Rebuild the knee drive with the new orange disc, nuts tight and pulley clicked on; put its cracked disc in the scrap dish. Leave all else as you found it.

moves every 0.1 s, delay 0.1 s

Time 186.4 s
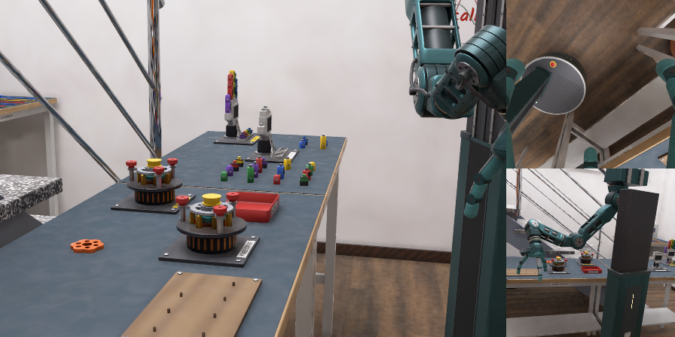C511 R595560466500600500400500495148t500416653i573542653m427542653e582520528

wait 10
R500497500
R500490500e500491500
R500482500e500482500
R500478500e500478500
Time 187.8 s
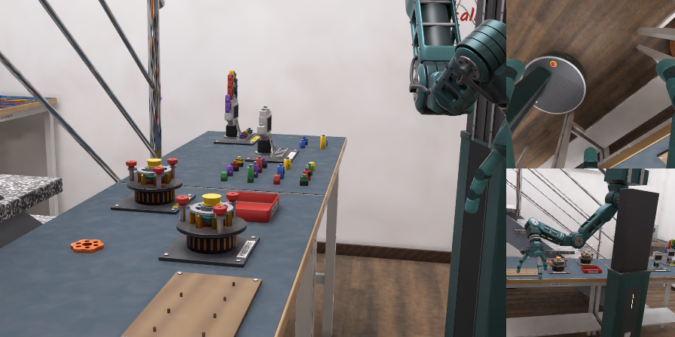C511 R595558466500600500400500495148t500416653i573542653m427542653e582519528

R500479501e500479500
R500484501e500481501
R500492500
hold
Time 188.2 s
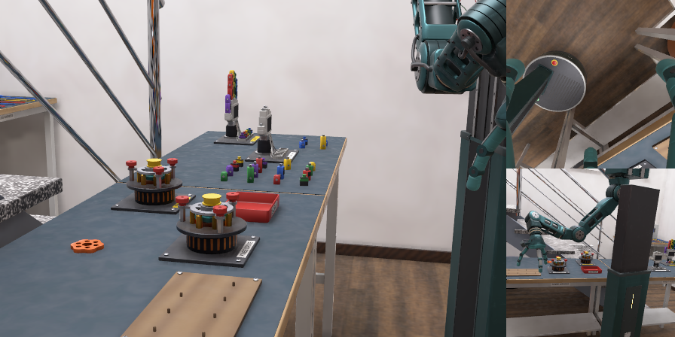C511 R595549466500600500400500495148t500416653i573542653m427542653e582510528

hold
hold
hold
hold
B492500500
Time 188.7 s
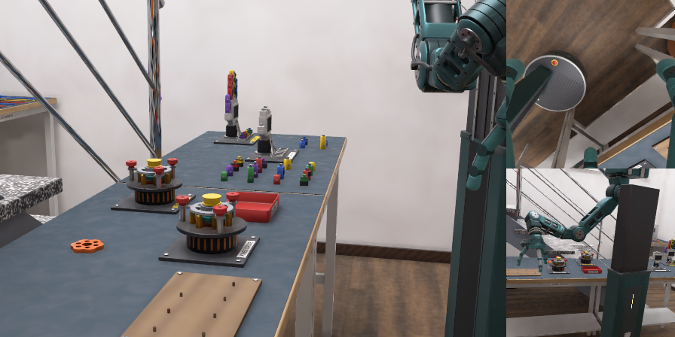C511 R595549466500600500400500495148t500416653i573542653m427542653e582509528

B477500500
B462500500
B454500500
B453500500
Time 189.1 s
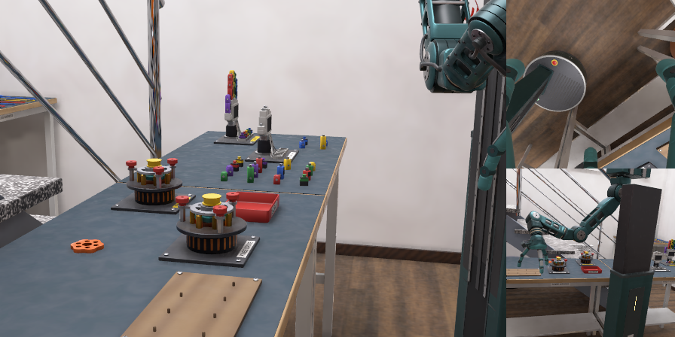C511 R602549466501600500400501495148t500416653i573542653m427542653e591509529

B462500500
B478500500
hold
hold
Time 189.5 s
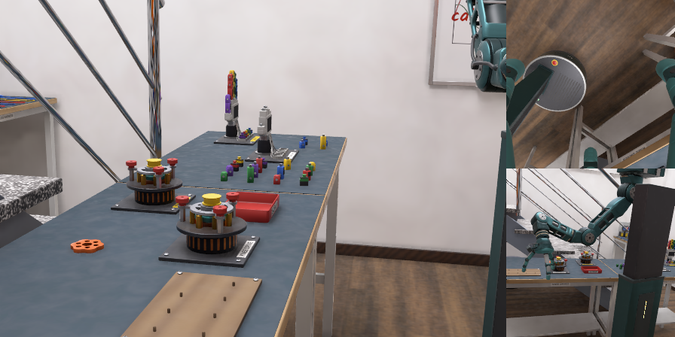C511 R622549467499600500400499495148t500416653i573542653m427542653e607509529

hold
hold
hold
hold
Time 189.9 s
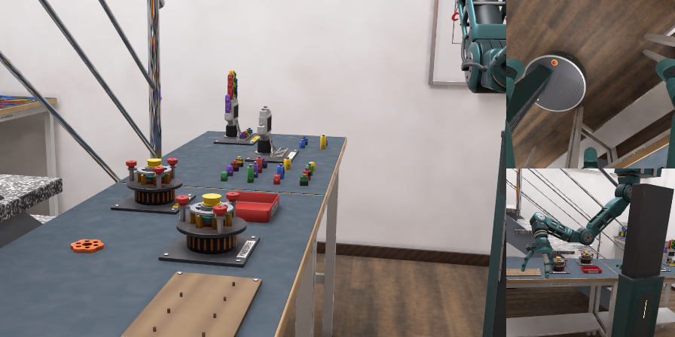C511 R618549467500600500400500495148t500416653i573542653m427542653e606509529

hold
hold
hold
hold
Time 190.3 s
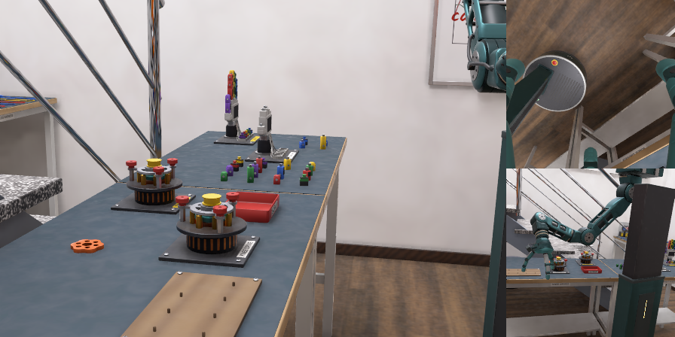C511 R620549467500600500400500495148t500416653i573542653m427542653e607509529

R491495508500507500500t500505500i495497500m505497500
R479491517500514500500t500511500i491495500m509495500
R464492526500521500500t500512500i490494500m510494500
R454494531500527500500t500510500i491495500m509495500
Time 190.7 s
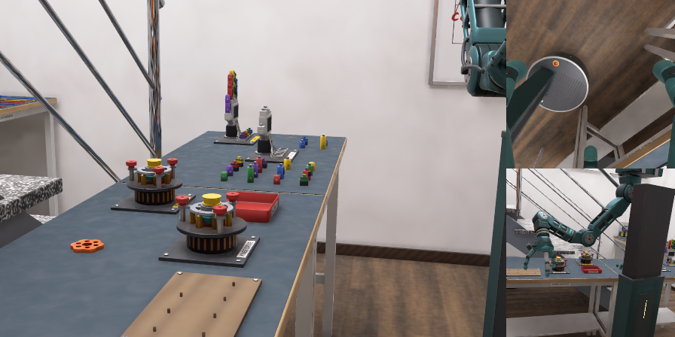C511 R615547470500600500400500505141t500421653i568539653m432539653e604512533

R450496534500530500500t500506500i491495500m509495500
R450498534501529500500t500505500i491495500m509495500
R452499534501529500500t500505500i491495500m509495500
R453500534501530501500t500506500i491495500m509495500
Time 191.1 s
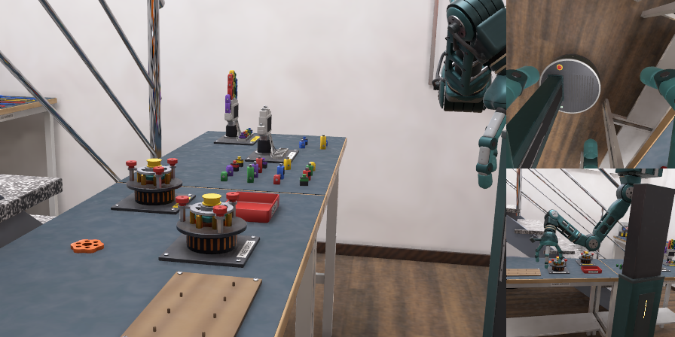C511 R595545484501600499411501545117t500432653i557533653m443533653e597520547

R452500534501530501500t500507500i490494500m510494500
R451501533500529501500t500508500i490494500m510494500
R451501534500529500500t500508500i490494500m510494500
R451502534501529500500t500508500i490494500m510494500
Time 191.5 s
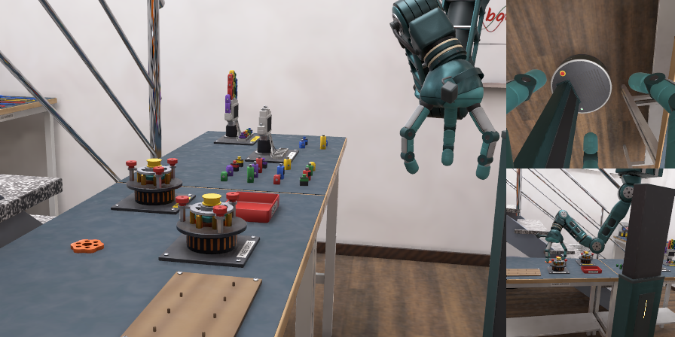C511 R574545498500600500439501579094t500440653i546526653m454526653e593525559

R451502533501529501500t500508500i490494500m510494500
R452502533501529501500t500508500i489494500m511494500
R452502533500530501500t500511500i490494500m510494500
R452503533500530501500t500512500i495497500m505497500
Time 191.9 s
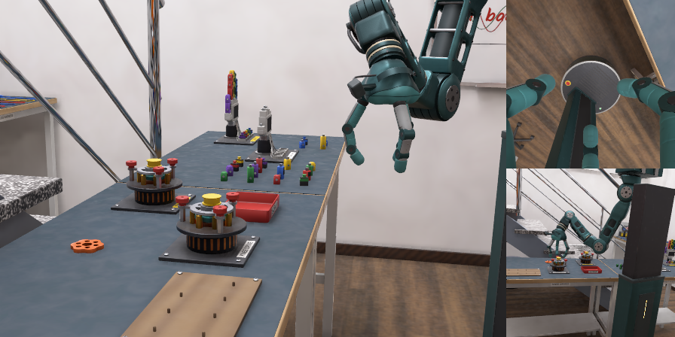C511 R553546513501600500478500598070t500450653i534520653m466520653e589526567

R451504534501529501500t500512500i496498500m504498500
R451504534501529501500t500512500
R451504533501529500500t500509497i487492495m513492495
R451505533500529500500t500502500i499499500m501499500
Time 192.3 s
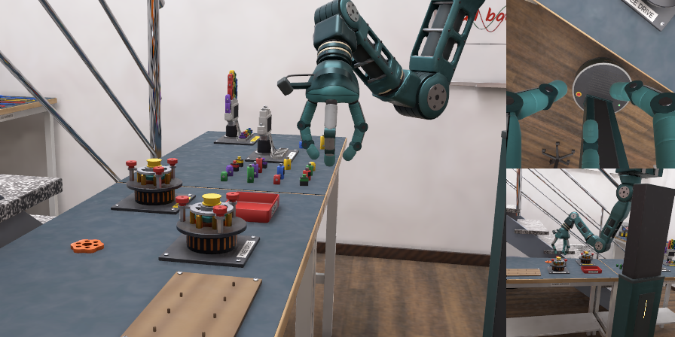C511 R535547526501600500516500599053t500462653i528516653m472516653e584526572

R451506533500529501500t500502500
R452507533501530501500
R452509533501529501500
R454511531501528501500
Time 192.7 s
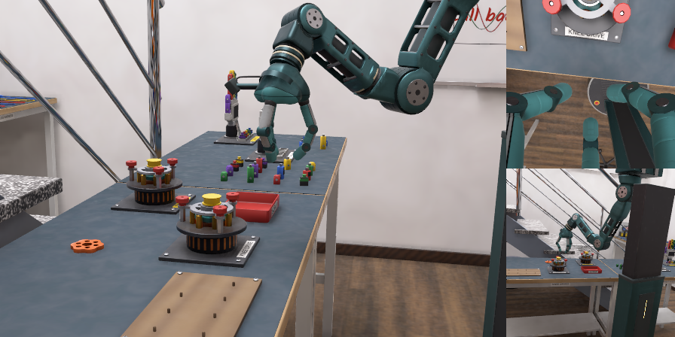C511 R514550540501600499557500582044t500468652i525515652m475515652e577524575

R462514525501523501500
R472515518501516501500
R485510509500508501500
R496503502500503501500
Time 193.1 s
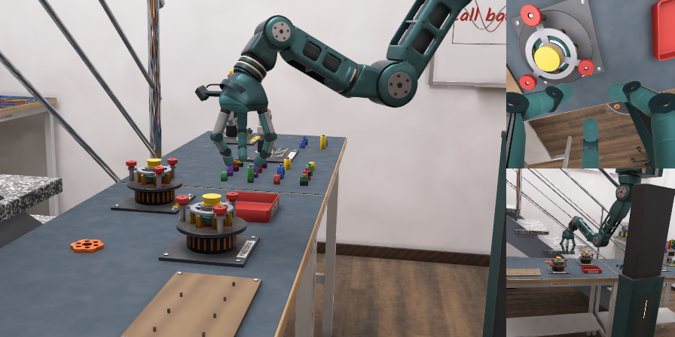C511 R496555553501600500583499555045t500469652i527515653m473515653e570520577

hold
hold
hold
hold
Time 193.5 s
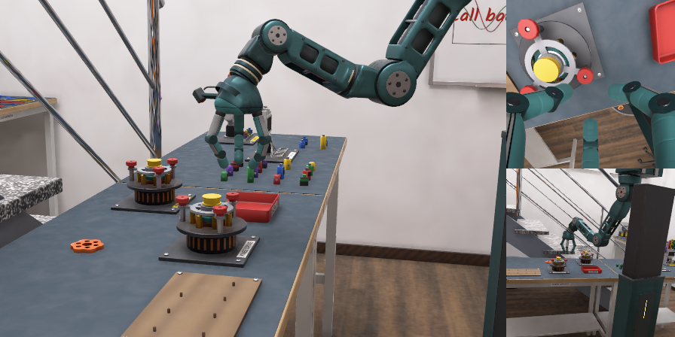C511 R494557554500600500586500551045t500469652i527515653m473515653e570520578

R497507499500502500500i498499500m502499500
R494514498500505500500t500507498i491495497m509495497
R493521498500506500500t500502500i497499500m503499500
R494526498500506500500t500505499i494496498m506496498
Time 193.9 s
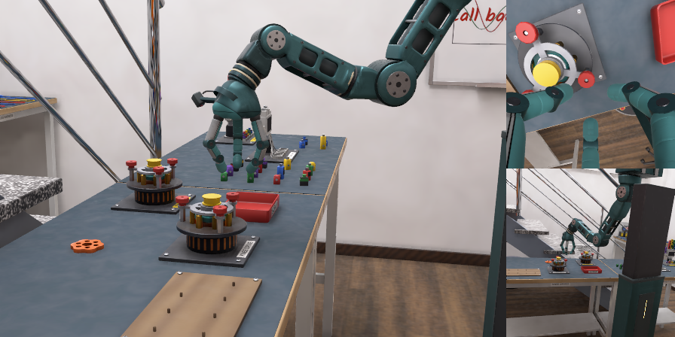C511 R493560554500600500588500548041t500470652i525514652m475514652e570520577

R497525499t500511496i486492494m514492494
R499519500t500500501i502501501m498501501
R500514500
R501512500
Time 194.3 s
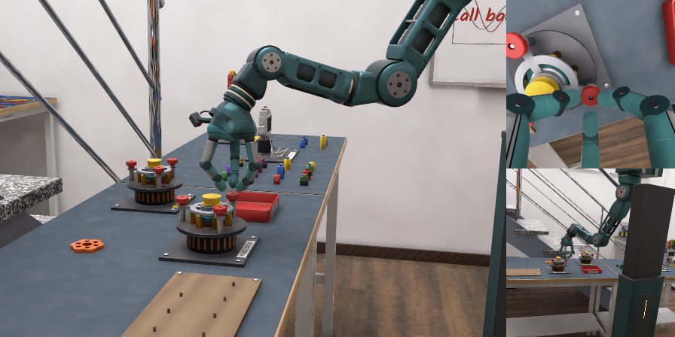C511 R491569553501600500590499544019t500479650i514508649m486508649e570520577

R501507500
Rt500499500
R500500500
hold
Rt500503500i497498500m503498500
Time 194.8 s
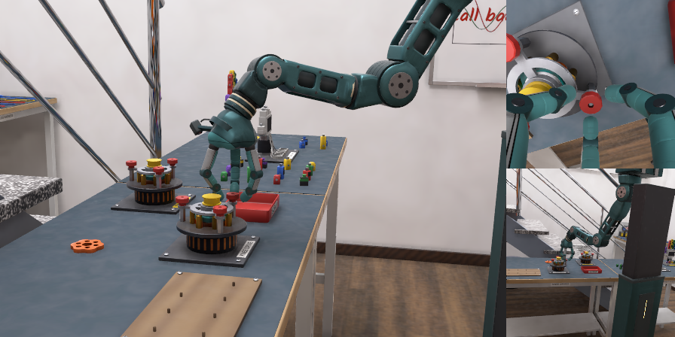C511 R491573553500600500590500544038t500473653i523514653m477513653e571521577

Rt500505500i495497500m505497500
Rt500505500
Rt500505500i495497500m505497500
Rt500505500i495497500m505497500
Rt500505500i495497500m505497500
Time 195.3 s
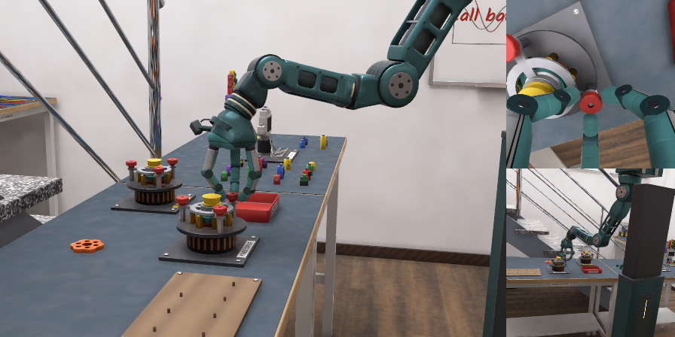C511 R491573553500600500590500544027t500478653i519511653m481511653e571521577

Rt500503500i499500500m505497500
Rt500505498i493496497m506496497
Rt500512494i484491491m515491491
Rt500514492i480489488m518490488
Ri481489489m517490489
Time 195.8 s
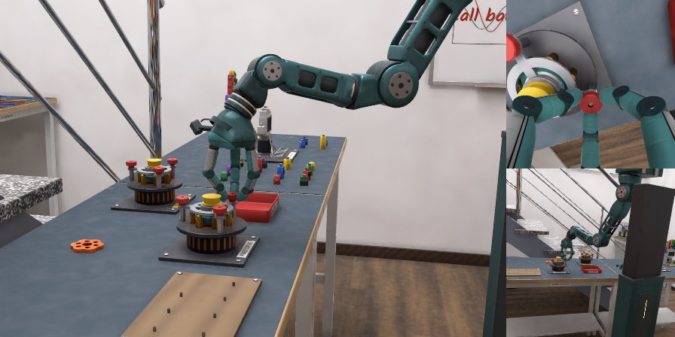C511 R491573553500600500590500544021t500481653i517510653m485509653e571521577

Rt500513494
Ri482490490
hold
R499499500500499500500
R499499500500497500500
R500499500500491501500
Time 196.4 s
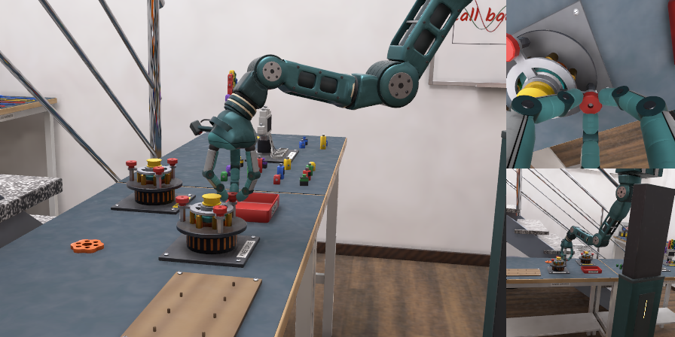C511 R491573553501600500590499544020t500482652i516509653m485509652e571521577

R500500500500473500500
R500500501500455500500
R500500501500445500500
R499500500500442500500t500515493i480488488m519489489
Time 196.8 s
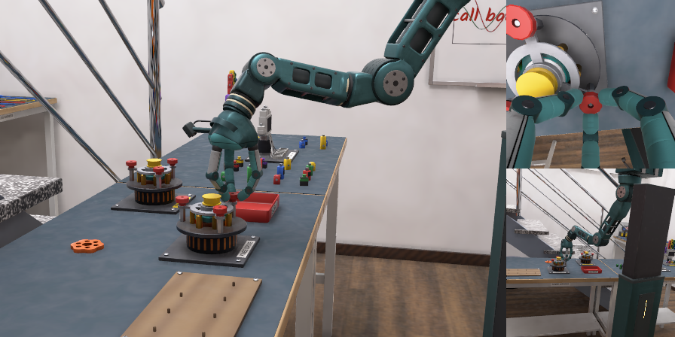C511 R491573553500600501567499574020t500481652i516509653m485509652e568519579

R499500500500441499500t500517491i478487486m521488487
R499499500499443499500t500518490i476486484m523487485
R499499500499462499500
hold
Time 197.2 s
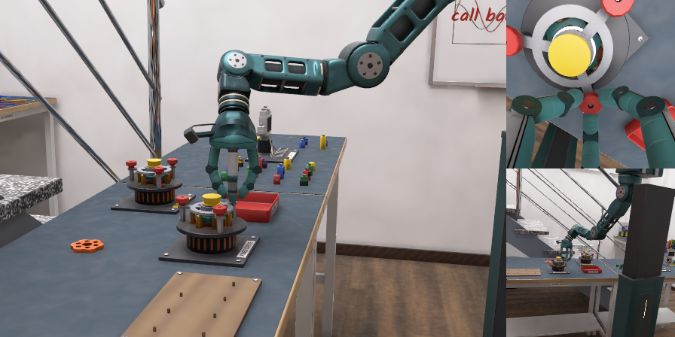C511 R491573553500600501489499599019t500482652i516509652m485509652e554510580

R500499500500497500500t500518491
hold
Rt500516492i479487487m521488487
Rt500510496i486491493m514492493
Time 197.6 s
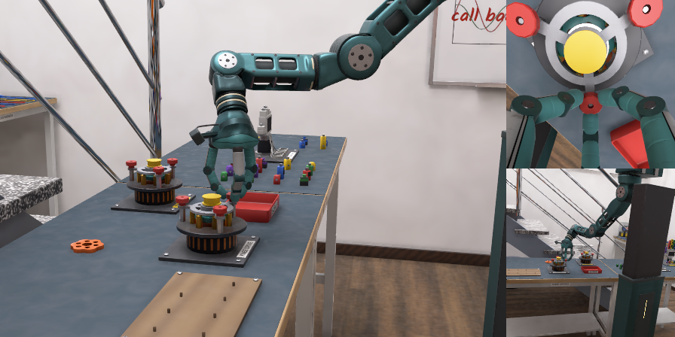C511 R491573553500600500476500597019t500482652i516509652m485509652e552507579

R500499499500501500500t500504499i494497498m506497498
R500499500500502500500t500499500i501500500m500500499
R500500500500504500500m499500500
R500500499501507500500t500499499i501501499m499501499
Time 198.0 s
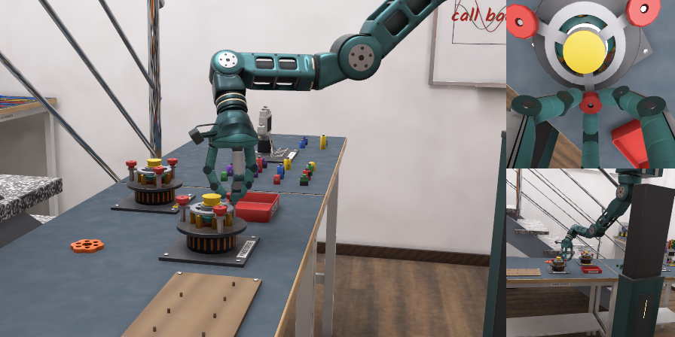C511 R491573553500600500478500598023t500480653i517510653m483510653e552508579

R500499499505508501500t500498499i501501499m499501499
R500497498508508502500i502501499m499501499
R500497499507506501500t500498500
Rt500499500m499500500
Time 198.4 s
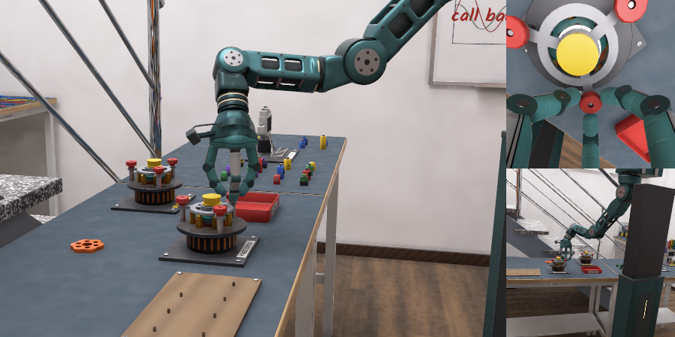C511 R491572553499600507489493599027t500478652i519511652m481511652e554510578

Rt500501500
R500501500t500500501m499501500
Ri500500501m501499501
Rt500504501i497498501m503498501
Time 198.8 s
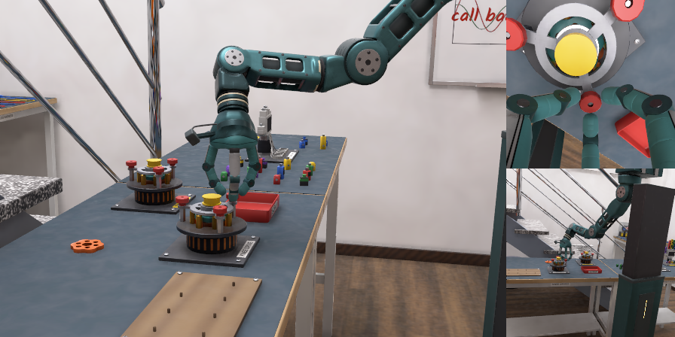C511 R491572553499600509490491599028t500478652i519511652m481511652e555510577

Rt500505500m504498500
R501500500500499500500t500506500i496497500m502499500
R500501500500498500500t500501499i495497499m500500499
R500501501500497500500t500504498i496498498m505497498
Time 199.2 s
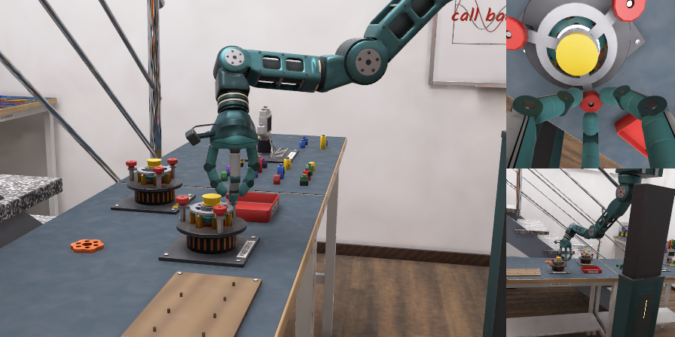C511 R491572553499600509489491599024t500481653i518510653m482510653e555510577

R500500501500494500500t500507497i492495496m510494496
R500500501500477500500m510494496
R500500501500456500500
R500500501500445500500t500508497i492495496
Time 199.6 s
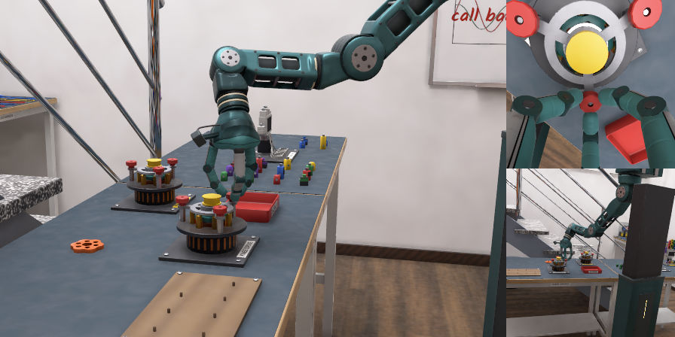C511 R491572553498600508474491596021t500481653i516509652m484510653e553508577

R500500501500443500500t500509496i491495495m510494495
R500500501501444500500i490494495
R500500501501444500500t500510495m511493494
R500500501501443501500
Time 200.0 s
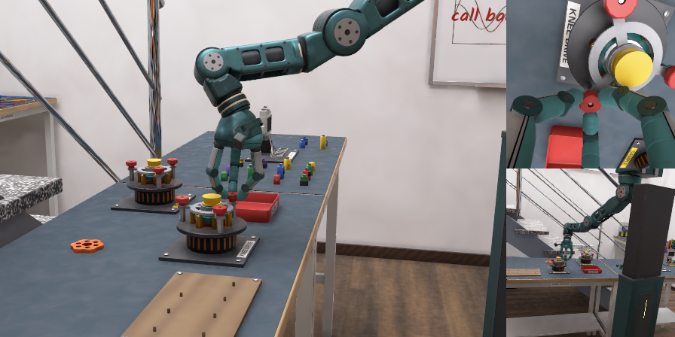C511 R491572553491600503408490537021t500482653i516509652m484509652e543495573

R500500501500442502500t500509496i490494495
R499500501501442501500
R499500500502443499500
R499500500502444499500
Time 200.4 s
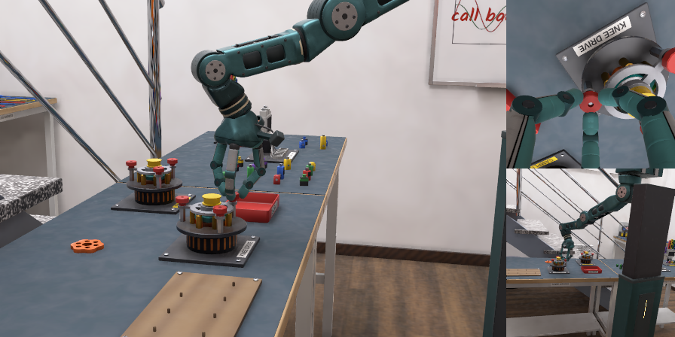C511 R491572553490599496407489465021t500482652i516509652m484509652e539488567

R499500500501443499500
R499500500500443499500
R499500500500443500500
R499500500500444501500
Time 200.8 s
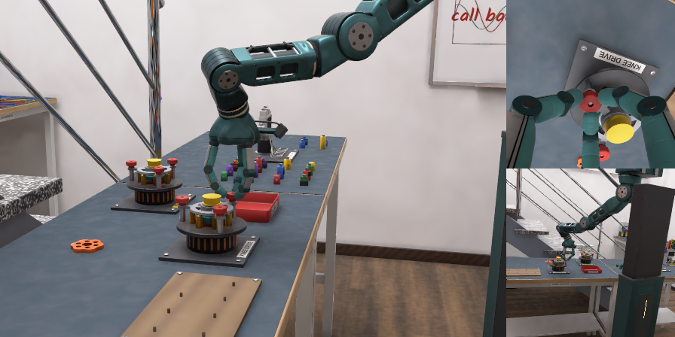C511 R491572553498600491473491404021t500481652i516509652m484509652e547497564

R499500499500443501500
R499500499500443500500
R500501499500443500500
R500501499500443500500
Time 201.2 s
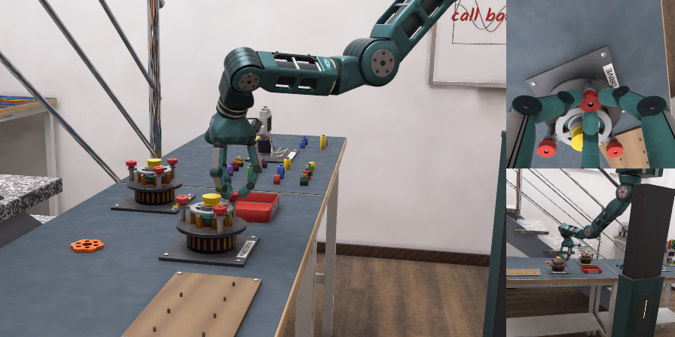C511 R491572553505600492553491416021t500481652i516509652m484509652e558510566

R500500499500443501500t500510496i490493495m510493495
R500500499500443501500
R500501499500446500500
R500501500500464500500
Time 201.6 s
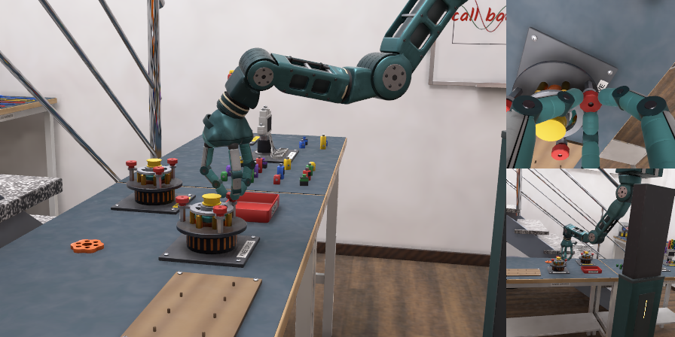C511 R491572553509600498596491474021t500482652i516509652m484509652e565517571

R500500500i490493494m510493495
Rt500508497i491494496m509494496
R500500500500500500500t500507497i493495496m507495496
Ri493494496m507495496
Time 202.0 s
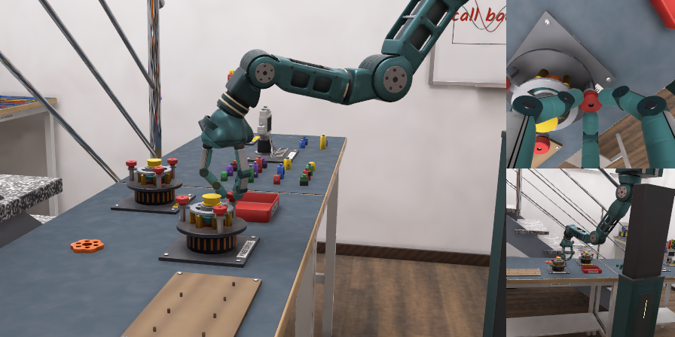C511 R491572553509600501599491505021t500482652i516509652m484509653e566518573

Rt500505498i494495497m506496497
R500501500500501500500t500502499i498498499m502498499
R500501500500502500500t500499500i501500500m500500501
R500500500500504500500t500499500i501501500m499500500
R500500500500508500500t500498500i502501500m499501500
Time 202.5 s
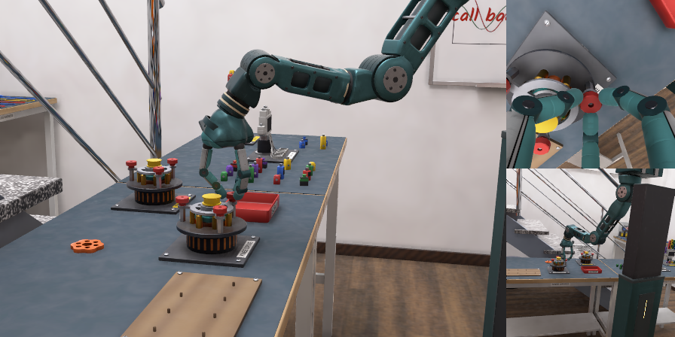C511 R491572553508600501600492504023t500481653i517510652m483510653e566518573

R501500500500526499500t500498500i502501500m498501500
R501499500500547499500t500497500i503502500m497502500
R500498500500558500500t500497500i502501500
R500499500501561501500
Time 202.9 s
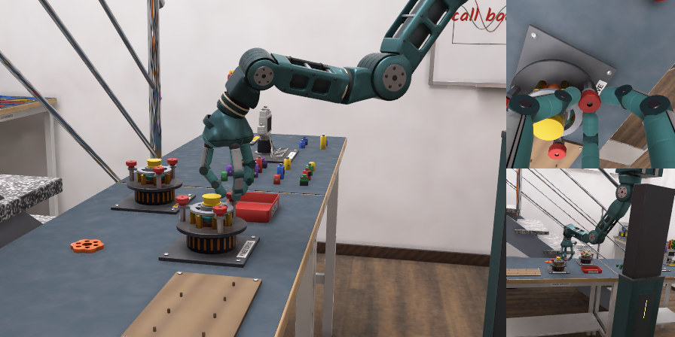C511 R491572553509600497594490467028t500478653i519511653m481511653e565516571

R500499500501560500500t500499500
R500499500500560500500
R499500500500560500500
R499500500500560500500m501500500
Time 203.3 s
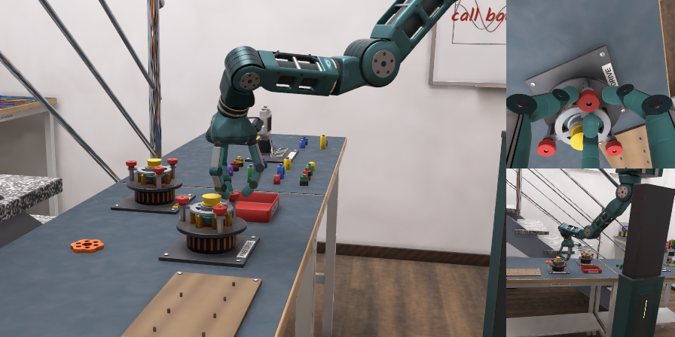C511 R491571553504600492543491410031t500476653i520512653m479512653e557509566

R500499500500560500500
R501499500500560500500
R501500500500560500500
R501500501499560501500
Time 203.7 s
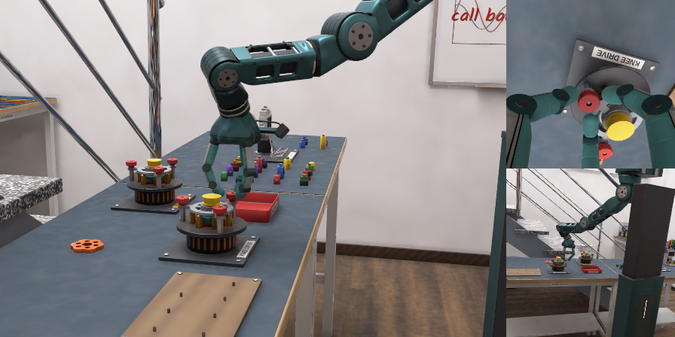C511 R491572553495600492448491415031t500476653i520512653m480512653e545495564

R500499501499560501500
R501500501499560500500
R500499500500561499500
R501501500500561498500
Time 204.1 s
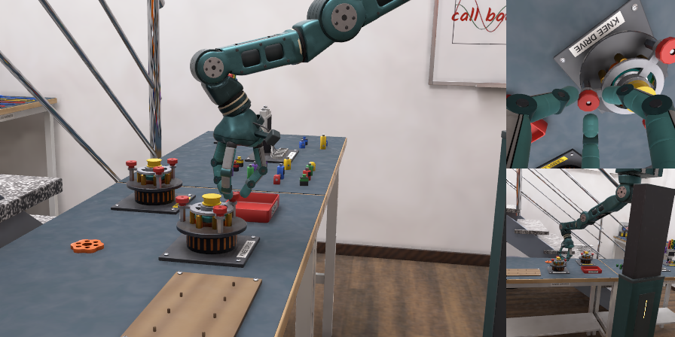C511 R491571553489599498402489486031t500476653i520512653m480512653e540489568

R499500500499560499500
R500501500499560499500
R500500500499560500500
R500500500500560500500
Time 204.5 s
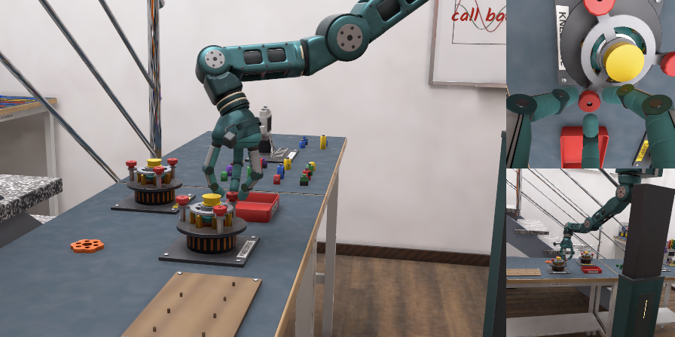C511 R491571553493600507428491568031t500476653i520512653m480512653e545500574

R501501501500560500500
R501500500500560500500
R500500500500560500500
R500500500500560501500
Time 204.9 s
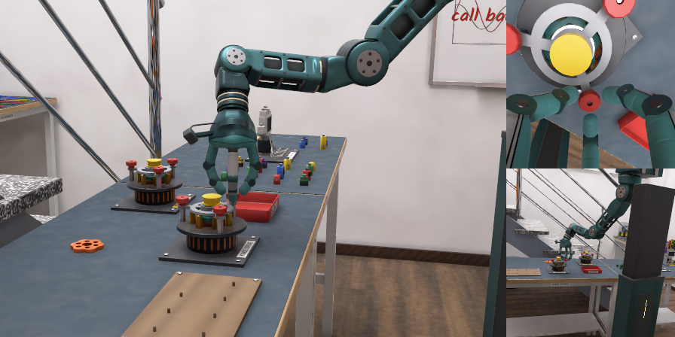C511 R491571553500600509496491599031t500476653i520512653m480512653e557511577

R500502500500560501500
R500502500500558501500
R500501499500538501500
R500501499500515500500
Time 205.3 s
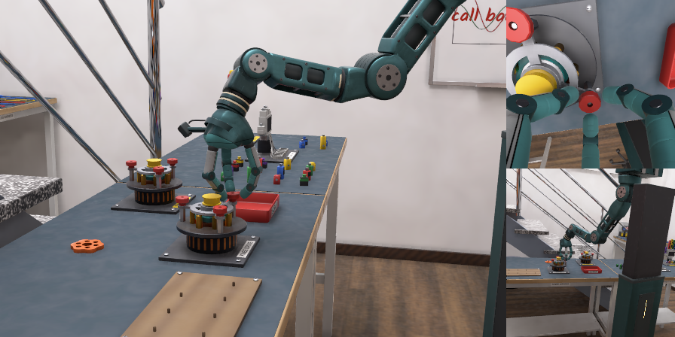C511 R491572553507600506575491566031t500476653i520512653m480512653e565517576

hold
R500500500
R500500500500499500500t500503500i498499500m503498500
Rt500506500i496497500m505497500
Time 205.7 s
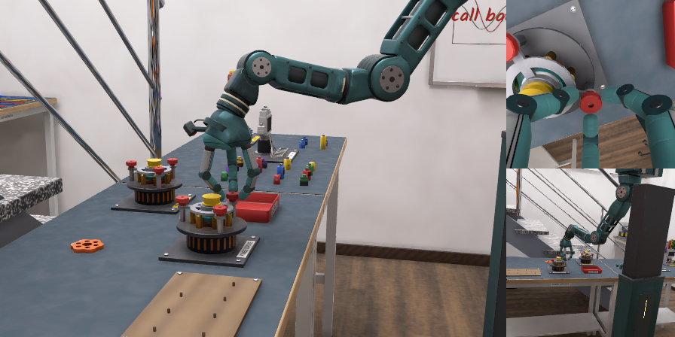C511 R491572553508600504588491546031t500476653i520512653m480512653e566518576

R501500500m505497500
R501500500500499500500t500506500i495497500m506497500
Rt500502499i498499499m503498498
R500500500500497500500t500505497i494496497m507496496
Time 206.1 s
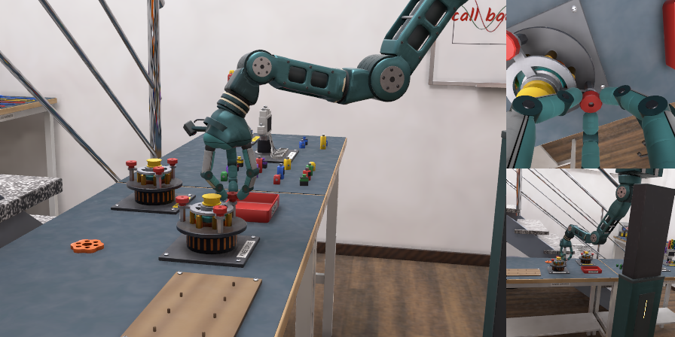C511 R491572553507600504588491548023t500481653i518510653m483510654e566518576

R500500500500493500500t500508495i490494494m511494493
R501500500500475499500t500510496i488493494m512493494
R501500500500454499500t500509496
R501499500500442500500i489494495
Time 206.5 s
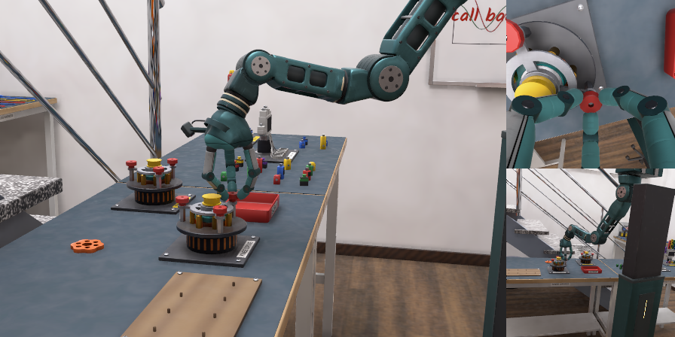C511 R491572553507600506578491562021t500481652i517510652m484509652e565517576

R501499500499439500500
R501500501499439500500
R500499501500440500500
R500499501500440500500
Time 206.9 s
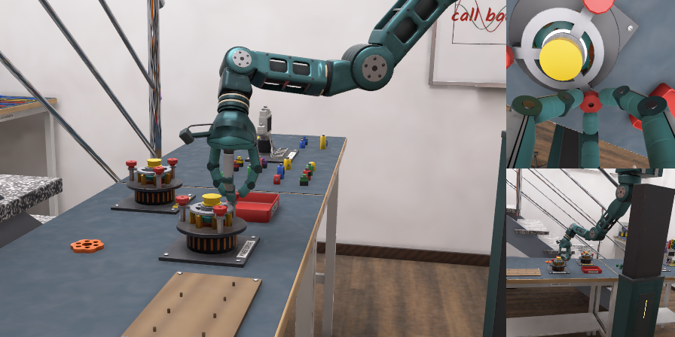C511 R491572553500600509503491600021t500482652i517510652m484509652e557512577

R500500501500439499500
R500499501500439499500
R500499501500440500500
R500500500500440501500
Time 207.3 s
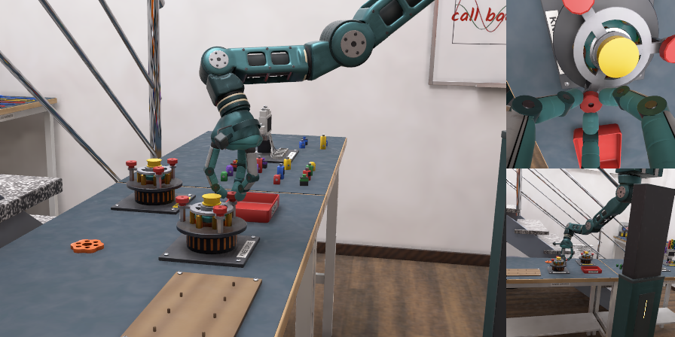C511 R491572553493600506424491565021t500482652i517510652m484509652e545499574

R500499500501439502500
R500499500501439501500
R500500500501439500500
R499500500501440499500
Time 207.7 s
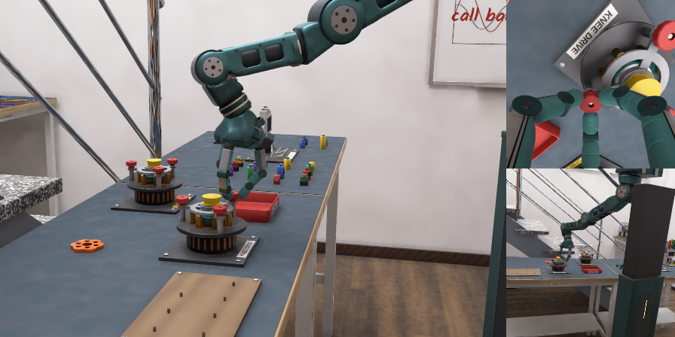C511 R491572553489599498402489482021t500482652i517510652m484509653e539488568

R499500500501440499500
R499500500501439499500
R499500499501439500500
R499500499500440500500
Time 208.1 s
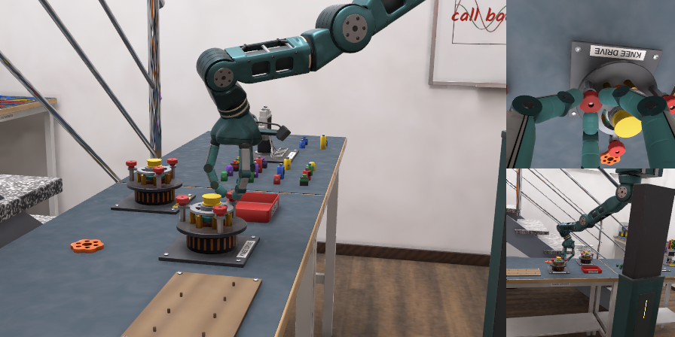C511 R491572553496600492452491413021t500482652i517510652m484509653e545495564

R500500499500440500500
R500500499500439500500
R500500499500439501500
R500500499500439501500
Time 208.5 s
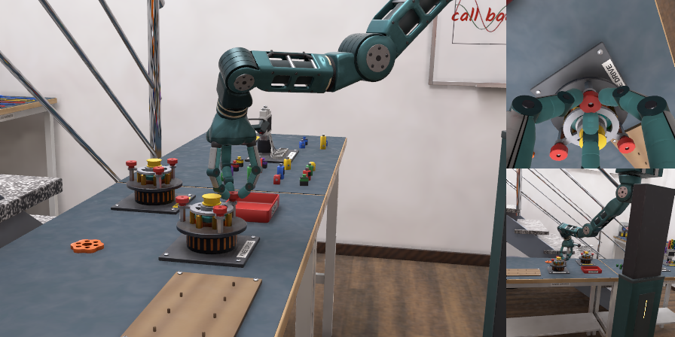C511 R491572553503600492527491404021t500482652i517510652m484509653e557509566

R501500499500439500500
R501500499500440500500
R500500500499443500500
R500500500499462500500i489493494
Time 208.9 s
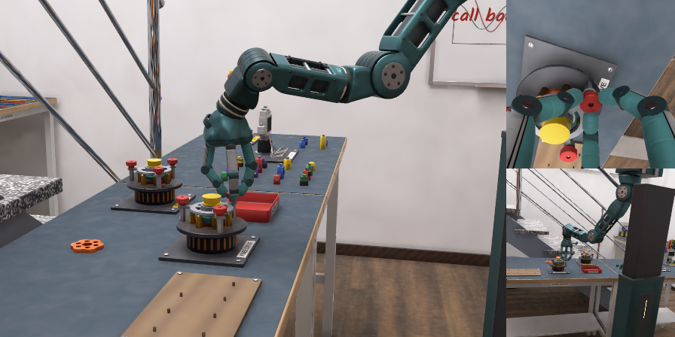C511 R491572553509600498596491472021t500482652i517510652m484509653e565516571

R500500500500485501500
Rt500507497i491493495m509495495
Rt500506498i493495496m508495496
Rt500505498i494496497m506496497
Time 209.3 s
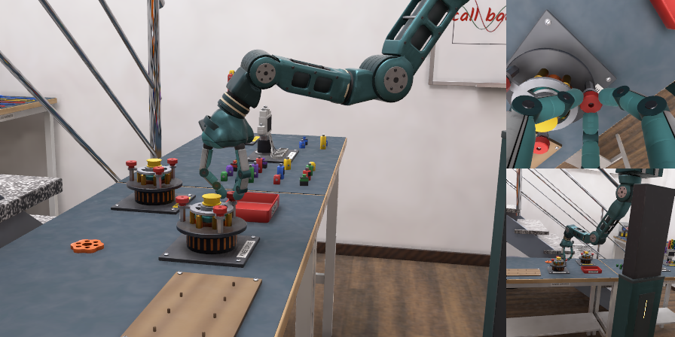C511 R491572553508600501600492506021t500482652i517510652m484509653e567518573

R500500500500501499500t500502499i498498499m503498499
R500500500500502499500t500499500i499500500m499500500
R500500500500504500500t500499500i501500500
R500500500500508500500t500498500i501501500m499501500
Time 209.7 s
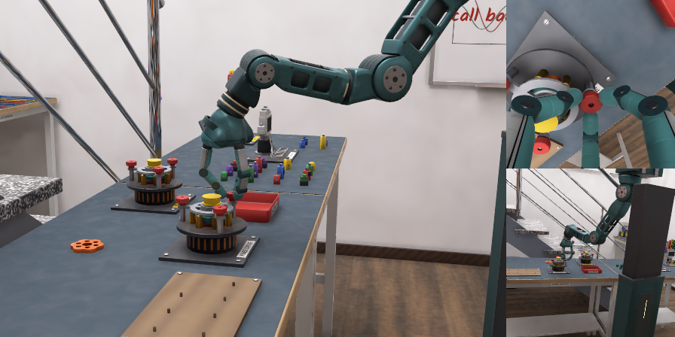C511 R491572553509600501600491503023t500480653i518510653m483510653e566518573

R501499501500527500500t500498500i502501500m498501500
R501498501500547500500t500497500i502501500m498501500
R500499500500557500500
R500500500500560500500m498501500
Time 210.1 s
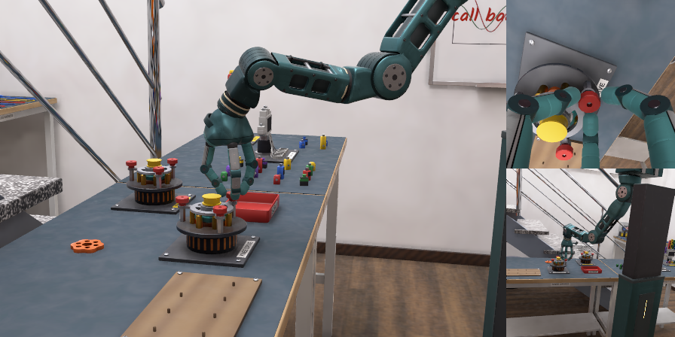C511 R491571553508600496590491457028t500478653i520511653m481511653e565516571

R500499500500561500500
R500499500500560500500
R499500500501560500500
R500500500501560500500
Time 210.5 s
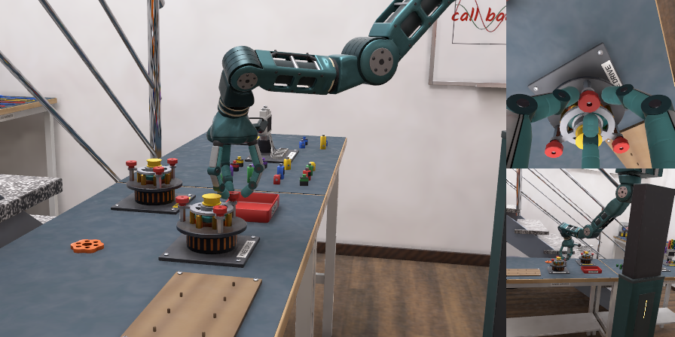C511 R491572553502600491523491403030t500477653i520512653m480512653e557509566

R500499500500560500500
R500499500500560500500
R500499500499561500500
R501500501499560501500
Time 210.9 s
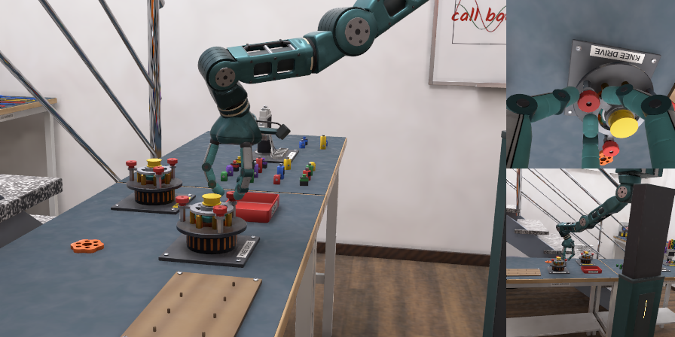C511 R491571553495600492448491415030t500477653i520512653m480512653e545495564

R501500501499560501500
R501500501499560500500
R501500500499560499500
R500500500500560498500
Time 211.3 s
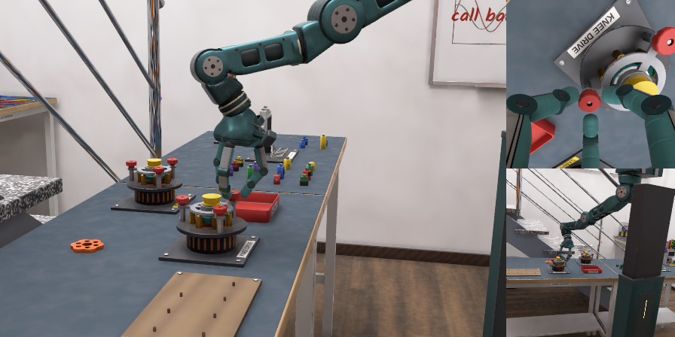C511 R491571553489599500401489498030t500477653i520512653m479512653e540489568

R499500500500560498500
R499500499499561499500
R501501500499560500500
R501500500500560501500
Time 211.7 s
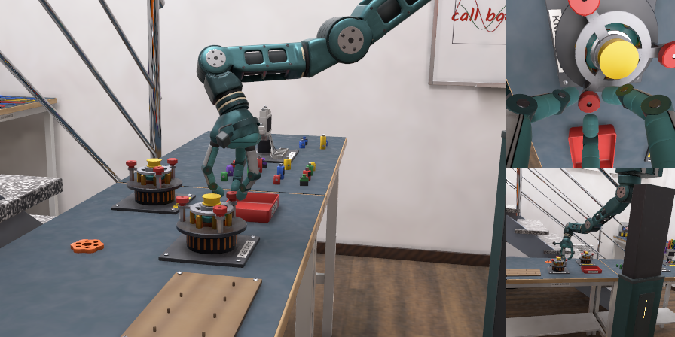C511 R491571553495600507436491576030t500477653i520512653m479512653e545499574

R501500500500560500500
R500500500500560500500
R500500500500560500500
R500500500500560500500
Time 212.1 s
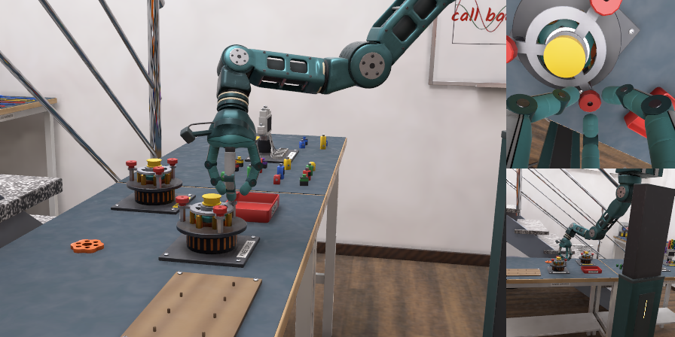C511 R491571553502600509518491598030t500477653i520512653m479512653e557511577

R500501500500560501500
R500502500500557501500
R500502500500537501500
R500501499500515500500
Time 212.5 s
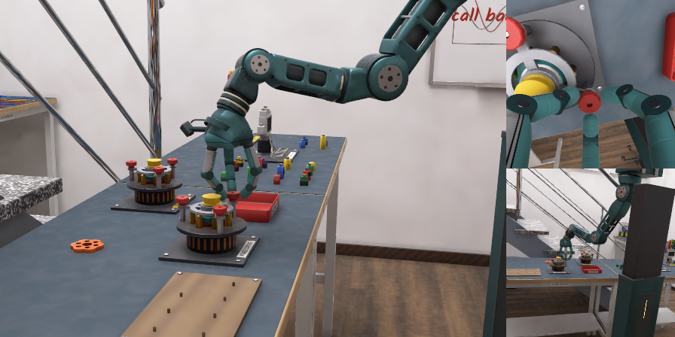C511 R491572553507600505585491552030t500477653i520512653m479512653e565517576

R500501499500503500500
R500500500
hold
Rt500503500i498499500m503498500
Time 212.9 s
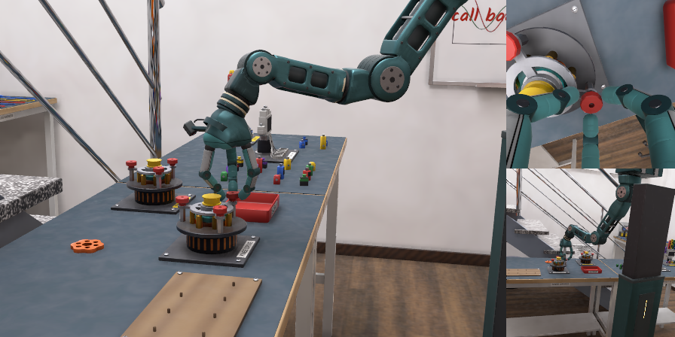C511 R491572553507600504588492547030t500477653i520512653m479512653e566518576

Rt500505500i495497500m506497500
Rt500505500
R500501500500499500500t500505500i495497500m506497499
R500501500500498500500t500502499i497498498m504498498
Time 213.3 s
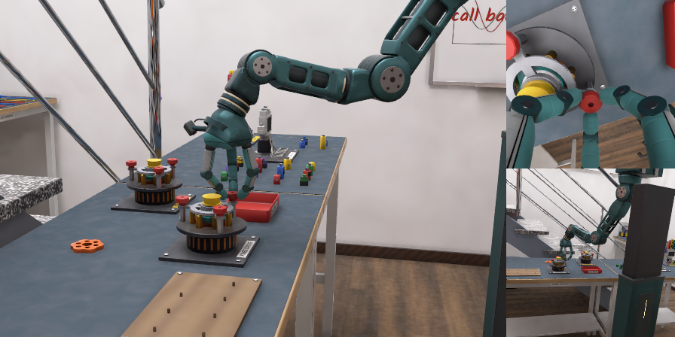C511 R491572553507600504588492547023t500480653i518510653m483510654e566518576

R500501500500497499500t500505497i493496496m508495496
R500501500500494499500t500508495i489493493m512493493
R501500500500475500500t500509496i488493494
R501500500500454500500
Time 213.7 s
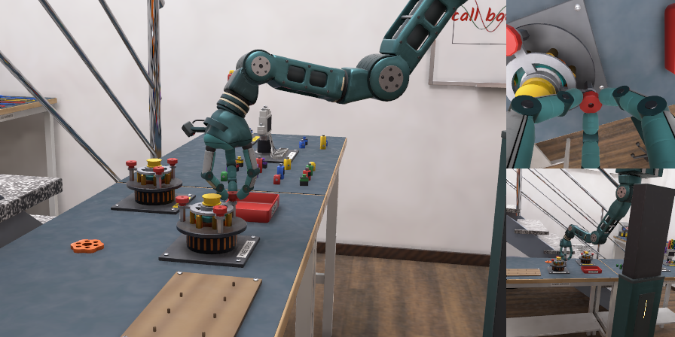C511 R491572553508600505583491555021t500481652i516510652m484509653e565518576

R501500500500442500500i489494495
R501499500500439500500
R500499500500439500500
R500500500500440499500
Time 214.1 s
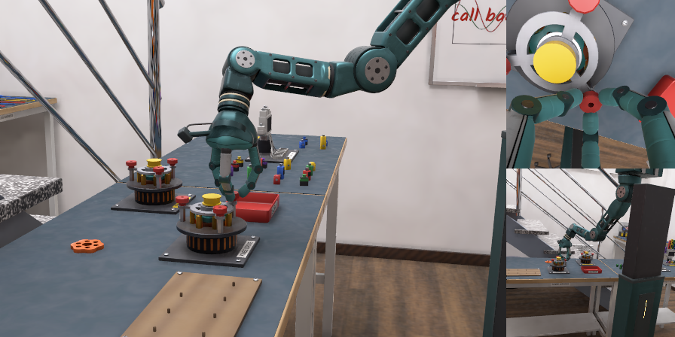C511 R491572553501600510514490599021t500481652i517510652m485509652e559514577

R500500501500440499500
R500500501499440500500
R500500501499440500500
R500499500500439500500
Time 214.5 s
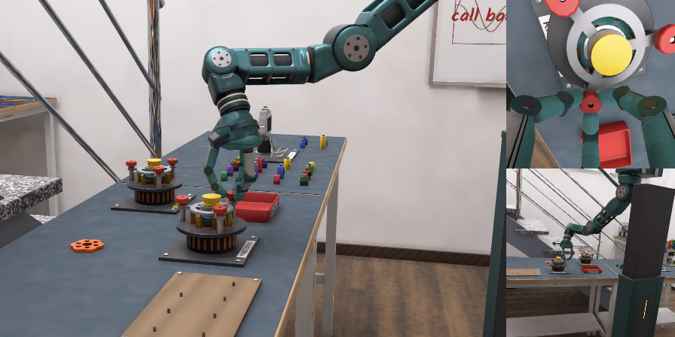C511 R491572553494600506432491573021t500481652i516509652m484509652e548503575

R500500500501439501500
R500500500501440502500
R500499500501440501500
R500500500501440500500
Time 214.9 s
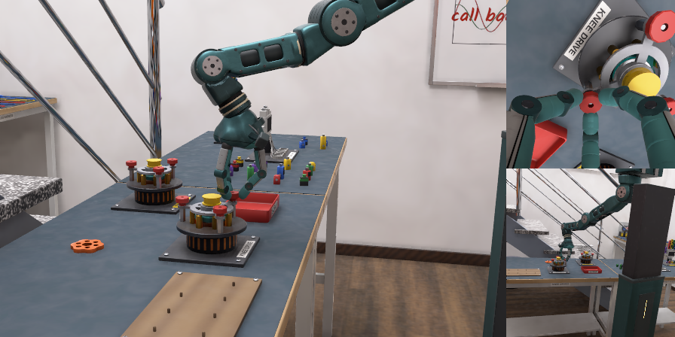C511 R491572553489599500401489504021t500481652i516509652m484509652e540491569

R500500500501439499500
R499500500501439498500
R499500500501439499500
R500500500501440500500
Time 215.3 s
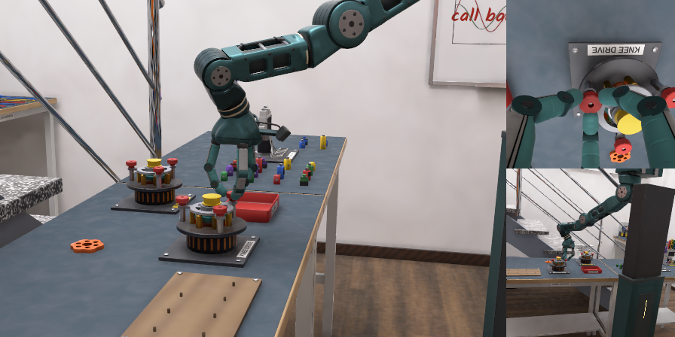C511 R491572553495600492443491418021t500481652i516510652m484509652e542492564

R500500499500440501500
R500500499500439500500
R500500499500439500500
R500500499500439501500
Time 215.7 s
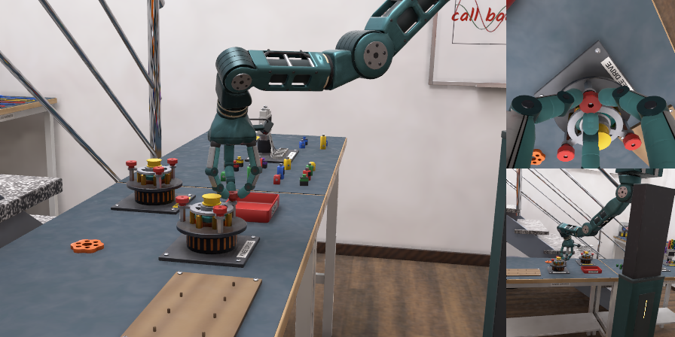C511 R491572553502600491517491402021t500481652i516509652m484509652e554506565

R500500499499440501500
R500500499499440500500
R500500499500439500500
R500500499500442501500
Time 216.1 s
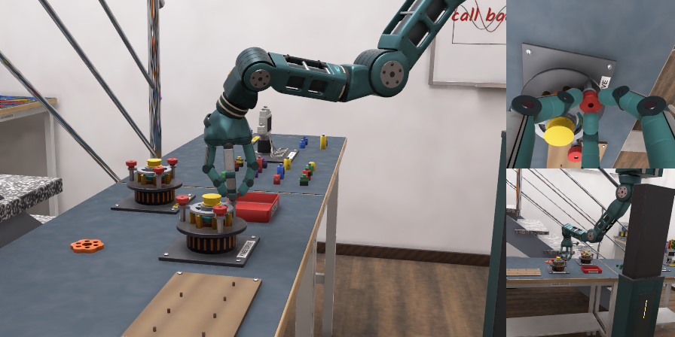C511 R491572553509600497592491461021t500481652i516509652m484509652e563515570

R500500500499462501500i489493494m510494495
R500500500499485500500
hold
hold
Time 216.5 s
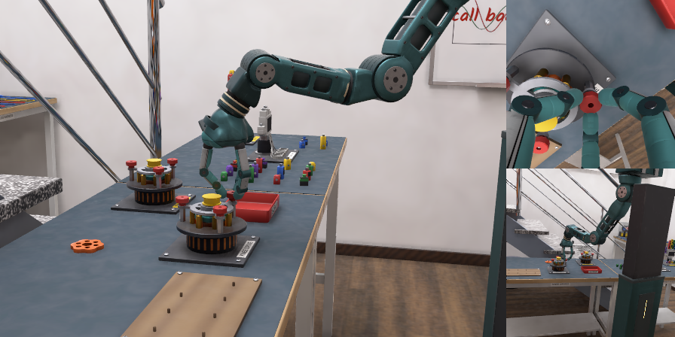C511 R491572553509600501599491506021t500481652i516509652m484509652e566518573

R500500500500501500500t500507497i492494496m508495496
R500500500500502500500t500503499i497498499m503498499
R500500500500505500500t500499500i501500500m499500500
R500500500500510500500
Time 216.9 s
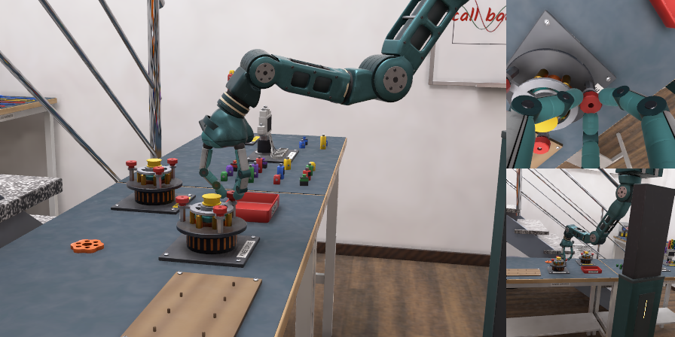C511 R491572553509600501600491504022t500481652i517510653m484510653e566518573

R501500500500528500500t500498500i501501500m499501500
R501499501500548500500t500498500i502501500m498501500
R500498501500558500500t500498500
R500499500500561500500
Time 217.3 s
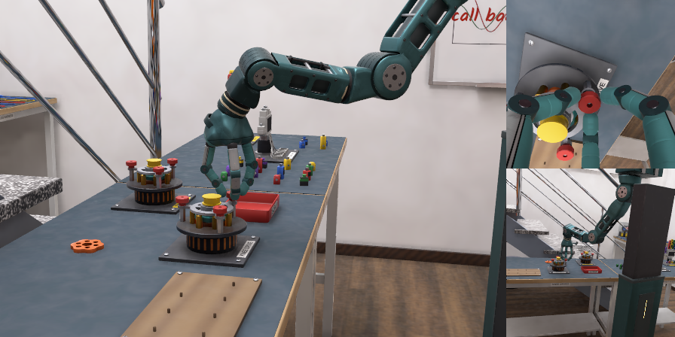C511 R491572553508600496589491455027t500478653i519511653m482511653e565516571

R500499500500561500500
R500500500500560500500m499501500
R500500500501560500500
R500500500501560500500t500499500i501500500
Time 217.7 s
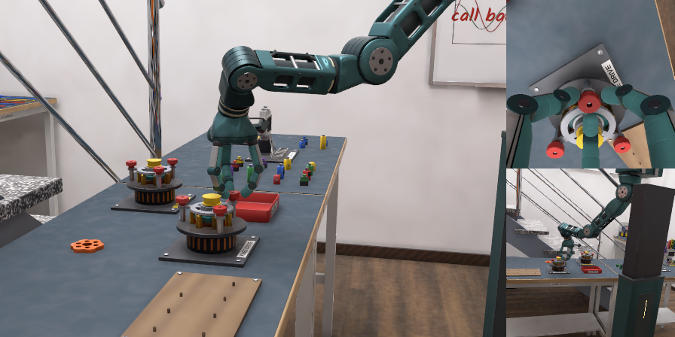C511 R491572553502600491521491403029t500477653i520511653m481511653e557509566

R500499500500560500500
R500499500499560500500
R500499500499560500500
R501499501499561501500
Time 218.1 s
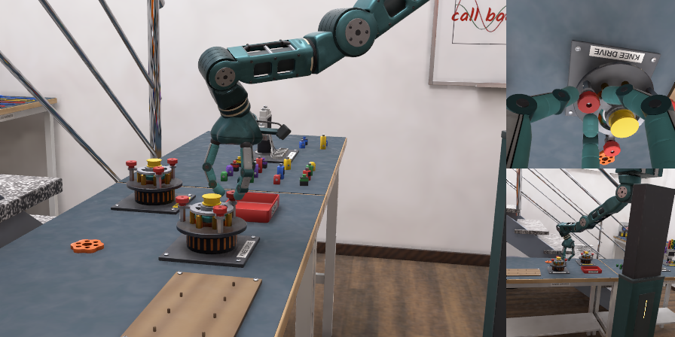C511 R491571553494600493438490422030t500476653i520512653m480512653e545495564

R501500501499561501500
R501500501499560499500
R499499500500560499500
R500500499500560498500
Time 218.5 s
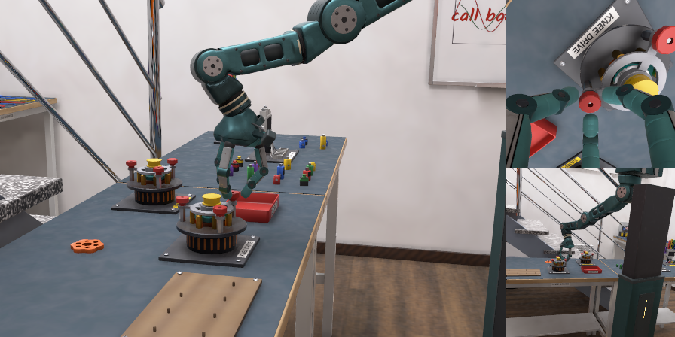C511 R491571553490599500401490500030t500476653i520512653m480512653e540490568

R500501500499560499500
R500501500499560500500
R501500500500560500500
R501500500500560500500
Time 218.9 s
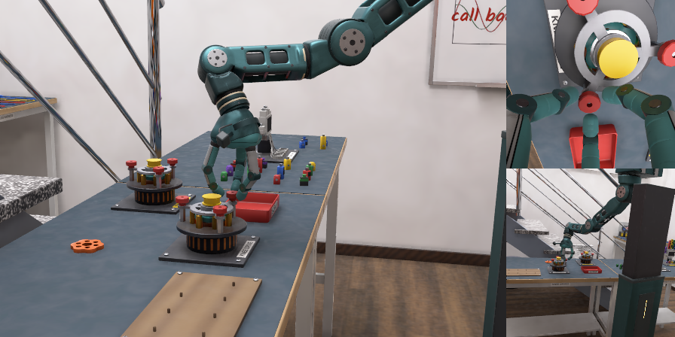C511 R491571553493600507429491569030t500476653i520512653m480512653e546500574

R500500500500560500500
R500500500499561500500
R500500500500560500500
R500501500500560500500
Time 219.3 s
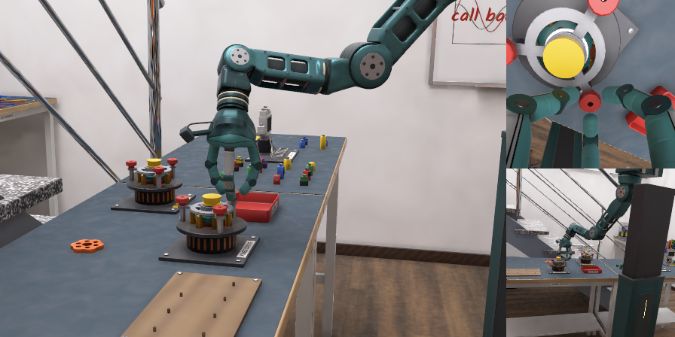C511 R491571553501600509509491599030t500476653i520512653m480512653e557512577

R500502500500560501500
R500502500500556501500
R500501499500535501500
R500500499500513500500
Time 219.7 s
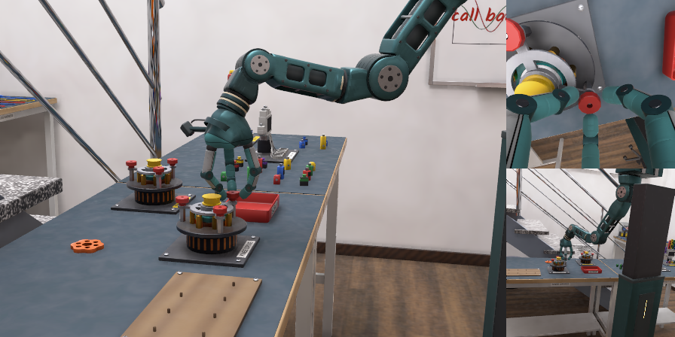C511 R491572553508600505585491551030t500476653i520512653m480512653e565517576

R500501500500502500500
hold
hold
hold
hold
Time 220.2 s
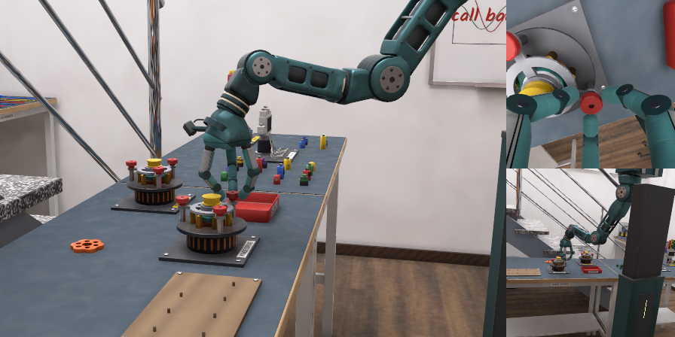C511 R491572553507600504588492547030t500476653i520512653m480512653e566518576

R501500500
R502500500
hold
hold
hold
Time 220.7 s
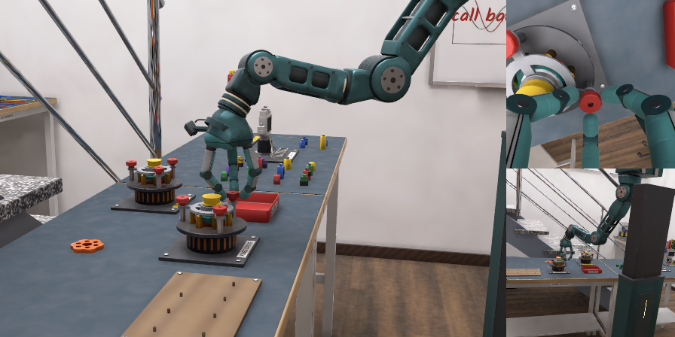C511 R491572553507600504588492547030t500476653i520512653m480512653e566518576

Rt500505500i495497500m505497500
hold
R500500500500499500500t500505500i495497500m505497500
Rt500500499i499499499m506497499
R500500500500497500500t500503499i496498498m503498499
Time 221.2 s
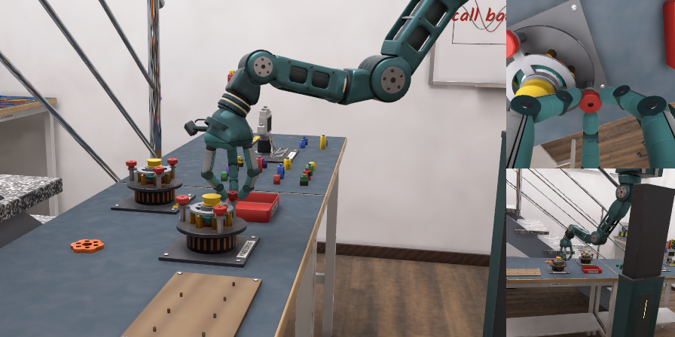C511 R491572553507600504587492548023t500480653i518510654m484509653e566518576

R500500500500492500500t500506497i492495496m507496496
R500500500500473499500t500509497i490494495m508495495
R500500500500452499500t500508497
R500500500500442500500i490494495
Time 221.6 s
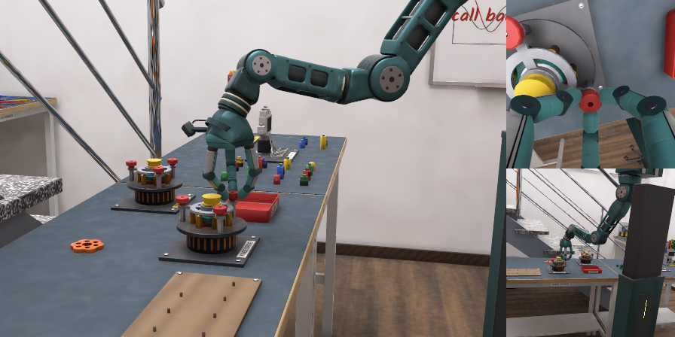C511 R492572553507600506577491563021t500480653i517510653m485508653e565517576

R501500500500439500500t500508497i489493495m509495496
R501499500500439500500t500509496i488493494m510494495
R501500500499439500500t500510496i487492494
R500500500499439499500m511494494
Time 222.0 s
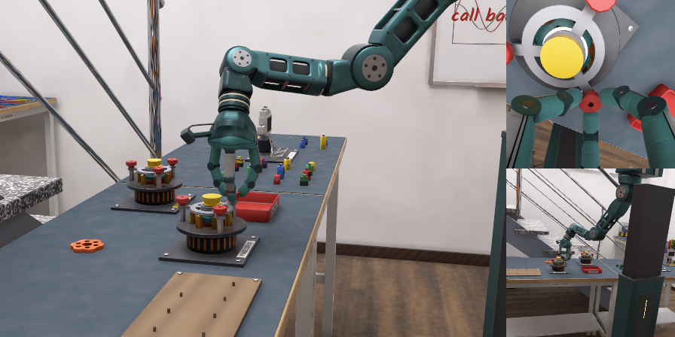C511 R492572553501600510512490599021t500481652i517510653m485508652e557511577

R501499500500440499500t500509496i488492494
R501499500500440500500i488492494
R501500500500440500500
R501500499501439501500
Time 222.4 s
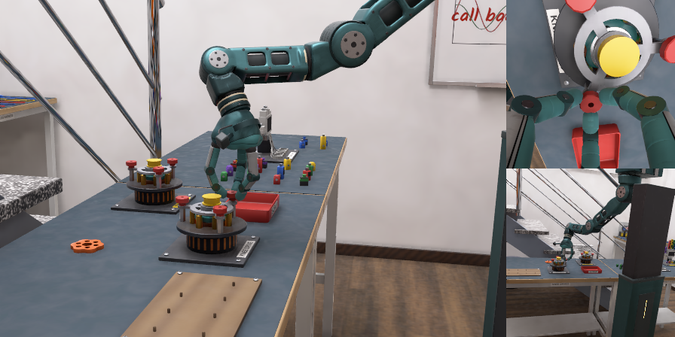C511 R491572553494600507431491572021t500481652i517510653m485508652e545500574

R502499499501439502500
R501500500501439501500
R501500500501440500500
R501500500501440499500
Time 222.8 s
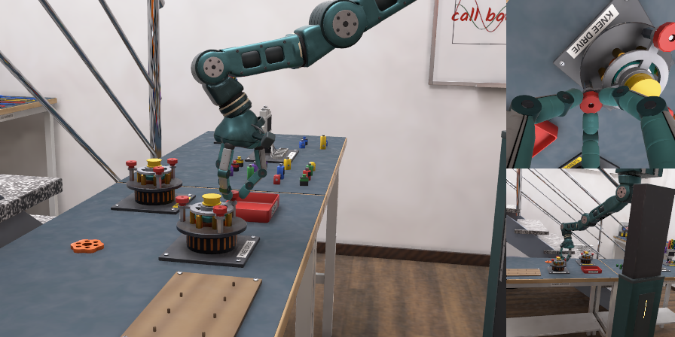C511 R491572553489599499401489491021t500481652i517510653m485509652e540490568

R501500500501439498500
R501500499501439499500
R501500499501439500500
R501500500501439501500
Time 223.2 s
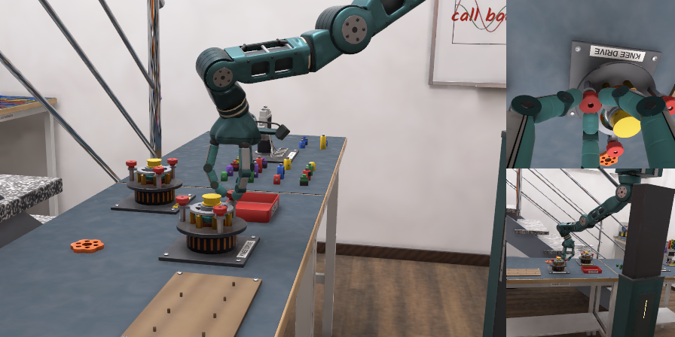C511 R491572553496600492445491417021t500481652i516509653m485509652e545496564

R501500500500439501500
R501500500500439501500
R501500500500439501500
R501500500499439501500
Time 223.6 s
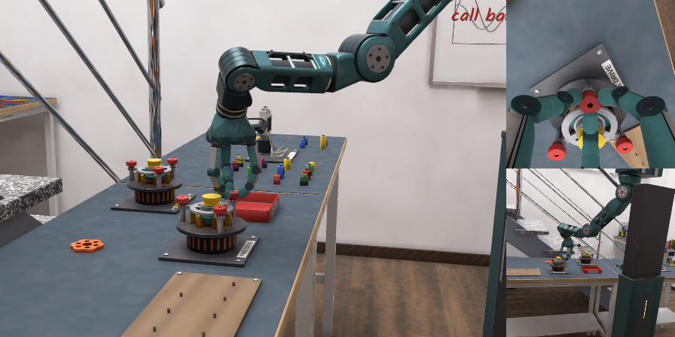C511 R491572553505600492540491409020t500481652i516509653m485509652e557509566

R501500500499439501500
R501500500499439501500
R501500500499443501500
R500500500499464502500
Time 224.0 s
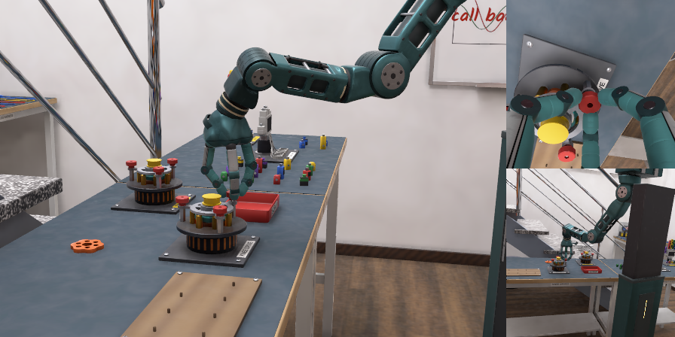C511 R491572553510599499596490474021t500480652i516509653m485509652e565516571

R500500500499486502500
hold
Rt500507498i492495496m508495497
Ri492495496
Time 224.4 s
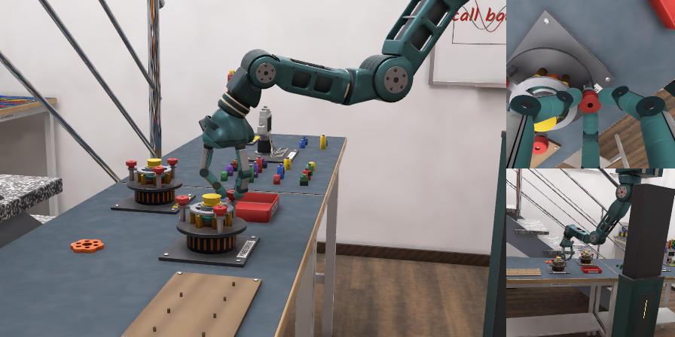C511 R491572553509600502599491506020t500480652i516509653m485509652e567518573

Ri492494496
Rt500503499i496497498m504497498
R500500501499501500500t500500499i499500500m500500499
R500500501500503500500t500499500i501500500m499500500
R500501500500506500500t500498500i501501500m499501500
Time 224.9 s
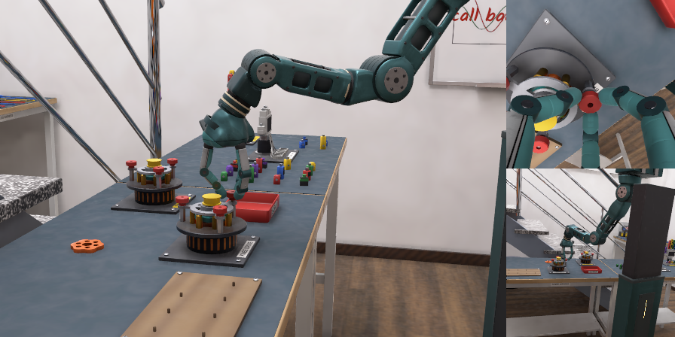C511 R491572553508600501600492505022t500480653i517510653m484509653e567518573

R500500500500518499500t500498500i502501500m499501500
R501499501500538499500t500497500i502501500m498501500
R500498501500552500500t500498499m498501499
R500498500500557501500
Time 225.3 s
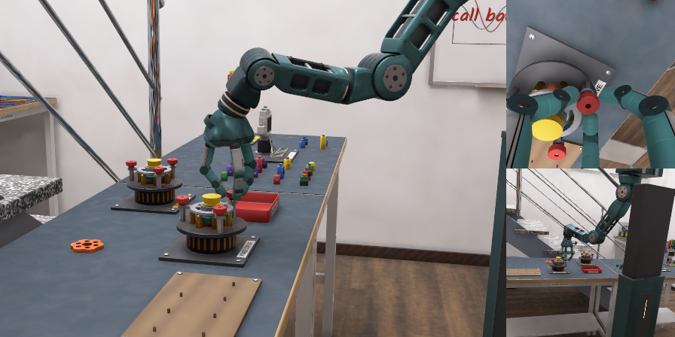C511 R492572553509600497594490466028t500476653i519511653m482510653e566517572

R500499499500558500500t500501500
R500499499501558500500t500501500
R499499500501558500500i501501499m499500500
R500500500500558500500
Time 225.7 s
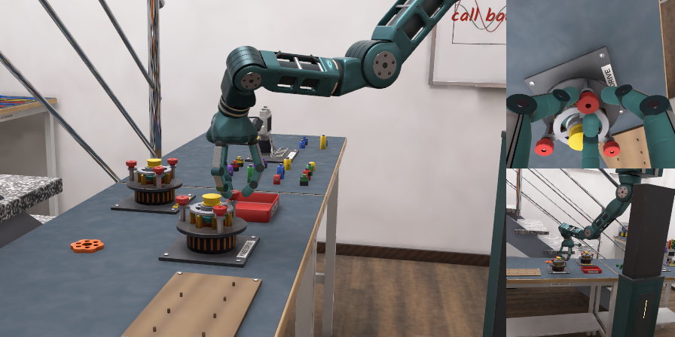C511 R492571553503600492536491407029t500477652i519511653m481511652e559511567

R500500500500558500500m499501500
R500500500500558500500
R500499500500558500500
R501499500499558501500
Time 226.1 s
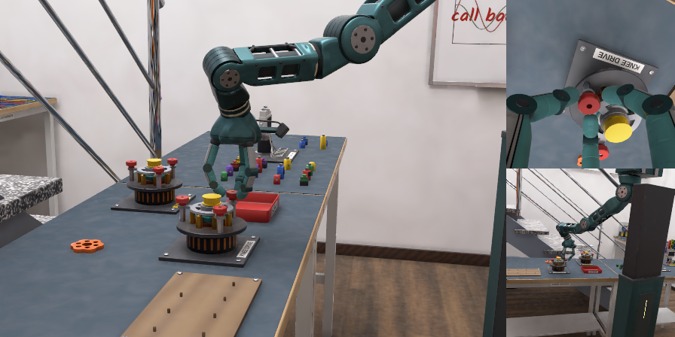C511 R492572553496600492454491412030t500477652i520512652m480512652e548499564

R500499501499558501500
R501500501499558500500
R500499500500558500500
R500500500500558499500
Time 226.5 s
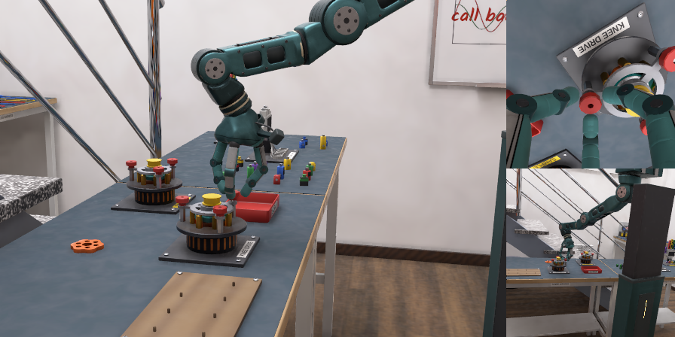C511 R492571553490599498403490478030t500477652i521512652m480512652e541490567

R499500500500557499500
R500501500499557499500
R500500500499558500500
R500500500499558500500
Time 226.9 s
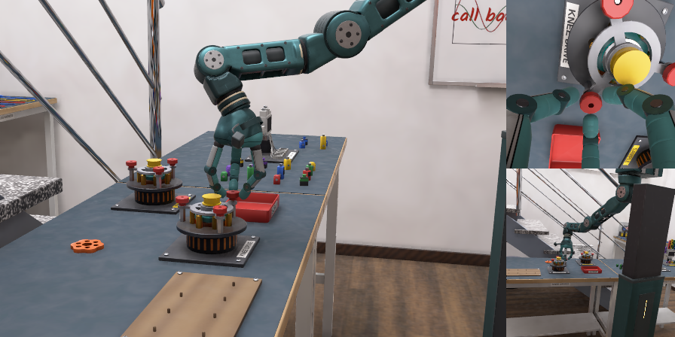C511 R491571553492600505413491549030t500477652i521512652m480512652e543496572

R500500500500558500500
R500501500500558500500
R500501500500557500500
R500502500500557500500
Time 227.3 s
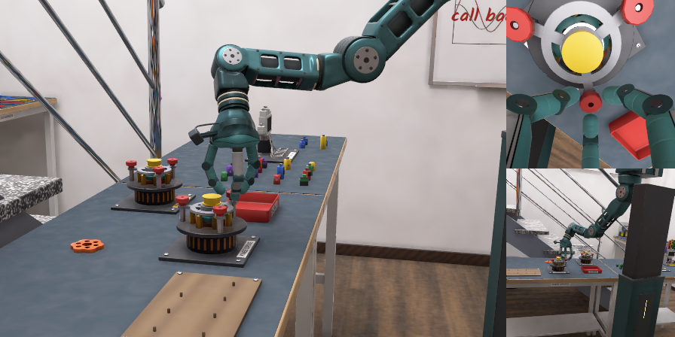C511 R491571553498600509481490598030t500477652i521512652m480512652e554509577

R500502500499545501500
R501501500499522501500
R501500500500506500500
hold
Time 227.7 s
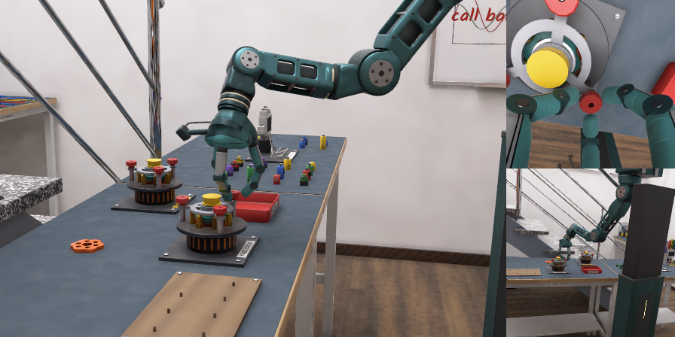C511 R491572553503600508541492591030t500477652i521512652m480512652e561515578

hold
Rt500505500i496498500m504498500
R500500500500499500500
hold
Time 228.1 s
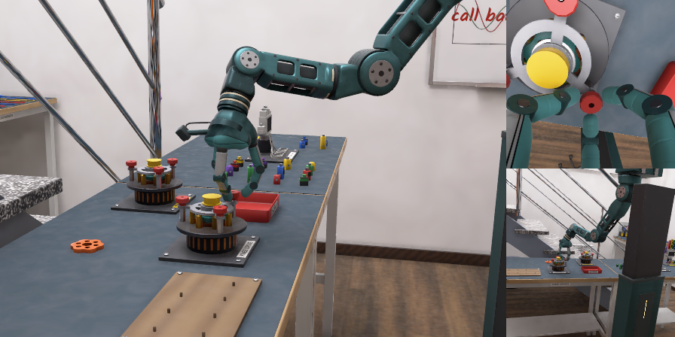C511 R491572553504600508541491591027t500479652i519511652m481511652e561515577

R501500500500498500500t500499500i500500501m504498500
R501501500500497500500t500499500m504498500
R500501500500493500500m504498500
R500500500500475500500t500503499i496497498m502499499
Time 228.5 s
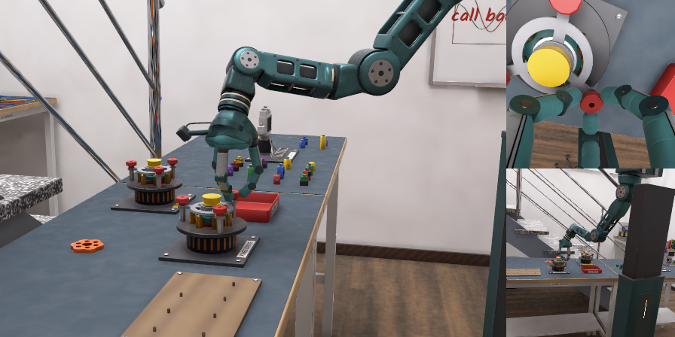C511 R492572553503600508538491592024t500479653i519511653m485509653e561515577

R500500501500455500500t500507498i491495496m506497497
R499500501500446500500t500508497i490494495m507496496
R499500500500444500500t500508497i489494495m508495496
R500499500500444500500i489493495m509495495
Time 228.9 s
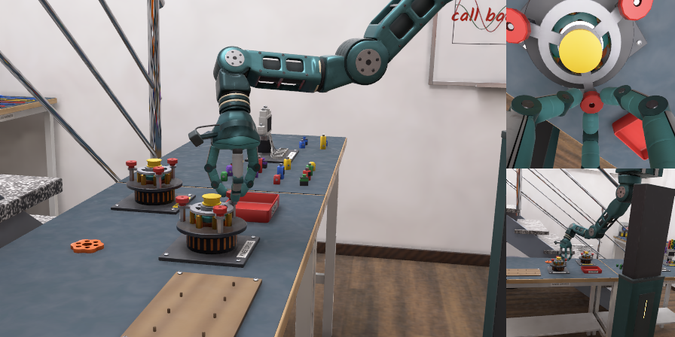C511 R492572553499600509485491598021t500481652i518510653m485508652e555510577

R500499500500444500500t500508496i488493494m510494494
R499499499500444499500
R499499499501444500500m509495495
R500499499501444501500
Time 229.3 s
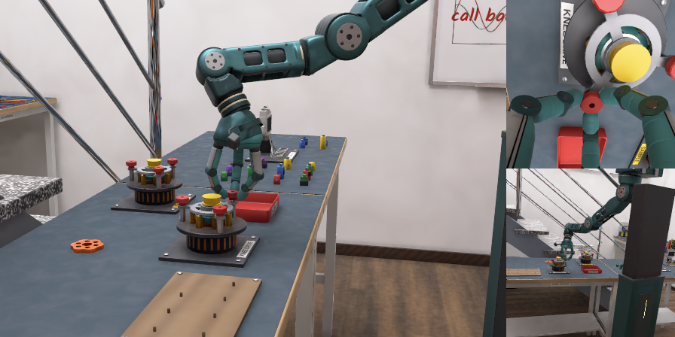C511 R491572554492600504412491547021t500481652i518510652m486508652e544498574

R501499499501443502500
R501499499501443501500
R501499499501443500500
R500499499501444499500
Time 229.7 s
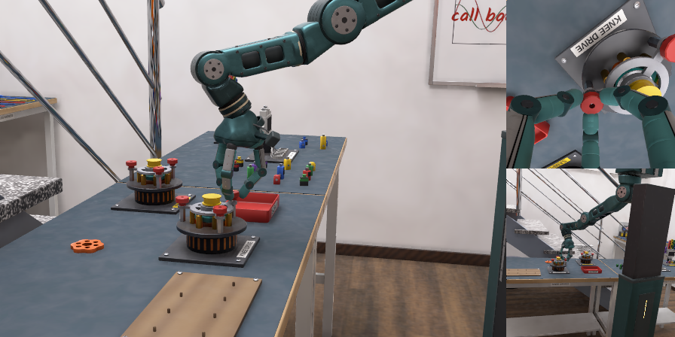C511 R491572554490599496406489467021t500482652i518510652m485509652e540490568

R500500499502444499500
R500500499502443499500i489494495m510494495
R501499499501443500500
R501498499500443501500
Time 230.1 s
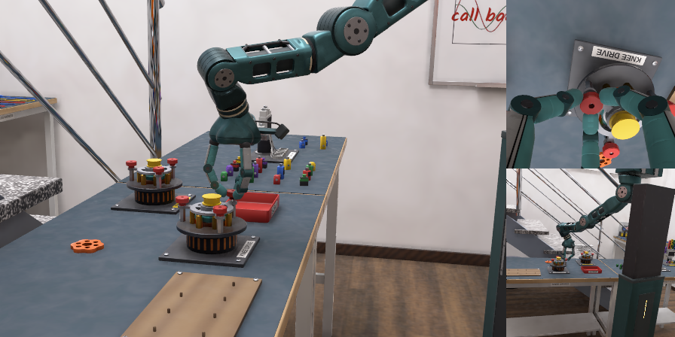C511 R491572553497600492460491409021t500481652i517510652m485509652e545495564

R501498499500447501500
R502498500501466501500
R502499500i489495495
Ri489495495m509494495
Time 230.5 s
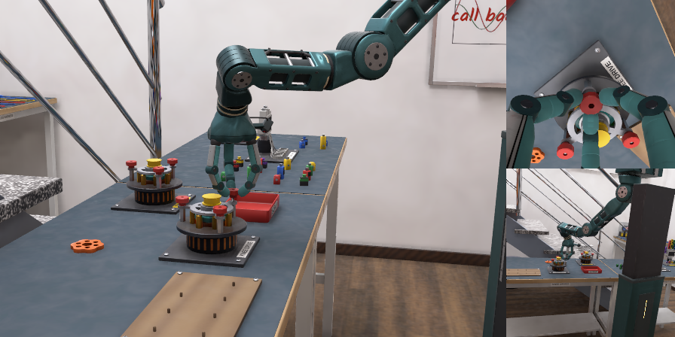C511 R491571553502600491519491402021t500481652i517510652m485509652e554506565

Ri489495495
R502499500i489496495m510494495
R501491499500501500500i489496495
R499482497500504501500i489496495
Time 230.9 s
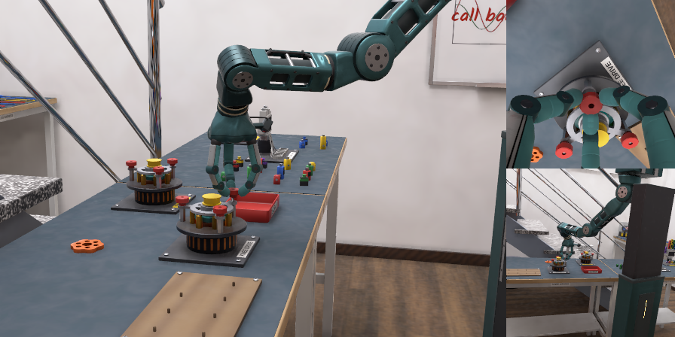C511 R491571553502600491519491402021t500481652i517510652m485509652e555507565

R491476488498514504500t500509497i489496495
R481476478495525508500t500506498i492497497m506496497
R474479470492534510500i492497497
R472482465489542511500i491497497
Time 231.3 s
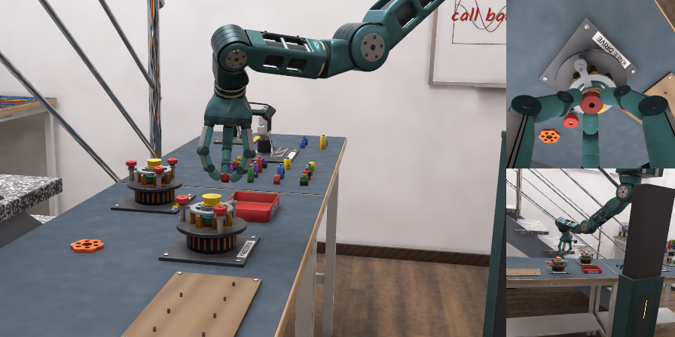C511 R486561547492599487495487401021t500481652i518510653m486508652e551502563

R482485466487547506500i491497496
R495487471486550500500t500507497i490496496m507496497
R503487474486551496500t500508497i488496495m508495496
R505488475487551493500t500509496i487495494m509494495
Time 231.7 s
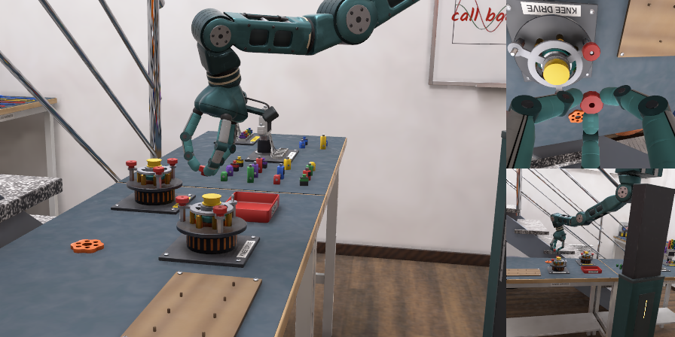C511 R479556534475595482441471425021t500481652i518510653m486508652e544490558

R505488475488551490500i487495494
R506488475489551487500i487495494
R509488477491551486500i488496494
R513488479493551485500i488496495
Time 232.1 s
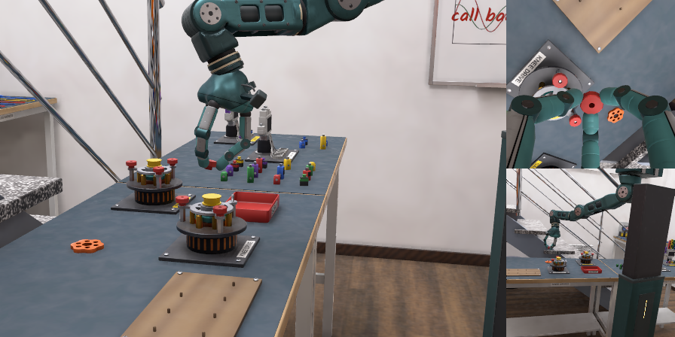C511 R482550523476596485404474491021t500481652i518510652m486508651e539479556

R516489480496551484500i488496495
R516489480498551483500i488496495
R511490477500552485500i488496495
R504493474502552488500i488496495
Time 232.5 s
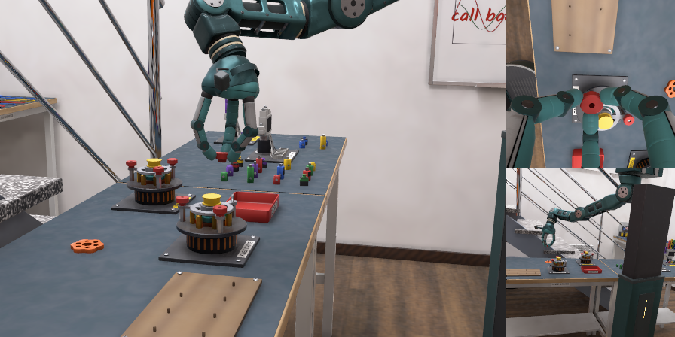C511 R489545513492600494427499569021t500481652i518510652m486508651e540483556

R495495470502553492500i488496495
R489497467501553496500i488496495
R488498465501554499500i488496495
R489499467501553501500i488496495
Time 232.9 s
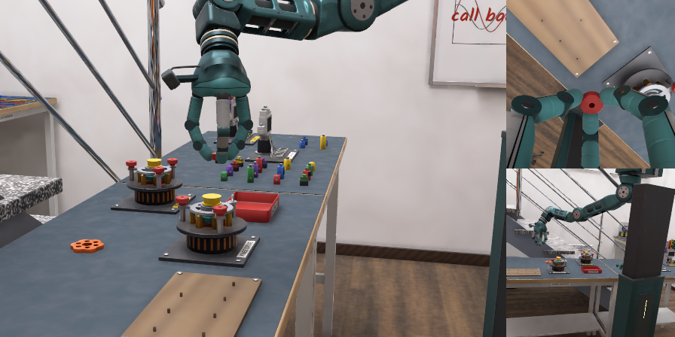C511 R487543500501600499497501600021t500481652i518510652m486508651e543484551

R492503471501548501500i488496495m509495496
R495507477500539501500i488496495
R497506486500523502500i488496495
Ri488496495
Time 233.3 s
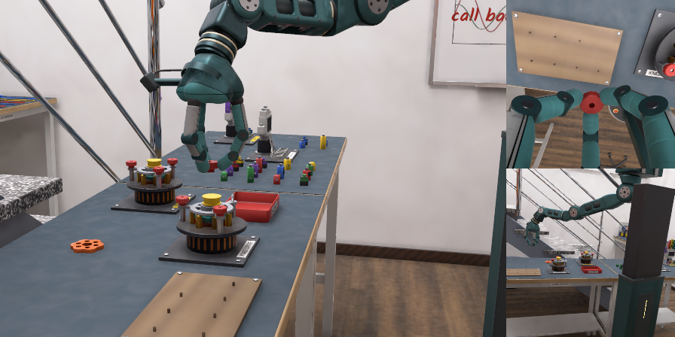C511 R485544489501600499554500584021t500481652i518510652m486508652e547481542

Rt500507497i490497496m508495496
Rt500506497i491498497m506496497
Ri491498497
Ri491498497
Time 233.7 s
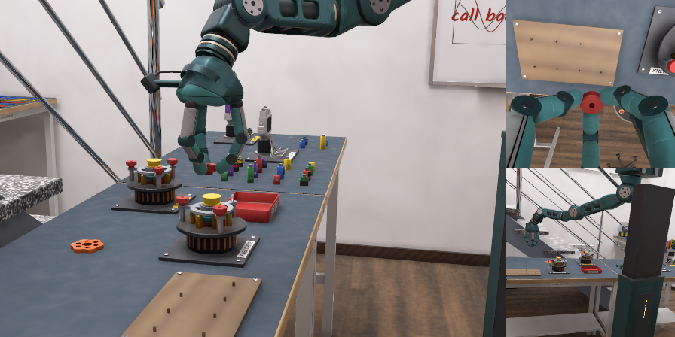C511 R484545488500600500560501580021t500481652i518510653m486508652e548481541

Ri491498497
R499500501i491498497
Ri491498497
Ri491498496
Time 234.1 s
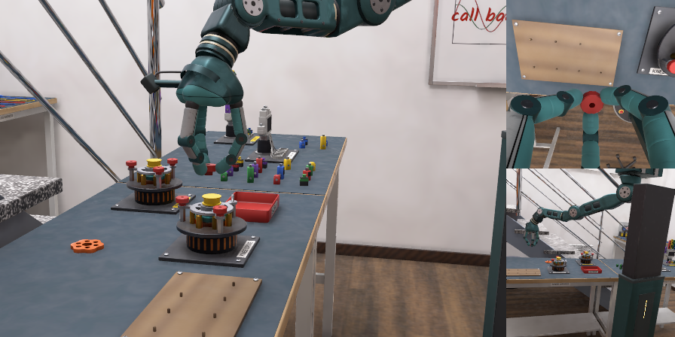C511 R484545488499600500559500580021t500481652i518510653m486508652e548481541

Ri491498496
Ri491498496
R500501500i491498497
R500505500i491498497e499503499
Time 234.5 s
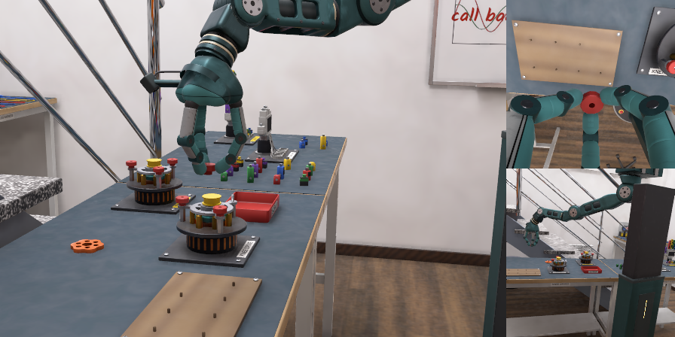C511 R484545488499600500559501580021t500481652i518510652m486508652e548481541

R500511500i491498497e500510499
R500517500i491498497e500516499
R500522500i490498497e499517499
R500524500i490498497e499516499
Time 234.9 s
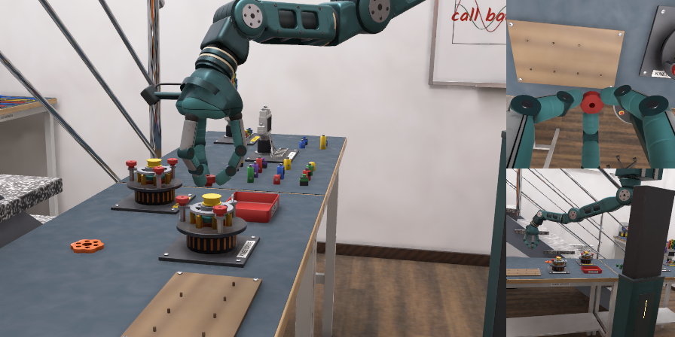C511 R484551488499600500559500580021t500481652i518510653m486508652e548485541

R500520500i490498496e499516499
R500516500i490498496e500517499
R500516500i490498496e500518500
R500519500i491498497e500518499
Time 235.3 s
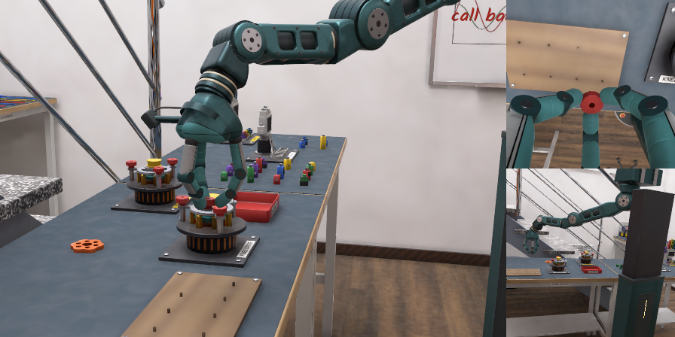C511 R484559488499600500559501580021t500481652i518510653m486508652e547492541

R500519500i491498497e500519499
R500518500i491498496e500519500
R500518500i490498496e500518500
R500517500i490498496e500518500
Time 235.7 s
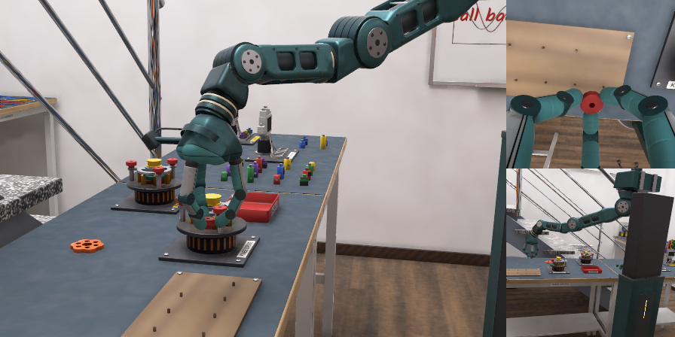C511 R484567488499600500559500580021t500481652i518510653m486508652e547500541

R500517500i490498497e500519500
R500519501i490499497e500519500
R500519501i490499496e500518500
R500517500i490498496e500517499
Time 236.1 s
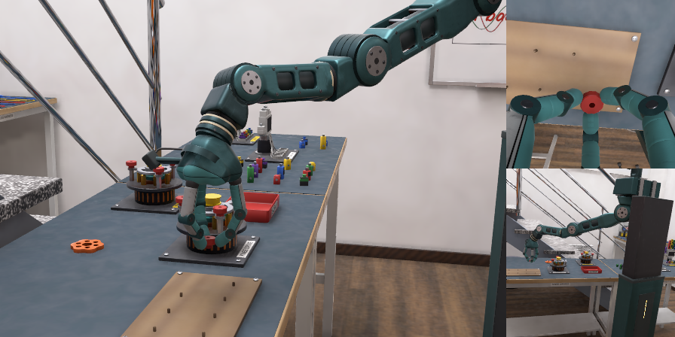C511 R484575488499600500559500580021t500481652i518510653m486508652e547507541

R500517500i490498496e500517499
R500516500i490499496e500518499
R500517500i490499496e500518499
R500518500i490499496e500518499
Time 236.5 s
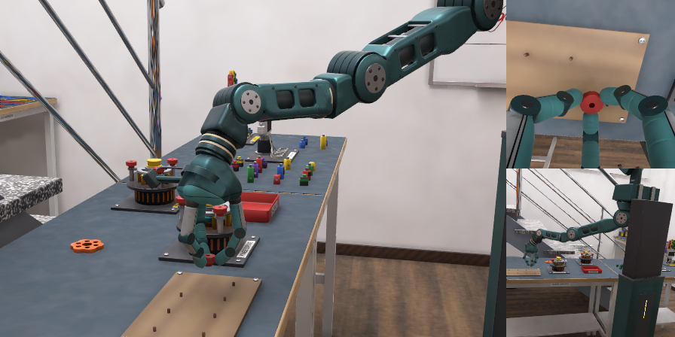C511 R484582488499600500559500580021t500481652i518510653m486508652e547515541

R500518500i490499497e500519499
R500514500i490499497e501521500
R500509500i490499497e501518500
Ri490498496e500509500
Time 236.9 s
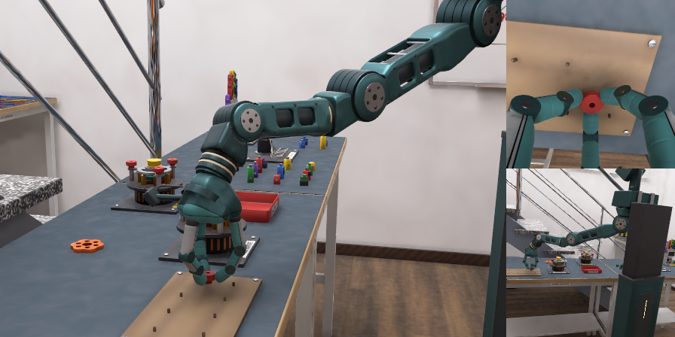C511 R484590488499600500559500580021t500481652i518510653m486508652e548523541

Ri490498496
Ri490498496
Ri490498496
Ri490498496
R500501500i490498496
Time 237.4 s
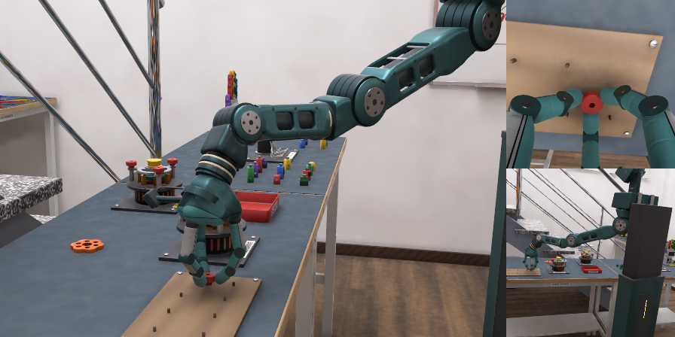C511 R484590488499600500559501580021t500481652i518510653m486508652e548525541

R501504500501501499500i490498496
R501507500i490498496
R500507500i490498496
R500505500i490498496
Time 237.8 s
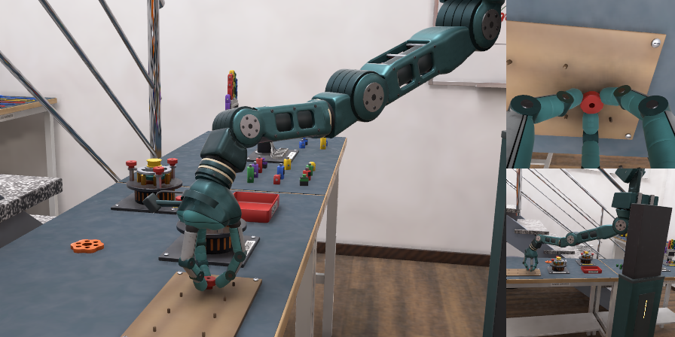C511 R484592488500600501560499580021t500481652i518510653m486508652e547523541

R500502500i490498496
Ri490498496
Ri490498496
Ri490499497
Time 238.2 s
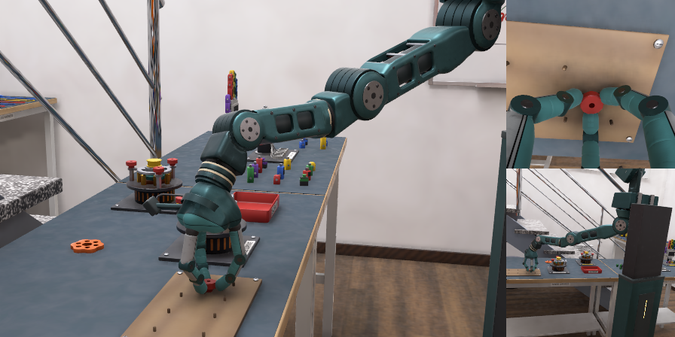C511 R484593488500600501560499580021t500481652i518510652m486508652e547523540

Ri490499497
Rt500505498i491499497m506497498
Rt500502499i496499499m503499499
Rt500499500i500500499m499500500
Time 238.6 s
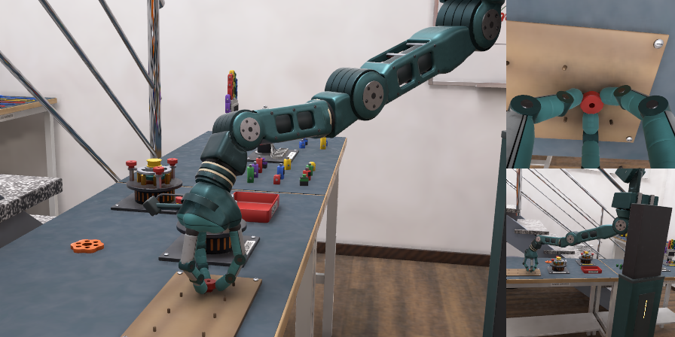C511 R484593488500600501560499580021t500481652i518510653m485508652e547523540

Rt500499500i501501500
Rt500498500i501501500m498501500
Rt500498500i502501500m498501500
Rt500496500i503502500m496502500
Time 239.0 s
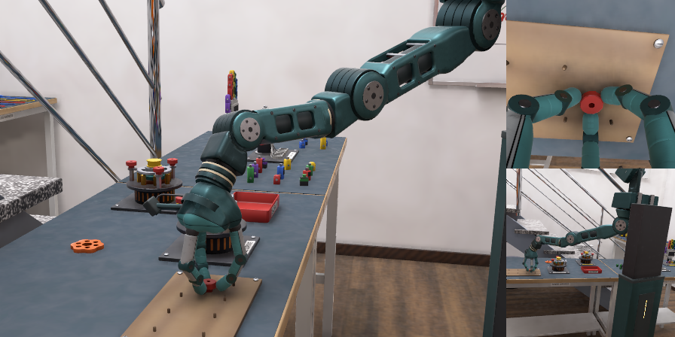C511 R484593488500600501560499580025t500479652i519511653m484509652e547523540

Rt500495500i504503500m493504500
hold
Rt500497500
hold
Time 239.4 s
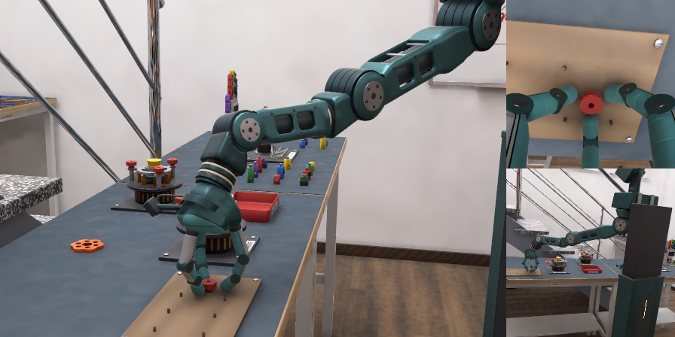C511 R484593488500600501560499580035t500474652i523513653m479512652e547523540

hold
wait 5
R500499499
R500496499e499495500
R500490500e500491500
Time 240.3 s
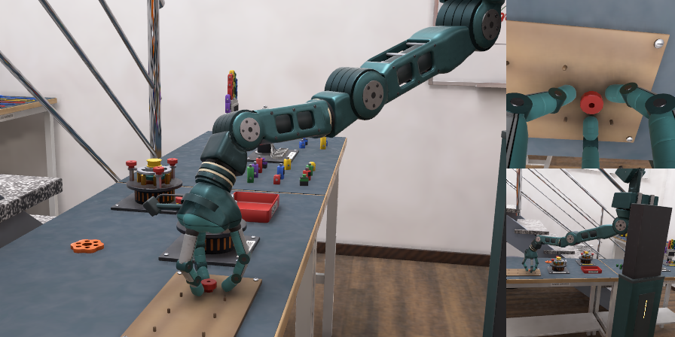C511 R484593488500600501560499580038t500473652i524514653m477513652e547522540

R500484501e500485501
R500479501e500480501
R500475500e501482501
R500476500e501485501
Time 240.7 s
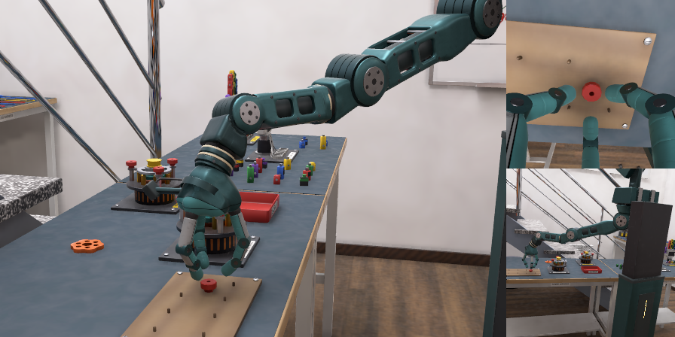C511 R484585488500600501560499580038t500473652i524514653m477513652e547516540

R500480500e501485501
R500483500e500483501
R500483500e500483501
R500482500e500483501
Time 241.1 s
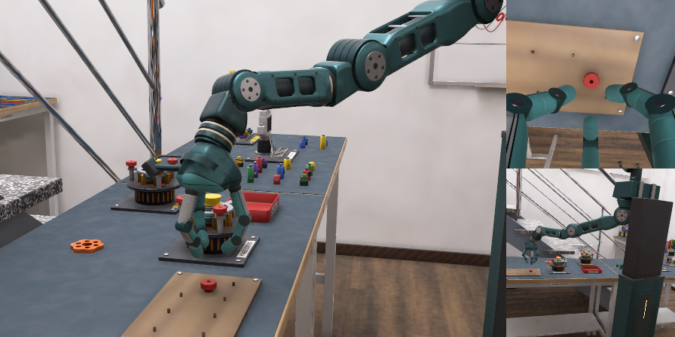C511 R484576488500600501560499580038t500473652i524514653m477513652e547510540

R500482500e500483501
R500483501e500483501
R500483500e500482501
R500483500e500482500
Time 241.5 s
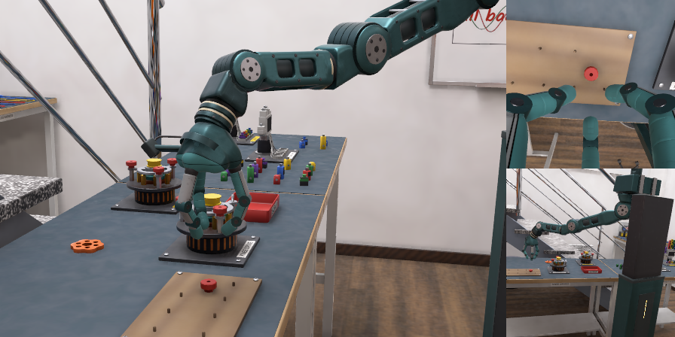C511 R484568488500600501560499580038t500473652i524514653m477513652e547502541

R500482500e500483500
R500483500e500483501
R500484500e500483501
R500484500e500483501
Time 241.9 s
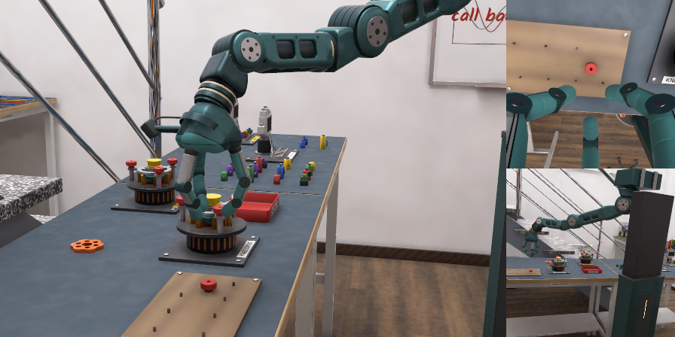C511 R484561488500600501560499580038t500473652i524514653m477513652e547495540

R500484500e500483501
R500484500e500483501
R500483500e500483501
R500483500e500483501
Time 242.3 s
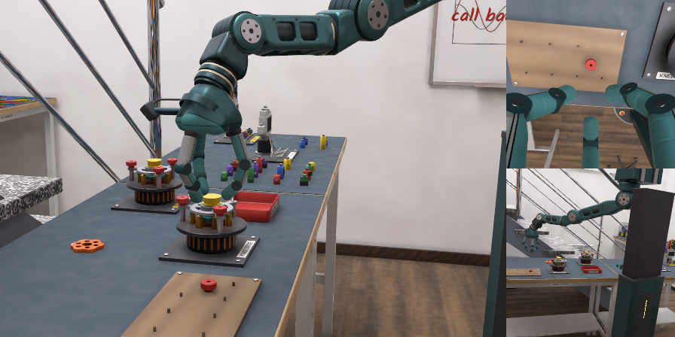C511 R484554488500600501560499580038t500473652i524514653m477513652e547488540

R500484501e500483501
R500487501e500480500
R500492500e499481499
Re499489500
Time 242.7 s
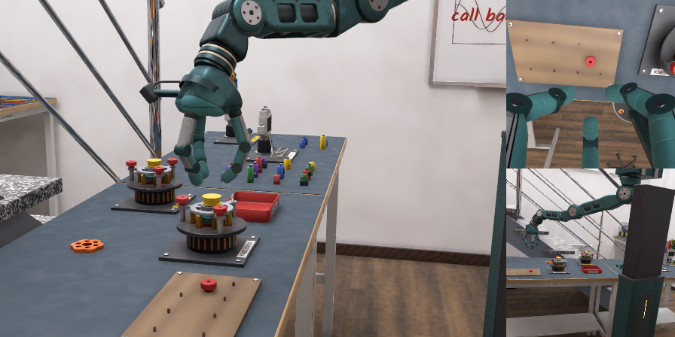C511 R484548488500600501560499580038t500473652i524514653m477513652e547480540

hold
R500500500
hold
hold
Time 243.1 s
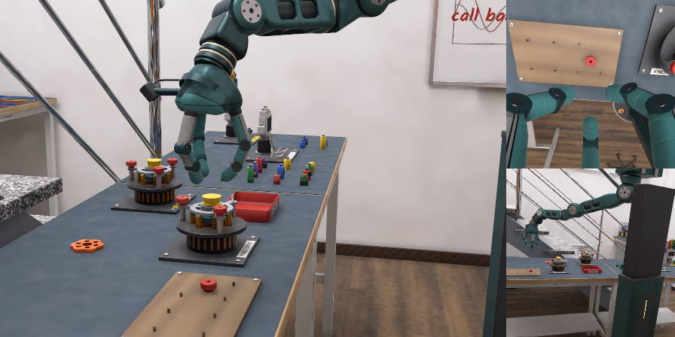C511 R484548488500600501560499580038t500473652i524514653m477513652e547477540

R503495506500501500500
R507492513500502500500
R512494523501503500500
R516498532502505500500
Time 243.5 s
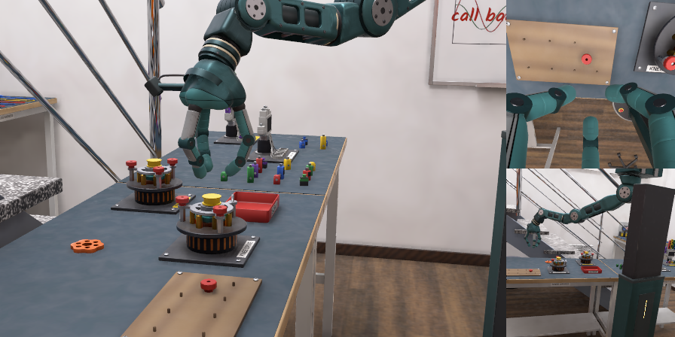C511 R486546492500600501562500579038t500473652i524514653m477513652e549486543

R520504539503507500500
R523509543503508501500
R523514544503508501500
R523518543503507500500
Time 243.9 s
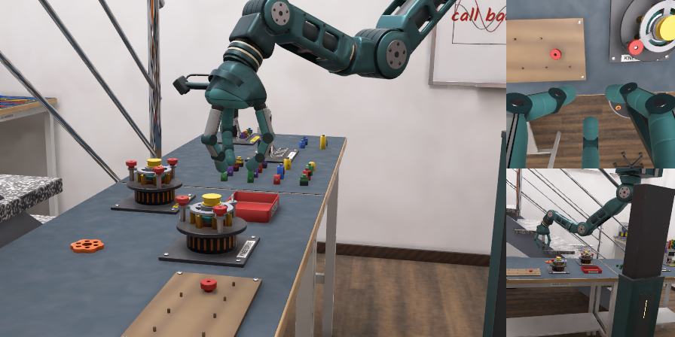C511 R494548509499600504569498572038t500473652i524514653m477513652e559505553

R521522541503507500500
R519528538502506500500
R516532531502505500500
R510531520502503500500
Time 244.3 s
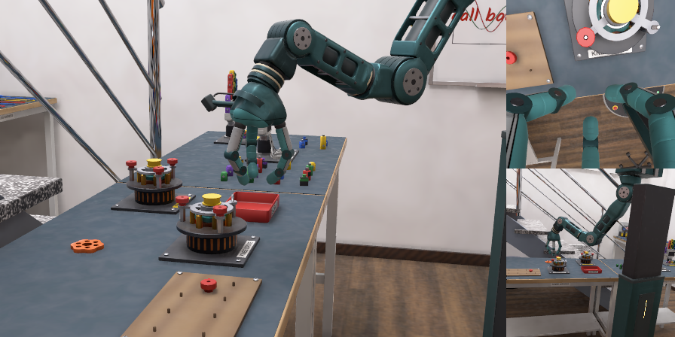C511 R502557524499600507575497566038t500473652i524514653m477513652e571518564

R505524510501502501500
R502513503
hold
hold
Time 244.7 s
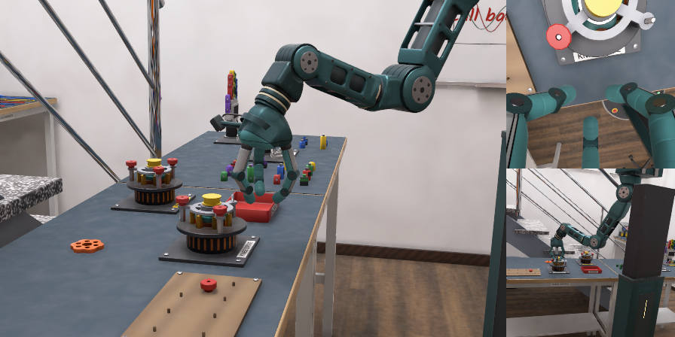C511 R505567529498600508578496563038t500473652i524514653m477513652e576522568

hold
B503500500
B514500500
B529500500
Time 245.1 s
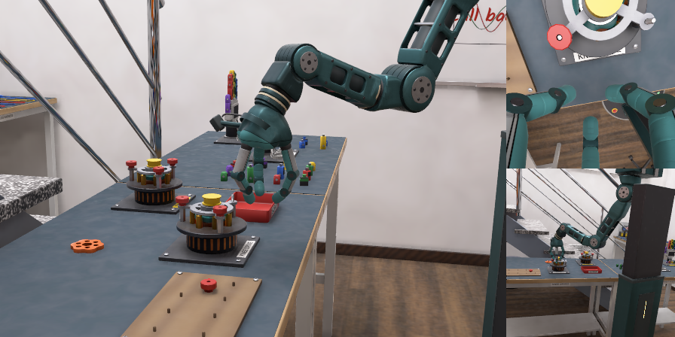C511 R505567529498600508578496563038t500473652i524514653m477513652e576522568

B542500499
B544500499
B536500499
B519500499
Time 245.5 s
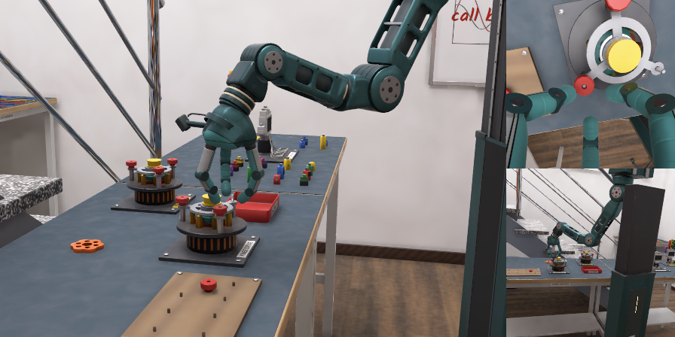C511 R487567529498600508578496563038t500473652i524514653m477513652e561522567

hold
R511494501500500501500
hold
hold
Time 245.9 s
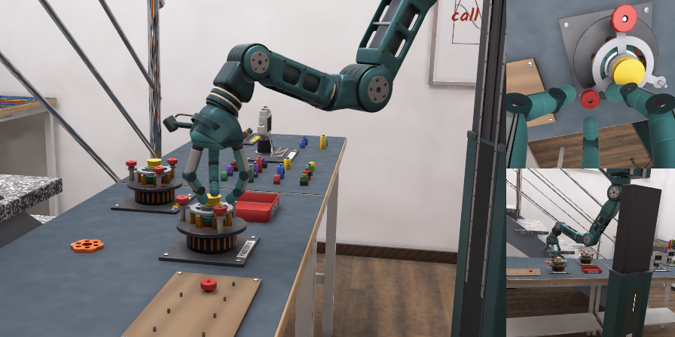C511 R486567529499600508578496563038t500473652i524514653m477513652e556522567

hold
hold
hold
hold
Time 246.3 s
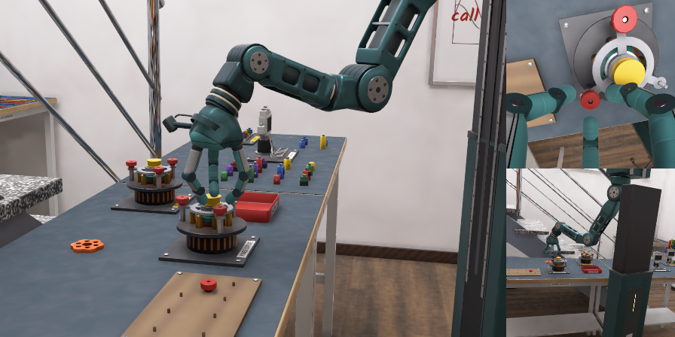C511 R484568529499600508578496563038t500473652i524514653m477513652e556522567

hold
R504504499
R503511499
R502515499
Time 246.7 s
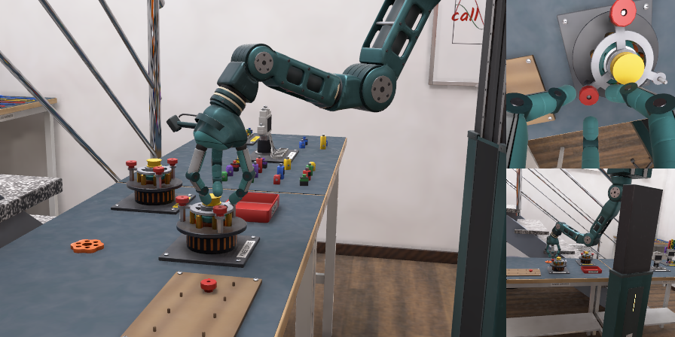C511 R486568529499600508578496563038t500473652i524514653m477513652e556522567

R501514499
R501508500
hold
hold
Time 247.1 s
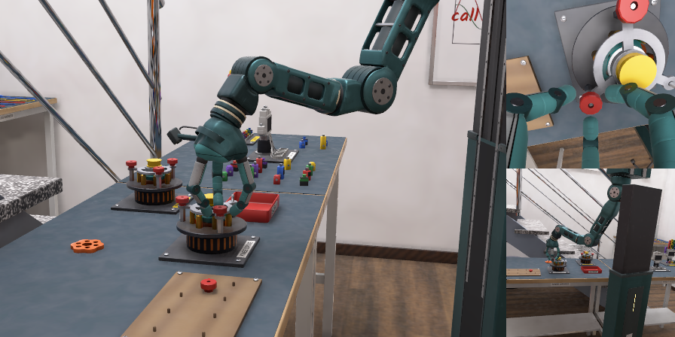C511 R486573528499600508578496563038t500473652i524514653m477513652e558523567

hold
hold
hold
hold
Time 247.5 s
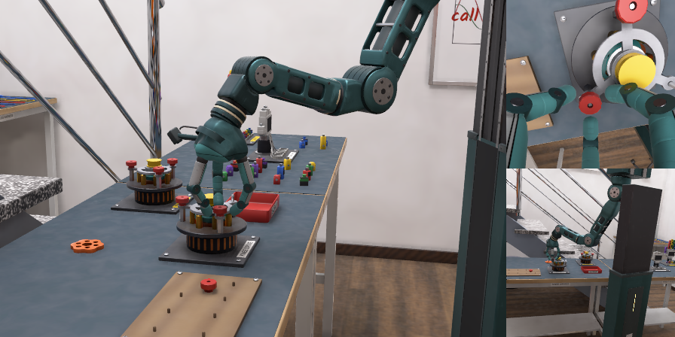C511 R486573529499600508578496563038t500473652i523514653m477513652e558523567

R499500500
hold
hold
hold
Rt500504500i496497500m504498500
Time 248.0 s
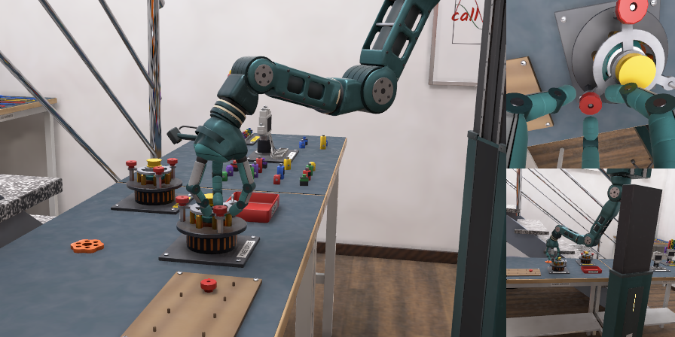C511 R486573528499600508578496563038t500473652i523514653m477513652e557523567

hold
Rt500504500i495497500
Rt500504500i495497500m504498500
Rt500504500i495497500m504498500
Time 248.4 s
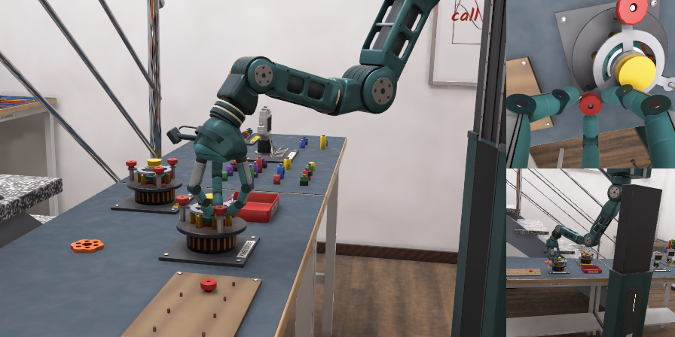C511 R486573529499600508578496563029t500477652i519511653m480511652e557523567

Rt500504500i495497500
Rt500504500i499500499m499500500
Rt500504500i500500499
Rt500506497i490494495m509495496
Rt500512494i480489490m518489491
Rt500512493i480488489m519489490
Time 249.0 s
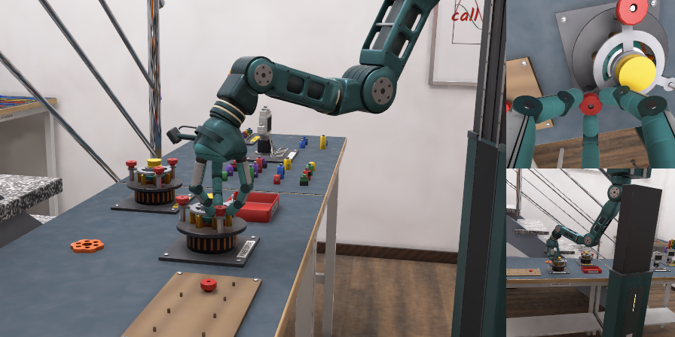C511 R486573528499600508578496563023t500482653i517510652m482511652e557523567

Rm517490491
Rt500512494
Rm517490491
Rt500513494i481489489m518490490
R500499500500499500500i480488488
R500499500500497500500m519490490
R500500500500495500500t500514493m519489489
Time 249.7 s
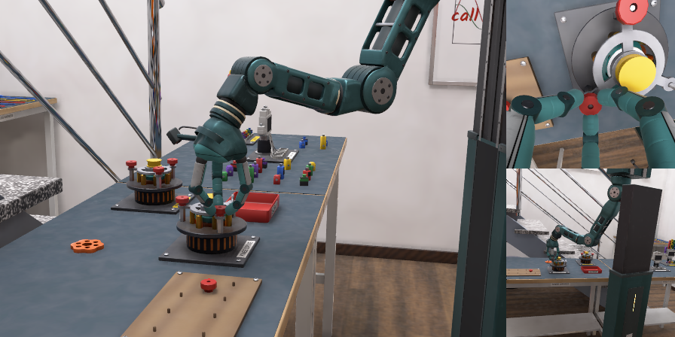C511 R486573529499600508577496563020t500482651i515509652m483510652e557523567

R501500500500482500500i479488487m520489489
R501500500500461500500
R501500501500447500500t500515492i478487486m520489488
R501500501500442500500t500516492i477486485m521488487
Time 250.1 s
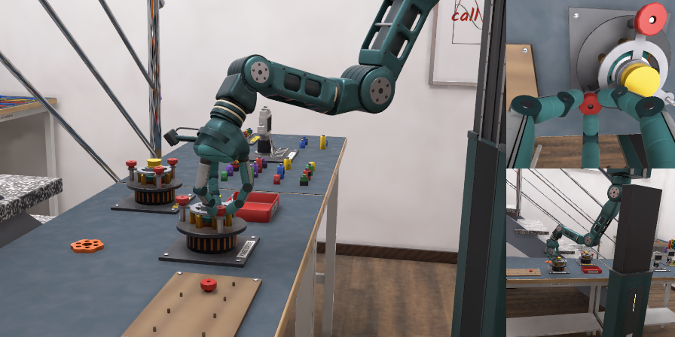C511 R486573528496600508556495583020t500482651i515509652m484509652e556523569

R501500501500441500500t500517491i476486484m522488486
R500500501500441500500m522488486
R500499501500454500500
R500499501500477500500
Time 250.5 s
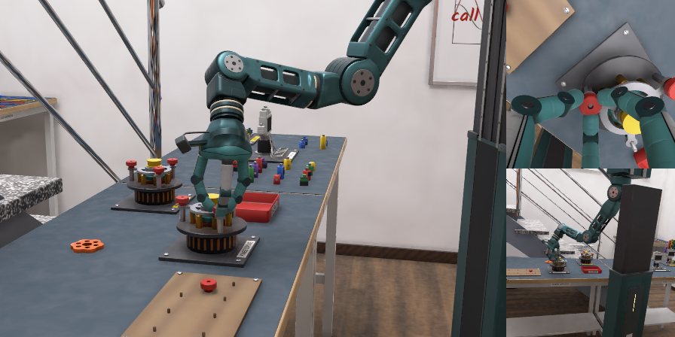C511 R486573528491600503484495599019t500482651i515509652m484509651e548518569

hold
hold
hold
hold
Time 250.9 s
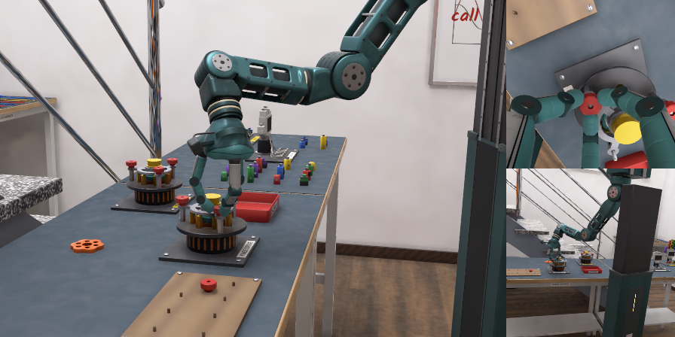C511 R486573528491600501454495589019t500482651i515509652m484509651e545516568

R500499501500501500500t500509496i487492493m512494494
R500500501500502500500t500501500i499500500m501500500
R500500501500505500500t500499500i501500500m499500500
R500499500500507499500t500498500i501501500m499501500
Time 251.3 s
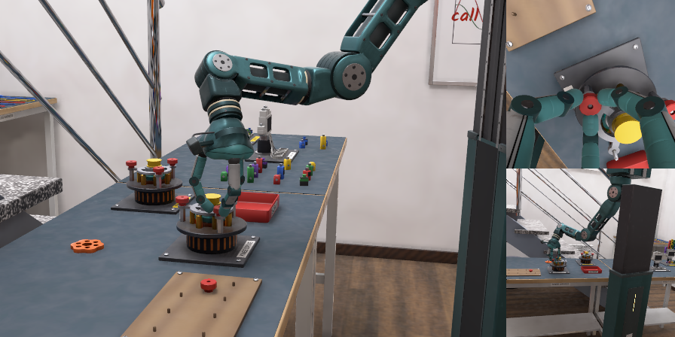C511 R486573528491600501456495590022t500481652i516509653m483510652e545516568

R500499500504508497500t500498499i502501499m499501499
R499497499507508495500
R499497499505506496500
hold
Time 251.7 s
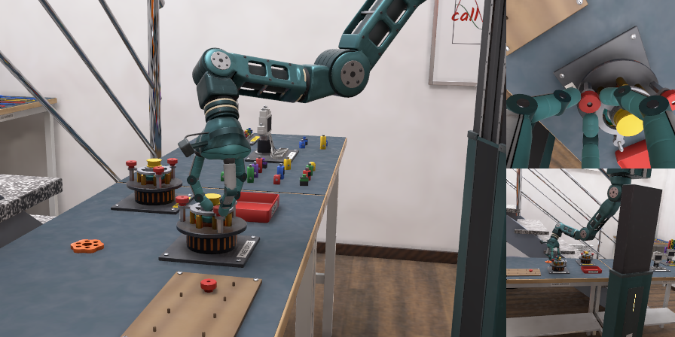C511 R486572528496600508467492594026t500479651i518510652m482511651e543515567

R500500500t500500501i502501501m499500501
Rt500499501m499501501
Rt500500501i499499500m500500501
Rt500504501i496497500m503498501
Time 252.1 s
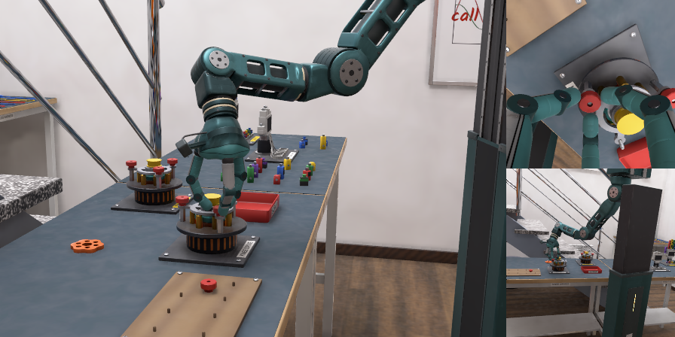C511 R486572528497600508468491594027t500478652i519511652m481511652e543514566

R500501500500499500500
Rt500505500i496498500m504498500
R500500500500499500500t500502499i499499499m502499499
R500500500500497500500t500505497i494497497m506497497
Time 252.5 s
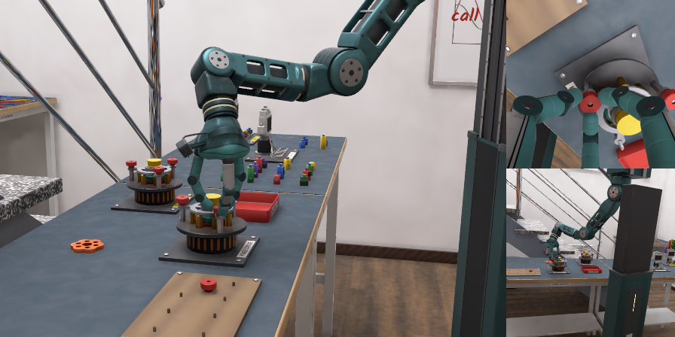C511 R486572528497600508467491594023t500481653i516509653m482510653e543514566

R500501501500492500500t500508496i490494495m510494495
R500501501500474500500t500510496i488493494m511493494
R500500501501455500500t500509496
R500500501501445497500i490494495
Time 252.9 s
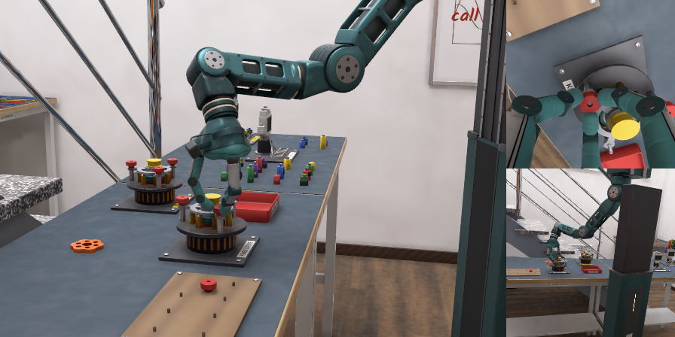C511 R486572528495600507451491587021t500481652i515509652m484509652e541513565

R499500500502444495500
R499500500501446495500
R499500501500449496500
R499500501501449497500
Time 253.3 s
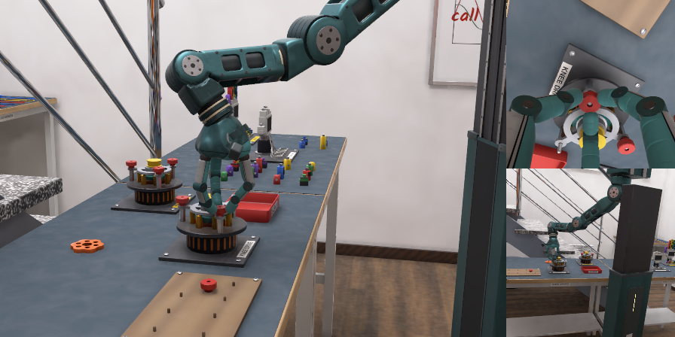C511 R486572528495600505403494524020t500481652i515509652m484509652e530499558

R500500500502446499500
R499500501498443499500
R499500502494443496500
R498500502494443496500
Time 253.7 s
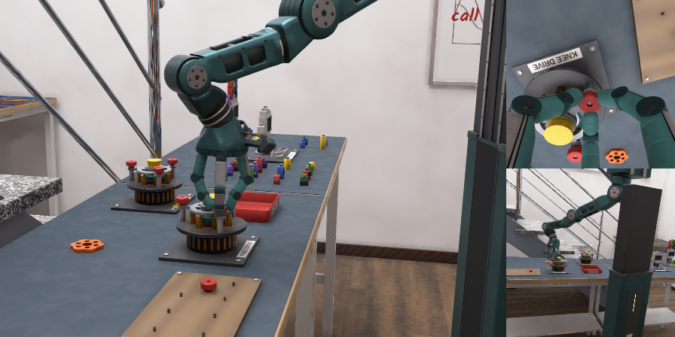C511 R486572528497600499420497440020t500481652i515509652m484509652e525487549

R498500501496443498500
R499500500498445502500i490493495m509495496
R499501500497447505500
R499500500496447505500
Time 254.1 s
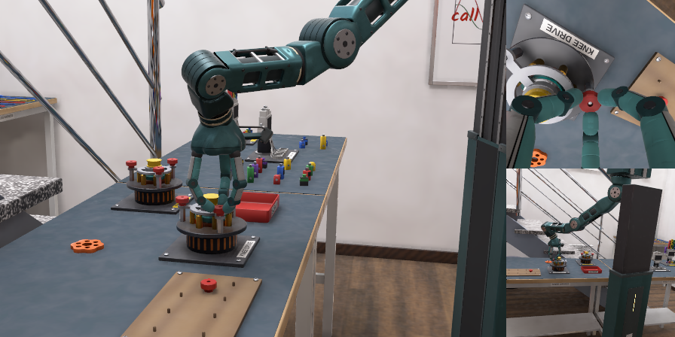C511 R486572528503600493490493401020t500481652i516509652m484509652e535501550

R499500500498445503500
R499501500500444501500i489493494
R499501499500443500500
R499501499500443500500
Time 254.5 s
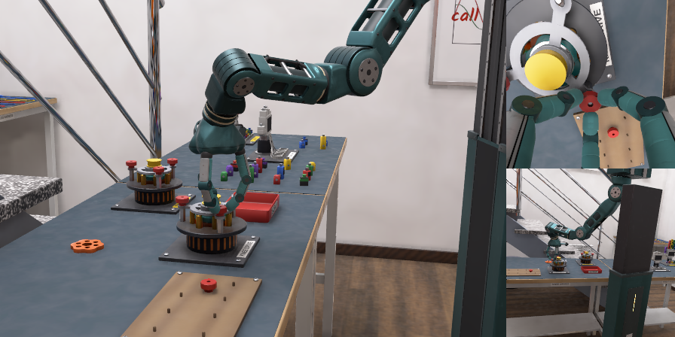C511 R486572529506600494565491424020t500481652i516509652m484509652e547513556

R499501499500444501500
R499501499499444501500
R500501499499443500500
R499501499500456500500i490493494
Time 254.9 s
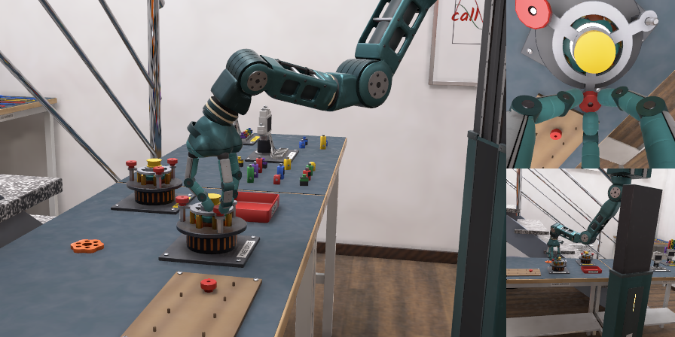C511 R486572529509600499599491487020t500482652i515509652m484509652e553520562

R499501499500478501500i490493494
Ri490493494
Ri489492494
Ri489492494
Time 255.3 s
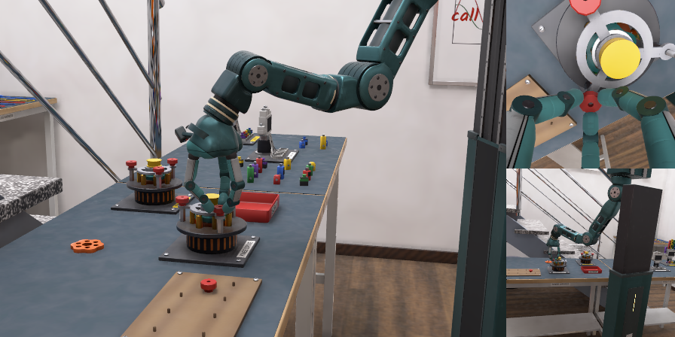C511 R486572529508600502596492528020t500482652i516509652m484509652e555521565

Rt500504498i495496497m505497498
R500500500500502499500t500499500i499500500m501500500
R500500500500504499500i501500500m499500500
R499501500501506500500t500499500i501501500m498501500
R500500500501518500500t500498500i502501500
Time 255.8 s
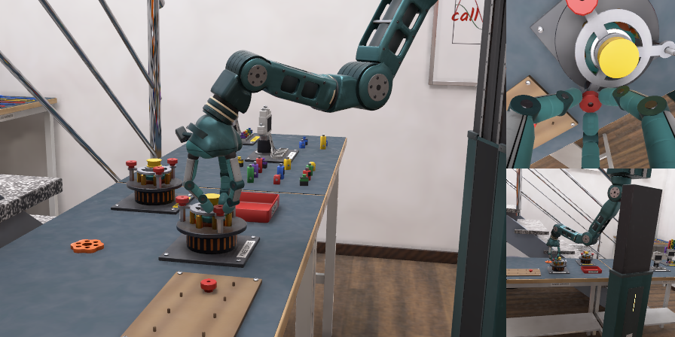C511 R486572529508600502597492524023t500480652i517510652m483510652e555521565

R501499501500537500500t500497500i502501500m498501500
R500499500500551500500t500498500
R500499500500556500500
R500500500500556500500t500499500
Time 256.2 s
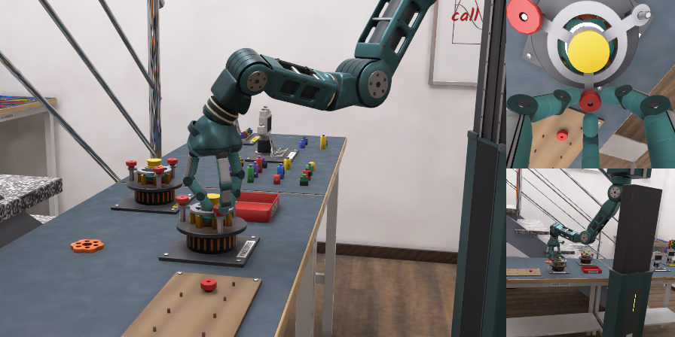C511 R486572529508600498597491479028t500478652i519511652m481511652e553519562

R500500500500556500500i501501500
R500499500500556500500
R500499500500556500500m499500500
R500500500502552499500
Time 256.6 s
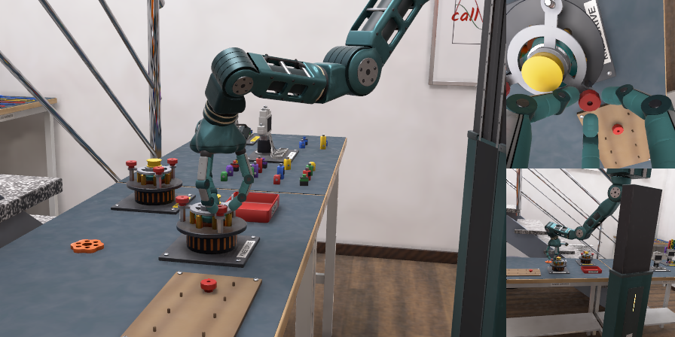C511 R486571528504600492550491414029t500477652i520511652m480511652e547513556

R499500500504546497500
R498500499505542495500
R499500500504544496500
R501499501502550499500
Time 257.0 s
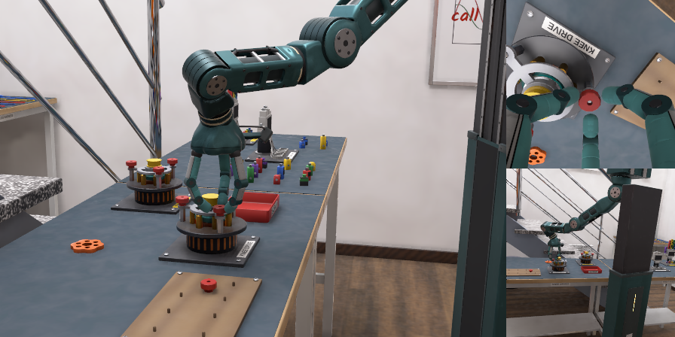C511 R486571528503600495474496404030t500477652i520512652m480512653e535500550

R502500501503555503500
R501500501505556505500
R501500500505556503500
R500500500502556501500
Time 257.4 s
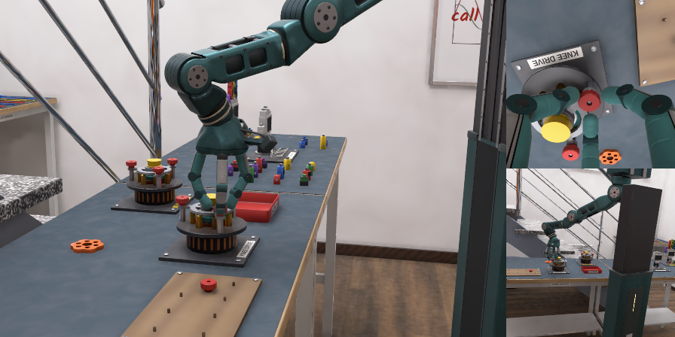C511 R486571528496600501413497451030t500477652i520512652m480512653e527489549

R499499500501554501500
R500501501501551502500
R500500501500549503500
R502500501498551505500
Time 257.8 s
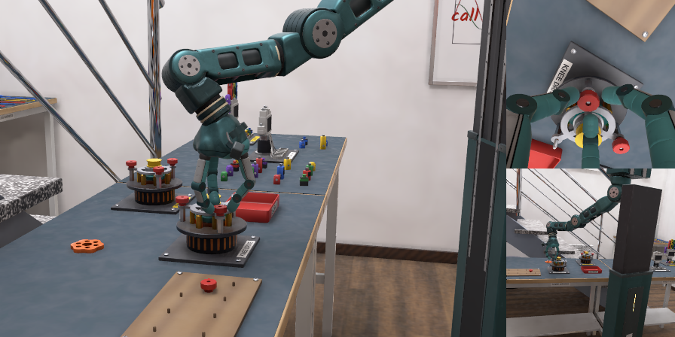C511 R486571528496600506404495527030t500477652i520512652m480512653e528496556

R502500501498553506500
R501501500499554504500
R499500500499555501500
R499500500499556500500
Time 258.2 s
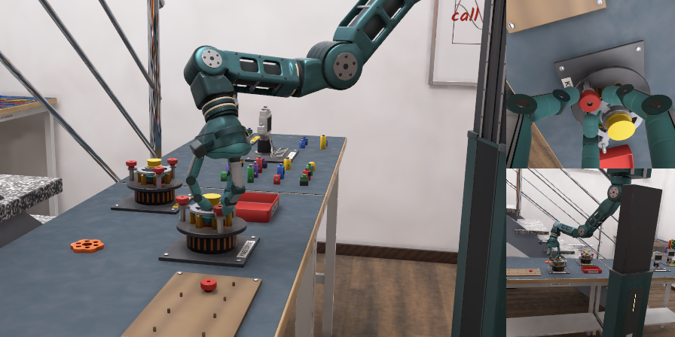C511 R486571528495600508443491581030t500477652i520512652m480512653e539511564

R500500500500556500500
R501500500500556500500
R501501500500556500500
R500502500500555500500
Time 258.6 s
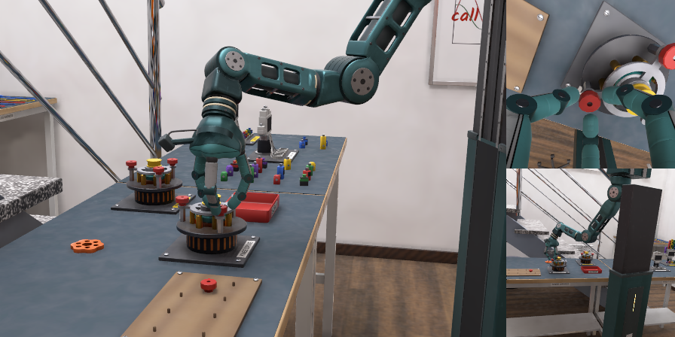C511 R486571529503600508532491594030t500477652i520512652m480512653e548518568

R499501500500547501500
R500501499500526501500
hold
hold
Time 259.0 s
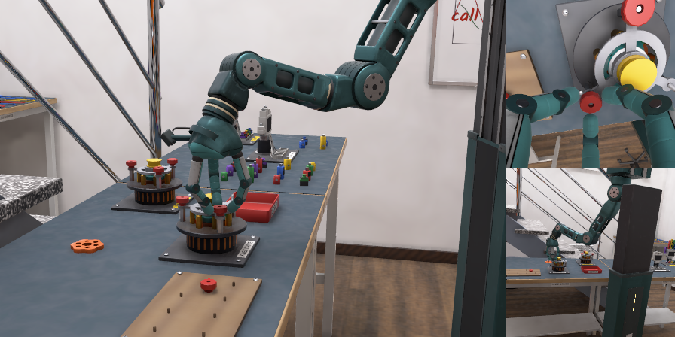C511 R486572528506600506575492565030t500477652i520512652m480512653e553521567

hold
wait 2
R501500501
R501500501
hold
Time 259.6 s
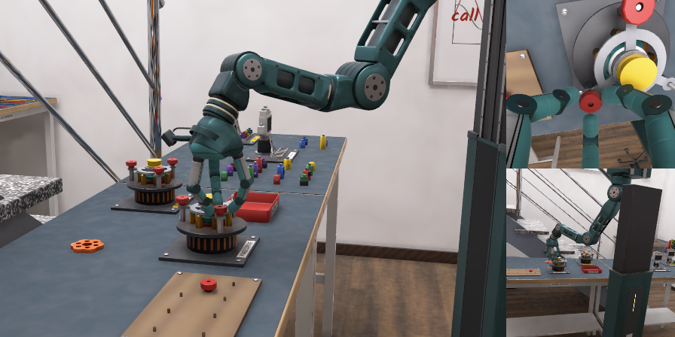C511 R486572528506600506575491565030t500477652i520512652m480512653e554521567

hold
Rt500504500i496498500m504498500
Rt500505500
R500500500500499500500t500505500i496498500m504497500
Rt500499500i496497500m505497500
R501500500500497500500t500501499i499499499m501499499
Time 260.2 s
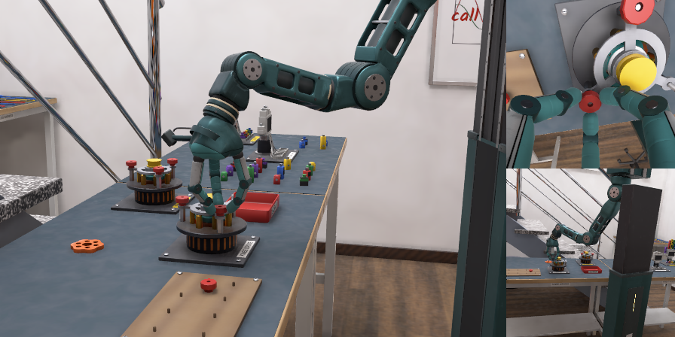C511 R486572528506600506575492566024t500480653i517510653m483510653e554521567

R501500500500492500500t500505498i495497497m505497497
R501500500500475499500t500509496i491495495m508495495
R501500500500456499500t500511496i489493494m510494495
R501500500500446500500
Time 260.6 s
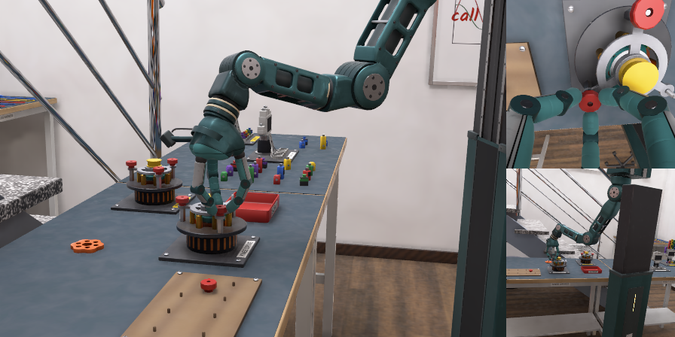C511 R486572529506600507568491573022t500480652i517510652m484509652e553521567

R501499500500444500500
R501499501500443500500i489493495
R501500501500443500500t500509496
R501500500500444499500
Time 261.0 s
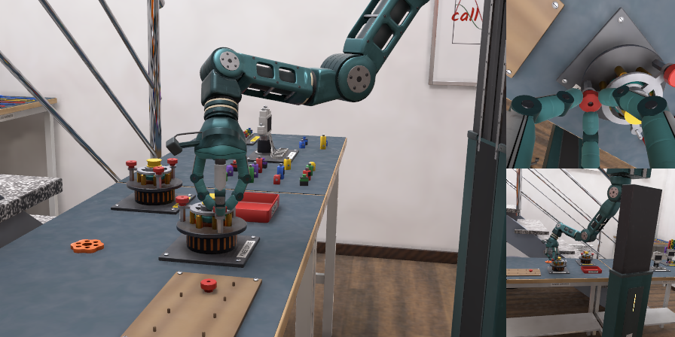C511 R486572529498600509487491599021t500481652i516509652m485509652e546516567

R500500500500445499500
R500500500500446496500
R499500500501448494500
R500500500502447495500
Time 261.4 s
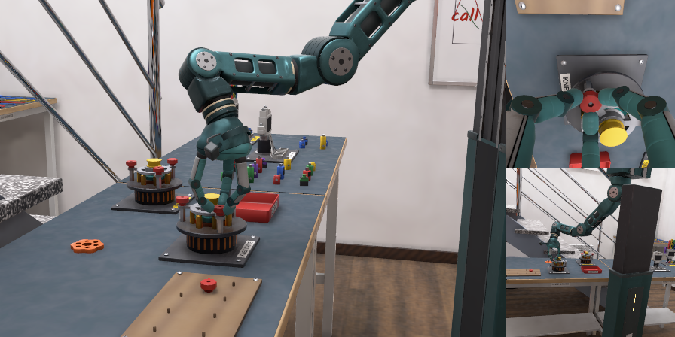C511 R486572529494600506419492558021t500481652i516509652m485509652e535507562

R501500500501445497500
R500500501496444497500
R500500501492444497500
R501499501494444497500
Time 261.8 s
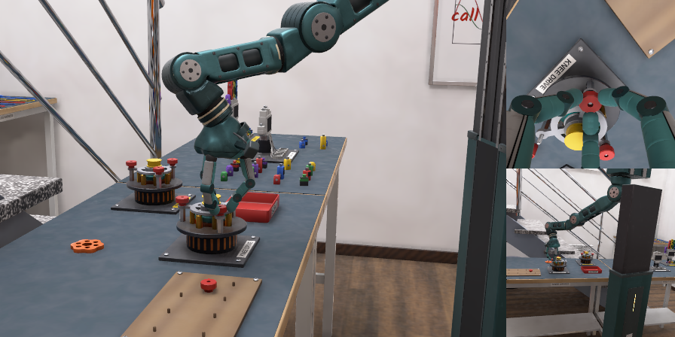C511 R486572529496600503400496492020t500481652i516509652m484509652e526492553

R501500500498444499500i490493494
R501500500500444500500i490493494
R501500500498444501500i490493494
R501500501497444503500i490493494
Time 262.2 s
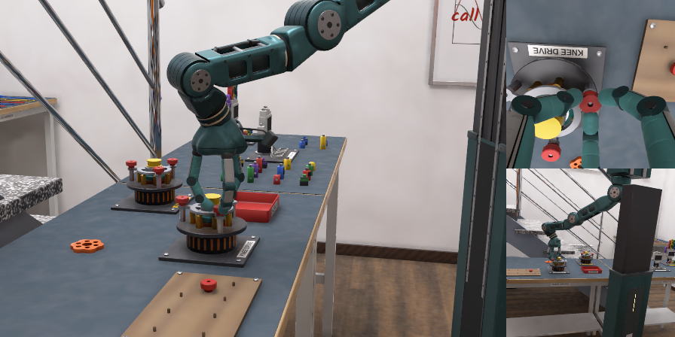C511 R486572529501600494438496421020t500481652i516509652m485509652e530494550

R501500501496444505500i490493495
R501500501497444504500i490493495
R501500500499443502500i490493495
R501500500500444501500i490493495m510494495
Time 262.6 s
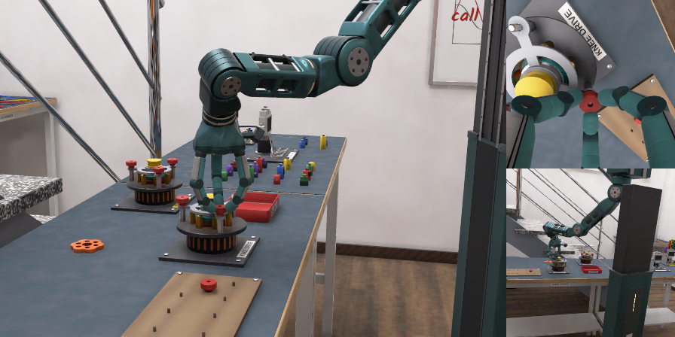C511 R486572529503600491526491404021t500481652i516509652m484509652e543510554

R501500500500444501500i491493495
R501501500499444500500i491493495
R501500500499443500500i491493495
R501500500499443500500i491493495
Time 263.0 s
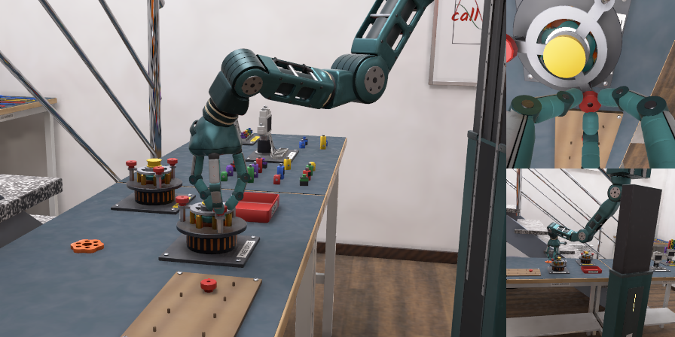C511 R486572529508600496588491454021t500481652i516509652m484509652e552518560

R501501500499445500500i491493495
R500500500499463501500i491493495
R500500500499484501500i491493495m509493495
Ri491493495m510493495
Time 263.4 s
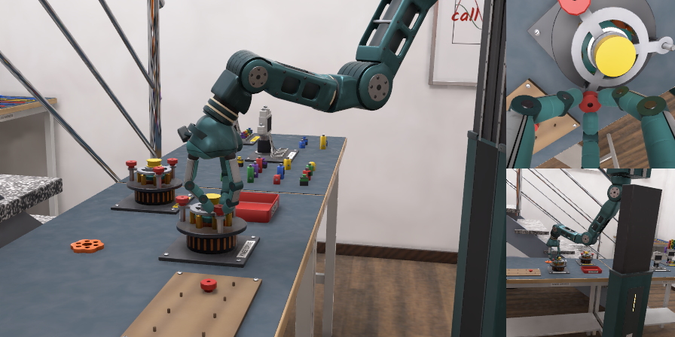C511 R486572529508600503597492524021t500481652i516509652m484509652e555521565

Ri491493495m509493495
Rt500508497i492494496m508494496
R500500500499501499500t500503499i497497499m503498499
R501500500500502499500t500499500i501500500m499500500
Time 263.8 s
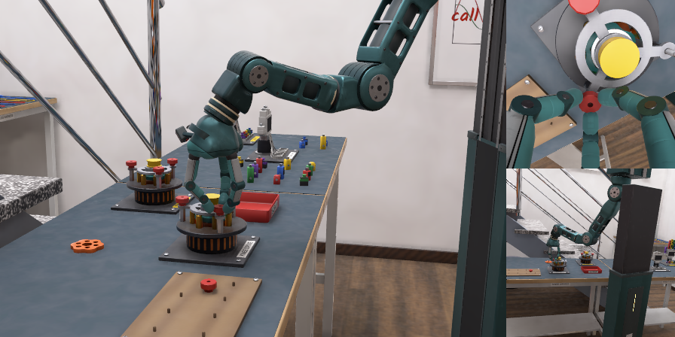C511 R486572529508600503596492527021t500481652i516509652m484509652e555521565

R501500500500504500500t500499500
R500501500500507500500t500498500i501501500m498501500
R500500501500523500500t500498500i502501500m498501500
R501498501500542499500m498501500
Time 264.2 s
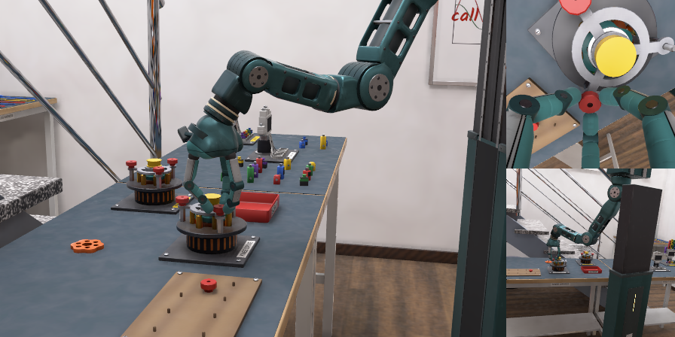C511 R486572529508600502598491517025t500479653i517510652m482510652e555521565

R500498500500553500500t500499500
R499499500500556500500t500499499
R500500499500556500500t500500499m499501500
R500500500500556500500i501501500
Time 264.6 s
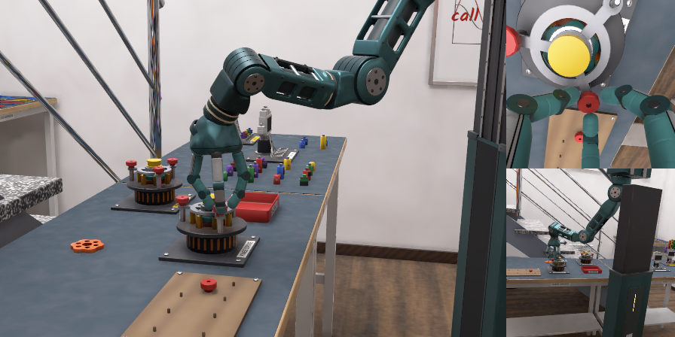C511 R487571529508600495582491444028t500477652i519511652m481511653e552518560

R500500500500555500500
R500499500501555500500t500500501
R500499499503551499500
R499500499505547496500
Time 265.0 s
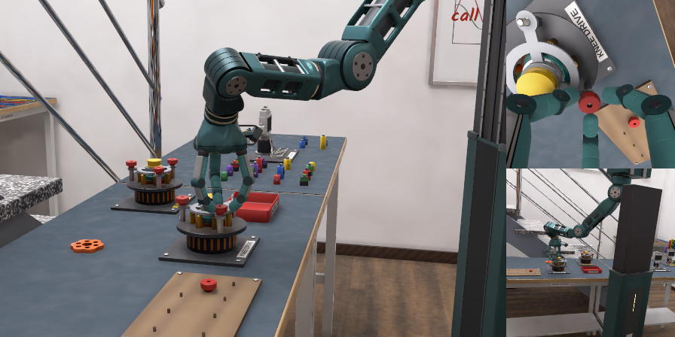C511 R487571529502600491526491404029t500477652i520511652m480511653e544511554

R499500499505545496500
R499499500503549498500
R500500501502553500500
R501500501504556503500
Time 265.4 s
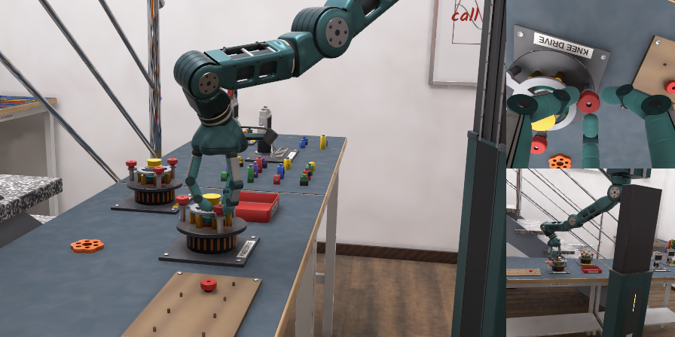C511 R486571528501600496448497415030t500477653i520512652m480511653e532496549

R501500500505556505500
R501500500504556503500
R501500501502556500500
R499500500500556501500
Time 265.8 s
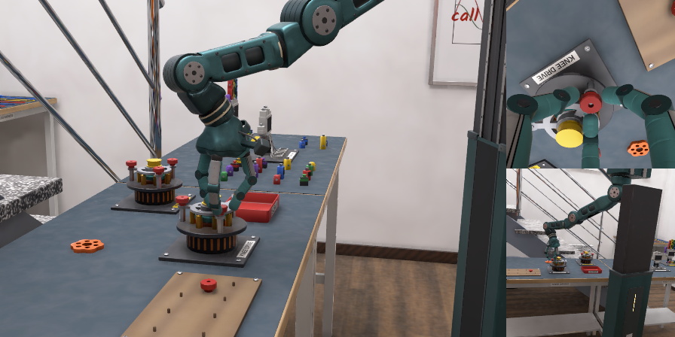C511 R486571528496600504402497480030t500477653i520512652m480511653e526490551

R500501501500556504500
R501500502499555505500
R502500501498556506500
R501500500498556504500
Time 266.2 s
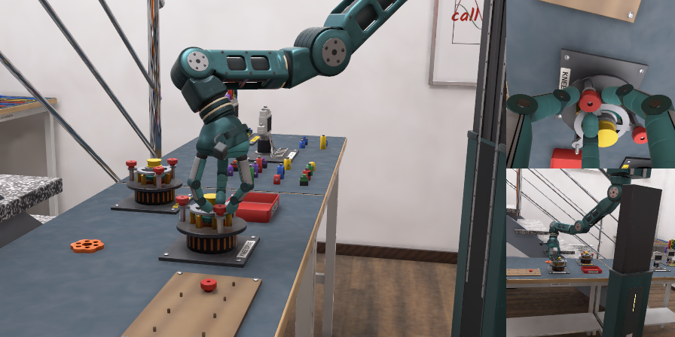C511 R486571529495600507419492558030t500477653i520512652m480511653e533504561

R501500500499556501500
R499500500500556500500
R499500500500556500500
R500500500500556500500
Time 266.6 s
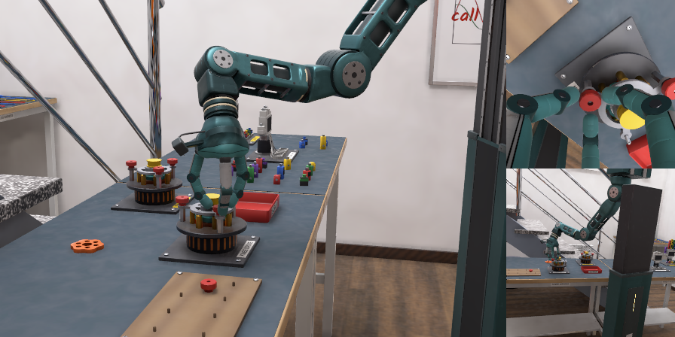C511 R486571529499600509489491599030t500477653i520512652m480511653e544515567

R501500500500555500500
R501501500500555501500
R500502500500549501500
R500501499500528501500
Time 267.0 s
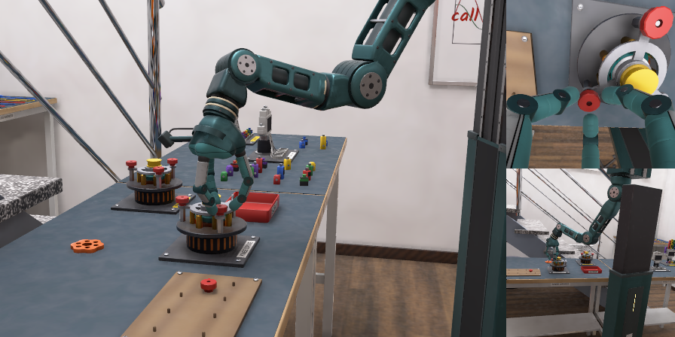C511 R486572529505600507564491576030t500477653i520512652m480512653e552520568

R500500499500509500500
hold
R500501500500500500500
hold
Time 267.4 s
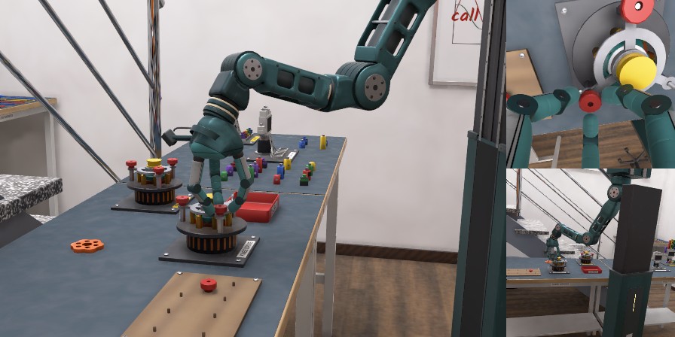C511 R486572528506600506575491565030t500477653i520512652m480511653e554521567

hold
Rt500505500i497498500m504498500
Rt500506500i496498500
R500500501500499500500t500506500i496497500m504497500
R500500501500498500500t500501499i495497500m505497500
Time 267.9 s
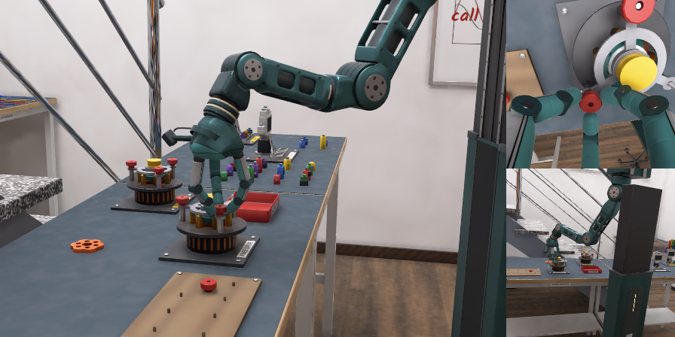C511 R486572528506600506575492565025t500480653i518511653m482510653e554521567

R501500501500497500500t500503498i498499499m501499499
R501500500500493500500t500506497i495497497m505497497
R501500500500475499500t500511496i491495495m509495495
R501500500500455499500t500512495i489493494m511494494
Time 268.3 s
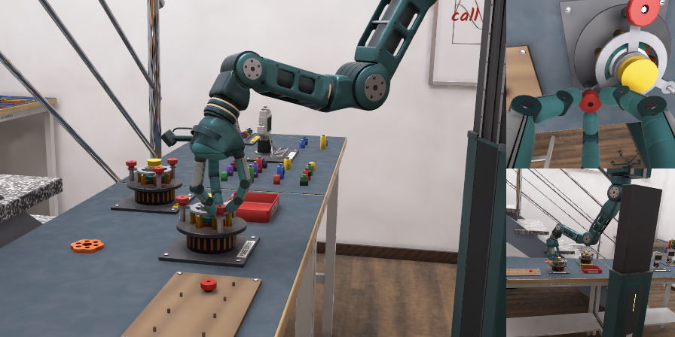C511 R486572528505600506571492570022t500480653i517510653m484509653e554521567

R501500501500446500500m510494495
R501499501500444500500
R501499501500444500500t500510496
R501500501500443499500
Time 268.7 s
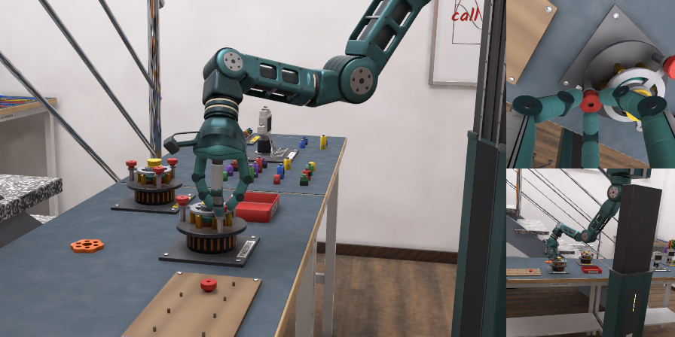C511 R486572528499600509497491600021t500481653i517510652m485509652e548518568

R501500501500444499500
R500500501500444499500
R500499500501445497500
R499500500502446494500
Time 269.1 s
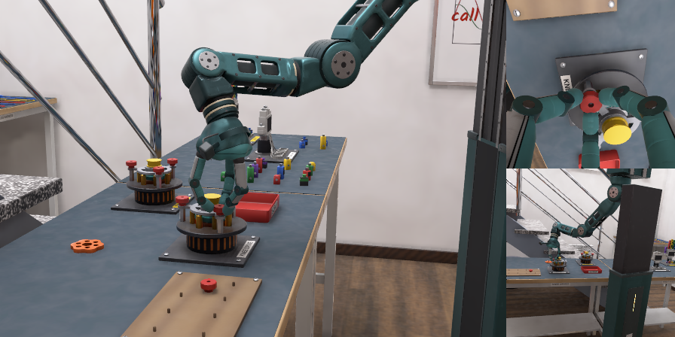C511 R486572529493600506424491565020t500481653i517510652m485509652e539510564

R500500500502446494500
R500499500500445496500
R500500501495444497500
R500500501491444497500
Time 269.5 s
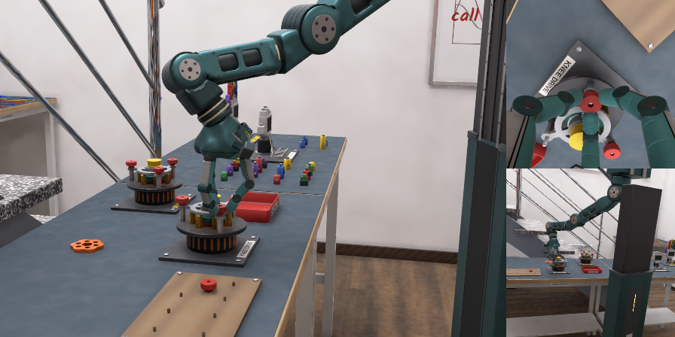C511 R486572529496600504400496501020t500481653i516509652m485509652e527494555

R501499501494444498500
R501500500499443500500
R501500499500443501500t500510496i489492495
R501500500498444501500i489492495
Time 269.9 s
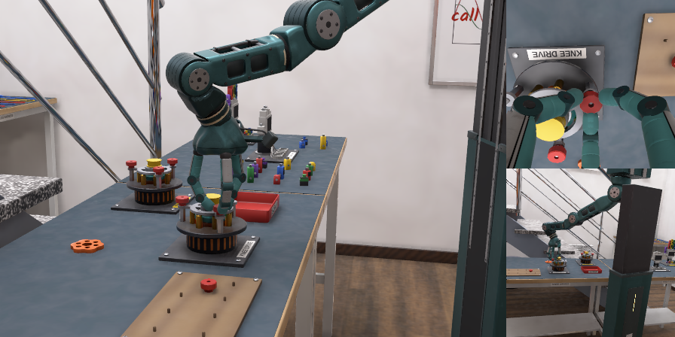C511 R486572529500600494432496427020t500482653i517510652m485509652e528492550

R501500500497444503500i490492494
R502500501496444505500i490493494
R502500501497444504500i490492494m509494495
R501500500499443502500i490493495m510493495
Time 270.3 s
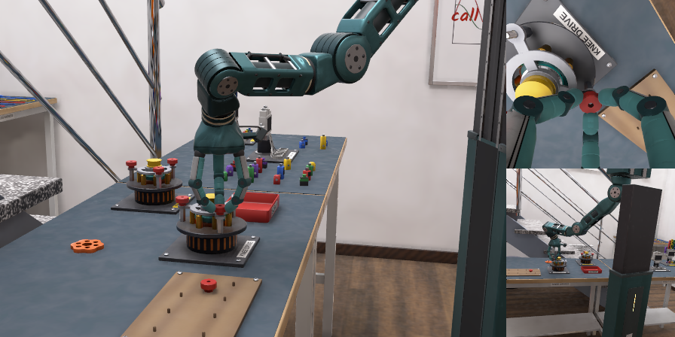C511 R486572529502600492508492401020t500482653i516509652m484509652e541507553

R501500500500444501500i490493495m511493495
R501500500500444500500i490493495
R501500500499444500500i490493495m510493495
R501500500499443500500i490493495m510493495
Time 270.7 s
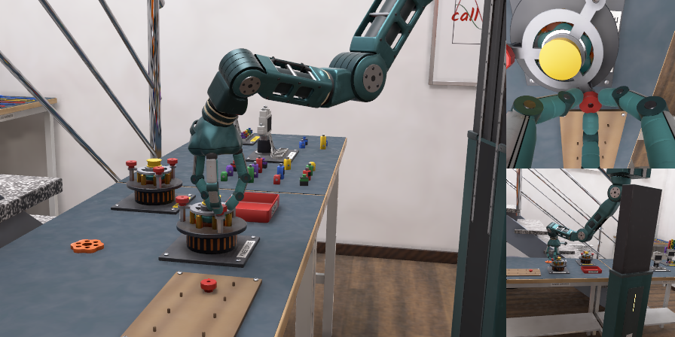C511 R486572529508600496584491447020t500482653i516509652m484509652e550516558

R502500500499443500500i490493494m510493494
R502501500499446500500i490493494m510493494
R501501500498465501500i491493495m510493495
R501500501498486501500i491493495m510493495
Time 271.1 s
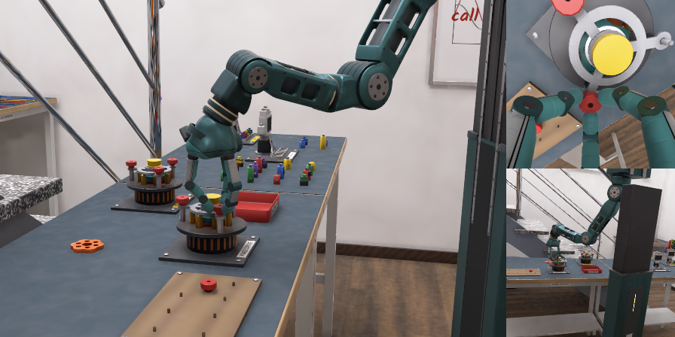C511 R486572528509600503598491515020t500481653i516509652m484509652e554521564

R501500501499497500500i491493495m510493495
Ri491493495m510493494
Rt500508496i493494496m508494496
R501500501499501499500t500503499i497498499m503498499
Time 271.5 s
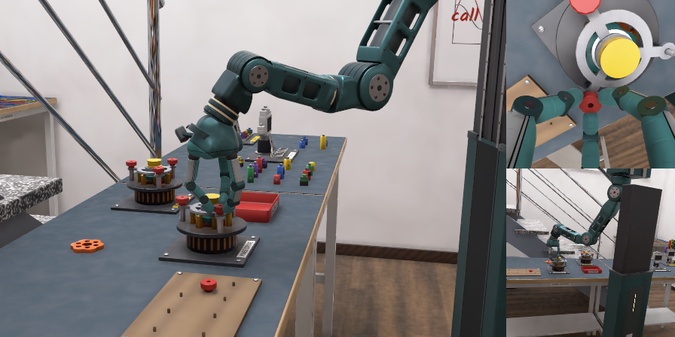C511 R486572528508600503596492528020t500481653i516509652m484509652e555521565

R501500501499502499500t500499500i501500500m499500500
R501500501499505500500t500499500m499501500
R501500500500509500500t500498500i502501500m498501500
R501500501500525499500t500498500i502501500m498501500
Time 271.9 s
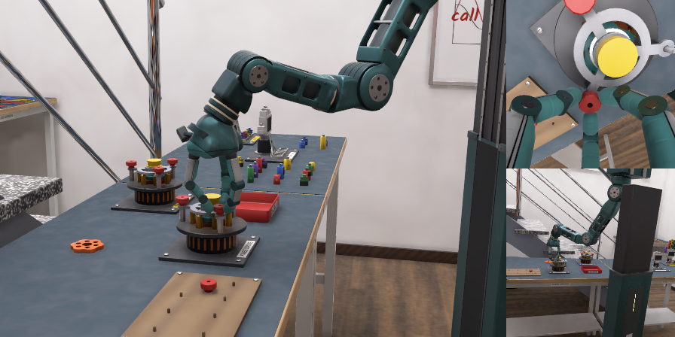C511 R486572529508600502597492523024t500479653i517510652m483510653e555521565

R501499501500544499500t500497500i503502500m497502500
R500499500500553500500i502501500m498501500
R499498499500556501500t500498499
R500499499500556500500t500499499
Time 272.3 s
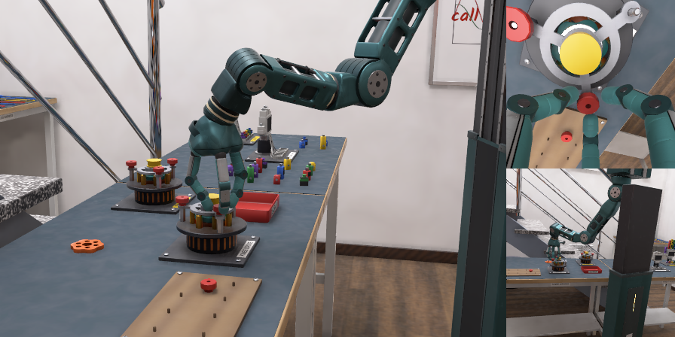C511 R487572529509600497595491471030t500476653i520511652m480511653e553519562

R500500500500556500500t500500499
R500500500500556500500t500501500
R500500500501555500500
R499499500503551498500
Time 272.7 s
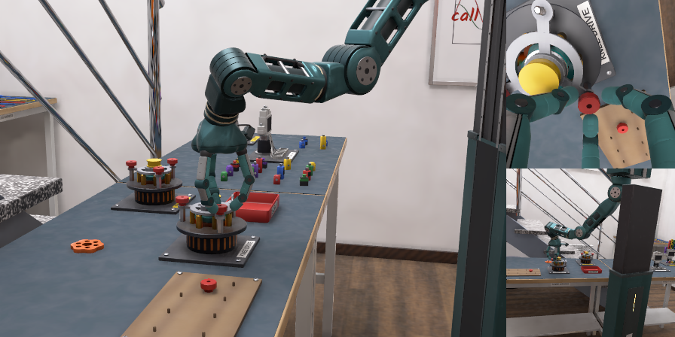C511 R487572529504600492543491410030t500476652i520511652m480511653e546513555

R499499499505546496500
R499500499505545496500
R500500500503550498500
R500500500502554501500
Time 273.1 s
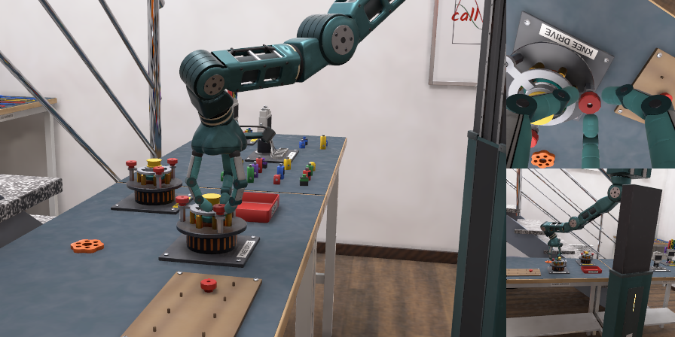C511 R486571528502600496464497407030t500476653i520511652m480512653e534499549

R501500500504555504500
R501499500505556504500
R501500501504556502500
R499500501502556501500
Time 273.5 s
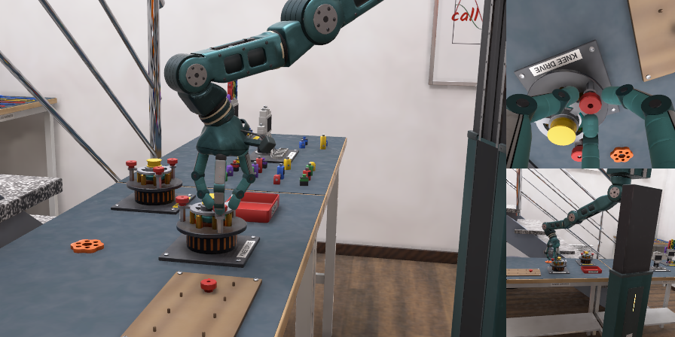C511 R486571528496600502407497463030t500476653i520511652m480512653e527490550

R500501501501556502500
R500500501500556504500
R501500501498555505500
R502500500497556506500
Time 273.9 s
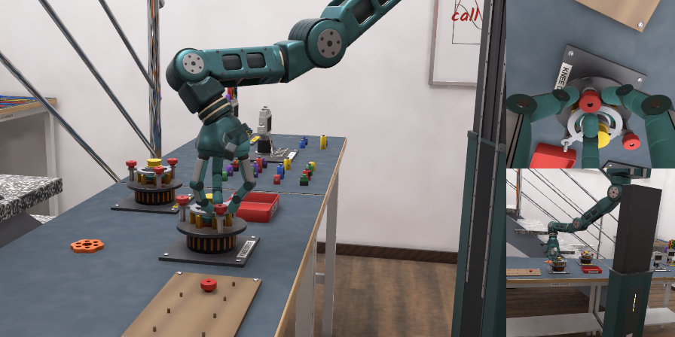C511 R486571528496600507406494533030t500476653i520511652m480512653e531500558

R502500500499556504500
R501500500499556501500
R499500500499556500500
R499500501500556500500
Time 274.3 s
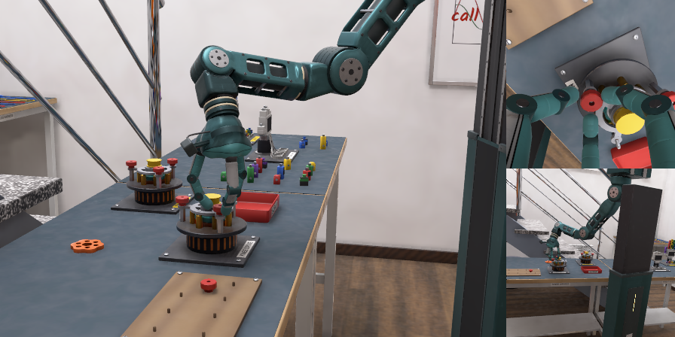C511 R487571528497600508470491595030t500476653i520511652m480512653e542514566

R500500500500555500500
R500501500500555500500
R500501500500556500500
R500501500500547501500
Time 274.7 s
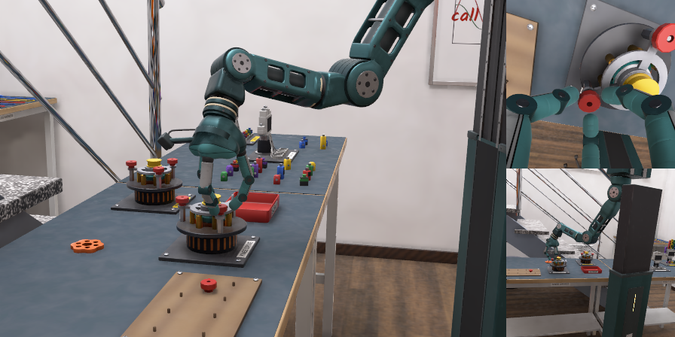C511 R486572529504600508540491591030t500476653i520511652m480512653e551520568

R500501499500526501500
R500501499500508500500
hold
hold
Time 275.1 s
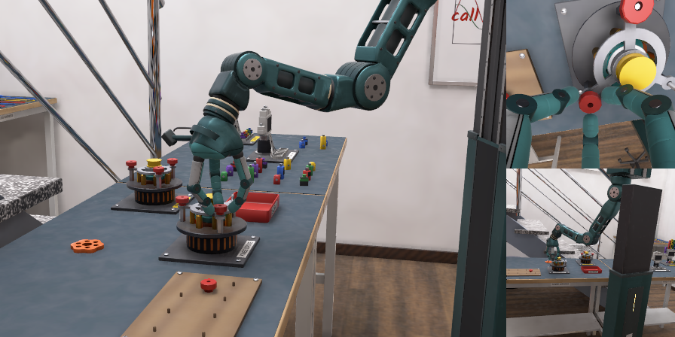C511 R486572528506600506575491565030t500476653i520511652m480512653e554521567

Rt500505500i496498500m504498500
Rm505497500
R501500500500499500500t500506500i496498500
R501500500500498500500t500501500i498499500m505497500
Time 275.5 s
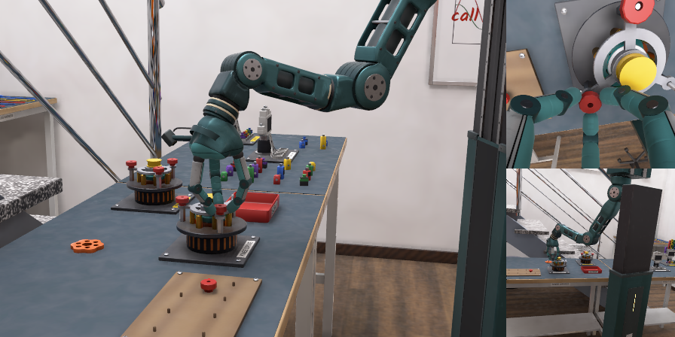C511 R486572528506600506575491565025t500479653i518510653m482510653e554521567

R501500501500497500500t500503499i497498499m503498499
R501500501500493500500t500506497i493496496m506496496
R501500500500475500500t500510495i490494494m509495494
R501500500500455499500t500508496i492495496m507496496
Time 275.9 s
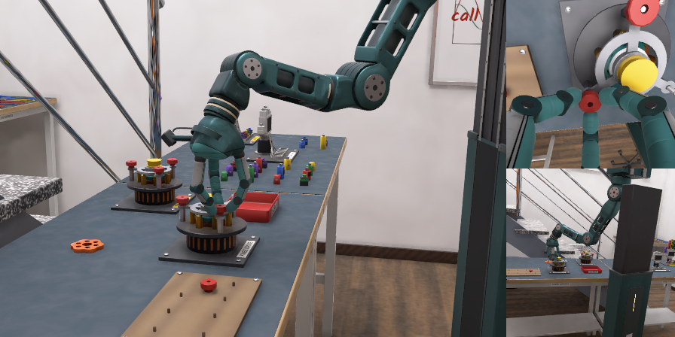C511 R486572529505600506568492573022t500480653i517510652m485509652e554521567

R501500500500445499500t500508496i491495496m508496496
R501500500500444500500t500509497i490494496m509495496
R501499501500444500500t500510496i489493495m510494495
R501499501500444500500
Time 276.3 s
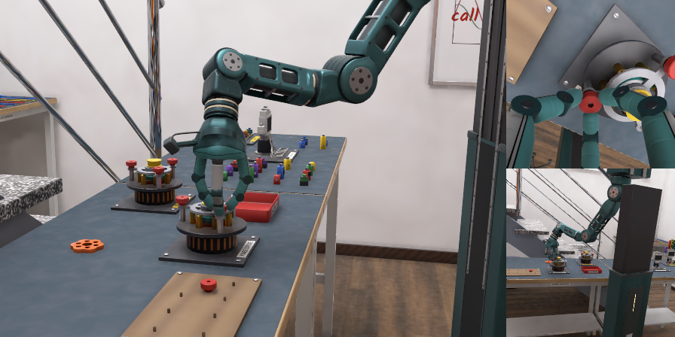C511 R486572529499600509497491600021t500481652i517510652m485509652e548518567

R501500500500444499500i489493494
R501500500500444499500i489493494
R500500500500445496500
R499500500501446494500
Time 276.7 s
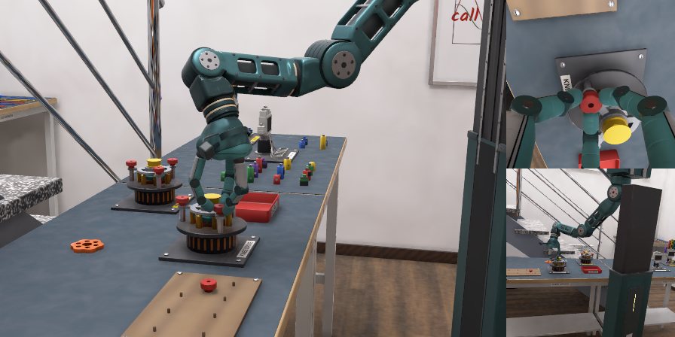C511 R486572529493600506424491565020t500481652i517510652m485509652e539510564

R500500500502446495500
R501499500501445497500
R500500501496444497500
R500500501492443496500
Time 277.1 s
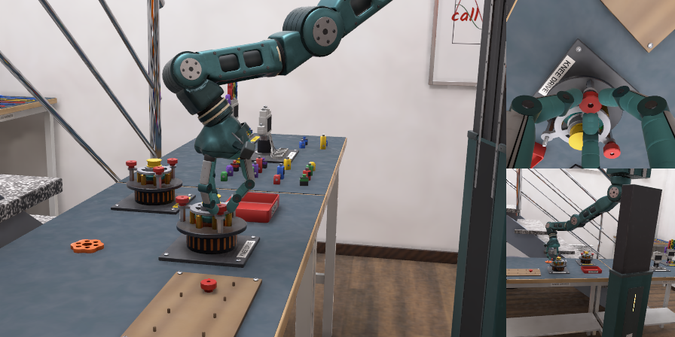C511 R486572529496600504400496501020t500481652i516509652m485509652e528495555

R501499501494444497500
R501500500498444499500
R501500500499444501500
R501500500498444502500
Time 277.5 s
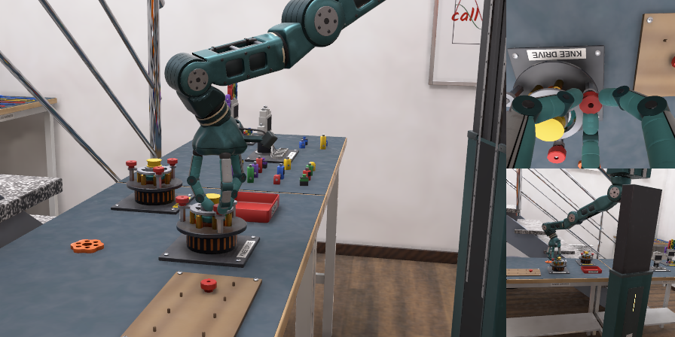C511 R486572529501600494440496420020t500481652i516509652m485509652e527491550

R502500501497444504500
R502500501497444505500
R502500501497444503500
R501500501499443501500
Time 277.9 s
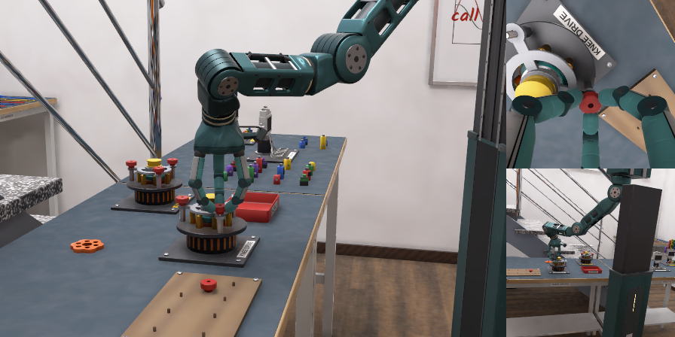C511 R486572529502600492508492401021t500481652i516509652m484509652e541507553

R501500500500443501500
R501500500499443501500
R501500500499443500500
R501500500499444500500
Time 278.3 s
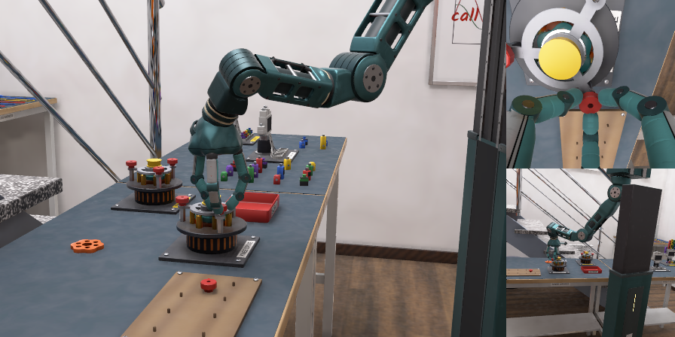C511 R486572529508600496584491447021t500481652i516509652m484509652e550516558

R501500500499444500500
R501500500499446501500
R501500500499464501500
R501500501498486500500
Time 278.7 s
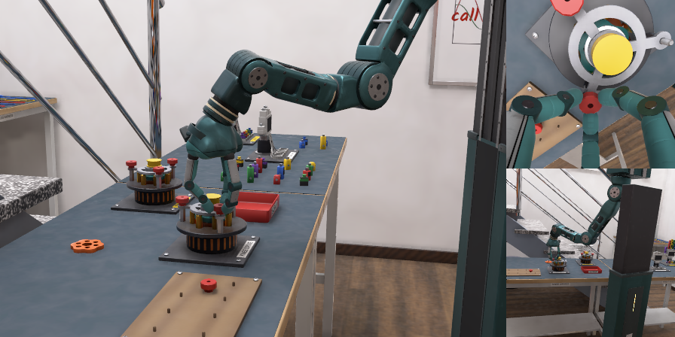C511 R486572528508600503597491522021t500481652i516509652m484509652e554521564

R501500501498497500500
hold
Ri490493495
Rt500507497i492495496m509495496
R501500501499501499500t500503499i497498499m503498499
R501500501499503499500t500499500i501500500m499500500
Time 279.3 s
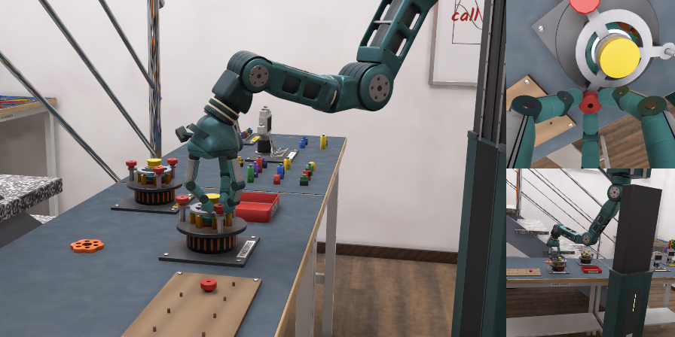C511 R486572529508600503596492528021t500481652i516509652m484509652e555521565

R501500501500505500500t500499500i501501500m499501500
R501500500500509500500t500498500i502501500m499501500
R501500500499525499500t500498500i502501500m498501500
R501499501499544499500i502501500
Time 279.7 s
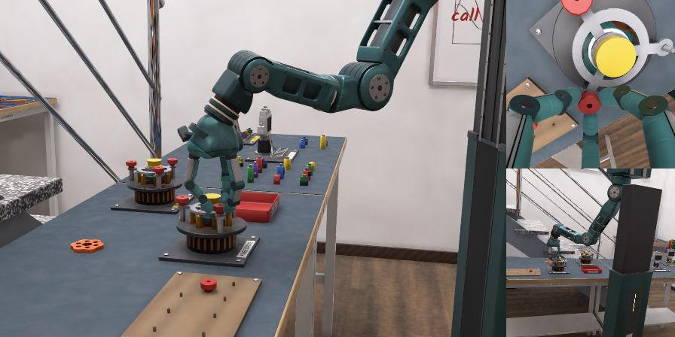C511 R486572529508600502597492521025t500478653i517510652m483510653e555521565

R500498500500555500500t500499499
R499499499500558500500
R500500499500557500500
R500500500500557500500m499501500
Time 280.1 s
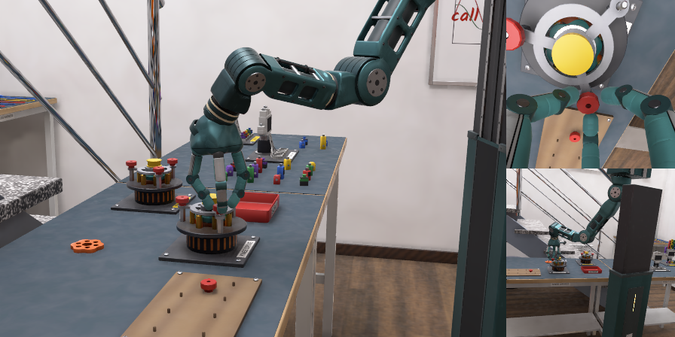C511 R487571529508600495586491450028t500477652i519511652m481511653e552518560

R500499500501557500500i501500500
R500499500501556500500
R499499500503551498500
R499500500504545496500
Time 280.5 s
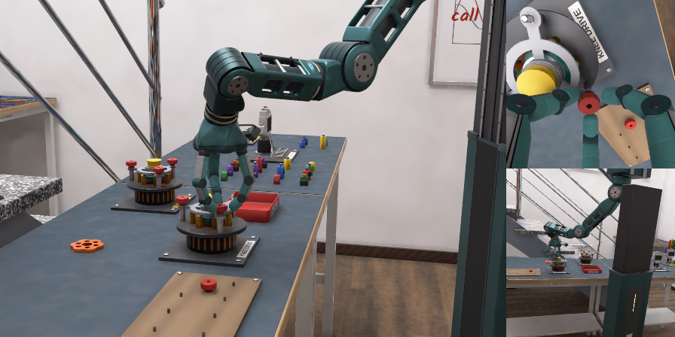C511 R487571529503600492531491405029t500476652i519511652m480511653e544510554

R499500499504542496500
R499500500503547497500
R500500500502554499500i501500500
R501500501503557503500
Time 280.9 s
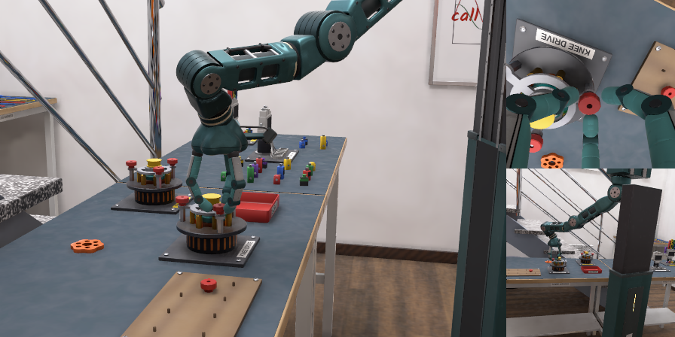C511 R486571528502600495455497411030t500476652i520511652m480512653e531495549

R501500501506557504500
R501500501505557502500
R500499499502556500500
R500502500500552502500
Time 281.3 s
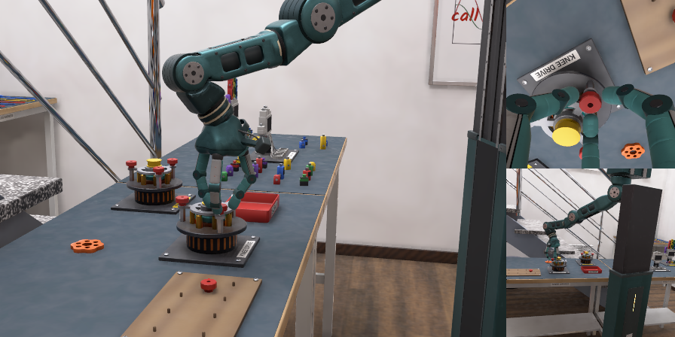C511 R486571528496600502403497474030t500476652i520512652m480512653e526490552

R500500501499548505500
R503500502499549505500
R502499501499553504500
R501500500499556503500
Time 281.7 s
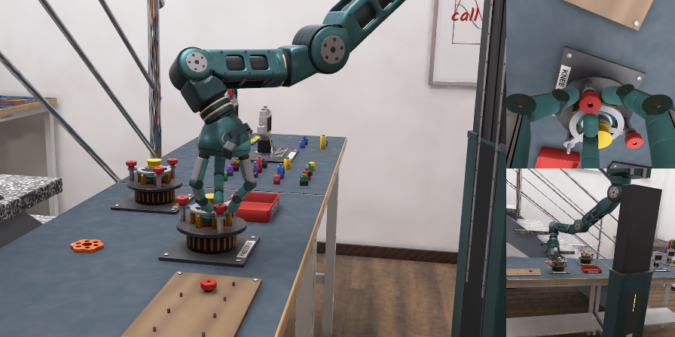C511 R486571528494600505412492546030t500476652i520512652m480512653e534505561

R500500500500556501500
R500501500500556500500
R499502500500557500500
R500502500499543500500
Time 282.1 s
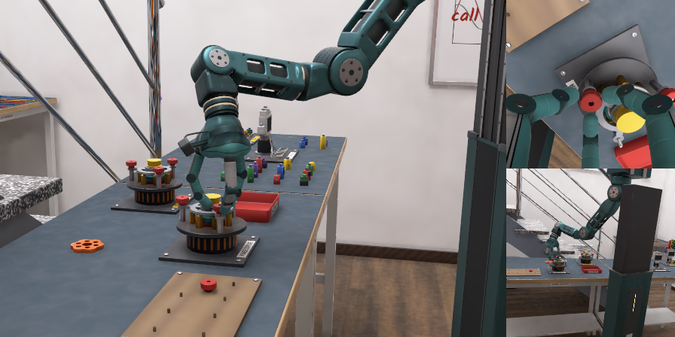C511 R486571528497600509465491593030t500476652i520512652m480512653e544515566

R501500500499520501500
R501500500
R500501500
Rm501499499
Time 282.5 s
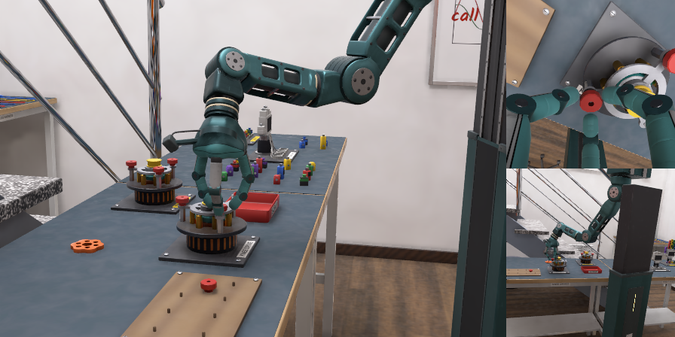C511 R487572529501600508513492599030t500476652i520512652m480512653e549519568

Rt500504500i496498500m505497499
Rm505497500
R500500500500499500500t500504500
Rt500504500i500500501m504498500
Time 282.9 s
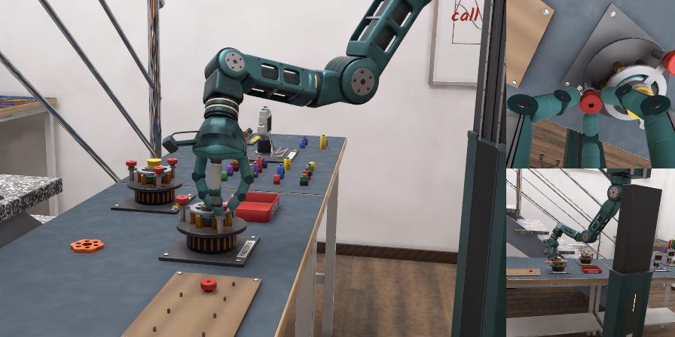C511 R486572528501600508513492599025t500479652i518511652m483510652e549518568

R500500500500498500500t500502499i497498498m503498498
R500500500500496500500t500505498i492496496m507496496
R500501501500483499500t500506497i489494495m509495495
R501500501501463499500t500505497i492495496m507496496
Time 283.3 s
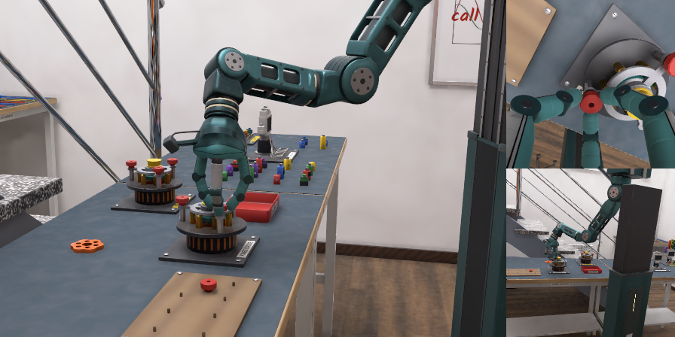C511 R486572528500600508510492599023t500480652i518510653m484509653e548518568

R501500501501449500500t500505498
R501500500500445500500m507496496
R501500500499445500500t500507498i491495496m508495496
R501500500500446500500t500507497i490494495m510495495
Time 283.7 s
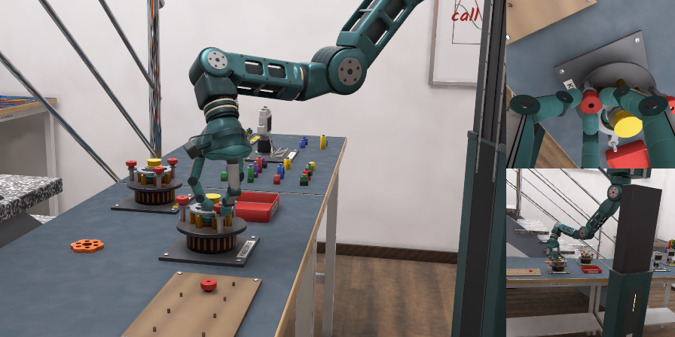C511 R486572529496600508456491589021t500481652i517510652m485509652e541513565

R500500500500449497500
R499500499501453494500
R499500499501456494500
R500500500499453496500
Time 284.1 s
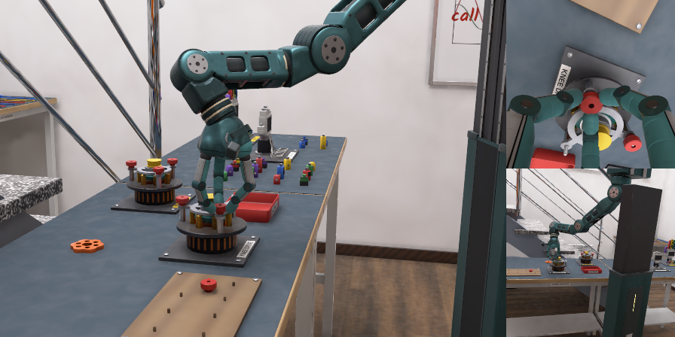C511 R486572529495600503403494525021t500481652i517510652m485509652e531501559

R501500500497448498500
R501499500496445499500
R501499500497445499500
R501500500498445499500
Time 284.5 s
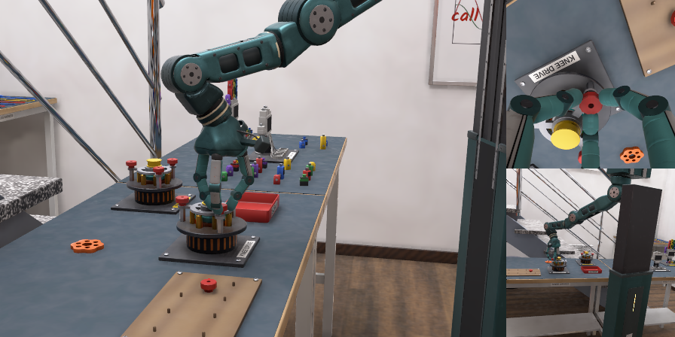C511 R486572529498600497412497453021t500481652i517510652m485509652e526490552

R501501499499446499500
R501501500499452502500
R502500500497459504500
R503499501496460505500
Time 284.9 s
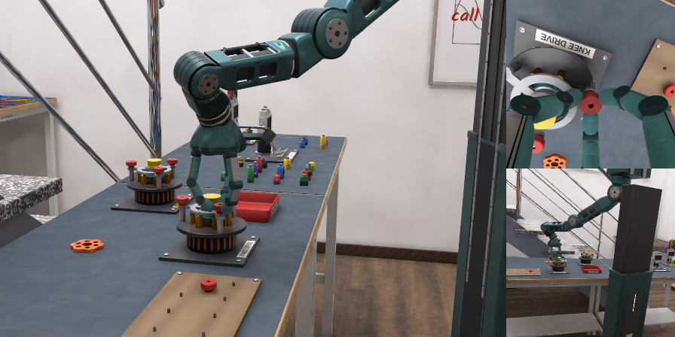C511 R486572529502600495469496405021t500481652i517510652m485509652e533498550

R502499500496454503500
R501498500498454501500
R501498500500470501500
hold
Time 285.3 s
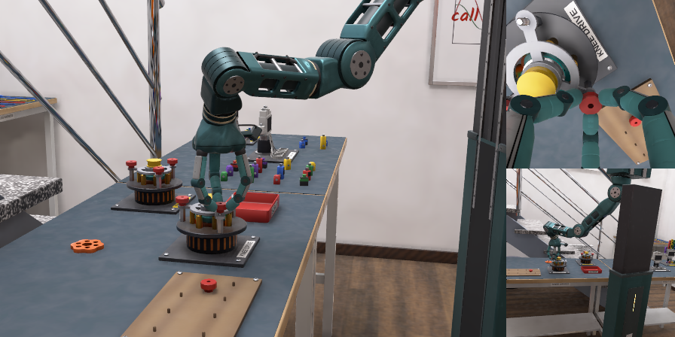C511 R486571529503600492531491406021t500481652i516509652m485509652e544511554

hold
R501499500
R501492499499502500500
R498485496498505501500
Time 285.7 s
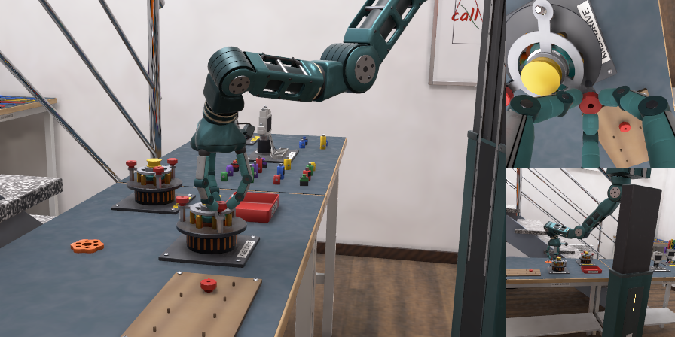C511 R486571529503600493541492409021t500481652i516510652m485509652e546512555

R490481486495513505500
R480482475492524508500
R475485466489536507500
R475488463487544505500
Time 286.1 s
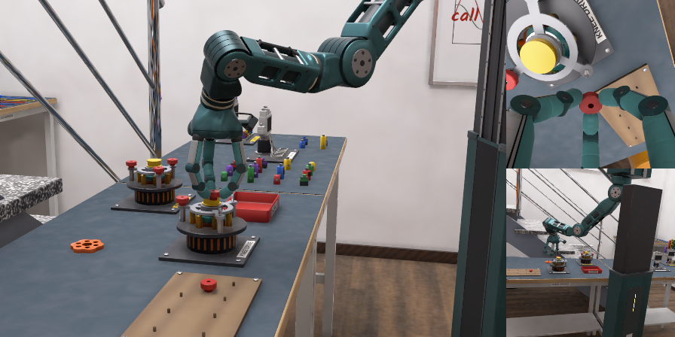C511 R482564523495599487523488403021t500481652i517510652m485509652e542508552

R485490469487549501500
R497492477488551496500
R504492481489552492500
R506492483490552490500
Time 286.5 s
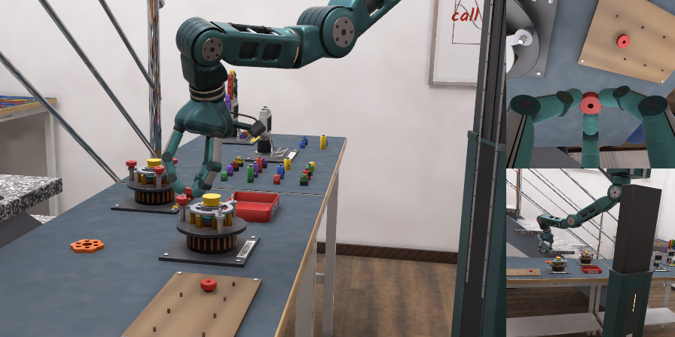C511 R475560509480596478457471414021t500481652i516509651m485509652e533494545

R506492483491552488500
R507493484493552486500
R511492486496552485500
R515491488498551484500
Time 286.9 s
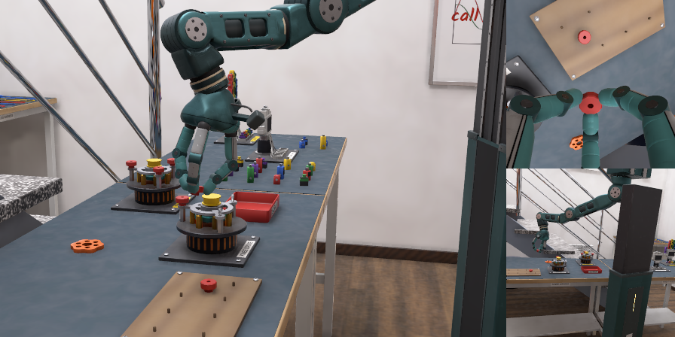C511 R478556502481596482407476474021t500481652i516509651m485509652e527484544

R516491489500551483500
R515492488502552484500
R509493484503553487500
R502495478503553490500
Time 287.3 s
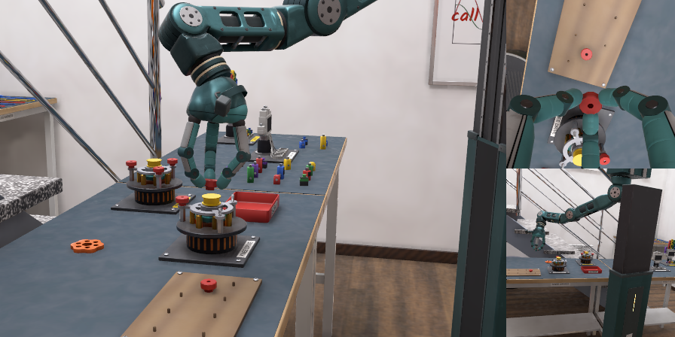C511 R485553497494600492412498547021t500481652i516509651m485509652e527487545

R494497473502553494500
R490499470502554497500
R490501469501554499500
R491502471501553500500
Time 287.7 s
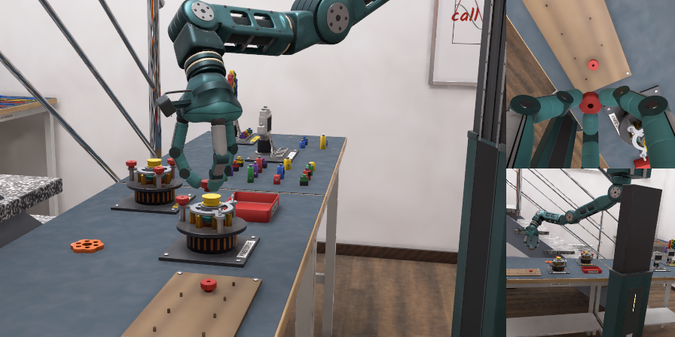C511 R484551488501600498462502592021t500481652i516509651m485509652e531489543

R494507475501548501500
R496509480500541502500
R498507488500525502500
Rt500508496i491495496
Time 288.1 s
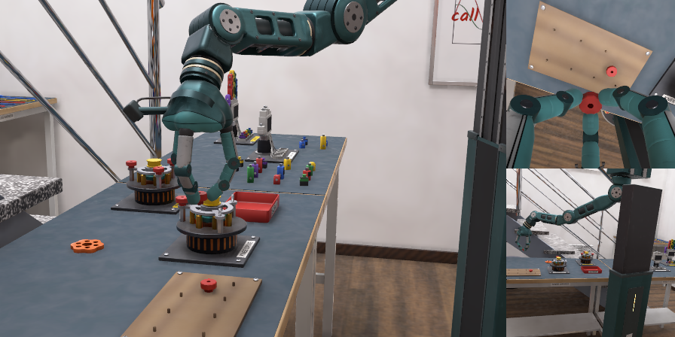C511 R481553475501600499540501592021t500481652i516509651m485509652e536489536

hold
hold
hold
hold
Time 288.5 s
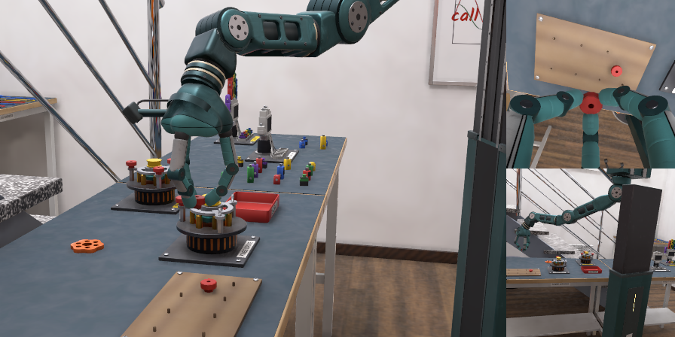C511 R481554474500600499547501588020t500482651i517510652m485509652e537489535

R500501501
hold
hold
hold
R500501501
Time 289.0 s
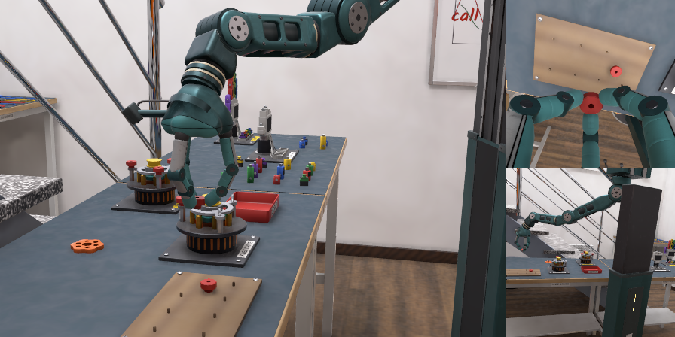C511 R480554474499600499547501588020t500482651i517510652m485509652e537489536

R500506501e499505500
R500513500e499512500
R500520500e499517499
R499524500e499517499
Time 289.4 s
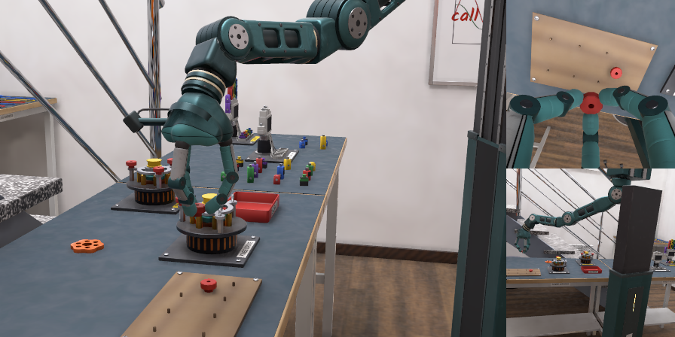C511 R481558475500600499547501588020t500482651i517510652m485509652e537492536

R499523500e499517499
R500520500e499518499
R500517500e500519500
R500516500e500519500
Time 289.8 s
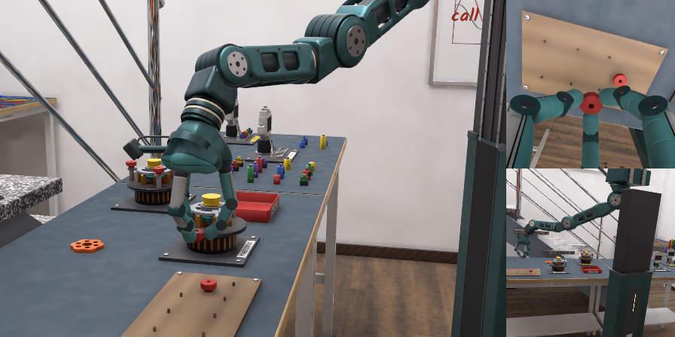C511 R480567475500600499547501588020t500482651i517510652m485509652e536499535

R500518500e500519500
R500518500e500519499
R500519500e500518499
R500517500e500518500
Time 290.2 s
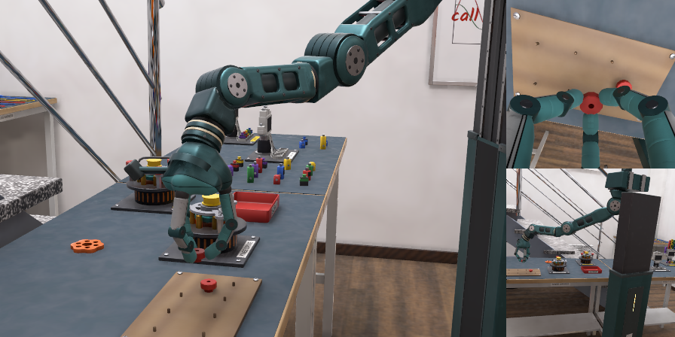C511 R480576474499600499547501588020t500482651i517510652m485509652e536507535

R500517500e500518500
R500517500e500519500
R500518500e500519500
R500518500t500506497i489495495m510494495e500519500
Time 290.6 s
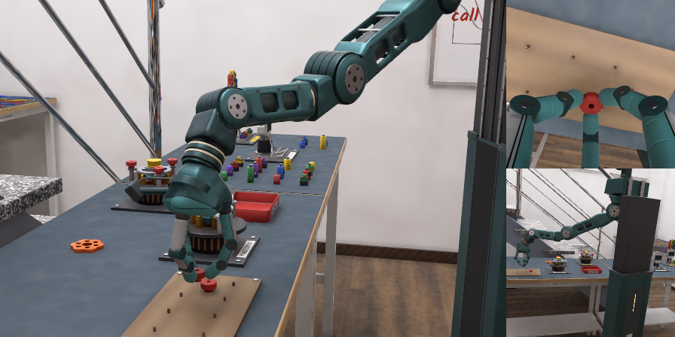C511 R480583474499600499547501588020t500482651i517510652m485509652e536515535

R500516500i489495495e500519500
R500511500i490495495e500519500
Ri490496495m510495495e500511500
Ri490496495m510495495
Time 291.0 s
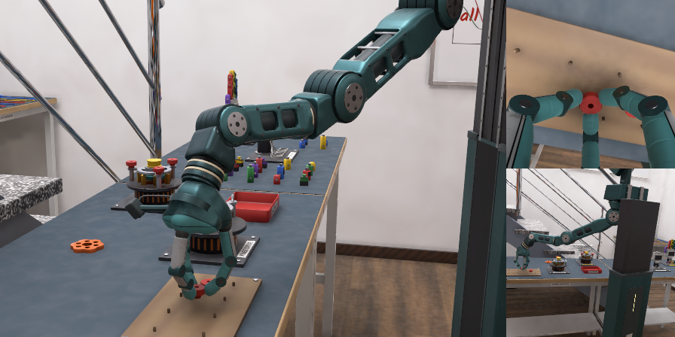C511 R480589474499600499547501588021t500481651i517510652m485509652e537523535

Ri490496496m510495495
Ri491496496m510495495
Ri491496496
R500502500i490496496
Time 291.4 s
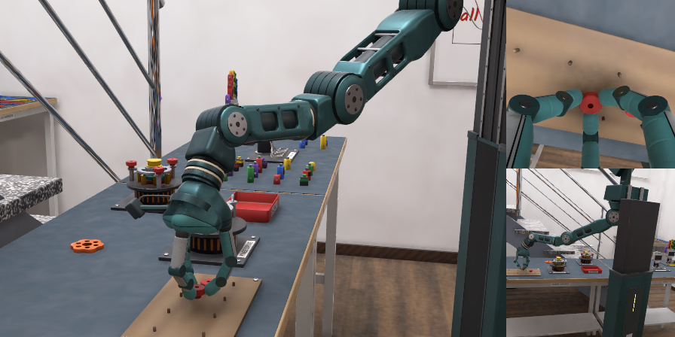C511 R480589474499600499547501588021t500481651i516509652m485509652e537524536

R500505500501501499500
R501508499
R501507499
R500506500
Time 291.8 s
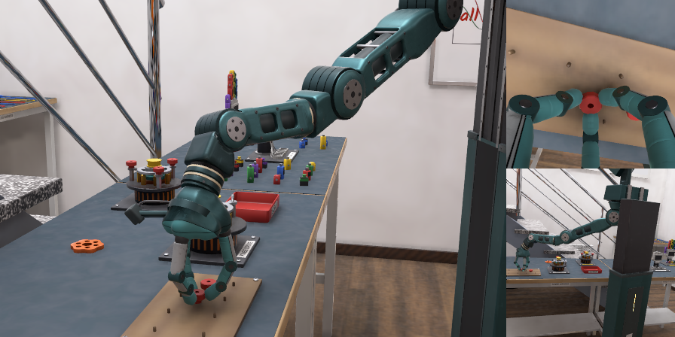C511 R480591474500600500548500588021t500481651i517510652m485509651e536522535

hold
hold
R500500500
hold
Rt500505498i493497497m506496497
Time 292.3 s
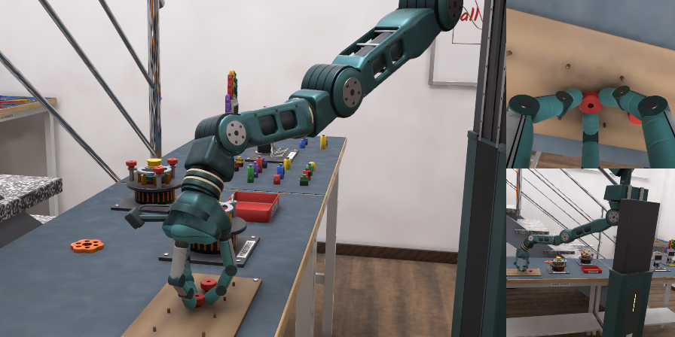C511 R480592474500600500548500588021t500481651i517510652m485509651e536521534

Rt500501500i498499500m502499500
Rt500499500i501500500m499500500
Rt500498500i501501500m499501500
Ri502501499m498501499
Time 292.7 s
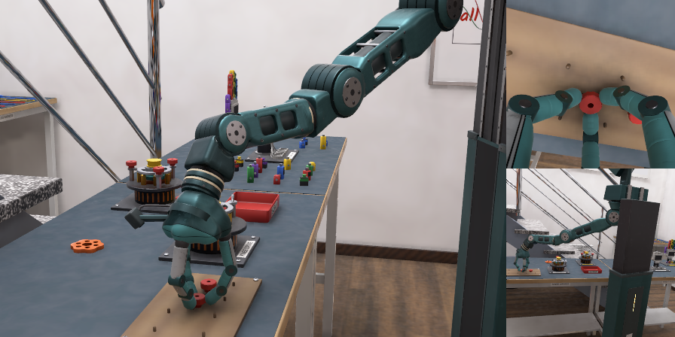C511 R480592474500600500548500588023t500480652i518510652m484509652e536521534

Rt500498500i502501500m498501500
Rt500495500i505503500m494503500
Rm494503501
Rt500496501
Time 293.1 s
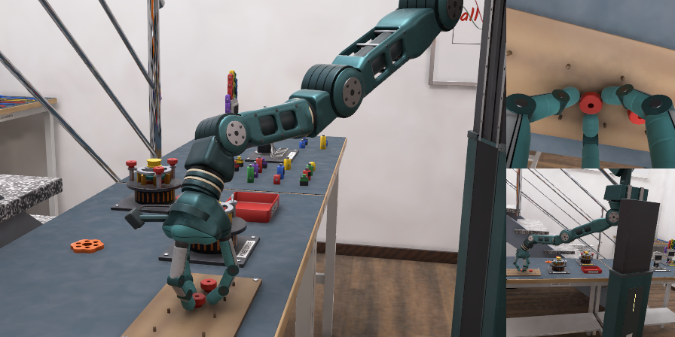C511 R480592474500600500548500588028t500477652i520511652m482511652e536521534

hold
Rm498501500
hold
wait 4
R500499499
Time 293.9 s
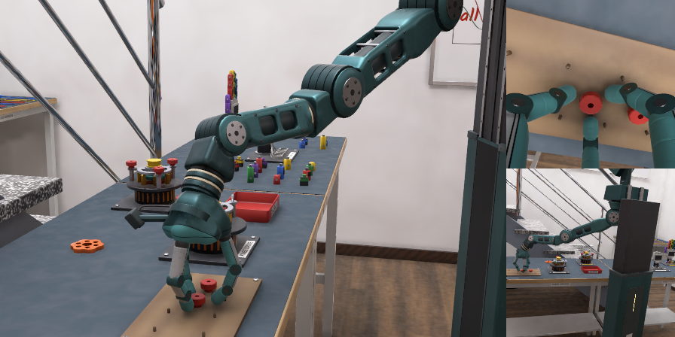C511 R480592474500600500548500588038t500473653i523513652m476514652e536521534

hold
hold
hold
hold
R500496500e499494499
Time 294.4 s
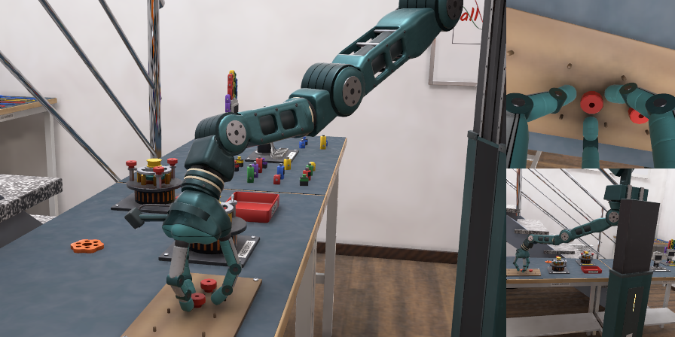C511 R480592474500600500548500588038t500473653i523513652m476514652e535520534

R500489500e499488499
R500482500e500482500
R501477501e501481501
R501472501e501481501
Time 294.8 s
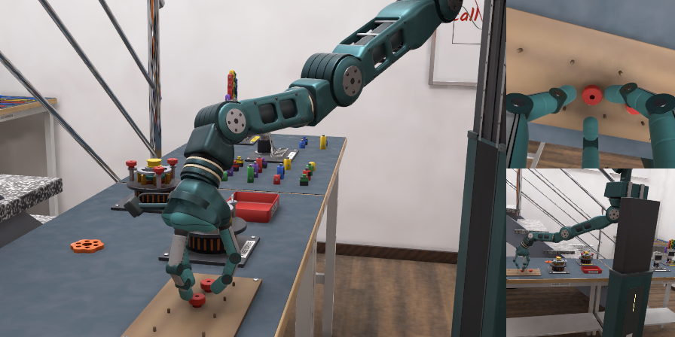C511 R480588474500600500548500588038t500473653i523513652m476514652e535516534

R500472501e501480501
R500476500e500477500
R500478500e500476499
R500477500e500477500
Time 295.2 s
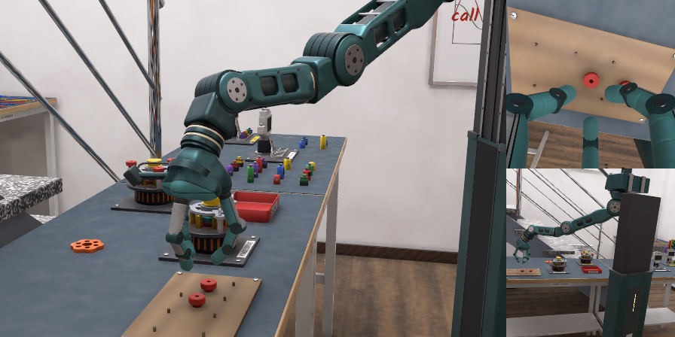C511 R481575474500600500548500588038t500473653i523513652m476514652e536507534

R500476500e500477500
R500477501e500477500
R500478501e500476499
R500477500e500477499
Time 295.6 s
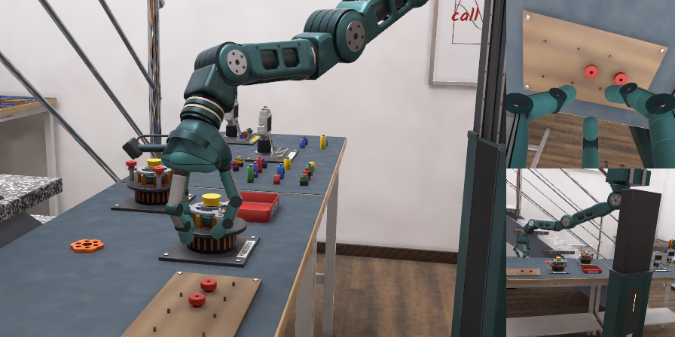C511 R480565474500600500548500588038t500473653i523513652m476514652e536497534

R500479500e500477499
R500484500e498473498
R500491500e498481498
hold
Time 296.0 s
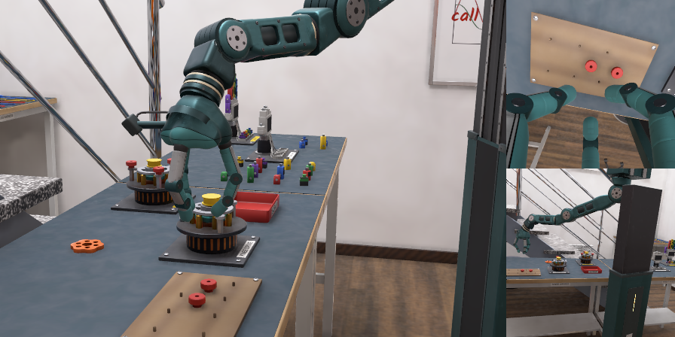C511 R480557474500600500548500588038t500473653i523513652m476514652e535486534

hold
hold
R500499500
hold
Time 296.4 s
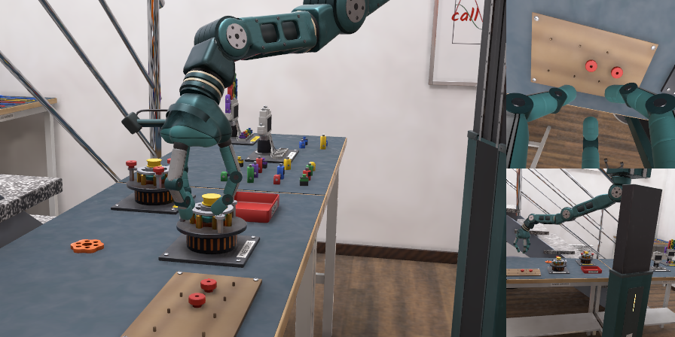C511 R480557474500600500548500588038t500473653i523513652m476514652e535485534

R499497505500501500500
R497492515500503499500
R495490528500506499500
R492492543500510499500
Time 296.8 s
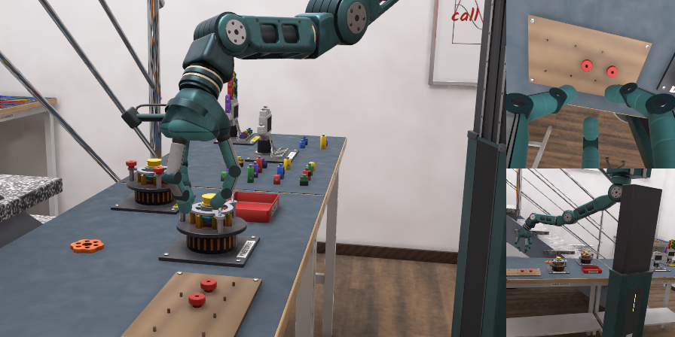C511 R480555478501600500550500587038t500473653i523513652m476514652e536489536

R491496553499512498500
R490499557499513498500
R490502558500514498500
R489504558500514498500
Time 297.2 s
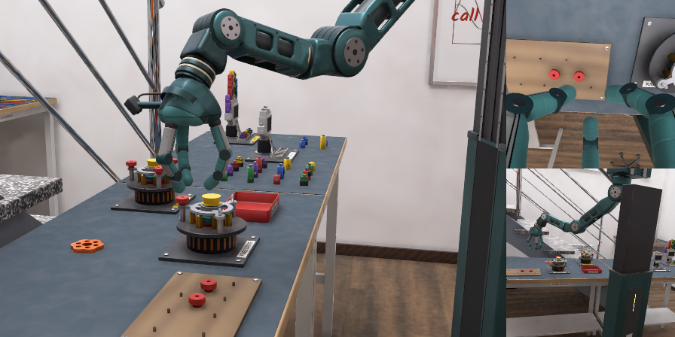C511 R476554497503600498563500578038t500473653i523513652m476514652e539504550

R489506557500513498500
R490508556500513498500
R490510556500513498500
R490514556501513498500
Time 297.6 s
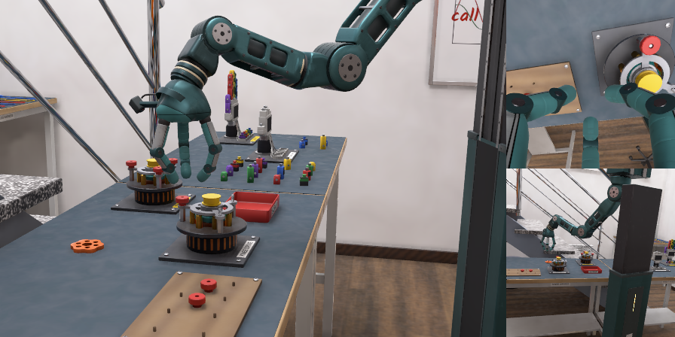C511 R472557525505600496579498562038t500473653i523513652m476514652e541512563

R490518550501512498500
R493521538500509498500
R495520524500506499500
R498512511
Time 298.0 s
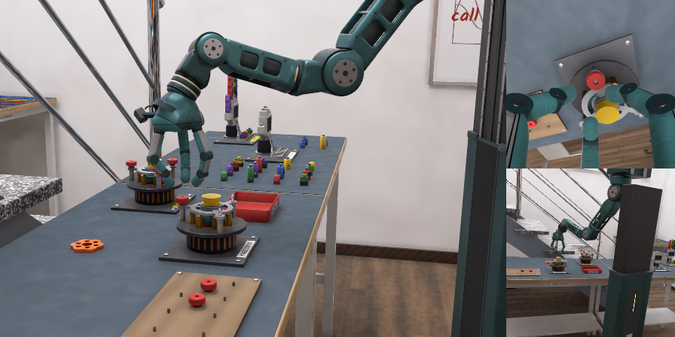C511 R468565544508600495587496549038t500473653i523513652m476514652e542515572

hold
R500500499
hold
hold
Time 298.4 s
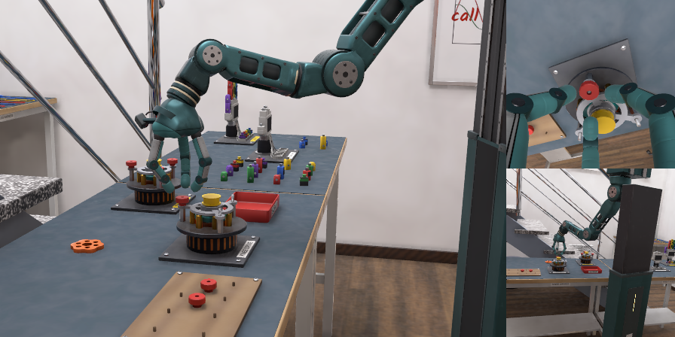C511 R468567545507600495588496547038t500473653i523513652m476514652e542516574

B502500500
B503500500
hold
hold
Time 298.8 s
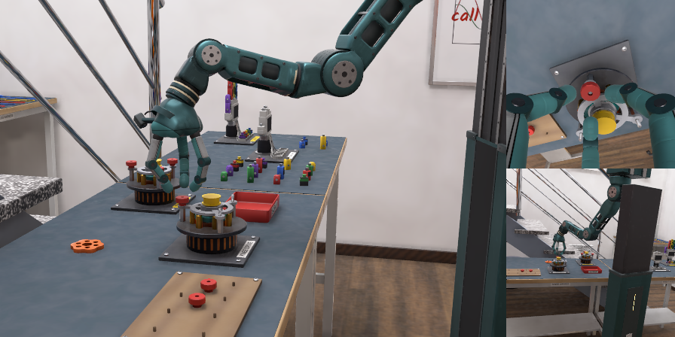C511 R467567545507600495588496547038t500473653i523513652m476514652e542515573

hold
hold
R501505500
R501512500
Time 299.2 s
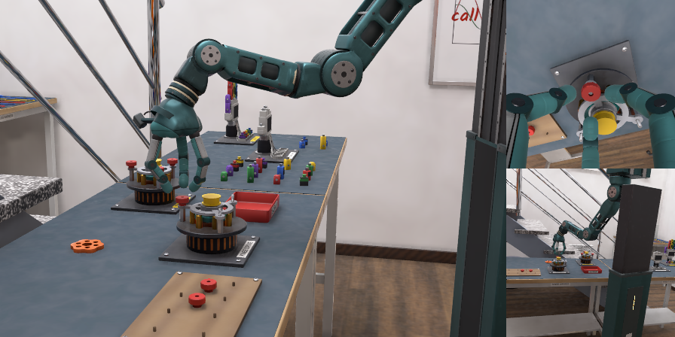C511 R467567545507600495588496547038t500473653i523513652m476514652e542515573

R501515500
R500513500
R500508500
hold
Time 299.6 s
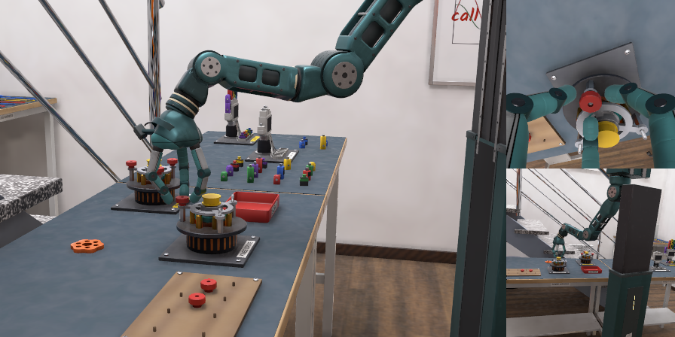C511 R467573545508600496588495547038t500473653i523513652m476514652e542516574

hold
hold
Rt500503500i498499500m502499500
Rt500505500i496498500m504498500
Rt500505500
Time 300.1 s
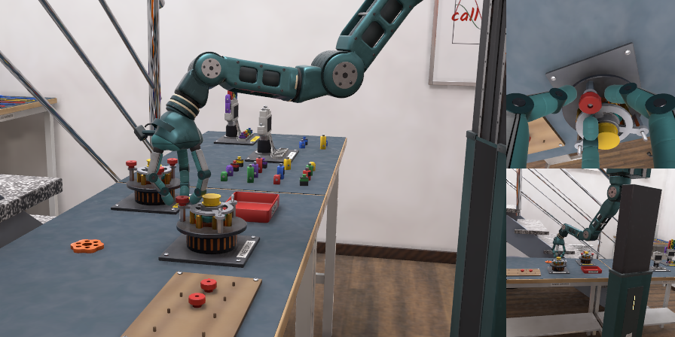C511 R467573545507600495588496547036t500474653i523513652m477513652e542516574

Rt500505500i496498500m504498500
Rt500505500i496498500m504498500
Rt500505500i496498500m504498500
Rt500501500i496498500m504498500
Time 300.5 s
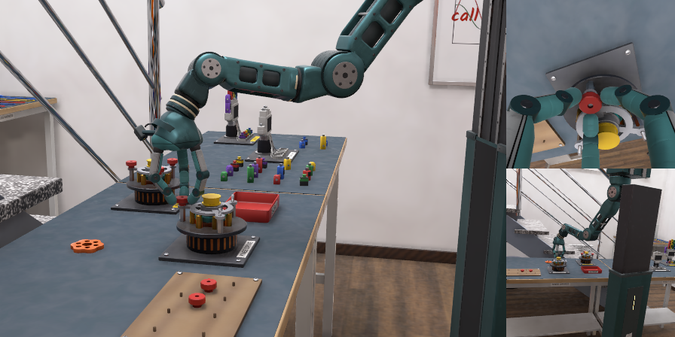C511 R467573545507600495588496547025t500480653i518510652m481511652e542516574

Rt500500499i496498500m504498500
Rt500506498i495497498m505497498
Rt500514494i487492492m513492492
Rt500520490i479488486m521488486
Rt500521489i477487485m523487485
Rm522487486
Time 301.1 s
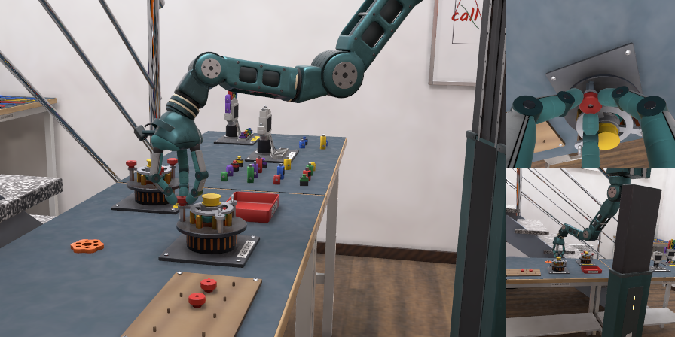C511 R467573545507600495588496547020t500482652i516509652m484509652e542516574

Ri478487486
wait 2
R500499500500499500500
R500499500500497500500
R500499500500491500500
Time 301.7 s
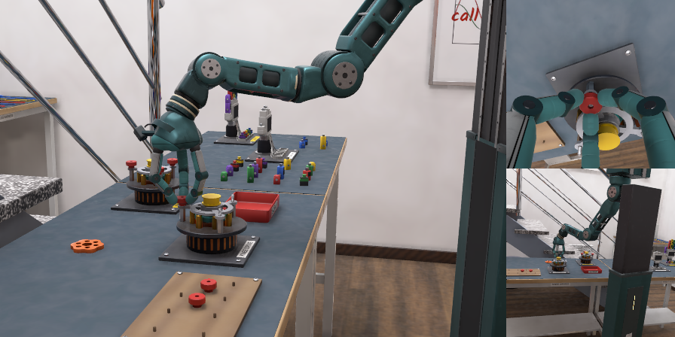C511 R467573545507600496588496548019t500482652i515509652m484509652e542516574

R500500500500472500500
R500500500500453500500
R500500500500443500500
R500500500500443500500
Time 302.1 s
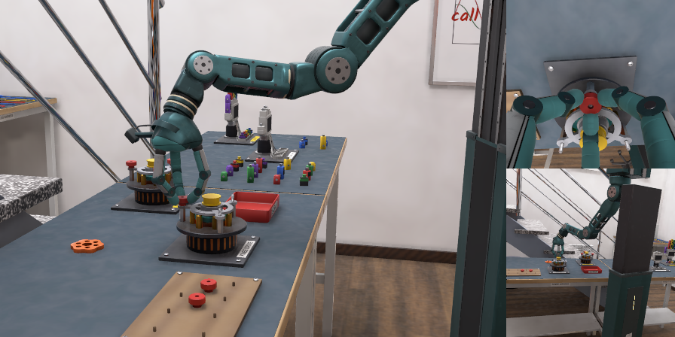C511 R467573545508600499563496578019t500482652i515509652m484509652e538513574

R500499500500450499500
R500499500500458499500
R500500500500463500500
R500499500499475500500
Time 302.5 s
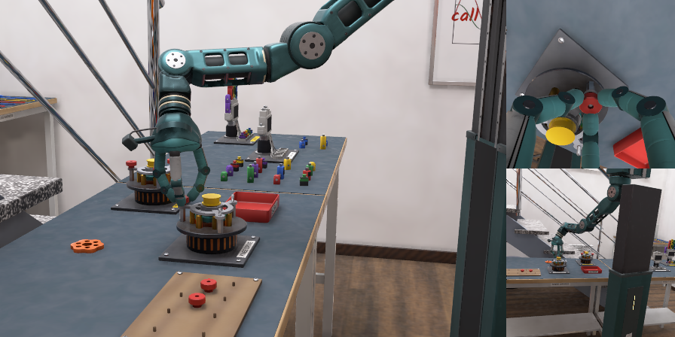C511 R467573545508600505501495600019t500482652i515509652m484509652e525500573

hold
R500500501
hold
hold
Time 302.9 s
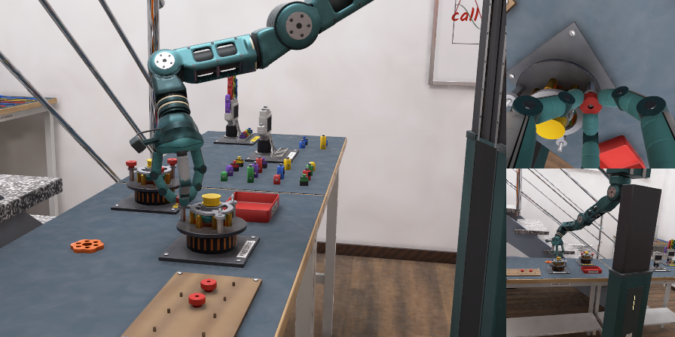C511 R467573545506600506472496596019t500483652i515509652m484509652e520493572

hold
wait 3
Rt500512495i486492493m514491493
R500500501500502500500t500502499i497498499m503498499
R500500501500504500500t500499500i501500500m499500500
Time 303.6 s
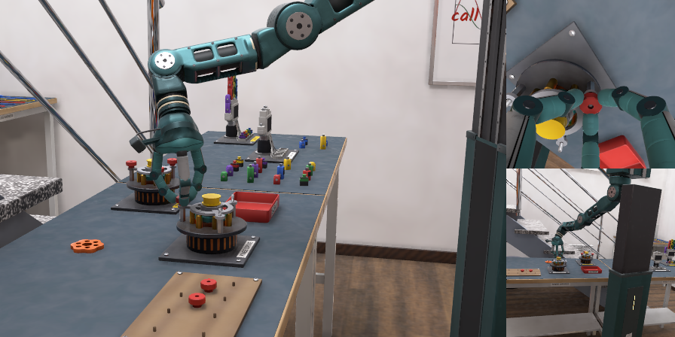C511 R467573545506600506473496596020t500482652i515509652m484509652e520493572

R500500501501506501500t500499500i501501500m499501500
R501499500502508505500t500499499i502501499m498501499
R502498500503508508500t500498499
R502498500502505506500i502501499m498501499
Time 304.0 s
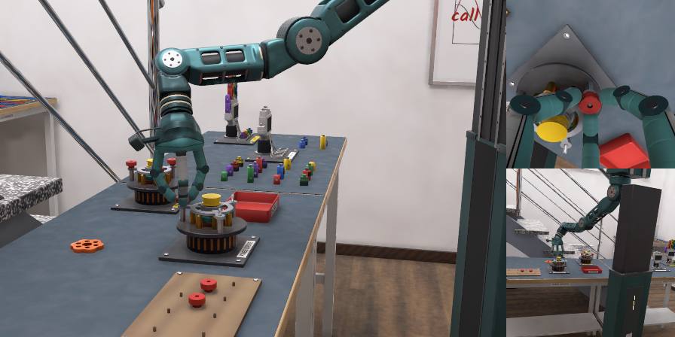C511 R467573545502600507483493598025t500479653i518510652m482510652e525500572

Ri501501500m499500500
hold
R499500500t500499501m500500501
Ri501501501m499500501
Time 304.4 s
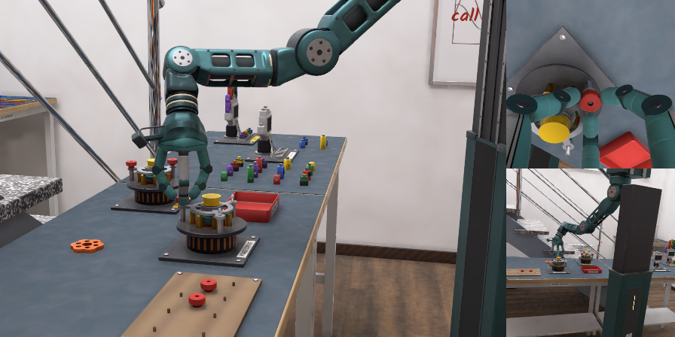C511 R467572545499600508486492599028t500478652i519511651m481511652e530505573

hold
hold
R500499499
hold
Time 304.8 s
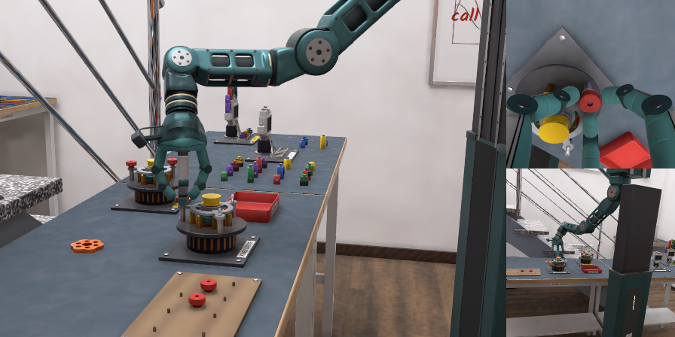C511 R467572545499600508486492599030t500477653i520512652m480511652e529505573

hold
hold
Rt500506499i496498500m504498500
hold
R501501500500499500500t500506500i496498500m504498500
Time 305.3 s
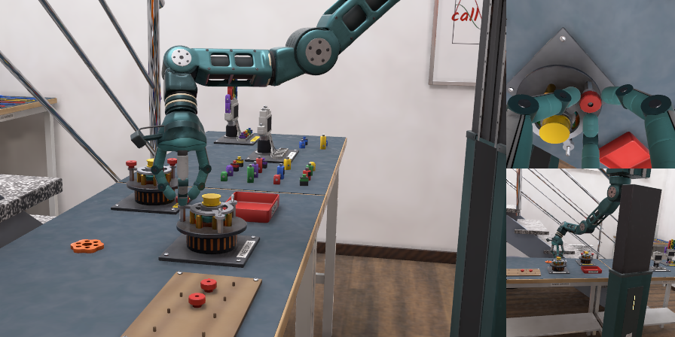C511 R467572545499600508486492599026t500479652i519511652m481511652e529505572

Rt500499500i496498500m500500499
R500500500500497500500t500502499i497498499m503498499
R500500501500492500500t500506497i493496496m508496496
R500501501500474500500t500507497i492496496
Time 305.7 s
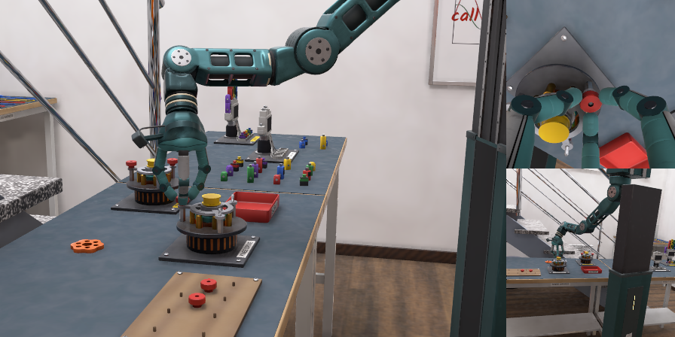C511 R467572545498600508483492598024t500480653i517510653m482510652e529505572

R501501501501455501500
R501500501501445502500t500507497m507496497
R501500501500444503500t500508497i492495496m508495497
R501500501501443505500i491494495m509494496
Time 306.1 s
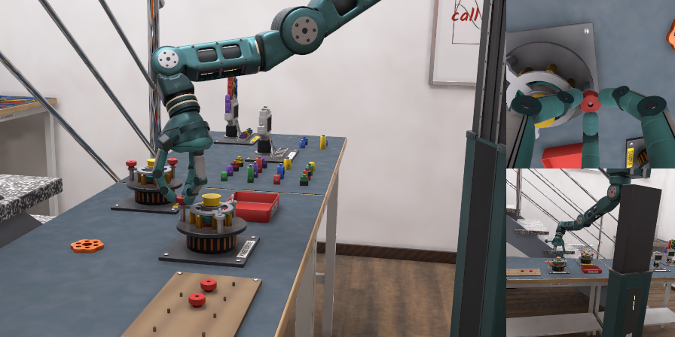C511 R467572545491599506426490567021t500481652i516509652m484509652e522495570

R501500501501443506500t500509497i490494495
R501500501502444505500t500509496
R500500501503443504500m510494495
R499500501505443502500i490494495
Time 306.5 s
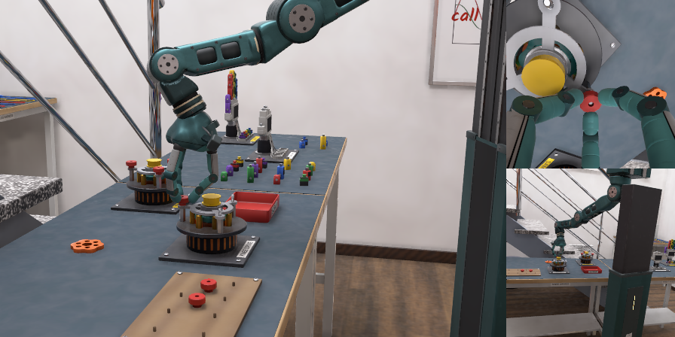C511 R468572545483598496402482491020t500482652i516509652m484509652e519490565

R499500500505443501500
R498500500505444499500
R498501500505444497500
R498501499505443496500
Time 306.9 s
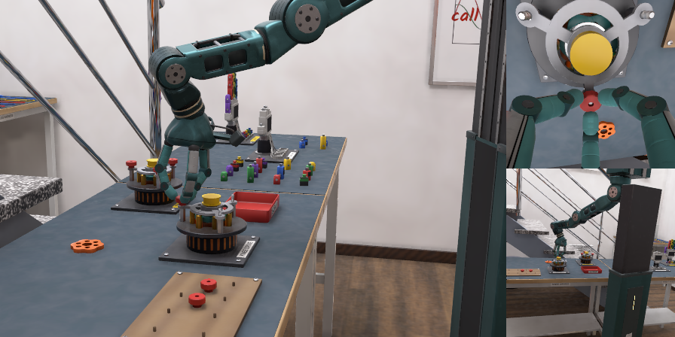C511 R468572545488599490434484426020t500482652i516509652m484509652e521490560

R498501499504443497500
R499501499503443498500
R499501499501443500500
R499501499500443500500
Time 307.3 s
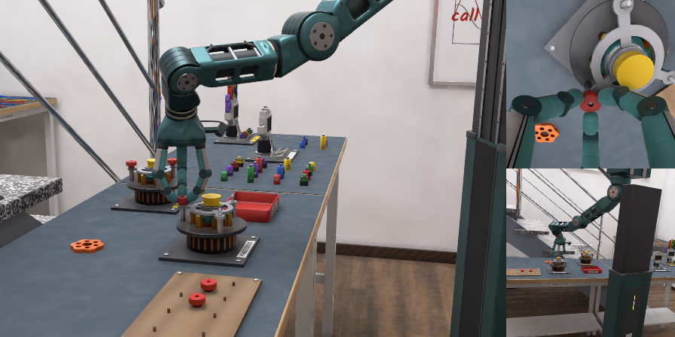C511 R467572545502600491521491403020t500482652i516509652m484509652e527497559

R500501499500443501500
R500501499499443501500
R500501499499443500500
R500501499500444500500
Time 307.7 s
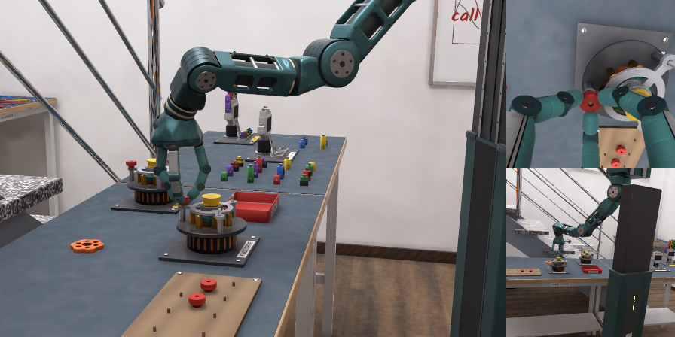C511 R467572545507600495581491442020t500482652i516509652m484509652e538510564

R500501499500447501500i491493495m509494496
R500501500499466501500
Ri491493495m509494496
R500501500500498500500i491493495m509494495
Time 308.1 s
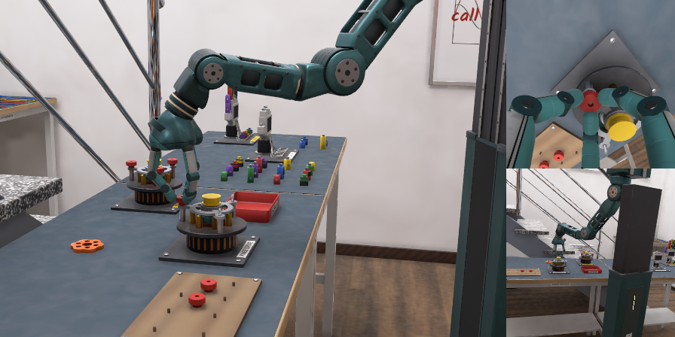C511 R467572545508600501599492509020t500482652i516509652m484509652e542514569

Ri491493495m509493495
Ri491493495m509493495
Rt500506498i493495497m507495497
R500501500500501500500t500502499i498498499m502498499
R500501500500502500500t500499500i501500500m499500500
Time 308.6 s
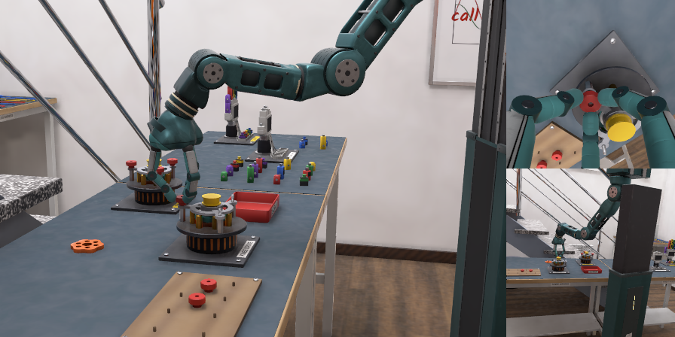C511 R467572545508600501599492510021t500481652i516509652m484509652e542515569

R500501500500505500500t500499500i501501500m499501500
R500500500500510500500t500498500i502501500m498501500
R501498500500528499500t500498500i502501500m498501500
R501496500500548499500
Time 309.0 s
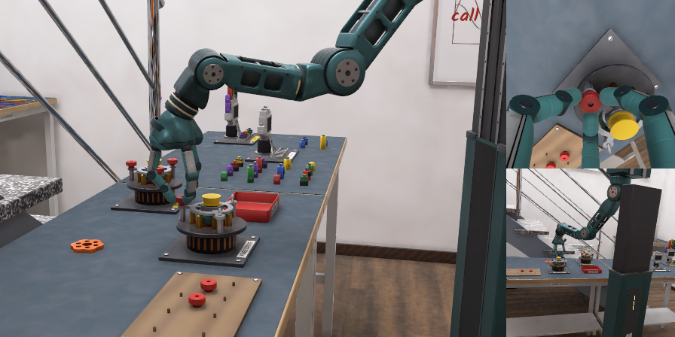C511 R467572545509600499600491497025t500479652i518510652m482510652e542515569

R500496500500558500500t500499499
R500498501501561501500
R500500500501561500500
R499500500500560500500i501500500m499500500
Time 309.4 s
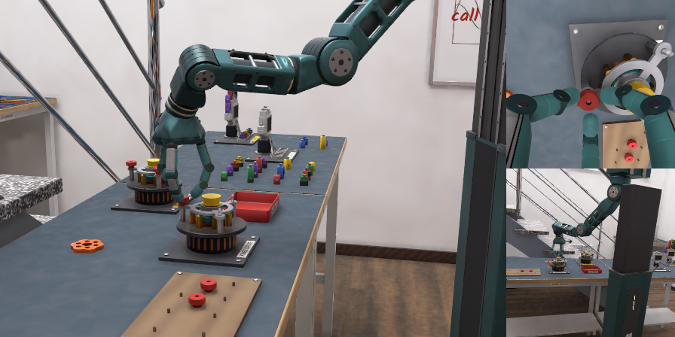C511 R468571545506600493563491423028t500477652i519511652m481511652e537509563

R499499500500557500500t500499501
R500499500500554500500
R501499500499554502500
R502500501497558504500
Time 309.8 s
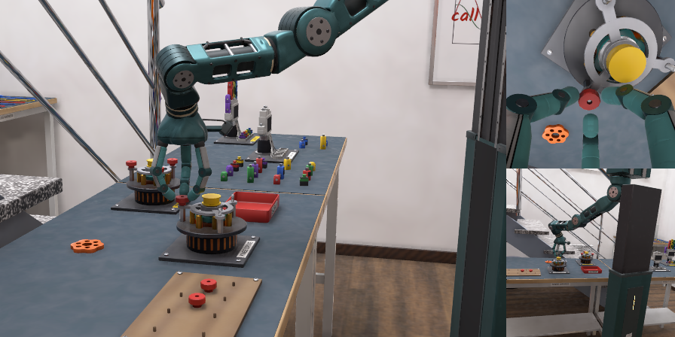C511 R467571545499600491496491401029t500477652i520511652m480511652e526495558

R502500501496560504500i501500500
R501500501495560503500
R500499501495560501500
R500500500495560499500
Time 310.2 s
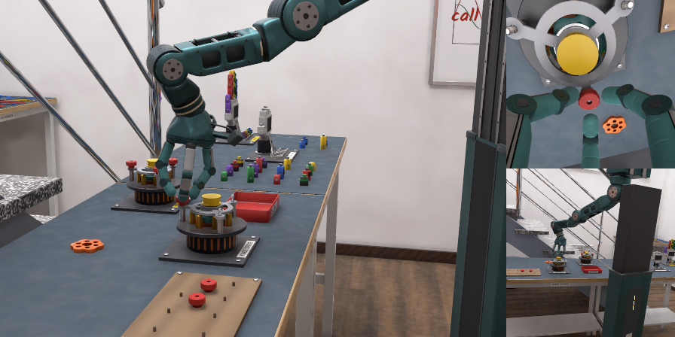C511 R468571545486599492422484439030t500476653i520512652m480511652e520488561

R500499500496560497500
R500500500497559495500
R499500500498560494500
R499500499499560494500
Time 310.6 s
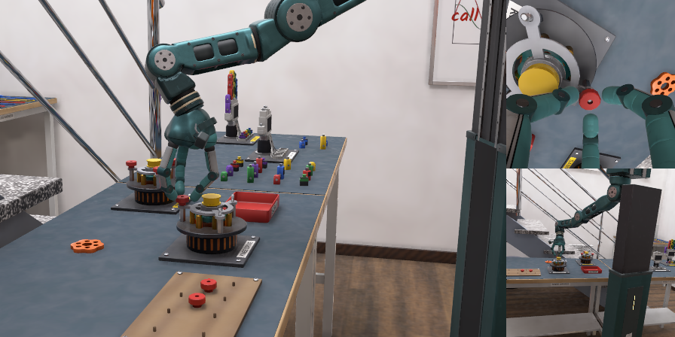C511 R468571545487599502406487533030t500476653i520512652m480511652e519489566

R499501499500559496500
R499501500500558498500
R500500500499558500500
R501500500500559500500
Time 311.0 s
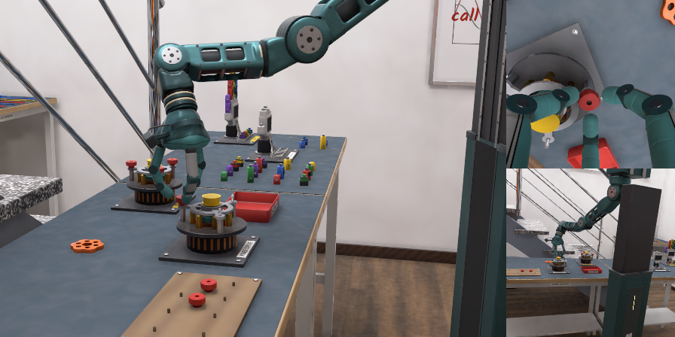C511 R467571545497600509464491593030t500476653i520512652m480511652e525499571

R501500500500560500500
R500500500500561500500
R500502500500561500500
R500504500500560500500
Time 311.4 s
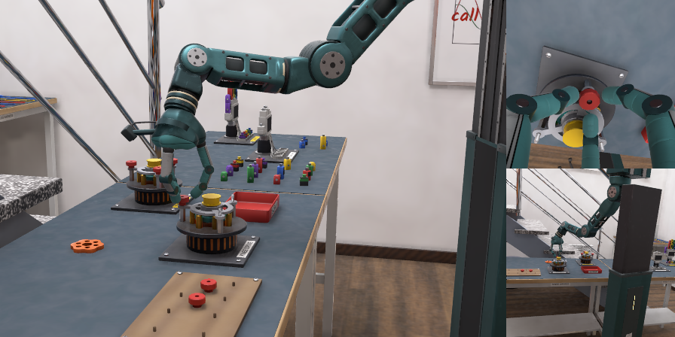C511 R467571545504600508540491591030t500476653i520512652m480511652e536511573

R500504499499544501500
R500502499499521501500
hold
hold
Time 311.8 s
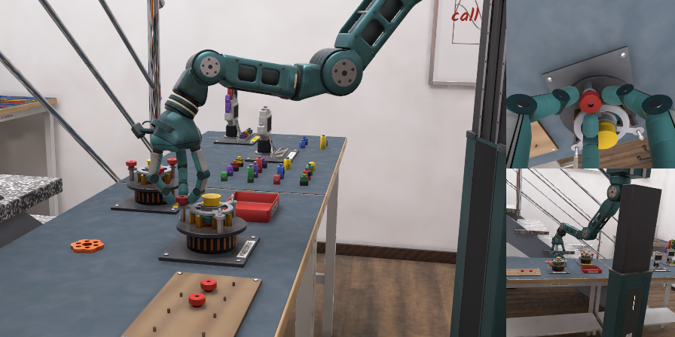C511 R467572545507600504586492550030t500476653i520512652m480511652e541515571

hold
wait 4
Rt500504500i498499500m502499500
Rt500505500i496498500m504498500
R501500500501499500500t500506500
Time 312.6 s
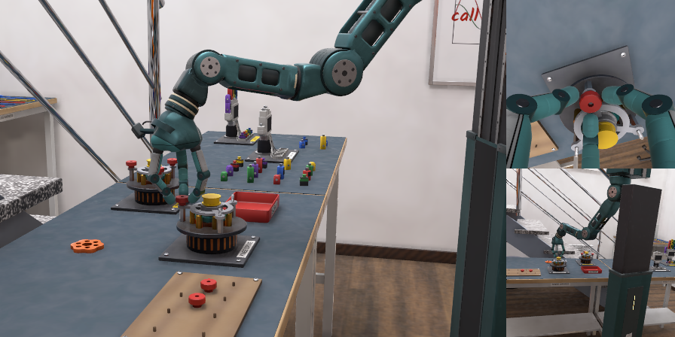C511 R467572545507600504586492551030t500477653i520512652m480511652e541515571

Rt500506500i496498500m504498500
R500500500500497500500t500502499i499500500m501500500
R500501501500492500500t500504498i495497498m504497498
R501501501500474500500t500507496i491495495m509495495
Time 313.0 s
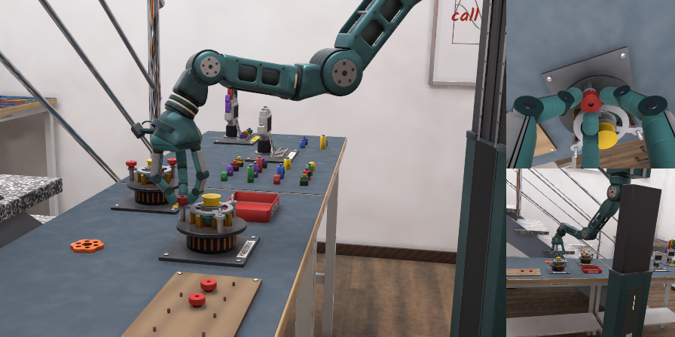C511 R467572545507600505585491552023t500481654i518510653m483510653e541515571

R501500500500456500500t500510495i489493494m511494494
R501500500500446499500
R501500501500444499500
R501499501500443500500t500509496
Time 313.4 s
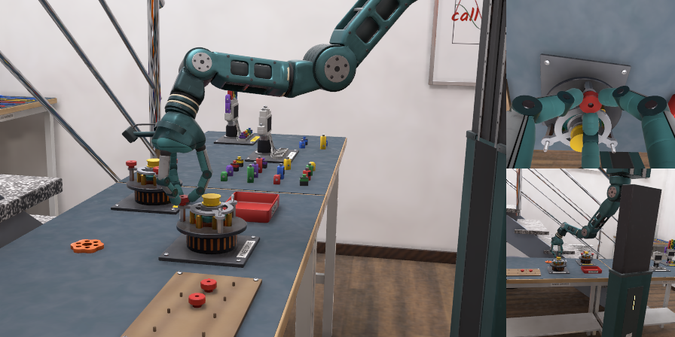C511 R467572545504600508544491589021t500482652i516509652m484509652e537512573

R501499501499443500500
R501500501500444499500
R501500501500444500500
R501499501500444502500
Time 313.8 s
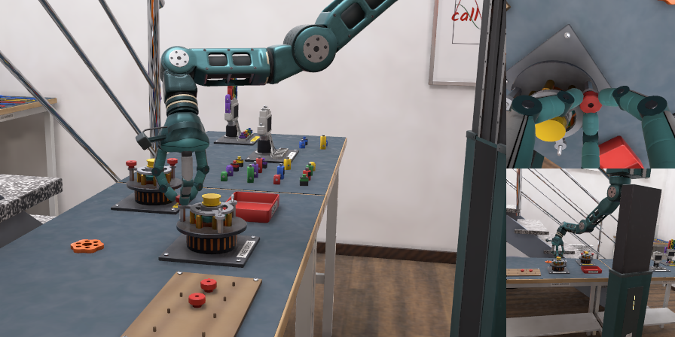C511 R467572545496600508464491593021t500481652i516509652m484509652e526501572

R501499501500444504500
R501500501501444506500
R501500501502444506500
R501499501503444505500
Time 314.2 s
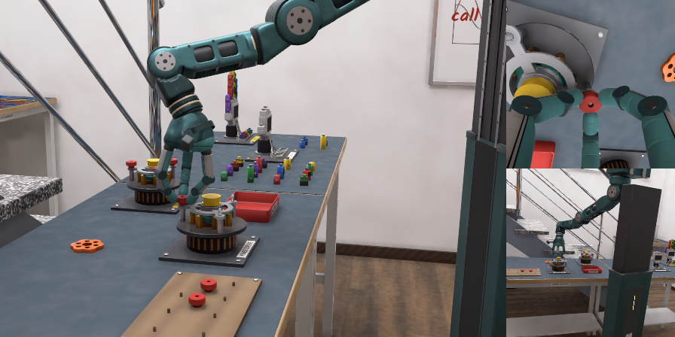C511 R468572545488599503412488545021t500482652i516509652m484509652e519490567

R500500501504444503500
R500500501504445501500
R499500501504444500500
R499500500504444499500
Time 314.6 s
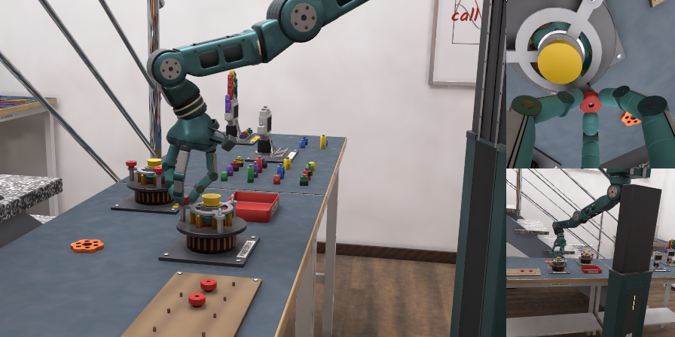C511 R468572545484598493412482457021t500482652i517510652m484509652e520489562

R499500500505444498500
R499500499505444497500
R499500499504444496500
R499500499503444498500
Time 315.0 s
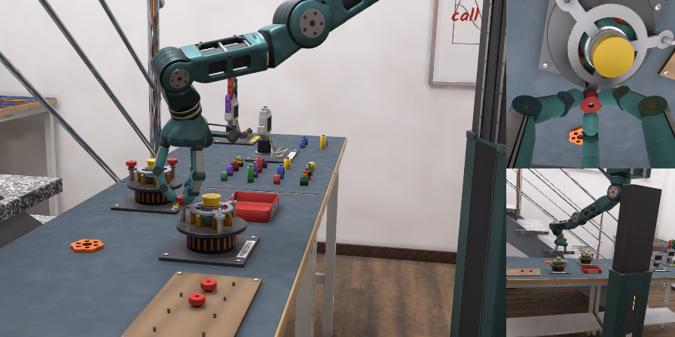C511 R467572545495599489472488405021t500482652i516509652m484509652e524492559

R500500500501444500500
R500500500500444501500
R500500499500444501500
R501500499500444500500
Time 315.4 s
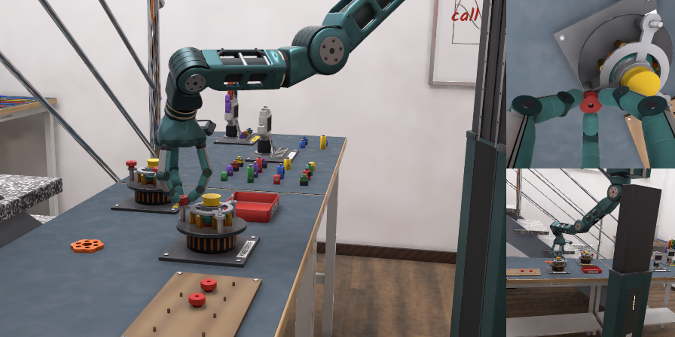C511 R467572545505600492551491415021t500482652i516509652m484509652e534505561

R501500500500444500500
R501500500500444500500
R501500500499447500500
R501500500499467500500
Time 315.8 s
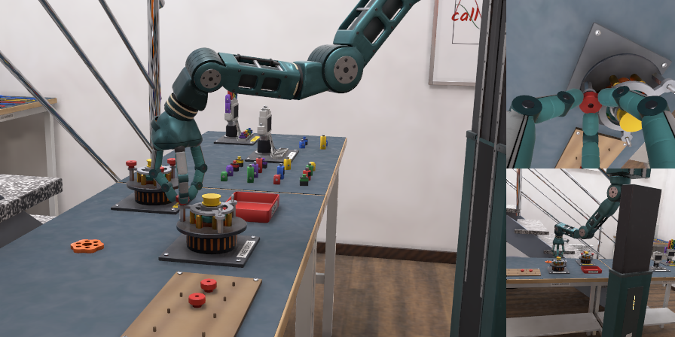C511 R467572545509600498595491470021t500482652i516509652m484509652e541513567

R500500500499487500500
hold
hold
R501500500500502500500t500506498i492496497m508496497
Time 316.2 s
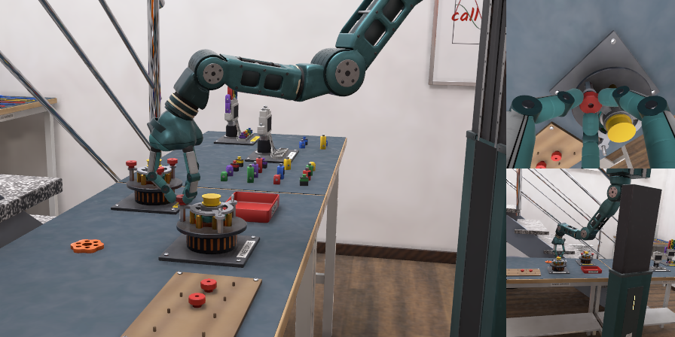C511 R467572545508600501599491510021t500482652i516509652m484509652e542515569

R501500500500503500500t500502499i497498499m503498499
R501500500500504500500t500499500i501500500m499500500
R501500500500509500500i501501500m499501500
R501498501500529499500t500499500i502501500m498501500
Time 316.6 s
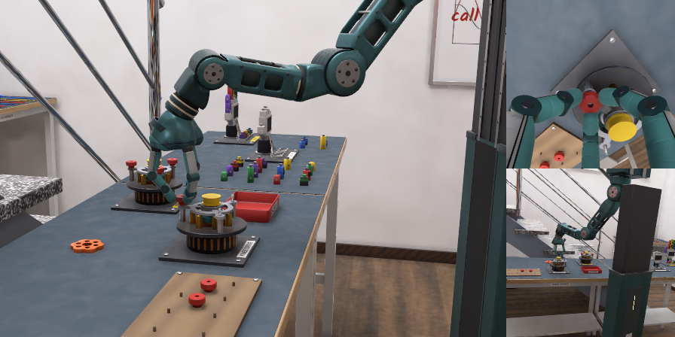C511 R467572545508600501599492506023t500480653i517510652m483510652e542515569

R501496501500549499500t500498500i502501500m498501500
R500497501500558500500t500499499
R500498500500560500500
R500499499500560500500
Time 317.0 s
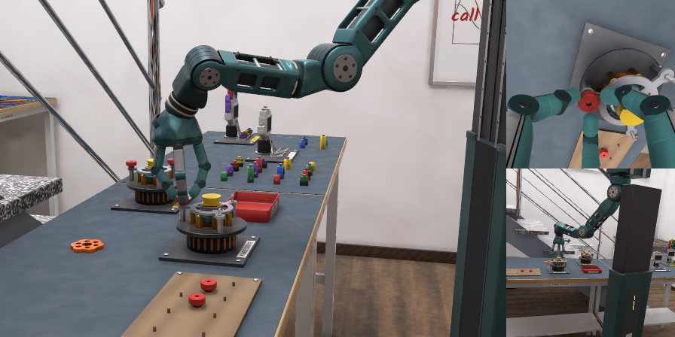C511 R468571546508600495585491449027t500478653i519511652m481511652e539511565

R500499500500560500500t500499500
R500500500500558500500i501500500m499500500
R499500500500556500500
R500499500499557502500
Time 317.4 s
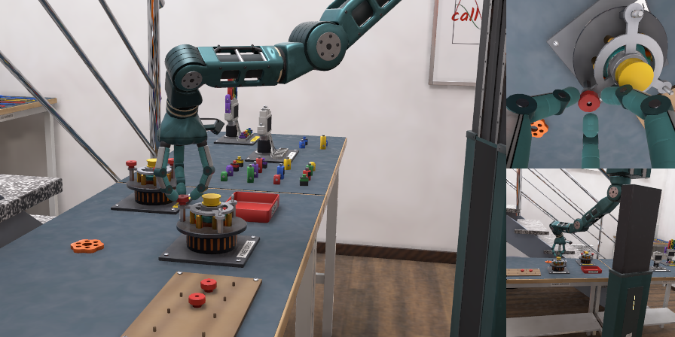C511 R468571545501600490515490402028t500477652i519511652m481511652e529500560

R502499501498559504500
R503500501496560504500
R502500501495560503500
R500500501495560501500
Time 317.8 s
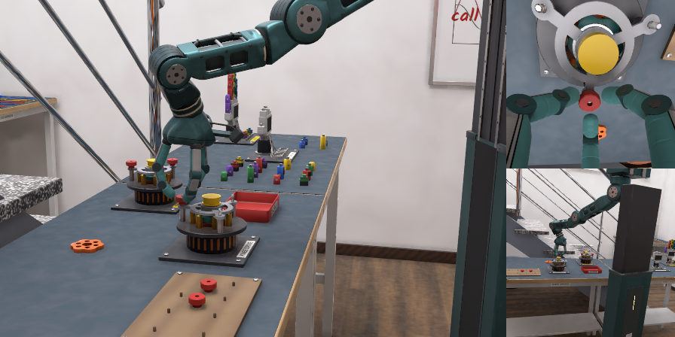C511 R468571545488599491436486425029t500477652i520511652m480511652e521490560

R500500500495560499500
R499500500496559497500
R500500500497559495500
R499499499498560494500
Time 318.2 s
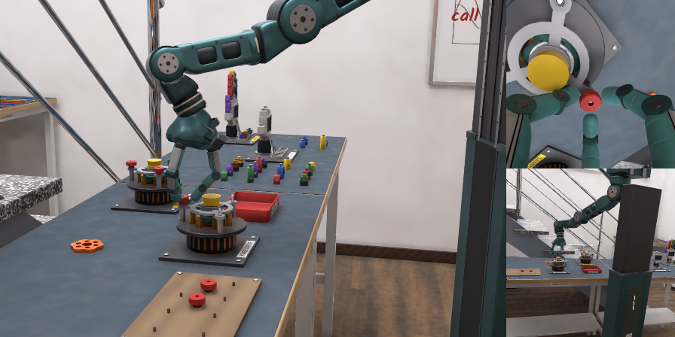C511 R468571545484599498401484503029t500477652i520511652m480511652e519489565

R500501500499560494500
R499500500499559496500
R500500500499558498500
R500500500500558499500
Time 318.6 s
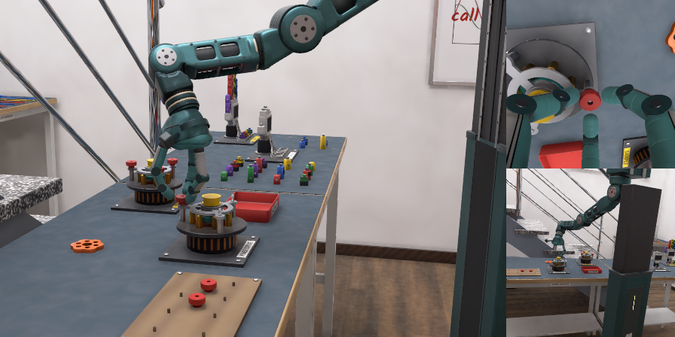C511 R467571545494600507439491579029t500477652i520511652m480511652e523496570

R500500500500559500500
R500500500500560500500
R500500500500560500500
R500502500500560500500
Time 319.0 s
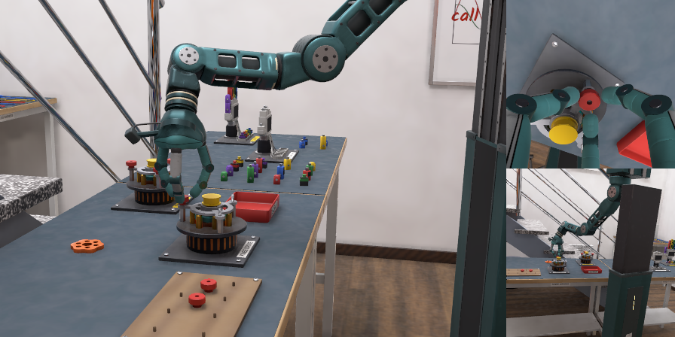C511 R467571545502600509521491597029t500477652i520511652m480511652e534509573

R500505500500559501500
R500504499500542501500
R500501499500519501500
hold
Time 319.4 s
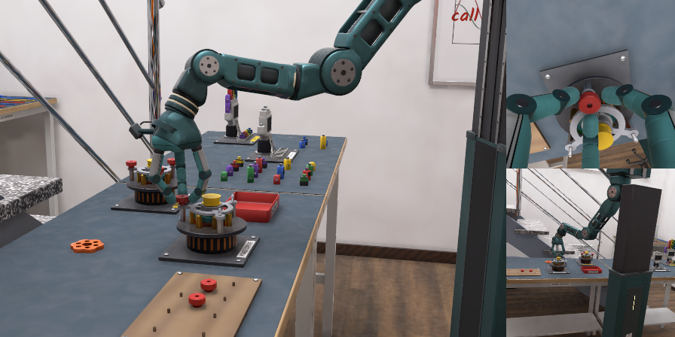C511 R467572545507600505584492554029t500477652i520511652m480511652e541515571

hold
hold
R501501500500499499500t500504500i496498500m504498500
hold
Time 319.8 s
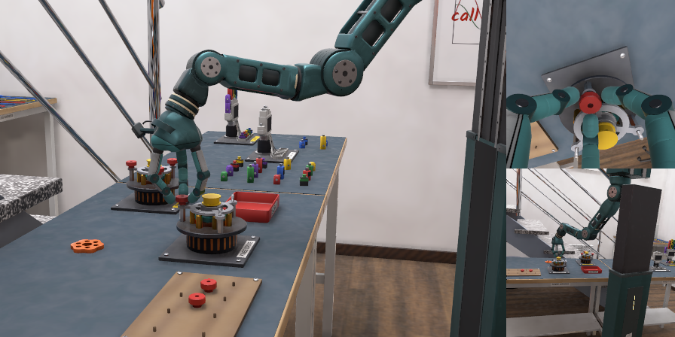C511 R467572545507600504586492551029t500477652i520511652m480511652e541515571

R500500500500499500500t500504500i496498500
R500500500500497500500t500499500i496498500m504498500
R500500500500492500500t500501499i498499499m502499499
R501500500500474500500t500505498i494497497m505497497
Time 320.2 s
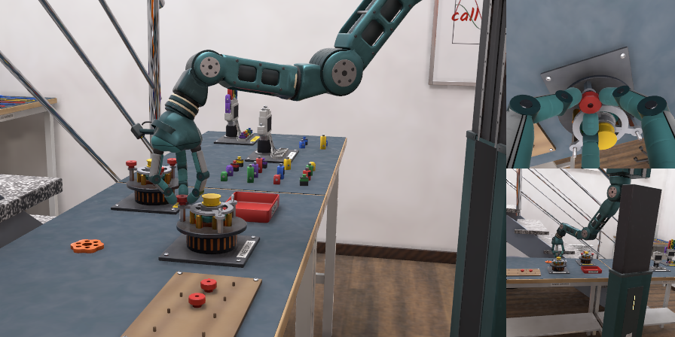C511 R467572545507600505585491553023t500480652i517510653m483510653e541515571

R501500500500456500500t500508497i490494495m509495495
R500500500500446500500t500508497
R500500500500444500500t500508497i490494495m509495496
R500499500500443500500t500508497
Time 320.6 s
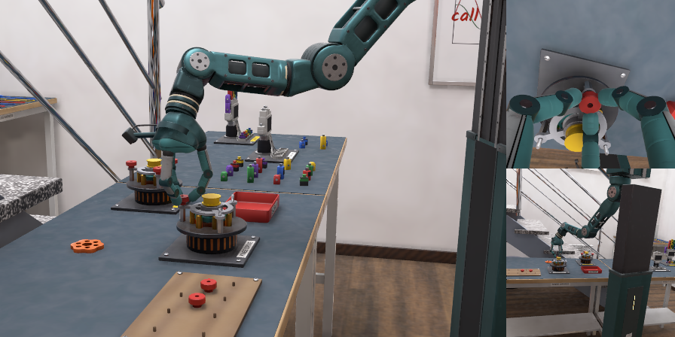C511 R467572545503600509535491593021t500480652i516509652m485509652e537512573

R500499500500443500500
R500500500500444500500i490494495
R501500500500444500500
R501499500500444502500
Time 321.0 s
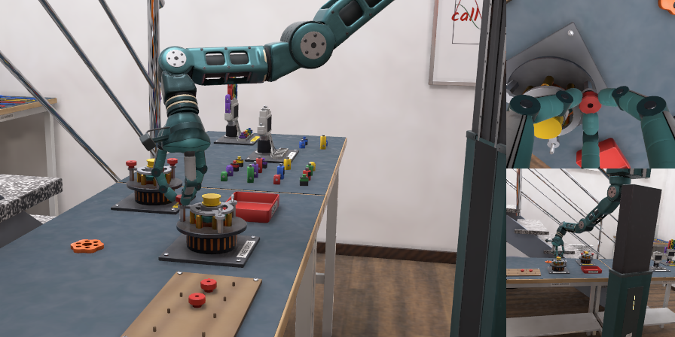C511 R467572545496600509464491593021t500481652i516509652m485509652e527502572

R501499501500444504500
R502500501501444505500
R502500501502444506500
R502499500503444505500
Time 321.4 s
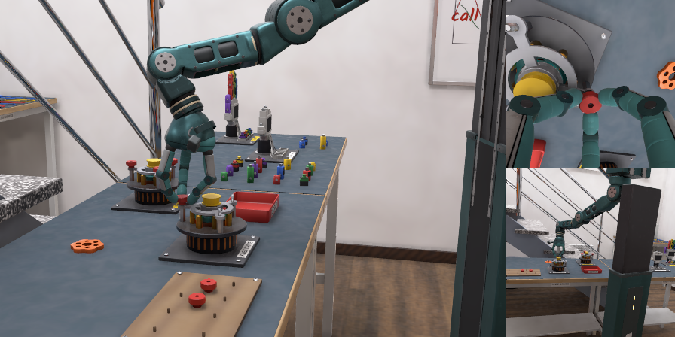C511 R467572545485599501405485526021t500481652i516509652m485509652e519490567

R501500501504445503500
R500500501504445501500
R500500501504444500500
R500500500504444499500
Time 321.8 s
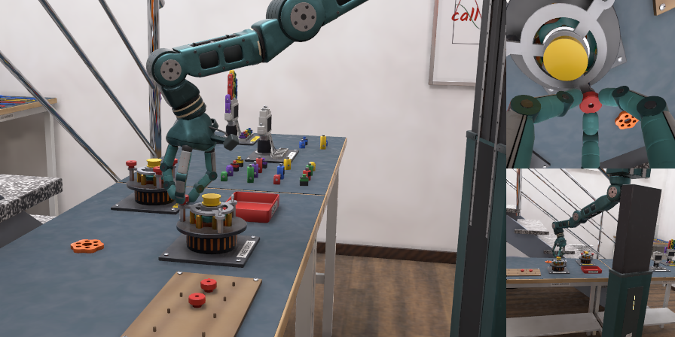C511 R467572545484598493412482457021t500481652i516509652m484509652e520489562

R500500500505444498500
R499500500505444497500i489494494m510495495
R499500500504444497500
R499500500502444498500
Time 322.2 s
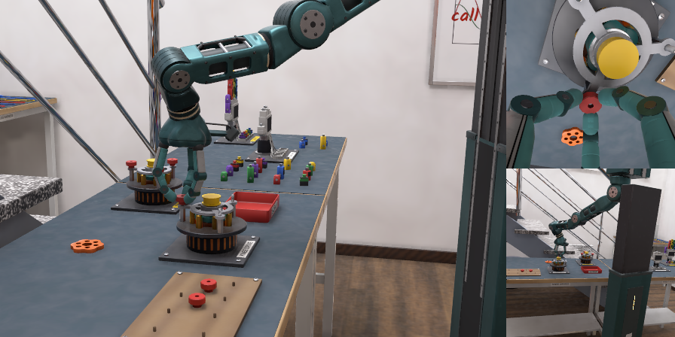C511 R467572545497599490482490402021t500481652i516509652m484509652e523492559

R500500500501444500500
R500500500500443501500
R500500500499443501500
R500500500499444501500
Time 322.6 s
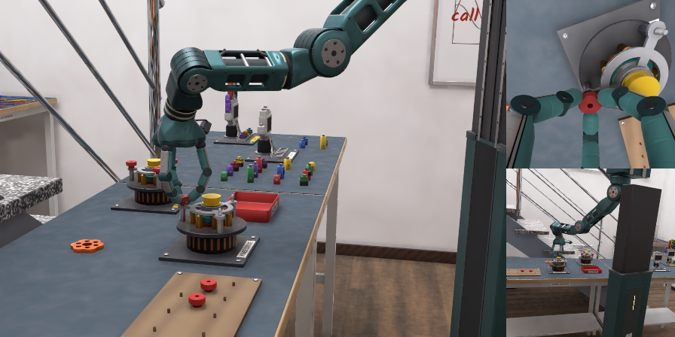C511 R467572545506600493560491420021t500481652i516509652m484509652e533505561

R500500500499444501500i490495495m510495495
R500500500499443501500
R500500500499447501500
R500500500499467501500
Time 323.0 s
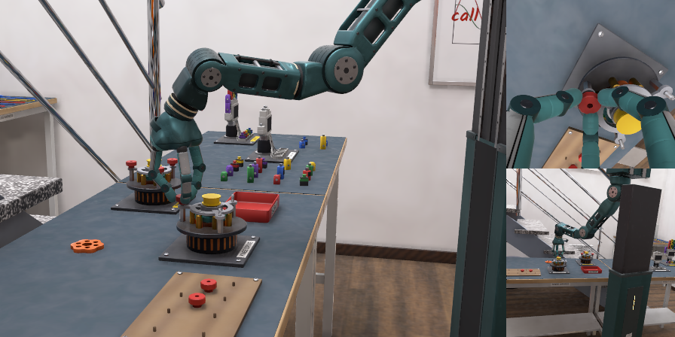C511 R467572545510600499598490480021t500481652i516509652m484509652e541513567

R499500500498487501500
hold
hold
R500500500499502500500t500506498i492497497m508497497
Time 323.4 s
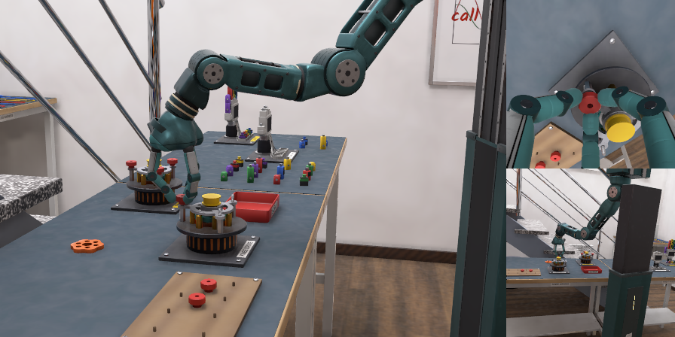C511 R467572545509600501599491510021t500481652i516509652m484509652e542515569

R500500500499503500500t500502499i497499499m503499499
R500500500500504500500t500499500i501500500m499500500
R500500501500510500500t500499500i501501500m499501500
R500498501500529500500t500498500i502501500m498501500
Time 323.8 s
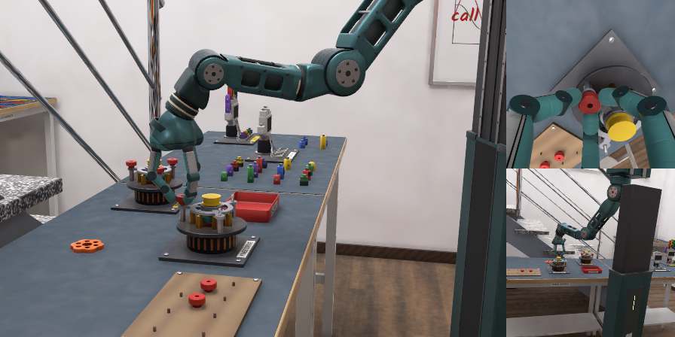C511 R467572545509600501600491505023t500479652i517510652m483510652e542515569

R500496500500548500500t500498500
R500496500500558500500
R500498500500560500500
R499499499500561500500
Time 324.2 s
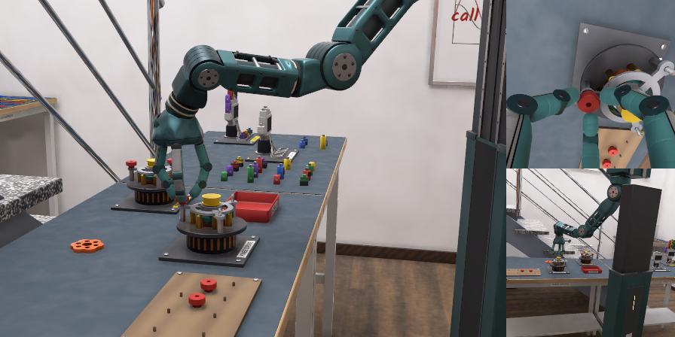C511 R468571546508600495585491449027t500477652i518510652m482511652e539512565

R499500500500560500500
R500500500500558500500i501501500m499501500
R500499500500556500500
R501499500499557502500
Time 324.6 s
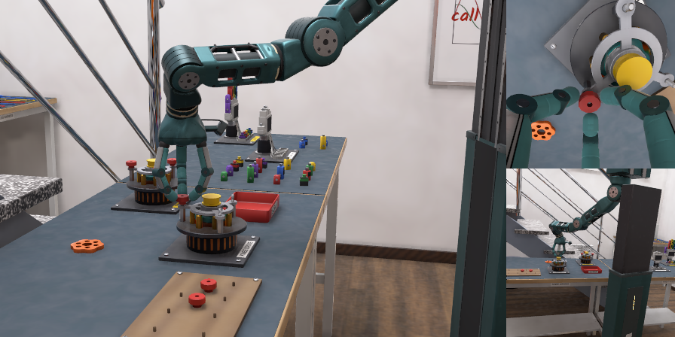C511 R468571545500600491505491401028t500477652i519511652m481511652e529500560

R502499501497559504500i501501500
R502500501496560504500
R501500501495560503500
R501499501495560501500m499500500
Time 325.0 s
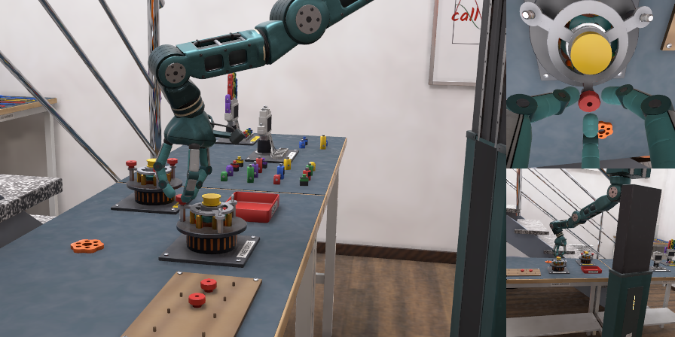C511 R468571545487599492428485432029t500477652i520511652m480511652e521490560

R501500500495559499500
R499500500496560497500
R499500500497560495500
R498500499498560494500
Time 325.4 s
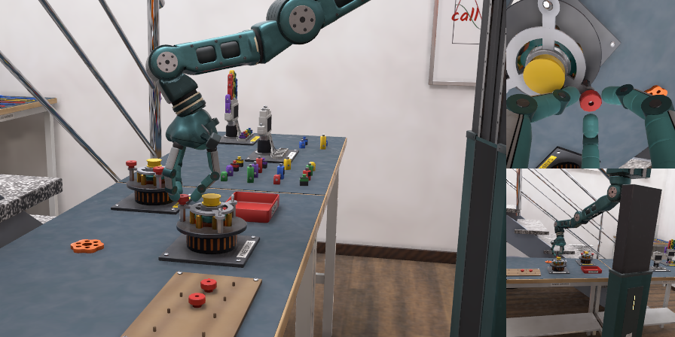C511 R468571545484599500402485514030t500477652i520511652m480512653e520490565

R499500499499560494500
R499500500499559496500
R500501501499558498500
R501500500500558500500
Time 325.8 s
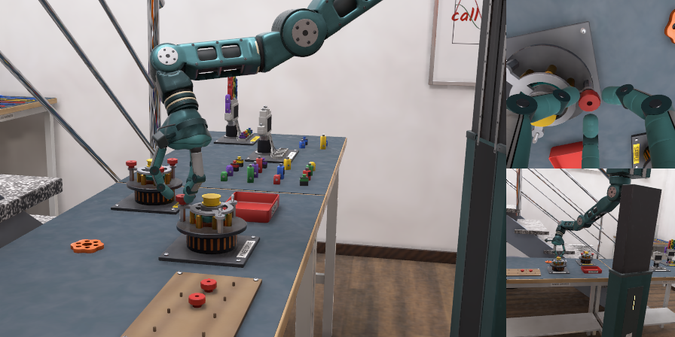C511 R467571545495600508447491585030t500477652i520512652m480512653e522496570

R501500500500559500500
R500500500500560500500
R500500500500560500500
R500502500500560500500
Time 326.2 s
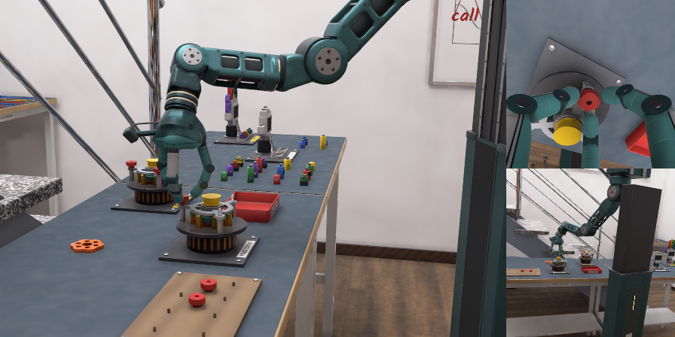C511 R467571545503600509531491595030t500477652i520512652m480512653e534509573

R500505500500560500500
R499504499499543501500
R500502499499518501500
R501500499500504500500
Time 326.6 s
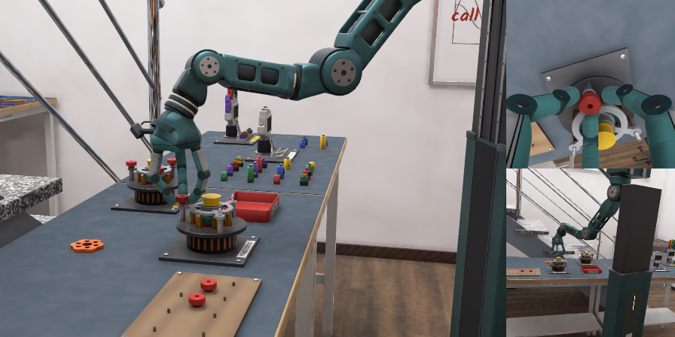C511 R467572545507600504584492554030t500477652i520512652m480512653e541515572

hold
R500500500
Rt500501500i499500500m501499500
Rt500505500i496498500m504497500
R500500500500499500500
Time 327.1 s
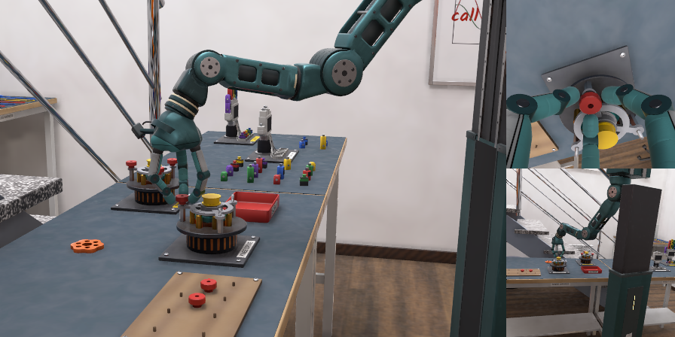C511 R467572545507600504586492551029t500477652i520511652m480511653e541515571

Rt500505500i496498500m505497500
R501500500500499500500t500499500i495497500m505497500
R501500500500498500500t500503498i496498498m504498498
R501500500500495500500t500507497i492495496m508495496
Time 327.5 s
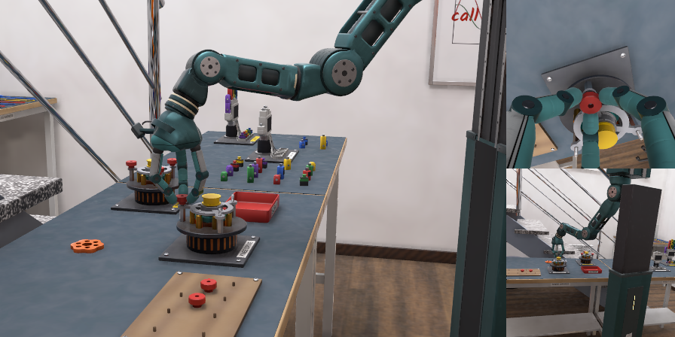C511 R467572545507600504585492552023t500480653i517510653m483510654e541515571

R500501500500480500500t500511495i489494493m511494493
R500500500501460500500t500510496m510494494
R501500500500448500500
R501500501500444500500i490494495
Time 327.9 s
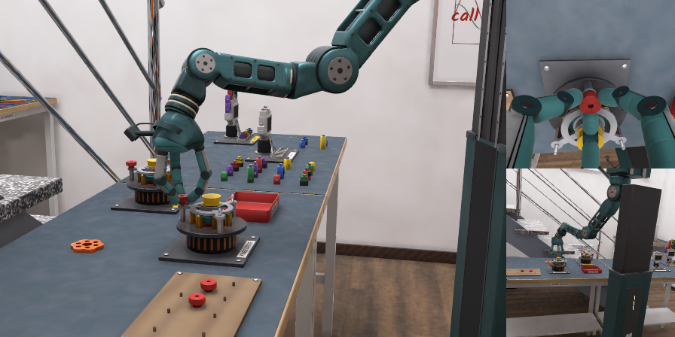C511 R467572545506600507566491575021t500481652i516509652m484509652e539514572

R501499501500444500500
R501500501500444500500
R500500501500444500500
R500499501500444500500
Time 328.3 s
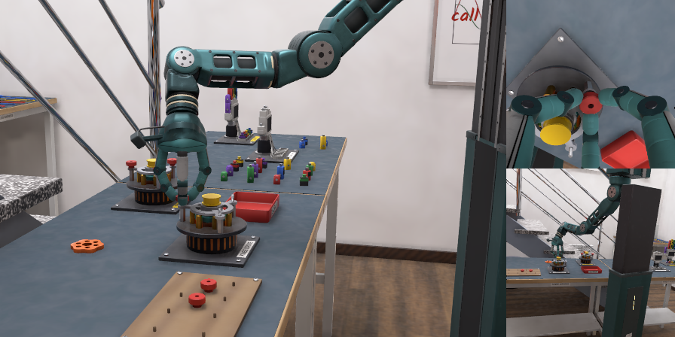C511 R467572545499600509490491599021t500481652i516509652m485509652e531506573

R501499501500444501500
R501500501500443504500
R501500501501444506500
R501499501502444506500
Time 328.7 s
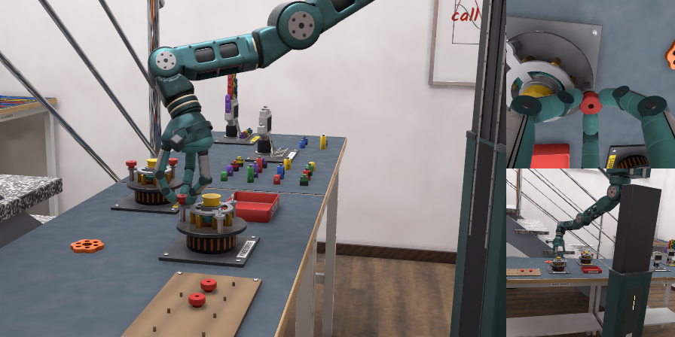C511 R467572545488599503415488551021t500481652i516509652m484509652e520493569

R501500501503444505500
R500500501504444504500i489492494
R500500501504445502500
R500500501504444501500
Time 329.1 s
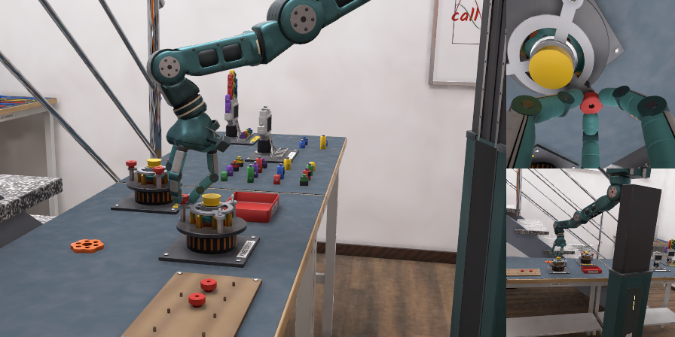C511 R468572545482598495403482481021t500482652i517510652m484509652e520490564

R499500500504444499500
R499500500505444497500
R499500500505444497500t500507497i489492494
R499500500504444497500i490493494
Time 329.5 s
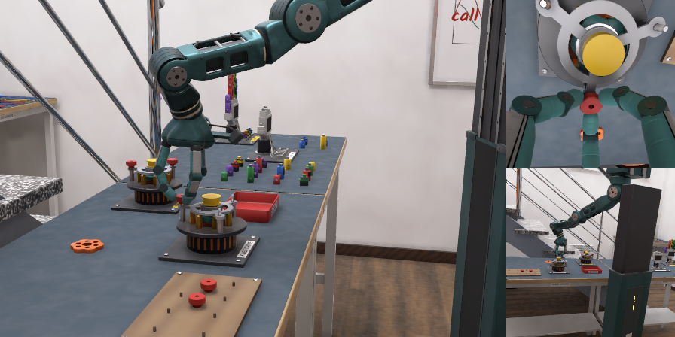C511 R467572545491599489448486416021t500482652i516509652m484509652e521489559

R499500499503444498500i490493494
R499500500502444500500t500508497i490493495
R500500500500444501500
R500500500500444500500i490493495
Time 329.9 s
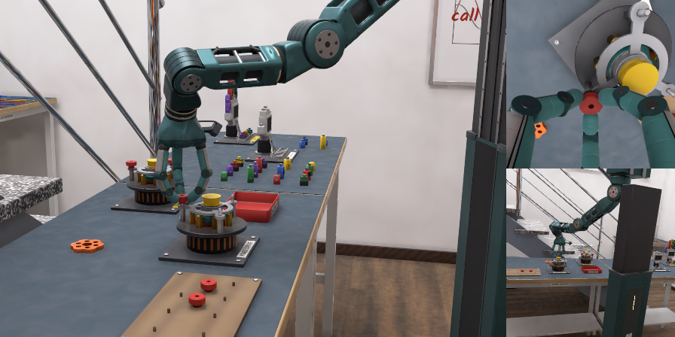C511 R467572545503600491537491407021t500482652i516509652m484509652e530501560

R500500500500444500500i490493495
R501500500500444500500i490493495
R501500500500444501500i490493495
R501500500500445501500i490493495
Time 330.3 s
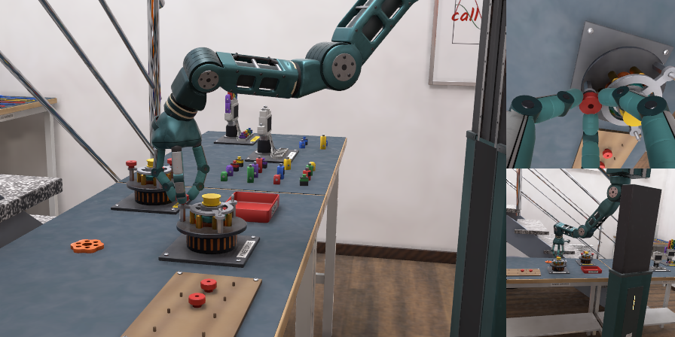C511 R467572545509600497593491465021t500481652i516509652m484509652e539512565

R500500500500460500500i490493495
R500500500499482500500i490493494
Ri490493494
Ri490493494
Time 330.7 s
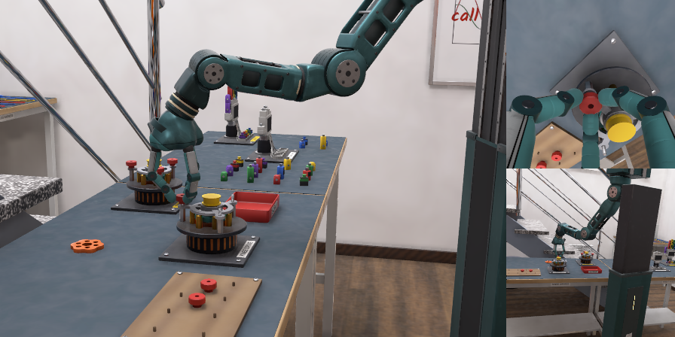C511 R467572545508600501599492510021t500481652i516509652m484509652e542515569

Rt500508497i491493496m509495496
R500500501500501500500t500503498i496497498m504498498
R500500501500502499500t500499500i500500501m499500500
R500500500500504499500i501501500
R500500500500506500500t500498500i502501500m499501500
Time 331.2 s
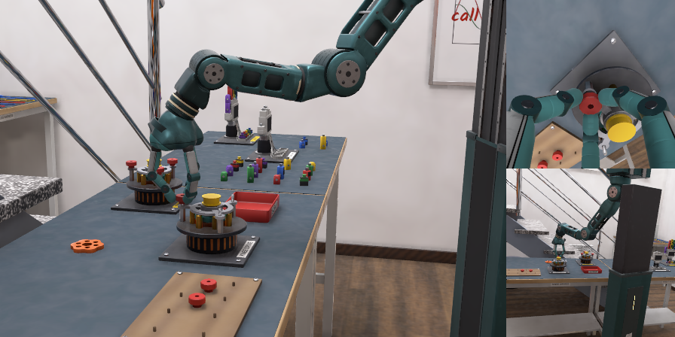C511 R467572545508600500599492509022t500481652i516510652m483510652e542515569

R501499501500521500500t500498500i502501499m498501500
R501497501500542499500t500498500
R500496500500554499500t500498500
R500497500501558500500t500499500
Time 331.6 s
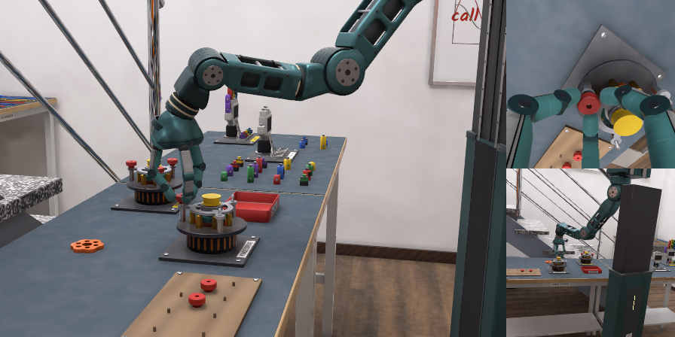C511 R468572546509600498599491486027t500478652i518511652m481511652e541514567

R500499500501558500500
R500500500500557500500i501501501m499500500
R500500500500557500500
R500500499500558500500
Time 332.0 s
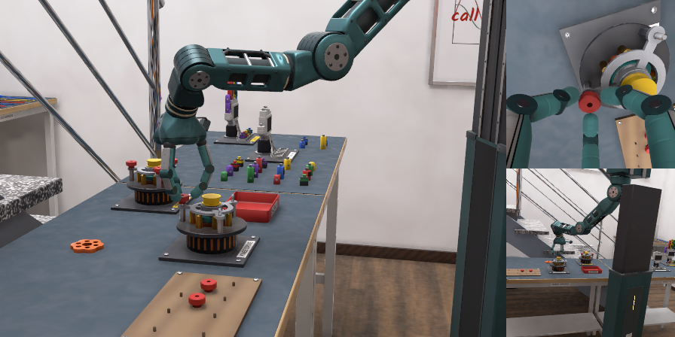C511 R468571545504600492546491412028t500477652i519511652m481511652e533505561

R500499500499558501500
R501499501497558502500
R502500501496558503500
R501499501496557503500
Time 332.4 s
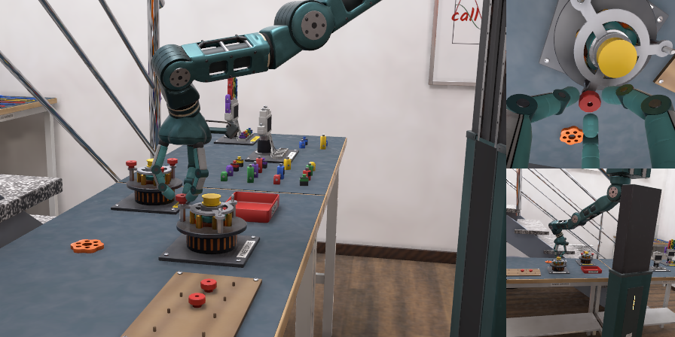C511 R468571545494599490464488407030t500477652i520512653m480511652e523491559

R501499501496557502500
R501500500497557501500
R501501500497558499500
R499499499497557497500
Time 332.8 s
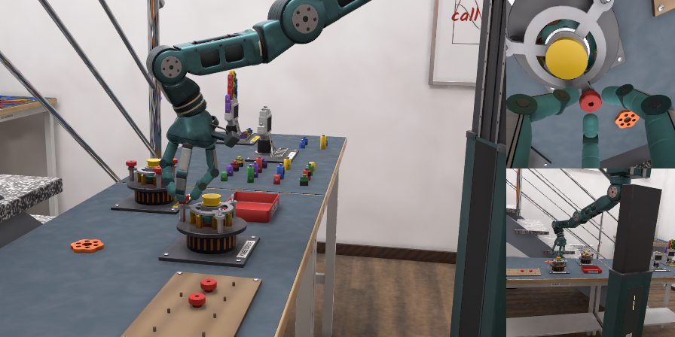C511 R468571545483598495408482466030t500477652i520512653m480511652e520490563

R499500500497557495500
R498500500498557494500
R499501500499557495500
R499500500499558497500
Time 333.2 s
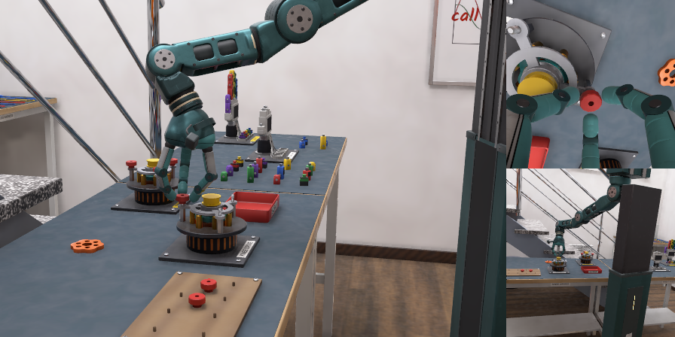C511 R468571545489599504413488548030t500477652i520512653m480511652e519490567

R501500500499558498500
R501499500499557499500
R500502500500557500500
R500505500500557500500
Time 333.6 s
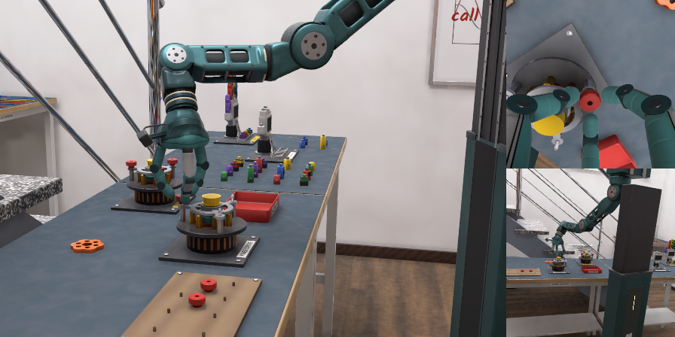C511 R467571545498600509478491597030t500477652i520512653m480511652e528504572

R500504499499541501500
R500502499499518501500
hold
hold
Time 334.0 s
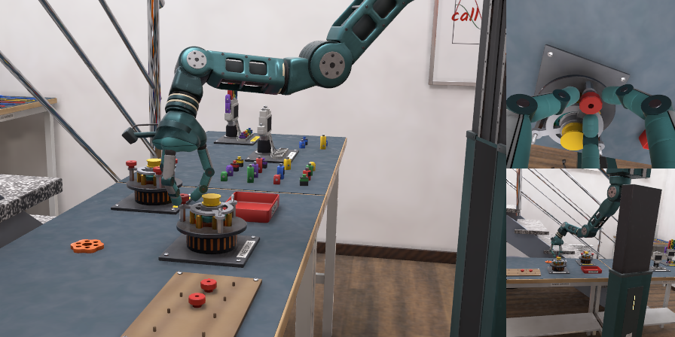C511 R467572545503600507535492593030t500477652i520512653m480511652e536511573

hold
hold
Rt500504500i496498500m503498500
Rt500505500i495497500m504498500
R501500500501499500500t500505500m504498500
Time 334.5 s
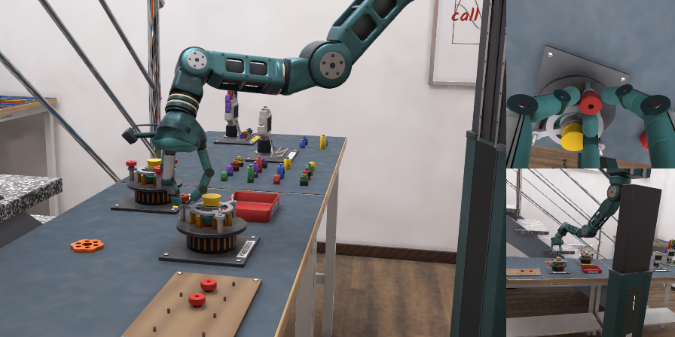C511 R467572545503600507535492593027t500479653i519511653m481511652e536511573

R500500500501498500500i495497500m504497500
R500500500500497499500t500502499i498499499m501499499
R501500501500493499500t500505498i494496497m505497498
R501500501500475500500t500508496i489494494m509495495
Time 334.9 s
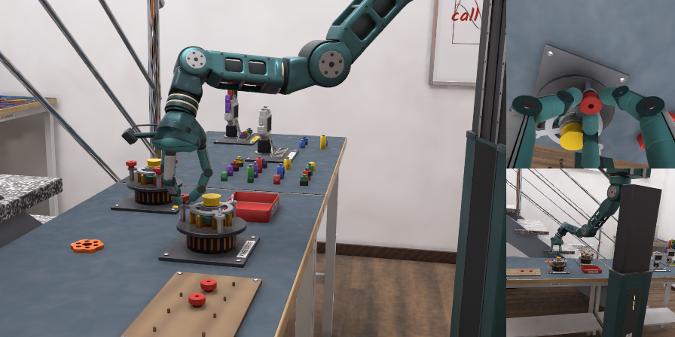C511 R467572545503600508531491595023t500480653i517510654m483510653e536511573

R501500501500456500500t500510495i487493493m511494494
R501500501500446500500
R501500501500444500500m510494495
R501499501500444501500t500509496
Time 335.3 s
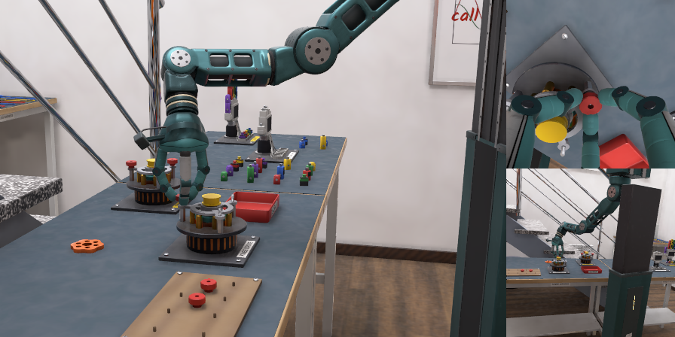C511 R467572545497600508469491595020t500481652i516509653m484509652e529504572

R501499501501444502500i489493494
R501499501501444504500
R502499501500445505500
R501499501500445505500
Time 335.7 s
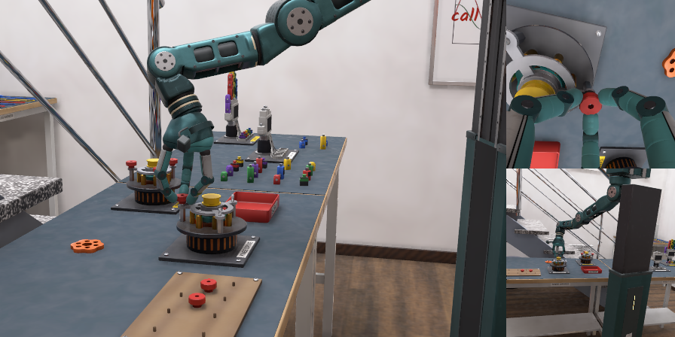C511 R467572545488599504414488550021t500481652i516509653m484509652e519491568

R501499501501445505500
R501499501504445504500
R500500501506445502500
R499500500506445500500
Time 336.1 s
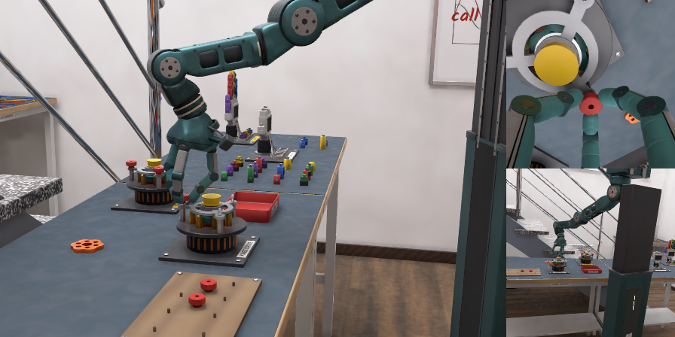C511 R468572545483598493409482463021t500482652i516509652m484509652e521491564

R499500500505445498500
R499499500504444497500
R499499500504444496500
R499499500504447497500
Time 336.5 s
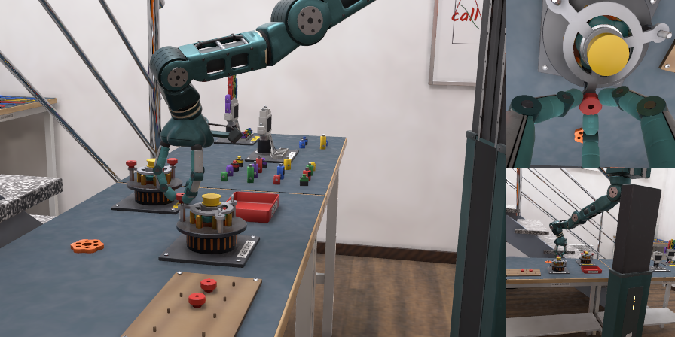C511 R467572545494599489465488407021t500481652i516509652m484509652e522490559

R499498500503450499500
R501498501501466500500
R501499501500486500500
Rt500507498i490493496m509495496
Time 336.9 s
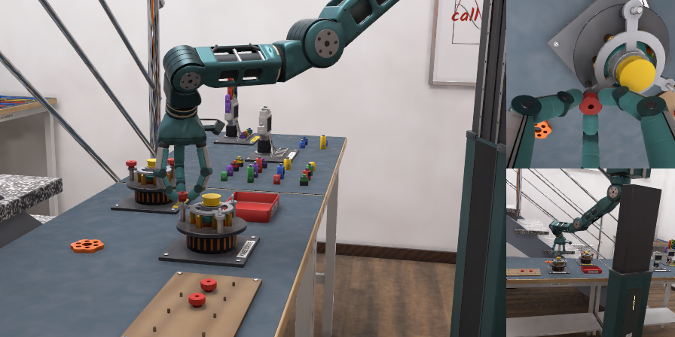C511 R467571545502600491523491403021t500481652i516509652m484509652e530501560

Rt500508497i489493495m510494495
R500499500t500506498i492494496m507496497
R501493498500504500500i492494496
R501486496500509500500i492494496
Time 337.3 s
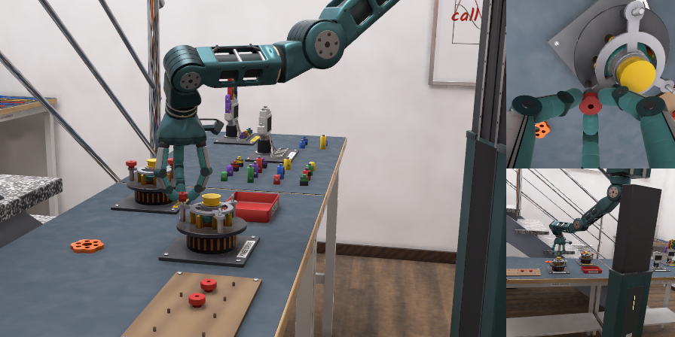C511 R467571545502600491523491403021t500481652i516509653m484509652e530501560

R502486489498524502500i492494496
R502492482495541505500
R504497479494551504500t500507497i492494495
R506500479493554502500t500508497i490493495m509495496
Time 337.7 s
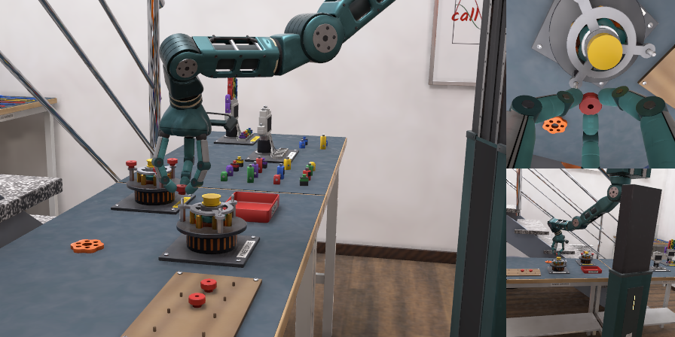C511 R468566540492599488480486403021t500481653i516509653m484509652e528498558

R508501480493554498500t500509496i489493494m510494495
R510502481493554495500i489492494
R510500481494554493500i489492494
R511500482495554491500i489492494
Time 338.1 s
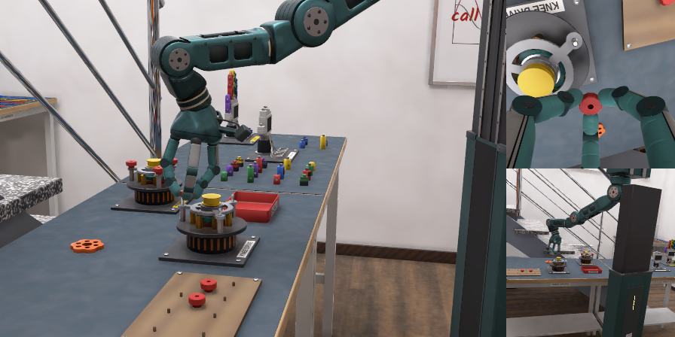C511 R471567532485598487422481440021t500481652i516509652m484509652e524491556

R512500482496554490500i489492494
R514500483497554489500i489492494m510493494
R514500482499554489500i489492494
R512501482500554490500i489492494
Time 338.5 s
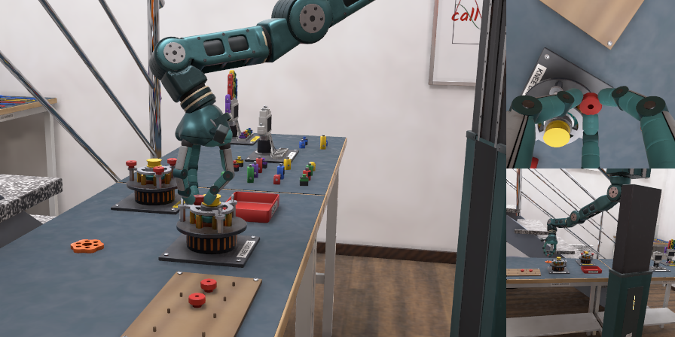C511 R477567523492599493403494524020t500481652i516509652m484509652e522489557

R505503479501554492500i489492494m510494495
R498505476501554494500i489492494
R491507472501555496500i489492494
R487509470501555498500i489492494
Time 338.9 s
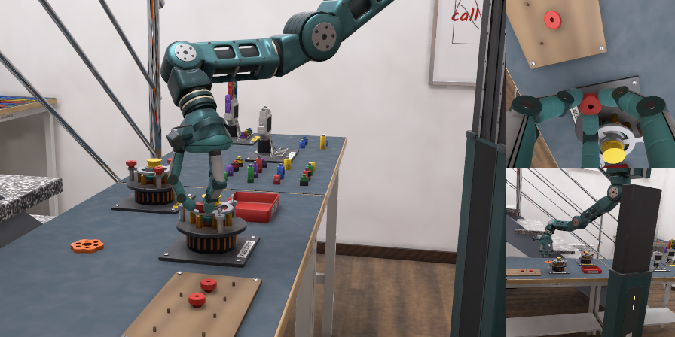C511 R479568515499600498441501581020t500481652i516509652m484509652e528498558

R489512470501555500500i489492494
R493515473501554501500i489492494
R498520478501547502500i489492494
R500524484501536502500i489492494m509494495
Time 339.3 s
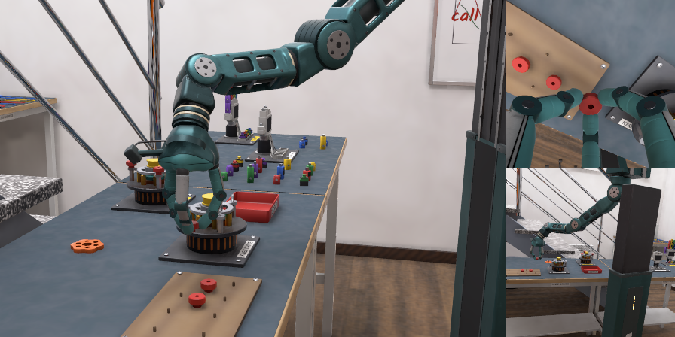C511 R475574502502600500526500596020t500481652i516509652m484509652e533501553

R500519492500521502500i489492494m509494495
R499507497i489492494m509494495
Rt500506497i493494496m506495497
R500500501500500500500i493494496m506495497
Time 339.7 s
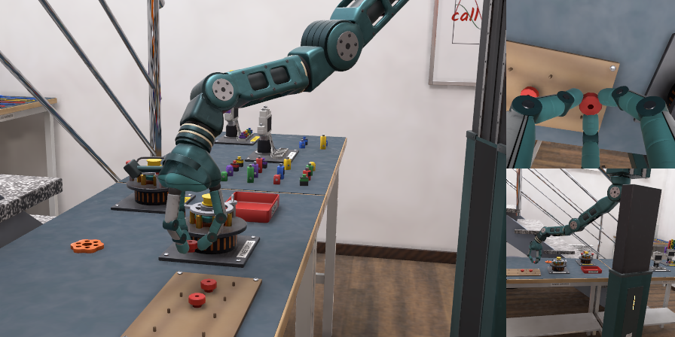C511 R476580498500600500550500586020t500481652i516509652m484509652e536501549

Ri493494496m506495497
Ri493494496m506495497
Ri493494496m506495497
R499500500i493493496m506495497
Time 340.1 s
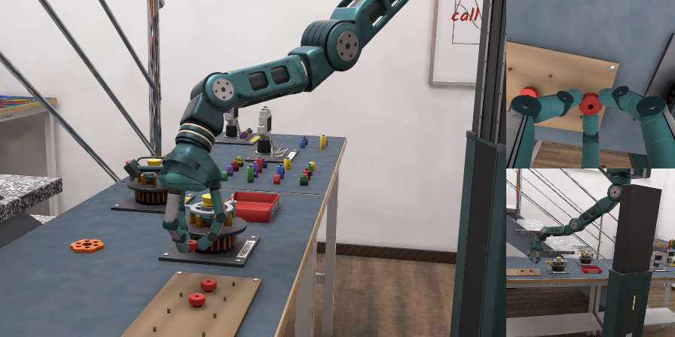C511 R476580498500600500550500586021t500481652i516509652m484509652e536501549

R499502500i493493496m506495497
R500507500i493493496m506495497e500508500
R500515500i493493496m506495497e502519501
R500521500i493493496m506495497e502524500
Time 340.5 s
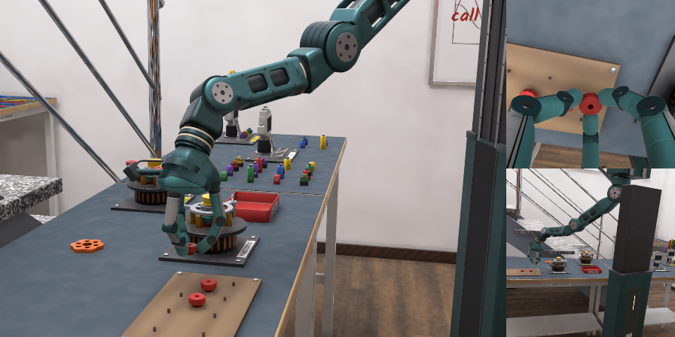C511 R475581498500600499550500586021t500481652i516509652m484509652e536502549

R500520500i493493496m506495497e501522500
R500515500i493493496m506495497e501516500
R500508500i493493496m506495497e500508500
Ri493493496m506495497e500501500
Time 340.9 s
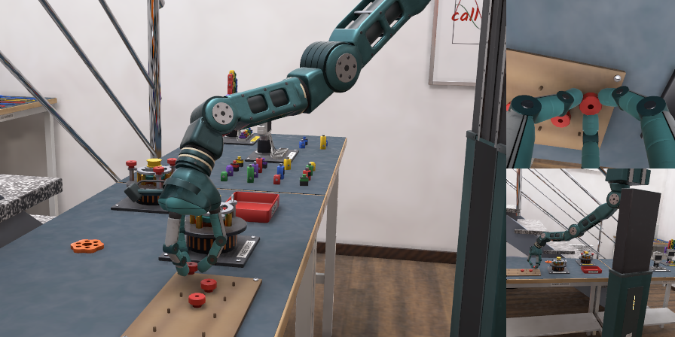C511 R475590498500600500550500586021t500481652i516509652m484509652e536511549

Ri493493496m506495497
Ri493493496m506495497
Ri493493496m506495497
Ri493493496m506495497
R500504501i493493496m506495497
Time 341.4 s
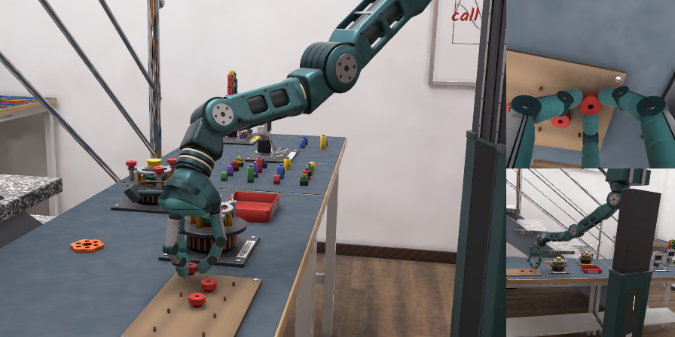C511 R475590498500600500550500586021t500481652i516509652m484509652e536511549

R501507501501500500500i493493496m506495497
R501507501t500507497i493493496m506495497
R500505500i493493496m506495497
R500504500i493493496m506495497
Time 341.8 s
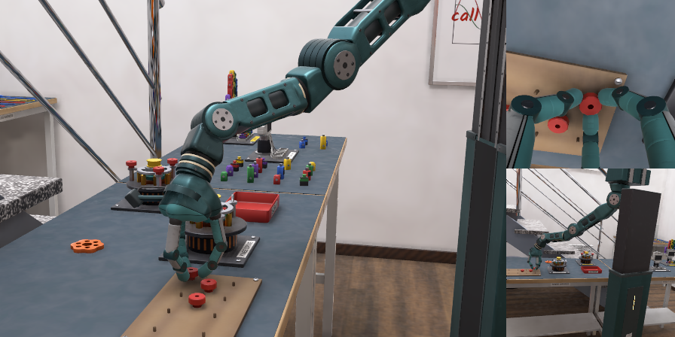C511 R476592499500600501550499586021t500481652i516509652m484509652e535510549

Ri493493496m506495497
Ri493493496m506495497
Ri493493496m506495497
Rt500505498i495495497m504496498
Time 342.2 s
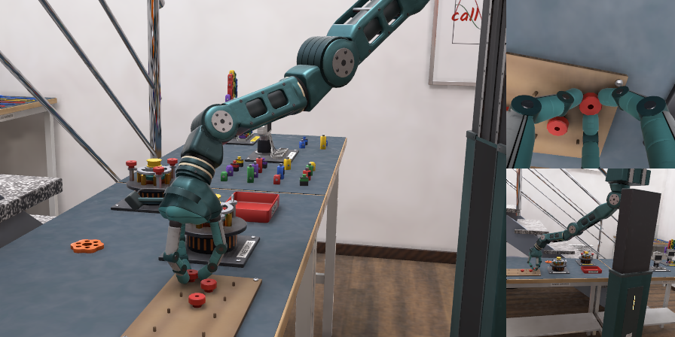C511 R476593499500600500550500586021t500481652i516509652m484509652e534509548

Rt500502499i498498499m502499499
Rt500499500i501500500m499500500
Rt500499500i501501500m499501500
Rt500498500i502501500m498501500
Rt500498500i502501500m498501500
Rt500494500i505503500m495503500
Ri505503500m495503500
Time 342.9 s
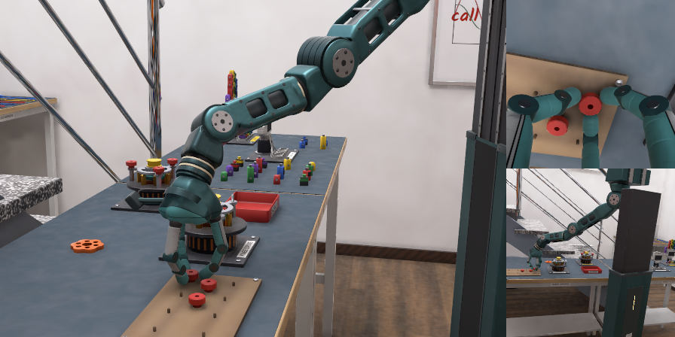C511 R476593499500600500550500586027t500478652i519511653m482511652e534509548

hold
Rt500498500
hold
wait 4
R499499500
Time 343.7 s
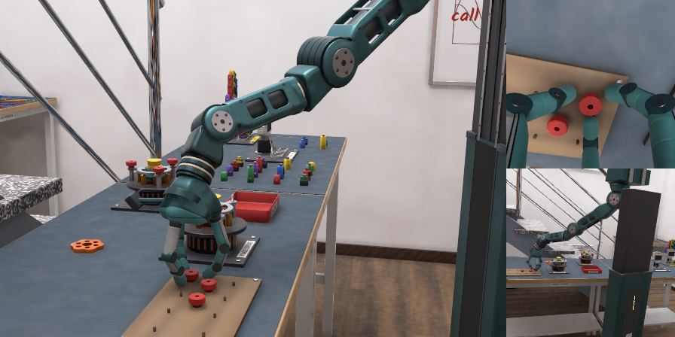C511 R476593499500600500550500586037t500473652i523513653m477513652e534509548

hold
hold
hold
R500487500t500498500i502501500m498501500
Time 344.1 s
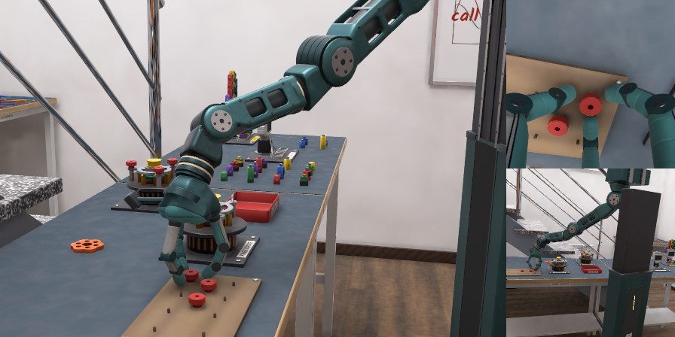C511 R475592499500600500550500586037t500473652i523513653m477513652e534508548

R500473501
R501461507
R503454514
R504452522500500500500
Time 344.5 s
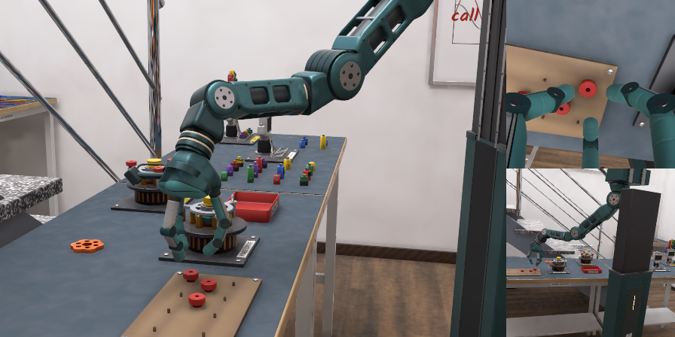C511 R476580500500600500550500586041t500471652i525514653m475514652e538515551

R504454529
R504457535
R504460539
R505464542
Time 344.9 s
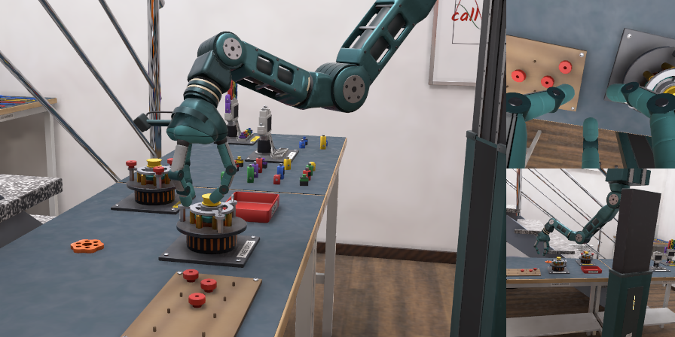C511 R477563511499600500550501586042t500471652i525514653m475514652e542521559

R506468544
R506473546
R506479546
R505489539
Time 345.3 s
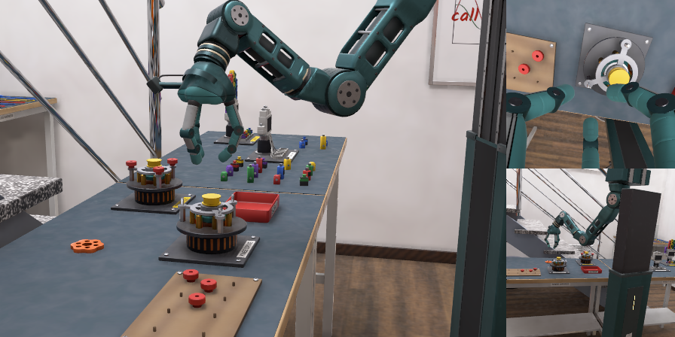C511 R480548532499600500550501586042t500471652i525514653m475514652e542524567

R503499528
R501503515
hold
R500500500500500500500
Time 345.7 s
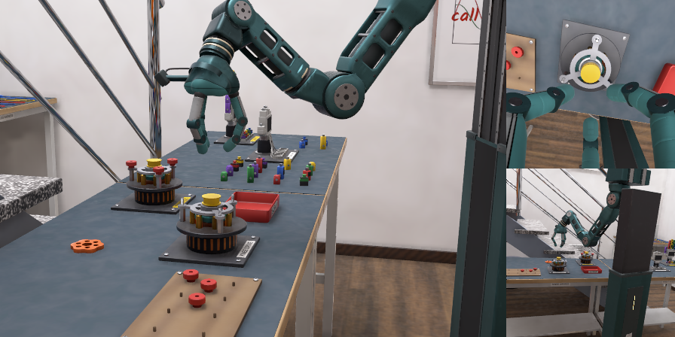C511 R482547543500600500550500586042t500471652i525514653m475514652e543526573

hold
R500500500
R500504500e500504500
R500511500e500511500
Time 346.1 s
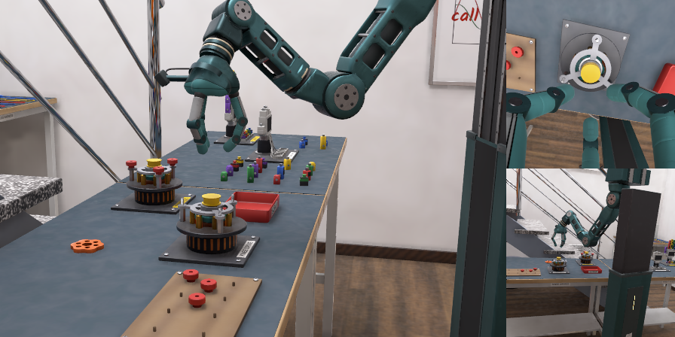C511 R482547542500600500550500586042t500471652i525514653m475514652e543526573

R500519500e500518500
R499525500e501522501
R499526500e502523501
R500523500e501522500
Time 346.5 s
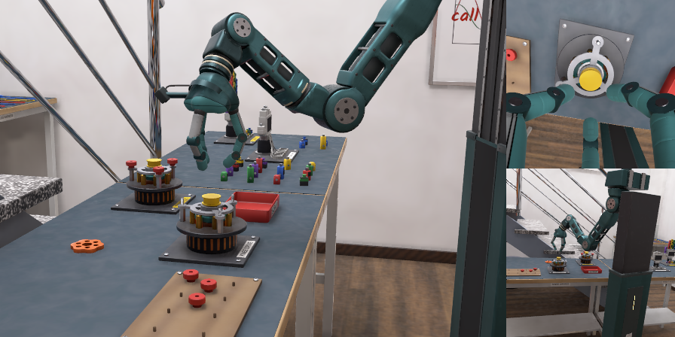C511 R482554542500600500550500586042t500471652i525514653m475514652e543533573

R501522500e501522500
R501521500e500521500
R500517500e498520500
R499509500e496514499
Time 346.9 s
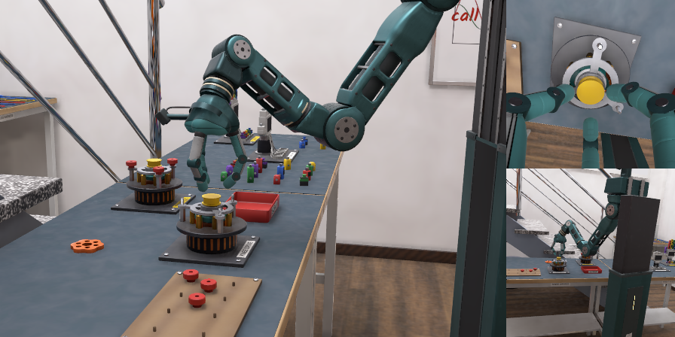C511 R482566542500600500550500586042t500471652i525514653m475514652e544543573

hold
R500500500
hold
hold
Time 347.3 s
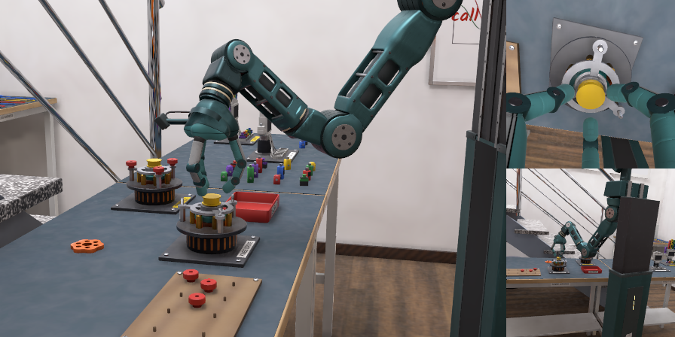C511 R481567542500600500550500586042t500471652i525514653m475514652e543546573

R500501500
R500505500
R500510500
R500512500
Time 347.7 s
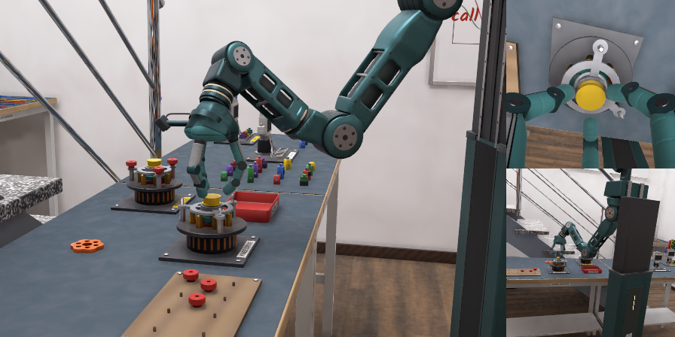C511 R482568542500600500550500586042t500471652i525514653m475514652e543546573

R500511500
R500506500
R500502500
hold
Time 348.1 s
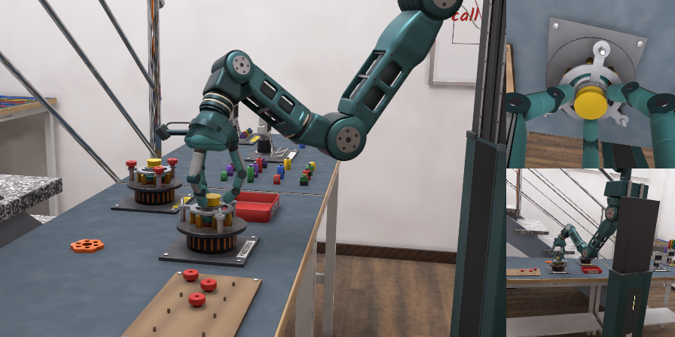C511 R482572542500600500550500586042t500471652i525514653m475514652e545548573

hold
Rt500505500i495497500m504498500
hold
Rt500505500
Rt500505500i495497500m504498500
Rt500505500i495497500m504498500
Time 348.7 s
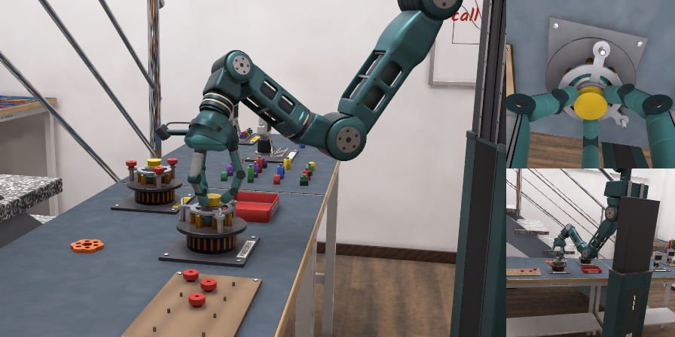C511 R481572542500600500550500586033t500476652i521512653m478513652e545548573

Rt500500499i499500499m504498500
Rt500504498i493496497m505497498
Rt500510495i487493493m511494494
Rt500510496
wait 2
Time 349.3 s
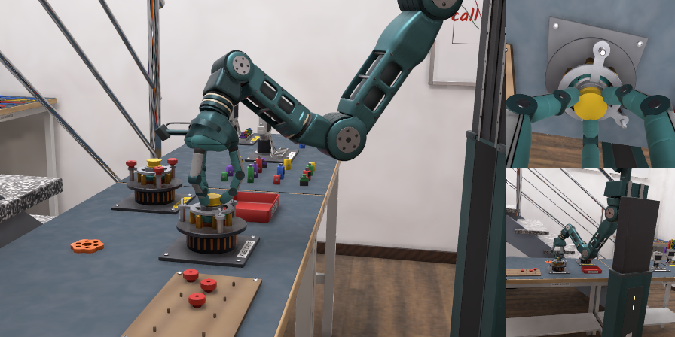C511 R481572542500600500550500586028t500478652i519511652m480511652e545548573

hold
R500497500
R500493500
R500489500
R500486500
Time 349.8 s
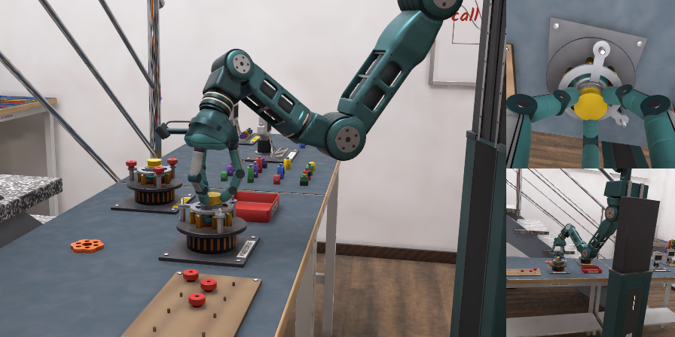C511 R481571542500600500550500586028t500478652i519511652m480511652e545547573

R500484500i487492494m511494495
R500485500t500510496i486491493m513493494
R500490500t500512495i484491492m515492493
Ri483490491m515491492
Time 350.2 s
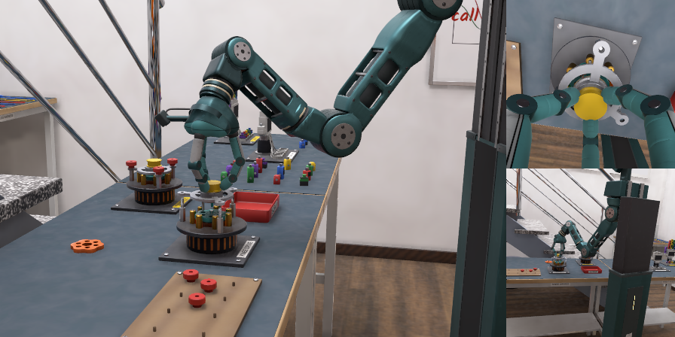C511 R481565542500600500550500586028t500478652i519511652m480511652e542546573

hold
hold
R500498500
R500491500e499491500
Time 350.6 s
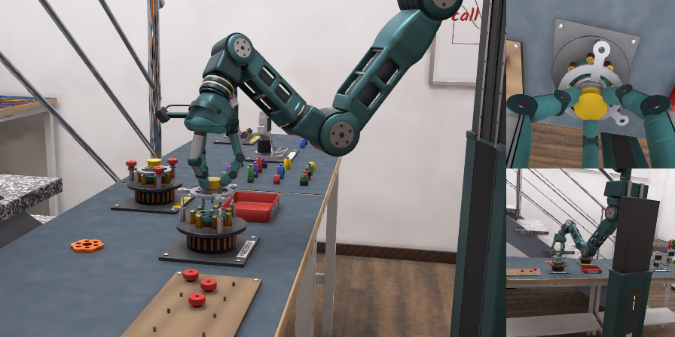C511 R481564542500600500550500586028t500478652i519511652m481511652e542545572

R500482500e499482500
R500476500e499477500
R501474501e498477500
R501475501e498478500
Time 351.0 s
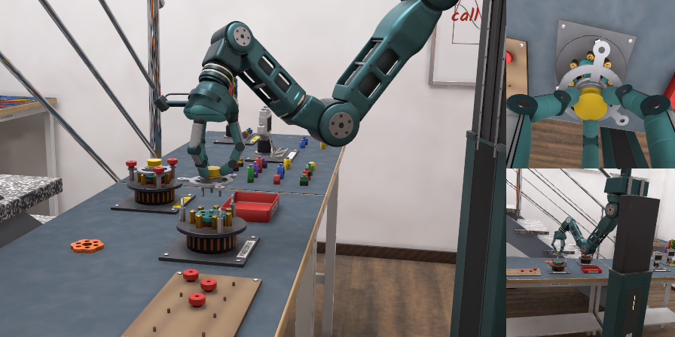C511 R481557542500600500550500586028t500478652i519511652m481511652e541539572

R500480500e499479500
R500486500e502481501
R500494500
hold
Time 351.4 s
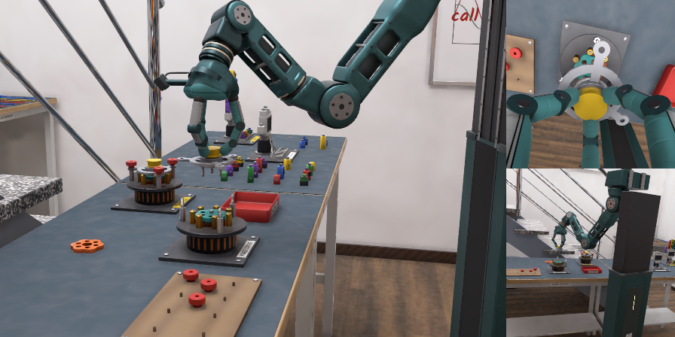C511 R481549542500600500550500586028t500478652i519511652m481511652e541530572

hold
hold
hold
hold
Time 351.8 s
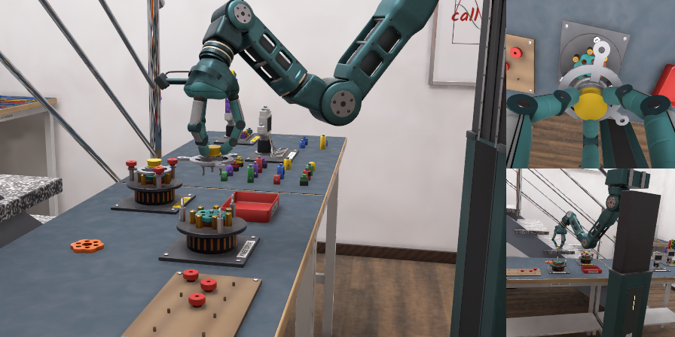C511 R481548542500600500550500586028t500478652i519511652m481511652e542530572

B500500502
B501500511
B503500527
R500500499 B506500544
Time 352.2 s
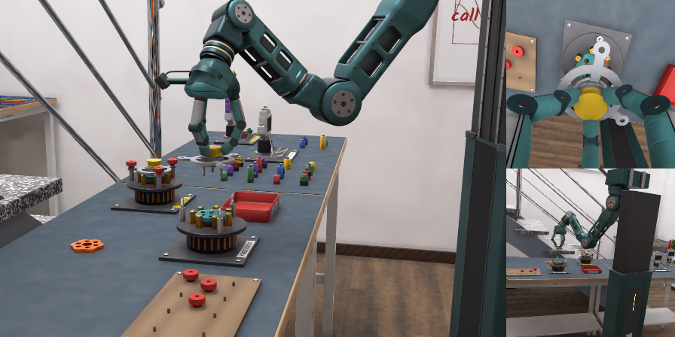C511 R482548541500600500549500587028t500478652i519511652m481511652e541530572

R500500498 B507500556
R500501497 B508500565
B508501570
B508501571
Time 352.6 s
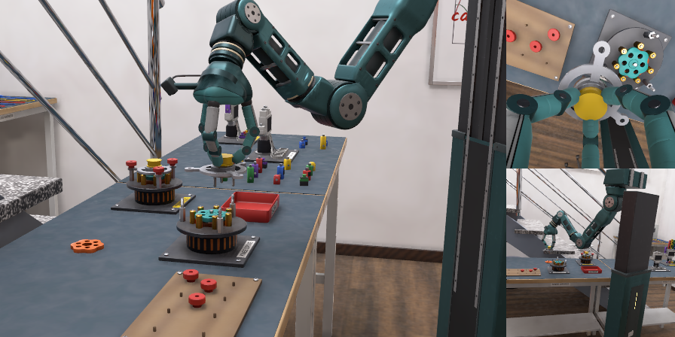C511 R488548521500600500535500594028t500478652i519511652m481511652e542530561

B508501567
B507500558
B506500546
R499499501 B504500531
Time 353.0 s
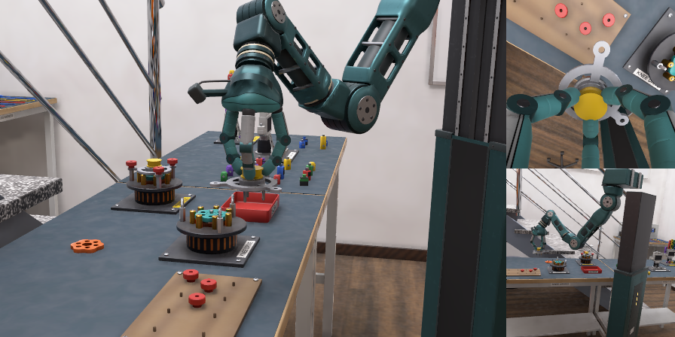C511 R501548496500600500515500599028t500478652i519511652m481511652e545530547

B502500515
B507500508
R500499502 B521500513
R498500501 B537501524
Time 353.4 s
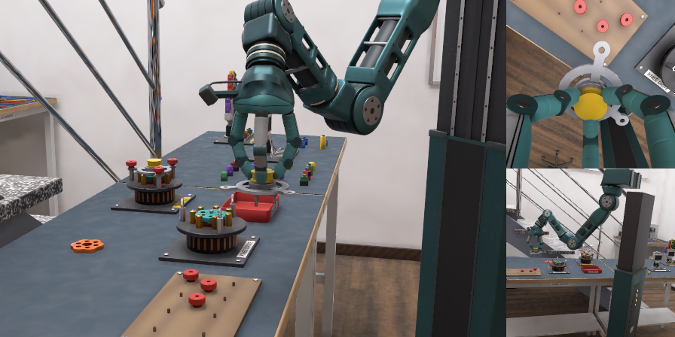C511 R504548490499600500510500600028t500478652i519511652m481511652e546530543

R495503497 B547501533
B550502535
B547501531
B536501523
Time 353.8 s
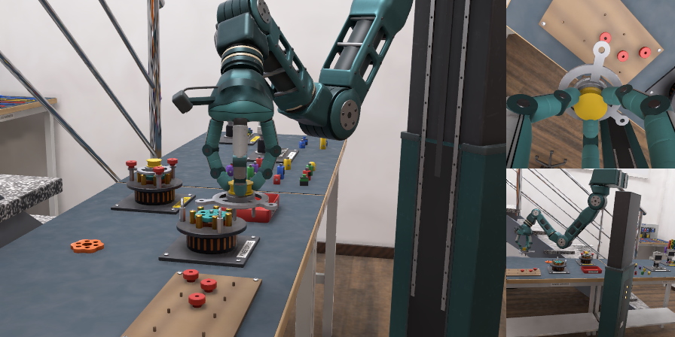C511 R495549471500600500500500600028t500478652i519511652m481511652e534530530

R505496503500500500500 B519500513
R505496505
R504496505
hold
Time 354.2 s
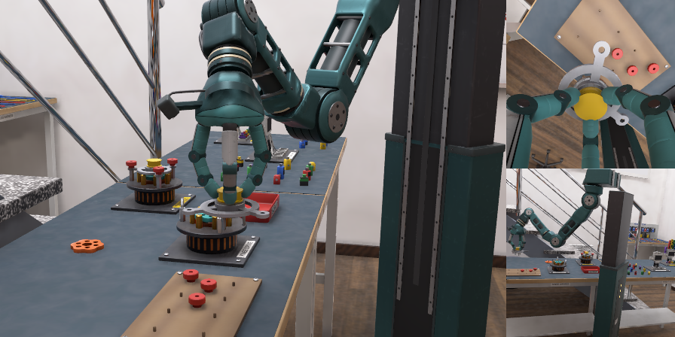C511 R493548464500600500497500600028t500478652i519511652m481511652e528530521

hold
hold
hold
hold
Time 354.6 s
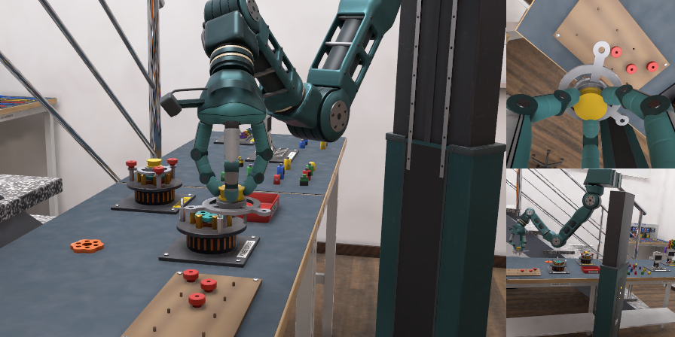C511 R493548464500600500497500600028t500478652i519511652m481511652e528530522

hold
hold
hold
hold
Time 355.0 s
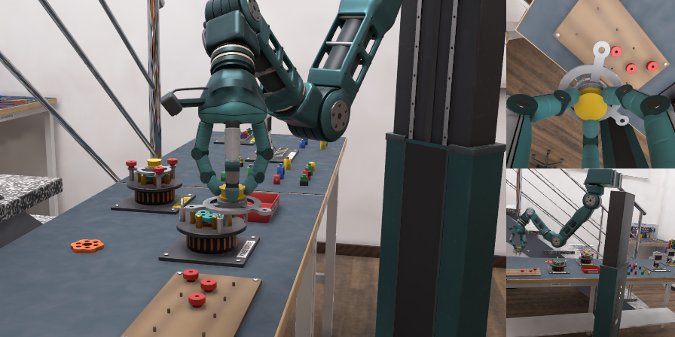C511 R493548465500600500497500600028t500478652i519511652m481511652e528530522

R493501496500501500500
R486504493500502500500
R479515489500502500500
R475529486500503500500
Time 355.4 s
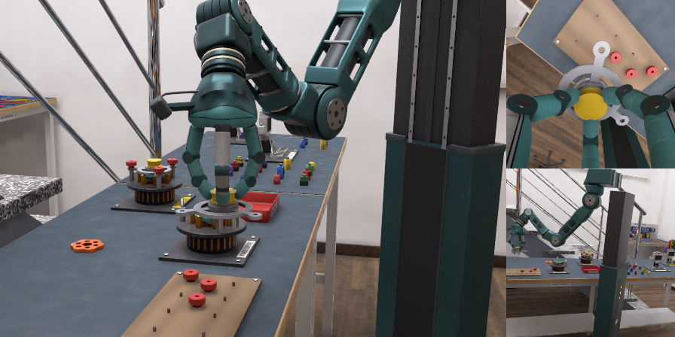C511 R490549463500600500498500600028t500478652i519511652m481511652e527528521

R475540486500503500500
R477545488499503501500
R482547491499502501500
R488546494
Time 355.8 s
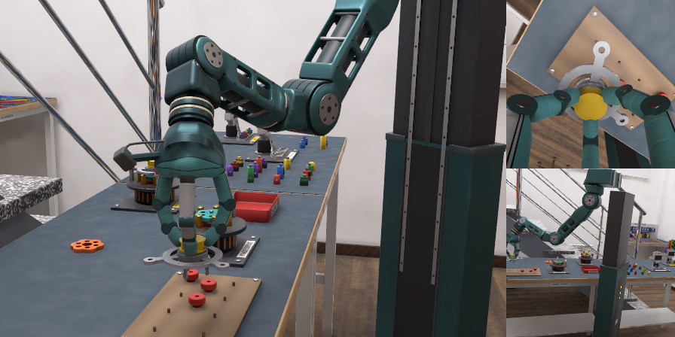C511 R480565457501600501502499600028t500478652i519511652m481511652e524526520

R494537497499501501500
R498527499
R500518500
R501512500500500500500
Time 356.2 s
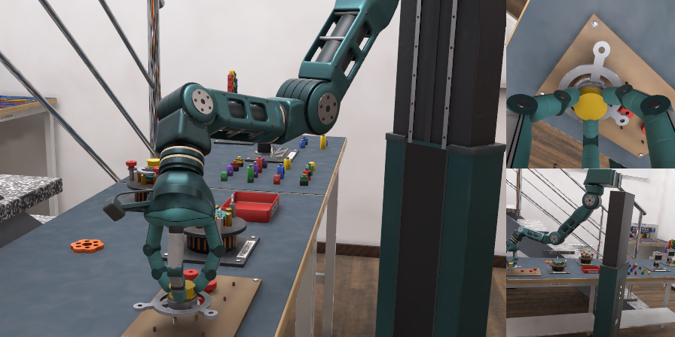C511 R477581456500600500504500600028t500478652i519511652m481511652e523526520

hold
R500501500
R500501500
hold
Rt500494500i502501500m496502500
Ri503502499m497502499
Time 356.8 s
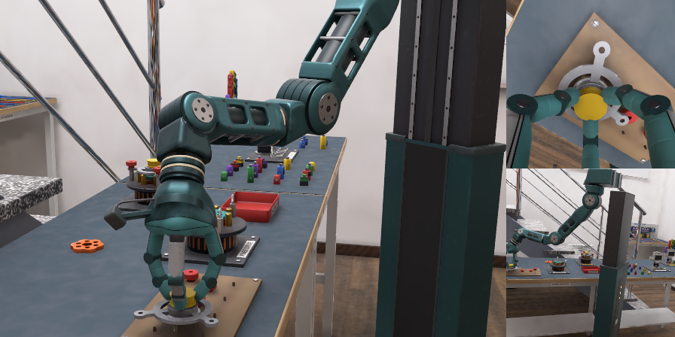C511 R477584456500600500504500600028t500478652i519511652m480511652e523526520

Rt500495499m497502499
Rt500494499i504502499m496502499
Rt500491500i505503500m494503500
Rt500489501i506504501m494503501
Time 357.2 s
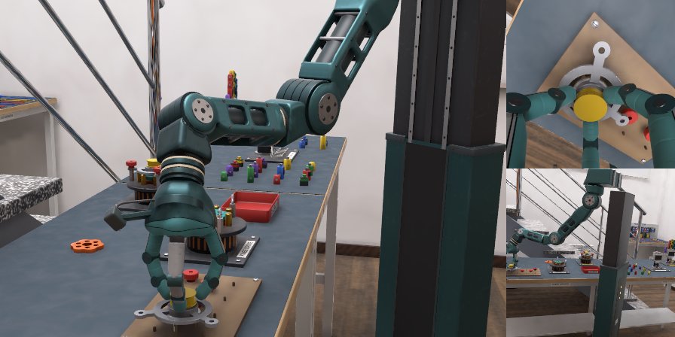C511 R477584456500600500504500600035t500473651i522512651m478513651e523526520

Rt500488502i507504502m496502502
Rt500488501i507504501
Rt500490501i506504501
Ri506503500
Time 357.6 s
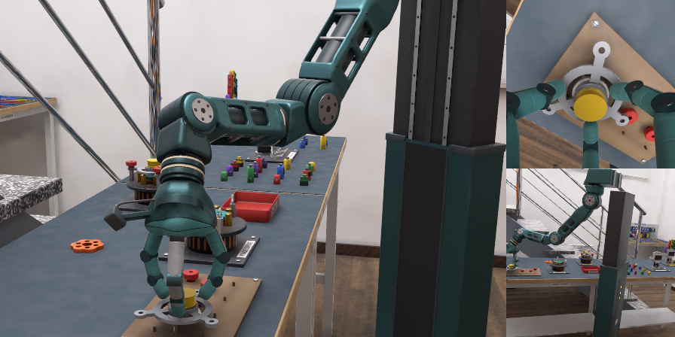C511 R477584456500600500504500600056t500458652i529517653m471516652e523526520

Rt500497500i506503500
Ri506503500
Ri506503500
R500498500
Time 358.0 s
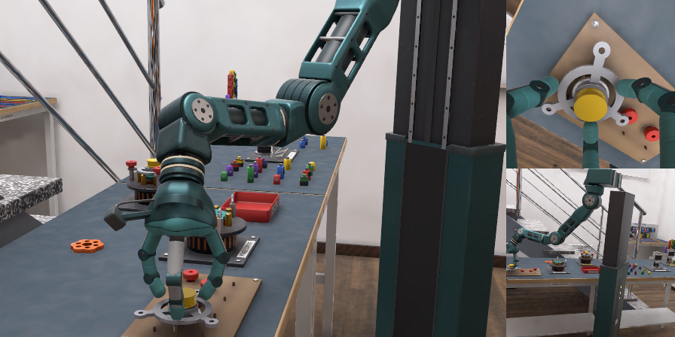C511 R477584456500600500504500600064t500452653i535520653m471517652e523526520

R500488501
R500478505500501500500
R502474518500503500500
R503476532500505500500
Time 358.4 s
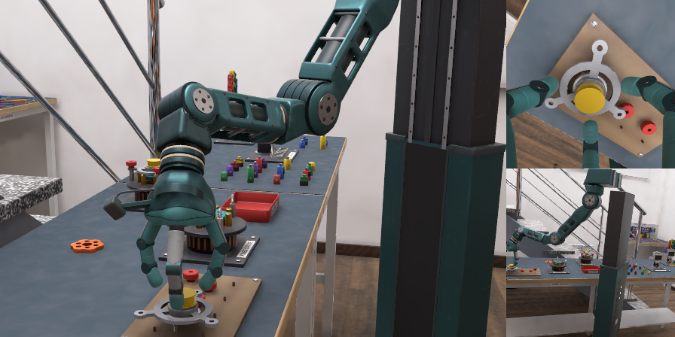C511 R477579456500600500504500600068t500452653i540523653m471517652e524527521

R504480545500506500500
R505484552501508500500
R505488556501509500500
R505490556501508499500
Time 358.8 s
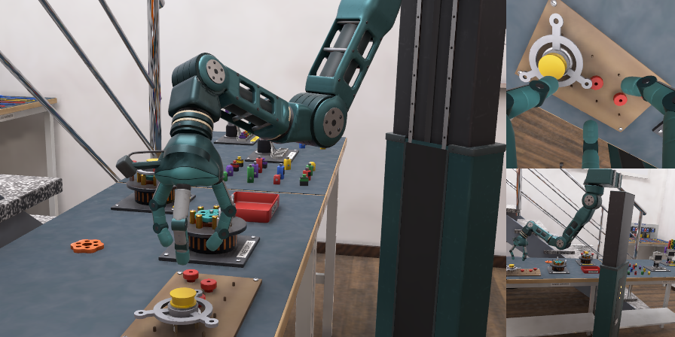C511 R478570474500600499513501599068t500452653i540523653m471516652e529534532

R505492556501508499500
R504494556501509500500
R505496557501509500500
R505496557500508499500
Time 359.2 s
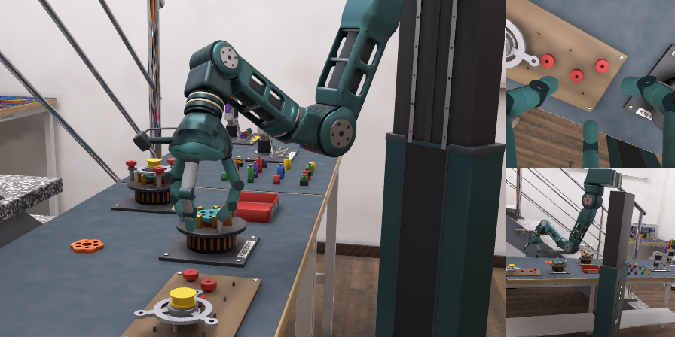C511 R480566497499600500526501597068t500452653i540523653m471516652e535540544

R505498557500508499500
R505499557501509500500
R504501557501509500500
R504504554501508500500
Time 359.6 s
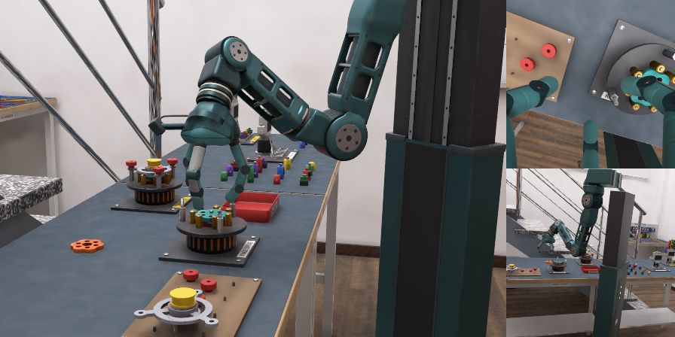C511 R483565522500600499538501592068t500452653i540523653m471516652e543544554

R504508544501507499500
R503510533501505499500
R501507517
R500503505501501500500
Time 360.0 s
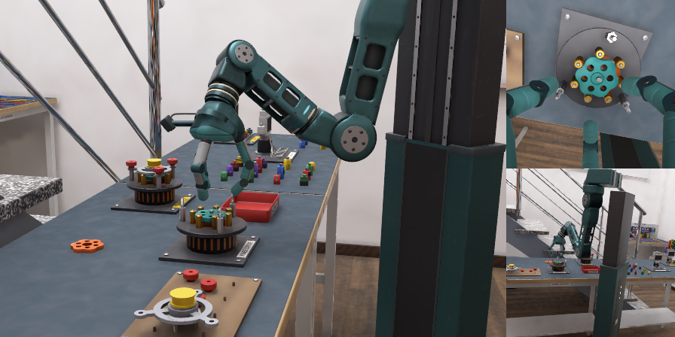C511 R484567540500600499547501588068t500452653i540523653m471516652e549545559

hold
hold
R500510500
R499520500
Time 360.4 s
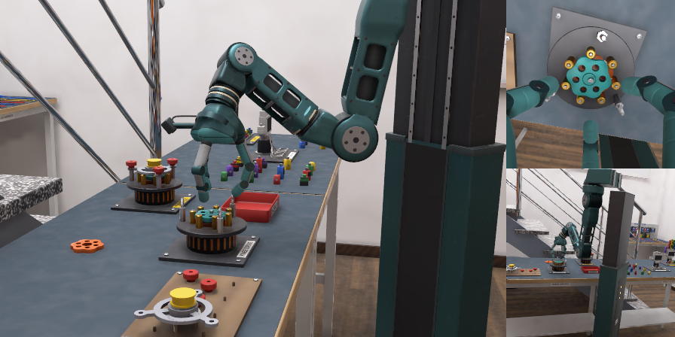C511 R485568542500600500548500588068t500452653i540523653m471516652e549545559

R500521500
R500517500
R500514500
R500512500
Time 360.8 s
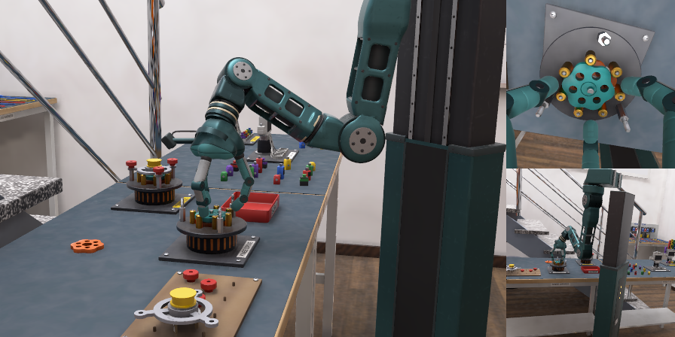C511 R484576542500600500548500588068t500452653i540523653m471516652e553546559

R500507500
hold
R500500500
hold
Rt500503500i497498500m502499500
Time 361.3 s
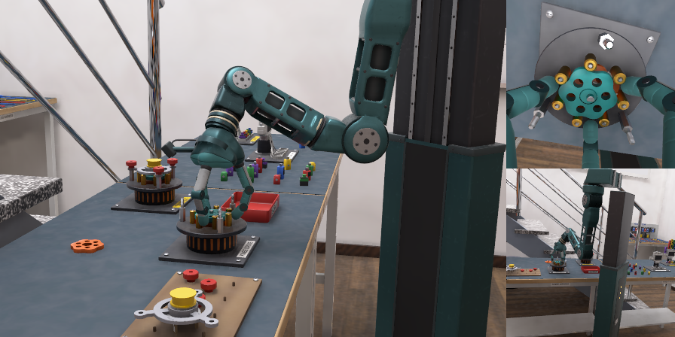C511 R484580542500600500548500588068t500452653i540523653m471516652e554546559

Rt500505500i495497500m504498500
Rt500505500m504498500
Rt500505500i495497500m504498500
Rt500500499i495497500m504498500
Rt500499500i495497500m504498500
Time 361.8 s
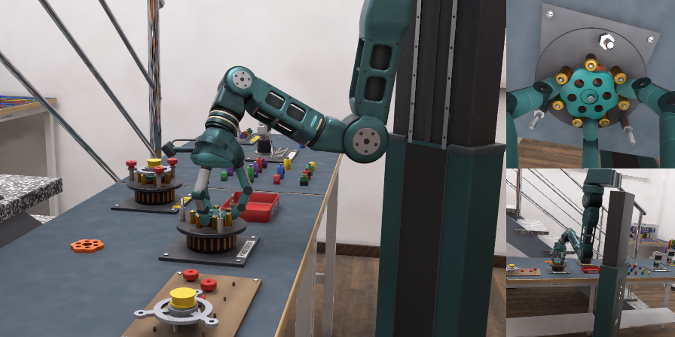C511 R484580542500600500548500588059t500456653i535520653m475514652e554546559

Ri499500500m504498500
Rm504497500
Rt500504499i495497498m504498498
Rt500506499i492496498m505497497
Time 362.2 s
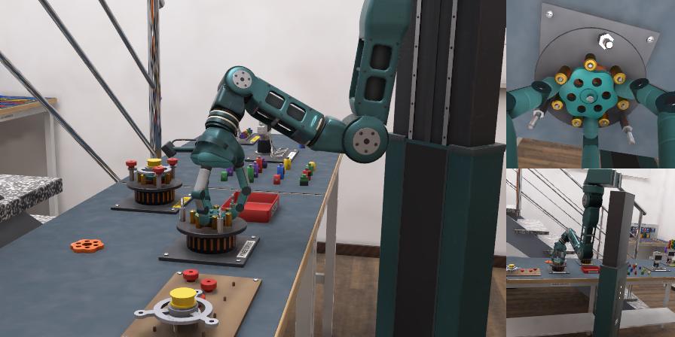C511 R484580542500600500548500588056t500454653i534519653m479512653e554546559

hold
hold
hold
R500498500
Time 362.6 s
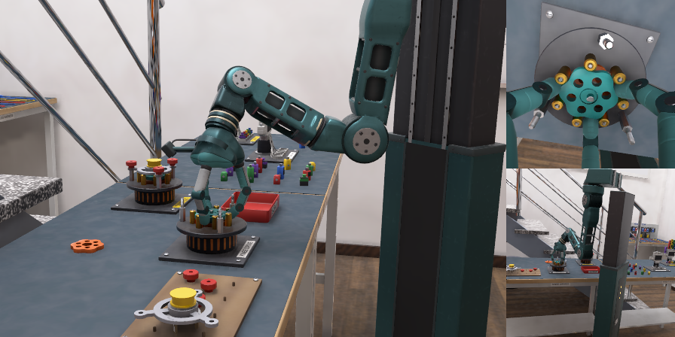C511 R484580542500600500548500588054t500456652i533519653m479512652e554546559

R500496500
R500495500
R500495500
R500492500
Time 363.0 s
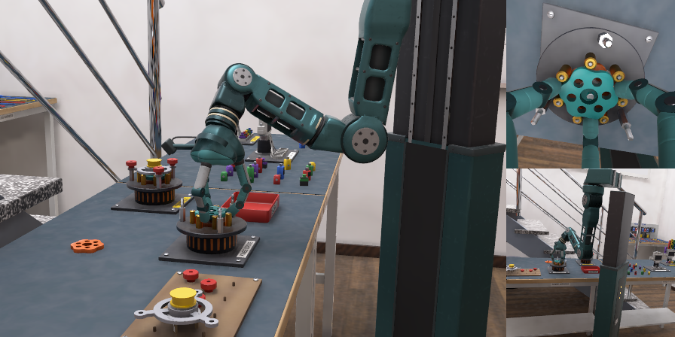C511 R484578542500600500548500588054t500456652i533519653m479512652e554546559

R500489500
R500487500
R500488500
R500492500
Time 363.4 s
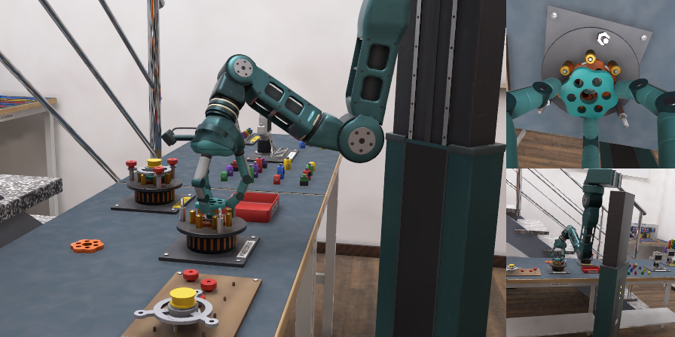C511 R484573542500600500548500588054t500456652i533519653m479512652e552546559

hold
hold
hold
R493493493
R485487485500501500500
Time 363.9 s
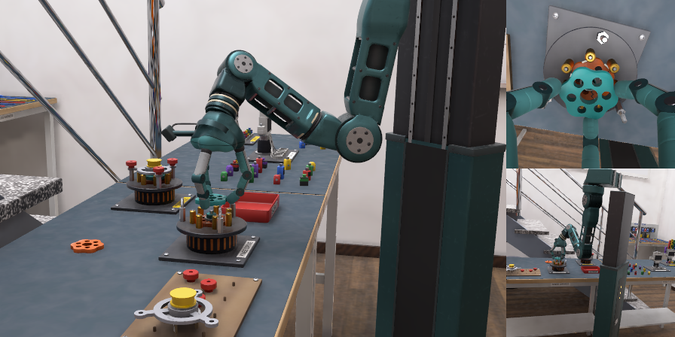C511 R484572542500600500548500588054t500456652i533519653m479512652e551546559

R474491475500502500500
R466501468500502500500
R462509463500502500500
R462515463500502501500
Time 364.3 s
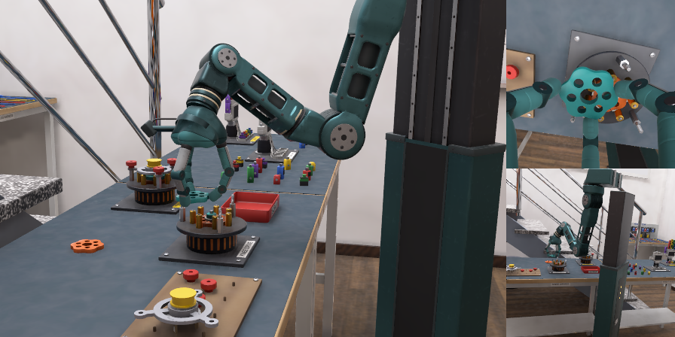C511 R474569533500600500550500587054t500456652i533519653m479512652e540543556

R464521464500502501500
R466527467500502501500i493497498m504498499
R471533472499502501500
R477537478499502501500
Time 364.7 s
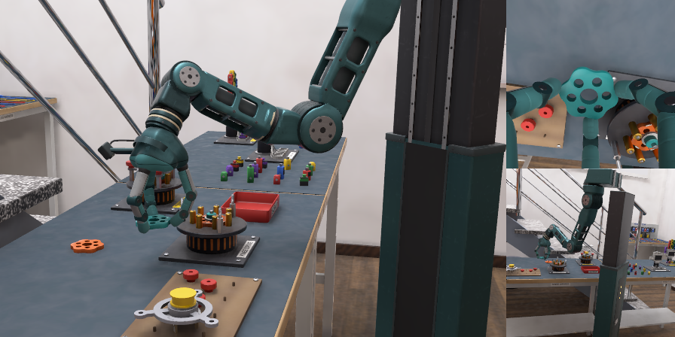C511 R459578517501600501552499585054t500456652i533519653m479512652e528539550

R486535487
R493528495
R498520499i493497498
R500512500i493498498
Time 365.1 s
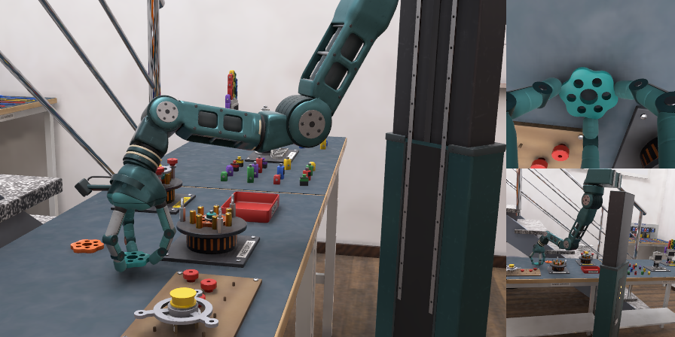C511 R452591511501600501554499584054t500456652i532519652m479512652e524536547

R501506500i493498499
Ri493498499
Ri493498499
Ri493498498
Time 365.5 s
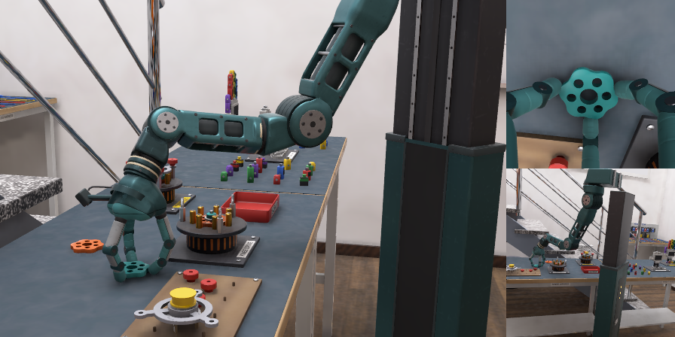C511 R452595511500600500554500584054t500456652i532519652m479512652e524536547

Ri492498498
Ri492498498
R500501501i493498499
Ri493498499
Ri493498499
Ri493498499
Ri493498498
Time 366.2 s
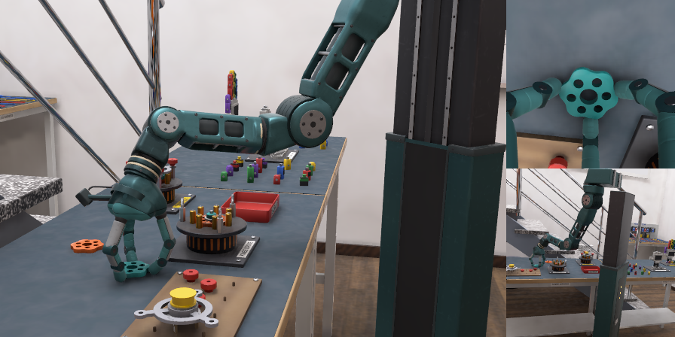C511 R452595511500600500554500584054t500456652i532519652m479512652e524536547

Ri493498499
Rt500495500i503502500m499501499
Rt500494500
hold
Rt500495500i504502501m498501500
Rt500499500m497501501
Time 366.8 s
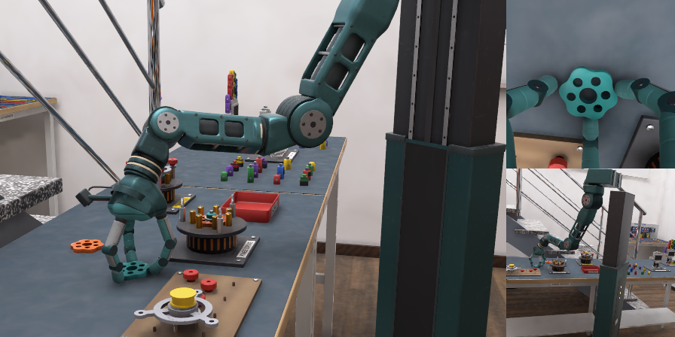C511 R452595511500600500554500584060t500451652i534519652m477513651e524536547

Rm498501501
hold
Rt500501500i503502500
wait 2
R500488501t500505500i500500501m489507500
R502475503500499500500
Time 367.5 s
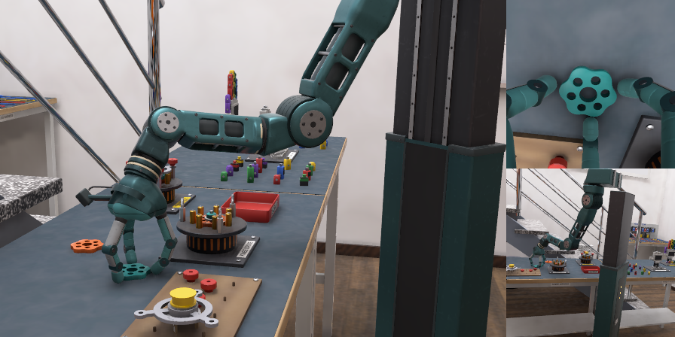C511 R452595511500600500554500584064t500450652i537521652m475514652e524536547

R508463508500497500500t500505500i499499500
R517459515500494500500t500505500
R524461523500492500500t500502500i496498499m502499500
R528467528500490499500t500505499i492495498m507496498
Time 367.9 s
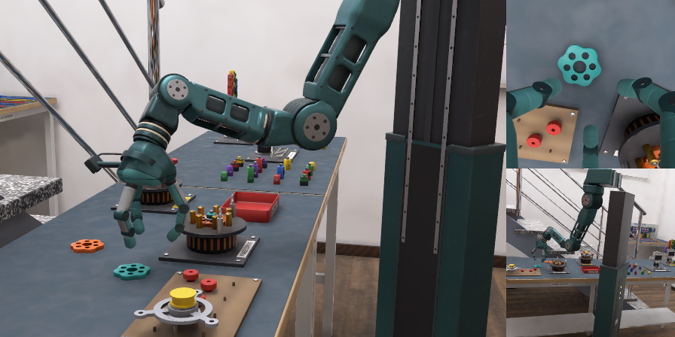C511 R457579516499600500549500587067t500457652i535520653m465520652e527538549

R531472531500488499500t500501500i499500500m501500500
R533477533500487499500t500501500i503502500m497502500
R534484534500487499500i505503501m495503501
R534490533500488499500
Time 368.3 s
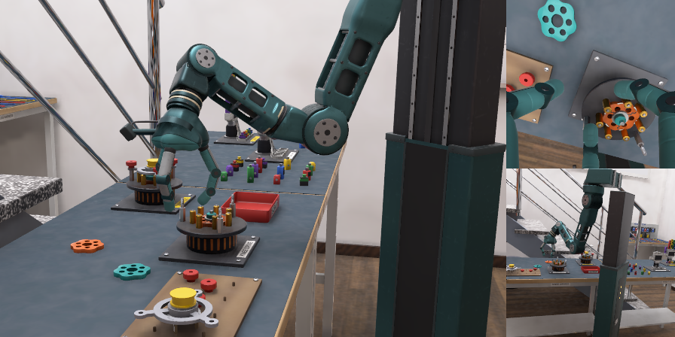C511 R469569527499600500535501594062t500458652i533519652m467519652e533541554

R527498526500490499500
R518505518501493499500
R509506509501496499500
hold
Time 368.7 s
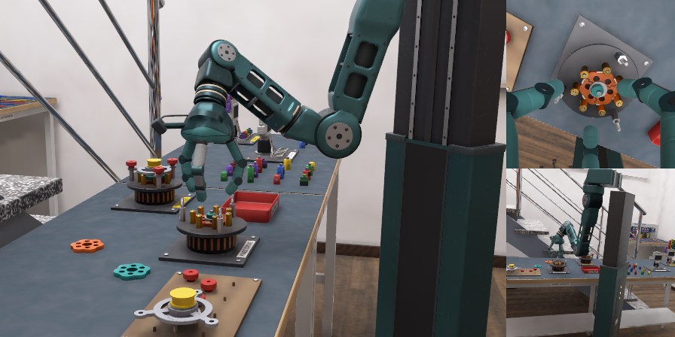C511 R481568539500600500521500598066t500458652i535520652m464521652e541544559

R500501500
hold
Rt500505500i505503500m496502500
Rt500503501
Rt500503501
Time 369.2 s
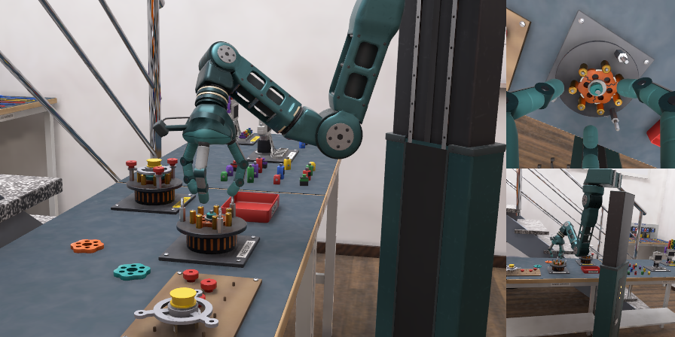C511 R481568539500600500520500598066t500459652i536521652m464521652e541544559

Rt500504501
Rt500505500
Rt500506500
Rt500506500
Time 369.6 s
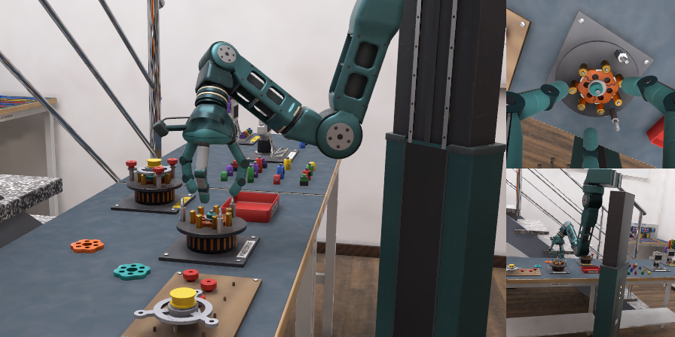C511 R481568539500600500520500598068t500465653i540523652m461523652e541544559

Rt500506500
Rt500506499
hold
hold
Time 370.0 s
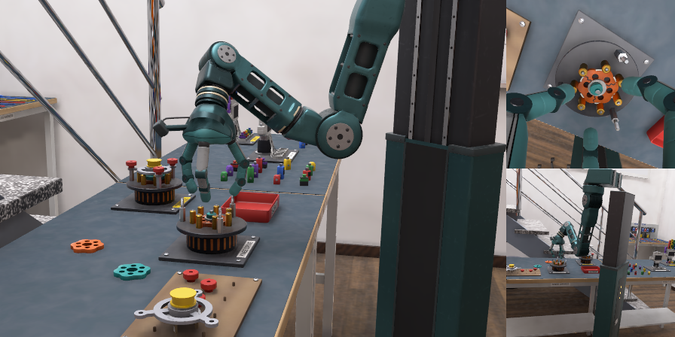C511 R481568539500600500520500598064t500472653i540523652m461523652e541544559

R500509500
R500517500t500501500
R500518500
R500515500
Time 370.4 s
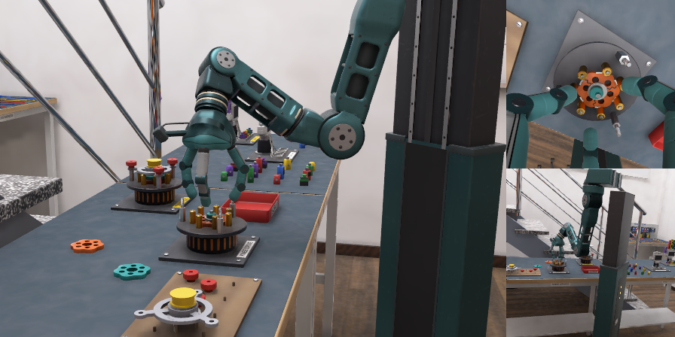C511 R481571539500600500520500598062t500474652i540523652m461523652e543544559

R500514500
R500513500
R500511500
R500509500
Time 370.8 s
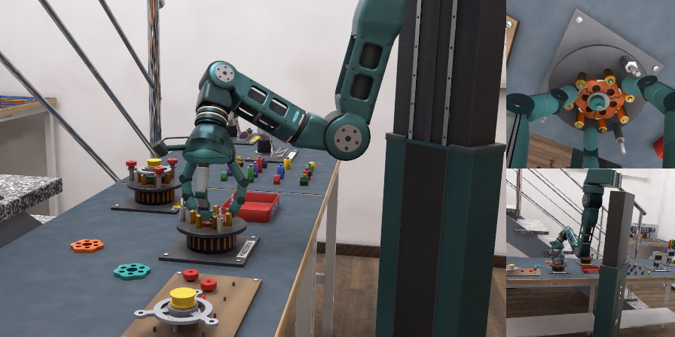C511 R481578539500600500520500598062t500475652i540523652m461523652e545545559

R500505500
R500502500
hold
hold
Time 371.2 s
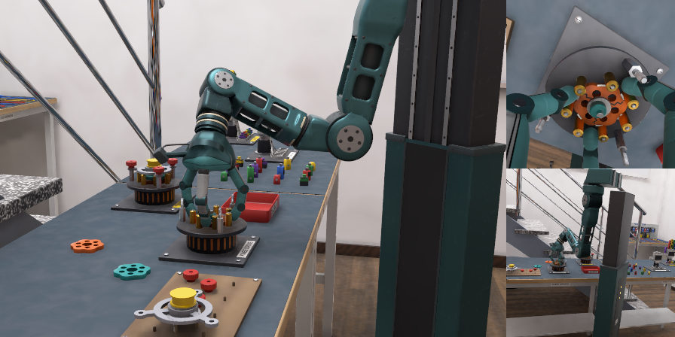C511 R481581539500600500520500598062t500475652i540523652m461523652e546545559

Rt500502500i498499500m502499500
Rt500504500i496498500m504498500
Rt500504500
Rt500504500i496498500m504498500
Rt500504500i496498500m504498500
Rt500504500i496498500m504498500
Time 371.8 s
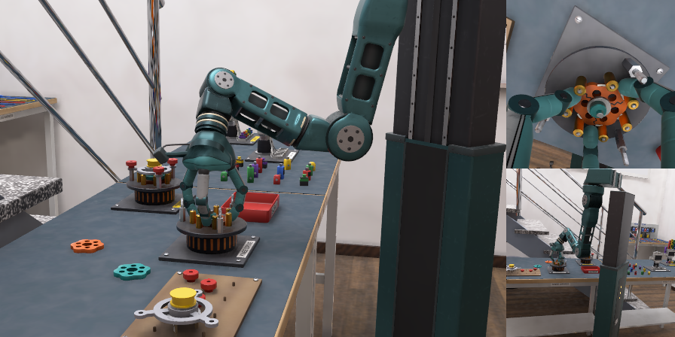C511 R481581539500600500520500598054t500479652i537521652m464521652e546545559

Rt500504500i496497500m504498500
Rt500502500i499500500m499500500
Rt500502499i496498499m504498499
Rt500504497i493496498m507496498
hold
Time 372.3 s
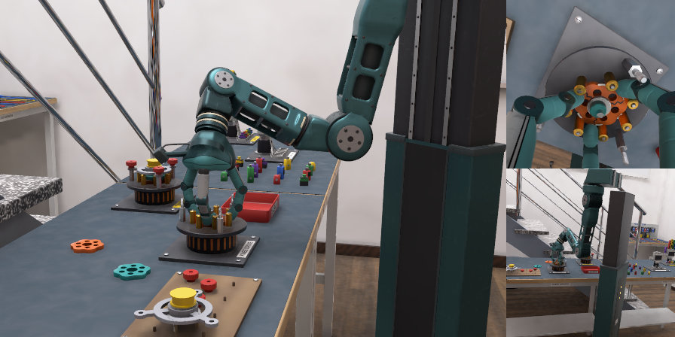C511 R481580539500600500520500598047t500483652i534519652m466519652e546545559

Rt500505498i492496498m508496498
Ri492496498m508496498
Rt500504499i491495498m509495498
Rt500505498i490494498m510494498
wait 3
R500500500t500507497i487493496m513492496
R500498500t500508496i486492495m514492495
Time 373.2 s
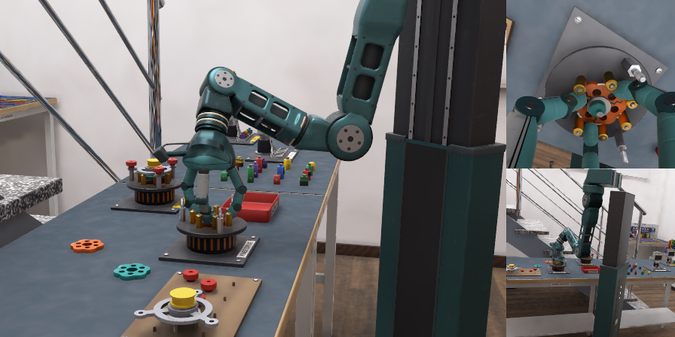C511 R481580539500600500520500598042t500486651i531518652m468518652e546545559

R500496500
R500493500
R500491500
R500491500
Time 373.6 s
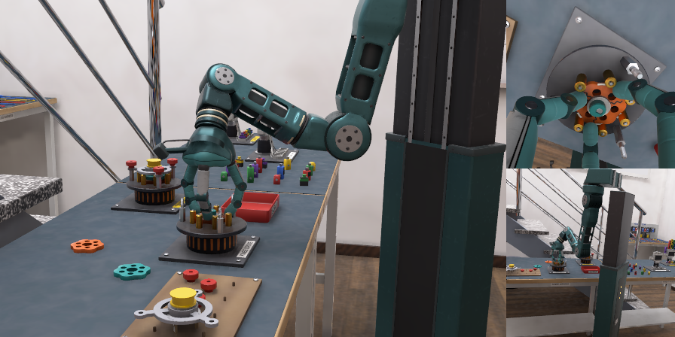C511 R481578539500600500520500598041t500486651i531518652m468518652e546545559

R500491500
R500490500
R500490500
R500490500
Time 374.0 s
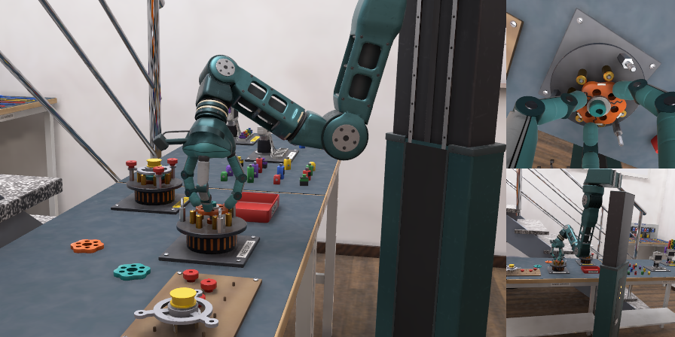C511 R481575539500600500520500598041t500486651i531518652m468518652e544544559

R500490500
R500490500
R500494500
hold
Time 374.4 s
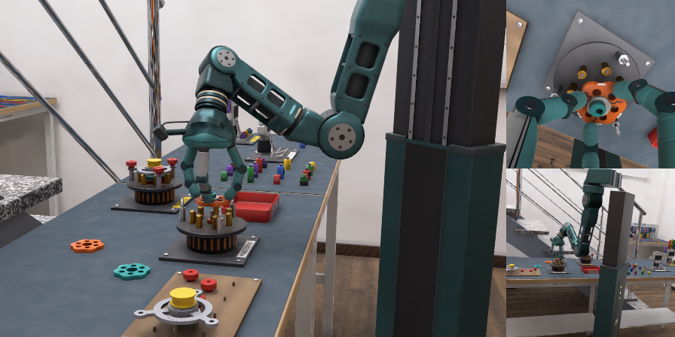C511 R481570540500600500520500598041t500486651i531518652m468518652e542544559

hold
R498495501
R495490502
R488487506500501500500
R481488510
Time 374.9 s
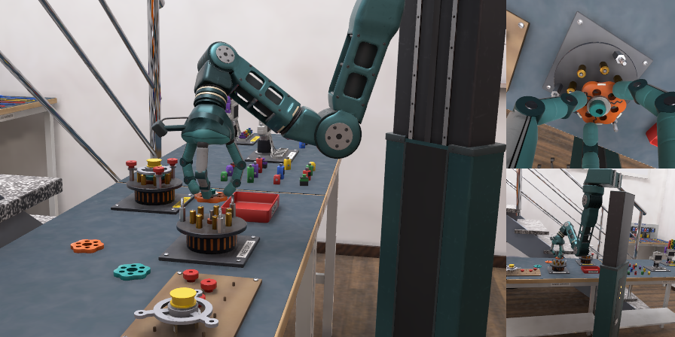C511 R480568540500600500520500598041t500486651i531518652m468518652e540543559

R474492514500502500500
R470496516500502500500
R469501517500502501500
R469505517500502501500
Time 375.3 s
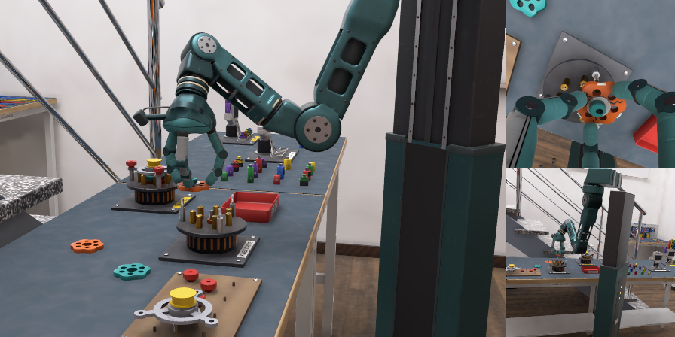C511 R471564544500600500522500597041t500486651i531518652m468518652e530540561

R470510516
R471513516500501500500
R472518515500502500500
R475522513
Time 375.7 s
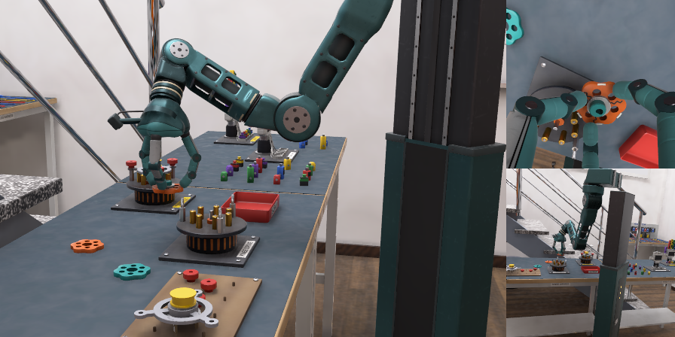C511 R457568552500600500525500597041t500486651i531518652m468518652e521536564

R479526511501501501500
R483529509
R488531507500501501500
R492530504
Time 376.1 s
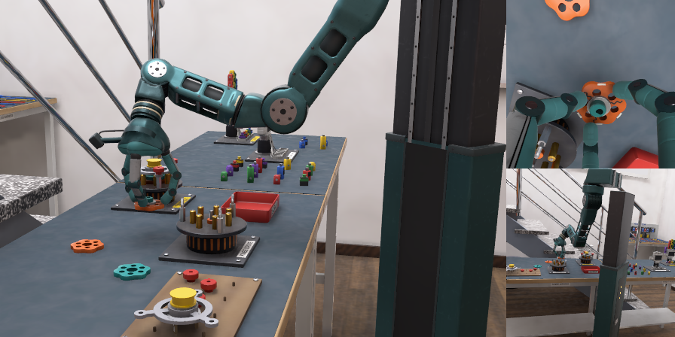C511 R447579557500600500526500596041t500486651i531518652m468518652e516533566

R496526502
R498520501
R499515500
R500511500
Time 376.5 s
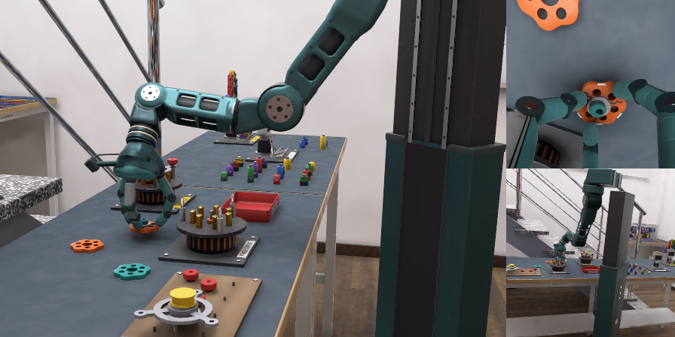C511 R445591559500600500527500596041t500486651i531518652m468518652e515532566

R500506500
hold
hold
Rt500495499i506503500m494503500
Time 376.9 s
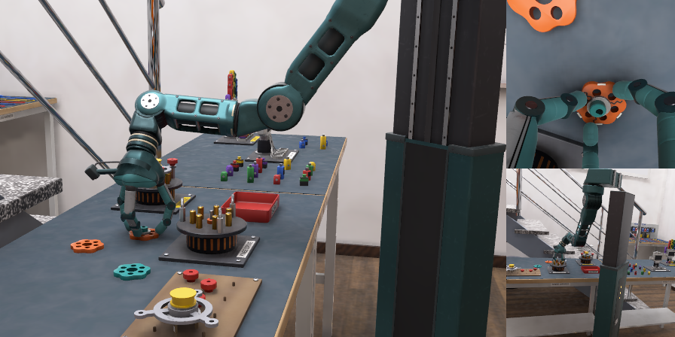C511 R445594559500600500527500596041t500486651i531518652m468518652e515532566

Rt500496499
Rt500496499i507504501m493504501
Rt500492502i507504501m493504501
Ri505503500
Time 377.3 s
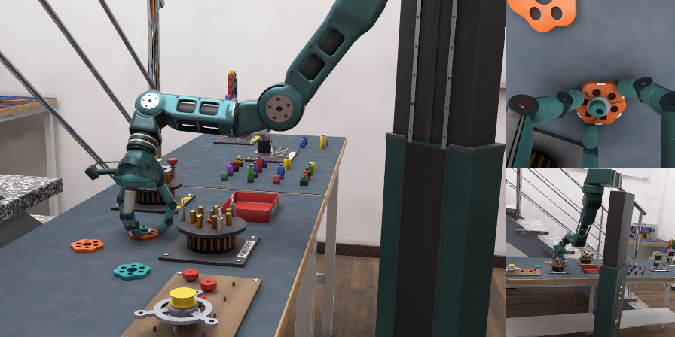C511 R445594559500600500527500596052t500482650i537521652m463521652e515532566

hold
Rt500497502i501501500
hold
Rt500499501
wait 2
R500489499
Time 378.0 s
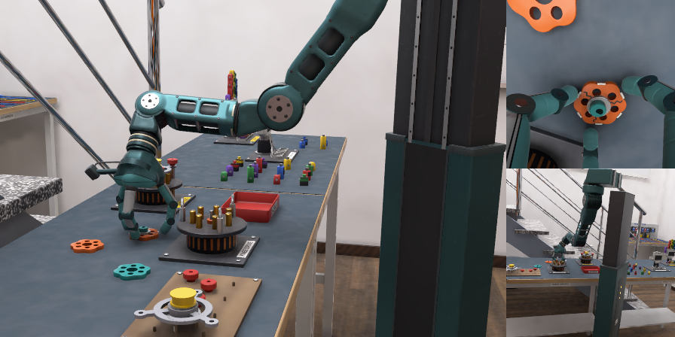C511 R445594559500600500527500596063t500475653i541523653m460523653e515532566

R499479498500502500500
R491477493500508500500
R481481487500516500500
R468487479500525500500
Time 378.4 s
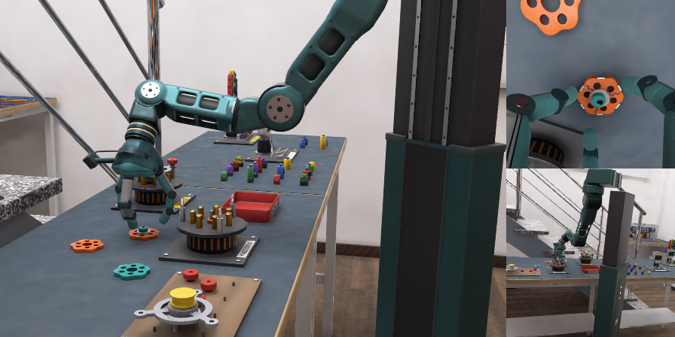C511 R443587557500600500532500595063t500475653i540523653m460523653e515532566

R461494474500532500500
R458500472500534500500
R460506472500533500500
R469512478501526501500
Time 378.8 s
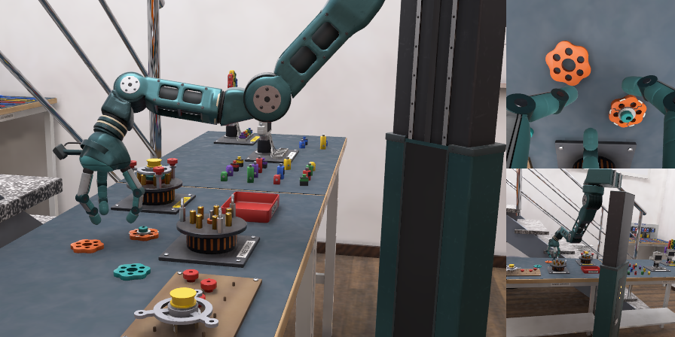C511 R428584548501600500568500573063t500475653i540523653m460523653e506525560

R479515486501518501500
R490511494500509501500
R497504499500503501500
hold
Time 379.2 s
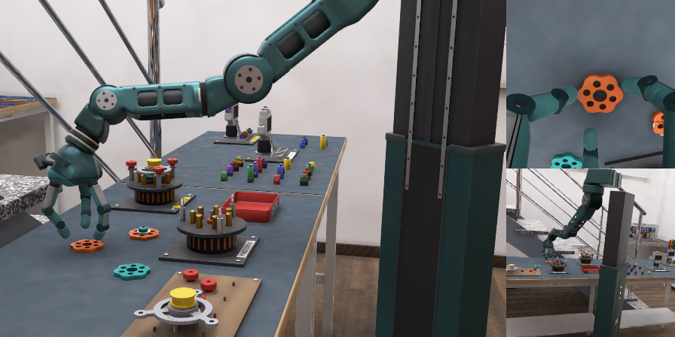C511 R418589541501600500586499551063t500475653i540523653m460523653e498517555

hold
R501507500
R501514501
R500514501
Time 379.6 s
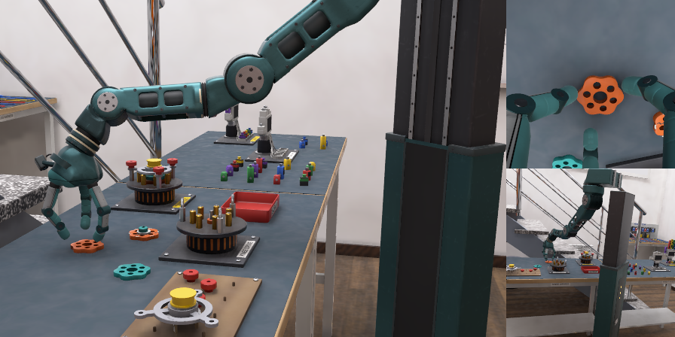C511 R418589541500600500586500551063t500475653i540523653m460523653e498517555

R500510501
R500505500
hold
hold
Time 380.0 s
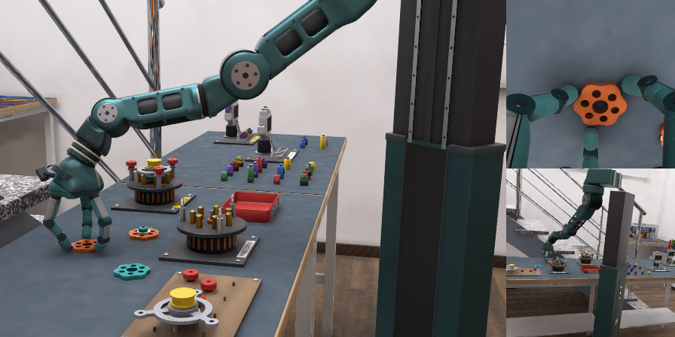C511 R419594541500600500586500551063t500475653i540523653m460523653e496515555

hold
Rt500504500i497499500m503499500
Rt500506500i496497500m504497500
hold
Rt500506500i495497500m505497500
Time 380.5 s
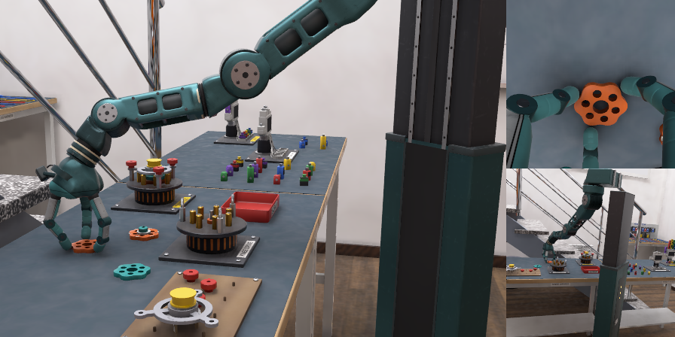C511 R418594541500600500586500551058t500478653i539522653m461522653e496515555

Rt500506500i495497500m505497500
Rt500501500i495497500
Rt500503498i496498499m504498499
Rt500506497i492496498m508495498
Rt500507497i493496498
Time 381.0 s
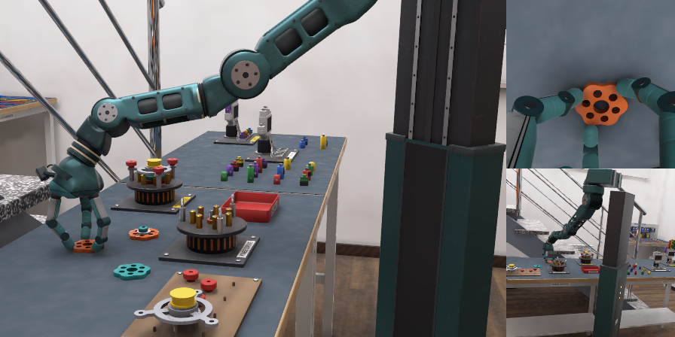C511 R419594541500600500586500551049t500482653i535520653m465520653e496515555

Ri493496498m508495498
Rt500505498i493496498m507496498
Rt500505498i493496498m507496498
Rt500506498i491495498m508495498
R500500500i490494497m510494497
R500499500t500507497i489494497m511494497
R500495500t500508496i488493496m512493496
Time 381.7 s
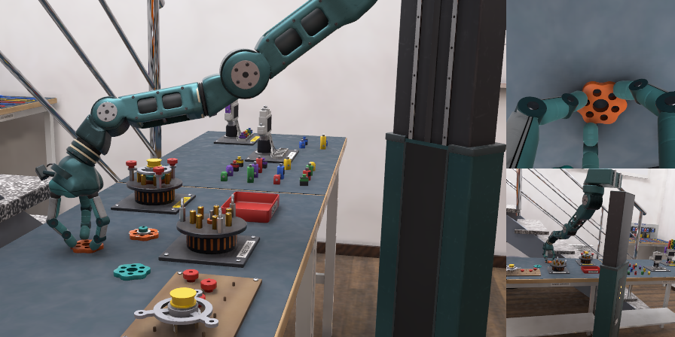C511 R418594541500600500586500551041t500487651i532518652m468518652e496515555

R500491500t500509495i487492496m513492496
Rt500510495i486492495m514492495
hold
hold
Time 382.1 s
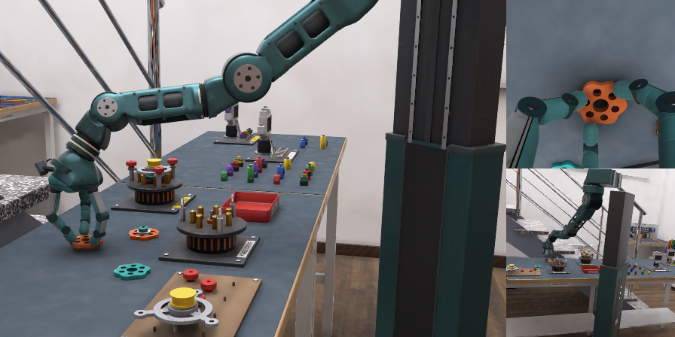C511 R418591541500600500586500551041t500487651i532518652m468518652e497517555

hold
R505486500500498500500
R513473499500495500500
R526467499500491500500
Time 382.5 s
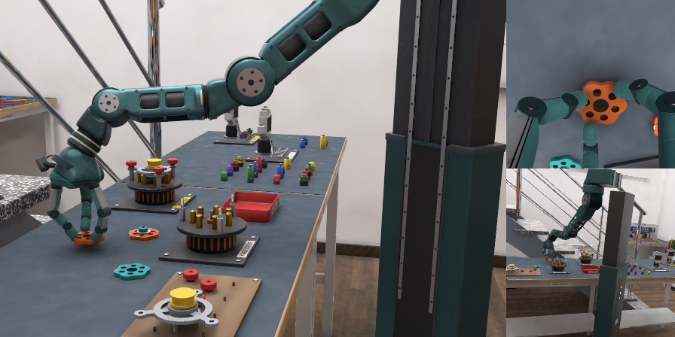C511 R420588541500600500585500552041t500487651i532518652m468518652e499518555

R537466499500487500500
R545468499500483500500
R550472499500481499500
R553476499500479499500
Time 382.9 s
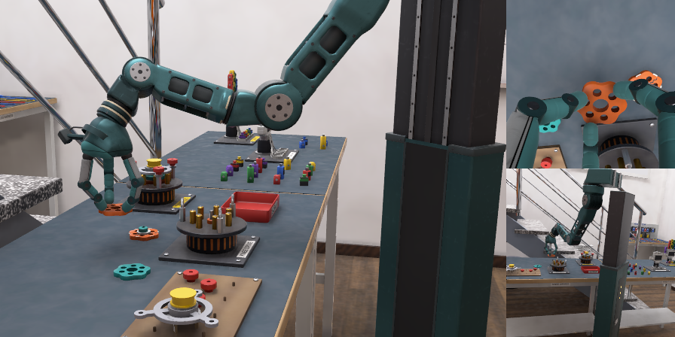C511 R436574541499600500573501569041t500487651i532518652m468518652e512530556

R554479498500479499500
R556484498500478499500
R557489499500478498500
R557496499500478498500
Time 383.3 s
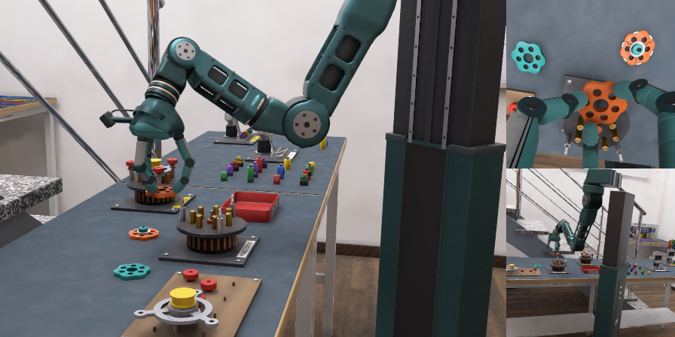C511 R456566540498600500552501586041t500487651i532518652m468518652e525538558

R555504498500478499500
R542515498500483499500
R526523499500490498500
R511519499500495499500
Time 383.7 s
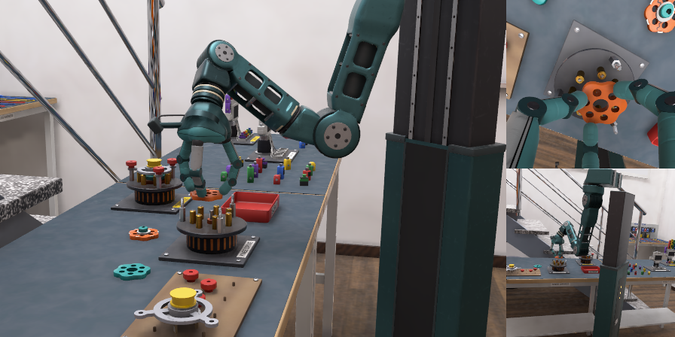C511 R479569539499600500523500597041t500487651i532518652m468518652e540543559

R503508499499498499500
R500502500
hold
hold
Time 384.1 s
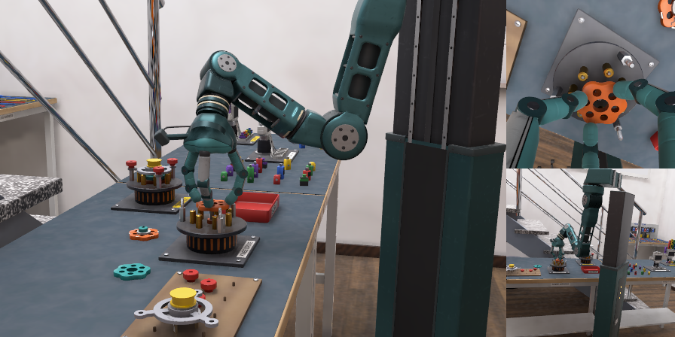C511 R481573539500600500520501598041t500487651i532518652m468518652e544544559

R500502500
R500506500501500500500
R500509500
R499510500
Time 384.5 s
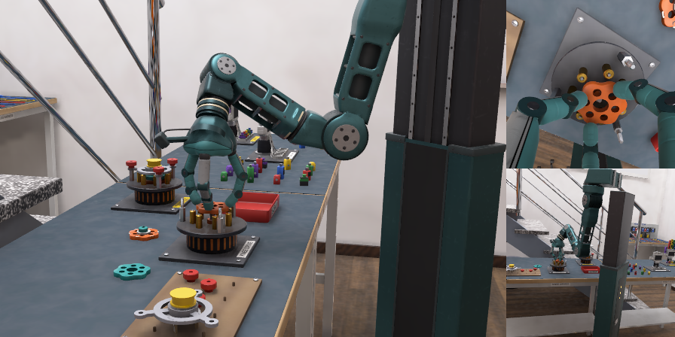C511 R481574539500600500520500598041t500487651i532518652m468518652e544544559

R500510500
R500509500
R500509500
R500509500
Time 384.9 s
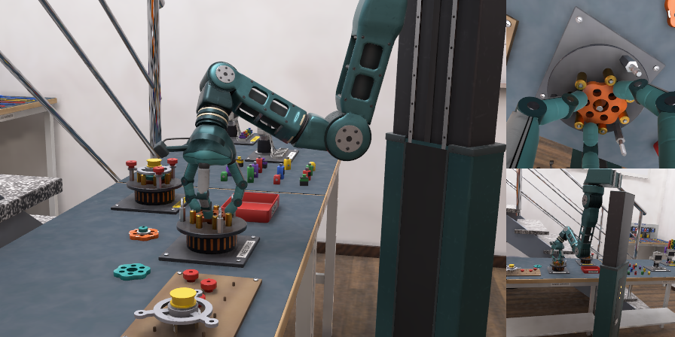C511 R481578539500600500520500598041t500487651i532518652m468518652e546545559

R500506500
R500502500
hold
hold
Rt500508496i487492496m513492496
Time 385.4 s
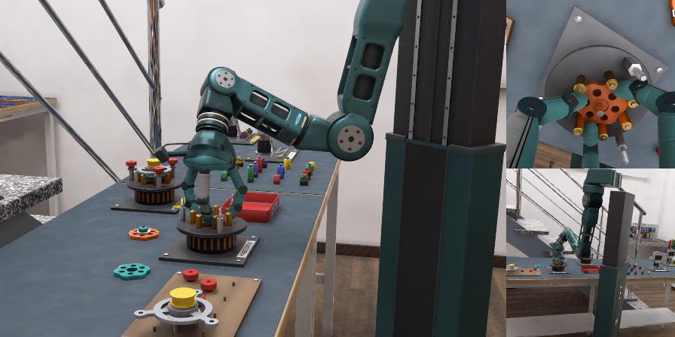C511 R481580539500600500520500598041t500487651i532518652m468518652e547545559

Rt500495499i493496498m507496498
Rt500478501i501501500m499501500
Rt500471502i506503501m494503501
Rt500475502i507504501m493504501
R500499500i507504501m493504501
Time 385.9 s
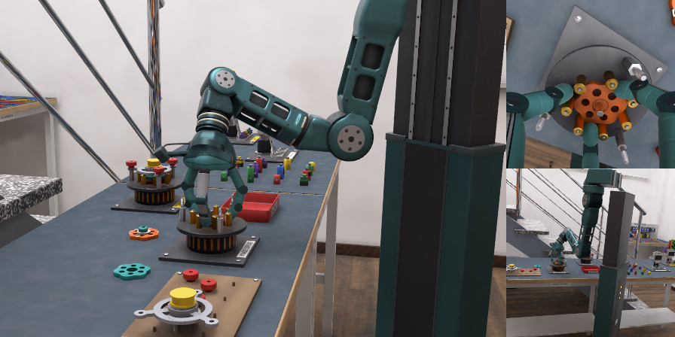C511 R481580540500600500520500598059t500464653i534519652m466519652e547545559

R500492500i503502500m497502500
R500484500
R500480500i499500500m501500500
R500480500
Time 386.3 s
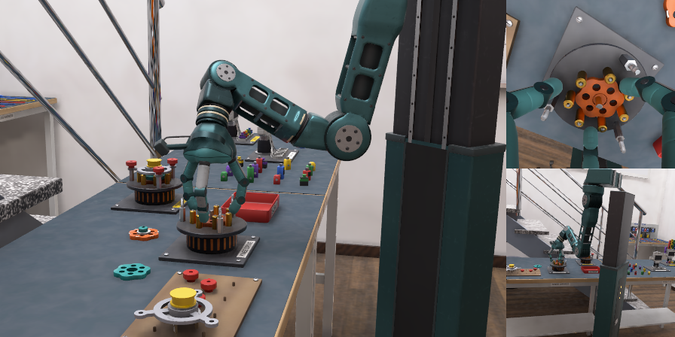C511 R481576539500600500520500598072t500457653i538522653m462522653e546545559

R500481500
R500482500
R500489500
hold
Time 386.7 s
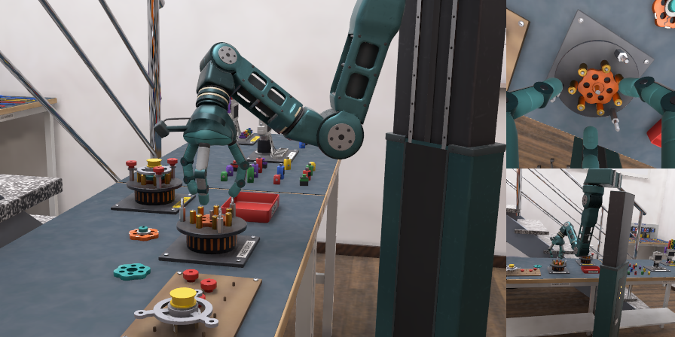C511 R481569540500600500520500598070t500457653i538522653m462522653e542544559

hold
hold
R490495506500503500500t500506500i495497500m505497500
R478491512500507500500t500512500i490494500m510494500
R465497520500510500500t500513500i489494500m511494500
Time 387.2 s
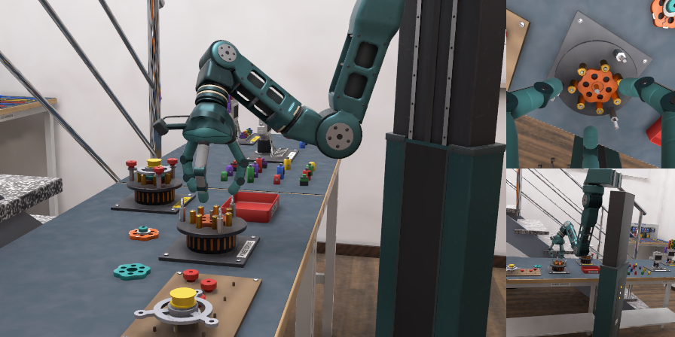C511 R480567540500600500522500598069t500457653i537521653m463521653e540543559

R456507526500513500500t500513500i489494500m511494500
R452515529500514500500t500512500i489494500m511494500
R453521529500514500500t500504499i496498499m504498499
R457529526500513501500t500507497i491495496m509495496
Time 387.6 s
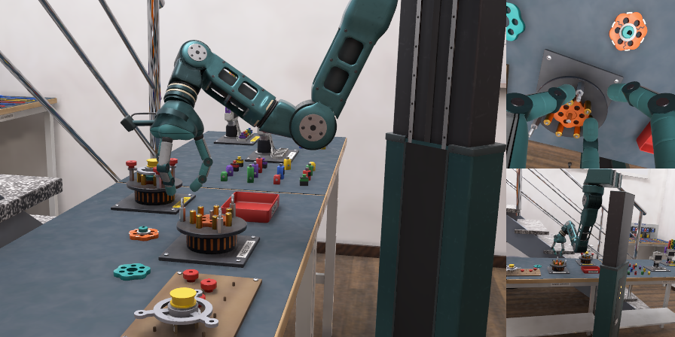C511 R462569550501600500539500592039t500474653i524514653m476514653e528539562

R462535523501512501500t500503500i497498500m503498500
R473536516501508501500t500504499i496498499m504498499
R484533509500504501500t500506498i493496498m507496498
R494521504t500499501i501501501m499501501
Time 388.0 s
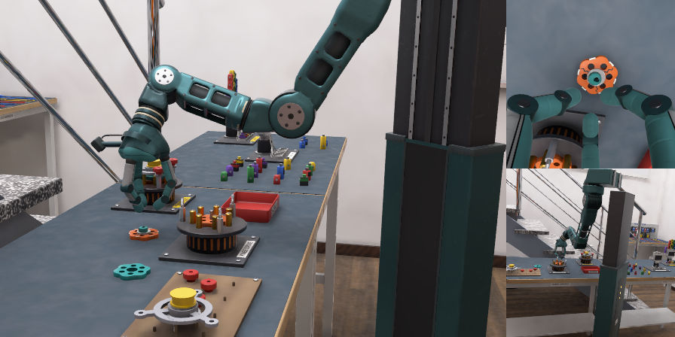C511 R447582560501600500553499585026t500479652i519511652m482511652e520535566

Rt500502499i497498499m503498499
Rt500497502i503502502m497502502
Rt500498501
hold
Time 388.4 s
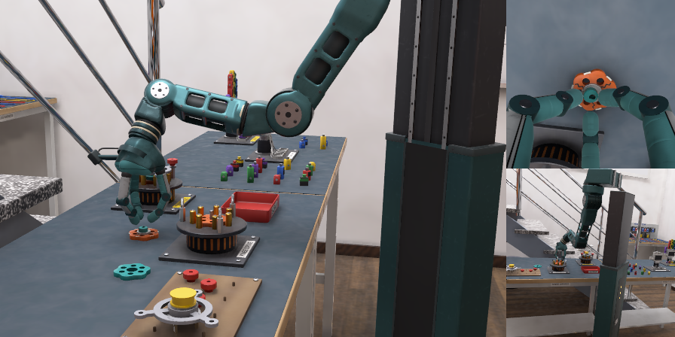C511 R445588561501600500554500584021t500481651i516509651m484509651e519535566

hold
R499500500
R499500499
hold
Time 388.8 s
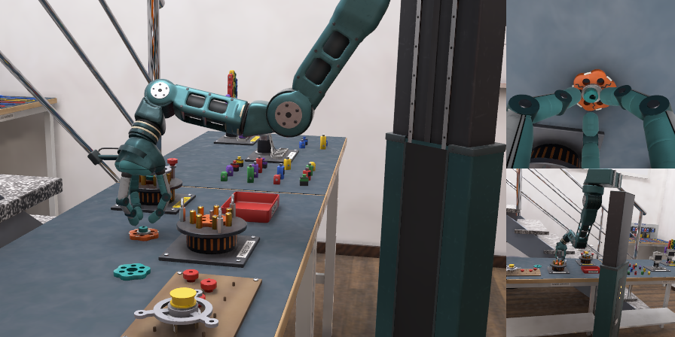C511 R445588561501600500554500584025t500479652i518510652m482510652e519535566

hold
hold
R502506501501505501500
R503511501501508501500
R502512501
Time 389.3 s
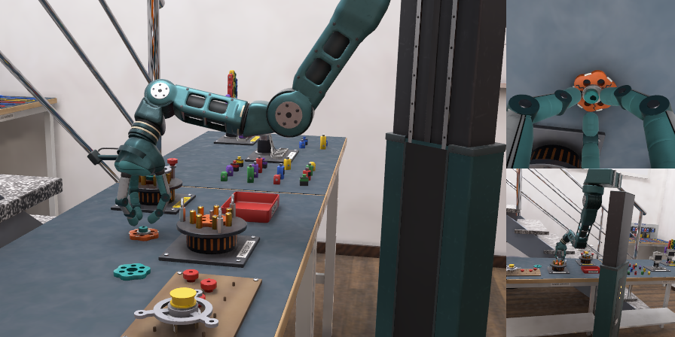C511 R445588561500600500555500584025t500479652i518510652m482510652e520535566

R501510501500502500500
hold
R500502500
hold
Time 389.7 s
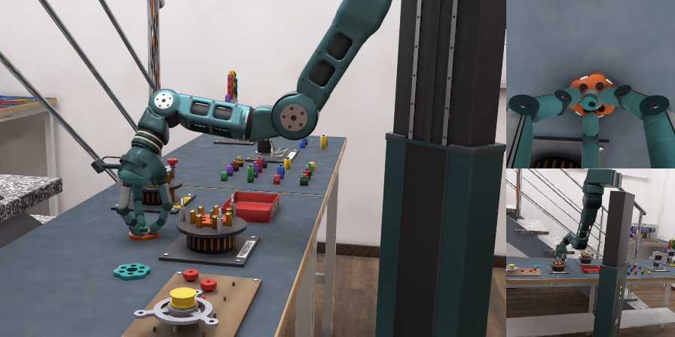C511 R446593561500600500560500580025t500479652i518510652m482510652e522536565

hold
Rt500503500i498499500m502499500
Rt500505500i496498500m503498500
Rt500505500
Rt500505500i496498500m504498500
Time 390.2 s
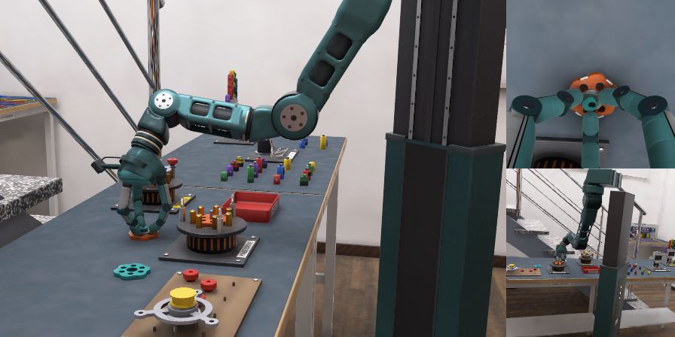C511 R446593561500600501560500580020t500482652i516509652m484509652e522536565

Rt500505500i496498500m504498500
Rt500501500i499500500m500500501
Rt500503498i496497498m504498498
Rt500505497i494496496m506496496
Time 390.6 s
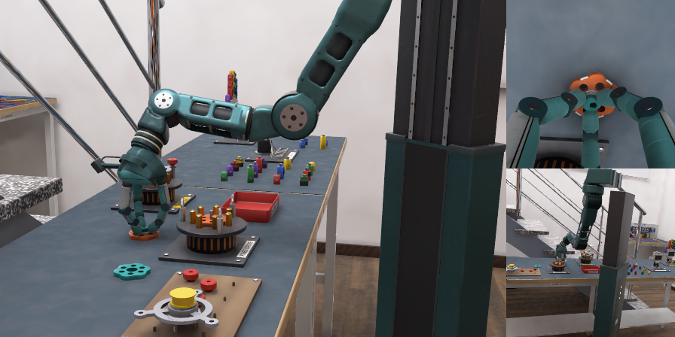C511 R446593561500600501560500580017t500484653i515508653m485509653e522536565

Rt500507497i493496496m508496496
Rt500506498i493496497
hold
hold
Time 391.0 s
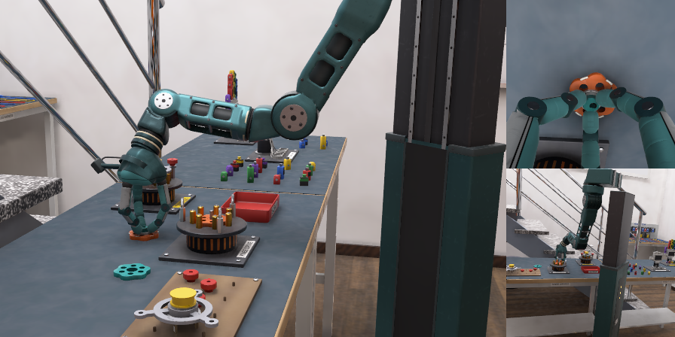C511 R446593561500600501560500580015t500485652i514508652m486508652e522536565

hold
R500494500
R502487499
R509476498500499500500
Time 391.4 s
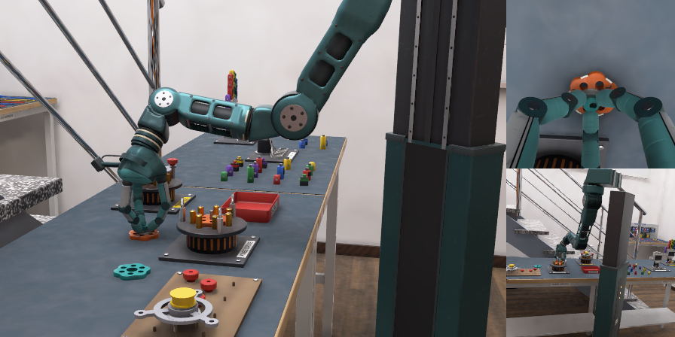C511 R446591561500600501560500580015t500485653i514508652m486508652e522536565

R519467496
R533463494500498500500
R545465492500496500500
R552471490499496499500
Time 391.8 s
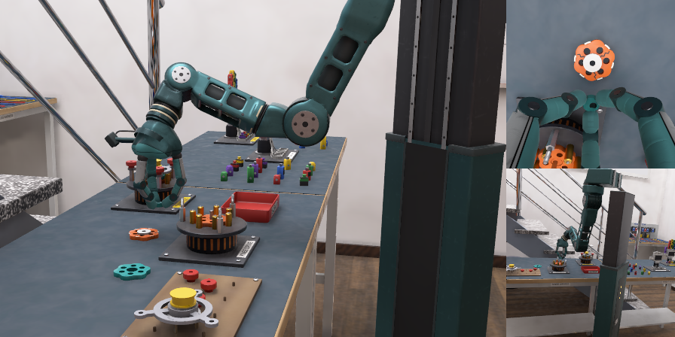C511 R453579560499600501559500581015t500485653i514508652m486508652e527539564

R555477490499496499500
R556484490500496499500
R555490490500496499500
R546499491500496498500
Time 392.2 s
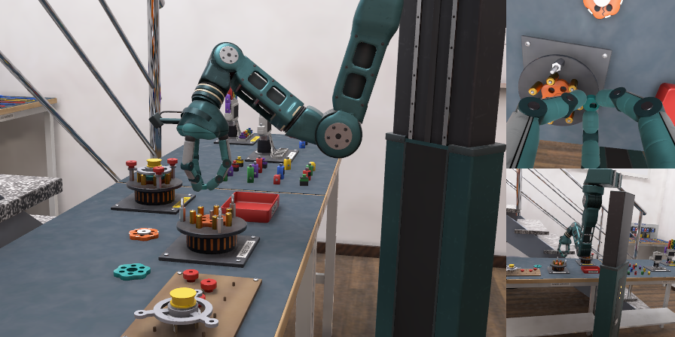C511 R476569556498600500554501584015t500485653i514508652m486508652e543544562

R533507493
R517507496
R506503499
hold
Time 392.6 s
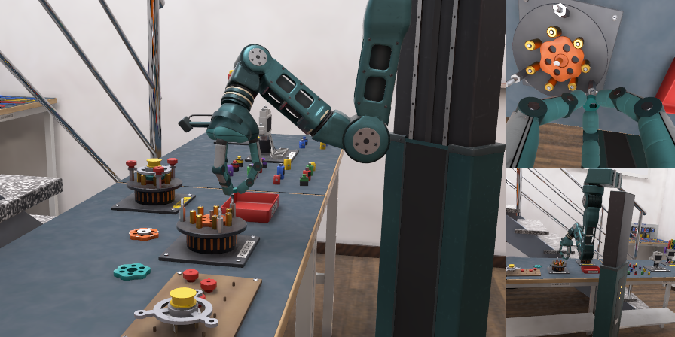C511 R491569553500600500551500586015t500485653i514508652m486508652e556546560

hold
R499504500499499500500
R499508499
R499509499
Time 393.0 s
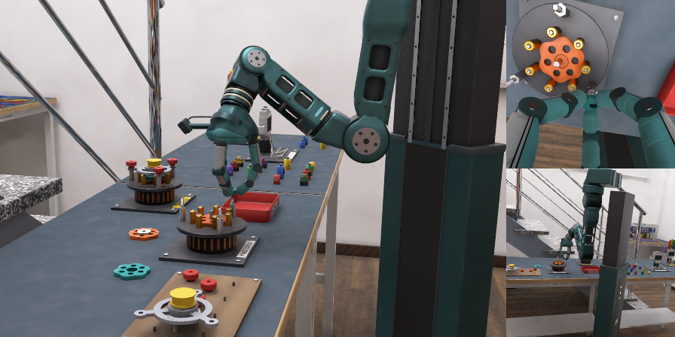C511 R491571553500600499550501586015t500485653i514508652m486508652e556546560

R500509500
R500509500
R500509500
hold
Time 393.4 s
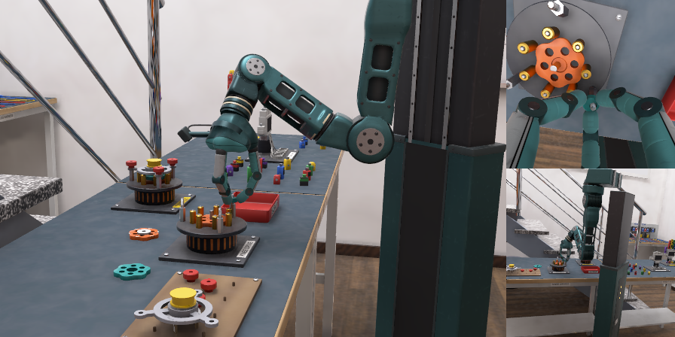C511 R491575552500600499550501586015t500485653i514508652m486508652e558546560

hold
hold
Rt500503499i496498499m503498499
Rt500499500i499500500m501500500
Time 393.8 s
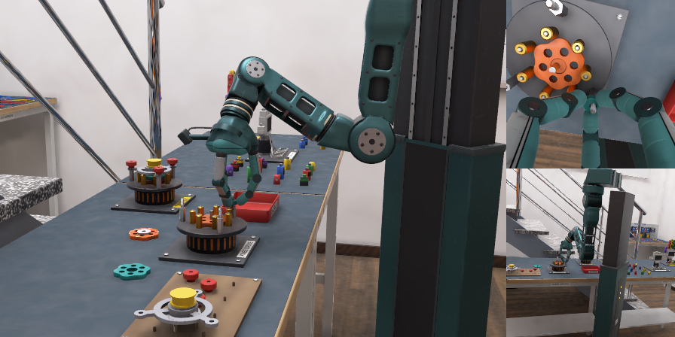C511 R491575552500600499550501586015t500485653i514508652m486508652e559546560

Ri501500500m499500500
Rt500498500i502501500m499501500
Rt500498500m498501500
Rt500497500i503502500m497502500
Rt500492500i507504500m493504500
Ri506503500m495503500
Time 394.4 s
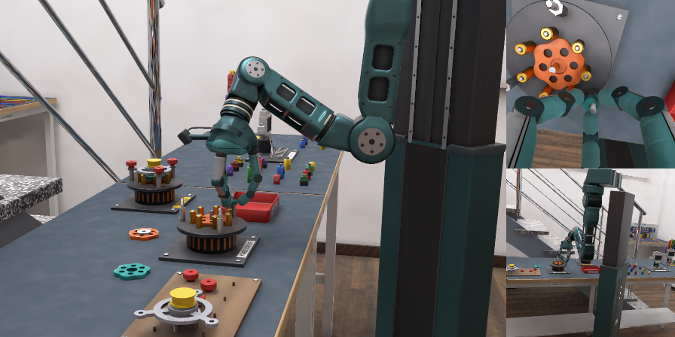C511 R491575552500600499550501586022t500482653i517510653m483510653e559546560

Rt500492500
Rt500494500
hold
Rt500499500
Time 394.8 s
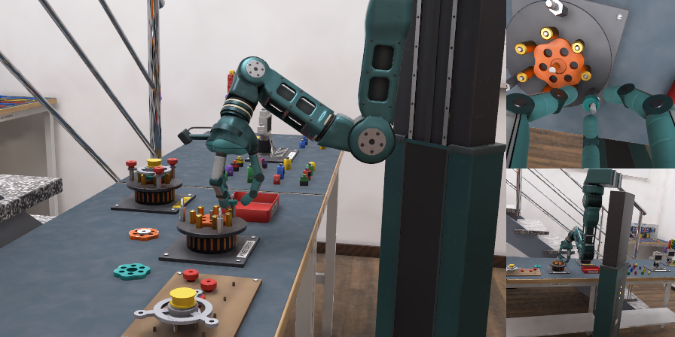C511 R491575552500600499550501586034t500473653i522512653m478512653e559546560

Rt500502500
hold
hold
hold
R499491500t500503500i497499500m503499500
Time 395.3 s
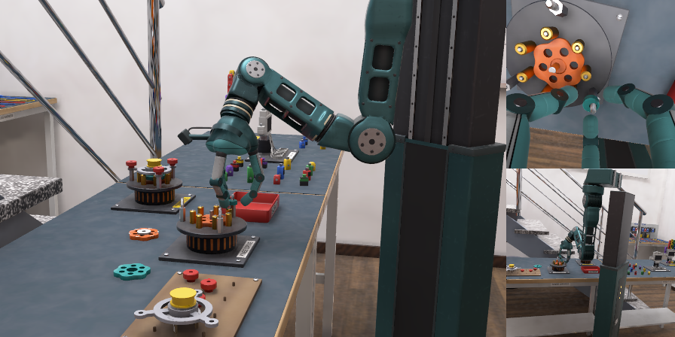C511 R491575552500600499550501586034t500475652i522512653m478512653e559546560

R498481500t500503499i496498498m504498498
R492479502t500505498i493496497m507496497
R484484503500499500500t500501499i498499499m502499499
R470492506t500503499i496498499m504498499
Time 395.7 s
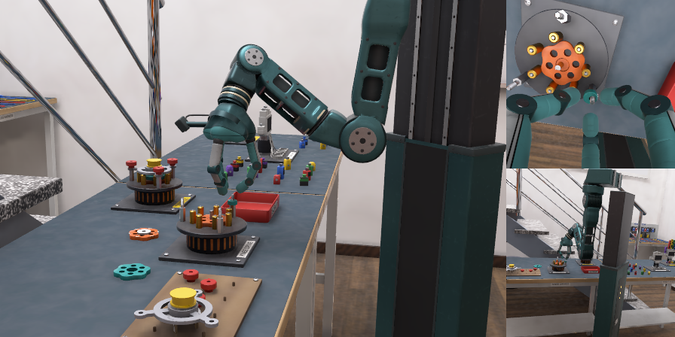C511 R489569553500600499550501587024t500479651i517510651m483510651e554546561

R458500508501499500500t500503499i497498499m503498499
R451507509501498500500
R449512510t500498502i504502502m496502502
R450516510500499500500
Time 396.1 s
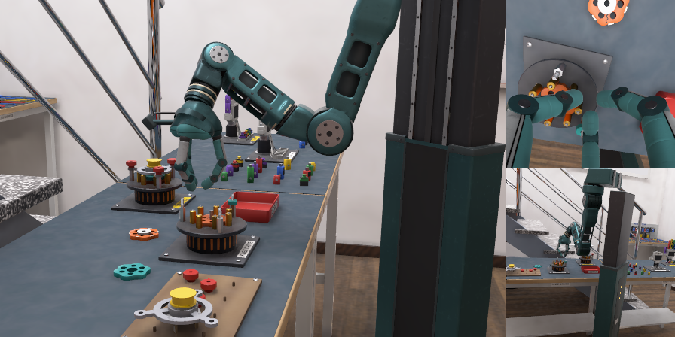C511 R471569556501600500548500588018t500481650i514508650m486508650e539543563

R453520509500499501500
R456526509
R461531508500499501500
R473531505
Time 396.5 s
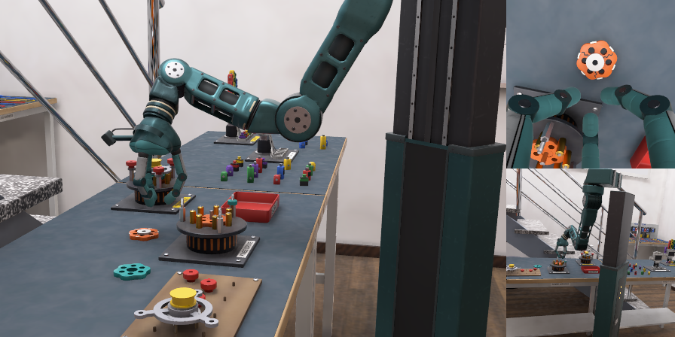C511 R451579560501600500547500588027t500478653i519511652m481511652e524537566

R485528503
R495517501
R500506500
hold
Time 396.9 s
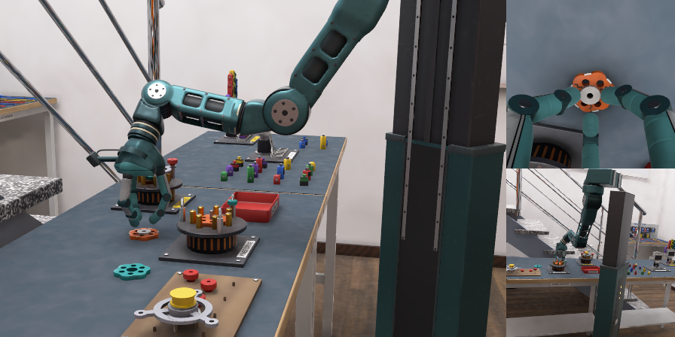C511 R445588561501600500546500589027t500478653i519511653m481511652e518534567

hold
R501506500500499501500
R502512500
R502512500
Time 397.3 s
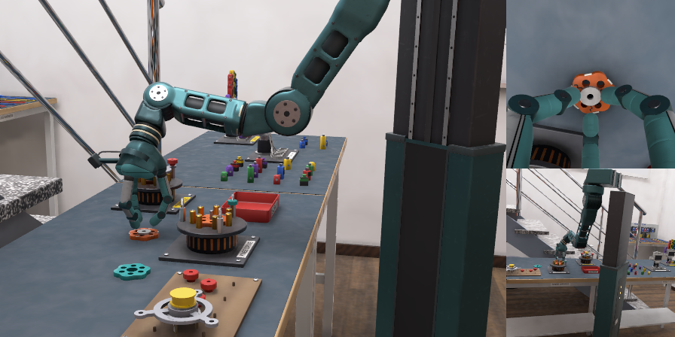C511 R445590561500600500546500589027t500478653i519511653m481511652e519534566

R501508500
hold
hold
R500501500
hold
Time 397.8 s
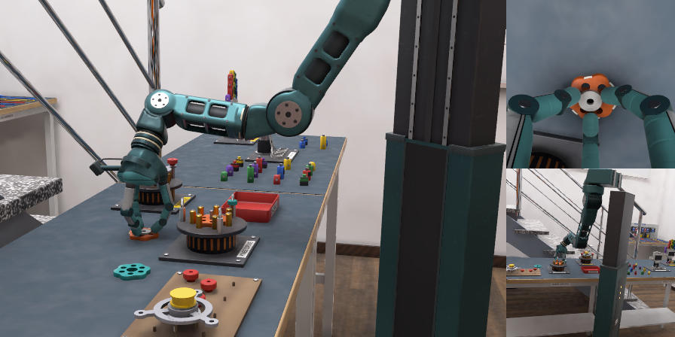C511 R446593561499600500546500589027t500478653i519511653m481511652e519535566

hold
Rt500503500i497499500m502499500
Rt500505500i496497500m504498500
Rt500506500
Rt500506500i495497500m504498500
Rt500503500i495497500m505497500
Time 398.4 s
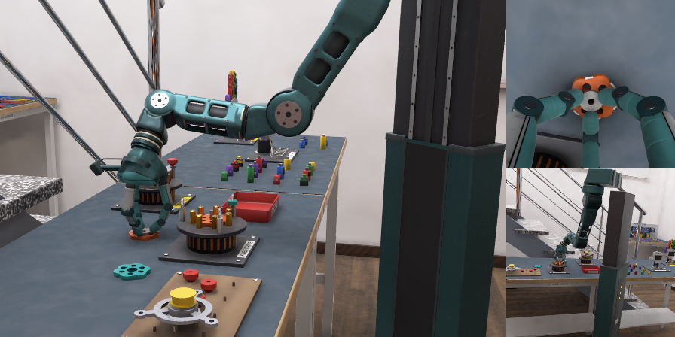C511 R446593561499600500546500589020t500483653i516509653m484509653e519535566

Rt500503498i496498498m504498498
Rt500505497i493496496m508496496
hold
Rt500506498i493496497m507496497
Ri492496496m508496496
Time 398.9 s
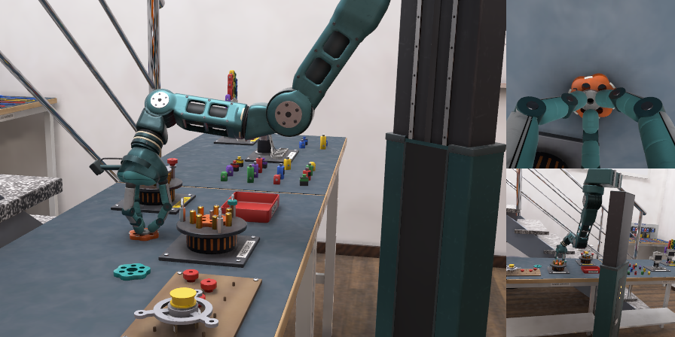C511 R446593561499600500546500589013t500487651i513508652m486508652e519535566

Rt500505498
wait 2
R500500500
R500497500
R500490499
R502482499
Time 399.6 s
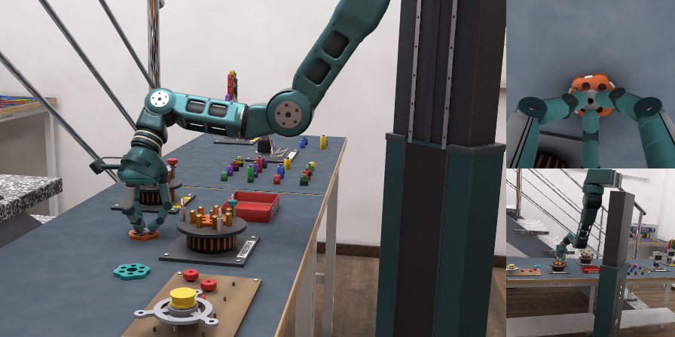C511 R446592561500600500546500589013t500487651i513508652m486508652e519535566

R507470496
R514460492
R524458487500501499500
R533462482
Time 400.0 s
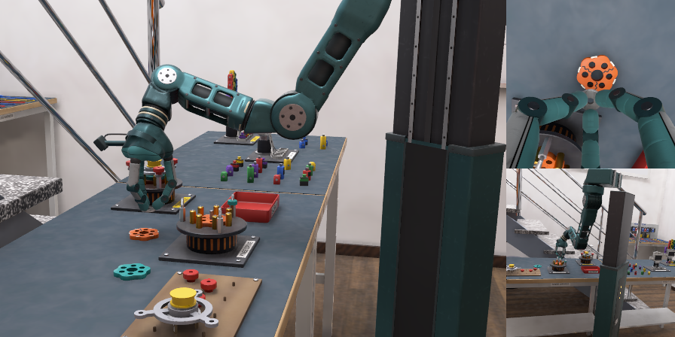C511 R450578559499600500546500589013t500487651i513508652m486508652e521536566

R541471477500501499500
R547481475
R549494474500501499500
R547505475
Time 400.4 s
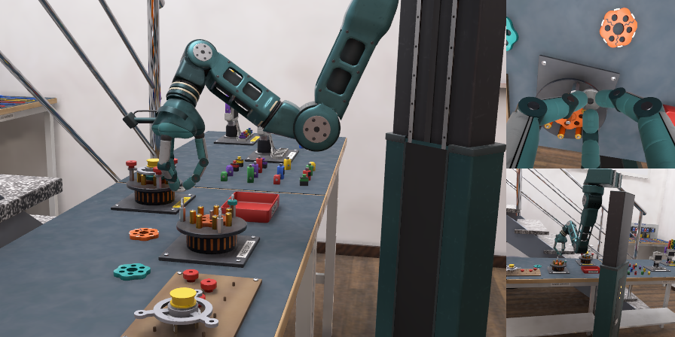C511 R465568551499600500547500588013t500487651i513508652m486508652e532541562

R536516481500501499500
R523521488
R510515495
R502506498500500499500
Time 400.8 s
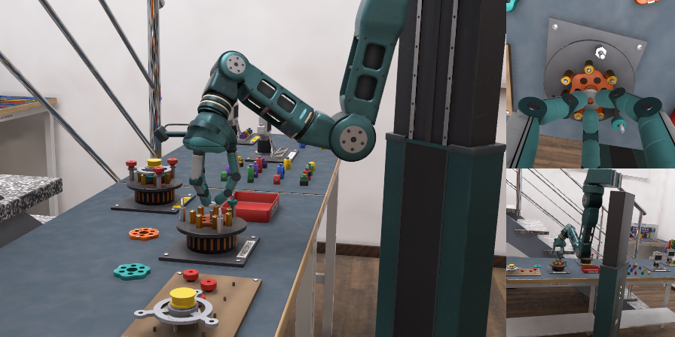C511 R481573542500600501548499588013t500487651i513508652m486508652e548545559

R499501500
hold
R500500500
R500503500
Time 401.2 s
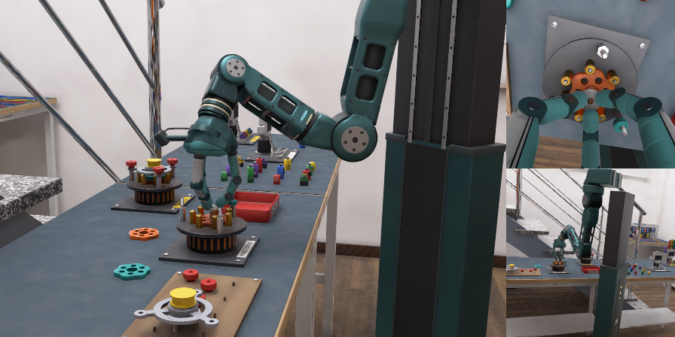C511 R481574542501600501548499588013t500487651i513508652m486508652e549545559

R499507500499500501500
R499509501
R500509500
R499508500
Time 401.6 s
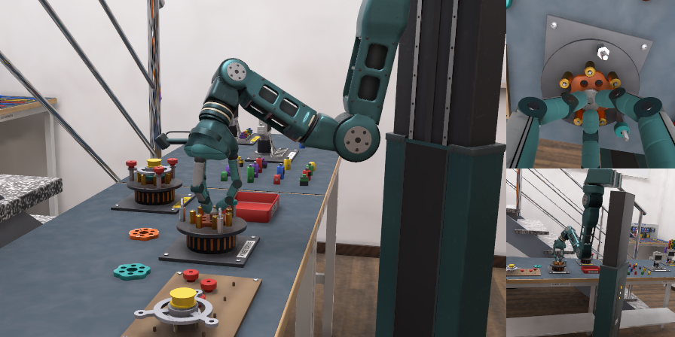C511 R481577543500600500548500588013t500487652i513507652m486508652e550545559

hold
hold
hold
Rt500503498i494497497m507496497
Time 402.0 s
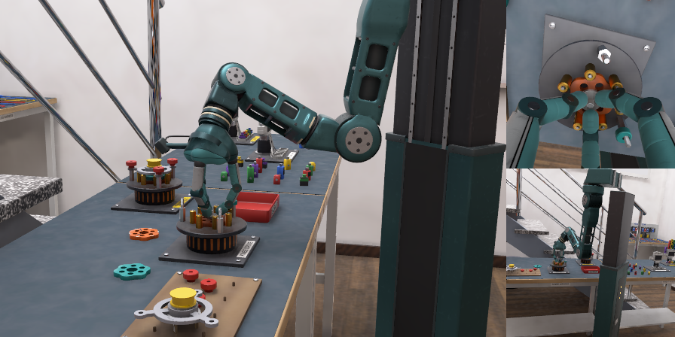C511 R481578542500600500548500588013t500487651i513507652m486508652e551545559

Rt500498500i499499499m502499499
Rt500492501i505503500m496502500
Rt500491502i507504501m494503501
Rt500492501i507504501m493504501
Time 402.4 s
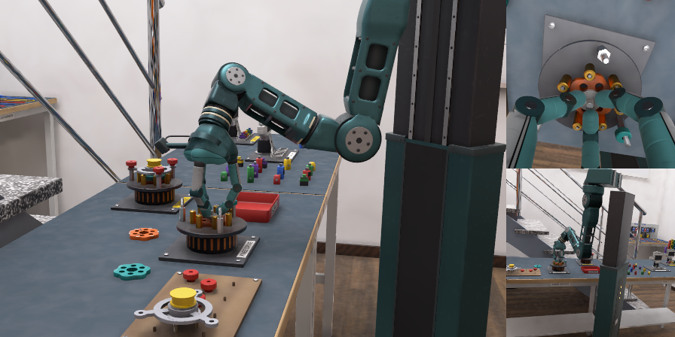C511 R481578543500600500548500588018t500483652i514508651m485509652e551545559

R500499499m496502501
R500494500i504503501
R500488500i504502501
R500486500i501501501
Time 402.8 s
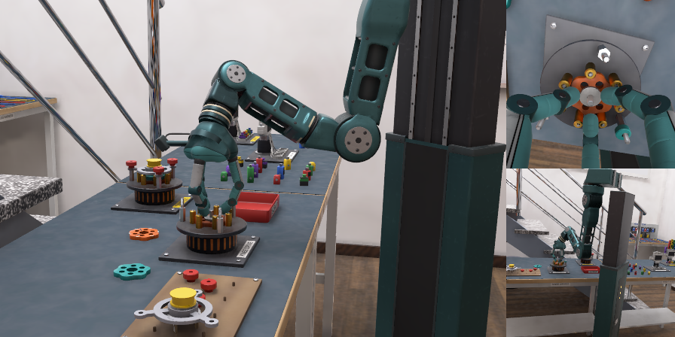C511 R481576542500600500548500588029t500477652i519511652m480512653e550545559

R500486500
R500491500
hold
hold
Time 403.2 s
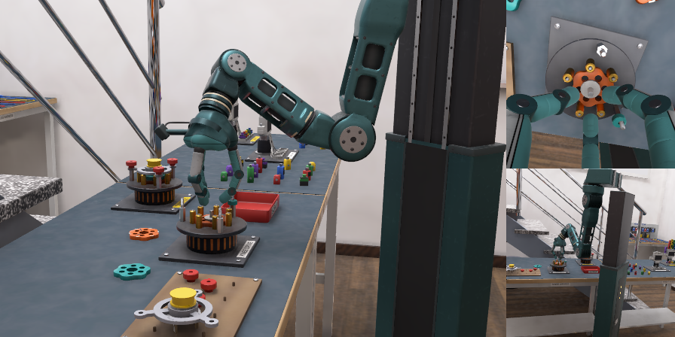C511 R481572542500600500548500588030t500477652i520512653m480512653e548545559

R504493504i499499500m501499500
R509487510500499500500t500504499i494497498m505497498
R516488517t500502500i498499500m502499500
R521493522500498499500t500503499i495497498m504497498
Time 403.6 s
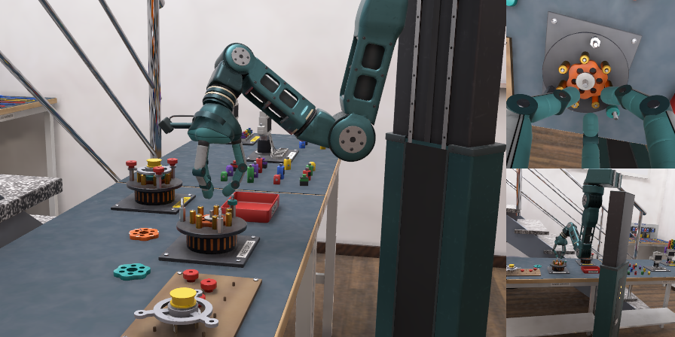C511 R484568545500600500547501588025t500479652i518510652m482510652e548545560

R519501520t500499500i501501500m499501500
R514507514m499501500
R507506506501499500500t500499501m498501501
R502502502
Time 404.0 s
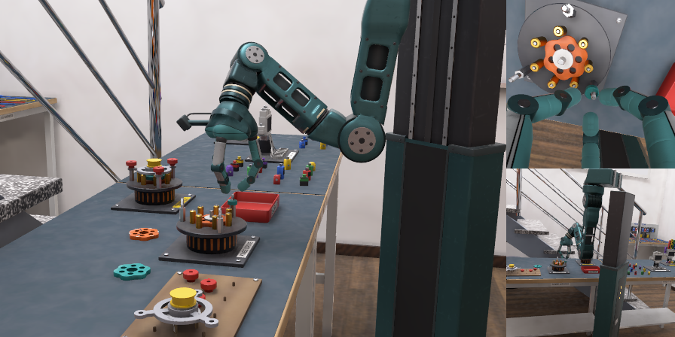C511 R491569553500600499546500589025t500479652i517510652m482510652e554546561

hold
hold
R500508500
R500516500
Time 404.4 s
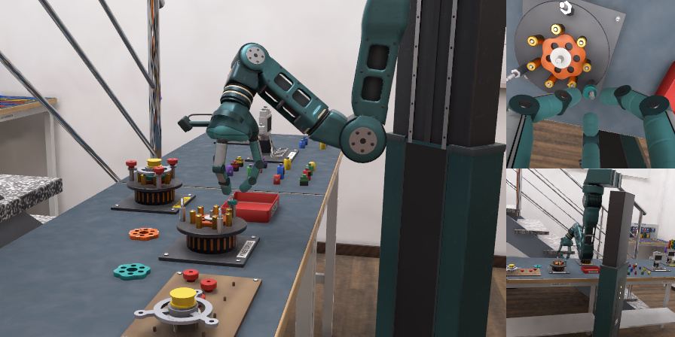C511 R491569553500600500545500589026t500479653i518510652m482511652e555546560

R500516499
R500512499
R500507500
hold
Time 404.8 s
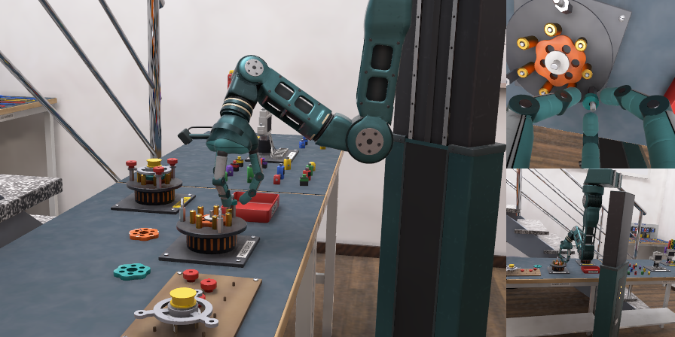C511 R491575552500600500545500589026t500479653i518510652m482511652e558546560

hold
Rt500502500i498499500m502499500
Rt500505500i496498500m504498500
hold
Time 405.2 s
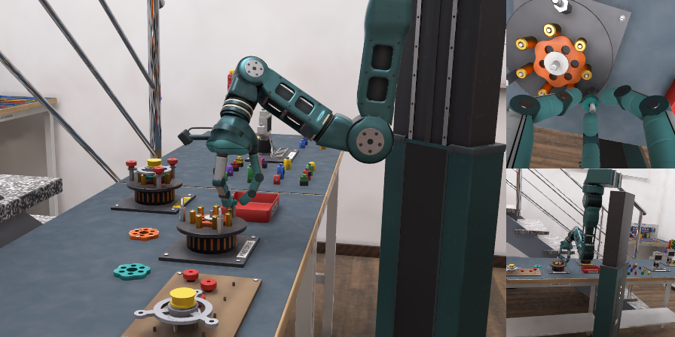C511 R491575553500600500545500589024t500480652i517510652m482510652e558546560

Rt500505500i496498500m504497500
Rt500505500i496498500m504497500
Rt500501499i499500499m502499499
Rt500504498i495497497m505497497
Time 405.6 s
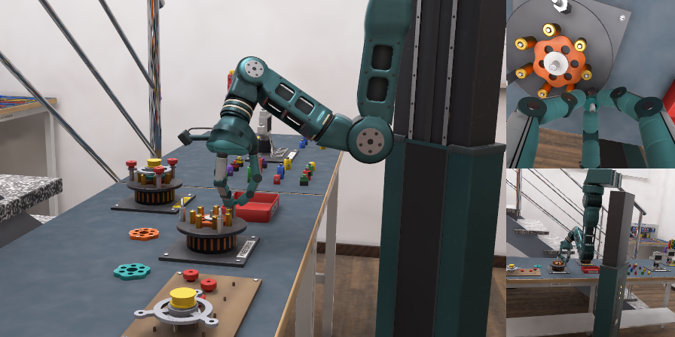C511 R491576553500600500545500589016t500485653i515508653m485509653e558546560

Rt500504497i494496496m507496496
Rt500505498
hold
Ri494497498
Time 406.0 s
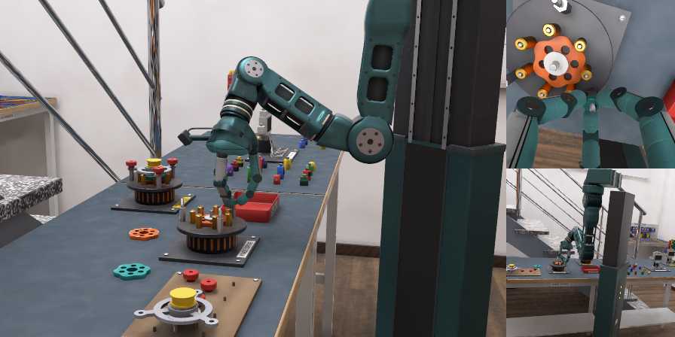C511 R491576553500600500545500589015t500485652i514508652m486508652e558546560

hold
hold
R500494500
R500488500
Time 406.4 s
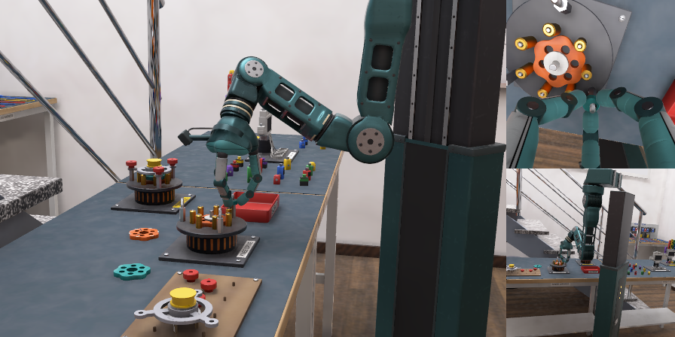C511 R491575553500600500545500589015t500485652i514508652m486508652e558546560

R498484499
R496485496
R487491485499501500500
R478500475499502500500
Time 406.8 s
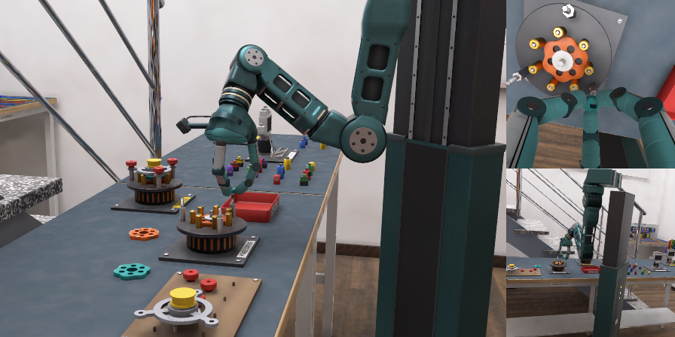C511 R490569551500600500546500589015t500485652i514508652m486508652e555546560

R478512475500502500500
R483520481500502500500
R491515490
hold
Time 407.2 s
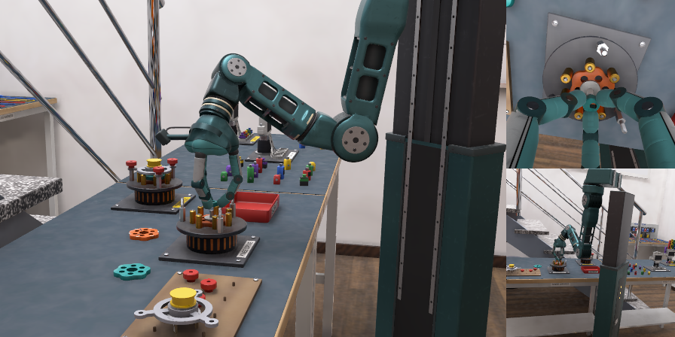C511 R481575542501600500548500588015t500485652i514508652m486508652e549545559

hold
hold
hold
hold
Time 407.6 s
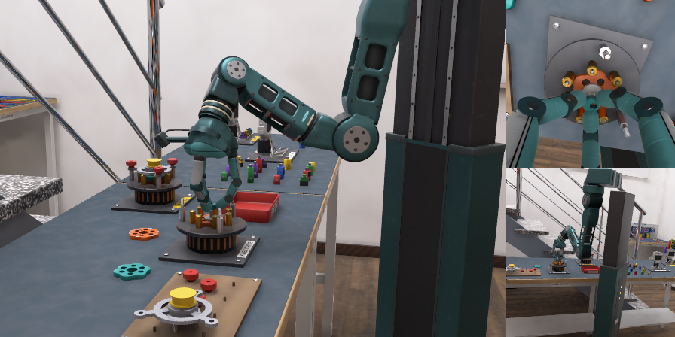C511 R481575542500600500548500588015t500485652i514508652m486508652e549545559

R500501499
R500502499500499500500
R500503499
R500503500
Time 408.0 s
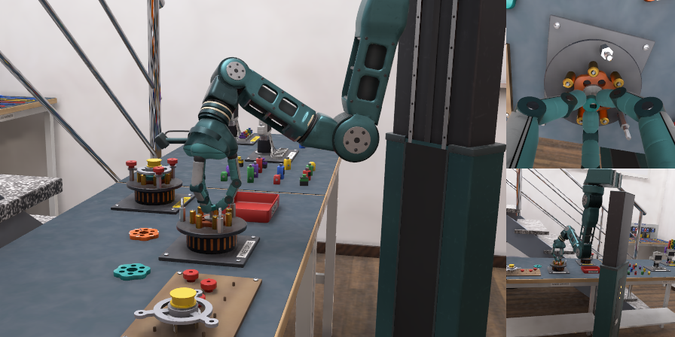C511 R481576542500600500548500588015t500485652i514508652m486508652e550545559

R500504500
R500504500
hold
hold
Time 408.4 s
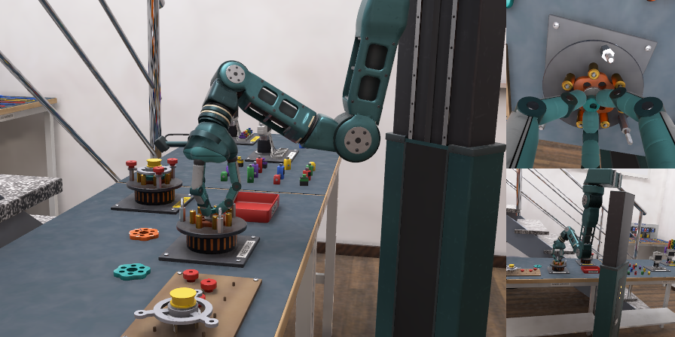C511 R481577542500600500548500588015t500485652i514508652m486508652e550545559

hold
R500501500
R500503500
R500503500
R500502500
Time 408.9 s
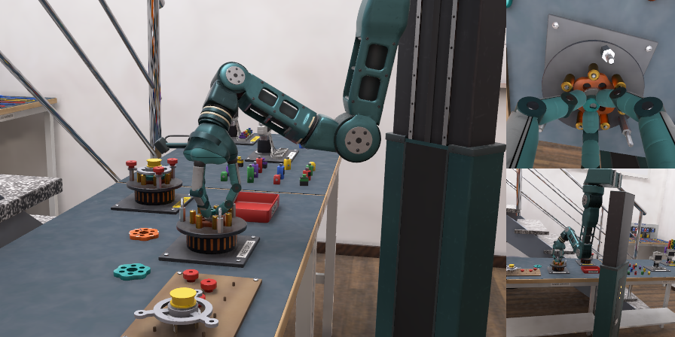C511 R481578542500600500547500588015t500485652i514508652m486508652e550545559

R500502500
R500501500
hold
hold
Rt500502499i497498499m503498499
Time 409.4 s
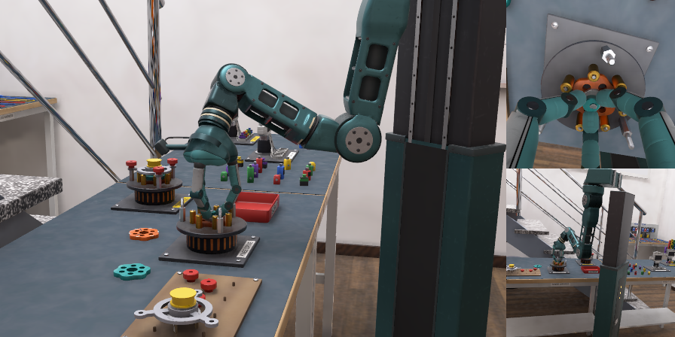C511 R481578542500600500547500588015t500485652i514508652m486508652e551545559

Rt500500499i499500500m501500500
Rt500499500i501500500m499500500
Rt500498500i501501500m499501500
Rt500498500i502501499m498501499
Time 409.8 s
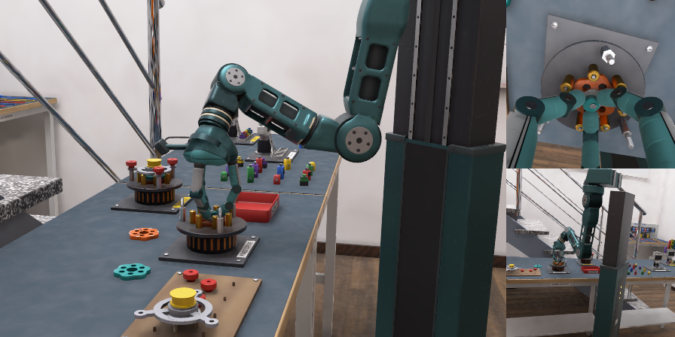C511 R481578542500600500548500588018t500484652i515509653m485509653e551545559

R500499500t500497500i503502500m497502500
R500493500m498501500
R500487500t500498500i501501500
R500484500
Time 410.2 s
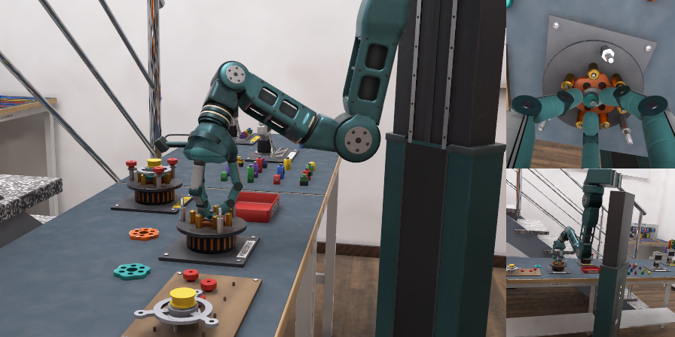C511 R481576542500600500548500588023t500481652i518510652m483510653e550545559

R500485500t500499500
R500491500
hold
hold
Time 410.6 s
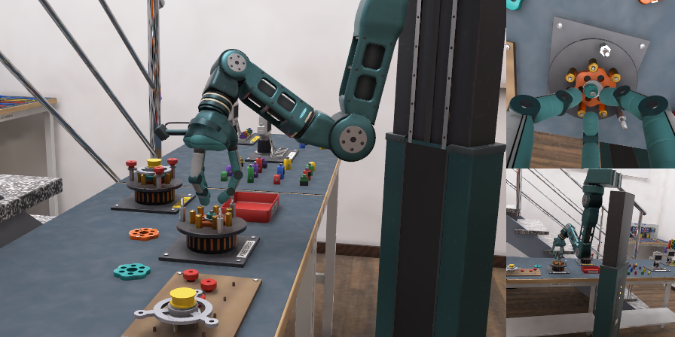C511 R481572542500600500547500588024t500480652i517510652m482510653e548545559

R494493494500502500500t500497500i503502500m497501500
R487487487500503500500t500491500i508504500m493504500
R476489478500505500500t500486500i512507500m488507500
R468497471500508500500t500483500i515509500m485509500
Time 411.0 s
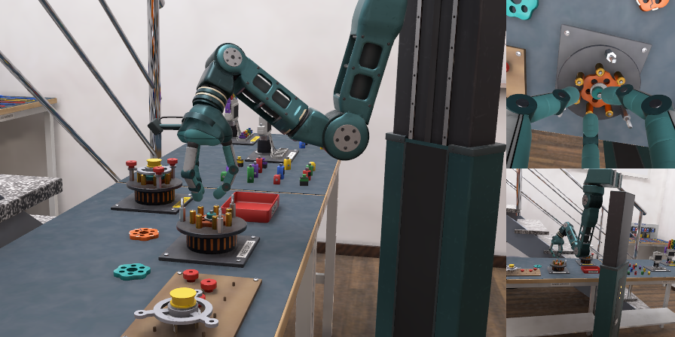C511 R479569539500600500549500587029t500477652i520511652m480511653e544544558

R464505466500509500500t500485500i514508500m486508500
R464511465500509500500t500490500m490506500
R465516466500509501500
R467521468500508501500
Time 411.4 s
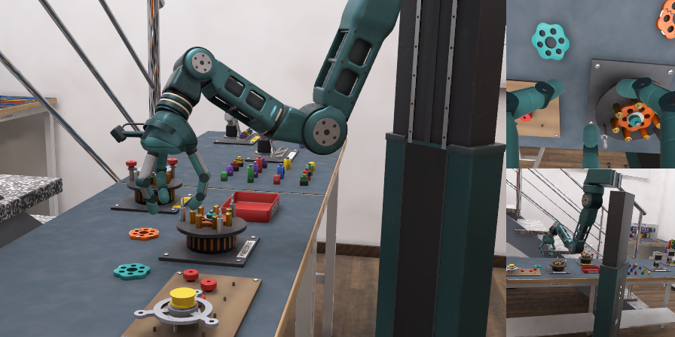C511 R462571524501600500561499579067t500458652i536521652m464521653e532541553

R470527471500507501500
R474532476500507501500
R482533484
R491529492499502501500
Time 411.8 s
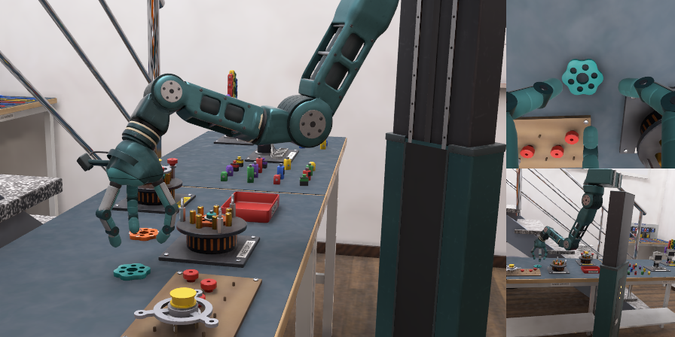C511 R450583512501600501569499572070t500457652i537521652m463522653e524536546

R497517497
R500506500
hold
hold
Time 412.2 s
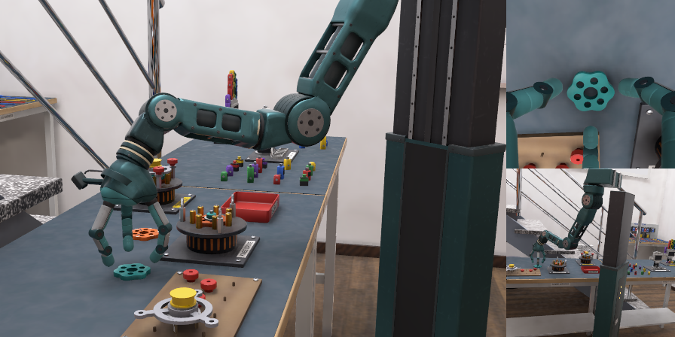C511 R449589511500600500570500572070t500457652i537521652m463522653e523535545

R501507500500499500500
R501513500500498500500
R501513500
R500509500500499501500
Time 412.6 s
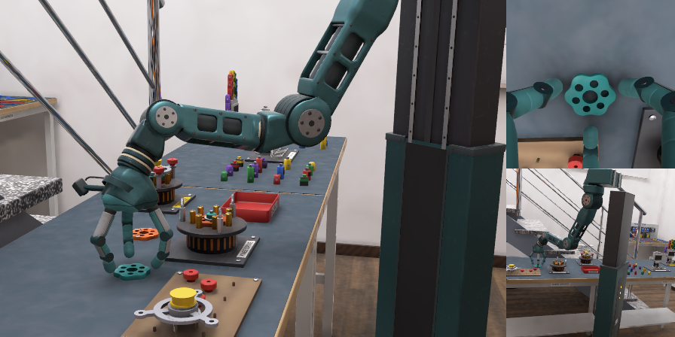C511 R449592511500600500568500573070t500457652i537521652m463522653e523536546

R500505500
hold
hold
Rt500503500i498499500m503499500
Rt500505500i496498500m504497500
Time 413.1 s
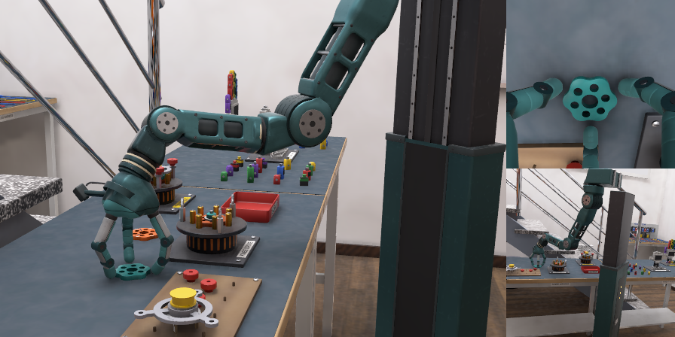C511 R449594511499600500568500573070t500457652i537521652m463522653e524536546

Rt500505500
Rt500505500i496498500m505497500
Rt500505500i496498500m505497500
Rt500505500i496498500m505497500
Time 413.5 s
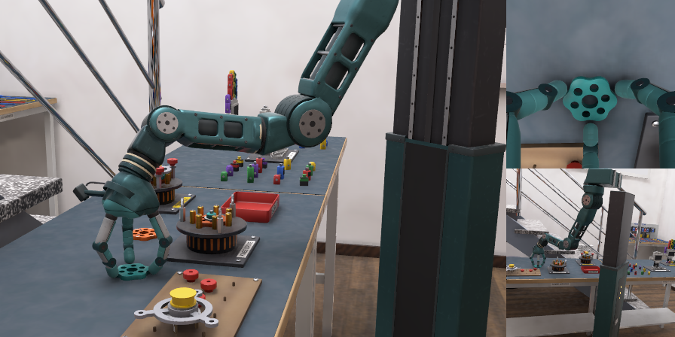C511 R449594511499600500568500573059t500463652i533519652m467519653e524536546

Rt500505500i496498500m505497500
Rt500505500i496498500m505497500
Rt500505500i496498500m505497500
Rt500499500i496498500m500500499
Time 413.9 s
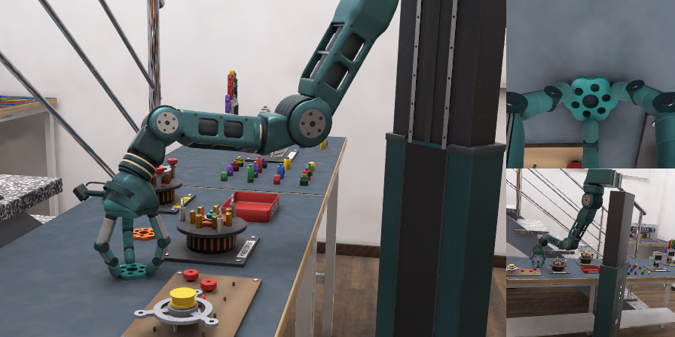C511 R449594511499600500568500573049t500468653i529517652m472516653e524536546

Ri496498500m500500499
Rt500504499i498499499m505497498
Rt500508498i494497498m509495498
Rm509495498
Rt500506498i494497498m508495498
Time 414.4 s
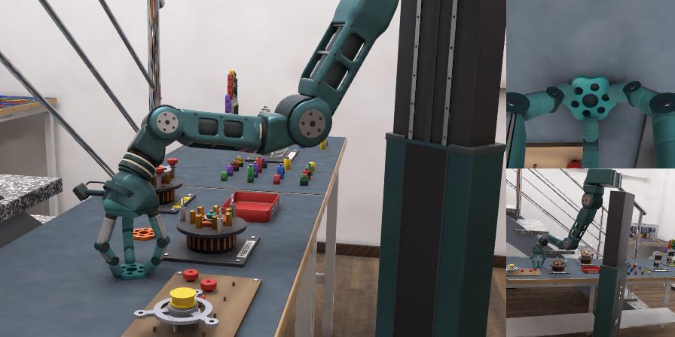C511 R449594511499600500568501573043t500470652i526515652m474515652e524536546

Rt500505498i493496497m508495497
Ri492495497m509495496
Rt500506498i491495497m511494496
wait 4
R500500500t500509497i487493495m514492494
R500498500t500510497i487492495m515491494
R500494500
R500491500
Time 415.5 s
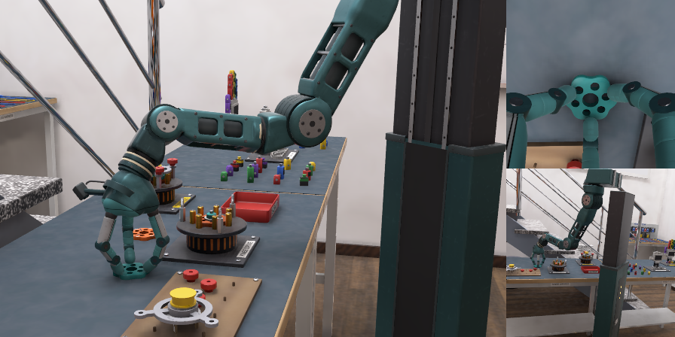C511 R449593511499600500568500573041t500473652i526515652m475514652e524536546

R500493500
hold
hold
hold
R502488502
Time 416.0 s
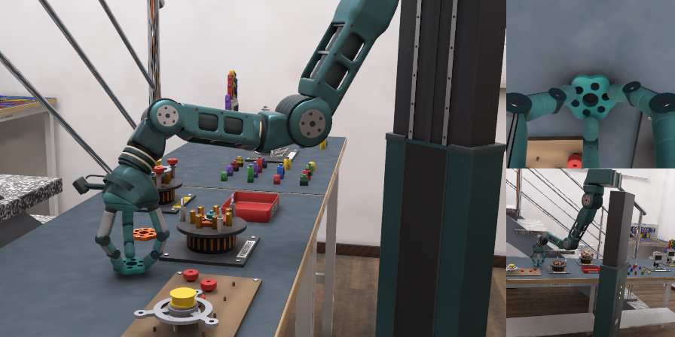C511 R449591511499600500568500573041t500473652i526515652m475514652e524536546

R506475505
R514467513
R523466522500499499500
R529469528
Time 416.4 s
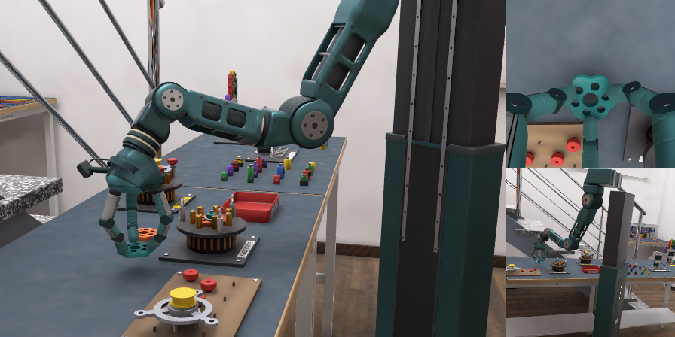C511 R451584512499600500568501573041t500473652i526515652m475514652e526537547

R533474531
R535480533501499499500
R536485535
R537492535
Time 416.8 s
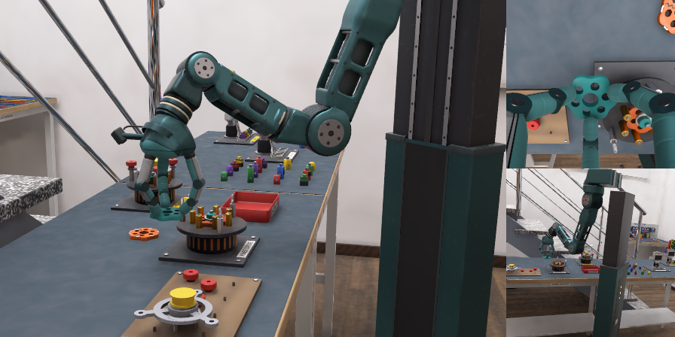C511 R465571526499600500567501574041t500473652i526515652m475514652e535542553

R536499533500499499500
R528507526
R518512517
R508510508
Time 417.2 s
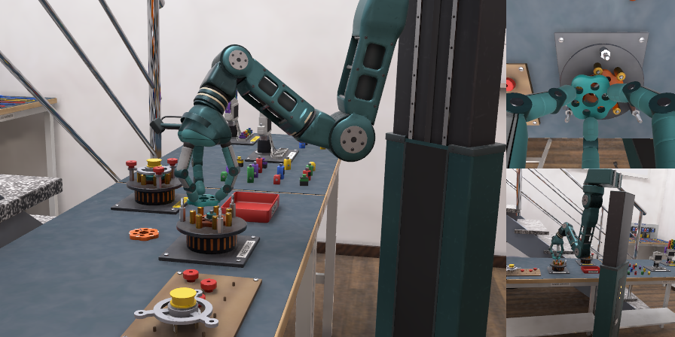C511 R478569538499600500566501575041t500473652i526515652m475514652e548545558

R502504502501499499500
R500501500
hold
hold
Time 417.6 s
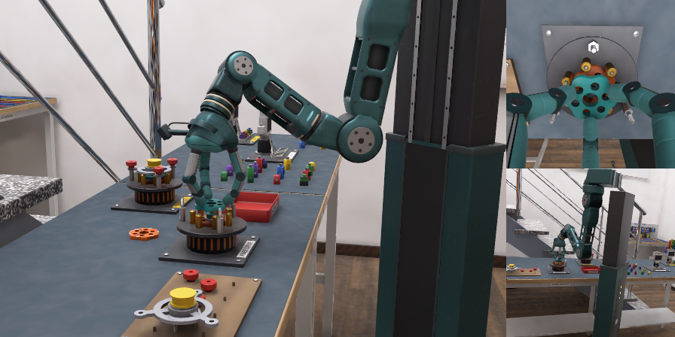C511 R482572542500600500565500576041t500473652i526515652m475514652e551546559

hold
hold
R500500500
hold
hold
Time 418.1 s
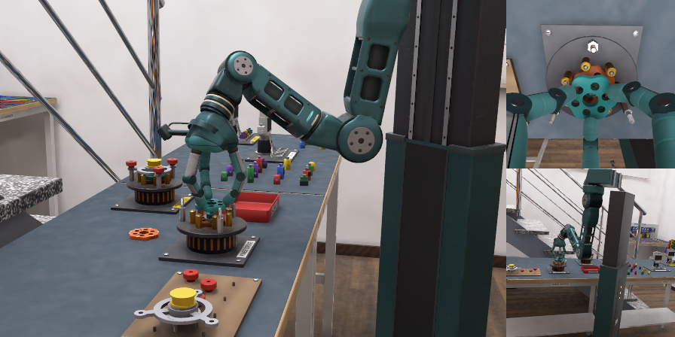C511 R482572542500600501565499576041t500473652i526515652m475514652e551546559

R501504500
R501507500499501501500
R500509500
R499508500500500500500
R500506500
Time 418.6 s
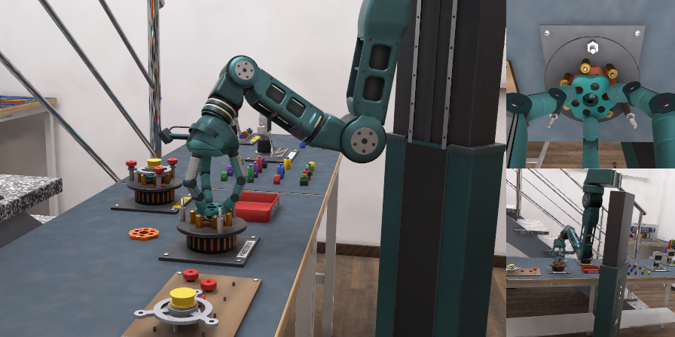C511 R482574542500600500566500575041t500473652i526515652m475514652e553546559

hold
hold
hold
Rt500504498i491495497m509495496
Rt500494500i501501499m498501499
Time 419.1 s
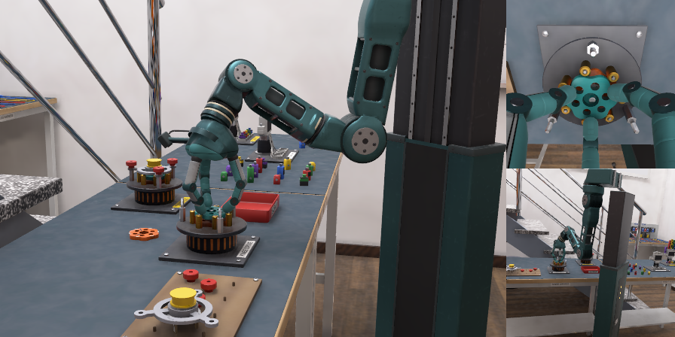C511 R482576542500600500566500575041t500473652i526515652m475514652e553546559

Rt500488500i508505500m491505500
Rt500486501i509505501m489506501
R500499499t500485502i508505501m487507501
R500493499t500486502m488507501
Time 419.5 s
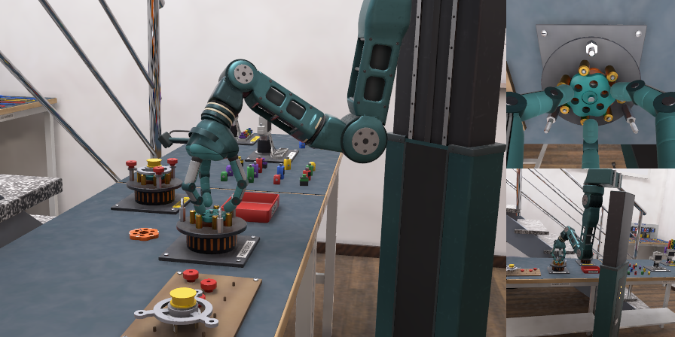C511 R482576542500600500566500575046t500470650i529517652m474515651e553546559

R499486498t500486502m490506501
R498481499t500496501m498501501
R499481500t500503500m502499500
R500488501t500505500m504498500
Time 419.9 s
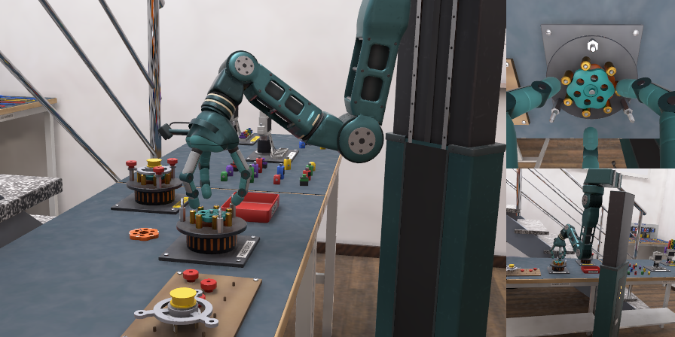C511 R482571542500600500566500575071t500454653i535520653m461523652e551546559

hold
Rt500502500
R500500499
R500499497t500503500i497499500m502499500
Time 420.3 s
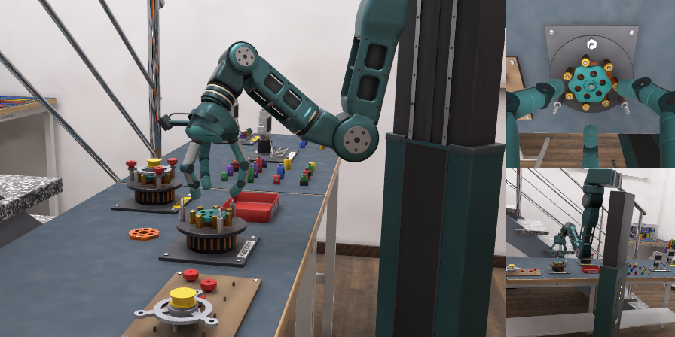C511 R482568542500600500566500575066t500459653i535520653m464521652e549545559

R499495487500499500500t500509500i493496500m507496500
R498490474500497500500t500506500i496497500m505497500
R497491459500496500500t500505499i494497499m506496499
R497495447500495500500t500503500i498499500m501499500
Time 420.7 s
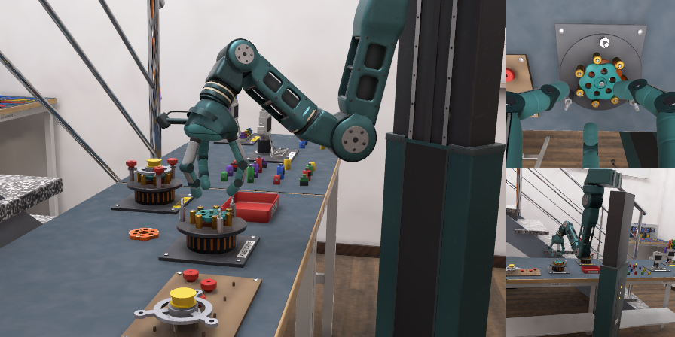C511 R481566536500600500564500577054t500466653i531518653m469518652e547545557

R497498442500495500500t500505500i496498500m504498500
R496500441499495500500i496498500m504498500
R497502441499495500500m504498500
R497503442499494500500t500505499i495497499m505497499
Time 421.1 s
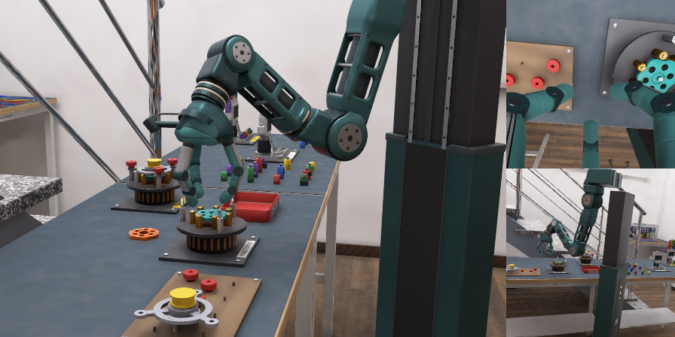C511 R480564513500600500559499581046t500470653i527516652m473516652e540543550

R496504443499494501500t500501500i499499500m501499500
R496506442499495501500
R496508442499495500500t500498500
R496509443499495500500
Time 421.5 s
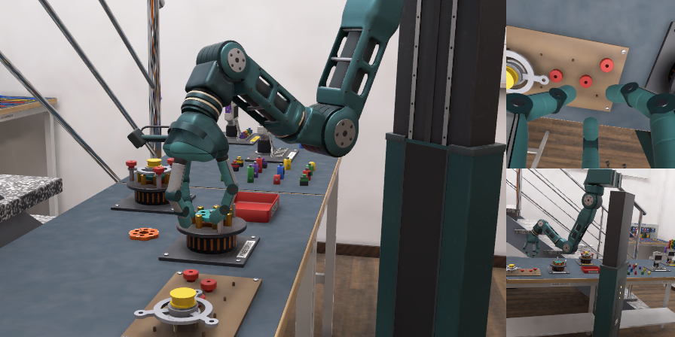C511 R479566488500600500552500586039t500473652i524514652m476514652e534539538

R496512444499495500500
R497516446499495501500
R497519458499496501500
R498520471499497501500
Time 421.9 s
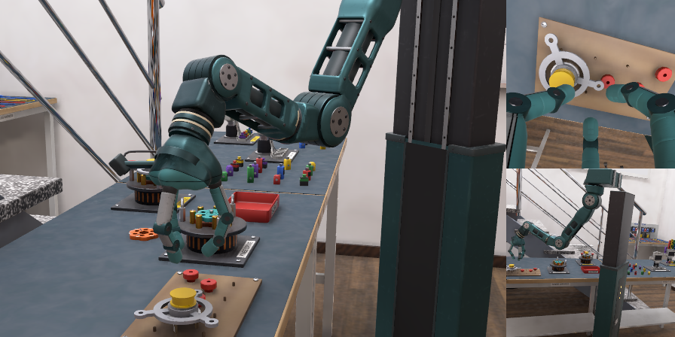C511 R477572463500600501545499589041t500471652i525514652m475514652e529532525

R498514486
hold
R499500501499500500500
hold
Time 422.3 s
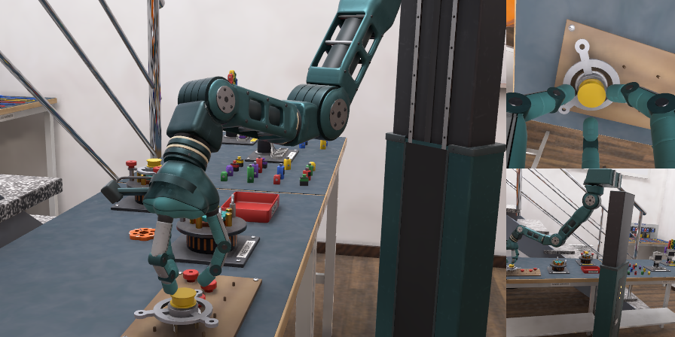C511 R477577455500600500543500590041t500471652i525514652m475514652e528529520

R500501500
R500508500
R500514501
R500515502
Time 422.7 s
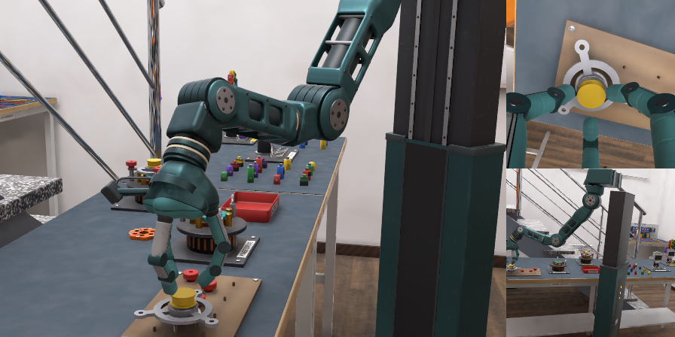C511 R477578455500600500543500590041t500471652i525514652m475514652e528529521

R500511501
R500506501
R500502500
hold
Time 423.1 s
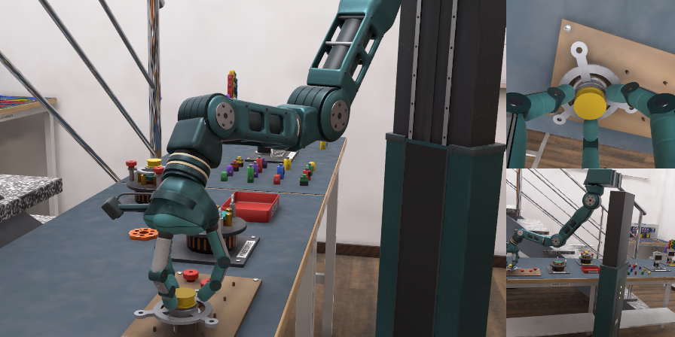C511 R477583456500600500543500590041t500471652i525514652m475514652e528529521

hold
Rt500502500i498499500m502499500
Rt500505500i496498500m504498500
hold
Rt500504500i496498500m504498500
Rt500504500i496498500m504498500
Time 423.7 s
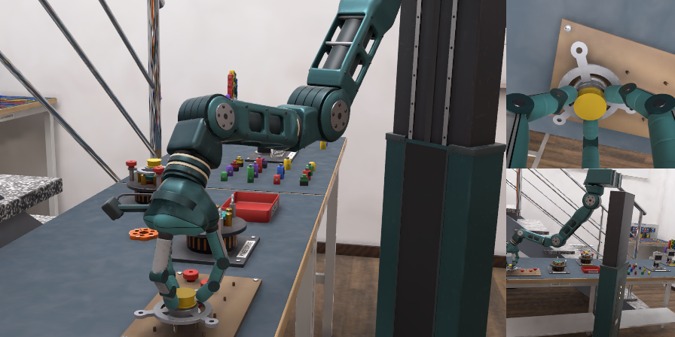C511 R477583456500600500543500590035t500474652i523513652m477513652e528529521

Rt500500501i496498500m499500500
Rt500499500i496498500
Rt500505498i495497498m506496498
Rt500510496i491495495m512493495
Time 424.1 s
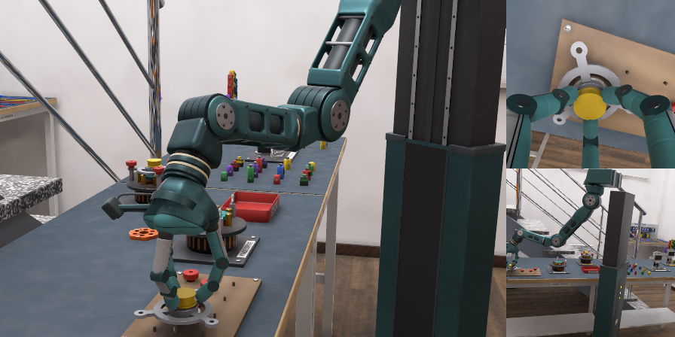C511 R477583456500600500543500590031t500475653i519511653m478513652e528529521

Rt500507498i494496497m509495497
Rt500507497i492496496m509495496
Rt500508496i491495495m511494495
Rt500509496i490494495m512493495
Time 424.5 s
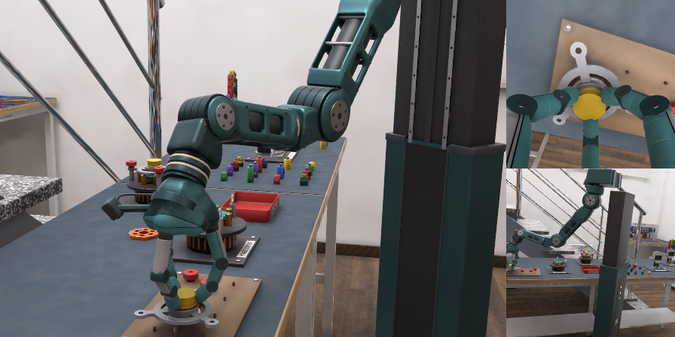C511 R477583456500600500543500590028t500477652i518510652m479512652e528529521

hold
hold
R500493501
R500485504
R500475514500502500500
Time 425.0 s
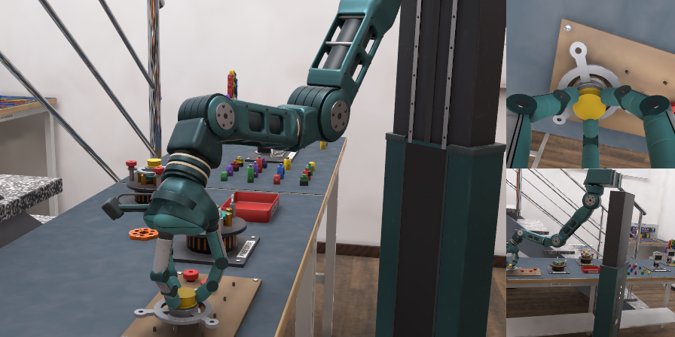C511 R477583456500600500543500590028t500477652i518510652m480512652e528529521

R501468527500504500500
R502467541500507500500t500510496i489494495m514493494
R503471551501508499500t500511496i488493494m515492493
R503475556501509499500t500513495i486492493m517491492
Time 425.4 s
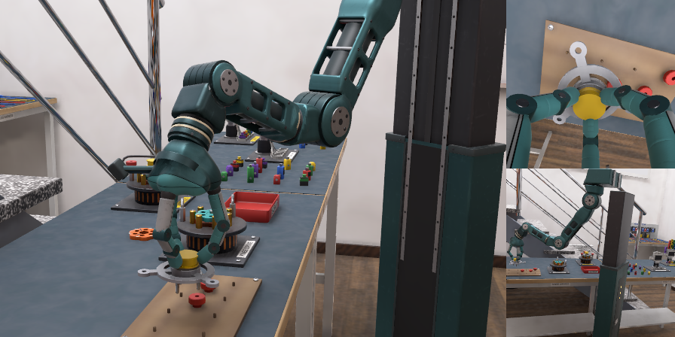C511 R477572464499600499546501589028t500477652i518510652m480512652e530533527

R503479557501509499500
R503483558501510499500
R503485559501510500500m517491491
R503488560501510500500
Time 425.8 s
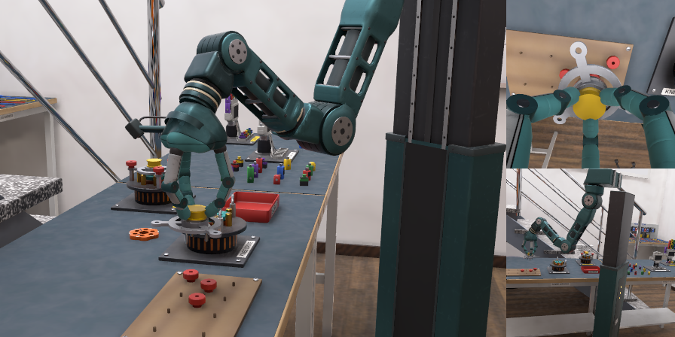C511 R478561491500600499559500581027t500478652i517510651m480512652e534539538

R503490560501509499500
R503493561501509499500
R503497561501510500500
R503504560501510500500
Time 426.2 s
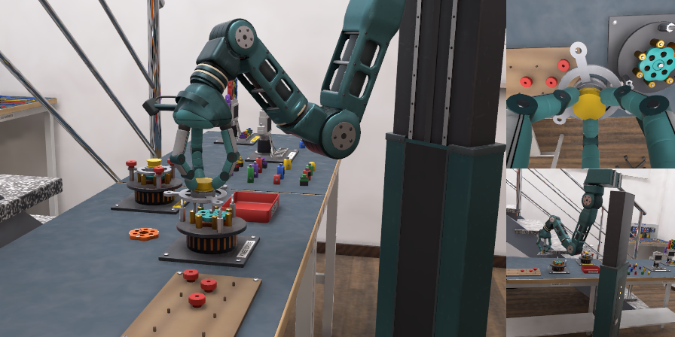C511 R480557516500600500570500572027t500478652i517510651m480512652e538542549

R503510557501509499500
R502519543501507499500
R501523527501505500500
R501516512
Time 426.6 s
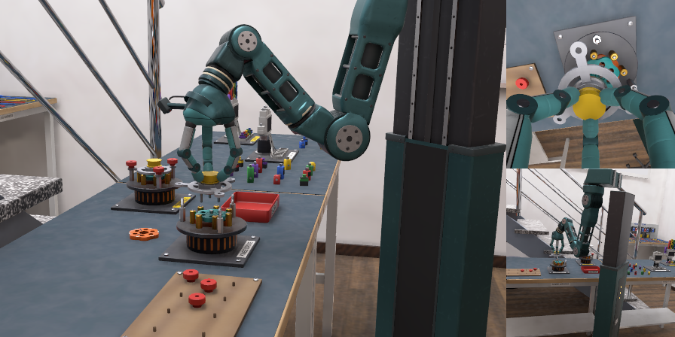C511 R481561539501600500579500562027t500478652i517510651m480512652e545545557

R500506503
hold
hold
hold
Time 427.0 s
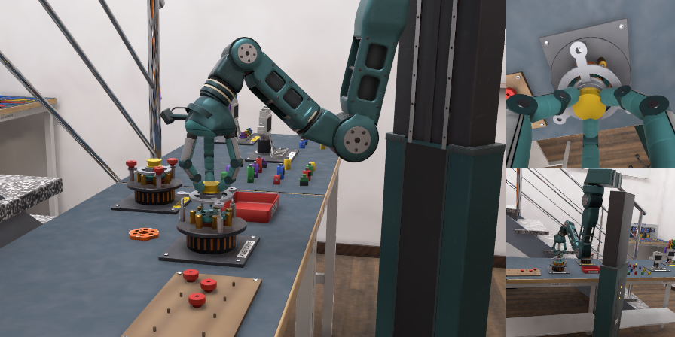C511 R481565542500600500580499560027t500478652i517510651m480512652e549545558

hold
R501500500
R502503500499501500500
R502505500
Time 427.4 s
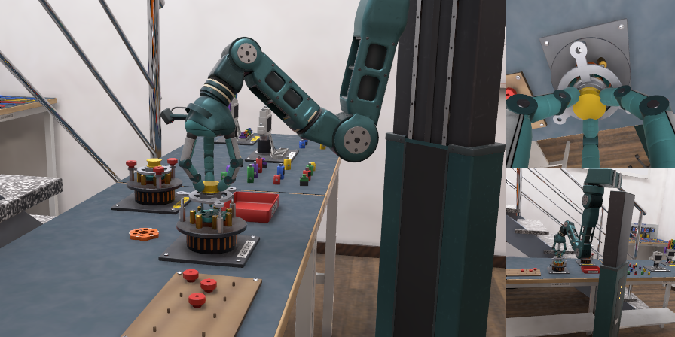C511 R481565542500600501580499560027t500478652i517510651m480512652e549545558

R501506500
R500505500
R500506500
R500506500i487492493m518491491
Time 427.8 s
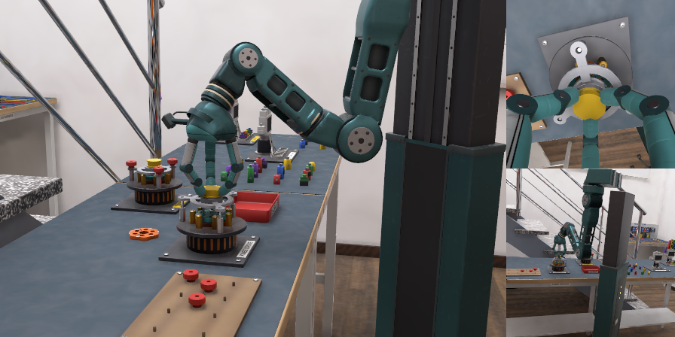C511 R481568542500600500580500559027t500478652i517510651m480512652e551545558

R500505500m518491491
R500505500m518491491
R500505500m518491491
R500505500i488492494m518491491
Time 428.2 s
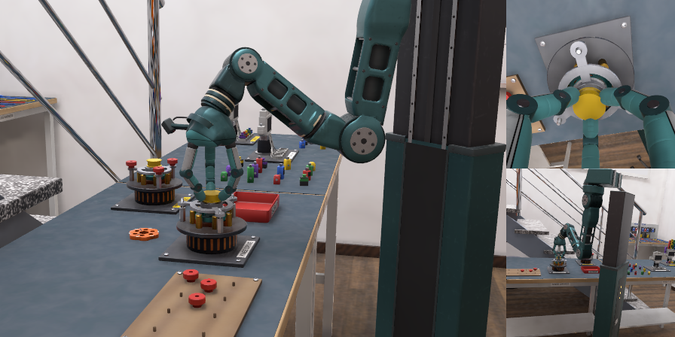C511 R481570542500600500580500560027t500478652i517510651m480511652e552546559

R500503500i488492494m518491491
Ri488492494m518491491
Ri488492494m518491491
Ri488492494m518491491
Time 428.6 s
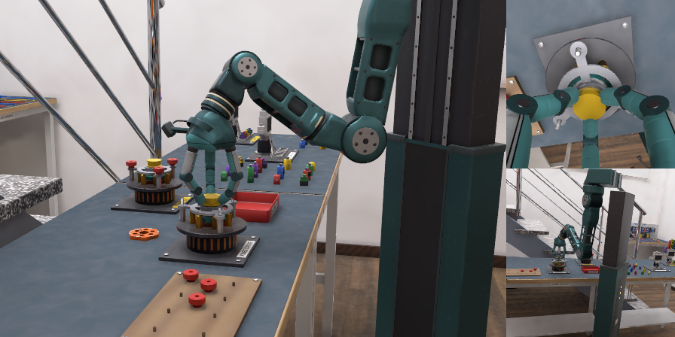C511 R481572542500600500580500559027t500478652i517510651m480511652e553546559

Rt500510496i491494496m514493494
Rt500503499i497498499m505498498
Rt500499500i501500500m499500500
Rt500499500m499501500
Rt500498500i501501500m499501500
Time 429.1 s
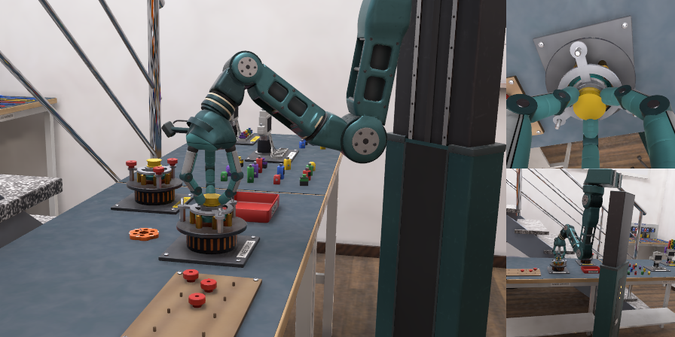C511 R481572542500600500580500559030t500476653i519511652m479512652e553546559

Rt500498500i502501500m498501500
Rt500496500i503502500m497502500
R500501500i503502500
Rm499501500
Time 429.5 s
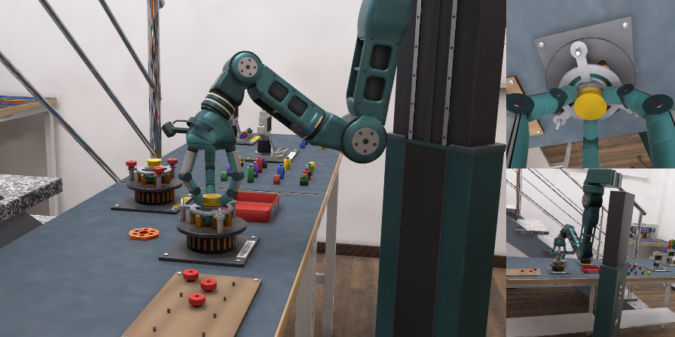C511 R481572542500600500580500559035t500474653i521512652m477513652e553546559

R500500500i503501500
hold
Ri502501500
hold
Rm499500500
hold
R500498500t500501500m501500500
R500490499500499500500t500504499i496498499m505497499
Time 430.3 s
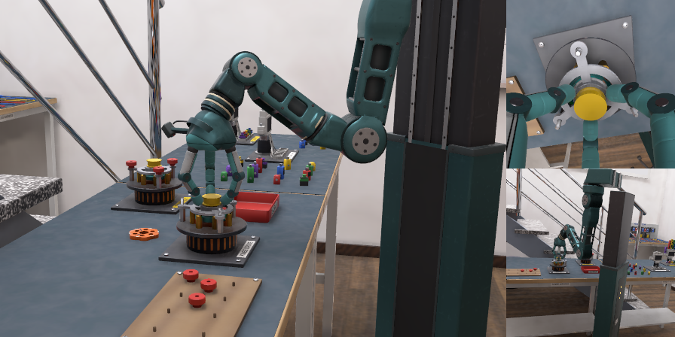C511 R481572542500600500580500559040t500472653i525514652m475514652e553546559

R500482495500496500500t500501500i499499500m501499500
R500483483500486500500
R500489469500475500500
R499495456500465500500
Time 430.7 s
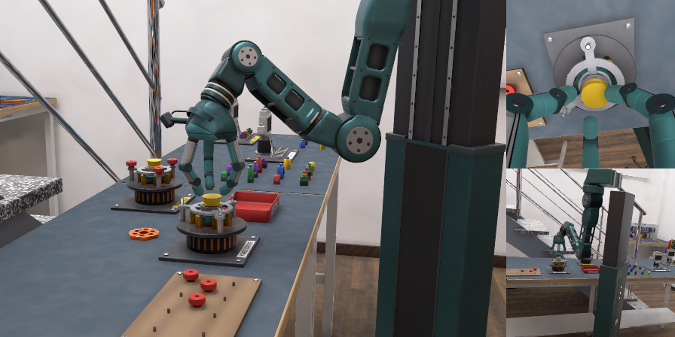C511 R481566539500600500575500567036t500473652i523513652m477513652e549545558

R499500447500459500500
R499504444500456500500
R499506444499455500500
R499509444499455500500
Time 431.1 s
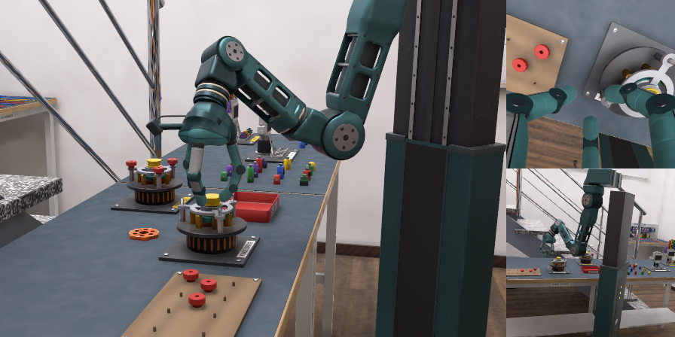C511 R481565521500600501534499594037t500473652i523513652m477513652e539543552

R499512445499456500500
R500515446499456500500
R499518447499458500500
R499523450500460500500
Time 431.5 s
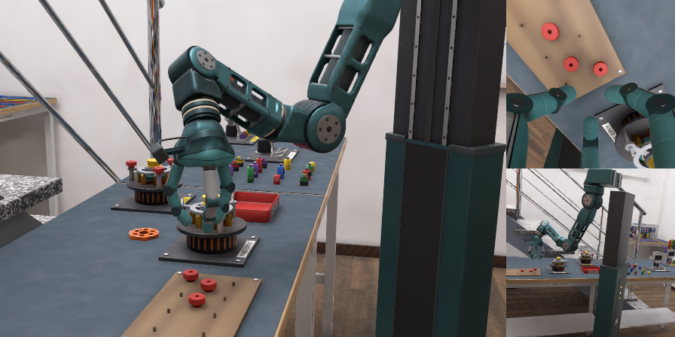C511 R481571495499600501462499592037t500473652i523513652m477513652e528537541

R499528455500464500500
R500530468499474500500
R500528482499485500500
R500517494499494500500
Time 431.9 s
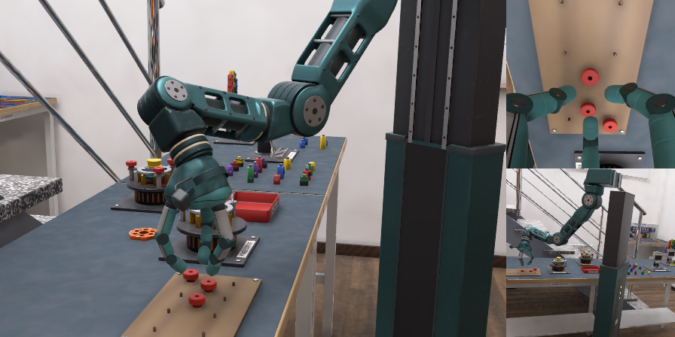C511 R481582476500600501421499562037t500473652i523513652m477513652e519527527

hold
R500500501500500500500
hold
hold
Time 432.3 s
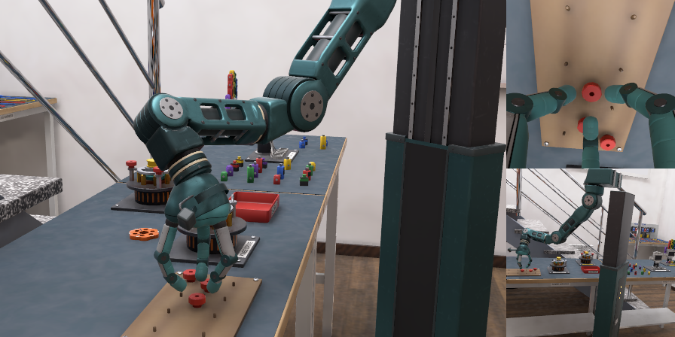C511 R481586474500600500418500557037t500473652i523513652m477513652e518526525

hold
hold
R499508500
R498515499499500500500
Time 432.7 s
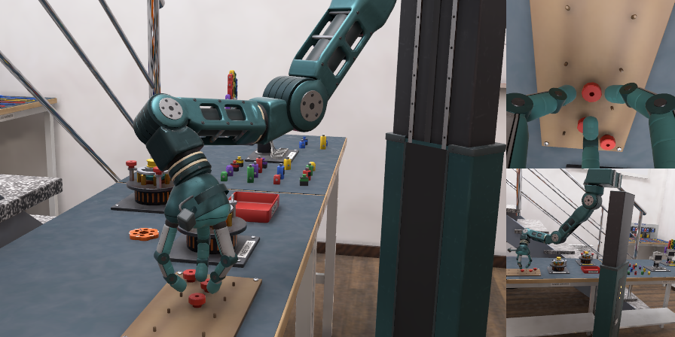C511 R481586474500600500418500557037t500473652i523513652m477513652e518526525

R498516499
R499512499
hold
hold
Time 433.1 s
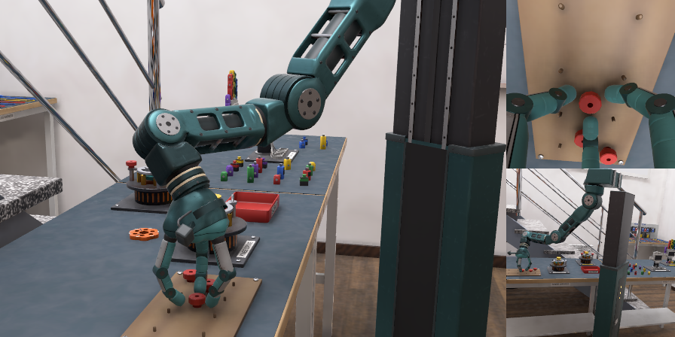C511 R480592474500600500418500557037t500473652i523513652m477513652e517525525

hold
hold
Rt500503500i499499500m502499500
Rt500505500i497498500m504498500
Rt500505500
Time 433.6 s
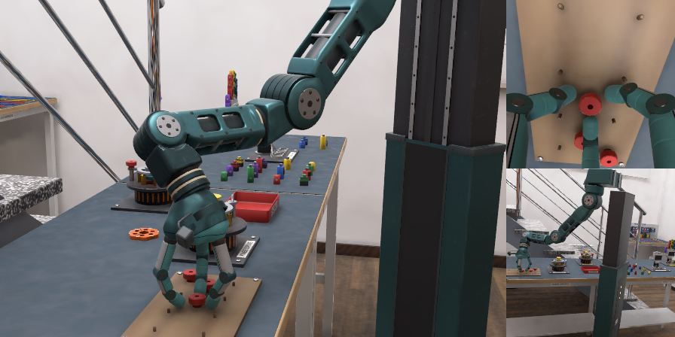C511 R480592474500600499418500557037t500473652i523513652m477513652e517525525

Rt500505500i497498500m504498500
Rt500505500i497498500m504498500
Rt500505500i497498500m504498500
Rt500505500i497498500m504498500
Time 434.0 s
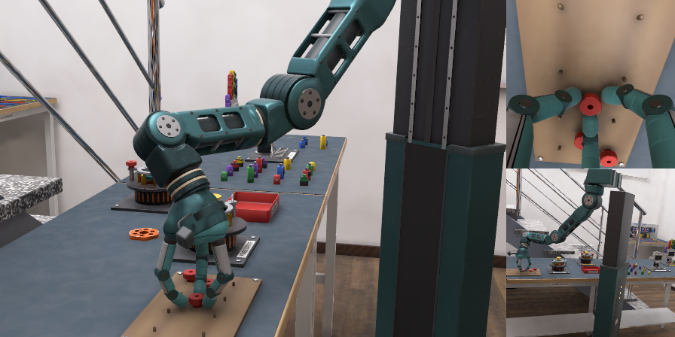C511 R480592474500600499418500557027t500480652i520511652m481511652e517525525

Rt500500499i496498501m501500500
Rt500501499i499500500m502499499
R500501500t500505498i496498498m506496497
Rt500507497i494497496m509495496
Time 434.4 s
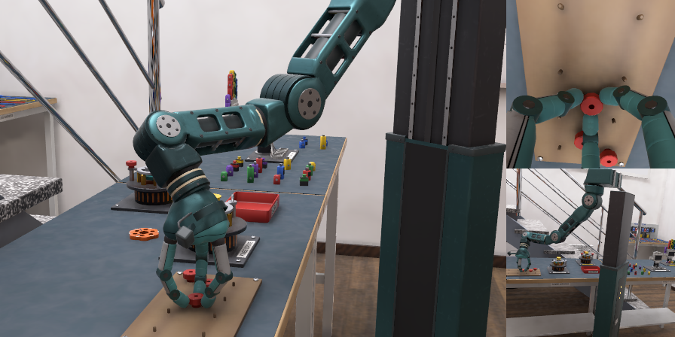C511 R480592474500600499418500557023t500481652i517510653m482510653e517525525

Rt500506498i495497497m507496497
hold
hold
R500497500
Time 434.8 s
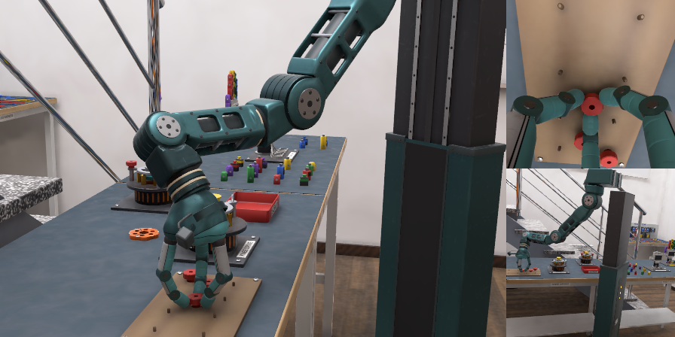C511 R480593474500600500418500557021t500483652i517510652m483510652e517525525

R500491500e500491500
R500483500e499481500
R500476500e499477500
R500474501e500478500
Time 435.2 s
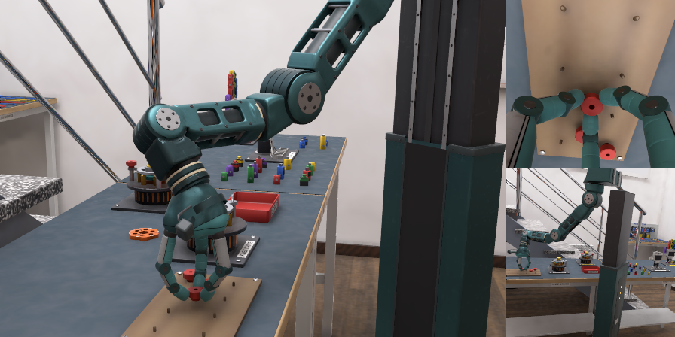C511 R480589474500600499418500557021t500483652i517510652m483510652e517521525

R500477501e500478500
R500482500e499477499
R500490500e499485499
hold
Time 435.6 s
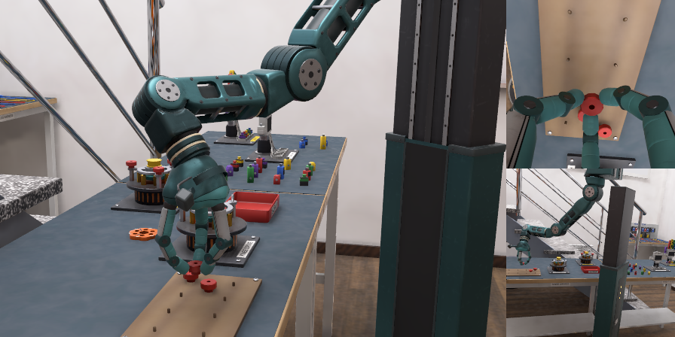C511 R480579474500600500418500557021t500483652i517510652m483510652e517511525

hold
hold
hold
R494491500499490502500
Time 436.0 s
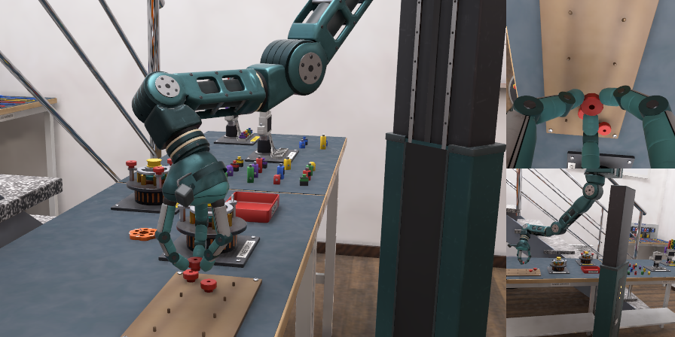C511 R480578474500600500418500557021t500483652i517510652m483510652e517510525

R487484500498478504500
R476484498496466509500
R469488497496456513500
R470492499498451513500
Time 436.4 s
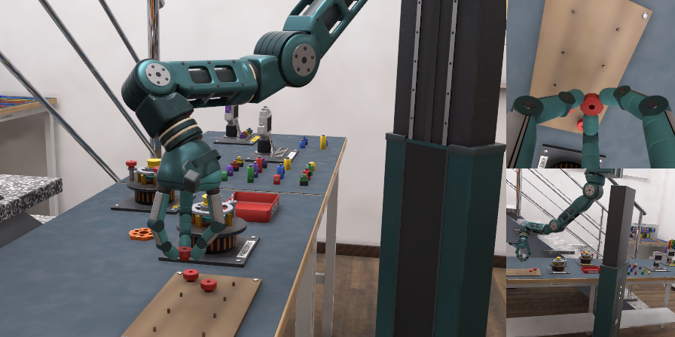C511 R474573474493600495405495531021t500483652i517510652m483510652e513506522

R475493502501449512500i494497498m507496497
R481494506504448510500t500506498i494496497m508495496
R485493509507448509500i493496497m508495496
R487493512508448509500m508495496
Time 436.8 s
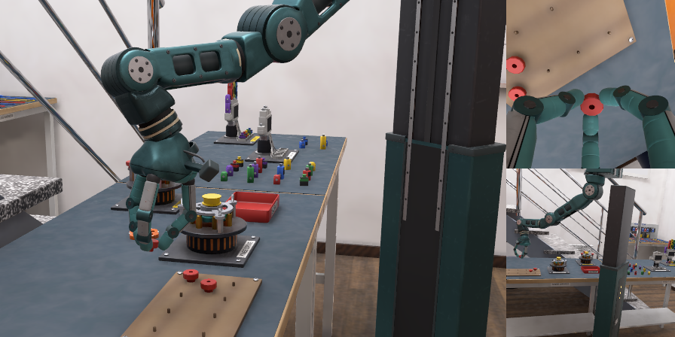C511 R463570475483598486411479459021t500483652i517510652m483510652e507495516

R488493513509449508500t500507497m508495496
R490493515510449507500m508495496
R492492516510449506500
R496493521511449504500
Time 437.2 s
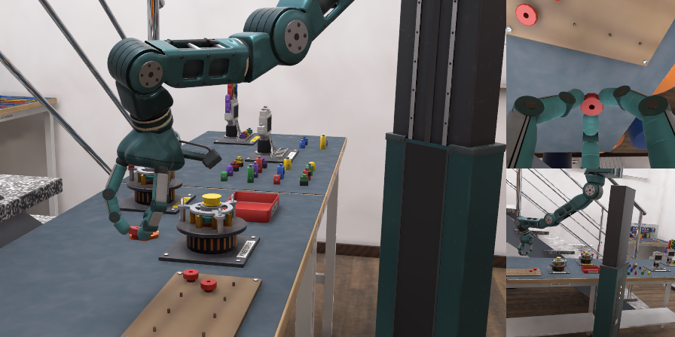C511 R457567480483597485467480408021t500483653i517510652m483510652e511499515

R501493526512448501500
R506495529513449497500
R508496531513449495500
R504498528510449495500
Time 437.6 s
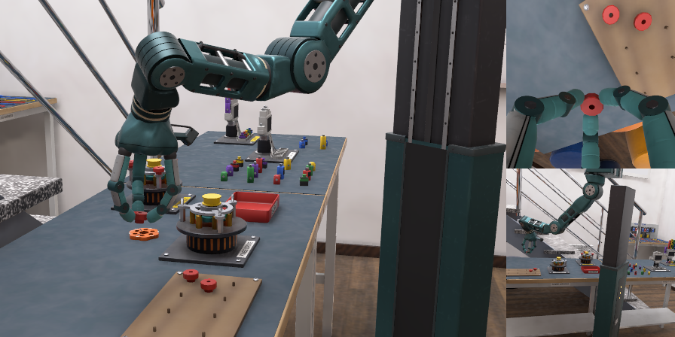C511 R457564490492599491541495409021t500483652i517510652m483510652e519510522

R498500524507448496500
R493502520504447498500
R491504517501448499500
R490507514500452500500
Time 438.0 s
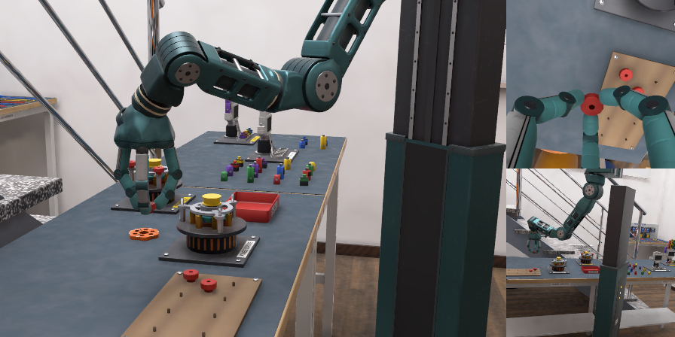C511 R457564501501600500593499462021t500483652i517510652m483510652e526519533

R490509512500460501500
R494507507500476501500
hold
R500501500500498500500t500505498i494496497m506495497
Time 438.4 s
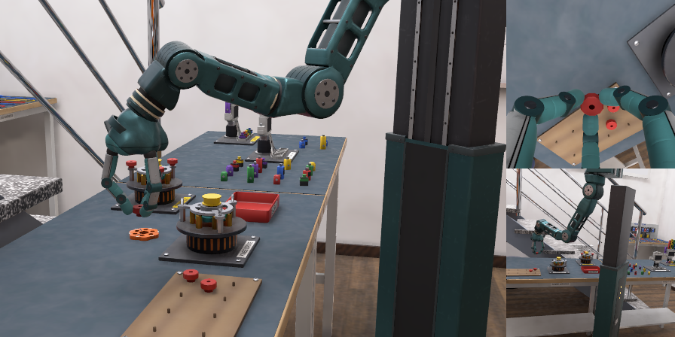C511 R454567506500600500599500516021t500483652i517510652m483510652e527522540

Ri495497498m505496498
Rm505496498
Rm505496498 B499500500
Rm506496497 B492500500
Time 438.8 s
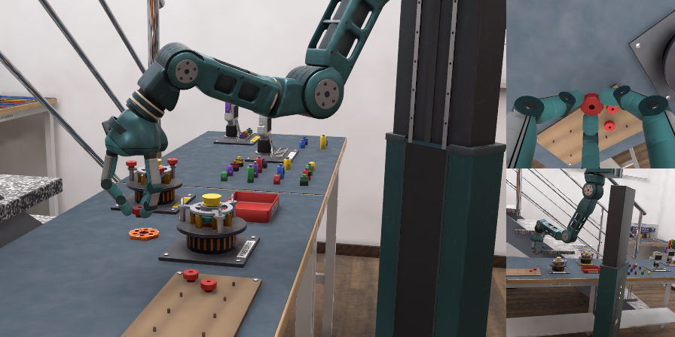C511 R453567506500600500598500520021t500483653i517510652m483510653e527522541

B478500500
B462500499
B450500497
B444501496
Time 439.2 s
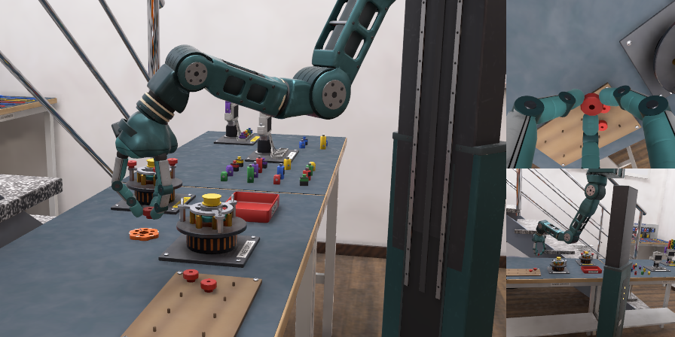C511 R457568508501600501598499520021t500483653i517510652m483510652e535522545

R504497503 B444501497
B448500499
B458500501
B471500500
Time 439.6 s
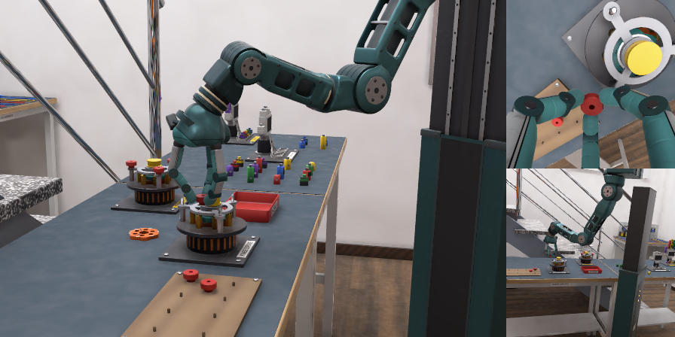C511 R481567525500600500598500519021t500483653i517510652m483510652e554522559

B487500499
hold
hold
hold
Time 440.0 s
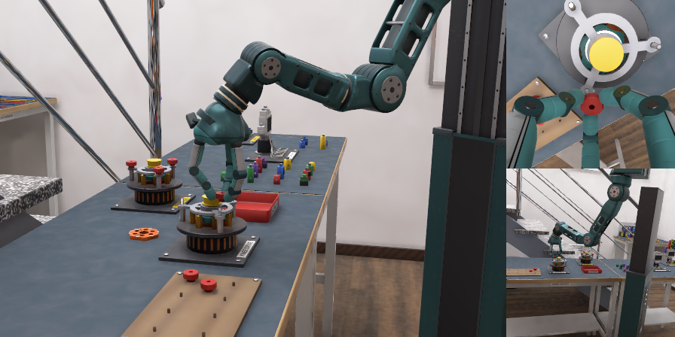C511 R486567530500600500598500519021t500483653i517510652m483510652e560522564

hold
hold
hold
hold
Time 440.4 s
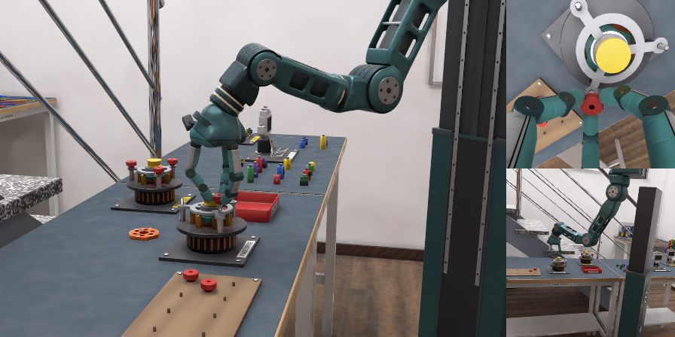C511 R486567529500600500598500519021t500483653i517510652m483510652e560522563

hold
hold
R499503499
R500506499
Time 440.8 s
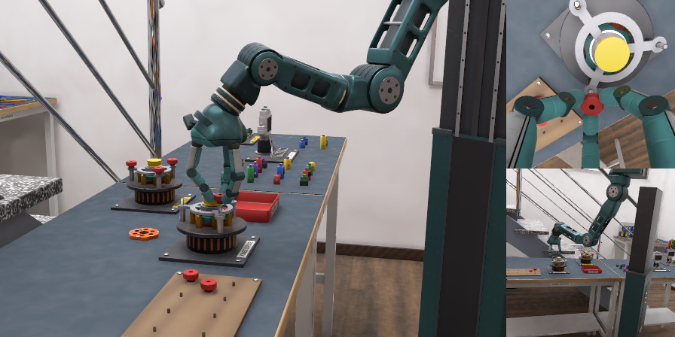C511 R486567529500600500598500519021t500483653i517510652m483510652e560522563

R501507499
R501508499
R500508499
R499508499
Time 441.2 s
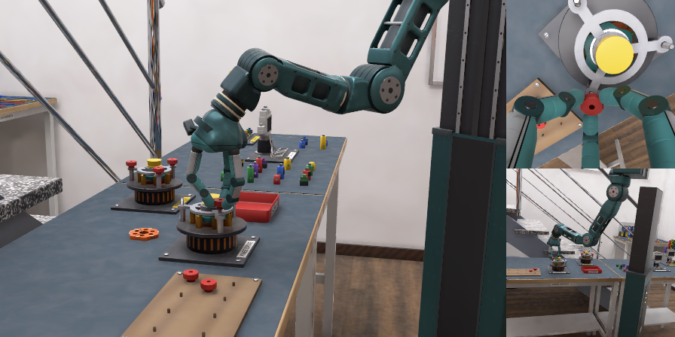C511 R486570528500600500598500519021t500483653i517510652m483510652e560522563

R500505500m505496498
hold
Ri494496497m506495497
Rt500504498i495497497m505496497
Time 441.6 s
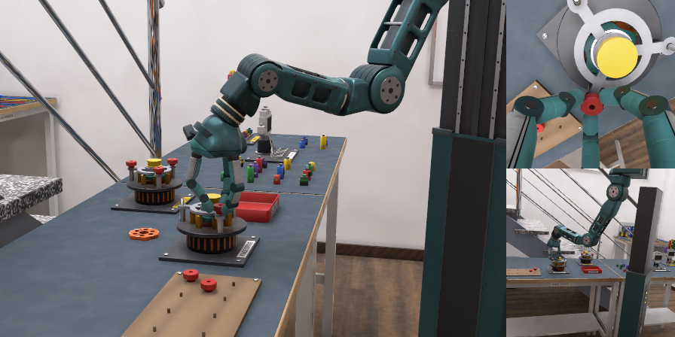C511 R486572528500600500598500519021t500483652i517510652m483510653e560522563

R500501500500502500500t500505498i494496497m506495497
R500500500500512500500t500507497i492495496m508494496
R500500499500524500500t500506498i493496497m507495497
R500501499500539500500m507495497
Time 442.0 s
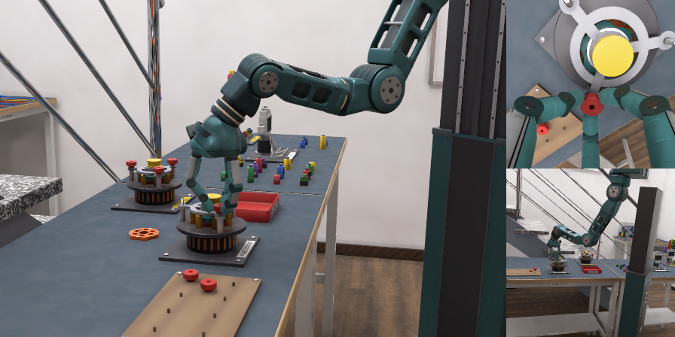C511 R486572528500600500600500507021t500483652i517510652m483510652e560522563

R500501499500551499500t500507497i492495497m507495497
R500500499499558498500i491495496m508494496
R500500500498559497500t500509496i490494495m509493495
R500500500497558497500i490494495m510493495
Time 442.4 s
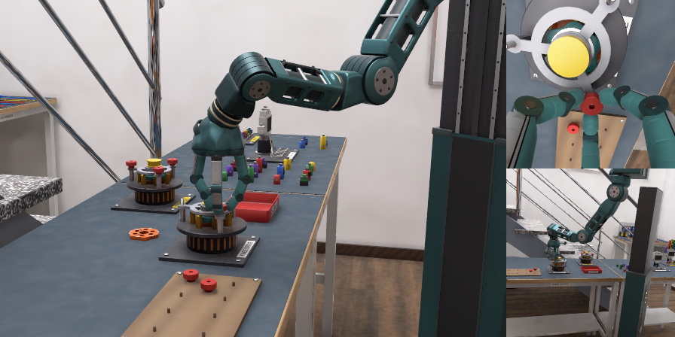C511 R486572529502600498578498438021t500483653i517510652m484509652e555517556

R500499500496559497500i490494495m509493495
R501499500497559498500m509493495
R501499499498558498500m509493495
R500499499500552498500
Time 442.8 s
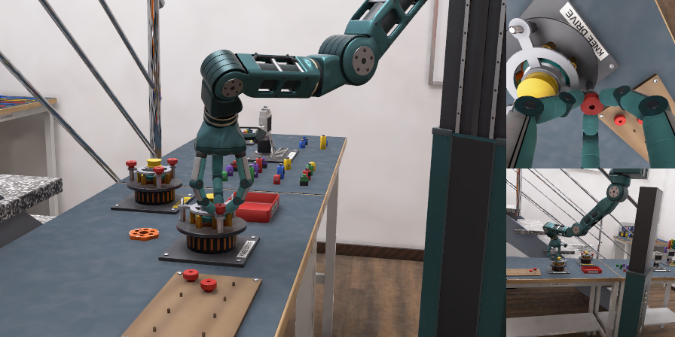C511 R486572529500600492504492400021t500483652i517510652m484509652e544508551

R499499498502547497500
R499499498502546497500
R499499498501551499500i490494495m509493495
R499499498500557500500m509493495
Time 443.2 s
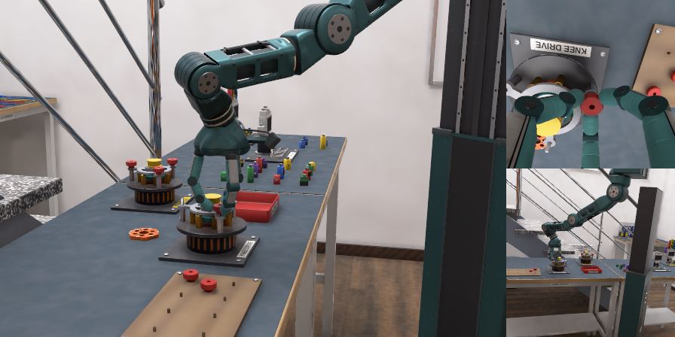C511 R486572529498600495446495416021t500483652i517510652m484509652e532494548

R499499498500559501500i490494495m509493496
R498499498501559501500m509493495
R498499499501557502500m509493495
R498499499500557503500m509493495
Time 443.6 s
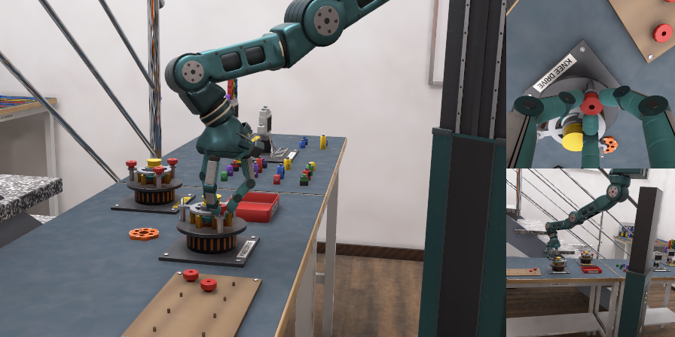C511 R486572529495600502400495495021t500483652i517510652m484509652e528491551

R498499499499557503500i491494495m509493495
R498499500498558503500i491494495m509493495
R498499500499559503500i491494495m510493495
R498499500499559502500i491494495m509493495
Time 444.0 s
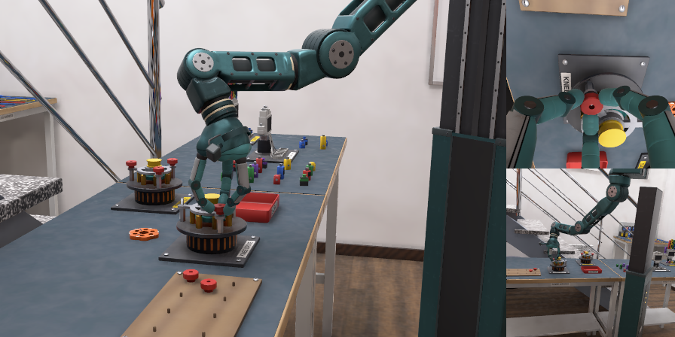C511 R486572528495600507429491570021t500483652i517510652m484509652e537505560

R498499501499559501500i491493495m509493495
R498499501499559501500i491493495m509493495
R498499501500559501500i491493495m509493495
R498499502500559501500i491493495m509493495
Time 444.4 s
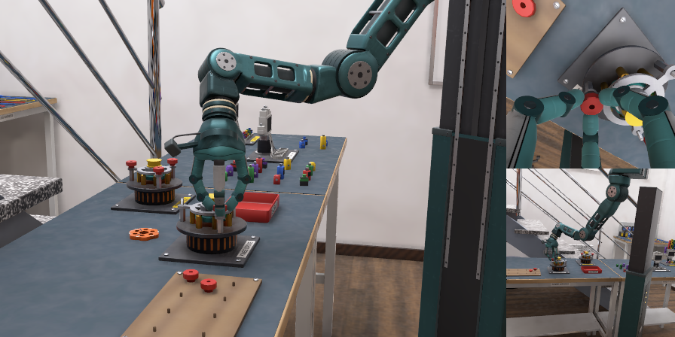C511 R486572528502600509508491599021t500483652i517510652m484510652e547515564

R499499502500559501500i491493495m509493495
R499499502500551502500i491493495m509493495
R499499501500530502500i491493495m509493495
Ri491493495m509492495
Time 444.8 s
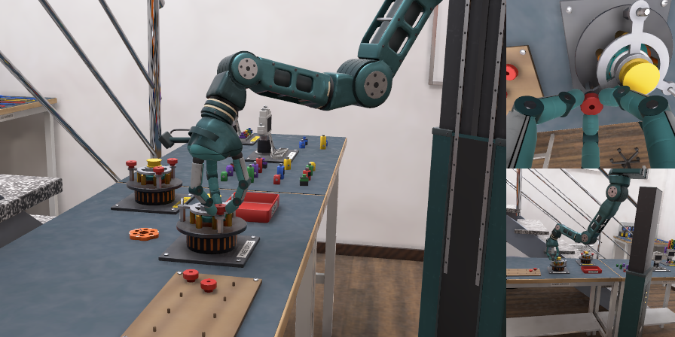C511 R486572528507600505575491566021t500483652i517510652m483510652e554520564

Ri491494495m509493495
Ri491494495m509493495
Rt500506497i494496497m506495497
R500499501500499500500t500501499i499499499m502499499
R500499501500498500500t500499500i501500500m499500500
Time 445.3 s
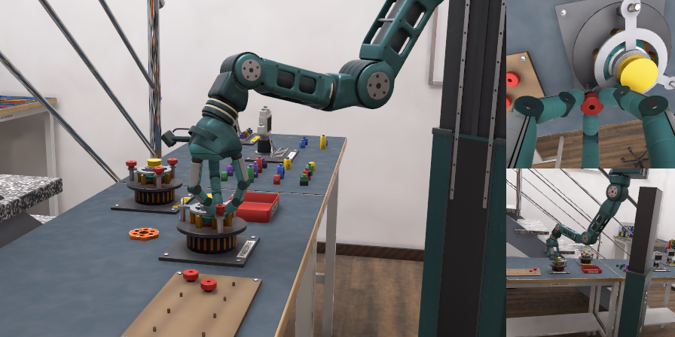C511 R486572528506600505577492563021t500483652i517510652m483510652e555520564

R500499501500495500500t500498500i501501500m499501500
R500499501500487500500t500498500i502501500m498501500
R501498501501467499500t500498500i502501500m498501500
R501498500501449499500t500498500
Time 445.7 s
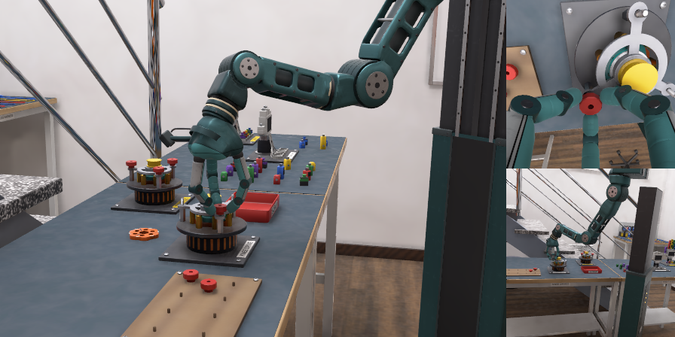C511 R486572529506600507566491574026t500480653i519511652m481511653e555520564

R501499499500441500500t500498500i499500500
R500500500499440500500
R500500500499440500500t500500499
R500499500499440500500t500499500i501500500
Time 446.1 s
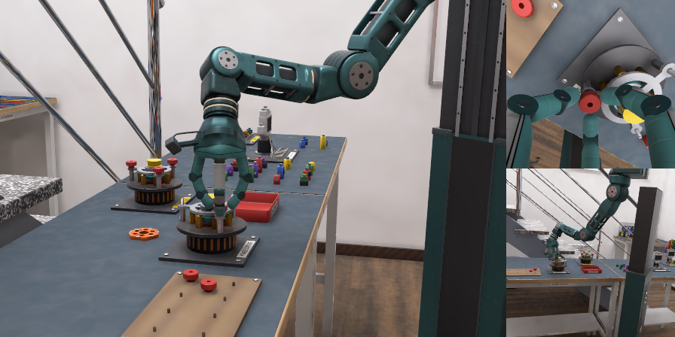C511 R486572529500600510498490600029t500478653i519511652m480512653e548515564

R500499500500440499500
R499500500500442499500
R499500499500447497500
R500500499501452496500
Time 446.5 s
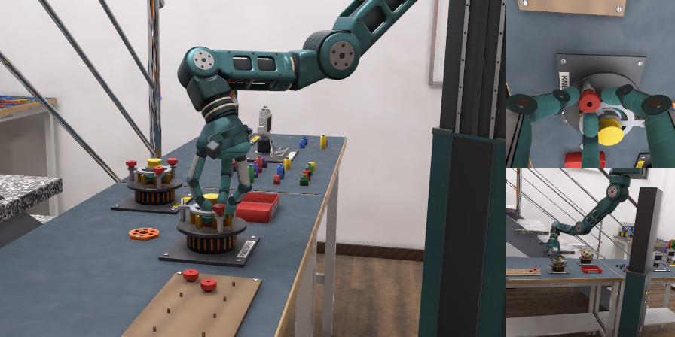C511 R486572529493600506422491562029t500477653i519511652m480512653e537506560

R500499500500450496500i501500501
R500500501498445498500
R500499500497441499500
R502500500499440499500
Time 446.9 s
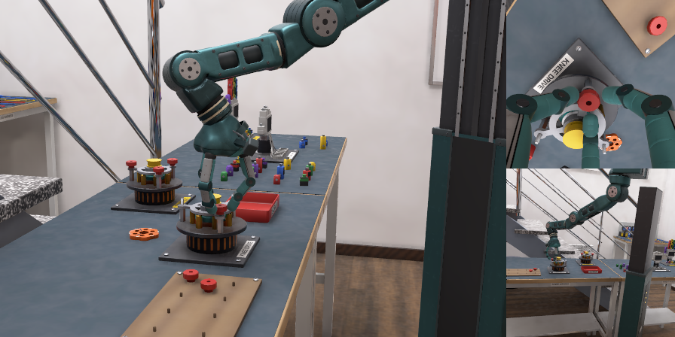C511 R485571529495600500400495491030t500476653i520512653m480512653e528491552

R501499500499440499500
R500500500498440499500
R501501500497442500500
R501501501498445502500
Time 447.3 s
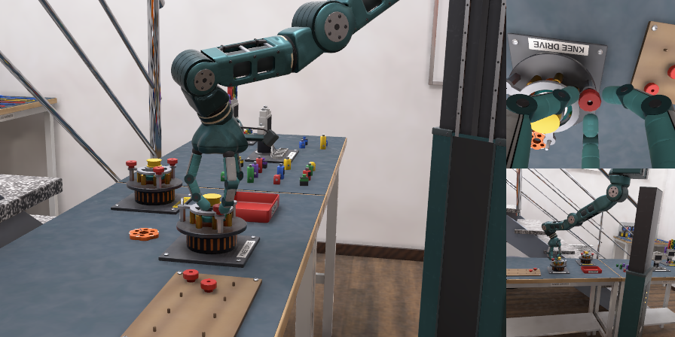C511 R486571528500600493453494412030t500476653i520512653m480512653e532493548

R501500501498446503500
R501500500499444502500
R501500500499441501500
R500500500500440501500
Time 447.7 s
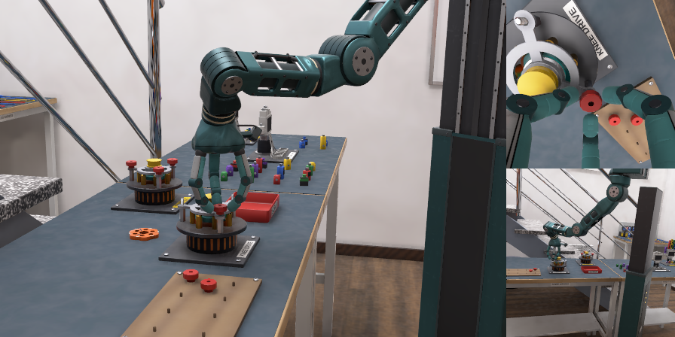C511 R486571528503600492533491406030t500476653i520512653m480512653e544508551

R500500500500440500500
R500500500500440500500
R500501500500440500500
R500502500500440501500
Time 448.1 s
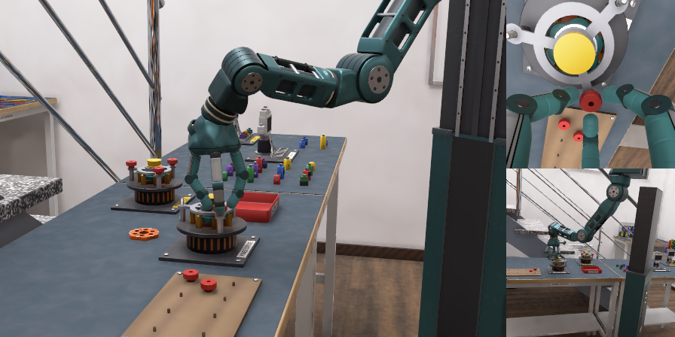C511 R486571528509600496589490456030t500477653i520512653m480512653e553517557

R499502500500450501500
R499501501500472501500
hold
hold
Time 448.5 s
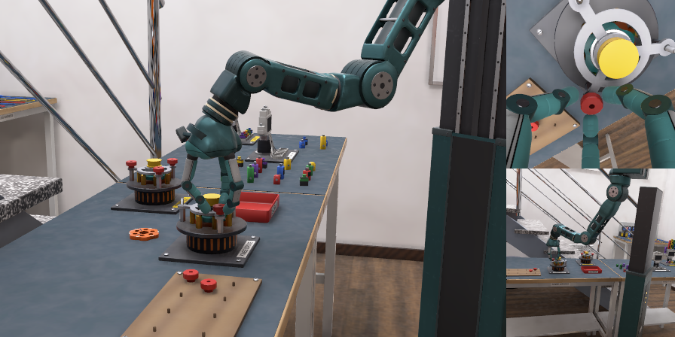C511 R486572528508600502597491522030t500476653i520512653m480512653e556520562

hold
Rt500505500i495497500m505497500
hold
R500500500500501499500t500506500i495497500m505497500
Rt500506499m501499499
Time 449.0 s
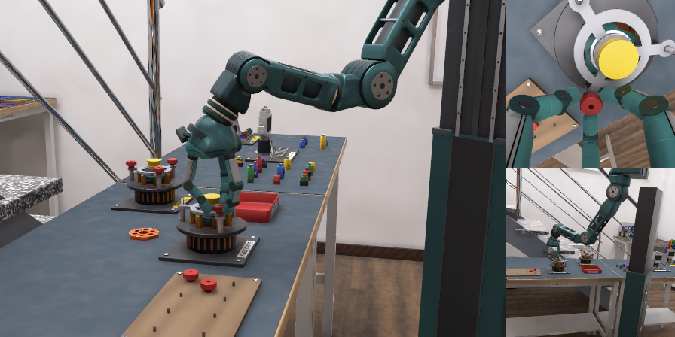C511 R486572529508600502597492523024t500480653i518510653m482510653e556520562

R500500500500503500500t500502499i496498498m504498498
R500500500500508500500t500505498i492495496m509495496
R501500500500528500500t500507496i488493493m513492493
R501500500500548500500t500506497i491495495m510494495
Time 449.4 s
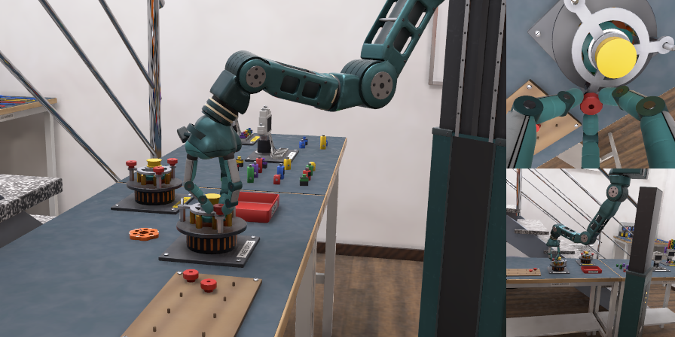C511 R486572529509600502598491519022t500482653i517510653m482510653e556520562

R500500500500558500500t500507497i491495495
R500499500500561500500t500508497i490494495m511494495
R500499500501561500500t500508496i488494494m512493494
R500499500501560500500t500509496i488493494
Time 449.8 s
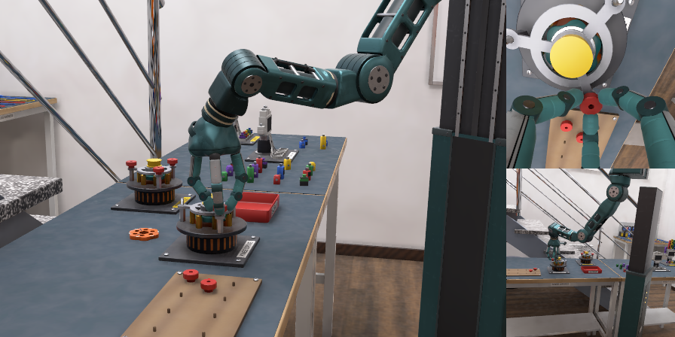C511 R486572529508600494581490443021t500482652i516509652m484510653e552516556

R500499500500560500500
R500499499500561500500
R500499499502559498500
R499499499503556496500
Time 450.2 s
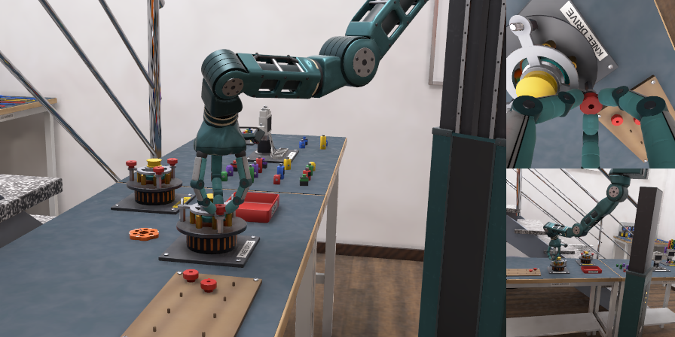C511 R486572529500600491507491401020t500482652i516509652m484509653e543507551

R499499499502557497500
R499499499500559498500
R499499499500560500500
R499498499502561501500
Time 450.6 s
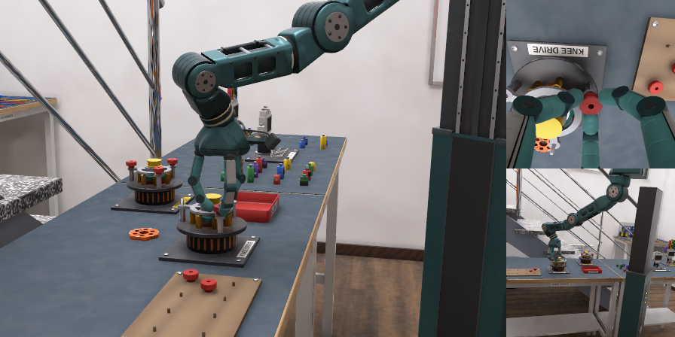C511 R486572529497600495430495428020t500482652i516509652m484509652e530491548

R499499499502562501500
R499499499502562501500
R499499499500561502500
R499499500498561504500
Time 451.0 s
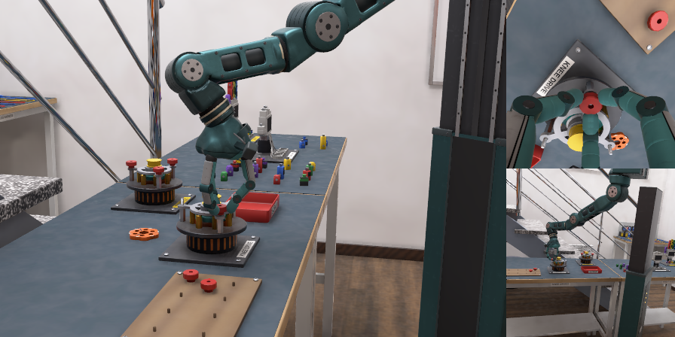C511 R486572528494600503400494499020t500482652i516509652m484509652e530495554

R499499500498561504500
R499499500499561502500
R498499500499561501500
R498499501499561501500
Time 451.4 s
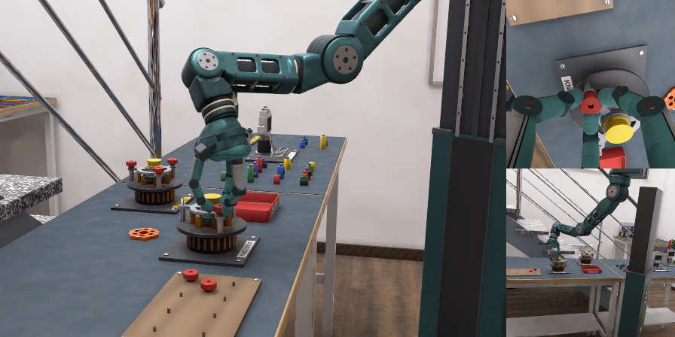C511 R486572528495600508436490576020t500482652i516509652m484509653e540509561

R499499501499561502500
R499499501499561502500
R499499501499561501500
R499499501500559501500
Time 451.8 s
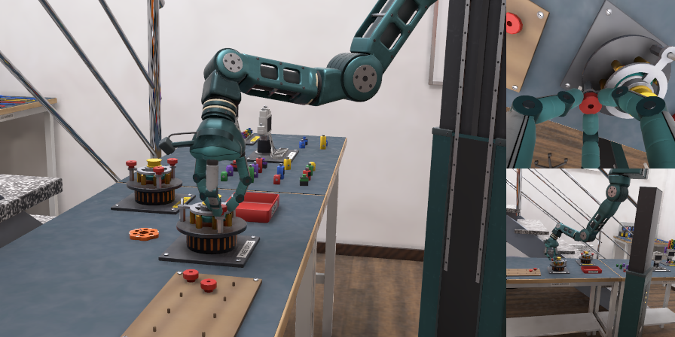C511 R486572528503599510519490598020t500482652i516509652m484509653e550517565

R499498500500541502500
R499498500500517502500
R499499500500504501500t500506497i492495496m508495496
hold
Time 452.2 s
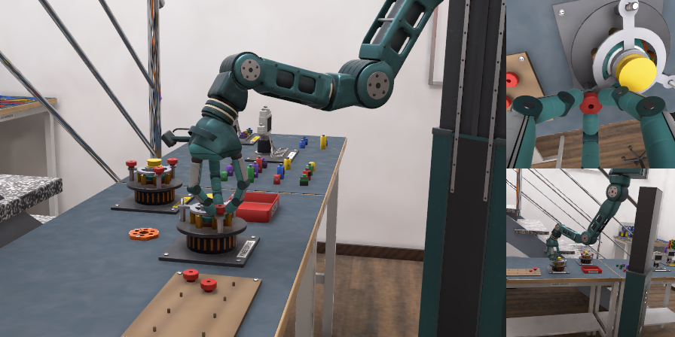C511 R486572528507600506578491562020t500482652i516509652m484509653e555520564

hold
R500498500
hold
Rt500504499i495497498m505497498
R500499500500499500500t500501500i499499500m501499500
R500499500500497500500t500499500i501500500m499500500
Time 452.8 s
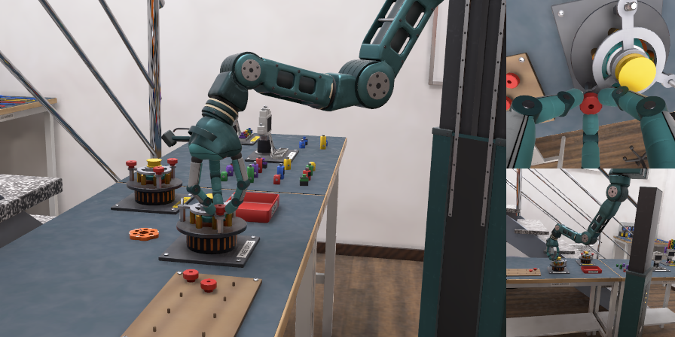C511 R486572528507600506578491562021t500482652i516509653m483510653e555520564

R500499500500495500500t500499500i501501500m499501500
R500499500500485500500t500498499i502501499m498501499
R501499500500465500500t500497499i502501499m498501499
R501499501500448499500m498501500
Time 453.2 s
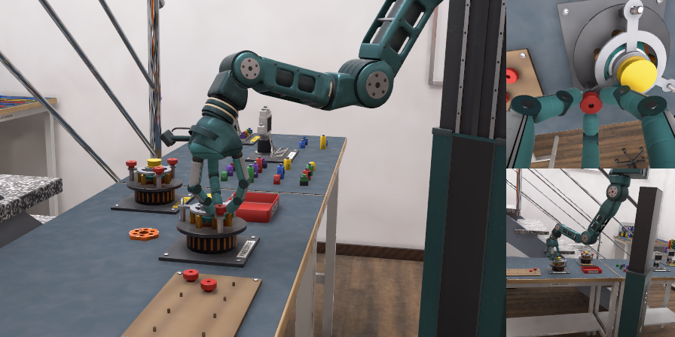C511 R486572528506600507571491570025t500480652i518510653m481511653e555520564

R501499500500441499500t500498500i502501500m498501500
R500499500499440500500
R500500500499439500500
R499500500500440500500
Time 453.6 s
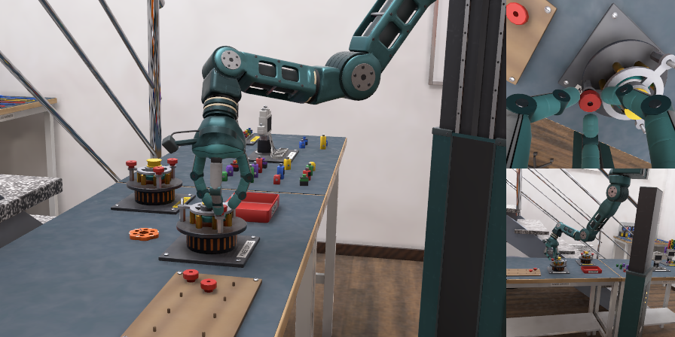C511 R486571529501600510508490599029t500477652i520511652m480512653e547515564

R500500500500440500500t500499501
R500500500500443499500m501500500
R500499500500448496500
R499499500501453495500
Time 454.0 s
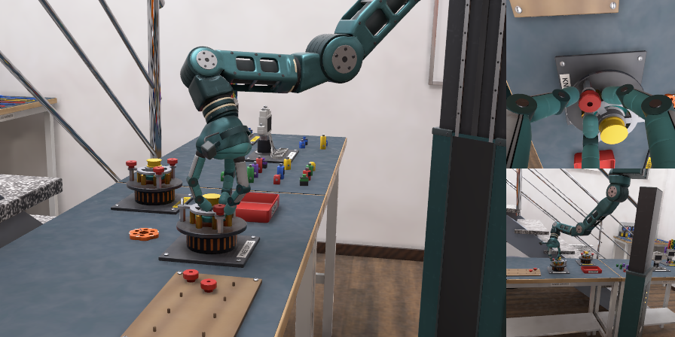C511 R486572529493600506422491562031t500476653i520512652m479512653e538506560

R499500500500451496500
R500500500498446498500
R501499500497441499500
R502500500496439499500
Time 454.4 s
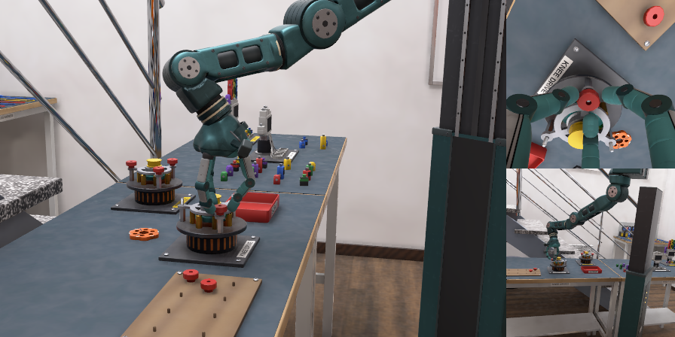C511 R485571529495600501400495492031t500476653i520512652m480512653e527490552

R501500500497439499500
R501500500499440499500
R501500500500443501500
R501501500498447503500
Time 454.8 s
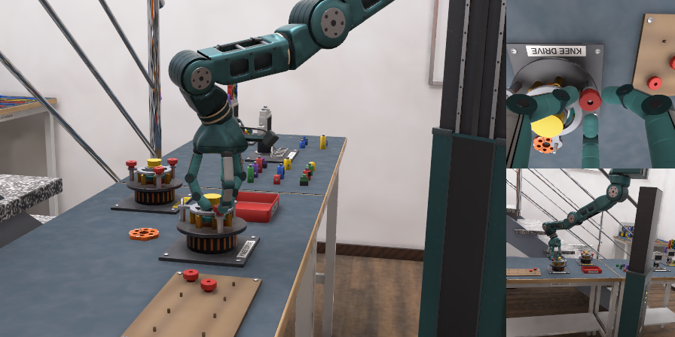C511 R486571529499600493443494418031t500476653i520512652m480512653e531493548

R501501501498448503500
R500500501498445502500
R500500500499441501500
R500500500500440500500
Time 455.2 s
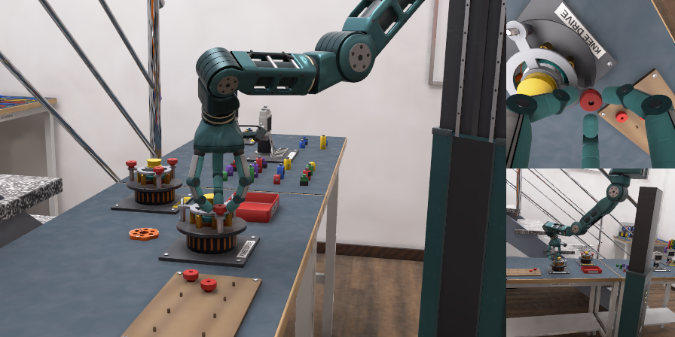C511 R486571529502600491520491402031t500476653i520512652m480512653e544508551

R500500500500440500500
R500500500500440500500
R501501500500440501500
R501501500500440501500
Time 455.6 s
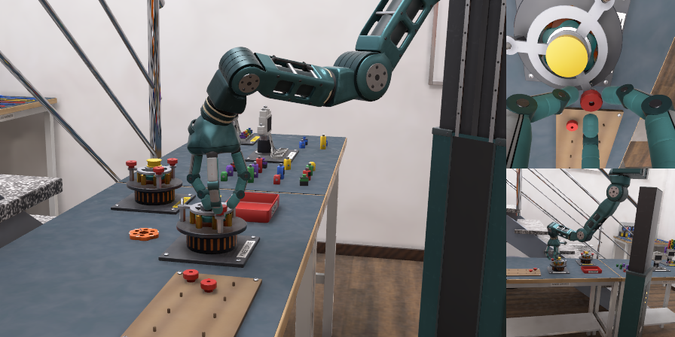C511 R486571528509600496588490454031t500476653i520512652m480512653e553516557

R500502500500448501500
R499501500499469501500
hold
R499500501500499500500
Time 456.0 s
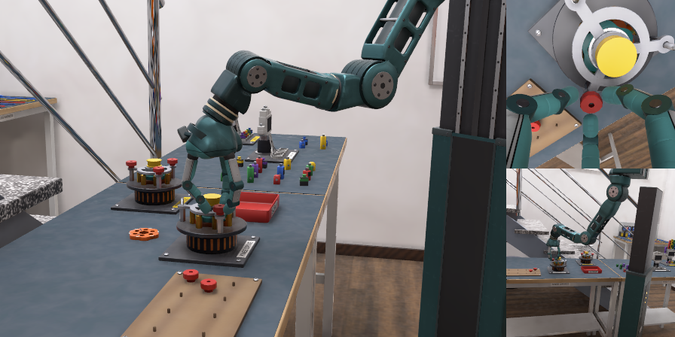C511 R486572528508600502598491520031t500476653i520512652m480512653e556520562

hold
Rt500505500i497498500m504498500
Rt500506500i496497500m505497500
R501500500500501499500t500506500
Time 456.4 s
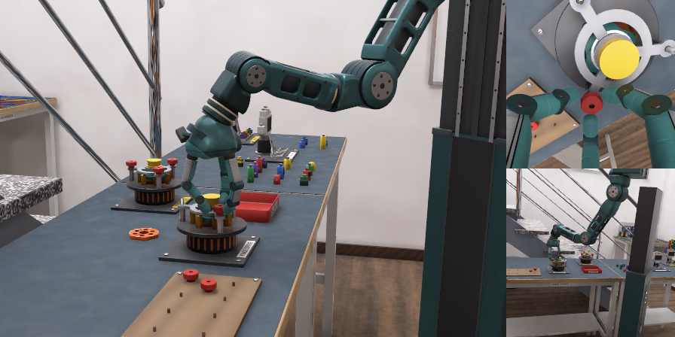C511 R486572528508600502597492523030t500476653i520512652m480512653e556520562

Rt500506500i495497500m501499500
R500500500500502500500t500502499i498499499m503498499
R500500500500503500500t500505497i494496496m507496496
R501500500500511500500t500507496i491495495m511494495
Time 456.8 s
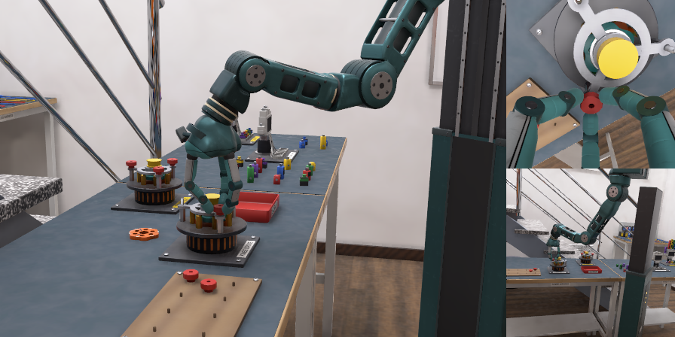C511 R486572529509600502597491521023t500482654i517510653m482510653e556520562

R501500500500532500500
R501500501500551500500i492496497m509495496
R501500501501559500500i491495496m509495496
R501500500501560500500t500508496m510494495
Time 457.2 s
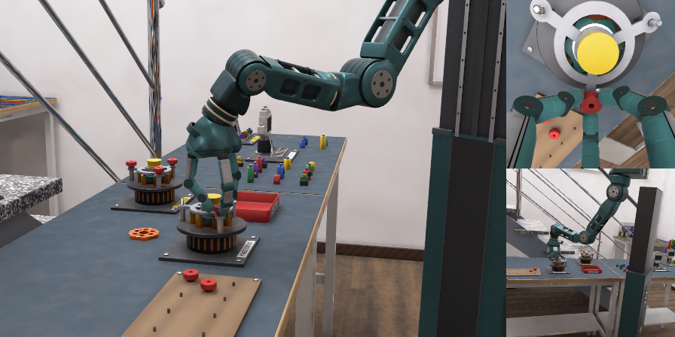C511 R486572529509600497597491479021t500482653i516509652m484510653e555519559

R501500500501561500500t500509496i489494495m512493494
R500500500500561500500
R500499499500560500500
R500499499501560499500
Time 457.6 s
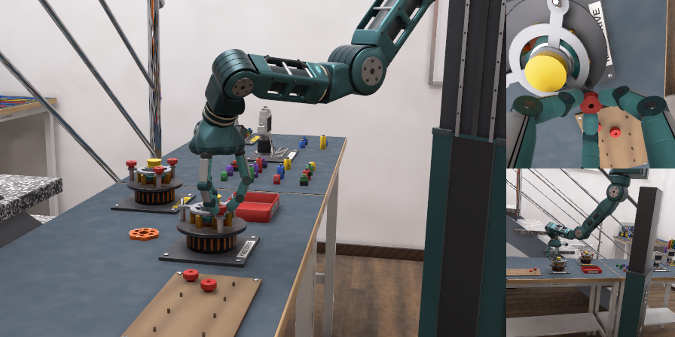C511 R486572529504600492545491411021t500482652i516509652m484509653e548512553

R500500499502558498500
R499499499502556497500
R499499499501557497500
R499499499500559499500
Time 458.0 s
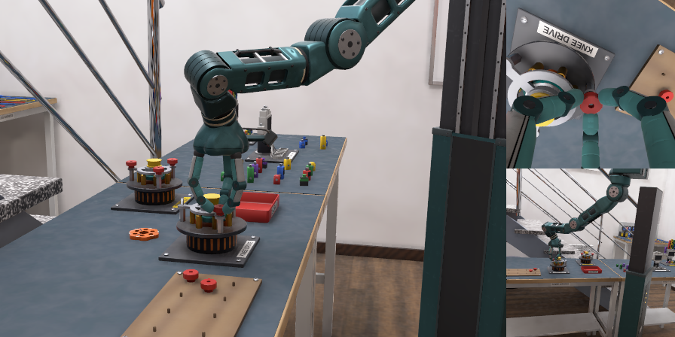C511 R486572529499600493472493404020t500482652i516509652m484509652e536498548

R499499499501561500500
R499499499502561501500
R499499499502562502500
R499499499501561502500
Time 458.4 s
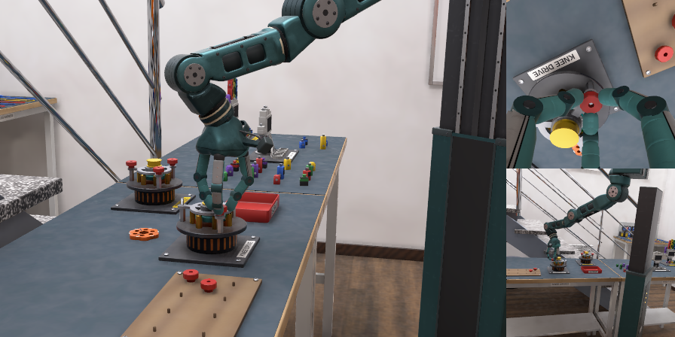C511 R486572529495600500405495470021t500482652i516509652m484509652e527488550

R498499499499561503500
R498500500498561504500
R499499500498561504500
R498499500499561502500
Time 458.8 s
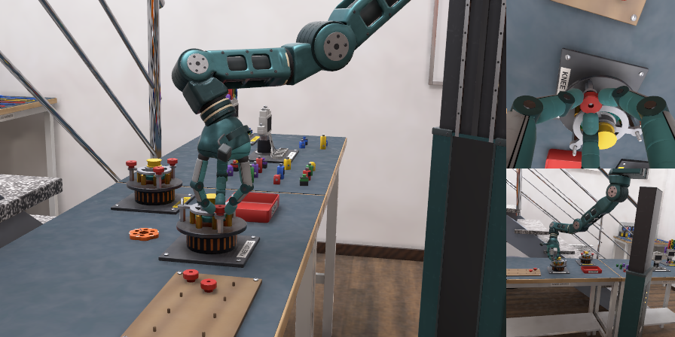C511 R486572528494600507417492555020t500482653i516509652m484509652e536504559

R498499500499562501500
R498499501499562501500
R498499501499562502500
R499499501500562502500
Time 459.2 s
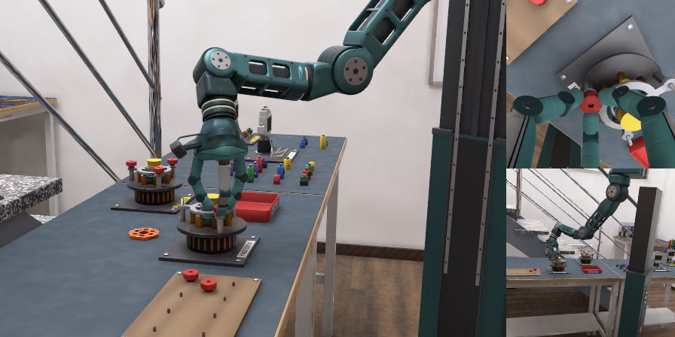C511 R486572528501600510490490599020t500482653i516509652m484509652e546514564

R499499501500561502500
R499499501499557502500i490493494m510494495
R499499501499536502500
hold
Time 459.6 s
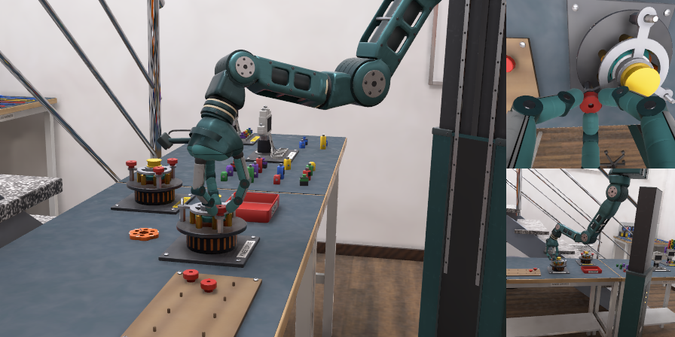C511 R486572528507599508563490577020t500482653i516509652m484509652e554519564

R499499500500502501500
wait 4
Ri490493494m511493494
R499498500
hold
hold
Rt500507497i492495496m508494496
R500498500500498500500t500502499i497498499m503498499
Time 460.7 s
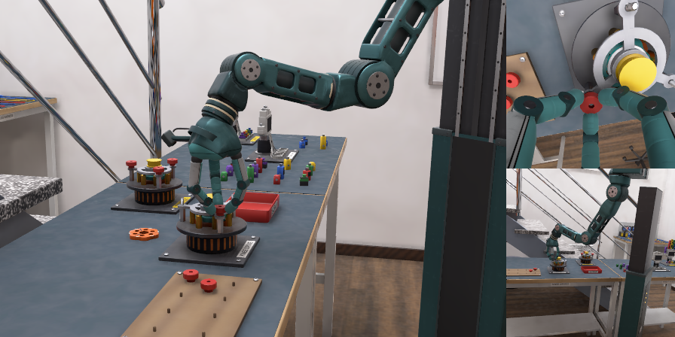C511 R486572528507600505578491562021t500483652i516509652m483510653e555520564

R500498500500496500500t500499500i501500500m499500500
R500498500500490500500t500499500i501501500
R500498501500471500500t500498500i501501500m499501500
R501498501500452500500t500497500i502501500m498501500
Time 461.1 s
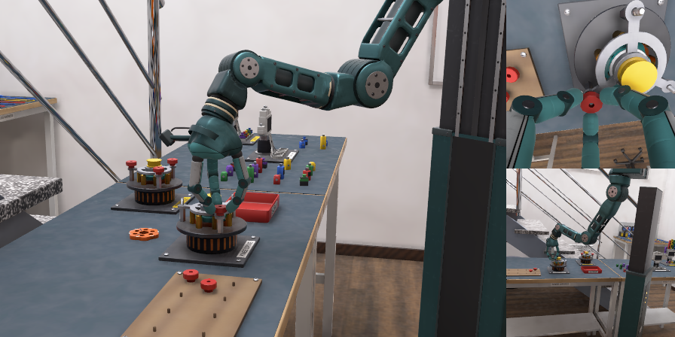C511 R486572528506600506573491568024t500481653i518510653m482511653e555520564

R501500500500442500500t500496499m498501499
R500500500500440499500
R500500500500439499500t500498500
R500500500499439500500
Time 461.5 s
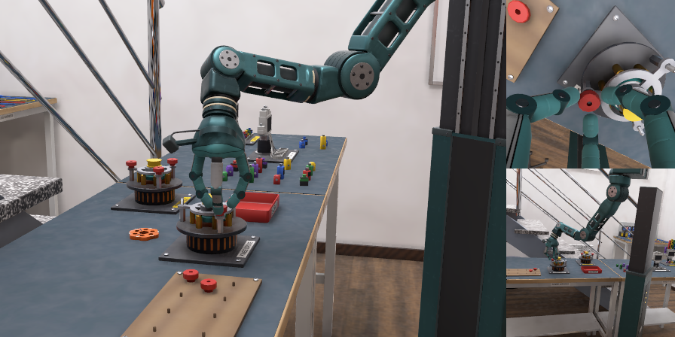C511 R486571529500600509504491599029t500477652i519511653m480512653e548516564

R501500500499440500500
R500500500500442499500i501500500
R500499500500446498500
R500499500501452496500
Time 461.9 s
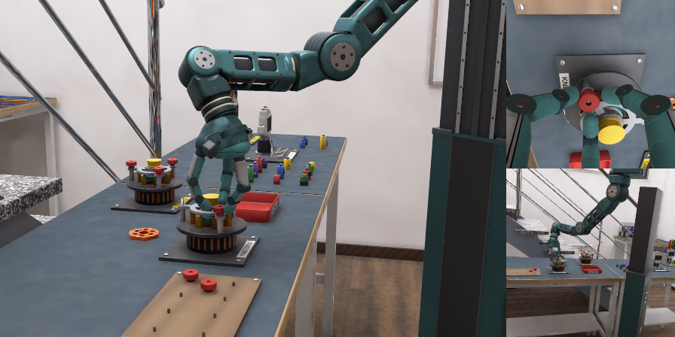C511 R486571529493600505419491558031t500476652i520511653m479512652e538507560

R499500499501453496500
R499500499499448497500
R500500501497442498500
R502499501496439499500
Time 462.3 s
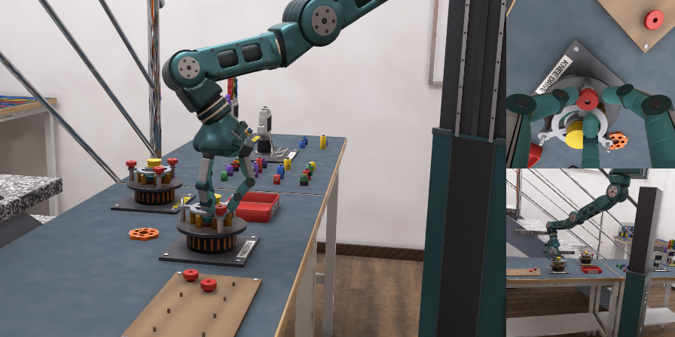C511 R485571529495600501401495488031t500476653i520512653m479512652e527491553

R502500501497439499500
R501501500499440499500
R500500500499442500500
R501500500498445502500
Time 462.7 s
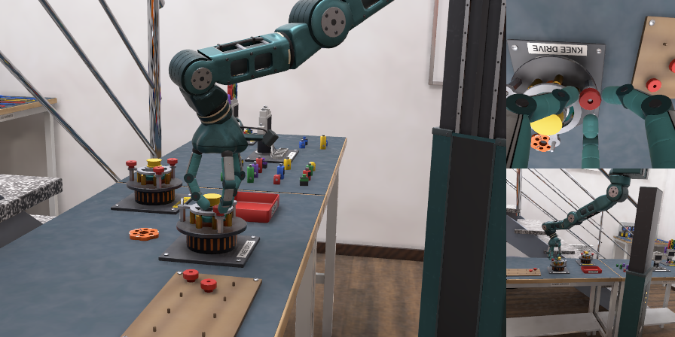C511 R485571528500600494447494416031t500476653i520512653m479512652e530491548

R502501501498448504500
R501500501498446503500
R500500500499442501500
R500500500500441500500
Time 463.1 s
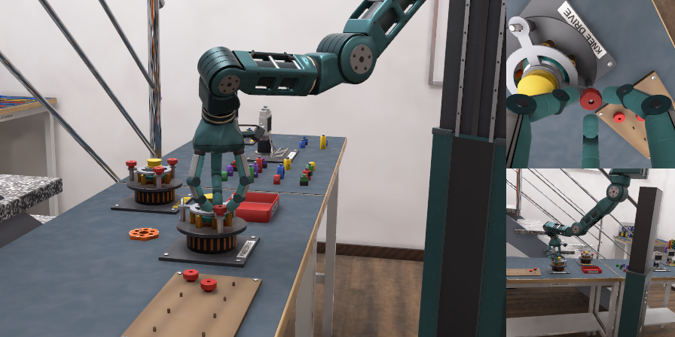C511 R486571529502600491514491401031t500476653i520512653m479512652e543507551

R500501500500440500500
R500500499500440501500
R500500500500440501500
R501501500500440500500
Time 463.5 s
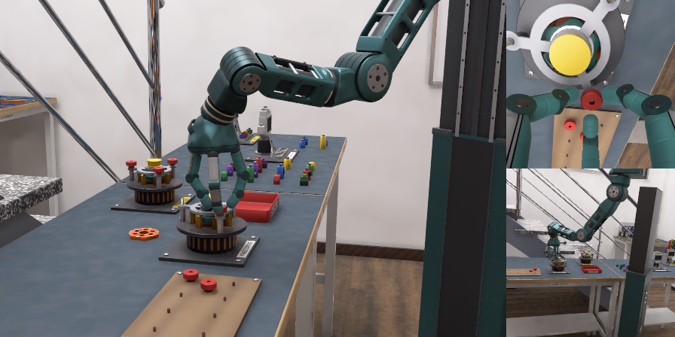C511 R486571528508600495585491448031t500476653i520512653m479512652e552516556

R500502500500443500500
R499501501500463501500
R499500501500485501500
R500501500
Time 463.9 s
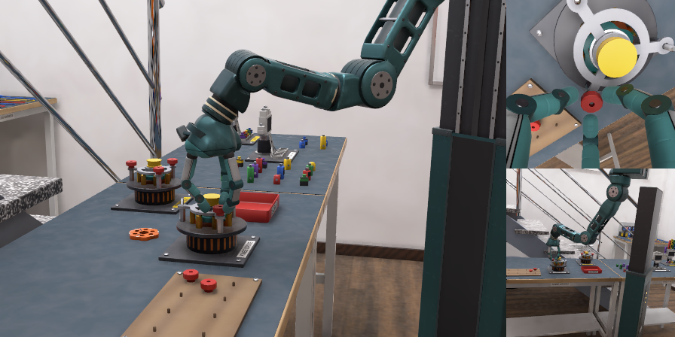C511 R486571529508600502597491522031t500476653i520512653m479512652e556520562

hold
Rt500503500i498499500m502499500
Rt500505500i495497500m504498500
Rt500505500
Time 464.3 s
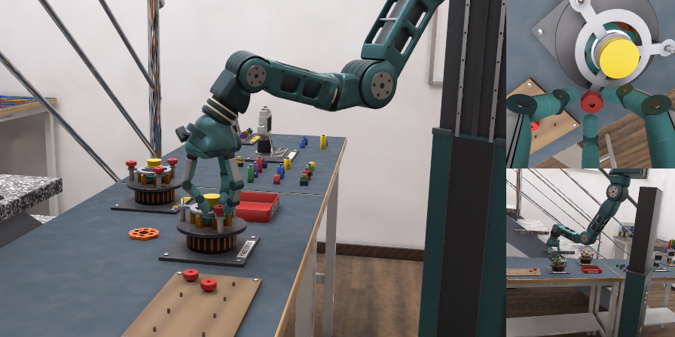C511 R486572528508600502597491523029t500478653i520511653m480512652e556520562

R500500500500501500500t500505500i495497500m504498500
Rt500505500i499500499m501500500
R500501500500503500500t500503500
R500501500500507500500t500503498i493496497m505497498
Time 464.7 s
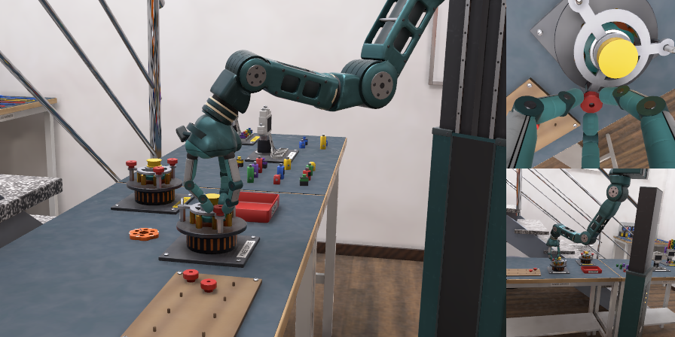C511 R486572528508600502597491522023t500482653i517510654m482510653e556520562

R501501501500525499500t500506496i488493495m510494495
R501500501500546499500t500508495i486492493m513493493
R501500500500558500500i487493494m512493494
R500500500500561500500
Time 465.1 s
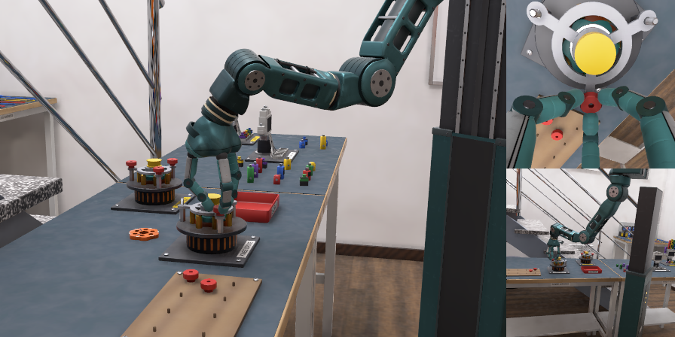C511 R486572529509600499599490486021t500483652i516509653m483510652e555519560

R500500500500561500500m511494495
R500500499501560500500t500508497
R500500499501560500500
R500499499501560500500
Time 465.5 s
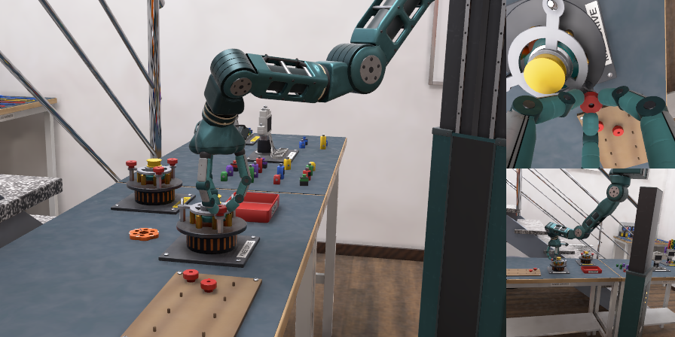C511 R486572529505600492551491414020t500483652i516509653m483510652e548512553

R499500498501559499500
R498500498502556497500
R498499498502557497500
R498499499500559498500
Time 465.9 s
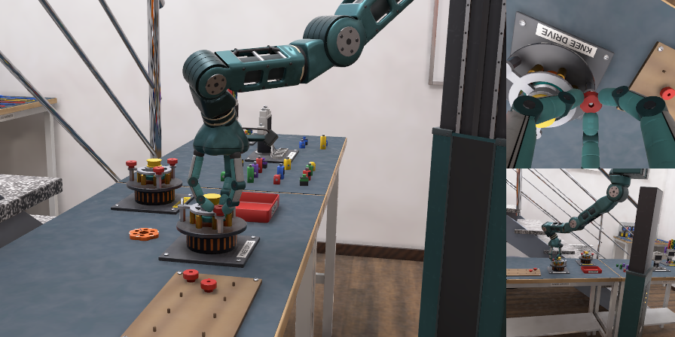C511 R486572529499600494459494409020t500482652i516509653m484509652e537500548

R498499499500561500500
R498499499501561501500
R498499499502561501500
R498500499502561501500
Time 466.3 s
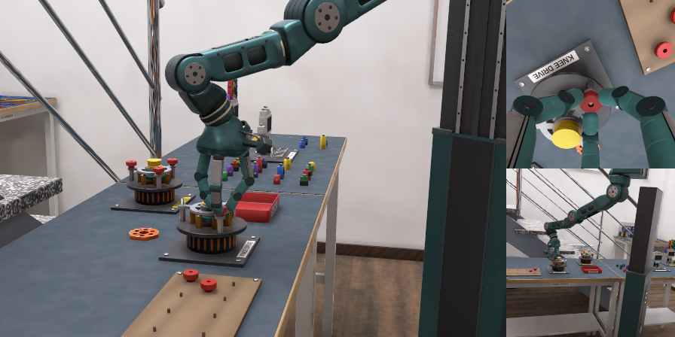C511 R486572529495600500403495474020t500482653i516509653m484509652e528489550

R498500499500561503500
R498500500498561504500
R498500500498561504500
R498500500499562502500
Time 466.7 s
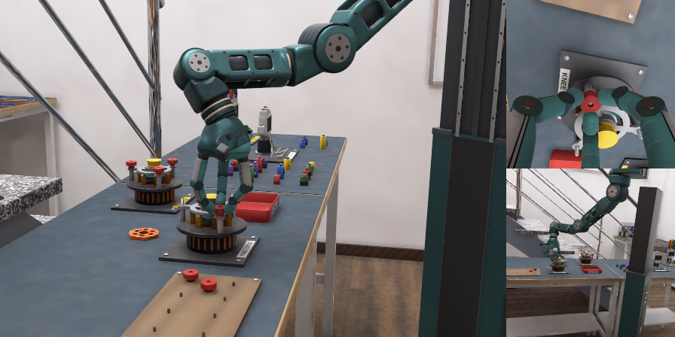C511 R486572528494600506413491549020t500482653i516509653m484509652e535503558

R498500501499562501500
R498500501499561501500
R498500501499561502500
R498500501499561502500t500510495i489493494m510494495
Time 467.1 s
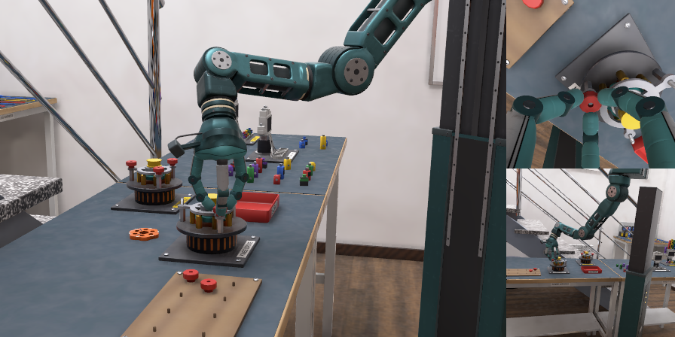C511 R486572528501599510495490599020t500482652i516509653m484509652e545513563

R499500501499561501500
R499500501500561501500
R499499501500543502500t500509496i489492495m510493495
R499499500499519502500i490493495m510493495
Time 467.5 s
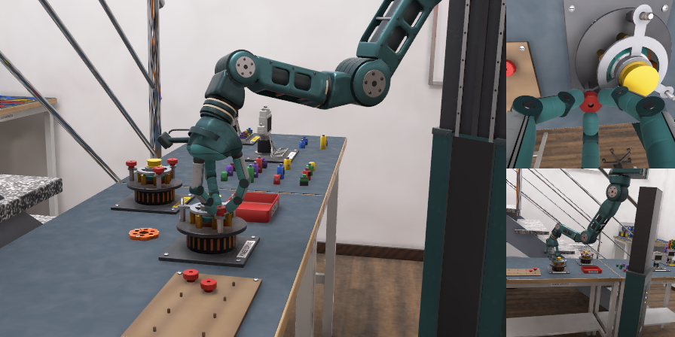C511 R486572528508599507573490568020t500483652i516509653m483510652e553519564

Rt500507497i492494496m508494496
Rt500506498i492494496m507495497
Ri493495497m506495497
Rt500503499i497498499m503498499
R500500500500499500500t500500499i501500500m500500499
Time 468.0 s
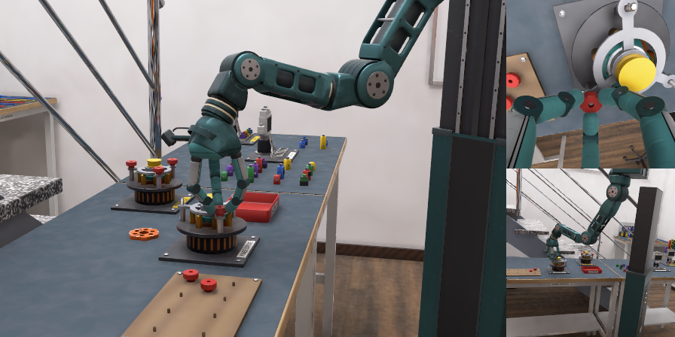C511 R486572528507600505578491562021t500482652i516509653m483510653e555520564

R500500500500496500500t500499500m499500500
R500500500500493500500t500498500i501501500m499501500
R500499500500479500500t500498500i502501500m498501500
R500498501500460500500t500497500i503502500m497502500
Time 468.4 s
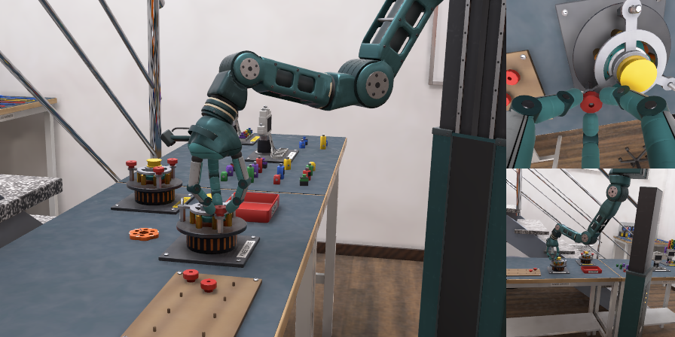C511 R486572528507600506575491566024t500481652i518510653m481511653e555520564

R501498500500448500500
R500499500500444500500m499500500
R500500500500444500500t500499500
R500500500499444500500t500499500i500500499
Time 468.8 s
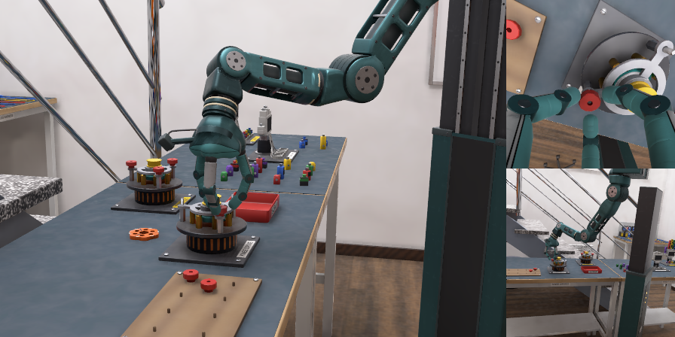C511 R486571529501600509516491598030t500478652i520512653m479512653e549517565

R500500500499444500500
R499499500500444500500t500499500
R499500500501445498500
R500500500501445497500
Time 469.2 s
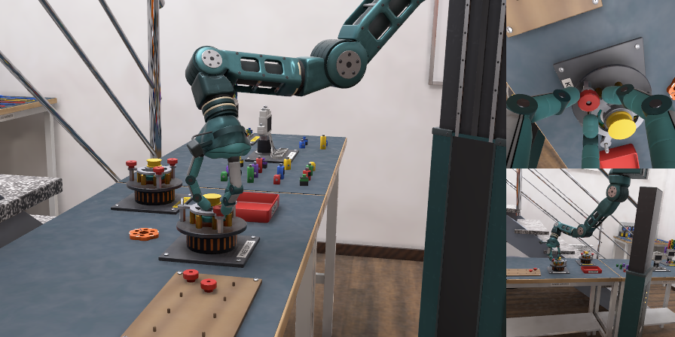C511 R486571529494600507438491578030t500477652i520512652m479512653e540509562

R500499500500447496500
R500499499500450496500
R500500499499451498500
R501501501496449499500
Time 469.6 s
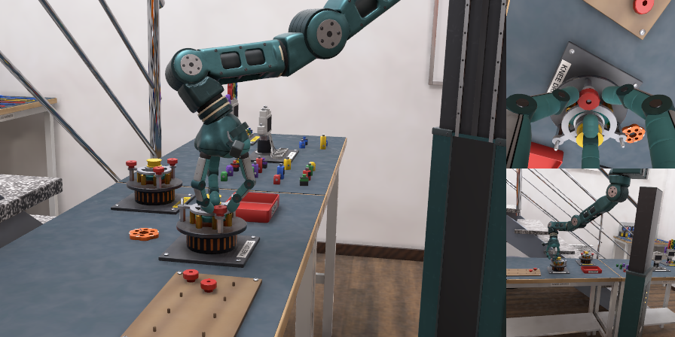C511 R485571529495600503401495512031t500476653i520512652m479512653e529494554

R501502501495454499500
R501501501497474499500
hold
hold
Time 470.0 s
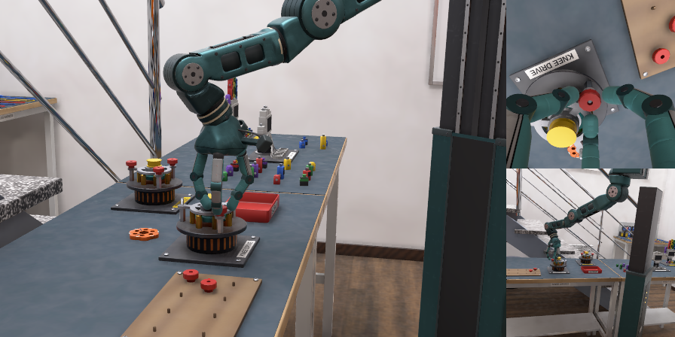C511 R486572529497600495411495455031t500476653i520512652m479512653e527487550

R500500500500500500500
hold
Rt500505500i496498500m504498500
R500500499500501500500m505497500
Rt500505500i496498500
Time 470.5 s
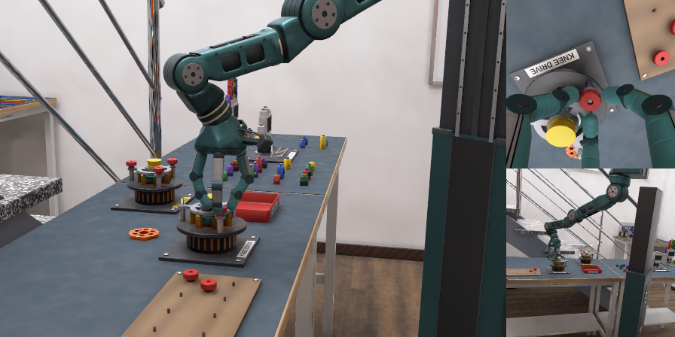C511 R486572529497600495411495454030t500477653i520512652m480512653e527488550

R500500500499501500500t500500499i495497500m505497500
R500500500500502500500i500500499m505497500
R500500499504503502500t500503499i498499499m502499499
R501501499506512502500t500507498i494496497m505497497
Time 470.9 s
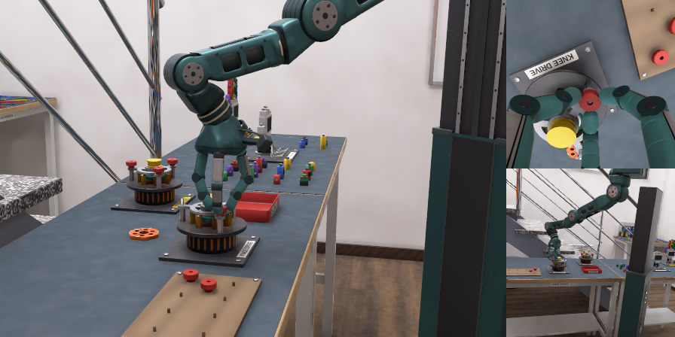C511 R486572529497600494411495455023t500479653i517510653m484509653e527488550

R500501499503532501500t500509497i490494496m507496495
R499500499500546501500i491495496m508495495
R500500500499546502500i492495496
R500500500498541503500t500510497i491495496m509495496
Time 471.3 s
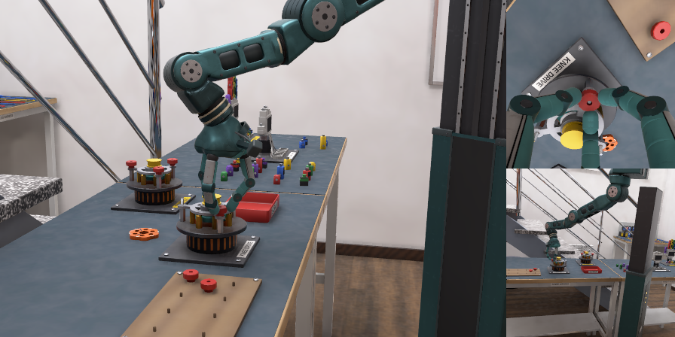C511 R486572529494600501401495485021t500479653i516509652m485509652e528491552

R500500499499542503500t500510496i490494495m510494495
R499500499500549502500t500511496i490493495
R499500499500554501500i490493495
R498501499500556501500
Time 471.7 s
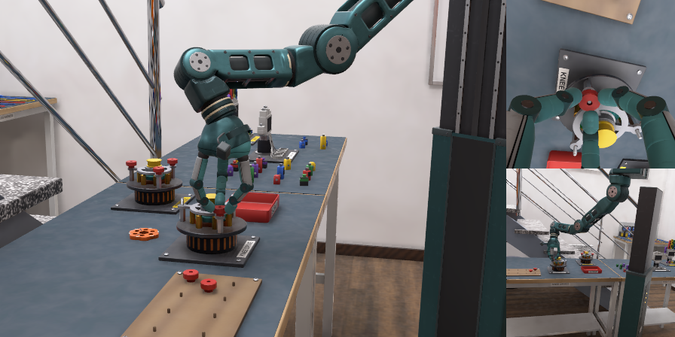C511 R486572529493600506418491556021t500480653i516509652m485509652e536505559

R498501499500556500500m511493494
R498500500499557501500
R498501500500557501500
R498501500500556501500
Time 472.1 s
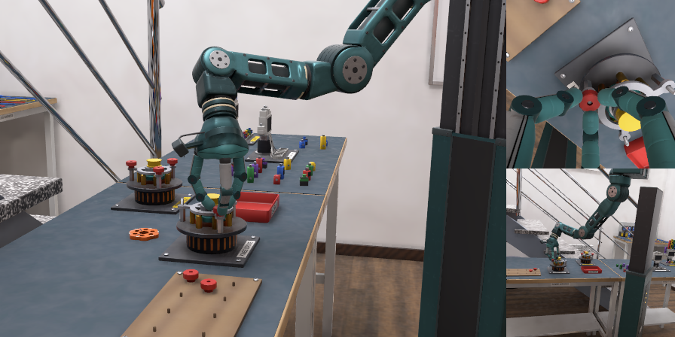C511 R486572529499600509476491597020t500480653i516509652m485509652e546514564

R498500500500556501500
R498501500501556500500
R497501500500546500500
R497500500500524501500
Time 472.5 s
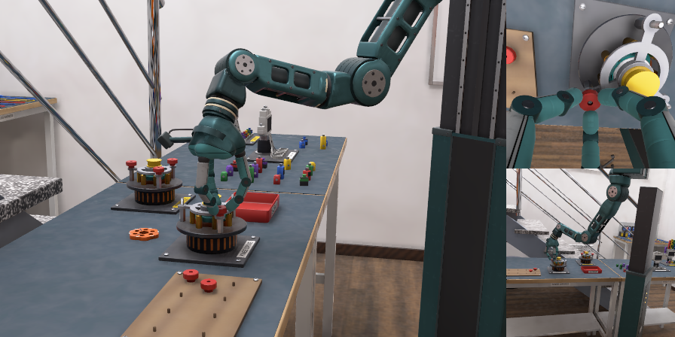C511 R486572529505600507555491583021t500481653i516509652m485509652e554519564

R498501500501507501500
hold
hold
R499501500500500500500
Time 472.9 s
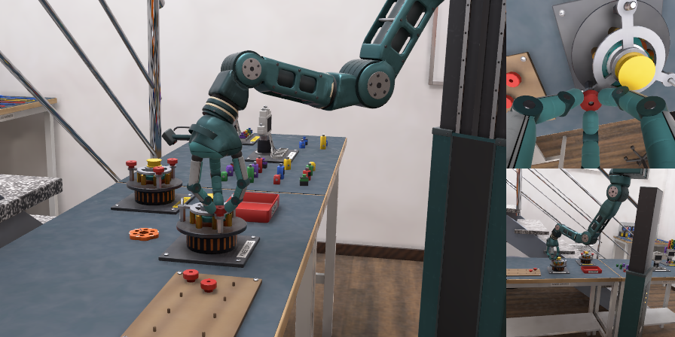C511 R486572528507600505578492561020t500482652i516509652m485509652e555520564

hold
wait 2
R499501500501499500500t500505498i493496497m507495497
R499501501501497500500t500501499i498499499m502499499
R498501501501495500500t500499500i501500500m499500500
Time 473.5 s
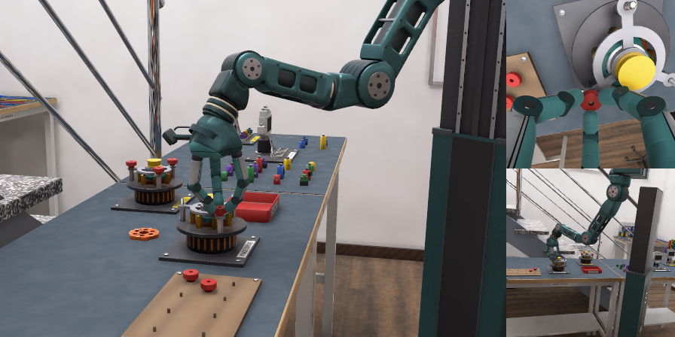C511 R486572528506600505578492561020t500482653i516509653m485509652e555520564

R499501501501490499500t500499500i501501500m499501500
R500500501501474499500t500498500i502501500m499500500
R500500501501457500500t500497500i502501500m499501500
R501501501500448501500t500496500i503502500m498501499
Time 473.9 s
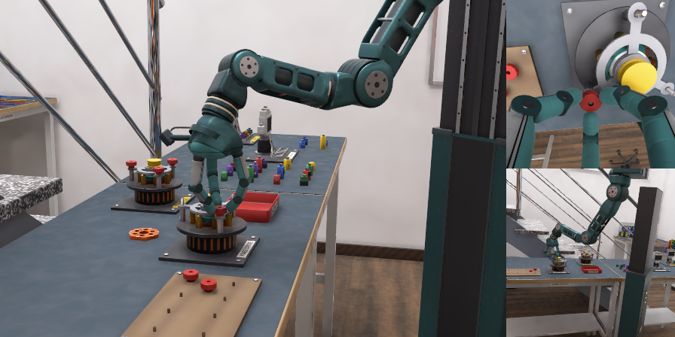C511 R486571528506600506570491570024t500480653i518510653m482510653e554519564

R501501501499446502500t500497500m498501499
R501501501498446503500m498501499
R501501501497446503500
R500502500497447502500
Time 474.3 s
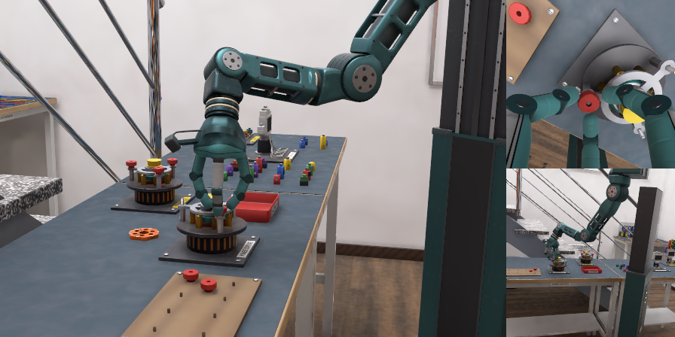C511 R486572529496600507494493600030t500476653i520512653m480511652e549516565

R500503500497450502500
R500502500497469501500
R500500500499489500500
hold
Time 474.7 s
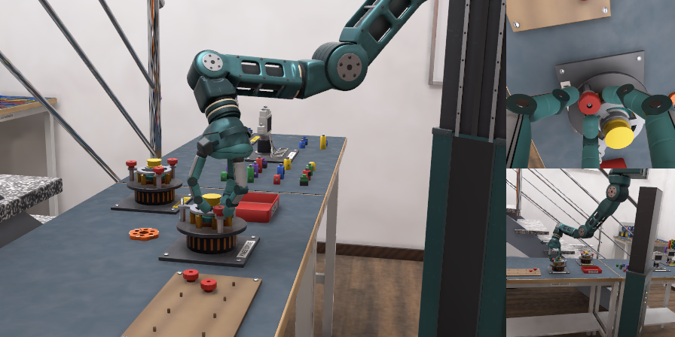C511 R486573529491600499436495577031t500476653i521512653m479512652e542511564

hold
R500500500500500500500
hold
Rt500505500i495497500m503498501
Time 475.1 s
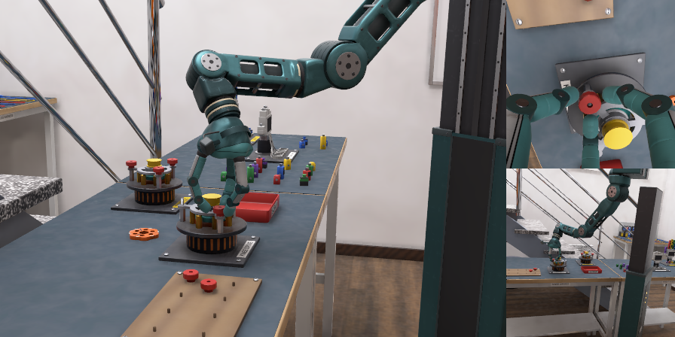C511 R486573529492600498433496574031t500476653i521512653m479512652e541511564

R499500500500501500500
Rt500505500i495497500m504498501
R500500500500501500500t500500499i495497500m505497500
R500500501500502500500t500500499i495497499m506497499
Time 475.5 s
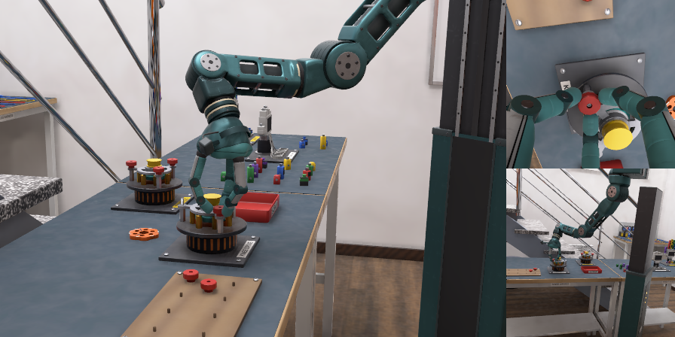C511 R486573529492600498433496575024t500480653i517510653m482510653e541511564

R500500501500503500500t500506498i494496497m506496497
R500501500500513500500t500514495i487492492m513492492
R500501499500530500500t500520491i480488486m520488487
R500500499500542500500t500520490i479488486m521487486
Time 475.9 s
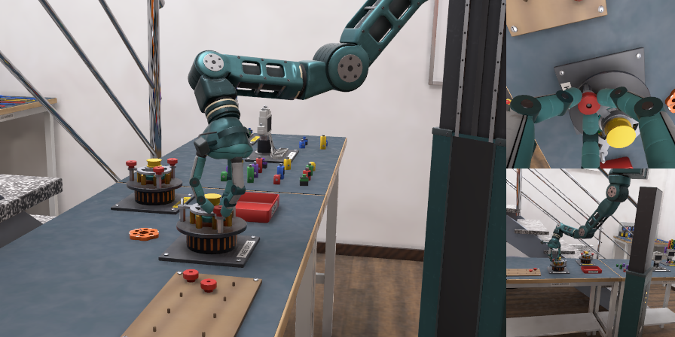C511 R486573529492600500445496584020t500480653i514508653m484509653e543512565

R500500500500545500500
R500500500500546501500t500518491
R500499499500546501500
R499499499500546500500
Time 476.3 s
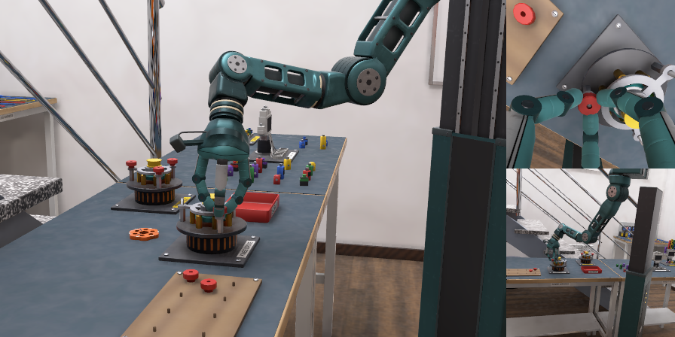C511 R486573529493600505499495600019t500481652i514508652m484509652e552519566

R499500499500546500500
R499499499500537501500
R499499499500519501500
hold
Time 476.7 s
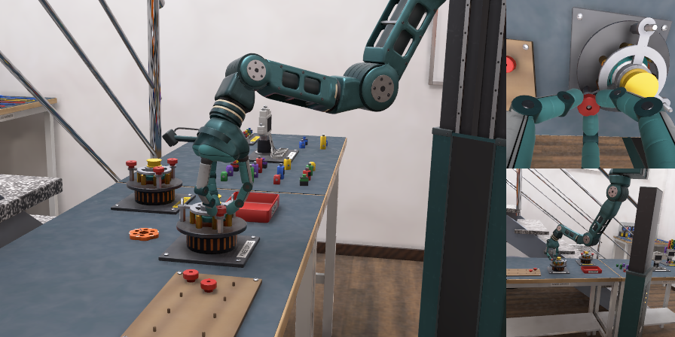C511 R486573529496600508558495582020t500482652i513508652m483510653e558522566

Rt500517492i482489488m523486486
hold
R501500498500509500500
R501500498500525500500
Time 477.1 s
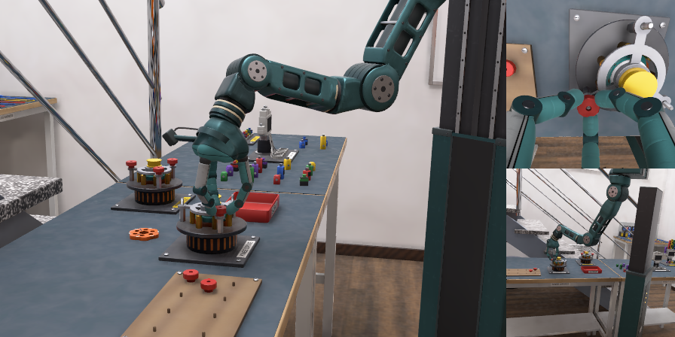C511 R485573529497600508561495579019t500482652i513507652m482511653e558522565

R501499497499528500500i482490489m523485486
R500500497500516500500m523485486
R500500499t500516492i480488487m523485485
Rm522485486
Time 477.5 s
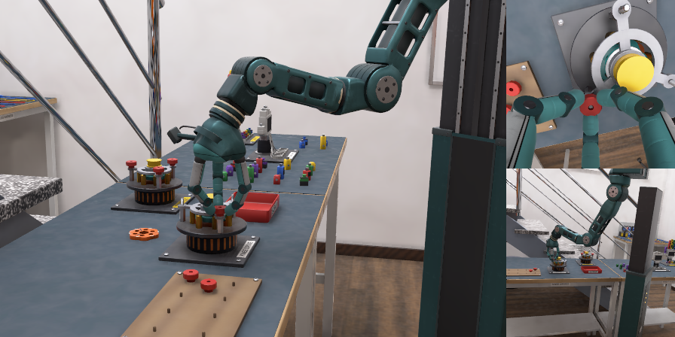C511 R486573529499600509581496558019t500483652i515508652m482510652e559522564

R500500499500501500500t500515492m522486486
Rm522486486
Rm523486486
Rt500508496i489494494m512492494
Rt500500501i499500500m500500501
Rt500499500i501500500m499500500
Rt500498500i501501500m499501500
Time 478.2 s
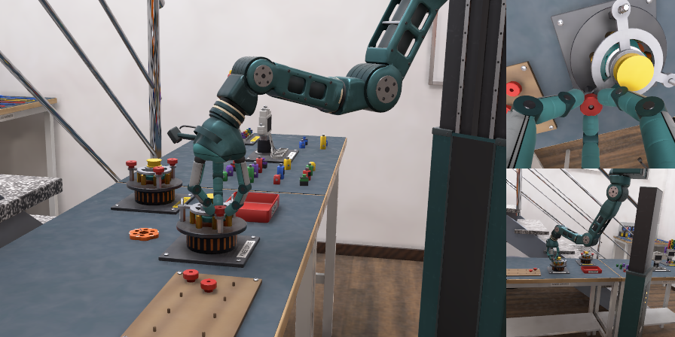C511 R486573528499600509581496558022t500482652i516509653m481511653e559522564

Rt500498499i501501499m499501499
R501500500t500497499i502501499m498501499
Rt500496500i503502499m497502499
Rt500497500
Ri503502500m499500500
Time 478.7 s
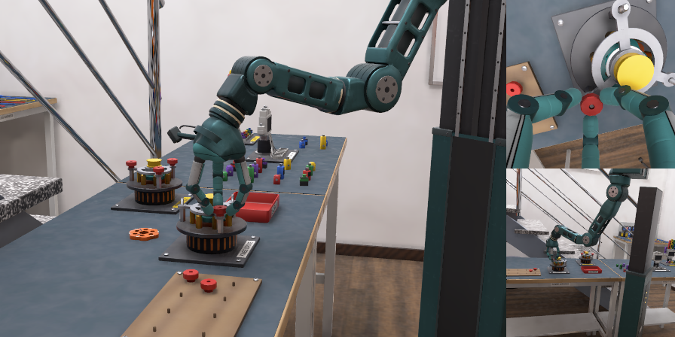C511 R486573528499600509582496558027t500480652i518510652m479512653e559522564

Rt500499500m501499500
hold
Rt500499500
hold
hold
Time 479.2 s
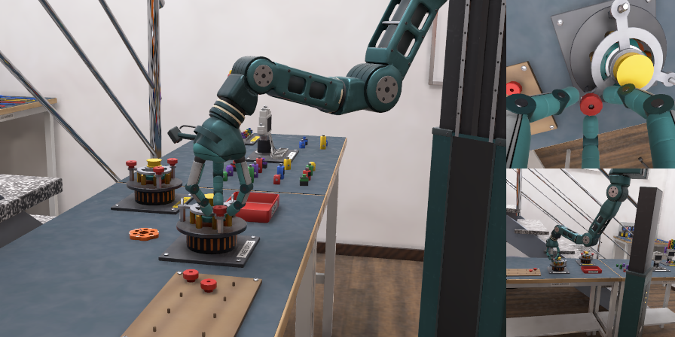C511 R486573528499600509582496557032t500477652i521512652m479512652e559522564

hold
hold
R501501500
hold
Rt500499500
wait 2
R500489500t500497500i502501500m497502500
R500480498500497499500
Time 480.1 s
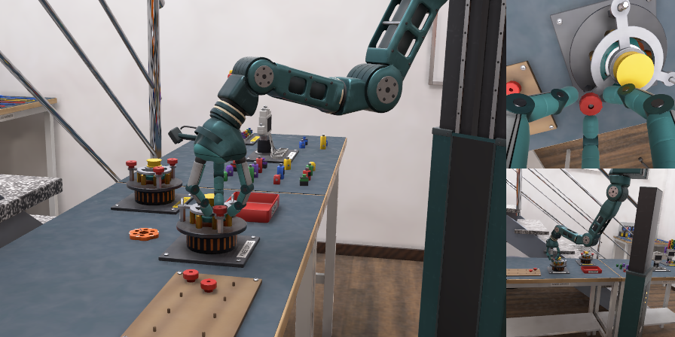C511 R486573528499600509582496557032t500476652i521512652m479512652e559522564

R499481489499489499500
R499491478497480498500i501501500
R499506467496471497500
R499519462496465497500
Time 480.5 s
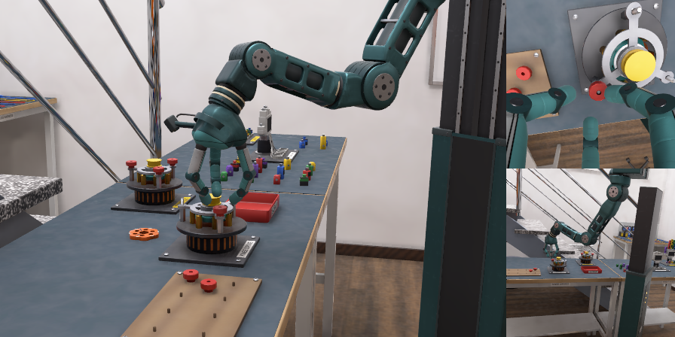C511 R486566525499600508575496566038t500473652i523513652m476514652e556520562

R499530463496466499500
R500537468496471499500
R500536479497481499500
R500530490497490500500
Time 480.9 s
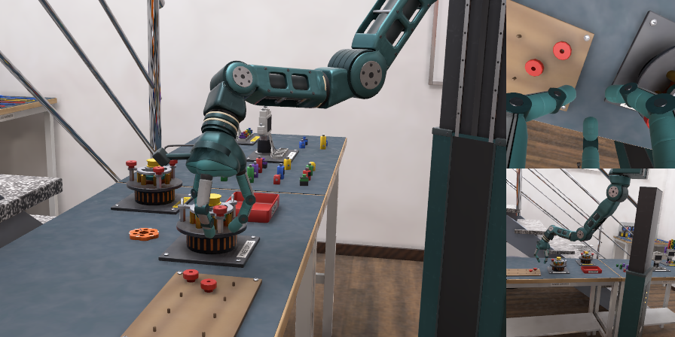C511 R486578508501600502531498595038t500473652i523514652m476514652e548513556

R500518497
R500506500
hold
hold
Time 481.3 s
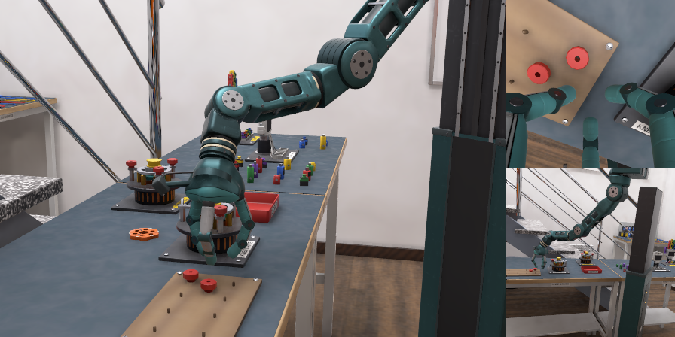C511 R485586506500600500523500597038t500473652i523514652m476514652e544510554

B504500500
B515500500
B527500500
B531500500
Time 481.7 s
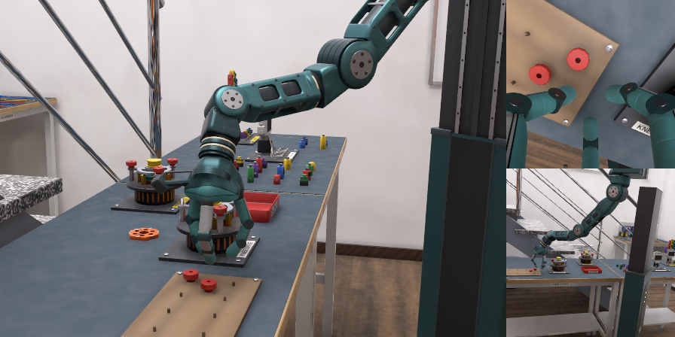C511 R484586505500600499523501597038t500473652i523514652m476514652e543510553

B523500500
hold
hold
hold
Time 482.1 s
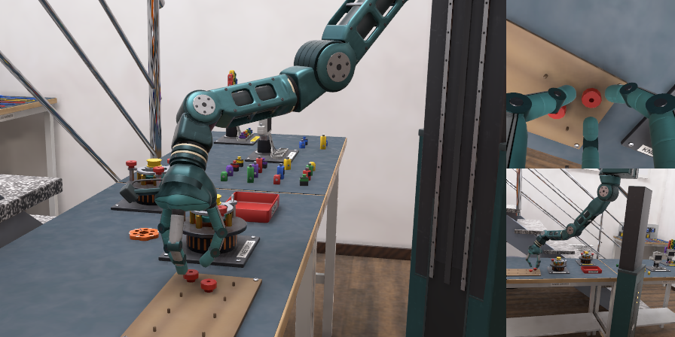C511 R474587498501600500523500597038t500473652i523514652m476514652e535510547

hold
hold
hold
hold
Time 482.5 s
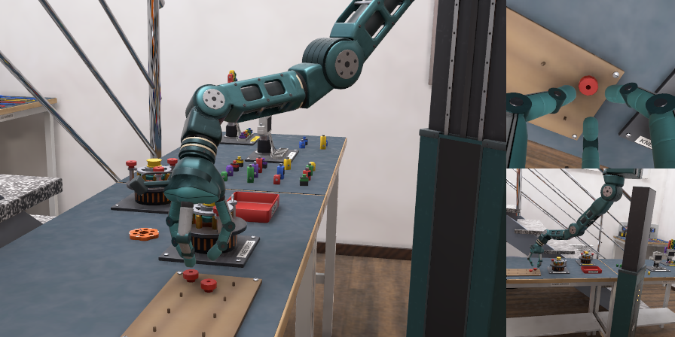C511 R477585500500600499523501597038t500473652i523514652m476514652e535510548

hold
hold
hold
R500507500
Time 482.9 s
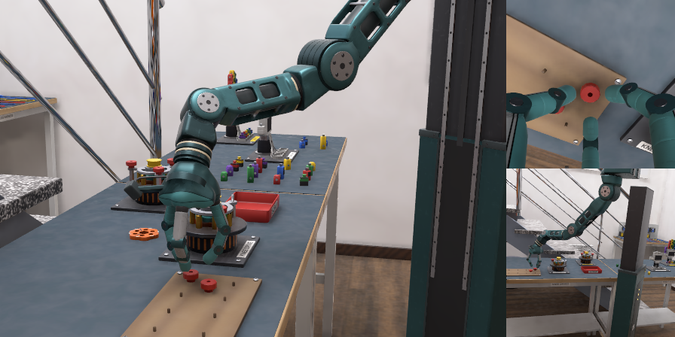C511 R476587499501600500523500597038t500473652i523514652m476514652e535510548

R497516498
R496517497
R498511498500500501500
R501505500
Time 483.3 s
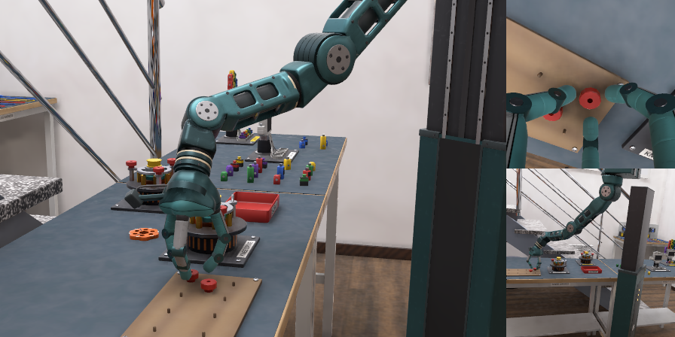C511 R476590499501600500523500597038t500473652i523514652m476514652e532506546

hold
R501500501
hold
Rt500501500i498499500m502499500
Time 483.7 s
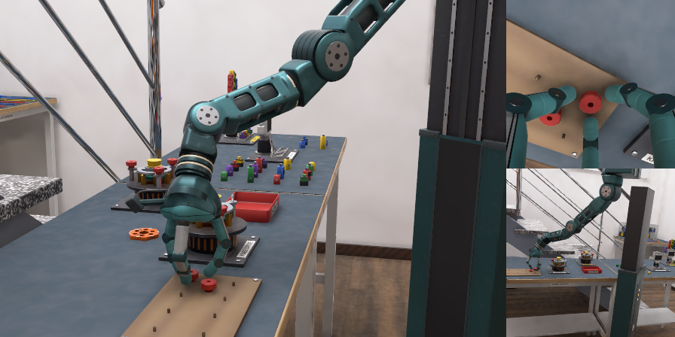C511 R476592499500600500523500597038t500473652i523514652m476514652e532506545

Rt500503500i496498500m504498500
hold
Rt500503501i496498500m504498500
Rt500503501i496498500m504498500
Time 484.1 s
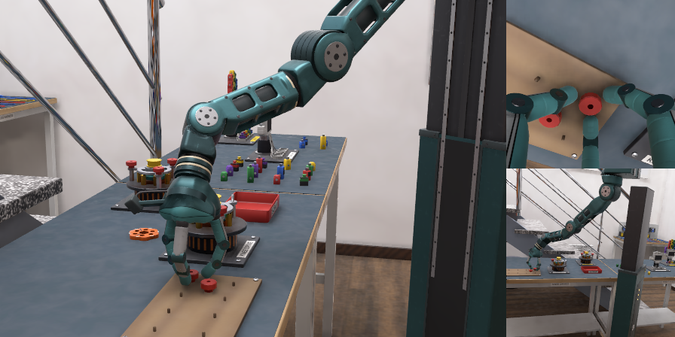C511 R476593499500600500523500597034t500474652i521512652m478513652e532506545

Rt500504500i496498500m504498500
Rt500505500i496498500m504498500
Rt500505500i496498500m504498500
Rt500499500i501500500m501499500
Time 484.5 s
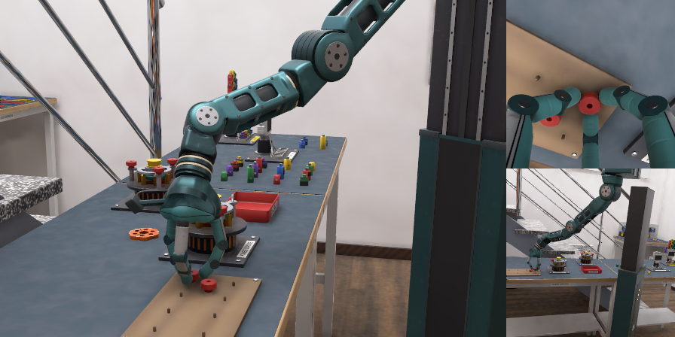C511 R476592499500600500523500597024t500479652i517510652m483510652e532506545

Rt500503498i496498498m504498498
Rt500506497i492495496m508495496
Rt500507497i491495496
hold
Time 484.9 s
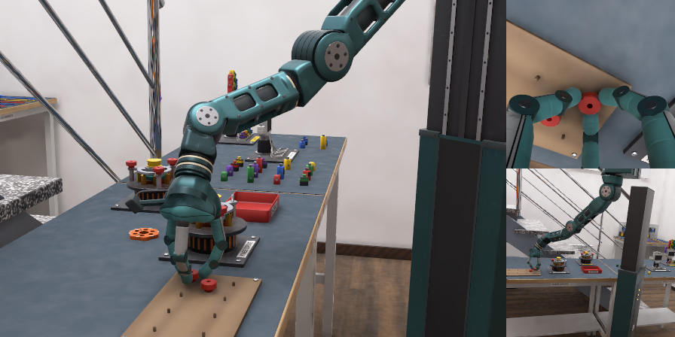C511 R476592499500600500523500597022t500480652i516509652m484509652e532506545

hold
R500492501500497500500
R499483502500492500500
R499475508500477500500
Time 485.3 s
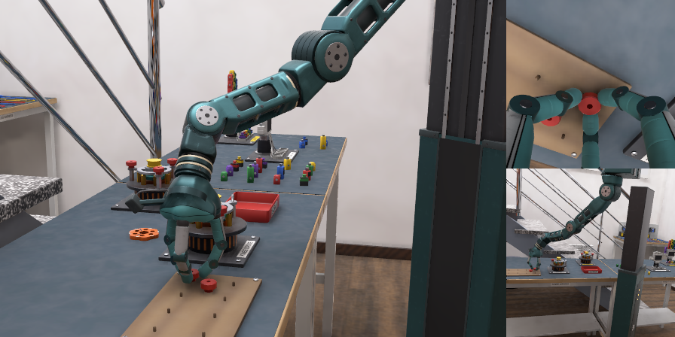C511 R476592499500600500522500597021t500480652i516509652m484509652e532507546

R500470515500460500500
R503472521500449500500
R507478523500444500500
R508484523501443501500
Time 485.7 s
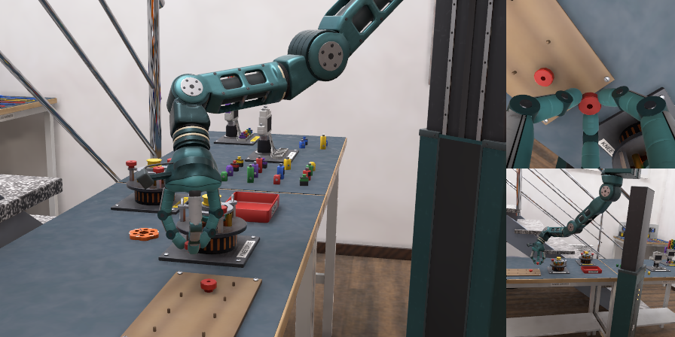C511 R476580504499600500471500596021t500480652i516509652m484509652e529505549

R505486521501443502500
R498489518501443504500
R491492515500443507500
R487494513501443508500
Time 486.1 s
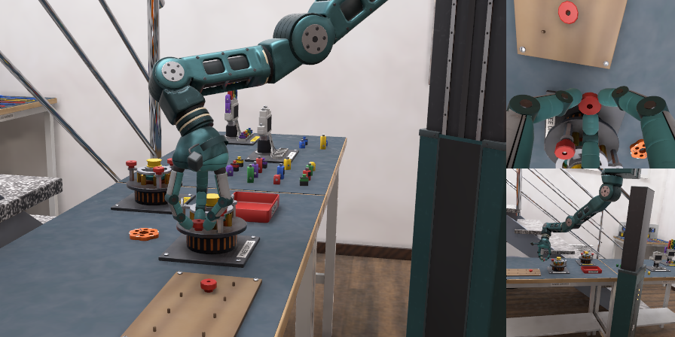C511 R477574513495600498410496543021t500480652i516509652m484509652e522497548

R485494513503444508500
R487493513505443508500
R490493514506443507500
R491493515508444505500
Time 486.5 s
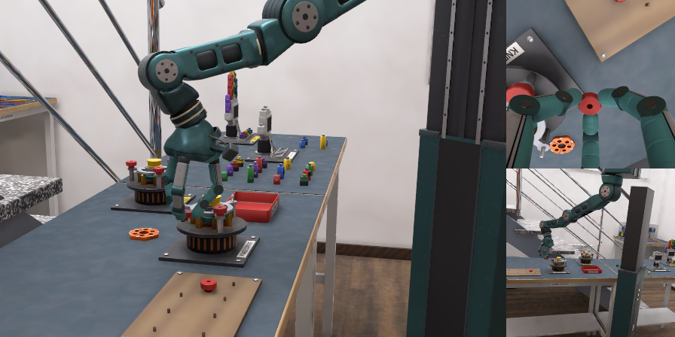C511 R471572519486599492409484462021t500480652i516509652m484509652e519490544

R491492515509444504500
R491492515509444502500
R493493516509444500500
R498493519509444498500
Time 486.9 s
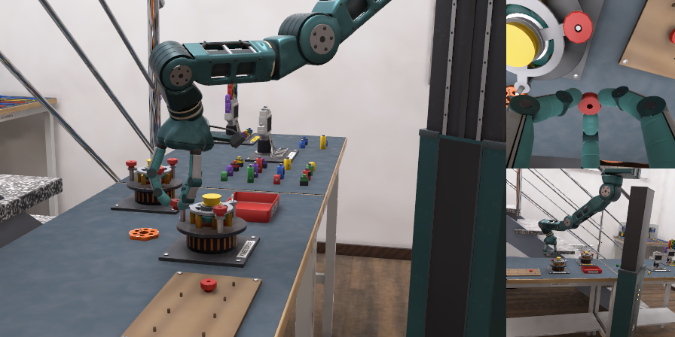C511 R467569525488599492468488406021t500480652i516509652m484509652e526500544

R504494522509444496500
R506496523508443495500
R505498523506443496500
R503500521503443498500
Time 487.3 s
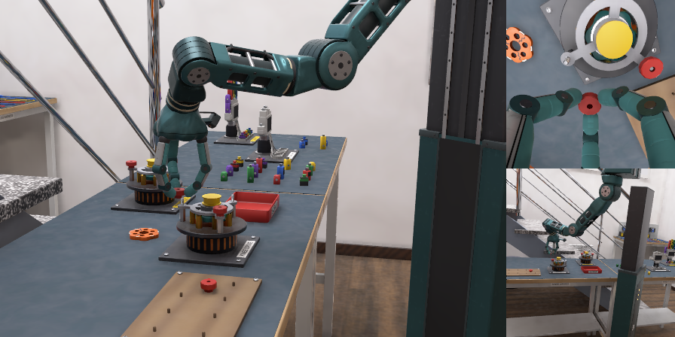C511 R467566534498600498548499412021t500480652i516509652m484509652e536511550

R500502520501444500500
R498505518500448500500
R497508516500454500500
R497506509500472501500
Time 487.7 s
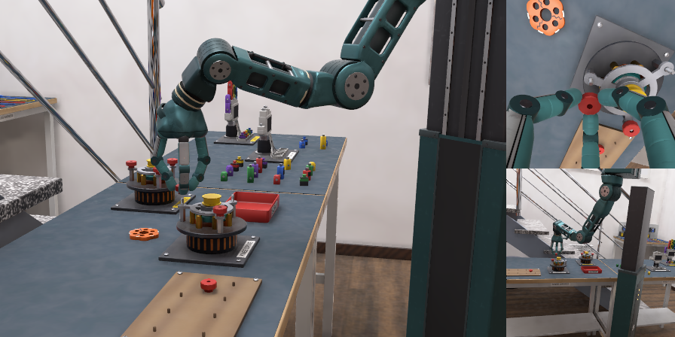C511 R468567543501600500597499475021t500480652i516509652m484509652e545521561

R499502503500490501500
hold
hold
hold
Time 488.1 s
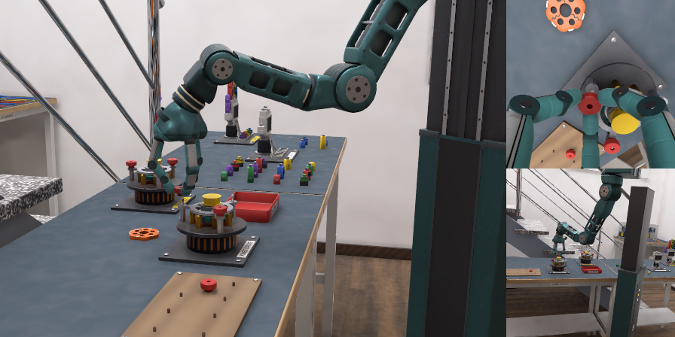C511 R467568545500600500600500499021t500480652i516509652m484509652e547522564

R501504502
R502508502
R502510501
R501509500
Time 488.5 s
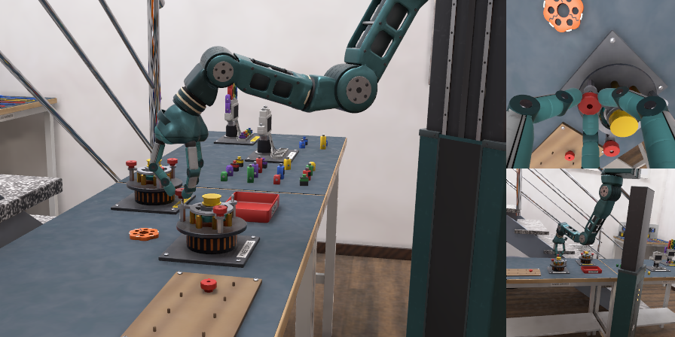C511 R467570545500600500600500499021t500480652i516509652m484509652e548522564

R500505500
hold
hold
R500501500500511499500t500507497i491494495m510494495
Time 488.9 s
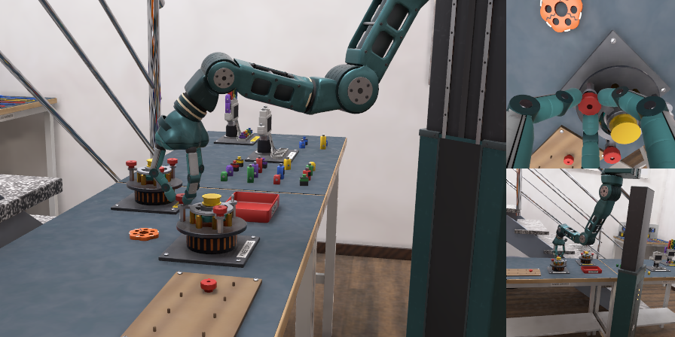C511 R468572545500600500600500499021t500480652i516509652m484509652e548522564

R500501500500525499500i491494495
R501501500501540500500i491494495
R501501500501551500500i491494495
R500501500499558498500t500508497
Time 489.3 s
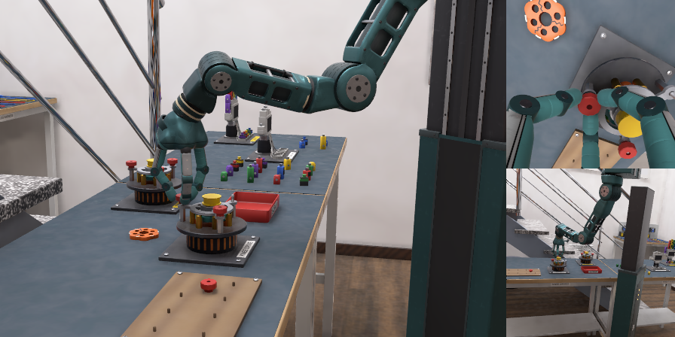C511 R468572545500600500594499466021t500480652i515509652m484509652e546521562

R499500501497559497500
R499500501496558497500
R499500501496558498500
R500500501497558499500
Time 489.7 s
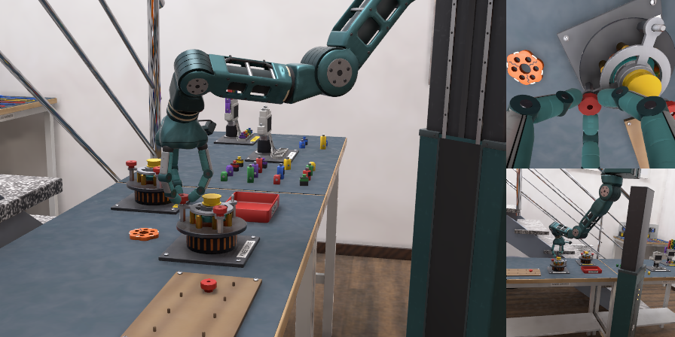C511 R468572545502600496546496411021t500481652i515509652m484509652e534512556

R500500501498558500500
R500500500500559499500
R500500500501559498500t500506497i490494495m511493494
R500500500502558498500
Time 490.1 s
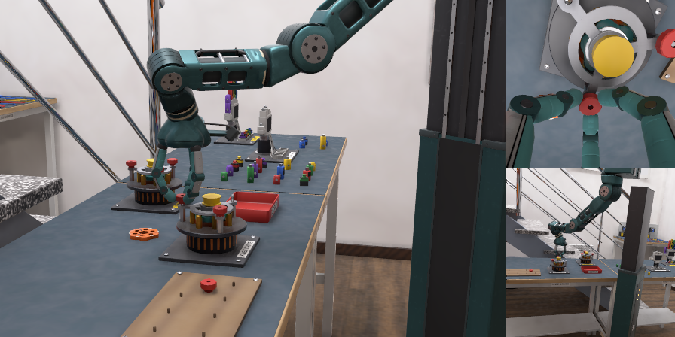C511 R467572545497600493453492412021t500481652i516509652m484509652e523501555

R500500500502558500500
R501500500501558500500
R501500500501558501500
R500500500500555501500
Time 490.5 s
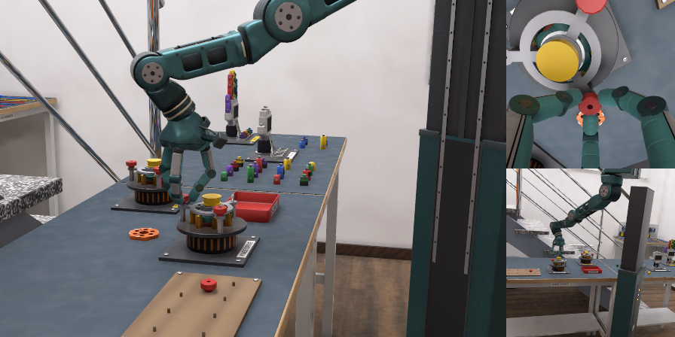C511 R467572545494600500403494477021t500481651i516509652m484509652e513488557

R501500501500551503500
R501500500500551503500
R500500500500555502500
R500500500499557501500
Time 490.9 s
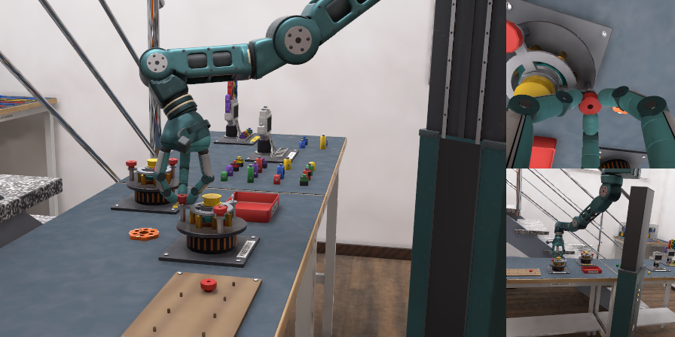C511 R467572545493600505411491544021t500481651i516509652m484509652e520501563

R500500500500558501500
R500500500500559500500
R500500500500559500500
R500500500500558501500
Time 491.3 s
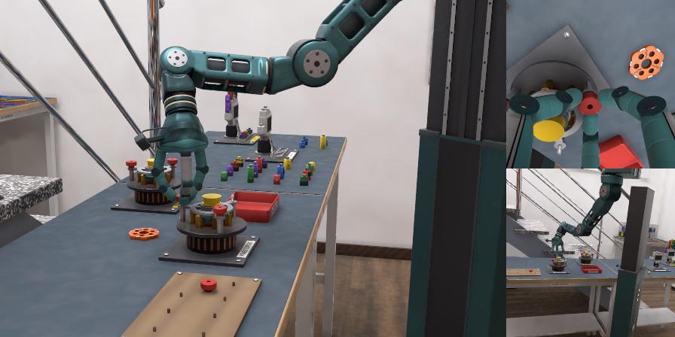C511 R467572545498600509473491596021t500481651i516509652m484509652e530511567

R500500500500558501500
R500499501500558500500
R500500501500558500500
R499500500500544500500
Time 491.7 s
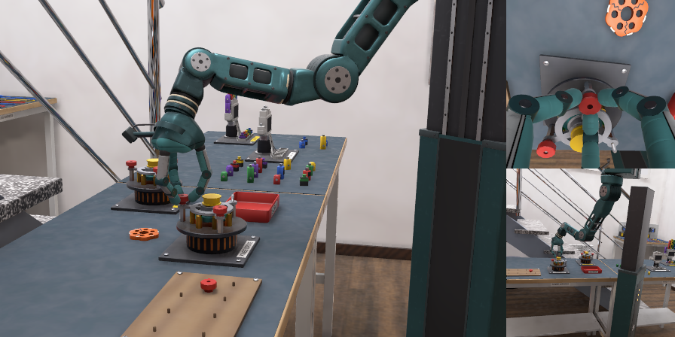C511 R467572545506600507564491576021t500480651i516509652m484509652e540518567

R499499500500520501500
hold
R499499500501500500500
hold
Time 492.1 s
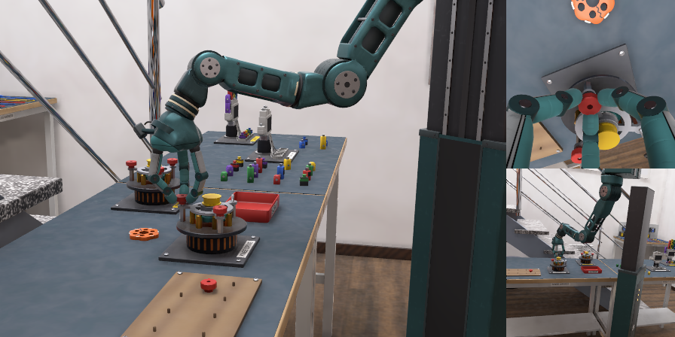C511 R467572545507600504589492546021t500481651i515509652m484509652e543520566

Rt500506498i491494495m510494494
Rt500503499i496497498m505497497
R500499500500498499500t500499500i500500501m500500501
R500499500500496499500i501501500m499500500
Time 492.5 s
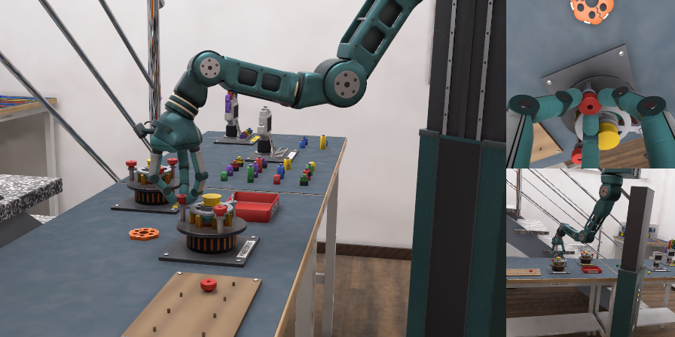C511 R467572545508600504589491546022t500480652i516509652m483510652e542520566

R500500500500494500500t500498500i501501500m499501500
R501500500500479500500
R501499500500458499500
R501498500500445499500t500501500
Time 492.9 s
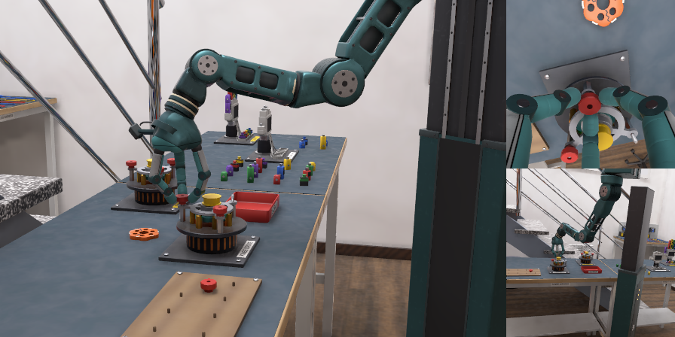C511 R467572545507600506575491565025t500478652i517510652m482511652e542519566

R500499499499441499500
R500500500499440500500
R500500500499440500500
R501500500500439500500
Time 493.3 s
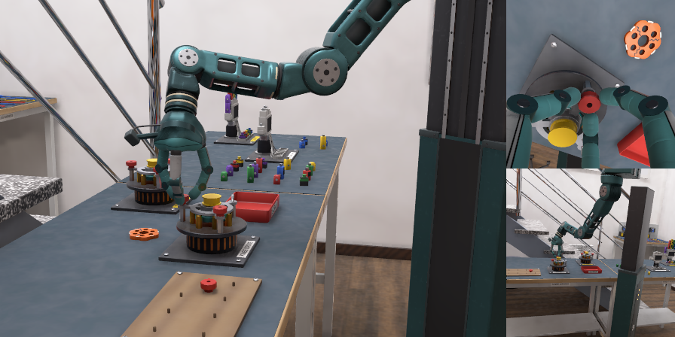C511 R467572545501600509510491599025t500478652i517510652m482510652e534514568

R500499500500440500500t500502499
R500500500500440498500
R500500500500440496500
R500499501500440496500
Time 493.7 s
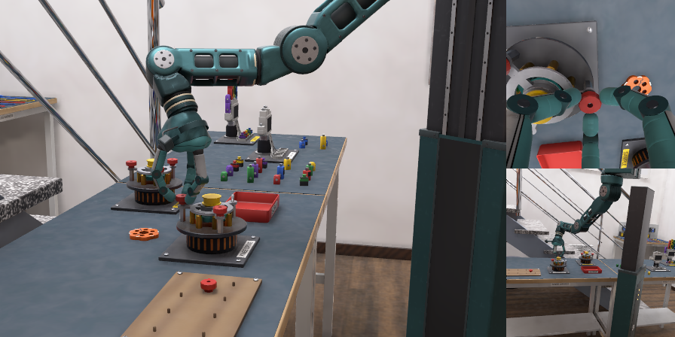C511 R467572545494600506422491562025t500479651i518510652m482510652e523504565

R500499501499440498500i500500499
R501500500498440499500
R501500500497440499500
R500499501498440499500
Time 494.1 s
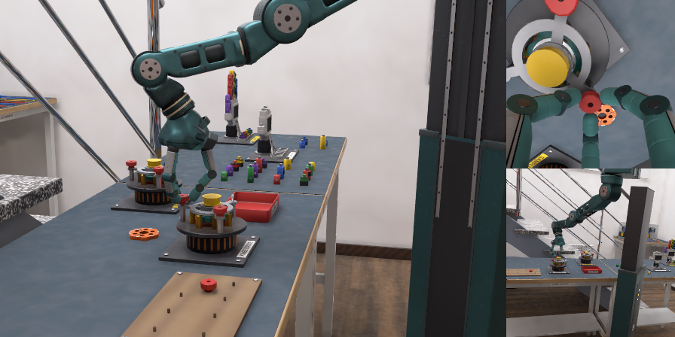C511 R467572545494600499403494479025t500479651i518510652m482510652e513490558

R500500501499440499500
R500500500499440501500
R500500500499440502500
R501500500499441502500i499499500
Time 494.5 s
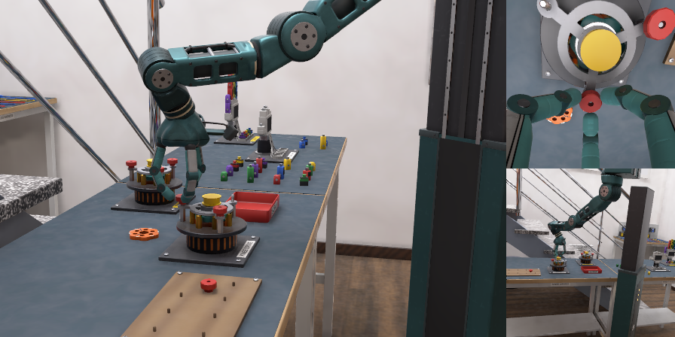C511 R467572545498600492455492411025t500480651i519511652m482510652e520498554

R501500500499440501500
R500500500500440501500
R500501500500440500500
R500501500500440500500t500499500
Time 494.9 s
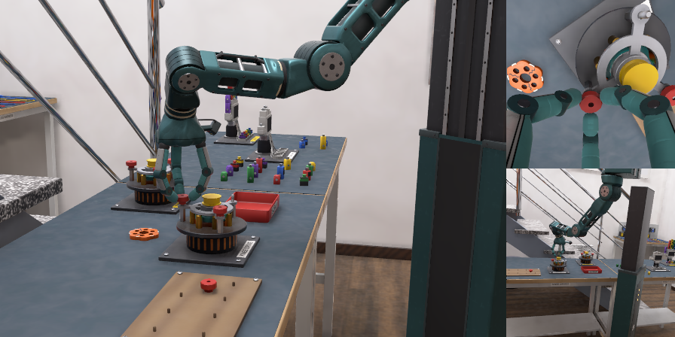C511 R467571545504600492540491409025t500480651i518511652m482510652e533511556

R500500500500440500500
R500501500500440500500
R500502500499440500500
R500501500499455501500
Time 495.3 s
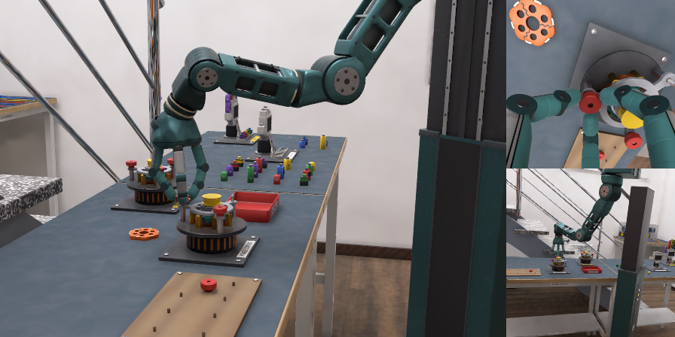C511 R467572545509600497592491463025t500479651i518510652m482511652e541518561

R499500501500479501500
hold
R500501500
Rt500498501i501500500
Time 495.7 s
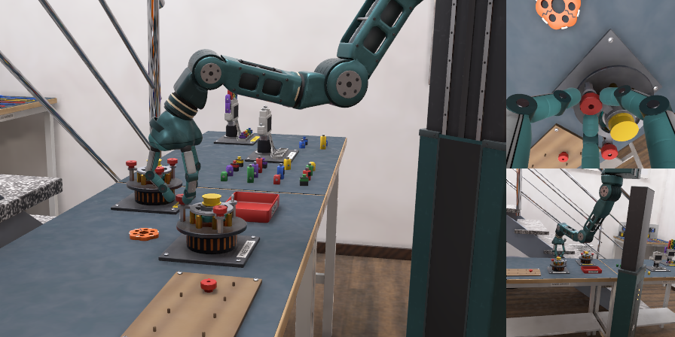C511 R467572545509600501600491503026t500479651i518510652m481511652e543520563

Rt500502501i497498500
hold
R501500500500501500500t500504500
Rt500504500i501501500
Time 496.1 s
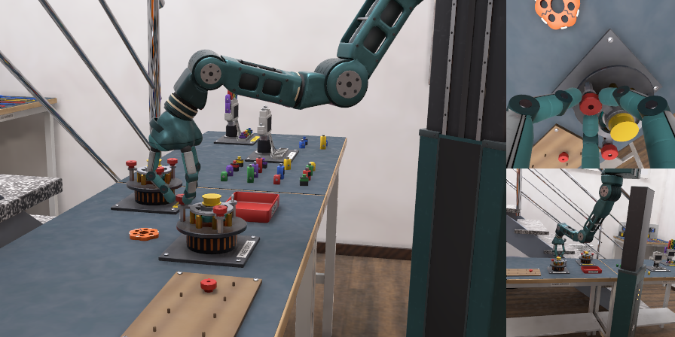C511 R467572545509600501600491502024t500480652i517510652m481511652e543520563

R500500500500502500500t500501500i499500500
R500500500500504500500t500503499i495497498m505497498
R501500500500519499500t500506497i489494495m509495496
R501500500500541499500t500505497i491495496m508496496
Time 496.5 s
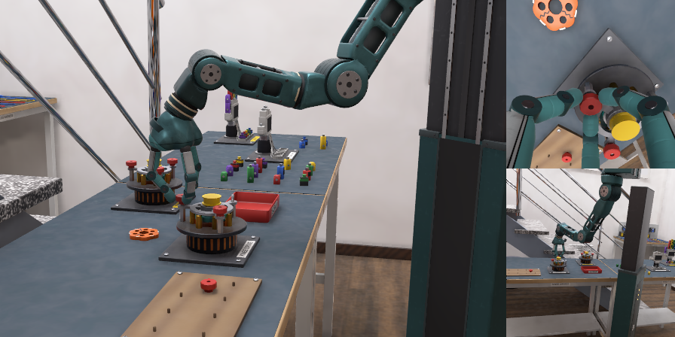C511 R467572545509600500600491499023t500481653i517510652m482511652e543520563

R501500500500556500500m507496497
R500500500501560501500t500506497m507496497
R500500500501560500500t500507497i491495495m508495496
R500500500501561500500t500508497i490494495m510495496
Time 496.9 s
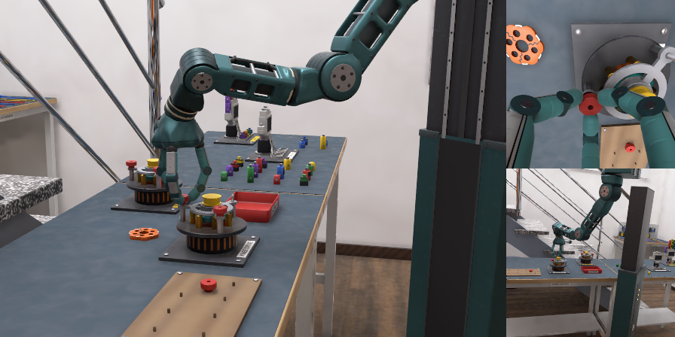C511 R467572545506600493567491426021t500481652i515509652m483510652e539516559

R500500500501561500500
R500499500500560500500
R499499500501560500500
R499500500502561498500
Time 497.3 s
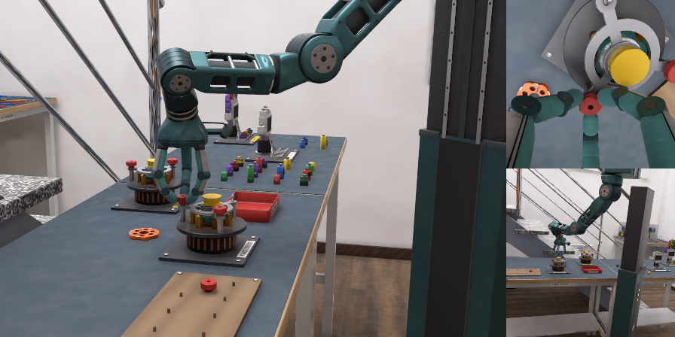C511 R468572545500600491495491401021t500482652i515509652m483510652e529507555

R499499500501561498500
R499499500501560499500
R499499500501560500500
R499499500501561501500
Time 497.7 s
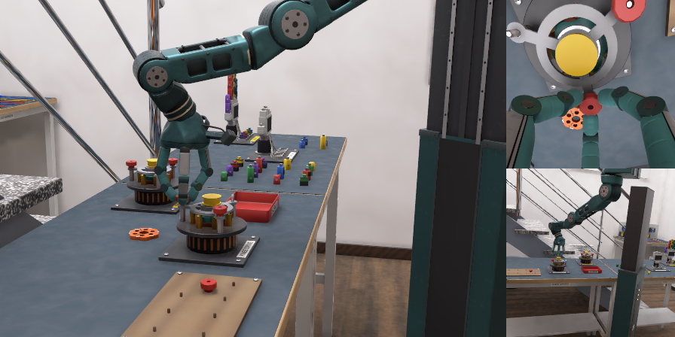C511 R467572545495600497414494450021t500481652i515509652m483510652e516492555

R499499500501562501500
R499500500500561501500
R499500501500561502500
R499500501499561503500
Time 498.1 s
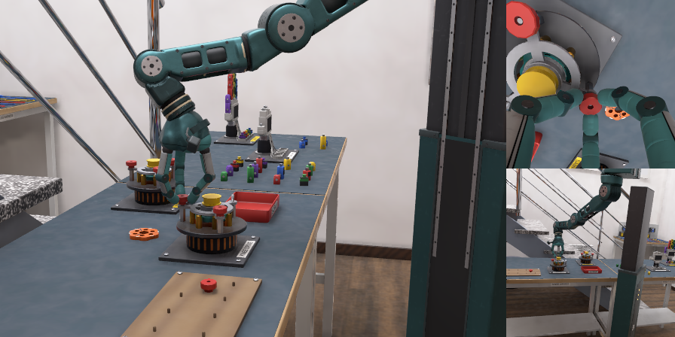C511 R467572545495600505407493536021t500481652i515509652m483510652e515494561

R500500501499561503500
R500499501499562502500
R499499501500562501500
R499500501500561501500
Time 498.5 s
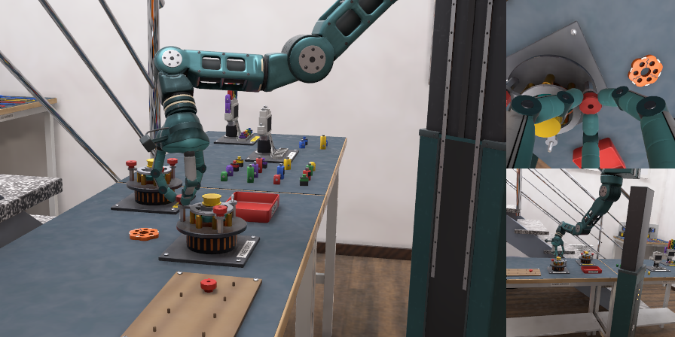C511 R467572545499600509470491595021t500481652i516509652m484509652e527508566

R500500501500561502500
R500499501500562502500
R500499501500561502500
R500500501500561502500
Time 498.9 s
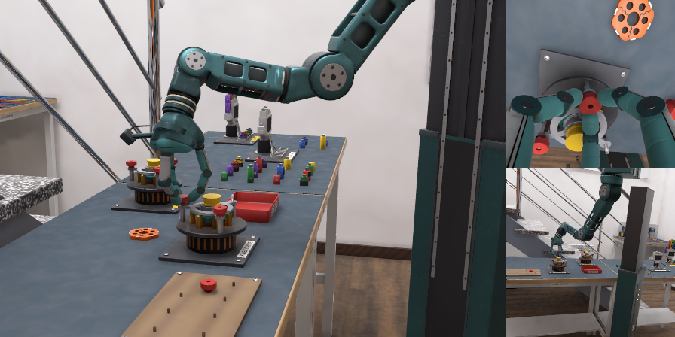C511 R467572545507599508555489583021t500481652i516509652m484509652e537516567

R500499501500546502500i490493495
R500499500500522502500i490493495
Ri490493494
R500499500i490493494
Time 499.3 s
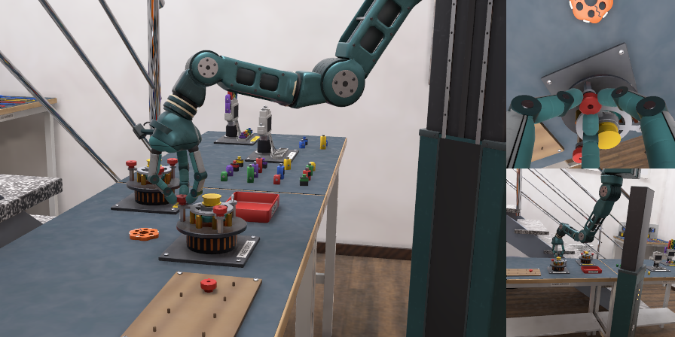C511 R467572545509600504589490544021t500481652i515509652m483510652e542519566

Rt500506497i492494496m507496496
R500499500500499501500t500503499i496497499m503498499
R500499500500498500500t500499500i500500501m501500500
R500499500500496500500i501500500m499500500
R500500500500494500500t500498500i501501500m499501500
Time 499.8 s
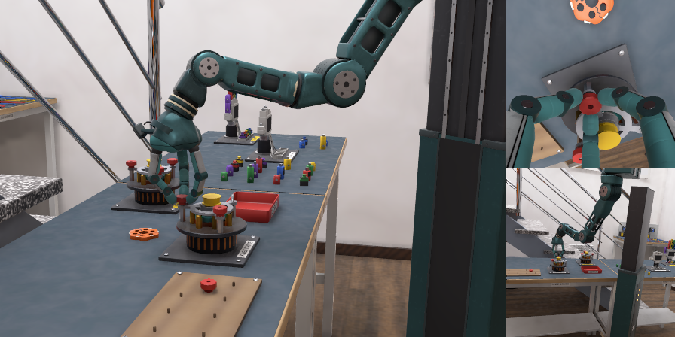C511 R467572545508600504589491545022t500481652i516509653m483510652e542520566

R501499500500480500500t500498500i502501499m498501500
R501498500500459500500t500498500
R500498500500445500500m499501500
R499499500500440500500
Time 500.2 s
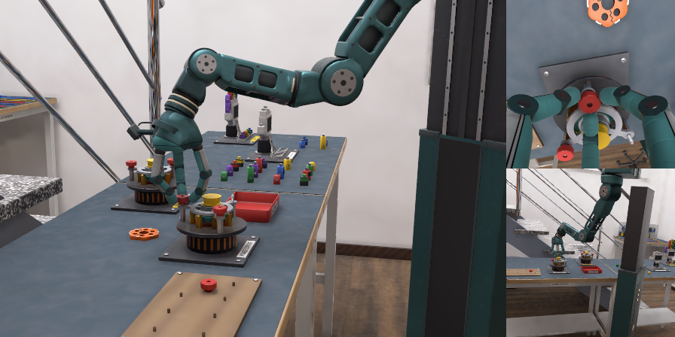C511 R468572545507600507570490571027t500478652i518510652m481511653e540519567

R499500500499440500500i502501500
R500500500499440500500
R500500500499440500500
R500499500500440499500t500499500m499500500
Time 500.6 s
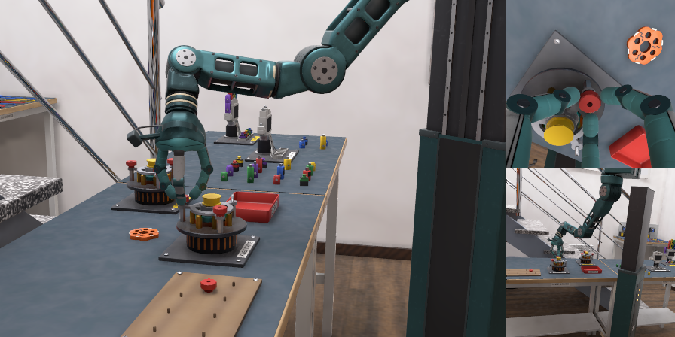C511 R467572545500600509500491600028t500478652i519511652m481511653e531512567

R500499500500440498500
R499500500500440497500
R499500500499440497500
R500499500499440498500
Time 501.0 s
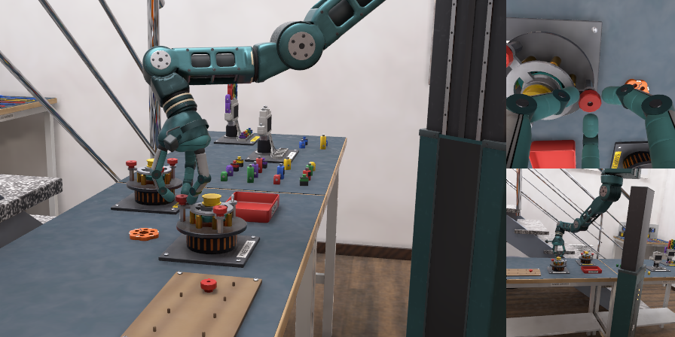C511 R467572546494600506416492554030t500477652i520512652m480512653e519500564

R502499500498439498500
R502500500498439499500
R501500500498439499500
R501501500498440499500
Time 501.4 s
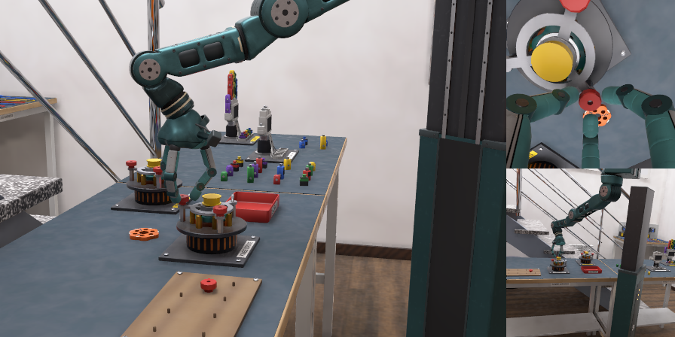C511 R467571546495600498405494469030t500476652i520512652m480512653e512488557

R500500500498440501500
R501500500499440503500
R502500500499440503500
R501500500500440501500
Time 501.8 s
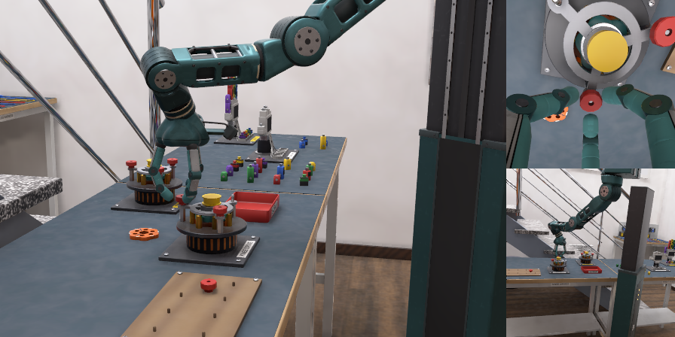C511 R467572545498600492464491407030t500476652i520512652m480512653e523502555

R500500500500440500500
R500500500500439500500
R500501500500440500500
R500501500500440500500
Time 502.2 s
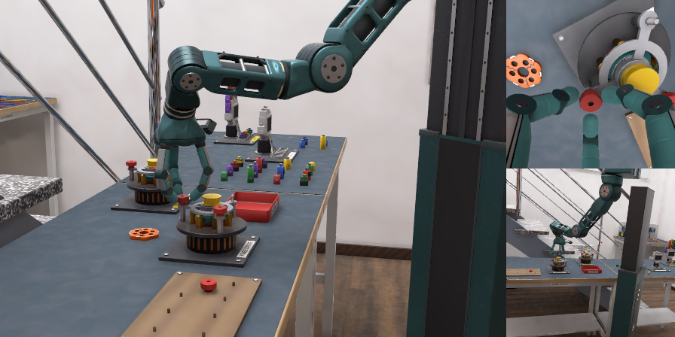C511 R467571545505600492550491414030t500476652i520512652m480512653e535513557

R500501500500440500500
R501501500499440501500
R500501500499456501500
R499501501500479501500
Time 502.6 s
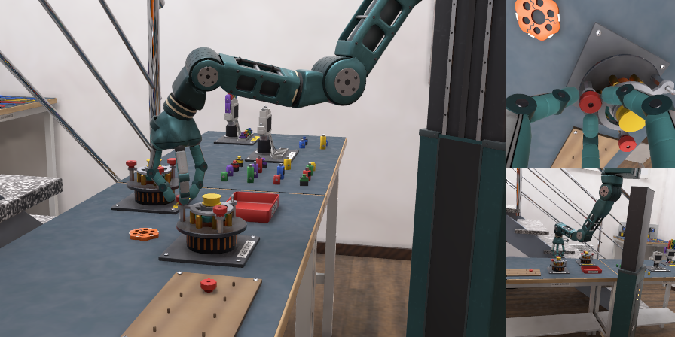C511 R467572545510600499598490484030t500476652i520512652m480512653e542519562

hold
hold
Rm501500500
Rt500505500i496498500m505497500
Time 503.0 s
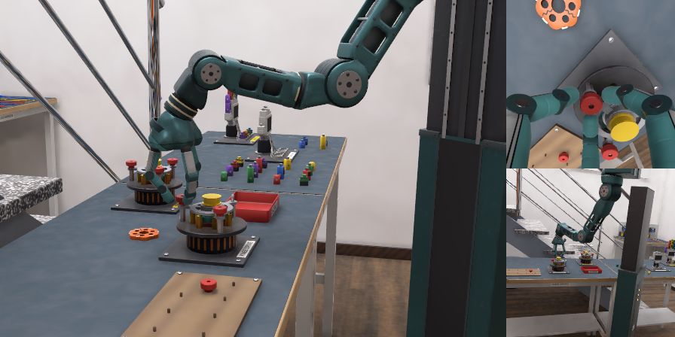C511 R467572545509600500600491503030t500476652i520512652m480512653e543520564

hold
R501500500500501500500t500505500i496498500m505497500
R500500500500502500500t500505500i496498500m500500499
R500500500500503499500t500502499i498499499m504498498
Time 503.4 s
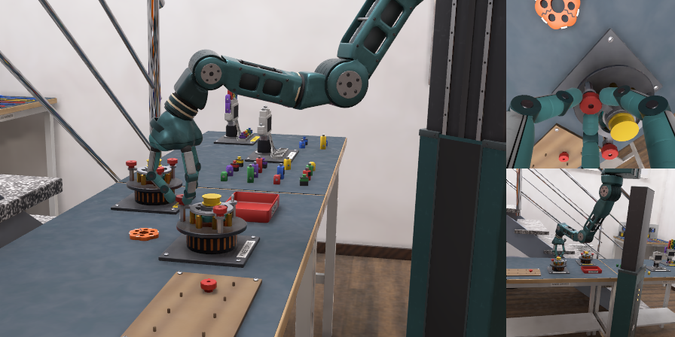C511 R467572545509600500600491502024t500480652i517510652m482510653e543520564

R500500500500508499500t500505498i494496497m508495496
R501500501500527500500t500506497i492496496m510494496
R501500501500548500500
R501500501501558500500t500506497
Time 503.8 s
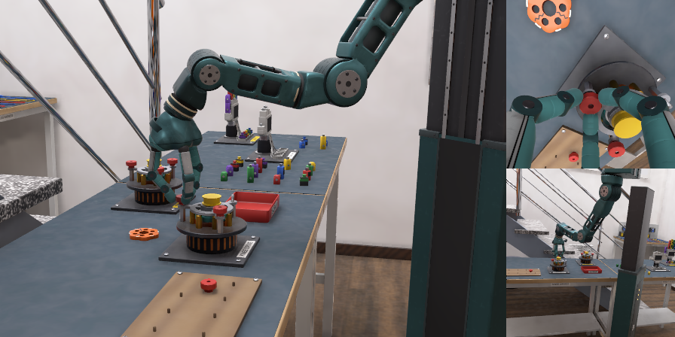C511 R467572545509600498598491483021t500481653i516509652m483510653e542519563

R501500500501560500500t500507497i492495496m510494495
R501500500501561500500t500508496i491495495m512493494
R500500500500561500500i490494495
R500499500500561500500
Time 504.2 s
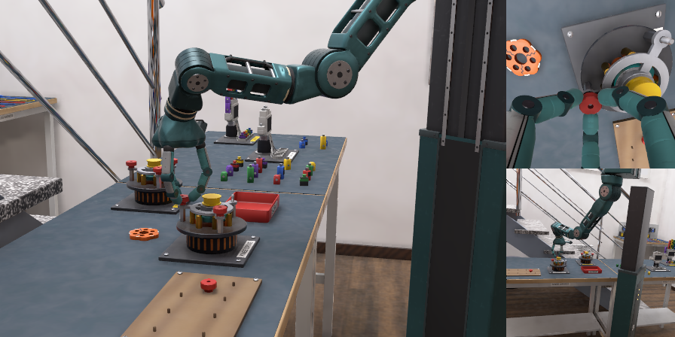C511 R467572545505600492550491414021t500482652i516509652m484509653e535514557

R500499500501560500500
R500499499502560499500
R500499499502560498500
R499499500501561498500
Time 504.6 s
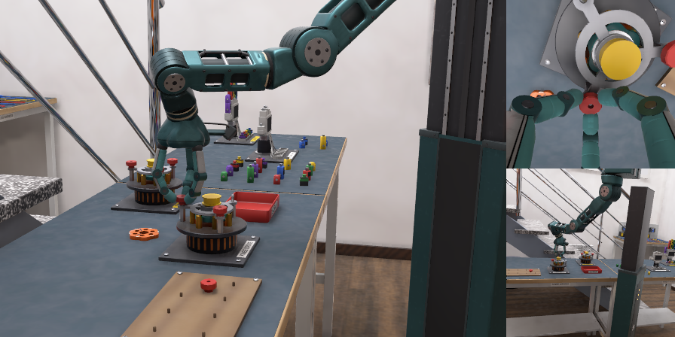C511 R467572545497600493465492407021t500482652i516509652m484509652e524503554

R500499500501561499500
R500499500502560500500
R500499500502560501500
R500499500501561501500
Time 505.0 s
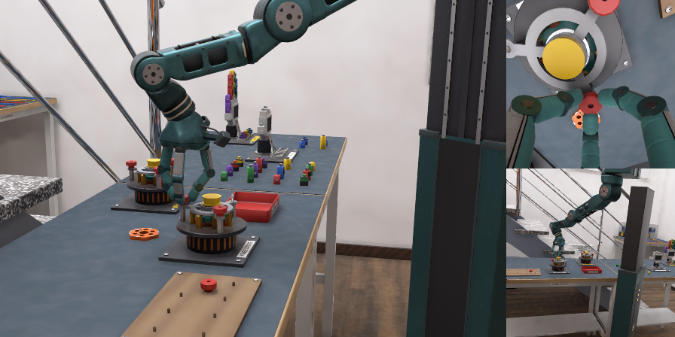C511 R467572545495600499405494469021t500481652i516509652m484509652e512487556

R500499500501561502500
R500499500500560502500
R499499500500561503500
R499499500500561502500
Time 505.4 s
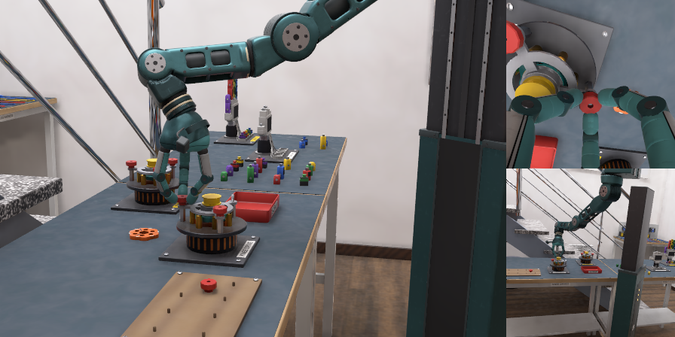C511 R467572545494600506416492554021t500481652i516509652m484509652e519500563

R500499501500561501500
R499499501500560501500
R499499501500561501500
R500499501500561501500
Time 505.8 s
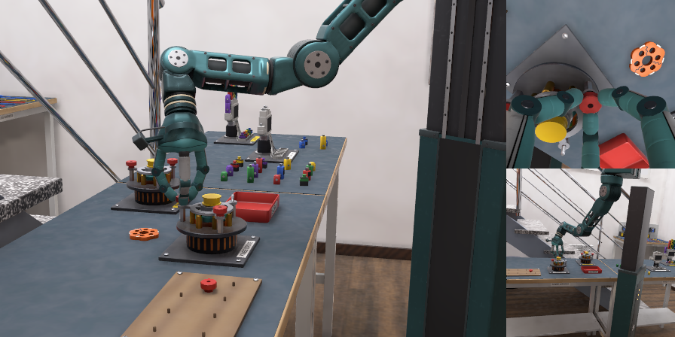C511 R467572545500600509490491599021t500481652i516509652m484509653e531512567

R500499501500560501500
R500499501501560500500
R500499501500557500500t500509496i491494495m511493494
R500499500500536501500i491494495m511492494
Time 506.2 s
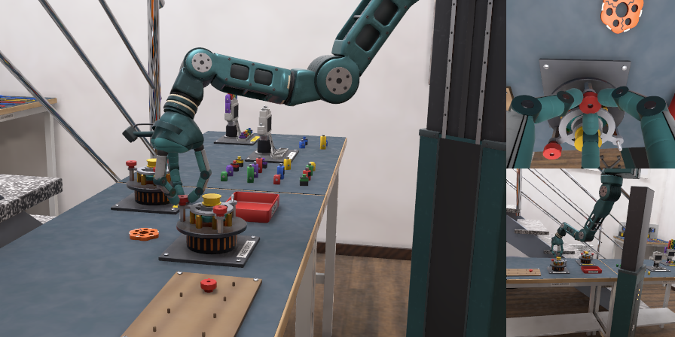C511 R467572545507600507571490570021t500481652i516509652m484509653e540518567

R500499500500513501500i491494495m511492494
Rt500507497i492495496m509493495
Rt500506498i494496497m507494497
Rt500504498i495497497m506496497
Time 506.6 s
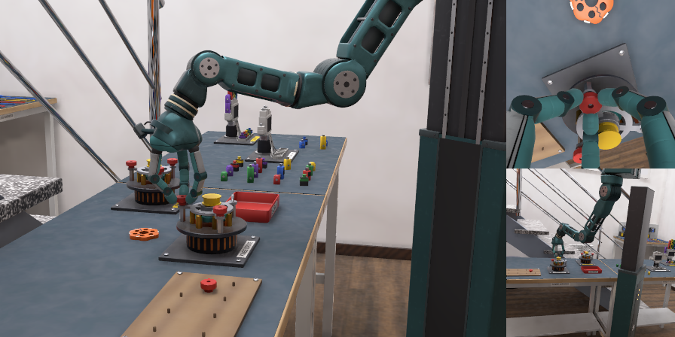C511 R467572545508600504589491544021t500482652i516509652m484509653e542520566

R500499500500499500500t500502499i498499499m502498499
R500499500500498500500t500499500i501500500m500500499
R500499500500496500500t500499500m499500500
R500499500500490500500t500498500i501501500m499501500
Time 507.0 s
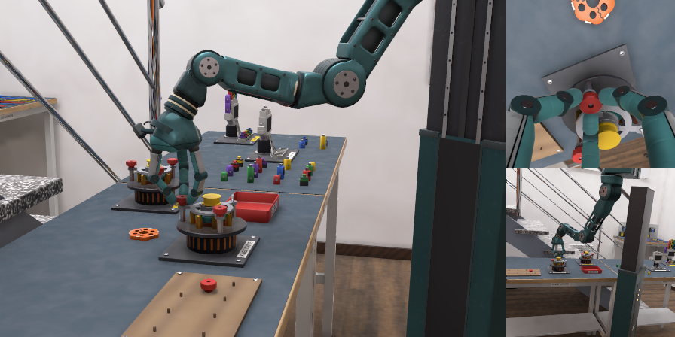C511 R467572545508600504588491546024t500480652i517510652m482510653e542520566

R501499500500471499500t500497500i502501500m498501500
R501499500500452499500
R501499500500442500500t500499500
R500499500500440500500m499501500
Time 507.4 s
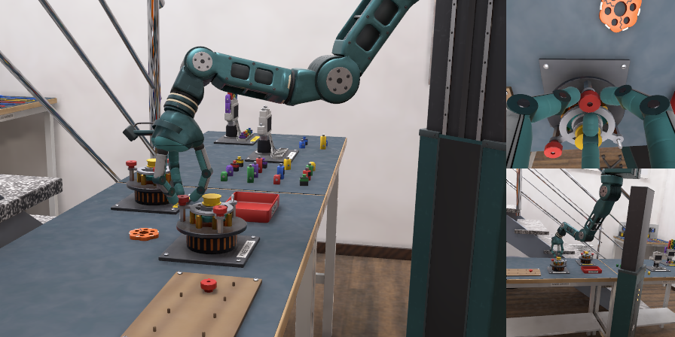C511 R467572545505600508555490583028t500478652i519511652m480511653e539518567

R500500500499440500500t500499500i501501500
R500500500499440499500
R500500500500440500500
R500499500500440500500
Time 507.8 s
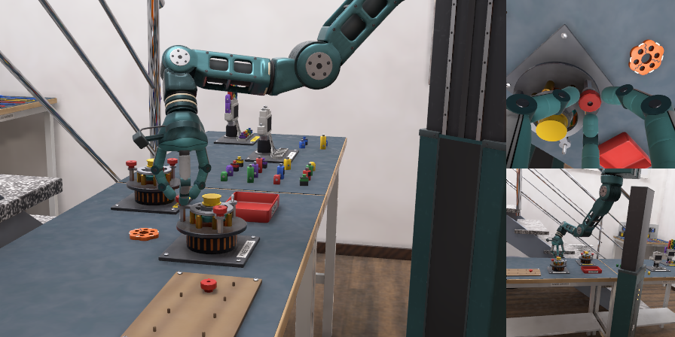C511 R467572545498600509470491595030t500477652i520511652m480512653e530511567

R500500500499440497500
R499500500500440496500m500500499
R500499500499440497500
R501499500498440498500
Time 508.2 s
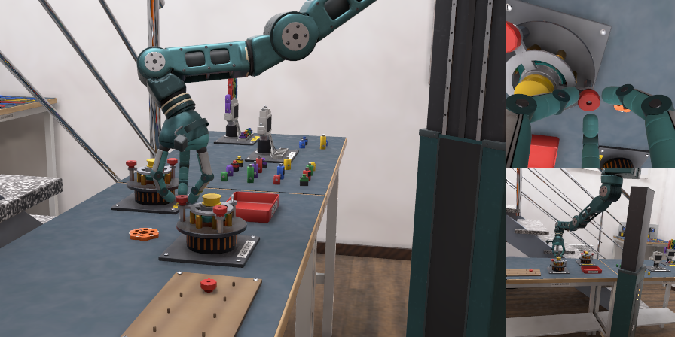C511 R467572546494600505407493537030t500477652i520512652m480512653e518498563

R501499500498440499500
R501500500498439499500
R501501500498439499500
R500500500498440500500
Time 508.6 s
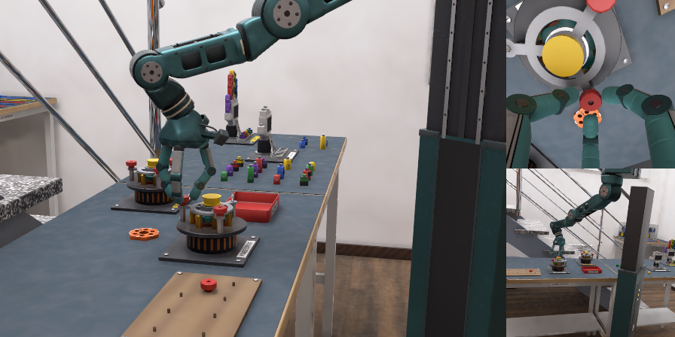C511 R467572546495600497408494461030t500477652i520512652m480512652e512488556

R501500500499440502500
R501500500499440503500
R502500500499440502500
R501500500500440501500
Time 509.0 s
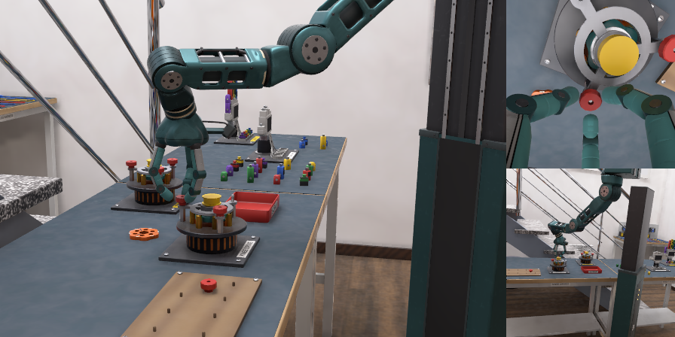C511 R467572545499600491483491402030t500477652i520512652m480512652e525503555

R500501500500440500500
R500501500500440500500
R500500500500440500500
R500500500500440500500
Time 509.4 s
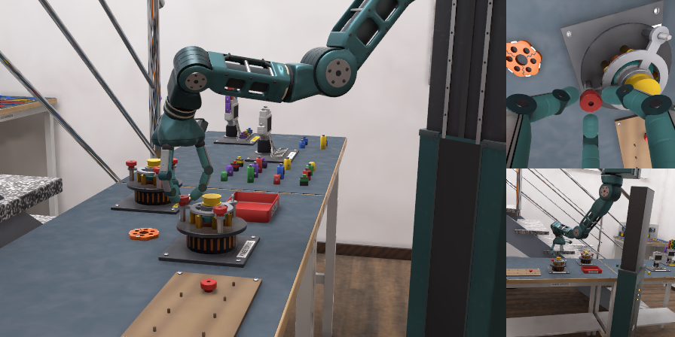C511 R467572545506600493566491425030t500477652i520512652m480512652e536514558

R500501500500440500500
R500502500500444500500
R500501500500465501500
R499500501499486501500
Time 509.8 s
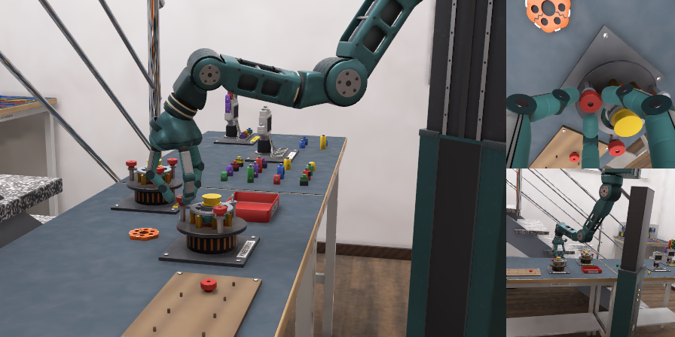C511 R467572545510600500599490490030t500477652i520512652m480512652e542519563

hold
hold
Rt500502500i498499500m502499500
R501501501500501500500t500505500i496498500m504498500
R501501500501502500500
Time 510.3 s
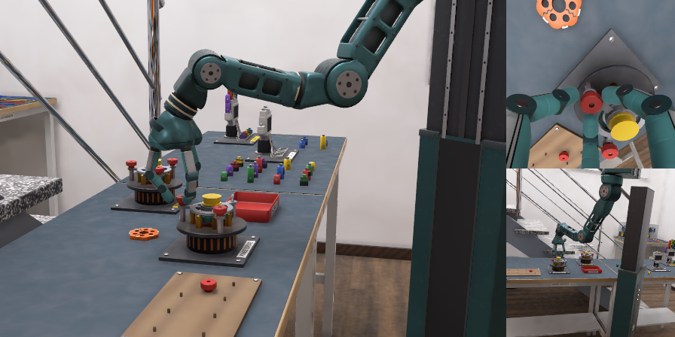C511 R467572545509600500600491503030t500477652i520512652m480512652e543520564

Rt500505500i496497500m504498500
R500500500500503499500t500499500i496497500m499500500
R500500500500508499500t500502499i497498499m503498499
R501500500500527500500t500506497i493496496m507496496
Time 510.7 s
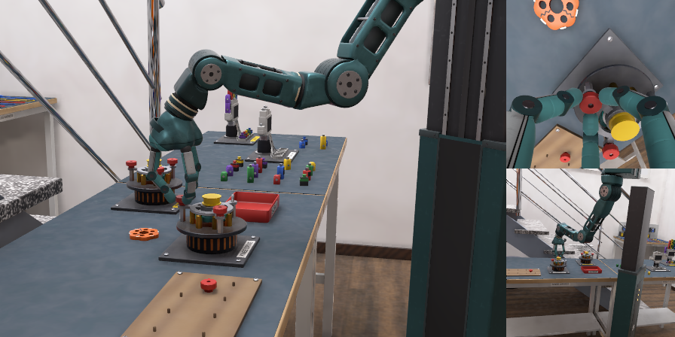C511 R467572545509600500600491500023t500481653i517510653m482510653e543519563

R501500500500548500500t500509497i491495495m510494495
R500500500500558500500t500507497i493496496m508495496
R500499500501560500500t500508497i493496496m509495496
R500499500501561500500i491495495m510494495
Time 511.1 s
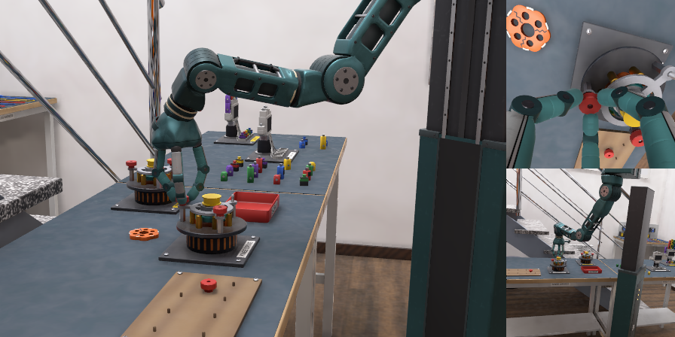C511 R467572546509600495588490453021t500481652i515509652m483510652e540517560

R500499500501561500500t500508496
R500499500501560500500m510493495
R500499500501560500500
R499499500501560499500
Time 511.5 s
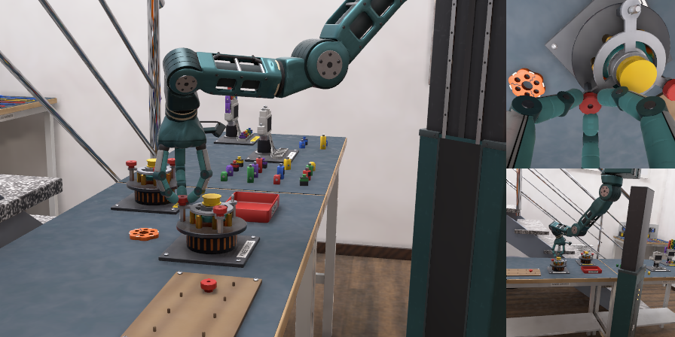C511 R468572545501600491508491401021t500482652i515509652m483510652e530509556

R499499500501561498500
R499499500501561499500
R499499500501561499500
R499499500501561500500
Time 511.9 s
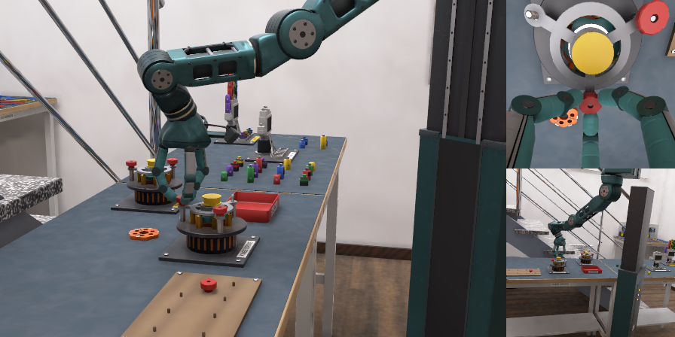C511 R468572545496600495428493431021t500482652i516509652m483510652e518495555

R499499500501561501500
R499499500501561501500
R499499500500561502500
R499499501499561503500
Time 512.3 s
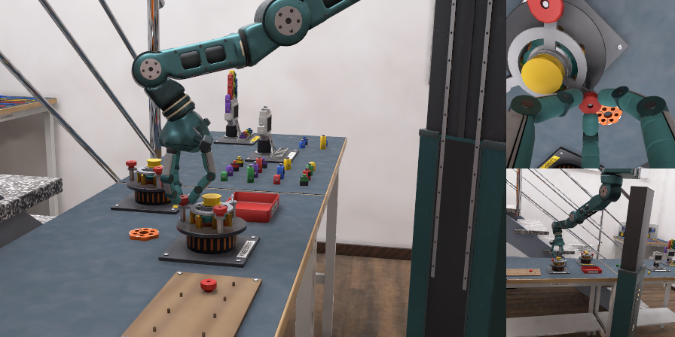C511 R467572545494600503401494513021t500481652i516509652m484509652e514492559

R500499501499561503500
R500499501499561502500
R499499501499561502500i490494495m509494496
R499499501500561501500
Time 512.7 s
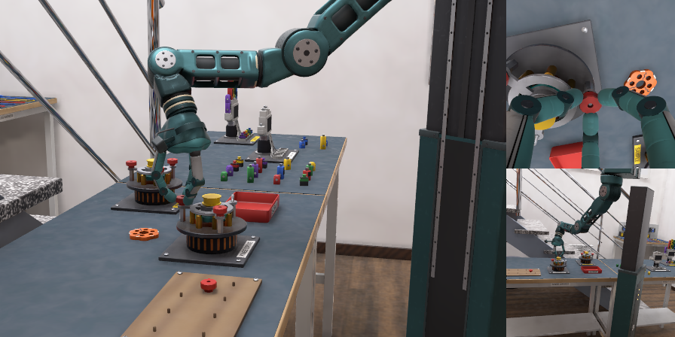C511 R467572545497600509447491585021t500481652i516509652m484509652e525507566

R500499501500561501500m509494495
R500499501500562502500m509494495
R500499501500562502500m509493495
R500499501500561502500i491494495m508493495
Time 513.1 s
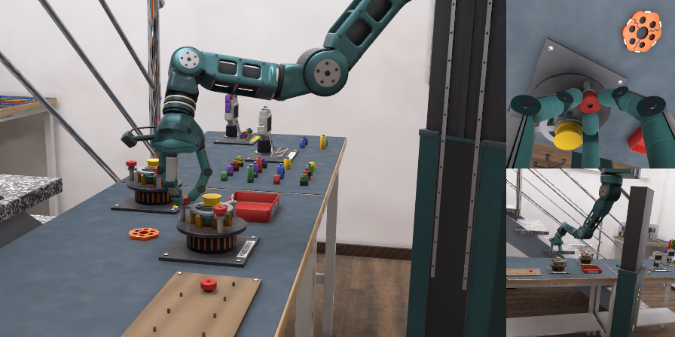C511 R467572545505599509533489594021t500481652i516509652m484509652e536516567

R500499501500557502500i491494495m508493495
R500498500500536502500i491494495m508493495
R499498500500514502500i491494495m508493495
Ri491494495m509493495
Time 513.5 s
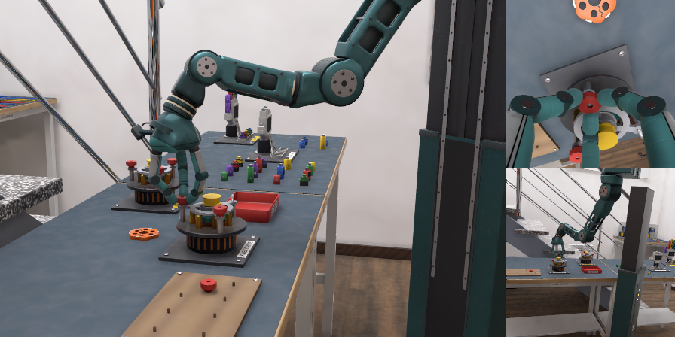C511 R467572545509599504587490549021t500481652i515509652m484509652e542519566

Ri491494495m509493495
Ri491494495m509492495
Ri491494495m509492495
Ri491494495m509492495
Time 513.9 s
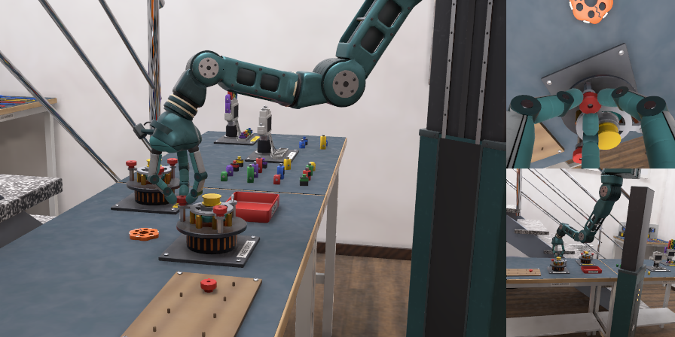C511 R467572545509600504589491544021t500481652i515509652m483510652e542520566

R499497500i491494495m509492495
Ri491493495m509492495
Ri491493495m509492495
Ri491493496m509492495
Ri491493495m509492495
Rt500504499i495497498m505496498
R500497499500499500500t500499500i500500499m501500500
R500498499500497500500i501500500m499500500
R500498500500494500500t500498499i501501499m499501499
R501500500500482500500t500497500i501501499m498501499
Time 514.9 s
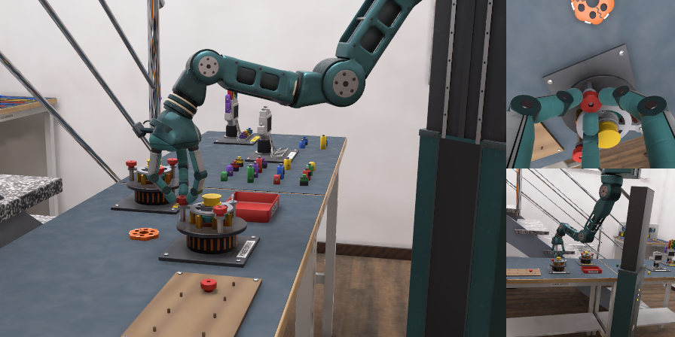C511 R467572545508600504588491546023t500481652i517510653m482510653e542519566

R501500500500464499500t500498500
R501500500500450499500i502501500
R500499500500445500500t500499500
R500500500499444500500i502501501
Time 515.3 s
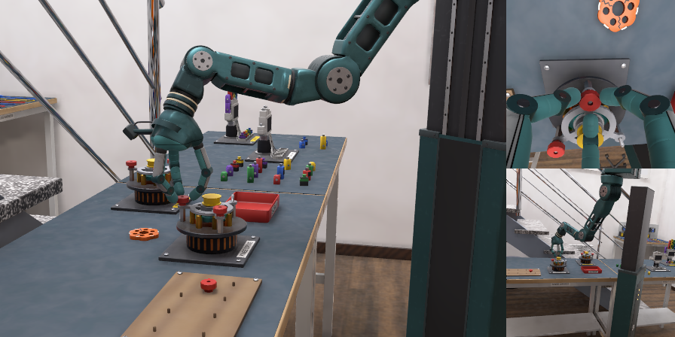C511 R467571545506600508558490581027t500478652i518510652m480511652e539518567

R500499501499444500500t500498501
R500499500499444500500
R500500500500445500500
R500500500500445499500
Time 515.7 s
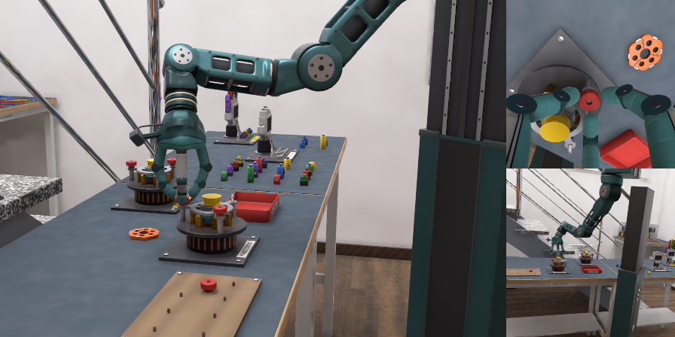C511 R467571545499600509489491599029t500477652i520511652m480511652e530511567

R500500500500444499500
R500499500499447498500
R500500500499452497500
R499500500499454497500
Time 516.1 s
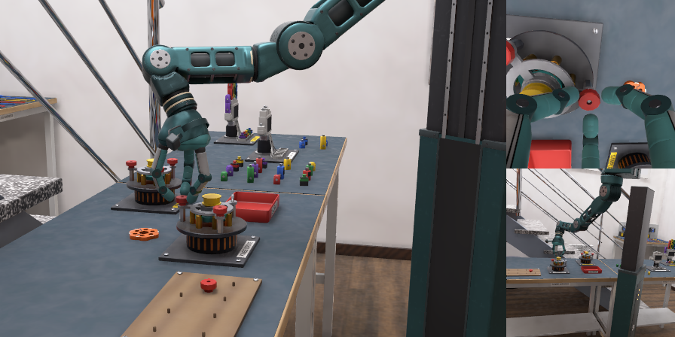C511 R467571545494600505415492553030t500476653i520511652m480511652e520500564

R500500500499451499500
R501501500500450500500
R502502500500468500500
R501500499500488500500
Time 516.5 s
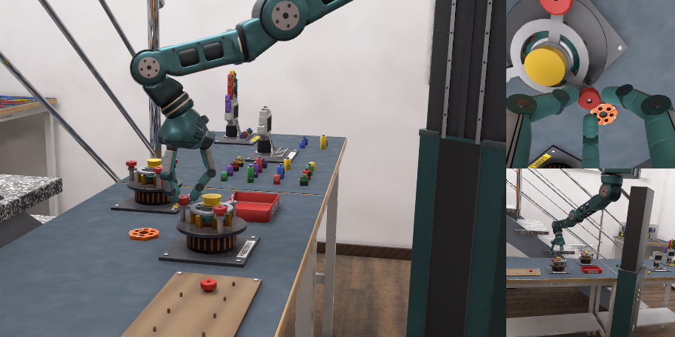C511 R467571546494600500400494493030t500476653i520511652m480511652e512487558

hold
hold
hold
hold
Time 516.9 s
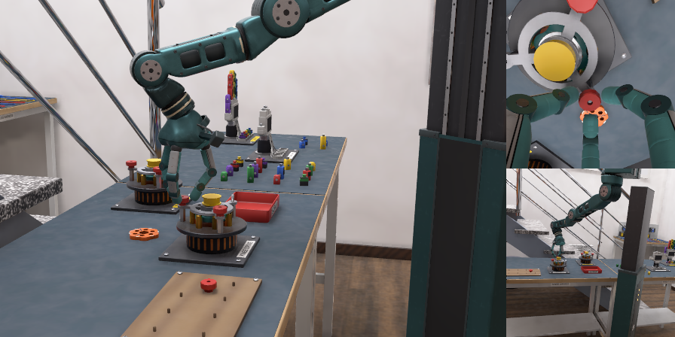C511 R467572545494600499404494474030t500476653i520511652m480511652e512487557

R501501500
hold
R500501500
hold
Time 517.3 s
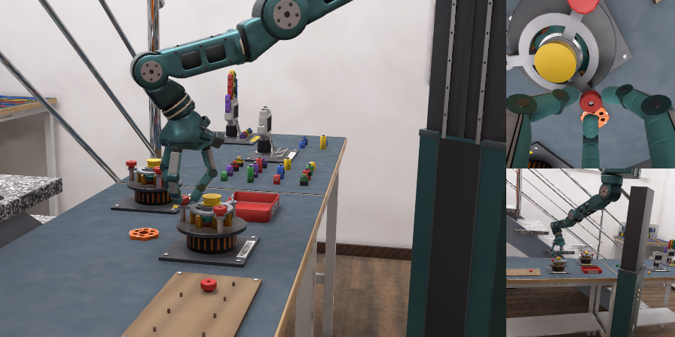C511 R467572545494600499404494474030t500476653i520511652m480511652e513488557

hold
hold
Rt500506500i496498500m503498501
hold
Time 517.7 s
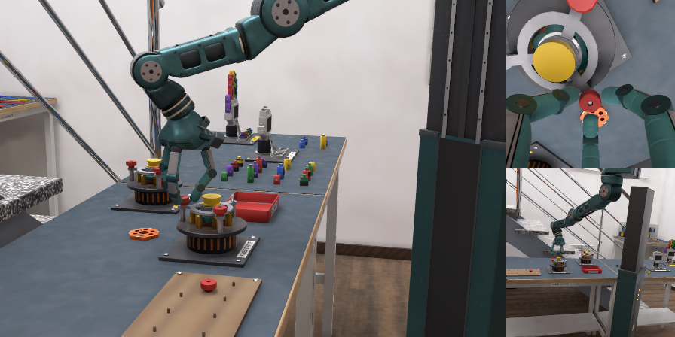C511 R467572545494600499404494474030t500476653i520511652m480511652e512487557

R500500500500501500500t500506500i496497500
R500500500t500500499i499500500m505497500
R500500500499503500500m505497499
R500500500499508499500t500502499i498499499m502499499
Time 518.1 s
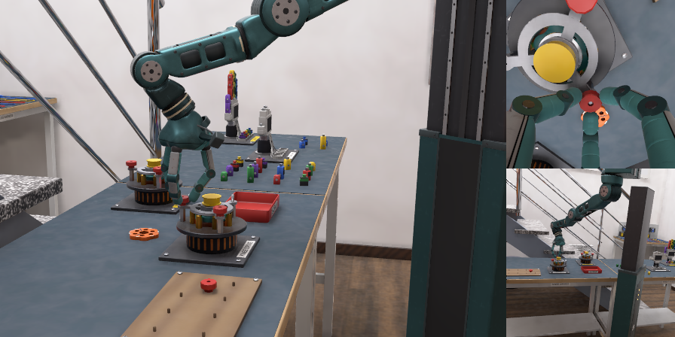C511 R467572545494600499403494475024t500479653i518510653m483510653e512486557

R500500500500526499500t500507498i494496497m504497497e499501507
R499500499501544500500t500510497i490494495m508495495
R500500499501550502500i491495496m508495496
R500500499501548503500t500510496i491494496m508495496
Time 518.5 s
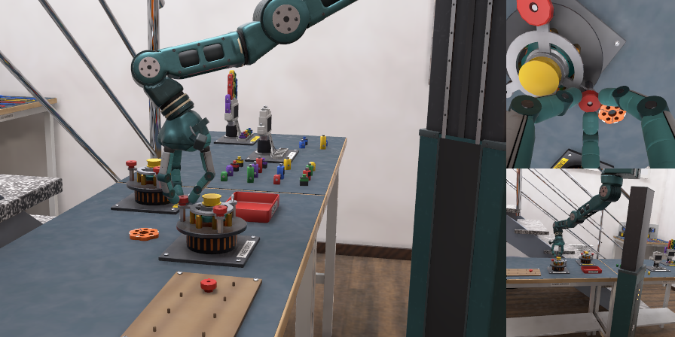C511 R467572545495600502402494520021t500480653i516509652m484509652e513490560

R500500499500549503500t500511496i491494496m510494495
R499500499500553502500i490494495
R499500500500555501500i490493495m511493495
R499500500500556500500i489493495
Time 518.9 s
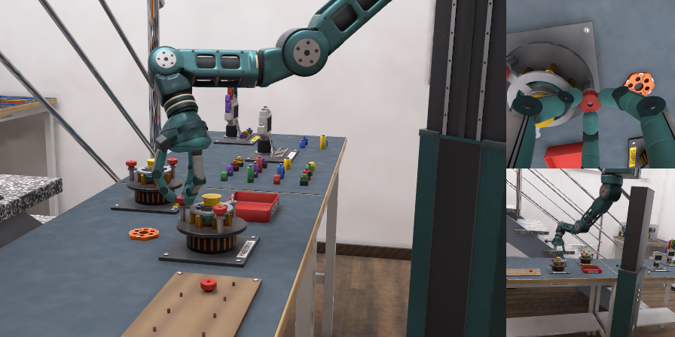C511 R467572545495600508443491581021t500481653i516509652m484509652e524505565

R498500500500556500500m511493494
R498500500500556500500i490493495m511493494
R499500500501556500500i490493495m511493494
R499500501501556501500
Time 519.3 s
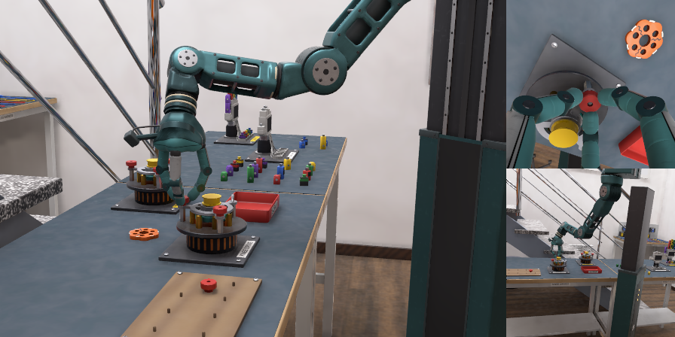C511 R467572545503600509521491597021t500481653i516509653m484509653e533514568

R499501501501556501500
R499500501500556501500
R499500501500542501500
R499500500500520501500
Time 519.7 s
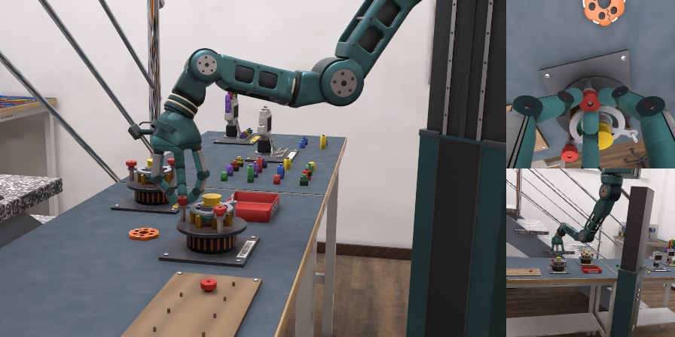C511 R467572545508600505585491552021t500481653i516509653m484509653e541519566

R499500500
Ri490493494m511492494
R499500500500500500500i490493494m511492494
Ri490493494m511492493
Ri489493495m511492494
Ri489493495m511492494
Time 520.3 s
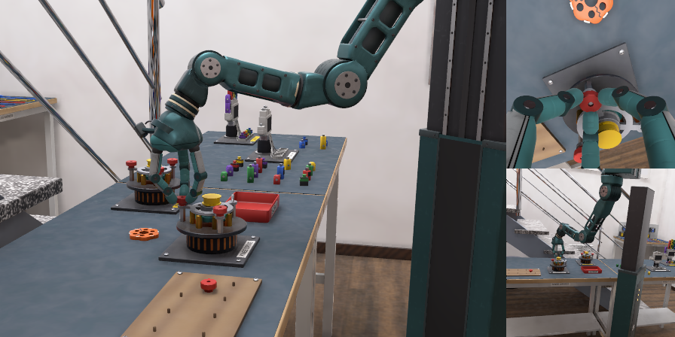C511 R467572545507600504590492543021t500481653i516509653m484509652e543520566

Ri489493494m511492494
Rt500506498i494496497m506496497
R499500501500498499500t500501500i499500500m501500500
R499500501500496499500t500499500i501500500m499500500
R499500501500494499500t500498500i501501500m499501500
R500500500500484499500t500498499i502501499m499501499
R501499500500466499500t500497500i503502500m499501499
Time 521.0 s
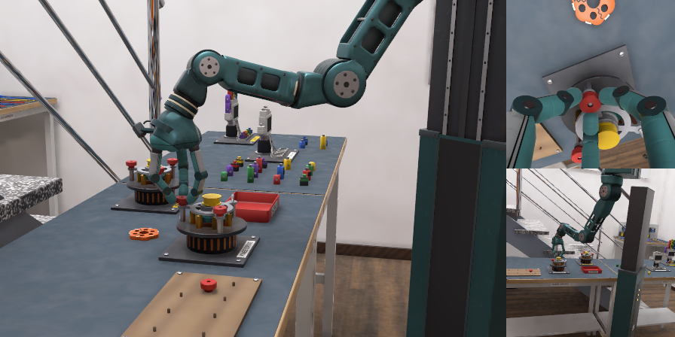C511 R467572545507600504588492546024t500480653i517510653m482510653e542520566

R501499500500453499500t500496500m498501499
R500500500498447499500
R500501500496446498500
R499501500496447497500t500500499
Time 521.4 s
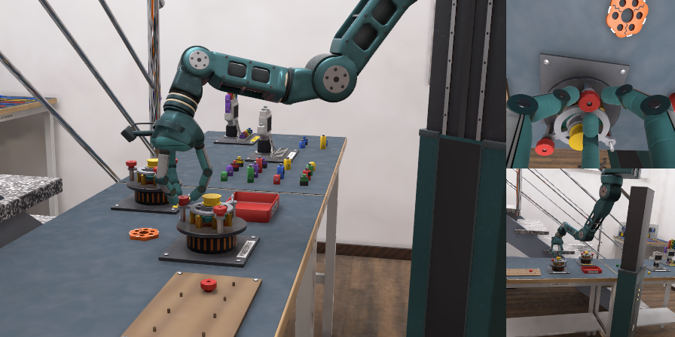C511 R467572545505600508553490584029t500477653i520511653m480511652e537517568

R499501500497447496500
R499502500499447496500
R500502499499457497500
R501501498499478498500
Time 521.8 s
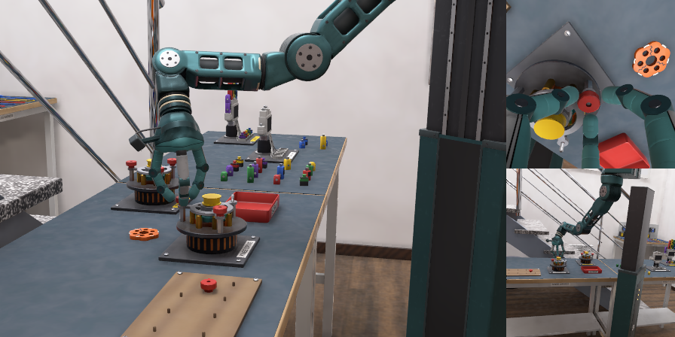C511 R467572546505600507477494597031t500476652i520512653m479512652e524505567

R501500499500494499500
hold
R500500501
hold
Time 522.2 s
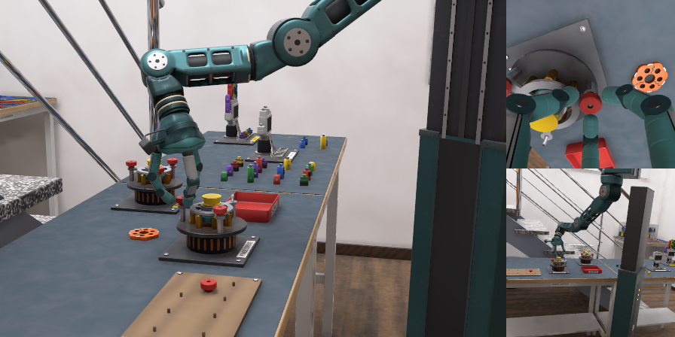C511 R467573545505600508449496586031t500476652i520512653m479512652e519500565

Rt500504500i495497500m504498500
hold
R500500500500501500500t500504500m504498500
R500500500t500499500i495497499m504498500
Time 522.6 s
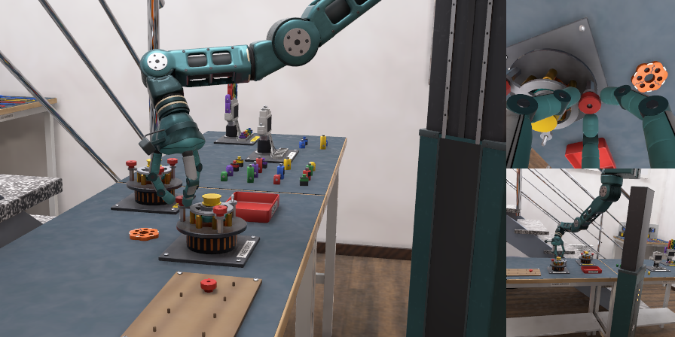C511 R467573545505600508450496586025t500479652i517510653m482511652e519500566

R500500500500502500500t500502499i496498498m503498499
R500500500500503500500t500509497i488493494m511494495
R500500500500512500500t500515493i481489488m518490489
R500500500500528500500t500517492i478487486m521488487
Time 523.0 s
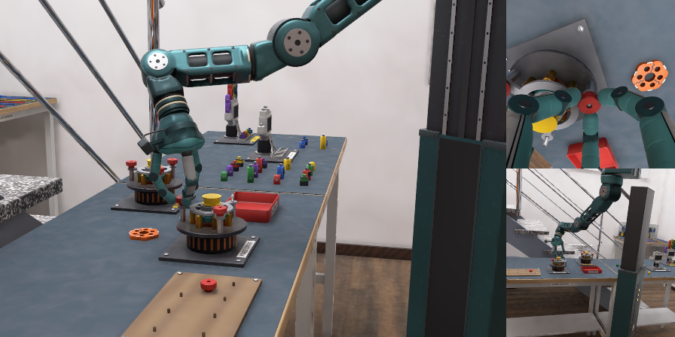C511 R467573545505600508451495587023t500479652i516509653m483510653e520501566

R500500501500541500500
R500499501500545500500
R500499500500546501500
R500500500500546501500
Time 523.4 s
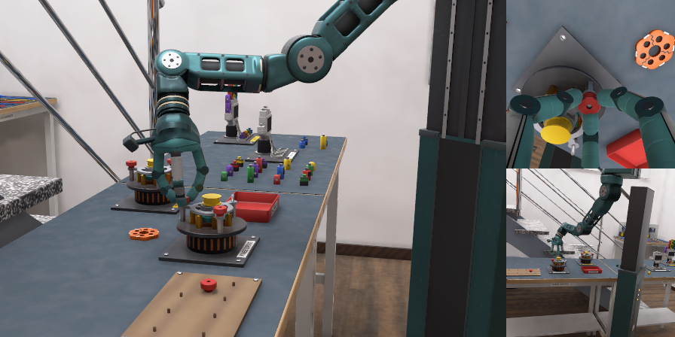C511 R467573545509600505502495600020t500481652i514508652m484509652e528510569

R500500500500546500500
R500499500500546500500
R499499500500538500500
R499499499500520500500
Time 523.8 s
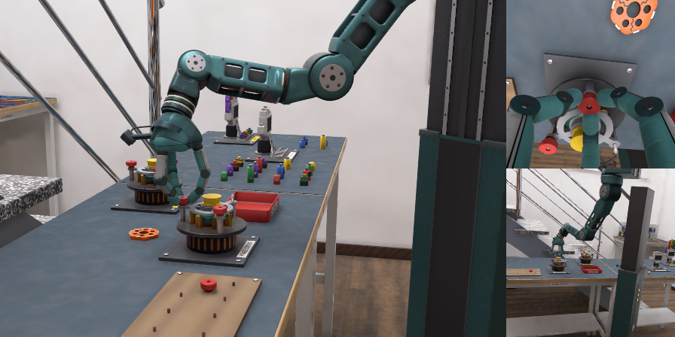C511 R467573546509600498563495577020t500481652i514508652m484509652e538518569

Ri481490488
hold
hold
R500500498501517500500
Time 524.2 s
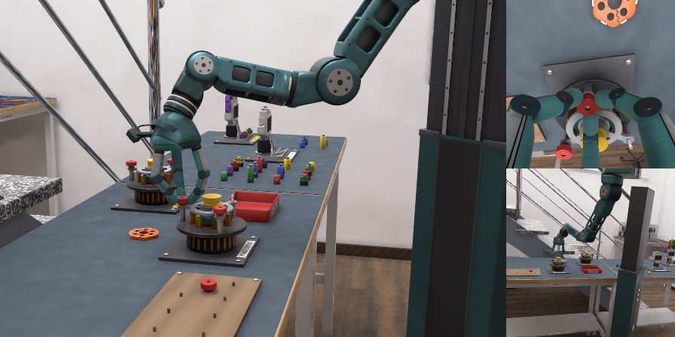C511 R467573546508600497576496565019t500481652i513507651m483510652e541519569

R500500498500531500500i482491489
R500499497500524500500i482492490
Ri481491489m523487486
Ri480490488
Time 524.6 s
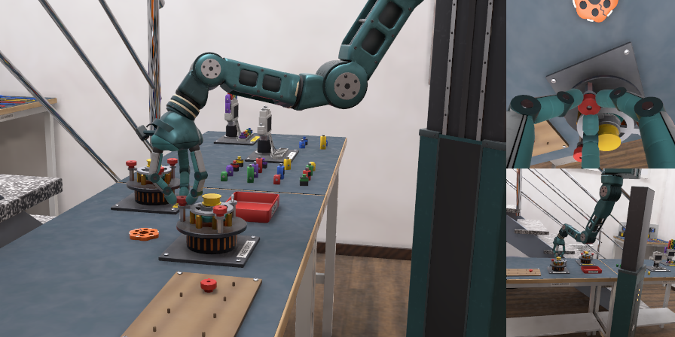C511 R467573546507600495590496543020t500481652i513508651m483510652e544521568

R500500499500501500500i479490488
Ri479490488
Rt500511495i484493492m517490491
Rt500504498i494497497m506497497
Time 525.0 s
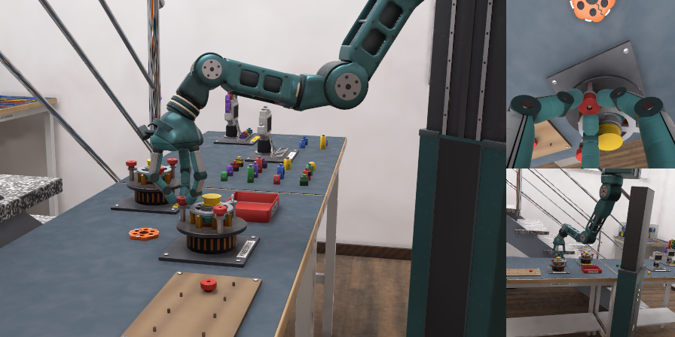C511 R467573546507600495592496540020t500482652i514508652m483510652e544521568

Rt500499500i501500500m499500500
Rt500499500m499501500
R500500499t500498500i501501500m499501500
Rt500497500i501501500m499501500
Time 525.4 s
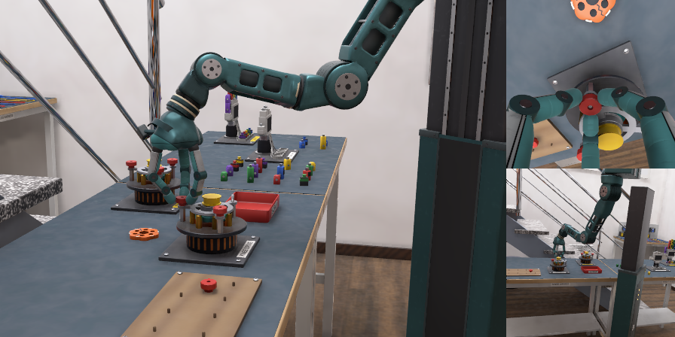C511 R467573546506600495592496540024t500480652i516509652m481511653e544521568

Ri502501499m498501499
Rt500499500i502501499
hold
hold
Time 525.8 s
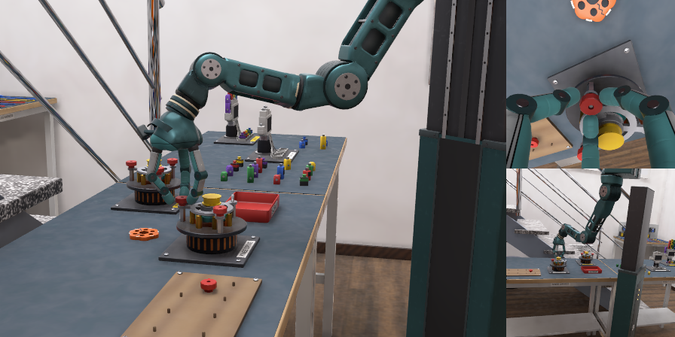C511 R467573545507600495592496540028t500478652i518510652m479512652e544521568

Rt500499500i503501500
Ri503501501
Rt500498501
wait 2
R501490499t500497500i503502500m498501500
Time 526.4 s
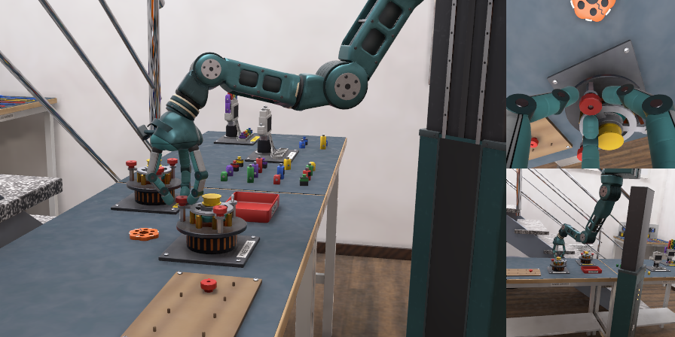C511 R467573545507600495592496540032t500476653i521512652m479512652e544521568

R502480495500497500500t500497500
R505481482500490501500
R509490468500483501500
R513498455500476502500
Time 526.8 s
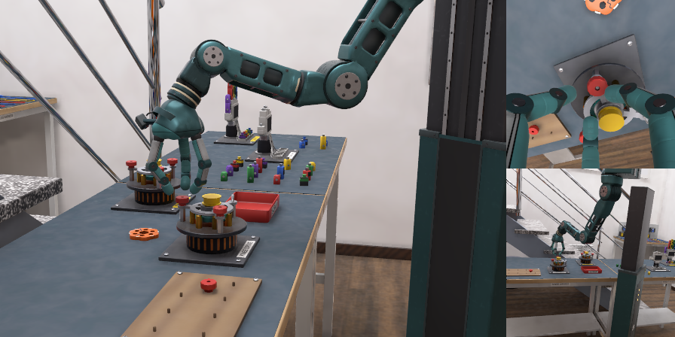C511 R468567541506600496587497548037t500473653i523513652m477513652e543521567

R515503447499472503500
R517507444499470503500
R517510444500470502500
R516514446500471502500
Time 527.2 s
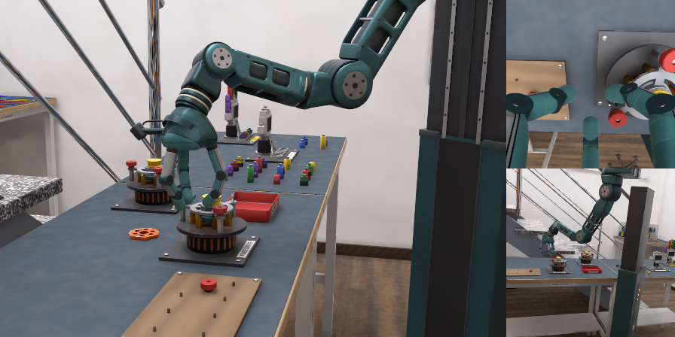C511 R475568518504600498560499580038t500473653i524514652m477513652e544520560

R516518448500472502500
R515523450500473502500
R514527454500475502500
R510529466499482501500
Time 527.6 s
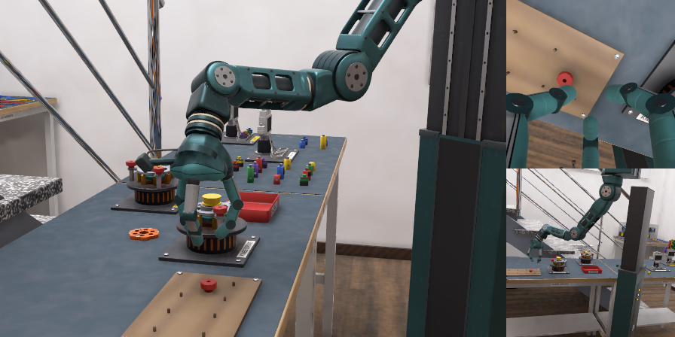C511 R482577496502600500523499597038t500473653i524514652m477513652e541515549

R506528480499489501500
R502517492
hold
R499500501499500500500
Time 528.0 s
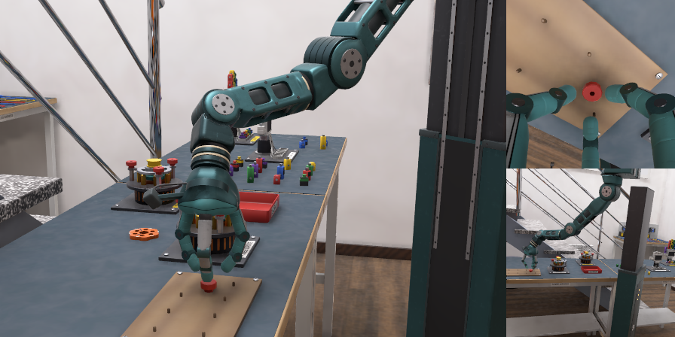C511 R484586488500600500509500600038t500473653i524514652m477513652e537509542

hold
R500500500500500500500
R500501500
R499508500
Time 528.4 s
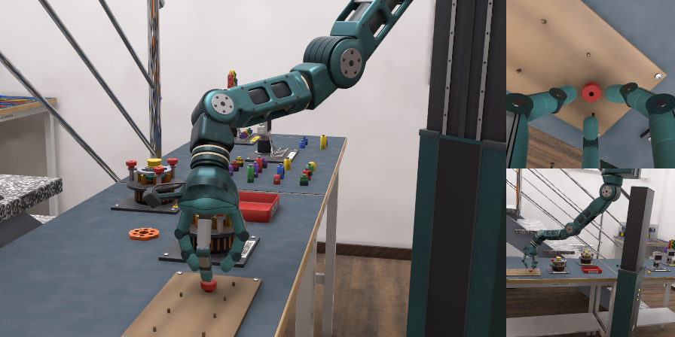C511 R484586488500600500509500600038t500473653i524514652m477513652e537509542

R498514500
R498514501
R499511501500500501500
R500506500
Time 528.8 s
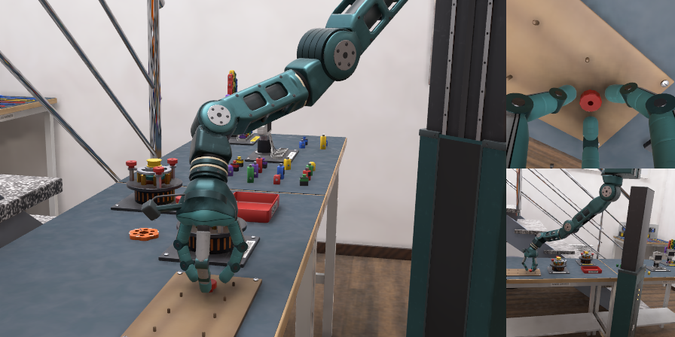C511 R483591489500600500509500600038t500473653i524514652m477513652e534505540

hold
hold
hold
hold
Rt500503500i498499500m502499500
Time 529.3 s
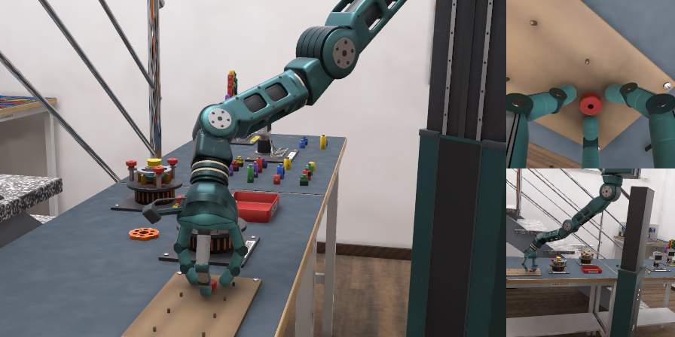C511 R483592488500600500509500600038t500473653i524514652m477513652e533504540

Rt500505500i496498500m504498500
Rt500505500
Rt500505500i496498500m504498500
Rt500505500i496498500m504498500
Rt500505500i496498500m504498500
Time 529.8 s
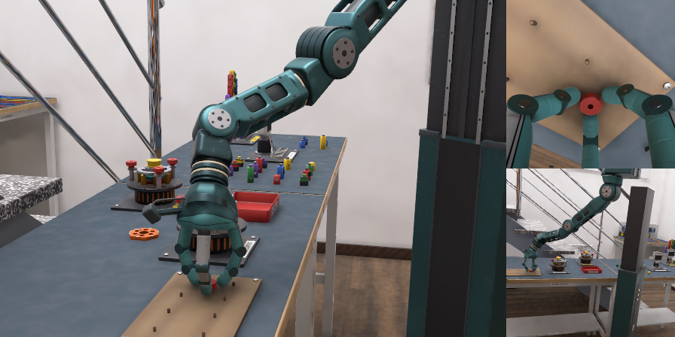C511 R483592488500600500509500600030t500478653i520512652m480512652e533504540

Rt500505500i496497500m504498500
Rt500501500i499499500m501500500
Rt500504498i495497498m505497498
Rt500507496i491495495m509495495
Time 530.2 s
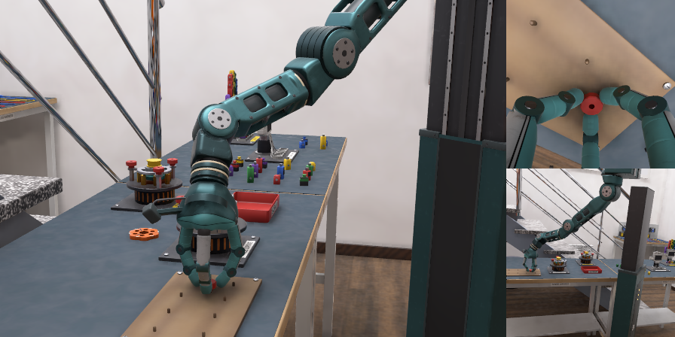C511 R483592488500600500509500600023t500482653i518510653m482510653e533504540

R500501500
hold
hold
Rm507496497
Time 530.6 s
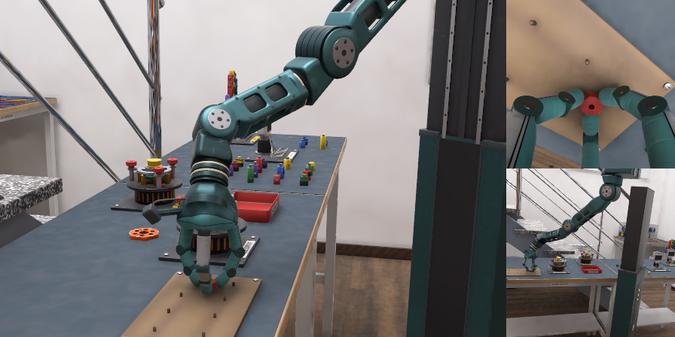C511 R483592488500600500509500600021t500483652i517510652m483510652e533504539

hold
R500499500
R500492501500498500500
R500484503500493500500
R499475509500478500500
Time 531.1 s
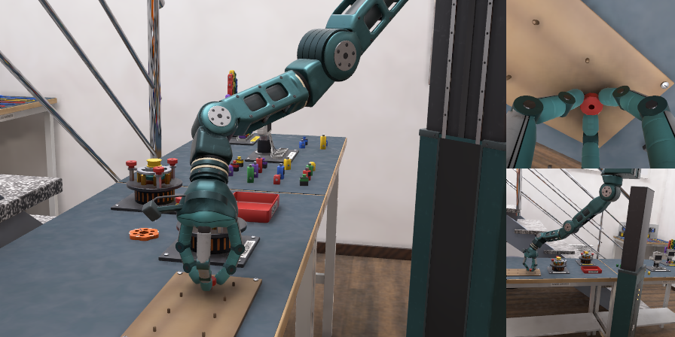C511 R483591489500600500508500600021t500483652i517510652m483510652e534505540

R499471516500461500500
R500472522500450500500
R503477525501445499500
R502481525501444500500
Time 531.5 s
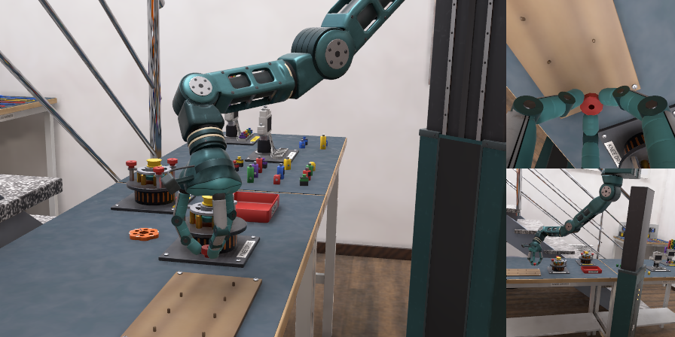C511 R483580495499600500459500591021t500483652i517510652m483510652e531505543

R500485522500444502500
R493488518499444505500
R486490514499444508500
R482492512501444510500
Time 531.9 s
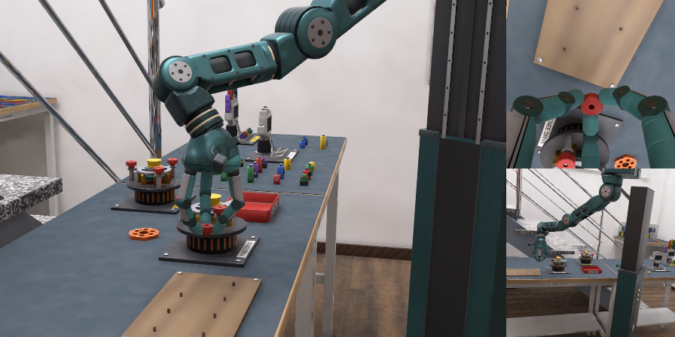C511 R481573505493600496403494523021t500483652i517510652m483510652e524496542

R482493512503445510500
R484493513504445509500
R487492514506444508500
R489491515508444507500
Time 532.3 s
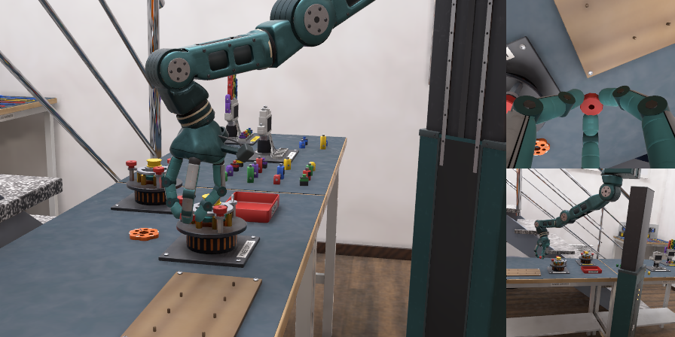C511 R473570510485598490419482445021t500483652i517510652m483510652e521490538

R490490516509445506500
R491490518510445504500
R495490519511445501500
R502491524512445498500
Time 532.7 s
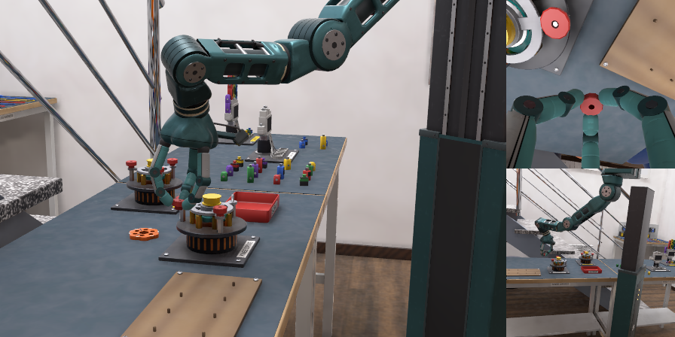C511 R470567516486598489476486404021t500483652i517510652m483510652e529501540

R508492528511445495500
R509494529509445494500
R508496528507444495500
R503499526504444498500
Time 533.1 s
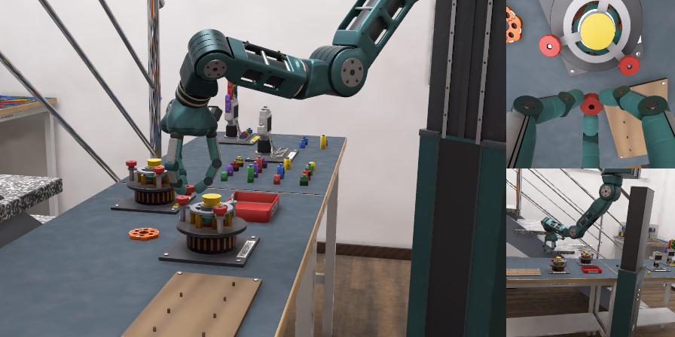C511 R472563529498600498562499422021t500483652i517510652m483510652e539513548

R499500523501444499500
R496503520500448500500
R496507517500456501500
R498506510500473501500
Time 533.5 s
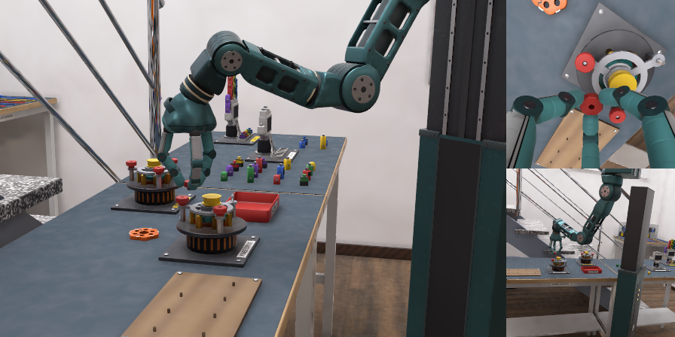C511 R472563538500600500599500488021t500483652i517510652m483510652e547521559

R499502503
hold
hold
B496500500
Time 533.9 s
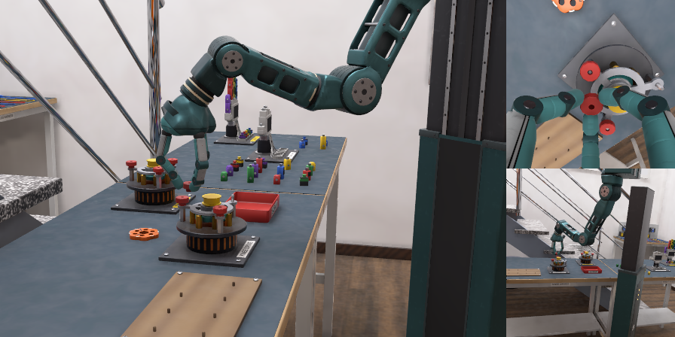C511 R471564540500600500600500504021t500483652i517510652m483510652e549523562

B483500500
B467500500
B455500500
B453500500
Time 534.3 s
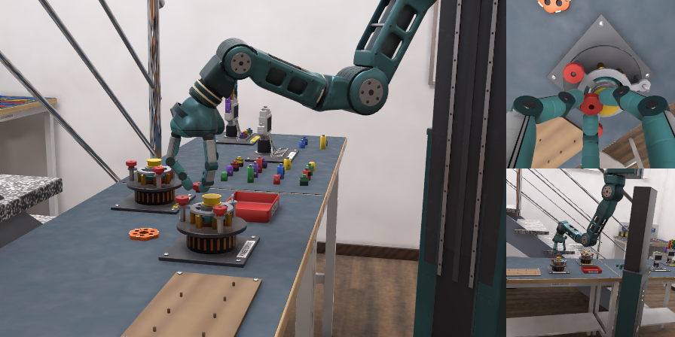C511 R475566542501600500600499504021t500483652i517510652m483510652e555523566

B459500500
B474500500
hold
R492505495501499499500
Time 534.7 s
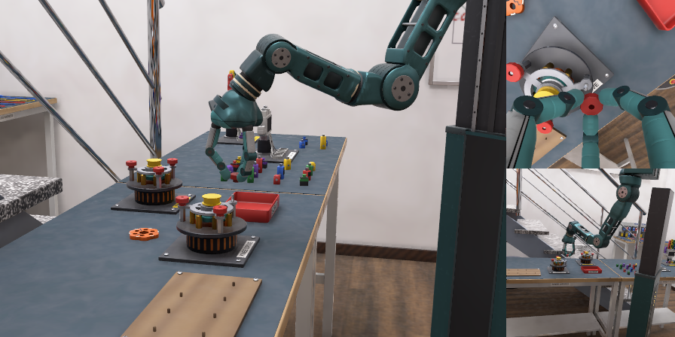C511 R493563555499600499600501504021t500483652i517510652m483510652e569523576

hold
hold
hold
hold
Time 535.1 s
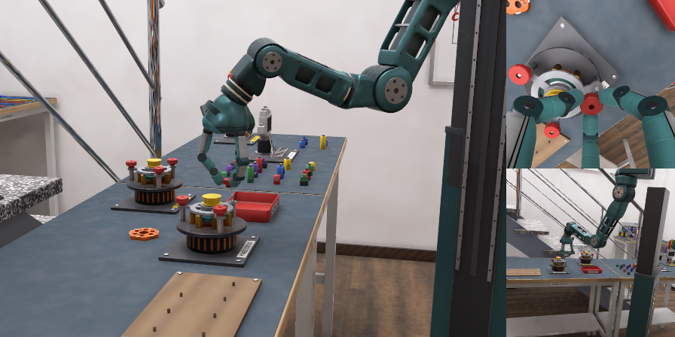C511 R489565552500600500600500505021t500483652i517510652m483510652e568523576

hold
hold
hold
hold
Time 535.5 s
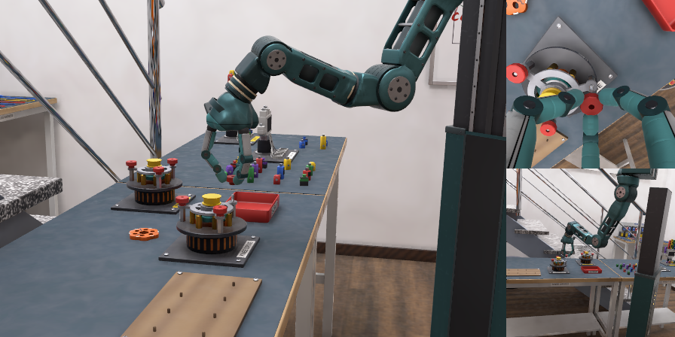C511 R491564553500600500600500505021t500483652i517510652m483510652e568523576

R502507501t500506498i492496497m508495496
R503513502
R502510501
R500504500
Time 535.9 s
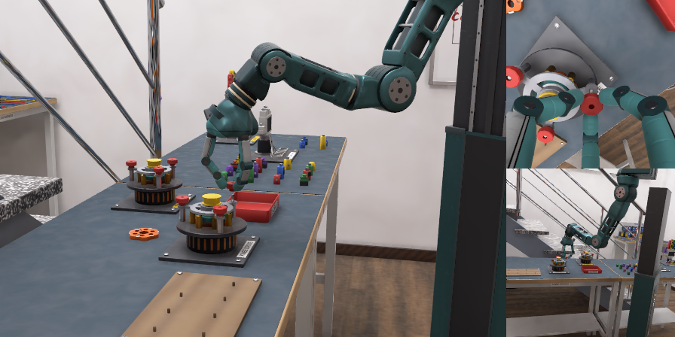C511 R491567553500600500600500505021t500482652i517510652m483510652e569523576

hold
hold
R500503500
R501506500
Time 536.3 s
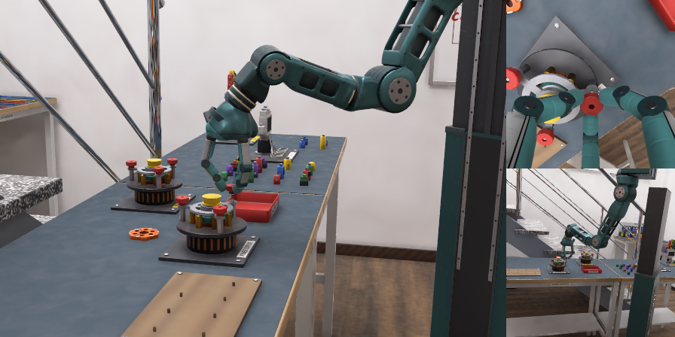C511 R491569553500600500600500505021t500482653i517510652m483510652e569523576

R501508500
R500508500
hold
hold
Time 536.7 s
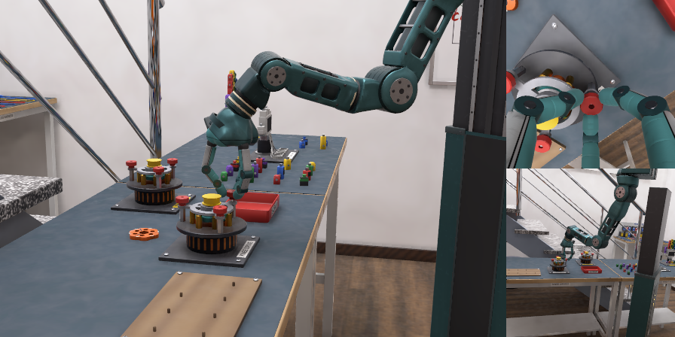C511 R491572553500600500600500505021t500482653i517510652m483510652e570524576

R500500500
hold
R500500500500502499500t500507497i491495496m508494496
R500500500500512499500t500508496i490495495m510494495
R500501500500524500500i489495495
R500501499500539500500m510493495
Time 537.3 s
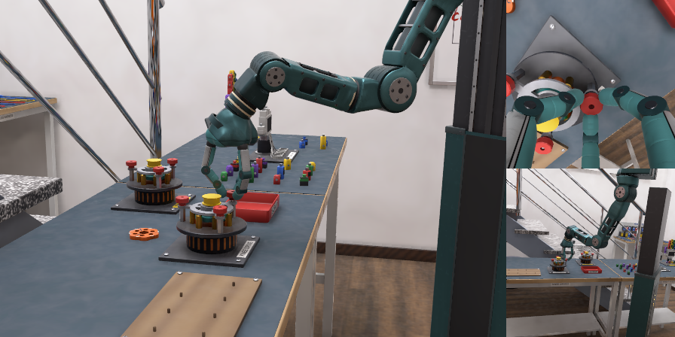C511 R491572553501600500600499498021t500483652i517510652m483510652e569523576

R501500499500552499500m510493495
R500500499499557498500
R500500500498558497500
R500500500497559497500
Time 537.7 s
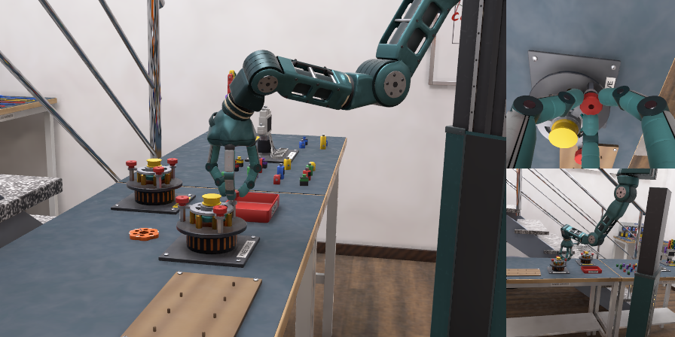C511 R491572553501600498576498435021t500482652i517510652m484509652e563519570

R500500500496559498500
R500500499497558498500
R500500499499556497500
R500499499501546496500
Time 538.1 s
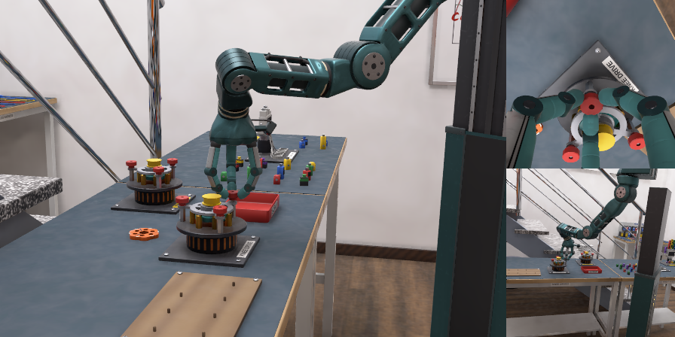C511 R491572553500600493510493401021t500483652i517510652m484509652e551510566

R499499499502535496500
R499500499502529496500
R499500498503528497500
R499499498503538500500
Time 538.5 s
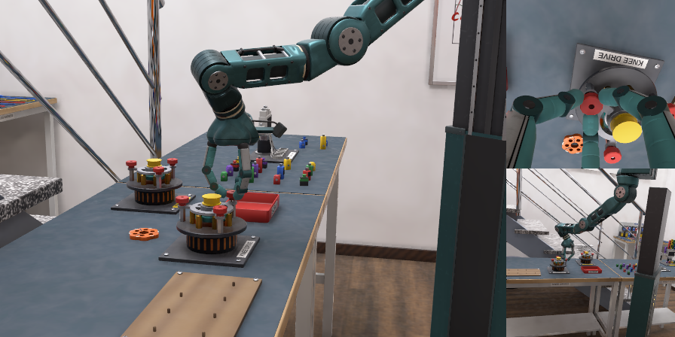C511 R491572553501600495450496414021t500483652i517510652m484509652e541498564

R500499499504550503500m509494496e479471504
R499499499504557503500e485479508
R499499499504558502500m509494495e495499514
R498500499503559501500
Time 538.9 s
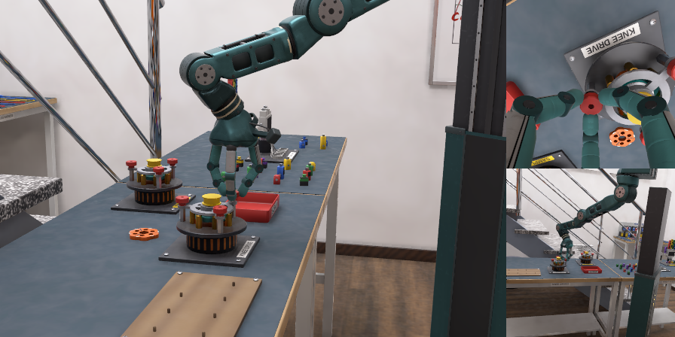C511 R491572553498600502405499468021t500482652i516509652m484509652e532485565

R498500500501558501500m509493495
R498500500499551503500m509493495
R499500500499541505500m509493495
R500499500500536507500m509493495
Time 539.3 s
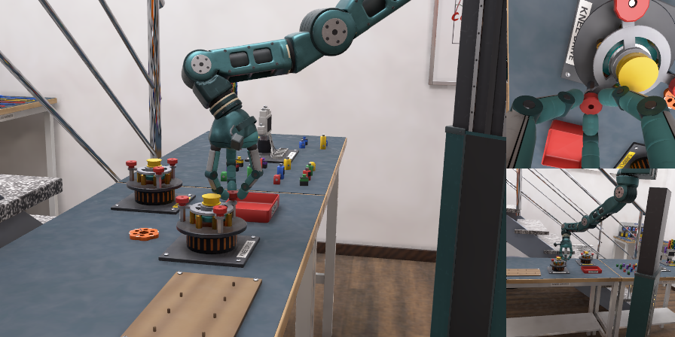C511 R491572553500600506412497547021t500482652i516509652m483510652e538498573

R500499500500539507500m509493495
R499500501500548504500m509493495
R499500501500555501500m509493495
R499499501500558500500m509493495
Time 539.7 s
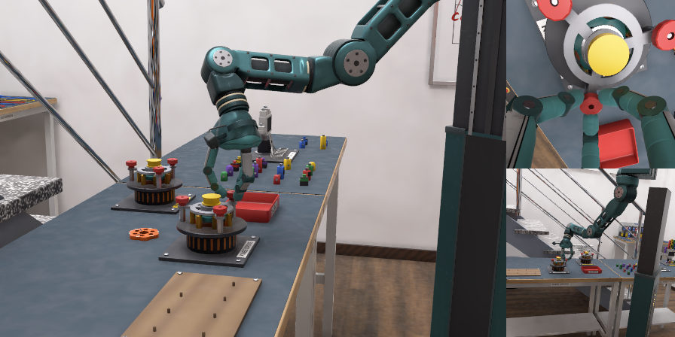C511 R491572553497600508455491589021t500482652i516509652m483510652e550511578

R499500501500559501500m509493495
R499500501501559501500m509493495
R500499501501559501500m509492495
R500500501501558500500m509492495
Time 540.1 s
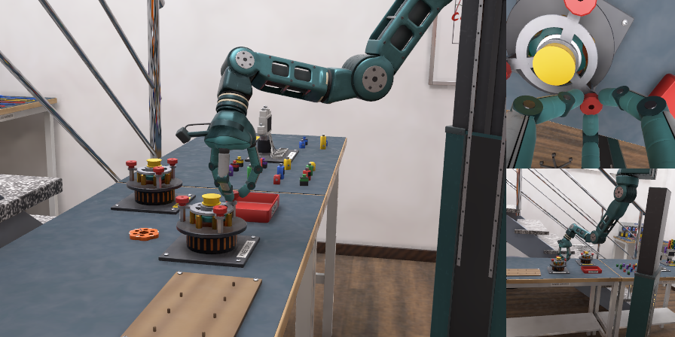C511 R491572553504600508538491592021t500482652i516509652m483510652e559519579

R500500501500547500500m509492495
R500499501500525501500m509492495
Rm509492495
Rm510492495
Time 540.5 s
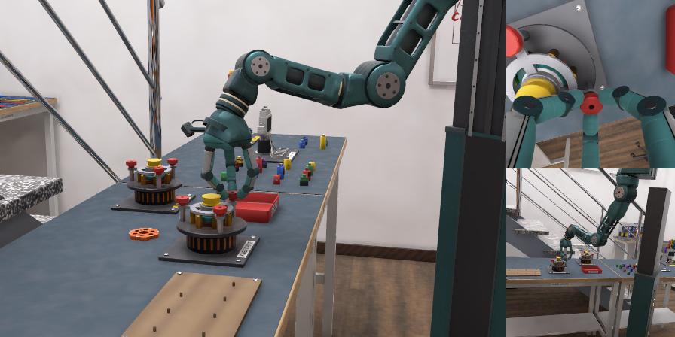C511 R491572553508600504585491552021t500483652i516509652m483510652e565521578

Rm510492495
Rt500504498i494497497m505496497
R500499500500499500500t500501500i499500500m501500500
R500499500500497500500t500499500i501500500m499500500
R500499500500495500500t500498500i501501500m499501500
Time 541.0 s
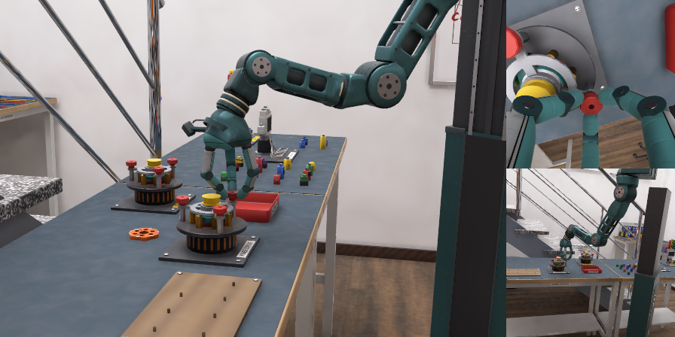C511 R491572553507600504586492551022t500482652i517510653m483510652e565521578

R501500500500484499500t500498499i502501499m498501499
R501499500500465499500t500497500
R501498500500451500500t500498500i502501500m498501500
R500499500500445500500m499500500
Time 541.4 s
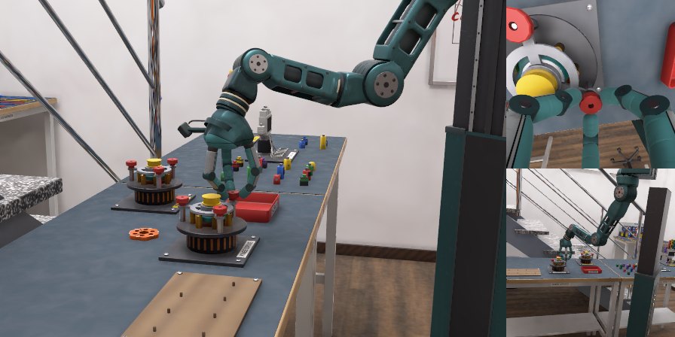C511 R491572553507600506575491565026t500480652i519511652m481511652e563520578

R500500500500444500500t500498500
R500500500499445500500
R500500500499444500500
R500499500500444500500
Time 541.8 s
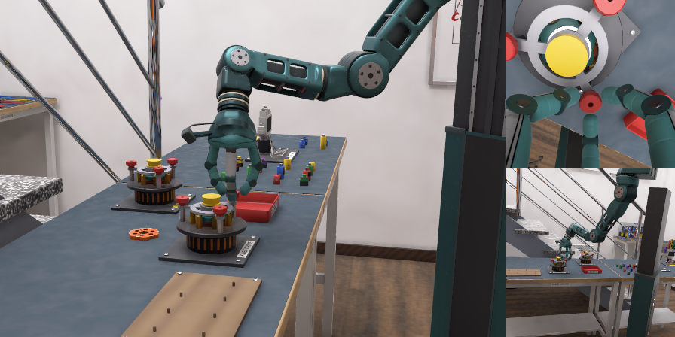C511 R491572553501600509505491599029t500477652i520512653m480511652e555516579

R500499500500449498500
R499500500500459495500
R498500500500466493500
R498500500501467493500
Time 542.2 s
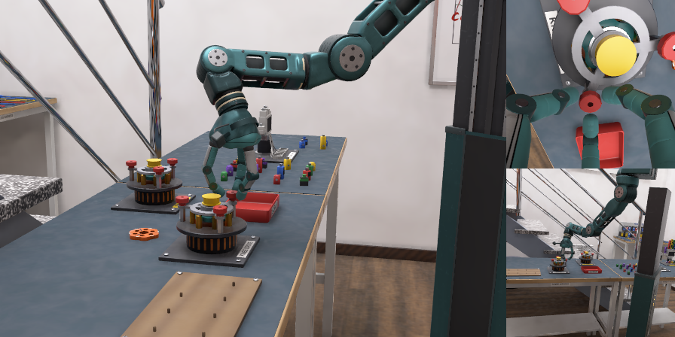C511 R491572553497600507429493571030t500477652i520512653m480511652e545506576

R500499500500460496500
R501499500498451498500
R501500501493446499500e482465485
R501499501489444499500e487474490
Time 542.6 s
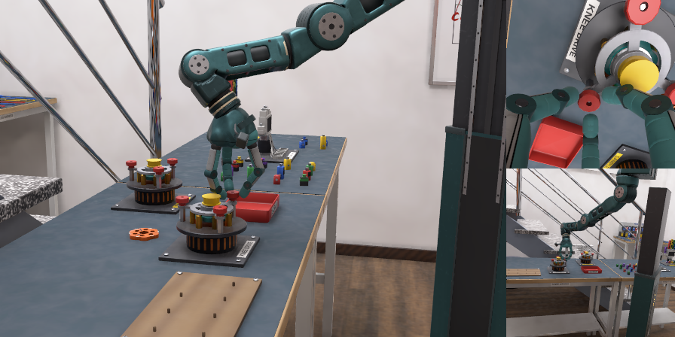C511 R491572553499600506402498519030t500476652i520512653m480511652e533490570

R502500501491445498500
R500500500495446498500e509508489
R500501499498449499500
R501501499500452501500
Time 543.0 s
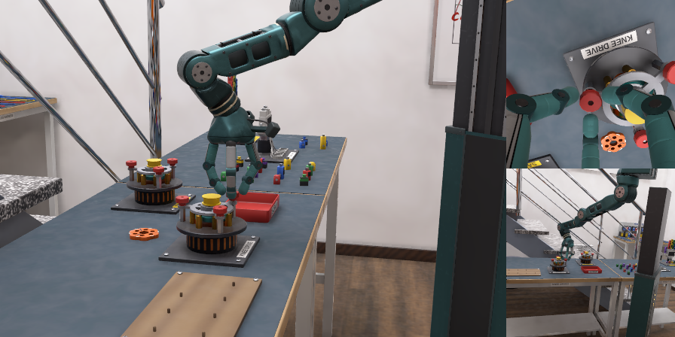C511 R491571553502600494413498450030t500476652i520512653m480511652e532485565

R501500499500455503500
R501500500498458505500
R501500501496461506500
R502500501496458505500
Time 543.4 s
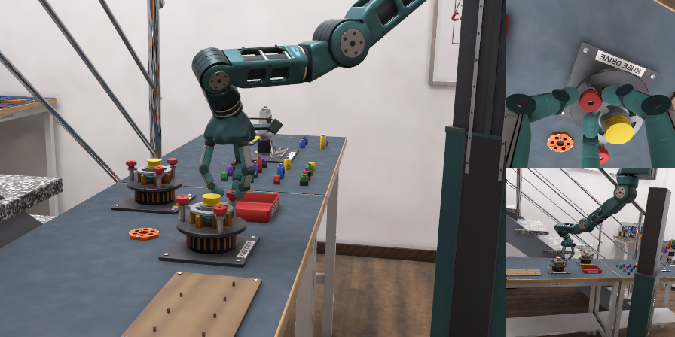C511 R491571553503600494473495404030t500476652i520512653m480511652e544503565

R500500500498451503500
R499500499499446501500
R500500499500445500500
R500500500500445500500
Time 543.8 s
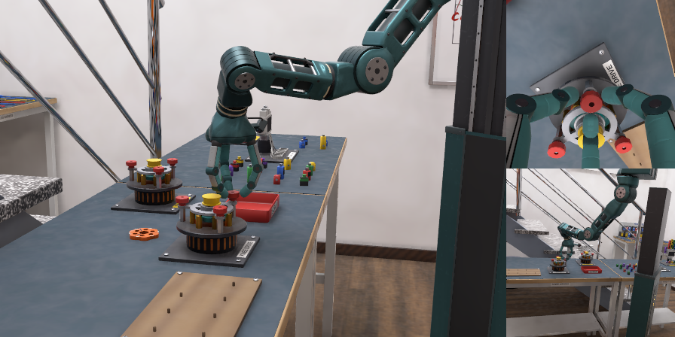C511 R491571553504600492541491409030t500476652i520512653m480511652e556514568

R500500500500444500500
R500500500500444500500
R500502500499445500500
R500502500499457501500
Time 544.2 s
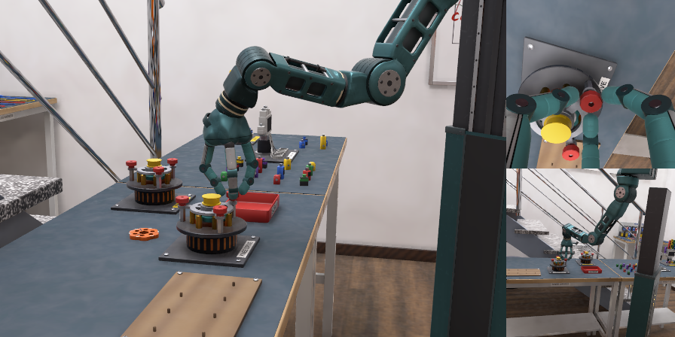C511 R491571553509600498594490469030t500476652i520512653m480511652e563520573

R500501501500478501500
hold
R500500500
hold
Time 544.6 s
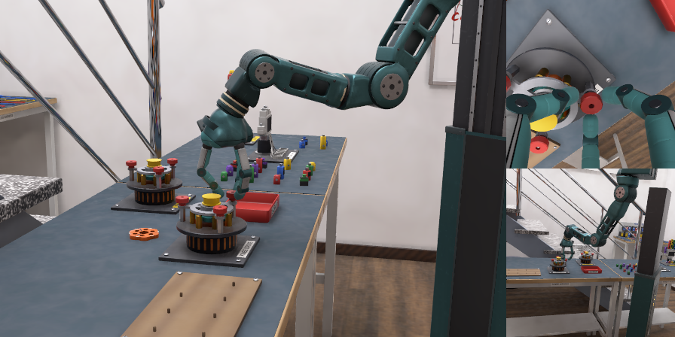C511 R491572553509600501599491508030t500476652i520512653m480511652e565521575

Rt500504500i495497500m503498500
hold
R501500501500501500500t500504501
Rt500504500i500500499m499500500
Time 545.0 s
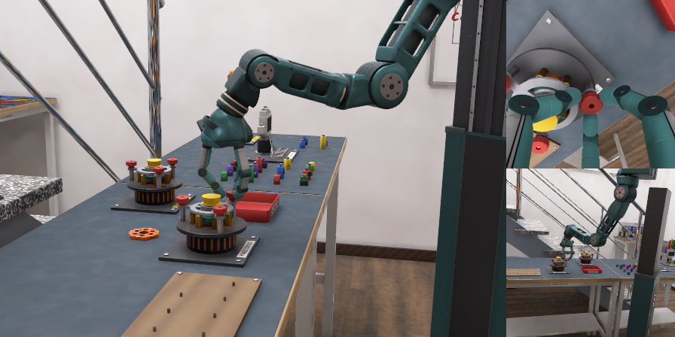C511 R491572553509600501599491507025t500480652i518510653m482510652e565521575

R500501500500502500500t500505500
R500501500500504500500t500502499i495497498m503498499
R501500500500516500500t500504497i490494496m508496497
R501500500500536499500t500505497i489494496m509495497
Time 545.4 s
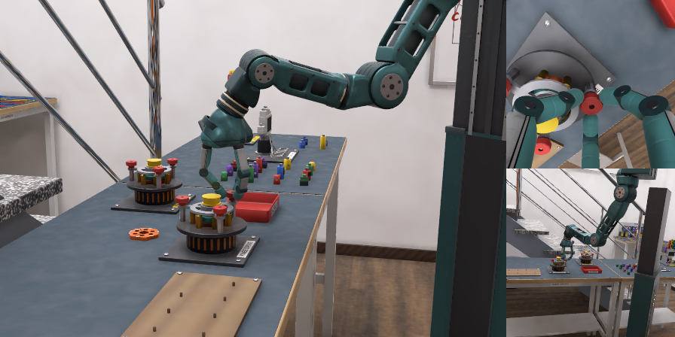C511 R491572553509600500600491501023t500482653i517510652m482511652e565521575

R501500500500550500500
R500500500501555500500
R500500499501557500500t500507497i490494496m509495496
R500500499500557500500t500508497i489494495m510494495
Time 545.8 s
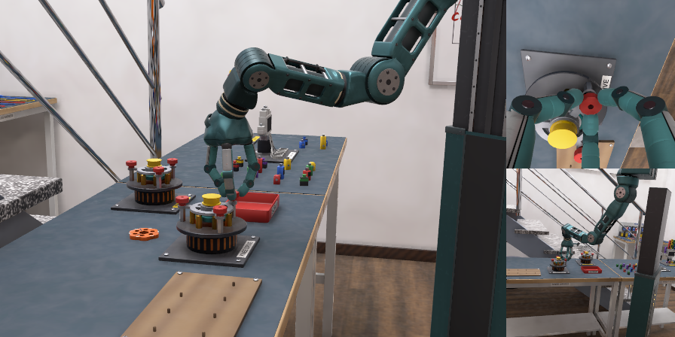C511 R491572553507600494576491435021t500482652i516509652m483510652e562519571

R500500499500556500500i488493494
R500500499500556500500
R500500499502551499500
R499499499503542497500i489493494
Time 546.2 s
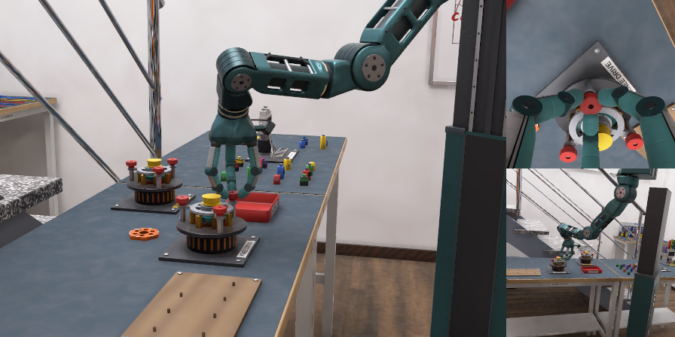C511 R491572553500600491504491400021t500482652i516509653m483510652e553512567

R498500499504534495500
R498500499504533494500
R498499499502542497500
R499499499501551500500e468454502
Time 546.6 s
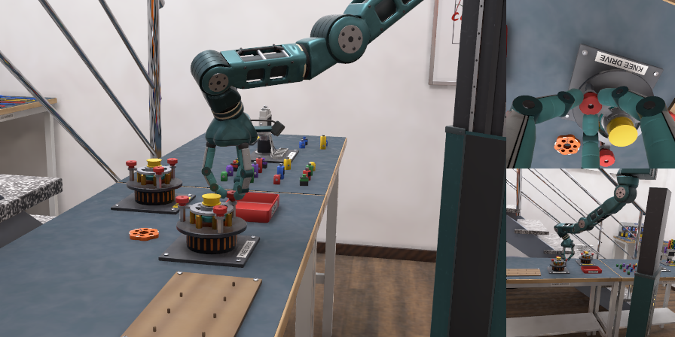C511 R491572553504600496452499412021t500482652i516509652m484509652e541499563

R500499500503556503500
R500499499506556504500
R500499499505553502500
R499499500502551500500
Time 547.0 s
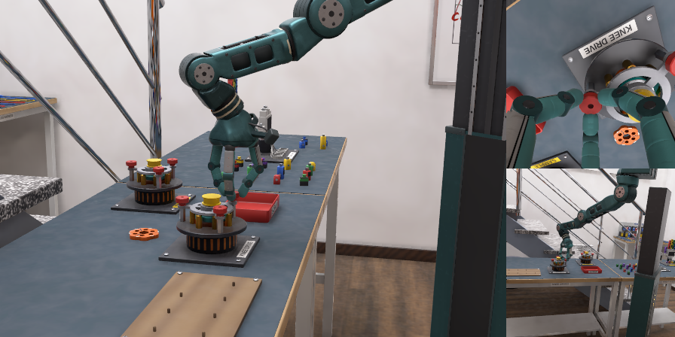C511 R491572553498600502404499473021t500482652i516509652m483510652e533487565

R498500500501547500500
R499500500502543501500
R499500500502541503500t500508496i490493495
R499500500501541505500
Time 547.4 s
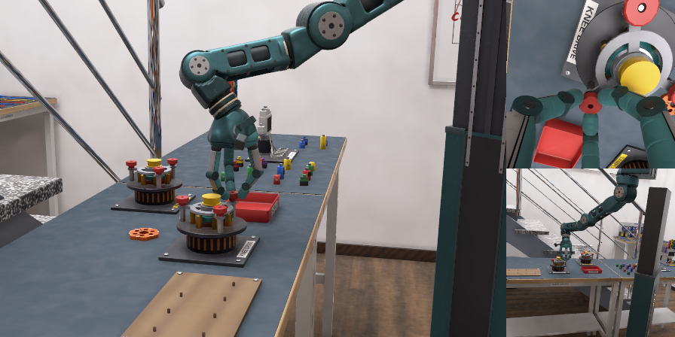C511 R491572553501600507408498539021t500482652i516509652m483510652e535492571

R500500501499542507500i490493495
R500499501499543508500i490493495
R500499501500549505500i490493495
R499500501500554502500i490492495
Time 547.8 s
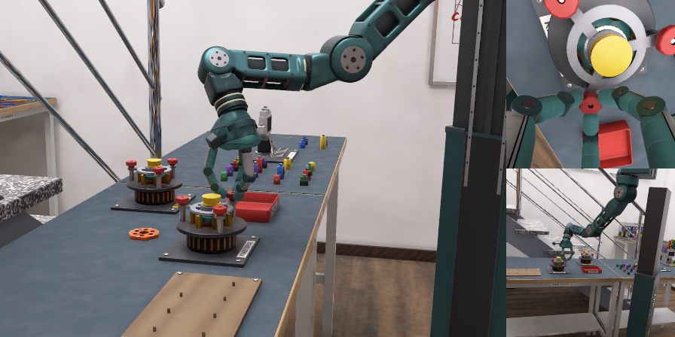C511 R491572553497600509449491585021t500482652i516509652m483510652e547508577

R499500501499557501500i490492495
R499499501500557502500i490492495
R500499501500557502500i490492495
R500499501500556501500i490492495
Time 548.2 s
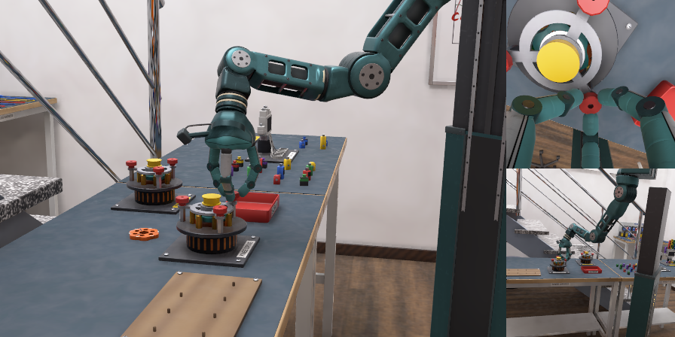C511 R491572553504600509528490596021t500482652i516509652m483510652e557517579

R500499501500557501500i490492495
R500499501501550502500i490492495
R500499500500529502500i490492495
Ri490492495m510494495
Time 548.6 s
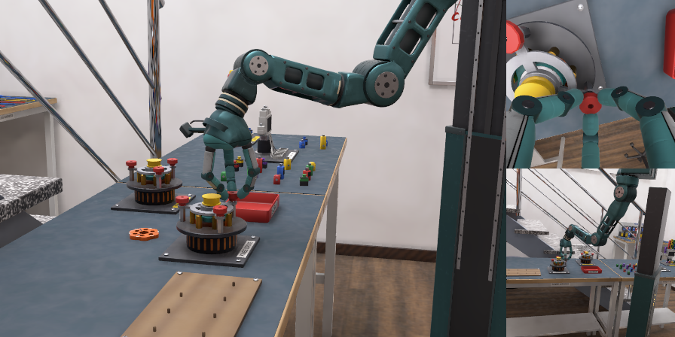C511 R491572553509600505585490551021t500482652i516509653m483510652e564521578

Ri490492495
Ri490492495
Rt500505498i493494497m507496497
R500499500501499500500t500501499i498499499m502499499
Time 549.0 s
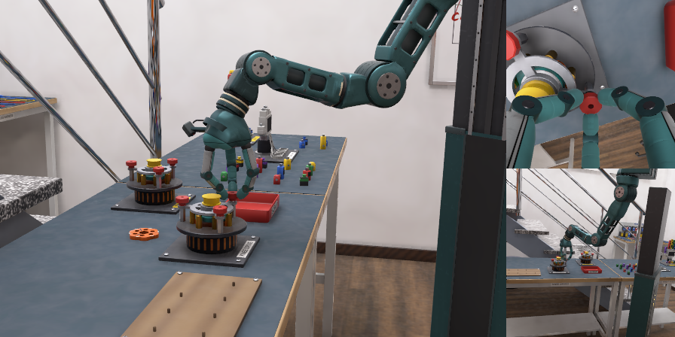C511 R491572553508600504587491549021t500482652i516509653m483510652e565521578

R500499500500498500500t500499500i501500500m499500500
R500499500500495500500t500498500i501501500m499501500
R501499500500487500500t500498500i501501500m498501500
R501499500500469500500t500498500i502501500m498501500
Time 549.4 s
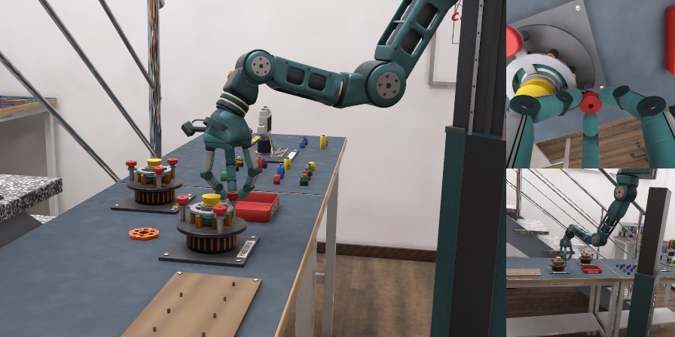C511 R491572553508600505584491554025t500480652i518510653m482511652e564521578

R501499500500453500500t500498500
R500499500500446500500
R499499500499444500500
R500500500499444500500i502501499
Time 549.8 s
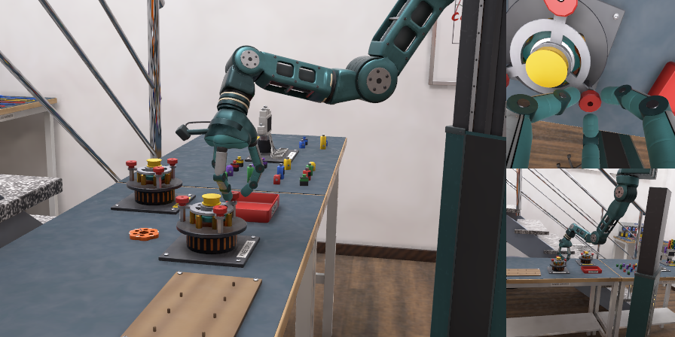C511 R491572553503600509531491595029t500478652i519511653m480511653e560519579

R500500500500444500500t500499500
R500500500500444500500
R500499500499447499500
R500499500499457496500
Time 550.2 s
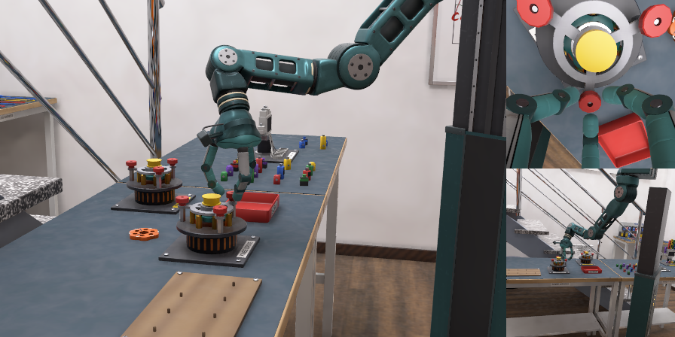C511 R491572553496600508460491591030t500477652i520512652m480512653e551512578

R498499500500466493500
R498500500501470493500
R499500499501465495500
R501500499501455497500
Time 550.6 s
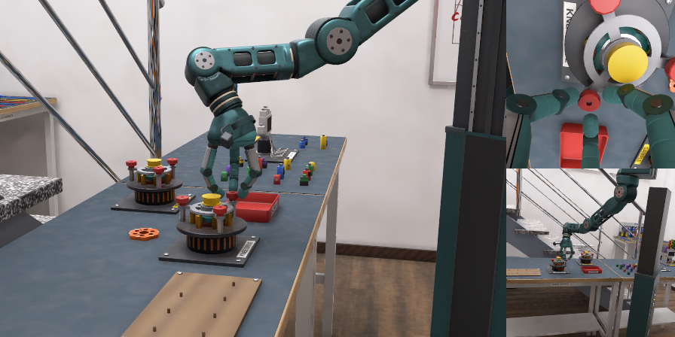C511 R491571553500600506417496556031t500477652i521512652m480512653e539500574

R501499500498447499500
R502500501492444499500
R502500501490445497500
R501500501493447497500
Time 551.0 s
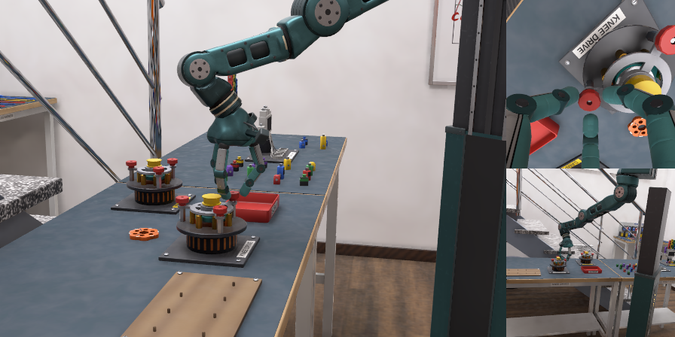C511 R491571553499600499403499477031t500477652i521512652m480512653e532486567

R499500500496449498500e510512490
R499501499498450499500
R501501499498452500500
R501500500498457503500
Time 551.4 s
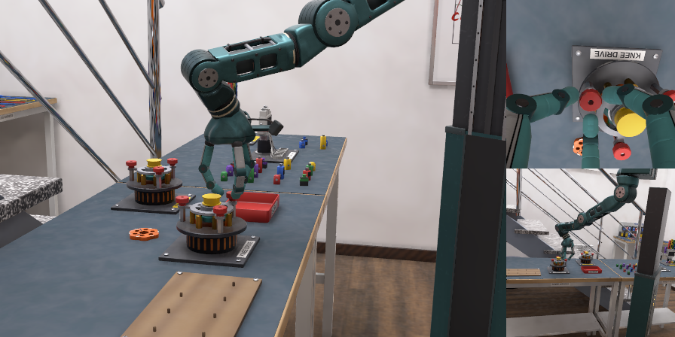C511 R490571553504600494445498417031t500477652i521512652m480512653e536491564

R502500501497462506500
R502500501496463507500
R501500500497457504500
R500500499499449502500
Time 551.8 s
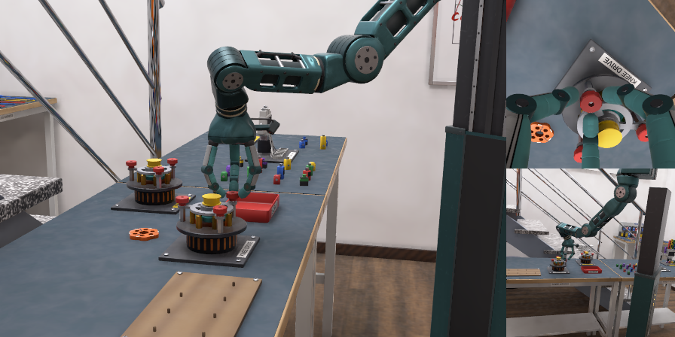C511 R491571553501600491501491400031t500477652i521512652m480512653e550508566

R499500499500445501500
R500500500500444500500
R500500500500444500500
R500500500500445500500
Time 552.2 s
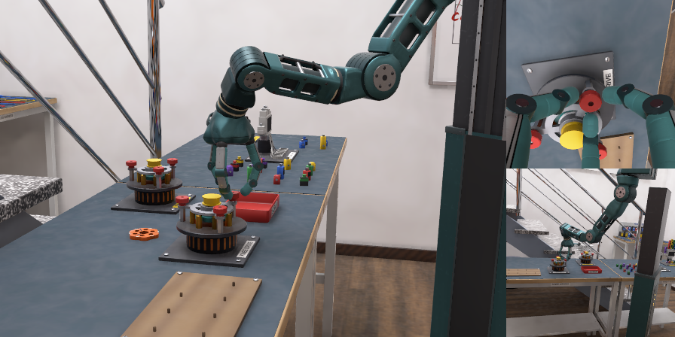C511 R491571553507600494573491432031t500477652i521512652m480512653e559517570

R500501500499445500500
R500501500499447500500
R499501501500465501500
R499501501500486501500
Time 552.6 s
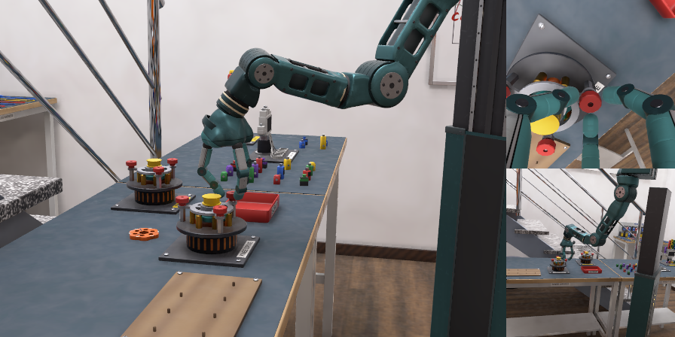C511 R491572553510600499599490495031t500477652i521512652m480512653e565521575

hold
R501500500
Rt500502500i499499500m502499500
Rt500505500i496498500m504497500
hold
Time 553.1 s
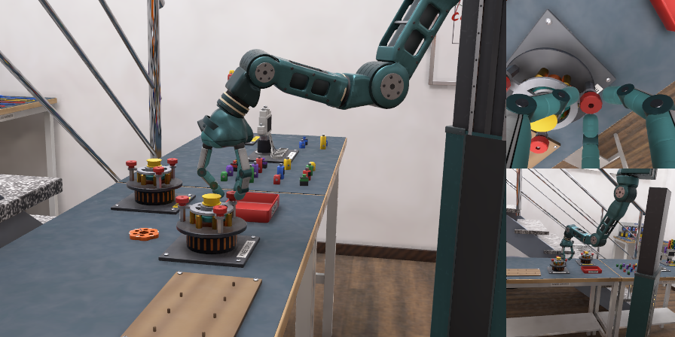C511 R491572553509600501599491508030t500477652i521512652m480511653e565521576

R500500500500501500500t500505500i496498500m505497500
R500500500500502500500t500499500i496498500m500500499
R500500500500503500500t500501500i499499500m503499499
R500500500500506500500t500504498i495497498m507496497
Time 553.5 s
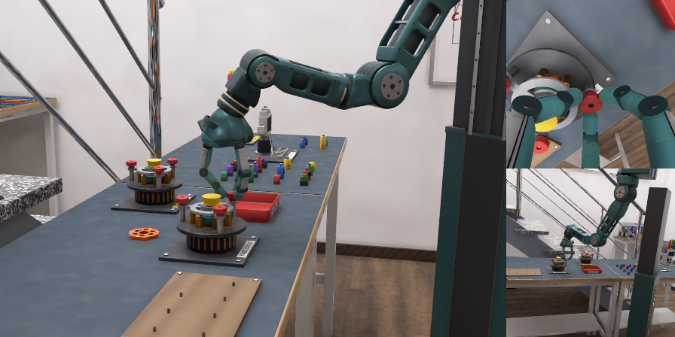C511 R491572553509600500599491507023t500481653i518510653m483510653e565521575

R500500500500523499500t500507497i492496496m510494496
R500501500500543499500
R500500500501554500500
R501500500501556500500t500507497i492496496m509495495
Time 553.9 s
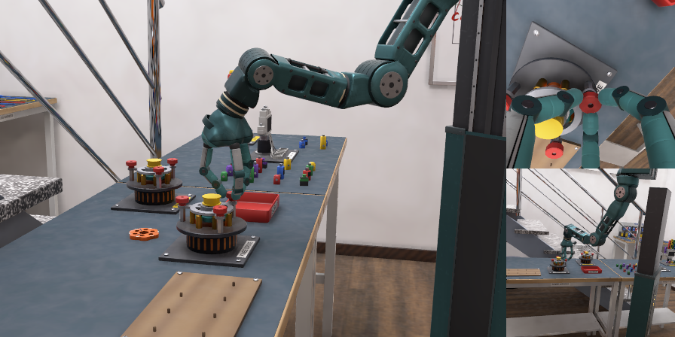C511 R491572553509600497596490473021t500481652i516509652m484509653e564520574

R501500500501556500500i491495495m511494494
R500500500500557500500t500508497i490494495m512493494
R500500500500557500500
R500499500501555500500
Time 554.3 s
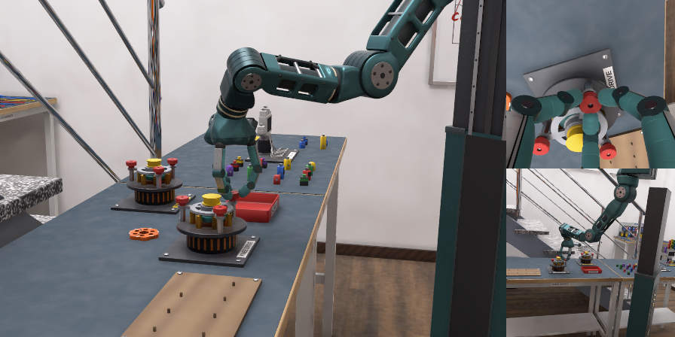C511 R491572553504600492544491411021t500481652i516509652m484509652e557515569

R500499500503547498500
R499500499504538496500
R498500499504533494500t500507497i492495496m510494495
R499499500503538495500t500506497i494496497m508496496
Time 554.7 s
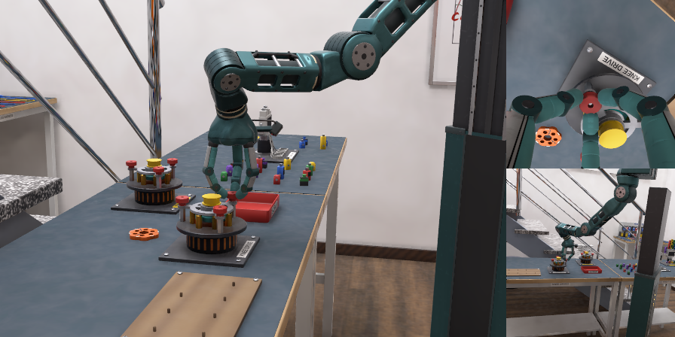C511 R491572553501600494476494403021t500481652i516509652m484509652e547505565

R500499500502547498500t500507497i493496496m508495496
R500500500503553501500t500508497i491495496m510495496
R501499500505556504500t500507497i493496497m509495496
R501499499506556503500t500508496i492495496m510495495e489484508
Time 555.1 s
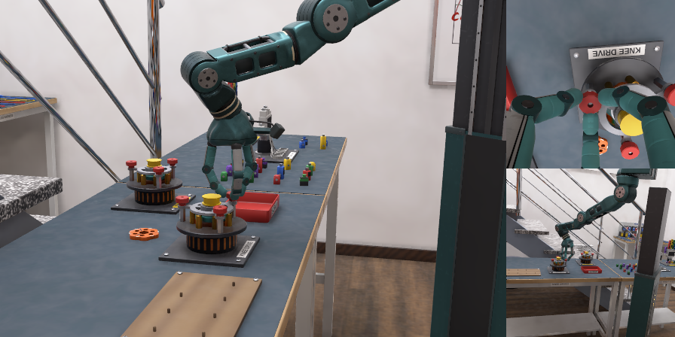C511 R491572553502600496428499430021t500481652i516509652m484509652e533487564

R500500499504555501500t500509496i491494496m511494495e493494512
R499500500503551500500i491494495e506520517
R499500500502544500500
R500499500502539501500i492495496m511494494
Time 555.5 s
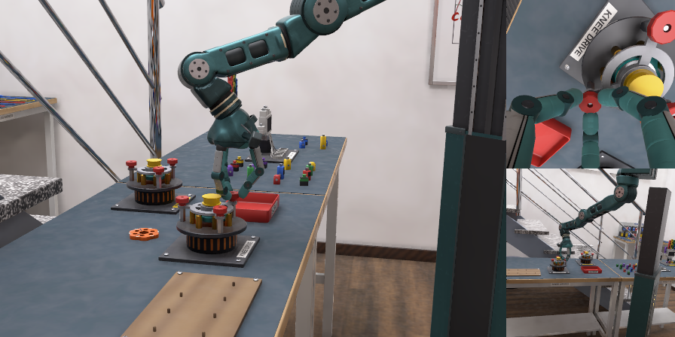C511 R491572553499600504400499504021t500481652i516509652m484509652e532488569

R500500500502538503500
R500500500501540506500t500506497i495497498m508495496
R501499500499543508500t500507497i495496498m509495496
R501499500500547506500t500508497i494496497m510494495
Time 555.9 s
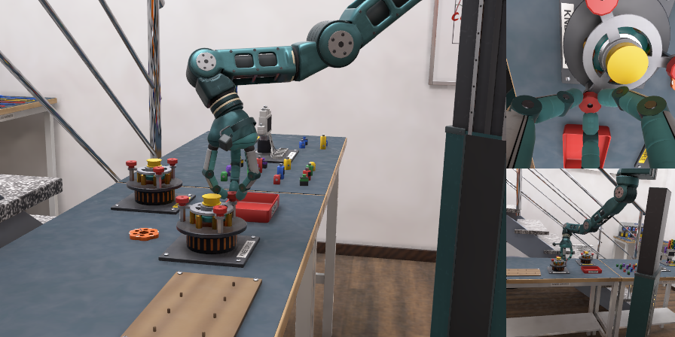C511 R491572553499600507424494565021t500481652i516509652m484509653e542504575

R500500500500553503500t500506498i495496498m509495496
R499500500500556501500i494496497
R499500501500556500500t500507497i493495496m510494495
R499500501500556500500t500508496i492494496m512494494
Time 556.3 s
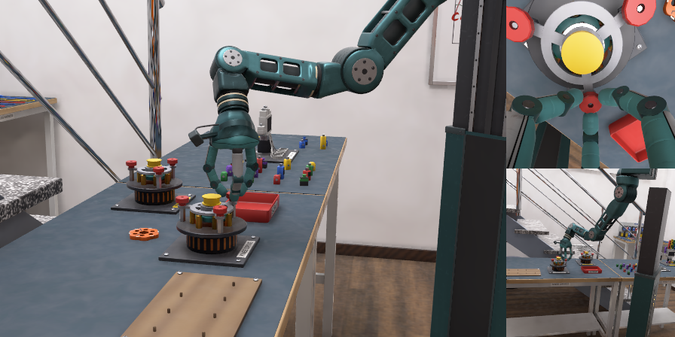C511 R491572553499600509490491599021t500481652i516509652m484509653e554515579

R500500501500556500500t500509496i491494496
R500500501501556500500i492494496m512493494
R500499501501554500500i492494496
R500499500500538501500i492494496
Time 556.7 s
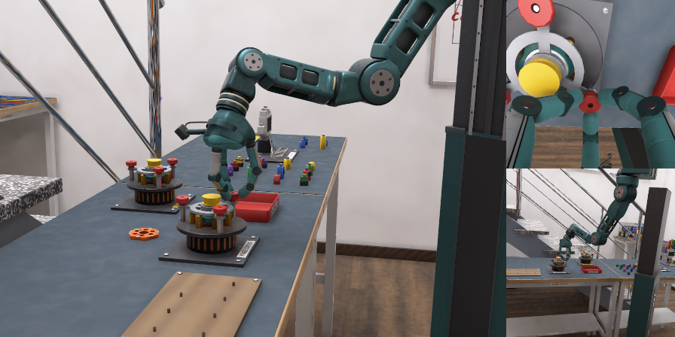C511 R491572553507600507566491575021t500482652i516509652m484509653e562520579

R500499500500516501500
Rt500506497i495496497m509495495
Ri495496497
Ri495496497
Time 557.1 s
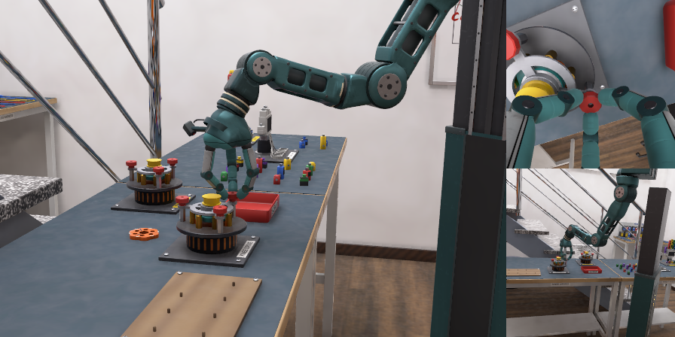C511 R491572553508600504587491548021t500482652i516509652m484509652e565521578

Rt500506498i495496497m509495496
Rt500503499i497498499m505497498
R500499500500499500500t500501500i499500500m501500500
R500499500500497500500t500499500i501500500m499500500
R500500500500495500500t500498500i501501500m499501500
R500500500500486499500t500498499i502501499m498501499
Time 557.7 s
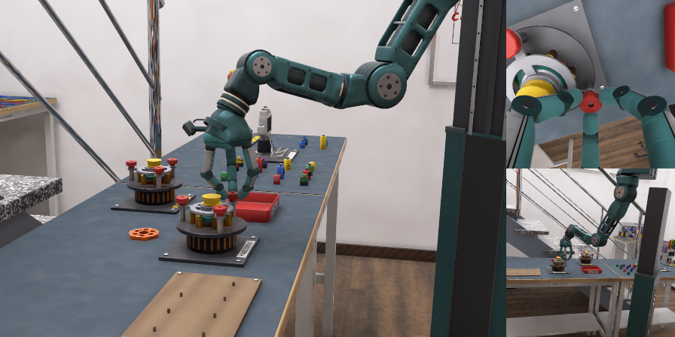C511 R491572553507600505586491550023t500481653i517510653m482510653e565521578

R501499500500467499500t500497499m498501499
R501498500500452500500t500498500i502501500
R501499500499445500500
R500500500499444500500
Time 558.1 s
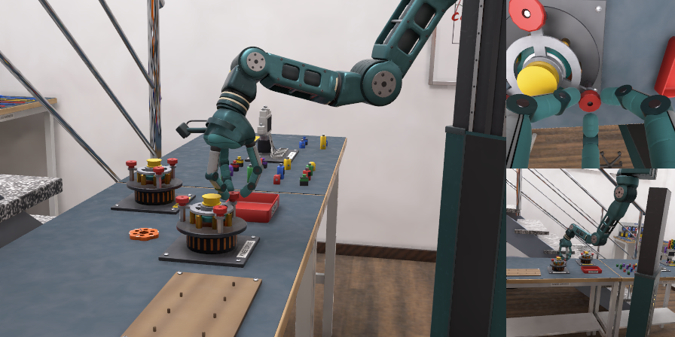C511 R491571553505600508557490582028t500478652i519511652m481511652e562520579

R500500500499444500500
R500500500500444500500t500499500
R500500500500444500500
R500500500500448498500
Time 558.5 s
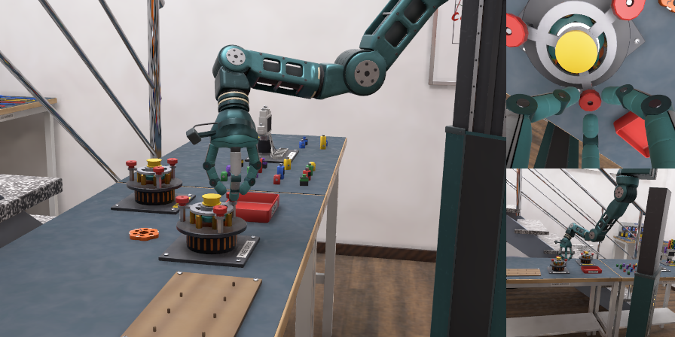C511 R491571553498600509478491597029t500477652i520511652m480512652e553514579

R499499500500457495500
R498499500500466493500
R498500500500469493500
R500500500500462495500
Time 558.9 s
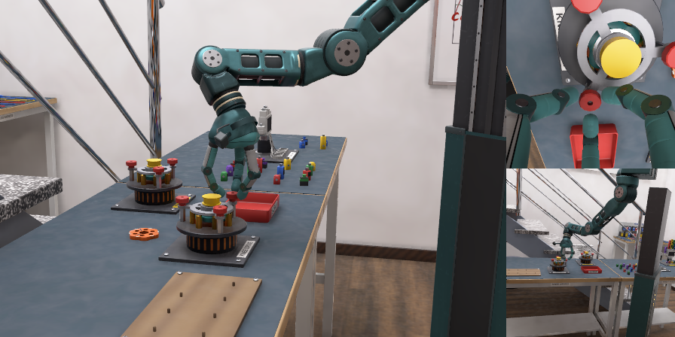C511 R491571553499600507423495564030t500476652i520511652m480512652e542503575

R501500499500452498500
R501500500496446499500e483462482
R501499500491444499500e487473488
R502499501491444497500e495483490
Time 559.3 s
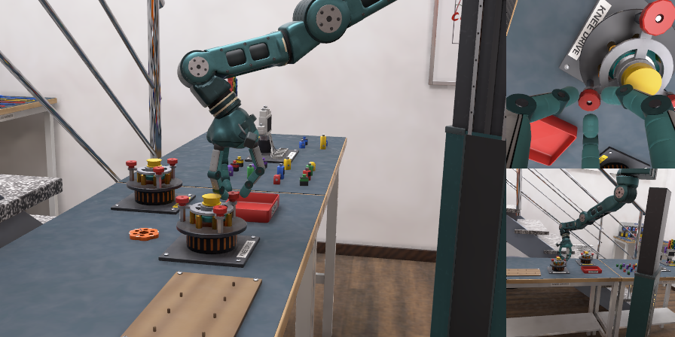C511 R491572553499600504400499503030t500476652i520511652m480512652e532487568

R501500501494444497500e505504490
R500501500496448498500
R500501499498454499500
R501500500499458501500
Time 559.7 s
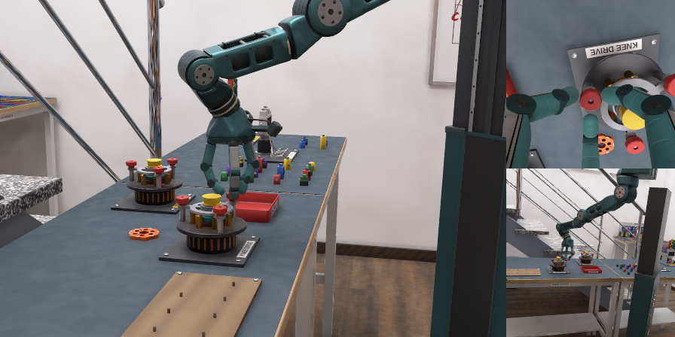C511 R491571553504600494429498430030t500476652i520511652m480512652e534489564

R501500500498461503500
R502501500497464506500
R502500500496464507500
R501500501497457504500
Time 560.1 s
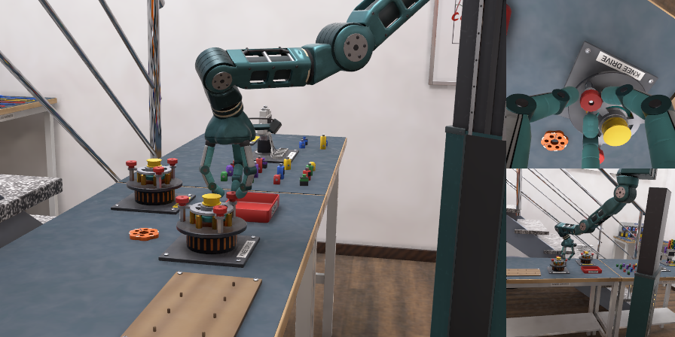C511 R491571553504600494473495404030t500476652i520511652m480512652e546505565

R499500500498449502500
R499500499499445500500
R500500499500444500500
R500500500500444501500
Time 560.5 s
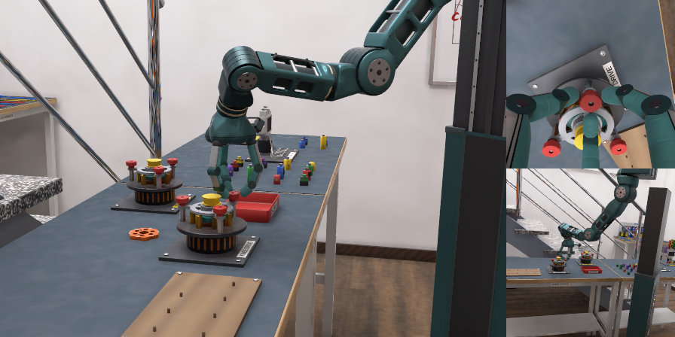C511 R491571553504600491539491408030t500476652i520511652m480512652e557515569

R500500500500444501500
R500500500500445500500
R500501500500447500500
R500502501500465501500
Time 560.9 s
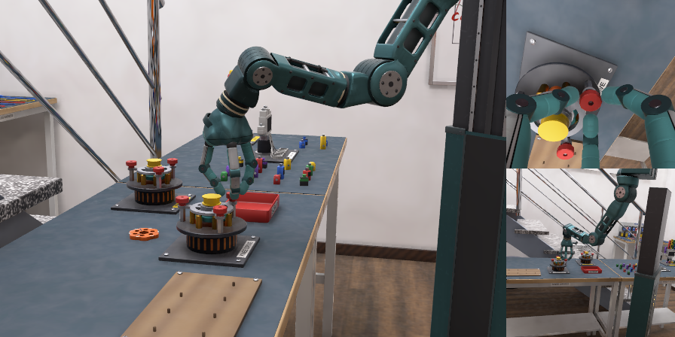C511 R491571553509600497594491467030t500476652i520511652m480512652e564520573

R499501501500486501500
hold
hold
hold
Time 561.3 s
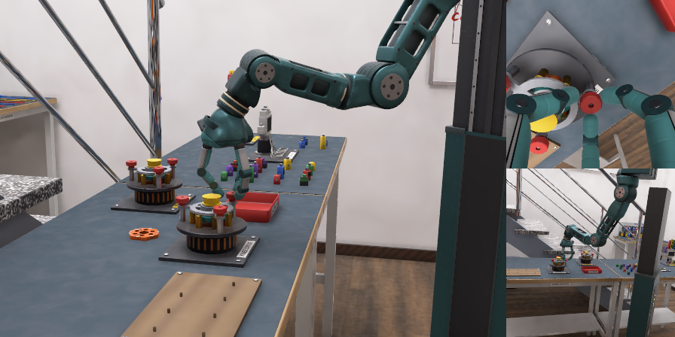C511 R491572553508600501599492507030t500476652i520511652m480512652e565521575

hold
R501500500
hold
R501500500
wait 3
Rt500505500i496498500m504498500
hold
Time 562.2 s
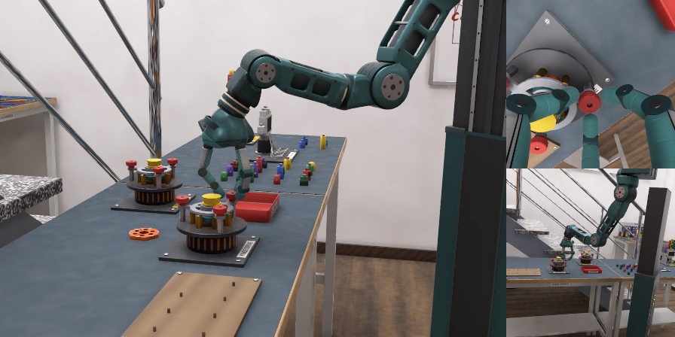C511 R491572553509600501599491507030t500476652i520511652m480512652e566522576

R500500500500501500500i496498500
Rt500499500i496497500m499500500
R500500500500503499500t500501500i499499500m501499500
R500500501500508500500t500505498i495497497m506497497
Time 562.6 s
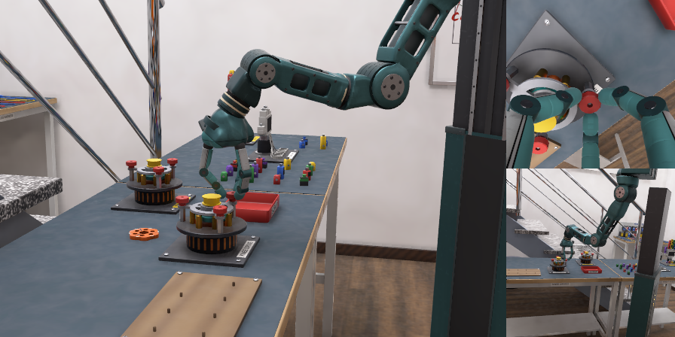C511 R491572553509600501599491506024t500479653i516509653m482511653e566522575

R500500501500526500500t500508497i493496496m509495496
R501500500500544500500
R501500500500554500500m509495496
R501500500500556500500t500507497i493496496m509494496
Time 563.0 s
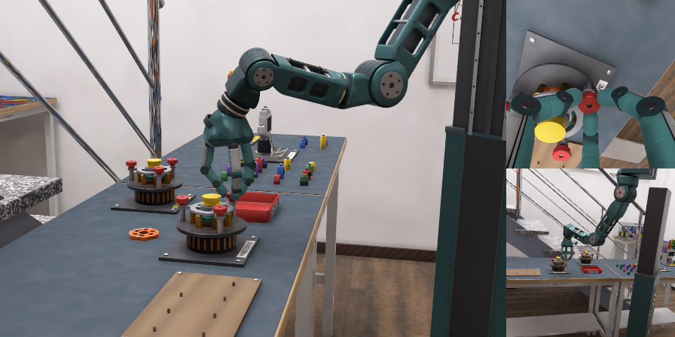C511 R491572553508600496592491461021t500481652i515509652m483510652e564520574

R500500500501556500500t500508497i492495496m510494495
R500500500501556500500t500509496i491495495m511493494
R500499500500556500500m511493494
R500499500500555499500
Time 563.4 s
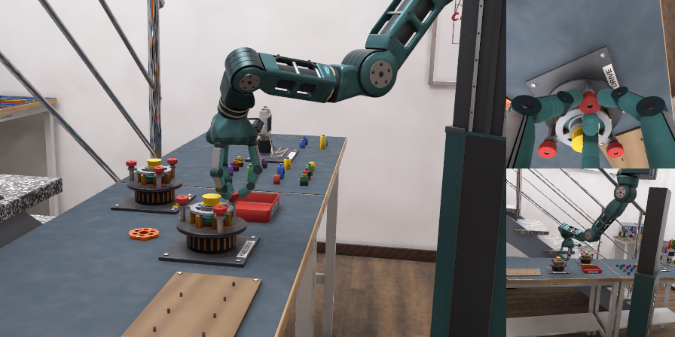C511 R491572553504600492543491410021t500481652i515509652m483510652e557515568

R500499501503548497500m511493495
R499499500505540495500
R498500500505536495500
R499499501503541496500
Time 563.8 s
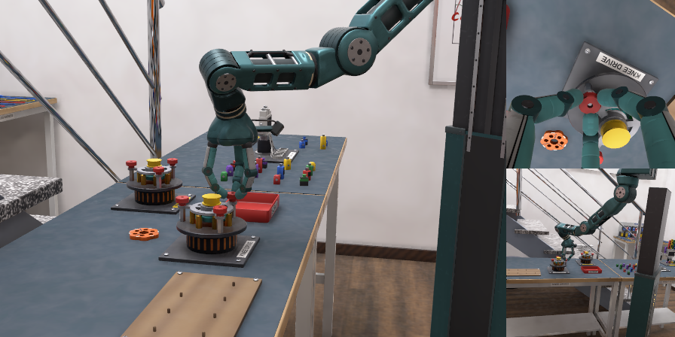C511 R491572553503600495467496406021t500481652i515509652m483510652e546504565

R500499501501550499500
R500499501503555502500
R501499501506556503500
R501499500506557502500
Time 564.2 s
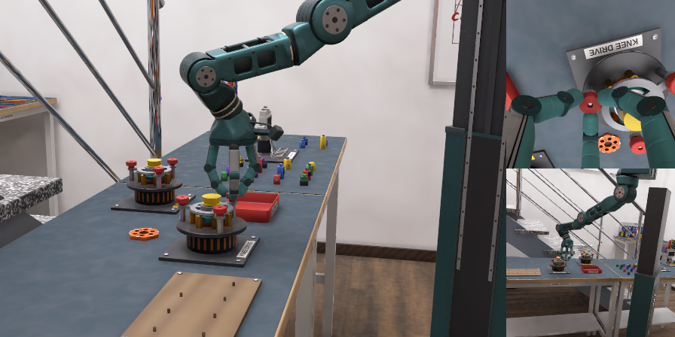C511 R491572553501600497418499443021t500481652i516509652m484509652e534490565

R500499501504557501500
R500499501502556501500
R500499501502554502500
R501500501501551504500
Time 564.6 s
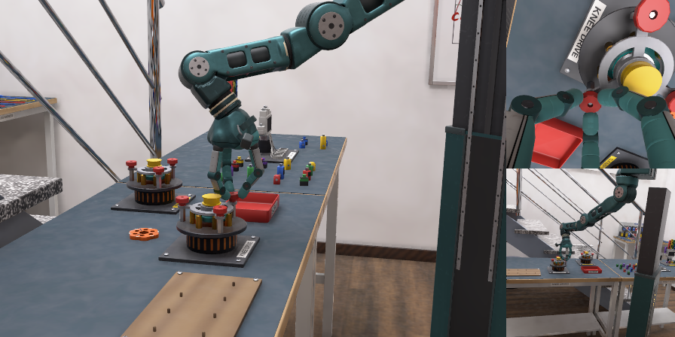C511 R491572553500600506402499521021t500481652i516509652m484509652e534492570

R501500501500548507500
R502499501499547508500
R501499501500551506500
R501500501500555503500
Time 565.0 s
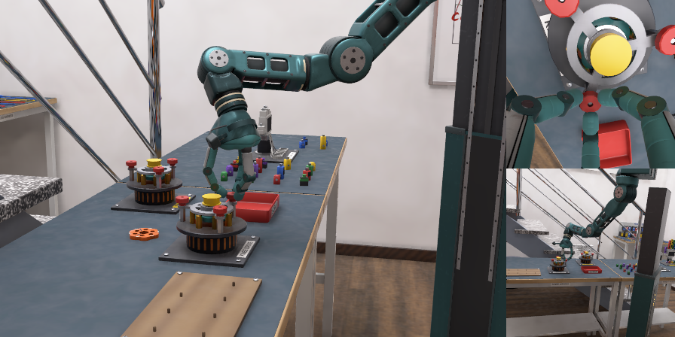C511 R491572553497600508448491585021t500481652i516509652m484509652e547509577

R500499501499557501500
R500499501499557501500
R501499501500557501500
R501499501501557502500
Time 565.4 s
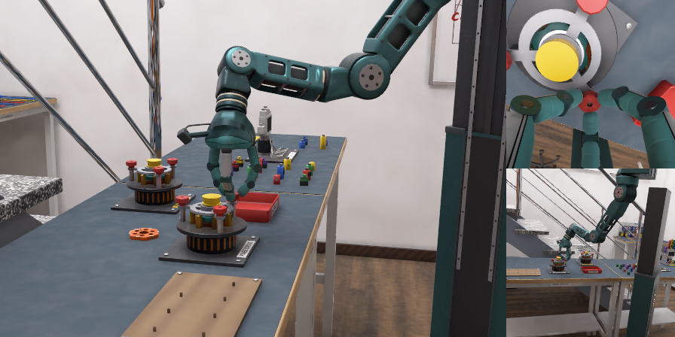C511 R491572553503600509518491598021t500481652i516509652m484509652e557517579

R501500501501556502500
R500499501500549502500
R500499501500529502500
R500499500500510502500
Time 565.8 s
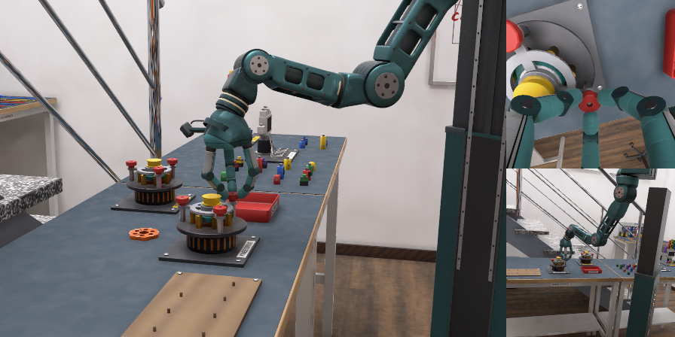C511 R491572553509600504585490552021t500481652i515509652m484509652e564521578

hold
hold
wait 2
R500498500500500500500i491494496m509493495
Ri491493496m509493495
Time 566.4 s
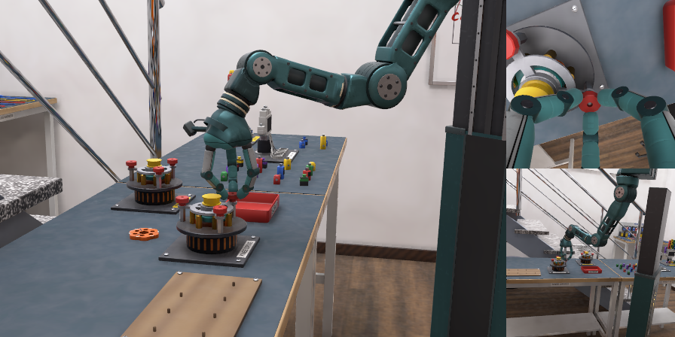C511 R491572553508600504587491549021t500481652i515509652m484509652e565522578

Ri491493496m509493495
Ri491493495m509493495
Ri491493495m510493495
Rt500508497i492494496m509493496
Rt500504498i496497498m504497498
R501499500500498500500t500499500i501500500m500500499
R501499500500496500500m499500500
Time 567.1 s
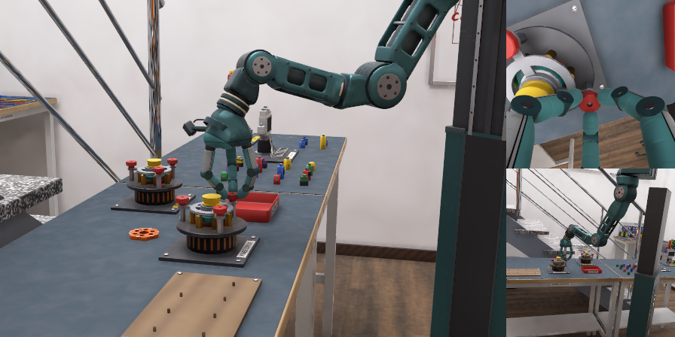C511 R491572553508600504587491549021t500481652i516509652m483510653e565522578

R500499500500494500500t500498500i501501500m499501500
R500498500500479500500t500498500i502501500m498501500
R501498500500460500500t500498500
R501499500500448500500i502501500m498501500
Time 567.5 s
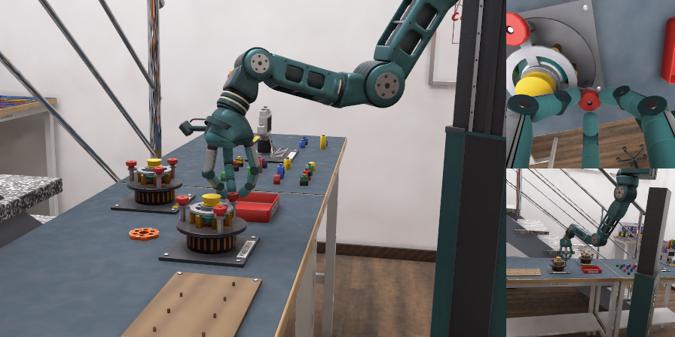C511 R491571553507600506573491568026t500478652i517510653m482511652e564521578

R500500500500445500500i502501500
R500500500500445500500i502501500
R500500500499444500500
R500500500499444499500
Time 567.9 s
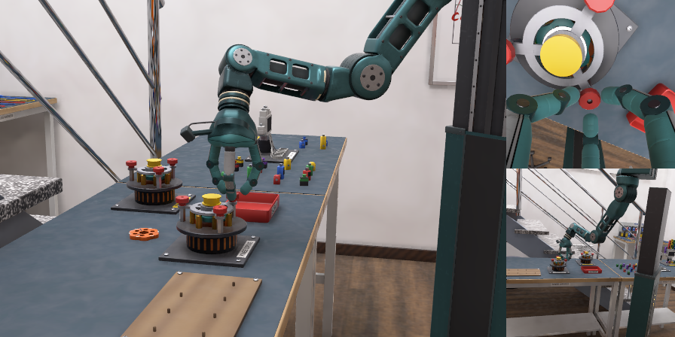C511 R492571553500600509501491600029t500477652i519511653m480511653e557517579

R500499500500445499500
R499499500500451498500
R499500500500460494500
R498500500500465492500
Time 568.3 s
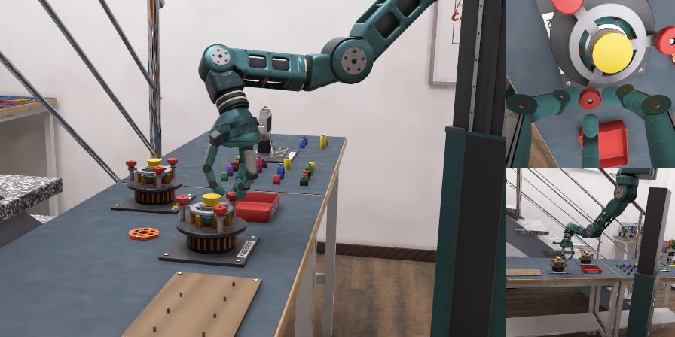C511 R491571553496600507432492573030t500477652i520512653m480511653e547509577

R499500500500462493500
R500500500498454496500
R501500500495448499500
R502501500492445500500
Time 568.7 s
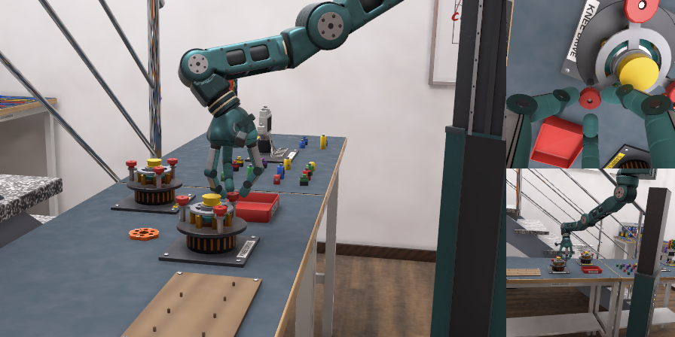C511 R491571554500600505402499520030t500477652i520512653m480511653e534493571

R503501500492455500500
R502500501496476499500
hold
hold
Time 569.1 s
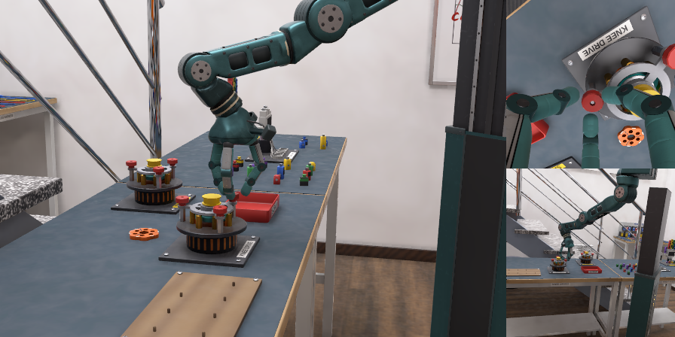C511 R492571554500600496405499470030t500477652i520512653m480511653e533489568

hold
hold
hold
R500501499
hold
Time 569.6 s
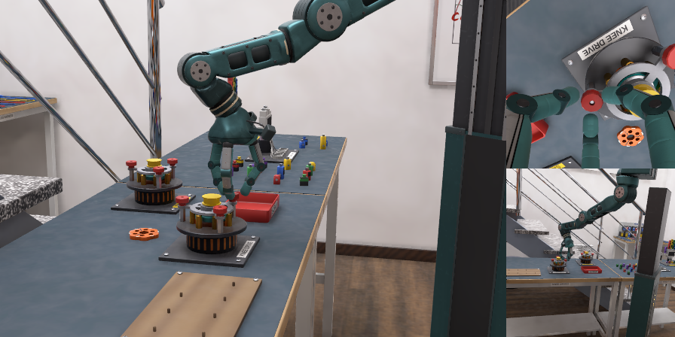C511 R491571554501600496405500470030t500477652i520512653m480511653e533489568

hold
hold
Rt500502500i498499500m502499500
Rt500505500i495497500m504497500
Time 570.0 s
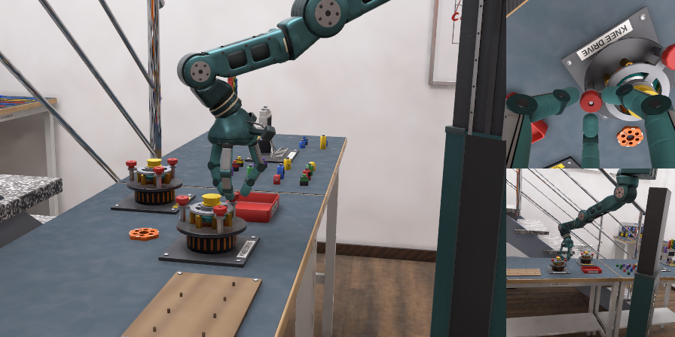C511 R491572553500600496405499470030t500477652i520512653m480511653e532487567

R500500499504501502500
R500501499507501503500t500505500i495497500m505497500
R500501499505503502500t500501499i498499499m502499499e501498495
R500500500501508500500t500504498i493496497m506497497
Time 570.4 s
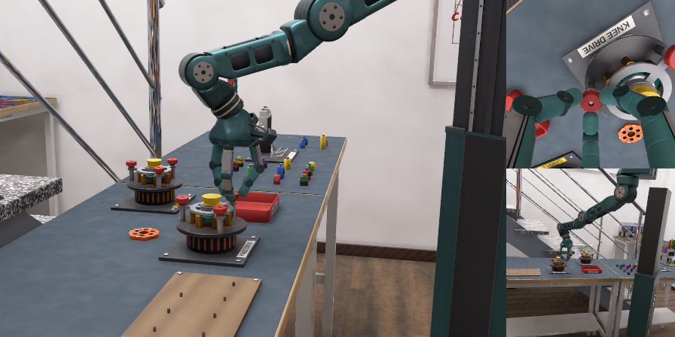C511 R491572553498600502404499471023t500481653i517510653m483510653e533489566

R500501500501526500500t500507496i489494494m510494494
R499501500503544501500t500509496i488493493m512493493
R499500500502552501500i489494494
R500500500501552501500m511494495
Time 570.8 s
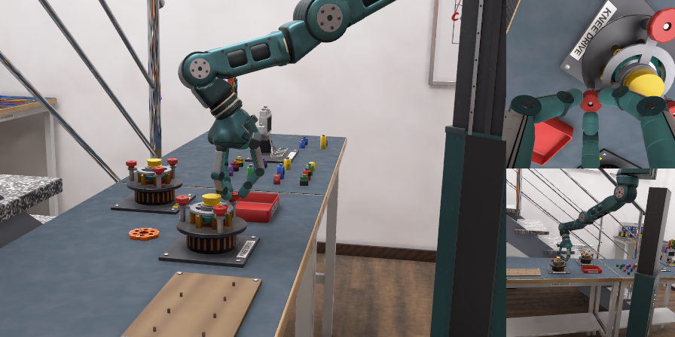C511 R491572553499600506401498516021t500481652i516509652m484509652e533489568

R500500501500548504500
R501500501499545507500
R501500501500545507500
R500500501500550504500
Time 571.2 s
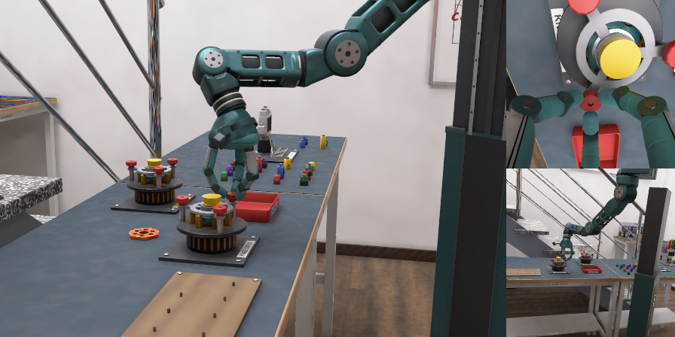C511 R491572553497600507435493576021t500482652i516509652m484509652e544506576

R500500501500554502500
R499500501501556501500
R499501501501556500500
R500500501500556500500
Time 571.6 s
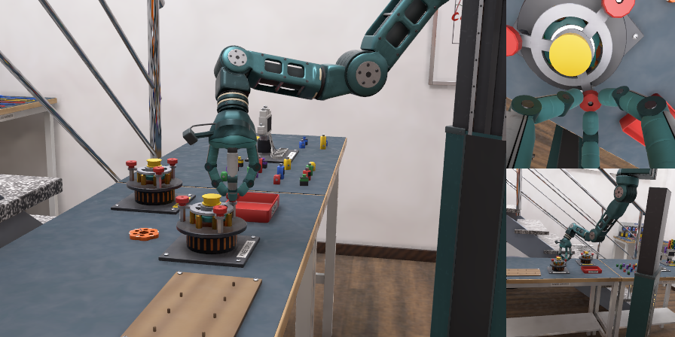C511 R491572553502600509508491599021t500481652i516509652m484509652e555516579

R500500501500556501500
R500501501501556500500
R500500501501549500500t500508497i491494496m509494495
R500500501500529501500m509494495
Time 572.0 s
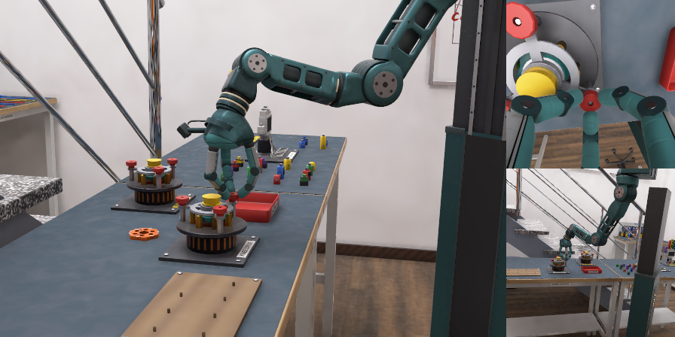C511 R491572553508600505578491562021t500481652i516509652m484509652e563521578

Rt500506498i493495497m507495497
Rt500507497i492495496m508494496
Ri491494495m509494495
Rt500505498i494496497m506496497
R501500501501499499500t500501499i499499499m502499499
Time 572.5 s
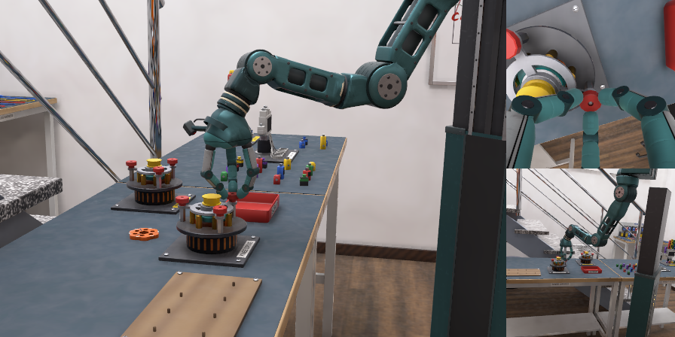C511 R491572553507600504587492549021t500481652i516509652m484509652e565521578

R501500501501498499500t500499500i501500500m499500500
R500501500500495500500t500499500i502501500m499501500
R500500500500488500500t500498500i502501500m498501500
R501499501500471500500t500498500i503501500m498501500
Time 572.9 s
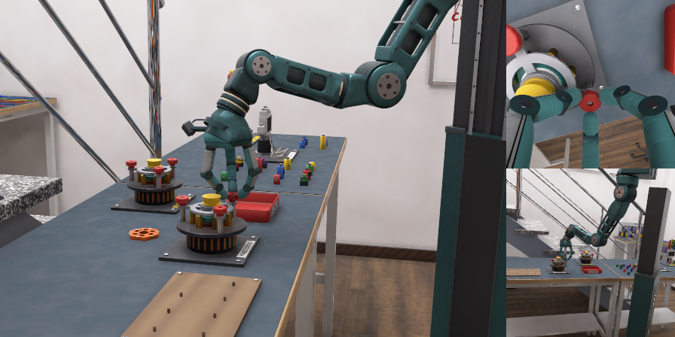C511 R491572553508600505584491554025t500479652i518510652m482510653e565521578

R501499500499455500500t500497500m498501500
R500500500498448501500
R500500500496447501500
R500500500496447501500m499501500
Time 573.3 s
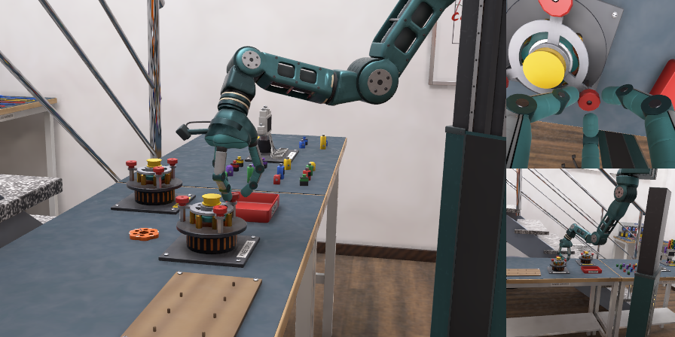C511 R491572553503600507535492593030t500476653i520512653m481511653e561519579

R499501501496446500500
R499502501496446499500
R499502500496454498500
R499501500497473499500
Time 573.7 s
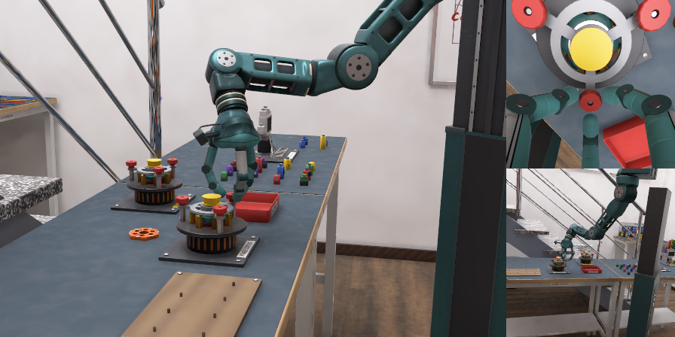C511 R491572553500600502458499591031t500476653i520512653m480512653e551512580

hold
hold
hold
Rt500504500i497498500m504498500
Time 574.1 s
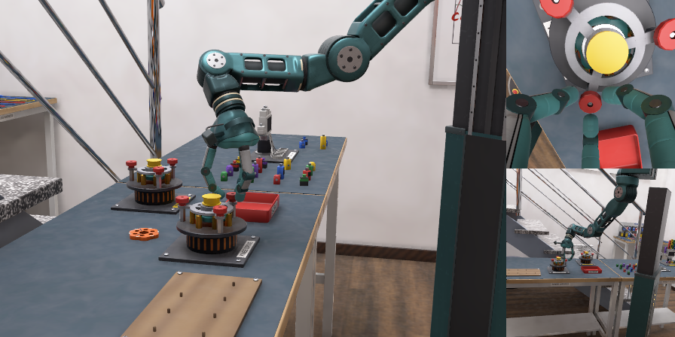C511 R491572553500600500445500584031t500476653i520512653m480512653e546508579

R500501499t500505500i496497500m505497500
R500501499500501500500t500505500
R500501500500502500500t500505500i498499500m505497500
R500500500500503500500t500503499i495497498m504497498
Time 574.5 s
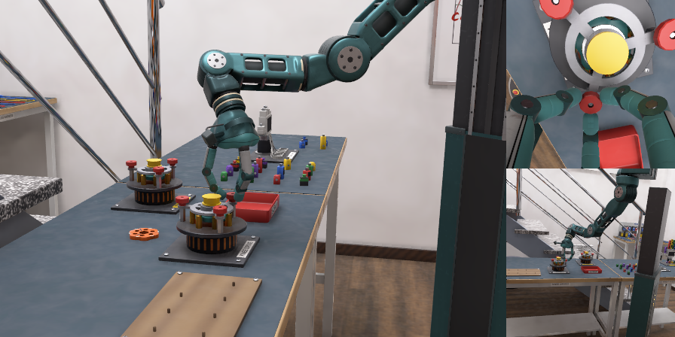C511 R491573553500600500446500584024t500480653i518510653m483510653e546509579

R500500500500507500500t500510495i487493493m512493493
R500501500500521500500t500515492i480488488m519489488
R500500500501536500500t500512494i484491491m515491491
R500500500500544500500
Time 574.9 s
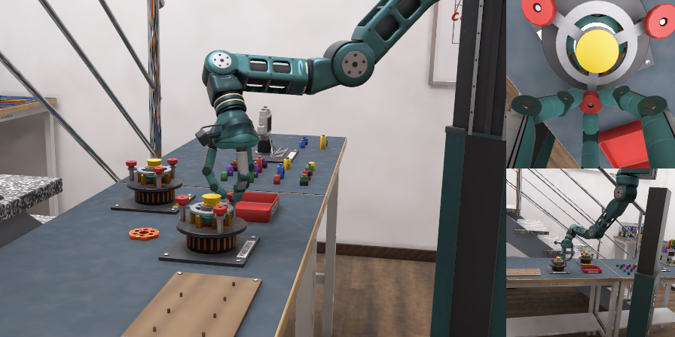C511 R491573553500600500466500594020t500481652i516509652m485509652e549511580

R500500501500546500500t500513494i483490491m516491491
R500499501500546500500t500515493i481489490m519489489
R500500500500546500500t500517491i480488488m520488487
R500500500501546500500
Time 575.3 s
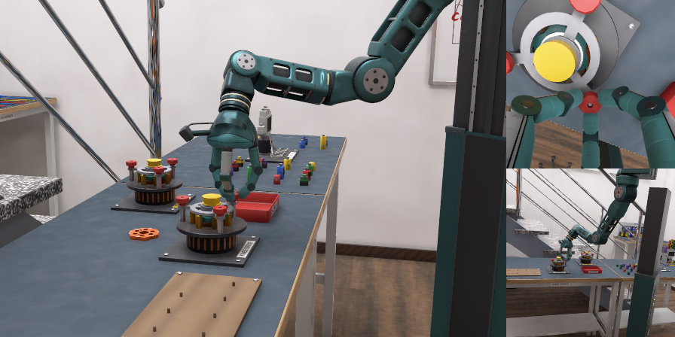C511 R491573553501600500532500595020t500481652i515509652m485509652e560519582

R500499500501543501500
R500499500500528501500t500516492
hold
hold
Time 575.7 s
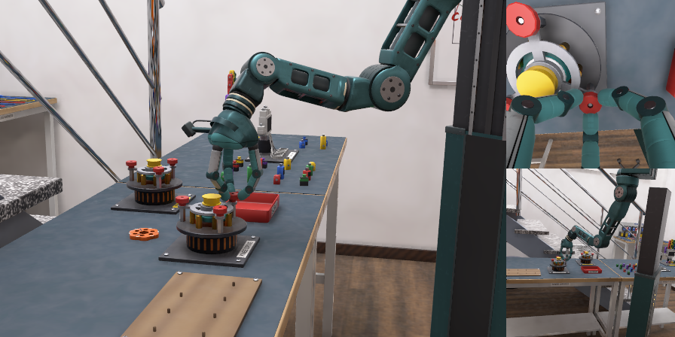C511 R491573553500600500572500569020t500482652i516509652m485509652e568523580

hold
hold
R500500500500518500500
R500500500500532500500
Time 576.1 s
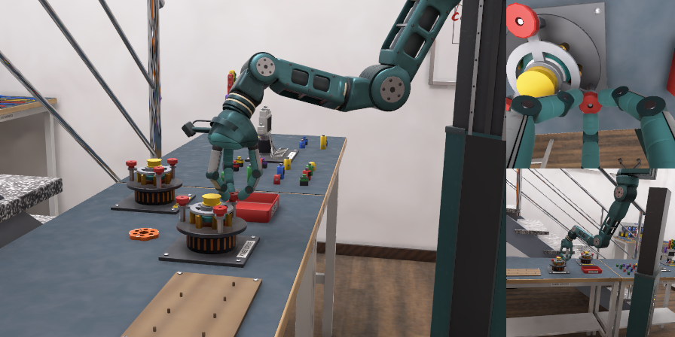C511 R491573553500600500574500568020t500482652i515509652m484509652e568523580

R500499500500525500500
hold
hold
hold
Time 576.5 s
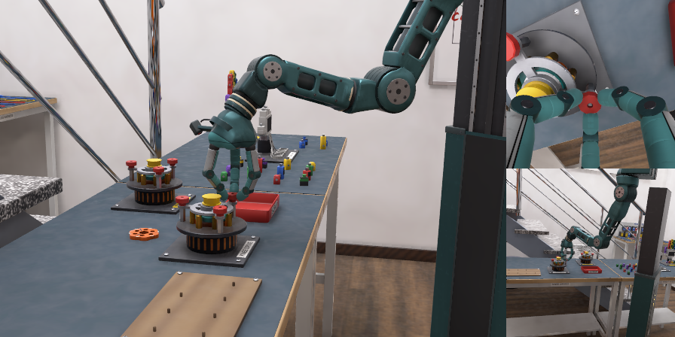C511 R491573553500600500589500545020t500481652i515509652m485509652e570524579

Rt500513494i485491492m515490491
Rt500505498i495497497m506497497
Rt500499500i501500500m499500500
Rt500499500i501501500
Rt500498500i501501500m499501500
Rt500497500i501501500m499501500
Ri502501500m498501500
hold
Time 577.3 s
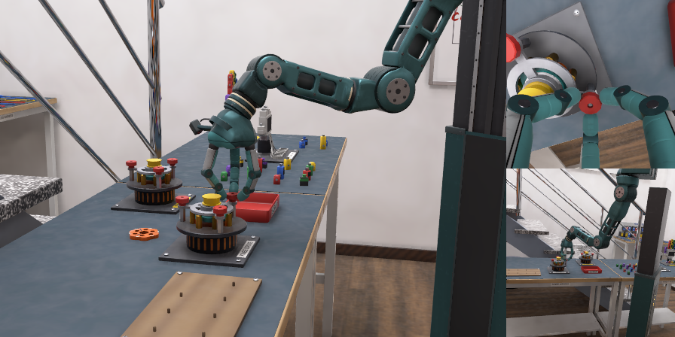C511 R491573553500600500590500544026t500479652i518510652m482510653e570524579

Ri502501500
Rm499501500
Rt500499500i502501500
Rm499501500
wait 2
R500490502500499500500t500497500i502501500m497502500
R499480506500496500500t500492500i507504500m492504500
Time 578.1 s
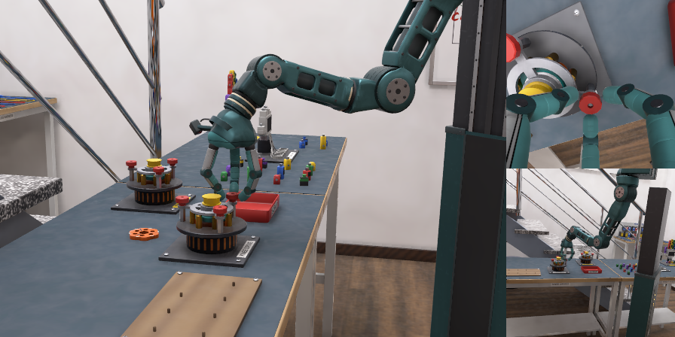C511 R491573553500600500590500544032t500476652i521512652m479512653e570524579

R494483520500486500500t500487500i512507500m488507500
R489494535500475500500t500484500i515509500m485508500
R485506547500467500500t500488500
R483516552500464500500
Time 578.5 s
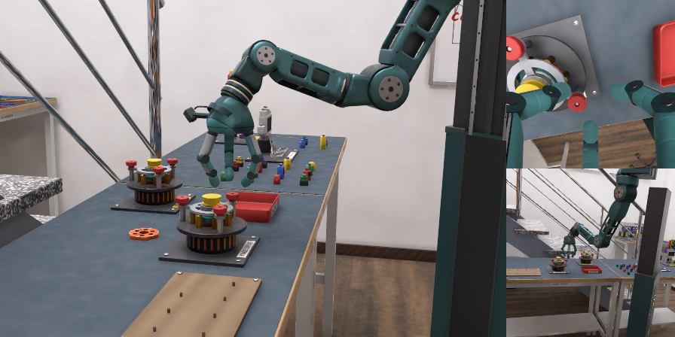C511 R490567559500600500582500557050t500466652i528516652m471517653e566523583

R483526550500465500500
R485532543500468500500
R490534529500477501500
R495532516500487501500
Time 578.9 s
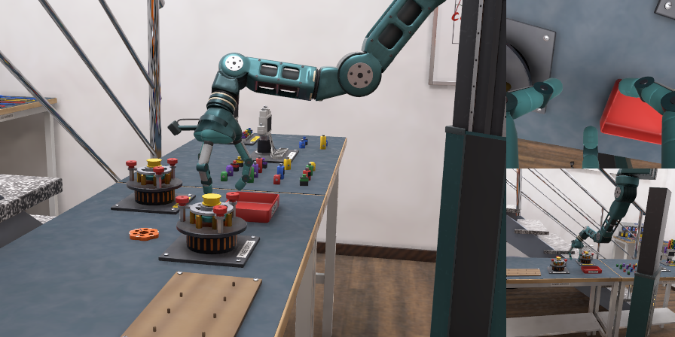C511 R482577582501600500540500592070t500457652i538522652m463522653e554516593

R499520507
R500507502
hold
hold
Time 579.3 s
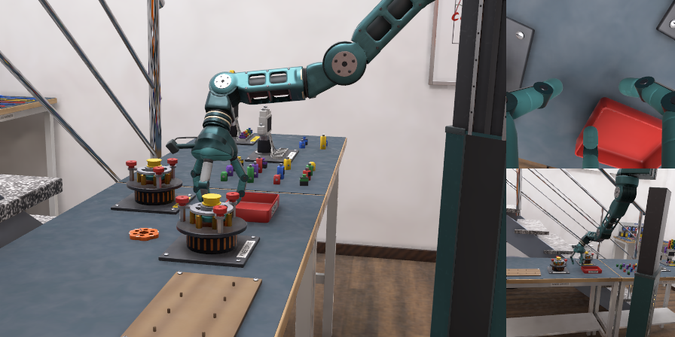C511 R481586586500600500529500596070t500457652i538522652m462522653e549512596

hold
B508500500
B522500500
B537500500
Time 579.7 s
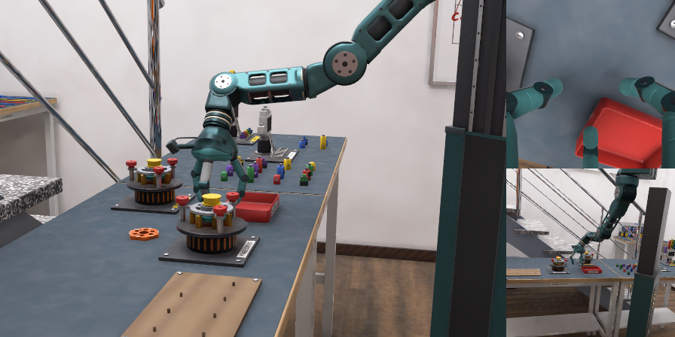C511 R480585586500600500529500596070t500457652i538522652m462522653e549512595

B549500500
B556500501
B559500501
B556500501
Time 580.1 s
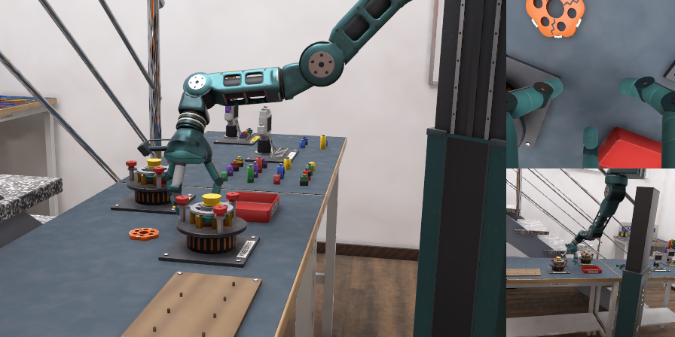C511 R464586575500600500529500596070t500457652i538522652m462522653e533512584

B548500500
B537500500
B523500500
hold
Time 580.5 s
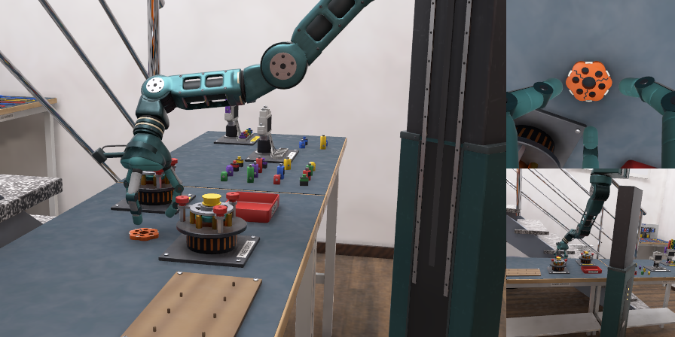C511 R446586562500600500529500596070t500457652i538522652m462522653e516512572

hold
hold
hold
hold
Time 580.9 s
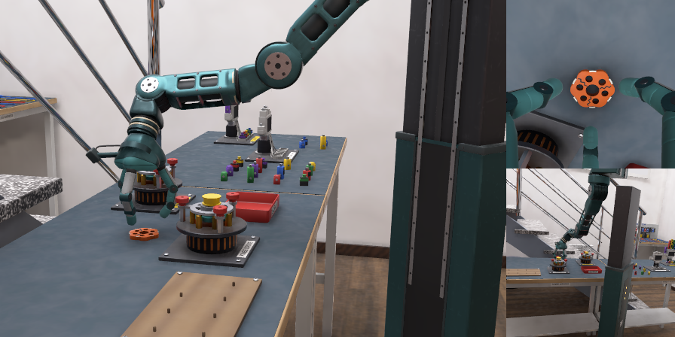C511 R445586562500600500529500596070t500457652i538522652m462522653e514512571

hold
R499507500
R501510502
R501507502
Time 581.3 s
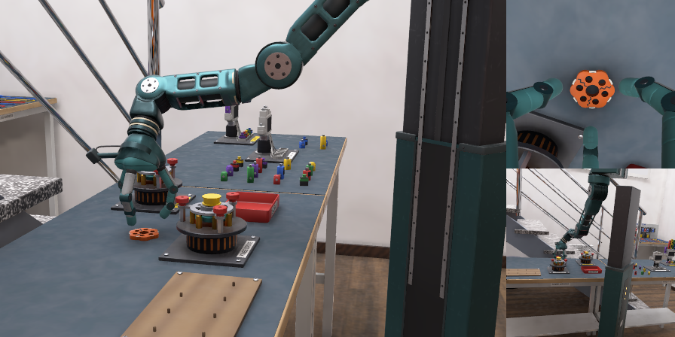C511 R445587561500600500529500596070t500457652i538522652m462522653e514511571

R500502501500499500500
hold
R500500499
R500500499
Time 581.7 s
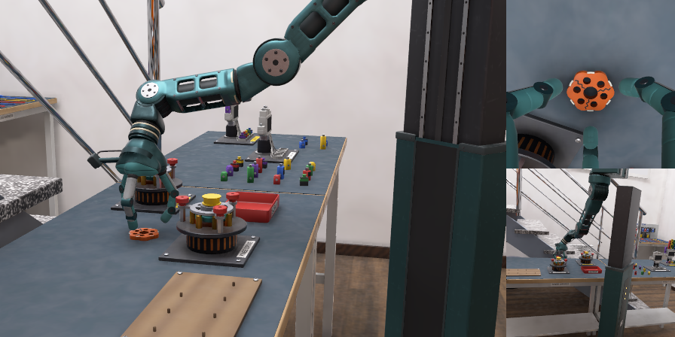C511 R445589562500600500528500596070t500457652i538522652m462522653e512510571

hold
R500501500
R501506501500501500500
R501512501500502500500
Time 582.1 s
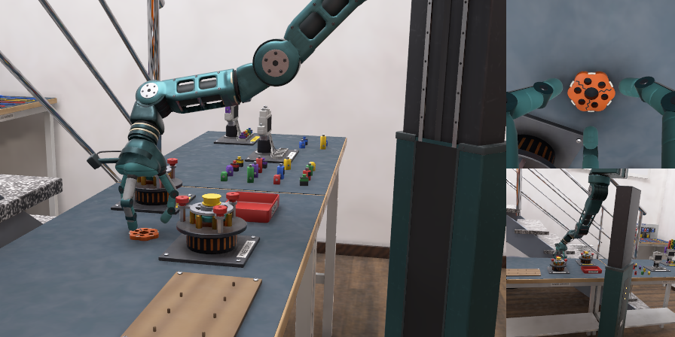C511 R445589562500600500528500596070t500457652i538522652m462522653e512510571

R501513501500502500500
R500510500
R500505500
R500502500
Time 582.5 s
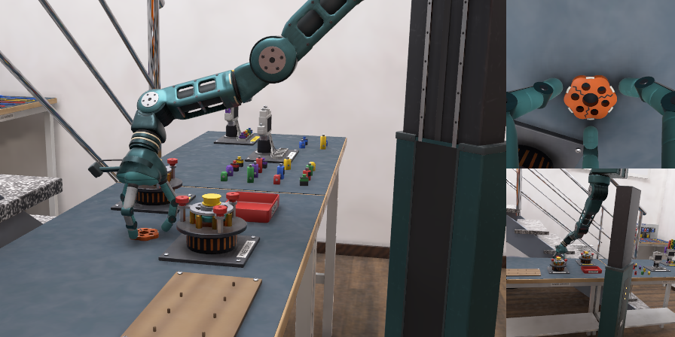C511 R446594562500600500530500595070t500457652i538522652m462522653e511509572

hold
hold
Rt500503500i498499500m503499500
Rt500505500i496498500m504497500
hold
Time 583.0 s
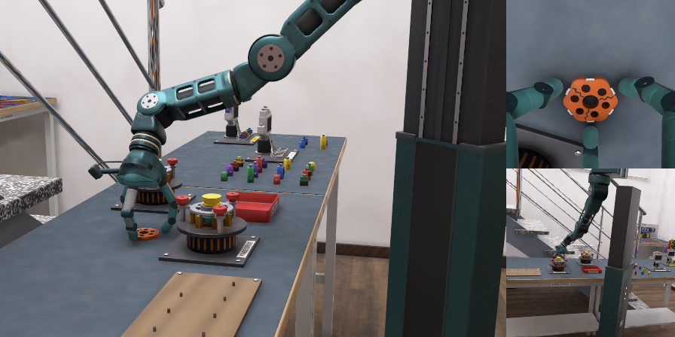C511 R446594562500600500530500595068t500458652i537521652m463521653e510508572

Rt500505500i496498500m505497500
Rt500505500i496498500m505497500
Rt500505500i496498500m505497500
Rt500505500i496498500m505497500
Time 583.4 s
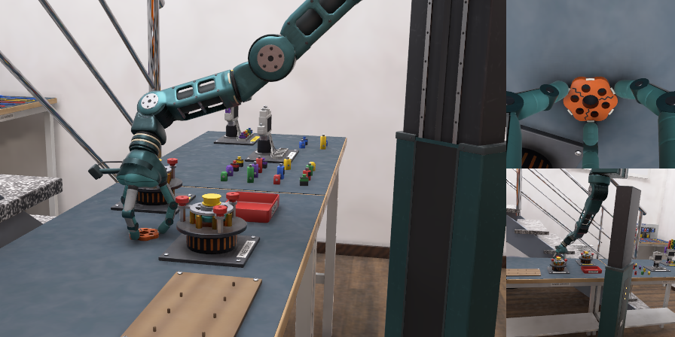C511 R446594562500600500530500595058t500464652i533519652m468518653e510508572

Rt500505500i496498500m505497500
Rt500505500i496498500m505497500
Rt500499500i496498500m501500500
Rt500499500i496498500
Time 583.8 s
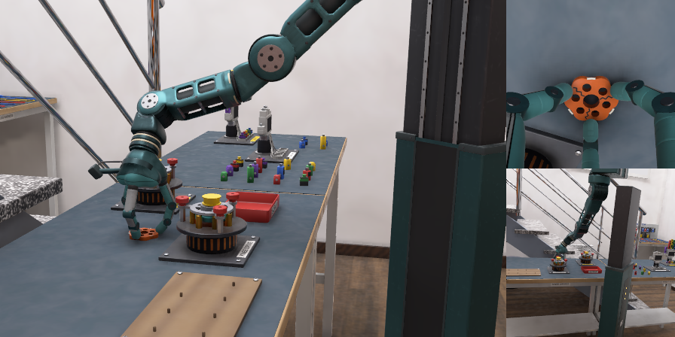C511 R446594562500600500530500595048t500469653i529517652m473516653e510508572

Rt500503499i497499499m505497498
Rt500509498i495497498m509494497
Ri495497498
Ri494496498
Rt500504498i493496497m508495497
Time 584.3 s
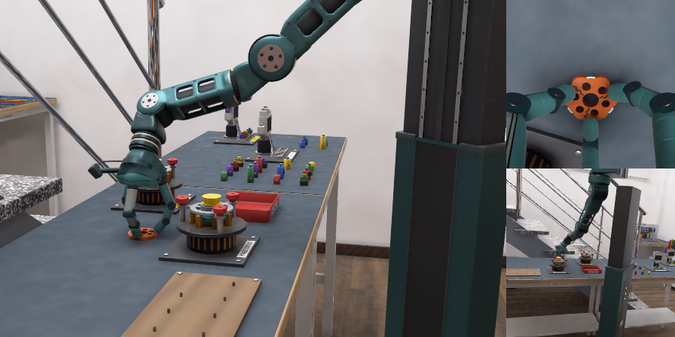C511 R445594562500600500530500595041t500473652i526515652m475514652e510508572

Rt500505498i492495497m509495497
Rt500506498i491495497m510494496
Rt500507498i490494497m511494496
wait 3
R501500500t500509497i487493495m514492494
R501498500t500510496i486492494
R500494500m515491493
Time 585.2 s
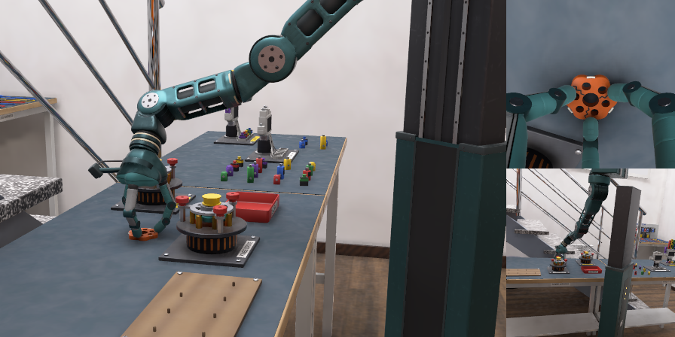C511 R446594562500600500530500595041t500473652i526515652m476514652e510509572

R499491500
R500493500
hold
hold
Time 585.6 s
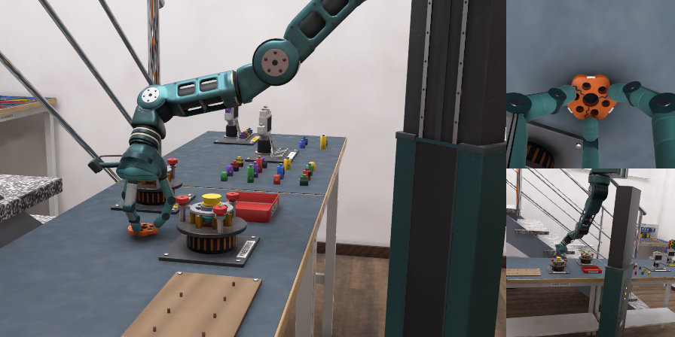C511 R446591562500600500530500595041t500473652i526515652m475514652e512510571

hold
R505491504500502500500
R513481510500505500500
R525479519500509500500
R535480526500513500500
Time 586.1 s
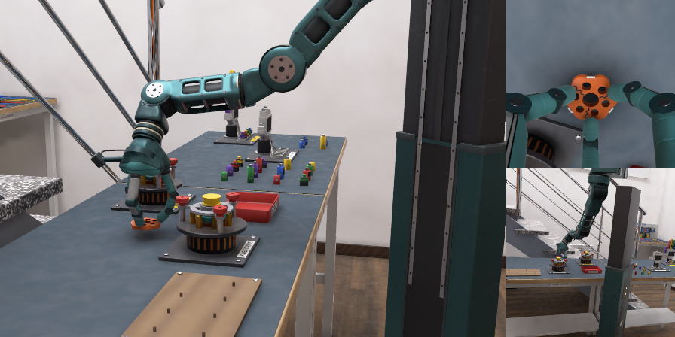C511 R448587564500600500533500594041t500473652i526515652m476514652e518515572

R541484530500515500500
R541488531500515500500
R541492532500516499500
R542494532501516499500
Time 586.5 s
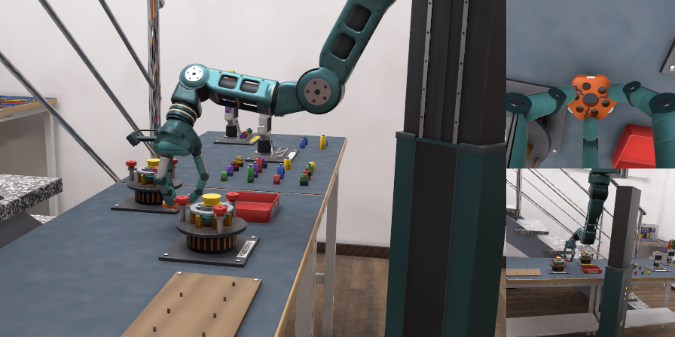C511 R462581574499600500549501587041t500473652i526515652m476514652e537525573

R542496532501516499500
R542498532500516499500
R541501532500515500500
R539504530500514500500
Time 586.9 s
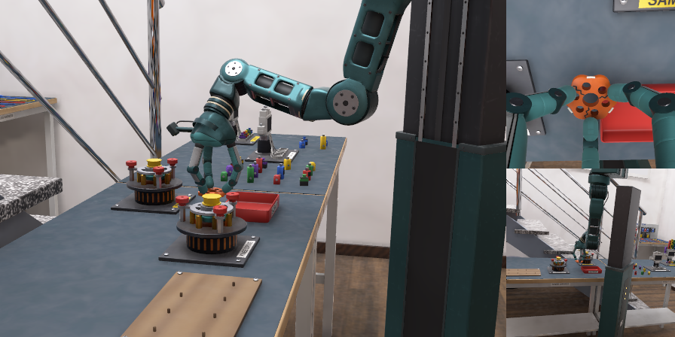C511 R482578590500600500571500571041t500473652i526515652m476514652e553530573

R532508524501512499500
R522511516501509499500
R511508508
hold
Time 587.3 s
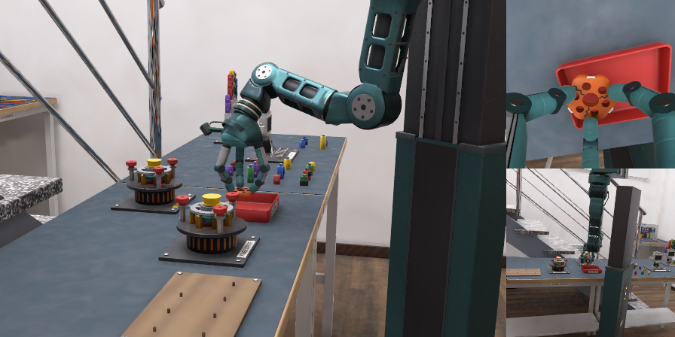C511 R496581600499600500582501557041t500473652i526515652m476514652e562531570

hold
hold
R500509502
R501518502500501499500
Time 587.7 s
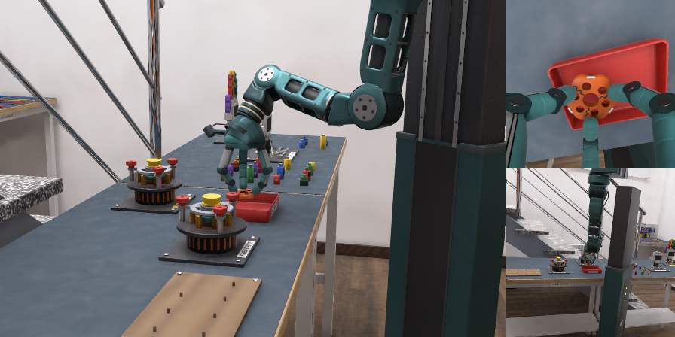C511 R496582601500600500582500557041t500473652i526515652m476514652e562531570

R501521501
R500520500
R500516500
R500511500
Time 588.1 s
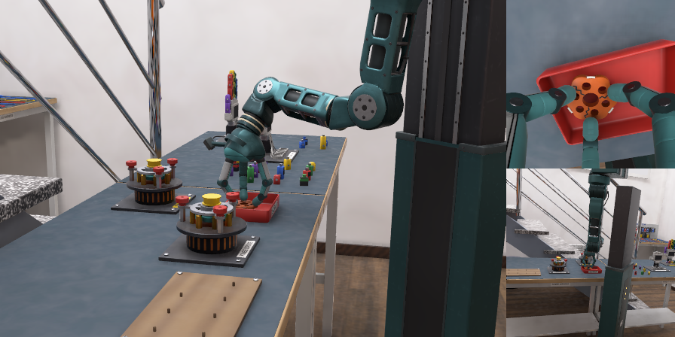C511 R497590601501600500583499556041t500473652i526515652m476514652e562531570

R500506500
hold
hold
Rm515492494
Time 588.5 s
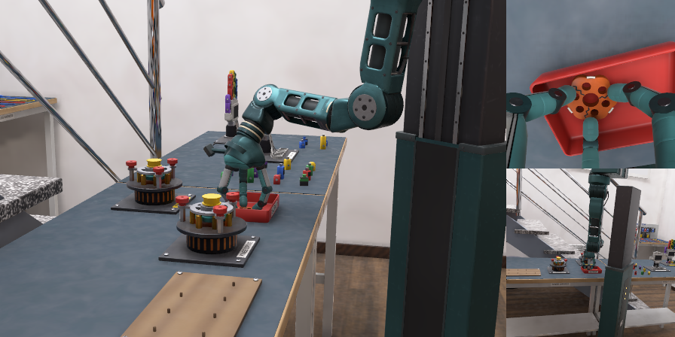C511 R497593602501600500583499556041t500473652i526515652m475514652e562531570

R500501500500499500500t500505498i491495496m510494496
Rt500497500i499499499m500500499
R500501500500500500500t500491501i505503500m494504500
Rt500490501i506503500m492504500
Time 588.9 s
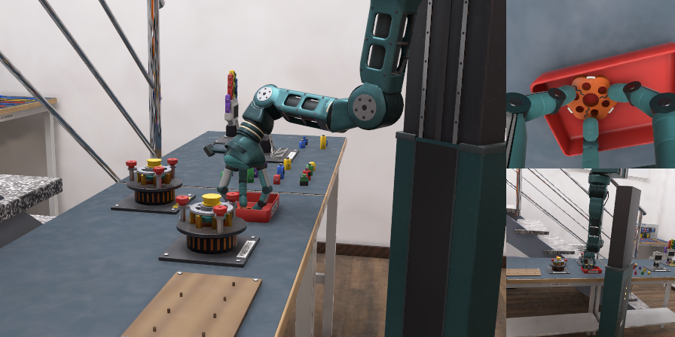C511 R496593602500600500582500557041t500473651i526515652m475514652e562531570

R500499500t500490501i506504501
R500491499t500492501i503502501
R500482499t500495501
R500476500t500500501
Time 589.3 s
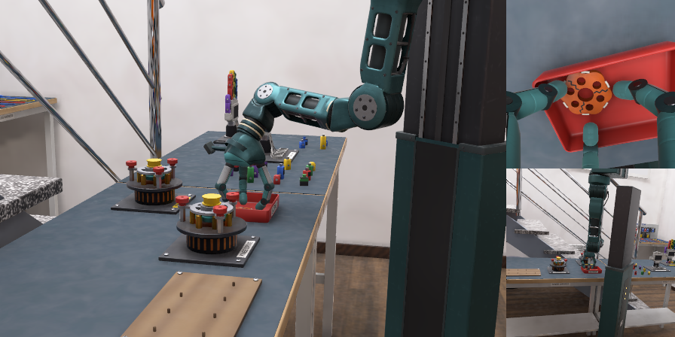C511 R497591602500600500583500556058t500462652i532518652m468518652e562531570

R500475500t500503500
R500474500m501500501
R500471500
R500463500m501500500
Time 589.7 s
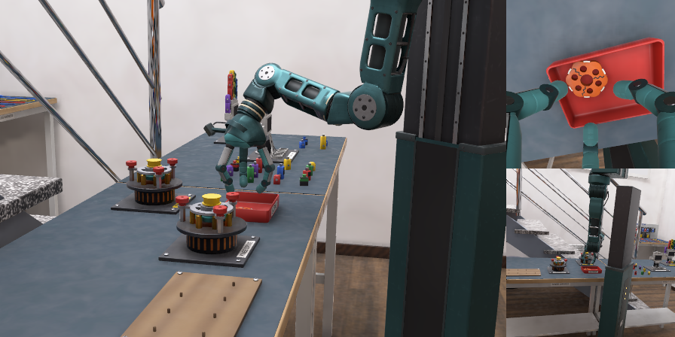C511 R497579601500600500583500556058t500463653i532519653m468519652e562531570

R499456500
R499451501
R500452500
R500459500
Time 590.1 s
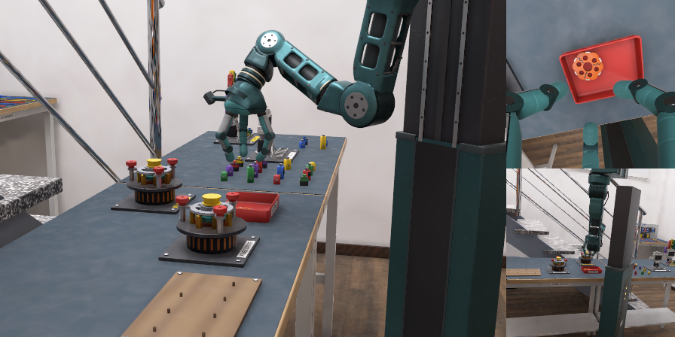C511 R496563601500600501583500556057t500463653i532519653m469518652e558531573

R500469500
R500483500
R500494500
hold
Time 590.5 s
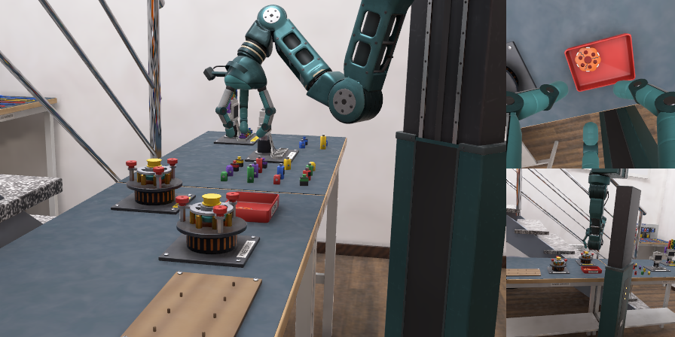C511 R497549601500600500583500556057t500463653i532519653m469518652e553529577

hold
hold
hold
hold
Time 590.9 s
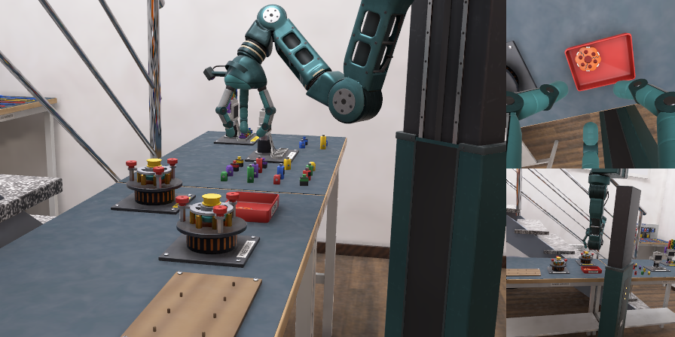C511 R497549601500600500583500556057t500463653i532519653m469518652e553529577

hold
hold
hold
hold
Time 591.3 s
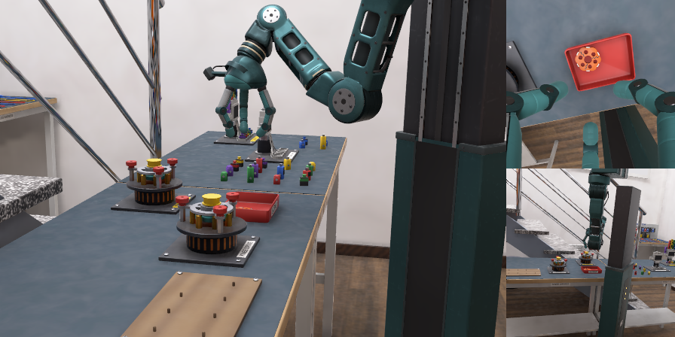C511 R496549601500600500583500556057t500463653i532519653m469518652e553529577

done
